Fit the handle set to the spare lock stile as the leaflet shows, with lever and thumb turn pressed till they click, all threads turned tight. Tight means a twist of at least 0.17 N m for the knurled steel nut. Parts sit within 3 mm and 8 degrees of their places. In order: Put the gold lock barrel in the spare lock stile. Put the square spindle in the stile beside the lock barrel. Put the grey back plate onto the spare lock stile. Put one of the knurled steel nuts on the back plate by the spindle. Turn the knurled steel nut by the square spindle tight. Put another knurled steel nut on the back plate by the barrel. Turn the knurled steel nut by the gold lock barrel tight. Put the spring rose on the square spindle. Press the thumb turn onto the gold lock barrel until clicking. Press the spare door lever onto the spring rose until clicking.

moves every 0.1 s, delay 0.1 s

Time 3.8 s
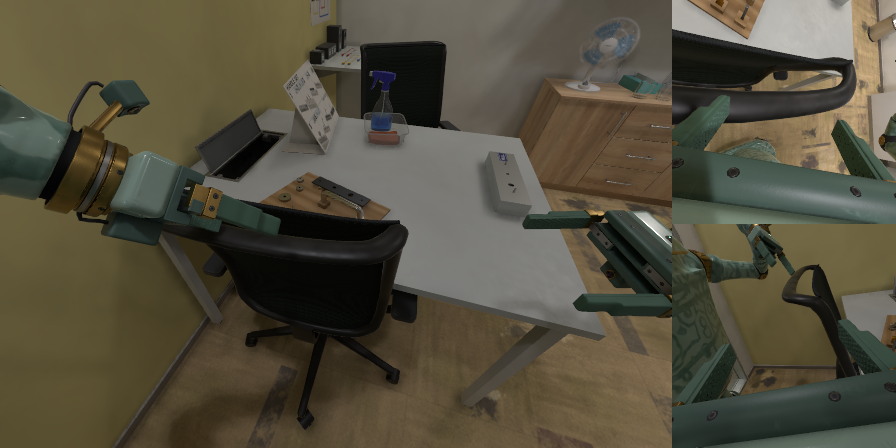C543 R567559303400507504504498600110e616595241 L474553310558573536579460455110e386558280 E502543

hold
L495499501500498500500
L488497503500496500500
R500499499 L477494505500492500500
L467491508500489500500
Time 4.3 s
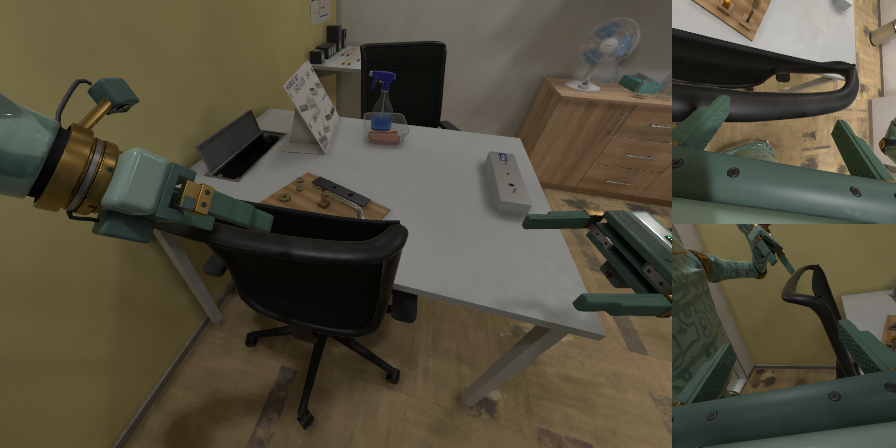C543 R567560303400507504504498600110e616595241 L471553311557573539581459458110e385558279 E502543

L459491509500486500500
L454492509500484500500
L451493506500483500500
L450495502500483501500e476488455
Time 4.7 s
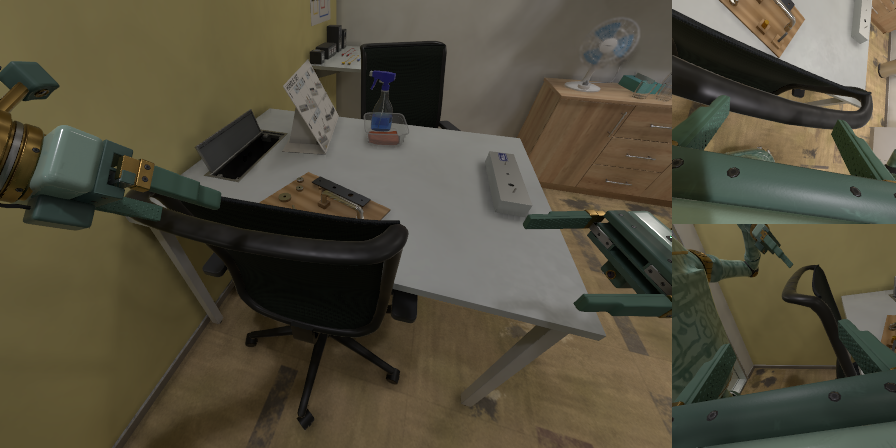C543 R567559303400507504504498600110e616595241 L453549315548573550588459475110e375554267 E502543

L451498499500483501500e480488453
L453500497500484501500e487499459
L456500497500485501500e494511471
L458501497500486500500e500518480
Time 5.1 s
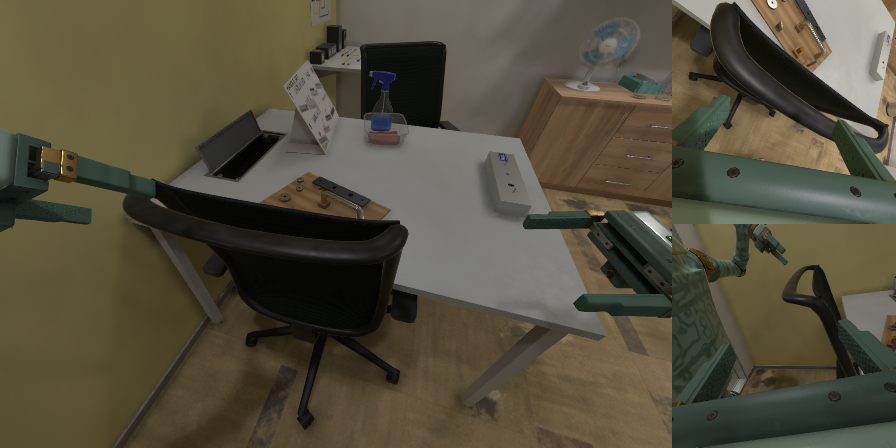C543 R567560303400507504504498600110e616595241 L431548314533573560591459498110e367553246 E502543

L464501498500487500500e500515484
L473500498500490501500
L483500498500494501500
R500500500
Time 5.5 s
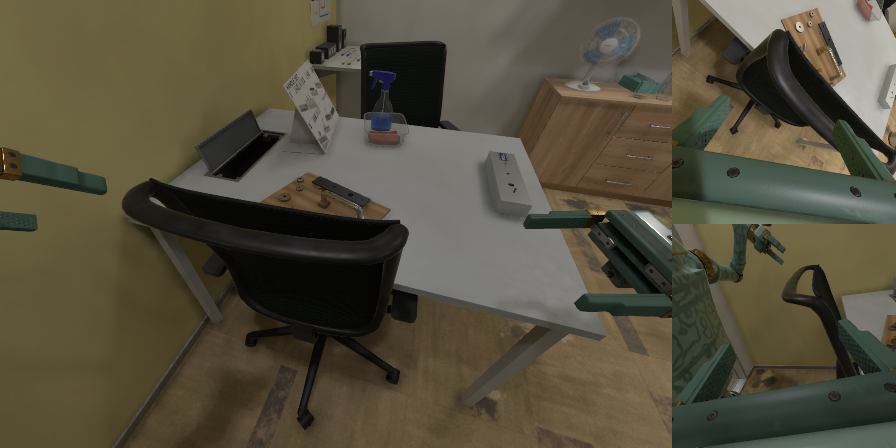C543 R567559303400507504504498600110e616595241 L419548313525572564591459511110e368558241 E502543

L498501499499499500500
hold
hold
L500499500
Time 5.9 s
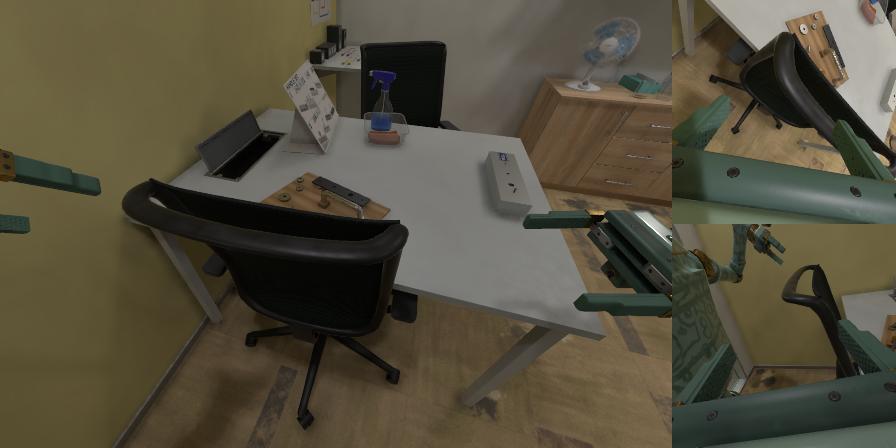C543 R567559303400507504504498600110e616595241 L419548313524573564591459512110e368558241 E502543

R499498500501500501500
R498495501504500502500e500499500
R496491502507501503500e501498500
R495488503509502504500e501498500
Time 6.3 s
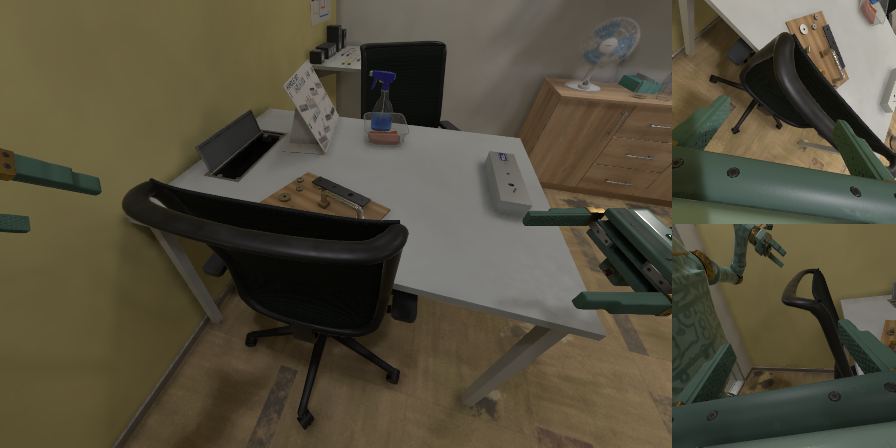C543 R566558304400504505505493600110e616595241 L419548313524573564591459512110e368558241 E502543

R493485504511502506500e501499501
R492480505513502507500e501499502
R491476506515504509500e501499502
R491471506516505511500e501499501
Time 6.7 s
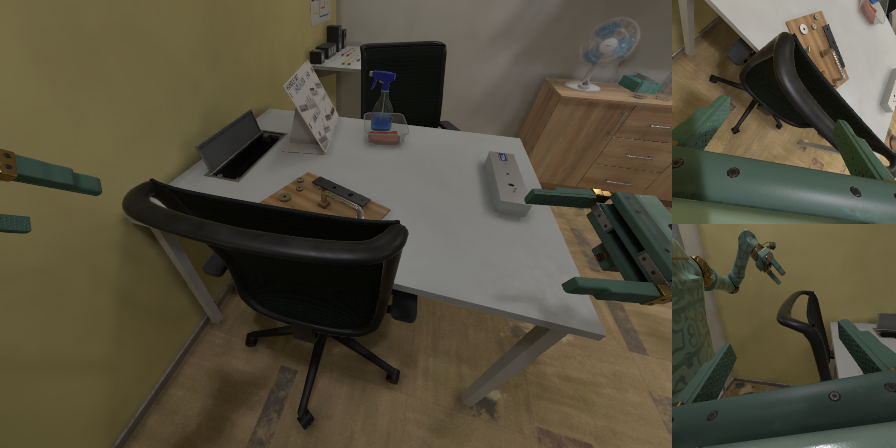C543 R563550306401493509510476597110e616594242 L419548313524573564591459512110e368558241 E502543

R492467506517506513500e501499502
R493463507518507515500e501498502
R495461507517509517500e501499502
R497459508516511518500e501499502
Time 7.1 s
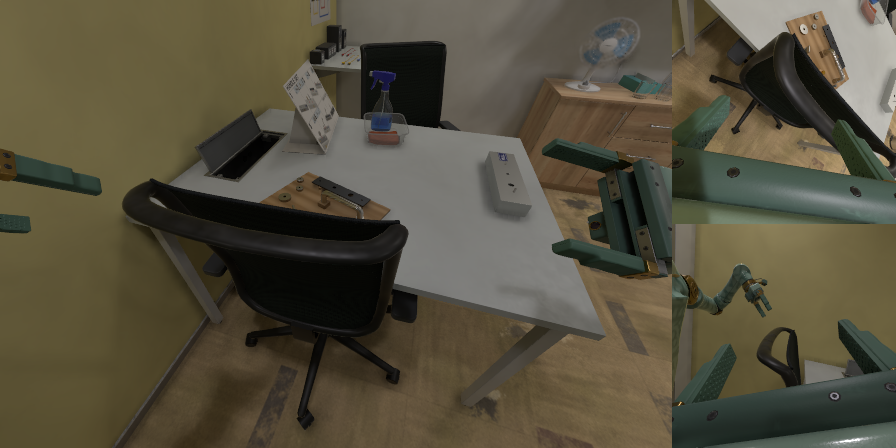C543 R560537309404474513523459588110e617593243 L419548313524573564591459512110e368558241 E502543

R500458509514513519500e501499502
R503458511511515519500e501498502
R506460513508516519500e501498502
R510464517504517519500e501498503
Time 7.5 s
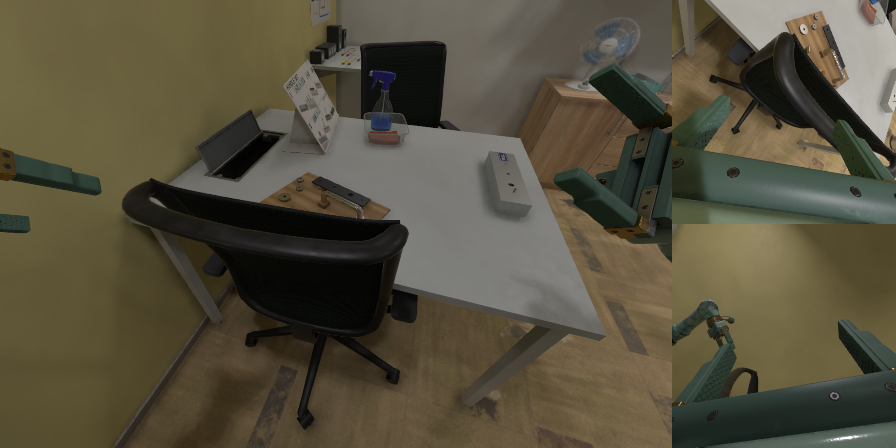C543 R560518314421445525554454571110e618591244 L419548313524573564591459512110e368558241 E502543

R512471520500519518500e501498503
R512479524496520516500e501498502
R512488528491520514500e501497503
R513498533485518511500e502497504
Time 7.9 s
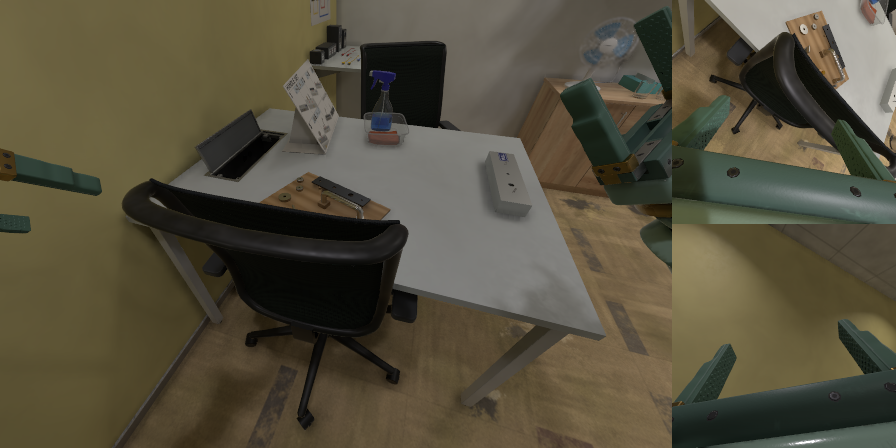C543 R565509324444431547580472554110e619590246 L419548313524573564591459512110e368558241 E502543

R514511539479517509500e503496505
R516522544474515508500e504494506
R517533546469512508500e504492507
R517544545465510507500e505490508
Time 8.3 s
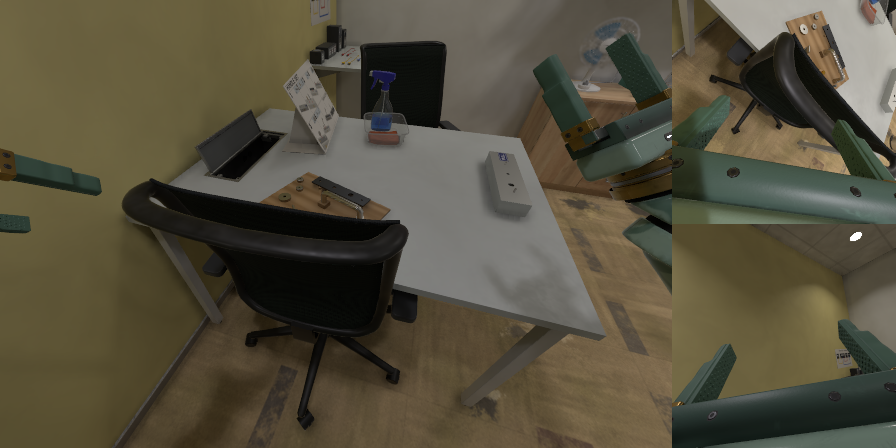C543 R570515339462445574591495542110e620588248 L419548313524573564591459512110e368558241 E502543

R515552540463509505500e506489508
R512558532463508502500e506489508
R510561523464507499500e506489508
R508561513465506497500e506489507
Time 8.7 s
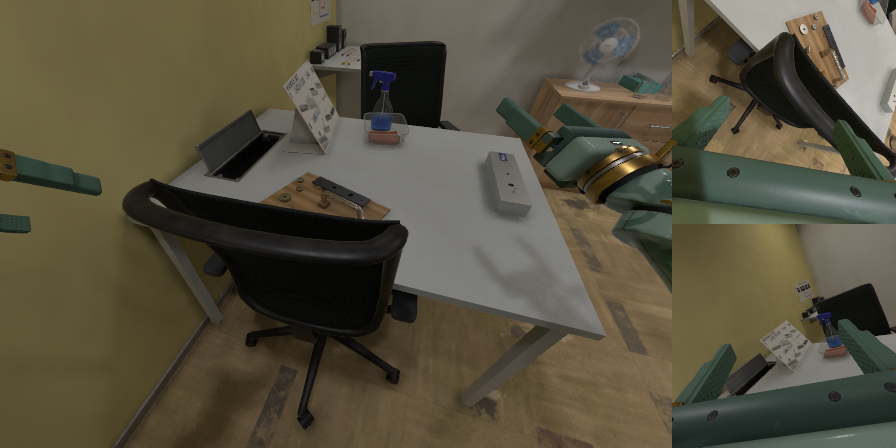C543 R576541356476493597595519525110e622584252 L419548313524573564591459512110e368558241 E502543

R507559504466504495500e505489507
R507555496468503493500e505489507
R507550490471501492500e505490506
R507545486473500491500e504490506
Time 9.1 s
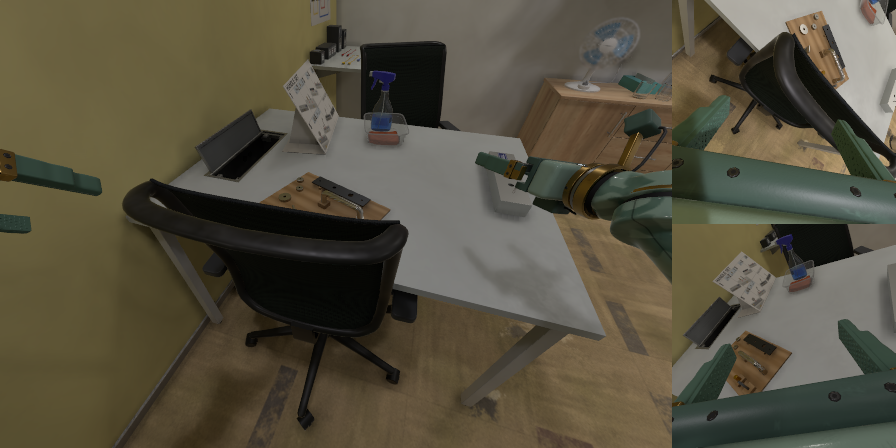C543 R579561355481533592597519513110e623581254 L419548313524573564591459512110e368558241 E502543

R507539483475500491500e504490506
R507533482478499491500e503491506
R507528482480498491500e502493505
R507522483483498492500e502493504
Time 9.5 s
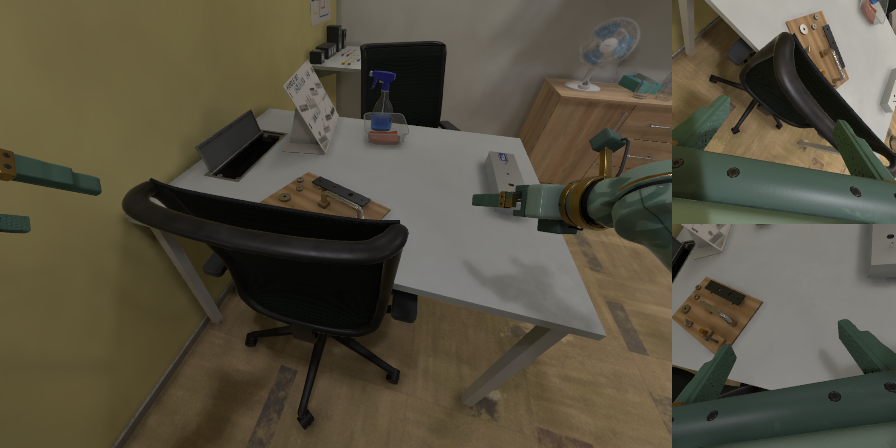C543 R581577348486564576599510509110e625577255 L419548313524573564591459512110e368558241 E502543

R507518484486498493500e502494503
R507514486489498494500e502495502
R505510489491498495500e501496503
R504506492493498496500e500497503
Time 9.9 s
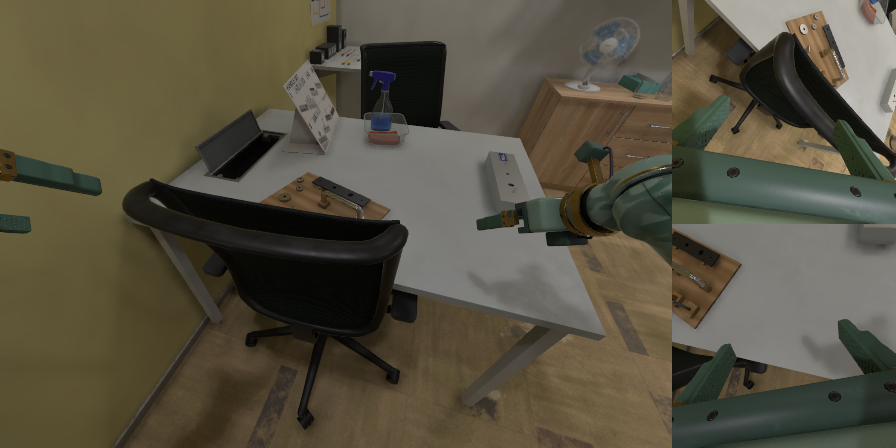C543 R584585342491579561599502512110e626575256 L419548313524573564591459512110e368558241 E502543

R502503495496499498500
R501501497498500499500
hold
hold
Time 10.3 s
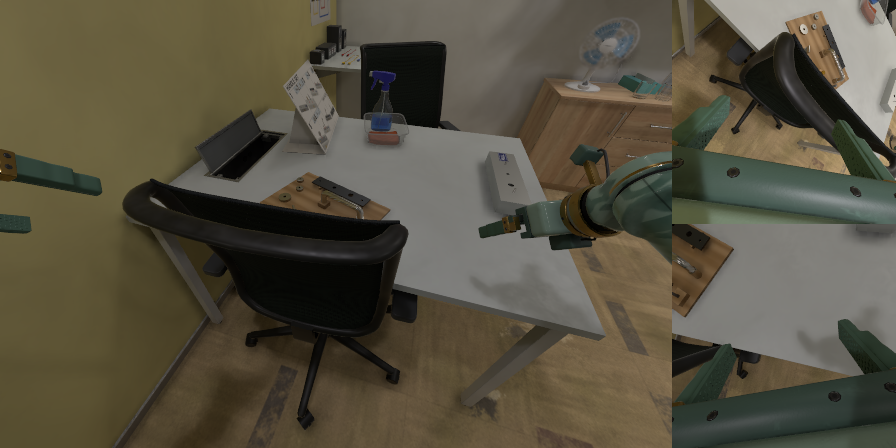C543 R585586340493581558599500512110e626574257 L419548313524573564591459512110e368558241 E502543

hold
B500498503
B502494510
B503487521
B505480531
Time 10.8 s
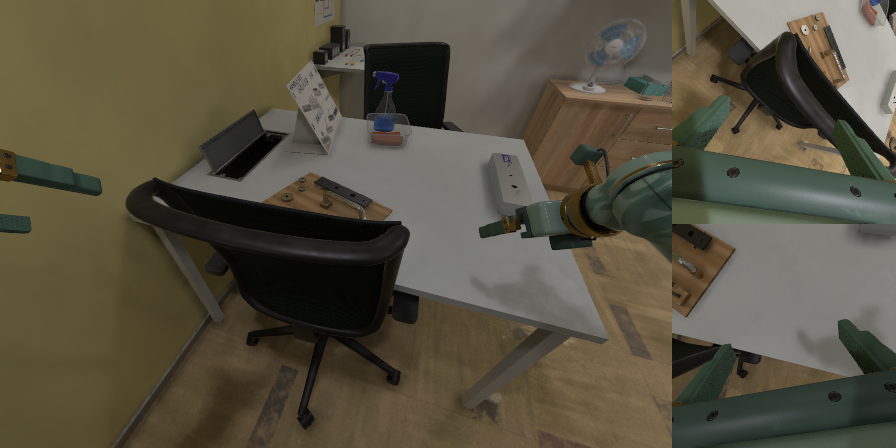C543 R585586340493581558599500512110e626574256 L419548313524573564591459512110e367558242 E502543

B507474541
B509469551
B511464560
B512459567
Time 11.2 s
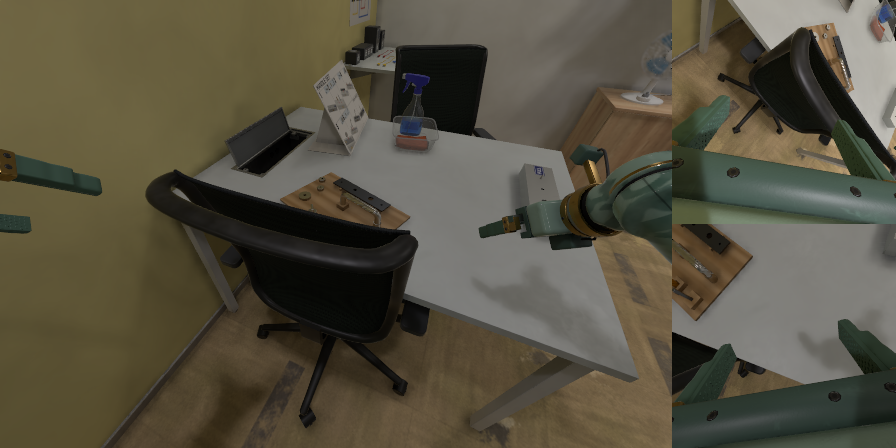C543 R585586340493581558599500512110e625574254 L419548313524573564591459512110e367558243 E502543

B514455573
B515453577
B516450581
B516449583
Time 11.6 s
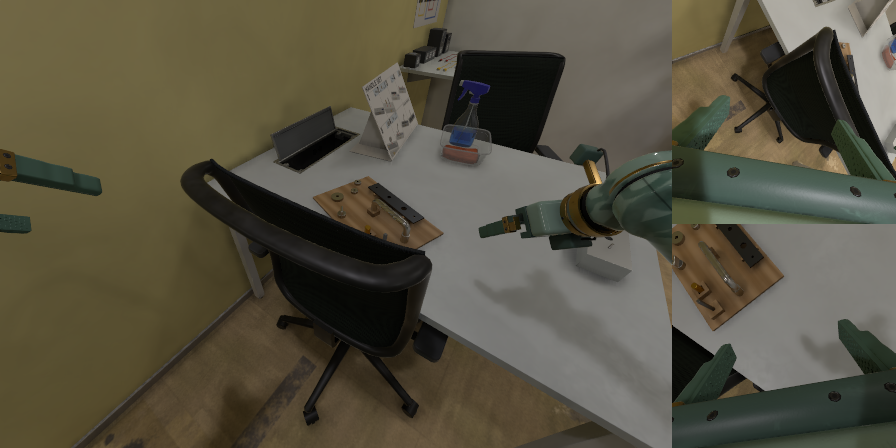C543 R585586340493581558599500512110e625574253 L419548313524573564591459512110e366558244 E502543

B516449584
B516450582
B515451580
B514453576
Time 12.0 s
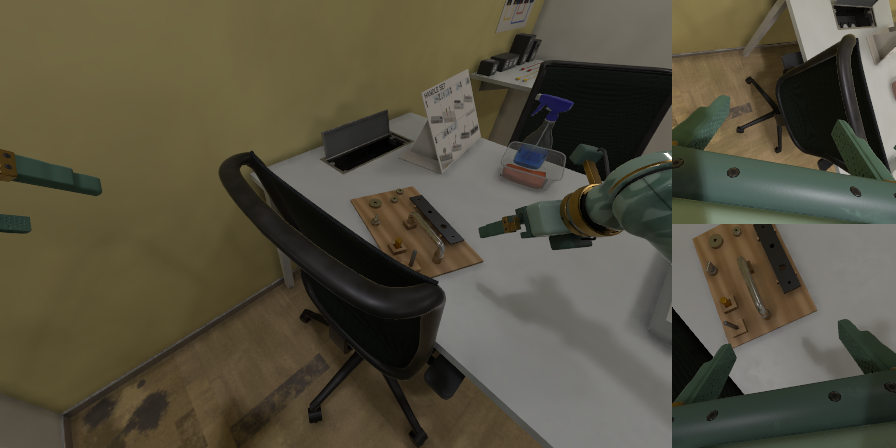C543 R585586340493581558599500512110e626574257 L419548313524573564591459512110e368558241 E502543

B513456571
B512460564
B510465557
B509470548
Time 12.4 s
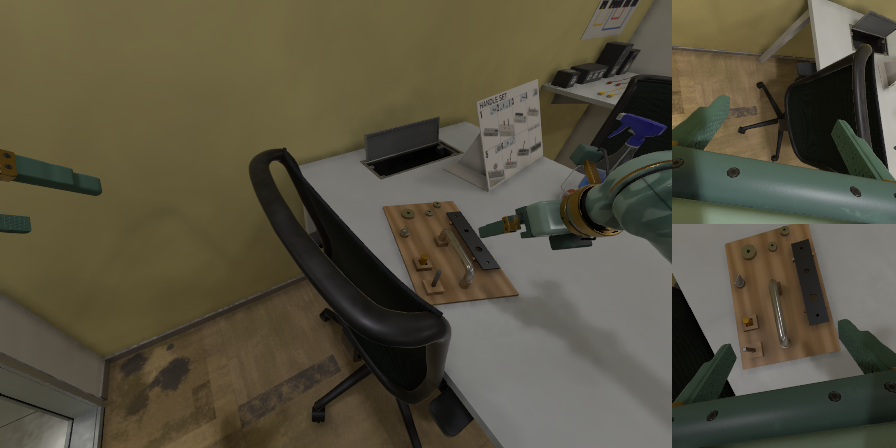C543 R585586340493581558599500512110e625574254 L419548313524573564591459512110e366558243 E502543

B507476538
B505483528
B503490518
hold
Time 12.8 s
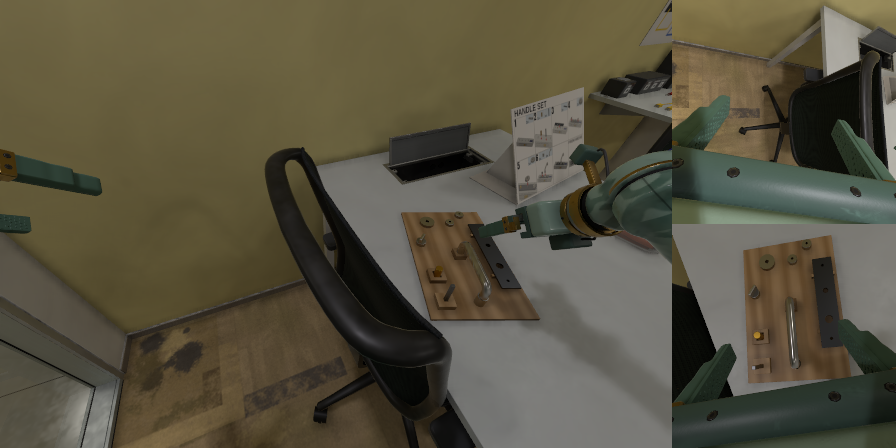C543 R585586340493581557599500512110e625574256 L419548313524573564591459512110e367558241 E502543

hold
hold
hold
R499501500500500500460
R494505502500499500460
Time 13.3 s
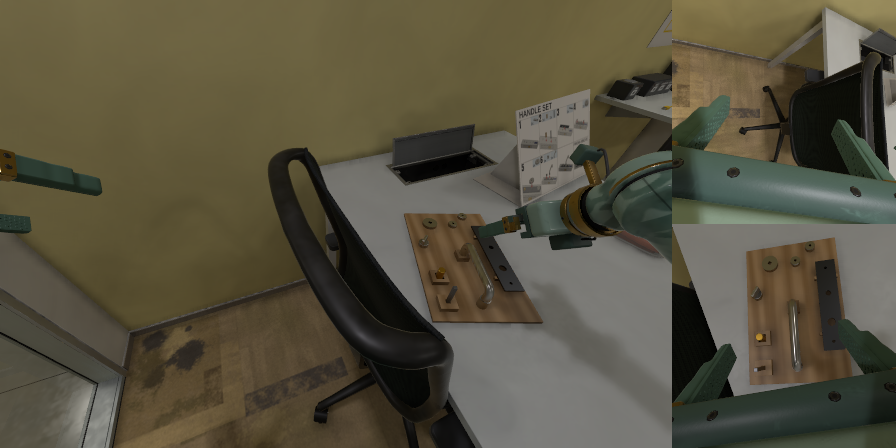C543 R585586340493581558599500512110e626574257 L419548313524573564591459512110e368558241 E502543

R486511504500498500460
R478520508500497500476
R471526510500496500500
R469528511500496500500
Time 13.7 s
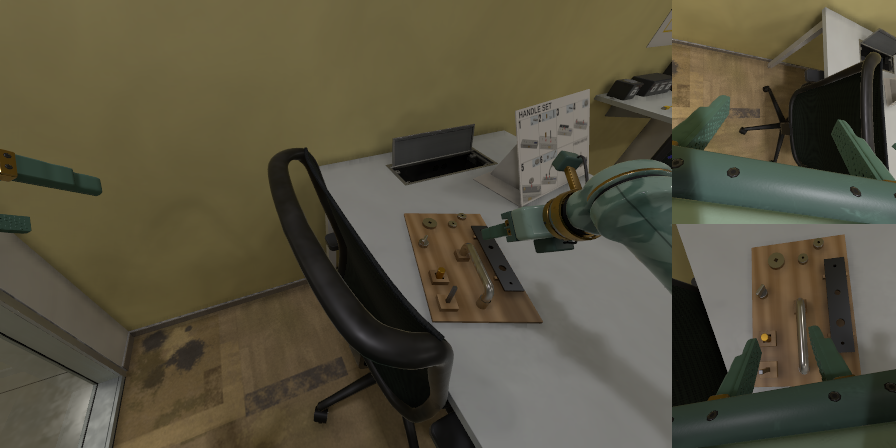C543 R580591342491582557599500515047e622578259 L419548313524573564591459512110e368558241 E502543

R470526510501496500500
R477521507501497500500e481518505
R484514504
R492506502500499500500
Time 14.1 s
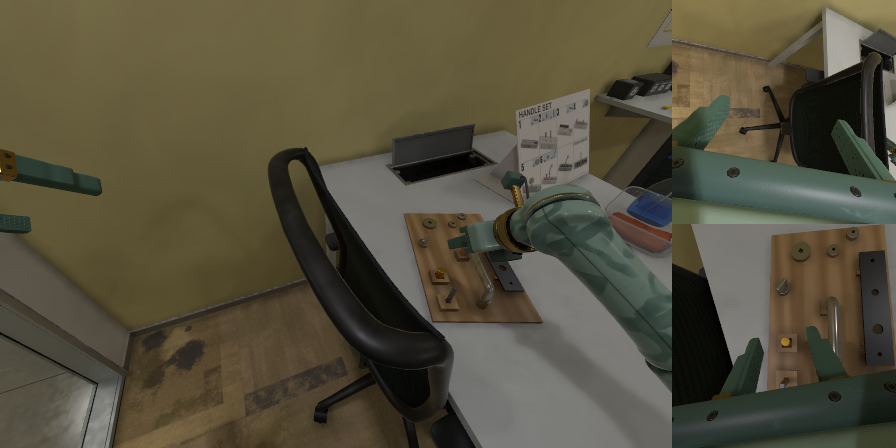C543 R567602346488581557598500520047e613587263 L419548313524573564591459512110e368558241 E502543

hold
hold
R501500499
R501501500 L500500500
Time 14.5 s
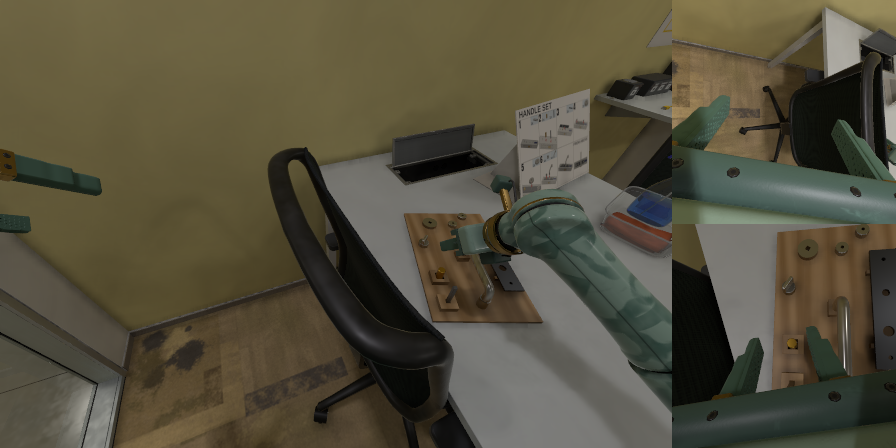C543 R566603347488582557598500521047e612587263 L419548313524573564591459512110e368558241 E502543

R500506500e515489503 L500506500e499502498
R500515500e526482507 L500515501e498509497
R501522500e527486508 L500521501e498517499
R500522500e521493508 L500521501e499521502
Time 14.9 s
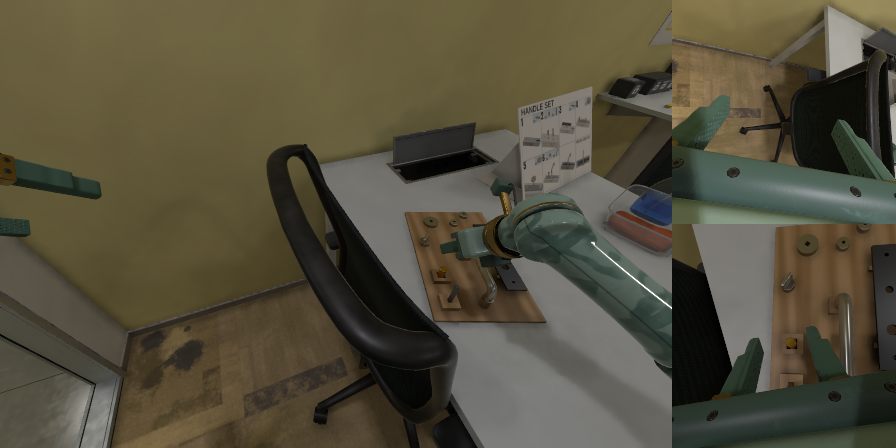C543 R566604346488582557598500521047e617580263 L419549312524573564591459512110e367556238 E502543

R500516499e516494507 L500516499e500518502
Re511490504 L500507497
hold
R500499498
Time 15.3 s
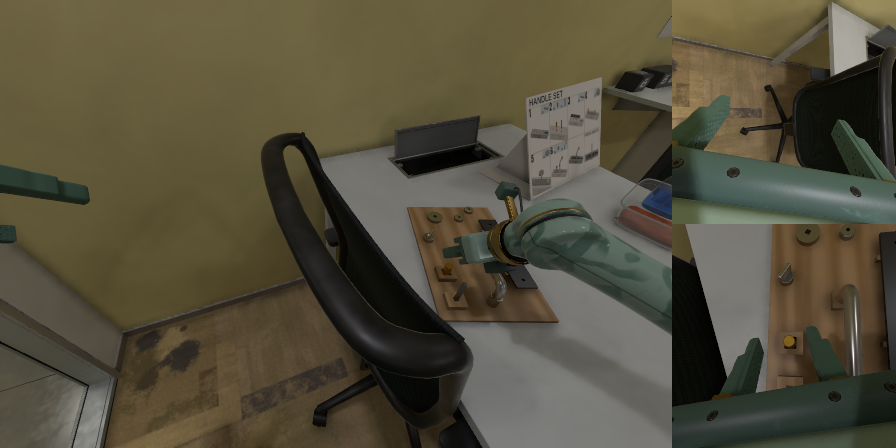C543 R566603342488581557598500521047e624570263 L419548308524573564591459512110e367557236 E502543

hold
R500500500
hold
R500503500
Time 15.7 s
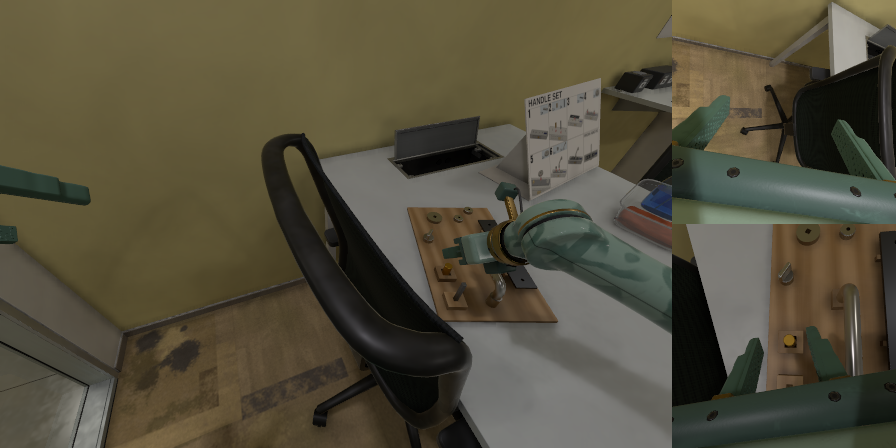C543 R566603342488581557598500521047e624570263 L419548308524573564591459512110e367557236 E502543

R500508500
R500508500
R500504500
hold
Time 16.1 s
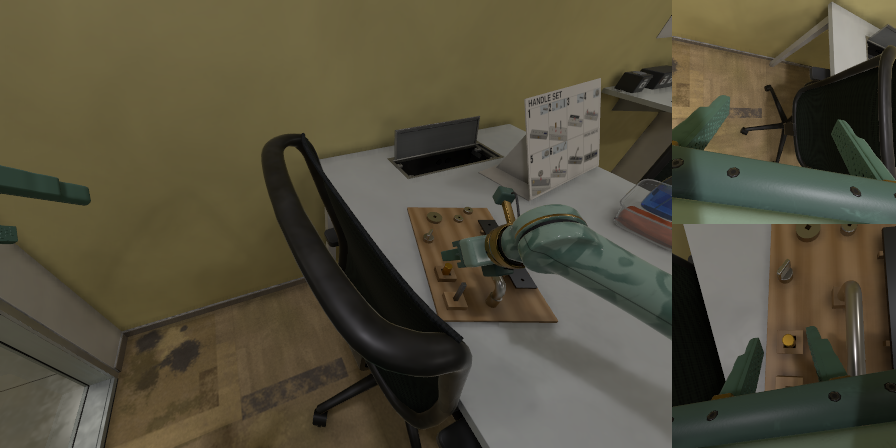C543 R566606343488581557598500521047e624571262 L419548308524573564591459512110e367557236 E502543

hold
R499507502500500500485
R499515504
R499522506
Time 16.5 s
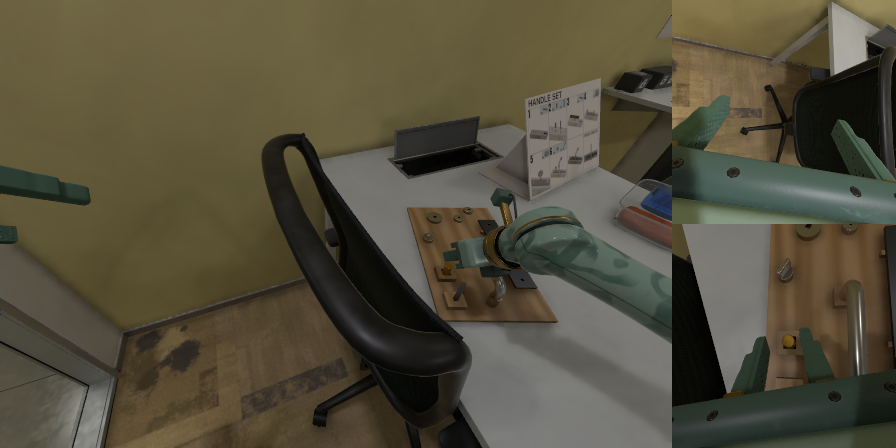C543 R566609343488582557598500521032e623573263 L419548308524573564591459512110e367557236 E502543

R500524506
R500522503
R499516501
R500508499
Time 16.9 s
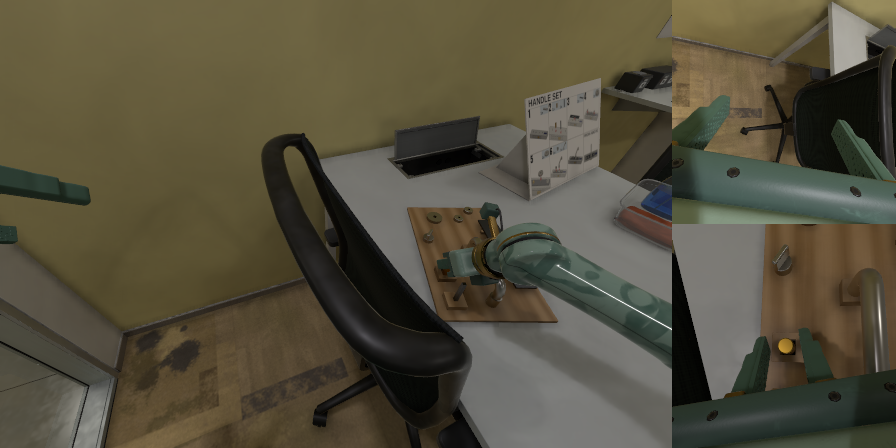C543 R565618345488582557598500521032e621576262 L419548308524573564591459512110e367557236 E502543

R500502499
hold
hold
R500500500500499500468
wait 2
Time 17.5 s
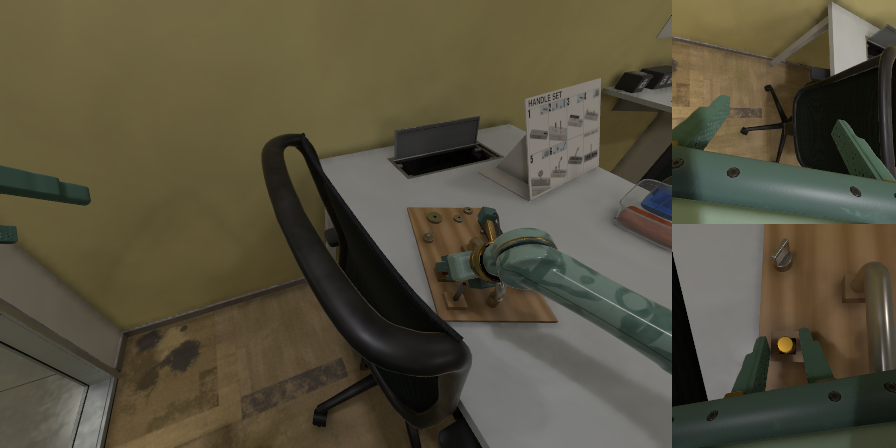C543 R565619345488582557598500521032e621577262 L419548308524573564591459512110e367557236 E502543

hold
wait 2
E492498
E470494
E438486
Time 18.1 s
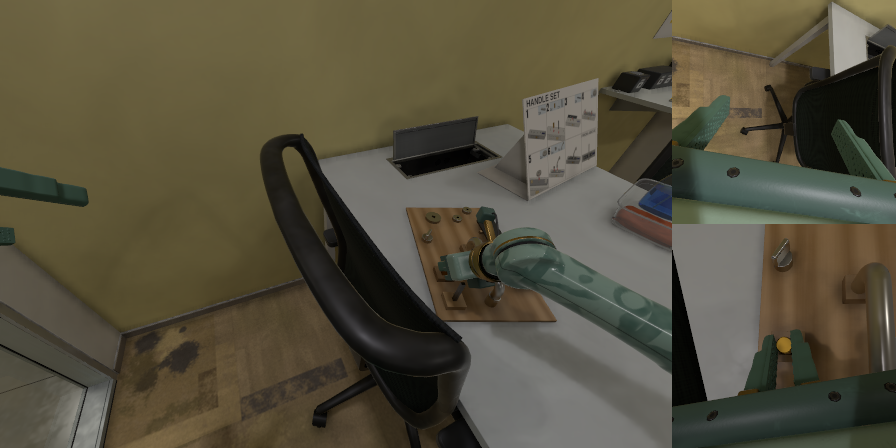C543 R564619346487582556597500523016e621577263 L418548307523573564590459513110e367557234 E501543

E403479
E376473
E362470
E363470
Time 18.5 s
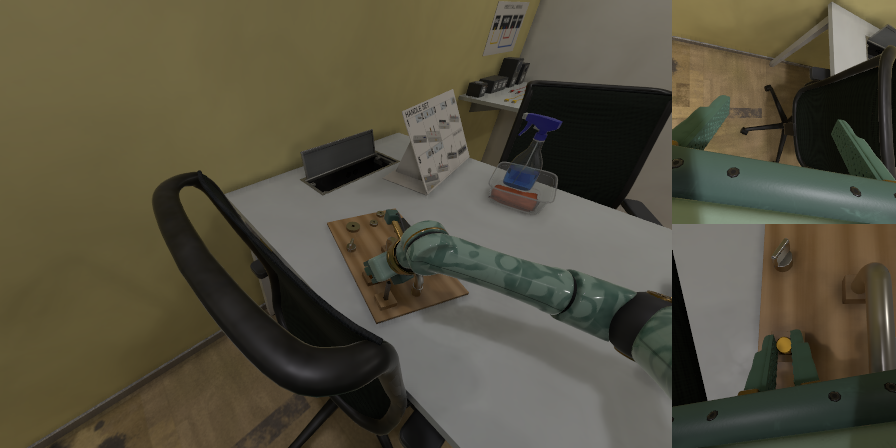C538 R515621359466582547581500559016e599578305 L395550267497573568578459547110e376559180 E479538

E378474
E407480
E444488
hold
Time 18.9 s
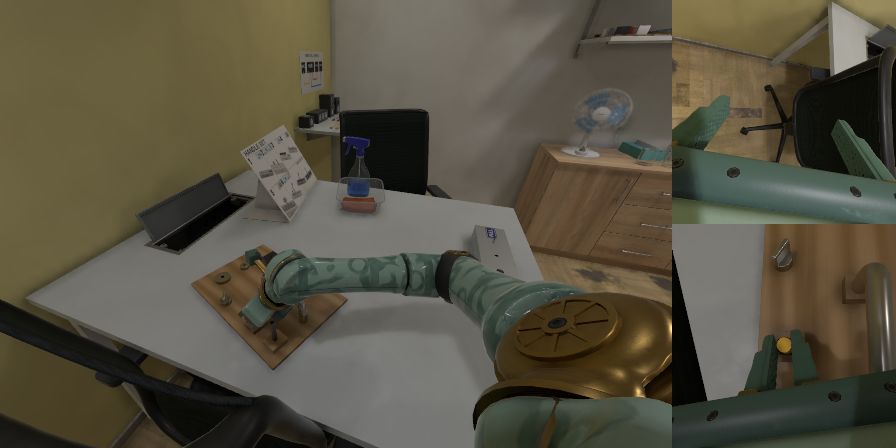C532 R448623347447581524541500591016e549581342 L390553207463573558545459580110e418561122 E449532

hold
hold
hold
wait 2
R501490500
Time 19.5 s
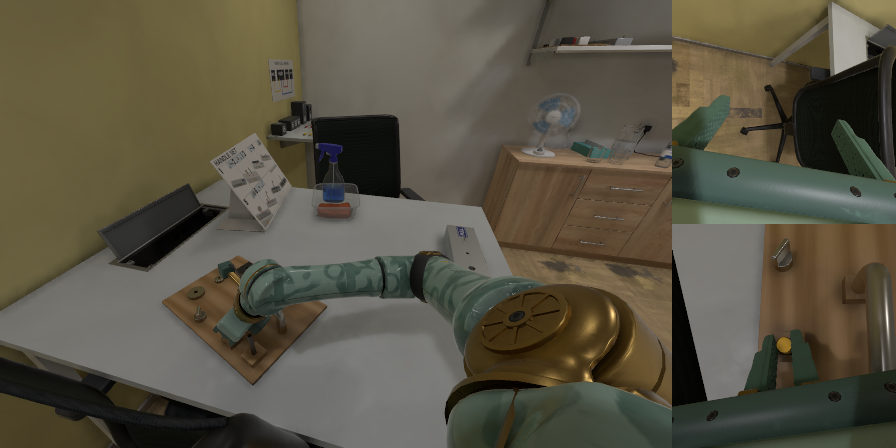C531 R445623345446582522538500593016e545581343 L391553203461573556542459581110e421561119 E447531

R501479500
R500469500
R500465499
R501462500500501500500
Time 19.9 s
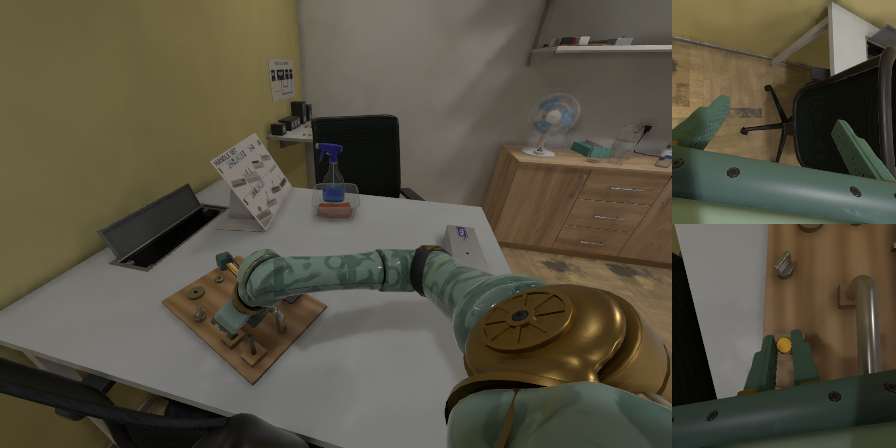C531 R445616345446581522538500593017e545578345 L391553203461573556542459581110e421561119 E447531

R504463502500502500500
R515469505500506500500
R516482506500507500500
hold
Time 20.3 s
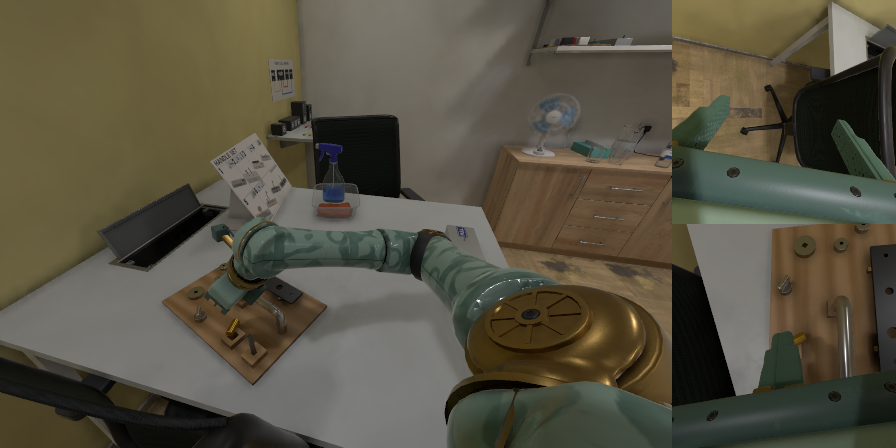C531 R448600346447581525543500590000e546570348 L391553203461573556542459581110e421561119 E447531

hold
R500500500500500500540
R501500500498502499500
R501500501496505498500
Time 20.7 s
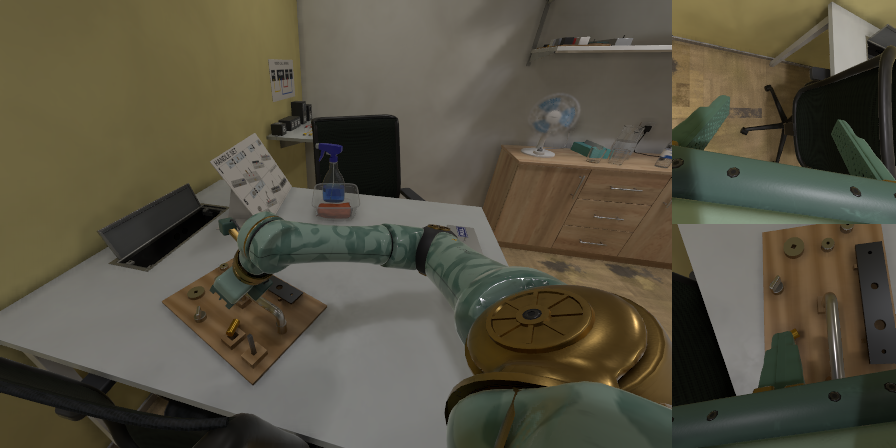C531 R449600347448581526545500589025e546570348 L391553203461573556542459581110e421561119 E447531

R499502502493508496500
R499503502491511495500
R499503503490512495500
R500502503489513495500
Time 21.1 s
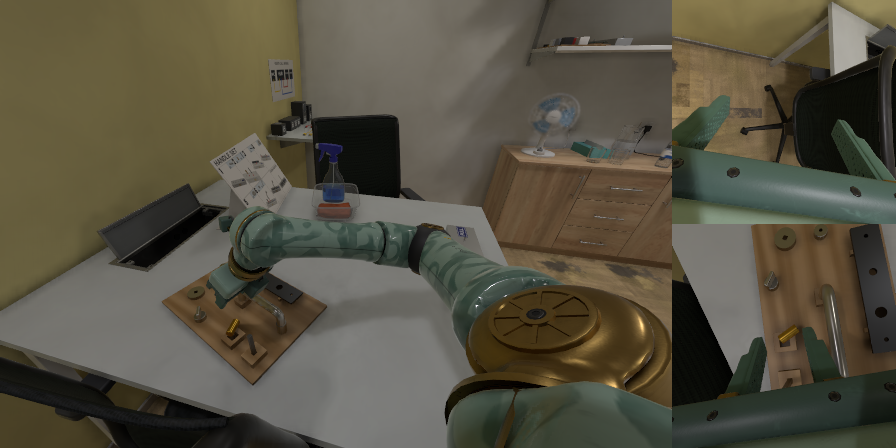C531 R449601347456587523556506583040e541569349 L391553203461573556542459581110e421561119 E447531

R500503503488513494500
R500503503488514494500
R499503502489514494500
R499502502489513494500
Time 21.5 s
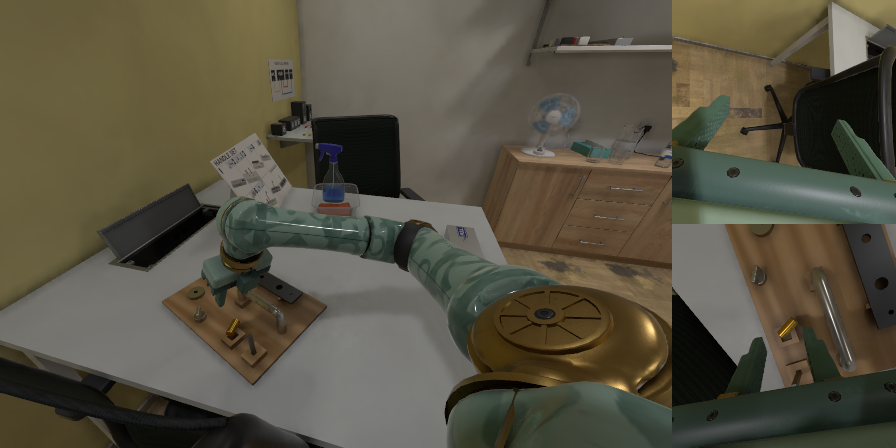C531 R449602349467593515572514568040e535567349 L391553203461573556542459581110e421561119 E447531

R499502502489513494500
R500503503489513494500
R500503502489513494500
R499502502488513494500
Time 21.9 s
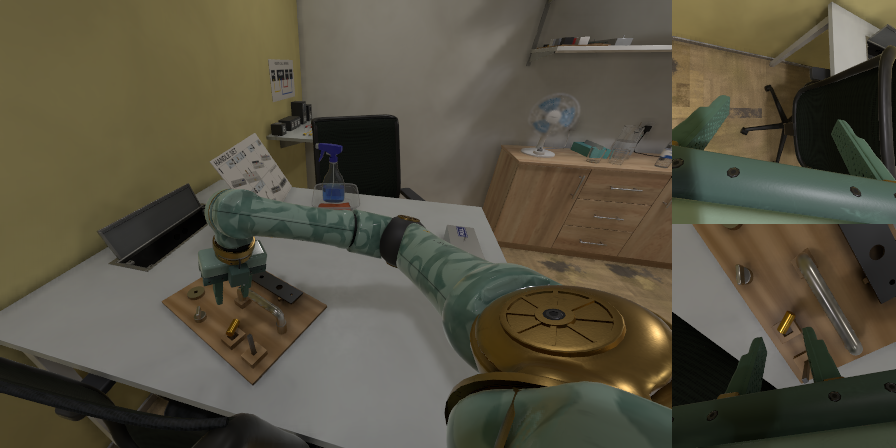C531 R448603349477597507583516553040e531566349 L391553203461573556542459581110e421561119 E447531

R499501502489513494500
R499502502489514494500
R499502502489514494500
R499502501488513494500
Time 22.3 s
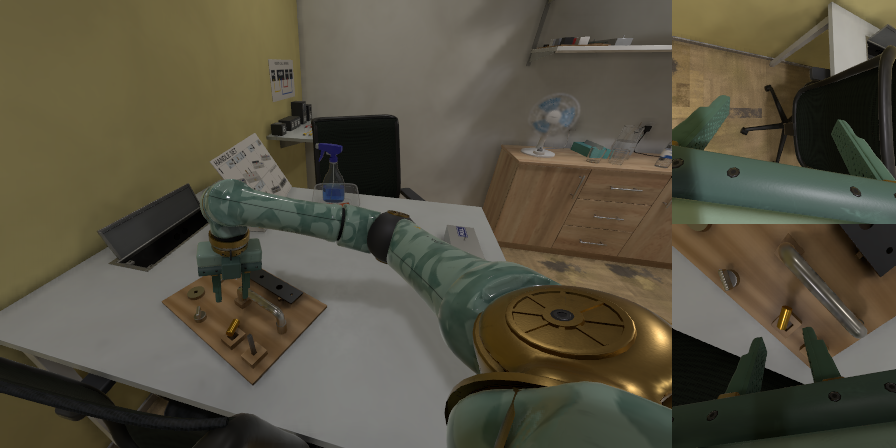C531 R448604350487599492594515530040e525563349 L391553203461573556542459581110e421561119 E447531

R499502501489513494500
R499503501489513494500
R498503502489513495500
R498504502489513495500
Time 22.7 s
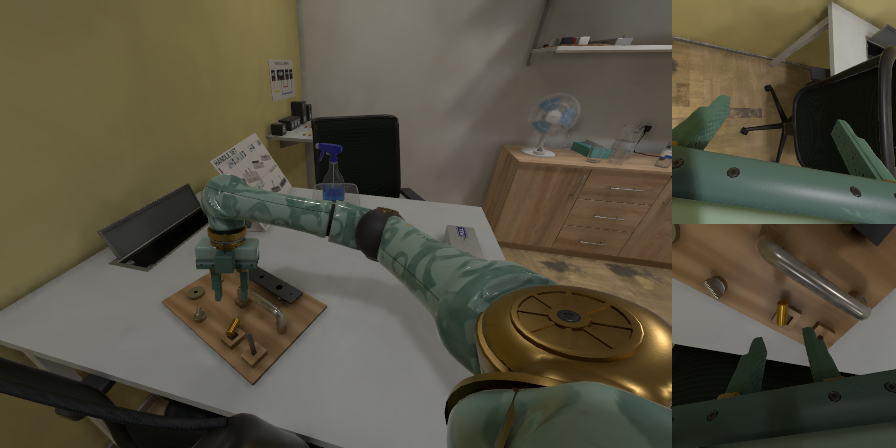C531 R447605351492598480599511512040e521561348 L391553203461573556542459581110e421561119 E447531

R498506501489513494500
R498508501490513494500
R499514501492510496500
R500519501495506498500
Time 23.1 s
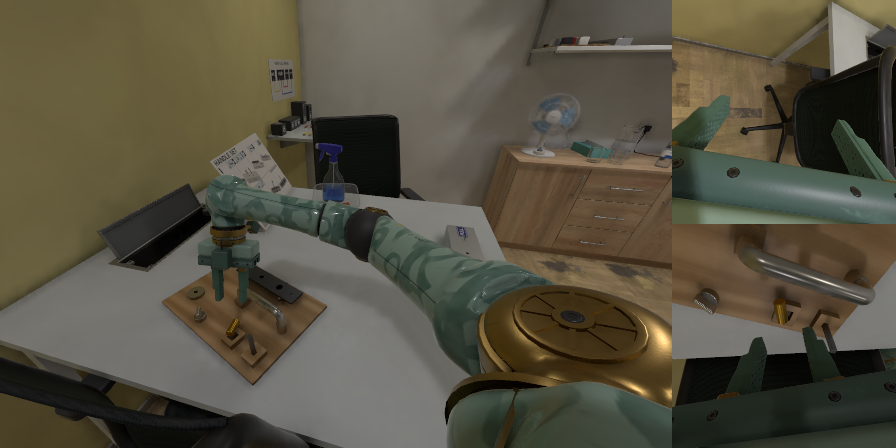C531 R446609352495593464600502490040e516562347 L391553203461573556542459581110e421561119 E447531

R500520500
R500517500
R500510500
R500503500500500500500
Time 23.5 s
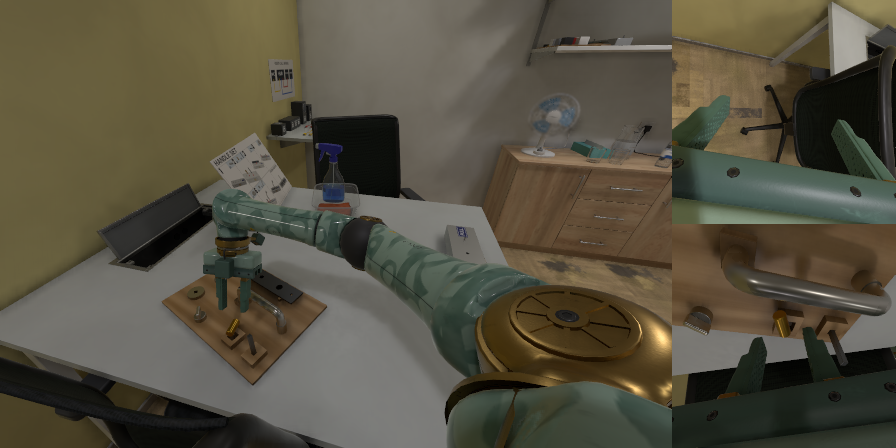C531 R446616352495592461599500487040e515565345 L391553203461573556542459581110e421561119 E447531

hold
hold
hold
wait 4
R500506499500500500490
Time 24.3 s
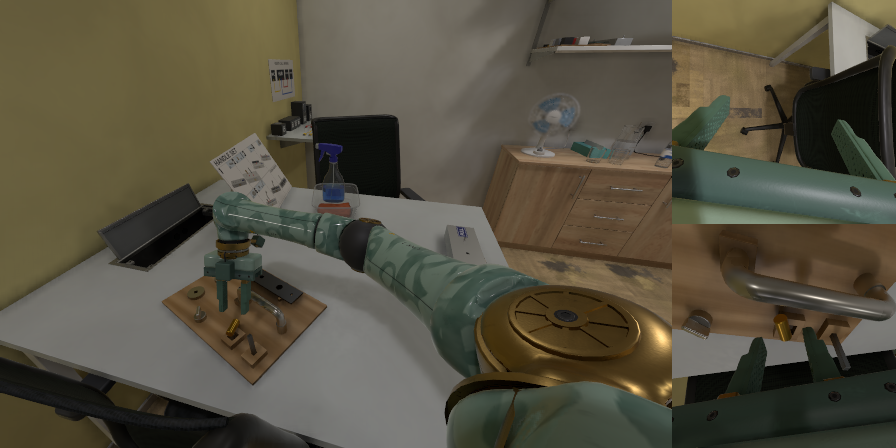C531 R446617352495592461599500487040e515565345 L391553203461573556542459581110e421561119 E447531

R499513498
R499517498
R499516498
R500515499
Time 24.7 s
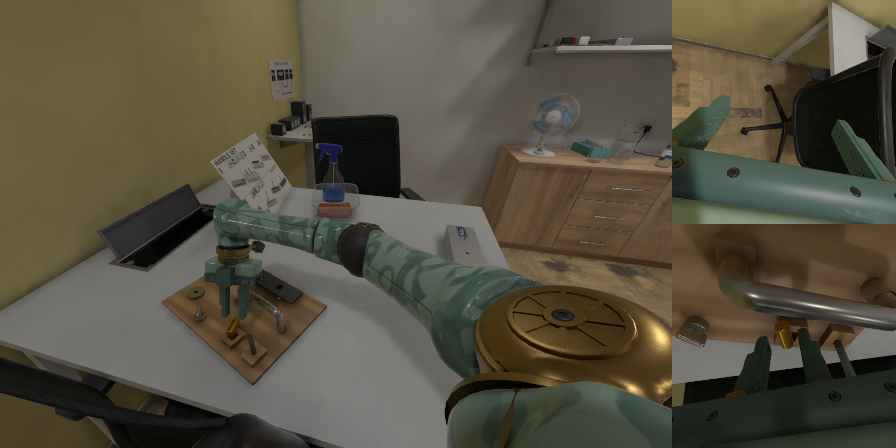C531 R445622351495592461599500487030e514568344 L391553203461573556542459581110e421561119 E447531

R500511500
R501506500
hold
hold
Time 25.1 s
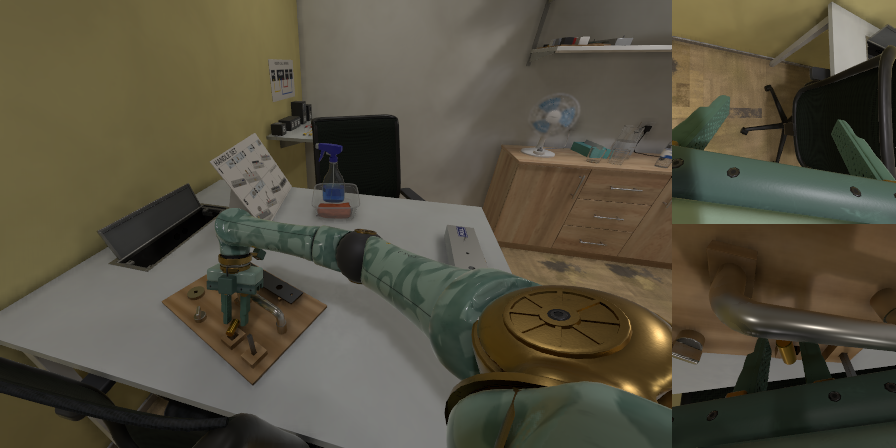C531 R445626351495592461599500487030e514570343 L391553203461573556542459581110e421561119 E447531

hold
R500500500500500500470
hold
hold
hold
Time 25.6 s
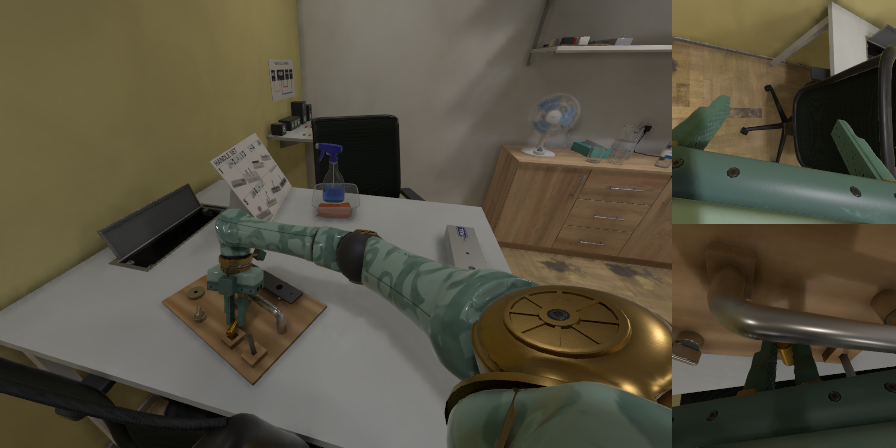C531 R445627351495592461599500487016e513570343 L391553203461573556542459581110e421561119 E447531

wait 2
R500490500
R500479500
R501469499
R502464500
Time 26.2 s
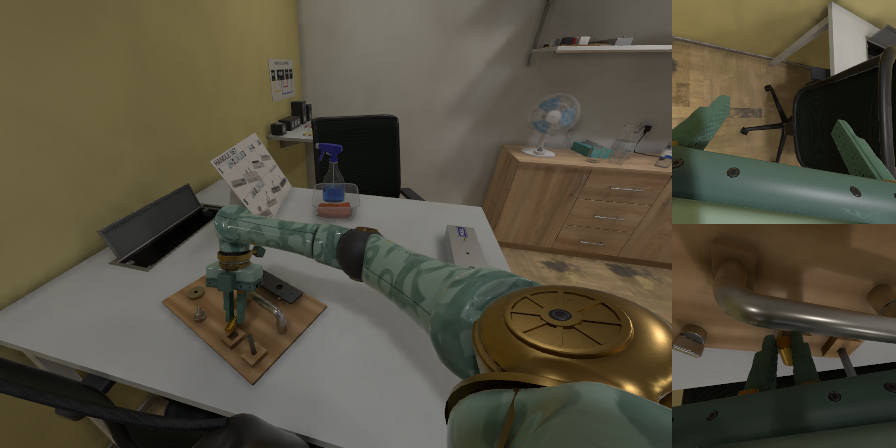C531 R445621351495592462599500487016e514567344 L391553203461573556542459581110e421561119 E447531

R505462501501501499500
R511464503502502498500
R527475508505505494500
R542487512508508491500
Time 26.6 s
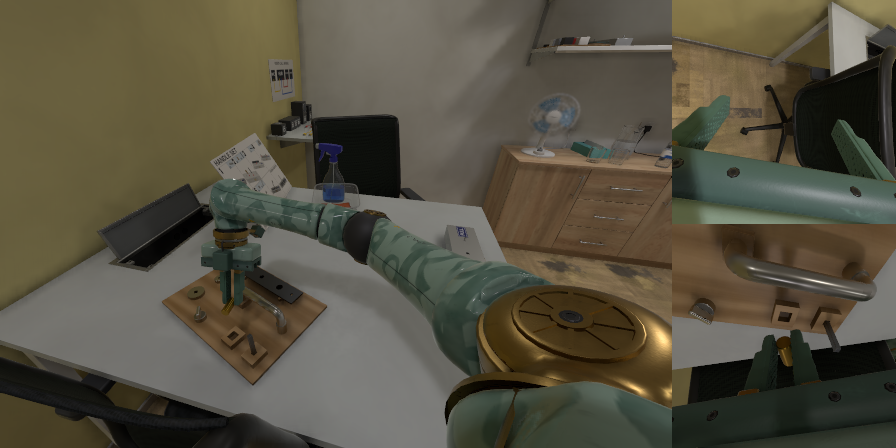C531 R448606352496593464599499484016e520559349 L391553203461573556542459581110e421561119 E447531

R550496514510510489500
R552499515510510488500
R553501516511510487500
R553501516511510487500
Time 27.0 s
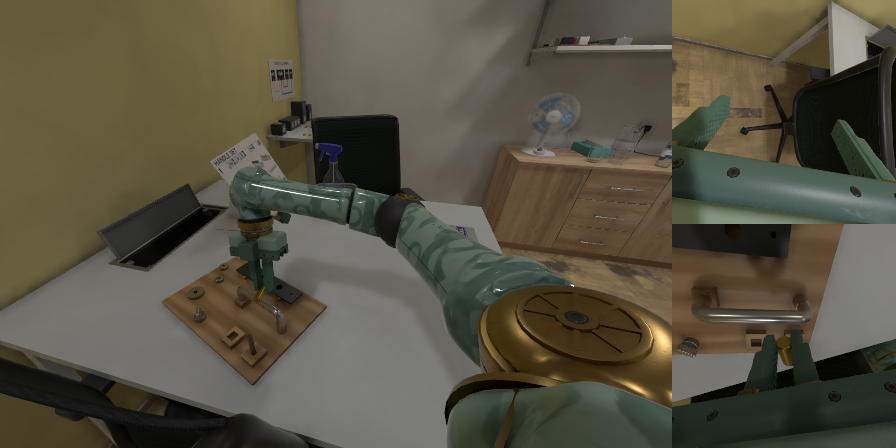C531 R465604357505597476595488472016e532556352 L391553203461573556542459581110e421561119 E447531

R554500515511510488500
R554500515511510488500
R553500515511511488500
R553500515510511488500
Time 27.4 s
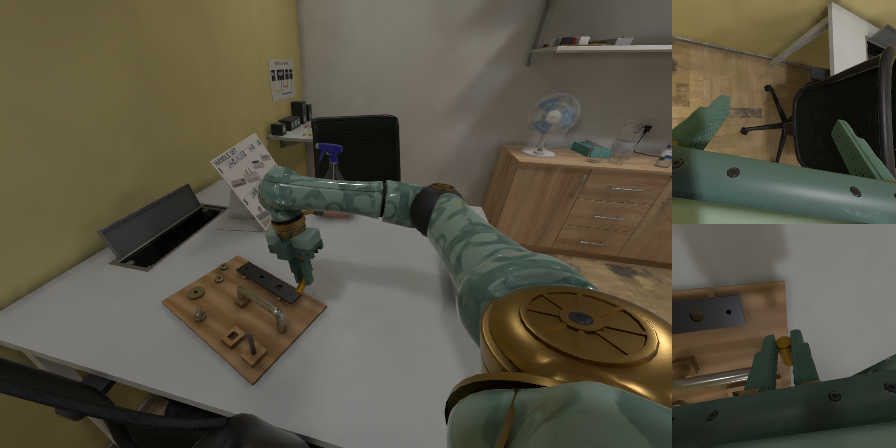C531 R490605365521597492586478454016e550551352 L391553203461573556542459581110e421561119 E447531

R553499515511510487500
R553499515511510487500
R553499515511510488500
R553499515511511488500
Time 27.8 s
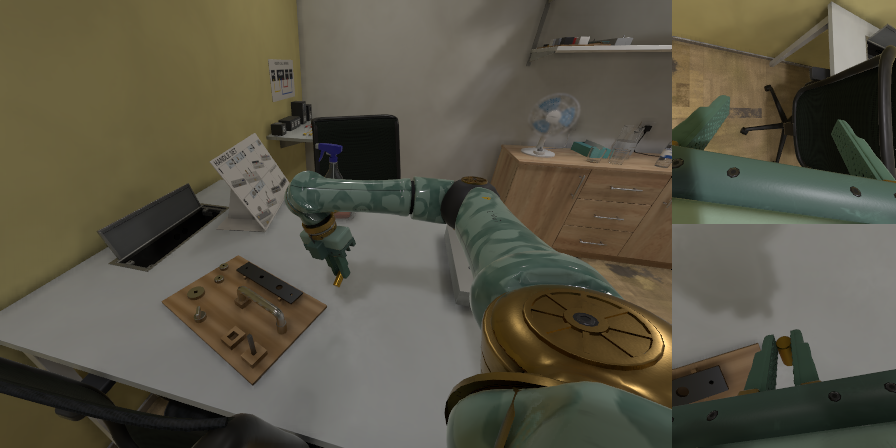C531 R509604370535594502576473440016e559548351 L391553203461573556542459581110e421561119 E447531

R553499514511510488500
R553499514511510488500
R553498514511510488500
R553498513511510487500
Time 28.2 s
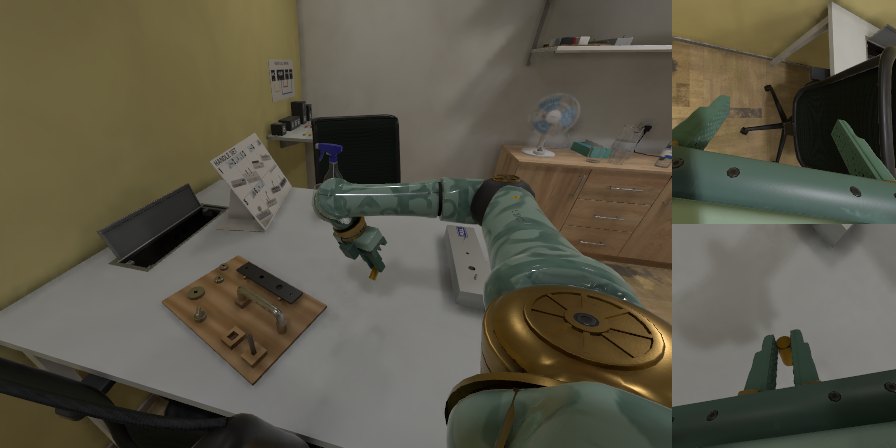C531 R533604377552584511559473424016e572546347 L391553203461573556542459581110e421561119 E447531

R553498513512510487500
R553498513512510488500
R552497513511510488500
R552497512511510488500
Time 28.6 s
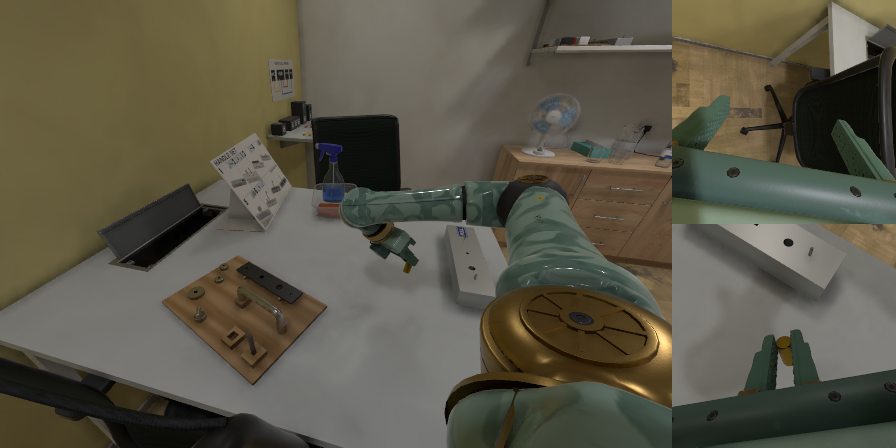C531 R555603383568572515543478413016e580545343 L391553203461573556542459581110e421561119 E447531

R552498512511510488500
R552498512511510488500
R551497512511510488500
R550497512512510489500
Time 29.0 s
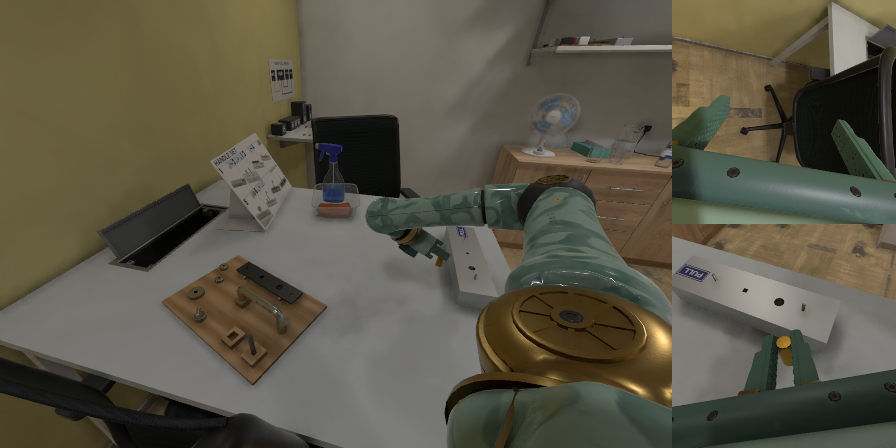C531 R574602387580558514528485405016e584544341 L391553203461573556542459581110e421561119 E447531

R550497512511509489500
R546500510510508489500
R532508507507506492500
R517516504504503496500
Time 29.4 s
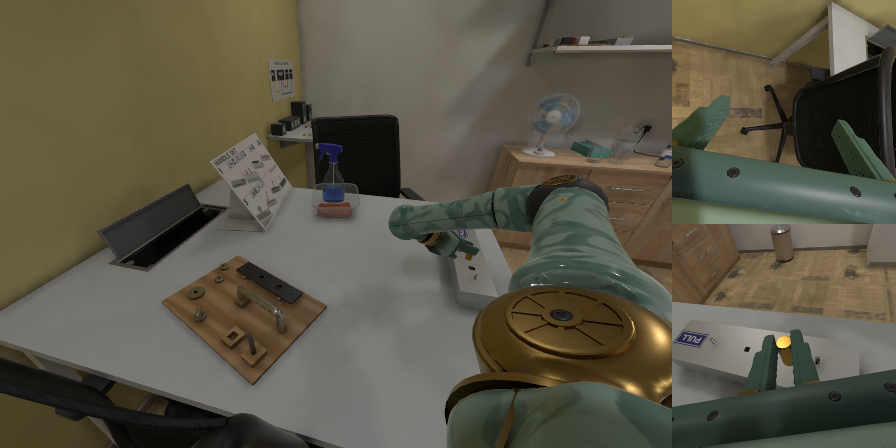C531 R596602393591541510512498401016e586544339 L391553203461573556542459581110e421561119 E447531

R506519502
R501517501501500500500
R499510500
hold
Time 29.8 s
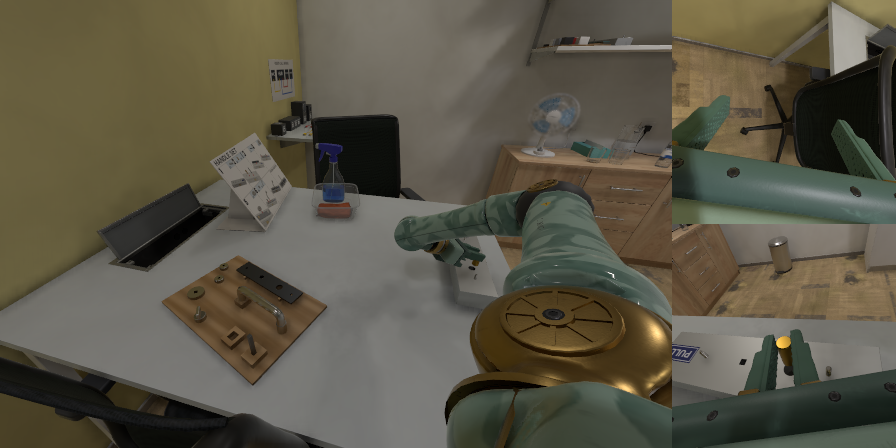C531 R599608394592538509510500401016e584546341 L391553203461573556542459581110e421561119 E447531

hold
hold
R500501500
R498502500
R497504501
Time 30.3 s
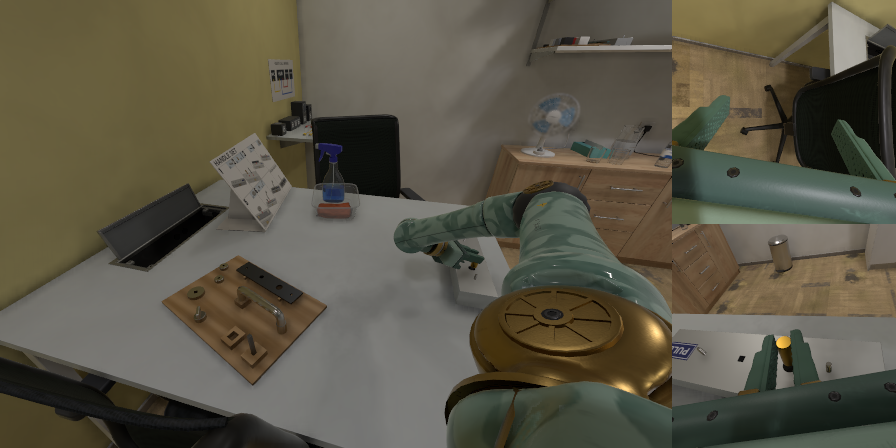C531 R599610394592539510510500401016e583546341 L391553203461573556542459581110e421561119 E447531

R498504501
R500505500
R501505499
R500505499
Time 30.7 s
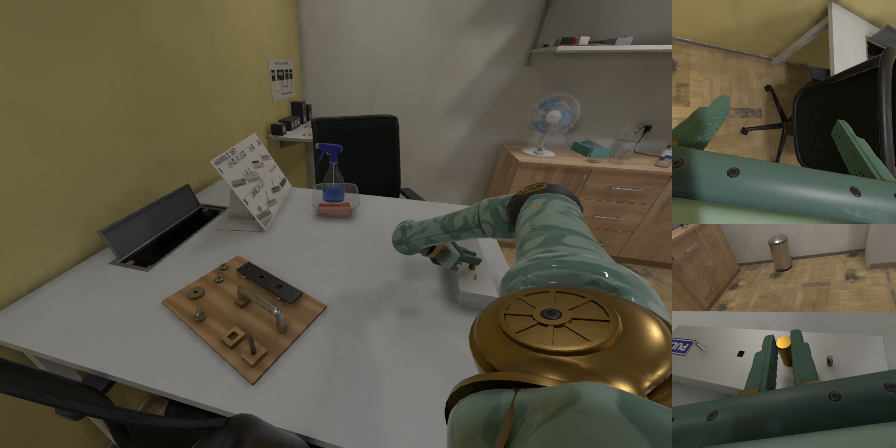C531 R598612394592539510510500401016e582547342 L391553203461573556542459581110e421561119 E447531

R500505500
R500505500
R500505500
R500505500
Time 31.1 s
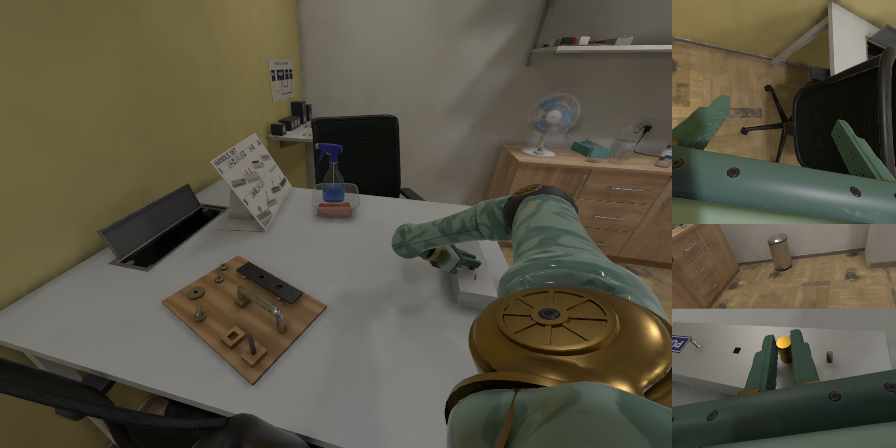C531 R598614394592539509510500401016e580548343 L391553203461573556542459581110e421561119 E447531

R500505500
R500505500
R500505499
R500504499
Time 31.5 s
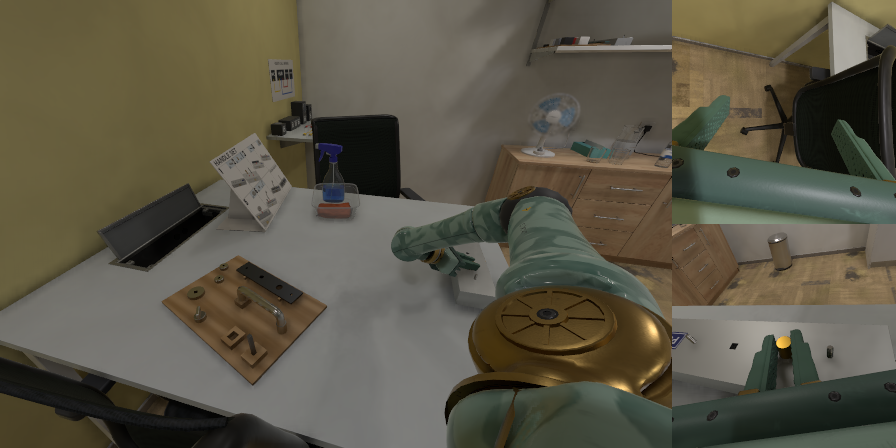C531 R598616394592539510510500401016e580549343 L391553203461573556542459581110e421561119 E447531

hold
hold
hold
R500500500500500500500
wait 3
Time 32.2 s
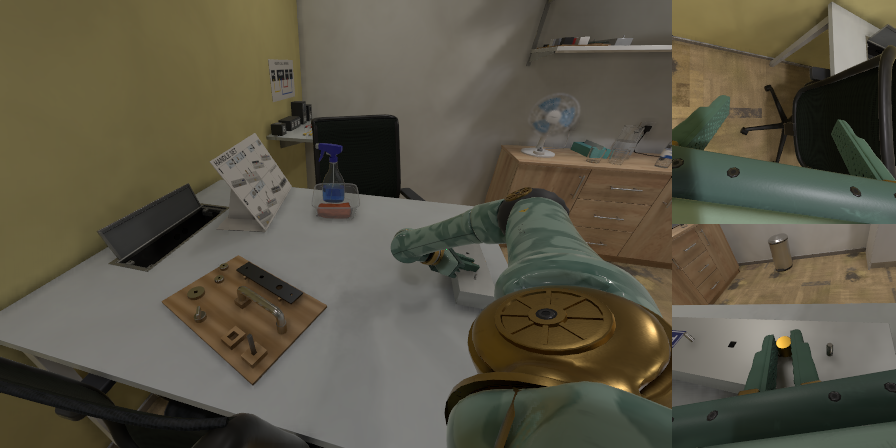C531 R598617394592538510510500401016e579550343 L391553203461573556542459581110e421561119 E447531

hold
hold
hold
hold
R500500500500500500513
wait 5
R501491499500500501509
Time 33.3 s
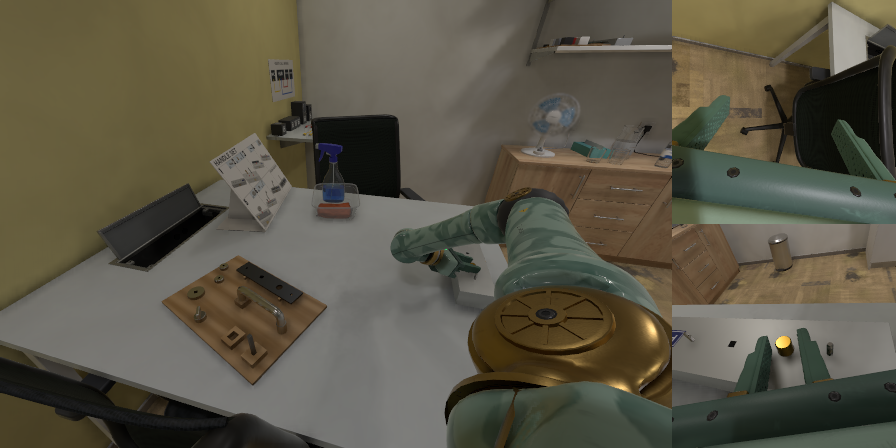C531 R598617394592538510510500401029e579550343 L391553203461573556542459581110e421561119 E447531

R500482499
R494474500499497502500
R487472502497494503500
R478479503496489504500
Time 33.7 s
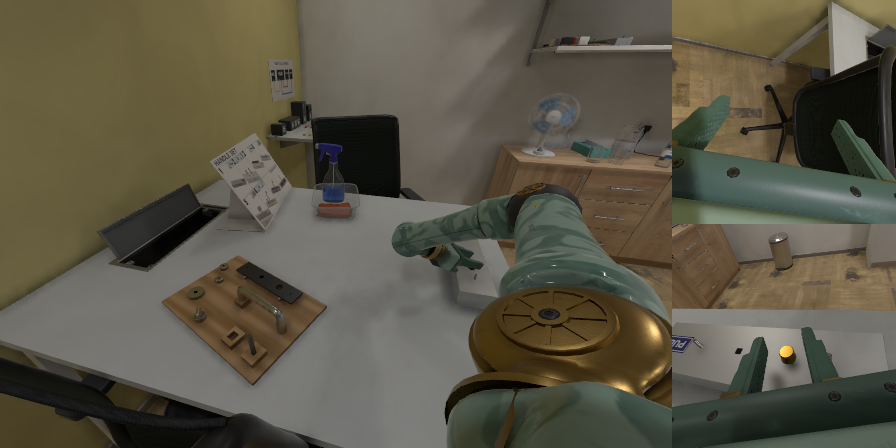C531 R596609394591540512513499401038e584545341 L391553203461573556542459581110e421561119 E447531

R470490503495486505500
R465497503494484506500
R465499504494484507500
R465499504494483507500
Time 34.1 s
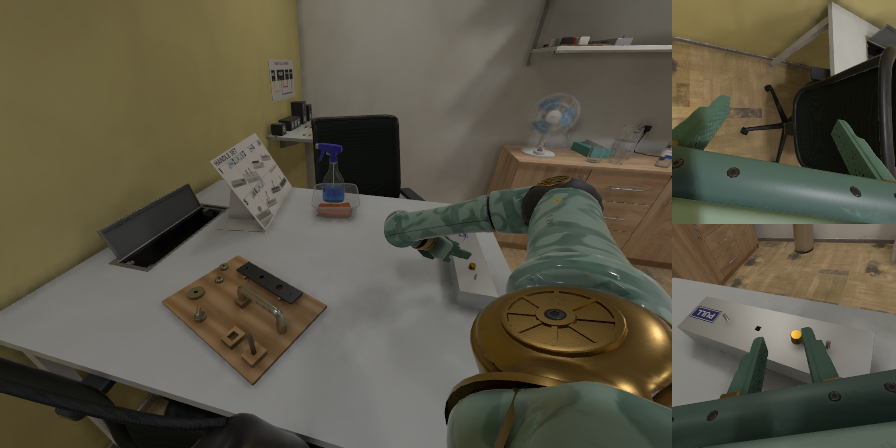C531 R585605395585548524531494405038e586544340 L391553203461573556542459581110e421561119 E447531

R465499503494483507500
R464498503494483507500
R464498503494484507500
R464499503495484507500
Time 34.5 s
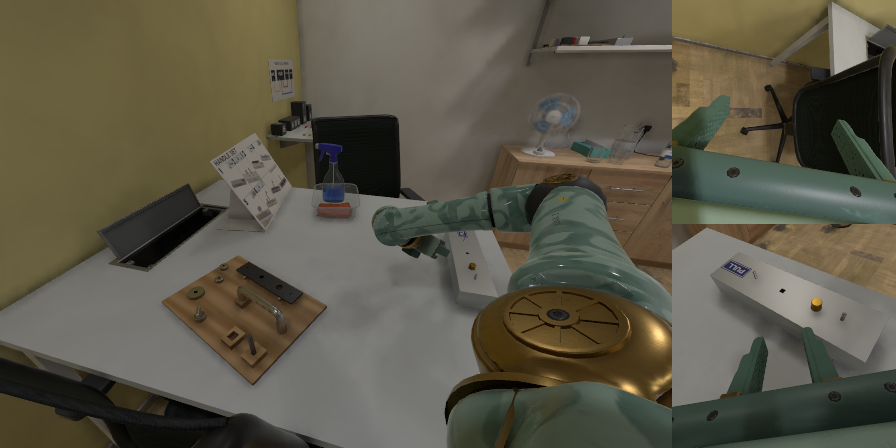C531 R568605397569560540556490418038e586543340 L391553203461573556542459581110e421561119 E447531

R465499502495484507500
R464498502494483507500
R464498502494483507500
R463499502494483507500
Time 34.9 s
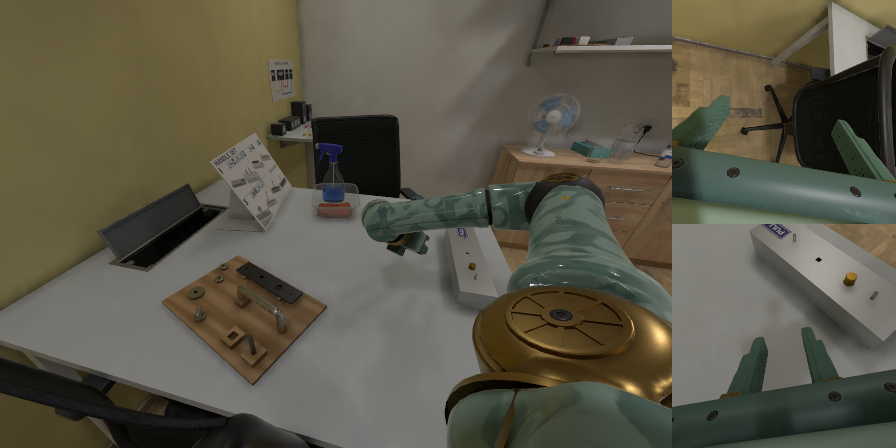C531 R555604397555568548572490432038e585543340 L391553203461573556542459581110e421561119 E447531

R463499501494483507500
R464498501494484507500
R464497501494484508500
R464498499494483507500
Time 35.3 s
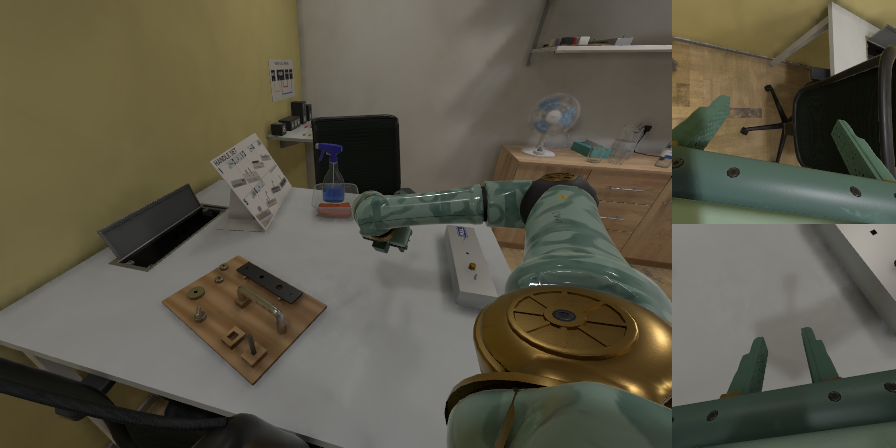C531 R540604398536577553587493452038e584543341 L391553203461573556542459581110e421561119 E447531

R463498496495483506500
R463498490496482505500
R464499483496482504500
R466499475497482502500
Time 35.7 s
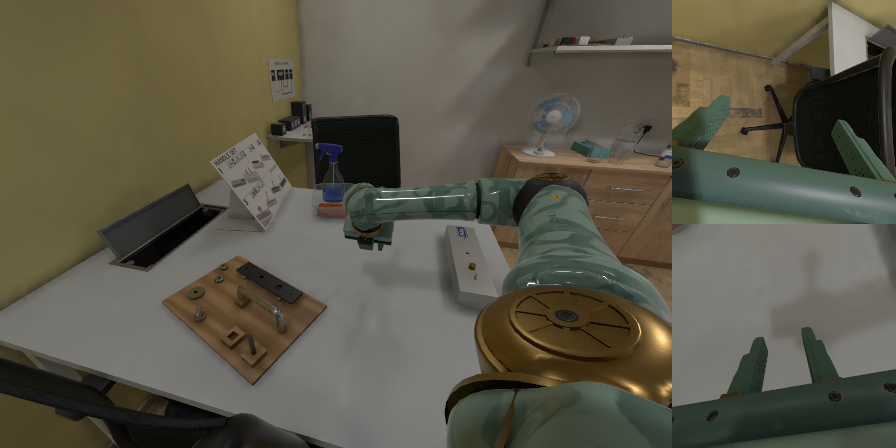C531 R524603396516584552597498475038e582543342 L391553203461573556542459581110e421561119 E447531

R466499469498481500500
R466499466498481499500
R467500466498481499500
R467500466498482500500
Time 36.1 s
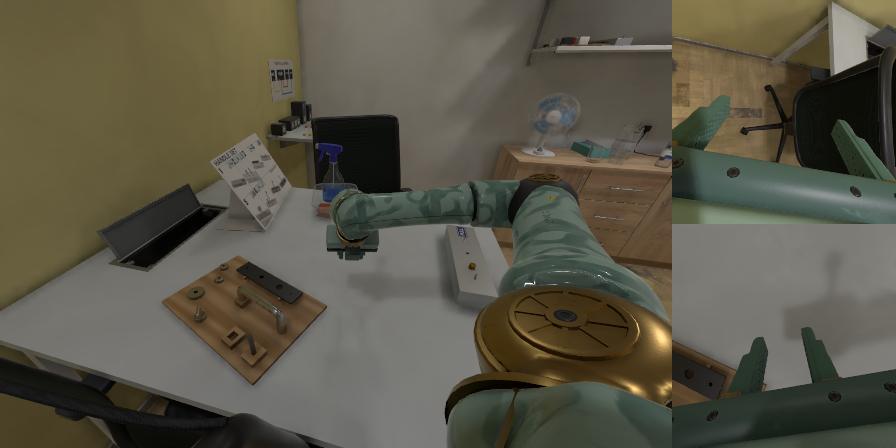C531 R508603382499586551600498505038e578545344 L391553203461573556542459581110e421561119 E447531

R466499465498482500500
R466499465498481500500e484502508
R467500465498481499500
R467499466498481499500
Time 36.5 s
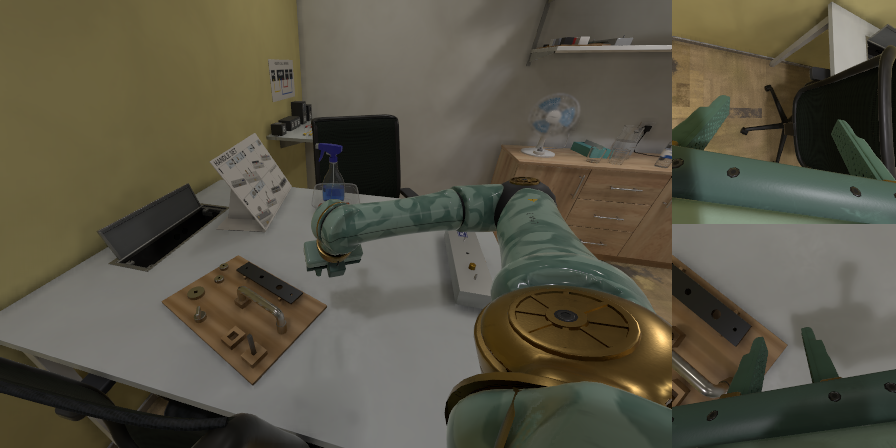C531 R496603370488587548596498528038e574546346 L391553203461573556542459581110e421561119 E447531

R467500465498481500500
R467499465498481500500
R467500464498481500500
R467499464498481499500
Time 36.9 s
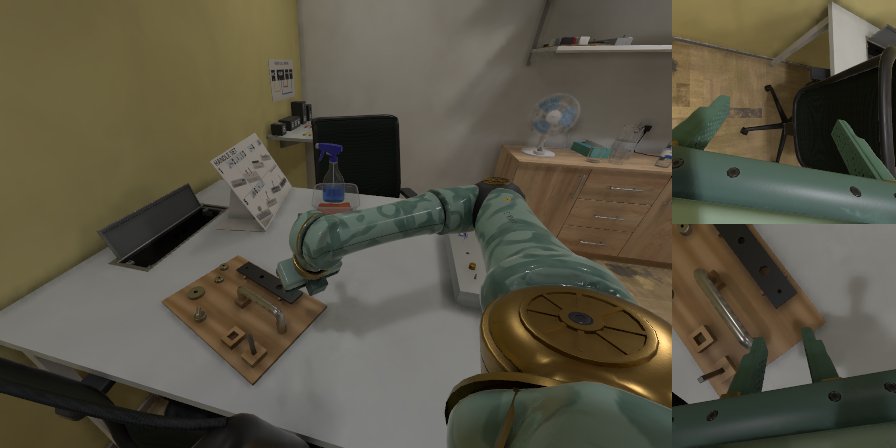C531 R480603353475589539583498556038e562549350 L391553203461573556542459581110e421561119 E447531

R467499465498482499500
R469499467498483500500
R473500470499484500500
R480499477499487500500
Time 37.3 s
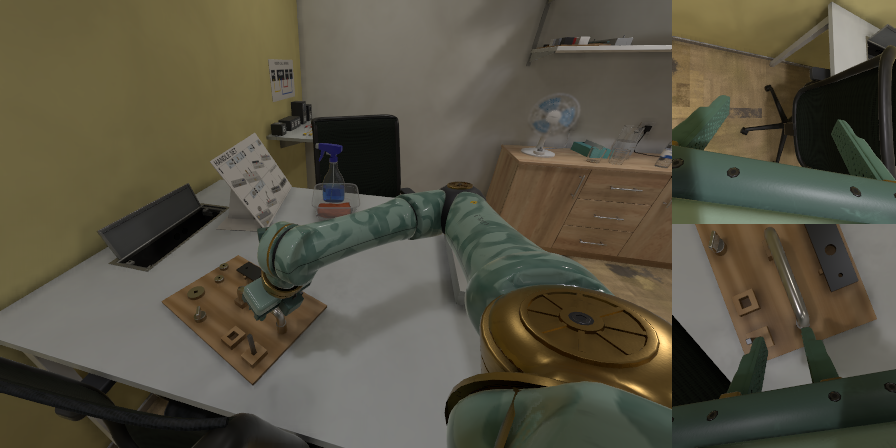C531 R469603340468590531568499573038e552551352 L391553203461573556542459581110e421561119 E447531

R486499484499492500500
R493499492499496500500
hold
hold
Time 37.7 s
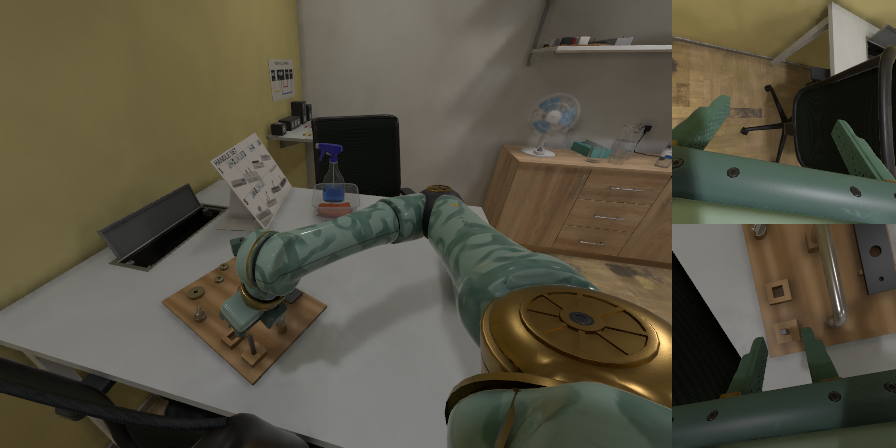C531 R462603333465590525557500582038e545553353 L391553203461573556542459581110e421561119 E447531

hold
R498507501500501501485
R495514502500502501500
R494522503501502501500e495508499
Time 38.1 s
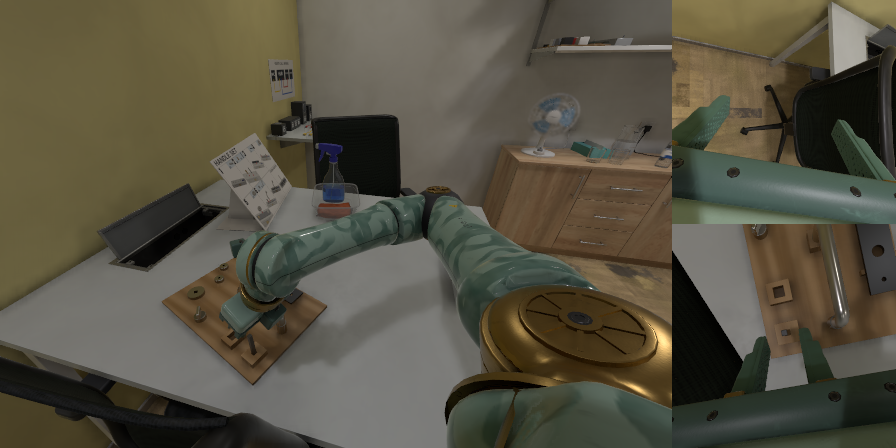C531 R461606334465590525558500581023e545555352 L391553203461573556542459581110e421561119 E447531

R495525503501502501500
R497524501
R499520500
R500516500
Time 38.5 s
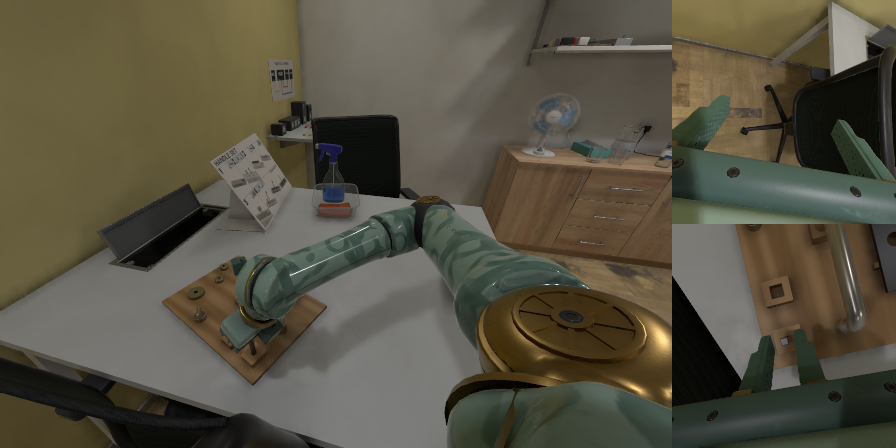C531 R459615334464590527560500580023e543558352 L391553203461573556542459581110e421561119 E447531

R500513500
R500507500
hold
hold
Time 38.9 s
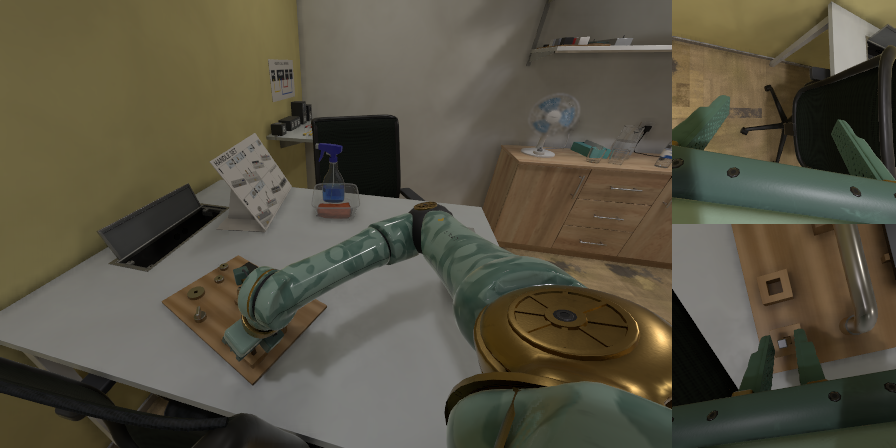C531 R459620334464590527560500580023e543560351 L391553203461573556542459581110e421561119 E447531

hold
R500498501
hold
R501498501
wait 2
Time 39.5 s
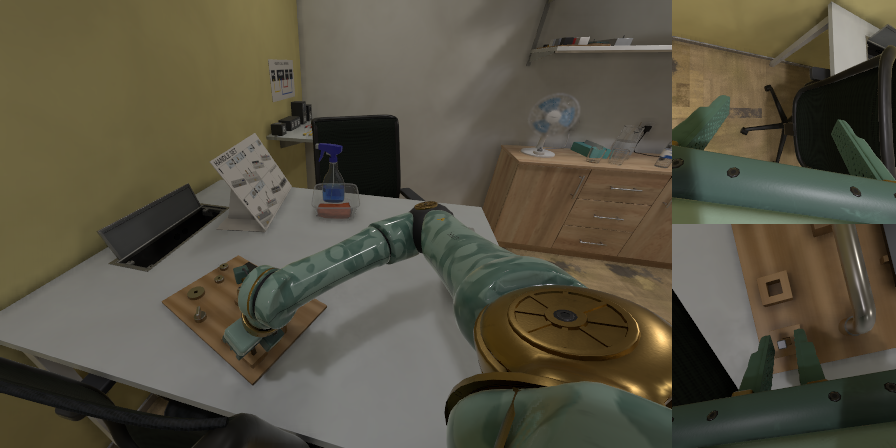C531 R459619335464590527560500580023e543560351 L391553203461573556542459581110e421561119 E447531

hold
R500500500500500500477
hold
hold
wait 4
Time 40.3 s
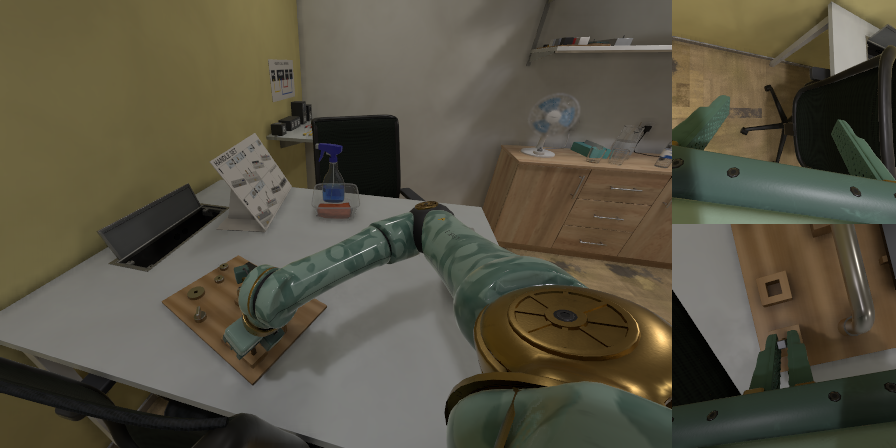C531 R459619335464590527560500580007e543560351 L391553203461573556542459581110e421561119 E447531

hold
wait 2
R500490500
R501480500
R501470499
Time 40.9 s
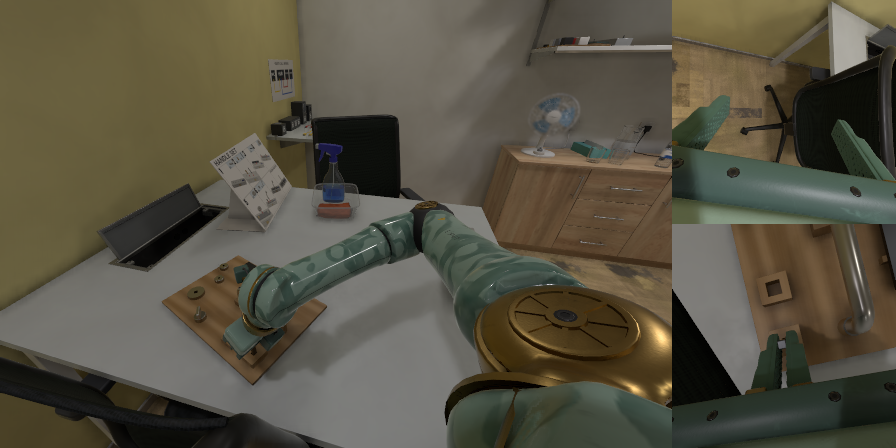C531 R459617335464589527560500580007e544558352 L391553203461573556542459581110e421561119 E447531

R501465500
R501463501
R503463503500501500500
R513469512500504500500
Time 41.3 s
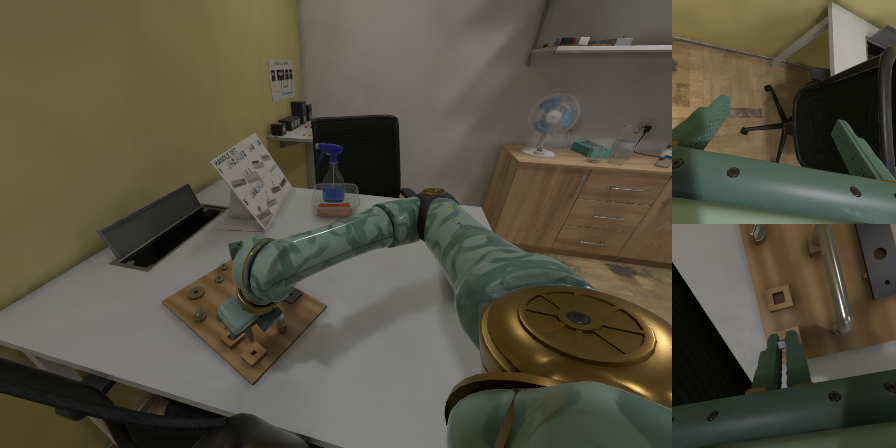C531 R460602335464589527560500580007e544552353 L391553203461573556542459581110e421561119 E447531

R523477523500506500500
R532488533500508500500
R537497537500509500500
R539501538500510500500
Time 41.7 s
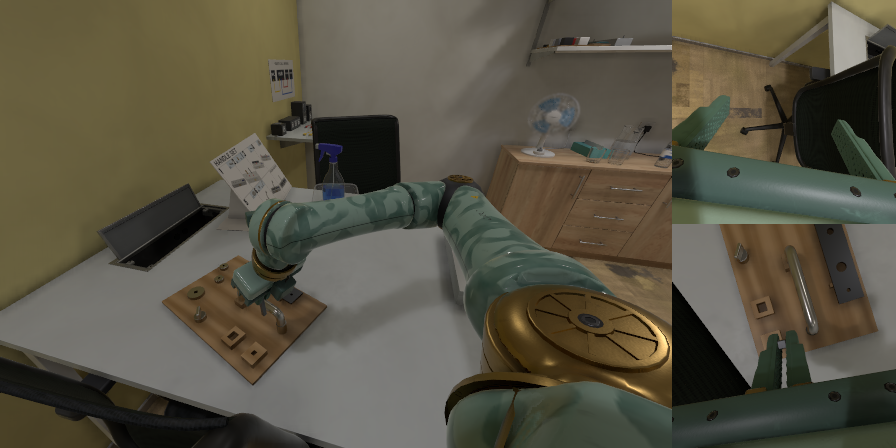C531 R470594346466589530567500574007e559547351 L391553203461573556542459581110e421561119 E447531

R539501539500510500500
R539500539500510500500
R539501539500510499500
R539500539500510499500
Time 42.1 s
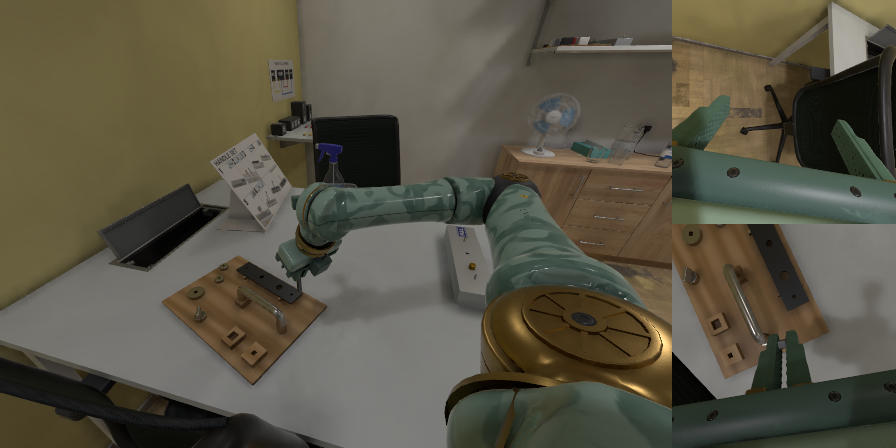C531 R486595362471589534577501564007e575544346 L391553203461573556542459581110e421561119 E447531

R539501539500510500500
R539501538501509500500
R539500538501509500500
R539500538500510500500
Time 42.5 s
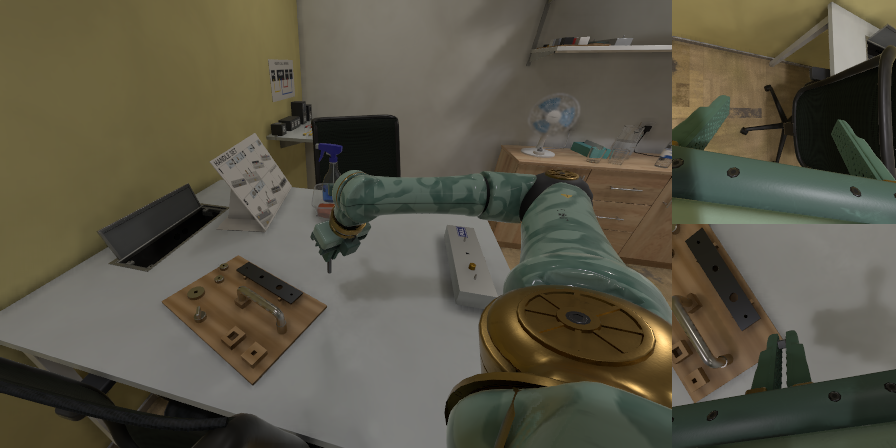C531 R500595376475589537584500555007e584542341 L391553203461573556542459581110e421561119 E447531

R539501539500510500500e514498491
R539501539500510500500
R540500537500510500500
R543500533501510499500
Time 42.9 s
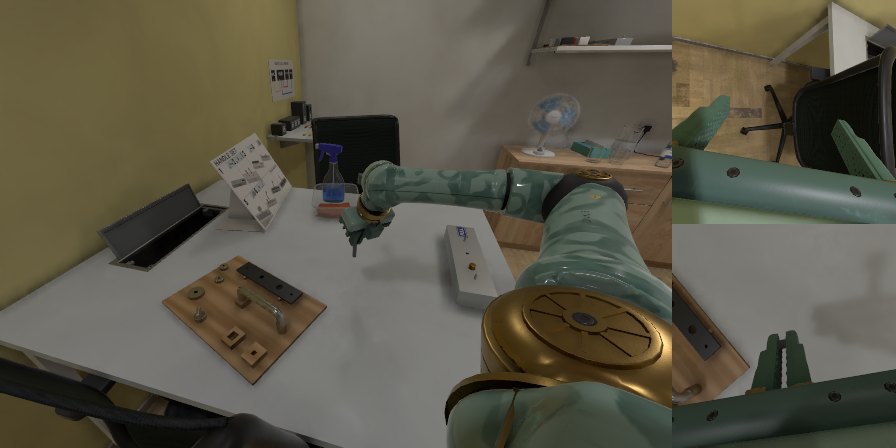C531 R516596393481590540591501542007e590540337 L391553203461573556542459581110e421561119 E447531

R546500527501511499500
R550501518500512500500
R554501511500512500500e518495482
R555501507500513500500e519497480
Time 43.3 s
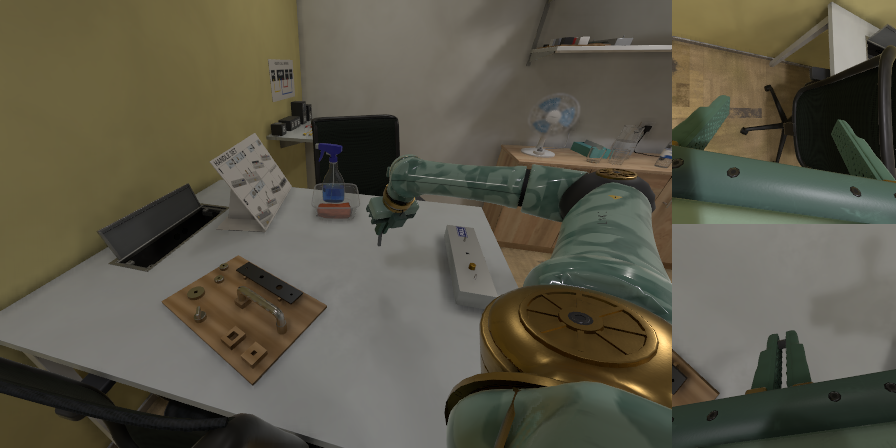C531 R535596404488590543596500528007e594538332 L391553203461573556542459581110e421561119 E447531

R555501505500513500500
R554501505500513500500
R555501505500512500500
R554501505500512500500
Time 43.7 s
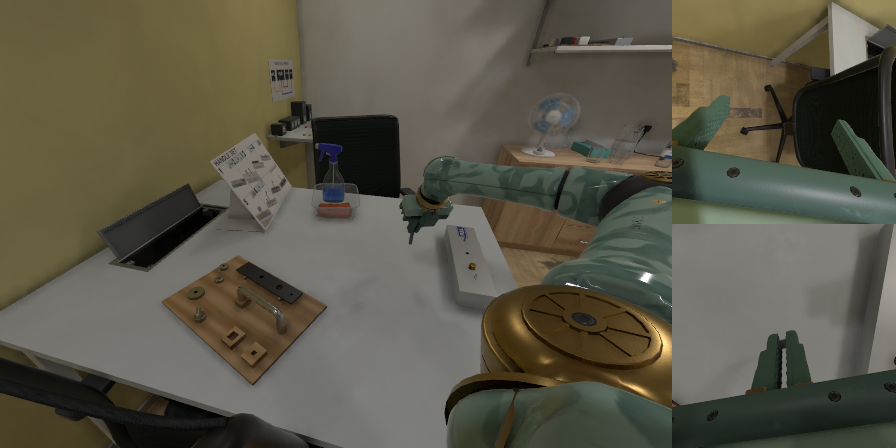C531 R558596407495589545600500510007e602537325 L391553203461573556542459581110e421561119 E447531

R555501505500513499500e509499487
R555501505500513499500e507501490
R554501505500512500500e506501491
R553502505500512500500e504501494
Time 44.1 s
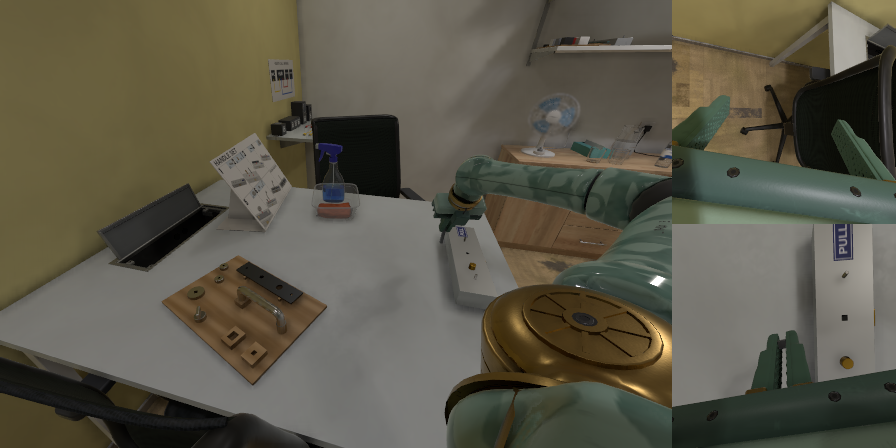C531 R583597410504589544599500489007e606536319 L391553203461573556542459581110e421561119 E447531

R549504504500511500500
R534510503500508499500
R517517501500504499500
R505519501
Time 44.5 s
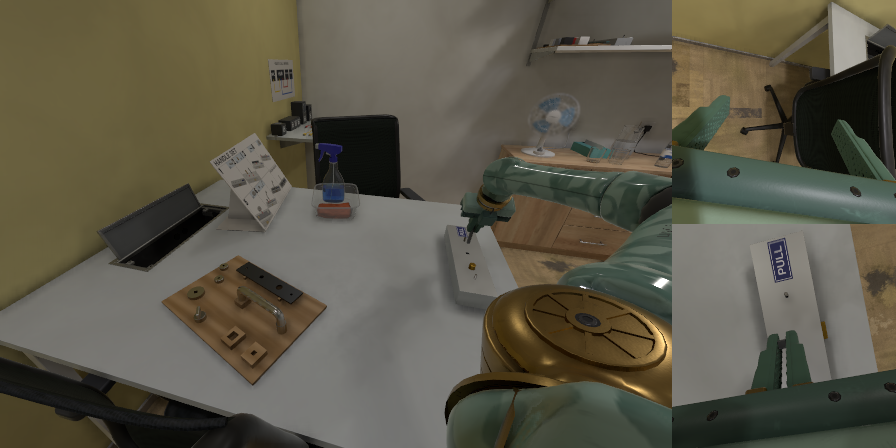C531 R600600412510590543597500476007e606537319 L391553203461573556542459581110e421561119 E447531

R501516500
R500509500
hold
hold
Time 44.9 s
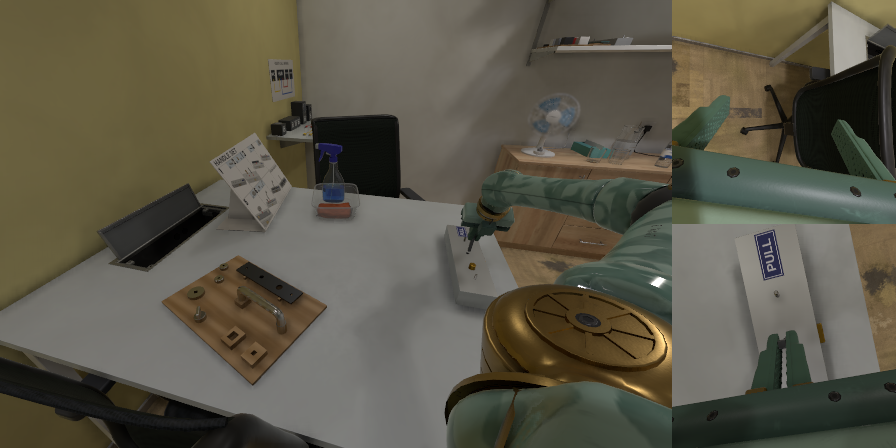C531 R601606412511589543597500476007e606537319 L391553203461573556542459581110e421561119 E447531

hold
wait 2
R499502499
R499504499
R500505500
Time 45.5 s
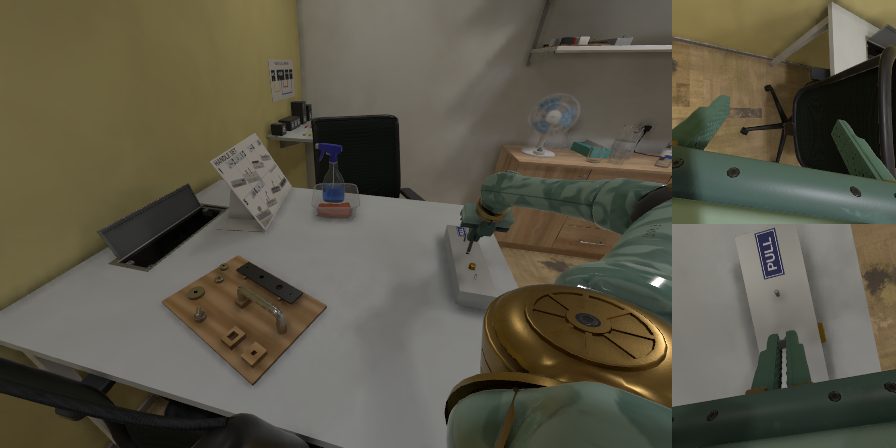C531 R601607412511589543597500476007e606537320 L391553203461573556542459581110e421561119 E447531

R500505500
R500504500
R500504500
R500505500
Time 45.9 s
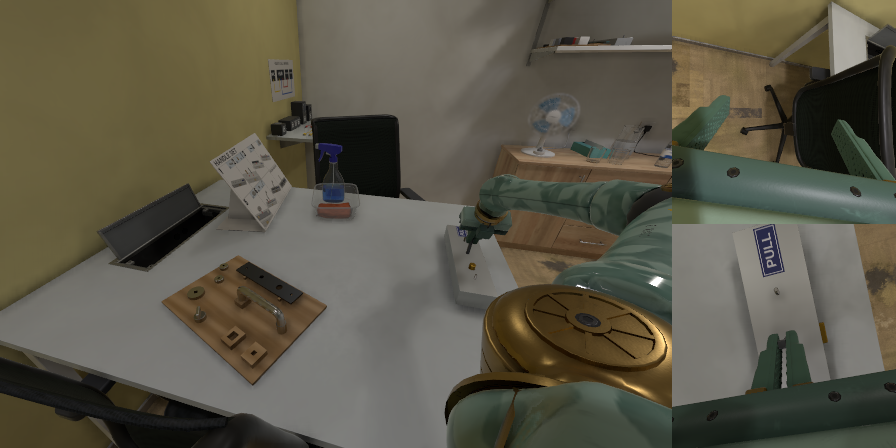C531 R601608412511589543597500476007e605538320 L391553203461573556542459581110e421561119 E447531

R500505499
R500505499
R500505500
R500504500
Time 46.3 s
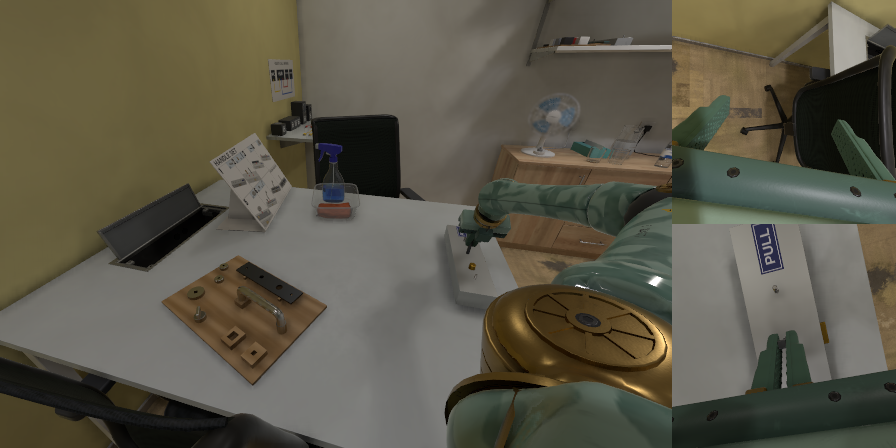C531 R601611412511589544597500476007e605538320 L391553203461573556542459581110e421561119 E447531

R500504500
R500505499
R500505499
R500505500
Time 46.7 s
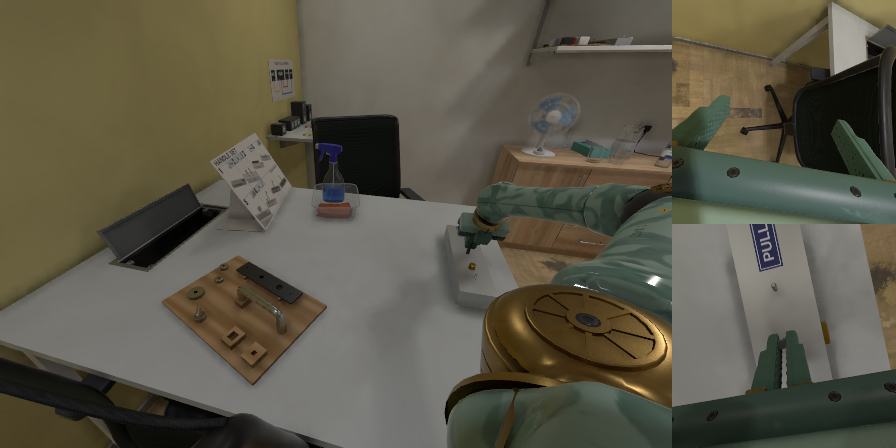C531 R601613412511589544597500476007e605539321 L391553203461573556542459581110e421561119 E447531

R500505500
R500504500
R500504499
hold
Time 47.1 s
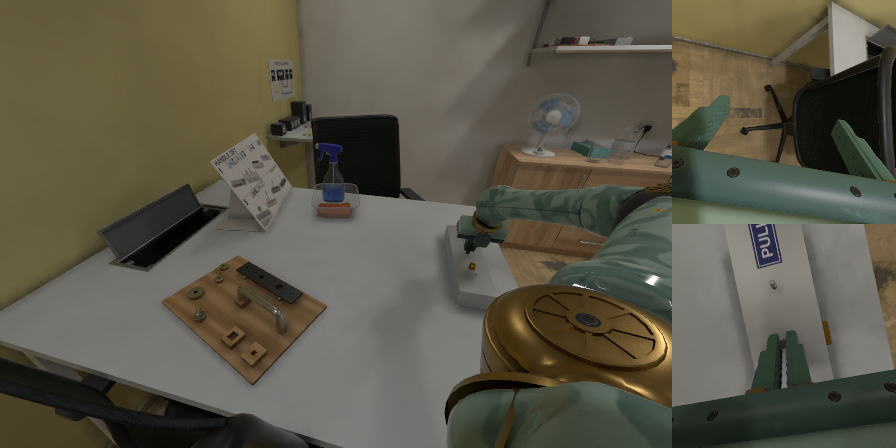C531 R601615412511589543597500476007e604539322 L391553203461573556542459581110e421561119 E447531

hold
R500501500
hold
R500500500500500500500
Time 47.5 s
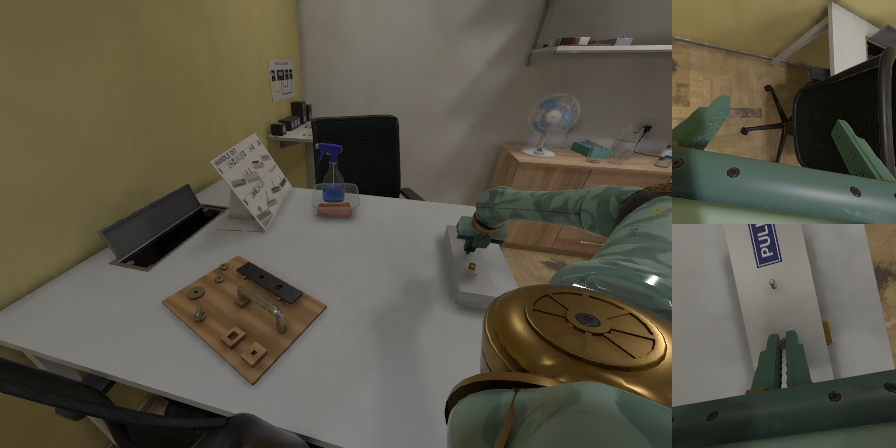C531 R601615412511589544597500476007e604539322 L391553203461573556542459581110e421561119 E447531

hold
hold
hold
R500500500500500500513
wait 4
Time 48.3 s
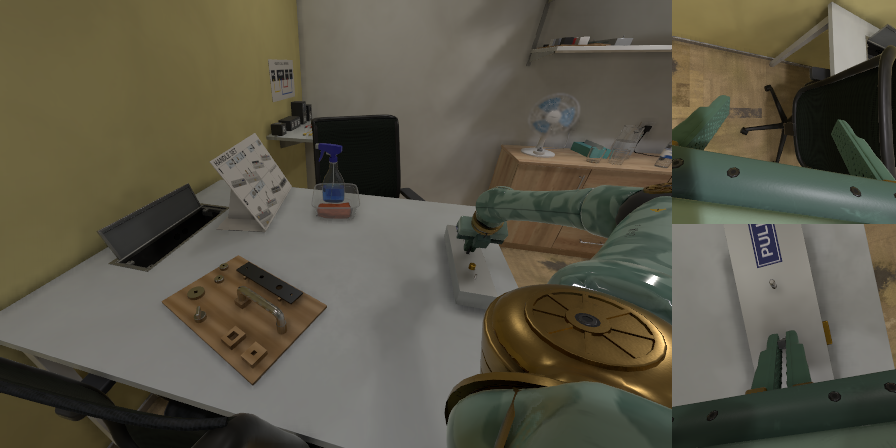C531 R601615412511589544597500476007e604539322 L391553203461573556542459581110e421561119 E447531

hold
hold
hold
R501491499500500501540
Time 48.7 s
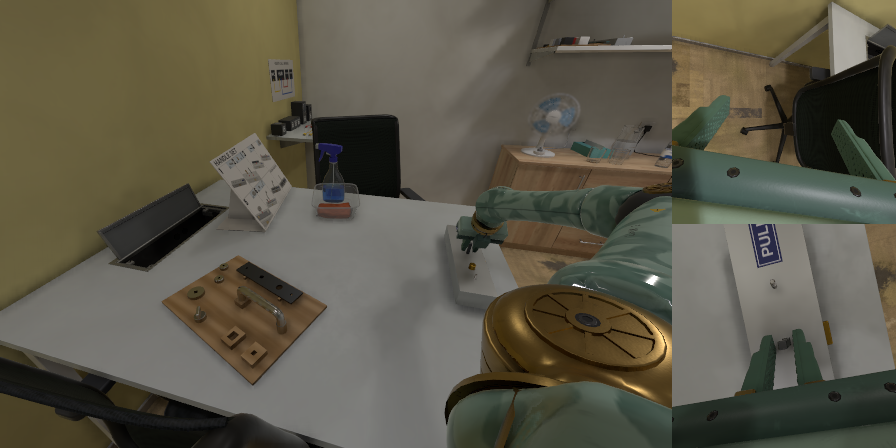C531 R601615412511589544597500476020e604539322 L391553203461573556542459581110e421561119 E447531

R500481499500500501540
R498471499500499500526
R492467499500498500500
R477474496501494500500
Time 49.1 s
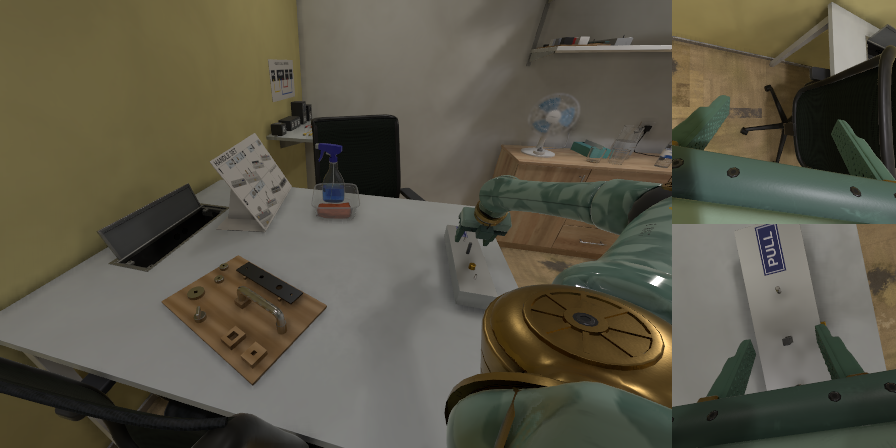C531 R600607412510589544597500477076e605537320 L391553203461573556542459581110e421561119 E447531

R460485494502490501500
R449495493502488501500e501500498
R446500492502487501500e499503502
R444502492502487501500e497503505
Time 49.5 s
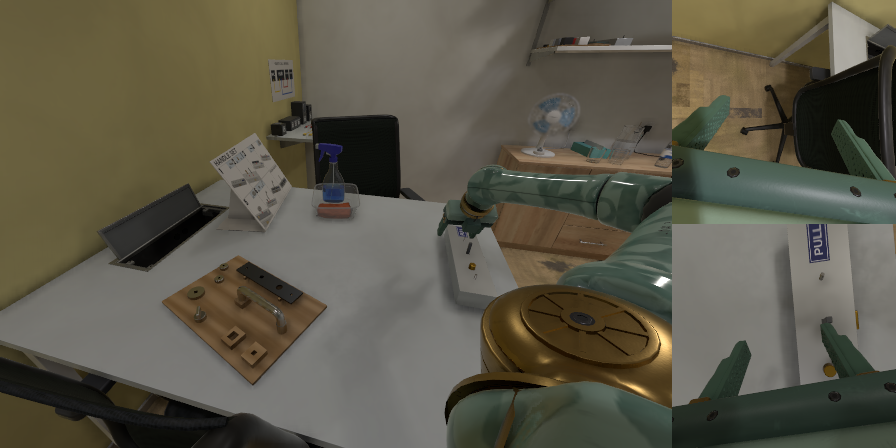C531 R583601409503588547600501490076e607535318 L391553203461573556542459581110e421561119 E447531

R444501491502487501500
R445501491502486502500
R445501491502486502500
R445501491503487501500
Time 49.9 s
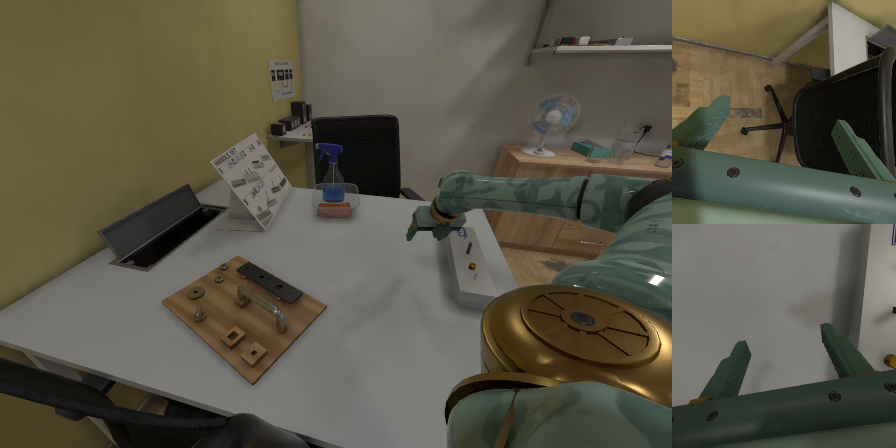C531 R557602405491586549599503512076e604536322 L391553203461573556542459581110e421561119 E447531

R445502491503487501500
R445501491502486501500e488508516
R445501491502486501500e486509517
R445501491502487502500
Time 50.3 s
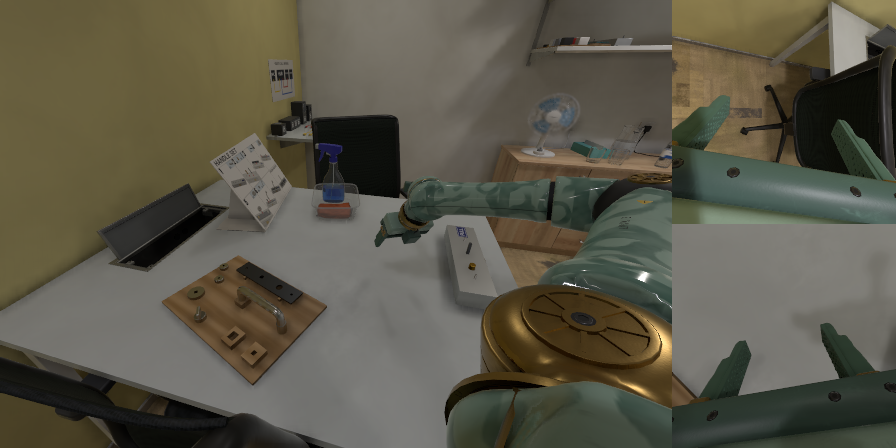C531 R537603402482585550596503529076e600538327 L391553203461573556542459581110e421561119 E447531

R445502490502487501500
R445500490503487501500
R445500490503486501500
R445501490502486502500
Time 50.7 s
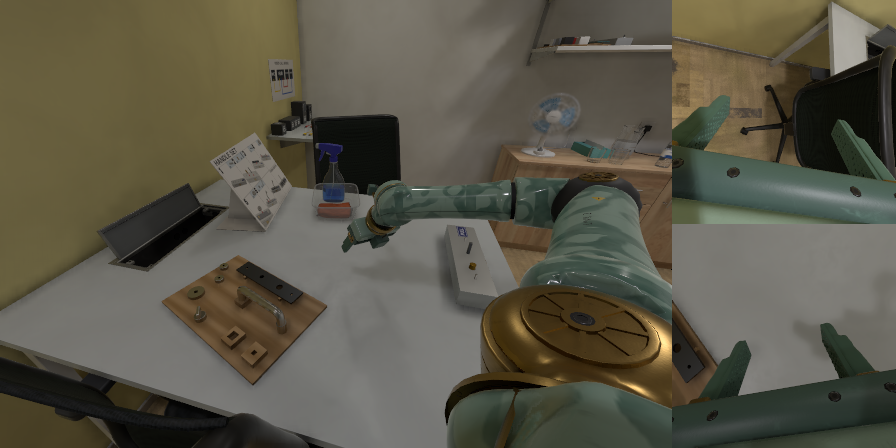C531 R511604397470583548587503549076e589541337 L391552203461573556542459581110e421561119 E447531

R445501490502487502500
R446501490503487501500
R446501490503487501500
R446501490502487501500
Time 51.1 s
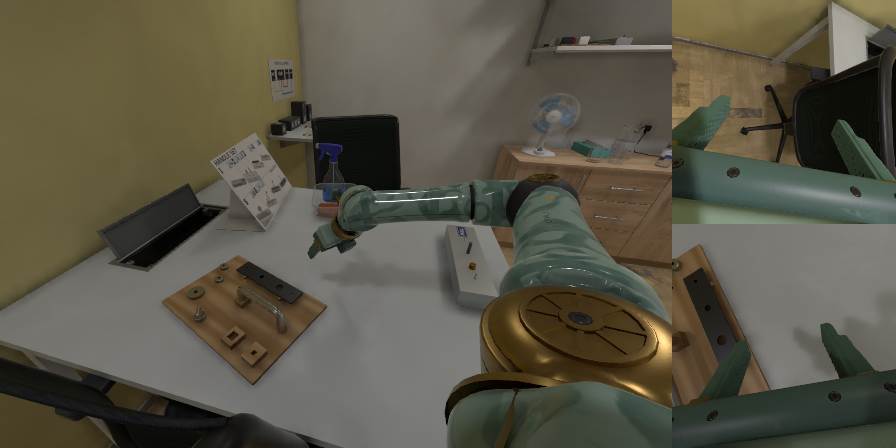C531 R488605392460581544576502565076e577545345 L391553203461573556542459581110e421561119 E447531

R446500490502487501500e463506516
R445500490503486501500
R447501490503487501500
R457511491502489501500
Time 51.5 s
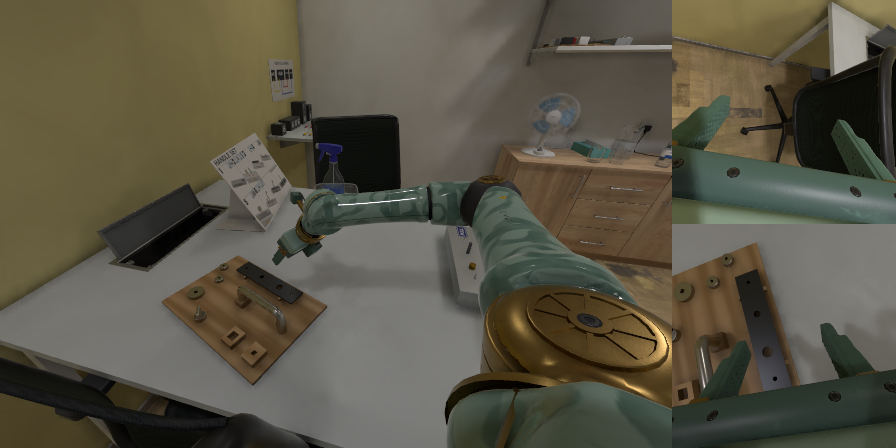C531 R466606388452579538563501578076e561548351 L391553203461573556542459581110e421561119 E447531

R469520494502492501500
R484523497501496501500
R496519499
R501511499500500501500
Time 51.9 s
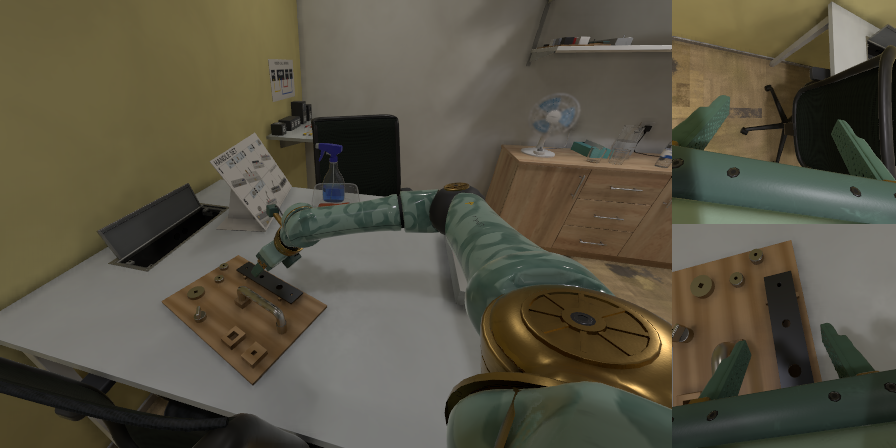C531 R457613386449578535557501582076e554552352 L391553203461573556542459581110e421561119 E447531

hold
R501500500
hold
R501500501500500500485
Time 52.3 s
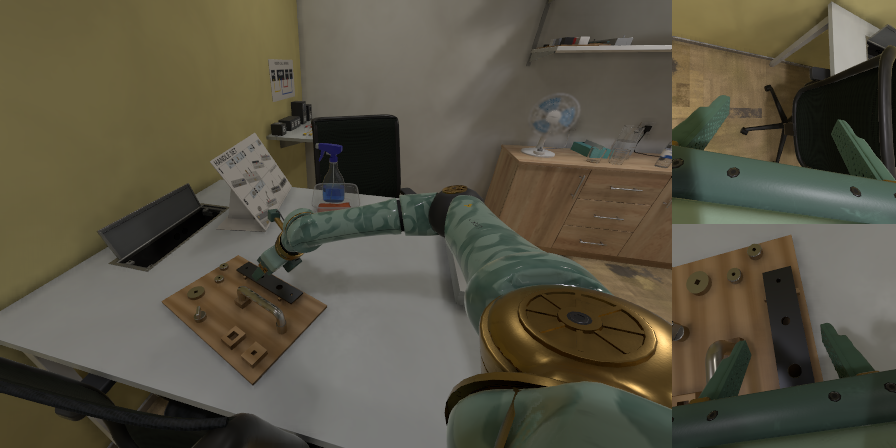C531 R457615386448578535557501582076e554553352 L391553203461573556542459581110e421561119 E447531

R498506502
R495513504
R492521505501501500500
R492525506
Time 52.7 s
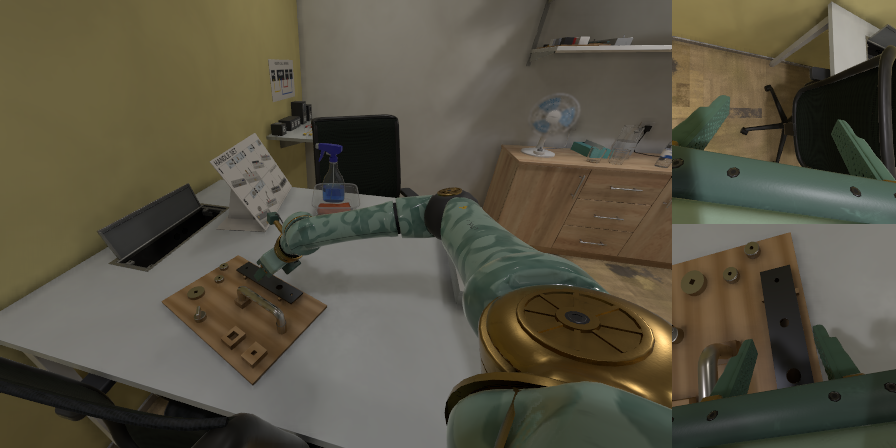C531 R456619388448578535557501582061e552554352 L391553203461573556542459581110e421561119 E447531

R495522504
R499516502
R500508500
hold
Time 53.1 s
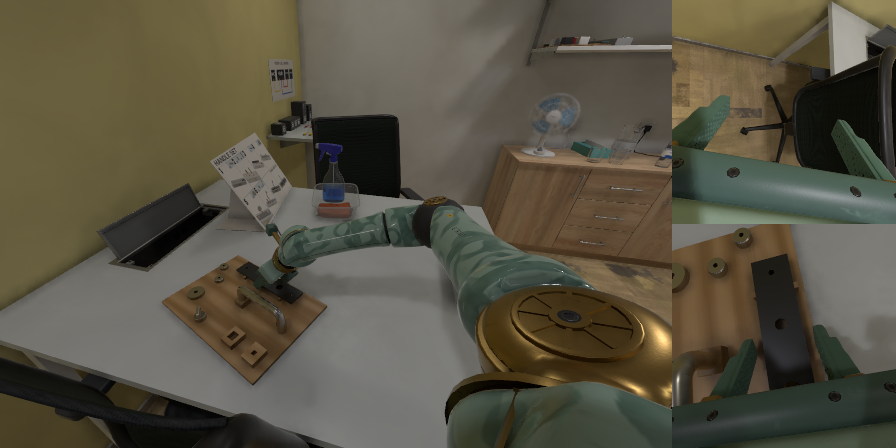C531 R454627389448578536557500582061e547558352 L391553203461573556542459581110e421561119 E447531

hold
hold
R501499500500500500460
R501499500500500500460
R500499499500500500460
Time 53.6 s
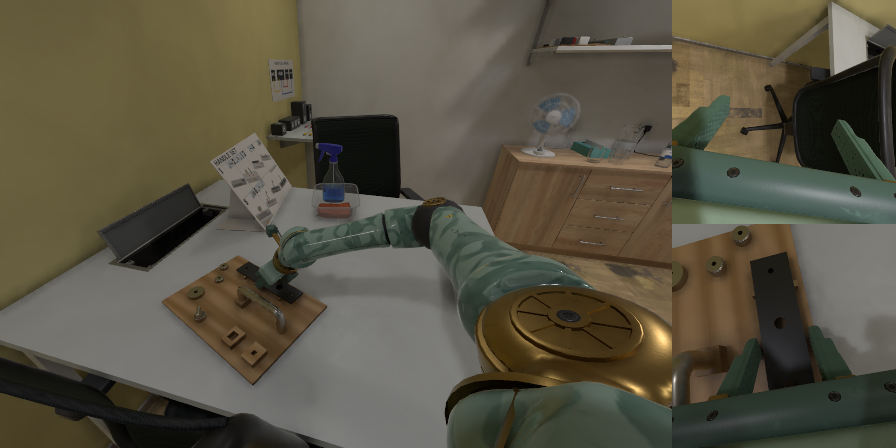C531 R454627389448578536557500582045e547558352 L391553203461573556542459581110e421561119 E447531

R500500500500500500490
R500500500500500500490
R501500500500500500490
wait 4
R500490500
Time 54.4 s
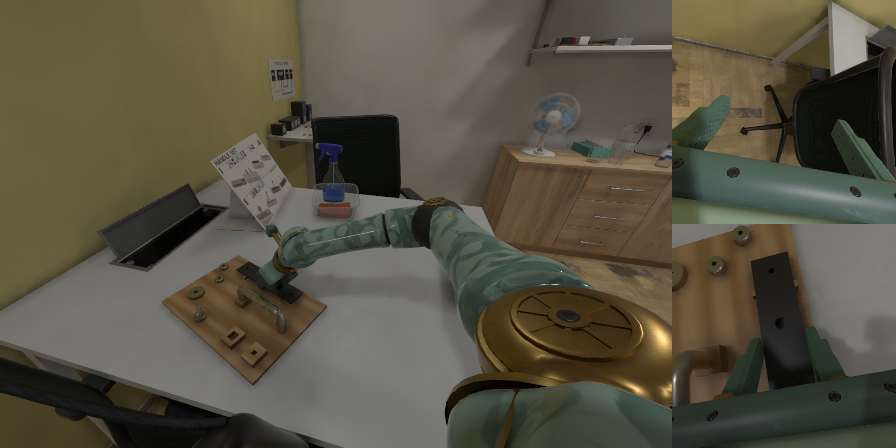C531 R454627389448578536557500582045e547558352 L391553203461573556542459581110e421561119 E447531

R500480500
R500469500
R501464499
R503461500500501500500
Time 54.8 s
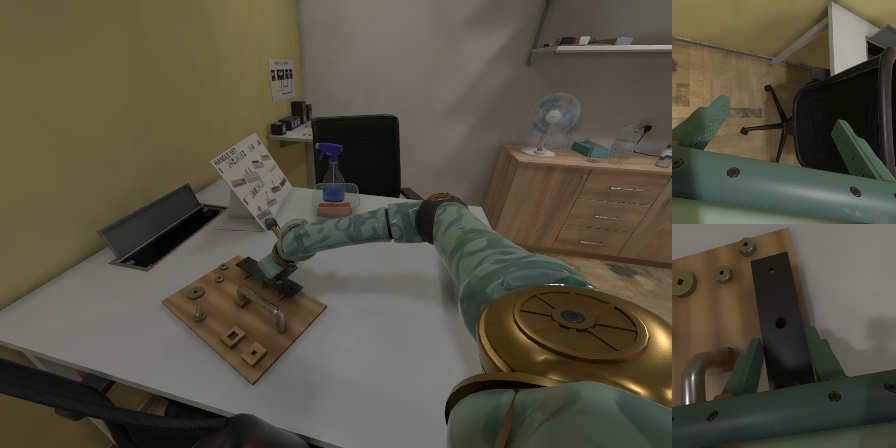C531 R454619389449578536557500582045e550554352 L391553203461573556542459581110e421561119 E447531

R508462501500503500500
R522471504500506500500
R538481506500510500500
R550490508500512500500
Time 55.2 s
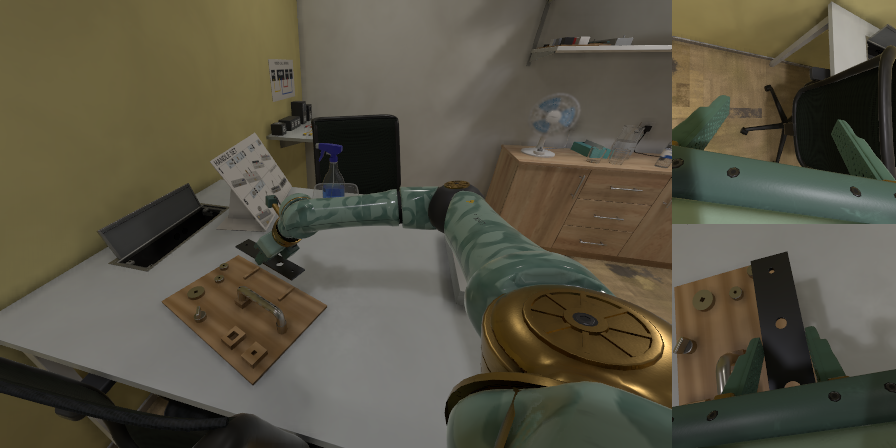C531 R460605390451578539562500578045e558549351 L391553203461573556542459581110e421561119 E447531

R554495508500514500500
R556499508500514500500
R556500509500514500500
R556499509499514500500
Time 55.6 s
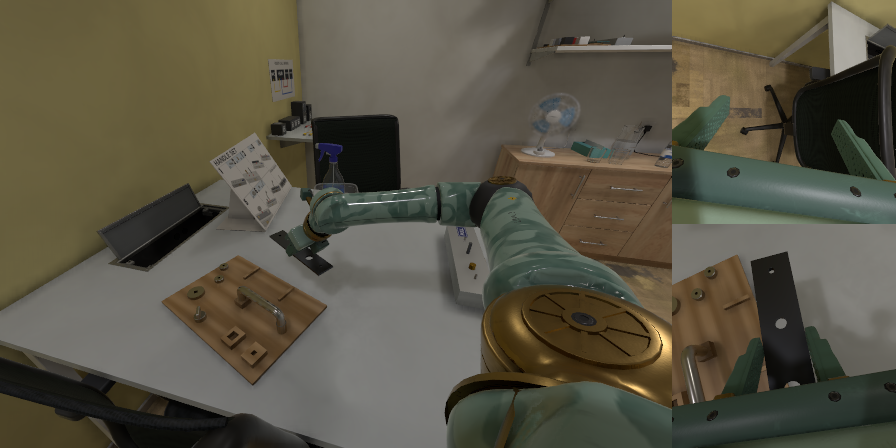C531 R483603394459578548576500565045e574546346 L391553203461573556542459581110e421561119 E447531

R556499508499515500500
R556499508500515500500
R556499508500514500500
R556499507500514500500
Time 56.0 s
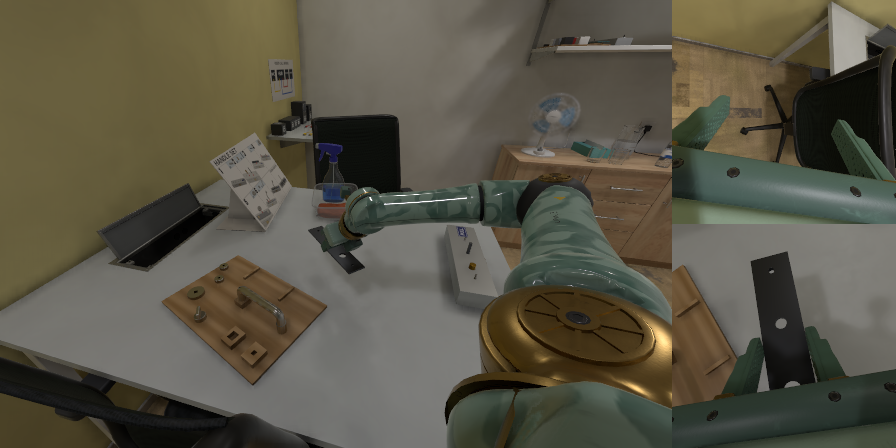C531 R506603398470578556588500548045e588542338 L391553203461573556542459581110e421561119 E447531

R556498507500515500500e525494479
R556498507500515500500e525496477
R555498508500514500500
R556500508499514500500
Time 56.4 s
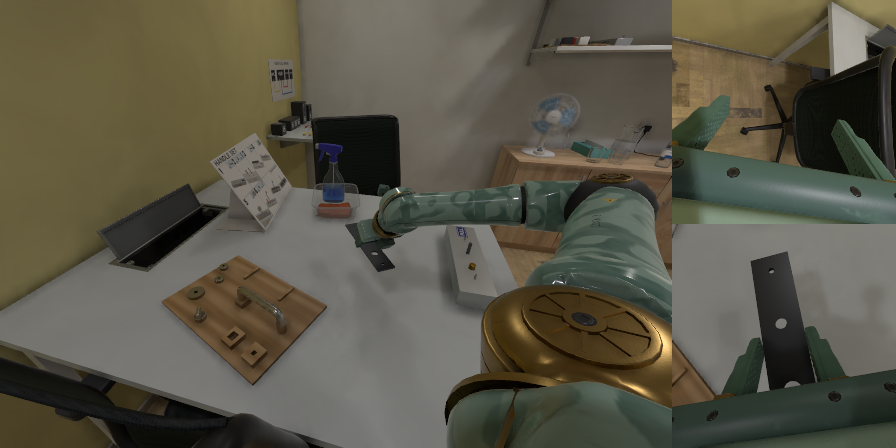C531 R529602401482577561596500528045e598539329 L391553203461573556542459581110e421561119 E447531

R556499508500514500500
R556498507500514500500
R555498506500514500500e513496482
R556498506500515500500e512497482
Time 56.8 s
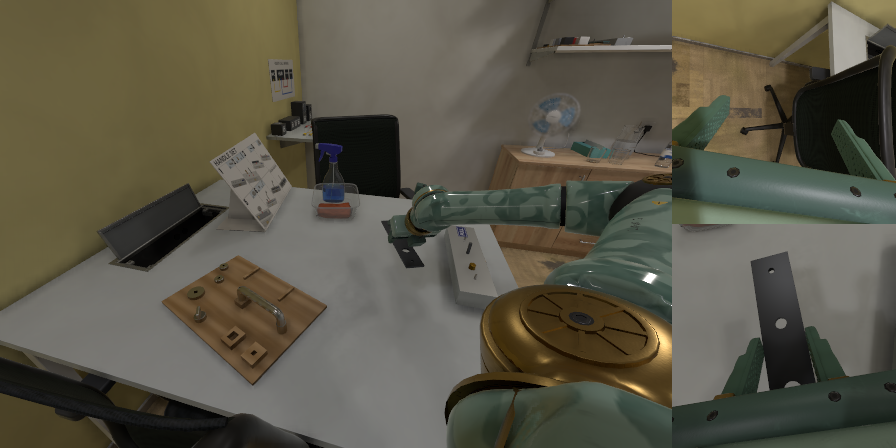C531 R552602404494578563600501509045e605536321 L391553203461573556542459581110e421561119 E447531

R556498507500514499500e509497486
R556499507500514499500e508496487
R554499506500514500500e507497488
R548501505500513500500e505499491
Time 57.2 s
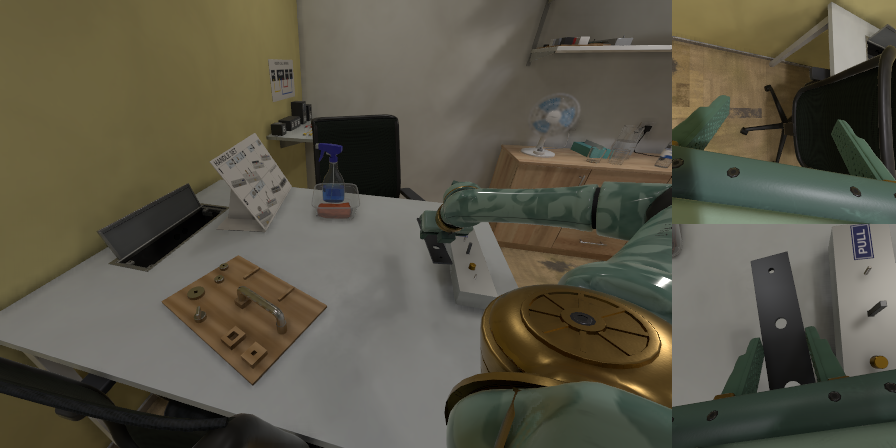C531 R572601407506578563600500491045e607535316 L391553203461573556542459581110e421561119 E447531

R538504504500510500500
R522510502
R508512501500502500500
R500509500
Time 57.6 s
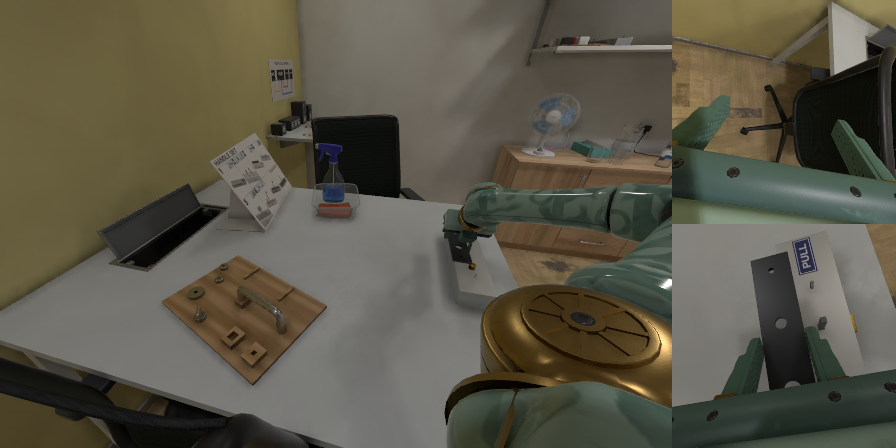C531 R588604409514578561597501477045e608535315 L391553203461573556542459581110e421561119 E447531

hold
hold
hold
hold
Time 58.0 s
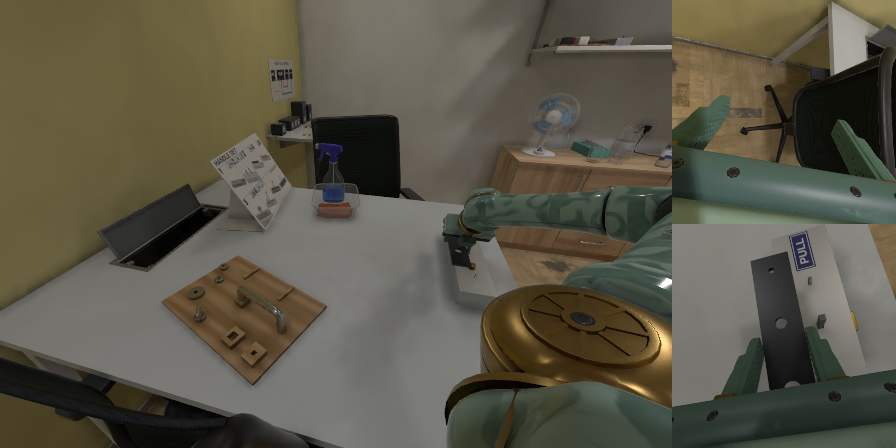C531 R588606409515578561597501476045e608535315 L391553203461573556542459581110e421561119 E447531

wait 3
R506499498
R513499496501500499500
R520500494
R523500493e506500489
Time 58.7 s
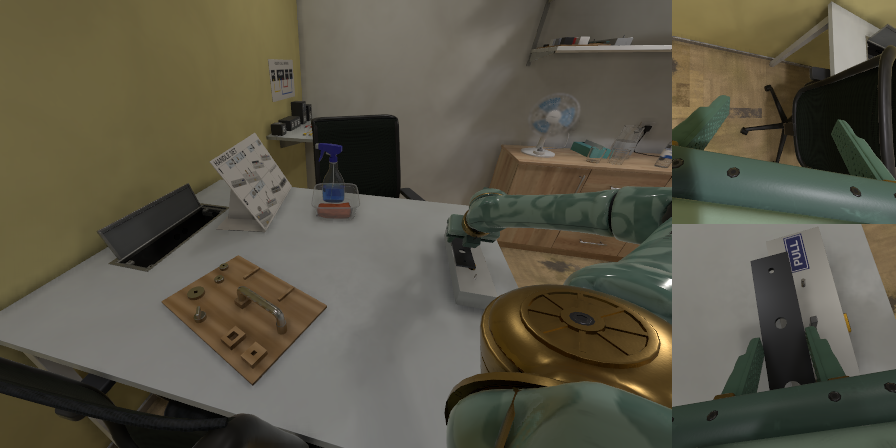C531 R593606408515577562597500476045e609535313 L391553203461573556542459581110e421561119 E447531

R521499495
R515499496501501500500
R507499498
R502499499
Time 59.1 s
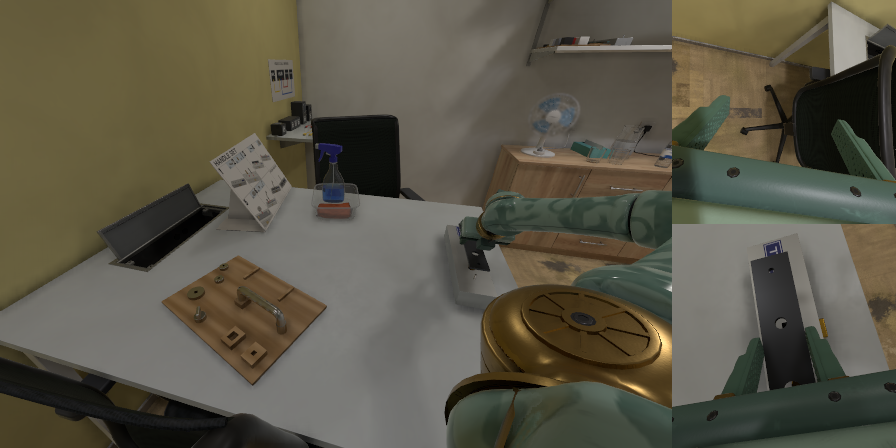C531 R599606406516577562597500476045e611534310 L391553203461573556542459581110e421561119 E447531

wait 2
R501500500
R501502500
R501504500
R500505499
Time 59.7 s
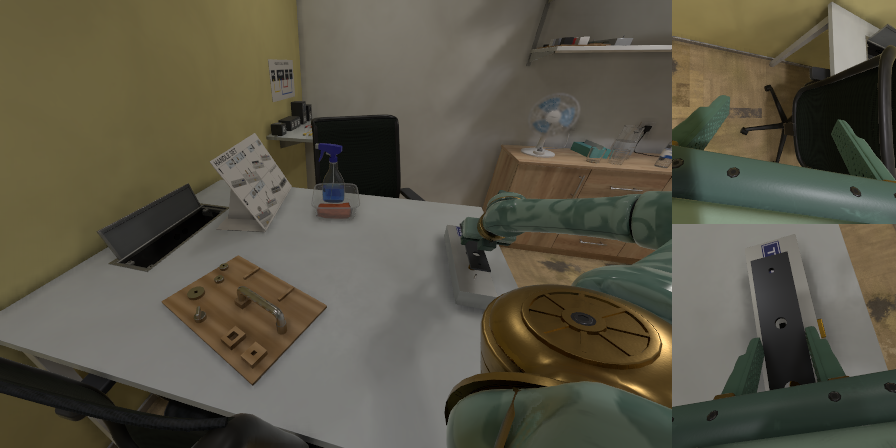C531 R600606406516577562597500475045e611535310 L391553203461573556542459581110e421561119 E447531

R500505499
R500505499
R500504500
R500504500
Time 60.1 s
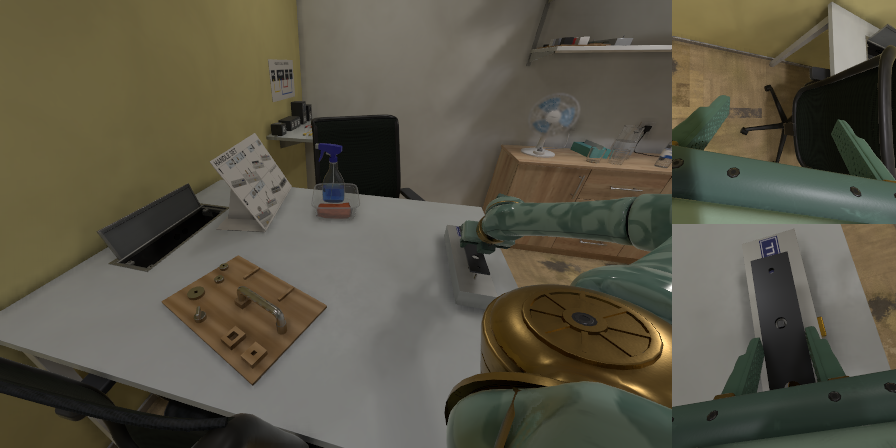C531 R600609406516577562597500475045e611535310 L391553203461573556542459581110e421561119 E447531

R500505500
R500505499
R500504499
R500504500
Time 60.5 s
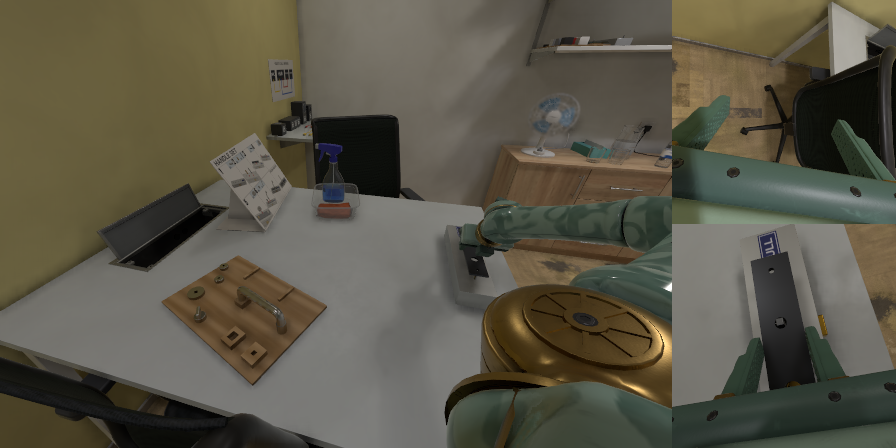C531 R600611406516577562597500475045e610536311 L391553203461573556542459581110e421561119 E447531

R500505500
R500505500e500505501
R500504499e500505501
R500504499e500503500
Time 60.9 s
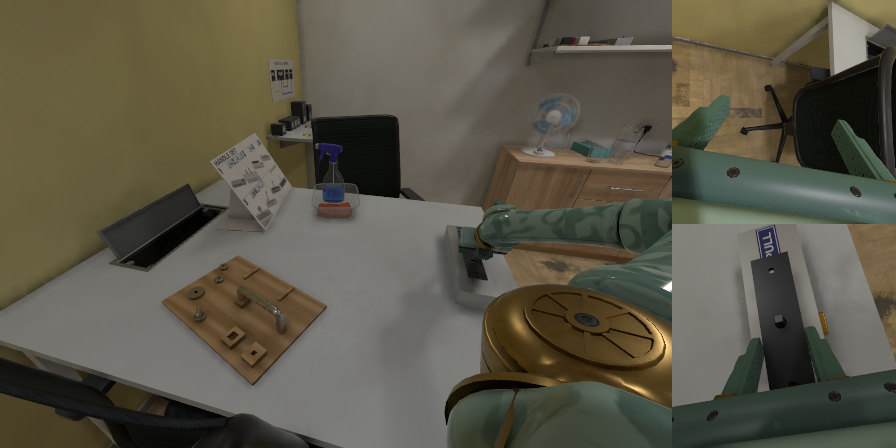C531 R600614406516577562597500475045e610538312 L391553203461573556542459581110e421561119 E447531

R500505499e499502502
R500506500e499503502
R500504500e499502502
R500504499e499502503
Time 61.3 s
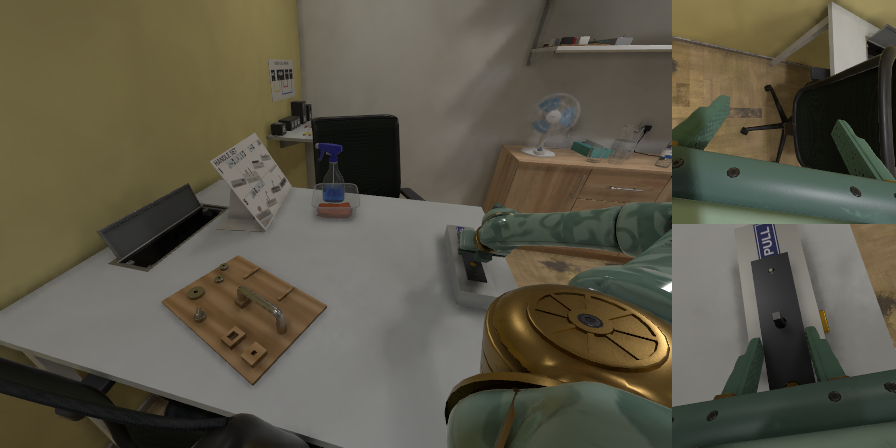C531 R600616406516577562597500475045e610538312 L391553203461573556542459581110e421561119 E447531

R499504499e499502503
R500505500e499504503
hold
R500502499
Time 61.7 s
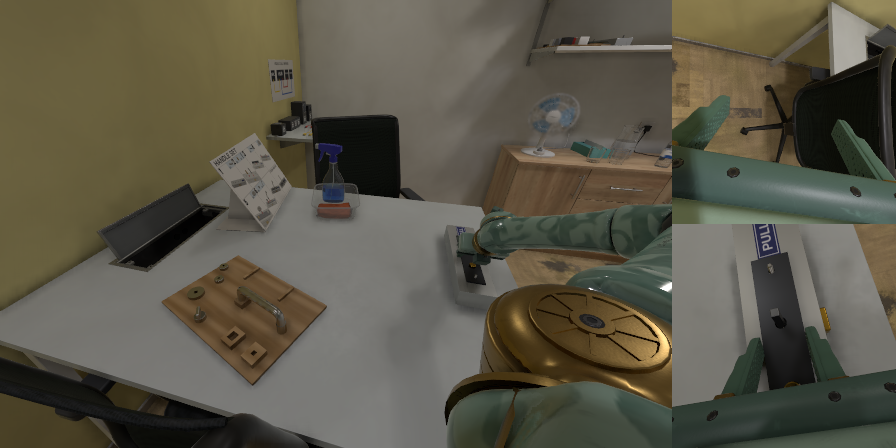C531 R600617407516576562597500476045e610539313 L391553203461573556542459581110e421561120 E447531

hold
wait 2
R500500500500500500500
hold
hold
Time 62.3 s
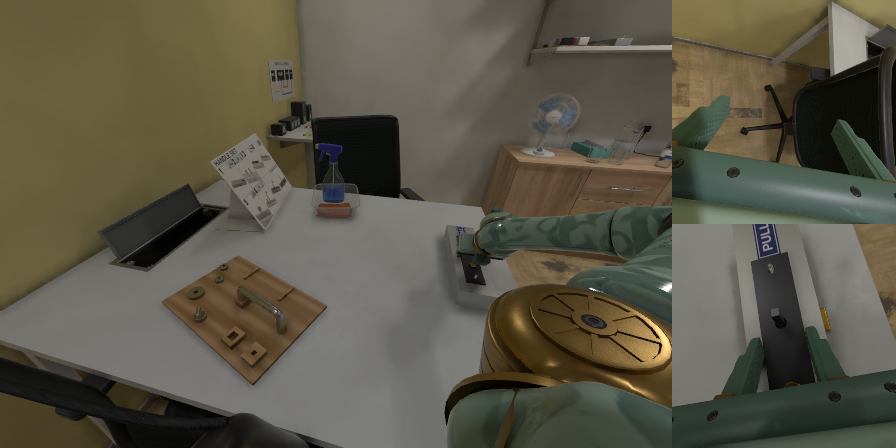C531 R600617406516576563597499476045e610539313 L391553203461573556542459581110e421561119 E447531

hold
R500499500
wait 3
R500500500500500500513
hold
hold
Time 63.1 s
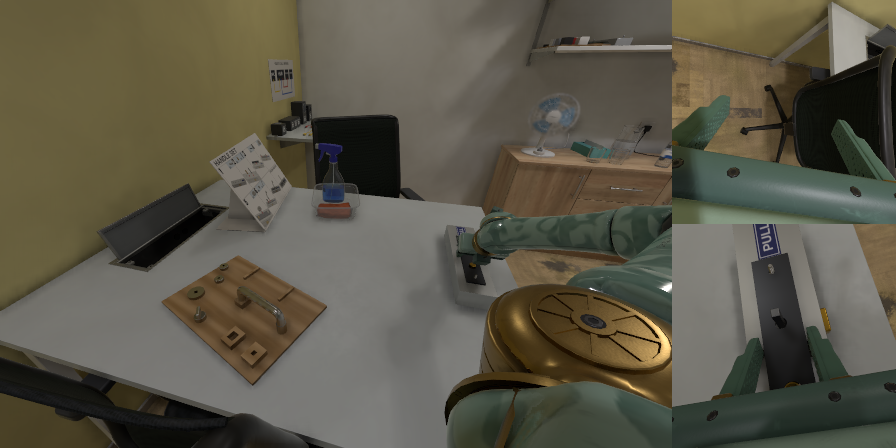C531 R600617406516576563597499476058e610539313 L391553203461573556542459581110e421561119 E447531

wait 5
R501500499
R501500499499500501500
hold
hold
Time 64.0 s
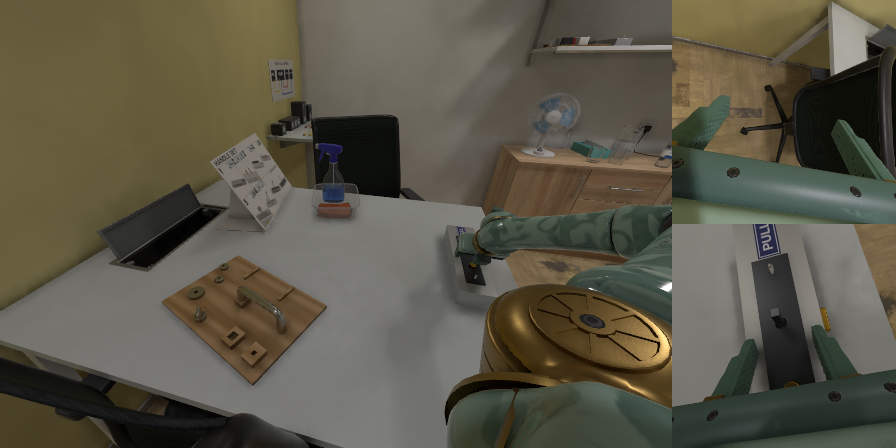C531 R600617406516577562597500476058e610539313 L391553203461573556542459581110e421561119 E447531

R500499500500500500497
R501493500
R501484500
R500474500
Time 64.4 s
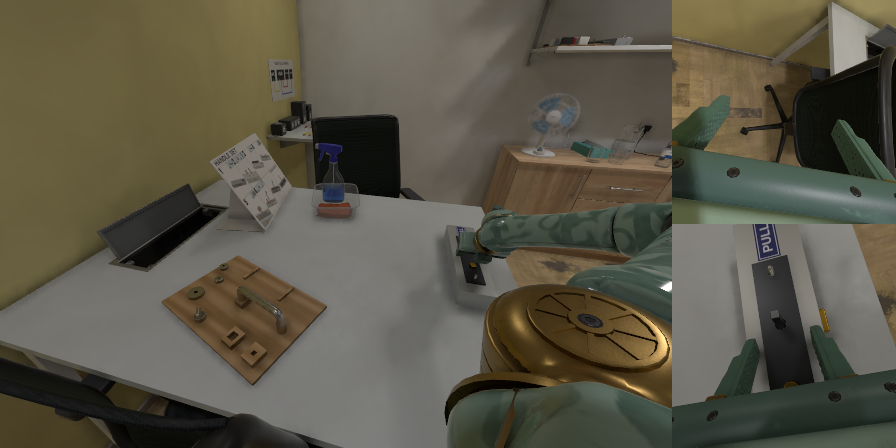C531 R600616406516577562597500476055e610538313 L391553203461573556542459581110e421561119 E447531

R497468499e504490490
R486469498500498500500
R472475498500495500500
R459486498500493500500
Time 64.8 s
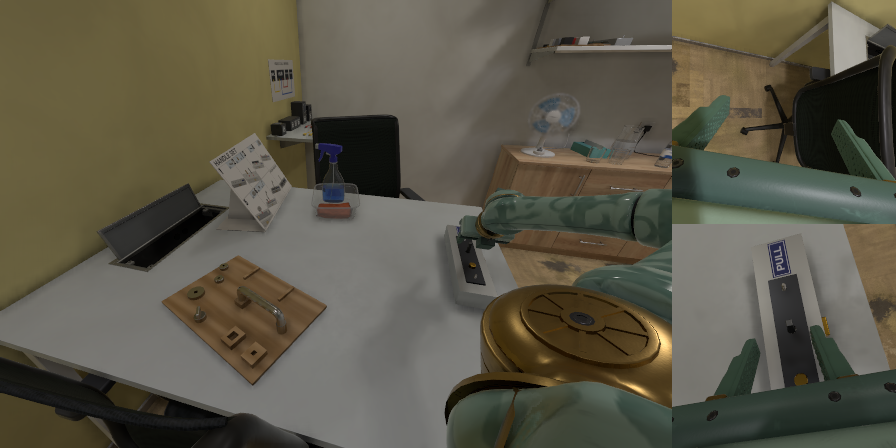C531 R594602406514577562598500479055e611533309 L391553203461573556542459581110e421561119 E447531

R450495497500492500500e496502509
R446500496500491500500e494506513
R446501496500491500500e492506516
R447501496500491500500e490505518
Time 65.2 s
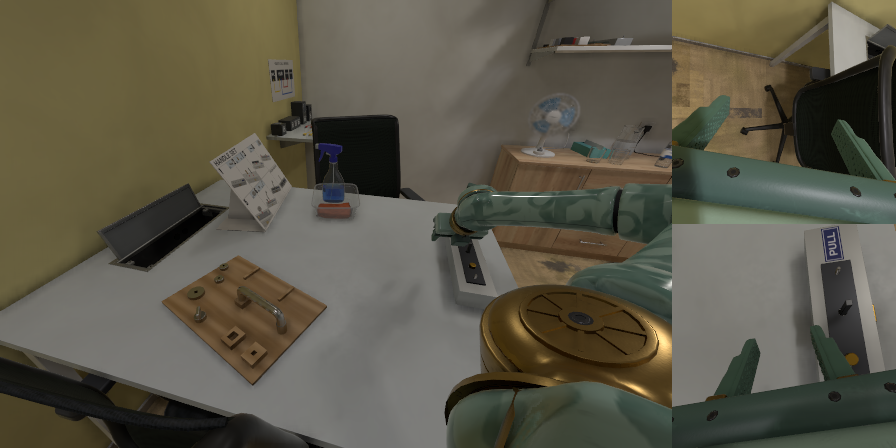C531 R575601404507577563599499490055e610534313 L391553203461573556542459581110e421561119 E447531

R446501496500491500500e489506519
R446501496500491500500
R446501496500491501500
R447501495500491501500
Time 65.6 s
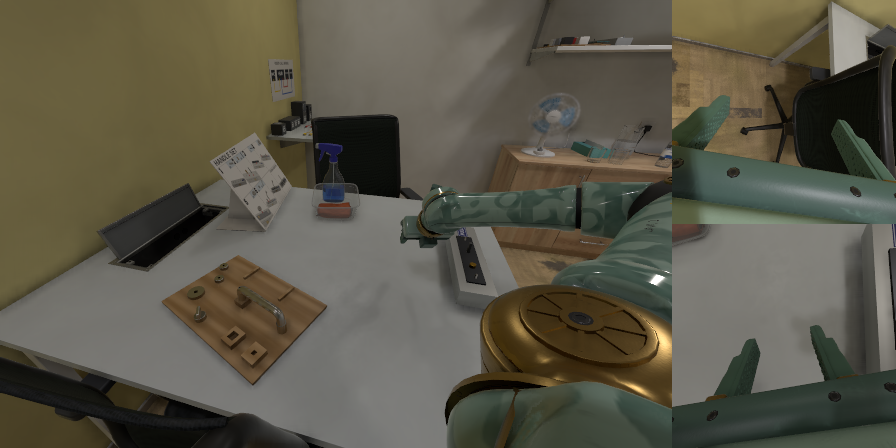C531 R553602402499577564600499502055e605536320 L391553203461573556542459581110e421561119 E447531

R447501495500491500500
R447501496500491500500
R446501496500491500500
R447501495500491500500
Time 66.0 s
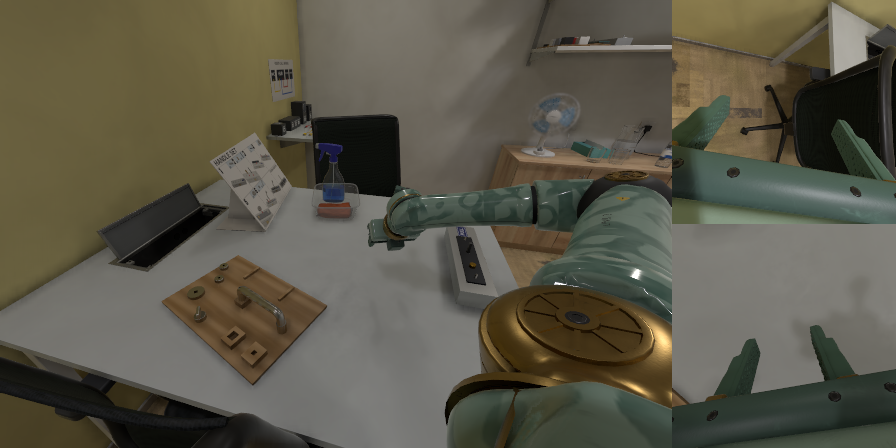C531 R528603400490577563599499517055e594539333 L391553203461573556542459581110e421561119 E447531

R447500495500491500500
R447500495500491501500
R446500496500491501500
R447501496500491500500
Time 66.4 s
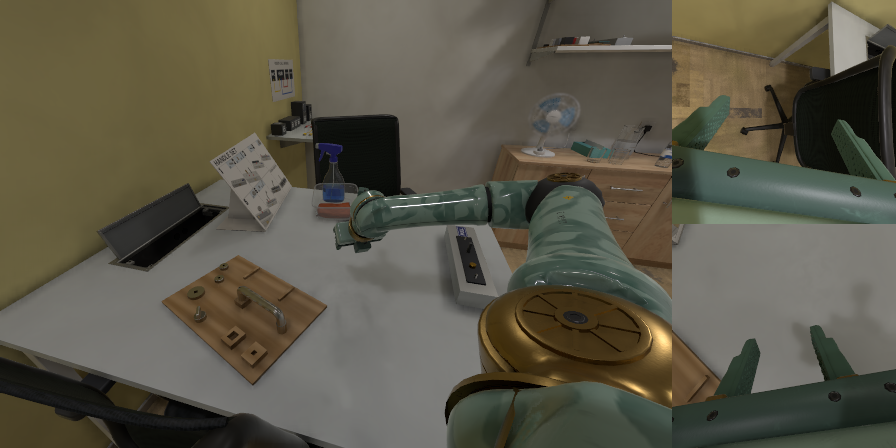C531 R506604398482578560596500529055e582544342 L391553203461573556542459581110e421561119 E447531

R447500495501491500500
R447500495501491500500e463506517
R447500495500491500500
R446500495500491500500
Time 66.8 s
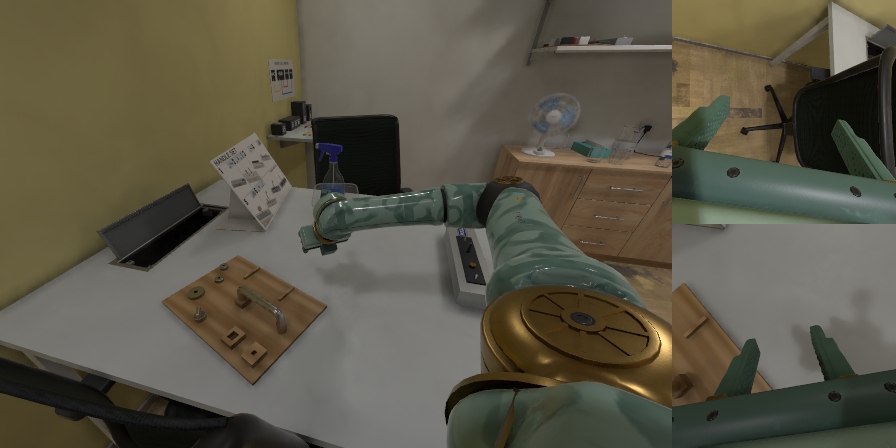C531 R486604396475577558592499540055e571547348 L391553203461573556542459581110e421561119 E447531

R447502494500491500500
R447501494500491501500
R448500495500491501500
R448500495500491500500
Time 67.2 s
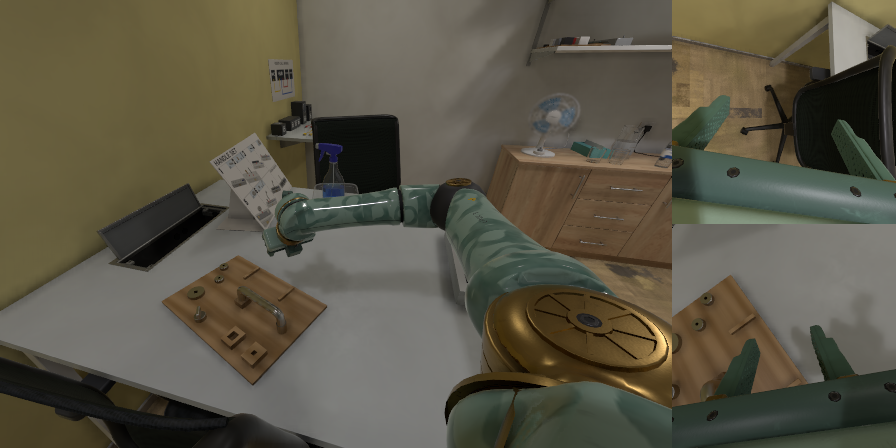C531 R461605394467578554585500553055e549550353 L391553203461573556542459581110e421561119 E447531

R447501495501491500500
R447501494501491501500
R448501494500491501500
R448500495500491500500
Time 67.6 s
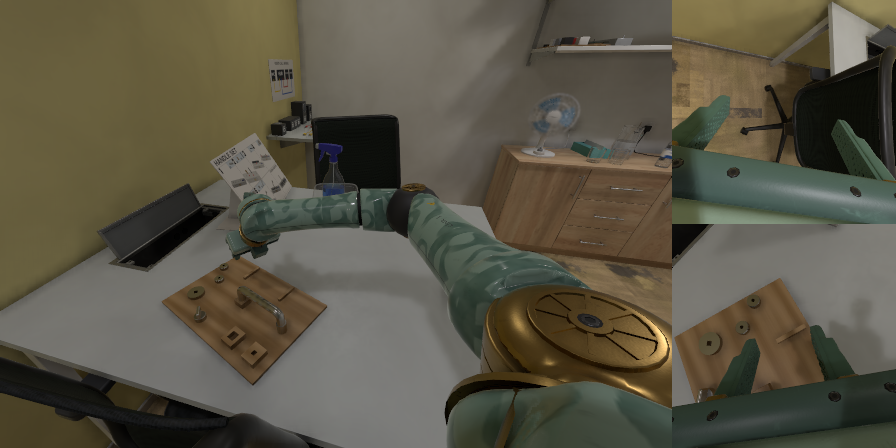C531 R441606392461578550579500562055e535552353 L391553203461573556542459581110e421561119 E447531

R450503495500491500500
R462515496500493501500
R477526498500496501500
R491527500
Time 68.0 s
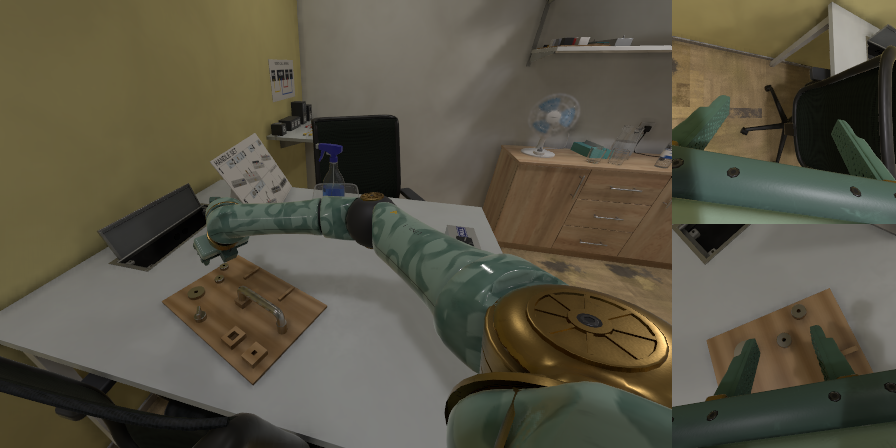C531 R422612390456578544571500570055e515556348 L391553203461573556542459581110e421561119 E447531

R498521500e494507496
R501512500
hold
hold
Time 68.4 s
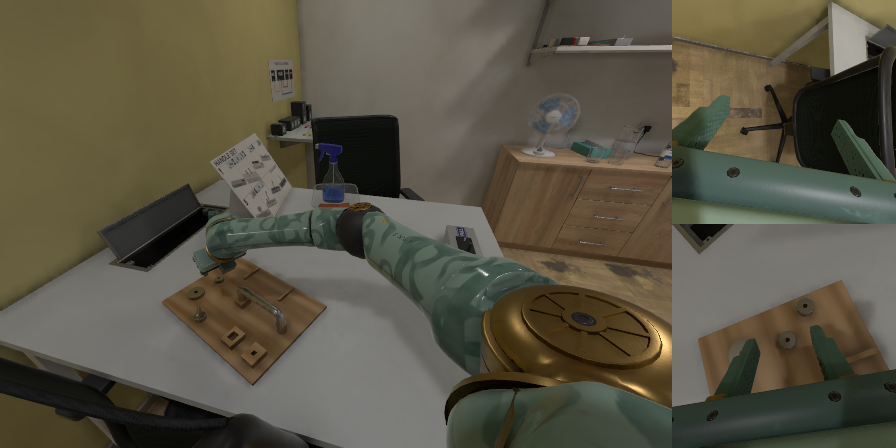C531 R421618390455578544571500571055e513559347 L391553203461573556542459581110e421561119 E447531

hold
hold
hold
R501499500
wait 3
R498506502500500500485
R495513504
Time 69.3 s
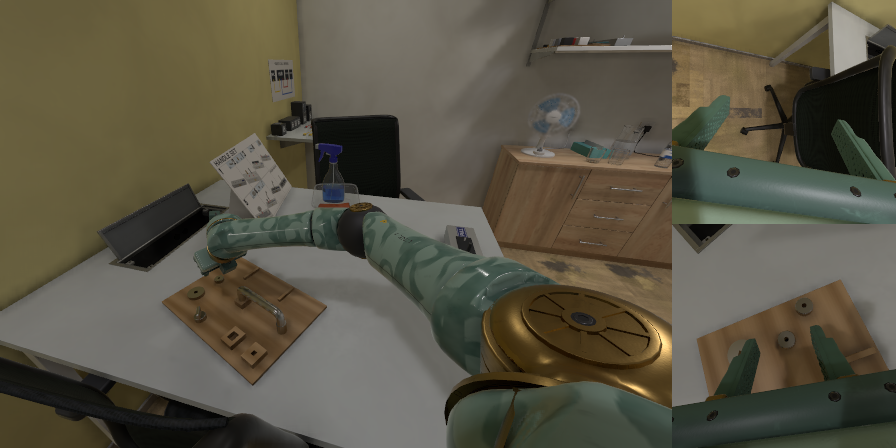C531 R421618390455578544571500570055e513559346 L391553203461573556542459581110e421561119 E447531

R493521505501499500500
R493524505
R496521503
R499515501500500500500
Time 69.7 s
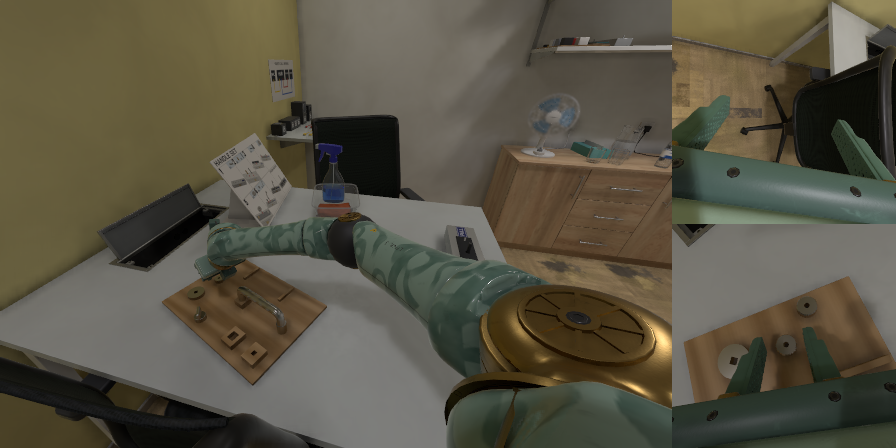C531 R419627392455578545570500571040e508564342 L391553203461573556542459581110e421561119 E447531

R500508500
hold
hold
hold
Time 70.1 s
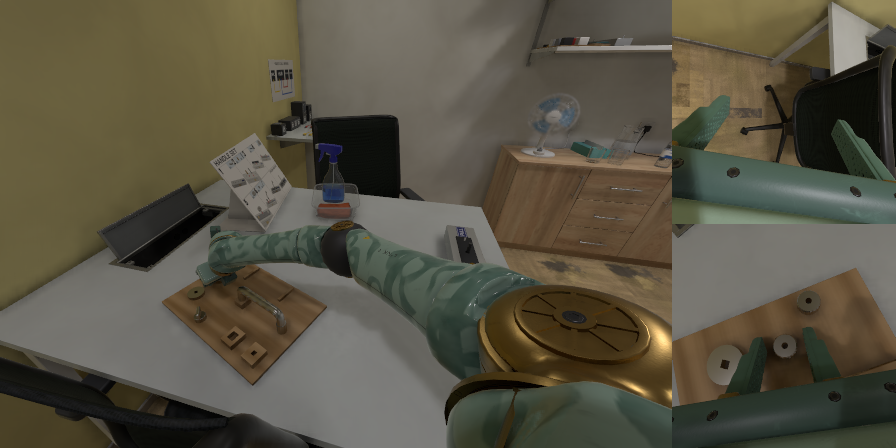C531 R419630392455578545570500571040e507565342 L391553203461573556542459581110e421561119 E447531

R501499500500500500460
hold
hold
hold
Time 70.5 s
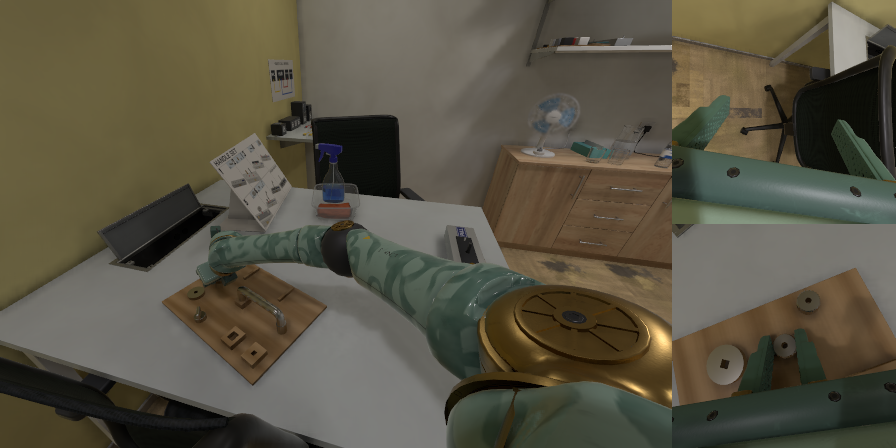C531 R419630392455578545570500571023e507565342 L391553203461573556542459581110e421561119 E447531

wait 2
R500491499
R500482499
R501472500
R501467500
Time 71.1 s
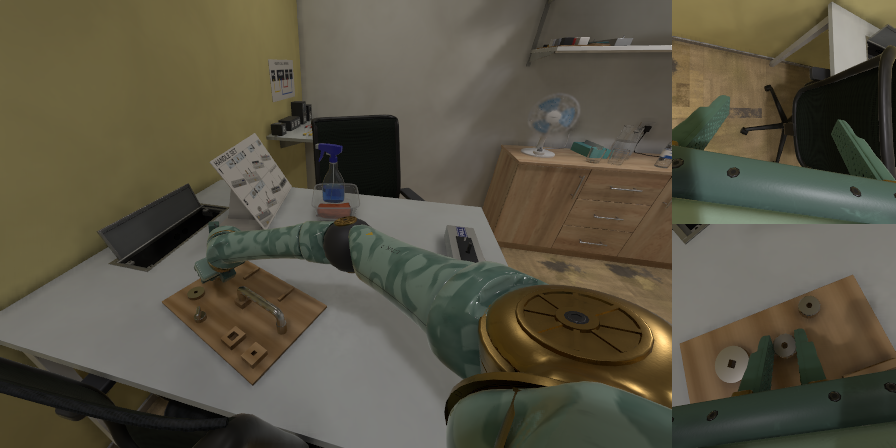C531 R419625392455578545570500571023e508563343 L391553203461573556542459581110e421561119 E447531

R501465500
R502465500
R508465501500502500500
R517467502500504500500
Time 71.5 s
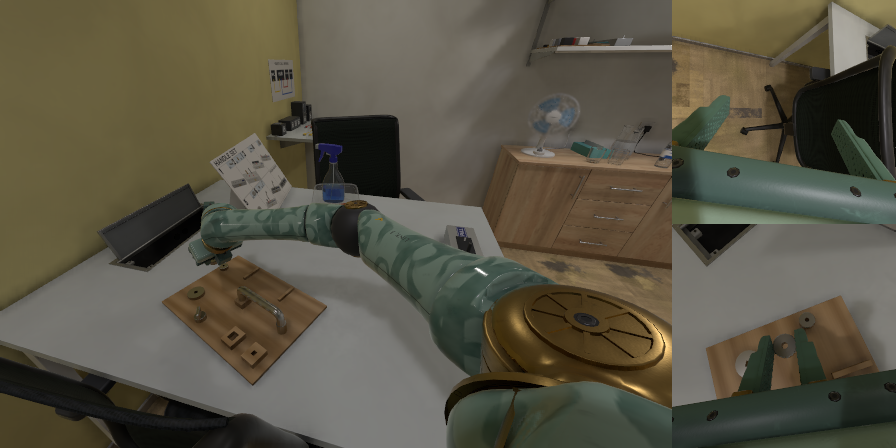C531 R420609392456578545571500570023e513556347 L391553203461573556542459581110e421561119 E447531

R531476504500506500500e529485512
R543486506499508500500e538488513
R550492507499509500500
R551494506499509500500
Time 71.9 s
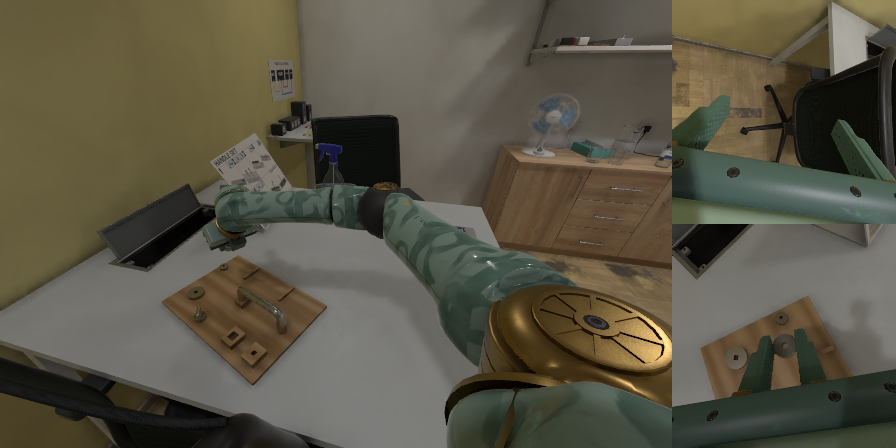C531 R433602394459577549577500564023e523551351 L391553203461573556542459581110e421561119 E447531

R552494506500510499500
R552495506500510499500
R552495507499510500500
R552495507499510500500
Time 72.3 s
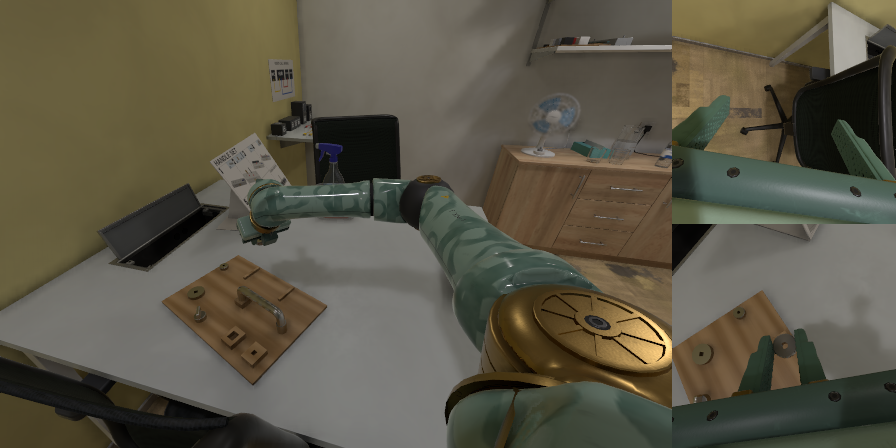C531 R454599397467577554585500553023e540549353 L391553203461573556542459581110e421561119 E447531

R552494507499510500500
R551495506500510500500
R548495506500509500500
R543496505500508499500
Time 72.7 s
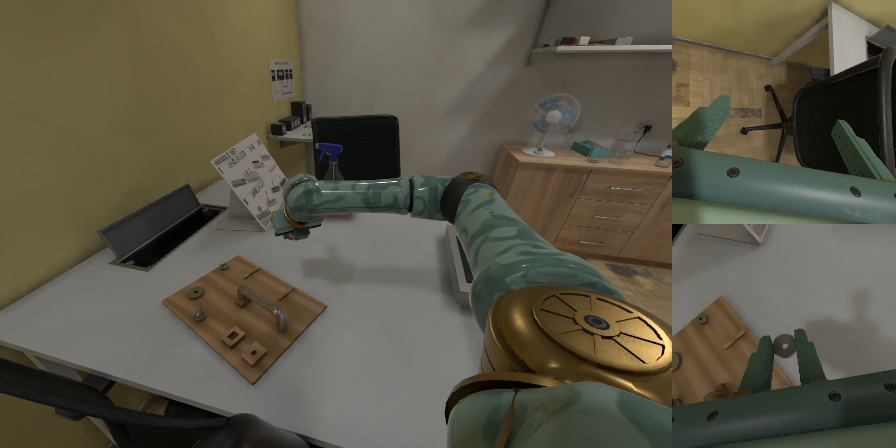C531 R475596399474577558591500541023e557547352 L391553203461573556542459581110e421561119 E447531

R532497504499506499500
R521498502499504500500
R511499502500503500500
hold
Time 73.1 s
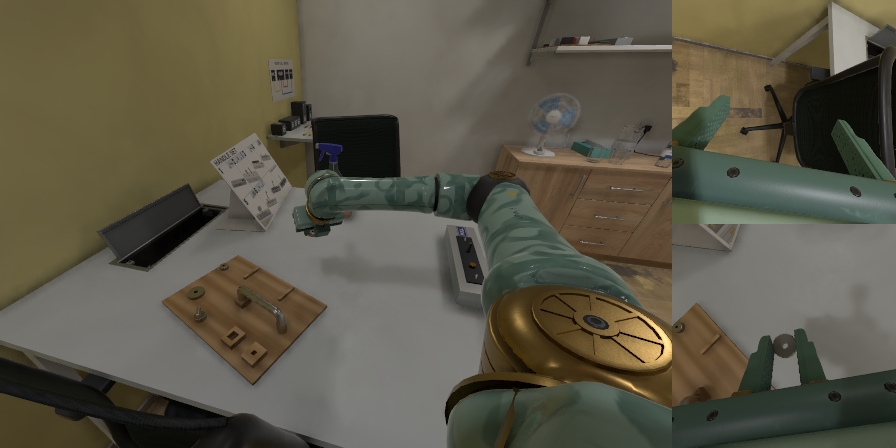C531 R487595401479578559594500533023e567545349 L391553203461573556542459581110e421561119 E447531

hold
hold
B498499500
B493497502
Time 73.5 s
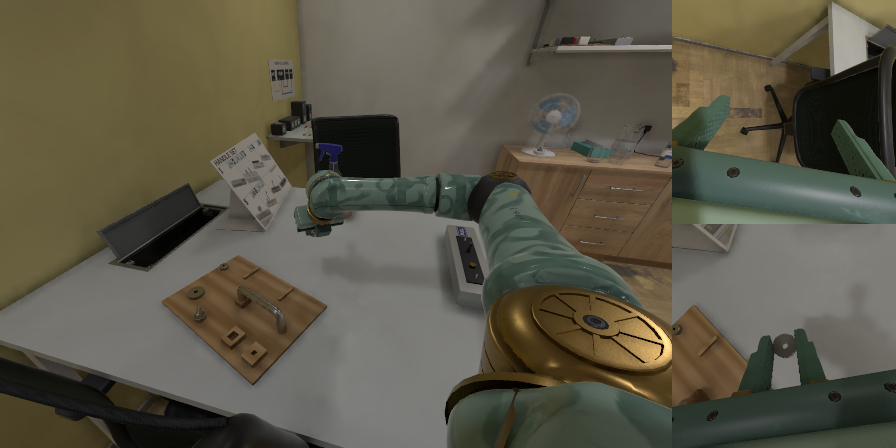C531 R487595401479578560594500533023e567545349 L391553203461573556542459581110e421561119 E447531

R501499499 B485494503
B476491505
B467488507
B460485508
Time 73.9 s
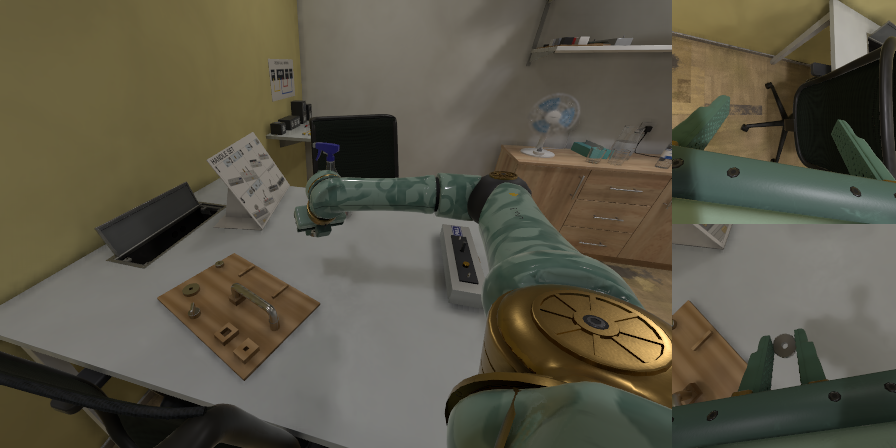C531 R487595401480578560594500533023e568545349 L391553203461573556542459581110e422561119 E447531

B454482509
B448479511
B443477512
B439476513
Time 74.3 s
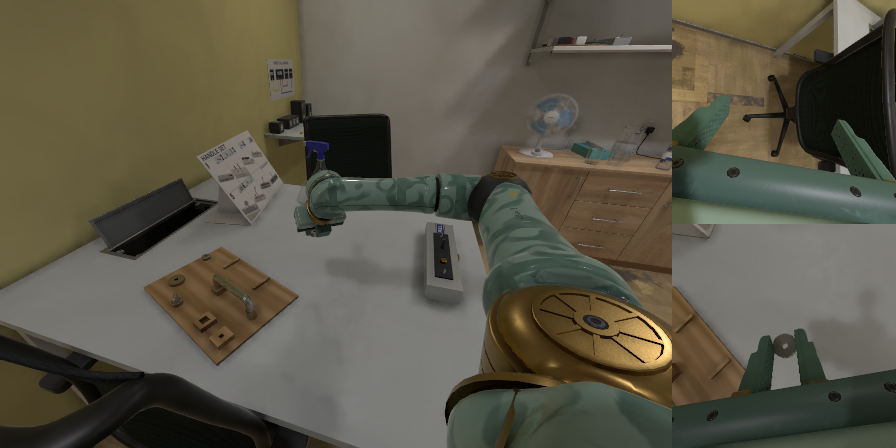C531 R487595401480578560594500533023e565545349 L391553203461573556542459581110e418561120 E447531

B436476513
B435475514
B435474514
B435474513
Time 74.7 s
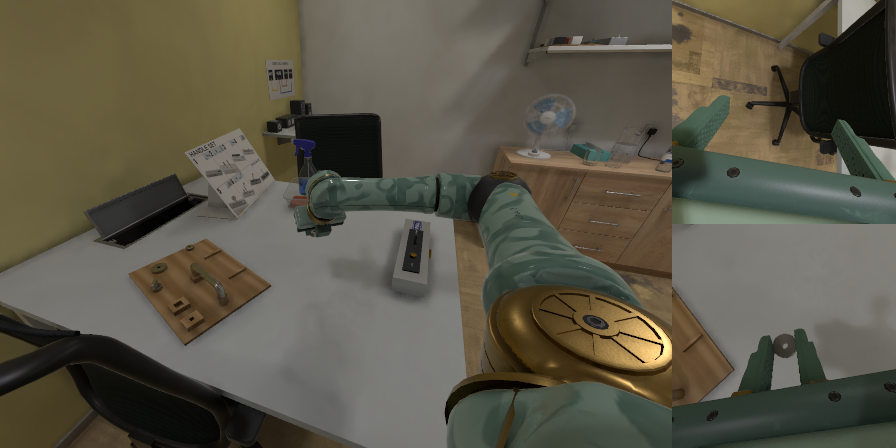C531 R487595401479578560594500533023e565545350 L391553203461573556542459581110e417561121 E447531

B438476512
B441477512
B445479512
B451481510
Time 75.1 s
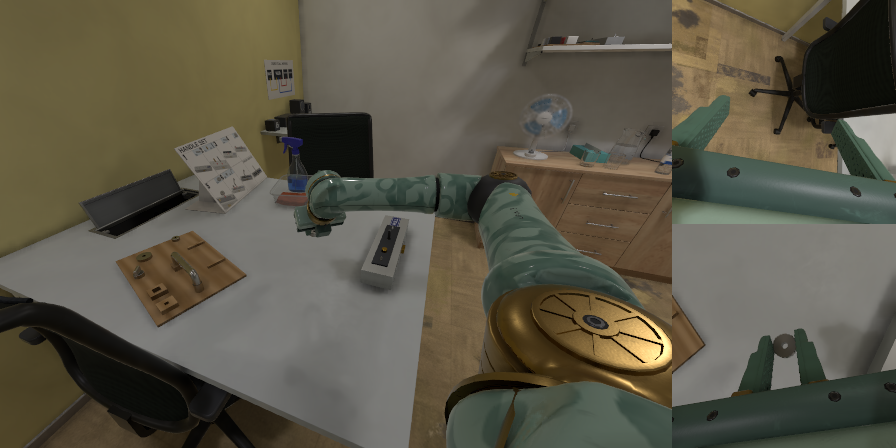C531 R487595401479578560594500533023e565545350 L391553203461573556542459581110e418561121 E447531

B457483509
B464486508
B471489506
B480492504
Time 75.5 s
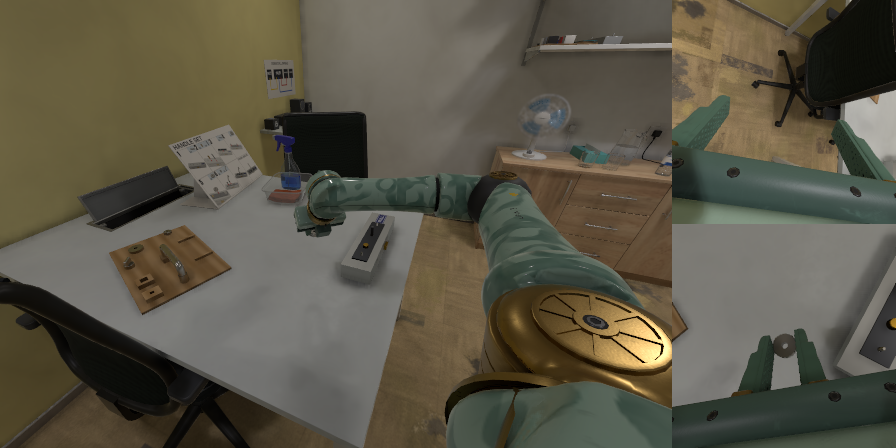C531 R487595401479578560594500533023e567545349 L391552203461573556542459581110e421561119 E447531

B489496502
B496497501
B498493501
B497486501
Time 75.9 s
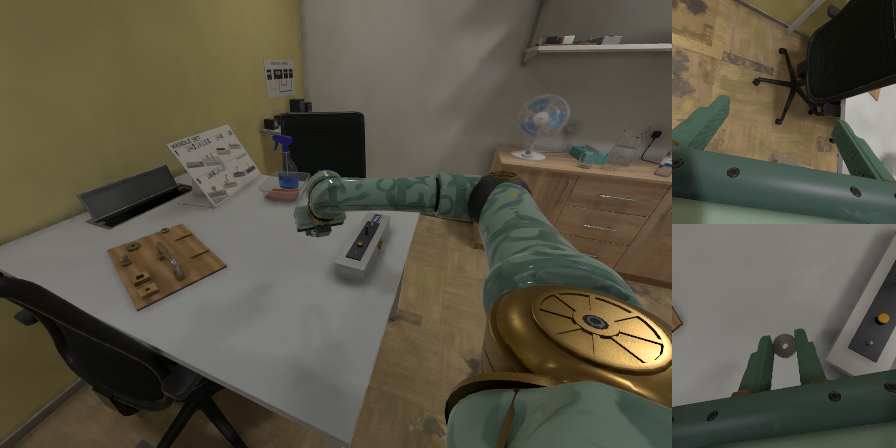C531 R487595401479578560594500533023e568545349 L391553203461573556542459581110e421561119 E447531

B496478502
B495470503
B493463504
B492457505
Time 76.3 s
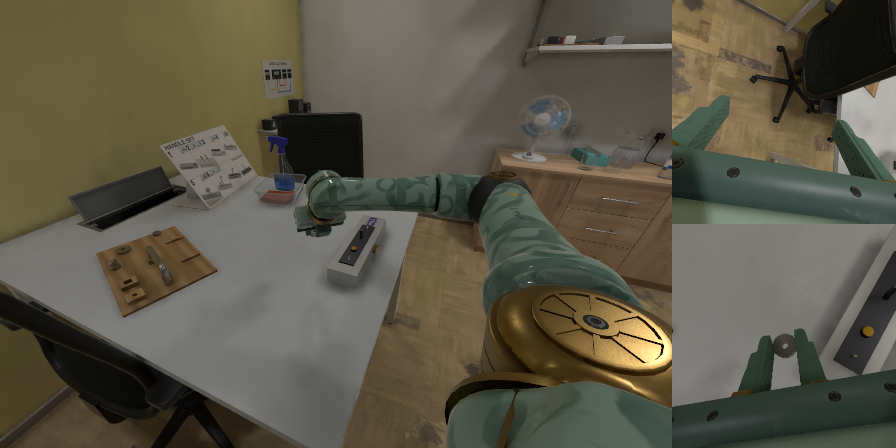C531 R487595401480578560594500533023e568545349 L391553203461573556542459581110e422561119 E447531

B491452505
B490448505
B489446505
B489446506
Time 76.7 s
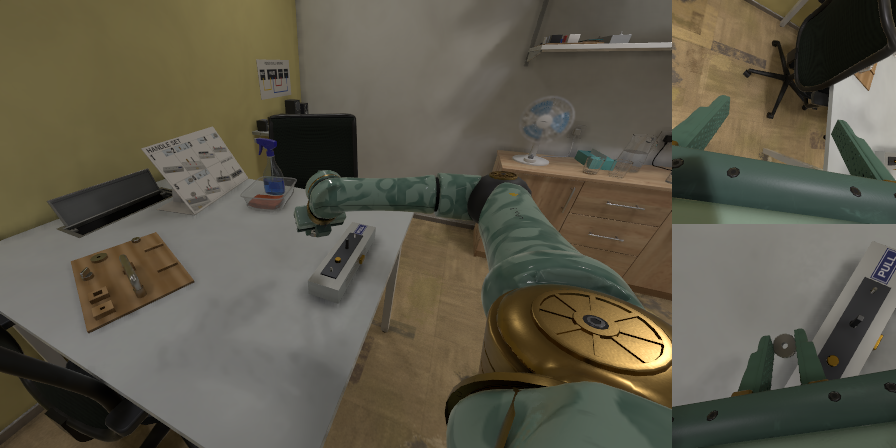C531 R487595401479578560594500533023e566545347 L391553203461573556542459581110e419561117 E447531

B490446506
B490447506
B490451505
B491456504
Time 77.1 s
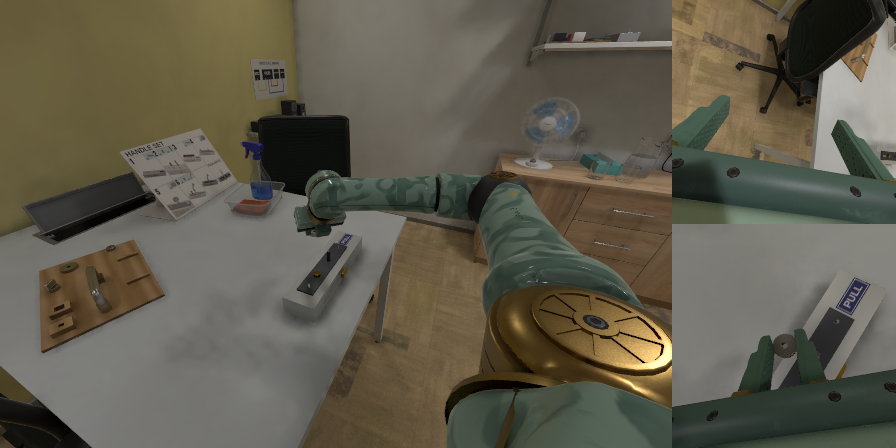C531 R487595401479578559594500533023e567545348 L391552203461573556542460581110e421561119 E447531

B492461504
B494467504
B495475503
B497483502
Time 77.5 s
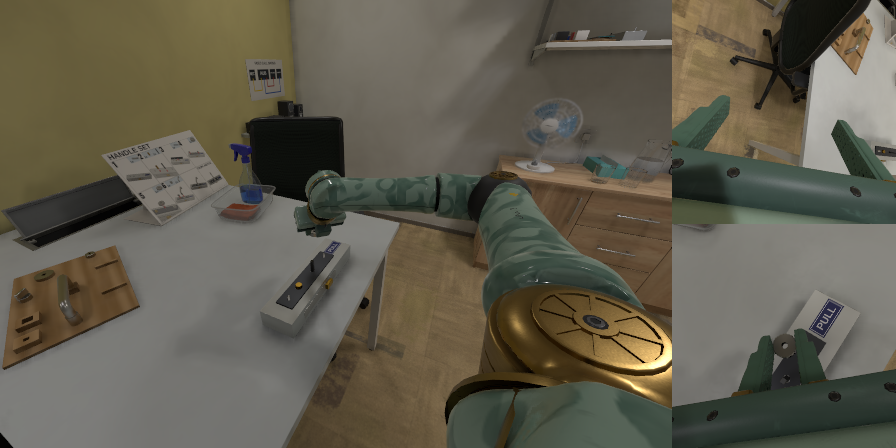C531 R487595401479578559594500533023e567545348 L391552203461573556542460581110e421561119 E447531

B498491501
hold
hold
R502506499500502500500
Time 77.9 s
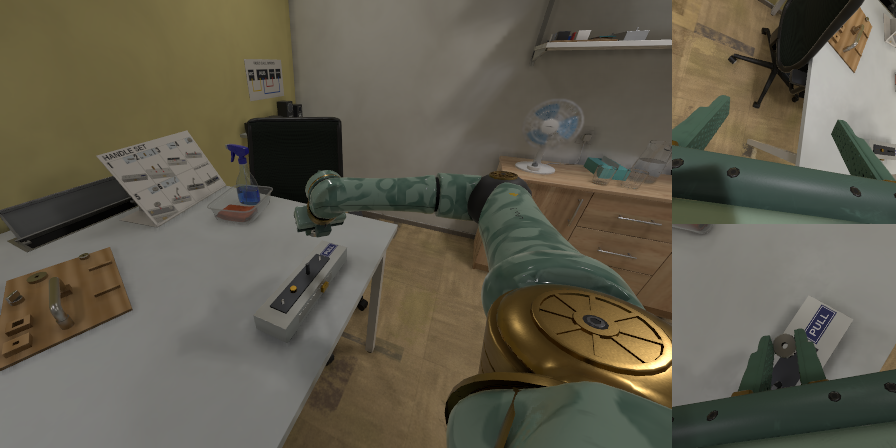C531 R487595401479578560594500533023e567545349 L391553203461573556542459581110e421561119 E447531

R505513500500505500500
R506517501500507500500
R506518500500507500500
R505517500500506500500
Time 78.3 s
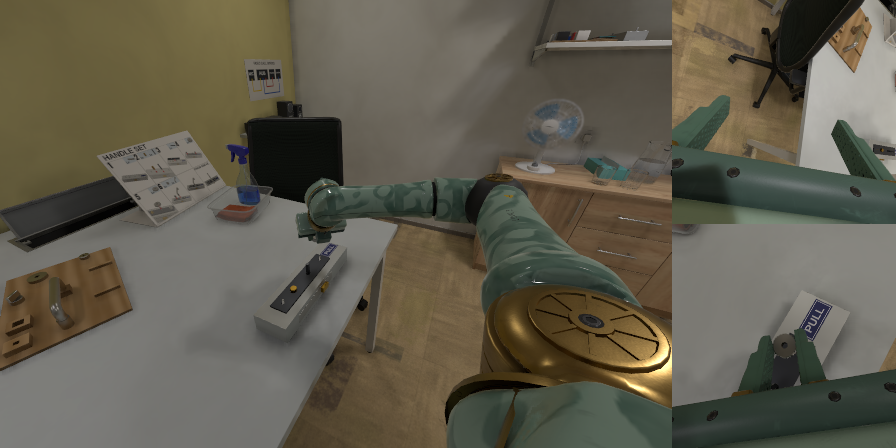C531 R489600401484578561597500526023e567546349 L391553203461573556542459581110e421561119 E447531

R505514500500505500500
R503508500500503500500
hold
hold
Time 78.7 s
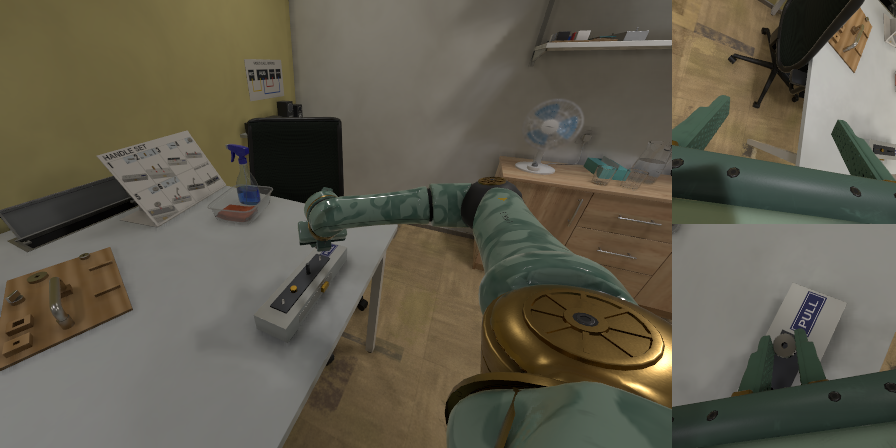C531 R490605401488578562598500520023e565548349 L391553203461573556542459581110e421561119 E447531

hold
R501500500
R501502501
R501504502
R500505502
R500505500
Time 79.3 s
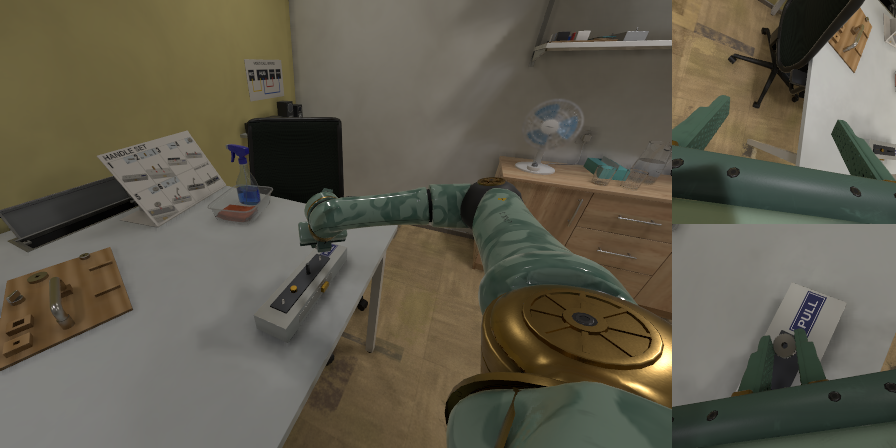C531 R490607402488578562598500520023e565548350 L391553203461573556542459581110e421561119 E447531

R500505499
R500505499
R500505500
R501505500
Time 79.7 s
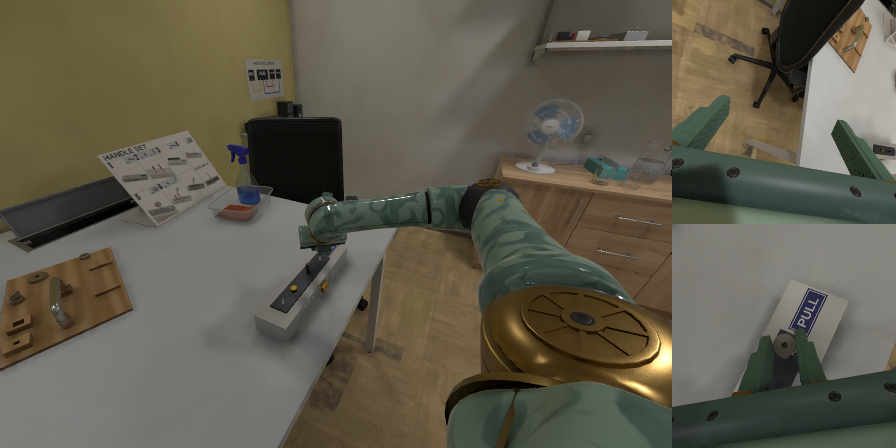C531 R490609402488578562598500520023e565549350 L391553203461573556542459581110e421561119 E447531

R501504500
R501504500
R500505500
R500505500
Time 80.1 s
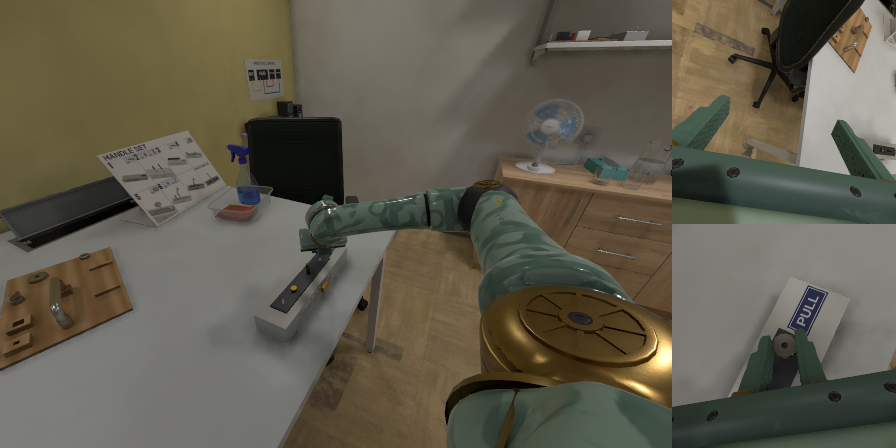C531 R491611402488578562598499520023e564550350 L391553203461573556542459581110e421561119 E447531

R500505499
R500505499
R500505499
R500505500
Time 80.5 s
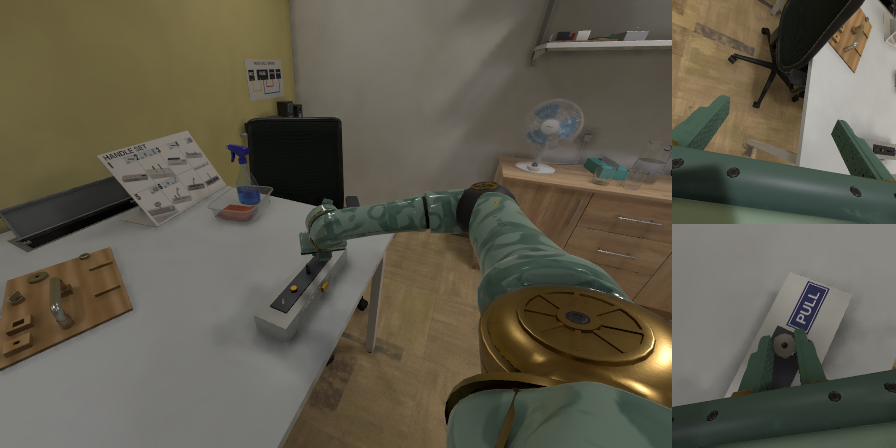C531 R491613402488578562598500520023e564550350 L391553203461573556542459581110e421561119 E447531

R500505500
R500505499
R500504499
R500504499
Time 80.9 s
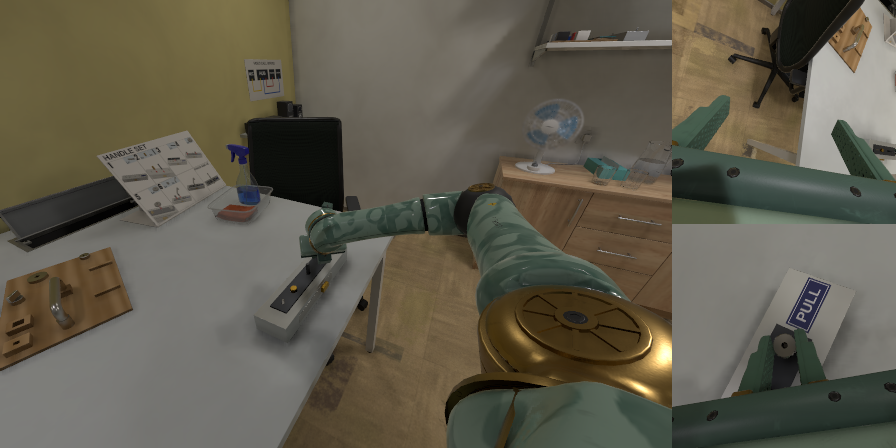C531 R491616402488578562598499520023e563551350 L391553203461573556542459581110e421561119 E447531

hold
hold
hold
R500500500500500500500
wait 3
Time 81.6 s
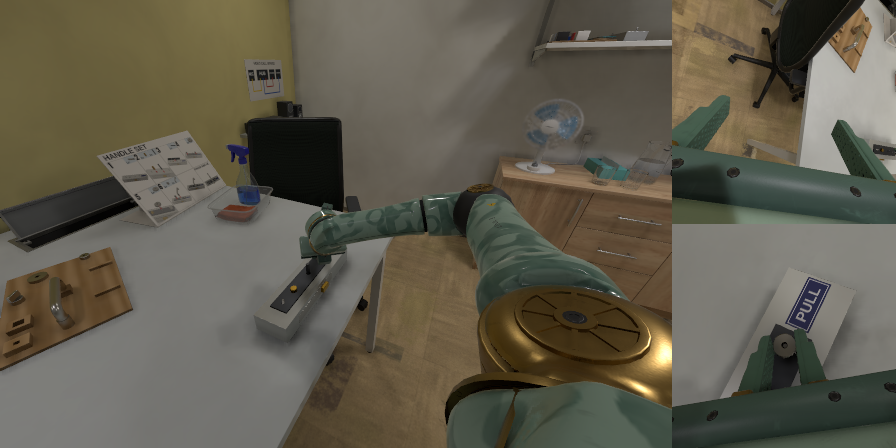C531 R491616402488577562598499520023e563551350 L391553203461573556542459581110e421561119 E447531

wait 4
R500500500500500500512
hold
hold
R501501500497500500500
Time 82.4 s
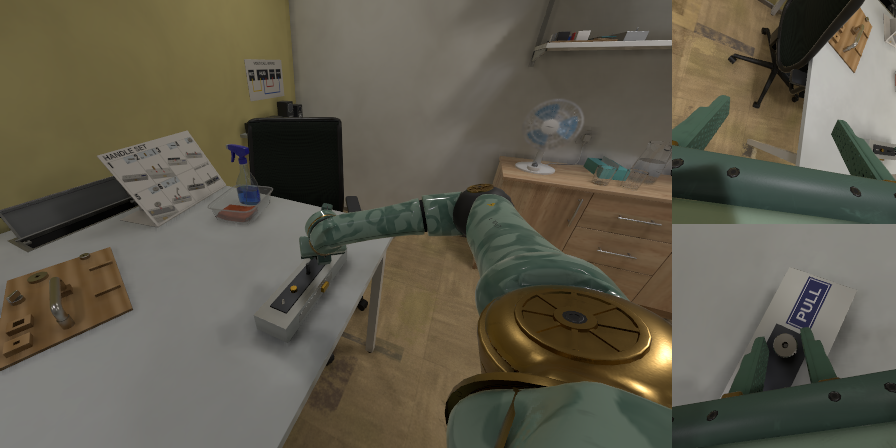C531 R490616402488577562598499520035e563551350 L391553203461573556542459581110e421561119 E447531

R501503499494500499500
R501503499490501499500
R501502499487500498500
R501501499484500497500
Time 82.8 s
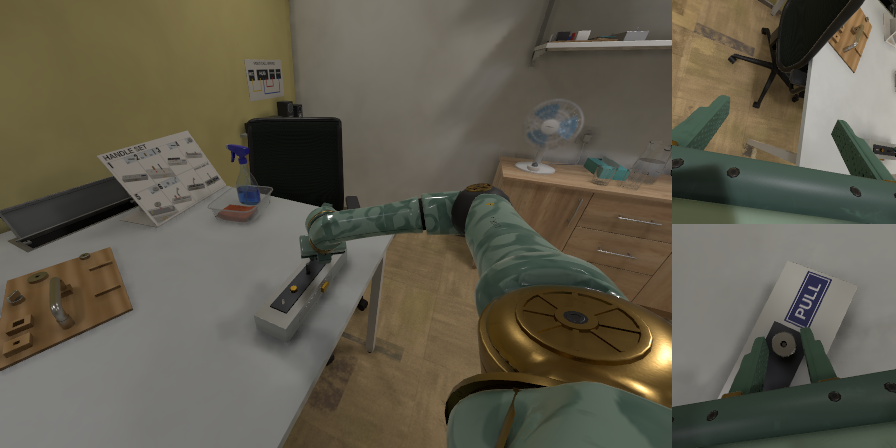C531 R491617402489582556598500520035e562551350 L391553203461573556542459581110e421561119 E447531

R500501499483500496500
R500501499483500496500
R501501498483500497500
R501501498483501497500
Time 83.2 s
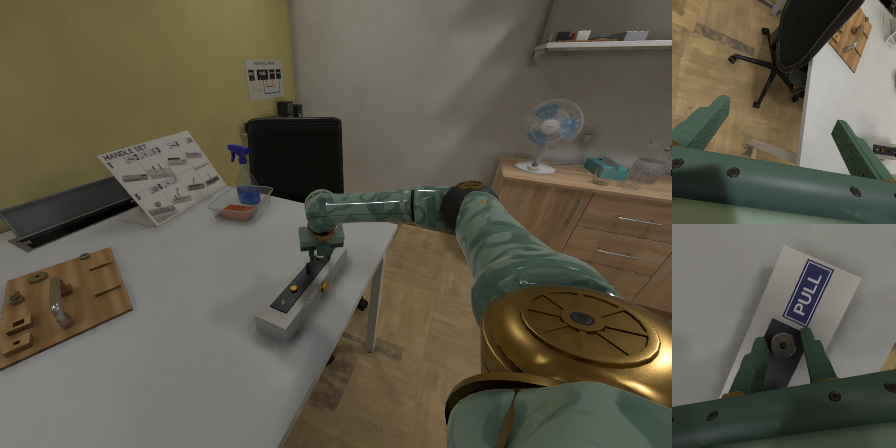C531 R491618402493593535598500520035e557550351 L391553203461573556542459581110e421561119 E447531

R501501499483501497500
R500500499484500497500
R501500499486500497500
R501499498489500498500
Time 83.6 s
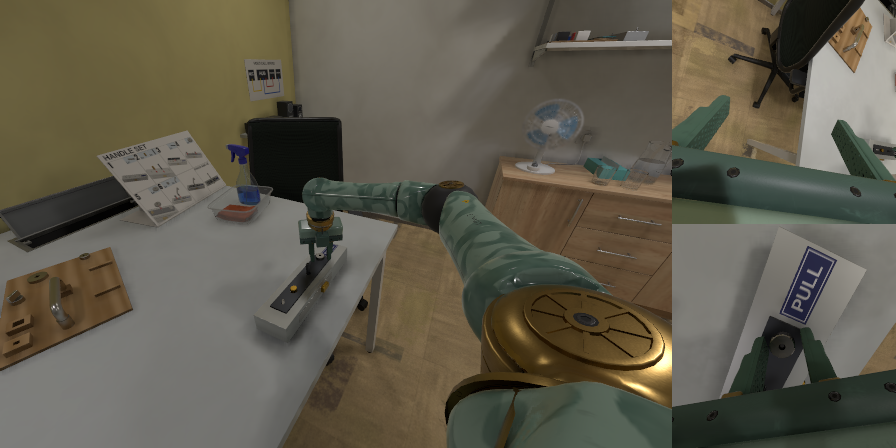C531 R491618401497599511598501519035e549551353 L391553203461573556542459581110e421561119 E447531

R500499498493500498500
R500499499496500499500
hold
hold
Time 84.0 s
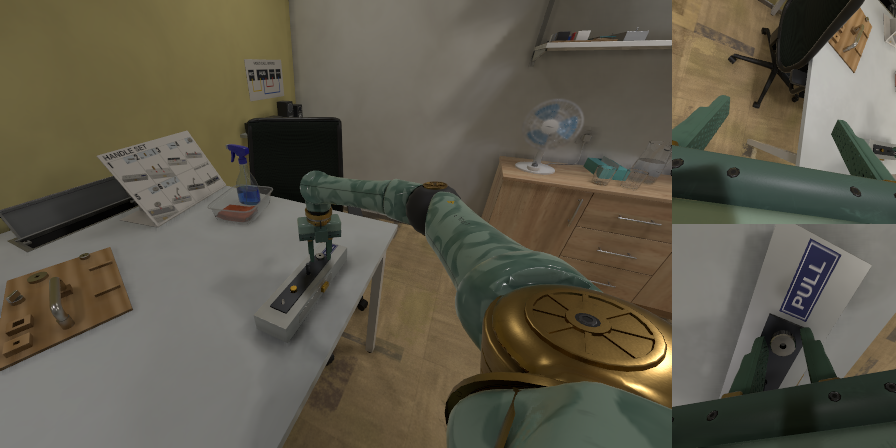C531 R491618401500600499598501519035e543552353 L391553203461573556542459581110e421561119 E447531

hold
R501498500
R500497501
R500497501
hold
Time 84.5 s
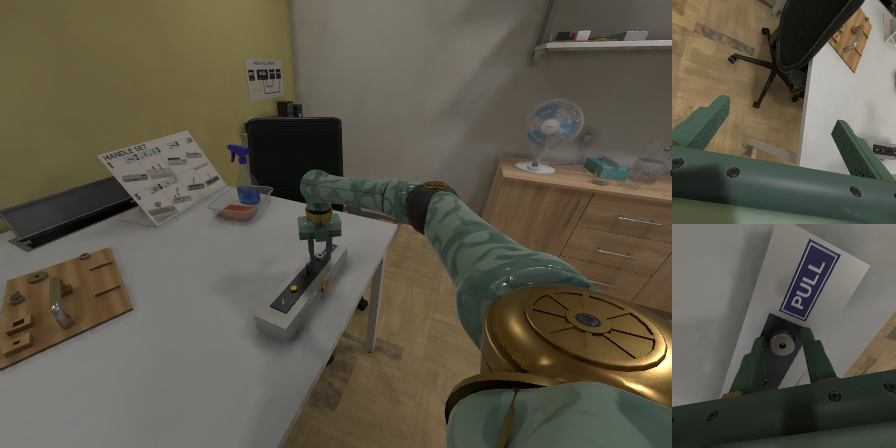C531 R491618401500600499598501519035e543551353 L391553203461573556542459581110e421561119 E447531

hold
R501500499500500500464
hold
hold
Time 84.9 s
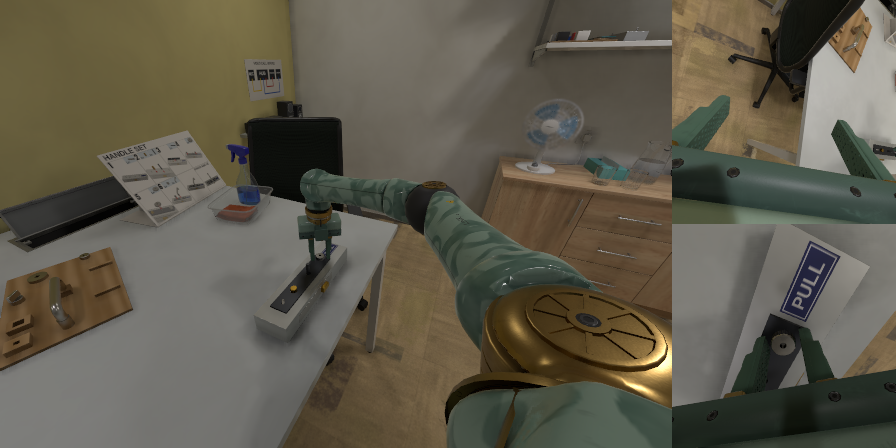C531 R491618401499600499598501519024e543551353 L391553203461573556542459581110e421561119 E447531

hold
R501500500500504500500
R501500500500522500500
R501500500500542500500
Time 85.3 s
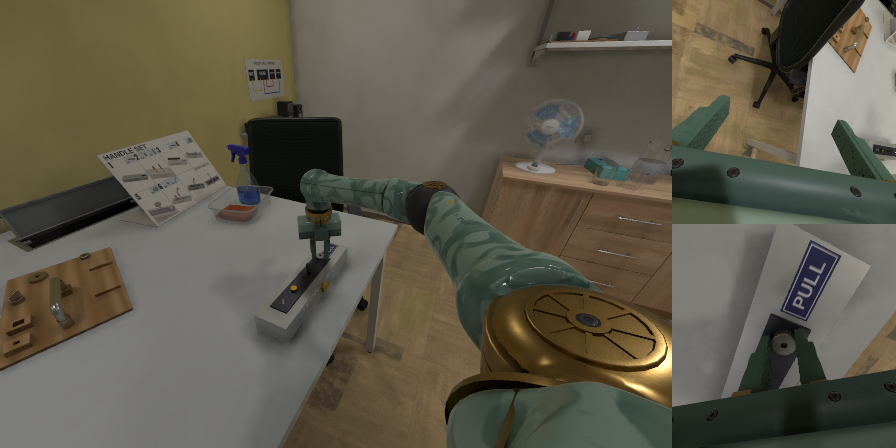C531 R491618401499600499598501518023e543551353 L391553203461573556542459581110e421561119 E447531

R501500500500553500500
R501500500500555500500e500493500
R501500500500556501500
R501500500501556501500
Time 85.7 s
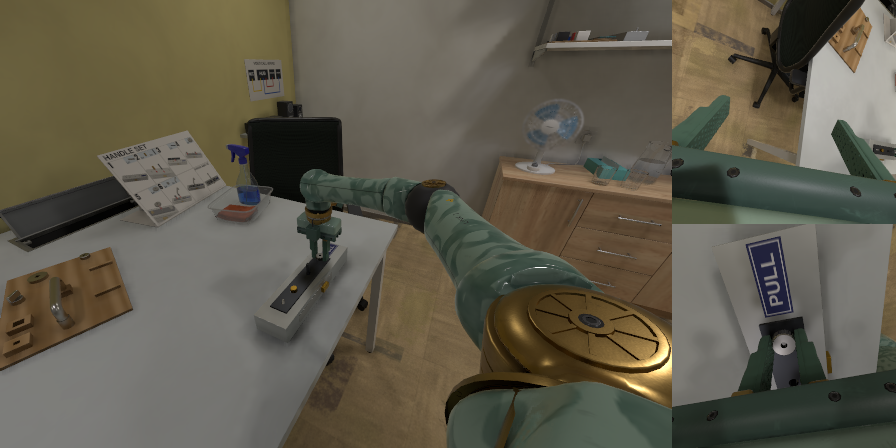C531 R491618401500600499582500443023e543549353 L391553203461573556542459581110e421561119 E447531

R501500500501555501500
R501500500500555501500
R501500500500556501500
R501500500501556500500e499494501
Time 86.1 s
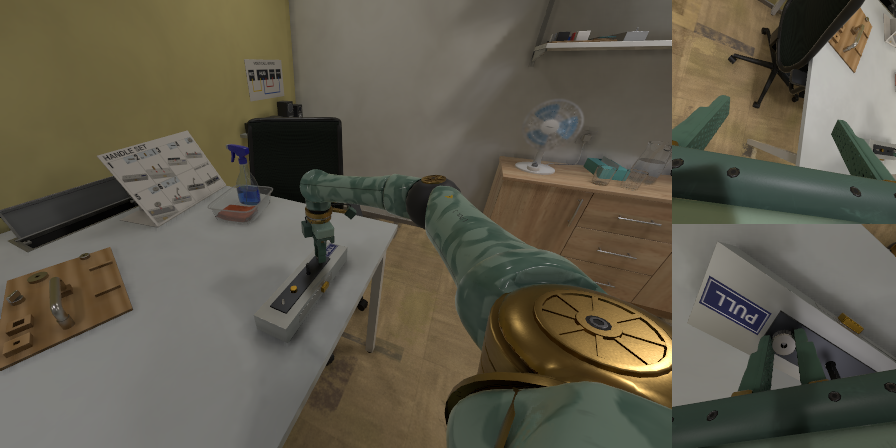C531 R491618401499600500526500404023e543549353 L391553203461573556542459581110e421561119 E447531

R501500500500555500500
R501500500500556501500
R501500500501556501500
R501500501501555500500
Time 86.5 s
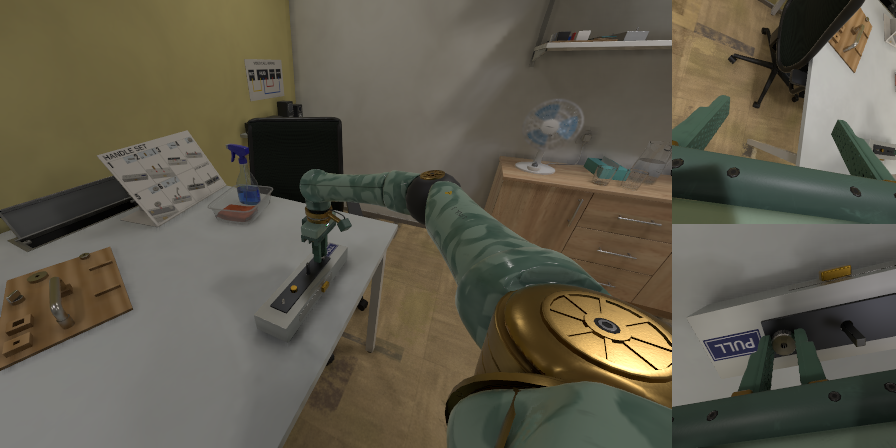C531 R491617401500600500440500420023e543546353 L391552203461573556542459581110e421561119 E447531

R502500501500555500500e497494500
R502500501500556501500
R502500501500556501500
R502500501500555501500
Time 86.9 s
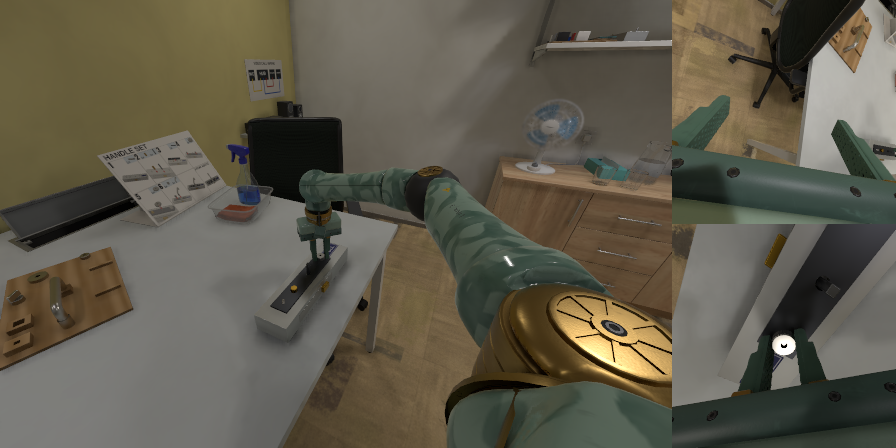C531 R491618401500600500403500477023e543545354 L391553203461573556542459581110e421561119 E447531

R502500501501555500500
R502500501501556500500e497492500
R502500501501556501500
R502500501501556501500
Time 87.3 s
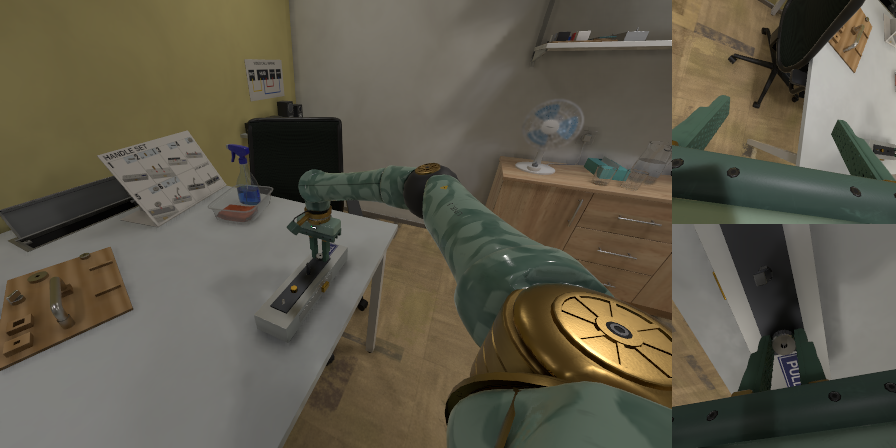C531 R490618401501600500422501562023e541542353 L391553203461573556542459581110e421561119 E447531

R502500501501555501500
R502500501501552500500
R502500501501534500500
hold
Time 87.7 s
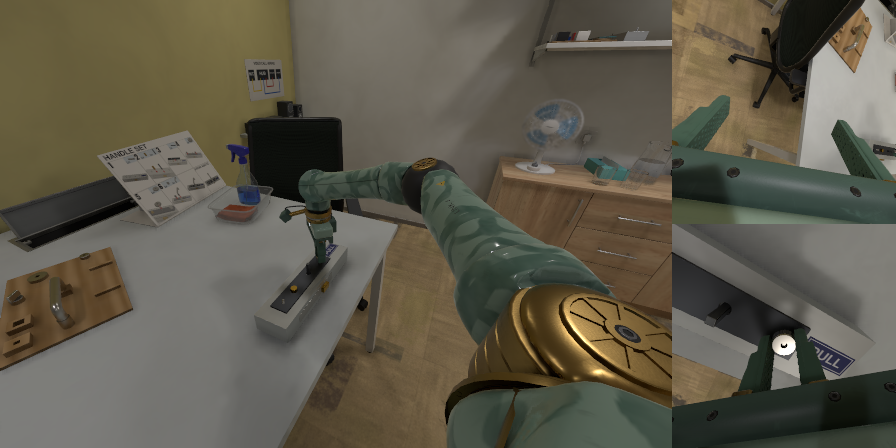C531 R490618401500600499485501599023e540541353 L391553203461573556542459581110e421561119 E447531

hold
hold
R501500500500500500500
hold
hold
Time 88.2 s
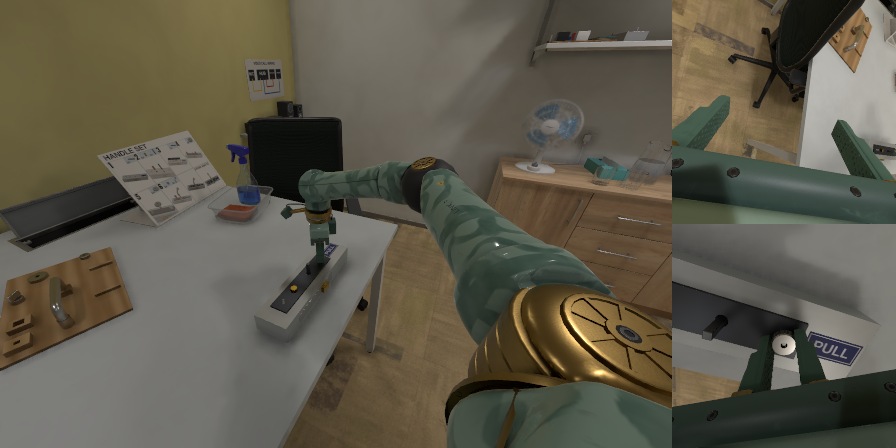C531 R490618401500600499490501600023e540541353 L391553203461573556542459581110e421561119 E447531

hold
R501500500500499500510
hold
hold
hold
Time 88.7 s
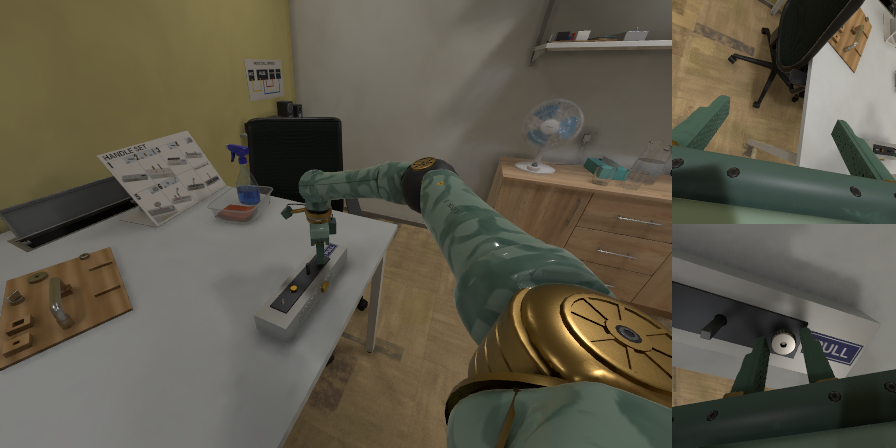C531 R491618401500600499490501599033e540541353 L391553203461573556542459581110e421561119 E447531

R500499500500491500500
R501499500501470499500
R502499500501452499500
R501499500500445499500
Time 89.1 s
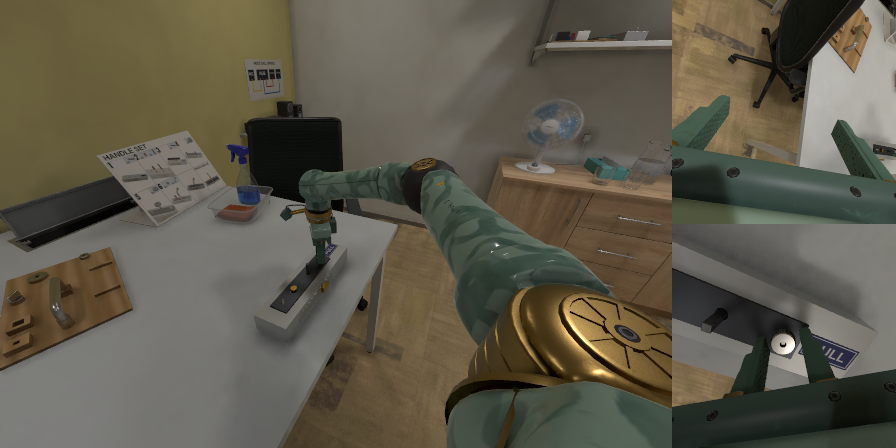C531 R491618401501600500472500596033e541542353 L391553203461573556542459581110e421561119 E447531

R500500500499444500500
R500500500499443499500
R500500500500443499500e501502500
R500499499500443500500
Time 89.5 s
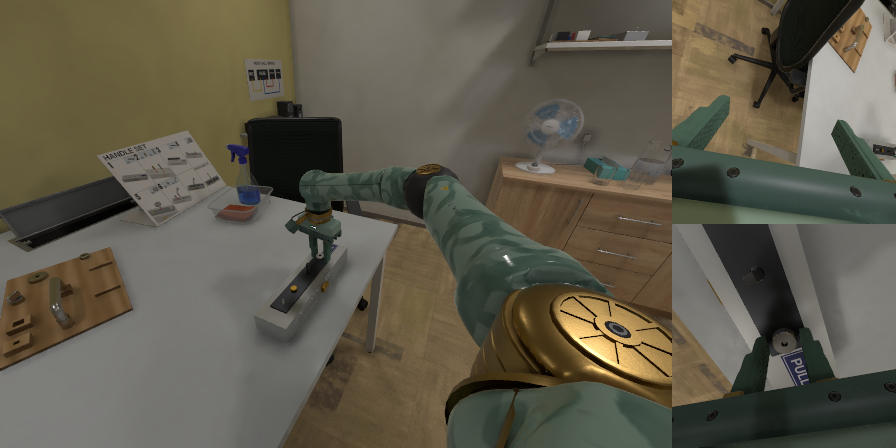C531 R491618401501600500411500546033e542544353 L391553203461573556542459581110e421561119 E447531

R500499499500443500500
R500500500500443499500
R500500500500444499500
R500500500500444499500
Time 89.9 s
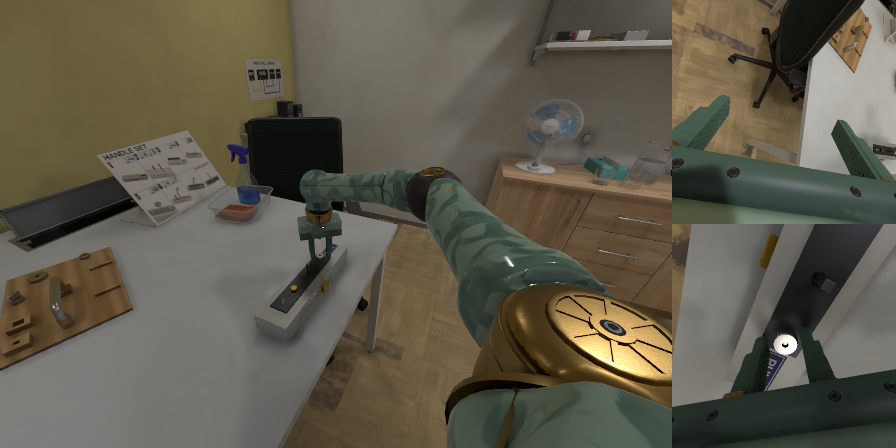C531 R491618401500600501410500457033e543546353 L391552203461573556542459581110e421561119 E447531

R501500499500443499500e501501500
R500499499500443499500
R500499500500443499500
R500500500500443499500
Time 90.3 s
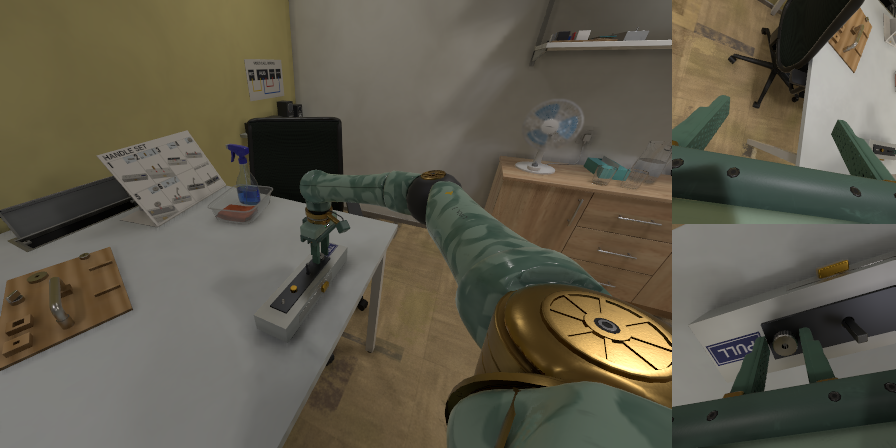C531 R491618401500600501460501408033e543547353 L391552203461573556542459581110e421561119 E447531

R500500500500443499500
R500500499500444499500
R500499499499444500500
R501500500499443499500e499501499
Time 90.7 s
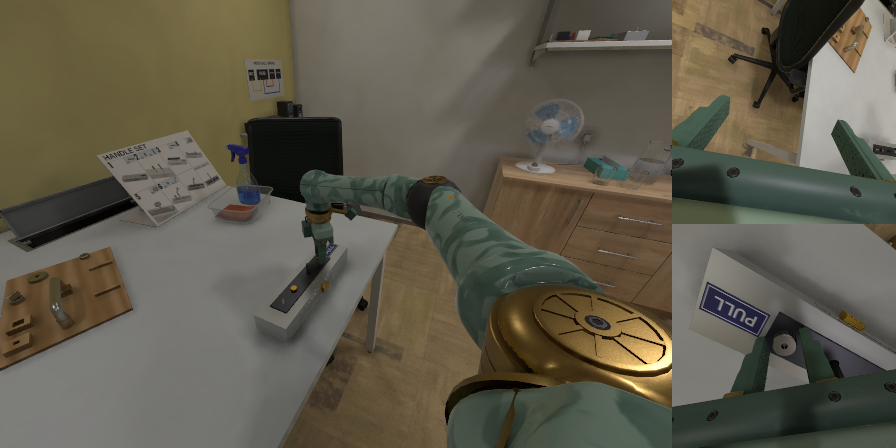C531 R491618401500600500539501408033e544549353 L391552203461573556542459581110e421561119 E447531

R501500500500443499500
R500499500500443500500
R500499500500443500500
R500499500500443500500
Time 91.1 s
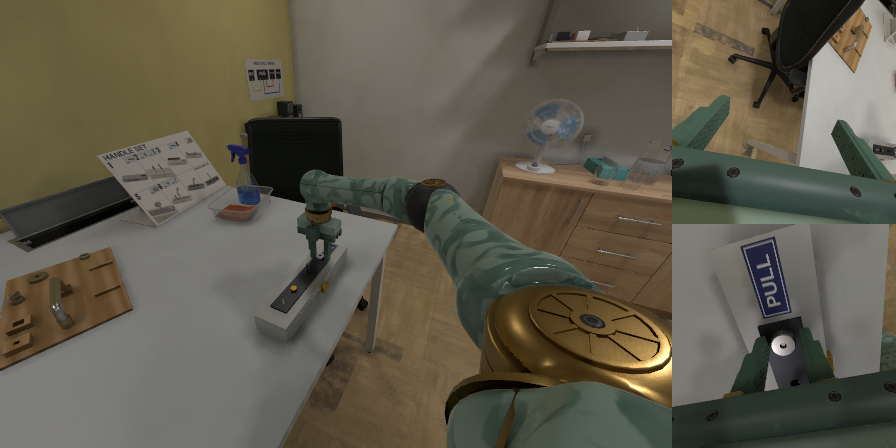C531 R491618401500600499594500466033e543551353 L391553203461573556542459581110e421561119 E447531

R500500499500443499500
R500500500500443499500e500501499
R500500500500443500500
R500499500500444500500
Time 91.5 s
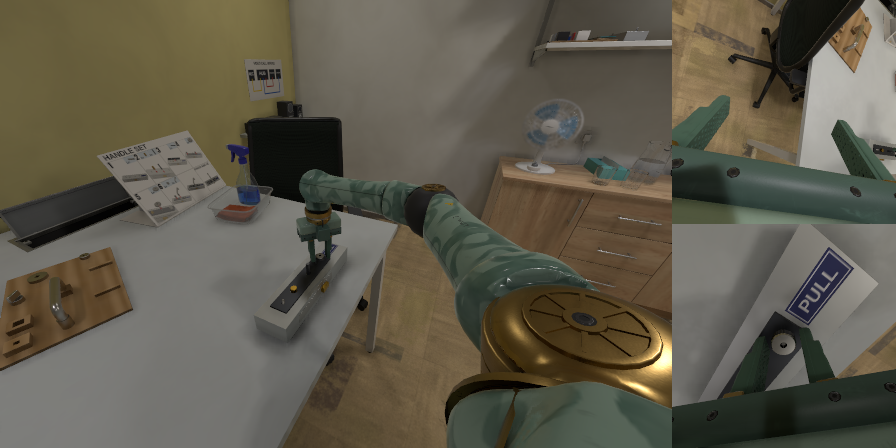C531 R491618401501600499583500555033e543552353 L391552203461573556542459581110e421561119 E447531

R501500499500452500500
R501499500500473500500
R501500500500491500500
hold
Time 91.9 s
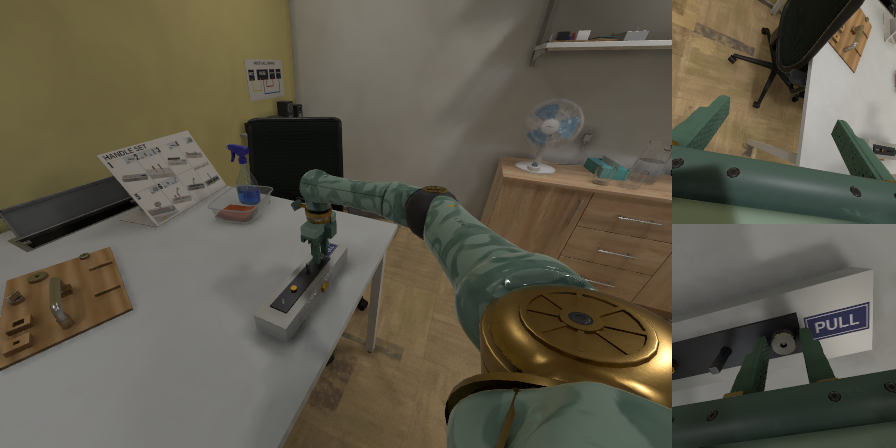C531 R491618401500600499543500590033e543553353 L391552203461573556542459581110e421561119 E447531

hold
R500499500
R500499500500500500466
hold
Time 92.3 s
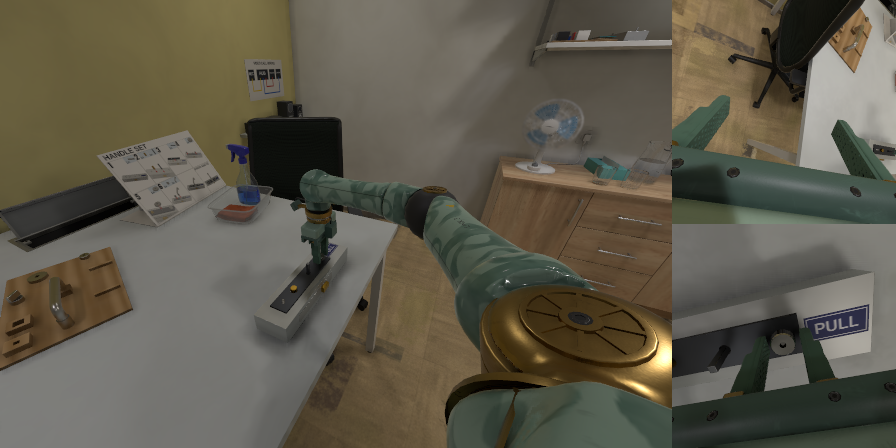C531 R491618401500600499542501591024e543553353 L391552203461573556542459581110e421561119 E447531

hold
hold
R500499500500502500500
R500499500500519500500
R500499500501540500500
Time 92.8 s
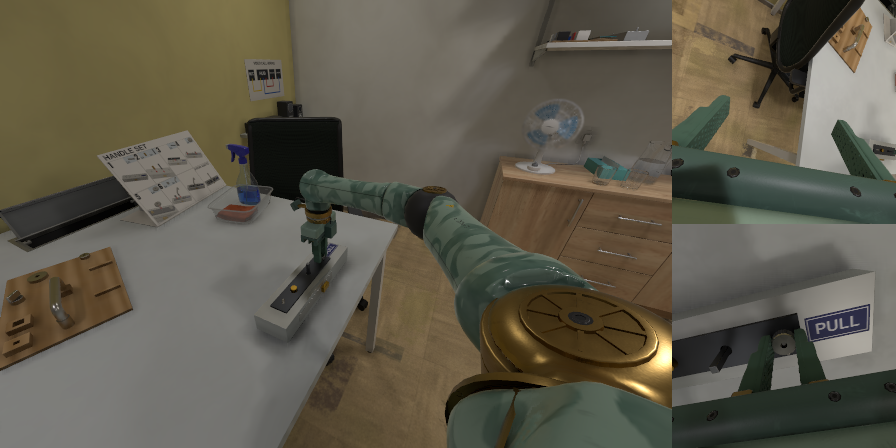C531 R491618401500600499551501586023e543553353 L391552203461573556542459581110e421561119 E447531

R501499500501553501500e502494501
R501499500500556501500
R501499500500557501500
R501499500500557501500
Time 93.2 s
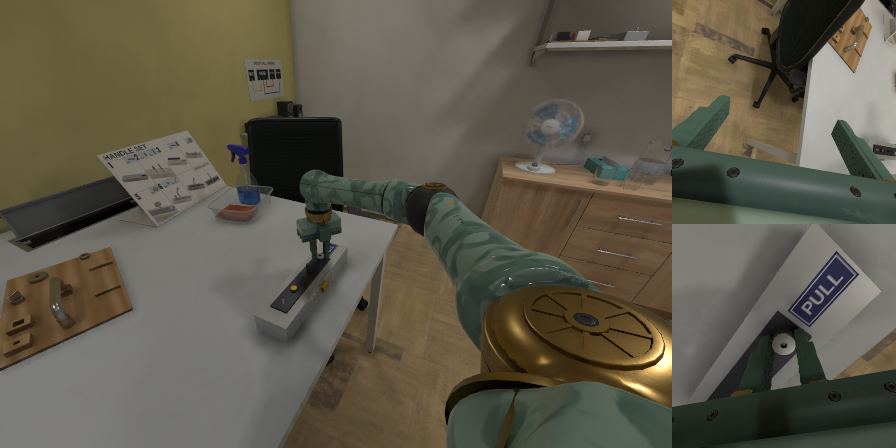C531 R491618401500600499597500525023e543552353 L391553203461573556542459581110e421561119 E447531

R501499500500557501500
R501499500500556501500e500494501
R501499500500557501500
R501499500501557501500
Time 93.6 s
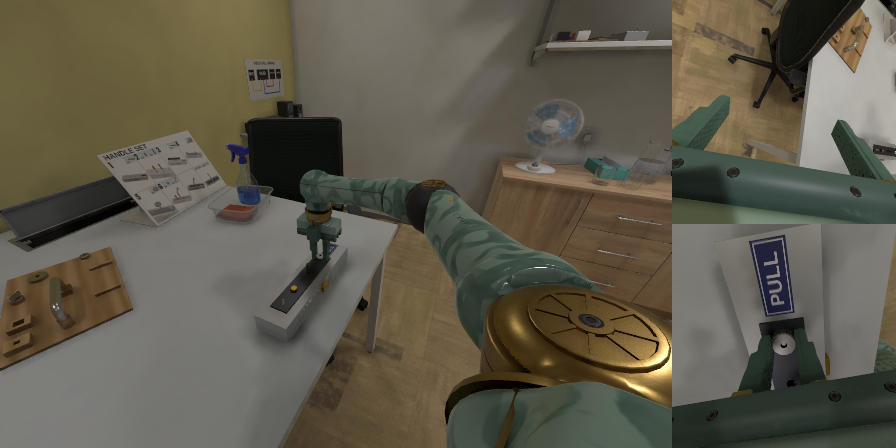C531 R491618401500600499584500446023e543550353 L391553203461573556542459581110e421561119 E447531

R501499500501557501500
R501499500501556501500
R501499500501557501500
R502499500500556501500e500494501
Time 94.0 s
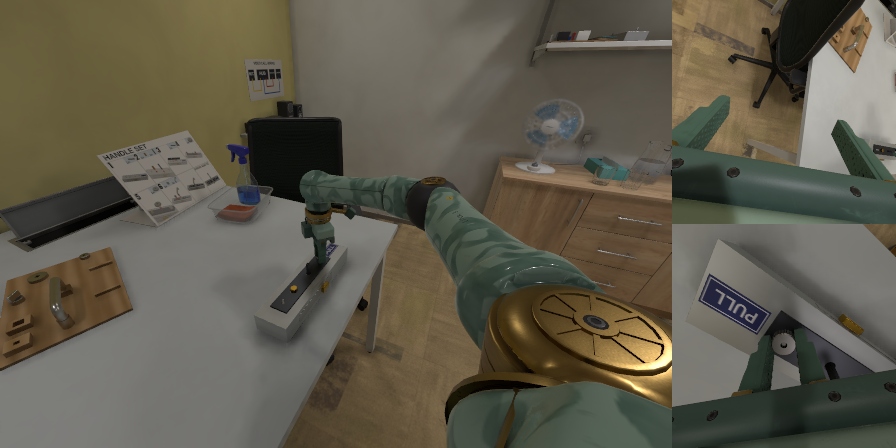C531 R490618401499600500518500402023e543549353 L391553203461573556542459581110e421561119 E447531

R502499500500556501500
R502499500501557500500
R502499500500557500500
R502499500500557500500
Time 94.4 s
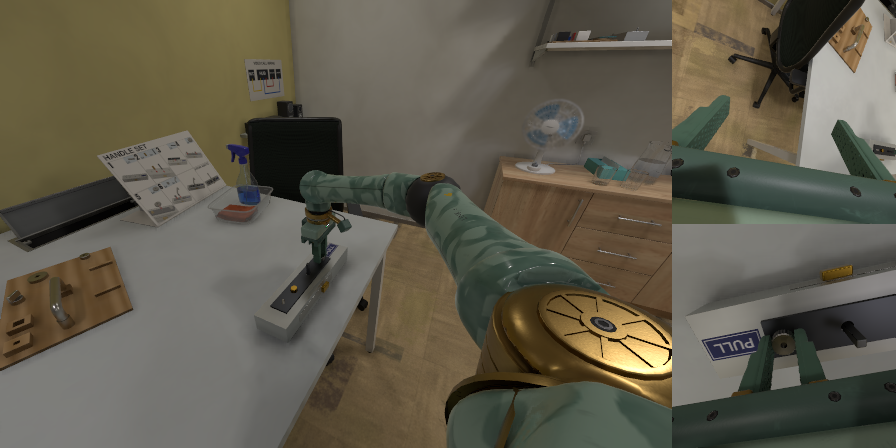C531 R491618401499600500441500419023e543547353 L391553203461573556542459581110e421561119 E447531

R502499500500557500500e497494501
R502500500500556501500
R502500500501556501500
R502499500501556501500
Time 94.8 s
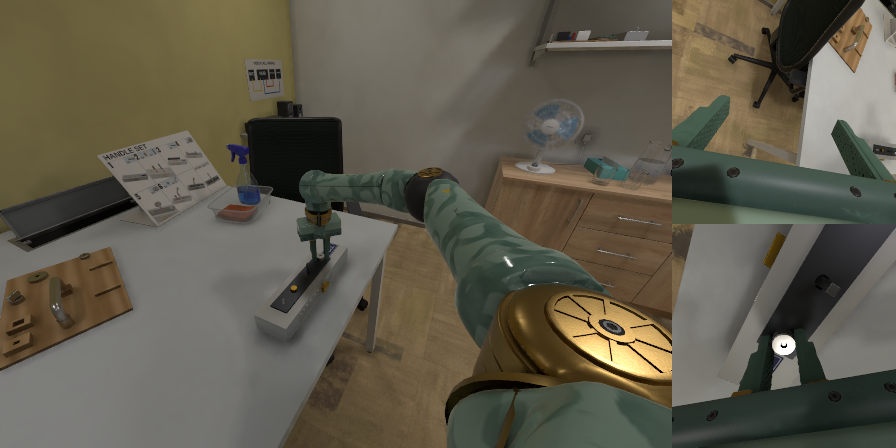C531 R491618401500600501401500488023e543545353 L391553203461573556542459581110e421561119 E447531

R502499500500557501500
R502499500500557501500e497494501
R502499500500557501500
R502499500501556500500
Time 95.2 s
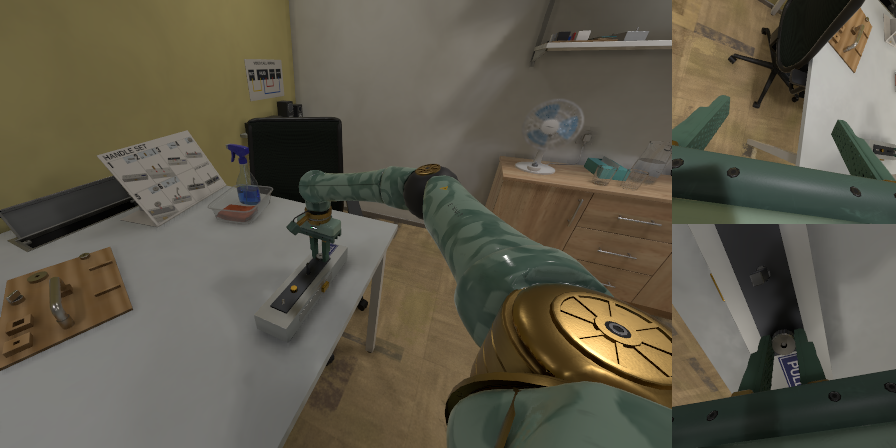C531 R491618401500600500417500556023e542544353 L391553203461573556542459581110e421561119 E447531

R502499500501557500500
R502499500501555500500
R502499500501538500500
R502499500501517500500e500495500
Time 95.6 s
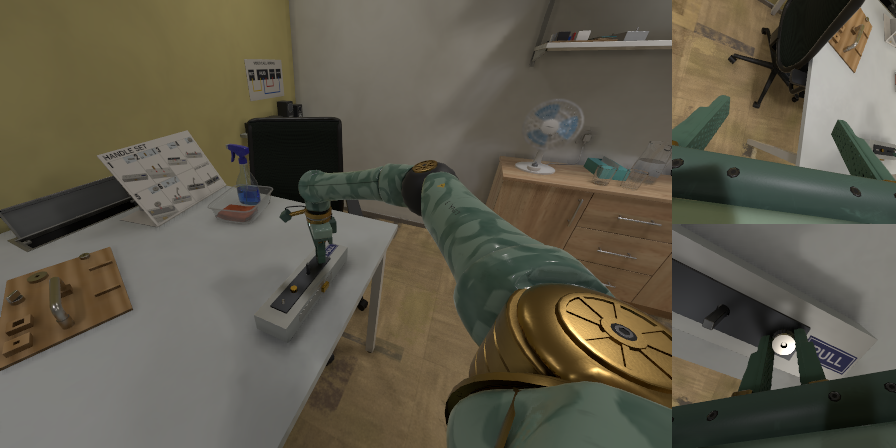C531 R491618401501600499484501599023e541542353 L391553203461573556542459581110e421561119 E447531

hold
hold
R501499500500500500500
hold
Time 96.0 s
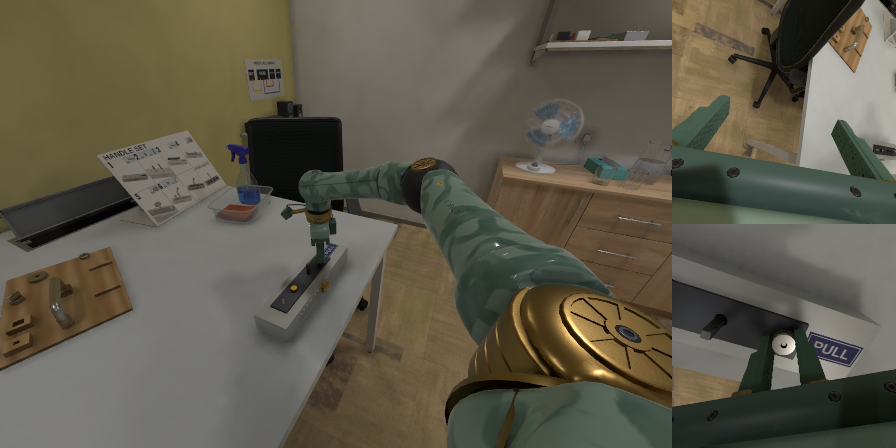C531 R491618401500600499489501599023e540541353 L391553203461573556542459581110e421561119 E447531

hold
hold
R501499500500500500500
hold
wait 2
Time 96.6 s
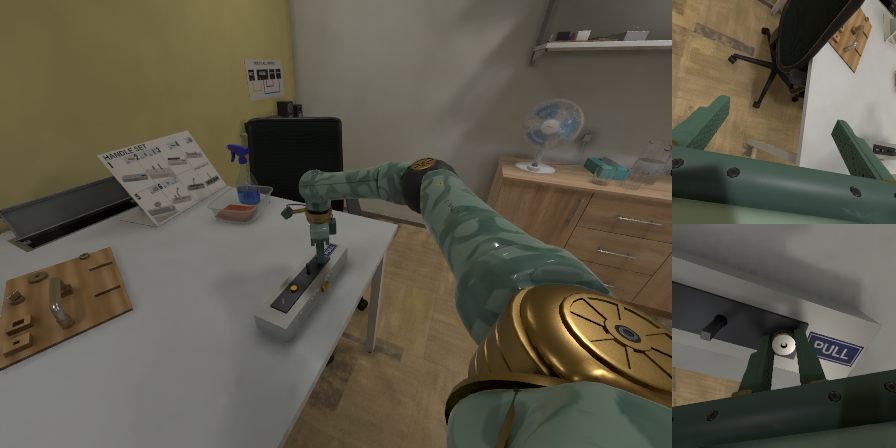C531 R491618401500600499490501599023e540541353 L391553203461573556542459581110e421561119 E447531

hold
R500499500500499500511
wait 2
R500500499
R501500499501489500500
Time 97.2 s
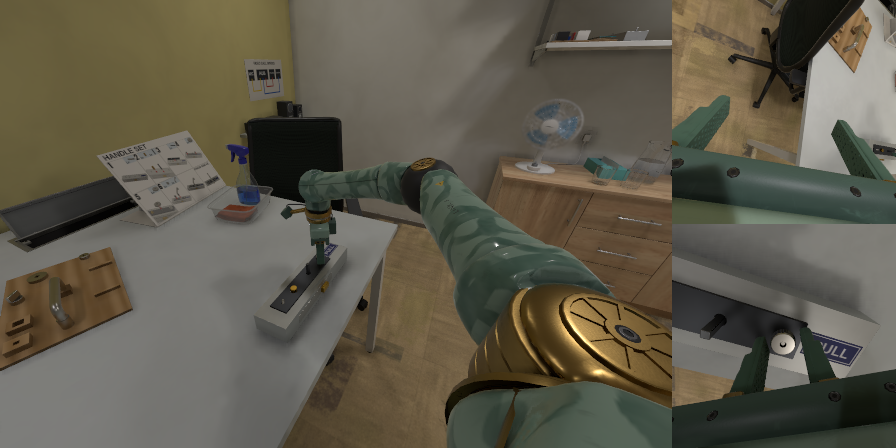C531 R490618401500600499489501599034e540541353 L391553203461573556542459581110e421561119 E447531

R501500500501467500500
R501499500500450499500
R501500500500444499500
R500500500500443499500
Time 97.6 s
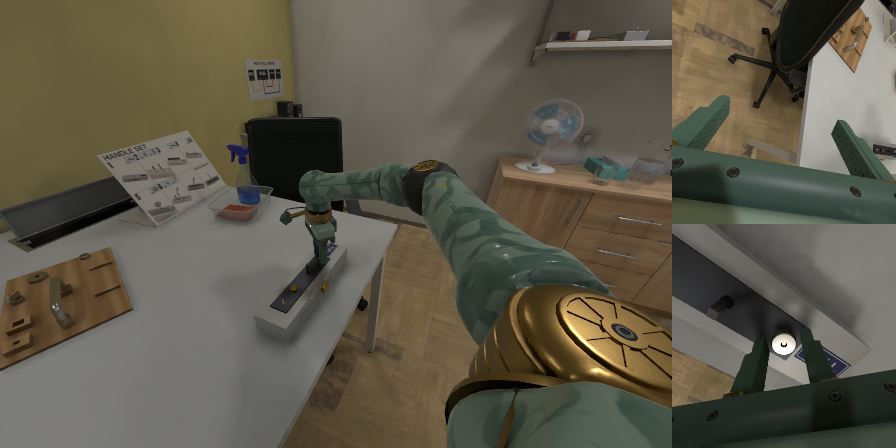C531 R491618401501600500442500582034e542543353 L391553203461573556542459581110e421561119 E447531

R501500500500443499500
R500499500499443499500e501502499
R500499500499443499500
R500499500500444500500
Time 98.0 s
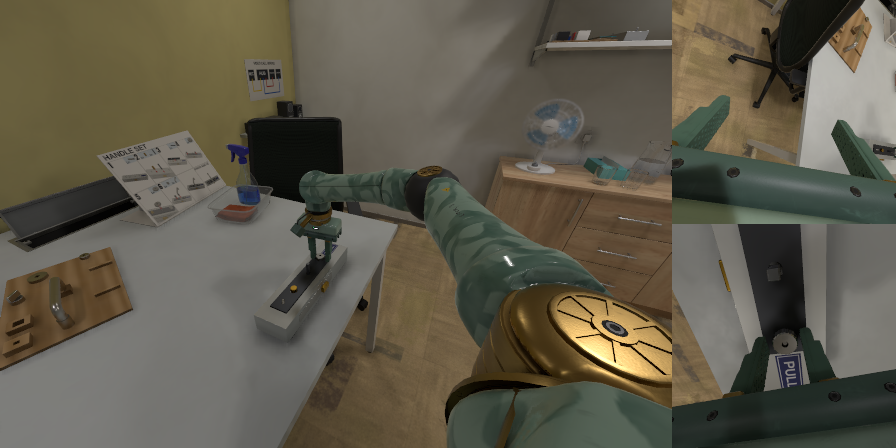C531 R491618401501600501403500523034e542545353 L391552203461573556542459581110e421561119 E447531

R500500499500443500500
R500500499500443499500
R500500500500443499500e500502500
R500499500500444499500
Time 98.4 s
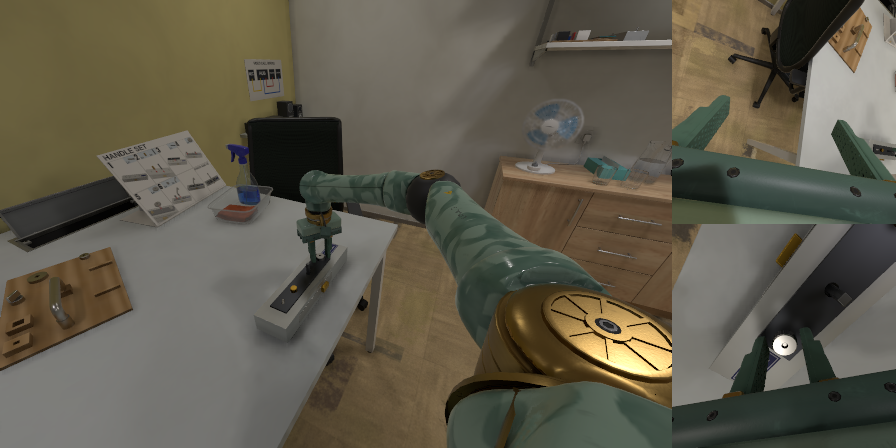C531 R491618401500600501423501437034e543547353 L391552203461573556542459581110e421561119 E447531

R500499500500444499500
R501500499500444499500
R501500499500443499500
R500500500500443499500
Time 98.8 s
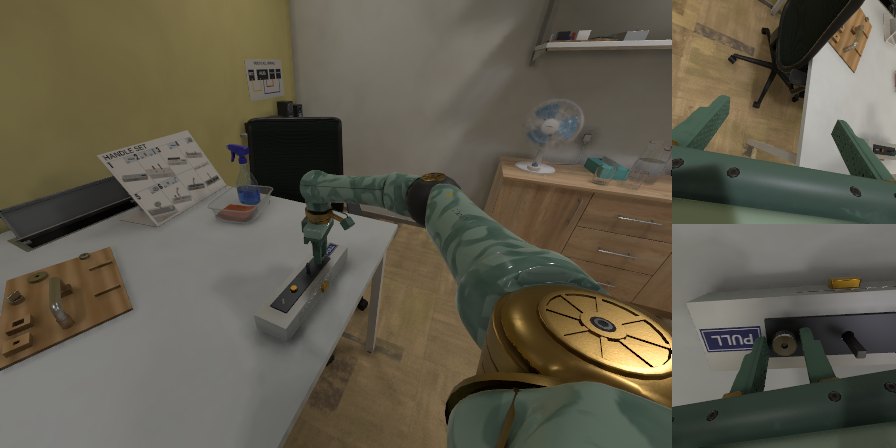C531 R491618401500600501483500402034e543548353 L391552203461573556542459581110e421561119 E447531

R499499500499444500500e499501499
R500500500499443500500
R500499500500443500500
R501500499501443499500
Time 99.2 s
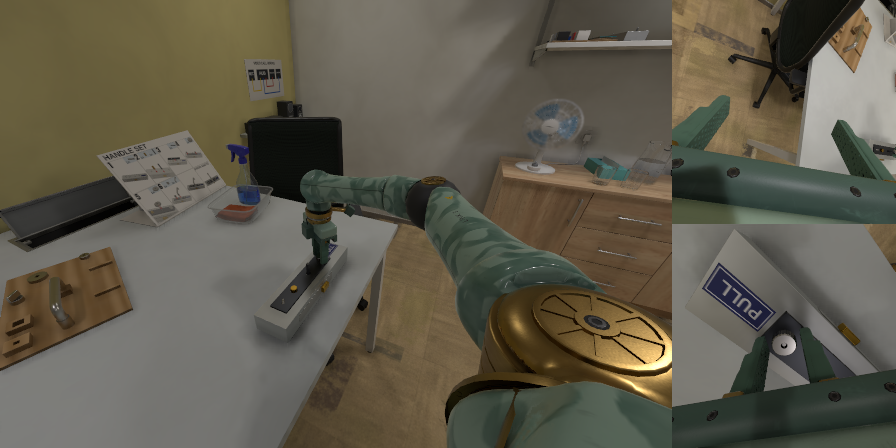C531 R491618401499600499568500427034e543550353 L391553203461573556542459581110e421561119 E447531

R500499499501444499500
R501499500500444499500
R500500500500443499500e499501500
R500500500500443500500
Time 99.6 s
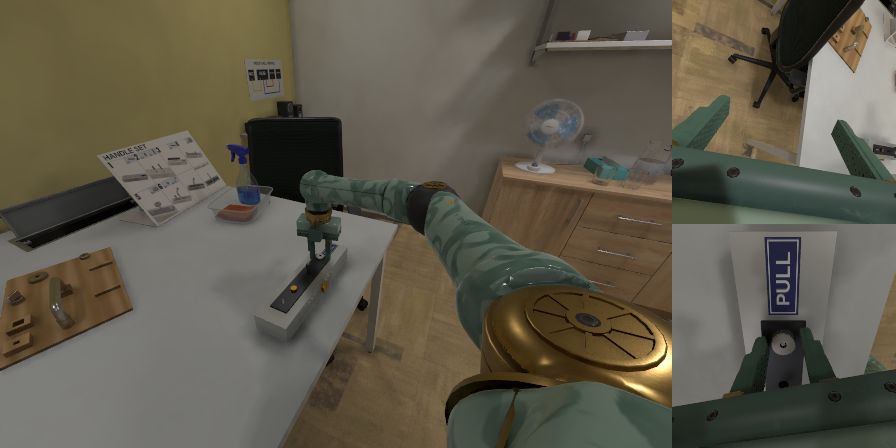C531 R491618401500600500599500489034e543552353 L391553203461573556542459581110e421561119 E447531

R500499500500444500500
R501499500500443499500
R501500500500443499500
R500500500500454500500
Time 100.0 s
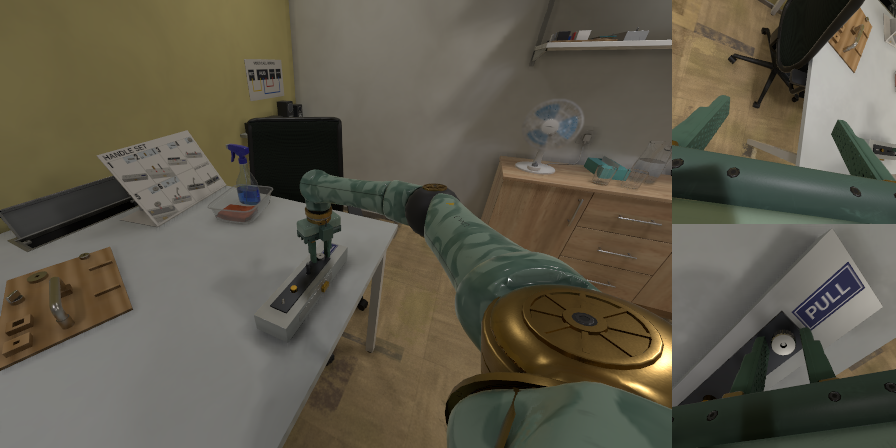C531 R491618401500600500569500573034e543553353 L391552203461573556542459581110e421561119 E447531

R500500499500475500500
hold
hold
hold
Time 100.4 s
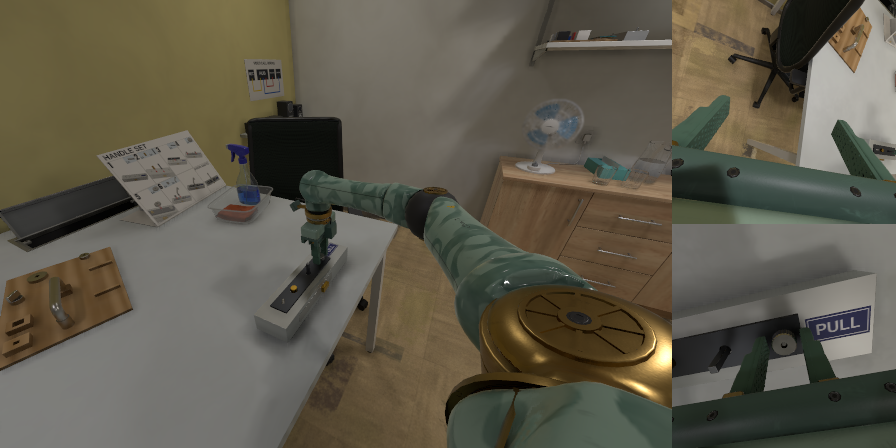C531 R491618401500600500541500591034e543554352 L391552203461573556542459581110e421561119 E447531

R500499500500501500466
hold
hold
hold
R501500500500510500500
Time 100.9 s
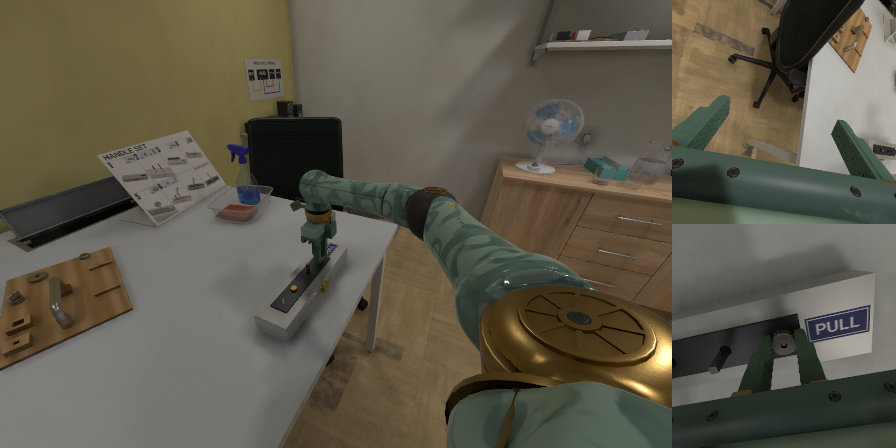C531 R491618401500600500542500591023e543554353 L391552203461573556542459581110e421561119 E447531

R501500500500531500500e499495501
R500500500500549501500
R500500500500556501500
R500500500500557501500
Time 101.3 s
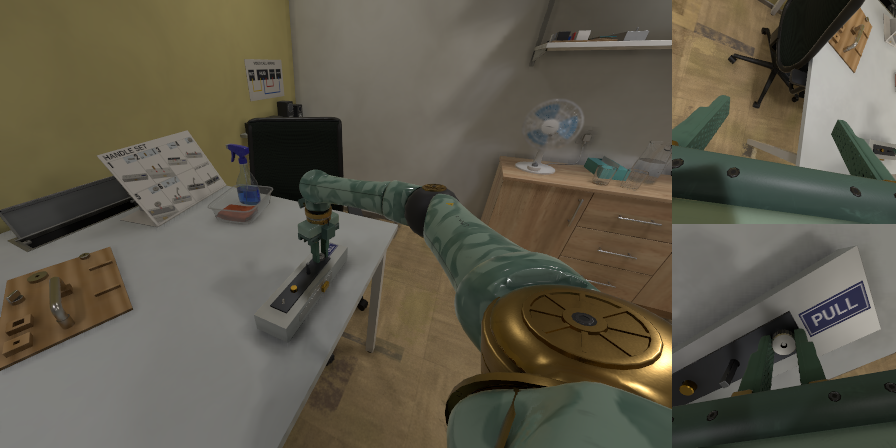C531 R491618401500600499573500568023e543552353 L391552203461573556542459581110e421561119 E447531

R501500500500556501500
R501500500500556501500
R501499500500557501500e501494500
R501499500501557501500
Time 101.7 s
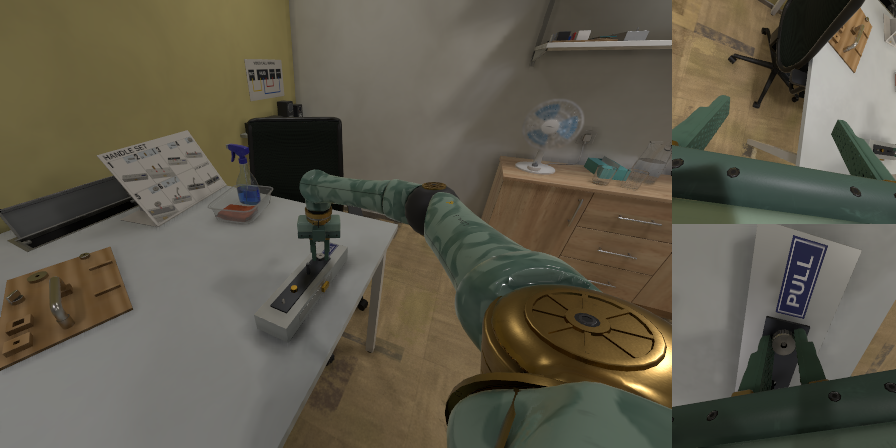C531 R491618401500600499599500483023e543551353 L391552203461573556542459581110e421561119 E447531

R501499500501557501500
R501499500501556501500
R501499500500556501500
R501499500501557501500e501494501
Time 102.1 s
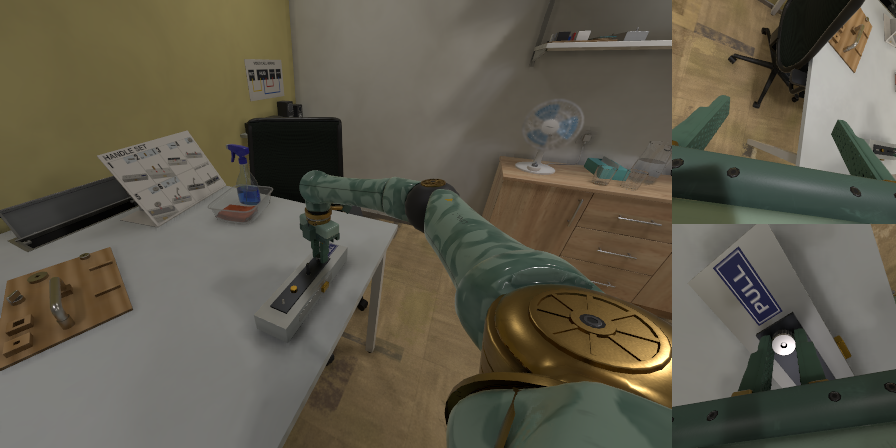C531 R491618401500600500563500422023e543550353 L391553203461573556542459581110e421561119 E447531

R501499500501557501500
R501499500501557501500
R502499500501557501500
R502499500500556500500
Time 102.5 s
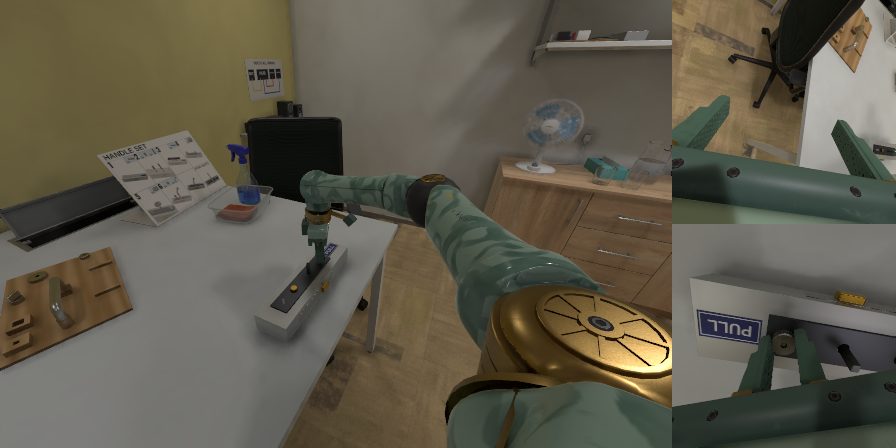C531 R491618401499600500476500403023e544548353 L391552203461573556542459581110e421561119 E447531

R502499500500556500500e498493500
R502499500500557500500
R502499500500557501500
R502499500500557501500
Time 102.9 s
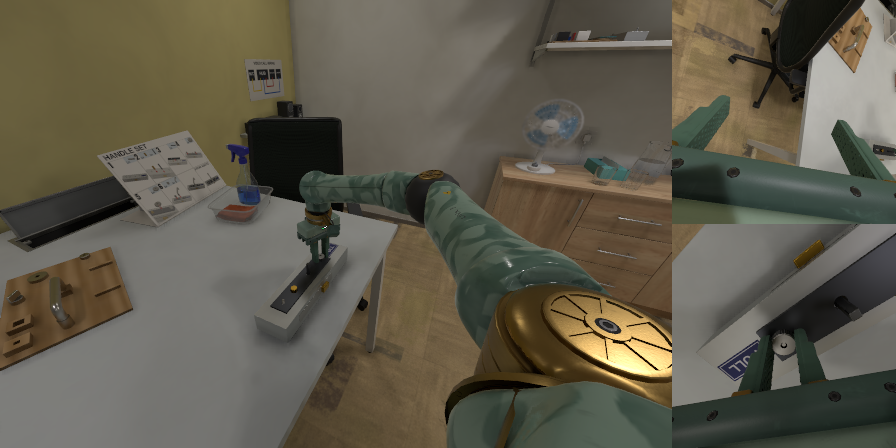C531 R491618401500600500419500442023e543546353 L391553203461573556542459581110e421561119 E447531

R502499500500557501500
R502499500500557500500
R502499500501557500500e498493500
R502499500501557501500
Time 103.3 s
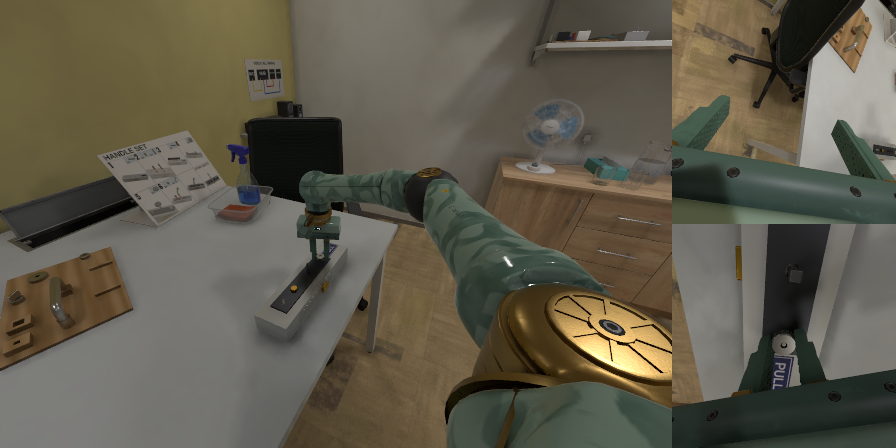C531 R491618401501600500405501530023e542545353 L391553203461573556542459581110e421561119 E447531

R502499500501556501500
R502499500500556501500
R502498500500556501500
R502498500501547500500e499493500
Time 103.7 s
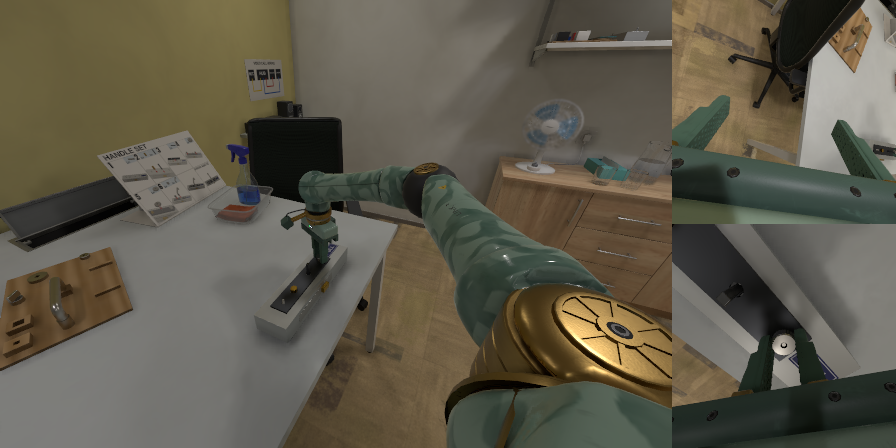C531 R491619401500600499456501590023e541543353 L391553203461573556542459581110e421561119 E447531

R502498500501525500500
hold
hold
R501499499500500500500
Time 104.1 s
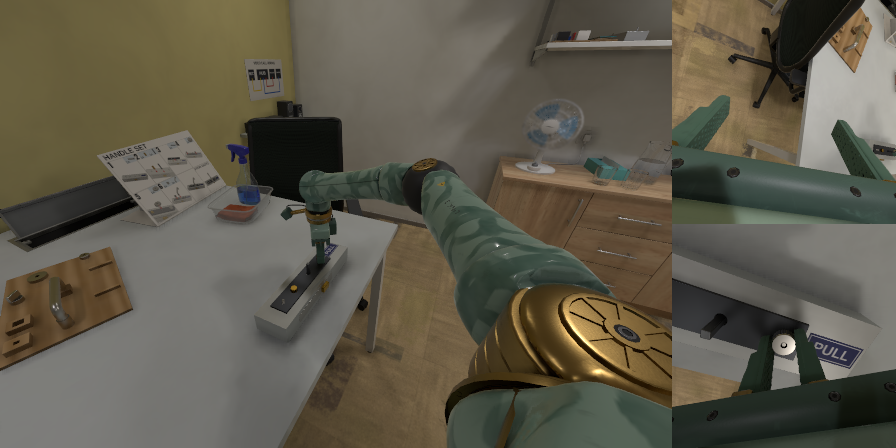C531 R491618400500600499487501599023e541542353 L391553203461573556542459581110e421561119 E447531

hold
hold
hold
R501499500500499500511
hold
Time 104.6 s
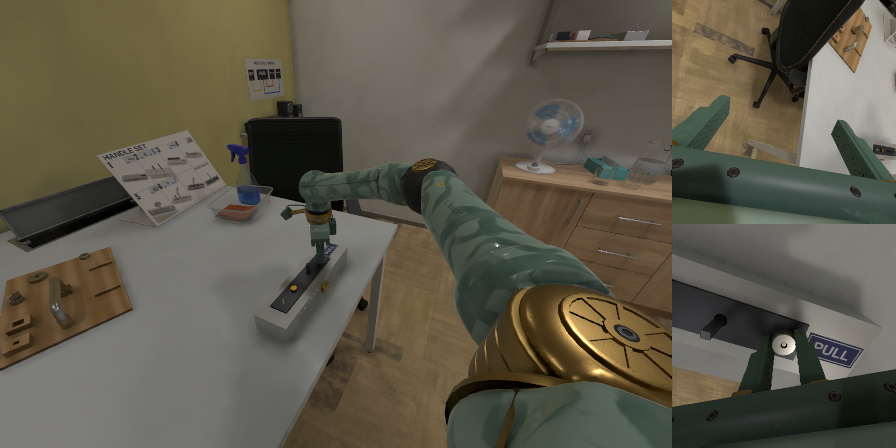C531 R490618401500600499488501599023e541542353 L391553203461573556542459581110e421561119 E447531

hold
R500499499500484499500
R501499500500462499500
R501499500500447499500
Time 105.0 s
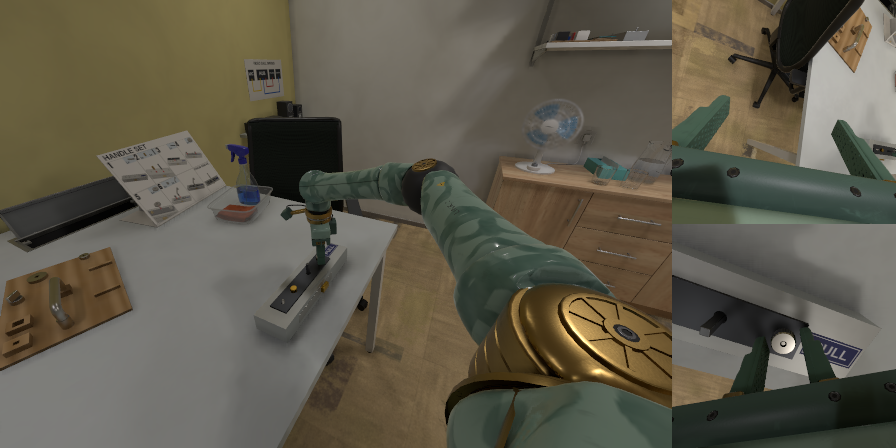C531 R491618401501600499472501596034e541542353 L391553203461573556542459581110e421561119 E447531

R501499500500444500500
R500500500500443500500
R500500500500443500500e502502500
R500500500500444499500
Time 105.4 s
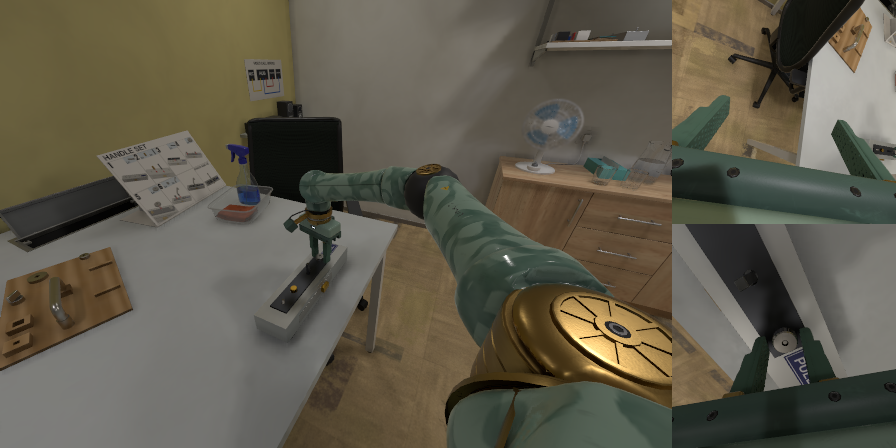C531 R491618401500600500416500555034e542544353 L391553203461573556542459581110e421561119 E447531

R500499500500444499500
R500499499500443499500
R500500499500443499500
R500500500500444500500
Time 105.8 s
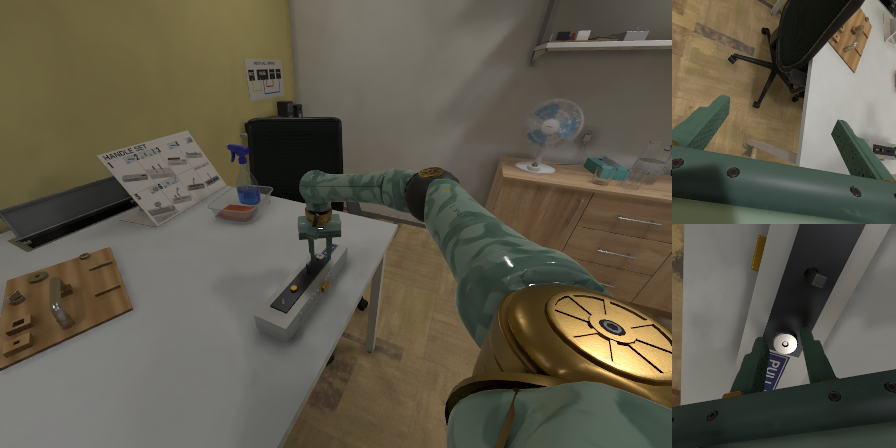C531 R491618401500600501406500467034e543546353 L391552203461573556542459581110e421561119 E447531

R501500500500444499500
R500499500500443499500e500501500
R500499500500443499500
R500499500500444499500
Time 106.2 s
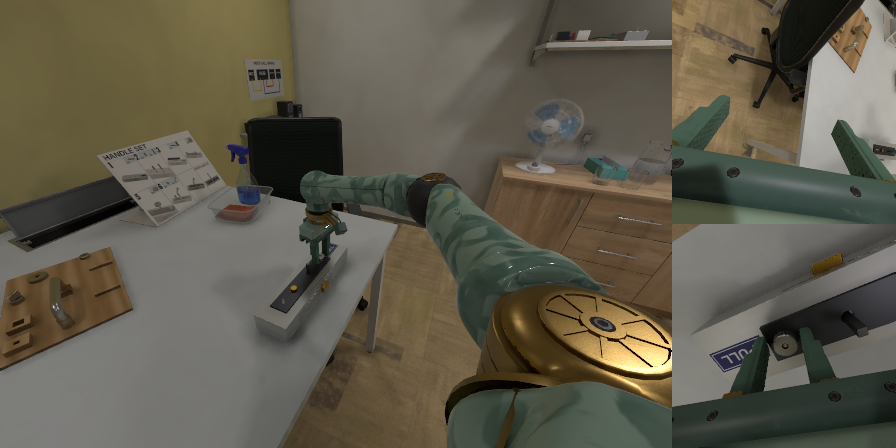C531 R491618401500600501460500409034e543548353 L391552203461573556542459581110e421561119 E447531

R501500499500444499500
R500500499500443499500
R500500500500443500500
R500500500500443499500e499501500
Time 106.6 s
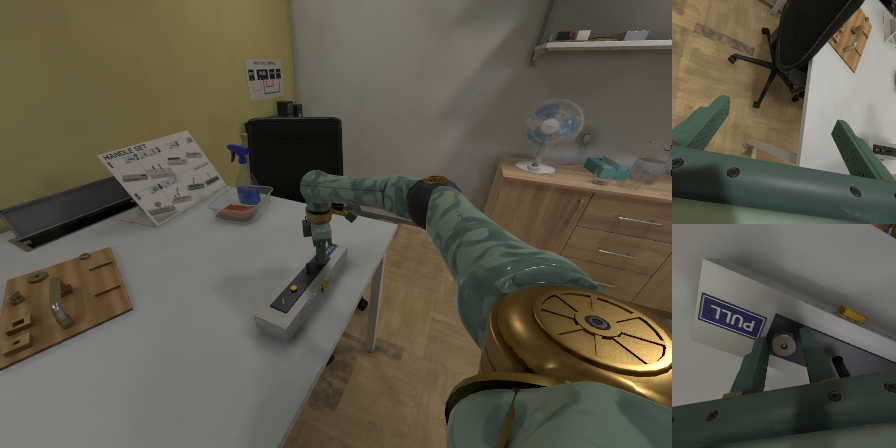C531 R491618401499600500539500408034e544550353 L391552203461573556542459581110e421561119 E447531

R501499500500444499500
R500499499500444499500
R500500499500444499500
R500500500500443499500
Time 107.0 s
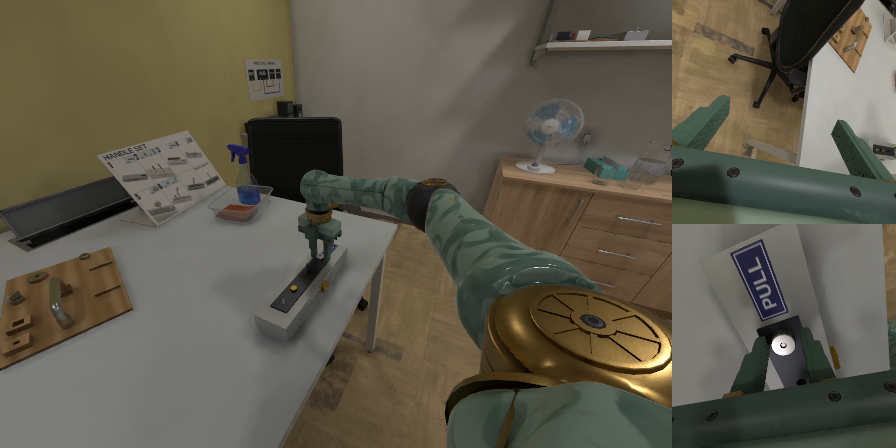C531 R491618401500600500594500465034e544551353 L391552203461573556542459581110e421561119 E447531

R500499500500444500500
R501499500500444500500
R501500500500443499500e499501500
R500500500500443499500
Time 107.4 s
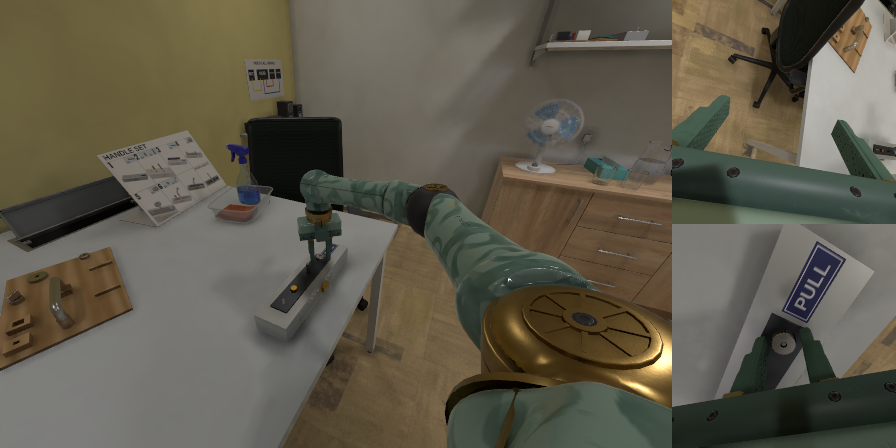C531 R491618401500600500590500544034e543553353 L391552203461573556542459581110e421561119 E447531

R500499500500444500500
R501500500500460500500
R501500500500482500500
R500499500500496500500
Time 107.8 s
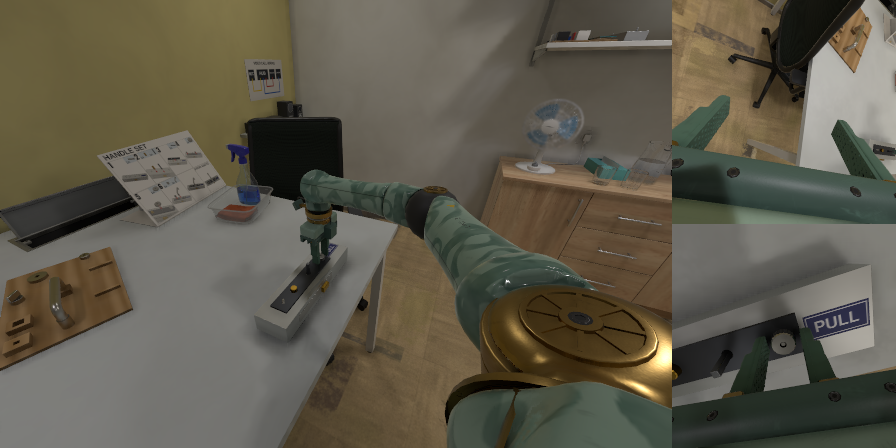C531 R491618401500600500546500589034e544554353 L391552203461573556542459581110e421561119 E447531

hold
R500499499500500500466
hold
hold
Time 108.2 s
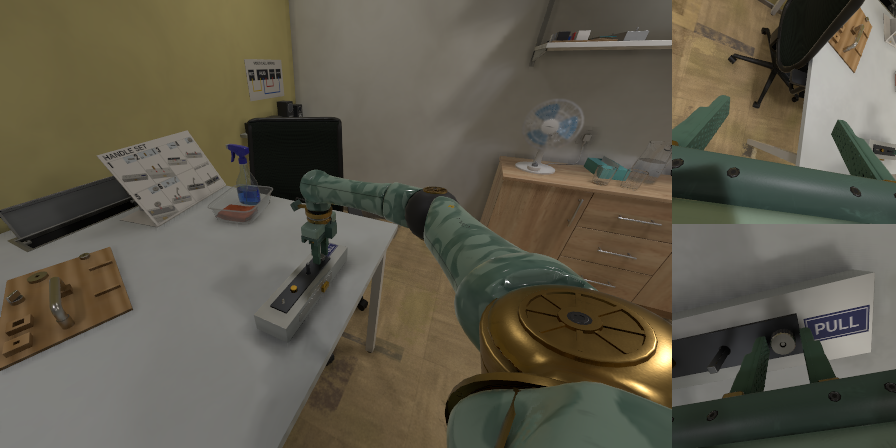C531 R491618401500600500542500591024e543554353 L391552203461573556542459581110e421561119 E447531

hold
R500500500500501500500
R500500500500517500500
R500500500500539500500
R500500500500552500500
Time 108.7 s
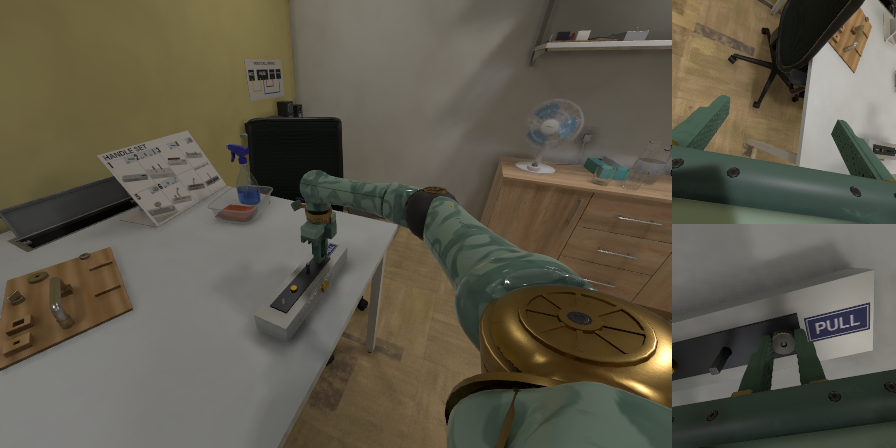C531 R491618401500600499557500582023e543553353 L391552203461573556542459581110e421561119 E447531

R500500500500556501500e500494501
R500500500500556501500
R501500500500557501500
R501500501500557501500
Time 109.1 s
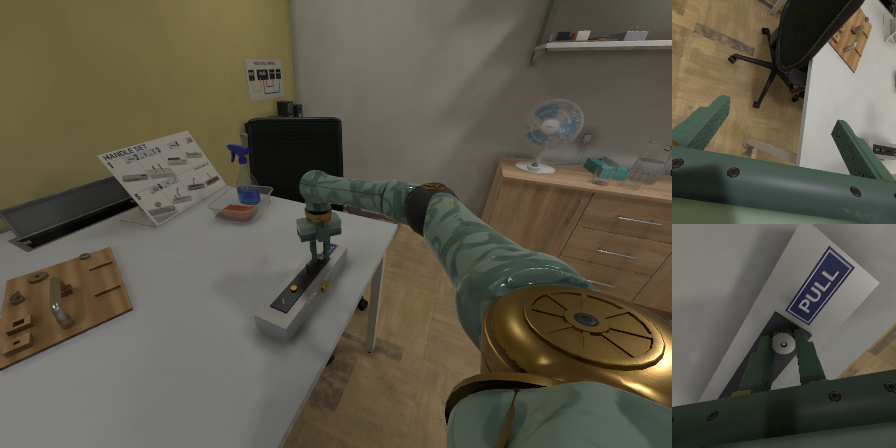C531 R491618401500600499599500517023e543552353 L391552203461573556542459581110e421561119 E447531

R501500501501556501500
R501499501501557501500
R501499501501557501500e501493501
R501499501501557501500
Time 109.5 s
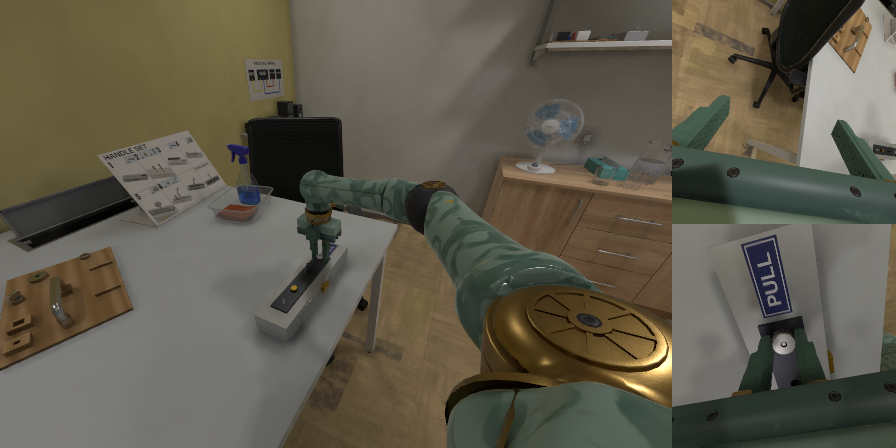C531 R491618401500600499579500439023e543550353 L391552203461573556542459581110e421561119 E447531

R501499501501556501500
R502499500501557501500
R502499500501557501500
R502499500501557500500
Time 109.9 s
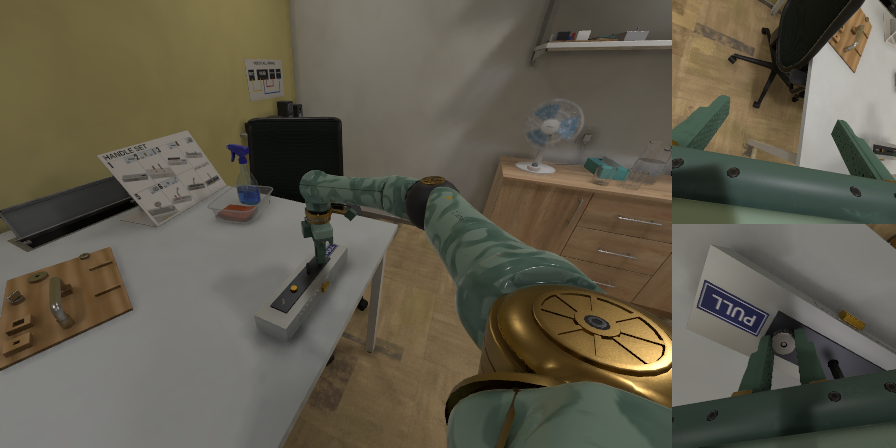C531 R491618401499600500521500402023e543549353 L391553203461573556542459581110e421561119 E447531

R502499500501557500500e499493501
R502499500501556500500
R502499500500557500500
R502499500500557500500
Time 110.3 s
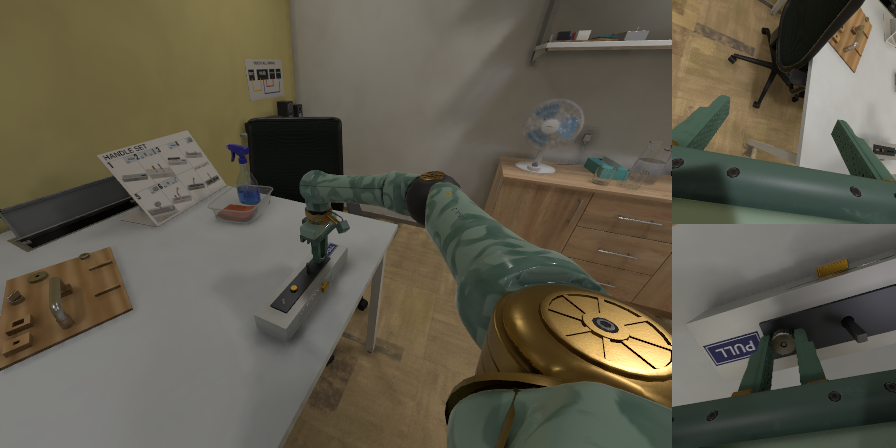C531 R491618401500600500443500418023e543547353 L391552203461573556542459581110e421561119 E447531

R502499500500556501500
R502499500501556501500
R502499500501557501500e500492500
R502499500500557501500
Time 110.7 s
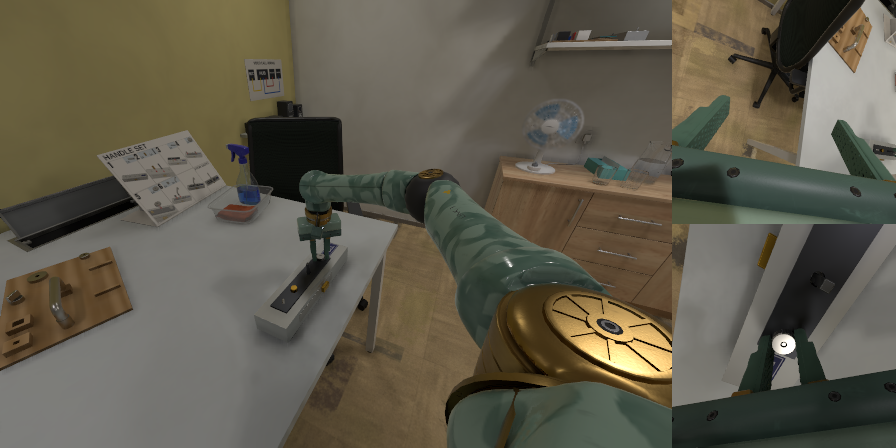C531 R491618401500600501401500486023e543546353 L391552203461573556542459581110e421561119 E447531

R502499499500556501500
R502499499500556501500
R502499500500557501500
R502499500500557500500
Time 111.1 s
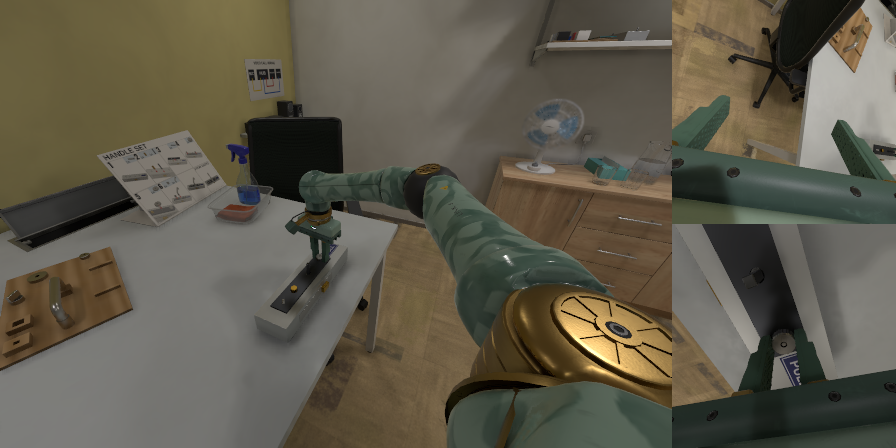C531 R491618401500600500429500570023e542544353 L391553203461573556542459581110e421561119 E447531

R502499500501556500500e498493500
R501499500501540500500
R502498500501519500500
hold
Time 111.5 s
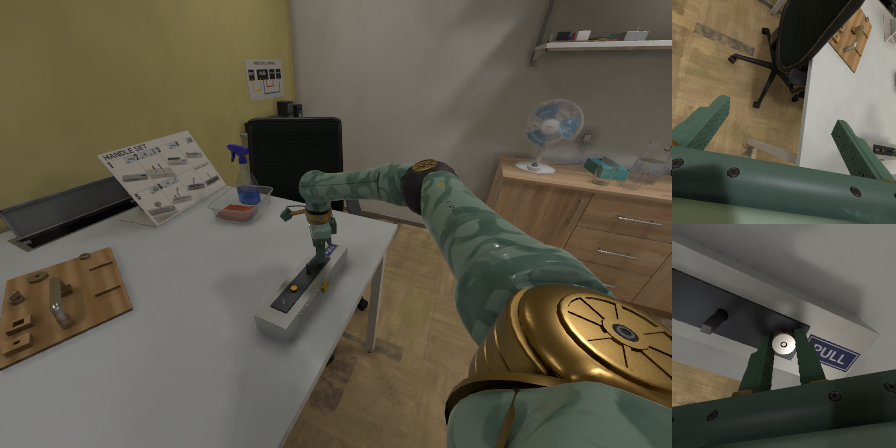C531 R491618401500600499487501599023e541542353 L391553203461573556542459581110e421561119 E447531

hold
R502498500501499500511
hold
R501499500
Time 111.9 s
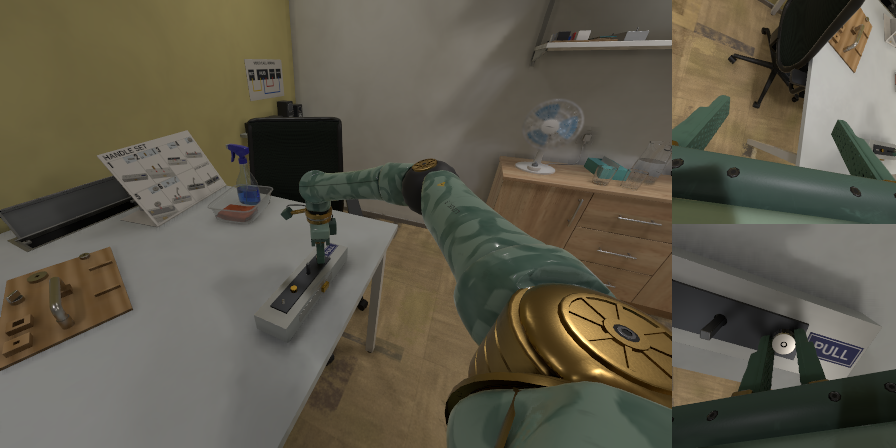C531 R491618401500600500488500599034e541542353 L391553203461573556542459581110e421561119 E447531

R500500500500484499500
R499500500500461499500
R500500500500447499500
R500499500500444500500
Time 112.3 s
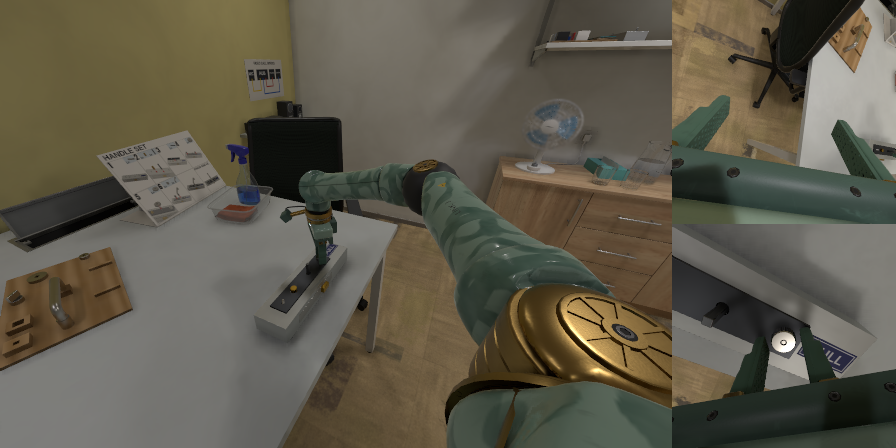C531 R491618401501600500463500593034e541543353 L391553203461573556542459581110e421561119 E447531

R500500499499443499500
R500500499500443499500e502502500
R500500500500444499500
R500499500500444500500
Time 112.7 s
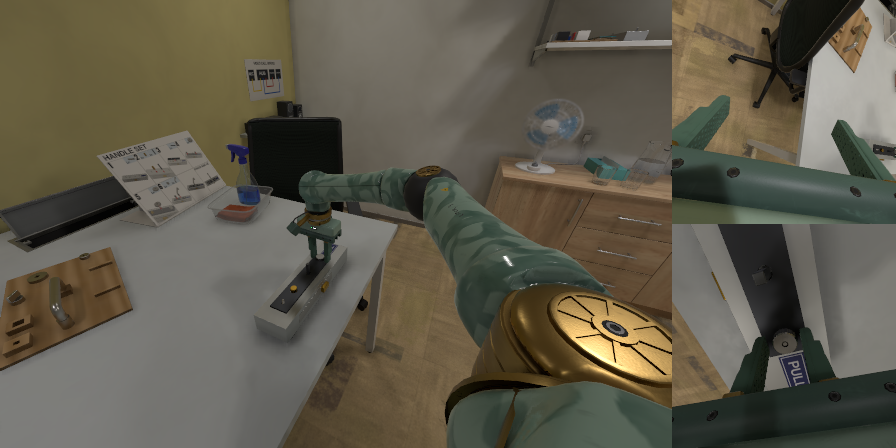C531 R491618401501600500407500537034e542545353 L391553203461573556542459581110e421561119 E447531

R500499500499443500500
R501500500500443499500
R500500500500443499500
R500500499500443499500e500501500
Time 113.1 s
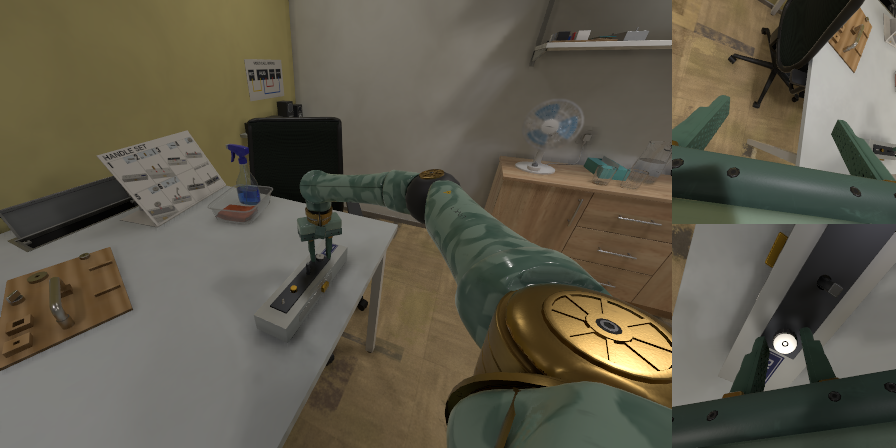C531 R491618401500600501414500448034e543547353 L391552203461573556542459581110e421561119 E447531

R500499499500444499500
R500499500500444500500
R501500500500443499500
R500500500500443499500
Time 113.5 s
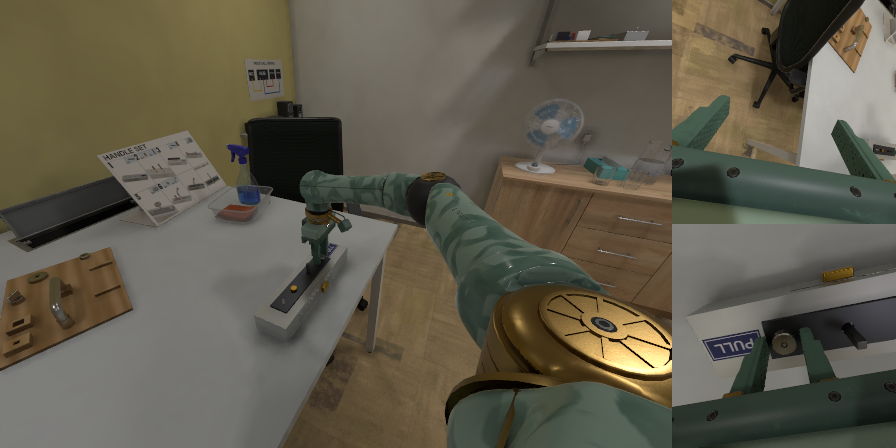C531 R491618401499600500469500405034e543548353 L391553203461573556542459581110e421561119 E447531

R500499499500444499500
R500499499500444500500
R501499500500443500500e501501500
R500500500500443499500
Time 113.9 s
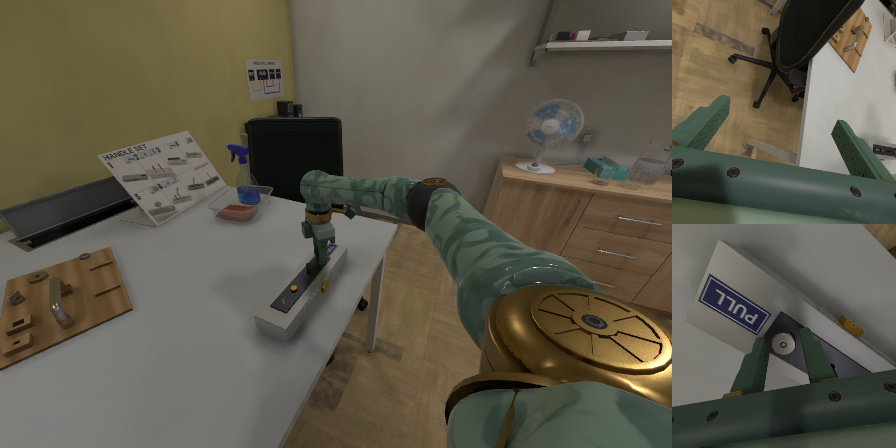C531 R491618401499600500557500418034e544550353 L391553203461573556542459581110e421561119 E447531

R500500500500444499500
R500500500500444499500
R501499500500443500500
R500499499500443500500
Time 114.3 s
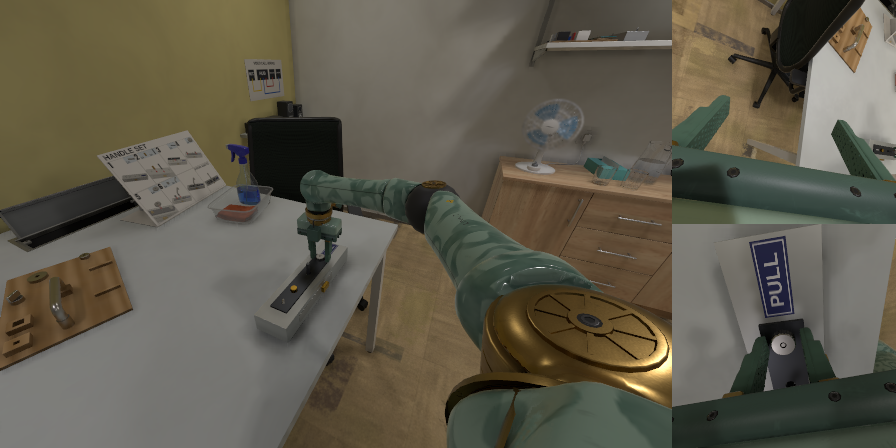C531 R491618401500600499599500485034e543552353 L391552203461573556542459581110e421561119 E447531

R500499500500443500500e500501500
R500500500500443499500
R500500500500444499500
R500500499500444500500
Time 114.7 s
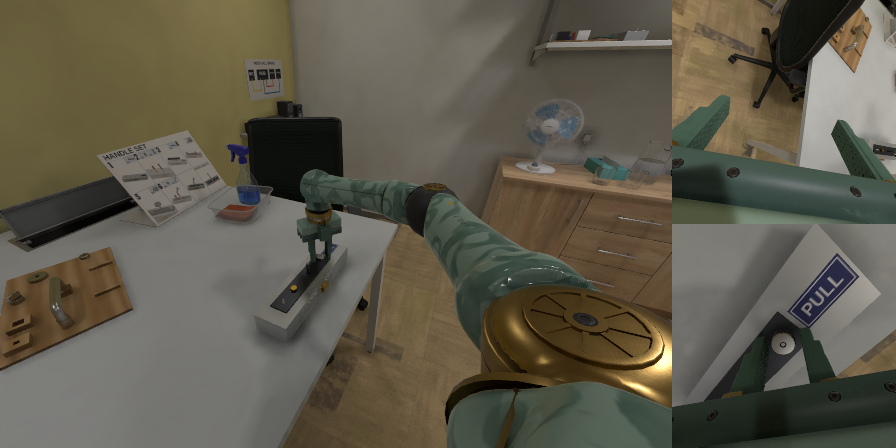C531 R491618401500600499584500554034e543552353 L391552203461573556542459581110e421561119 E447531

R500499500500459500500
R501499500500482500500
hold
hold
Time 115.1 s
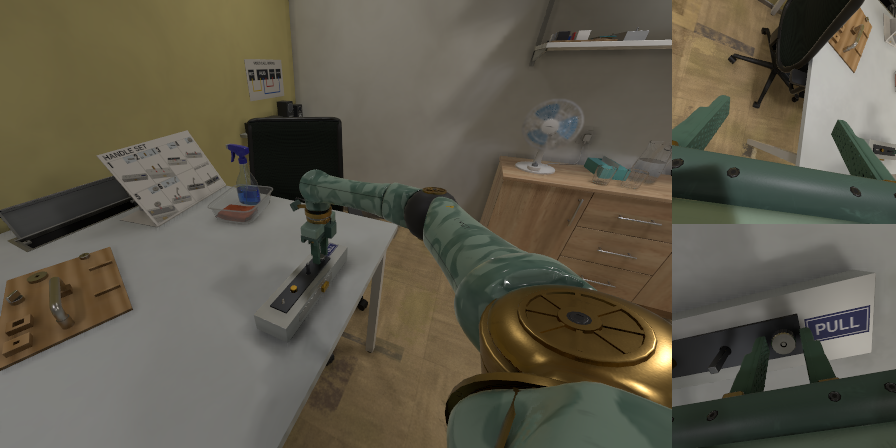C531 R491618401500600499542500591034e543554352 L391552203461573556542459581110e421561119 E447531

R500500500500500500466
hold
hold
hold
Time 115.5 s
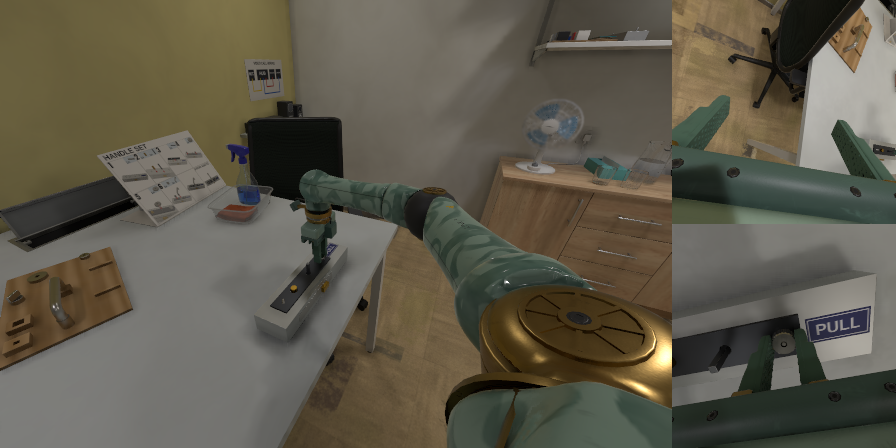C531 R491618401500600499541501591023e543554353 L391552203461573556542459581110e421561119 E447531

R501500500500501500500
R500500500500516500500
R500500500501537500500
R500500500501551501500e501494501
R501500500501555501500
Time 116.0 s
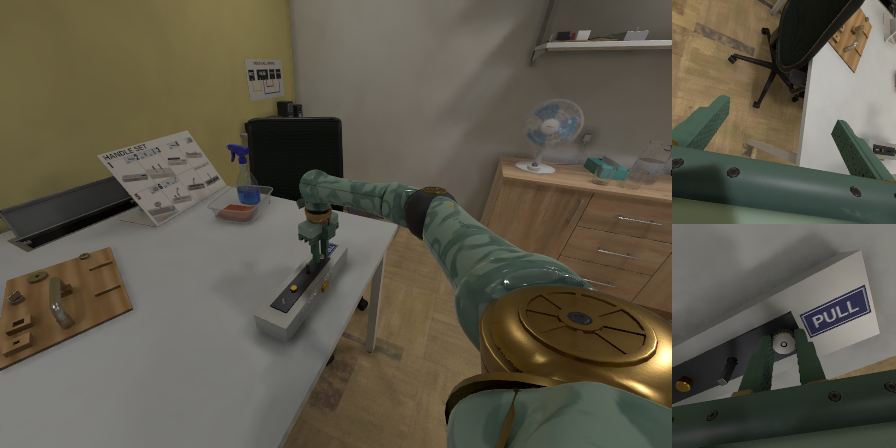C531 R491618401500600499570500572023e543554353 L391552203461573556542459581110e421561119 E447531

R501500500500555501500
R501500500500555501500
R501500500500555501500
R501500500500555501500
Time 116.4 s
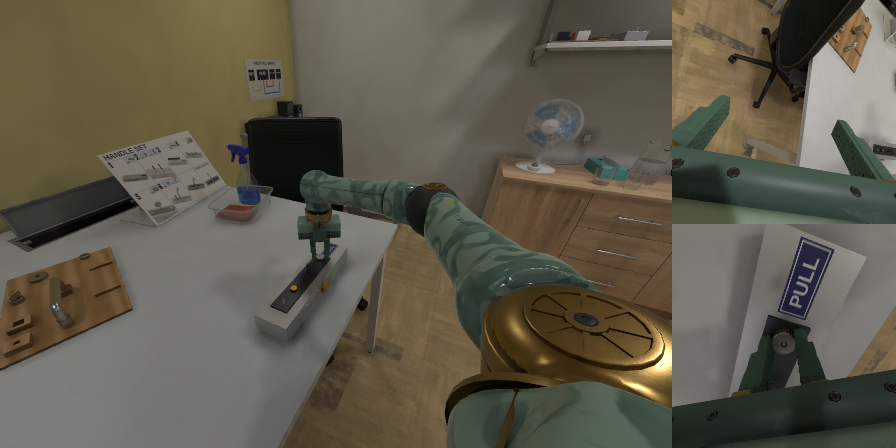C531 R491618401500600500600500491023e543552353 L391553203461573556542459581110e421561119 E447531

R501500500500555501500e500494501
R501500500500555501500
R501500500500555501500
R501500500501555501500
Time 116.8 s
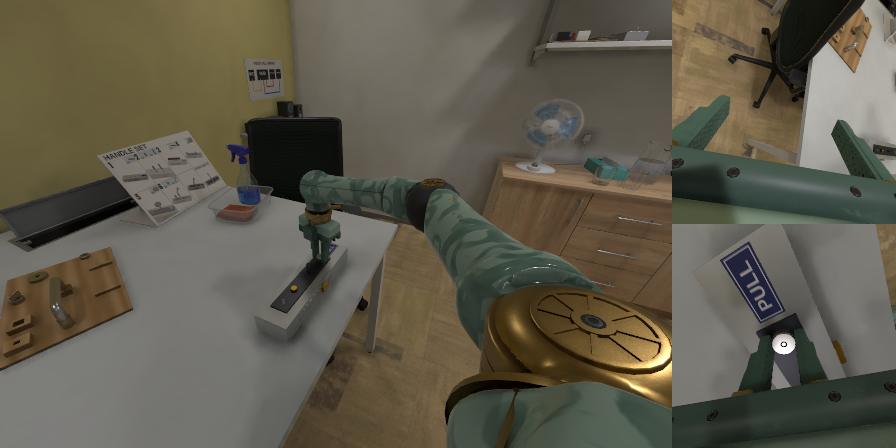C531 R491618401500600499563500423023e543550353 L391553203461573556542459581110e421561119 E447531

R501500500501555501500
R501500500501555501500
R501500500500555501500e499494501
R502500500500554501500
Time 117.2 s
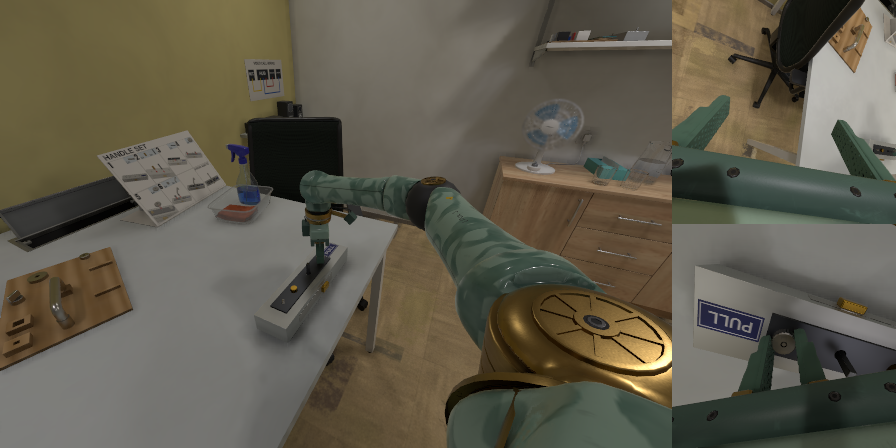C531 R491618401499600500499500400023e543549353 L391553203461573556542459581110e421561119 E447531

R502500500500546500500
R502500500500534500500
R501500500500526500500
R501500500500524500500
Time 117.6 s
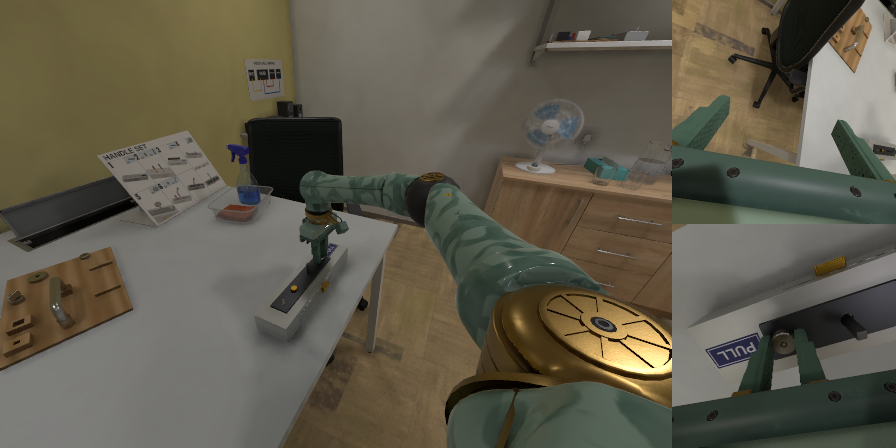C531 R491618401500600500441500419023e543548353 L391553203461573556542459581110e421561119 E447531

R501500500500524500500
R501500500501524500500
R501500501501518500500
hold
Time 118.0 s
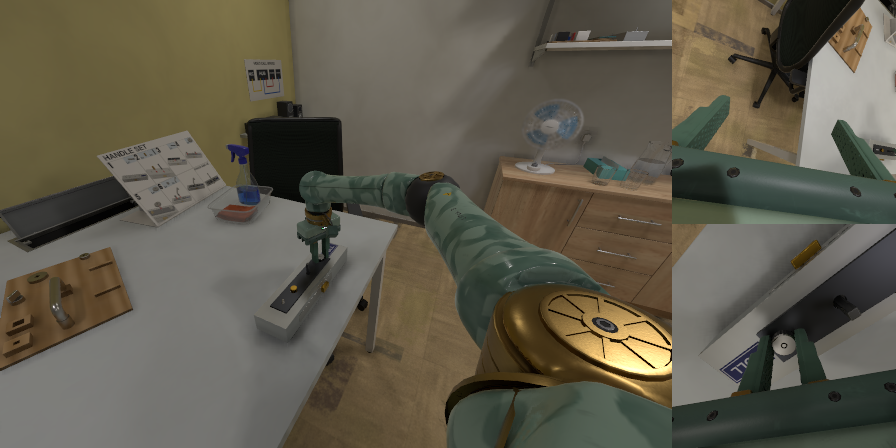C531 R491618401500600501419500441024e543547353 L391553203461573556542459581110e421561119 E447531

hold
R501500501500510500500
R501500501500518500500
R501500501501514500500
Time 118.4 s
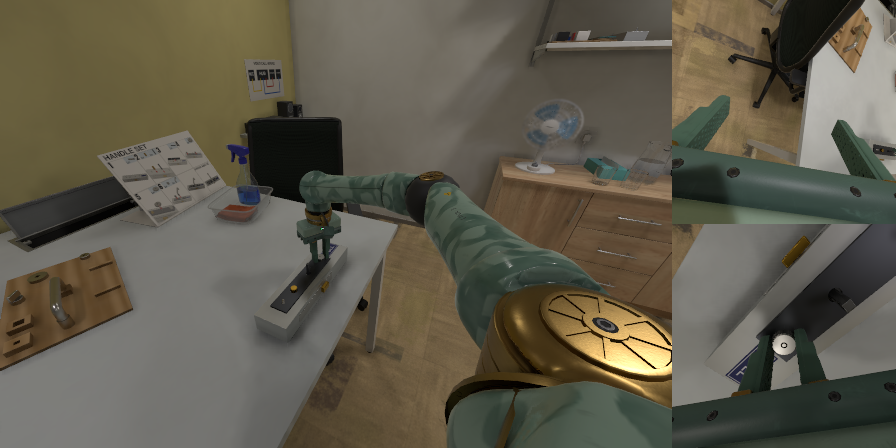C531 R491618401500600500414500450023e543547353 L391553203461573556542459581110e421561119 E447531

R501500500501506500500
hold
hold
R502500500500500500514
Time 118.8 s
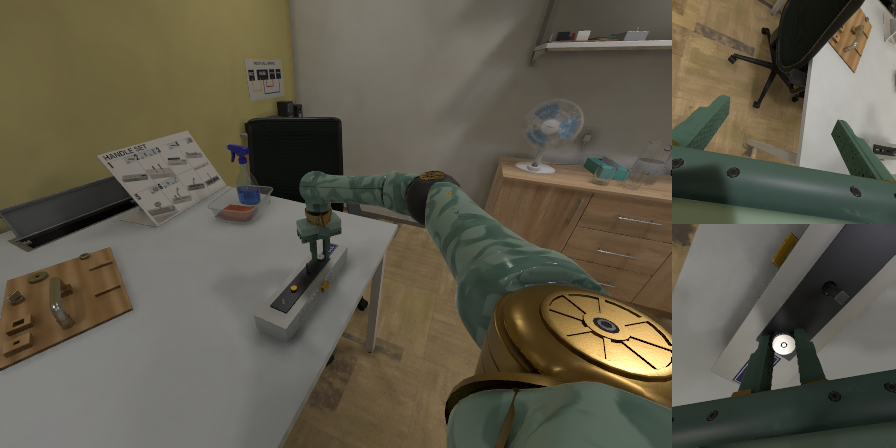C531 R491618401500600501410500457023e543547353 L391553203461573556542459581110e421561119 E447531

hold
R500499500
hold
R499499499500497500500
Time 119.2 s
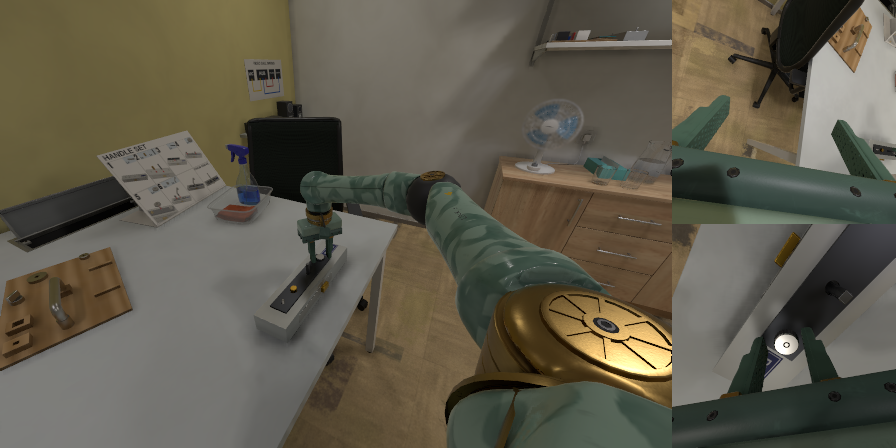C531 R491618401500600501410500457037e543547353 L391553203461573556542459581110e421561119 E447531

R500500500500480499500e498498500
R501500500500461499500
R500499500500451500500
R501499499500449500500
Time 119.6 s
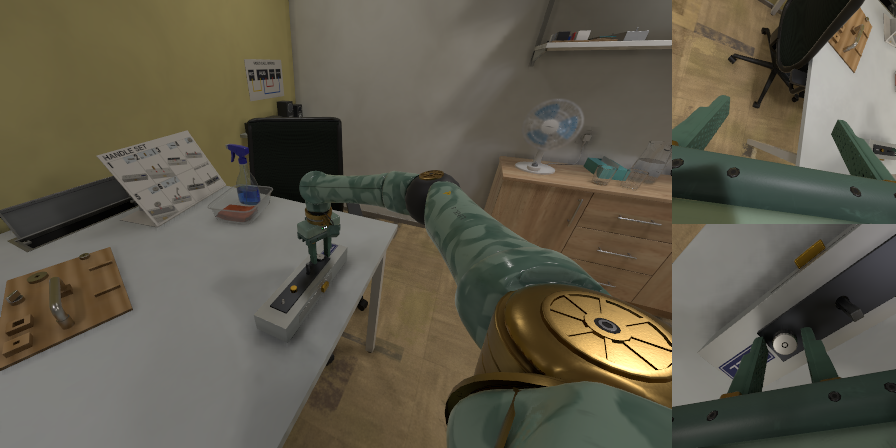C531 R491618401500600501431500428037e543547353 L391553203461573556542459581110e421561119 E447531

R500500499500449499500
R500500500500449499500
R500500500500448499500
R500499500500452499500e499500500
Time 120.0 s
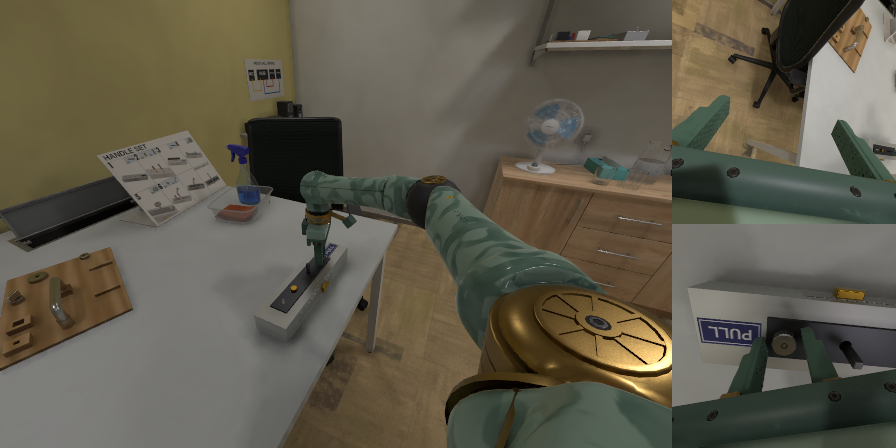C531 R491618401499600500507500400037e544549353 L391553203461573556542459581110e421561119 E447531

R500499500500469500500
R500499500
hold
hold
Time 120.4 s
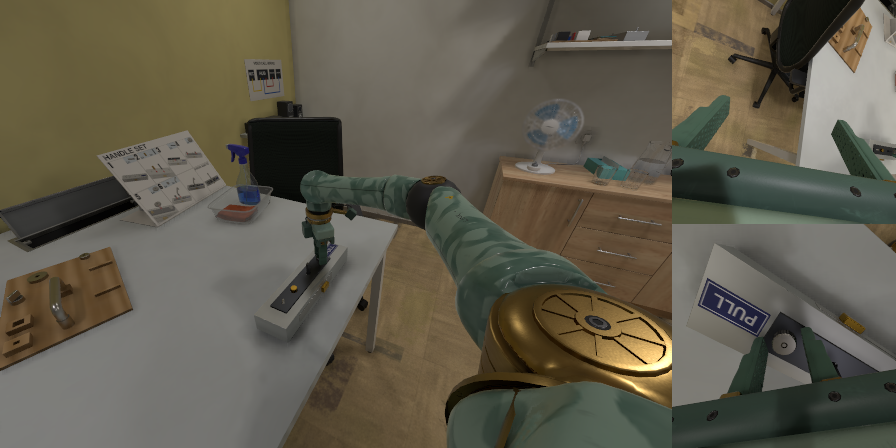C531 R491618401499600500534500406037e543549353 L391552203461573556542459581110e421561119 E447531

R500490500500500500518
R500480499
R500471499501499500500
R498467499502497499500
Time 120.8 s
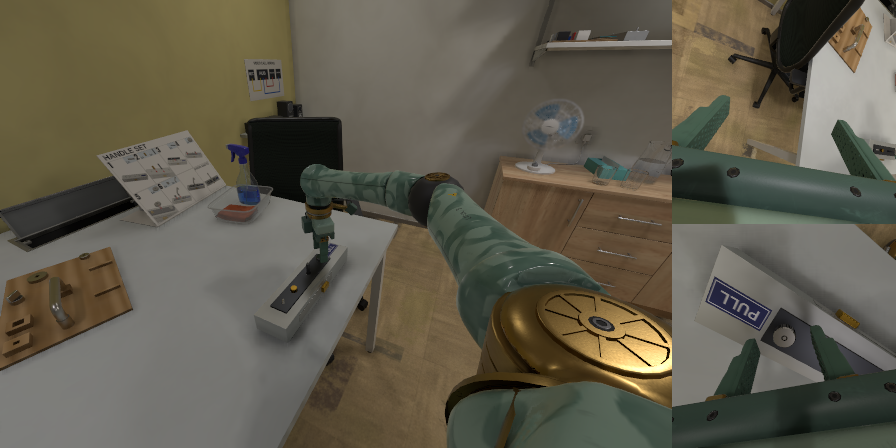C531 R491611401499600500534501406055e545547353 L391552203461573556542459581110e421561119 E447531

R493471500504492498500
R489480499506487498500
R487488498507484498500
R486493499508483498500
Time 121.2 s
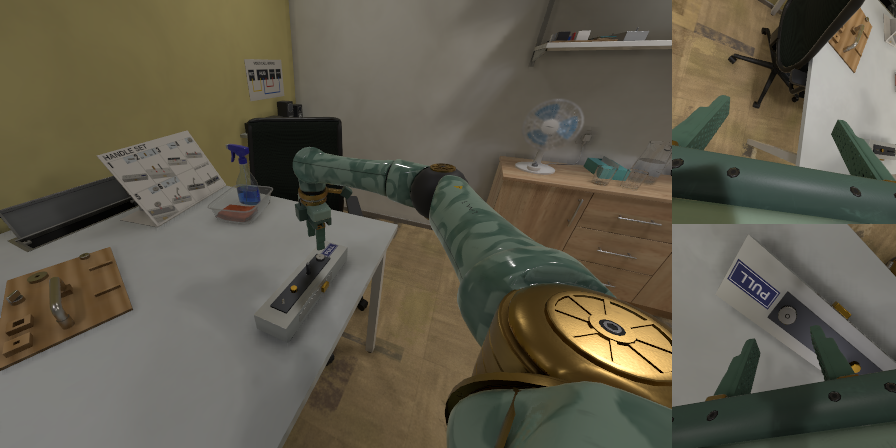C531 R487603400501600507547506412055e545544353 L391553203461573556542459581110e421561119 E447531

R486496499508483498500
R485498498508483498500
R485498498508483498500
R485498498508483498500
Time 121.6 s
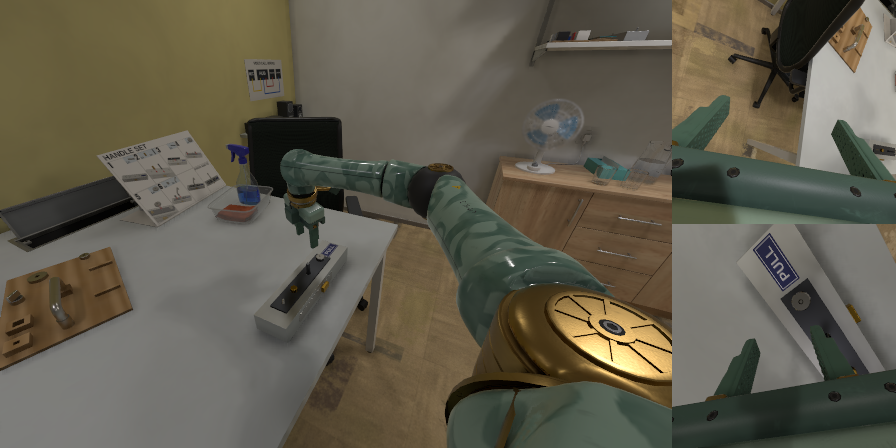C531 R480601400500598520570514430055e543544353 L391552203461573556542459581110e421561119 E447531

R486498498507484498500
R486498498507484498500
R486498498508483498500
R485498498508483498500e498498500
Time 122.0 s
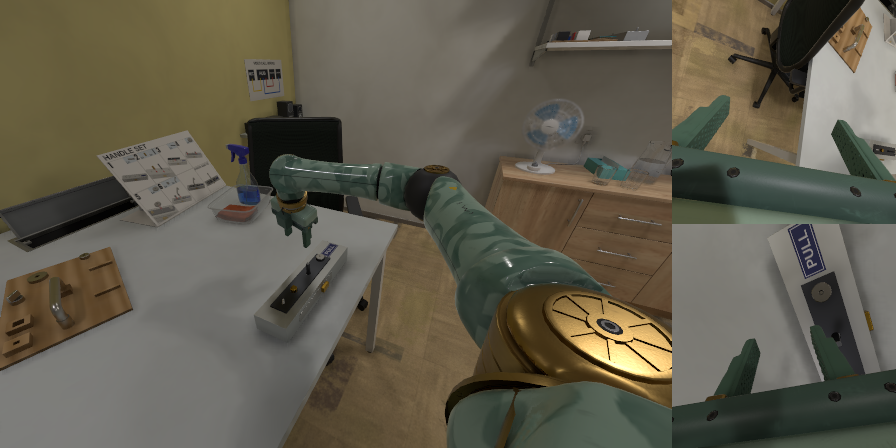C531 R475601399497595530585518450055e542545353 L391552203461573556542459581110e421561119 E447531

R485498498508483498500
R485497498508484498500
R485497498508484499500
R484497498508483499500
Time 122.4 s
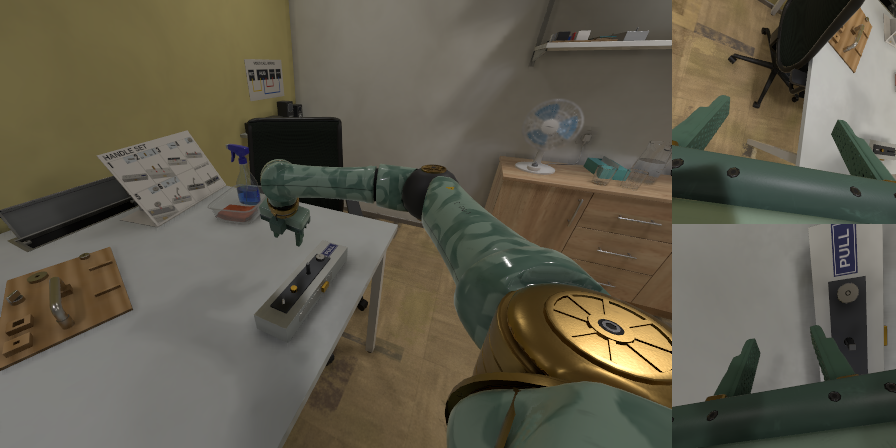C531 R469600398492592538593520471055e541544353 L391552203461573556542459581110e421561119 E447531

R485498498508483498500
R485498497508483498500
R485497497508484498500
R485497497508484498500
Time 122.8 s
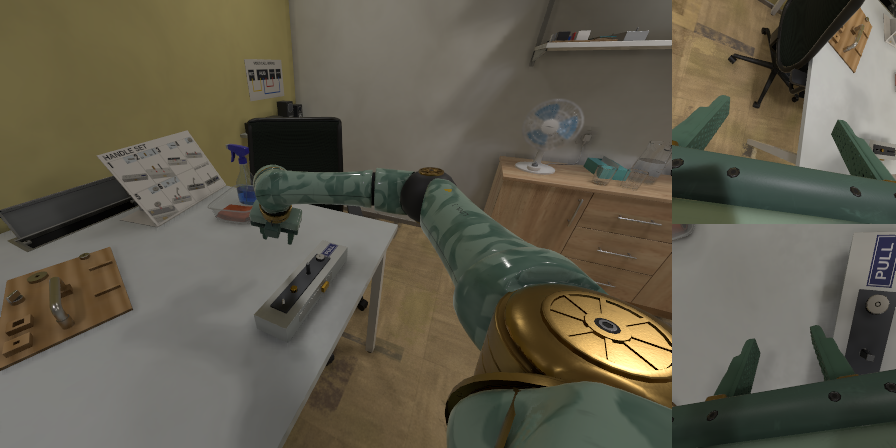C531 R462599398484588545598520497055e541545353 L391552203461573556542459581110e421561119 E447531

R484497498508483498500
R484498497508483498500
R484498497507483498500
R484497497507483498500
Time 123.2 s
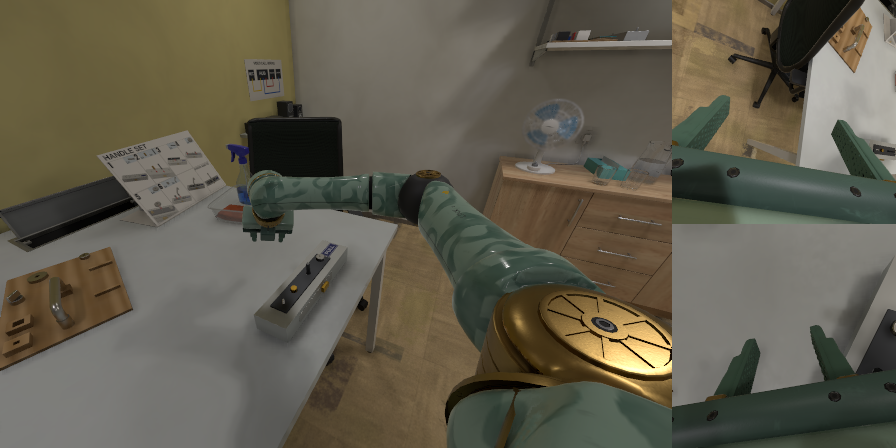C531 R455598396474582550596515526055e539547353 L391552203461573556542459581110e421561119 E447531

R485497497508484499500
R485497496508484499500
R485498496508483498500
R484498496508483498500
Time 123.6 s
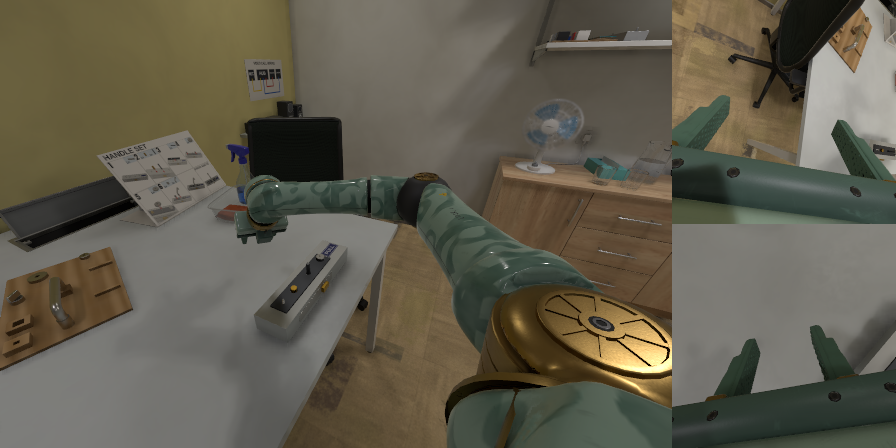C531 R448597395463577552587508549055e539548353 L391552203461573556542459581110e421561119 E447531

R485498496507484498500
R487497497506486499500
R491498498505490499500
R494499498504493500500
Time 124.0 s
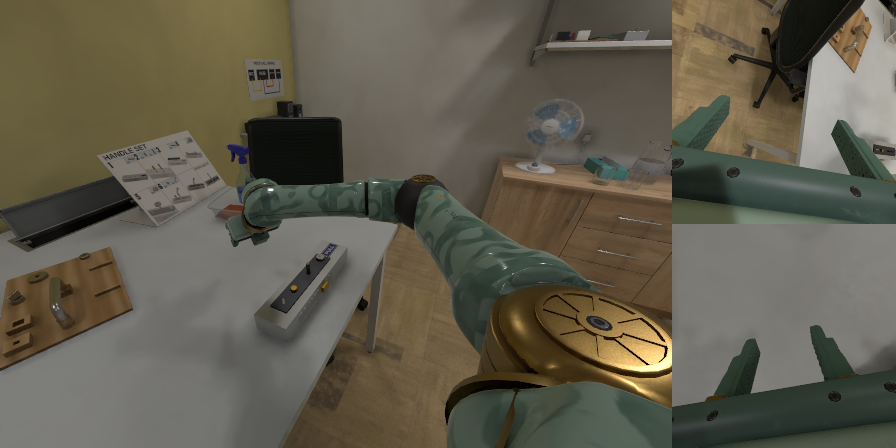C531 R443597394455574550575501566055e538549353 L391552203461573556542459581110e421561119 E447531

R497499499
hold
R501499500500500500500
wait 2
B501506499
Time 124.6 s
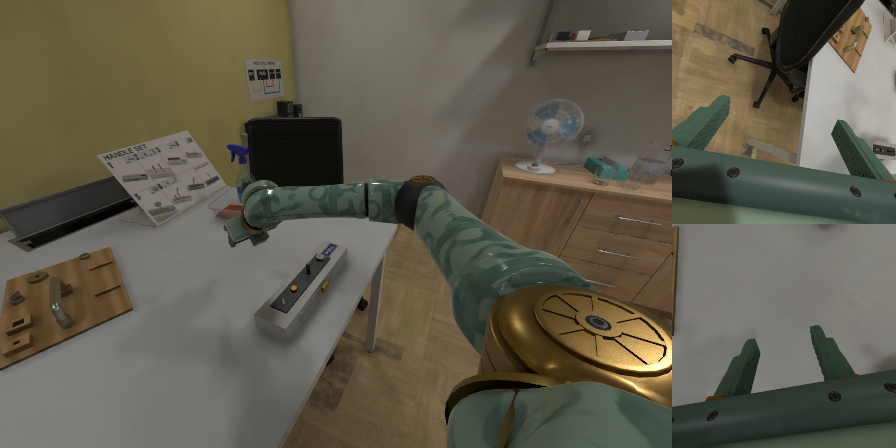C531 R442597394453573550573500568055e538549353 L391552203461573556542459581110e421561119 E447531

B503517498
B506529496
B508540494
B510550493
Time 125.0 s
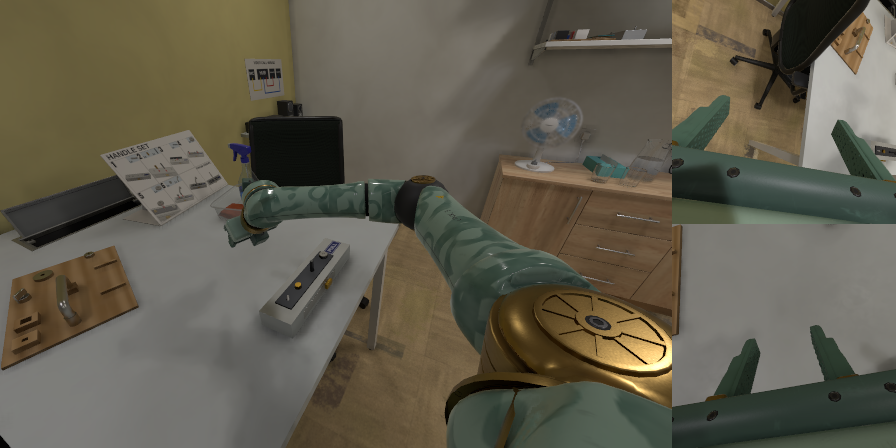C531 R442597394453573550573500568055e538549353 L391552203461573556542460581110e421561119 E447531

B511557492
R499499499 B513562491
B514566490
B513567490
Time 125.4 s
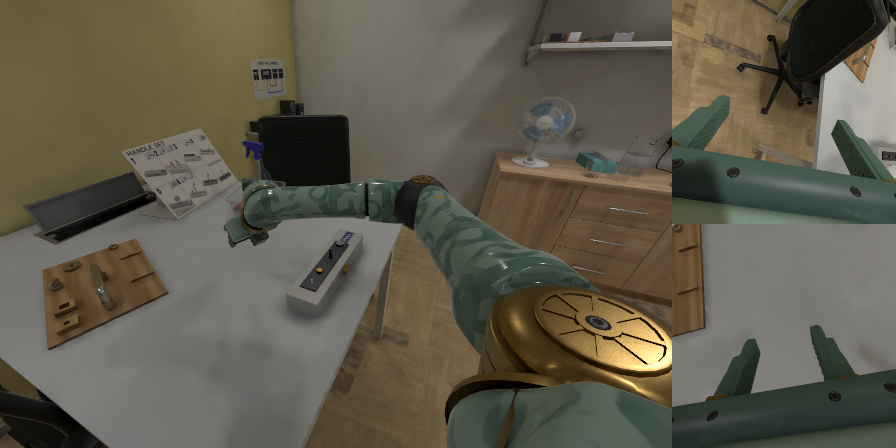C531 R442597394453573550573500568055e538549353 L391552203461573556542459581110e421561119 E447531

B512564491
B512560492
B511554493
B509544494
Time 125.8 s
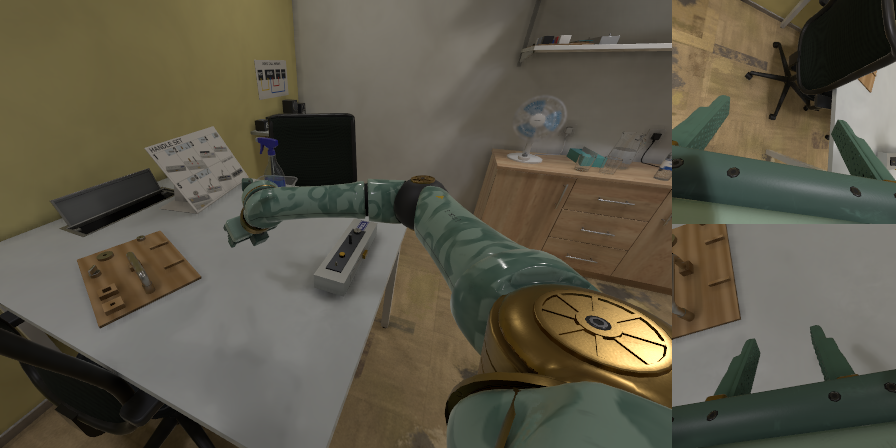C531 R442597394453573550573500568055e536549351 L391552203461573556542459581110e419561118 E447531

B507533495
B504522497
hold
B501502500
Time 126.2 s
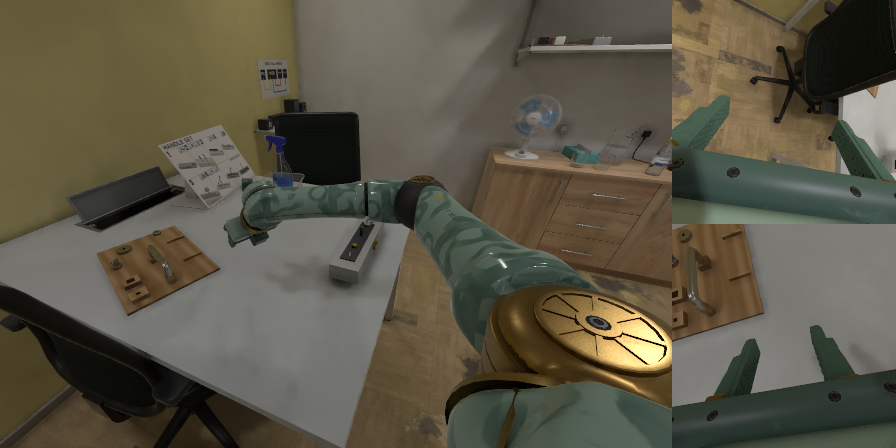C531 R442597394453573550573500568055e538549353 L391553203461573557542459581110e422561120 E447531

B503500499
B504501499
B506502499
B508503499
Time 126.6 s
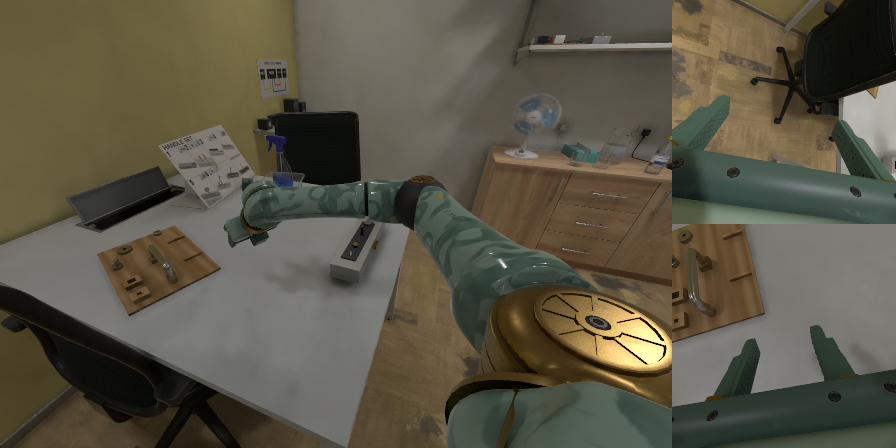C531 R442597394453573550573500568055e538549353 L391553203461573556542459581110e421561119 E447531

B509503499
B511503499
B513504498
B514505498
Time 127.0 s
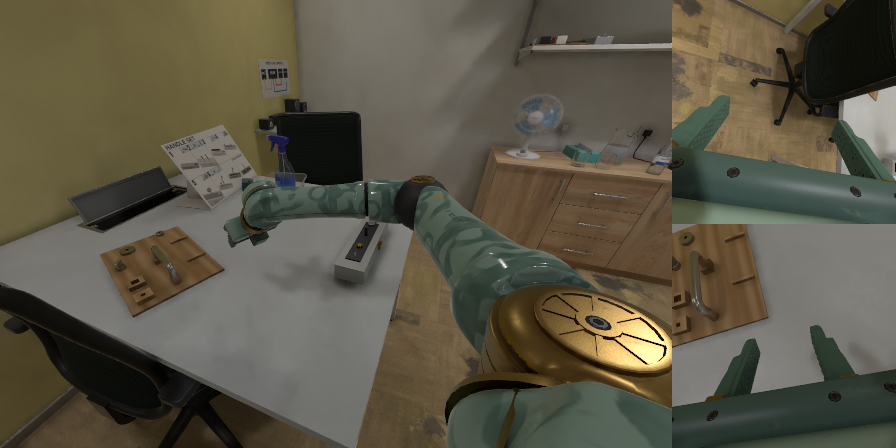C531 R442597394453573550573500568055e537549353 L391552203461573556542459581110e420561120 E447531

B515506498
B517506498
B519507497
B521507497
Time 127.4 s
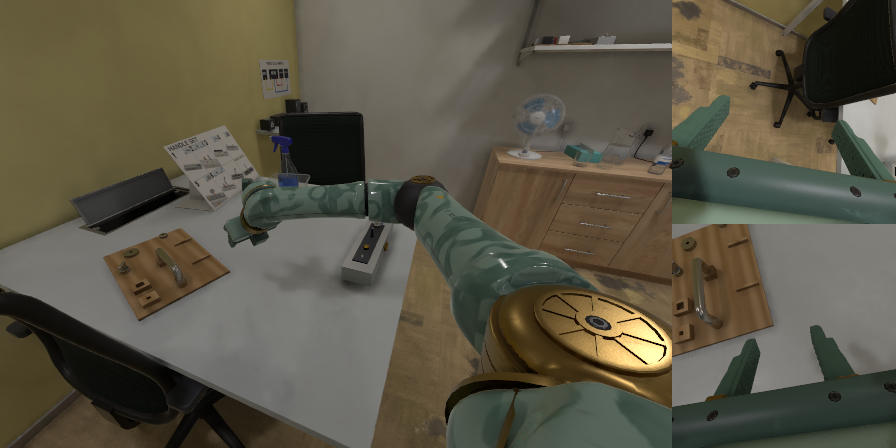C531 R442597394453573550573500568055e538549353 L391552203461573556542459581110e421561119 E447531

B522507497
B523508497
B524509497
B525509497
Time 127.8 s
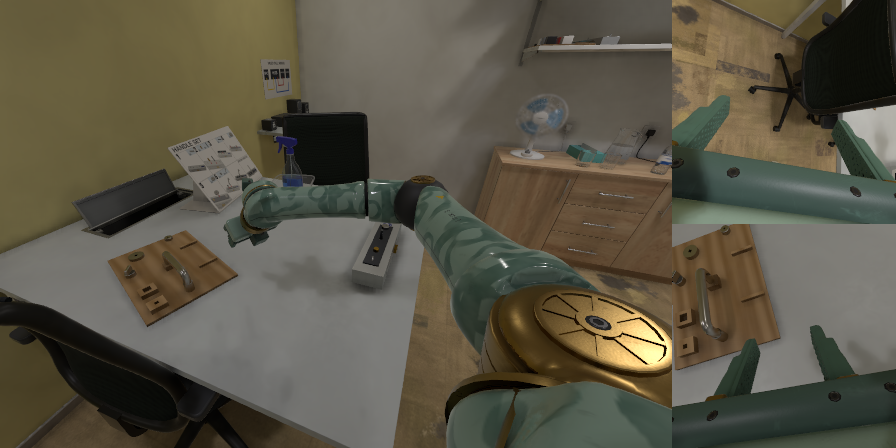C531 R442597394453573550573500568055e537549353 L391552203461573556542459581110e420561120 E447531

B526509497
B527509496
B527509496
B528510496
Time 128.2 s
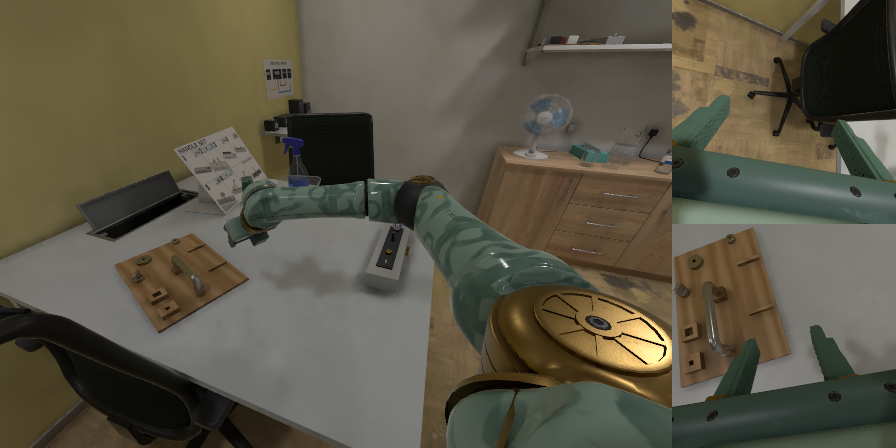C531 R442597394453573550573500568055e538549353 L391552203461573556542459581110e421561119 E447531

B529510496
B530510496
B530511496
B530511496
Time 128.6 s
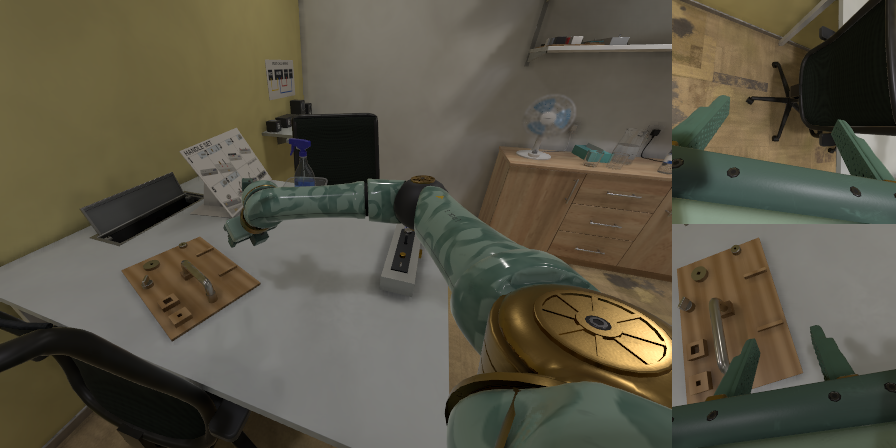C531 R442597394453573550573500568055e537549353 L391552203461573556542459581110e419561120 E447531

B530511496
B531510496
B531510496
B530511496
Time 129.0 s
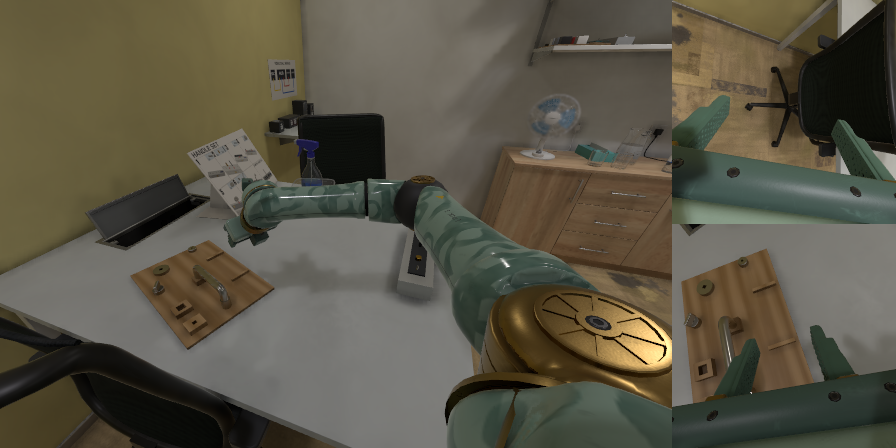C531 R442597394453573550573500568055e537549354 L391552203461573556542459581110e419561120 E447531

B530511496
B530510496
B529510496
B528510496
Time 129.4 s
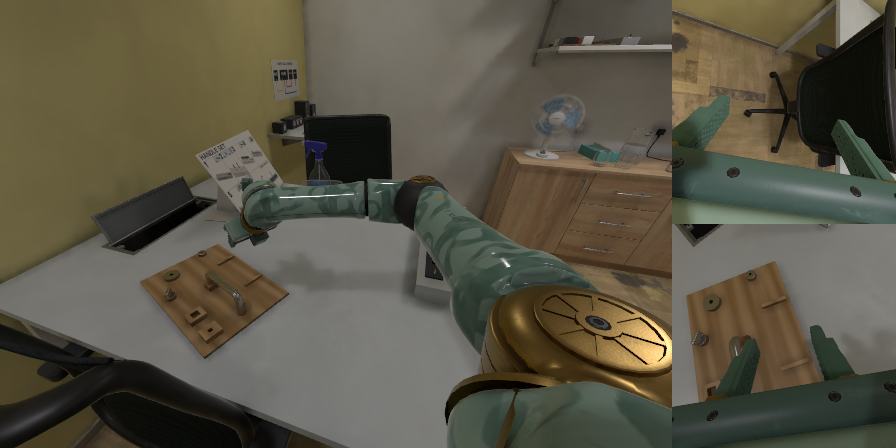C531 R442597394453573550573500568055e537549354 L391552203461573556542459581110e420561120 E447531

B528510496
B528510497
B527509497
B526509496
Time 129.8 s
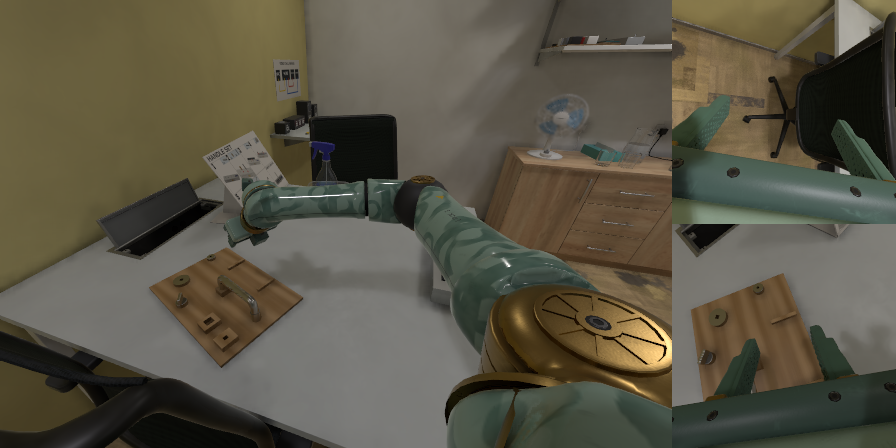C531 R442597394453573550573500568055e537549354 L391552203461573556542459581110e420561120 E447531

B524509496
B523508497
B522507498
B522507497
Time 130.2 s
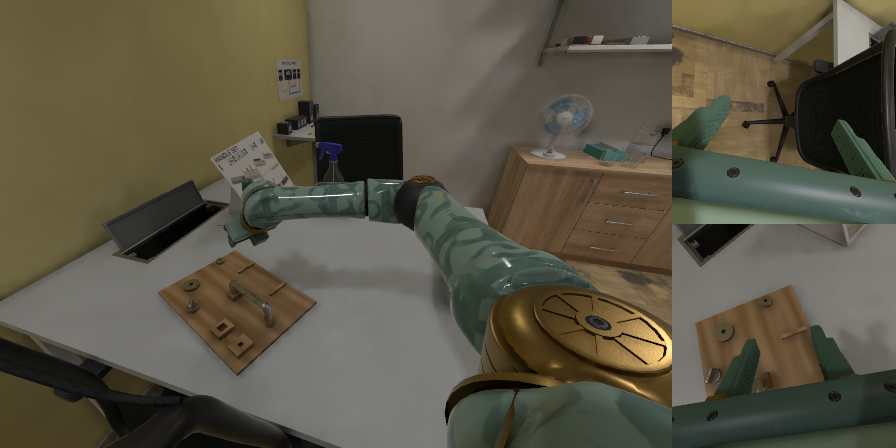C531 R442597394453573550573500568055e537549354 L391553203461573556542459581110e420561120 E447531

B520507497
B518507497
B517506498
B516505498
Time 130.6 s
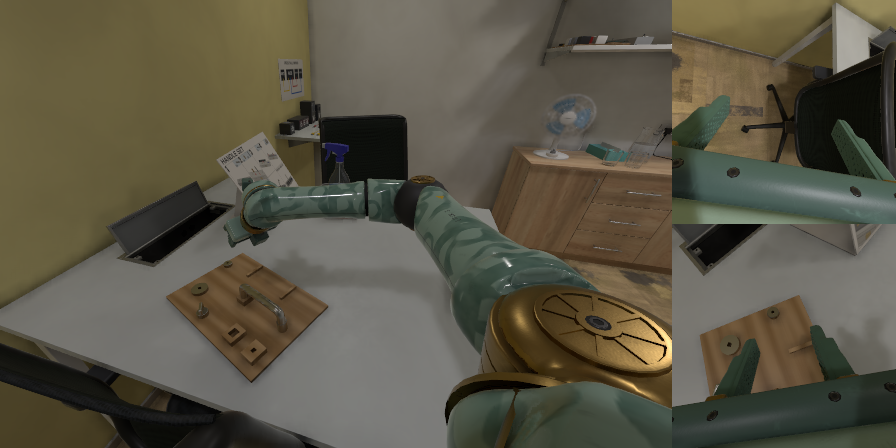C531 R442597394453573550573500568055e538549353 L391553203461573556542459581110e421561119 E447531

B514505498
B512505498
B510504499
B509503499
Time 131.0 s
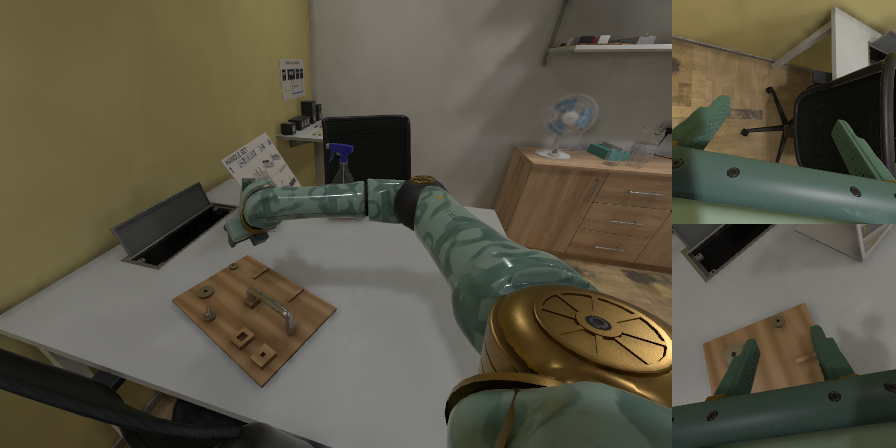C531 R442597394453573550573500568055e538549353 L391553203461573556542459581110e421561119 E447531

B508502499
B506502499
B503502500
hold
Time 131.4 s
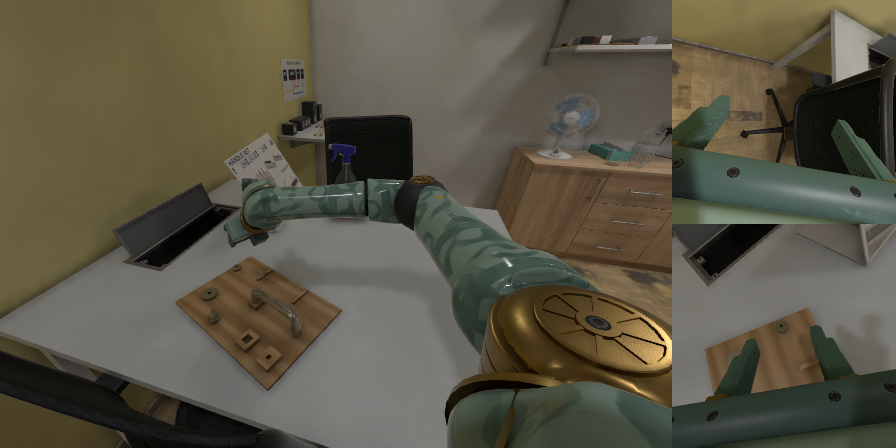C531 R442597394453573550573500568055e538549353 L391552203461573556542459581110e421561119 E447531

hold
hold
hold
hold
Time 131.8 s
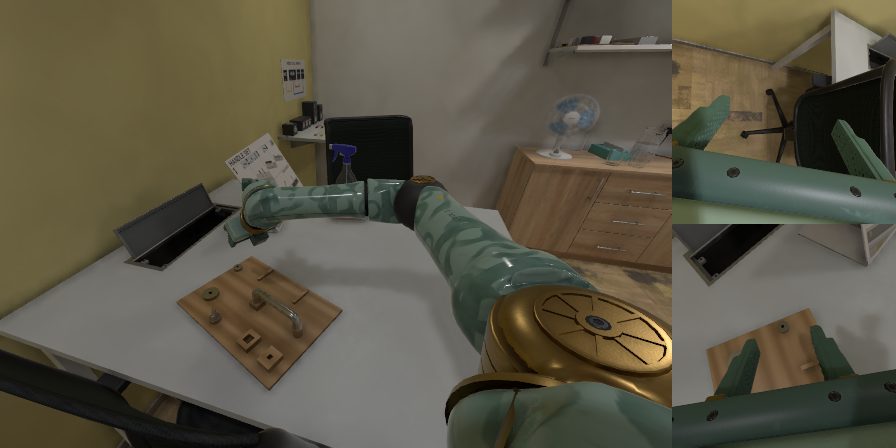C531 R442597394453573550573500568055e538549353 L391552203461573556542459581110e421561119 E447531

R499500500
R495504504
R488509509
R479516514500499499500
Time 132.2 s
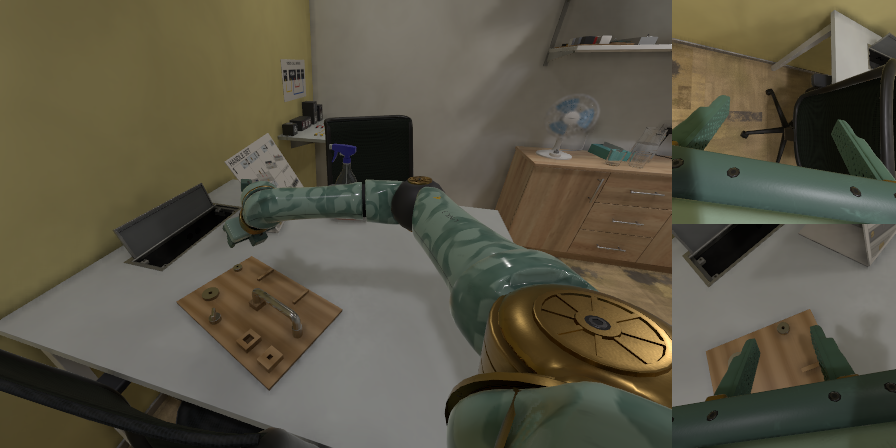C531 R439599396453573550573500568055e535550353 L391552203461573556542459581110e421561119 E447531

R475522517
R479529514
R488533509
R495529504
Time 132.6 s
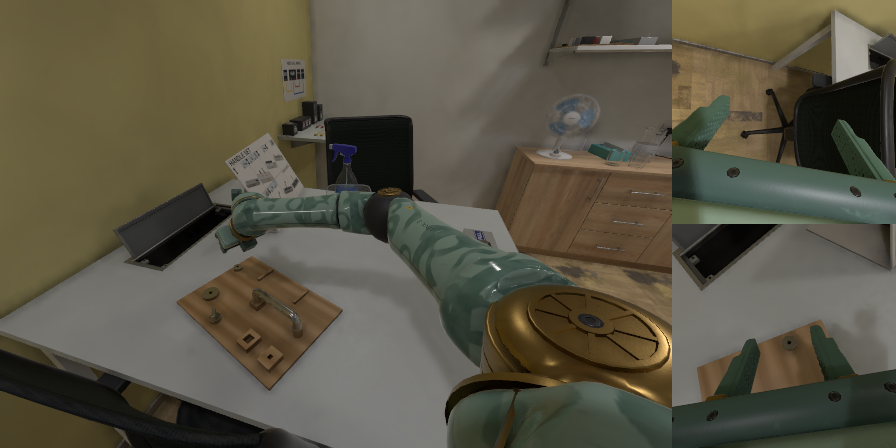C531 R432609401454574549573500569055e525554351 L391553203461573556542459581110e421561119 E447531

R499521501
R501510499
R501503499
hold
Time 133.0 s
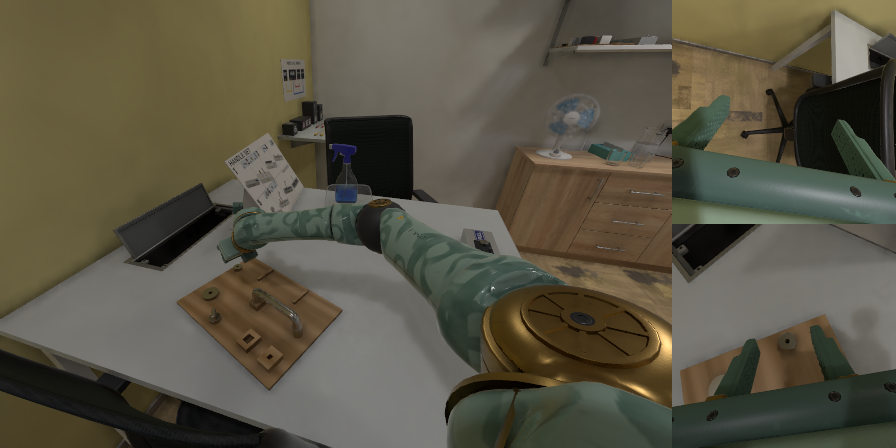C531 R431616401453573550573500569055e522558349 L391552203461573556542459581110e421561119 E447531

hold
R497506503500499500485
R495514505
R493523506
R493526507
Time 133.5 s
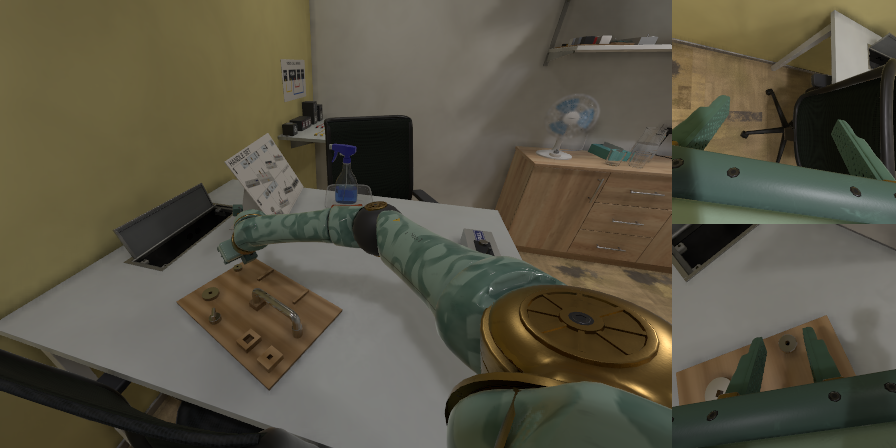C531 R430620403453573549572500569040e518561347 L391552203461573556542459581110e421561119 E447531

R495522505
R499516502
R501508500
hold
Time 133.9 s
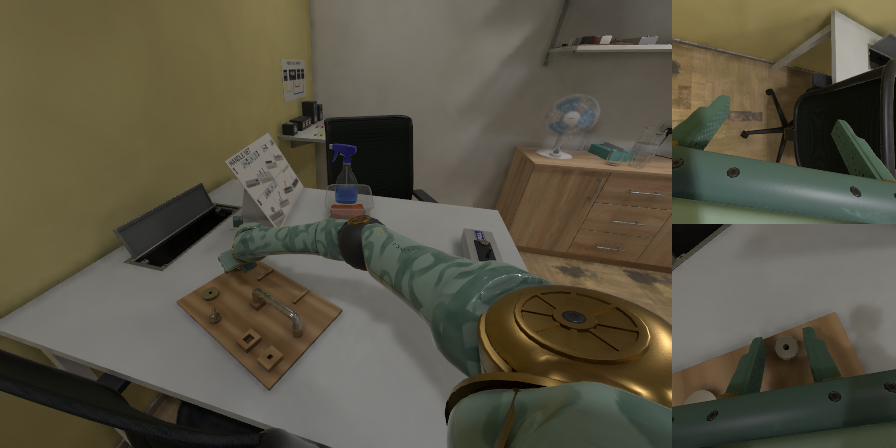C531 R428629404453573549572500569040e514565345 L391552203461573556542459581110e421561119 E447531

hold
hold
R500499500500500500460
hold
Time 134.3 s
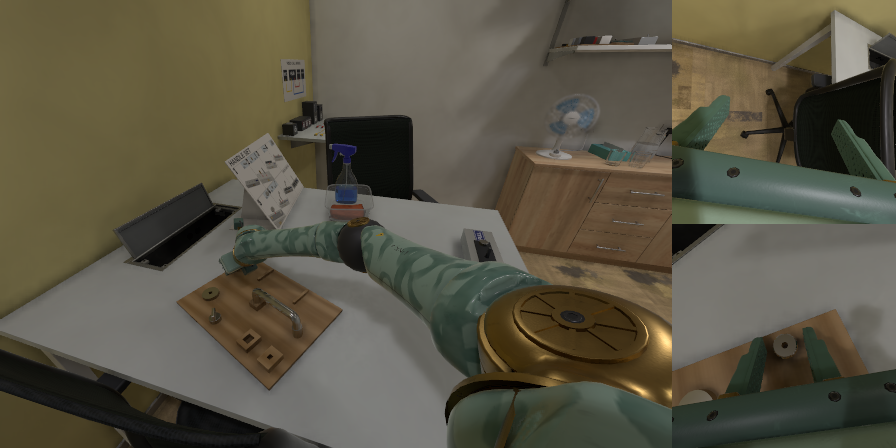C531 R428629404453573549572500569040e514565345 L391552203461573556542459581110e421561119 E447531

hold
hold
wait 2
R500490500
R500480500
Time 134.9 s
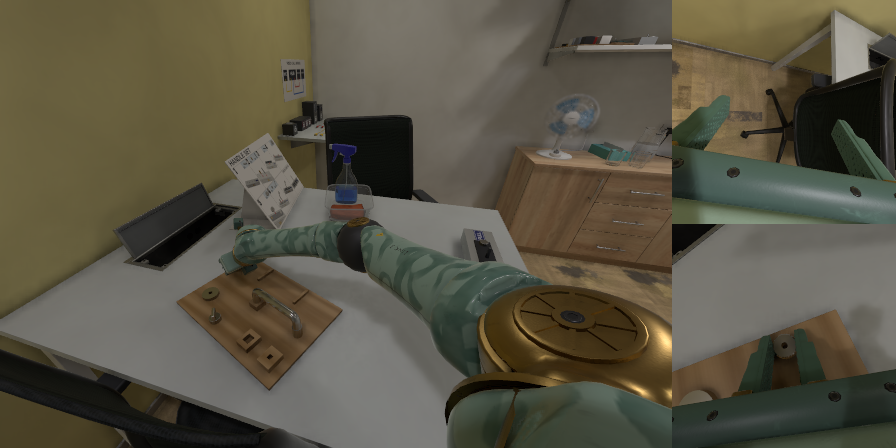C531 R428628404453573549572500569023e514564345 L391552203461573556542459581110e421561119 E447531

R501469499
R502465499
R501462500
R503462500500501500500e509480507
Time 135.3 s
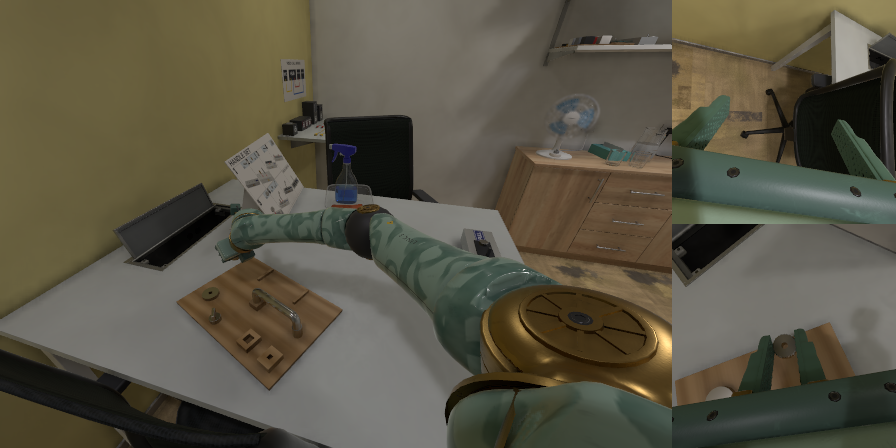C531 R428616404453573549572500569023e517560347 L391552203461573556542459581110e421561119 E447531

R515466500499504500500e518480509
R529472499498507500500
R544483499497511499500
R552493499497514499500
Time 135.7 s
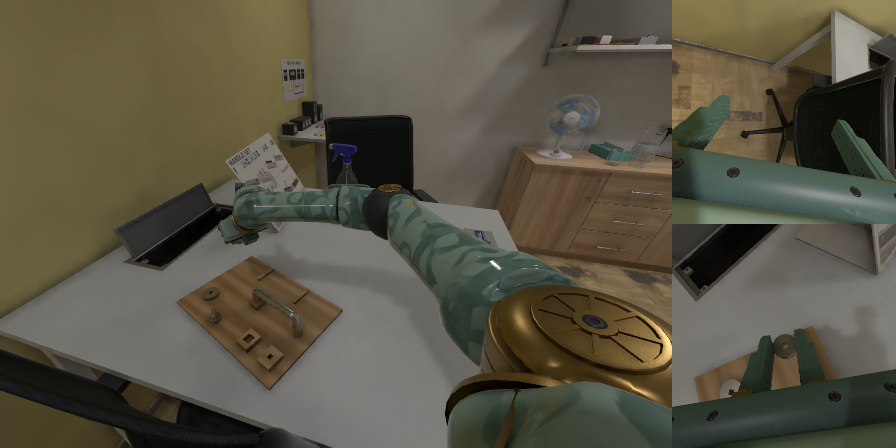C531 R436603404456574551577501564023e525552351 L391552203461573556542459581110e421561119 E447531

R557498499496515499500
R557500499496515499500
R558500498496515498500
R557500498496515498500
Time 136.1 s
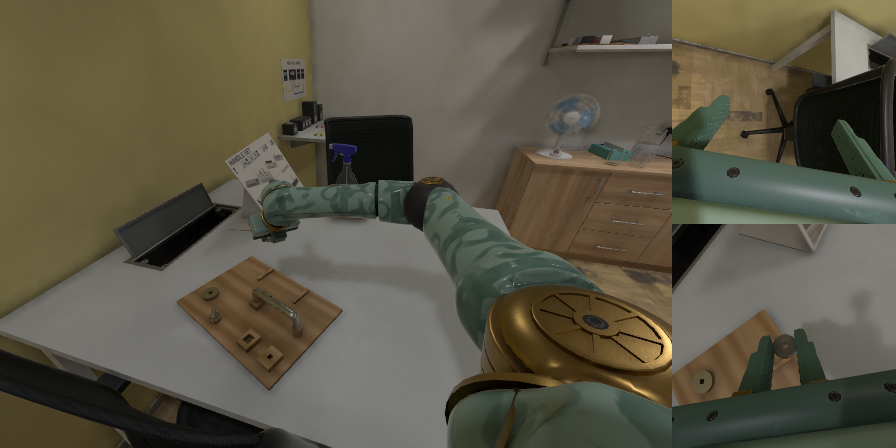C531 R462602403470577556590502544023e546549353 L391552203461573556542459581110e421561119 E447531

R558499498496515498500
R558499498496515499500
R558499498496515499500
R558499498496515498500
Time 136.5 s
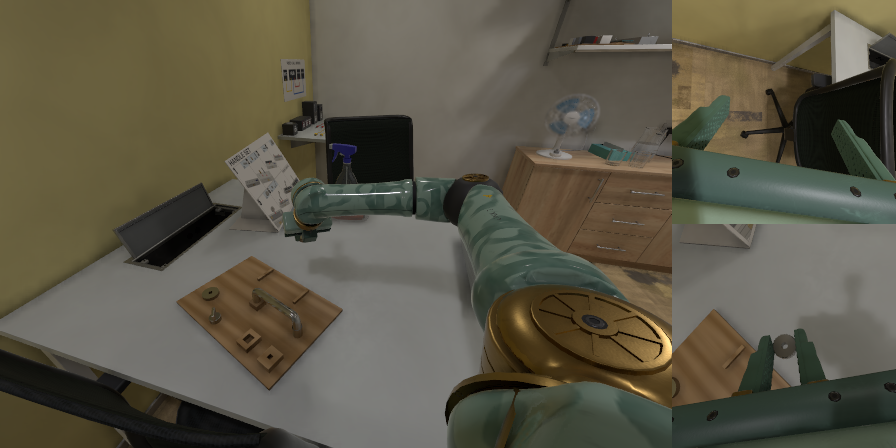C531 R485601403484580557597503524023e563547350 L391552203461573556542459581110e421561119 E447531

R557499497496515498500
R557499497497515498500
R557500496497515499500
R558500494498515499500
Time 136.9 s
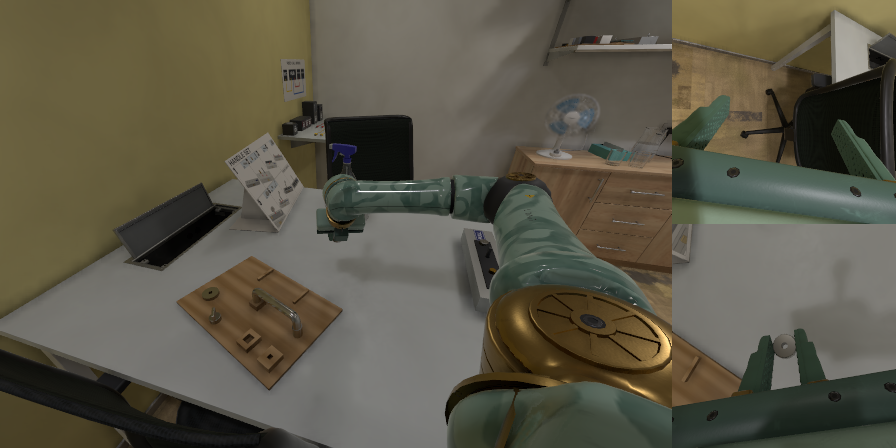C531 R506600402495583556600501506023e573545347 L391552203461573556542459581110e421561119 E447531

R557500491500515499500
R556501488501515498500
R556501487502514498500
R556501486502514498500e531496475
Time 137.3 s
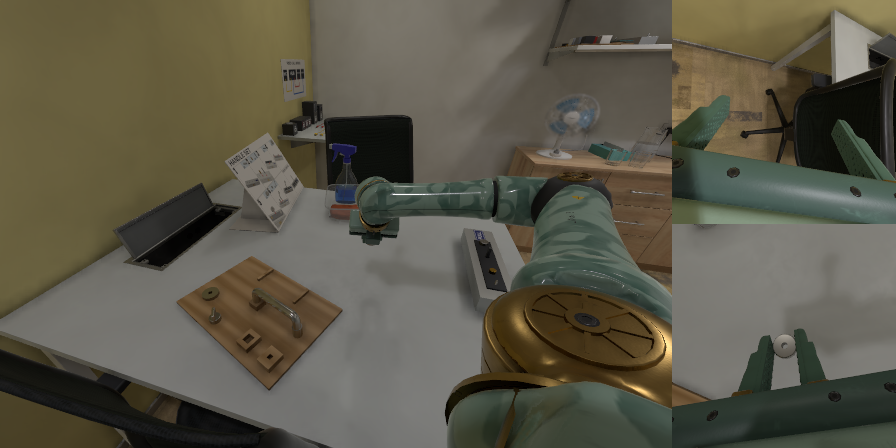C531 R529600398508582556599500486023e587542339 L391552203461573556542459581110e421561119 E447531

R556501486502514499500
R555501486503514499500
R556502486503514498500
R555501486502514498500
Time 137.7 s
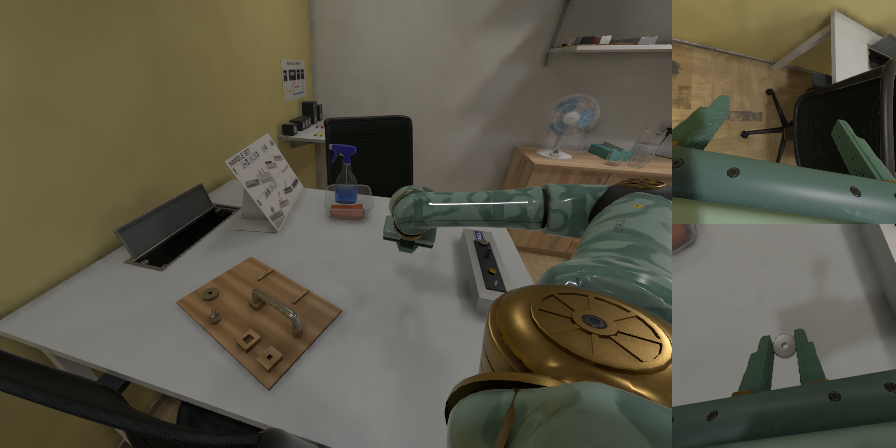C531 R552601393521580557594499467023e599540328 L391553203461573556542459581110e421561119 E447531

R555500485502514498500e521494470
R555500485503514498500e519495469
R554500485503514499500e517495469
R554501486502513499500e515494470
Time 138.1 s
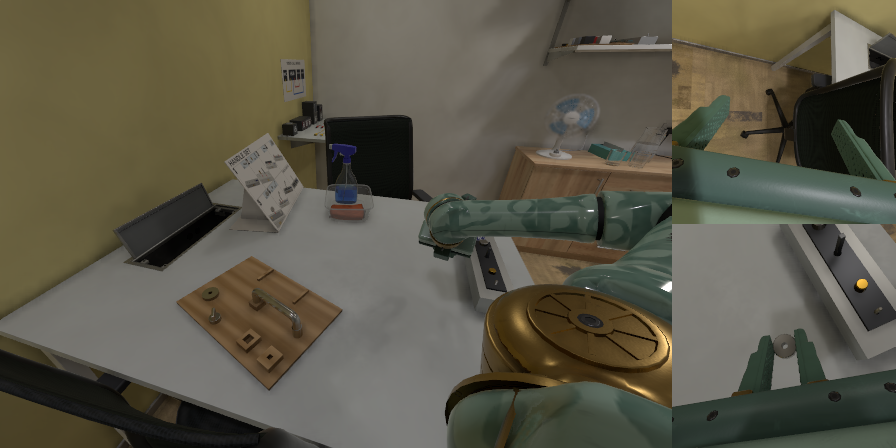C531 R578600386535576554584499446023e610536312 L391552203461573556542459581110e421561119 E447531

R554500485502513499500e513495471
R554501485503513498500e511496472
R547504487503512498500e508498477
R536507490502510499500e505500485
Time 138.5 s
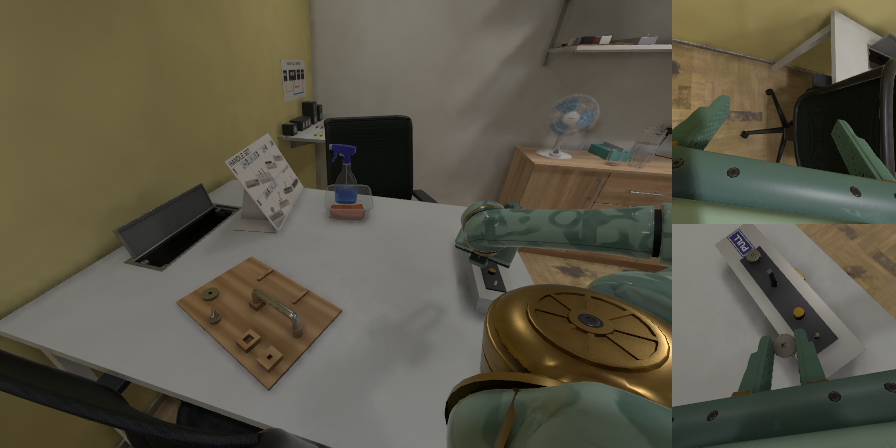C531 R599601381546574550573500432023e615535301 L391553203461573556542459581110e421561119 E447531

R521510494e502502494
R508512497500502500500e500503501
R501509500
hold
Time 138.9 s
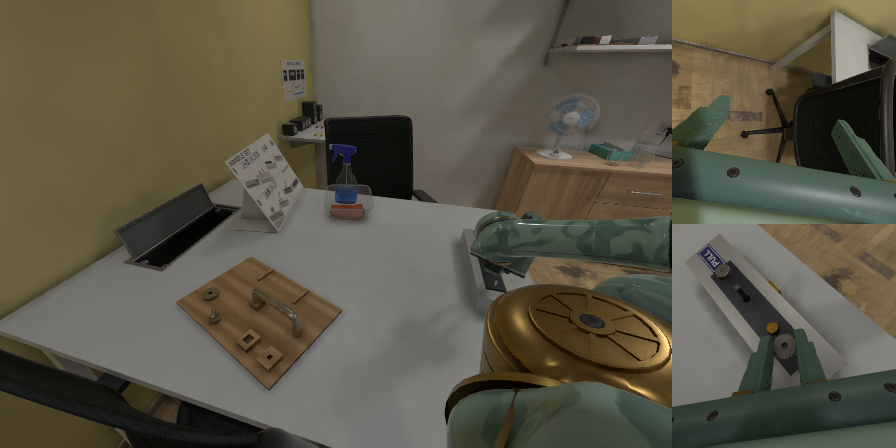C531 R605606379549573548570500428023e615535299 L391553203461573556542459581110e421561119 E447531

hold
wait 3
R499500499
hold
R500500500
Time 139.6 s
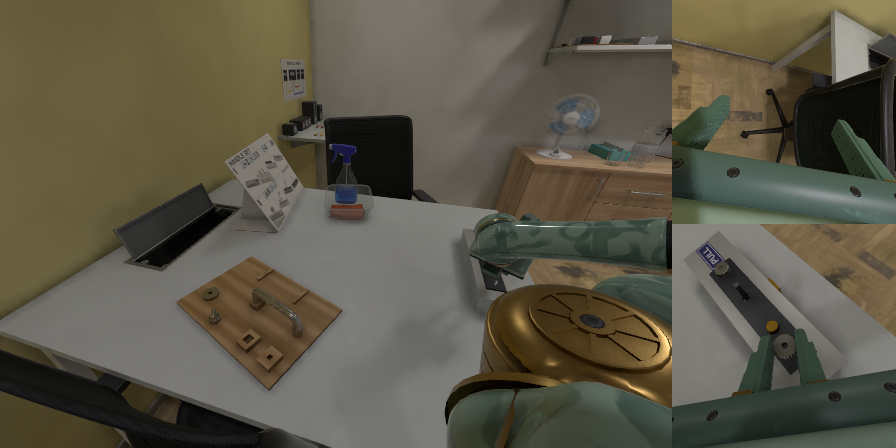C531 R604606379549573548570500428023e615536300 L391553203461573556542459581110e421561119 E447531

hold
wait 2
R501501499
R503503498
R503504497
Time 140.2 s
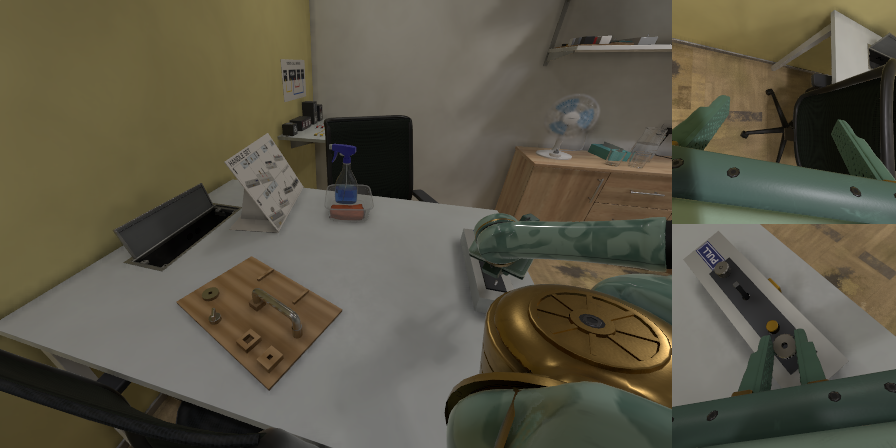C531 R604606379549573548570500428023e615536300 L391553203461573556542459581110e421561119 E447531

R502504498
R501505499
R500505500
R500505500
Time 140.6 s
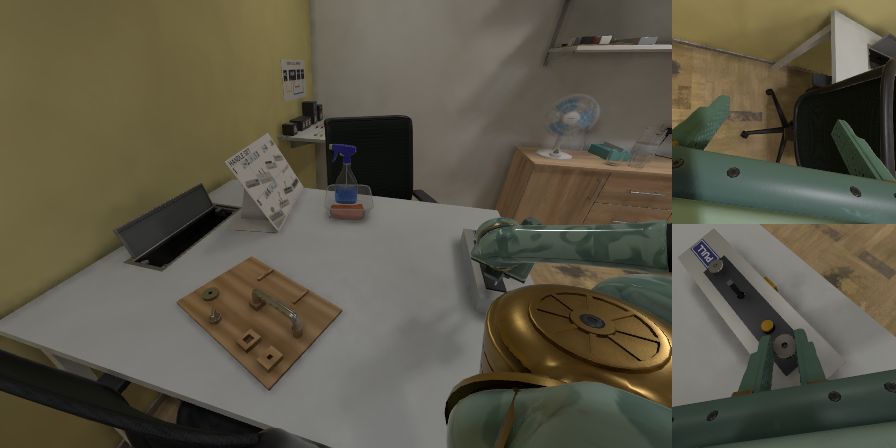C531 R605608378549573548570500428023e615536299 L391553203461573556542459581110e421561119 E447531

R500505500
R500505500
R500505500
R500506500e501505499
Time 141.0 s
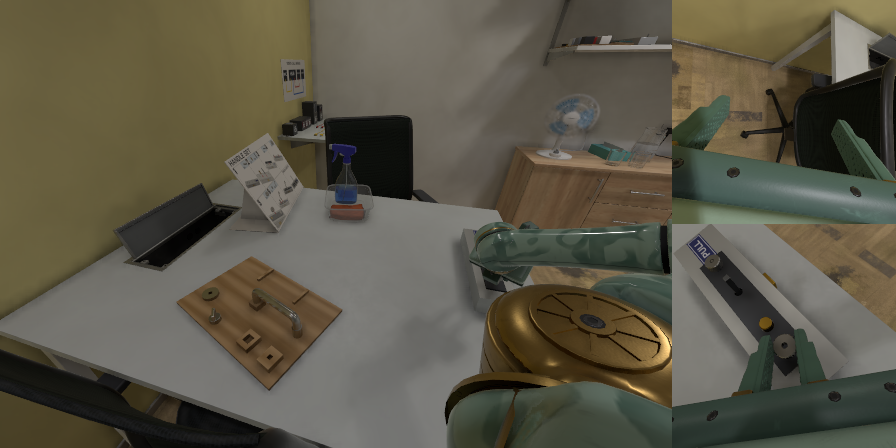C531 R605611378549573548570500428023e615537301 L391553203461573556542459581110e421561119 E447531

R500506499
R501505499
R500505500
R500505500
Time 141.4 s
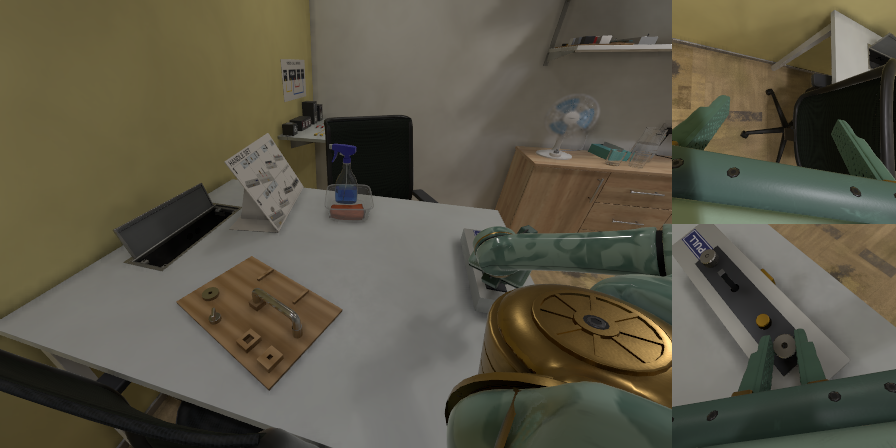C531 R605613378549573548570500428023e615538301 L391552203461573556542459581110e421561119 E447531

R500505500
R500504500
hold
hold
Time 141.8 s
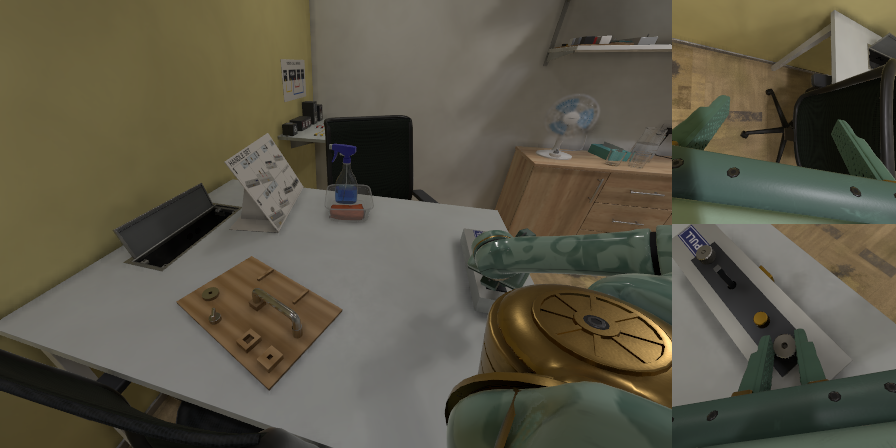C531 R606615378549573548570500428023e615538302 L391553203461573556542459581110e421561120 E447531

R500500500500500500500
hold
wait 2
R500500500500500500513
hold
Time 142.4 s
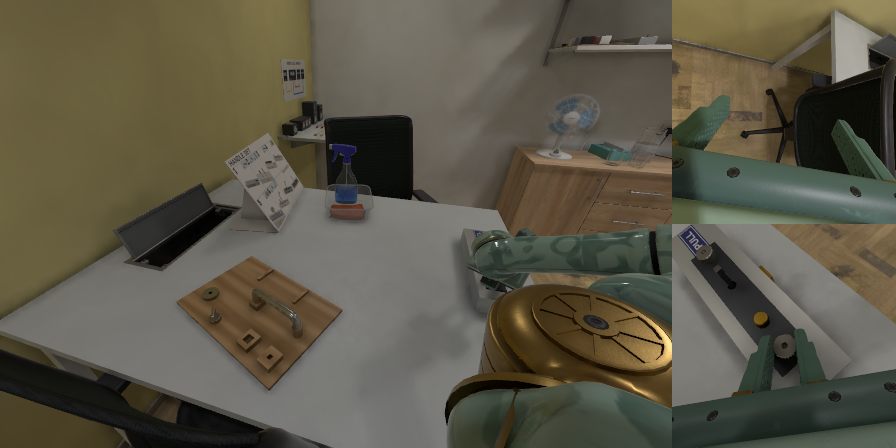C531 R606615378549573548570500428023e615538302 L391552203461573556542459581110e421561119 E447531

hold
hold
R501500500
R501501500499500502500
R500502500496500504500
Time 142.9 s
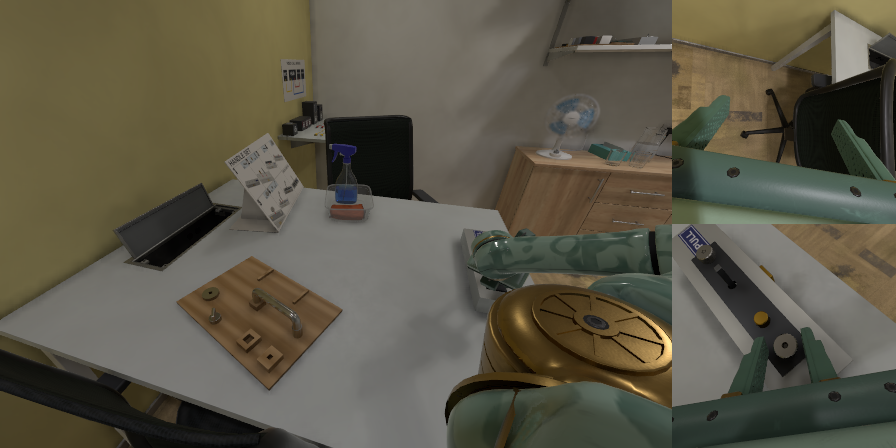C531 R606615378549573548570500428036e615538302 L391552203461573556542459581110e421561119 E447531

R500503499493500507500
R500503499490500510500
R500502499489500512500e500496499
R500501499488500513500
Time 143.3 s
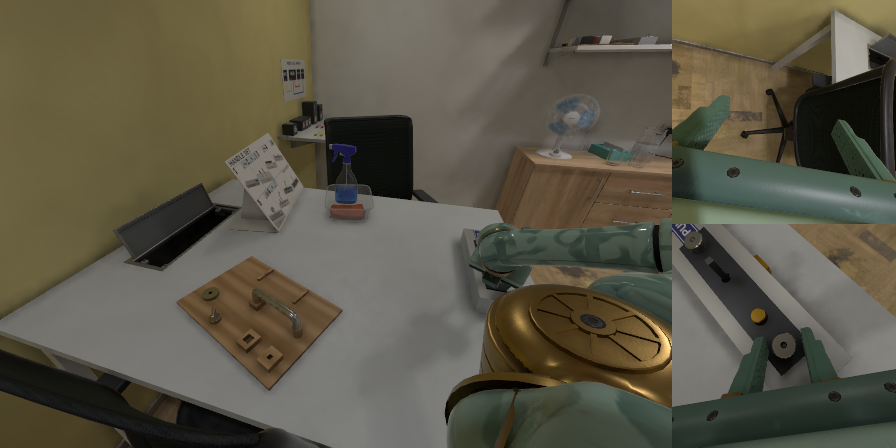C531 R606616378540583539570499428036e615536302 L391552203461573556542459581110e421561119 E447531

R499501499487500514500
R499501499487500514500e498500505
R499501499487500514500
R499500498487500513500
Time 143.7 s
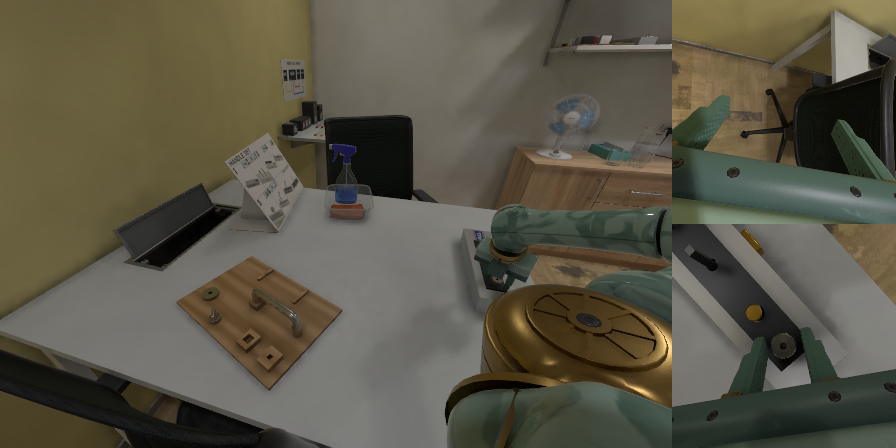C531 R605616378525594524570500428036e614535303 L391552203461573556542459581110e421561119 E447531

R499500498487500513500
R499500498488500512500
R499499499490500510500
R499499500493500507500
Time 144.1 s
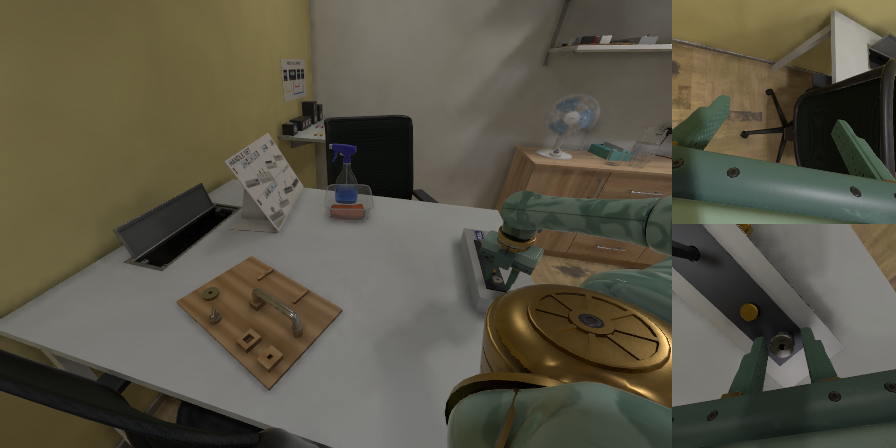C531 R605616377507600507570500428036e612536307 L391552203461573556542459581110e421561119 E447531

R500499500496500504500
hold
hold
R500500499
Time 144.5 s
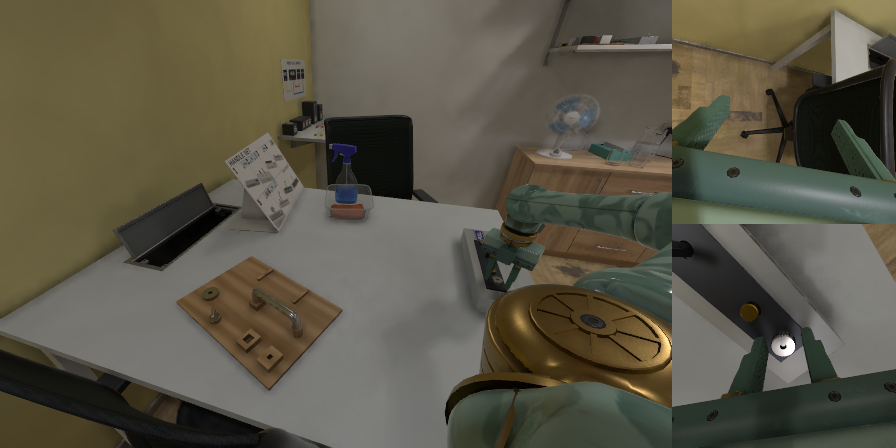C531 R604616377500600500570500428036e611537310 L391552203461573556542459581110e421561119 E447531

hold
hold
R500499500
R499498500
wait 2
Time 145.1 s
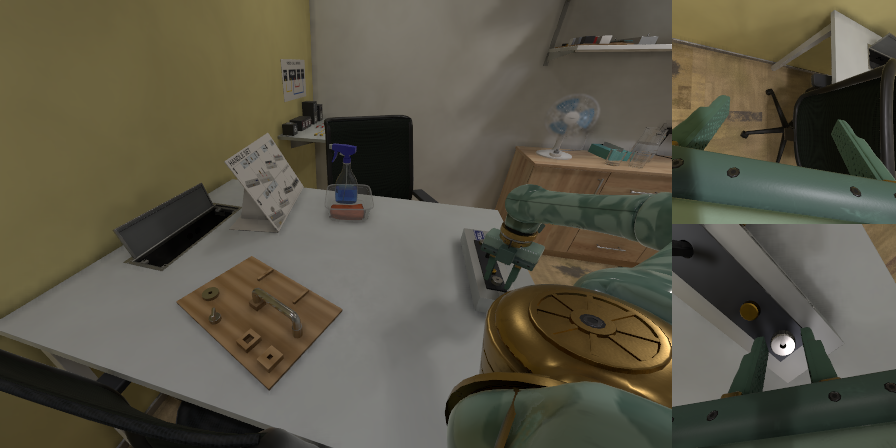C531 R604616377500600500570500428036e611537310 L391552203461573556542459581110e421561119 E447531

R500500499500500500464
hold
hold
hold
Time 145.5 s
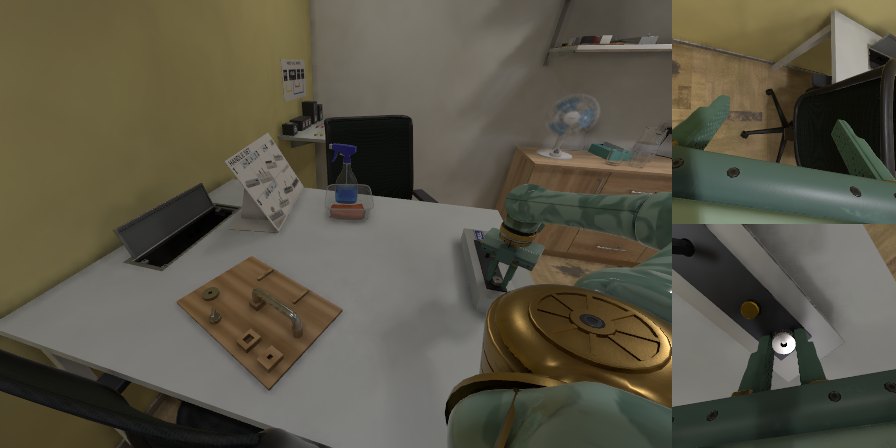C531 R604616377500600500570500428023e611537310 L391552203461573556542459581110e421561119 E447531

hold
R500500499500513501500
R500500499500534501500e499495502
R500500499500549500500
R500500499500554500500
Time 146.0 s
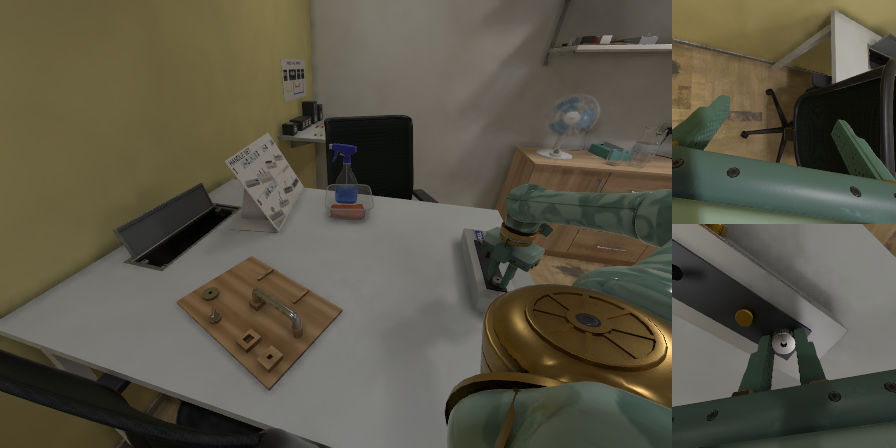C531 R604616377500600500536500407023e611535310 L391552203461573556542459581110e421561119 E447531

R500501499500554500500
R501501498500554500500e496489505
R501501498499554500500
R501501498499554500500
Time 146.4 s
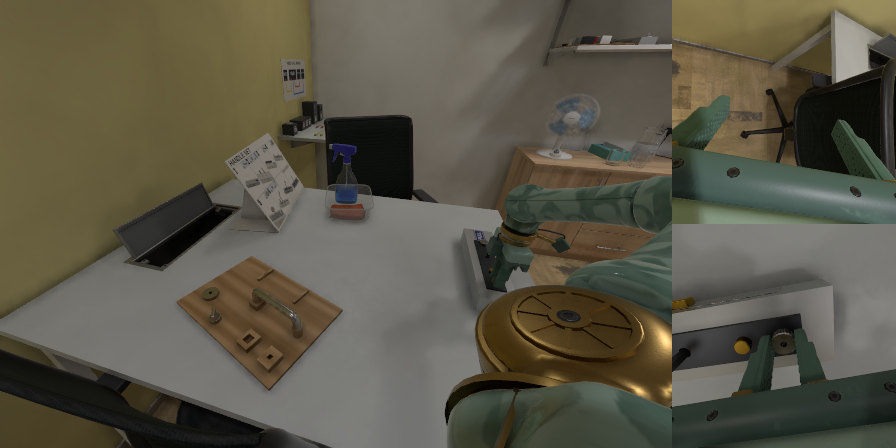C531 R604616377500600501460501408023e609529312 L391552203461573556542459581110e421561119 E447531

R501501497499554500500
R501501497499555500500
R501501497499554500500e494489506
R501501497499554500500
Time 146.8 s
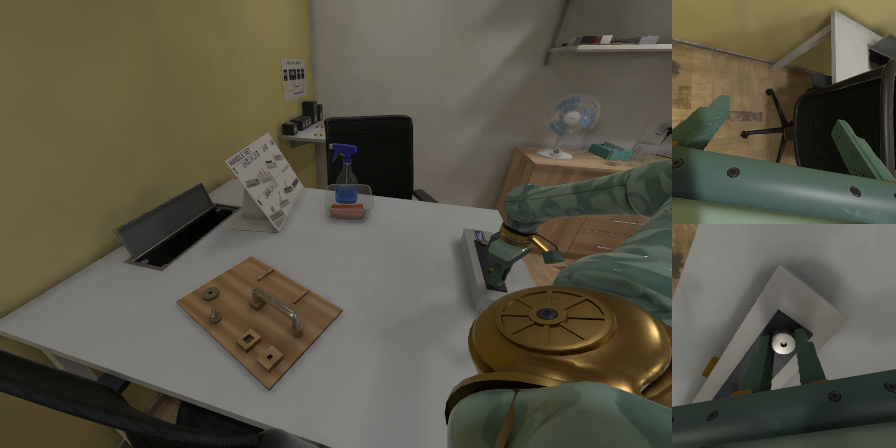C531 R604616378500600501408501462023e606524315 L391552203461573556542459581110e421561119 E447531

R501501496499554500500
R501501496499554500500
R501501496499554501500
R501501496499554501500
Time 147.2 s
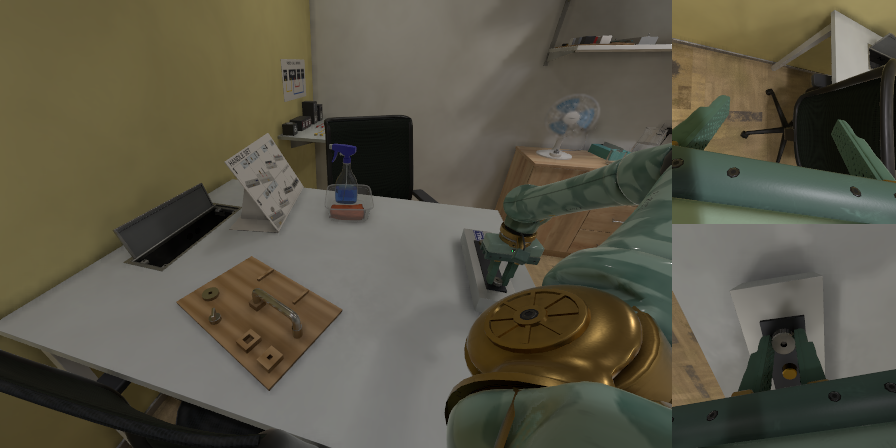C531 R604616378501600501407500537023e602519318 L391553203461573556542459581110e421561119 E447531

R501501495498554500500
R501502495498555500500
R500502495499555500500e492494507
R500502496499554500500e497499502
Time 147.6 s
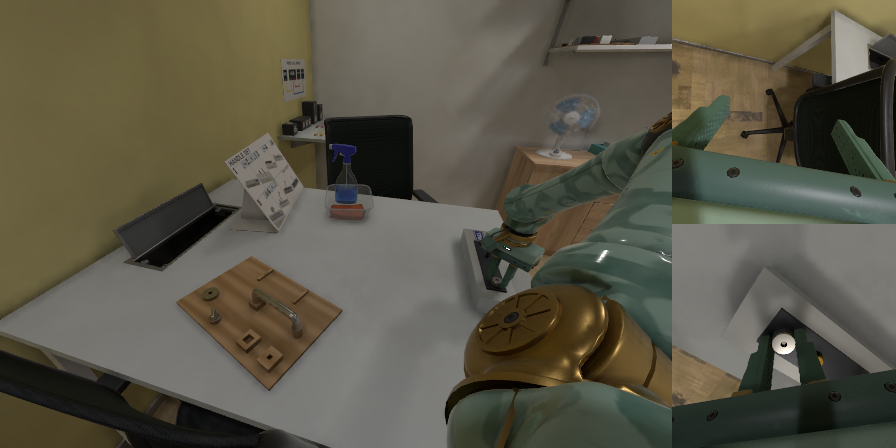C531 R604616378501600501460499591023e598515322 L391553203461573556542459581110e421561119 E447531

R500502496498554500500e499501501
R500502496498554500500e499501501
R500502496499554500500e500500501
R501502496499553500500e497498503
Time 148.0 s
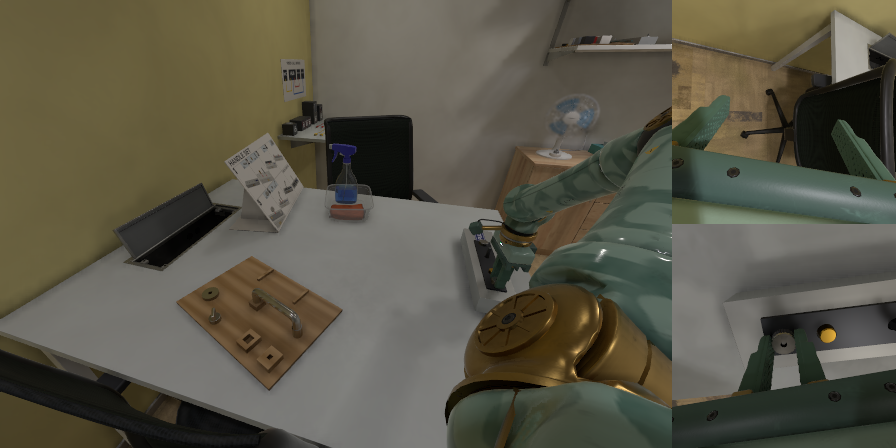C531 R604616378501600501535499594023e598515322 L391552203461573556542459581110e421561119 E447531

R501502496499540501500
R501502496499520501500
R501502496498506500500
hold
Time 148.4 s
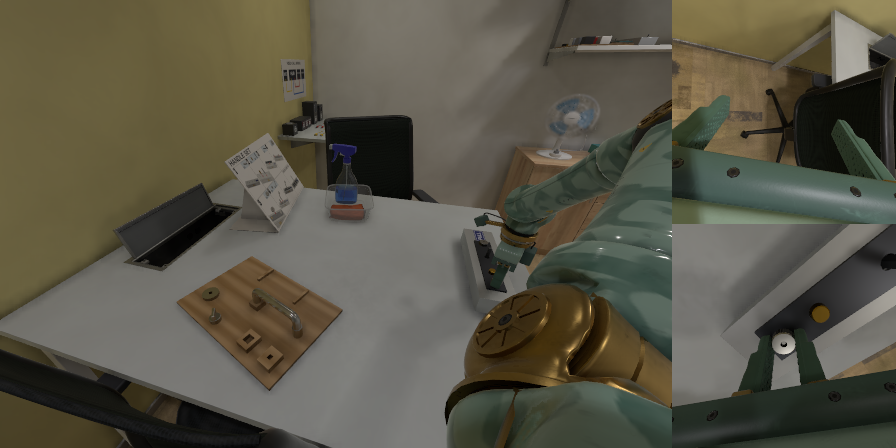C531 R604616378500600501566499575023e597514323 L391553203461573556542459581110e421561119 E447531

hold
R500499500500500500500
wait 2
R501499499
hold
R501499499500500500511
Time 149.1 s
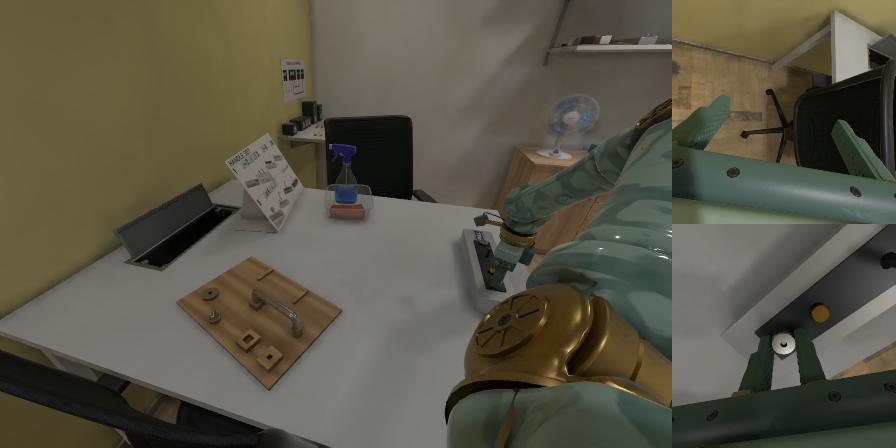C531 R604616378500600501566499575023e596514323 L391553203461573556542459581110e421561119 E447531

hold
hold
hold
R500501499499489500500
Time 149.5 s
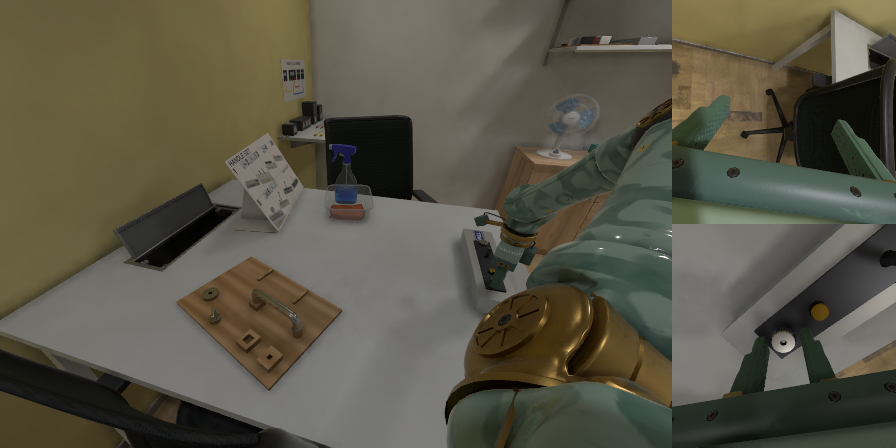C531 R604616378500600501566499575034e596514323 L391553203461573556542459581110e421561119 E447531

R500502498499467500500
R500502498499450500500
R500500499500444500500
R500500500500443500500
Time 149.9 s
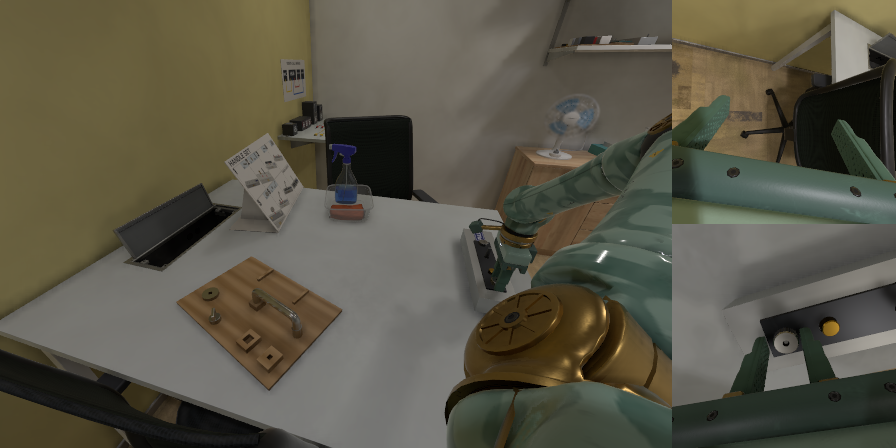C531 R604617377501600500512500599034e600517321 L391553203461573556542459581110e421561119 E447531

R500499500500442501500
R500500500500442501500e512514490
R500499501501443500500
R500500500501443500500
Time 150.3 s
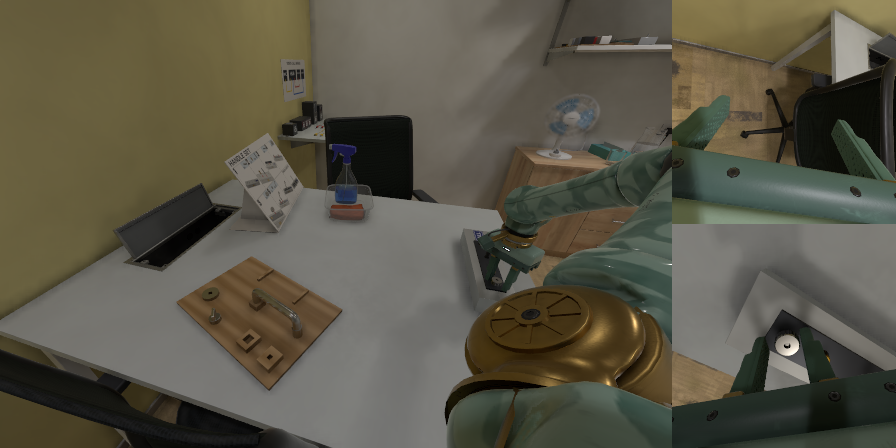C531 R604617377500600500442500582034e603521318 L391553203461573556542459581110e421561119 E447531

R499500500500442500500
R499500500500442500500e509516492
R500499501500443500500
R500499500500443500500
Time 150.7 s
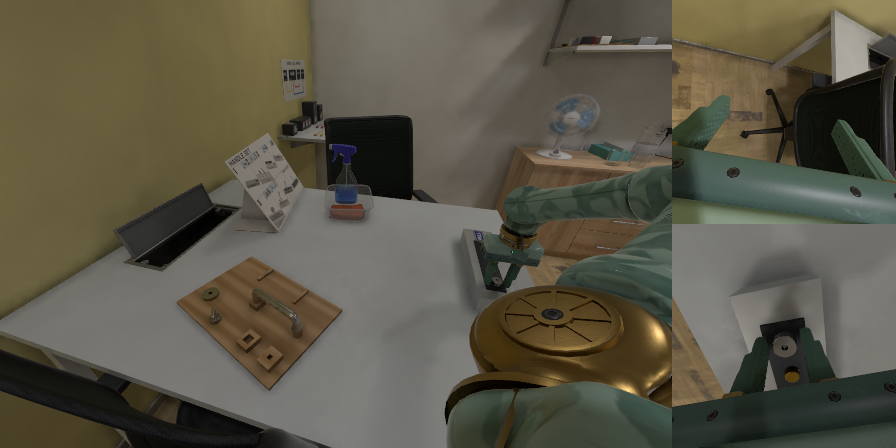C531 R604617377500600500400500502034e608528313 L391553203461573556542459581110e421561119 E447531

R500500500500443500500
R500500500500443500500e506515493
R501499500501443500500
R500499500501442500500
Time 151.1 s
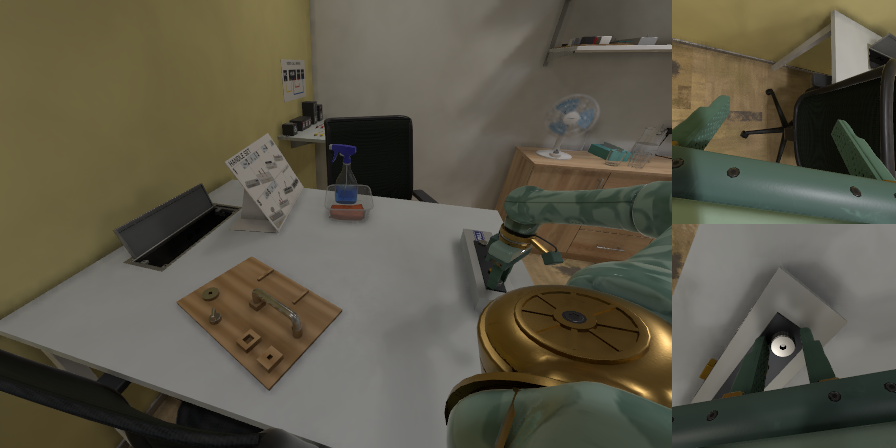C531 R604617377500600500424500436034e610532312 L391553203461573556542459581110e421561119 E447531

R499500500500442499500e503514496
R500500500500443499500
R500499500500443500500e503516495
R501499500500442500500
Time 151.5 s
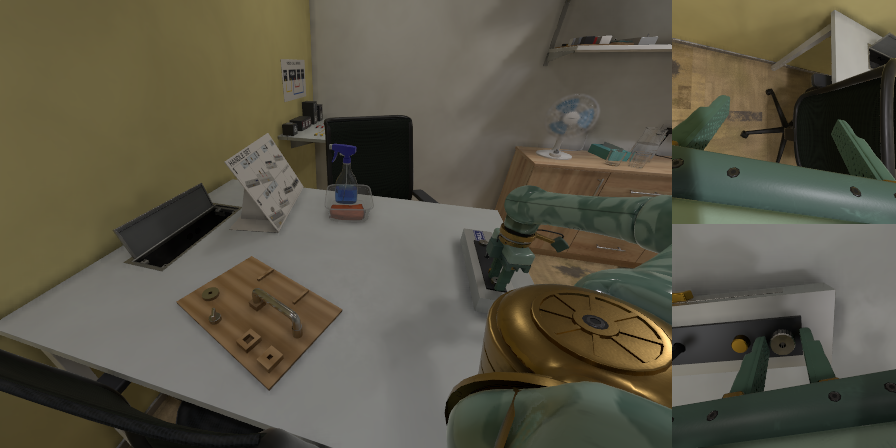C531 R604616377500600500507500400034e612540309 L391553203461573556542459581110e421561119 E447531

R500500500500442500500
R500500501500442500500e501515497
R500499500500443500500
R500499500500443500500
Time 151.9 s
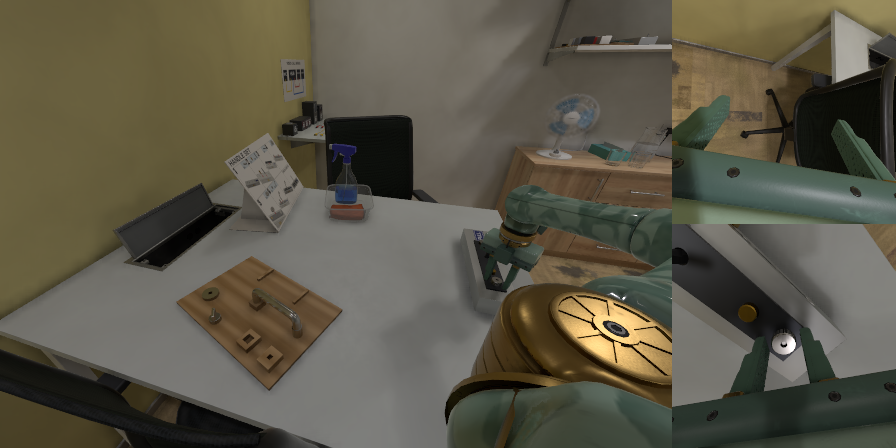C531 R604616377499600499578500438034e612546308 L391553203461573556542459581110e421561119 E447531

R500500500501443500500e501514496
R500500500501453500500
R501500500500474500500
hold
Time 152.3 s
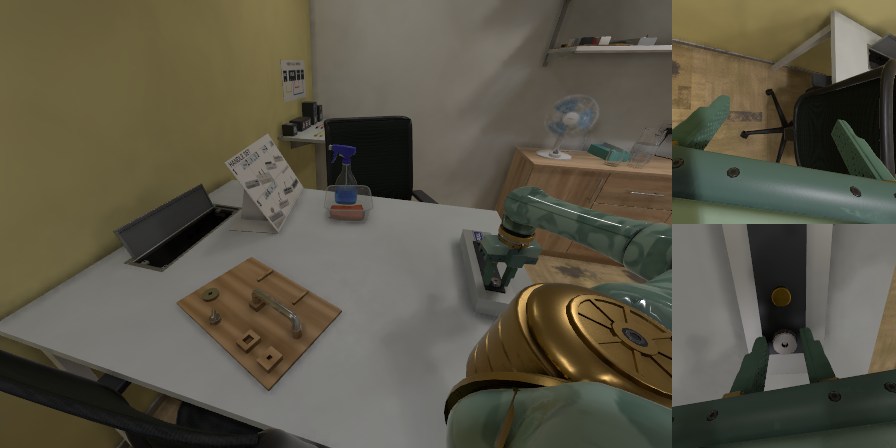C531 R604617377500600500600500497034e612550307 L391553203461573556542459581110e421562120 E447531

hold
hold
R500499500500501500466
hold
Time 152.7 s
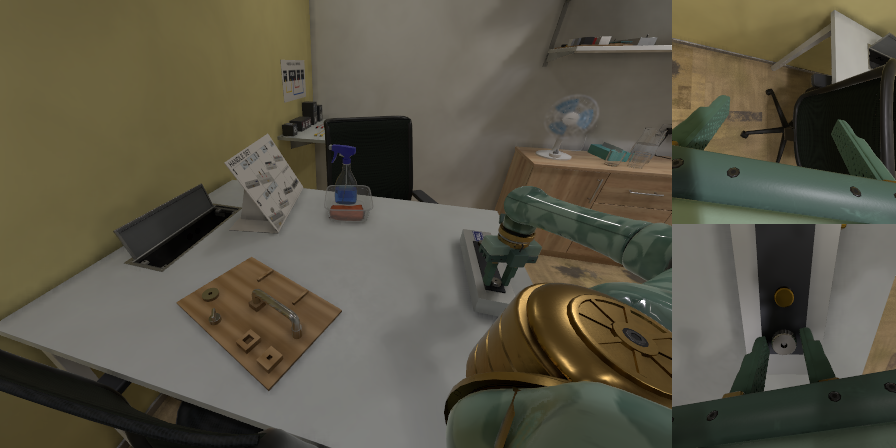C531 R604617377500600499600500497031e612550307 L391553203461573556542459581110e421562119 E447531

hold
hold
R500499500500510500500
R500500500500531500500e500495500
R500500500500549500500
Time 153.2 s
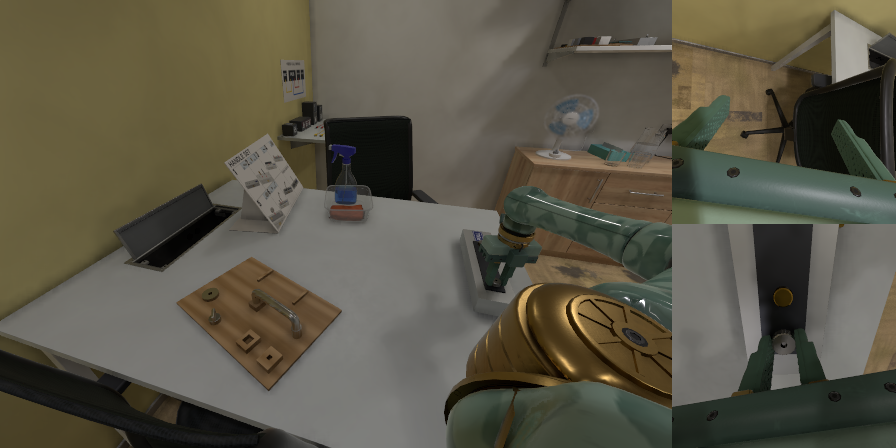C531 R604617377500600499600500492023e612550307 L391553203461573556542459581110e421562119 E447531

R500500499500556500500
R500500499500557500500e500487501
R500500499500556500500
R500500499500556500500
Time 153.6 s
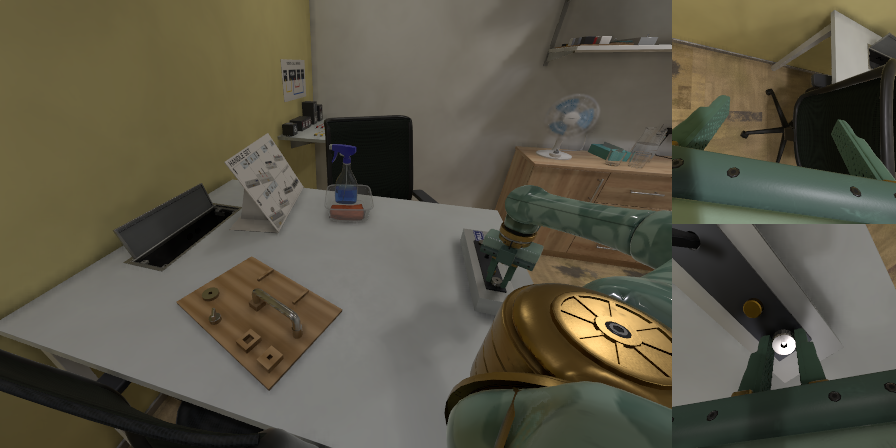C531 R604617377500600500560500420023e612543308 L391553203461573556542459581110e421561119 E447531

R500500499500557500500e498486504
R500500499500556500500
R500501499500556500500e498489503
R500501499500556500500
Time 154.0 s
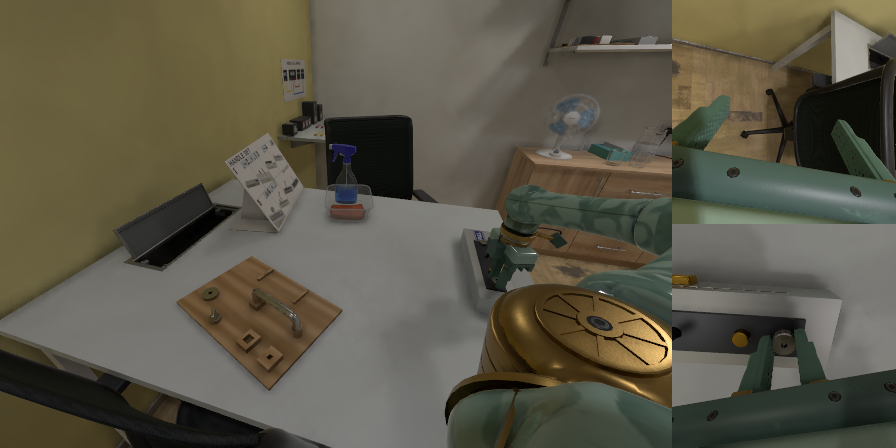C531 R604616377500600500493500400023e612538309 L391553203461573556542459581110e421561119 E447531

R500501498500557501500
R500501498500557501500
R500501498499557500500e495487506
R500501498499557500500
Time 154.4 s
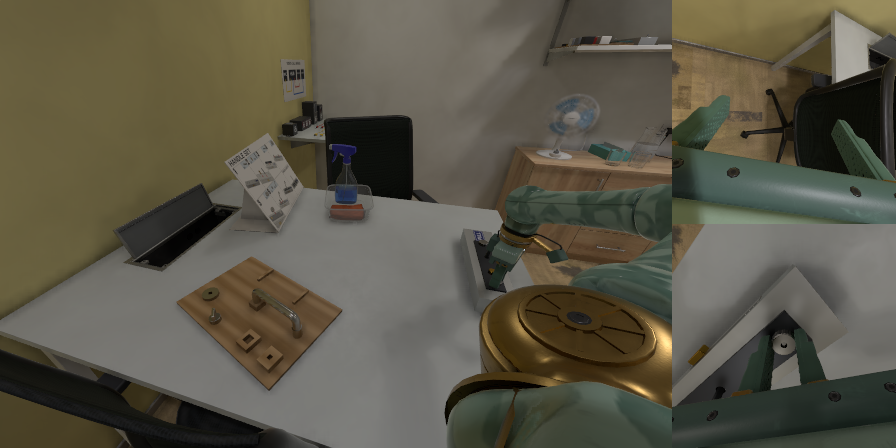C531 R604616378500600501416501445023e610531312 L391553203461573556542459581110e421561119 E447531

R500501498499556500500
R500501498499556500500
R500501497499557501500e494489507
R501502497499557501500
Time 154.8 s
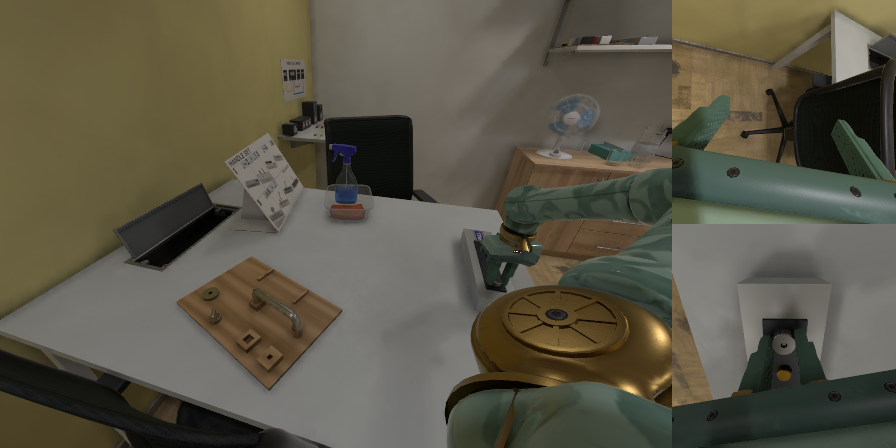C531 R604616378501600501403500523023e607525315 L391553203461573556542459581110e421561119 E447531

R501502497499557500500
R501502497499556500500
R501502497499556500500
R501502497498557500500e491491508
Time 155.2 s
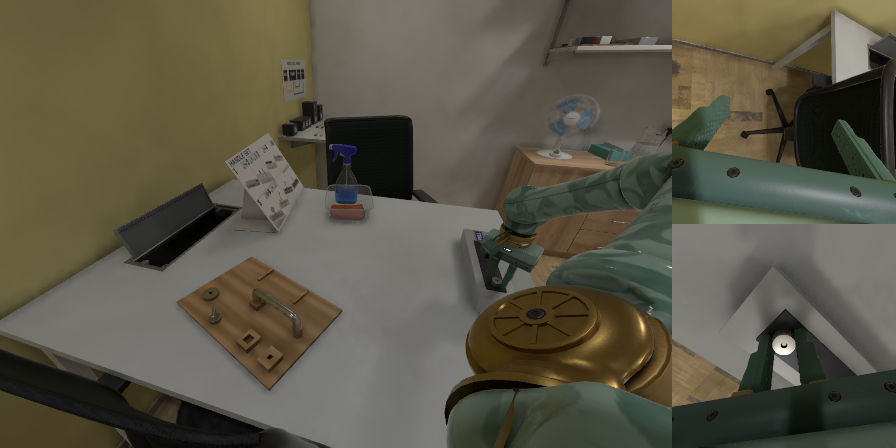C531 R604616378501600501442499581023e604522317 L391553203461573556542459581110e421561119 E447531

R501502496498557500500
R501502496499556500500
R501502496499556500500
R501502496498546500500
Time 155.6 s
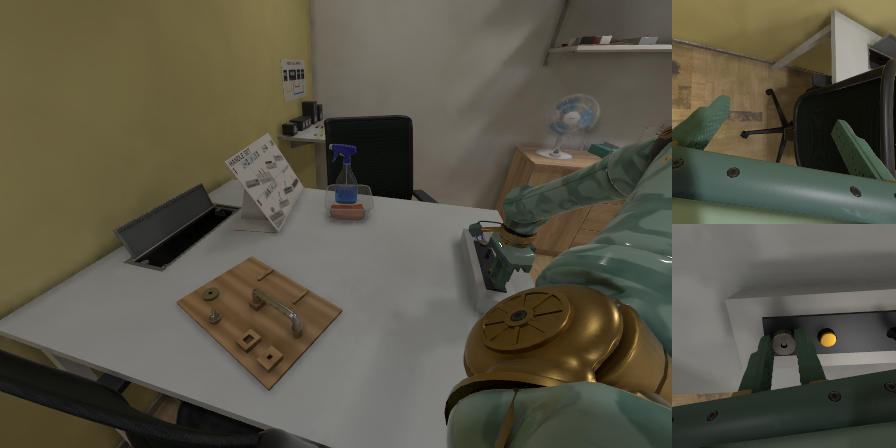C531 R604616378500600501520499598023e600517320 L391553203461573556542459581110e421561119 E447531

R501502496498525500500
hold
hold
R500500499500500500500
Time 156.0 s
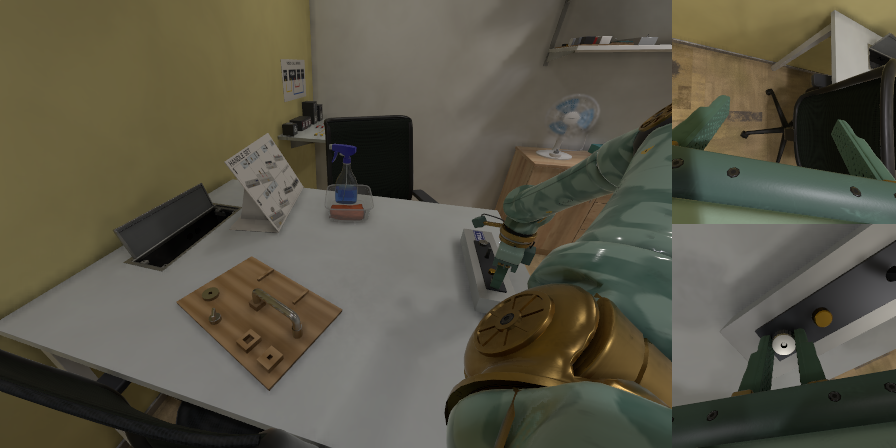C531 R604616378500600501559499581023e597515323 L391553203461573556542459581110e421561119 E447531

hold
hold
R501500499
R500500500500500500500
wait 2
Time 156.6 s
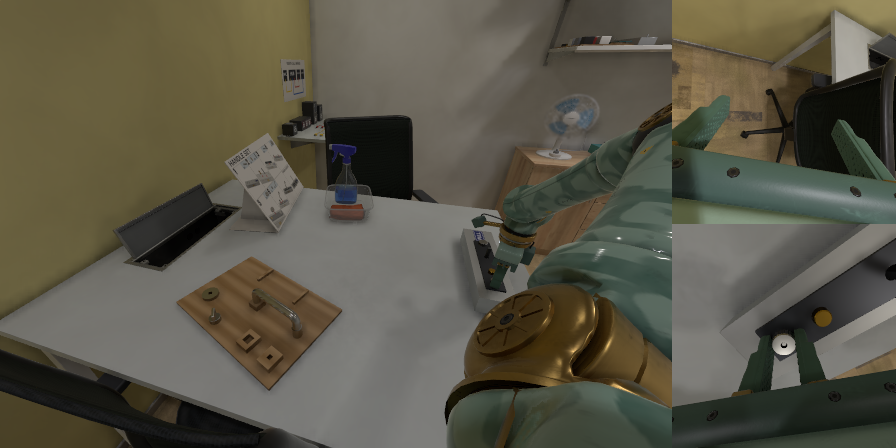C531 R603616378500600501559499580023e597515323 L391553203461573556542459581110e421561119 E447531

hold
hold
R500500500500500500511
hold
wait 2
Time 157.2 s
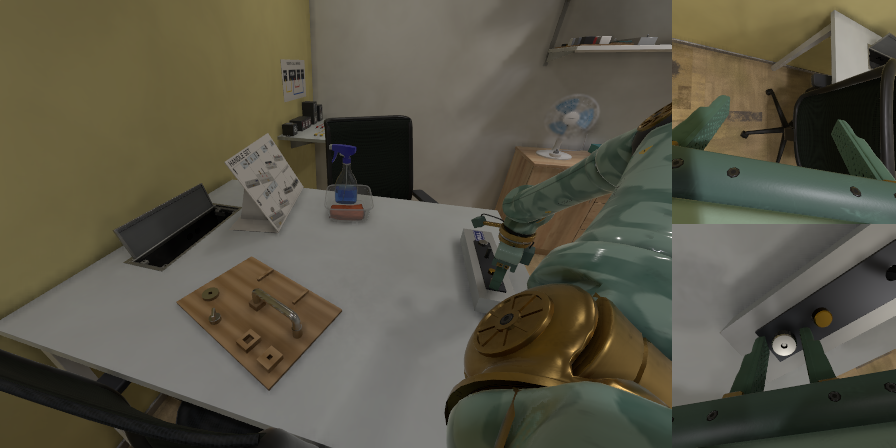C531 R603616378500600501560499580034e597515323 L391553203461573556542459581110e421561119 E447531

R501500498499486500500
R501501497499464500500
R501501497500449500500
R501500498500444500500
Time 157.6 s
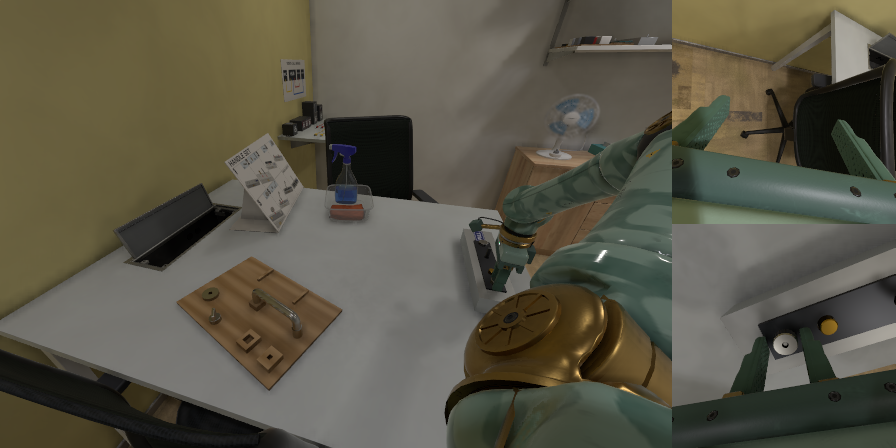C531 R604617377500600500530500595034e598516322 L391553203461573556542459581110e421561119 E447531

R500500500500443500500
R500500501500443500500
R499500501500443500500e511514490
R500499500500443500500
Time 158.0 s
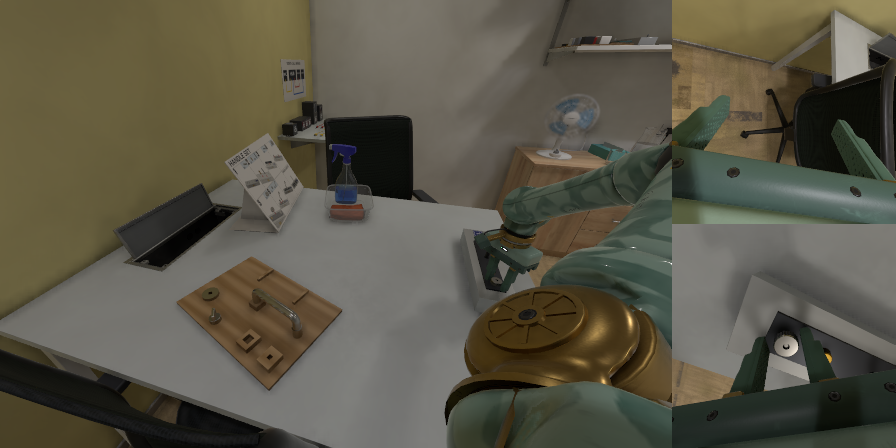C531 R604617377501600500451500587034e603520319 L391553203461573556542459581110e421561119 E447531

R500499500500443500500
R500500500500443500500
R500500500500444500500
R500500500500444500500e508515492
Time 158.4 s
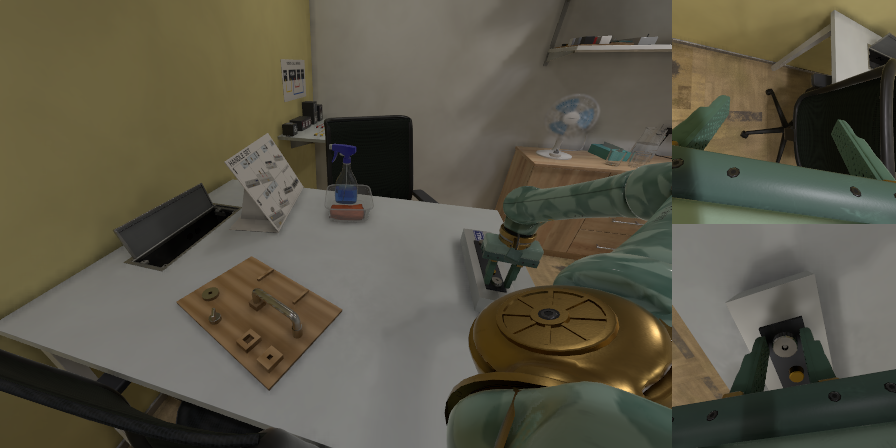C531 R604617377501600500401500514034e607527314 L391553203461573556542459581110e421561119 E447531

R500500500500443500500
R500499500500444501500
R500499500500444500500e505514494
R500499500500444500500
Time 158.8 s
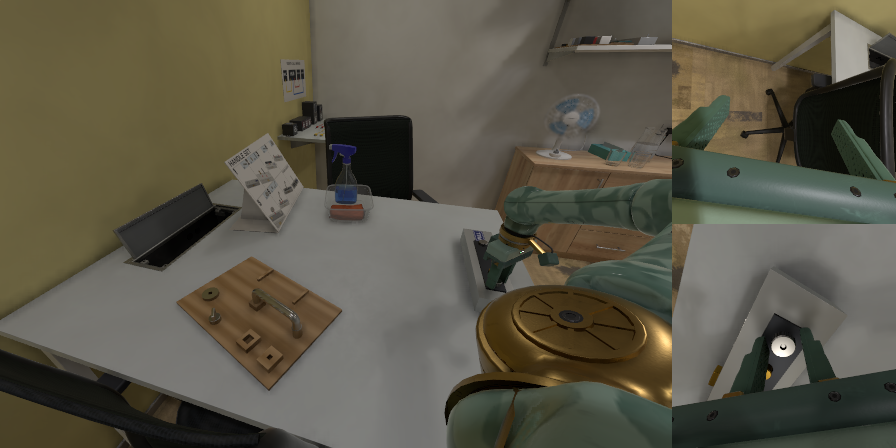C531 R604617377500600500422500437034e610533311 L391553203461573556542459581110e421561119 E447531

R500500501500443500500
R500500501500443500500e504516494
R500500500501443500500
R500499500501444500500
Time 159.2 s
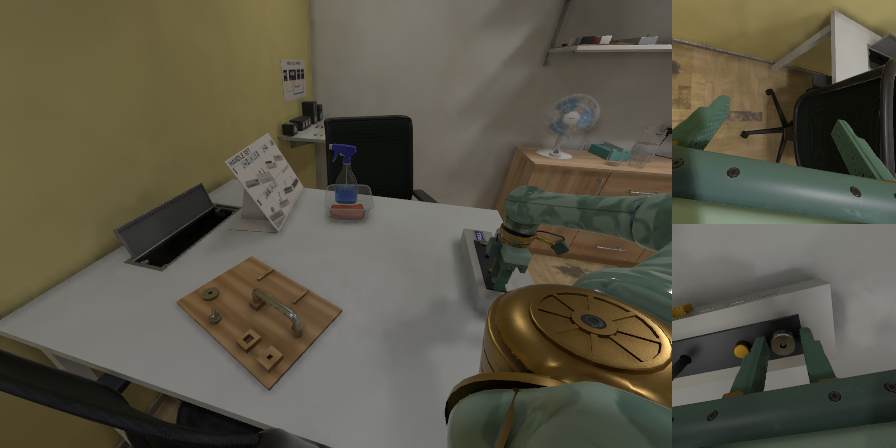C531 R604617377499600500493500400034e612539309 L391553203461573556542459581110e421561119 E447531

R500499500500443500500
R500499500500443500500e501513498
R500500500500443500500
R500500500500444500500e501516496
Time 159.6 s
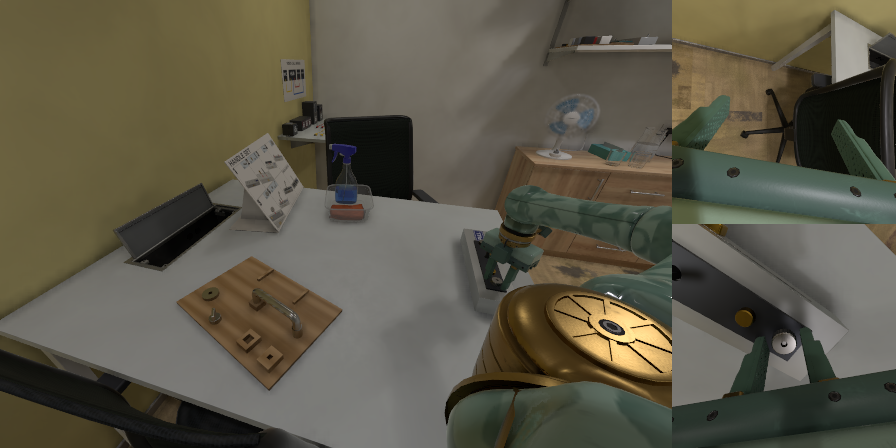C531 R604617377499600500569500427034e612544308 L391552203461573556542459581110e421561119 E447531

R500499500500444500500
R500499500501444500500
R500500500501456500500e500512498
R500500500500477500500
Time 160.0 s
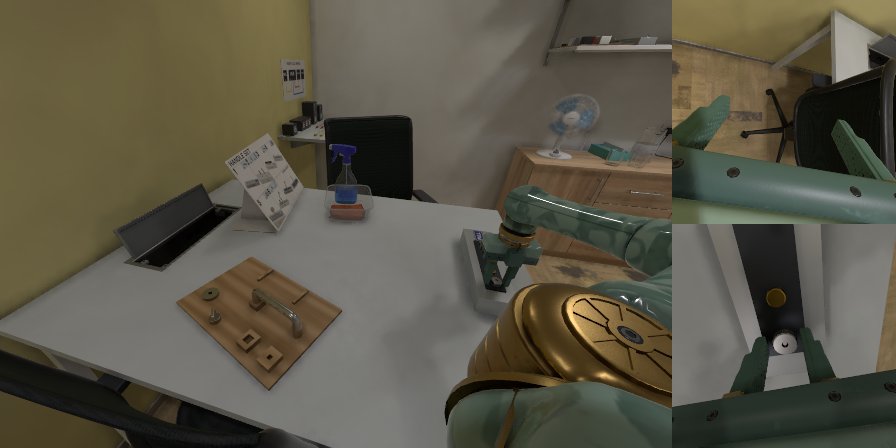C531 R604617377499600500599501488034e612548307 L391553203461573556542459581110e421561119 E447531

hold
hold
hold
R500500500500500500466
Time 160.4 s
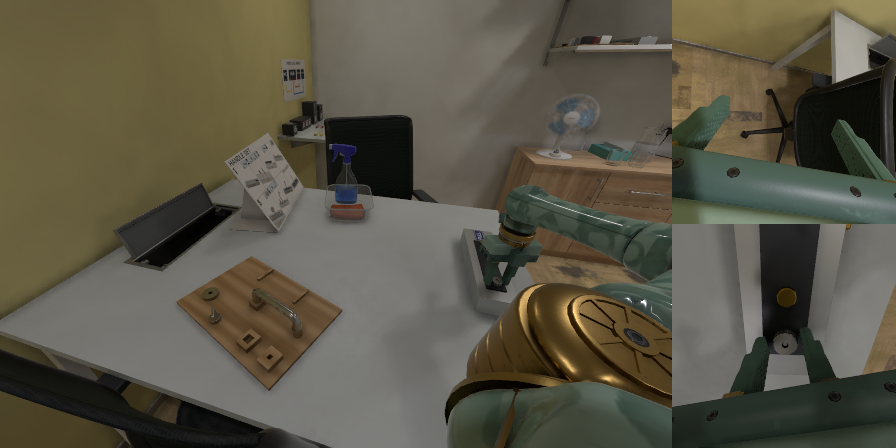C531 R604617377499600499600501500034e612550307 L391552203461573556542459581110e421561119 E447531

hold
hold
hold
R500500500500512500500
R500500500500534500500
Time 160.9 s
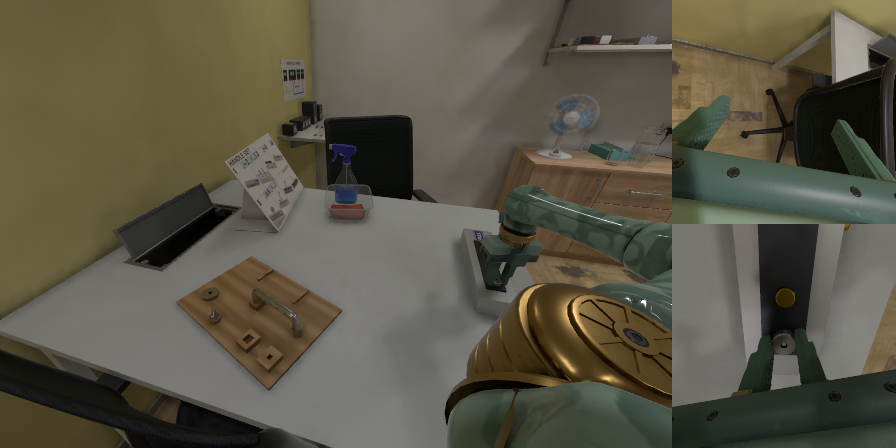C531 R604617377500600499600500500024e612550307 L391552203461573556542459581110e421561119 E447531

R500500500500550500500e500489502
R499500500500556500500
R499500499500557500500
R499500499500557500500e500488501
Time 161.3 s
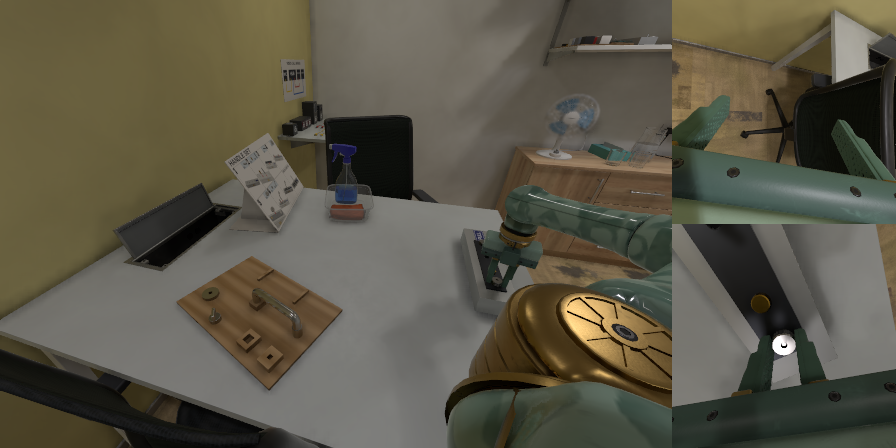C531 R604617377500600500575500434024e612544308 L391552203461573556542459581110e421561119 E447531

R499500499500557500500
R499500499500556500500
R499500499500556500500
R499500499500557500500e498489503
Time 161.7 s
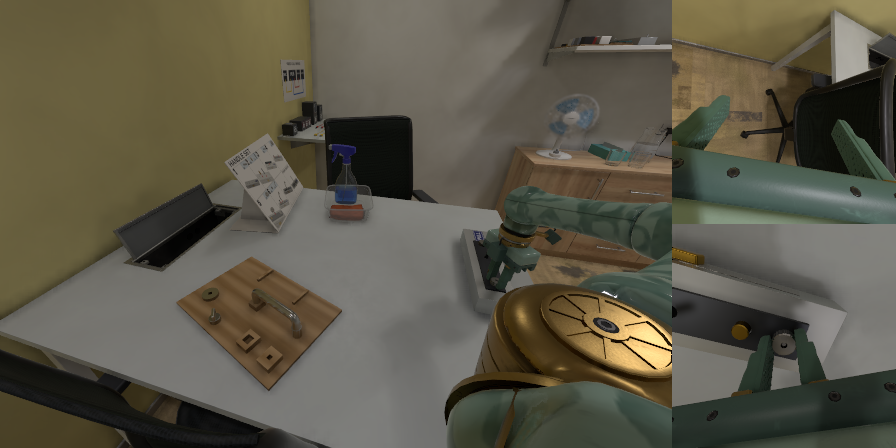C531 R604617377500600500513500401024e612540309 L391553203461573556542459581110e421561119 E447531

R500500499500557500500
R500500499500557500500
R500501499500556500500
R500501499500556500500
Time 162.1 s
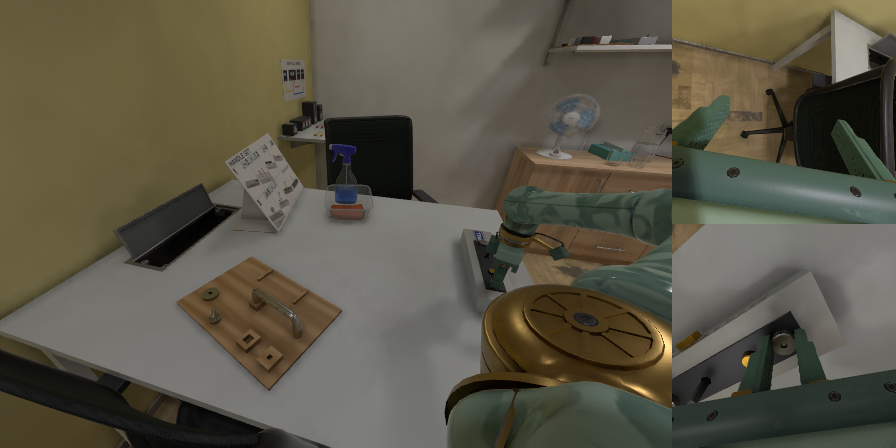C531 R604617377500600500429501430024e610533312 L391553203461573556542459581110e421561119 E447531

R500501498500557500500e495487506
R500501498500557500500
R500501498500557500500
R500501498499557500500e494489506
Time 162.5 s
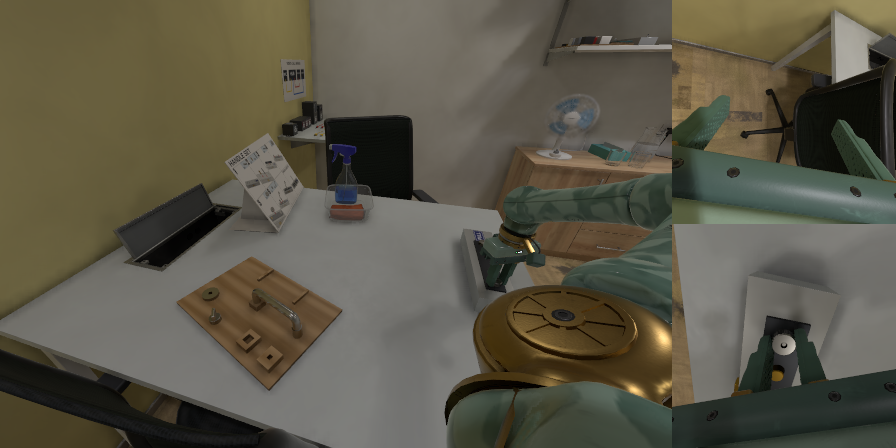C531 R604617378501600501400501494024e608529313 L391553203461573556542459581110e421561119 E447531

R500501498499557501500
R500501497499556501500
R500501497499556500500
R501501497499557500500
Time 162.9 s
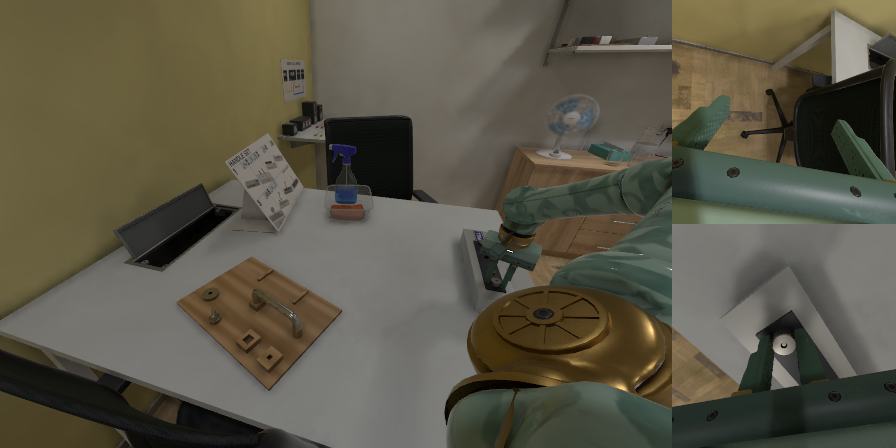C531 R604617378500600501434500575024e604522317 L391553203461573556542459581110e421561119 E447531

R501501497499557500500
R501501497499557500500
R501501496499557500500
R501501496499557500500e490492508
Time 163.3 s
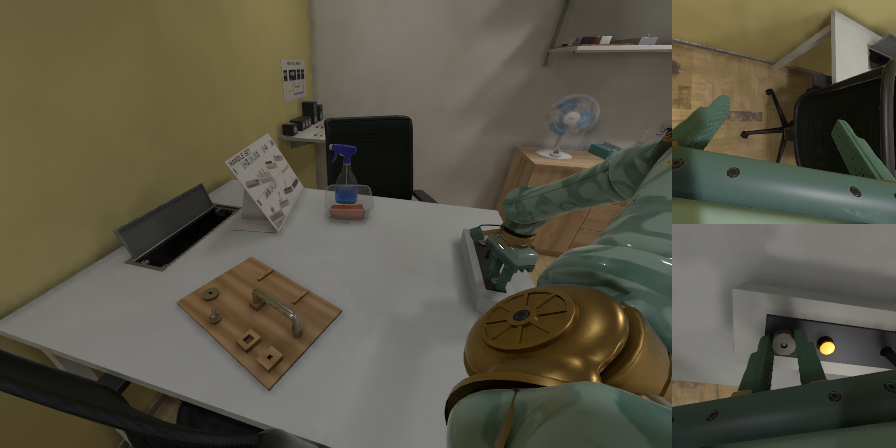C531 R604617378500600501511499599024e599517321 L391553203461573556542459581110e421561119 E447531

R501501496499544500500
R501501496499522500500
R501501496498506500500
hold
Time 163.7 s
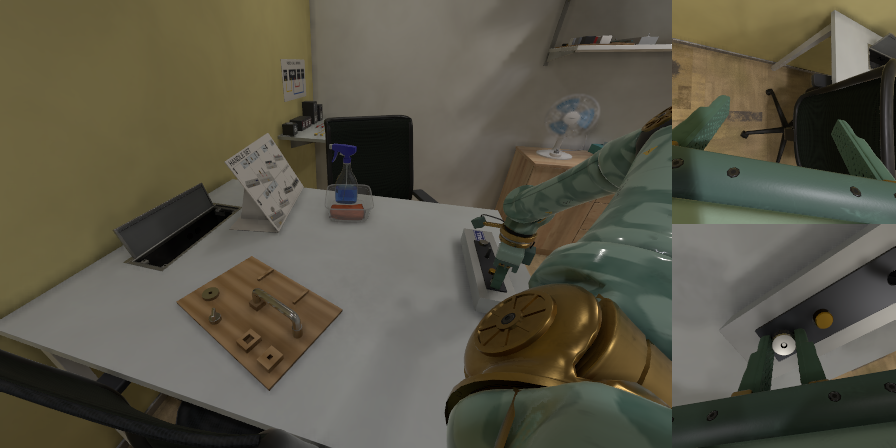C531 R604616378500600501557499582024e598515322 L391553203461573556542459581110e421561119 E447531

hold
hold
R500499499500500500500
hold
hold
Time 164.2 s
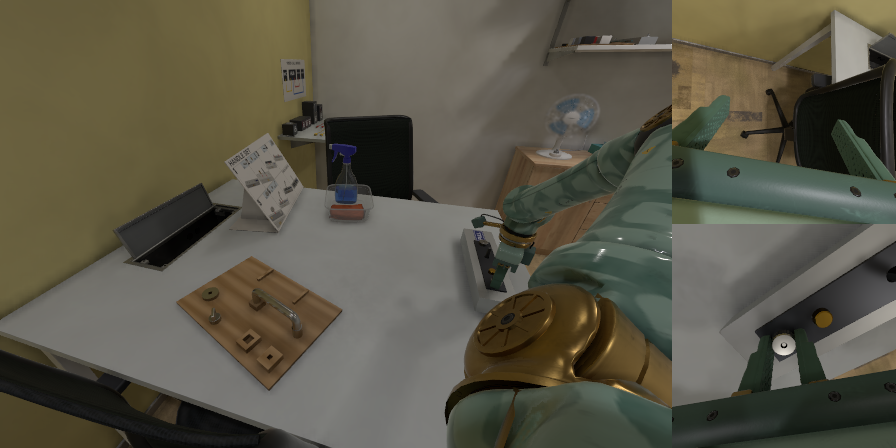C531 R603616378500600501559499581024e597515322 L391553203461573556542459581110e421561119 E447531

hold
R500499500500500500500
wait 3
R500499500500500500510
hold
hold
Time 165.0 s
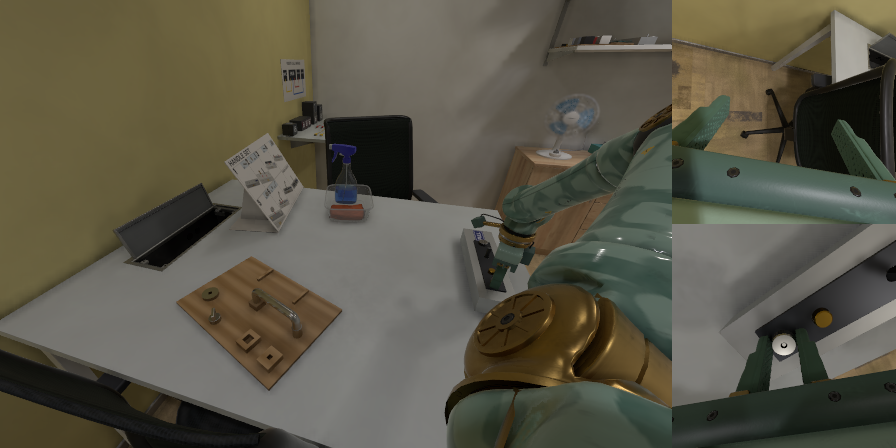C531 R603616378500600501559499581034e597515323 L391553203461573556542459581110e421561119 E447531

hold
R501500499499494500500
R501501497499473500500
R501501497499453500500
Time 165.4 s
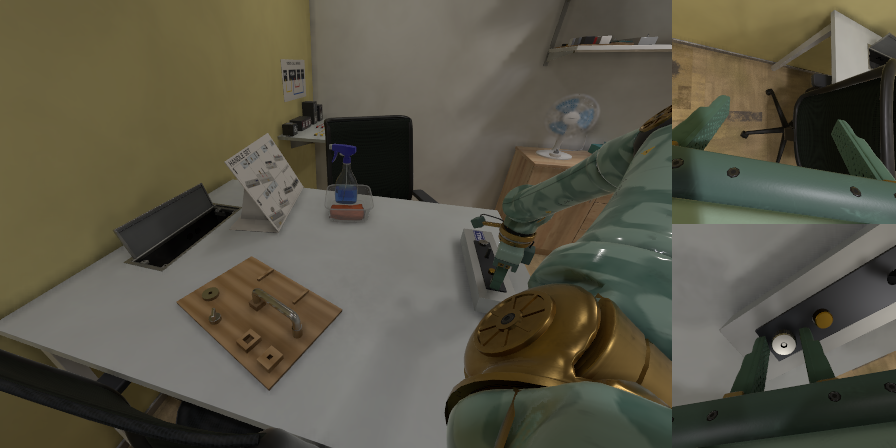C531 R604616378500600500553500585034e597515323 L391553203461573556542459581110e421561119 E447531

R501501498500444500500
R501500499500443500500
R500500500500443500500
R500499500500443500500e512514490
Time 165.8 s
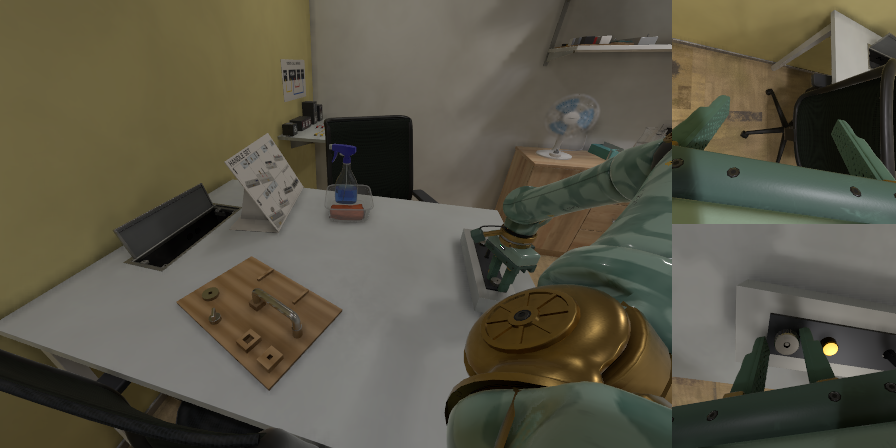C531 R604617377501600500467500594034e602520319 L391553203461573556542459581110e421561119 E447531

R500499500500444500500
R500500500500444501500
R499500500500444500500
R499500501500443500500
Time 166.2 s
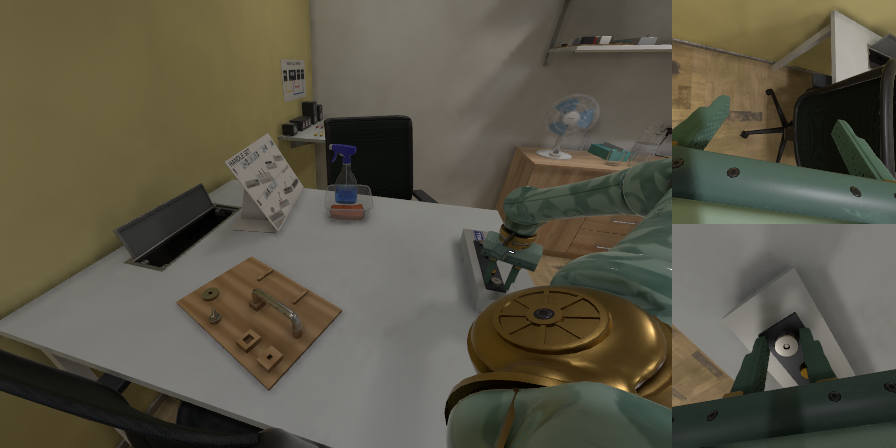C531 R604617377500600500409500541034e607526315 L391553203461573556542459581110e421561119 E447531

R500499500500443500500e508515492
R500500500500443500500
R500500500500443500500
R500500500500443500500e505514494
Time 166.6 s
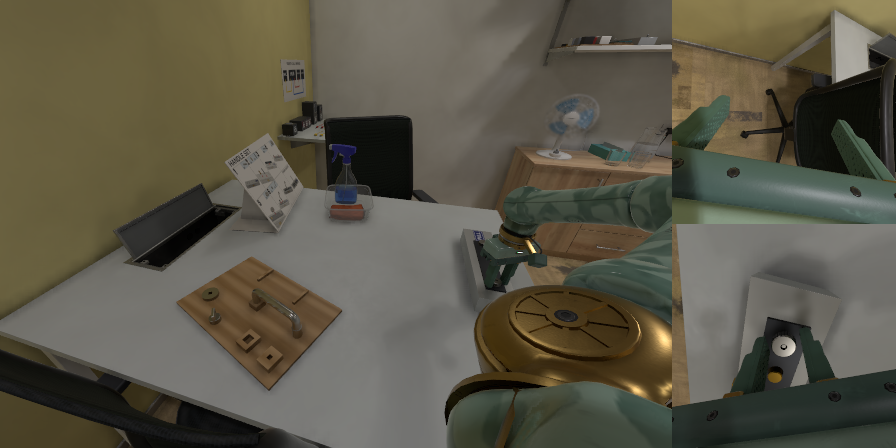C531 R604617377500600500405500470034e609530313 L391553203461573556542459581110e421561119 E447531

R500499500500444500500
R500499501500444500500
R500499501500443500500e504516494
R500500500500443500500
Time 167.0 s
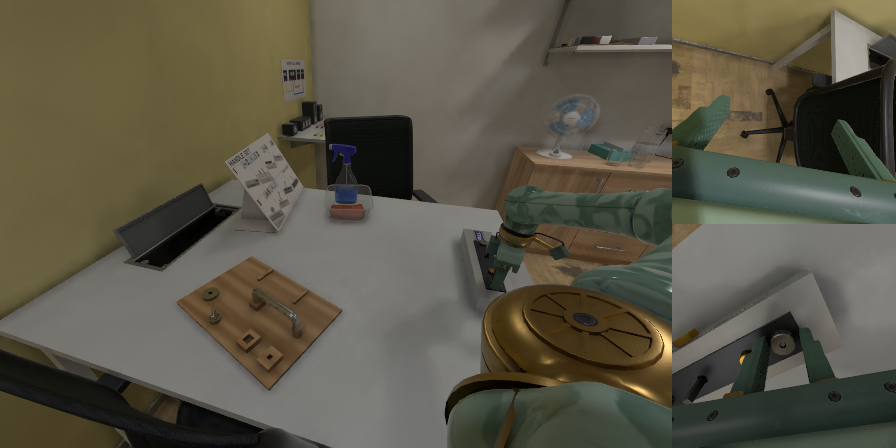C531 R604617377500600500466500406034e611537310 L391553203461573556542459581110e421561119 E447531

R500500500500443500500
R500499500501444500500e502512497
R500499500501444500500
R501499500500443500500e501516497
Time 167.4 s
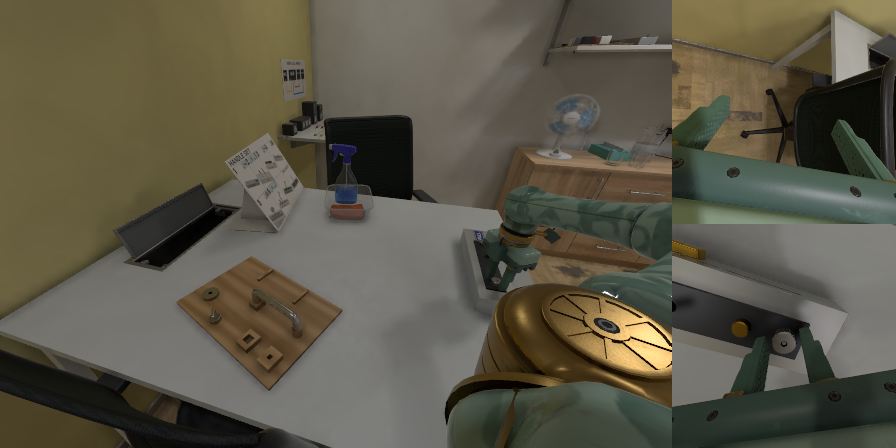C531 R604617377500600500545500411034e612542308 L391553203461573556542459581110e421561119 E447531

R500500500500443500500
R500500500500443500500
R500499500500443500500e500515498
R501499500500448500500
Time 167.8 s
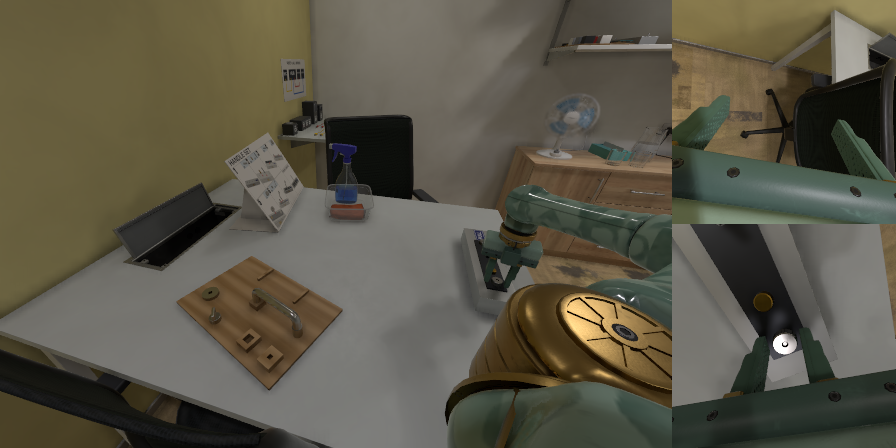C531 R604616377500600499593500463034e613546307 L391552203461573556542459581110e421561119 E447531

R501500500500468500500
hold
hold
hold
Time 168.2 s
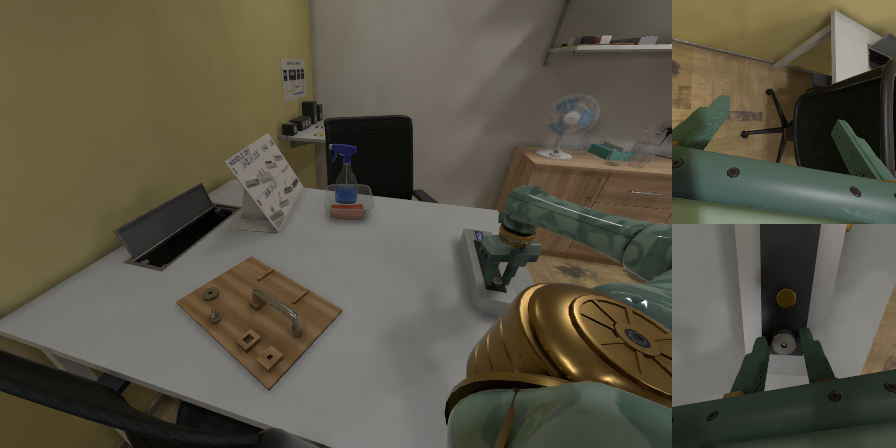C531 R604617377500600499600500501034e612551307 L391553203461573556542459581110e421561119 E447531

R500500500501500500466
hold
hold
hold
R499499500500506500500
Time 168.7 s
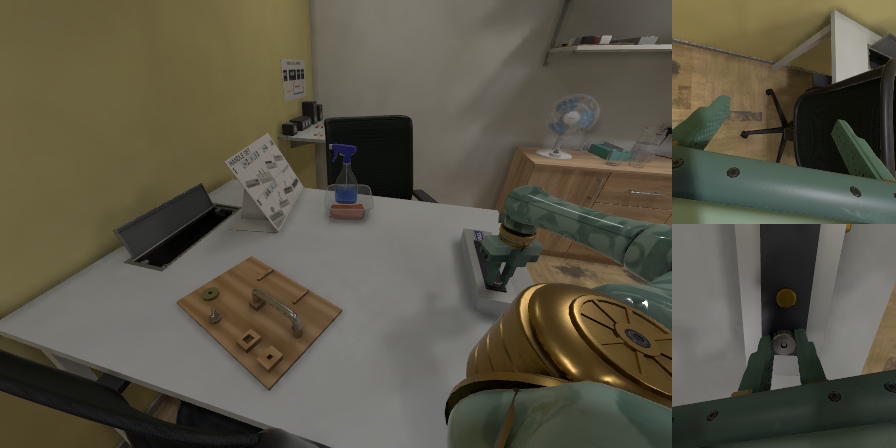C531 R604617377500600500600500501024e612551307 L391553203461573556542459581110e421561119 E447531

R499499499500525500500
R499500499500545500500e500491503
R500500499500555500500
R500500499500557501500
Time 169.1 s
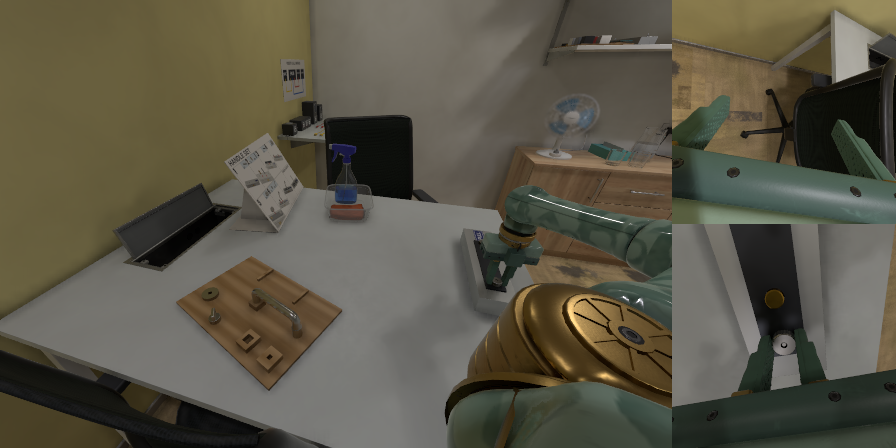C531 R604617377500600500591500459024e612547307 L391552203461573556542459581110e421561119 E447531

R499500499500557501500e499485504
R499500499500557501500
R499500499500557501500e499488503
R499500499500558501500
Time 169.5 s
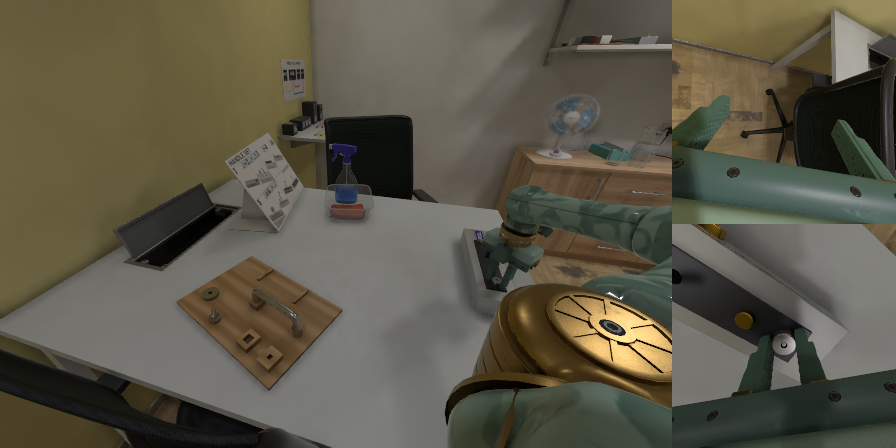C531 R604616377500600500542500409024e612542308 L391552203461573556542459581110e421561119 E447531

R499500499500558501500e498488504
R499500499500557500500
R499500499499557500500
R499500499499557501500e496487505
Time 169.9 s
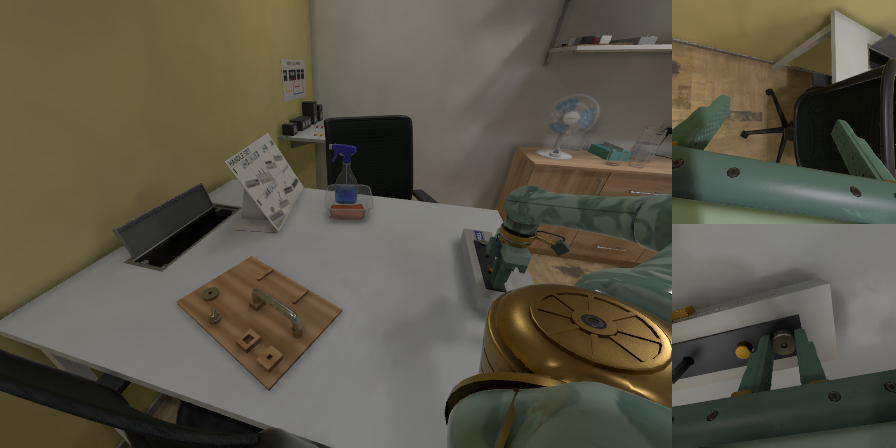C531 R604617377500600501462501408024e611537310 L391553203461573556542459581110e421561119 E447531

R499500499500557501500
R500500499500557500500
R500501499499557500500e494487507
R500501498499557501500
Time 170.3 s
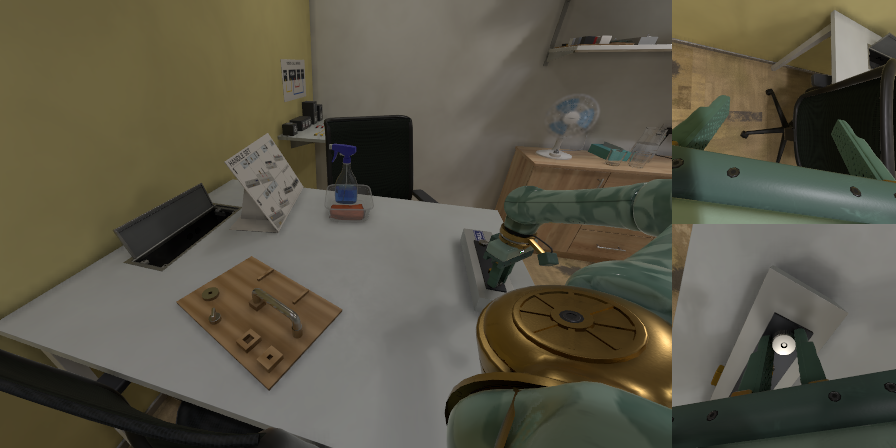C531 R604617377500600501406501465024e609530312 L391552203461573556542459581110e421561119 E447531

R500501498499557501500
R500501498499556500500
R500501498499557500500e493489507
R500501498499557500500
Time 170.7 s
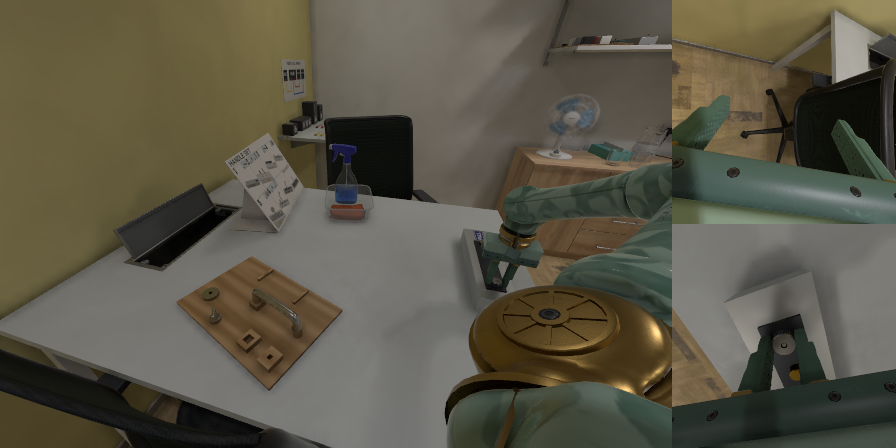C531 R604617378501600501415500553024e606524316 L391553203461573556542459581110e421561119 E447531

R501501497499557500500
R501501497499557500500
R501501497499556500500
R501501497499556500500
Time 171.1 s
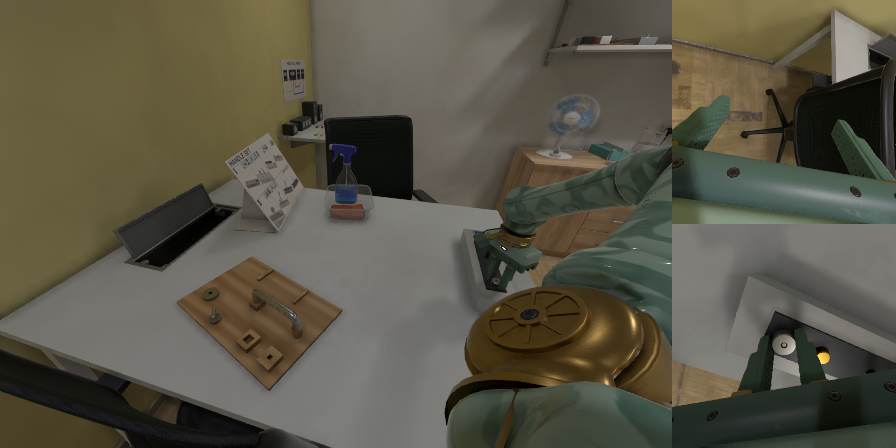C531 R604617378501600501472500596024e603520318 L391553203461573556542459581110e421561119 E447531

R501501496499557500500
R502501496499552500500e491493507
R502501496499532500500
R502501496499512500500
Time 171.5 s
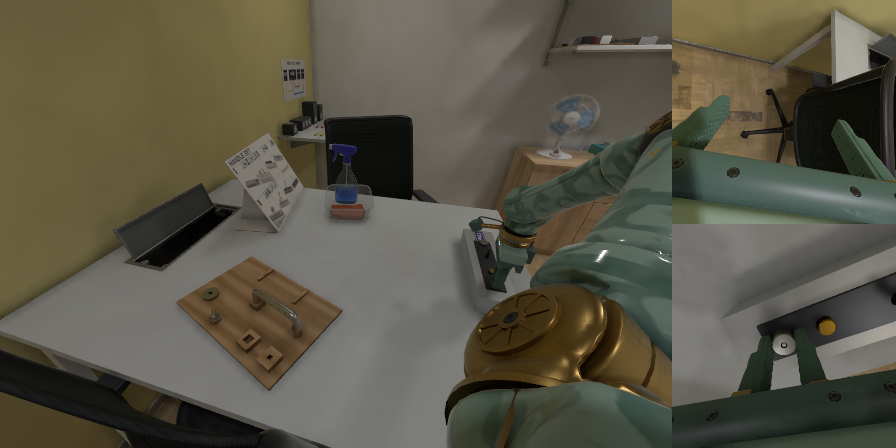C531 R604617378500600501549499587024e598516322 L391553203461573556542459581110e421561119 E447531

hold
hold
R500499499500500500500
hold
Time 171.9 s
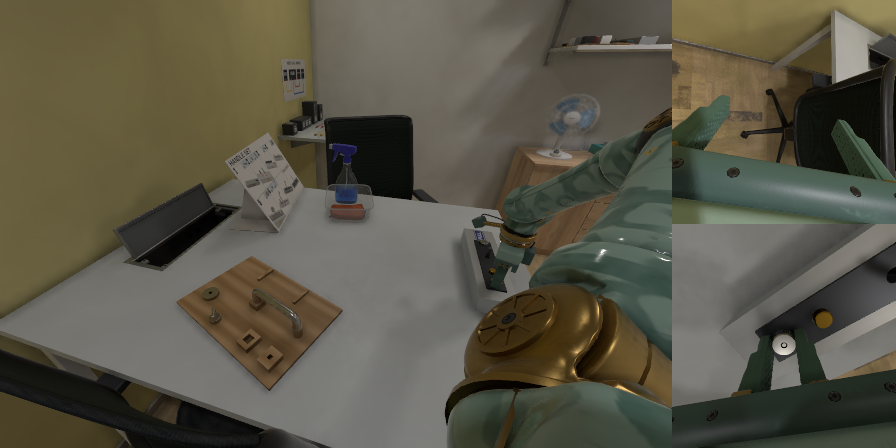C531 R603616378500600501558499581024e598515322 L391552203461573556542459581110e421561119 E447531

hold
R501499499
R500499500500500500500
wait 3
R500499499500500500510
hold
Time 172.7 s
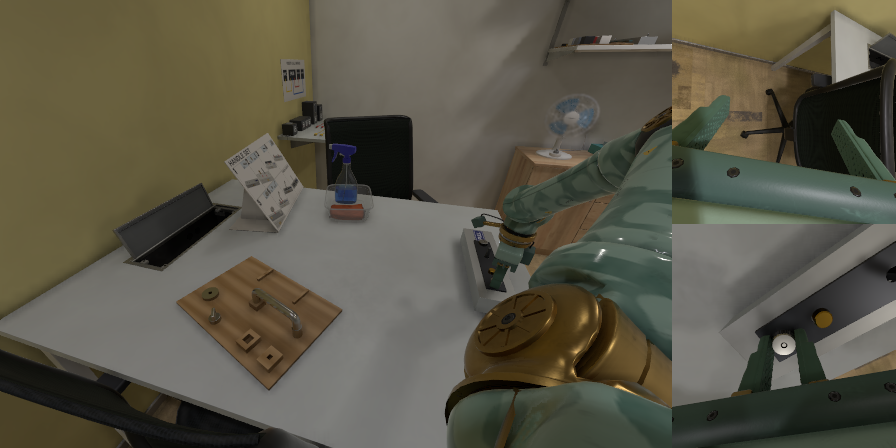C531 R603616378500600501559499581024e598515322 L391552203461573556542459581110e421561119 E447531

hold
R500500500
R500500500500499500500
R501500499499482500500
R502501497499460500500
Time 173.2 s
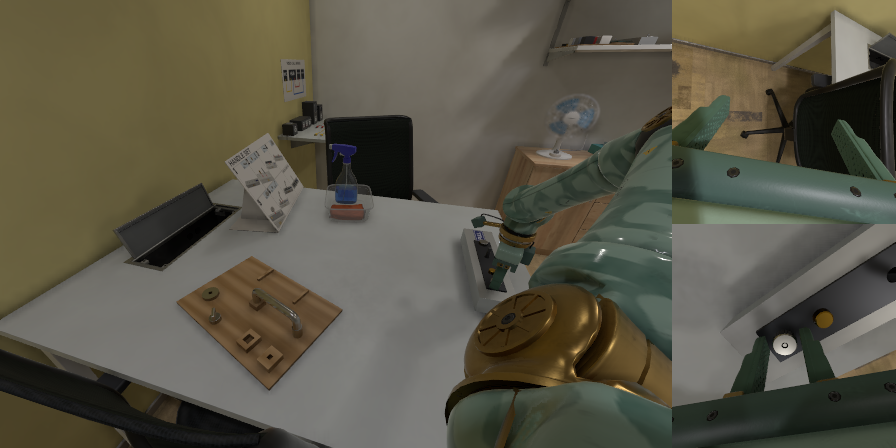C531 R603616378500600501556499583034e598516322 L391552203461573556542459581110e421561119 E447531

R502501497499447500500
R501500499500443500500
R500499500500443500500
R500500500501443500500e511512490
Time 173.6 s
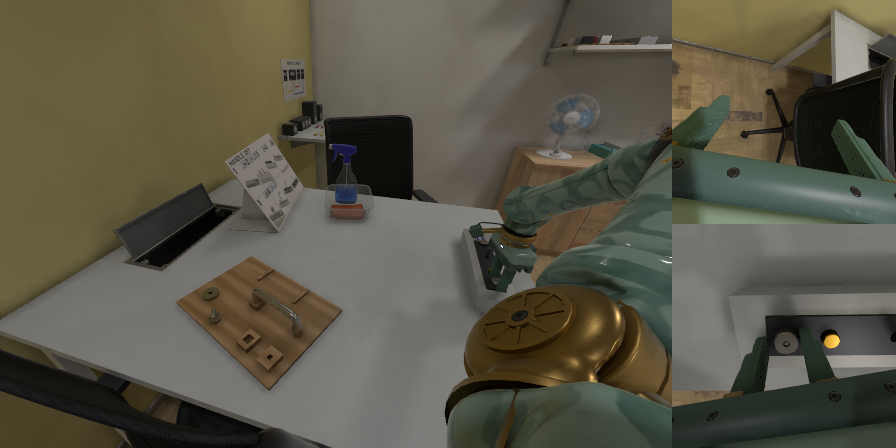C531 R604617377500600500495500600034e601519320 L391552203461573556542459581110e421561119 E447531

R500500500501443500500
R500500500500443500500
R499499500500443500500e509515492
R499500500500443500500
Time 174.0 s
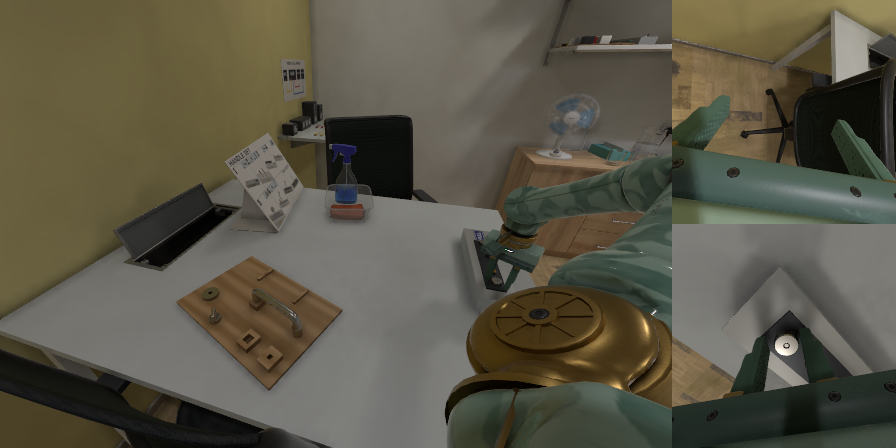C531 R604617377500600500417500556034e607525315 L391552203461573556542459581110e421561119 E447531

R500500500500444500500
R500499500500444500500
R500499501500443500500e507515492
R500499500500443500500
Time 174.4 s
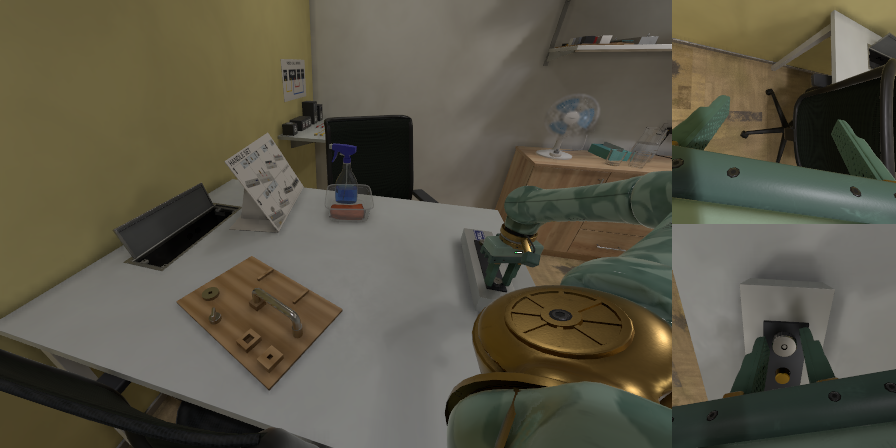C531 R604616377500600500402500478034e609531312 L391552203461573556542459581110e421561119 E447531

R500500500500443500500
R500500500500444500500e504514495
R500500501501444500500
R500499500501443500500
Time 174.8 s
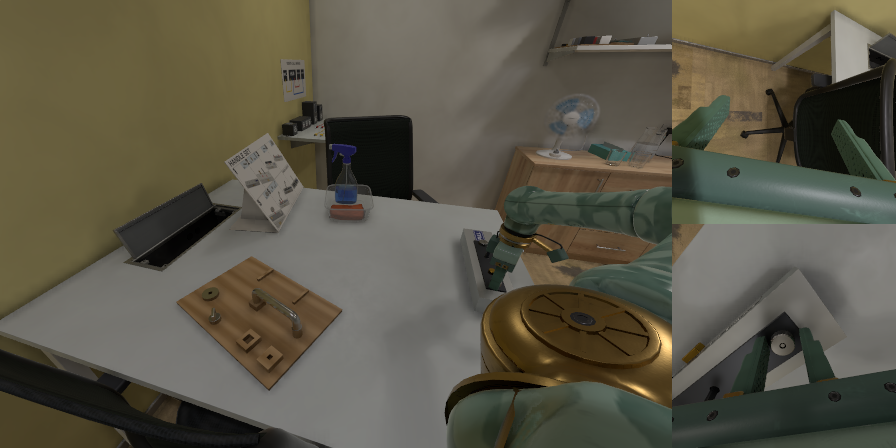C531 R604617377499600500450500414034e611537310 L391553203461573556542459581110e421561119 E447531

R500499500500443499500e502513497
R500499500500443499500
R500500500500443500500e502516496
R501500500500444500500
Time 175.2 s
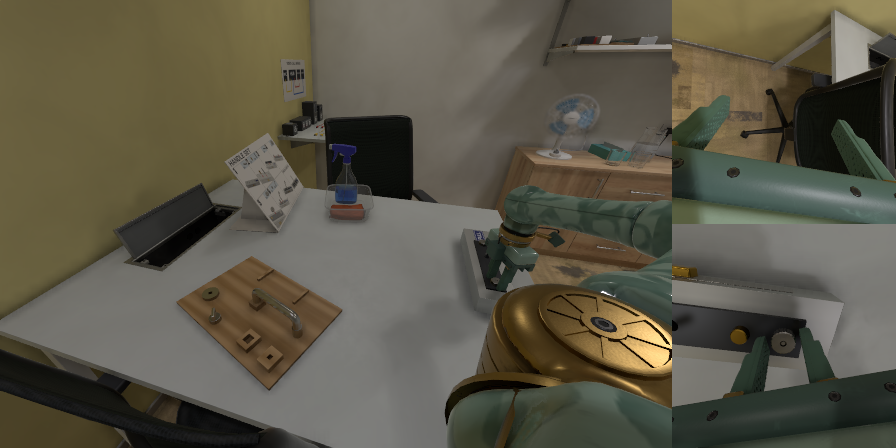C531 R604617377500600500529500404034e612542308 L391552203461573556542459581110e421561119 E447531

R500500500500444500500e501515496
R500499500500443500500
R500499500500443500500
R500499500500444500500e500515496
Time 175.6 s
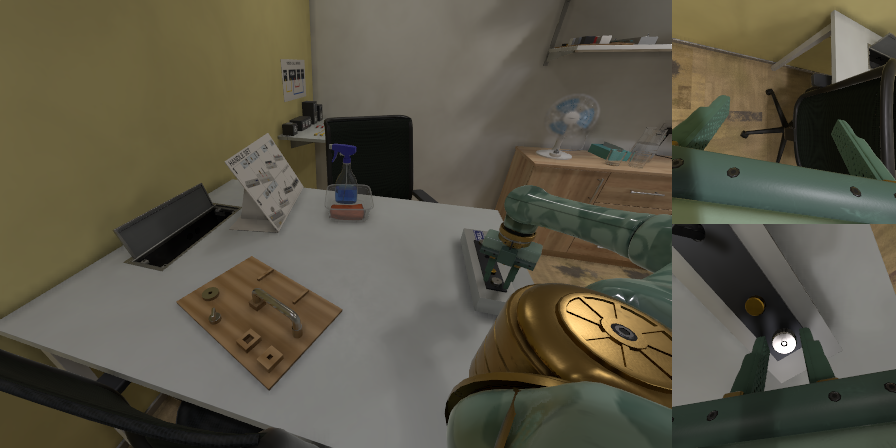C531 R604617377500600500585500447034e613547307 L391552203461573556542459581110e421561119 E447531

R500500500500460500500
R500500500500481500500
hold
hold
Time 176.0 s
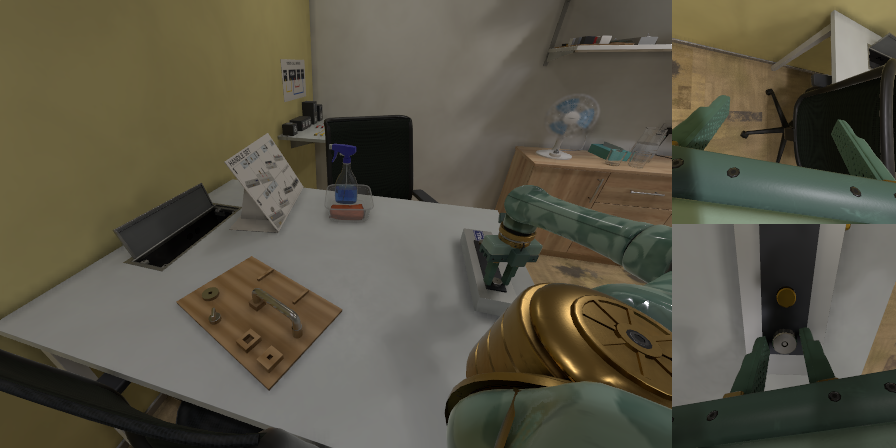C531 R604617377500600499600500501034e612551307 L391552203461573556542459581110e421561119 E447531

R501500500501501500466
hold
hold
hold
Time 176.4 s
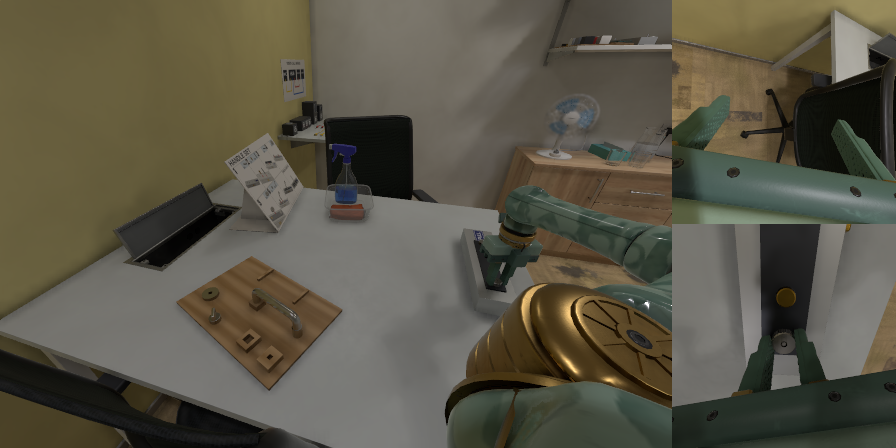C531 R604617377500600500600500501023e613551306 L391552203461573556542459581110e421561119 E447531

R500499500500501500500
R500500500500516500500
R499500500500538500500
R500500500500553500500e500487503
R500500500500557501500
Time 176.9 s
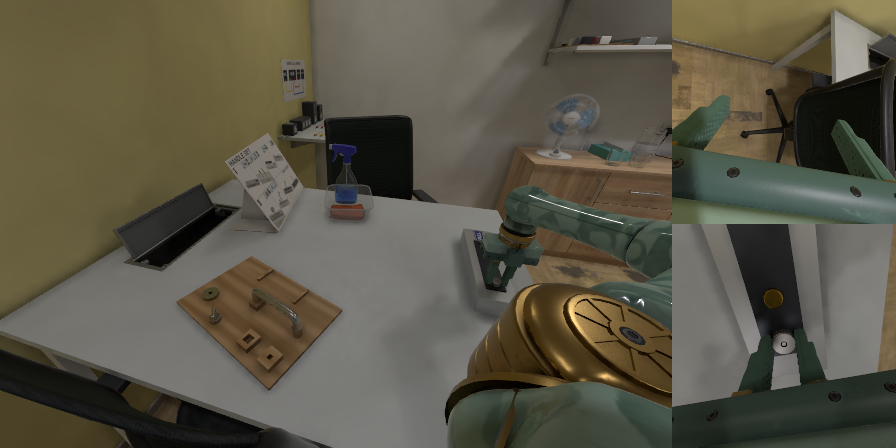C531 R604617377500600500594500467023e613549307 L391552203461573556542459581110e421561119 E447531

R500500500500558501500e499487504
R500500500500557501500
R500500499500558500500e499488503
R500500499500557500500
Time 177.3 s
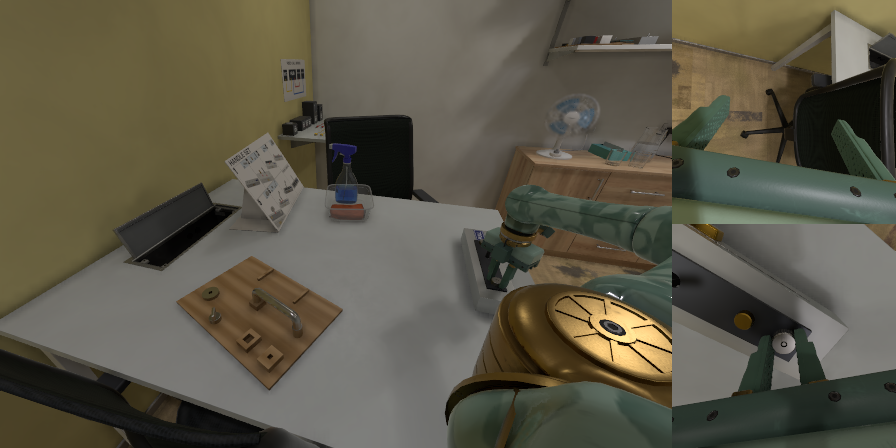C531 R604616377500600500539500408023e612543308 L391552203461573556542459581110e421561119 E447531

R500500499500557500500
R500500499500557500500e498487503
R500500499500557500500
R500500499500557500500
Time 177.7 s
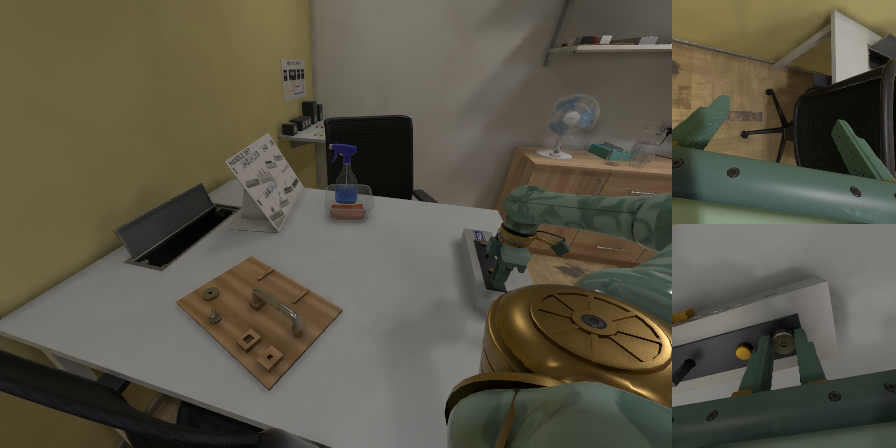C531 R604617377500600500459500409023e611538310 L391553203461573556542459581110e421561119 E447531

R500501499500557500500
R500501498500557500500e496488505
R500501498499557500500
R500501498499557501500
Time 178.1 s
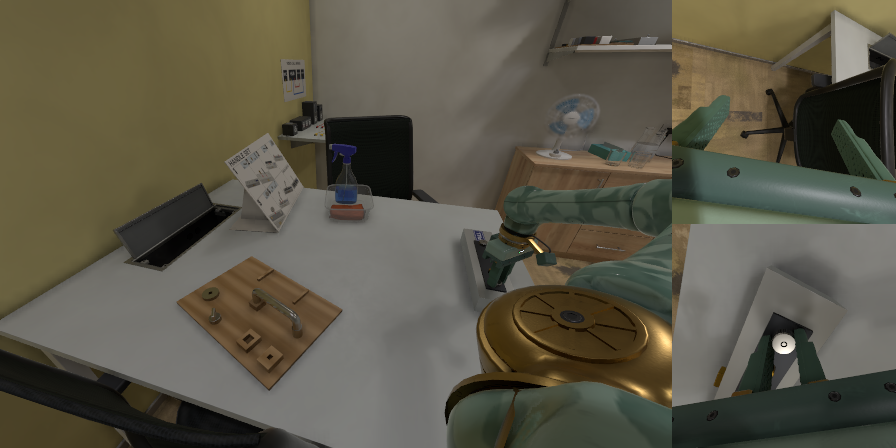C531 R604616378501600501402501479023e609530312 L391553203461573556542459581110e421561119 E447531

R500501498499557501500
R500501498499558500500e493488507
R500501497499557500500
R500501497499557500500
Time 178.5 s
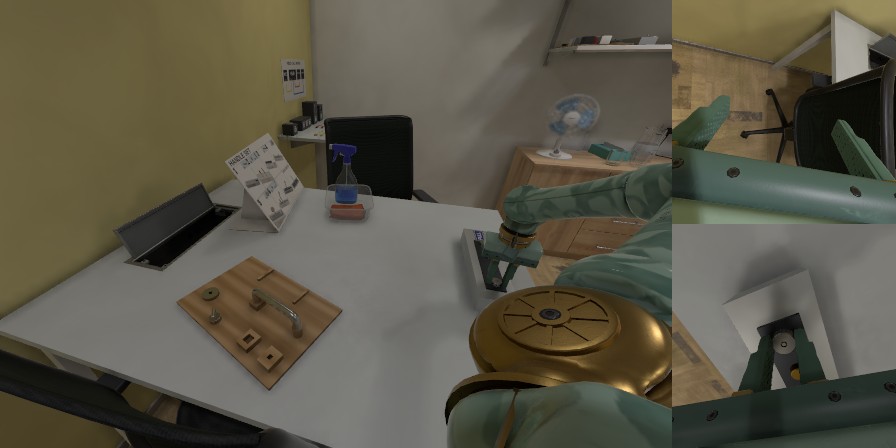C531 R604616378501600501413500549023e607526315 L391553203461573556542459581110e421561119 E447531

R501501497499557500500
R501501497499557500500
R501501497499547500500
R501501497499534500500e496495503
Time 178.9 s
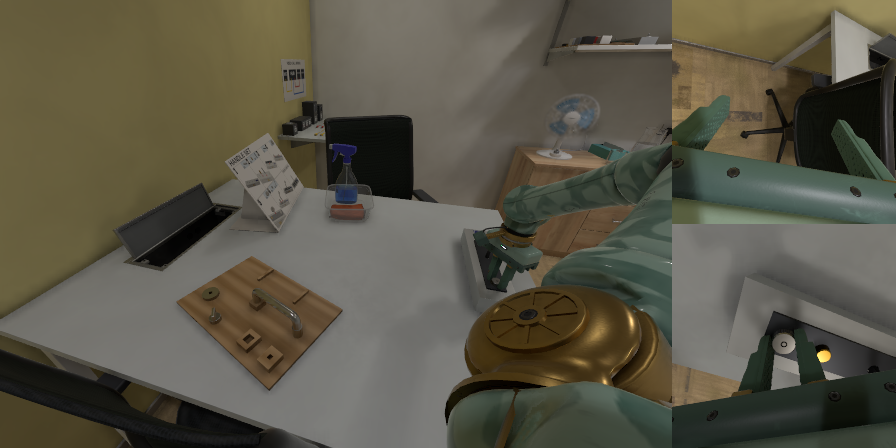C531 R604616378500600501476500597023e603520318 L391552203461573556542459581110e421561119 E447531

R501501497499526500500
R501501497499524500500
R501501497499523500500
R501501497499523500500
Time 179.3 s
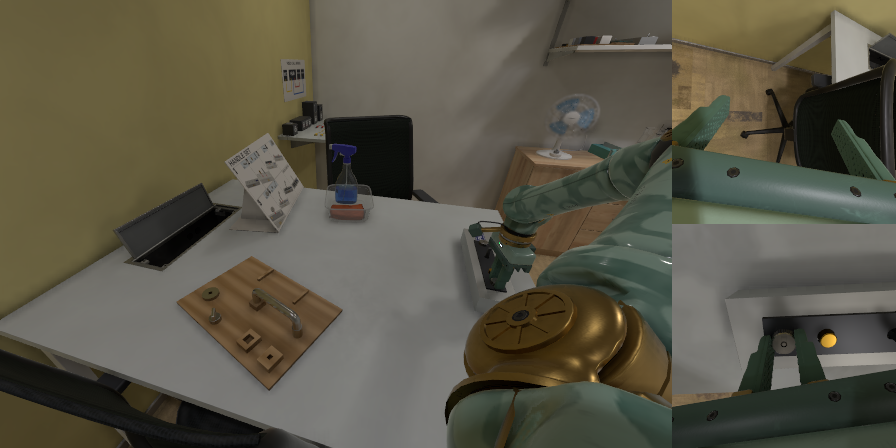C531 R604616378500600501513499599023e601518320 L391553203461573556542459581110e421561119 E447531

R501501496499517500500
R501501496499509500500
hold
hold
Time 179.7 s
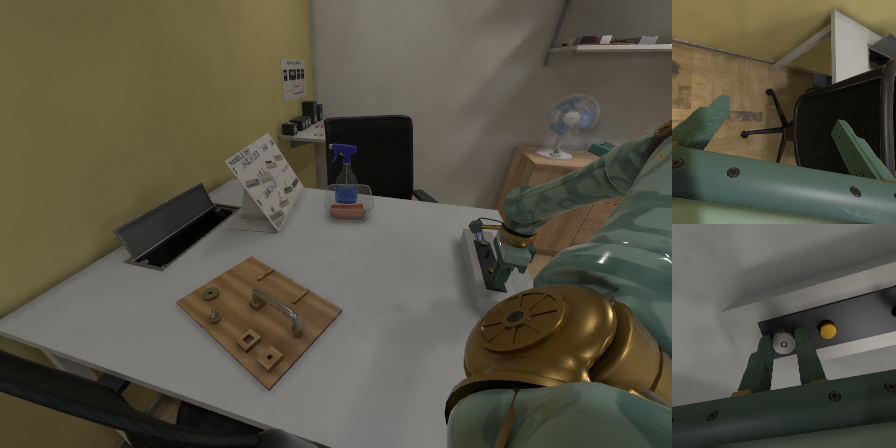C531 R603616378500600501531499595024e600517321 L391553203461573556542459581110e421561119 E447531

R500499499500500500500
hold
hold
hold
R500499500
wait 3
R500499500500500500513
hold
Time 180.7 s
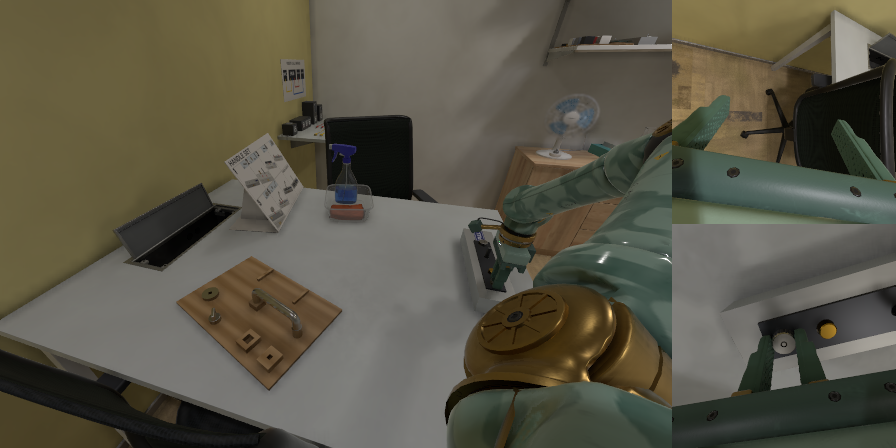C531 R603616378500600501531499595029e600517321 L391552203461573556542459581110e421561119 E447531

R500500499500499500500
R501501498499483500500
R501501497499463500500
R501500498500450500500
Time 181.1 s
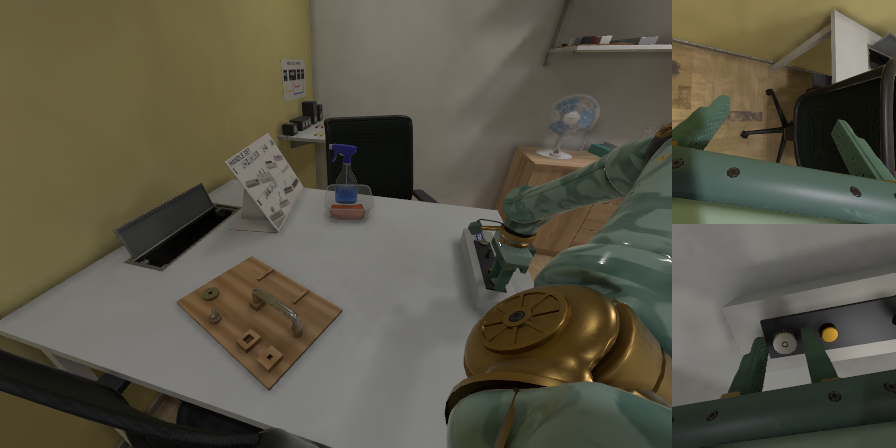C531 R604617378500600500516500599037e600517321 L391553203461573556542459581110e421561119 E447531

R501500499500447500500
R500500500500447500500
R500500500500447500500e510513491
R500499500500447500500
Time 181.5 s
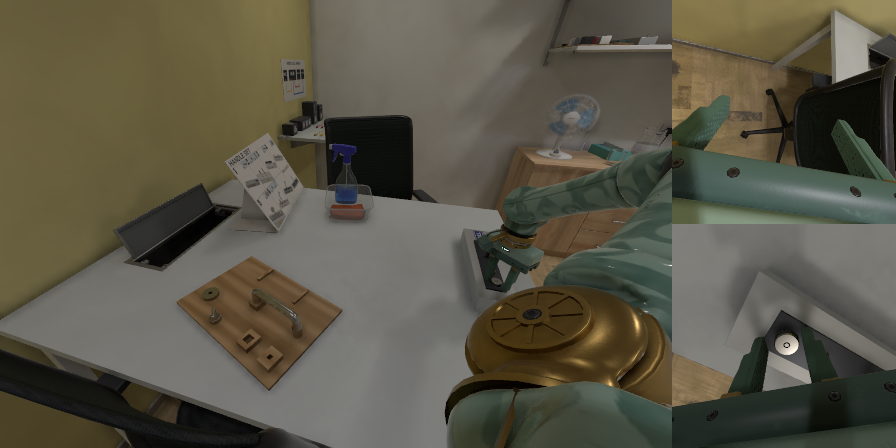C531 R604617377500600500436500577037e605523316 L391553203461573556542459581110e421561119 E447531

R500499500500448500500
R499500500500448500500
R499500501500447500500e507514493
R500500500500447500500
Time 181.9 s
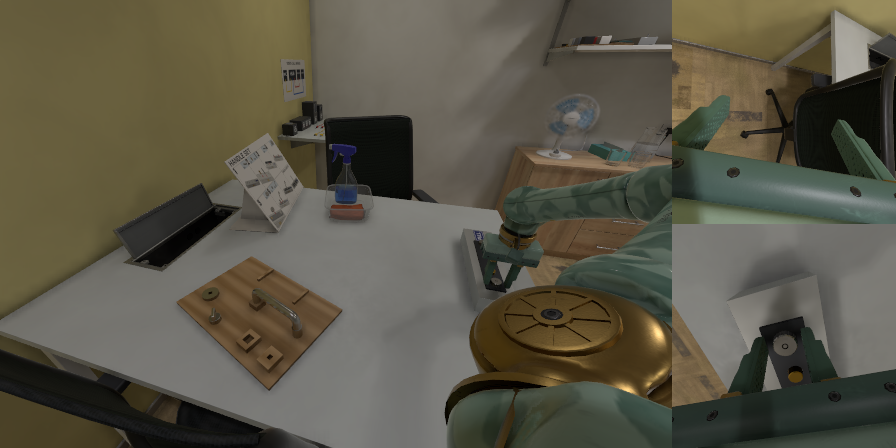C531 R604617377500600500402500521037e607526314 L391553203461573556542459581110e421561119 E447531

R501499500500447500500
R500499500500448500500
R500500500500449500500e505514494
R500500500500465500500
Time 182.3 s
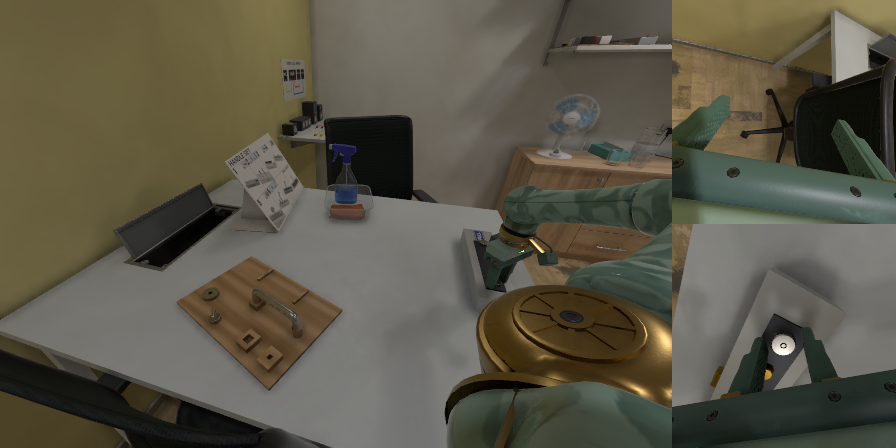C531 R604617377500600500415500448037e610531312 L391553203461573556542459581110e421561119 E447531

R500500500500485500500
R500499500500497500500
hold
R500499500500500500535
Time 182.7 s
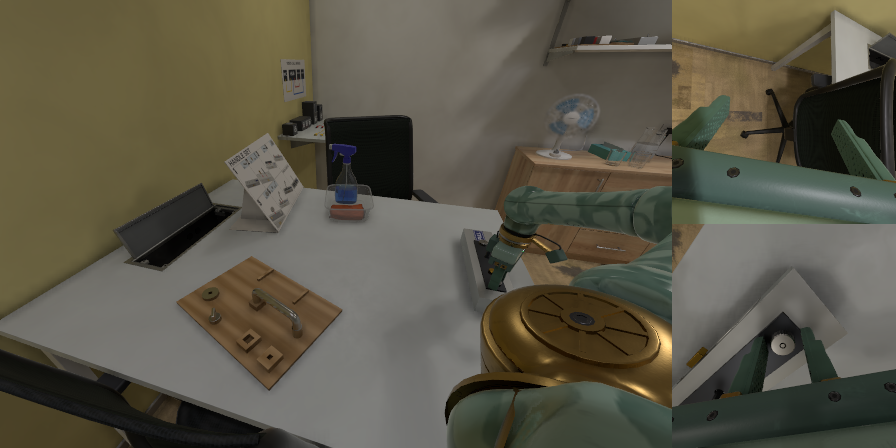C531 R604617377500600500429500430037e611534311 L391553203461573556542459581110e421561119 E447531

R501492500
R500483500500499500500
R501478499500494499500
R501477499499488498500
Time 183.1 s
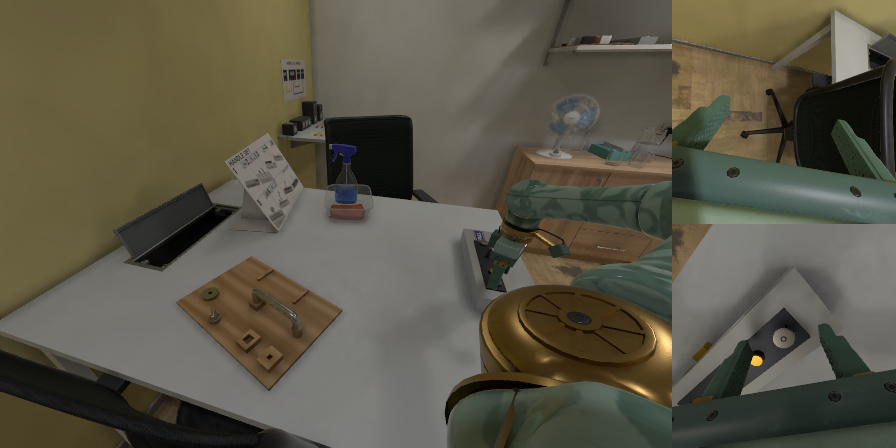C531 R604611377501600500431500427072e611532310 L391553203461573556542459581110e421561119 E447531

R500479500498483498500
R498482501498481498500
R490487502499481497500
R482491504500481496500e498501504
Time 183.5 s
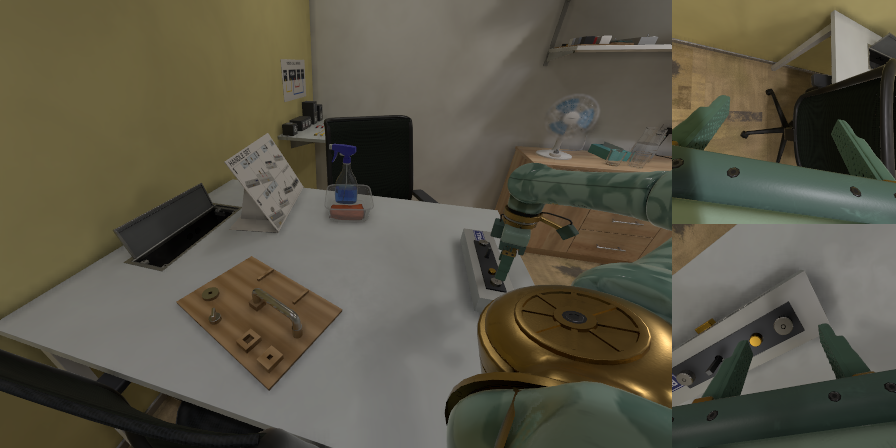C531 R602603377504600499452501412072e611530309 L391553203461573556542459581110e421561119 E447531

R473495506501481495500e497503507
R468498507501481495500
R465499508501481495500
R465499508501481495500
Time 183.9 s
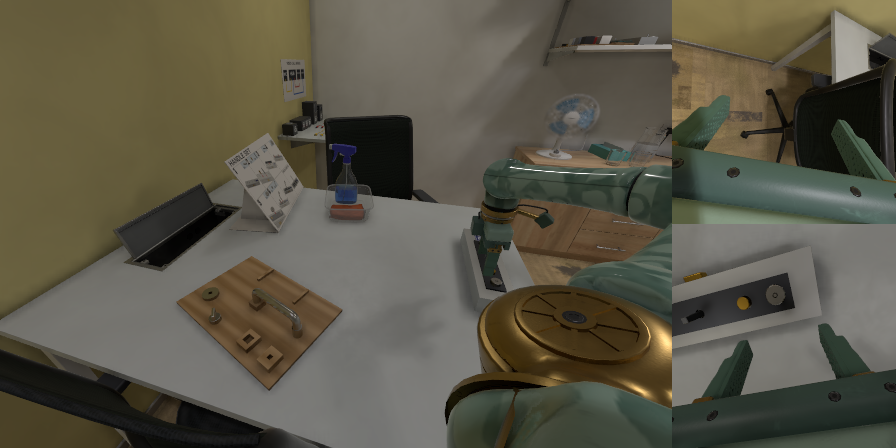C531 R590602380511599502479504402072e608531314 L391553203461573556542459581110e421561119 E447531

R465498508502481495500
R465498508502481495500
R465499508501481495500e490507517
R465499508501482495500e489507517
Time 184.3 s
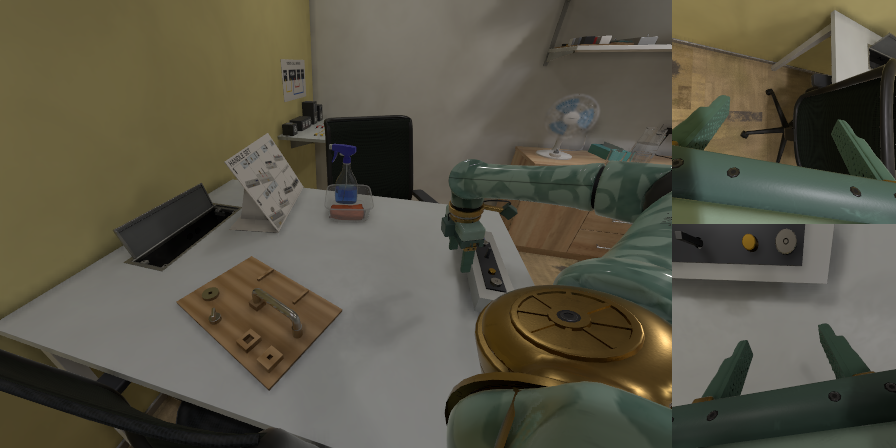C531 R575602383518598508507507400072e604532321 L391553203461573556542459581110e421561119 E447531

R465498508502482495500e487509519
R465498508502481495500
R464498508501481495500
R464499508501481495500
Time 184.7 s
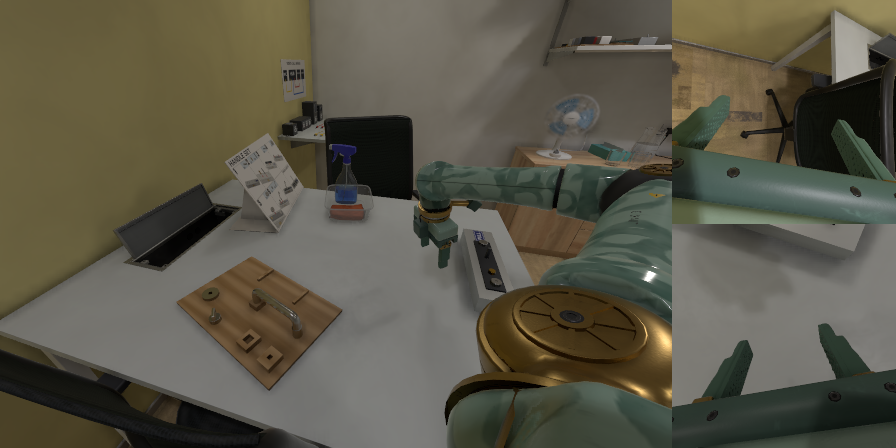C531 R560602387522596515533507406072e598535328 L391553203461573556542459581110e421561119 E447531

R464499508502481495500
R465498508502481495500
R465498508502482495500
R464498508501482495500
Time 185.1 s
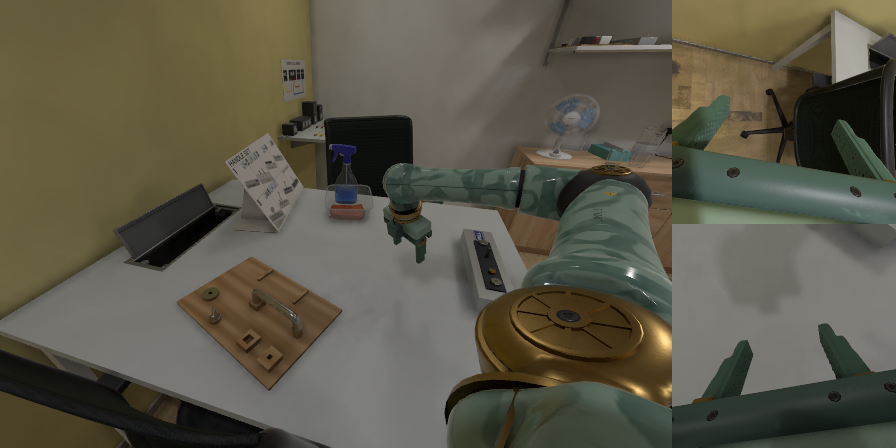C531 R547601389523595522556506417072e593538334 L391553203461573556542459581110e421561119 E447531

R464498509501481495500
R463498508502481495500
R463498507502481496500
R461499505502481497500
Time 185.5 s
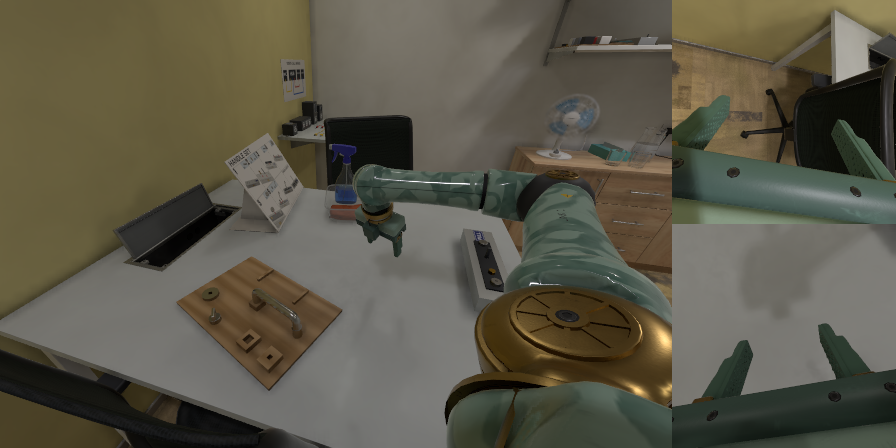C531 R530601393523592531578502438072e581543343 L391553203461573556542459581110e421561119 E447531

R458500502503481498500
R456500498504481499500
R455501495504481500500
R453501493504481500500
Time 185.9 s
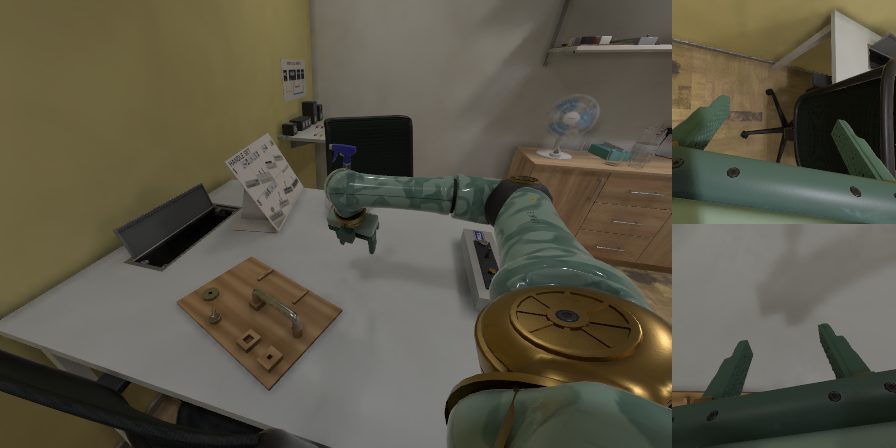C531 R514601393516591539591502458072e574546346 L391553203461573556542459581110e421561119 E447531

R453501493504480501500
R453501493504480501500
R453501493504481501500e477506507
R452502492504481501500
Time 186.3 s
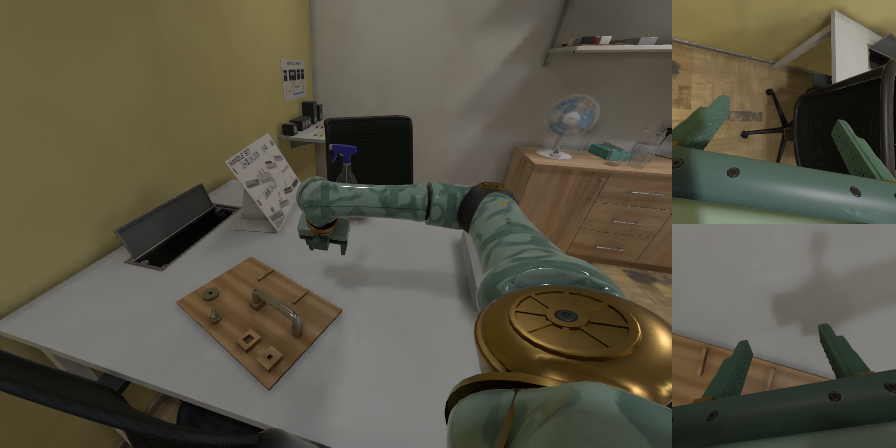C531 R492602390502588547599504489072e561551350 L391553203461573556542459581110e421561119 E447531

R452501492505481501500
R452501492504480501500
R453501492504481501500
R453501491504481501500
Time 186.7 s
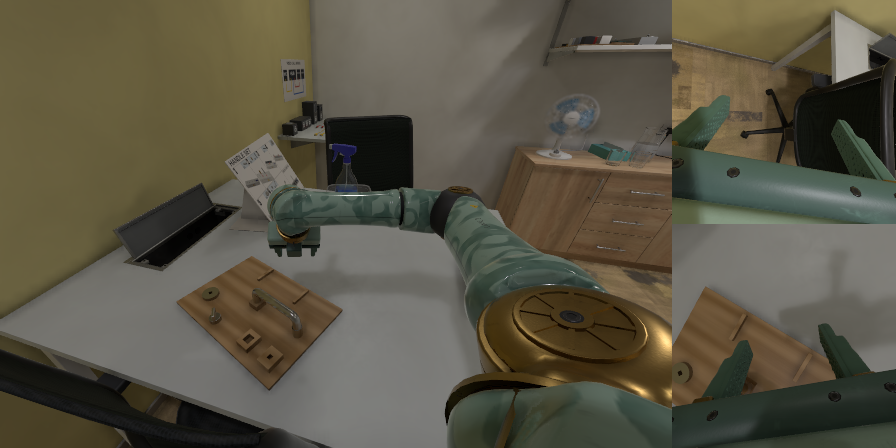C531 R474603387489586550599505514072e553553352 L391552203461573556542459581110e421561119 E447531

R453501491504481501500
R453501491504480501500
R453501491504480501500
R453501491504481501500
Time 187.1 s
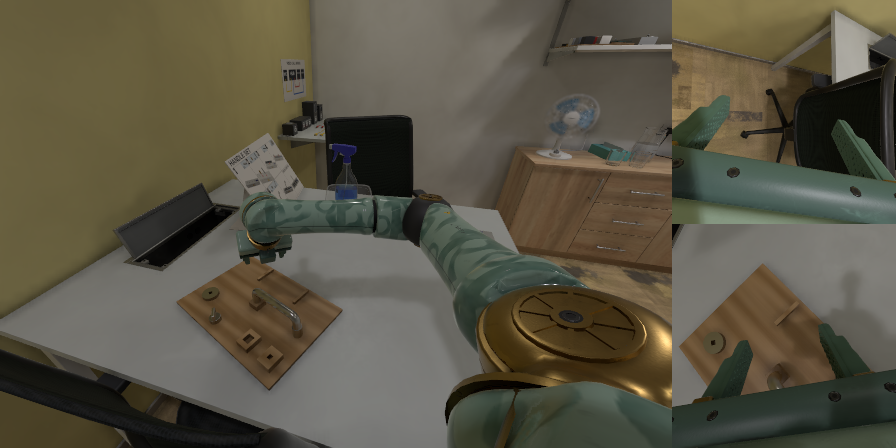C531 R452604382473583549590504544072e539558352 L391552203461573556542459581110e421561119 E447531

R452501491504481501500
R452501491504480502500
R454501491504480502500
R456503491504481501500
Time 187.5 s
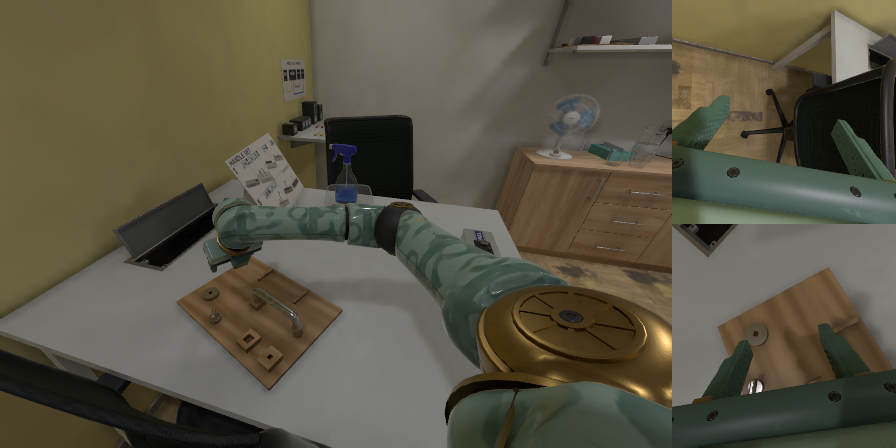C531 R432605378458580544574502567072e527561350 L391552203461573556542459581110e421561119 E447531

R465513493503482501500
R478524494502483501500
R491527497501486501500
R498523499500491501500
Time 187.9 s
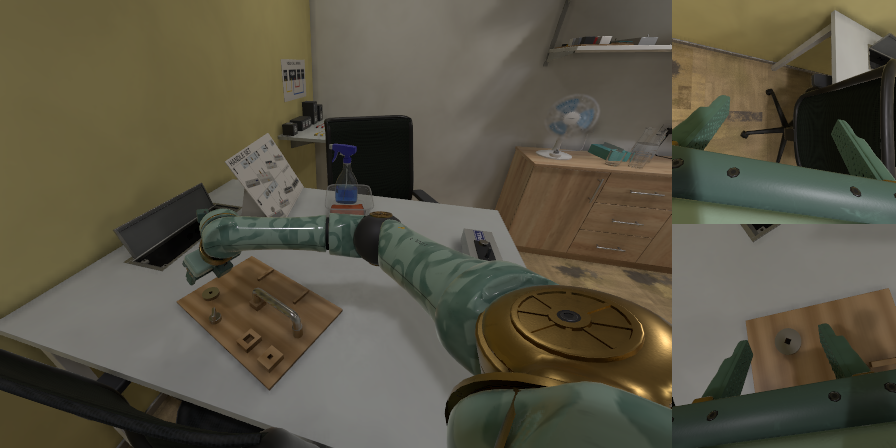C531 R421613376448578535556500583072e521564347 L391552203461573556542459581110e421561119 E447531

R500513500500495501500
R501505500
R501500500
hold
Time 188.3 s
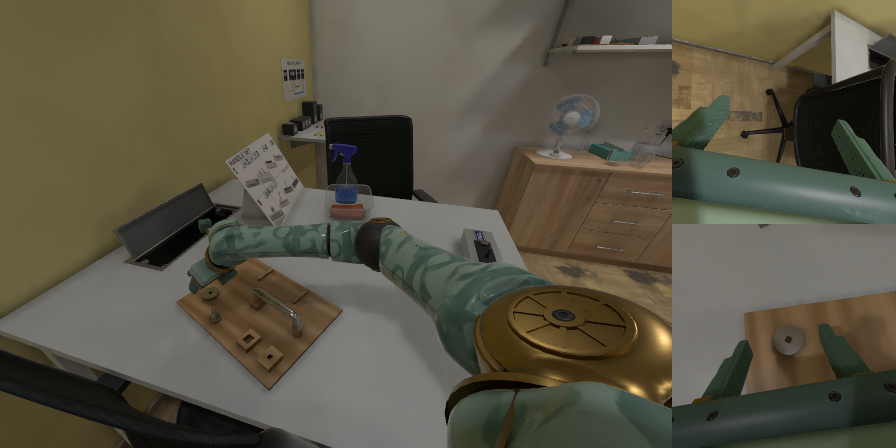C531 R421616376446578533552500585072e522566347 L391552203461573556542459581110e421561119 E447531

R500500500500500500485
R498506501
R496513503
R494521504
R493525505
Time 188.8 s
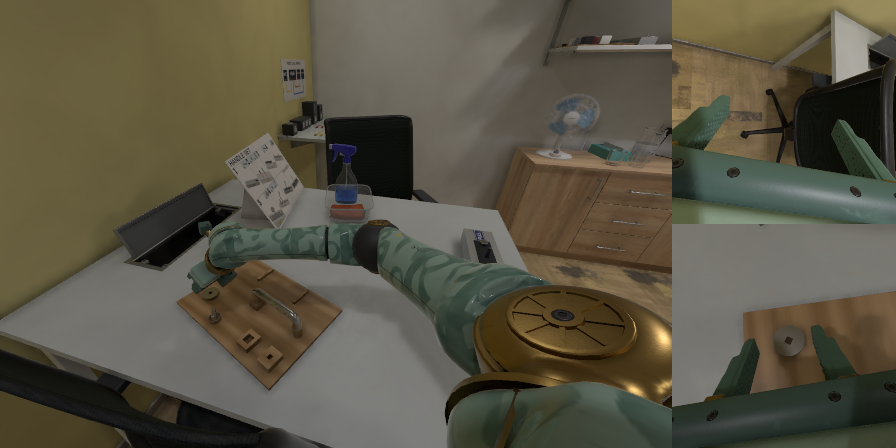C531 R420620377446578533552500585057e519568346 L391552203461573556542459581110e421561119 E447531

R495523504
R498517502
R501510500
hold
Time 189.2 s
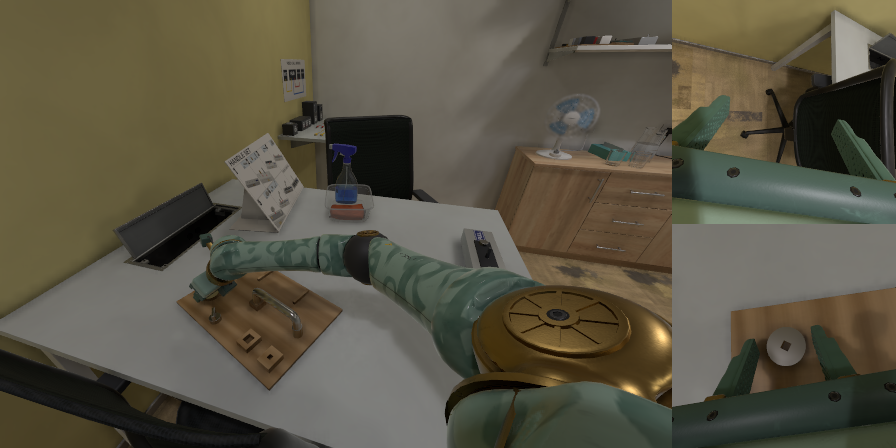C531 R418628378446578533552500585057e516571344 L391552203461573556542459581110e421561119 E447531

hold
R500499500
R500499500500500499460
R500499500500500499460
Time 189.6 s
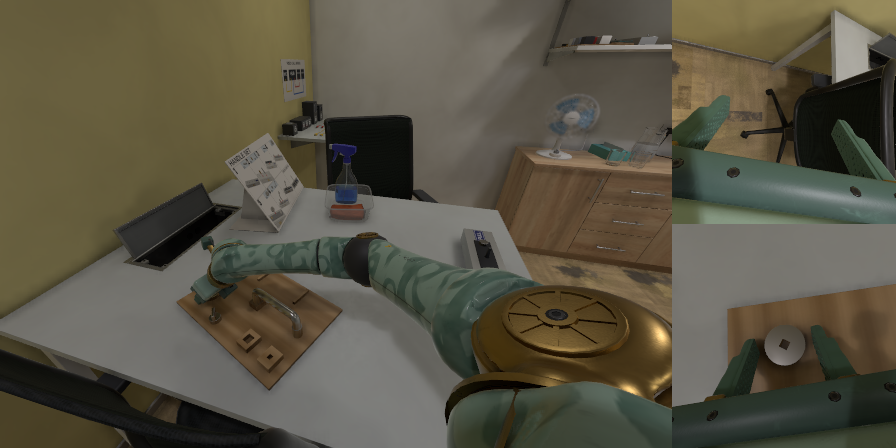C531 R418629378447578533552500585042e516571343 L391552203461573556542459581110e421561119 E447531

R500499500500500500460
R500499500500500500490
R501499500500500500490
R500499499500500500490
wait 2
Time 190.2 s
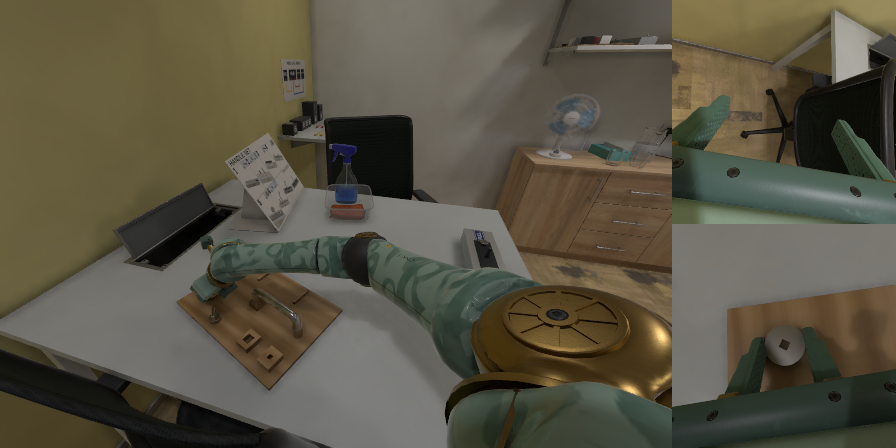C531 R418629378447578533552500585040e516571343 L391552203461573556542459581110e421561119 E447531

hold
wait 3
R501490500
R501479500e504488506
R501469500
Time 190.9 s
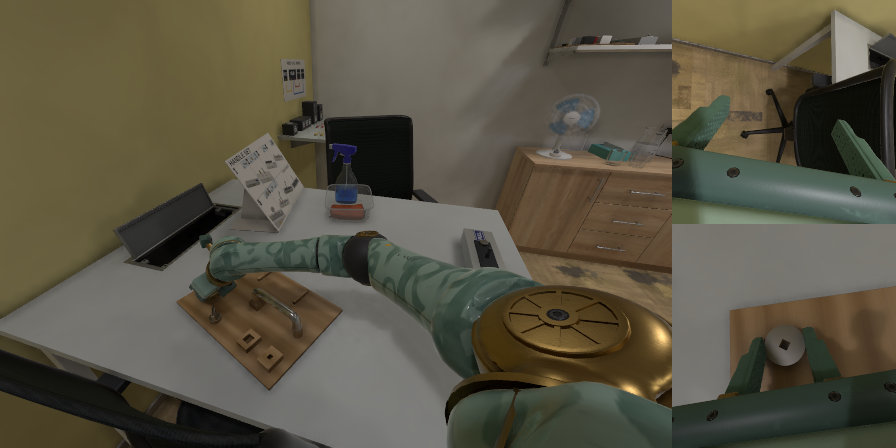C531 R418627378447578533552500585040e516571343 L391552203461573556542459581110e421561119 E447531

R501465500
R501462500500501500500
R505462501500502500500
R517466503500506500500
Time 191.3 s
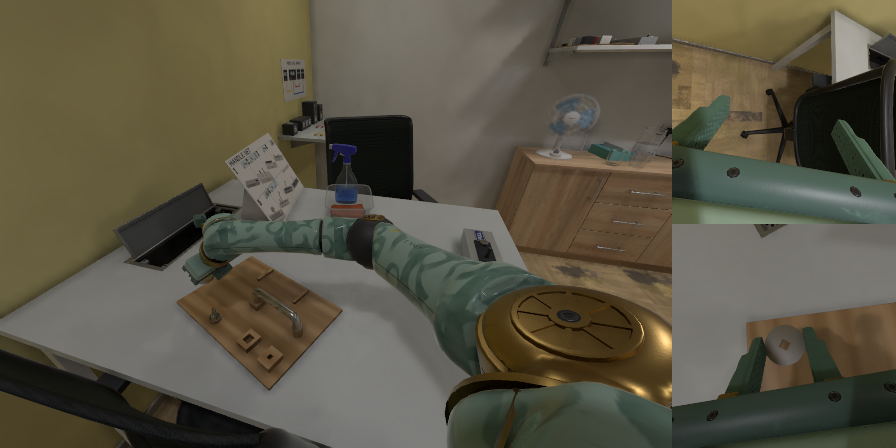C531 R419610378447578533553500585040e519563347 L391552203461573556542459581110e421561119 E447531

R532475506500510500500
R546485508500514500500
R554494510499517500500
R557499510499519500500
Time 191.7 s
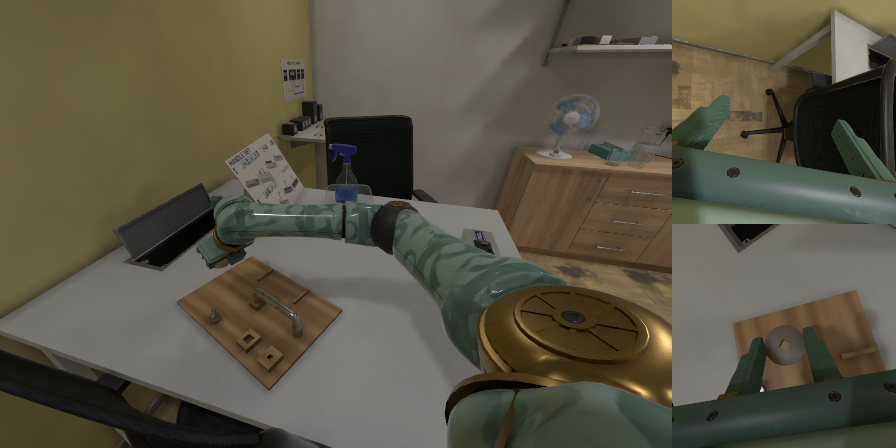C531 R436603381454578543568500573040e533559351 L391552203461573556542459581110e421561119 E447531

R557500511500519500500
R557500510500519500500
R558500510500519500500
R558500510499519500500
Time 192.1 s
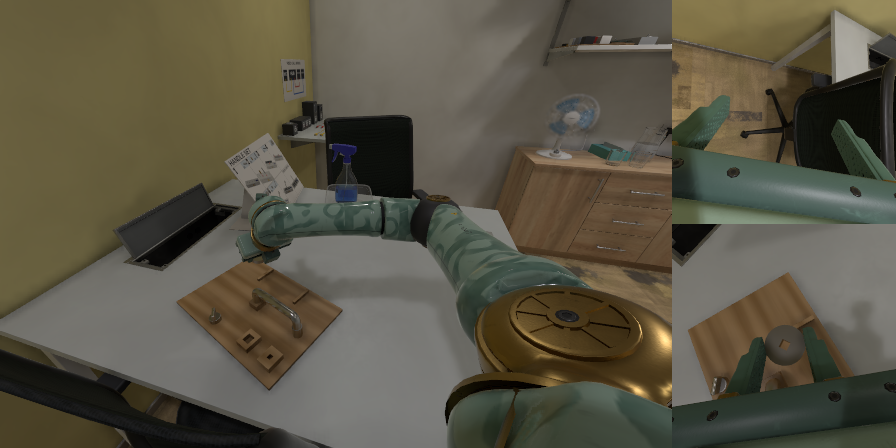C531 R459602385466577554585500553040e549556352 L391552203461573556542459581110e421561119 E447531

R559500510499519499500
R558500510500519499500
R558500509500519500500
R559500509500519500500
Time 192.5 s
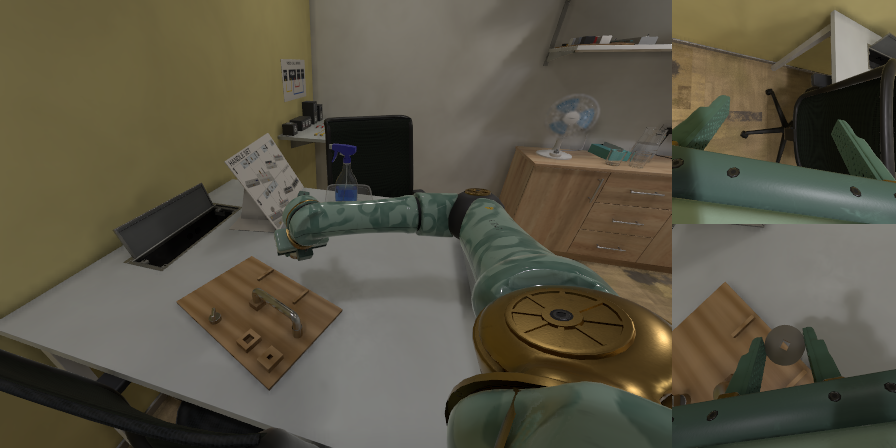C531 R483602390482577561596500528040e564552349 L391552203461573556542459581110e421561119 E447531

R559500508499519500500
R559500508499520499500
R558500508500520499500
R559500508500519500500
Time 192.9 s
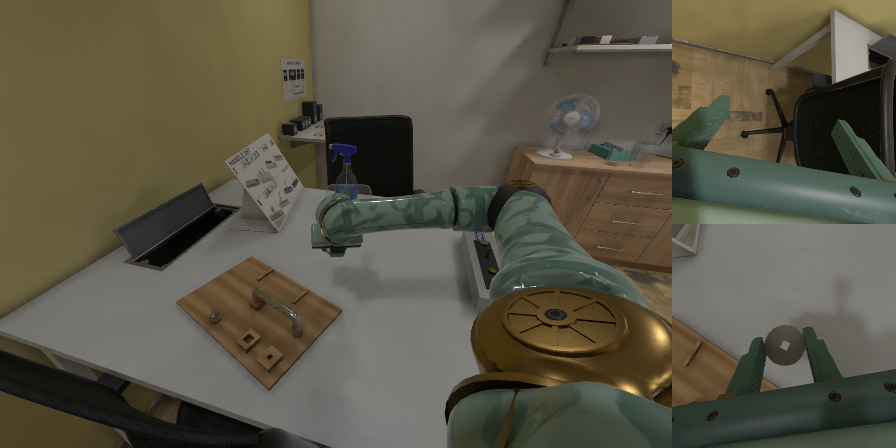C531 R507602393499577563600500501040e577547345 L391552203461573556542459581110e421561119 E447531

R559500508500519500500
R559499508499519500500
R558500507499519499500
R558499507500519500500
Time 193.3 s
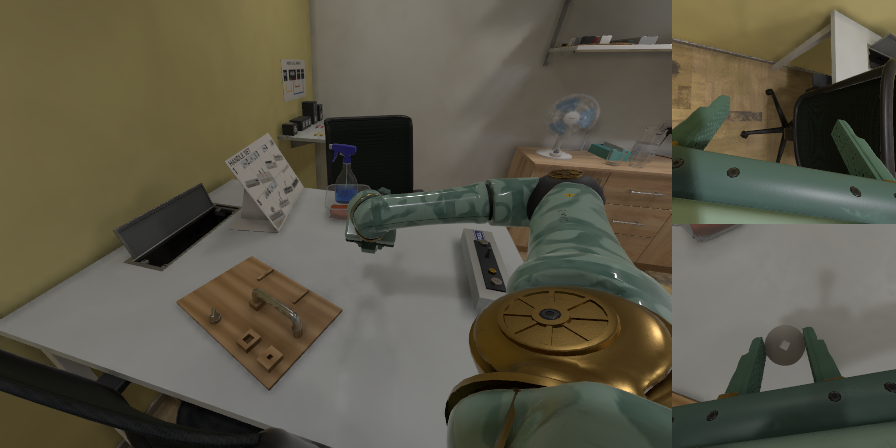C531 R528601396514578561597500478040e585541340 L391552203461573556542459581110e421561119 E447531

R558499507500519500500e519488484
R558498507500518500500e516490485
R557499506500518499500e516492485
R557499506500519499500
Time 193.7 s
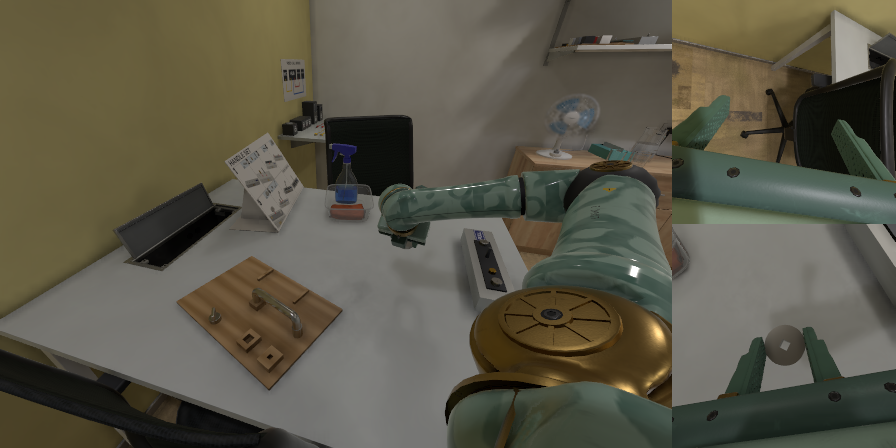C531 R555601400531578555587500450040e595535332 L391552203461573556542459581110e421561119 E447531

R557499506500519500500
R557499506500519500500
R557498506500518500500
R557498505500518500500
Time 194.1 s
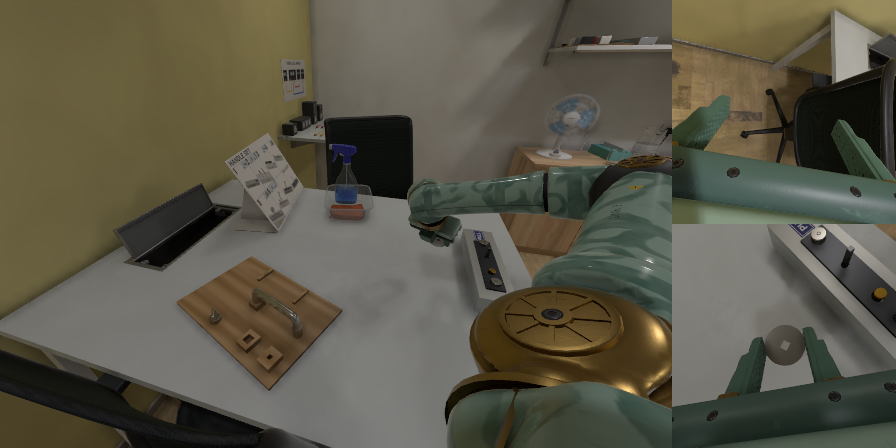C531 R576601402544578546572500431040e598533329 L391553203461573556542459581110e421561119 E447531

R556498505500518499500
R556498505500519499500e502502498
R554499505500518500500
R548502504500516500500
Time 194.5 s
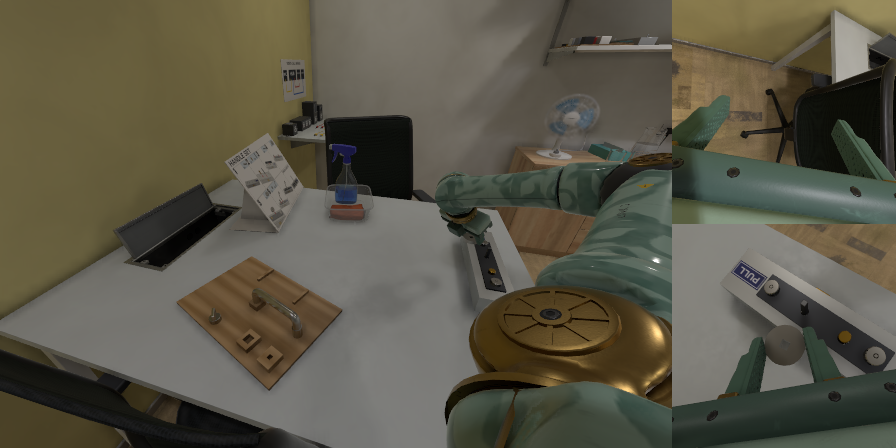C531 R602600405555578531548500412040e599532327 L391553203461573556542459581110e421561119 E447531

R539505503500513499500
R522510502500508499500
R508512501
R500509500
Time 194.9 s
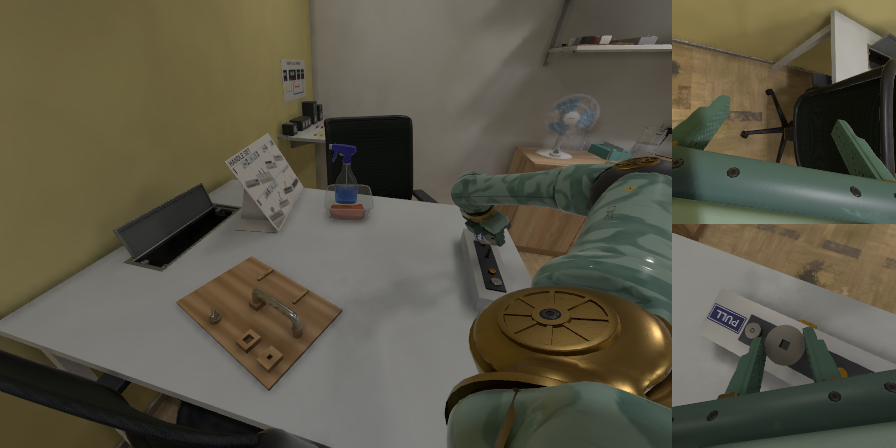C531 R613604406559577523537500407040e597534329 L391553203461573556542459581110e421561119 E447531

hold
hold
hold
R500501499
R500503498
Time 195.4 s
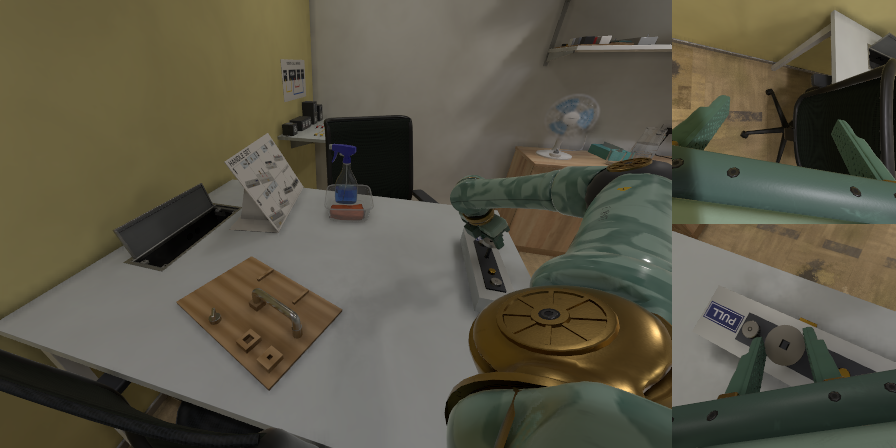C531 R612605406559577524537500407040e597534329 L391553203461573556542459581110e421561119 E447531

R500504497
R500505498
R500505499
R500505500
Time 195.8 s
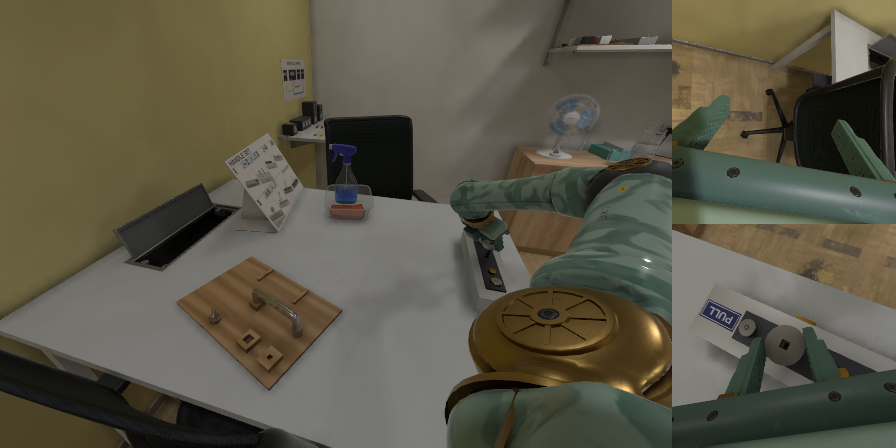C531 R612606405559577524537500407040e597534329 L391553203461573556542459581110e421561119 E447531

R500505500
R500505500
R500505500
R500506500
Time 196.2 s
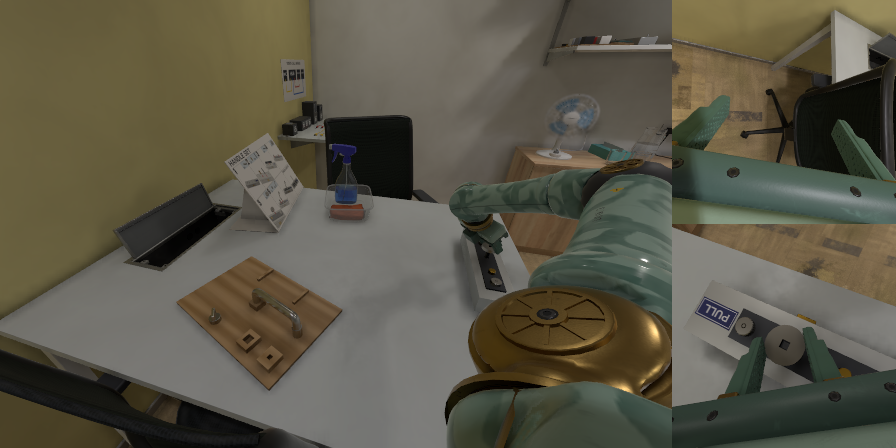C531 R612609406559577524537500407040e596535330 L391553203461573556542459581110e421561119 E447531

R500506499
R500505499
R500504500
R500505500
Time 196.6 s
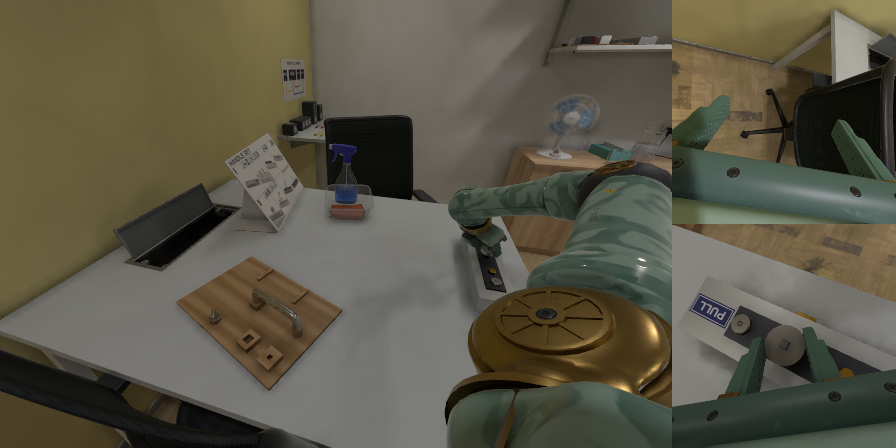C531 R612612405559577524537500407040e596535331 L391553203461573556542459581110e421561119 E447531

R500505500
R500505500
R500505500
R500505499
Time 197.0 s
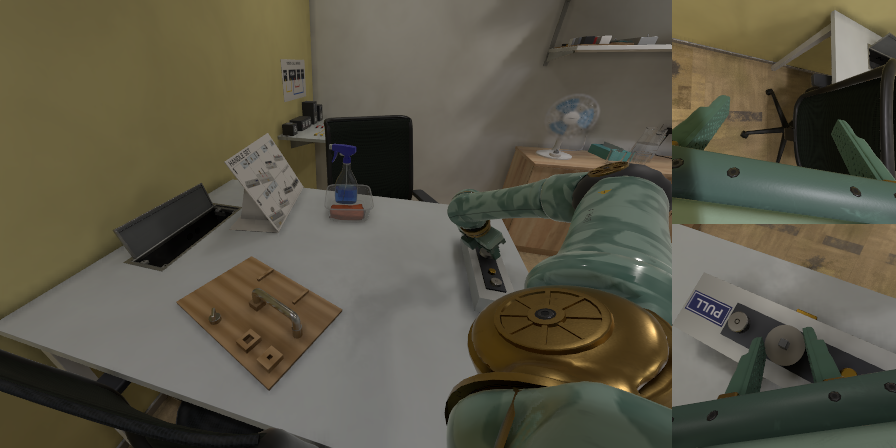C531 R612614406559577524537500407040e595536332 L391553203461573556542459581110e421561119 E447531

R500505499
R500505500
R500504500
hold
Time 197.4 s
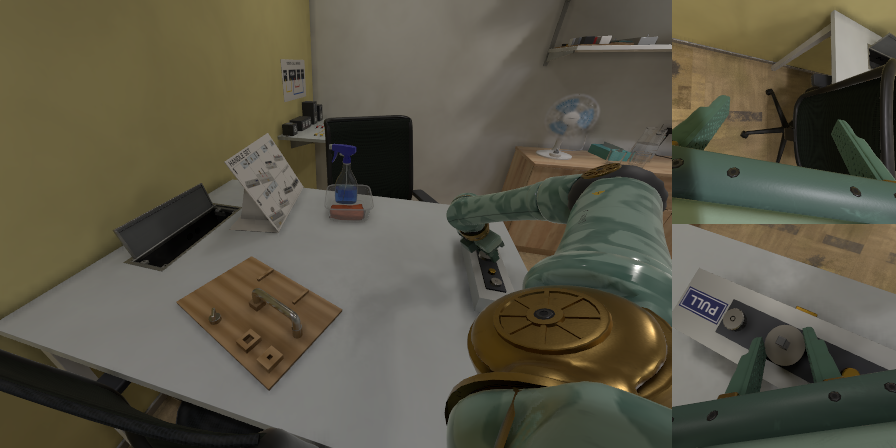C531 R613616406559577524537500407040e594537332 L391553203461573556542459581110e421561119 E447531

R500503500500500501500
hold
hold
R500500500500500500500
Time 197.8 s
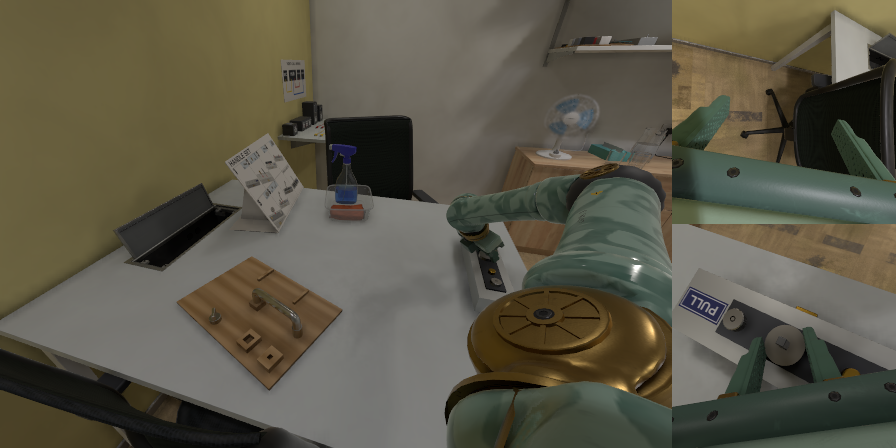C531 R613616406559577524537500407040e594537333 L391553203461573556542459581110e421561120 E447531

hold
hold
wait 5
R500500500500500500514
hold
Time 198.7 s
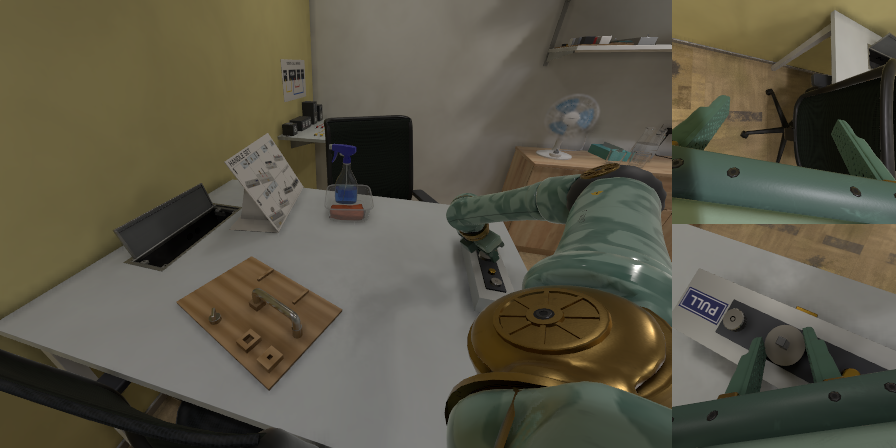C531 R613616406559577524537500407040e594537332 L391553203461573556542459581110e421561119 E447531

hold
hold
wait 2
R500492499500500501484
R500483499
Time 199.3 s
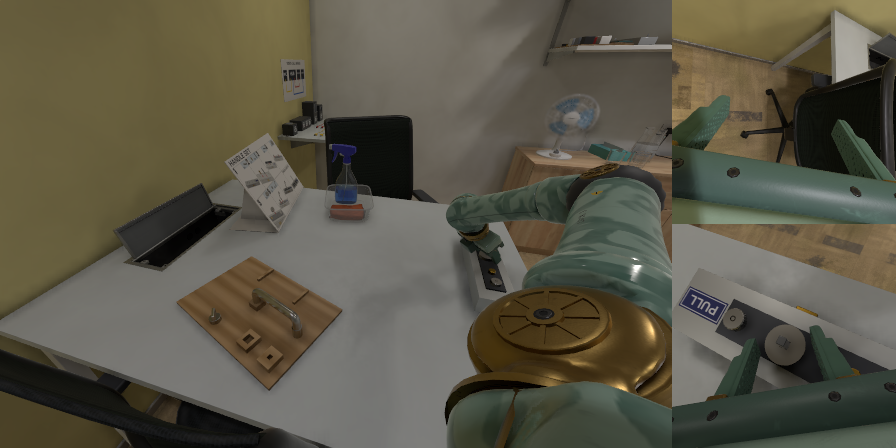C531 R612616406559577523537500407054e595536332 L391553203461573556542459581110e421561119 E447531

R500472499
R495467499500499500497
R480471499500496500500
R464480498499492501497
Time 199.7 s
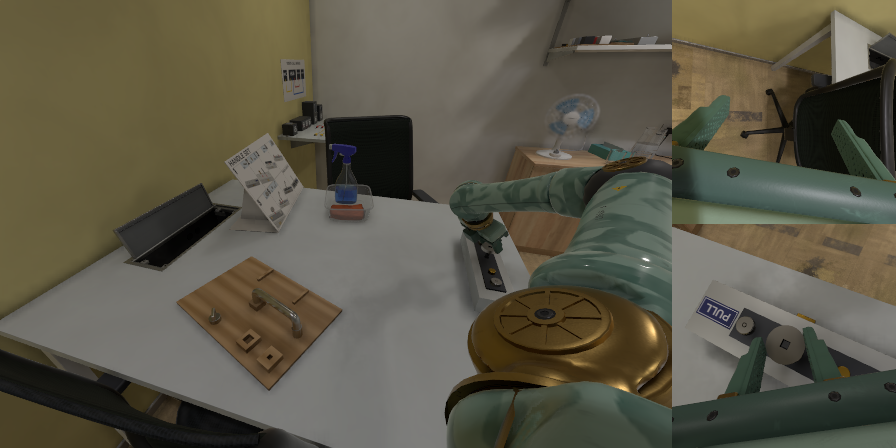C531 R611604405558578524538500408040e598532328 L391553203461573556542459581110e421561119 E447531

R452490497499489501497
R448496497499487502497
R445500497499487502497
R445501497498487502497e493509509
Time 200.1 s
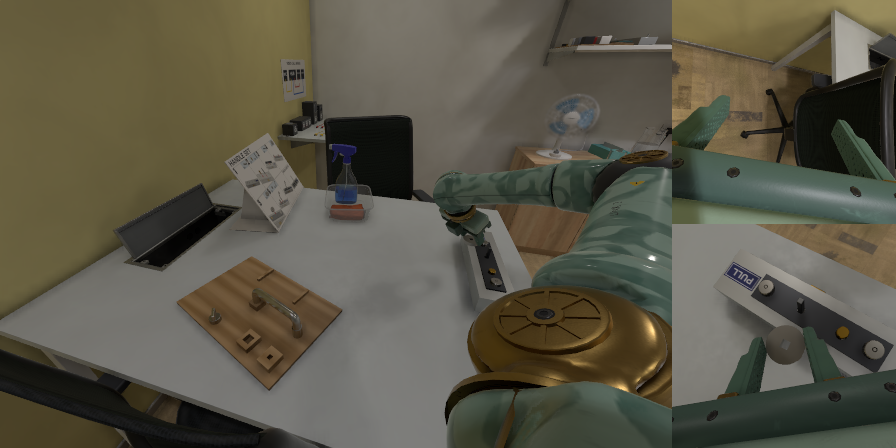C531 R594600404553579531551500414040e598531328 L391553203461573556542459581110e421561119 E447531

R444501496498487501500
R445500496499487501500
R445500496499487502500
R445500496498487502500
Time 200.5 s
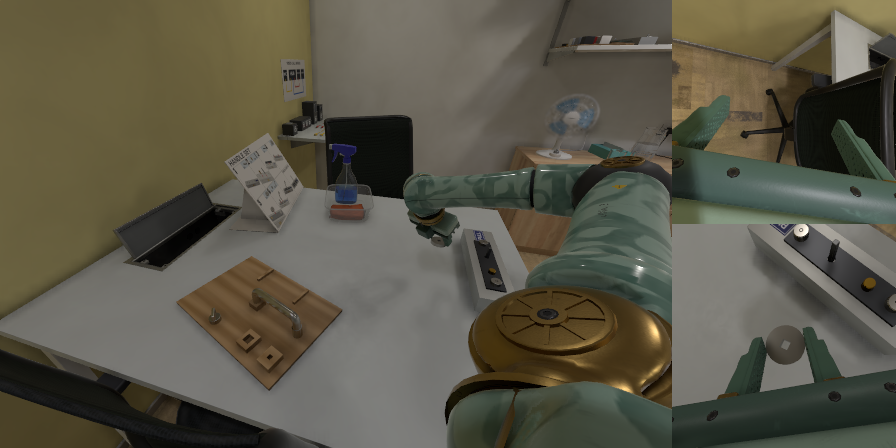C531 R570601402545580539566499425040e594534332 L391553203461573556542459581110e421561119 E447531

R445499496498487502500
R444499496499487502500
R444500496499488502500
R445500496499488502497
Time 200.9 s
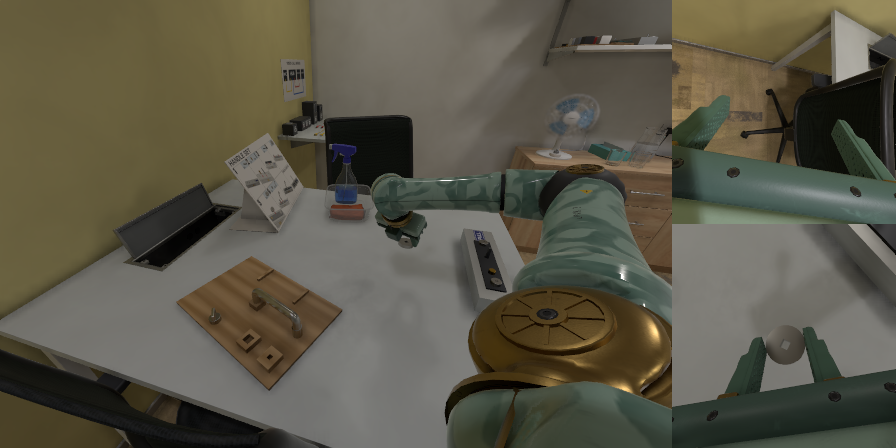C531 R547601400535583544579499439040e587539338 L391553203461573556542459581110e421561119 E447531

R445499496499487502500
R445499494499487501500
R446500489500487501497
R447501484500487501500
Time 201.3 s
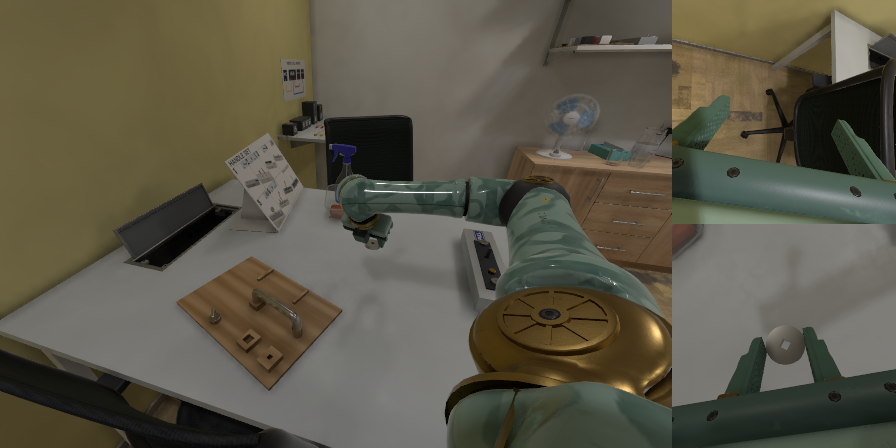C531 R521601398524584548590500456040e574548346 L391553203461573556542459581110e421561119 E447531

R449501480501487501500e473510510
R450502477501487500500
R450502476501488500500
R451503476500488500500
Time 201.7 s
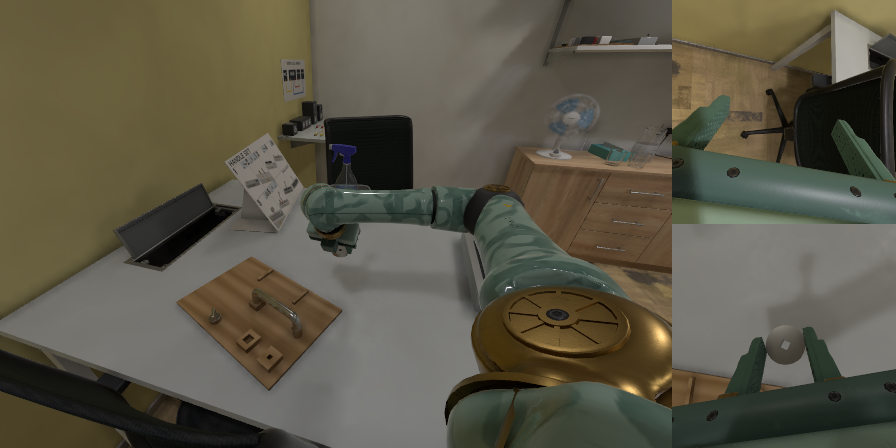C531 R503602391515584552596501471040e565552349 L391553203461573556542459581110e421561119 E447531

R450502476500487500500
R451502476501487500500
R450502476501487501500
R450501476501488501497
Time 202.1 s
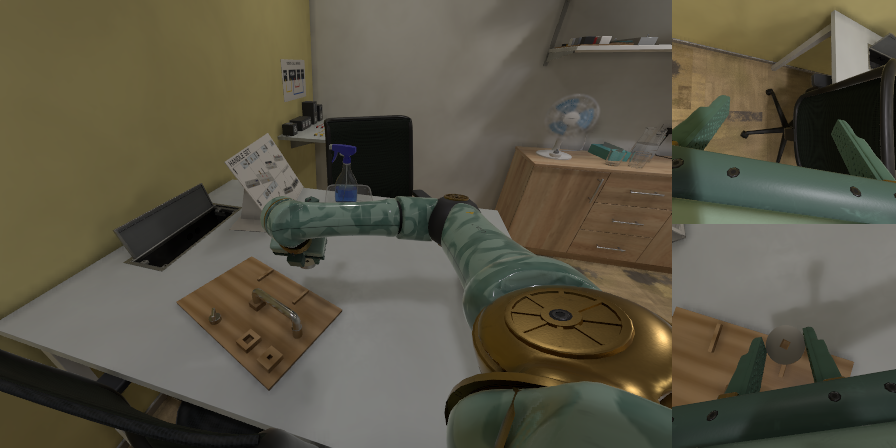C531 R482604380506584554599500489040e551557351 L391553203461573556542459581110e421561119 E447531

R450501475501488500497
R451502475501487500500
R451502475501487500500
R451502475501487501500e462505493
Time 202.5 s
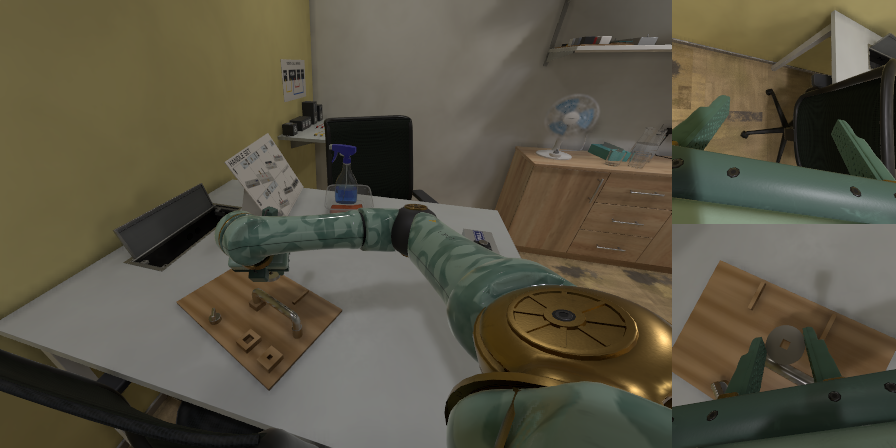C531 R459605369495583555600500509040e530563350 L391553203461573556542459581110e421561119 E447531

R450501475501487501500
R452502476501488501497
R457507478501489500500
R465512482501491500500
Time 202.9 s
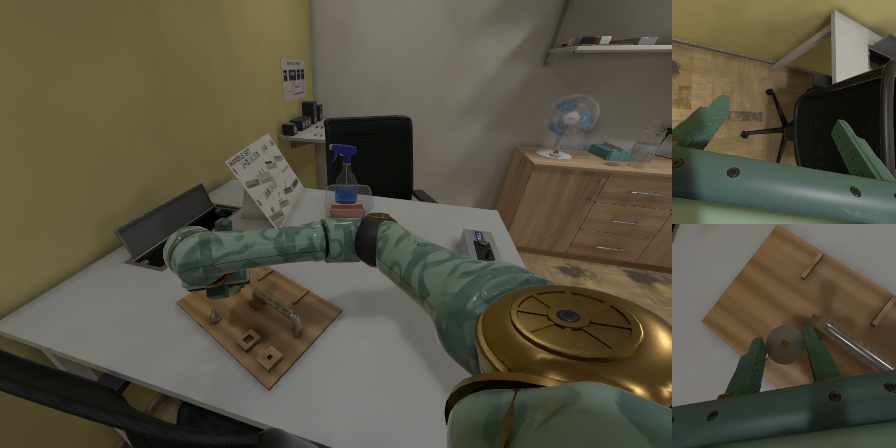C531 R438607359485583554597500526040e514565345 L391553203461573556542459581110e421561119 E447531

R480516490500494501500
R493516497
R501511501
hold
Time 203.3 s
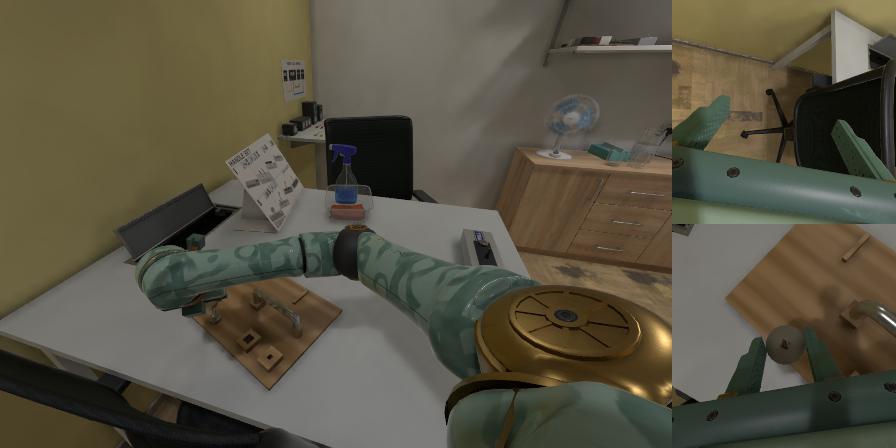C531 R431612355481582553595500532040e511567343 L391553203461573556542459581110e421561119 E447531

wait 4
R501499500
hold
hold
hold
R501490500
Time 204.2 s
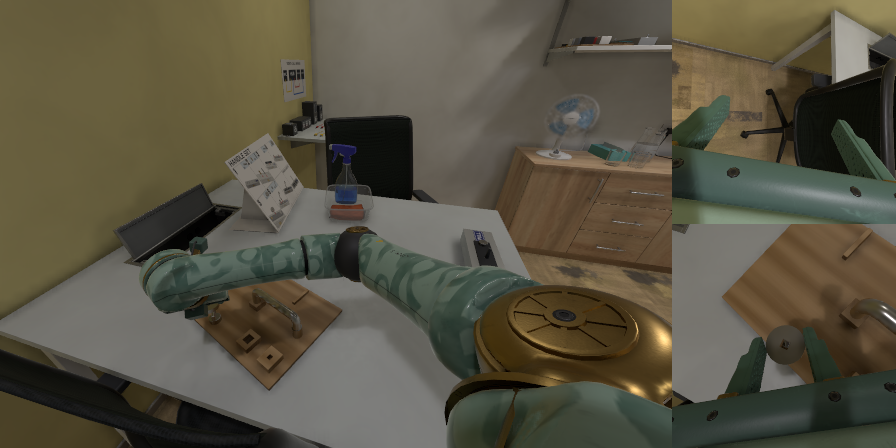C531 R431613355481582553595501533040e511568343 L391553203461573556542459581110e421561119 E447531

R502481500
R508473503500502500500
R517473508500505500500
R531480515500508500500
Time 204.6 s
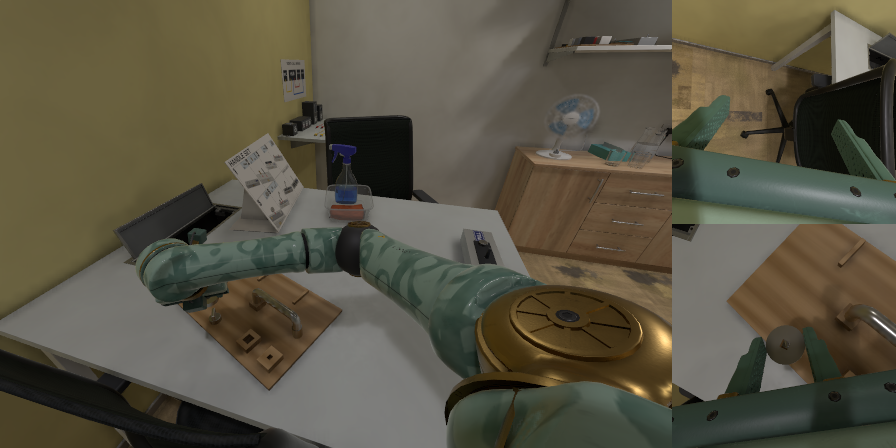C531 R433605356482582554595501531040e514564345 L391553203461573556542459581110e421561119 E447531

R543491521499511499500
R549497524499512499500
R550499525499513499500
R550499524499513500500
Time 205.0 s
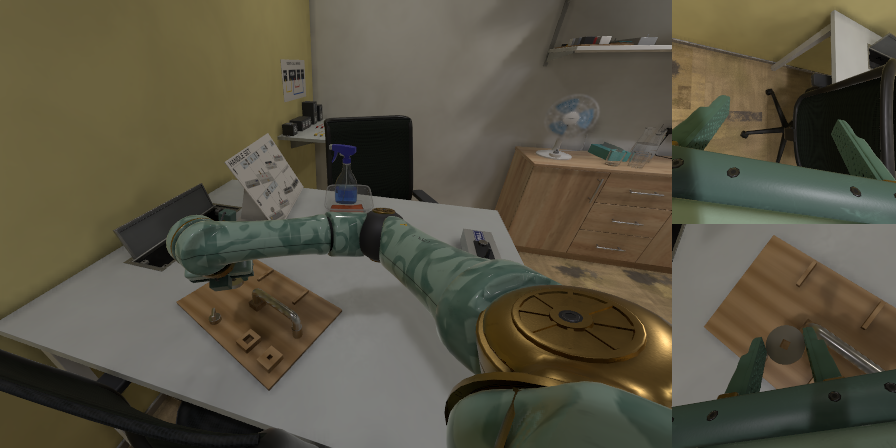C531 R450601365490583555599501517040e528561350 L391553203461573556542459581110e421561119 E447531

R550498524499513500500
R550498524499513499500
R550498524499513499500
R550499524500513500500
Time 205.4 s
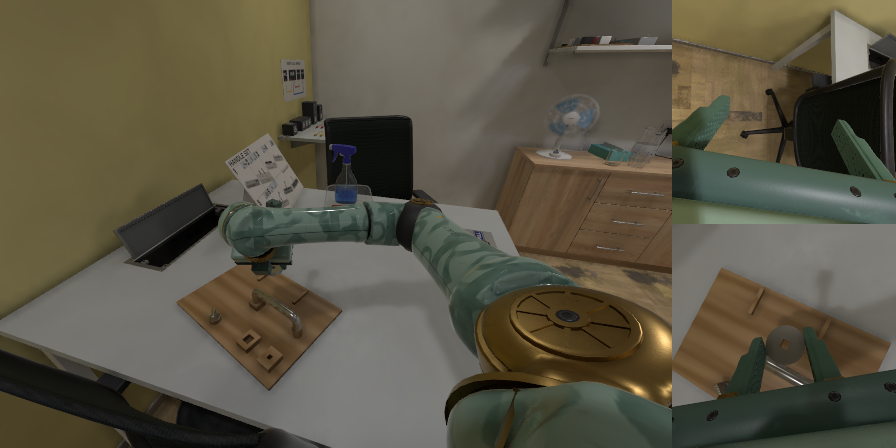C531 R468601373499583555600501501040e540558352 L391553203461573556542459581110e421561119 E447531

R549498523500512500500
R549498523499512499500
R549497523499513499500
R549498523499513500500
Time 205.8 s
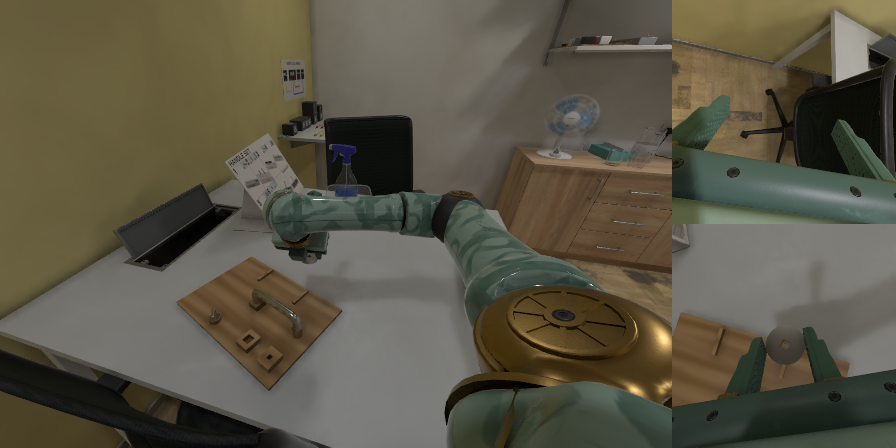C531 R488600383509584554599501483040e555554351 L391553203461573556542459581110e421561119 E447531

R549498523499512500500
R549498523500512500500
R550498521500513499500
R551499516500512499500
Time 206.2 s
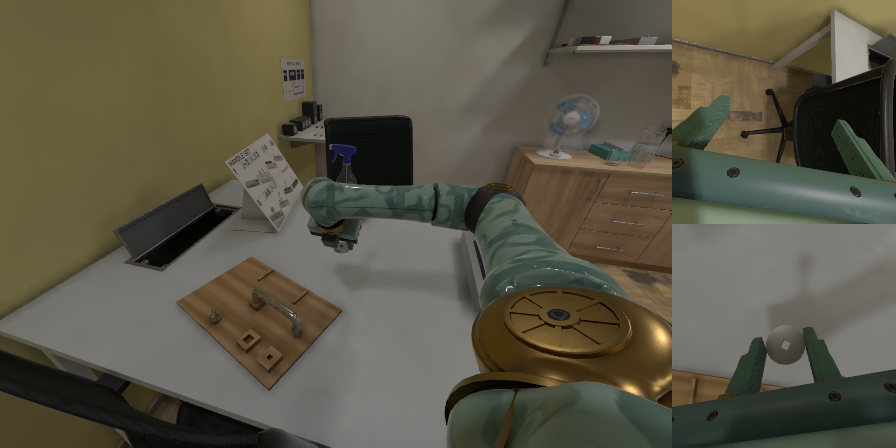C531 R509599393518584551594500466040e568550348 L391553203461573556542459581110e421561119 E447531

R552499512500512499500
R554499508501513499500
R555500505501513498500
R555500504501513498500
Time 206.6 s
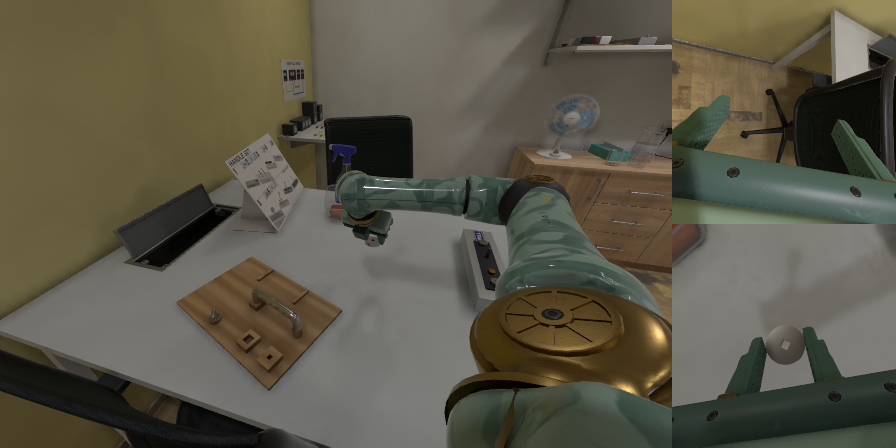C531 R530599399528584547586500449040e579544343 L391553203461573556542459581110e421561119 E447531

R554500504501513498500
R554500503501513499500
R554500503502513499500e518490485
R554500503502512498500
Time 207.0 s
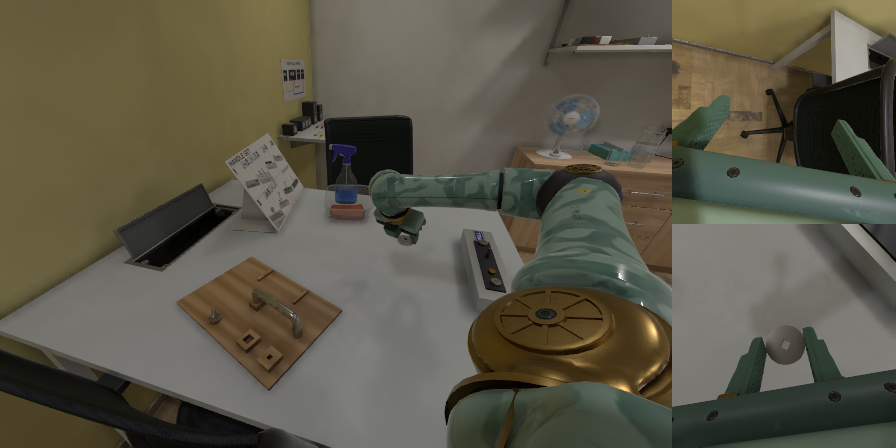C531 R555599401540582542574499433040e591537335 L391553203461573556542459581110e421561119 E447531

R554500504501512498500
R555500503501513498500
R554500503501513498500
R554500503501513498500
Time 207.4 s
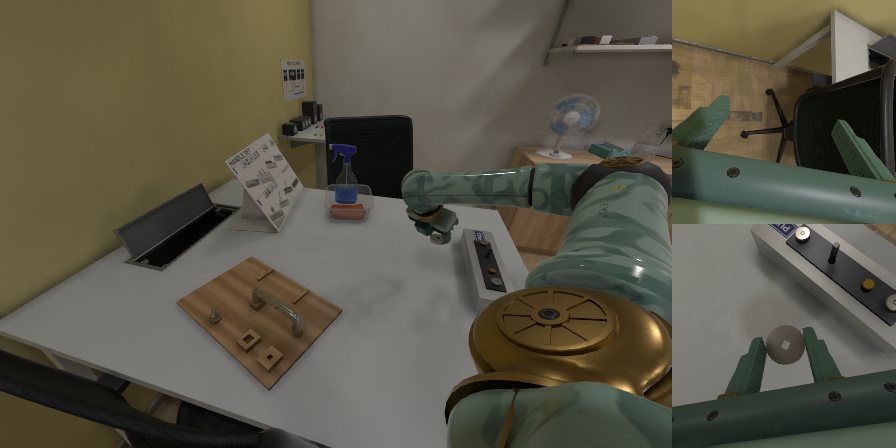C531 R578599403549580535560499420040e596533330 L391553203461573556542459581110e421561119 E447531

R553500503501512498500e507497492
R553500503502512498500e507499492
R552500502502512499500
R545503502501511499497
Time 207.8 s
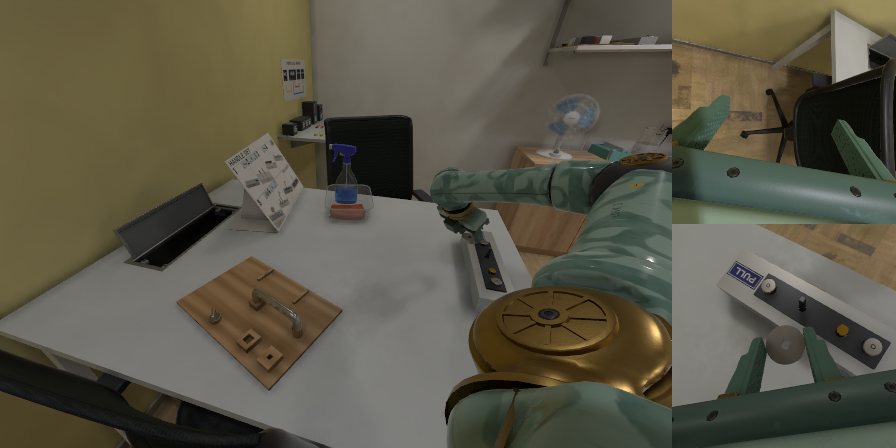C531 R600599405556578528545499411040e598532328 L391553203461573556542459581110e421561119 E447531

R535506502501508499500
R519511501501505499500
R507513500
R500509500
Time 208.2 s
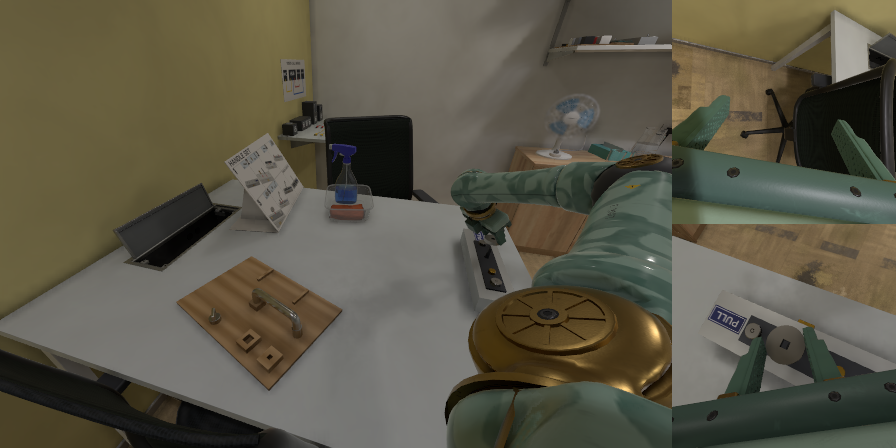C531 R612602405559577522535500406040e598533328 L391553203461573556542459581110e421561119 E447531

hold
hold
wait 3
R499500499
hold
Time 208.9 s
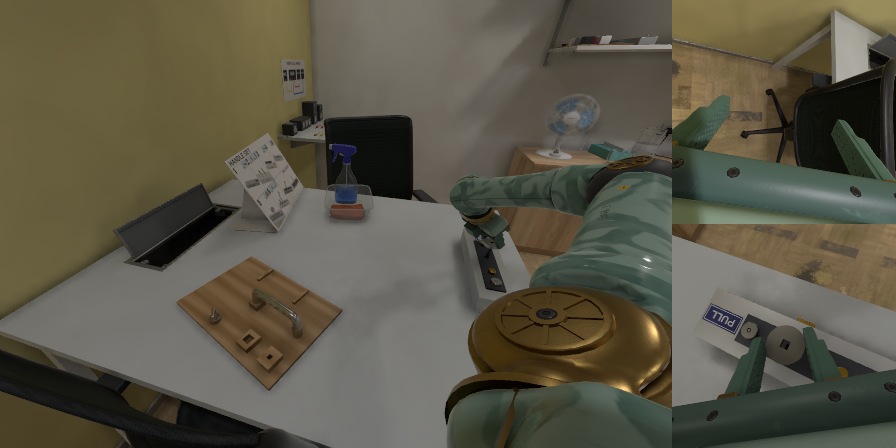C531 R612604406560577522535500406040e597533329 L391553203461573556542459581110e421561119 E447531

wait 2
R501500499
R501502499500499500500
R501504499
R500505500
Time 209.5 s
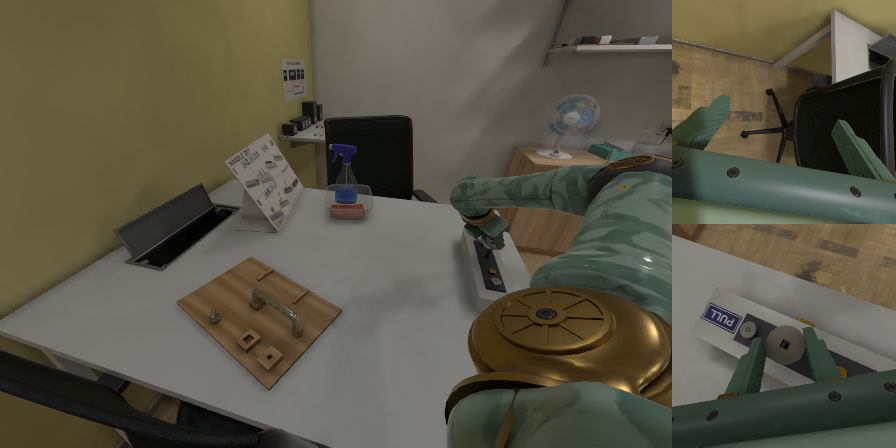C531 R612605405560577523536500407040e597533329 L391553203461573556542459581110e421561119 E447531

R500505500
R500505500
R500505500
R500505500
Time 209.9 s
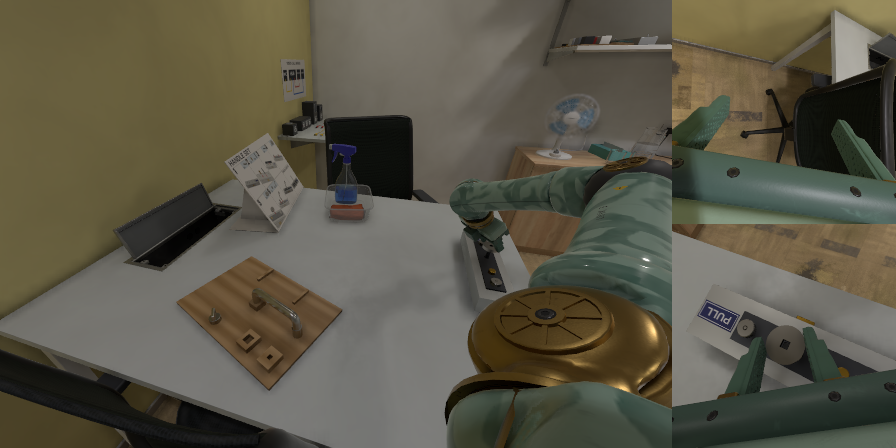C531 R613607405559577523536500407040e597534330 L391553203461573556542459581110e421561119 E447531

R500505499
R500505499
R500505500
R500505500
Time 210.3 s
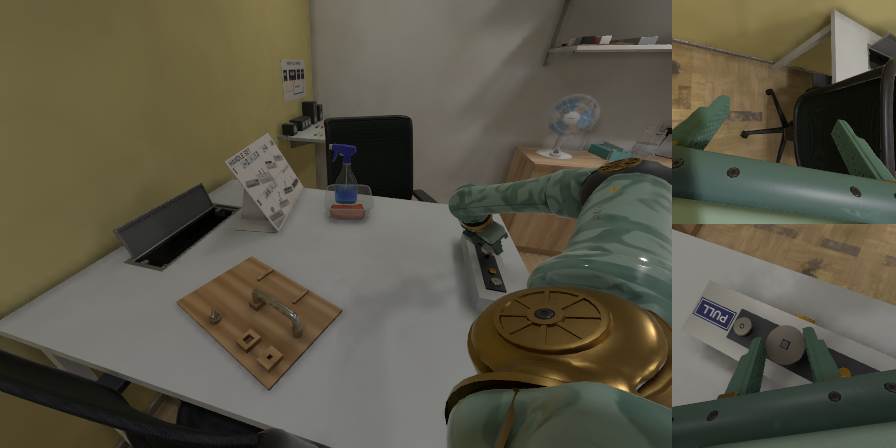C531 R613609405560577523536500407040e596534330 L391553203461573556542459581110e421561119 E447531

R500505500
R500504499
R500504499
R500505500
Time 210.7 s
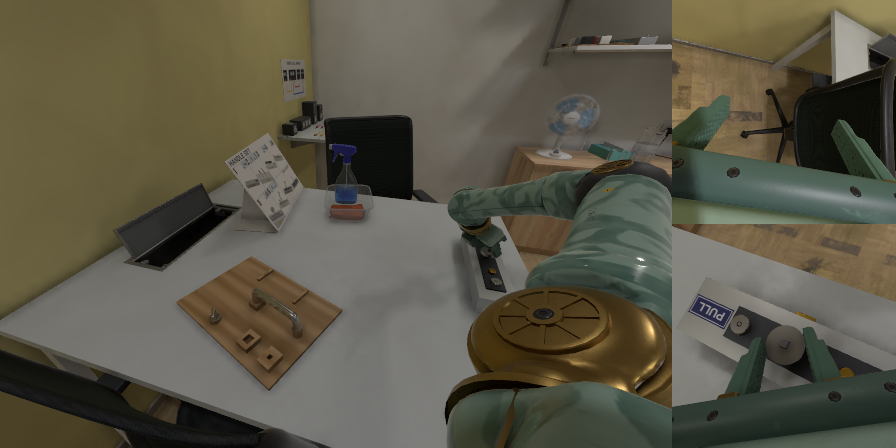C531 R613611405560577523536500407040e596535331 L391553203461573556542459581110e421561119 E447531

R500505500
R500505500
R500504500
R500505500
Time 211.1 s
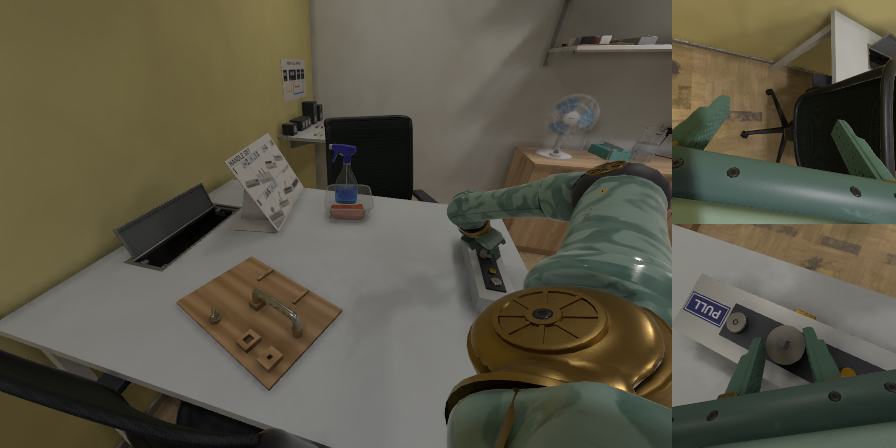C531 R613614405560577523536500407040e595536332 L391553203461573556542459581110e421561119 E447531

hold
R500502499500500500506
hold
hold
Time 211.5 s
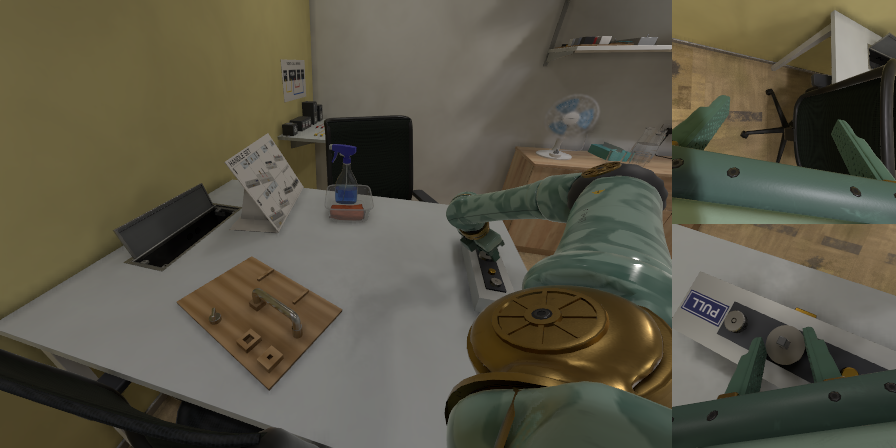C531 R612615405560577523536500407040e594536332 L391553203461573556542459581110e421561119 E447531

hold
hold
R500500500500500500500
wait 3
R501500500500500500513
hold
hold
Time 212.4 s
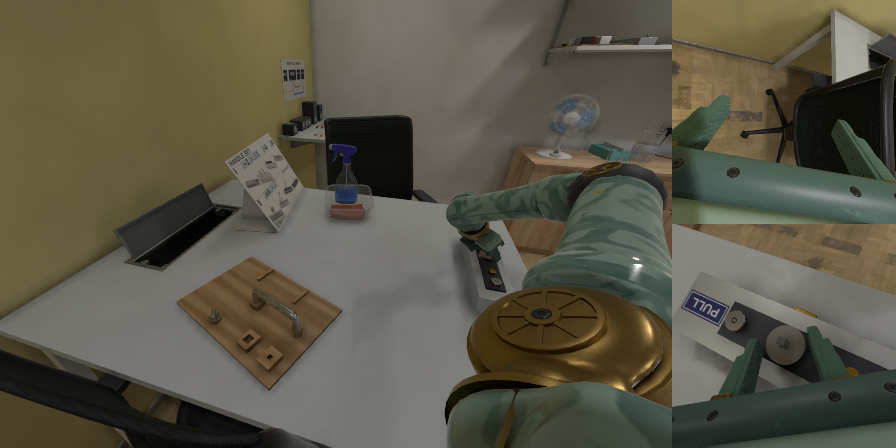C531 R613615405560577523536500407053e594536332 L391553203461573556542459581110e421561119 E447531

hold
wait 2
R500491499
R500482499499500500500
R498472499
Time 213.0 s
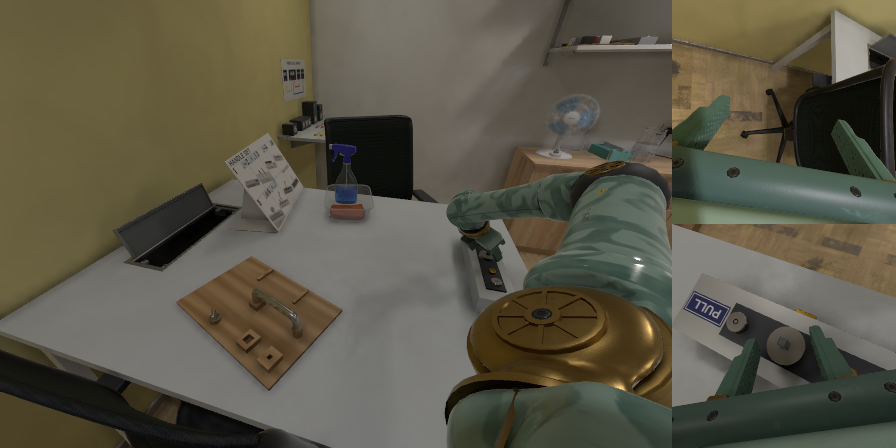C531 R613613405560577523536500407053e595536332 L391553203461573556542459581110e421561119 E447531

R493468499500498501500
R478473499500494501500
R462483498499491501500
R450493497498489501500
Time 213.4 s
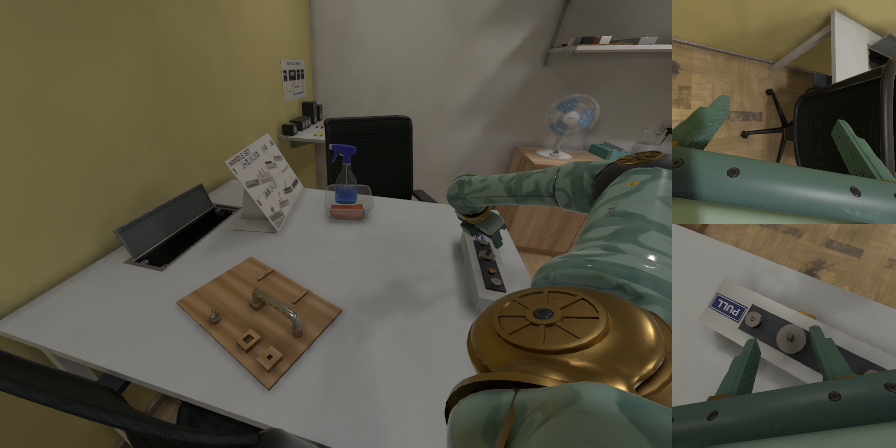C531 R604601405557578527543500410053e598531328 L391553203461573556542459581110e421561119 E447531

R446498497498488501500
R445500497499487502500
R445500496499487502500e494509508
R445500496498487502500
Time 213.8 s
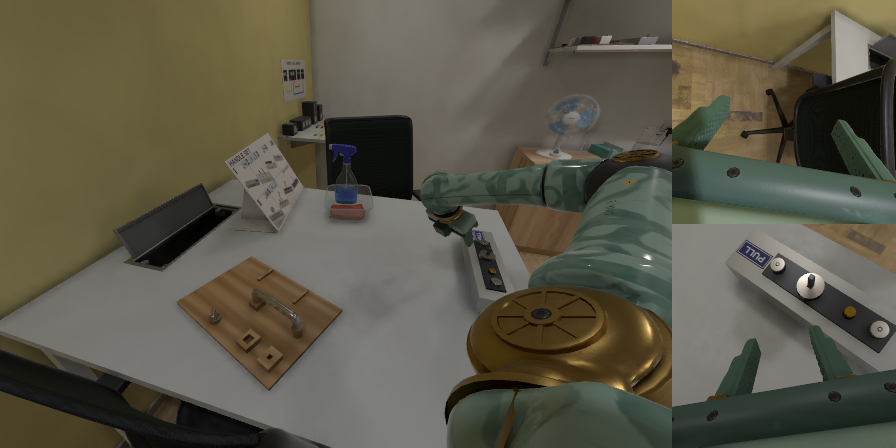C531 R581600403550579535559499419053e596533331 L391553203461573556542459581110e421561119 E447531

R445500497498487502500
R445501497499487502500
R445500496499487502500
R444500496499487502500
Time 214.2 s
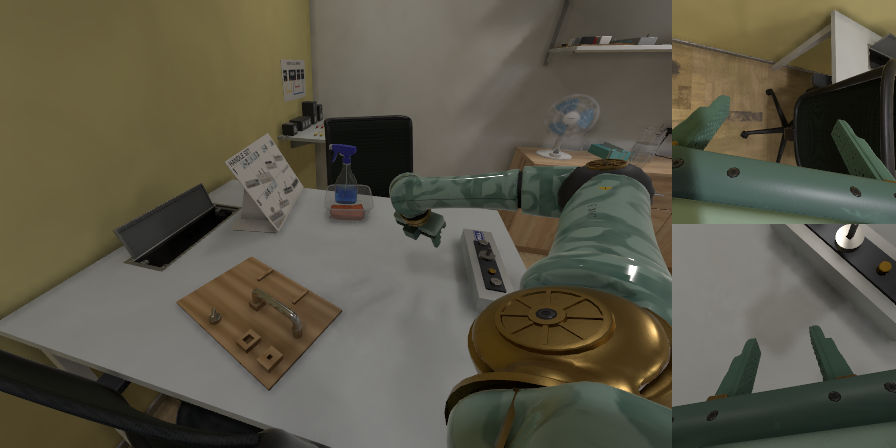C531 R561601402542581541571499430053e592536334 L391553203461573556542459581110e421561119 E447531

R444500496498487502500
R445500496498487502500
R445499496499487502500
R445499495499487502500
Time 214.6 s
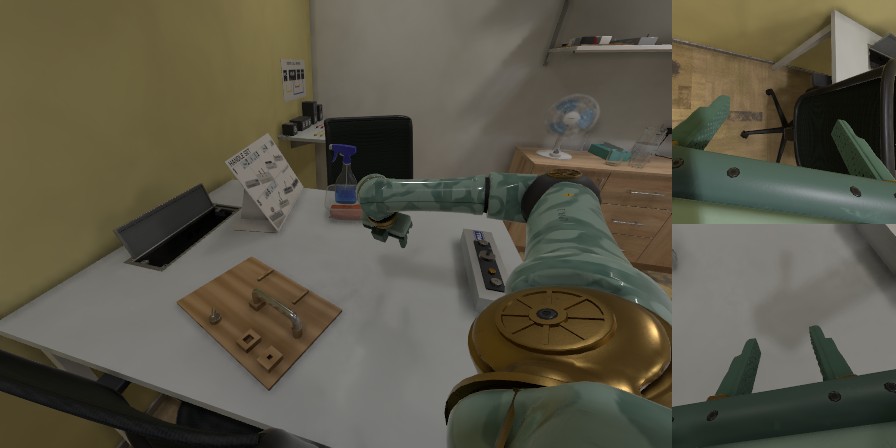C531 R538601400532583545583499444053e584542341 L391553203461573556542459581110e421561119 E447531

R445500494499487501500
R447501489500487501500
R448501484500487501500
R449501480501488500500
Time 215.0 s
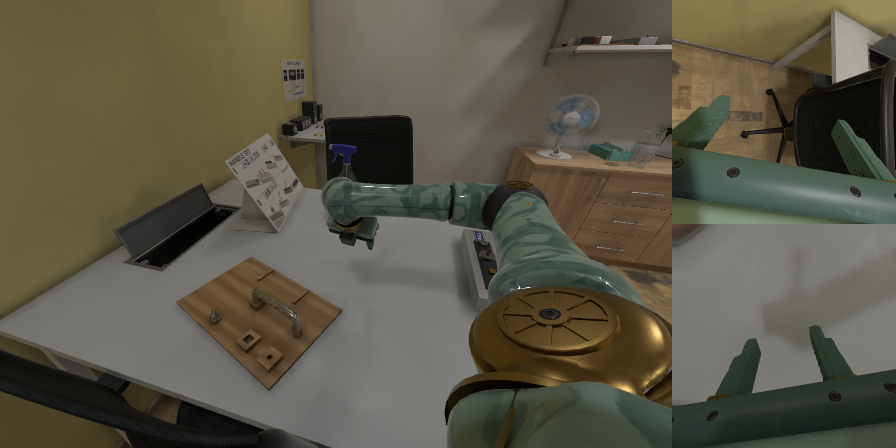C531 R513602395520584550593500463053e570550347 L391553203461573556542459581110e421561119 E447531

R450502478501488500500e472512509
R451502477501487500500e470509508
R451502476501487501500
R451502476501488500500
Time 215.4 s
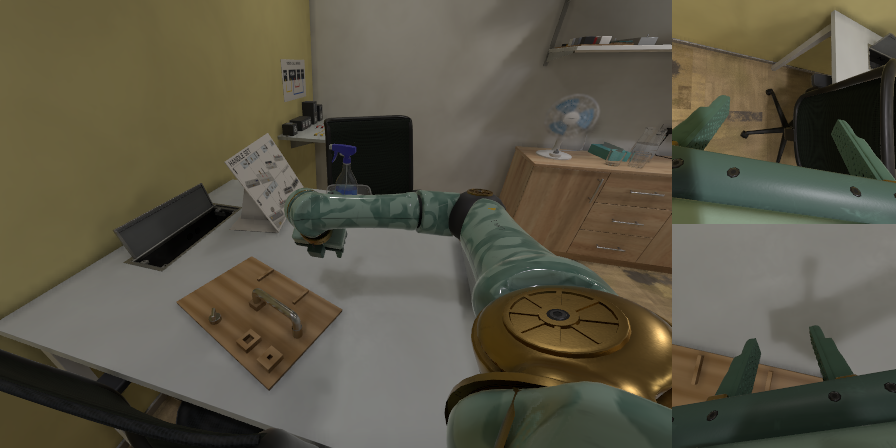C531 R492603385511584554598500480053e558555351 L391553203461573556542459581110e421561119 E447531

R451503476500488500500
R450502476500487500500
R451501476501487500500
R451501476501487501500
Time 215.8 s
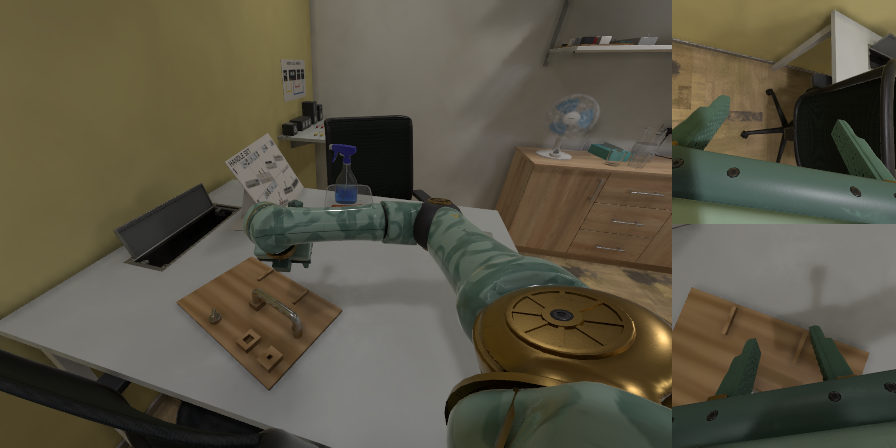C531 R471604375502583555600499498053e542560351 L391553203461573556542459581110e421561119 E447531

R451502476501488501500
R451502476501488500500
R451502475501487500500
R451502475501487500500
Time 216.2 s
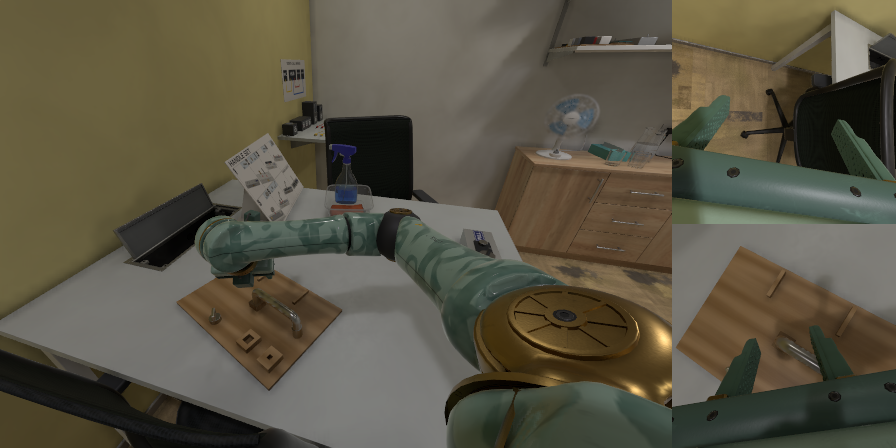C531 R453605366493583555599499514053e530563350 L391553203461573556542459581110e421561119 E447531

R452503476501488501500
R457507479501489501500
R465512483501491501500
R480516490500494500500
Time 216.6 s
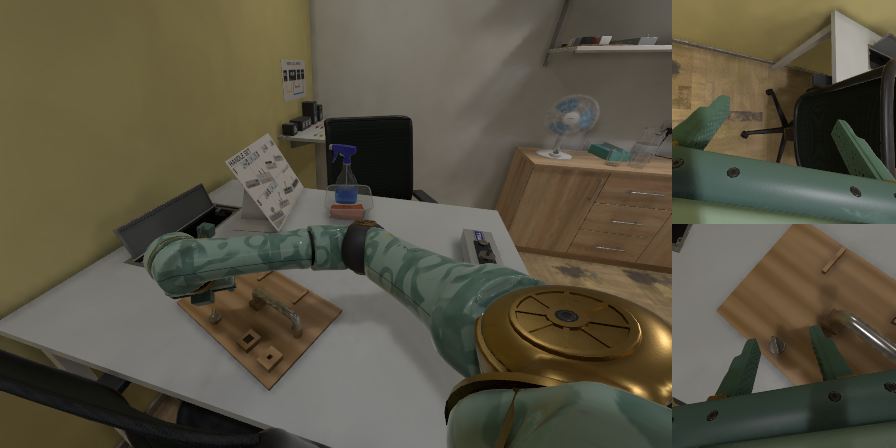C531 R433608356483582554595499531053e512567343 L391553203461573556542459581110e421561119 E447531

R494517496
R501511500
hold
R501500500500500501500
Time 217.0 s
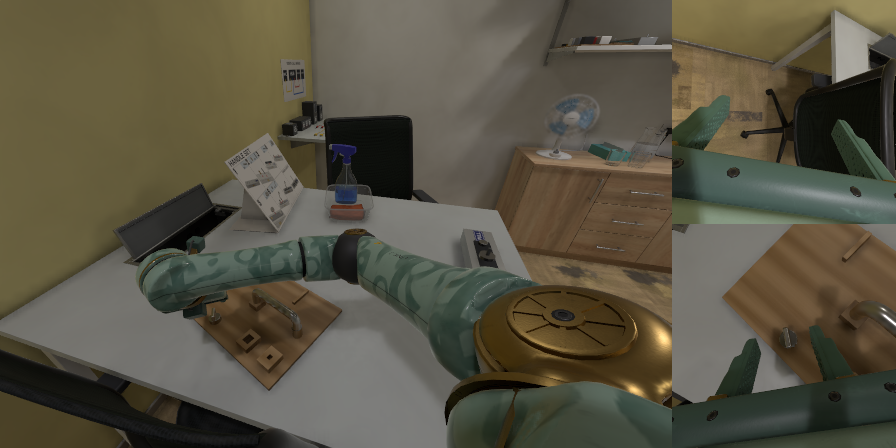C531 R431613355482582554594499533053e511569342 L391553203461573556542459581110e421561119 E447531

hold
hold
hold
hold
R499504501501498500469
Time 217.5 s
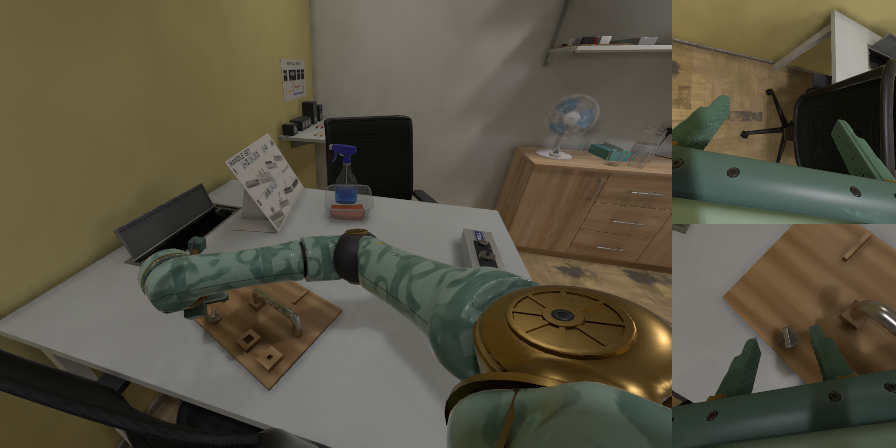C531 R431613355481582554594500533053e511569342 L391553203461573556542459581110e421561119 E447531

R499508503502496501500
R498514505503493502500
R498518507504492502500
R498520505504493501500
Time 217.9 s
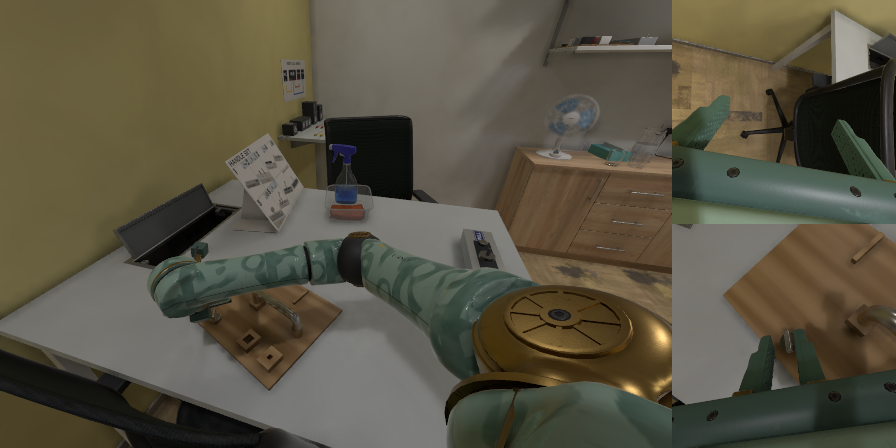C531 R430617357476580555592500539022e513570342 L391553203461573556542459581110e421561119 E447531

R499520503502495501500
R499516501
R501513501
R500506499
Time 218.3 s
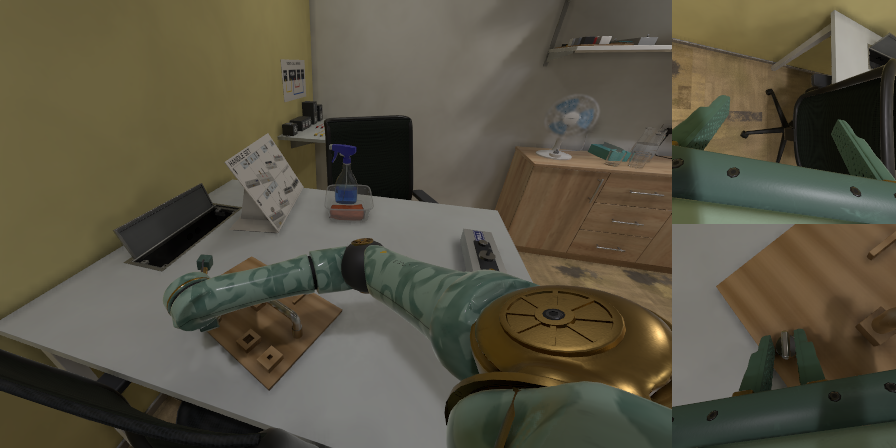C531 R430626358473579555590500545022e515574342 L391553203461573556542459581110e421561119 E447531

hold
R500499500
hold
R501500500500500500477
hold
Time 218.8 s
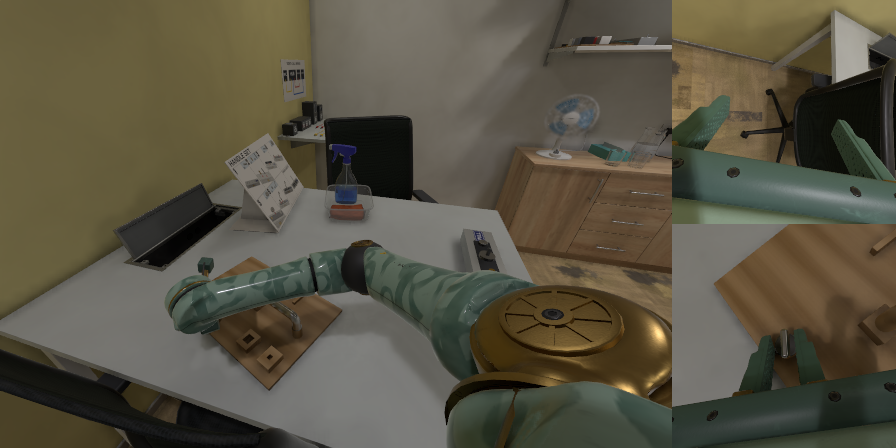C531 R430626358472579555590500545022e515574342 L391553203461573556542459581110e421561119 E447531

hold
hold
hold
hold
R500490500
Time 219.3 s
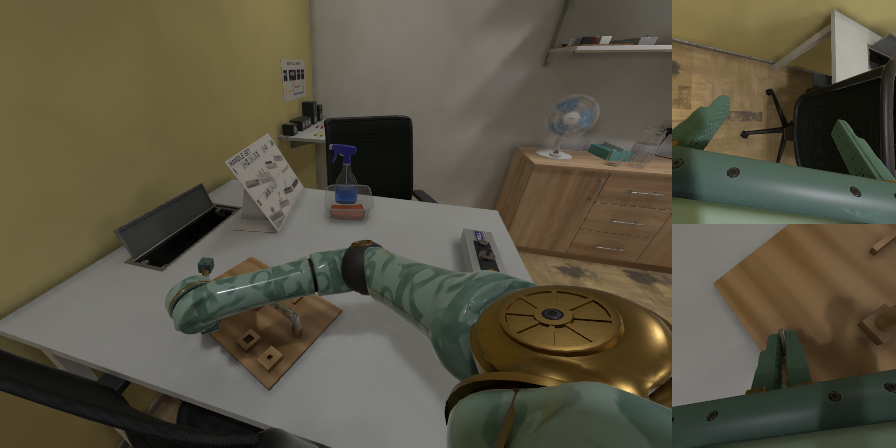C531 R430626358472578555589500545007e515574342 L391553203461573556542459581110e421561119 E447531

R500480500
R500470500
R501466500
R501463500
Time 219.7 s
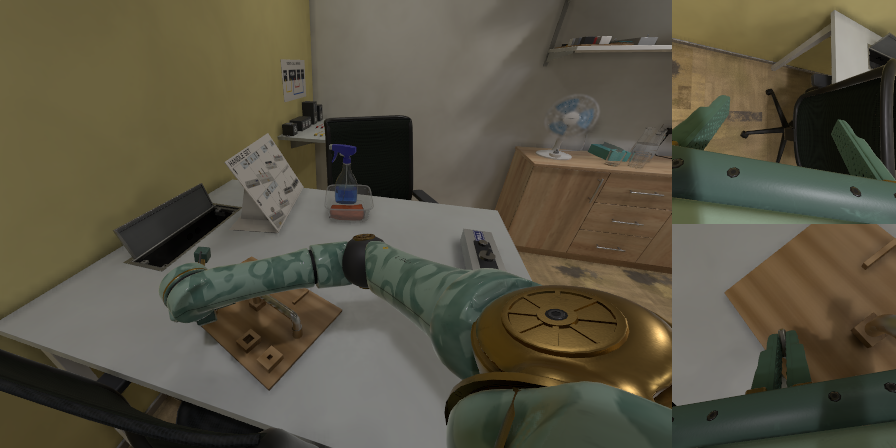C531 R430616358472579555589500545007e515570343 L391553203461573556542459581110e421561119 E447531

R503463501
R513466505500502500500
R525472509500504500500
R537482514499505499500e530486513
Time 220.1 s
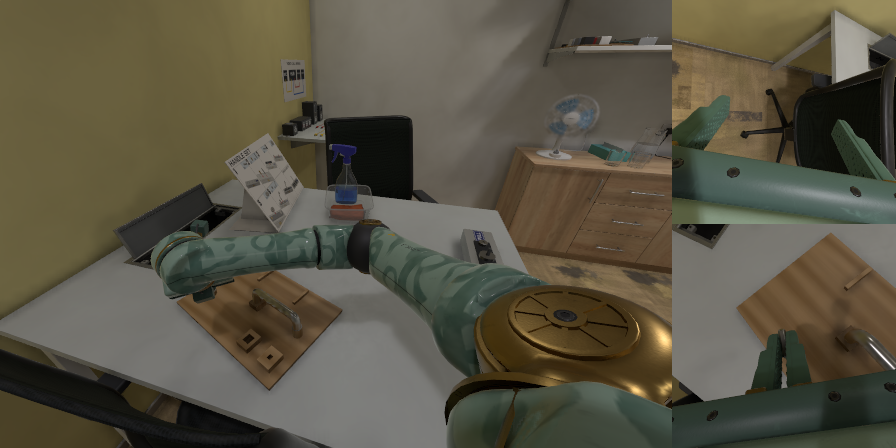C531 R433603359473578556590500543007e517566346 L391553203461573556542459581110e421561119 E447531

R546492517498506499500
R551498519498506499500
R552499520498507499500
R552499519498507499500
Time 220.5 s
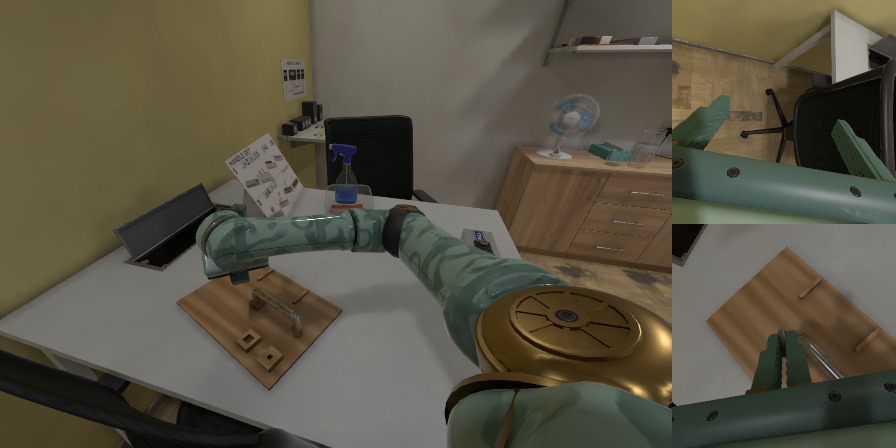C531 R452599366477580556593501537007e532561350 L391553203461573556542459581110e421561119 E447531

R551499519498507499500
R551499519498507499500
R552499519498507499500
R551499519498506499500
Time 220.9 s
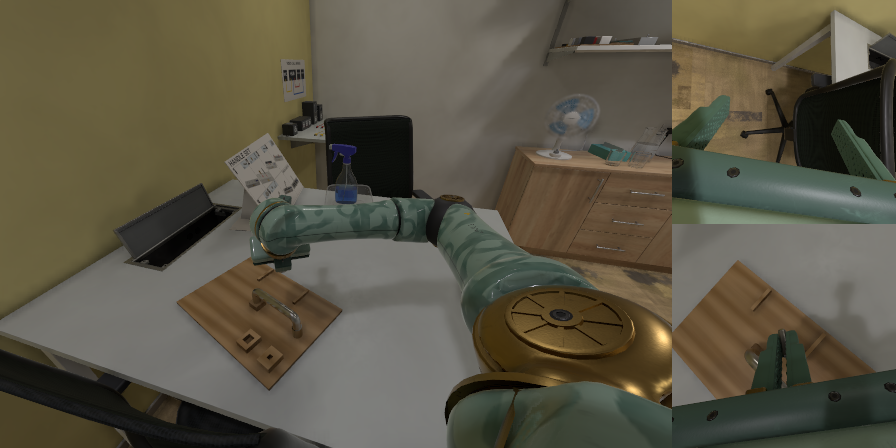C531 R475599375485581556597500526007e555555351 L391553203461573557542459581110e421561119 E447531

R551498518498506499500
R551498518498506500500
R551498518498506500500
R551498519498507499500
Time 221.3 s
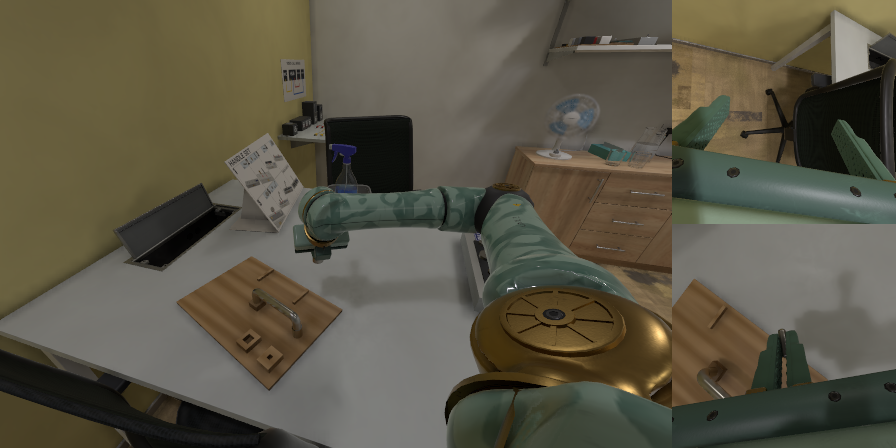C531 R494598382489583555598501519007e569550348 L391553203461573557542459581110e421561119 E447531

R551498518498507499500
R552498514499506499500
R553499510500506500500
R553500505501506500500
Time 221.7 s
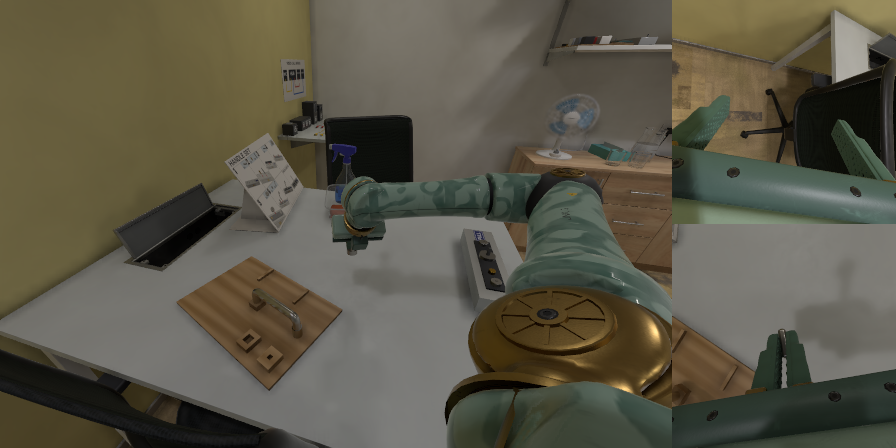C531 R515597389495584555600500510007e584541340 L391553203461573556542459581110e421561119 E447531

R554500501501507500500e529479472
R554500498501507499500e528481470
R554500498501506499500e525481469
R554501498501506499500e522481469
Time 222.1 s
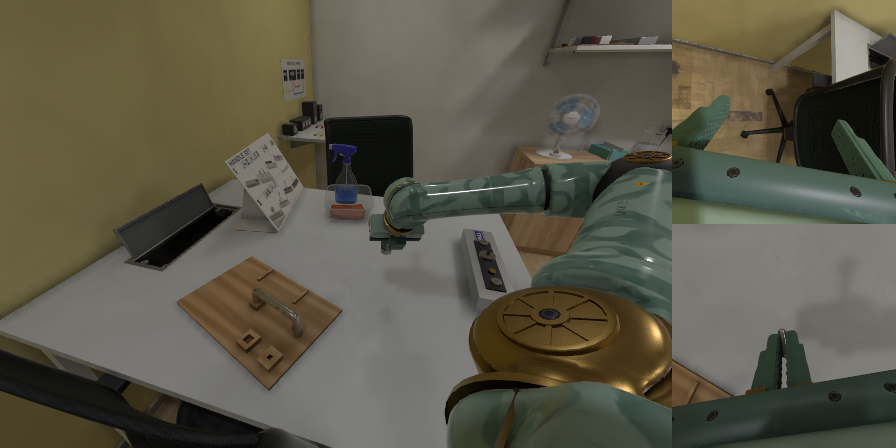C531 R540597390501582557600499499007e600530326 L391553203461573556542459581110e421561119 E447531

R554501499501506500500e520483468
R554500499501506500500e518486468
R554500499501507500500e516488469
R554500498502507500500e513490471
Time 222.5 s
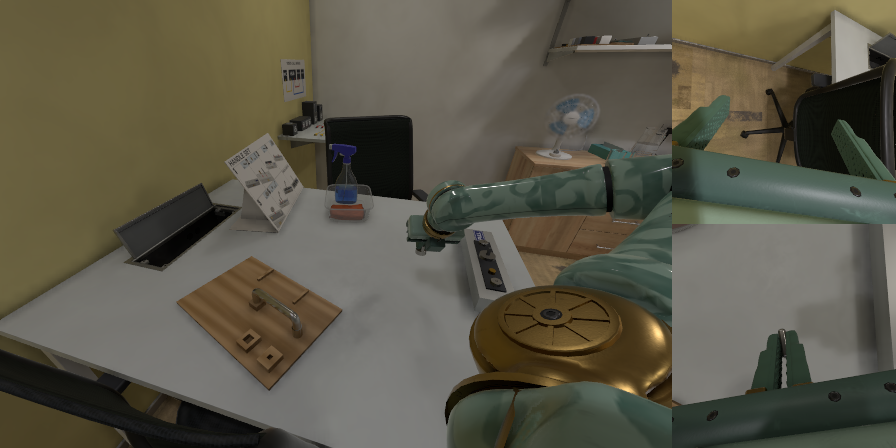C531 R560597390505581558600500492007e606525316 L391553203461573556542459581110e421561119 E447531

R554501498502506499500e511492473
R554501498501506499500e510494474
R554500498501506500500e508495476
R555500499502507500500e507496478
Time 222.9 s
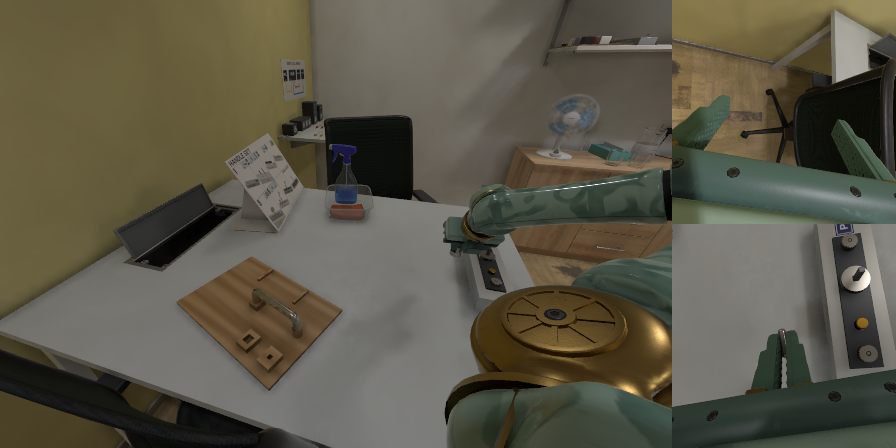C531 R582597390511580559599499483007e611521304 L391553203461573556542459581110e421561119 E447531

R553501499502506500500e505497482
R547505498501505499500e504501487
R539510498501505499500
R523516499
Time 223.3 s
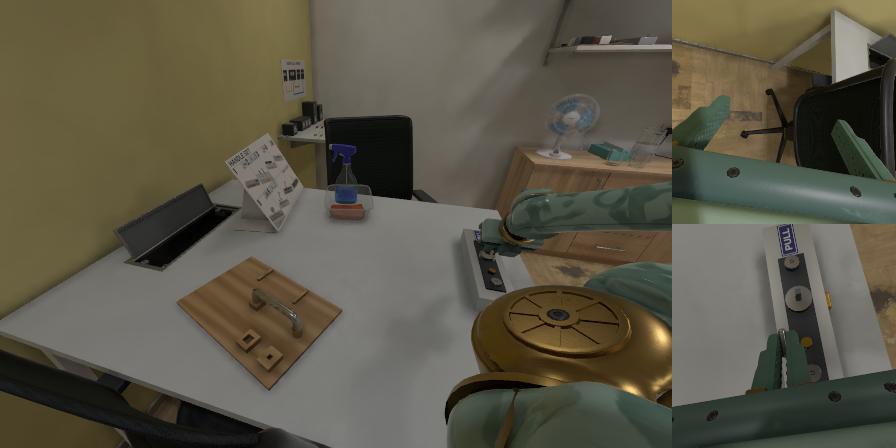C531 R605599389516579560597500474007e614521296 L391553203461573556542459581110e421561119 E447531

R509519500
R501518500
R500515500
R500509500e502509501
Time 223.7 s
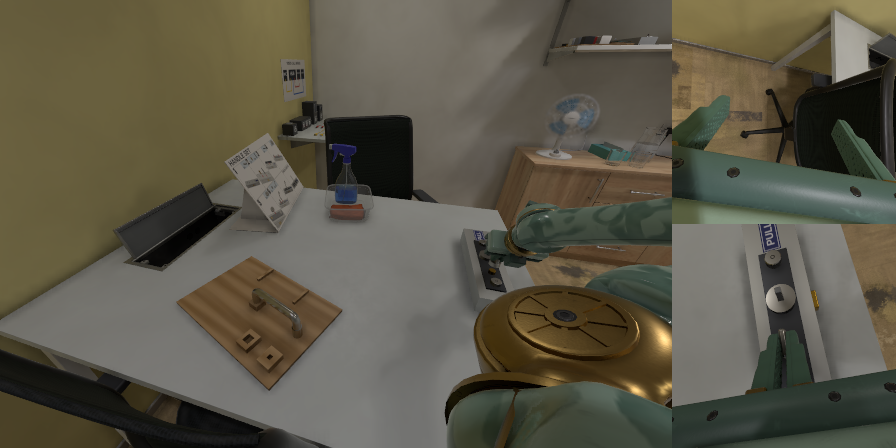C531 R607607389517578560596499473007e614525298 L391553203461573556542459581110e421561119 E447531

hold
hold
hold
hold
R501502499
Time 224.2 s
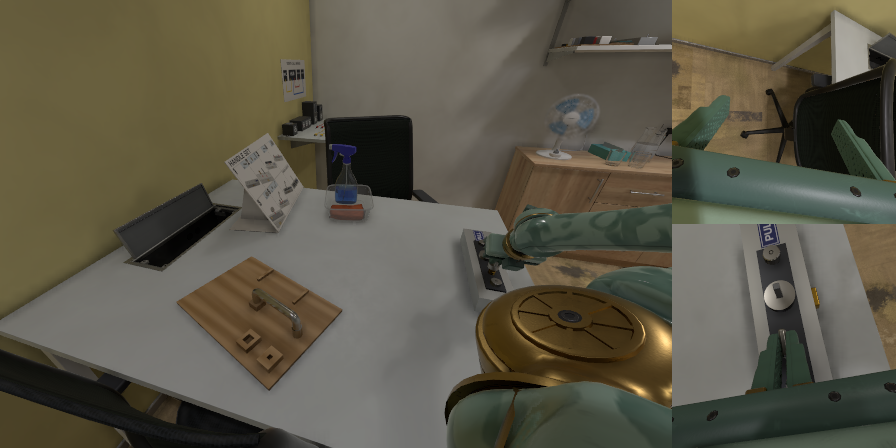C531 R607608389517578560596500473007e615527298 L391553203461573556542459581110e421561119 E447531

R501504499
R500505499
R500505500
R500505500
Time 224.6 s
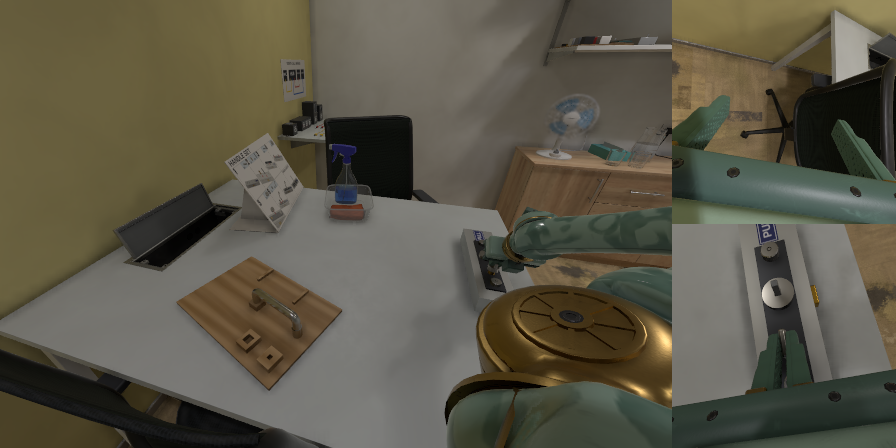C531 R607610389517578560596499473007e615528298 L391553203461573556542459581110e421561119 E447531

R500505500
R500505499
R500505499
R500504499500500501500
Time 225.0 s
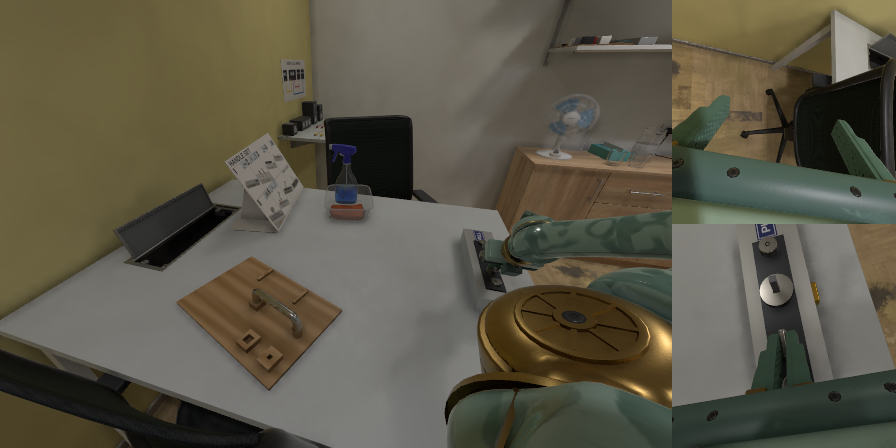C531 R607612389517578560596499473007e615529299 L391553203461573556542459581110e421561119 E447531

hold
hold
R500500500
hold
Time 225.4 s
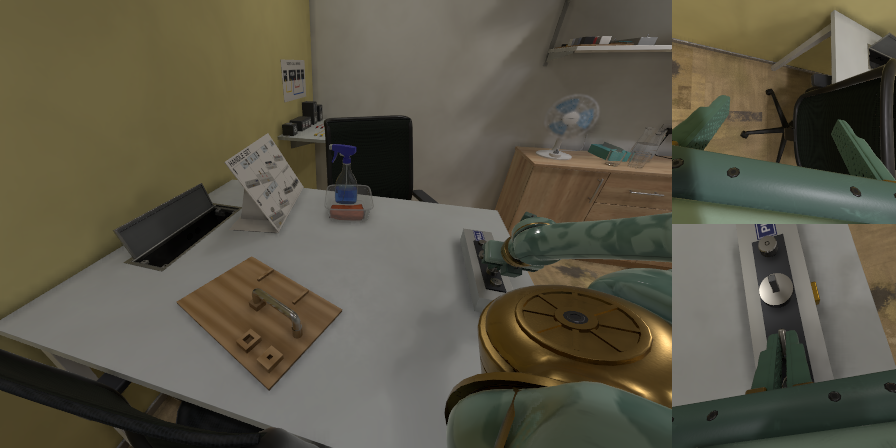C531 R607612389517578560596500473007e615530299 L391553203461573556542459581110e421561119 E447531

R500500500500500500500
hold
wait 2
R500502499
R499504499
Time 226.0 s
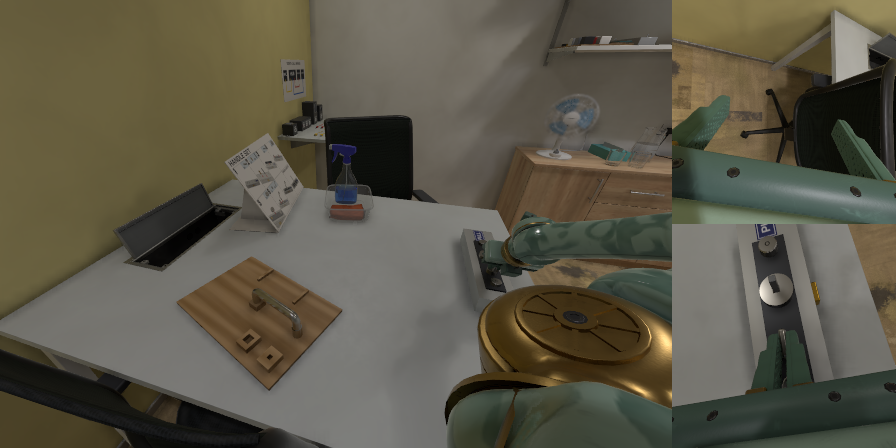C531 R607612389517578560596500473007e615529299 L391553203461573556542459581110e421561119 E447531

R499506499
R499507500
R499507499498500501500
hold
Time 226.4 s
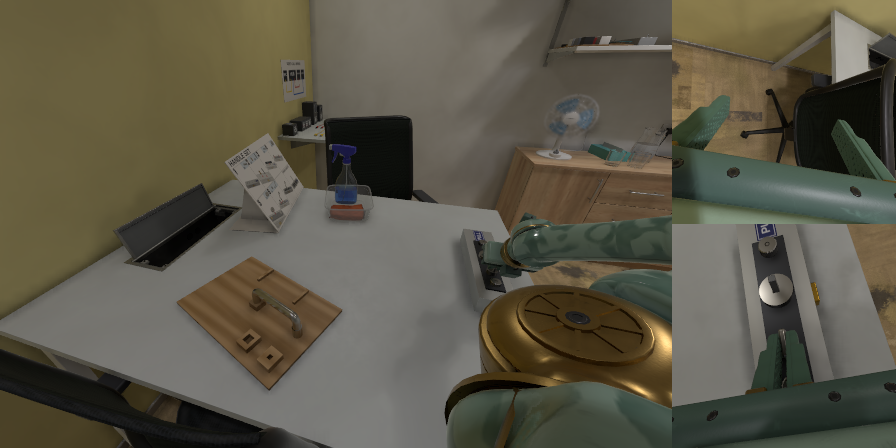C531 R607612389518577561596499473007e615531299 L391553203461573556542459581110e421561120 E447531

hold
R499505499
R499503499
R499500499
R499498499
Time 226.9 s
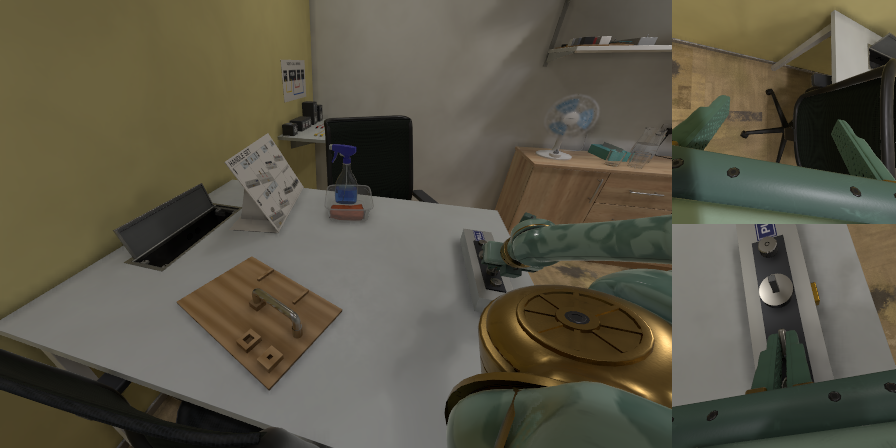C531 R607612389518577561596499473007e615530298 L391553203461573556542459581110e421561119 E447531

hold
hold
R500499499500500500500
hold
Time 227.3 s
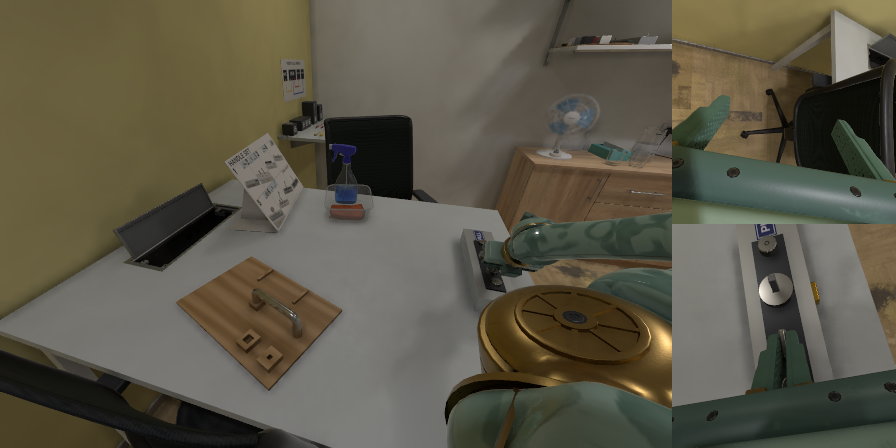C531 R607612389517578560596499473007e615530299 L391553203461573556542459581110e421561119 E447531

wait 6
R500499500500500500513
hold
hold
hold
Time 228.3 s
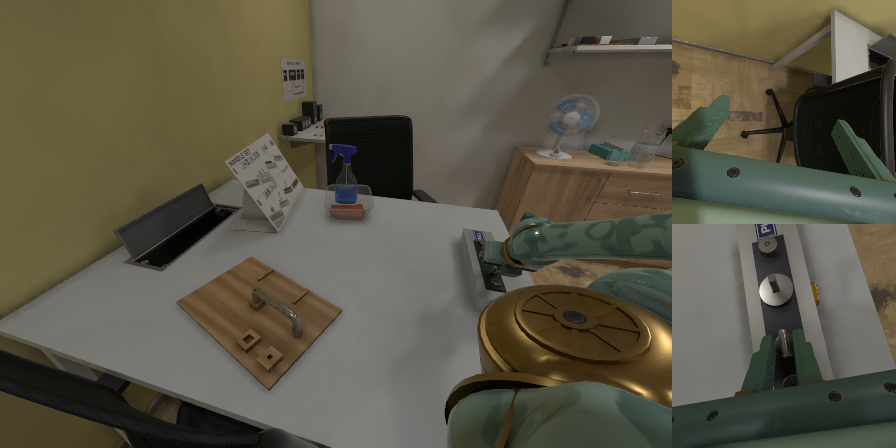C531 R607612389517578561596499473020e615529299 L391553203461573556542459581110e421561119 E447531

R500491499499500501529
R500481499
R496472499499499500500e497479495
R489470499499497500500
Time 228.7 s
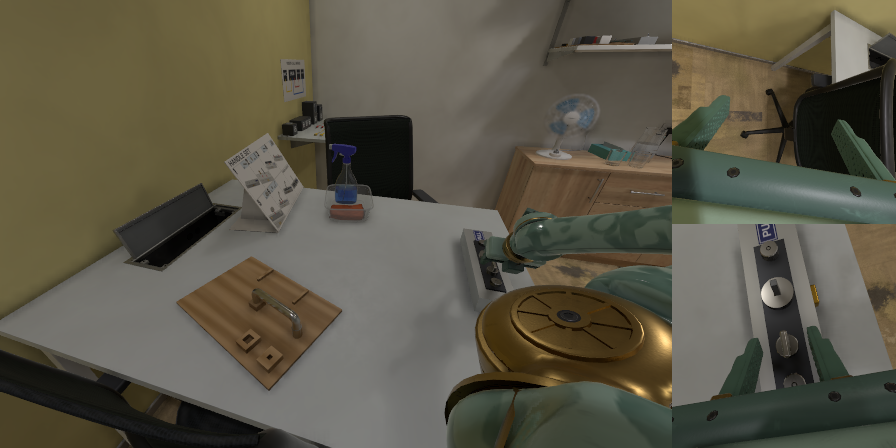C531 R607607389517578560596500473049e614524298 L391553203461573556542459581110e421561119 E447531

R473478499499492500500
R457489500498488500500
R448496500498486500500e495497511
R447498499497485501500e496500512
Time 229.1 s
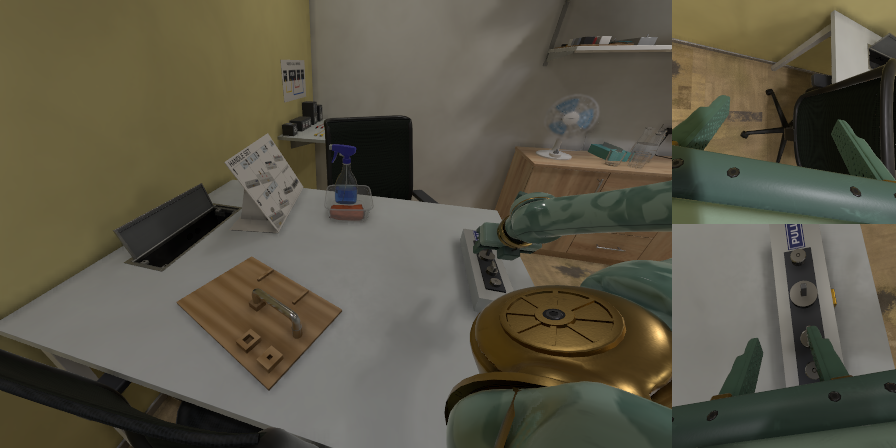C531 R596599389511579560599499483049e612518298 L391553203461573556542459581110e421561119 E447531

R447498499497485501500e495501514
R447498499497485500500e494501517
R447499498498485500500
R447499498498485501500
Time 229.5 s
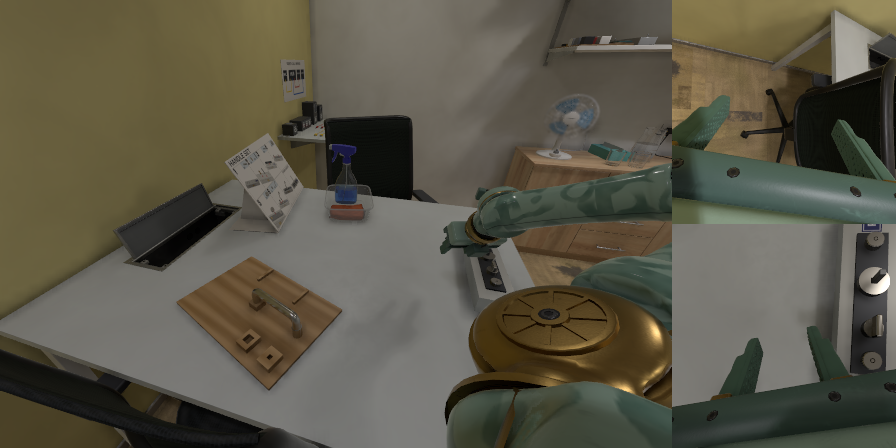C531 R574599388498582557600499504049e610519304 L391553203461573556542459581110e421561119 E447531

R447499498497485501500
R447499497497485500500e490507524
R447499493498486500500e491510522
R449500487498486500500e491510520
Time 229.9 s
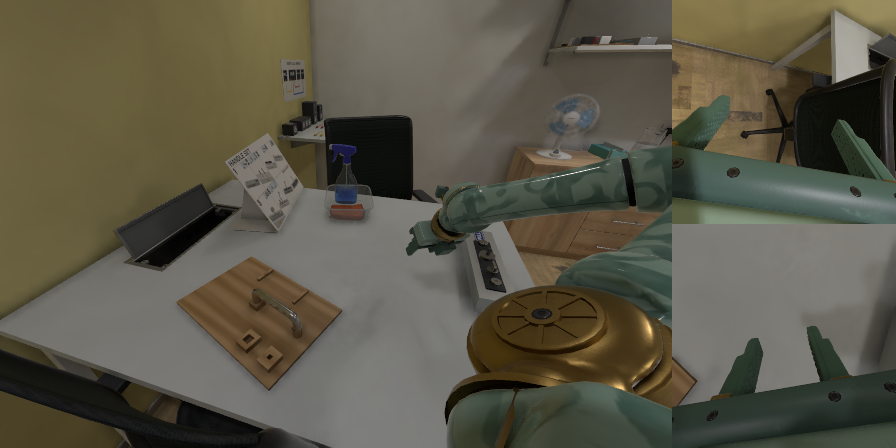C531 R549599387485584551596500528049e605521316 L391553203461573556542459581110e421561119 E447531

R451501480498487499500e490509519
R454501475498487499500e490510517
R454502473498487499500
R455502473498487499500
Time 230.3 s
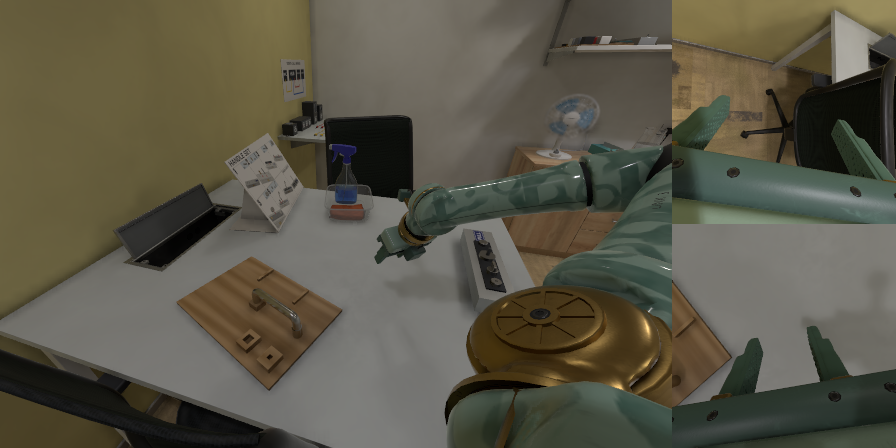C531 R529599378477586545589500546049e601525323 L391553203461573556542459581110e421561119 E447531

R454502473499488499500
R455502474499488499500
R455502474498488499500
R455503473498487499500
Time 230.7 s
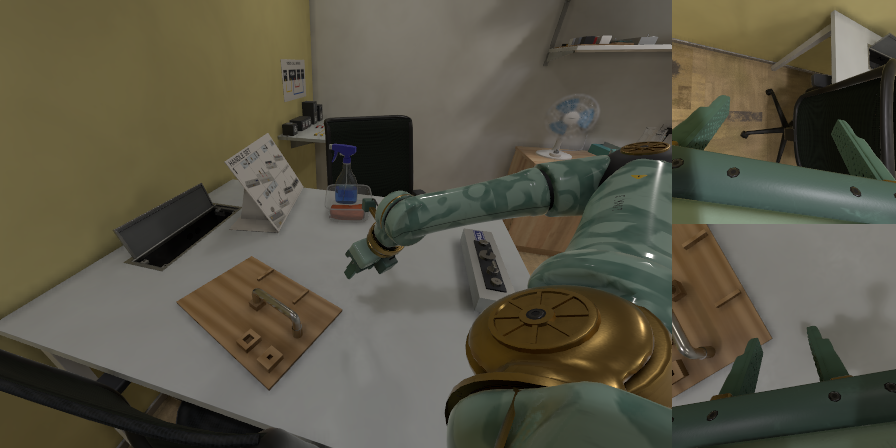C531 R513600368472587540581499559049e595530331 L391552203461573556542459581110e421561119 E447531

R454503472498487499500
R455502473498488499500
R458502475498489499500
R463501478499490500500
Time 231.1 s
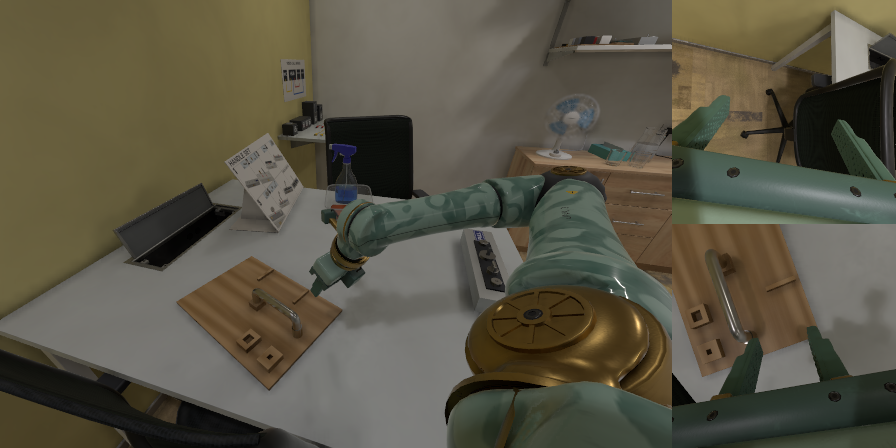C531 R492602355467589530567500574049e579545343 L391553203461573556542459581110e421561119 E447531

R472500483499492500500
R482500488499495500500e482510507
R491500494500497500500e491502504
hold
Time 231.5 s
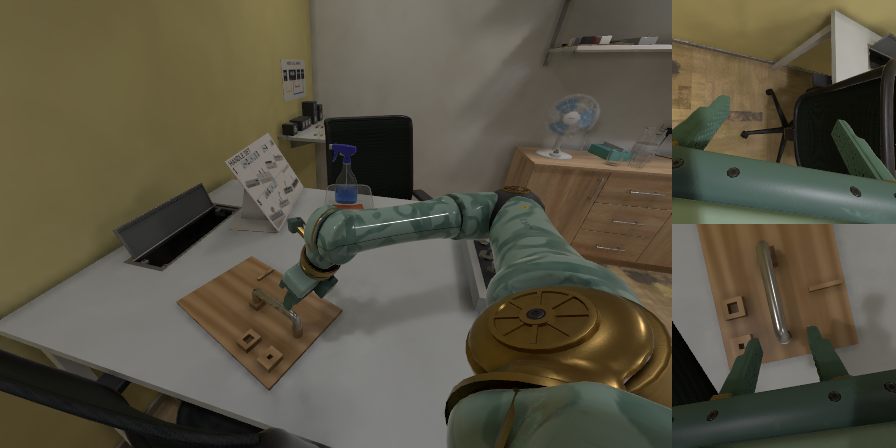C531 R482603349465590526560501580049e572551347 L391553203461573556542459581110e421561119 E447531

hold
R501500500
R500502500500500500485
R498509501
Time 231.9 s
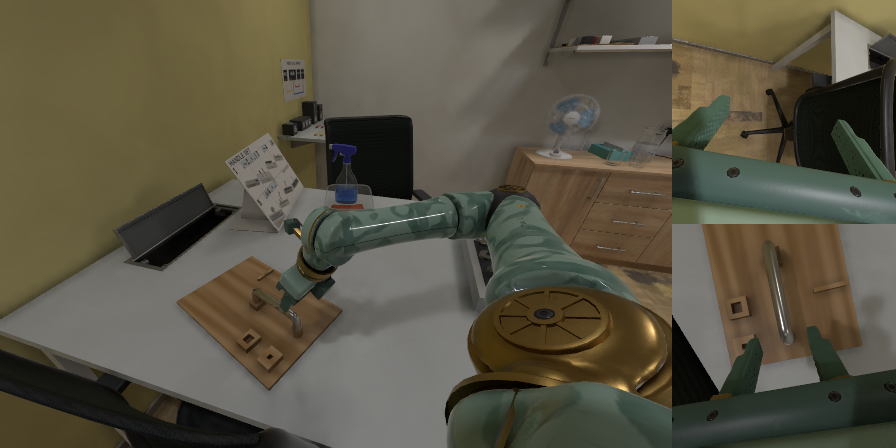C531 R481603348464590526559500581049e571550347 L391552203461573556542459581110e421561119 E447531

R496518501
R496527502
R496531502
R498528501
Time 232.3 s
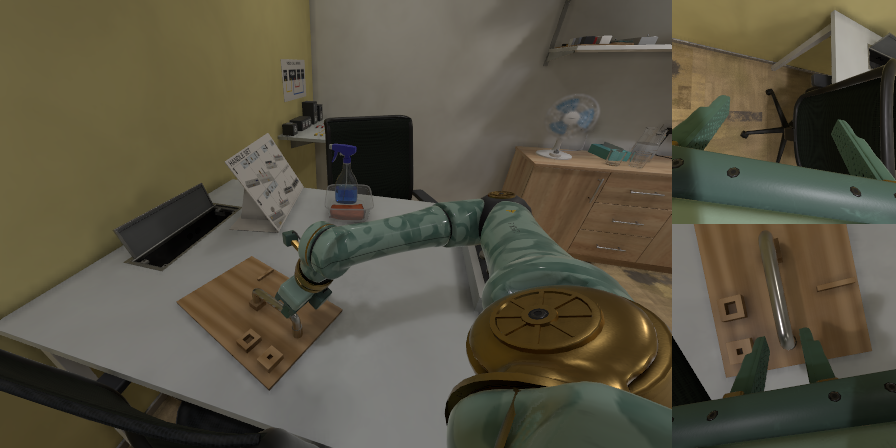C531 R479613349465590526559500581034e569555347 L391552203461573556542459581110e421561119 E447531

R499523500
R500519500
R501516499
R500509499
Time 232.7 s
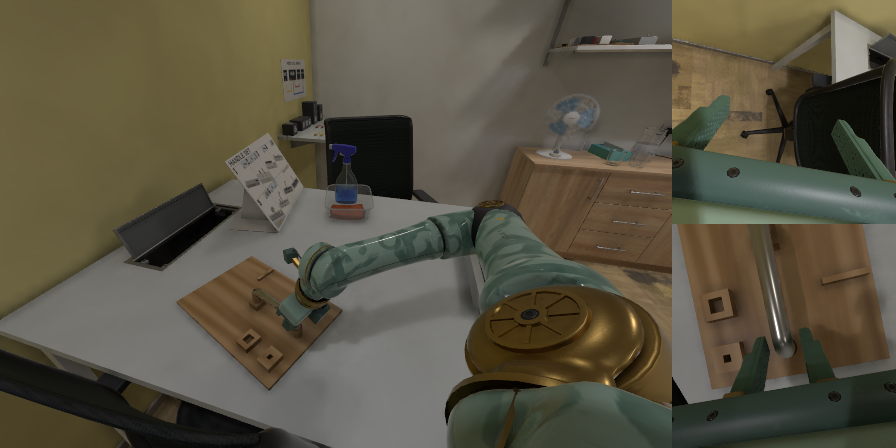C531 R479621350465590526559500580034e568557347 L391552203461573556542459581110e421561119 E447531

R500503500
hold
hold
R500498500
R500497501
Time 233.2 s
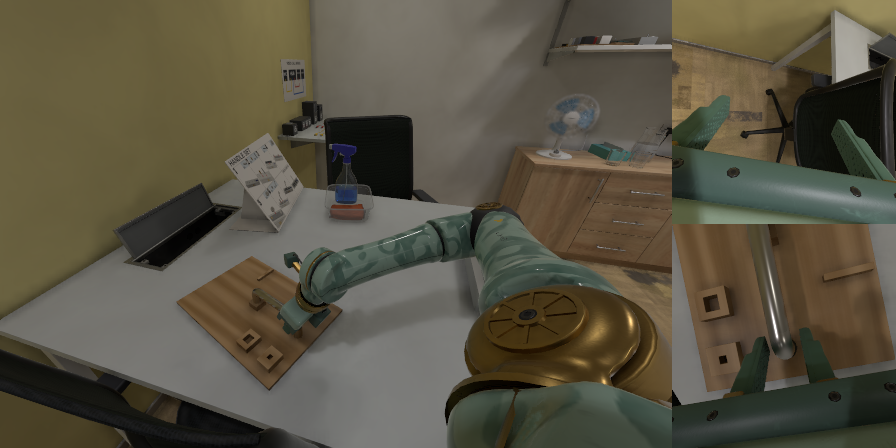C531 R479623349465590526559500580034e568558347 L391552203461573556542459581110e421561119 E447531

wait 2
R500499500
hold
R500499500500500500466
hold
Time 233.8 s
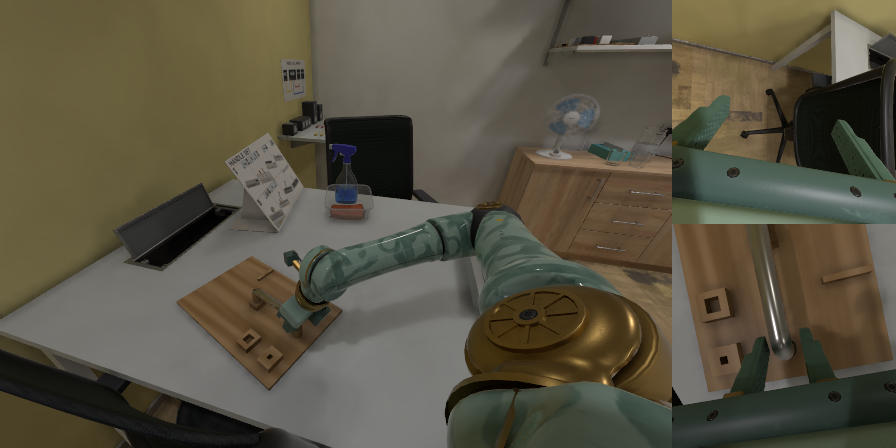C531 R479622350465590526559500580022e568558347 L391552203461573556542459581110e421561119 E447531

hold
hold
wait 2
R500491499
R500482500
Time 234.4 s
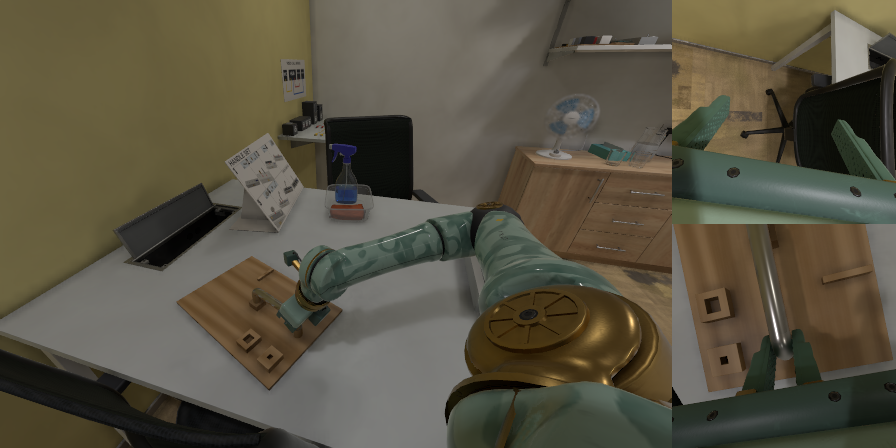C531 R479621350465590526559500580018e568558347 L391552203461573556542459581110e421561119 E447531

R497471501
R493465502500498501500
R481465507501494500500
R469469512501491500500
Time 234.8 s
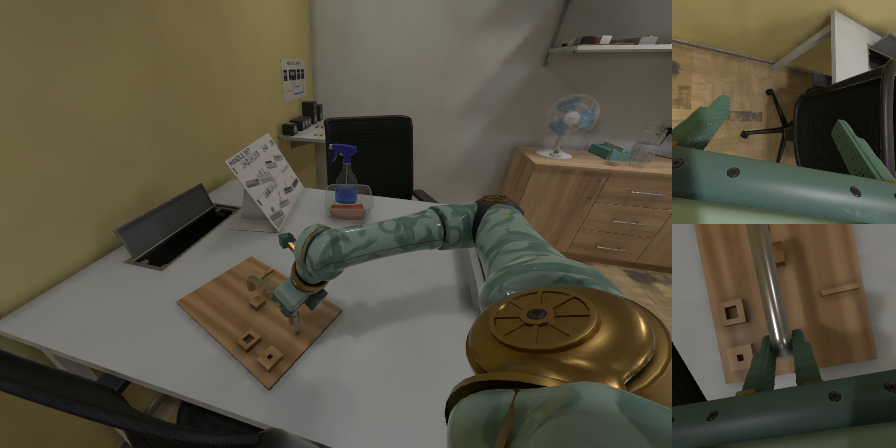C531 R475608351464590524556500583018e566555348 L391552203461573556542459581110e421561119 E447531

R460472514500489500500
R458472515500488501500
R458473514501488501500
R459473514501489501500
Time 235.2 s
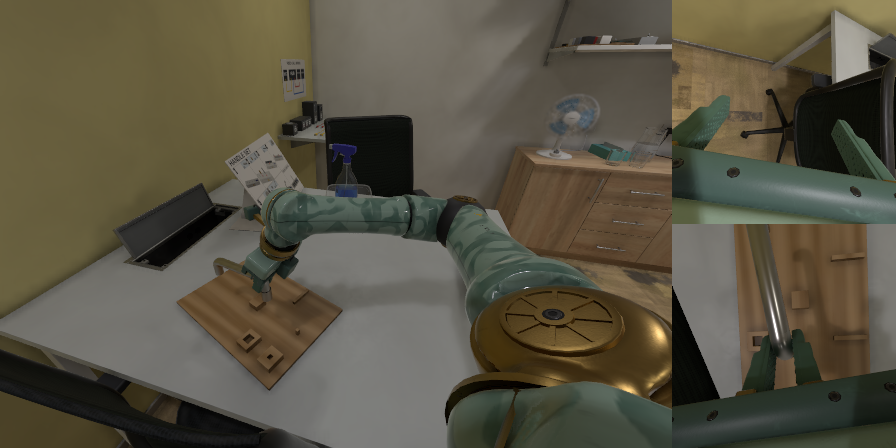C531 R458597357460590517541501591018e551557351 L391552203461573556542459581110e421561119 E447531

R461474513501490501500
R466477512501491501500
R475482510501493501500
R484488506501495501500
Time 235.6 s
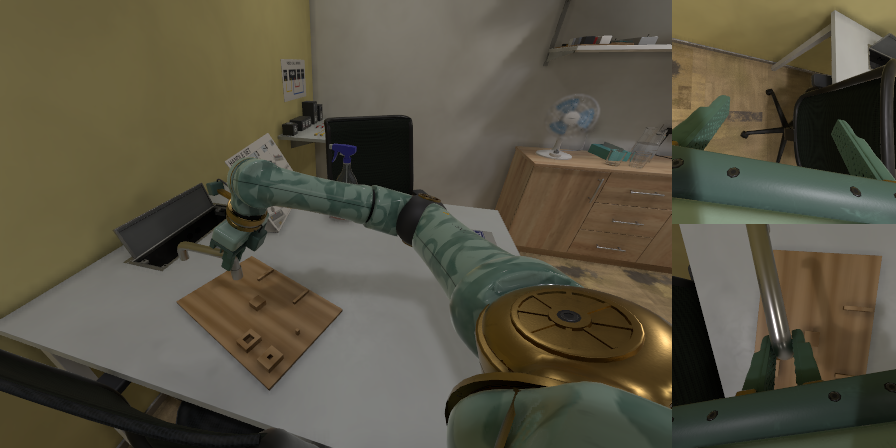C531 R444588362458590512529501596018e536556352 L391552203461573556542459581110e421561119 E447531

R492494503
hold
hold
R501499499
hold
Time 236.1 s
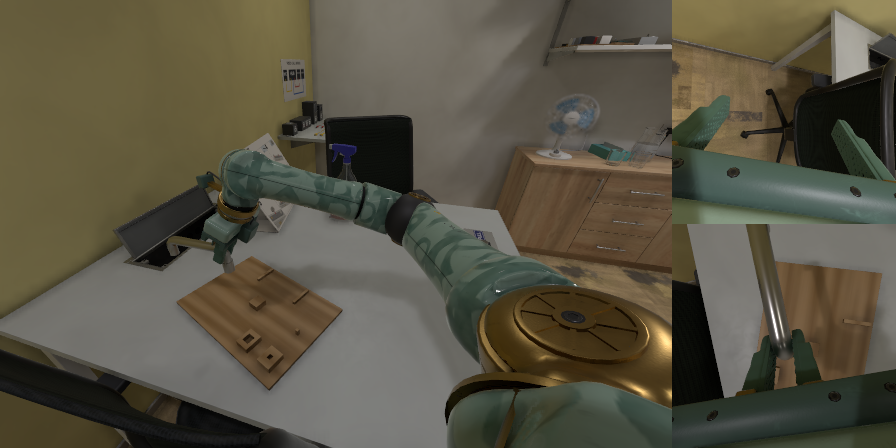C531 R442587362457590511527501596018e534556352 L391552203461573556542459581110e421561119 E447531

hold
B498499500
B492497499
B484494498
B475490496
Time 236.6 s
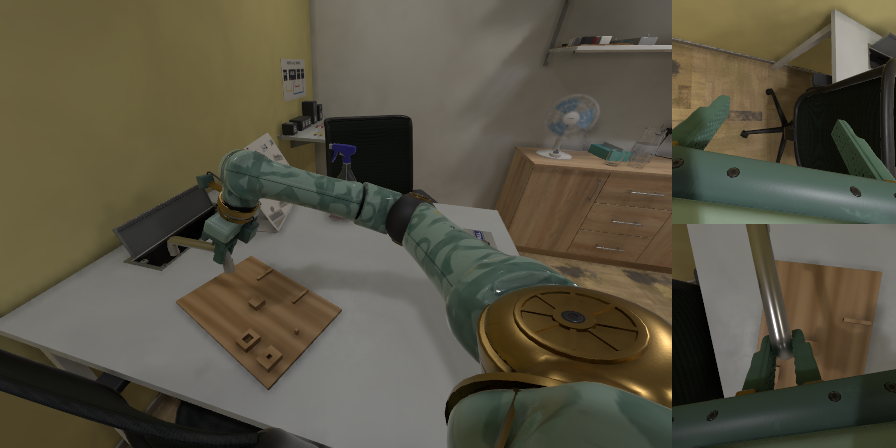C531 R442587362458590511527501596018e536556351 L391553203462573556542459581110e423561119 E447531

B466487495
B459484494
B452481494
B446479493
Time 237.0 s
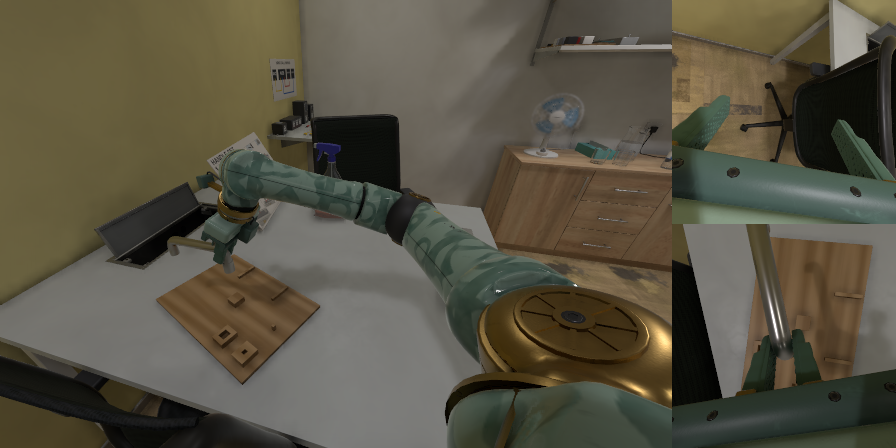C531 R442587362457590511527501596018e538556351 L391553203461573556542459581110e424561119 E447531

B441477492
B437475491
B434474491
B432474490
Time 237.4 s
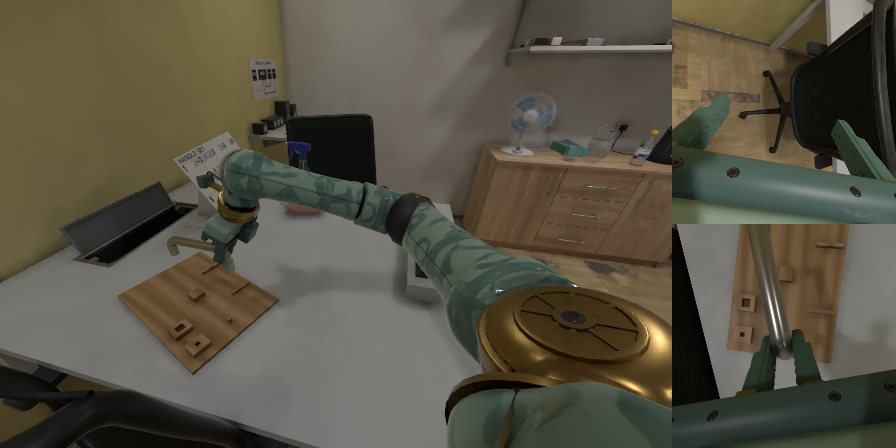C531 R442587362457590511527501596018e538556351 L391553203461573556542459581110e425561119 E447531

B431474490
B433474491
B436475491
B439476491
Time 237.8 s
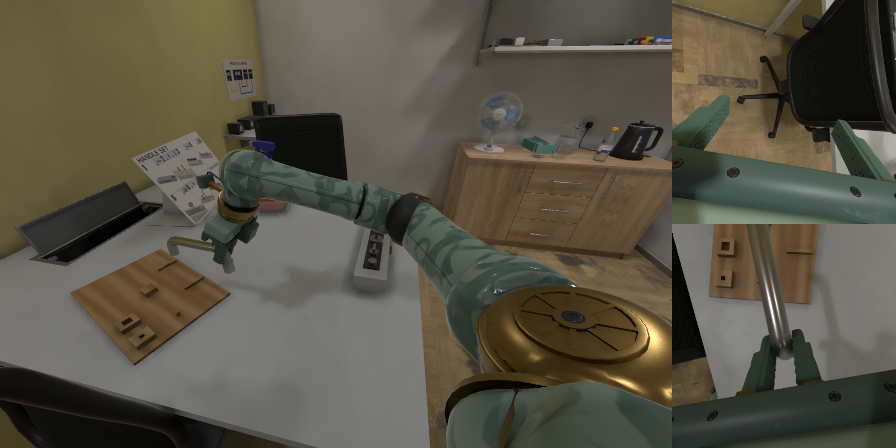C531 R442587362457590511527501596018e534556352 L391552203461573556542459581110e421561119 E447531

B443478492
B449480493
B456483494
B463486495
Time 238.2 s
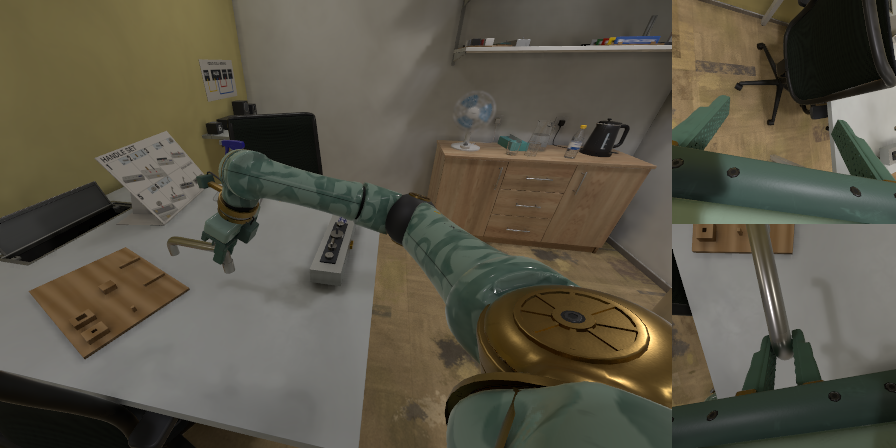C531 R442587362457590511527501596018e536556351 L391552203461573556542459581110e423561119 E447531

B472489496
B480492497
B489495499
B496496500
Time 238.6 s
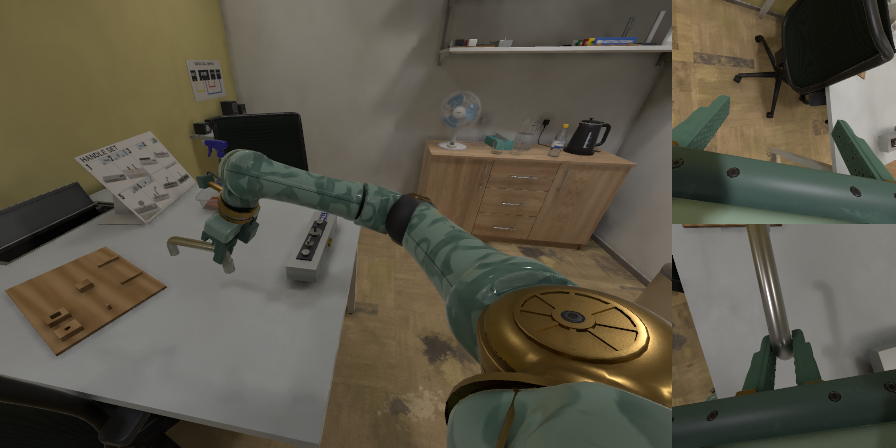C531 R442587362457590511527501596018e534556352 L391552203461573556542459581110e421561119 E447531

B500492501
B501483502
B502473503
B502464504
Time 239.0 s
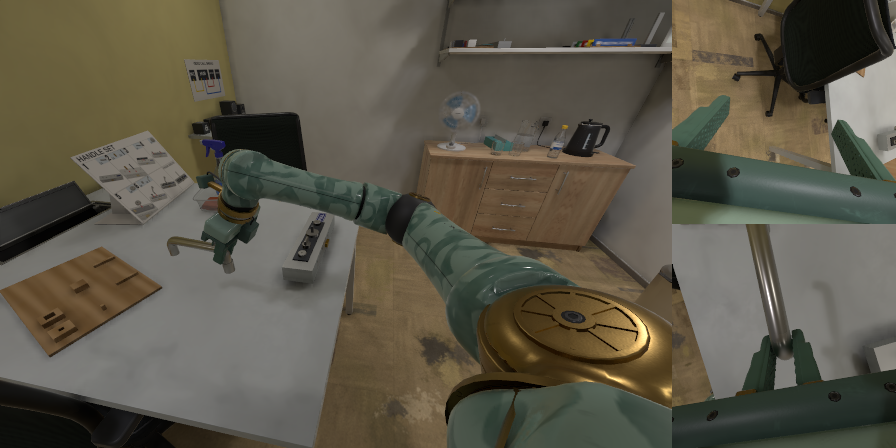C531 R442587363458590511527500596018e535556354 L391553203461573557542459581110e423561121 E447531

B503456505
B503449505
B503443506
B503438507
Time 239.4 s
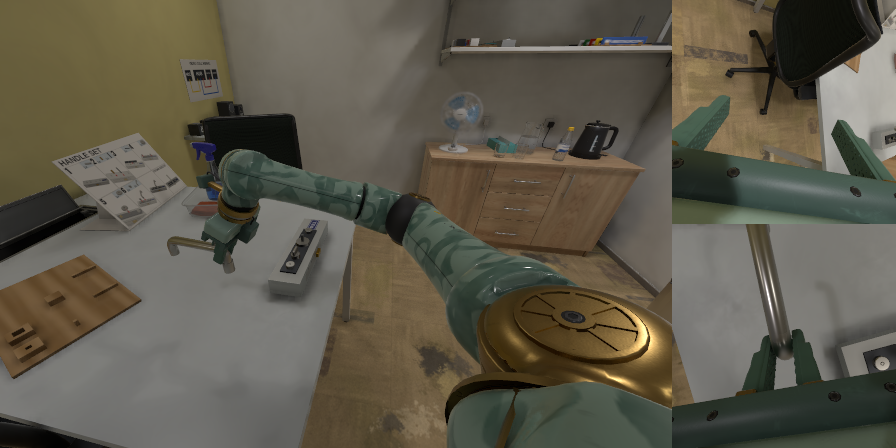C531 R442587362458590511527501596018e536556355 L391553203461573557542459581110e423561122 E447531

B503436507
B503434507
B504434507
B504435507
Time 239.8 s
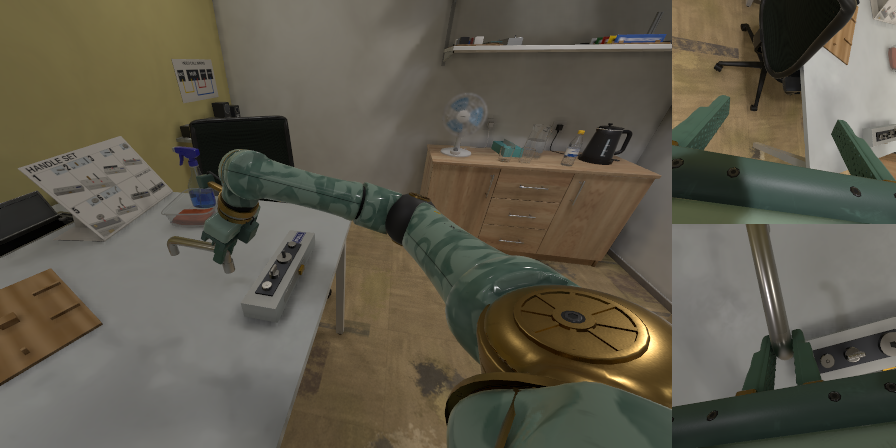C531 R442587362457590511527501596018e536556355 L391553203461573556542459581110e423561122 E447531

B503439506
B502443506
B502449505
B502456505
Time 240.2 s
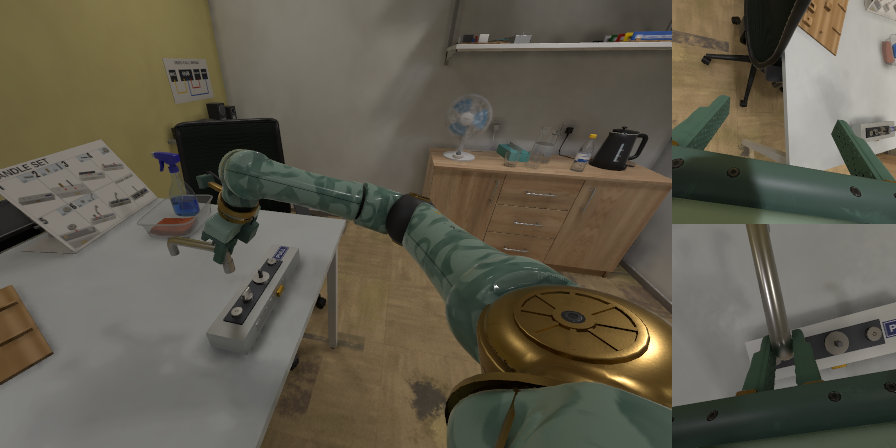C531 R442587362457590511527501596018e535556354 L391552203461573556542459581110e423561121 E447531

B502464504
B502473503
B501482502
hold
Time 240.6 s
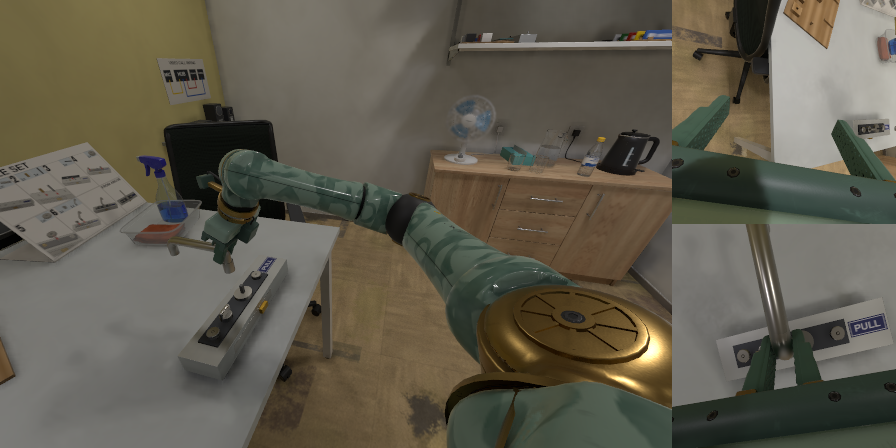C531 R442587362457590511527501596018e534556351 L391552203461573556542460581110e421561119 E447531

hold
hold
hold
hold
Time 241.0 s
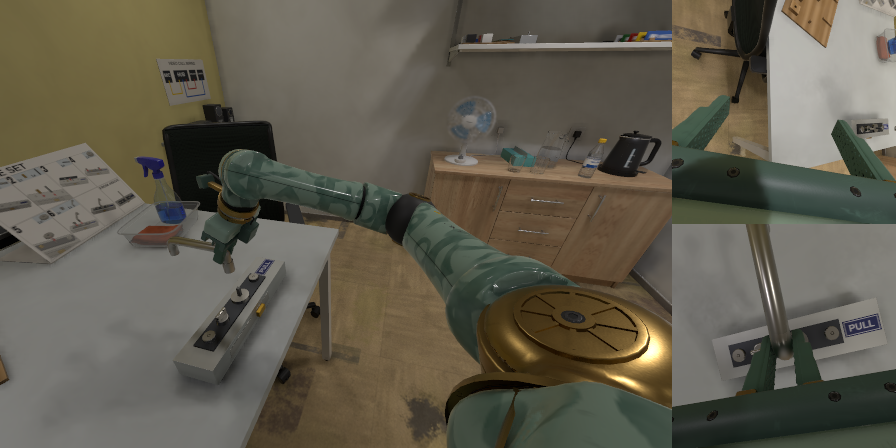C531 R442587362457590511527501596018e535556352 L391553203461573556542459581110e421561119 E447531

hold
hold
R501506500
R502513502500499500500
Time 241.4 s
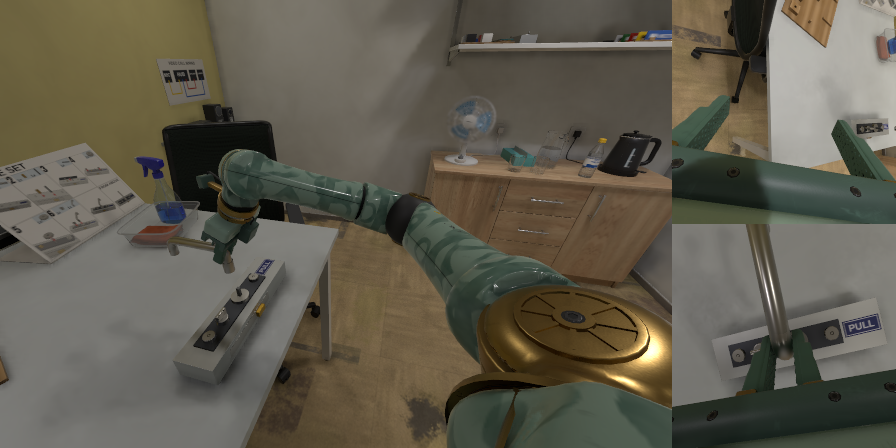C531 R442587362457590511527501596018e535557352 L391553203461573556542459581110e421561119 E447531

R503518502500498500500
R503518502500498499500
R503516502
R502513502501499500500
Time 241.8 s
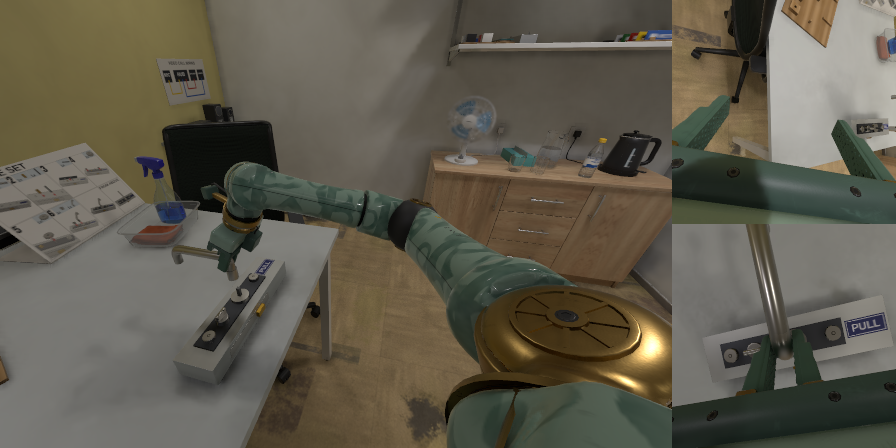C531 R443595363458590510525501597018e536560351 L391552203461573556542459581110e421561119 E447531

R501508501
hold
R501499500500500500500
hold
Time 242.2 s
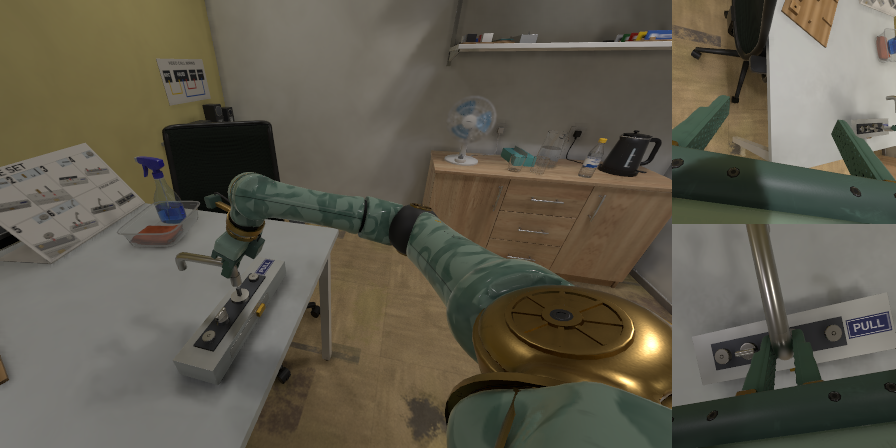C531 R443598364458590510524500597018e536561351 L391552203461573556542459581110e421561119 E447531

hold
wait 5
R501500500
R500502501500499500500
R500503502
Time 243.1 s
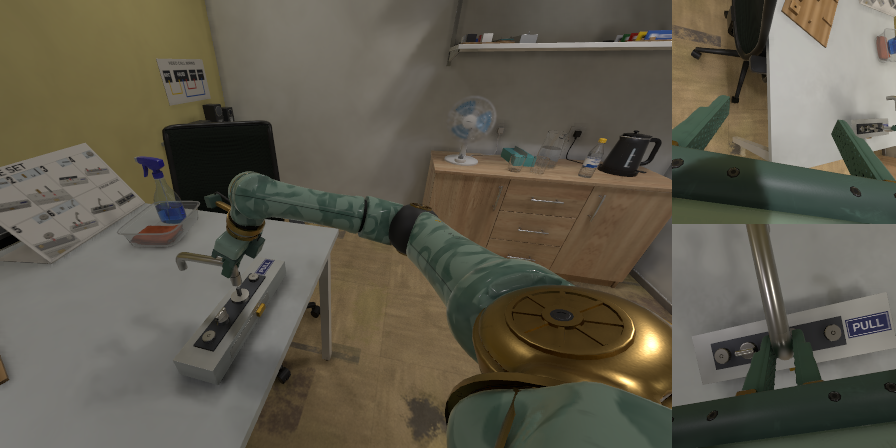C531 R443598364458590510524500597018e536561351 L391552203461573556542459581110e421561119 E447531

R499504501
R500504500
R500504499
R501504499
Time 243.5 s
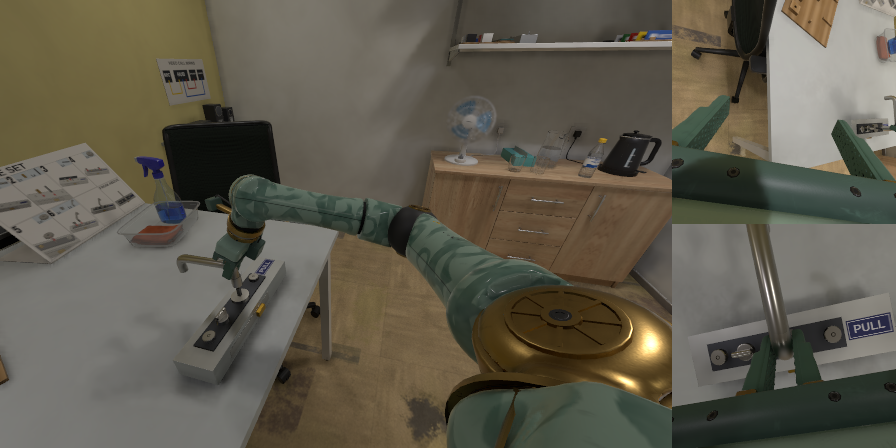C531 R443600365459591510523500597018e536562351 L391552203461573556542459581110e421561119 E447531

R500505499
R500505500
R500505500
R501504500
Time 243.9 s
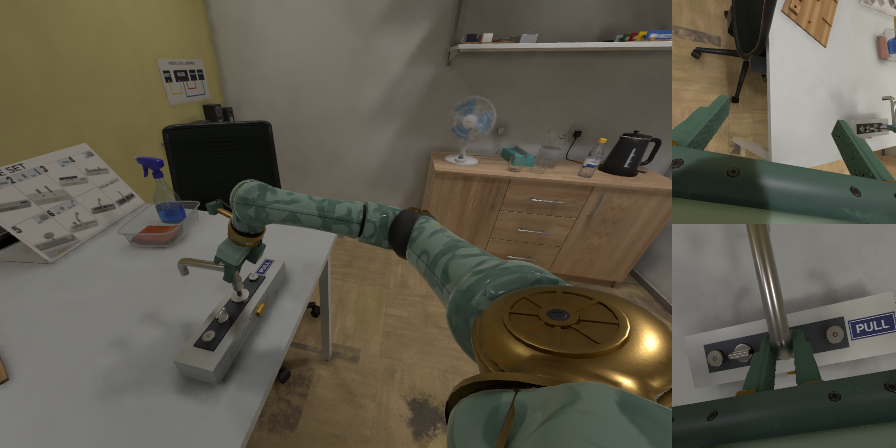C531 R443603364459591510523500597018e536563350 L391552203461573556542459581110e421561119 E447531

R501504499
R501504499
R500504499
R500504500
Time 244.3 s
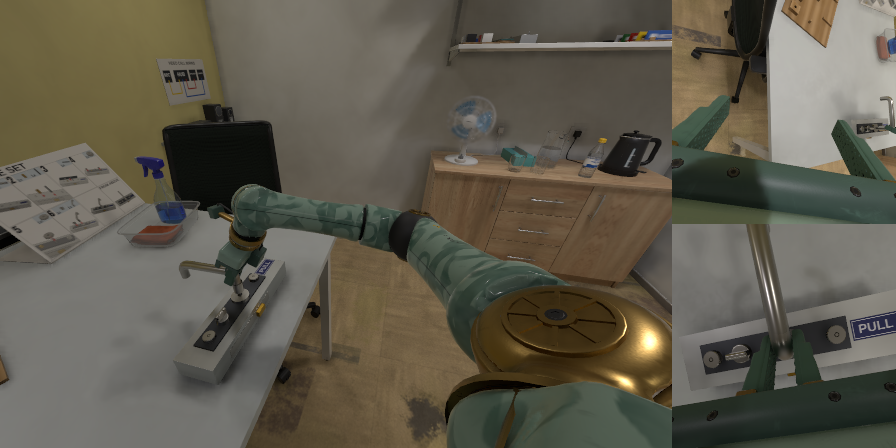C531 R443604364459590510523500597018e536564350 L391552203461573556542459581110e421561119 E447531

R500505500
R501505499
R501504499
R501503500
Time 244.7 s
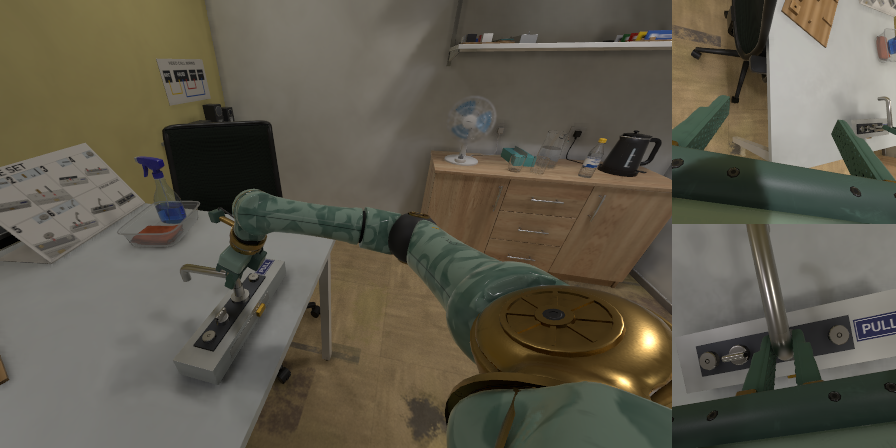C531 R443607364459591510523500597018e536565350 L391552203461573556542459581110e421561119 E447531

hold
hold
R501502499
R501503499
R501505499
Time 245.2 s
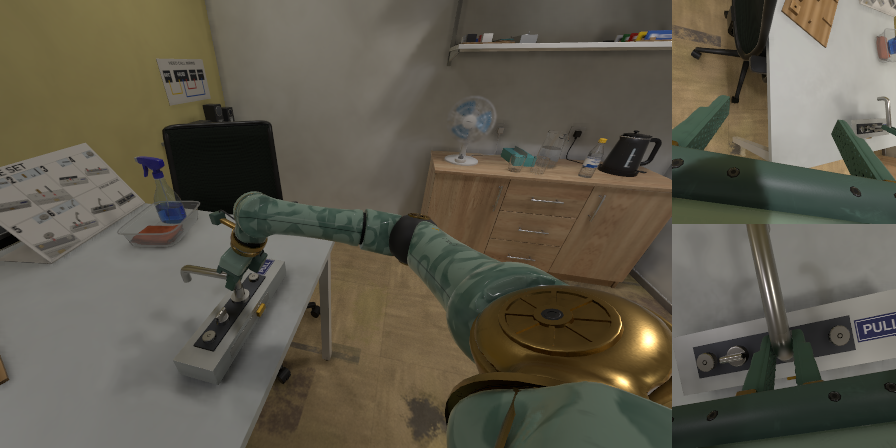C531 R443608365458590510523500597018e537565350 L391552203461573556542459581110e421561119 E447531

R501507499
hold
hold
R501510499
R501513499
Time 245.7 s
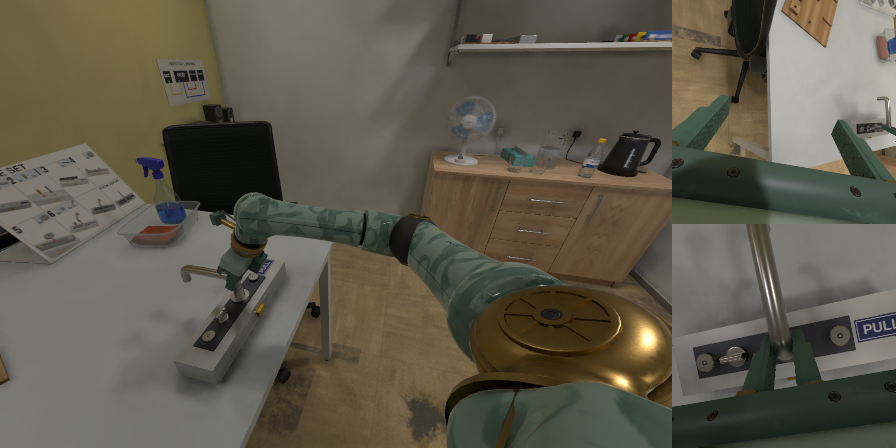C531 R443608365458590511523500597018e537565350 L391553203461573556542459581110e421561120 E447531

R501513499
hold
hold
R501509498
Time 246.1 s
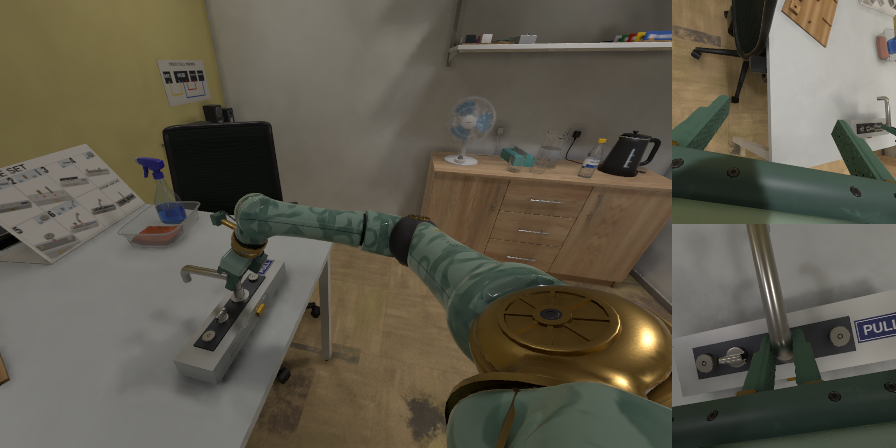C531 R442608365457590510523500597018e537566350 L391553203461573556542459581110e421561120 E447531

R501506498
R501503498
R501500498
R501499498
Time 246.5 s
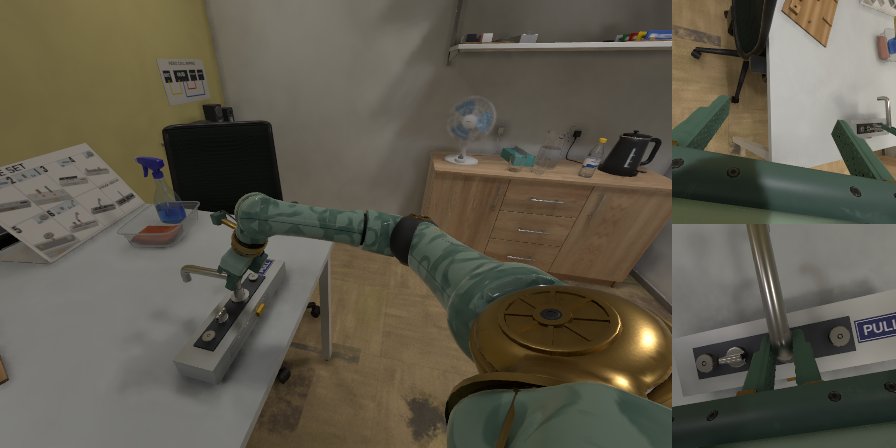C531 R443608365457590510524500597018e537565350 L391552203461573556542459581110e421561119 E447531

hold
hold
R501498498
R501497498
hold
hold
R501498499500500500500
hold
hold
hold
R501499499
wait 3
R501499500500500500512
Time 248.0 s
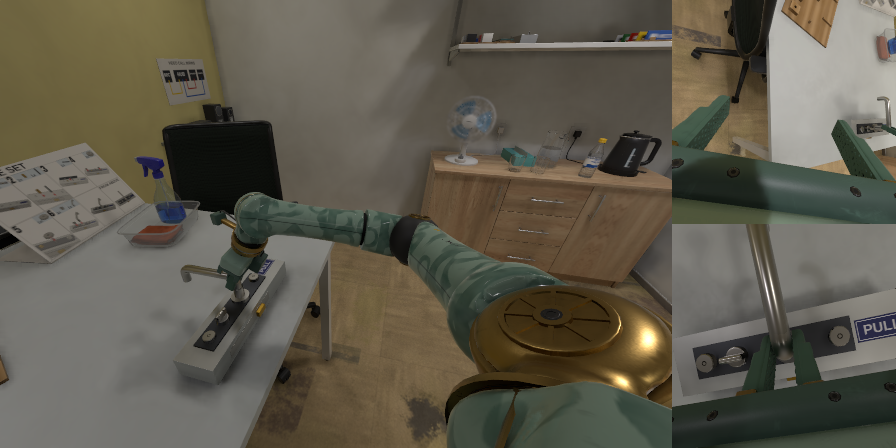C531 R443608365458590510524500597018e537565350 L391552203461573556542459581110e421561119 E447531

hold
hold
hold
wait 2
R501491499500499499530
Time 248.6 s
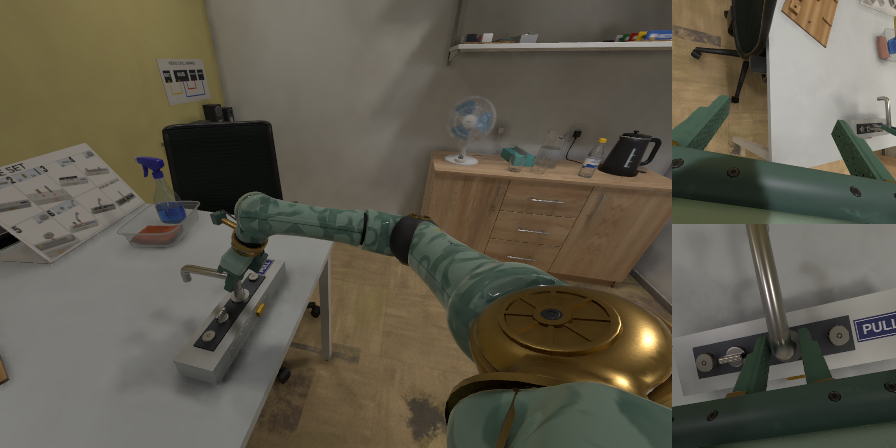C531 R443608365458590510524500597030e537565350 L391552203461573556542459581110e421561119 E447531

R501482499
R500473499
R501468499
R502465498
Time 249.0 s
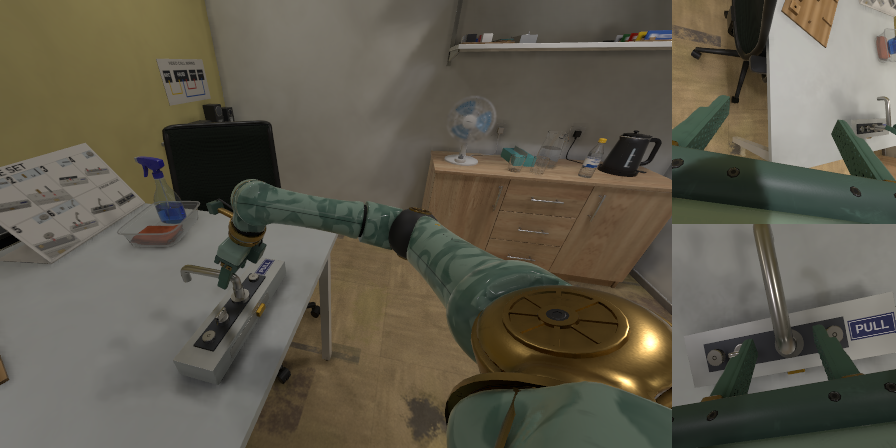C531 R443600364458590510523500597060e536563351 L391552203461573556542459581110e421561119 E447531

R504465496
R510464491
R516465486
R522467480
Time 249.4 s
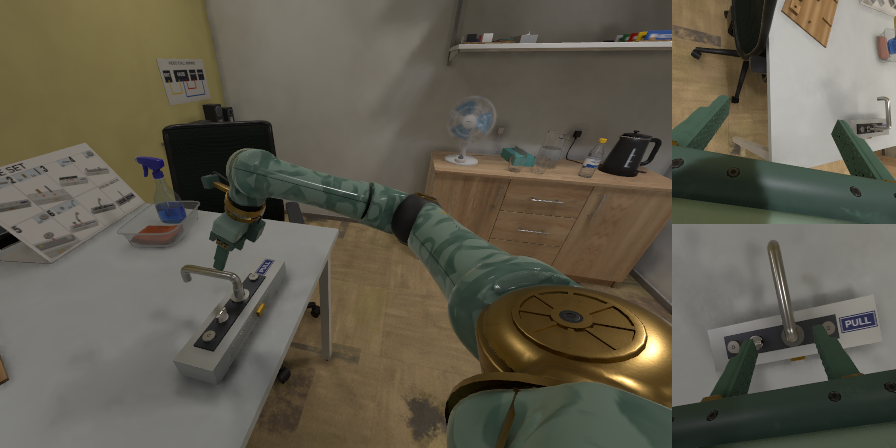C531 R446585362458590510523500597060e537556352 L391553203461573556542459581110e421561119 E447531

R525469477
R525473477
R522477479
R517483484
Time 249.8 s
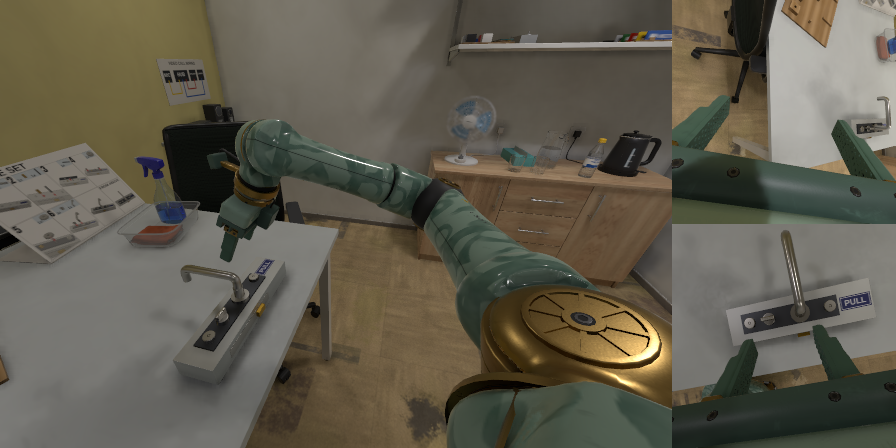C531 R456572352458590510523500597060e546548353 L391552203461573556542459581110e421561119 E447531

R511488489
R506494494
hold
hold
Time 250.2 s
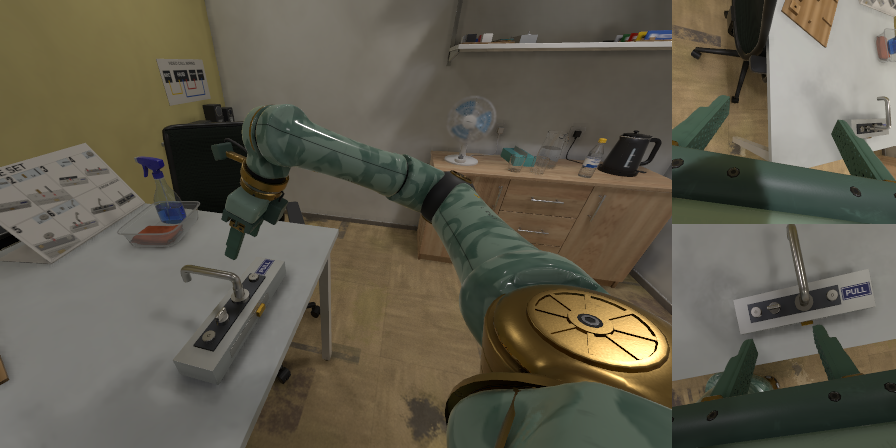C531 R459569349458590510523500597060e548546353 L391552203461573556542459581110e421561119 E447531

hold
R500499500500501500500
hold
R501500500500500500500
hold
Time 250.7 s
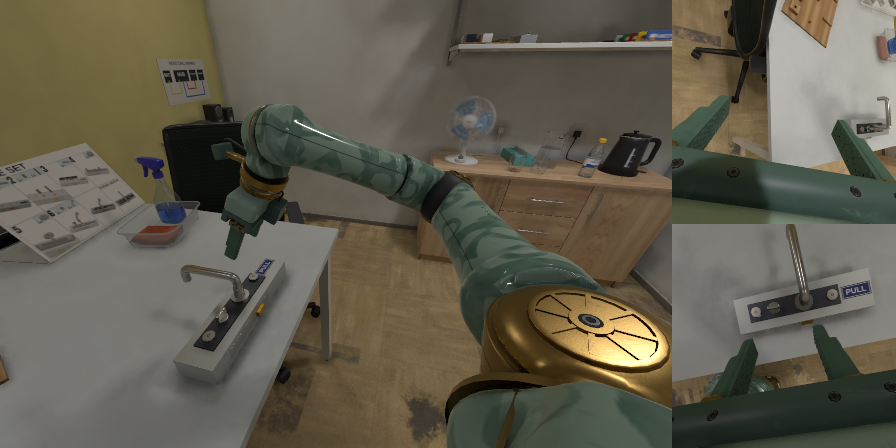C531 R459569349458590510523500597060e548546353 L391552203461573556542459581110e421561119 E447531

hold
R500499499
hold
hold
hold
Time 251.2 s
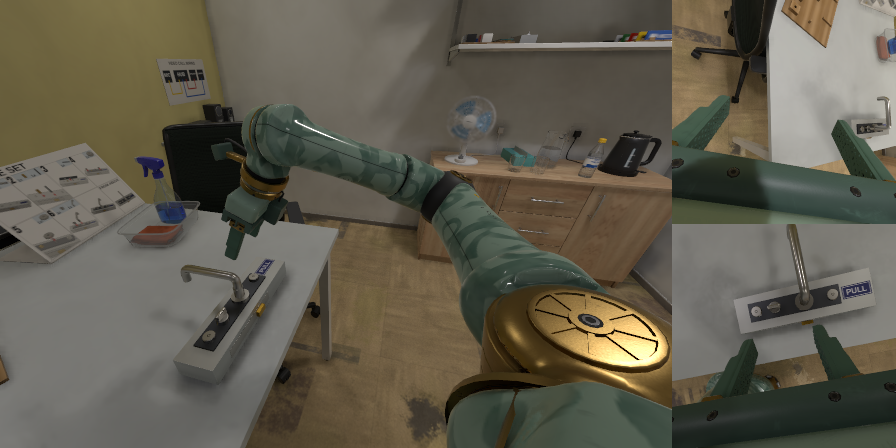C531 R459569349458590510523500597060e548546353 L391552203461573556542459581110e421561119 E447531

hold
hold
hold
hold
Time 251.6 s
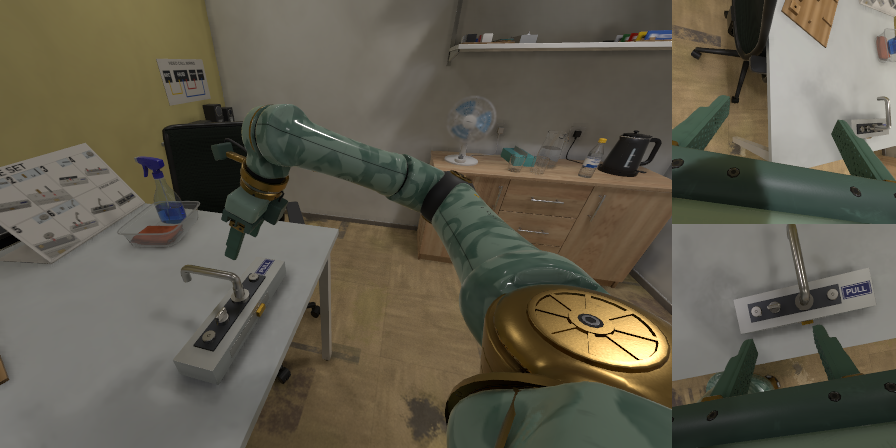C531 R459569349458590510523500597060e548546353 L391552203461573556542459581110e421561119 E447531

done
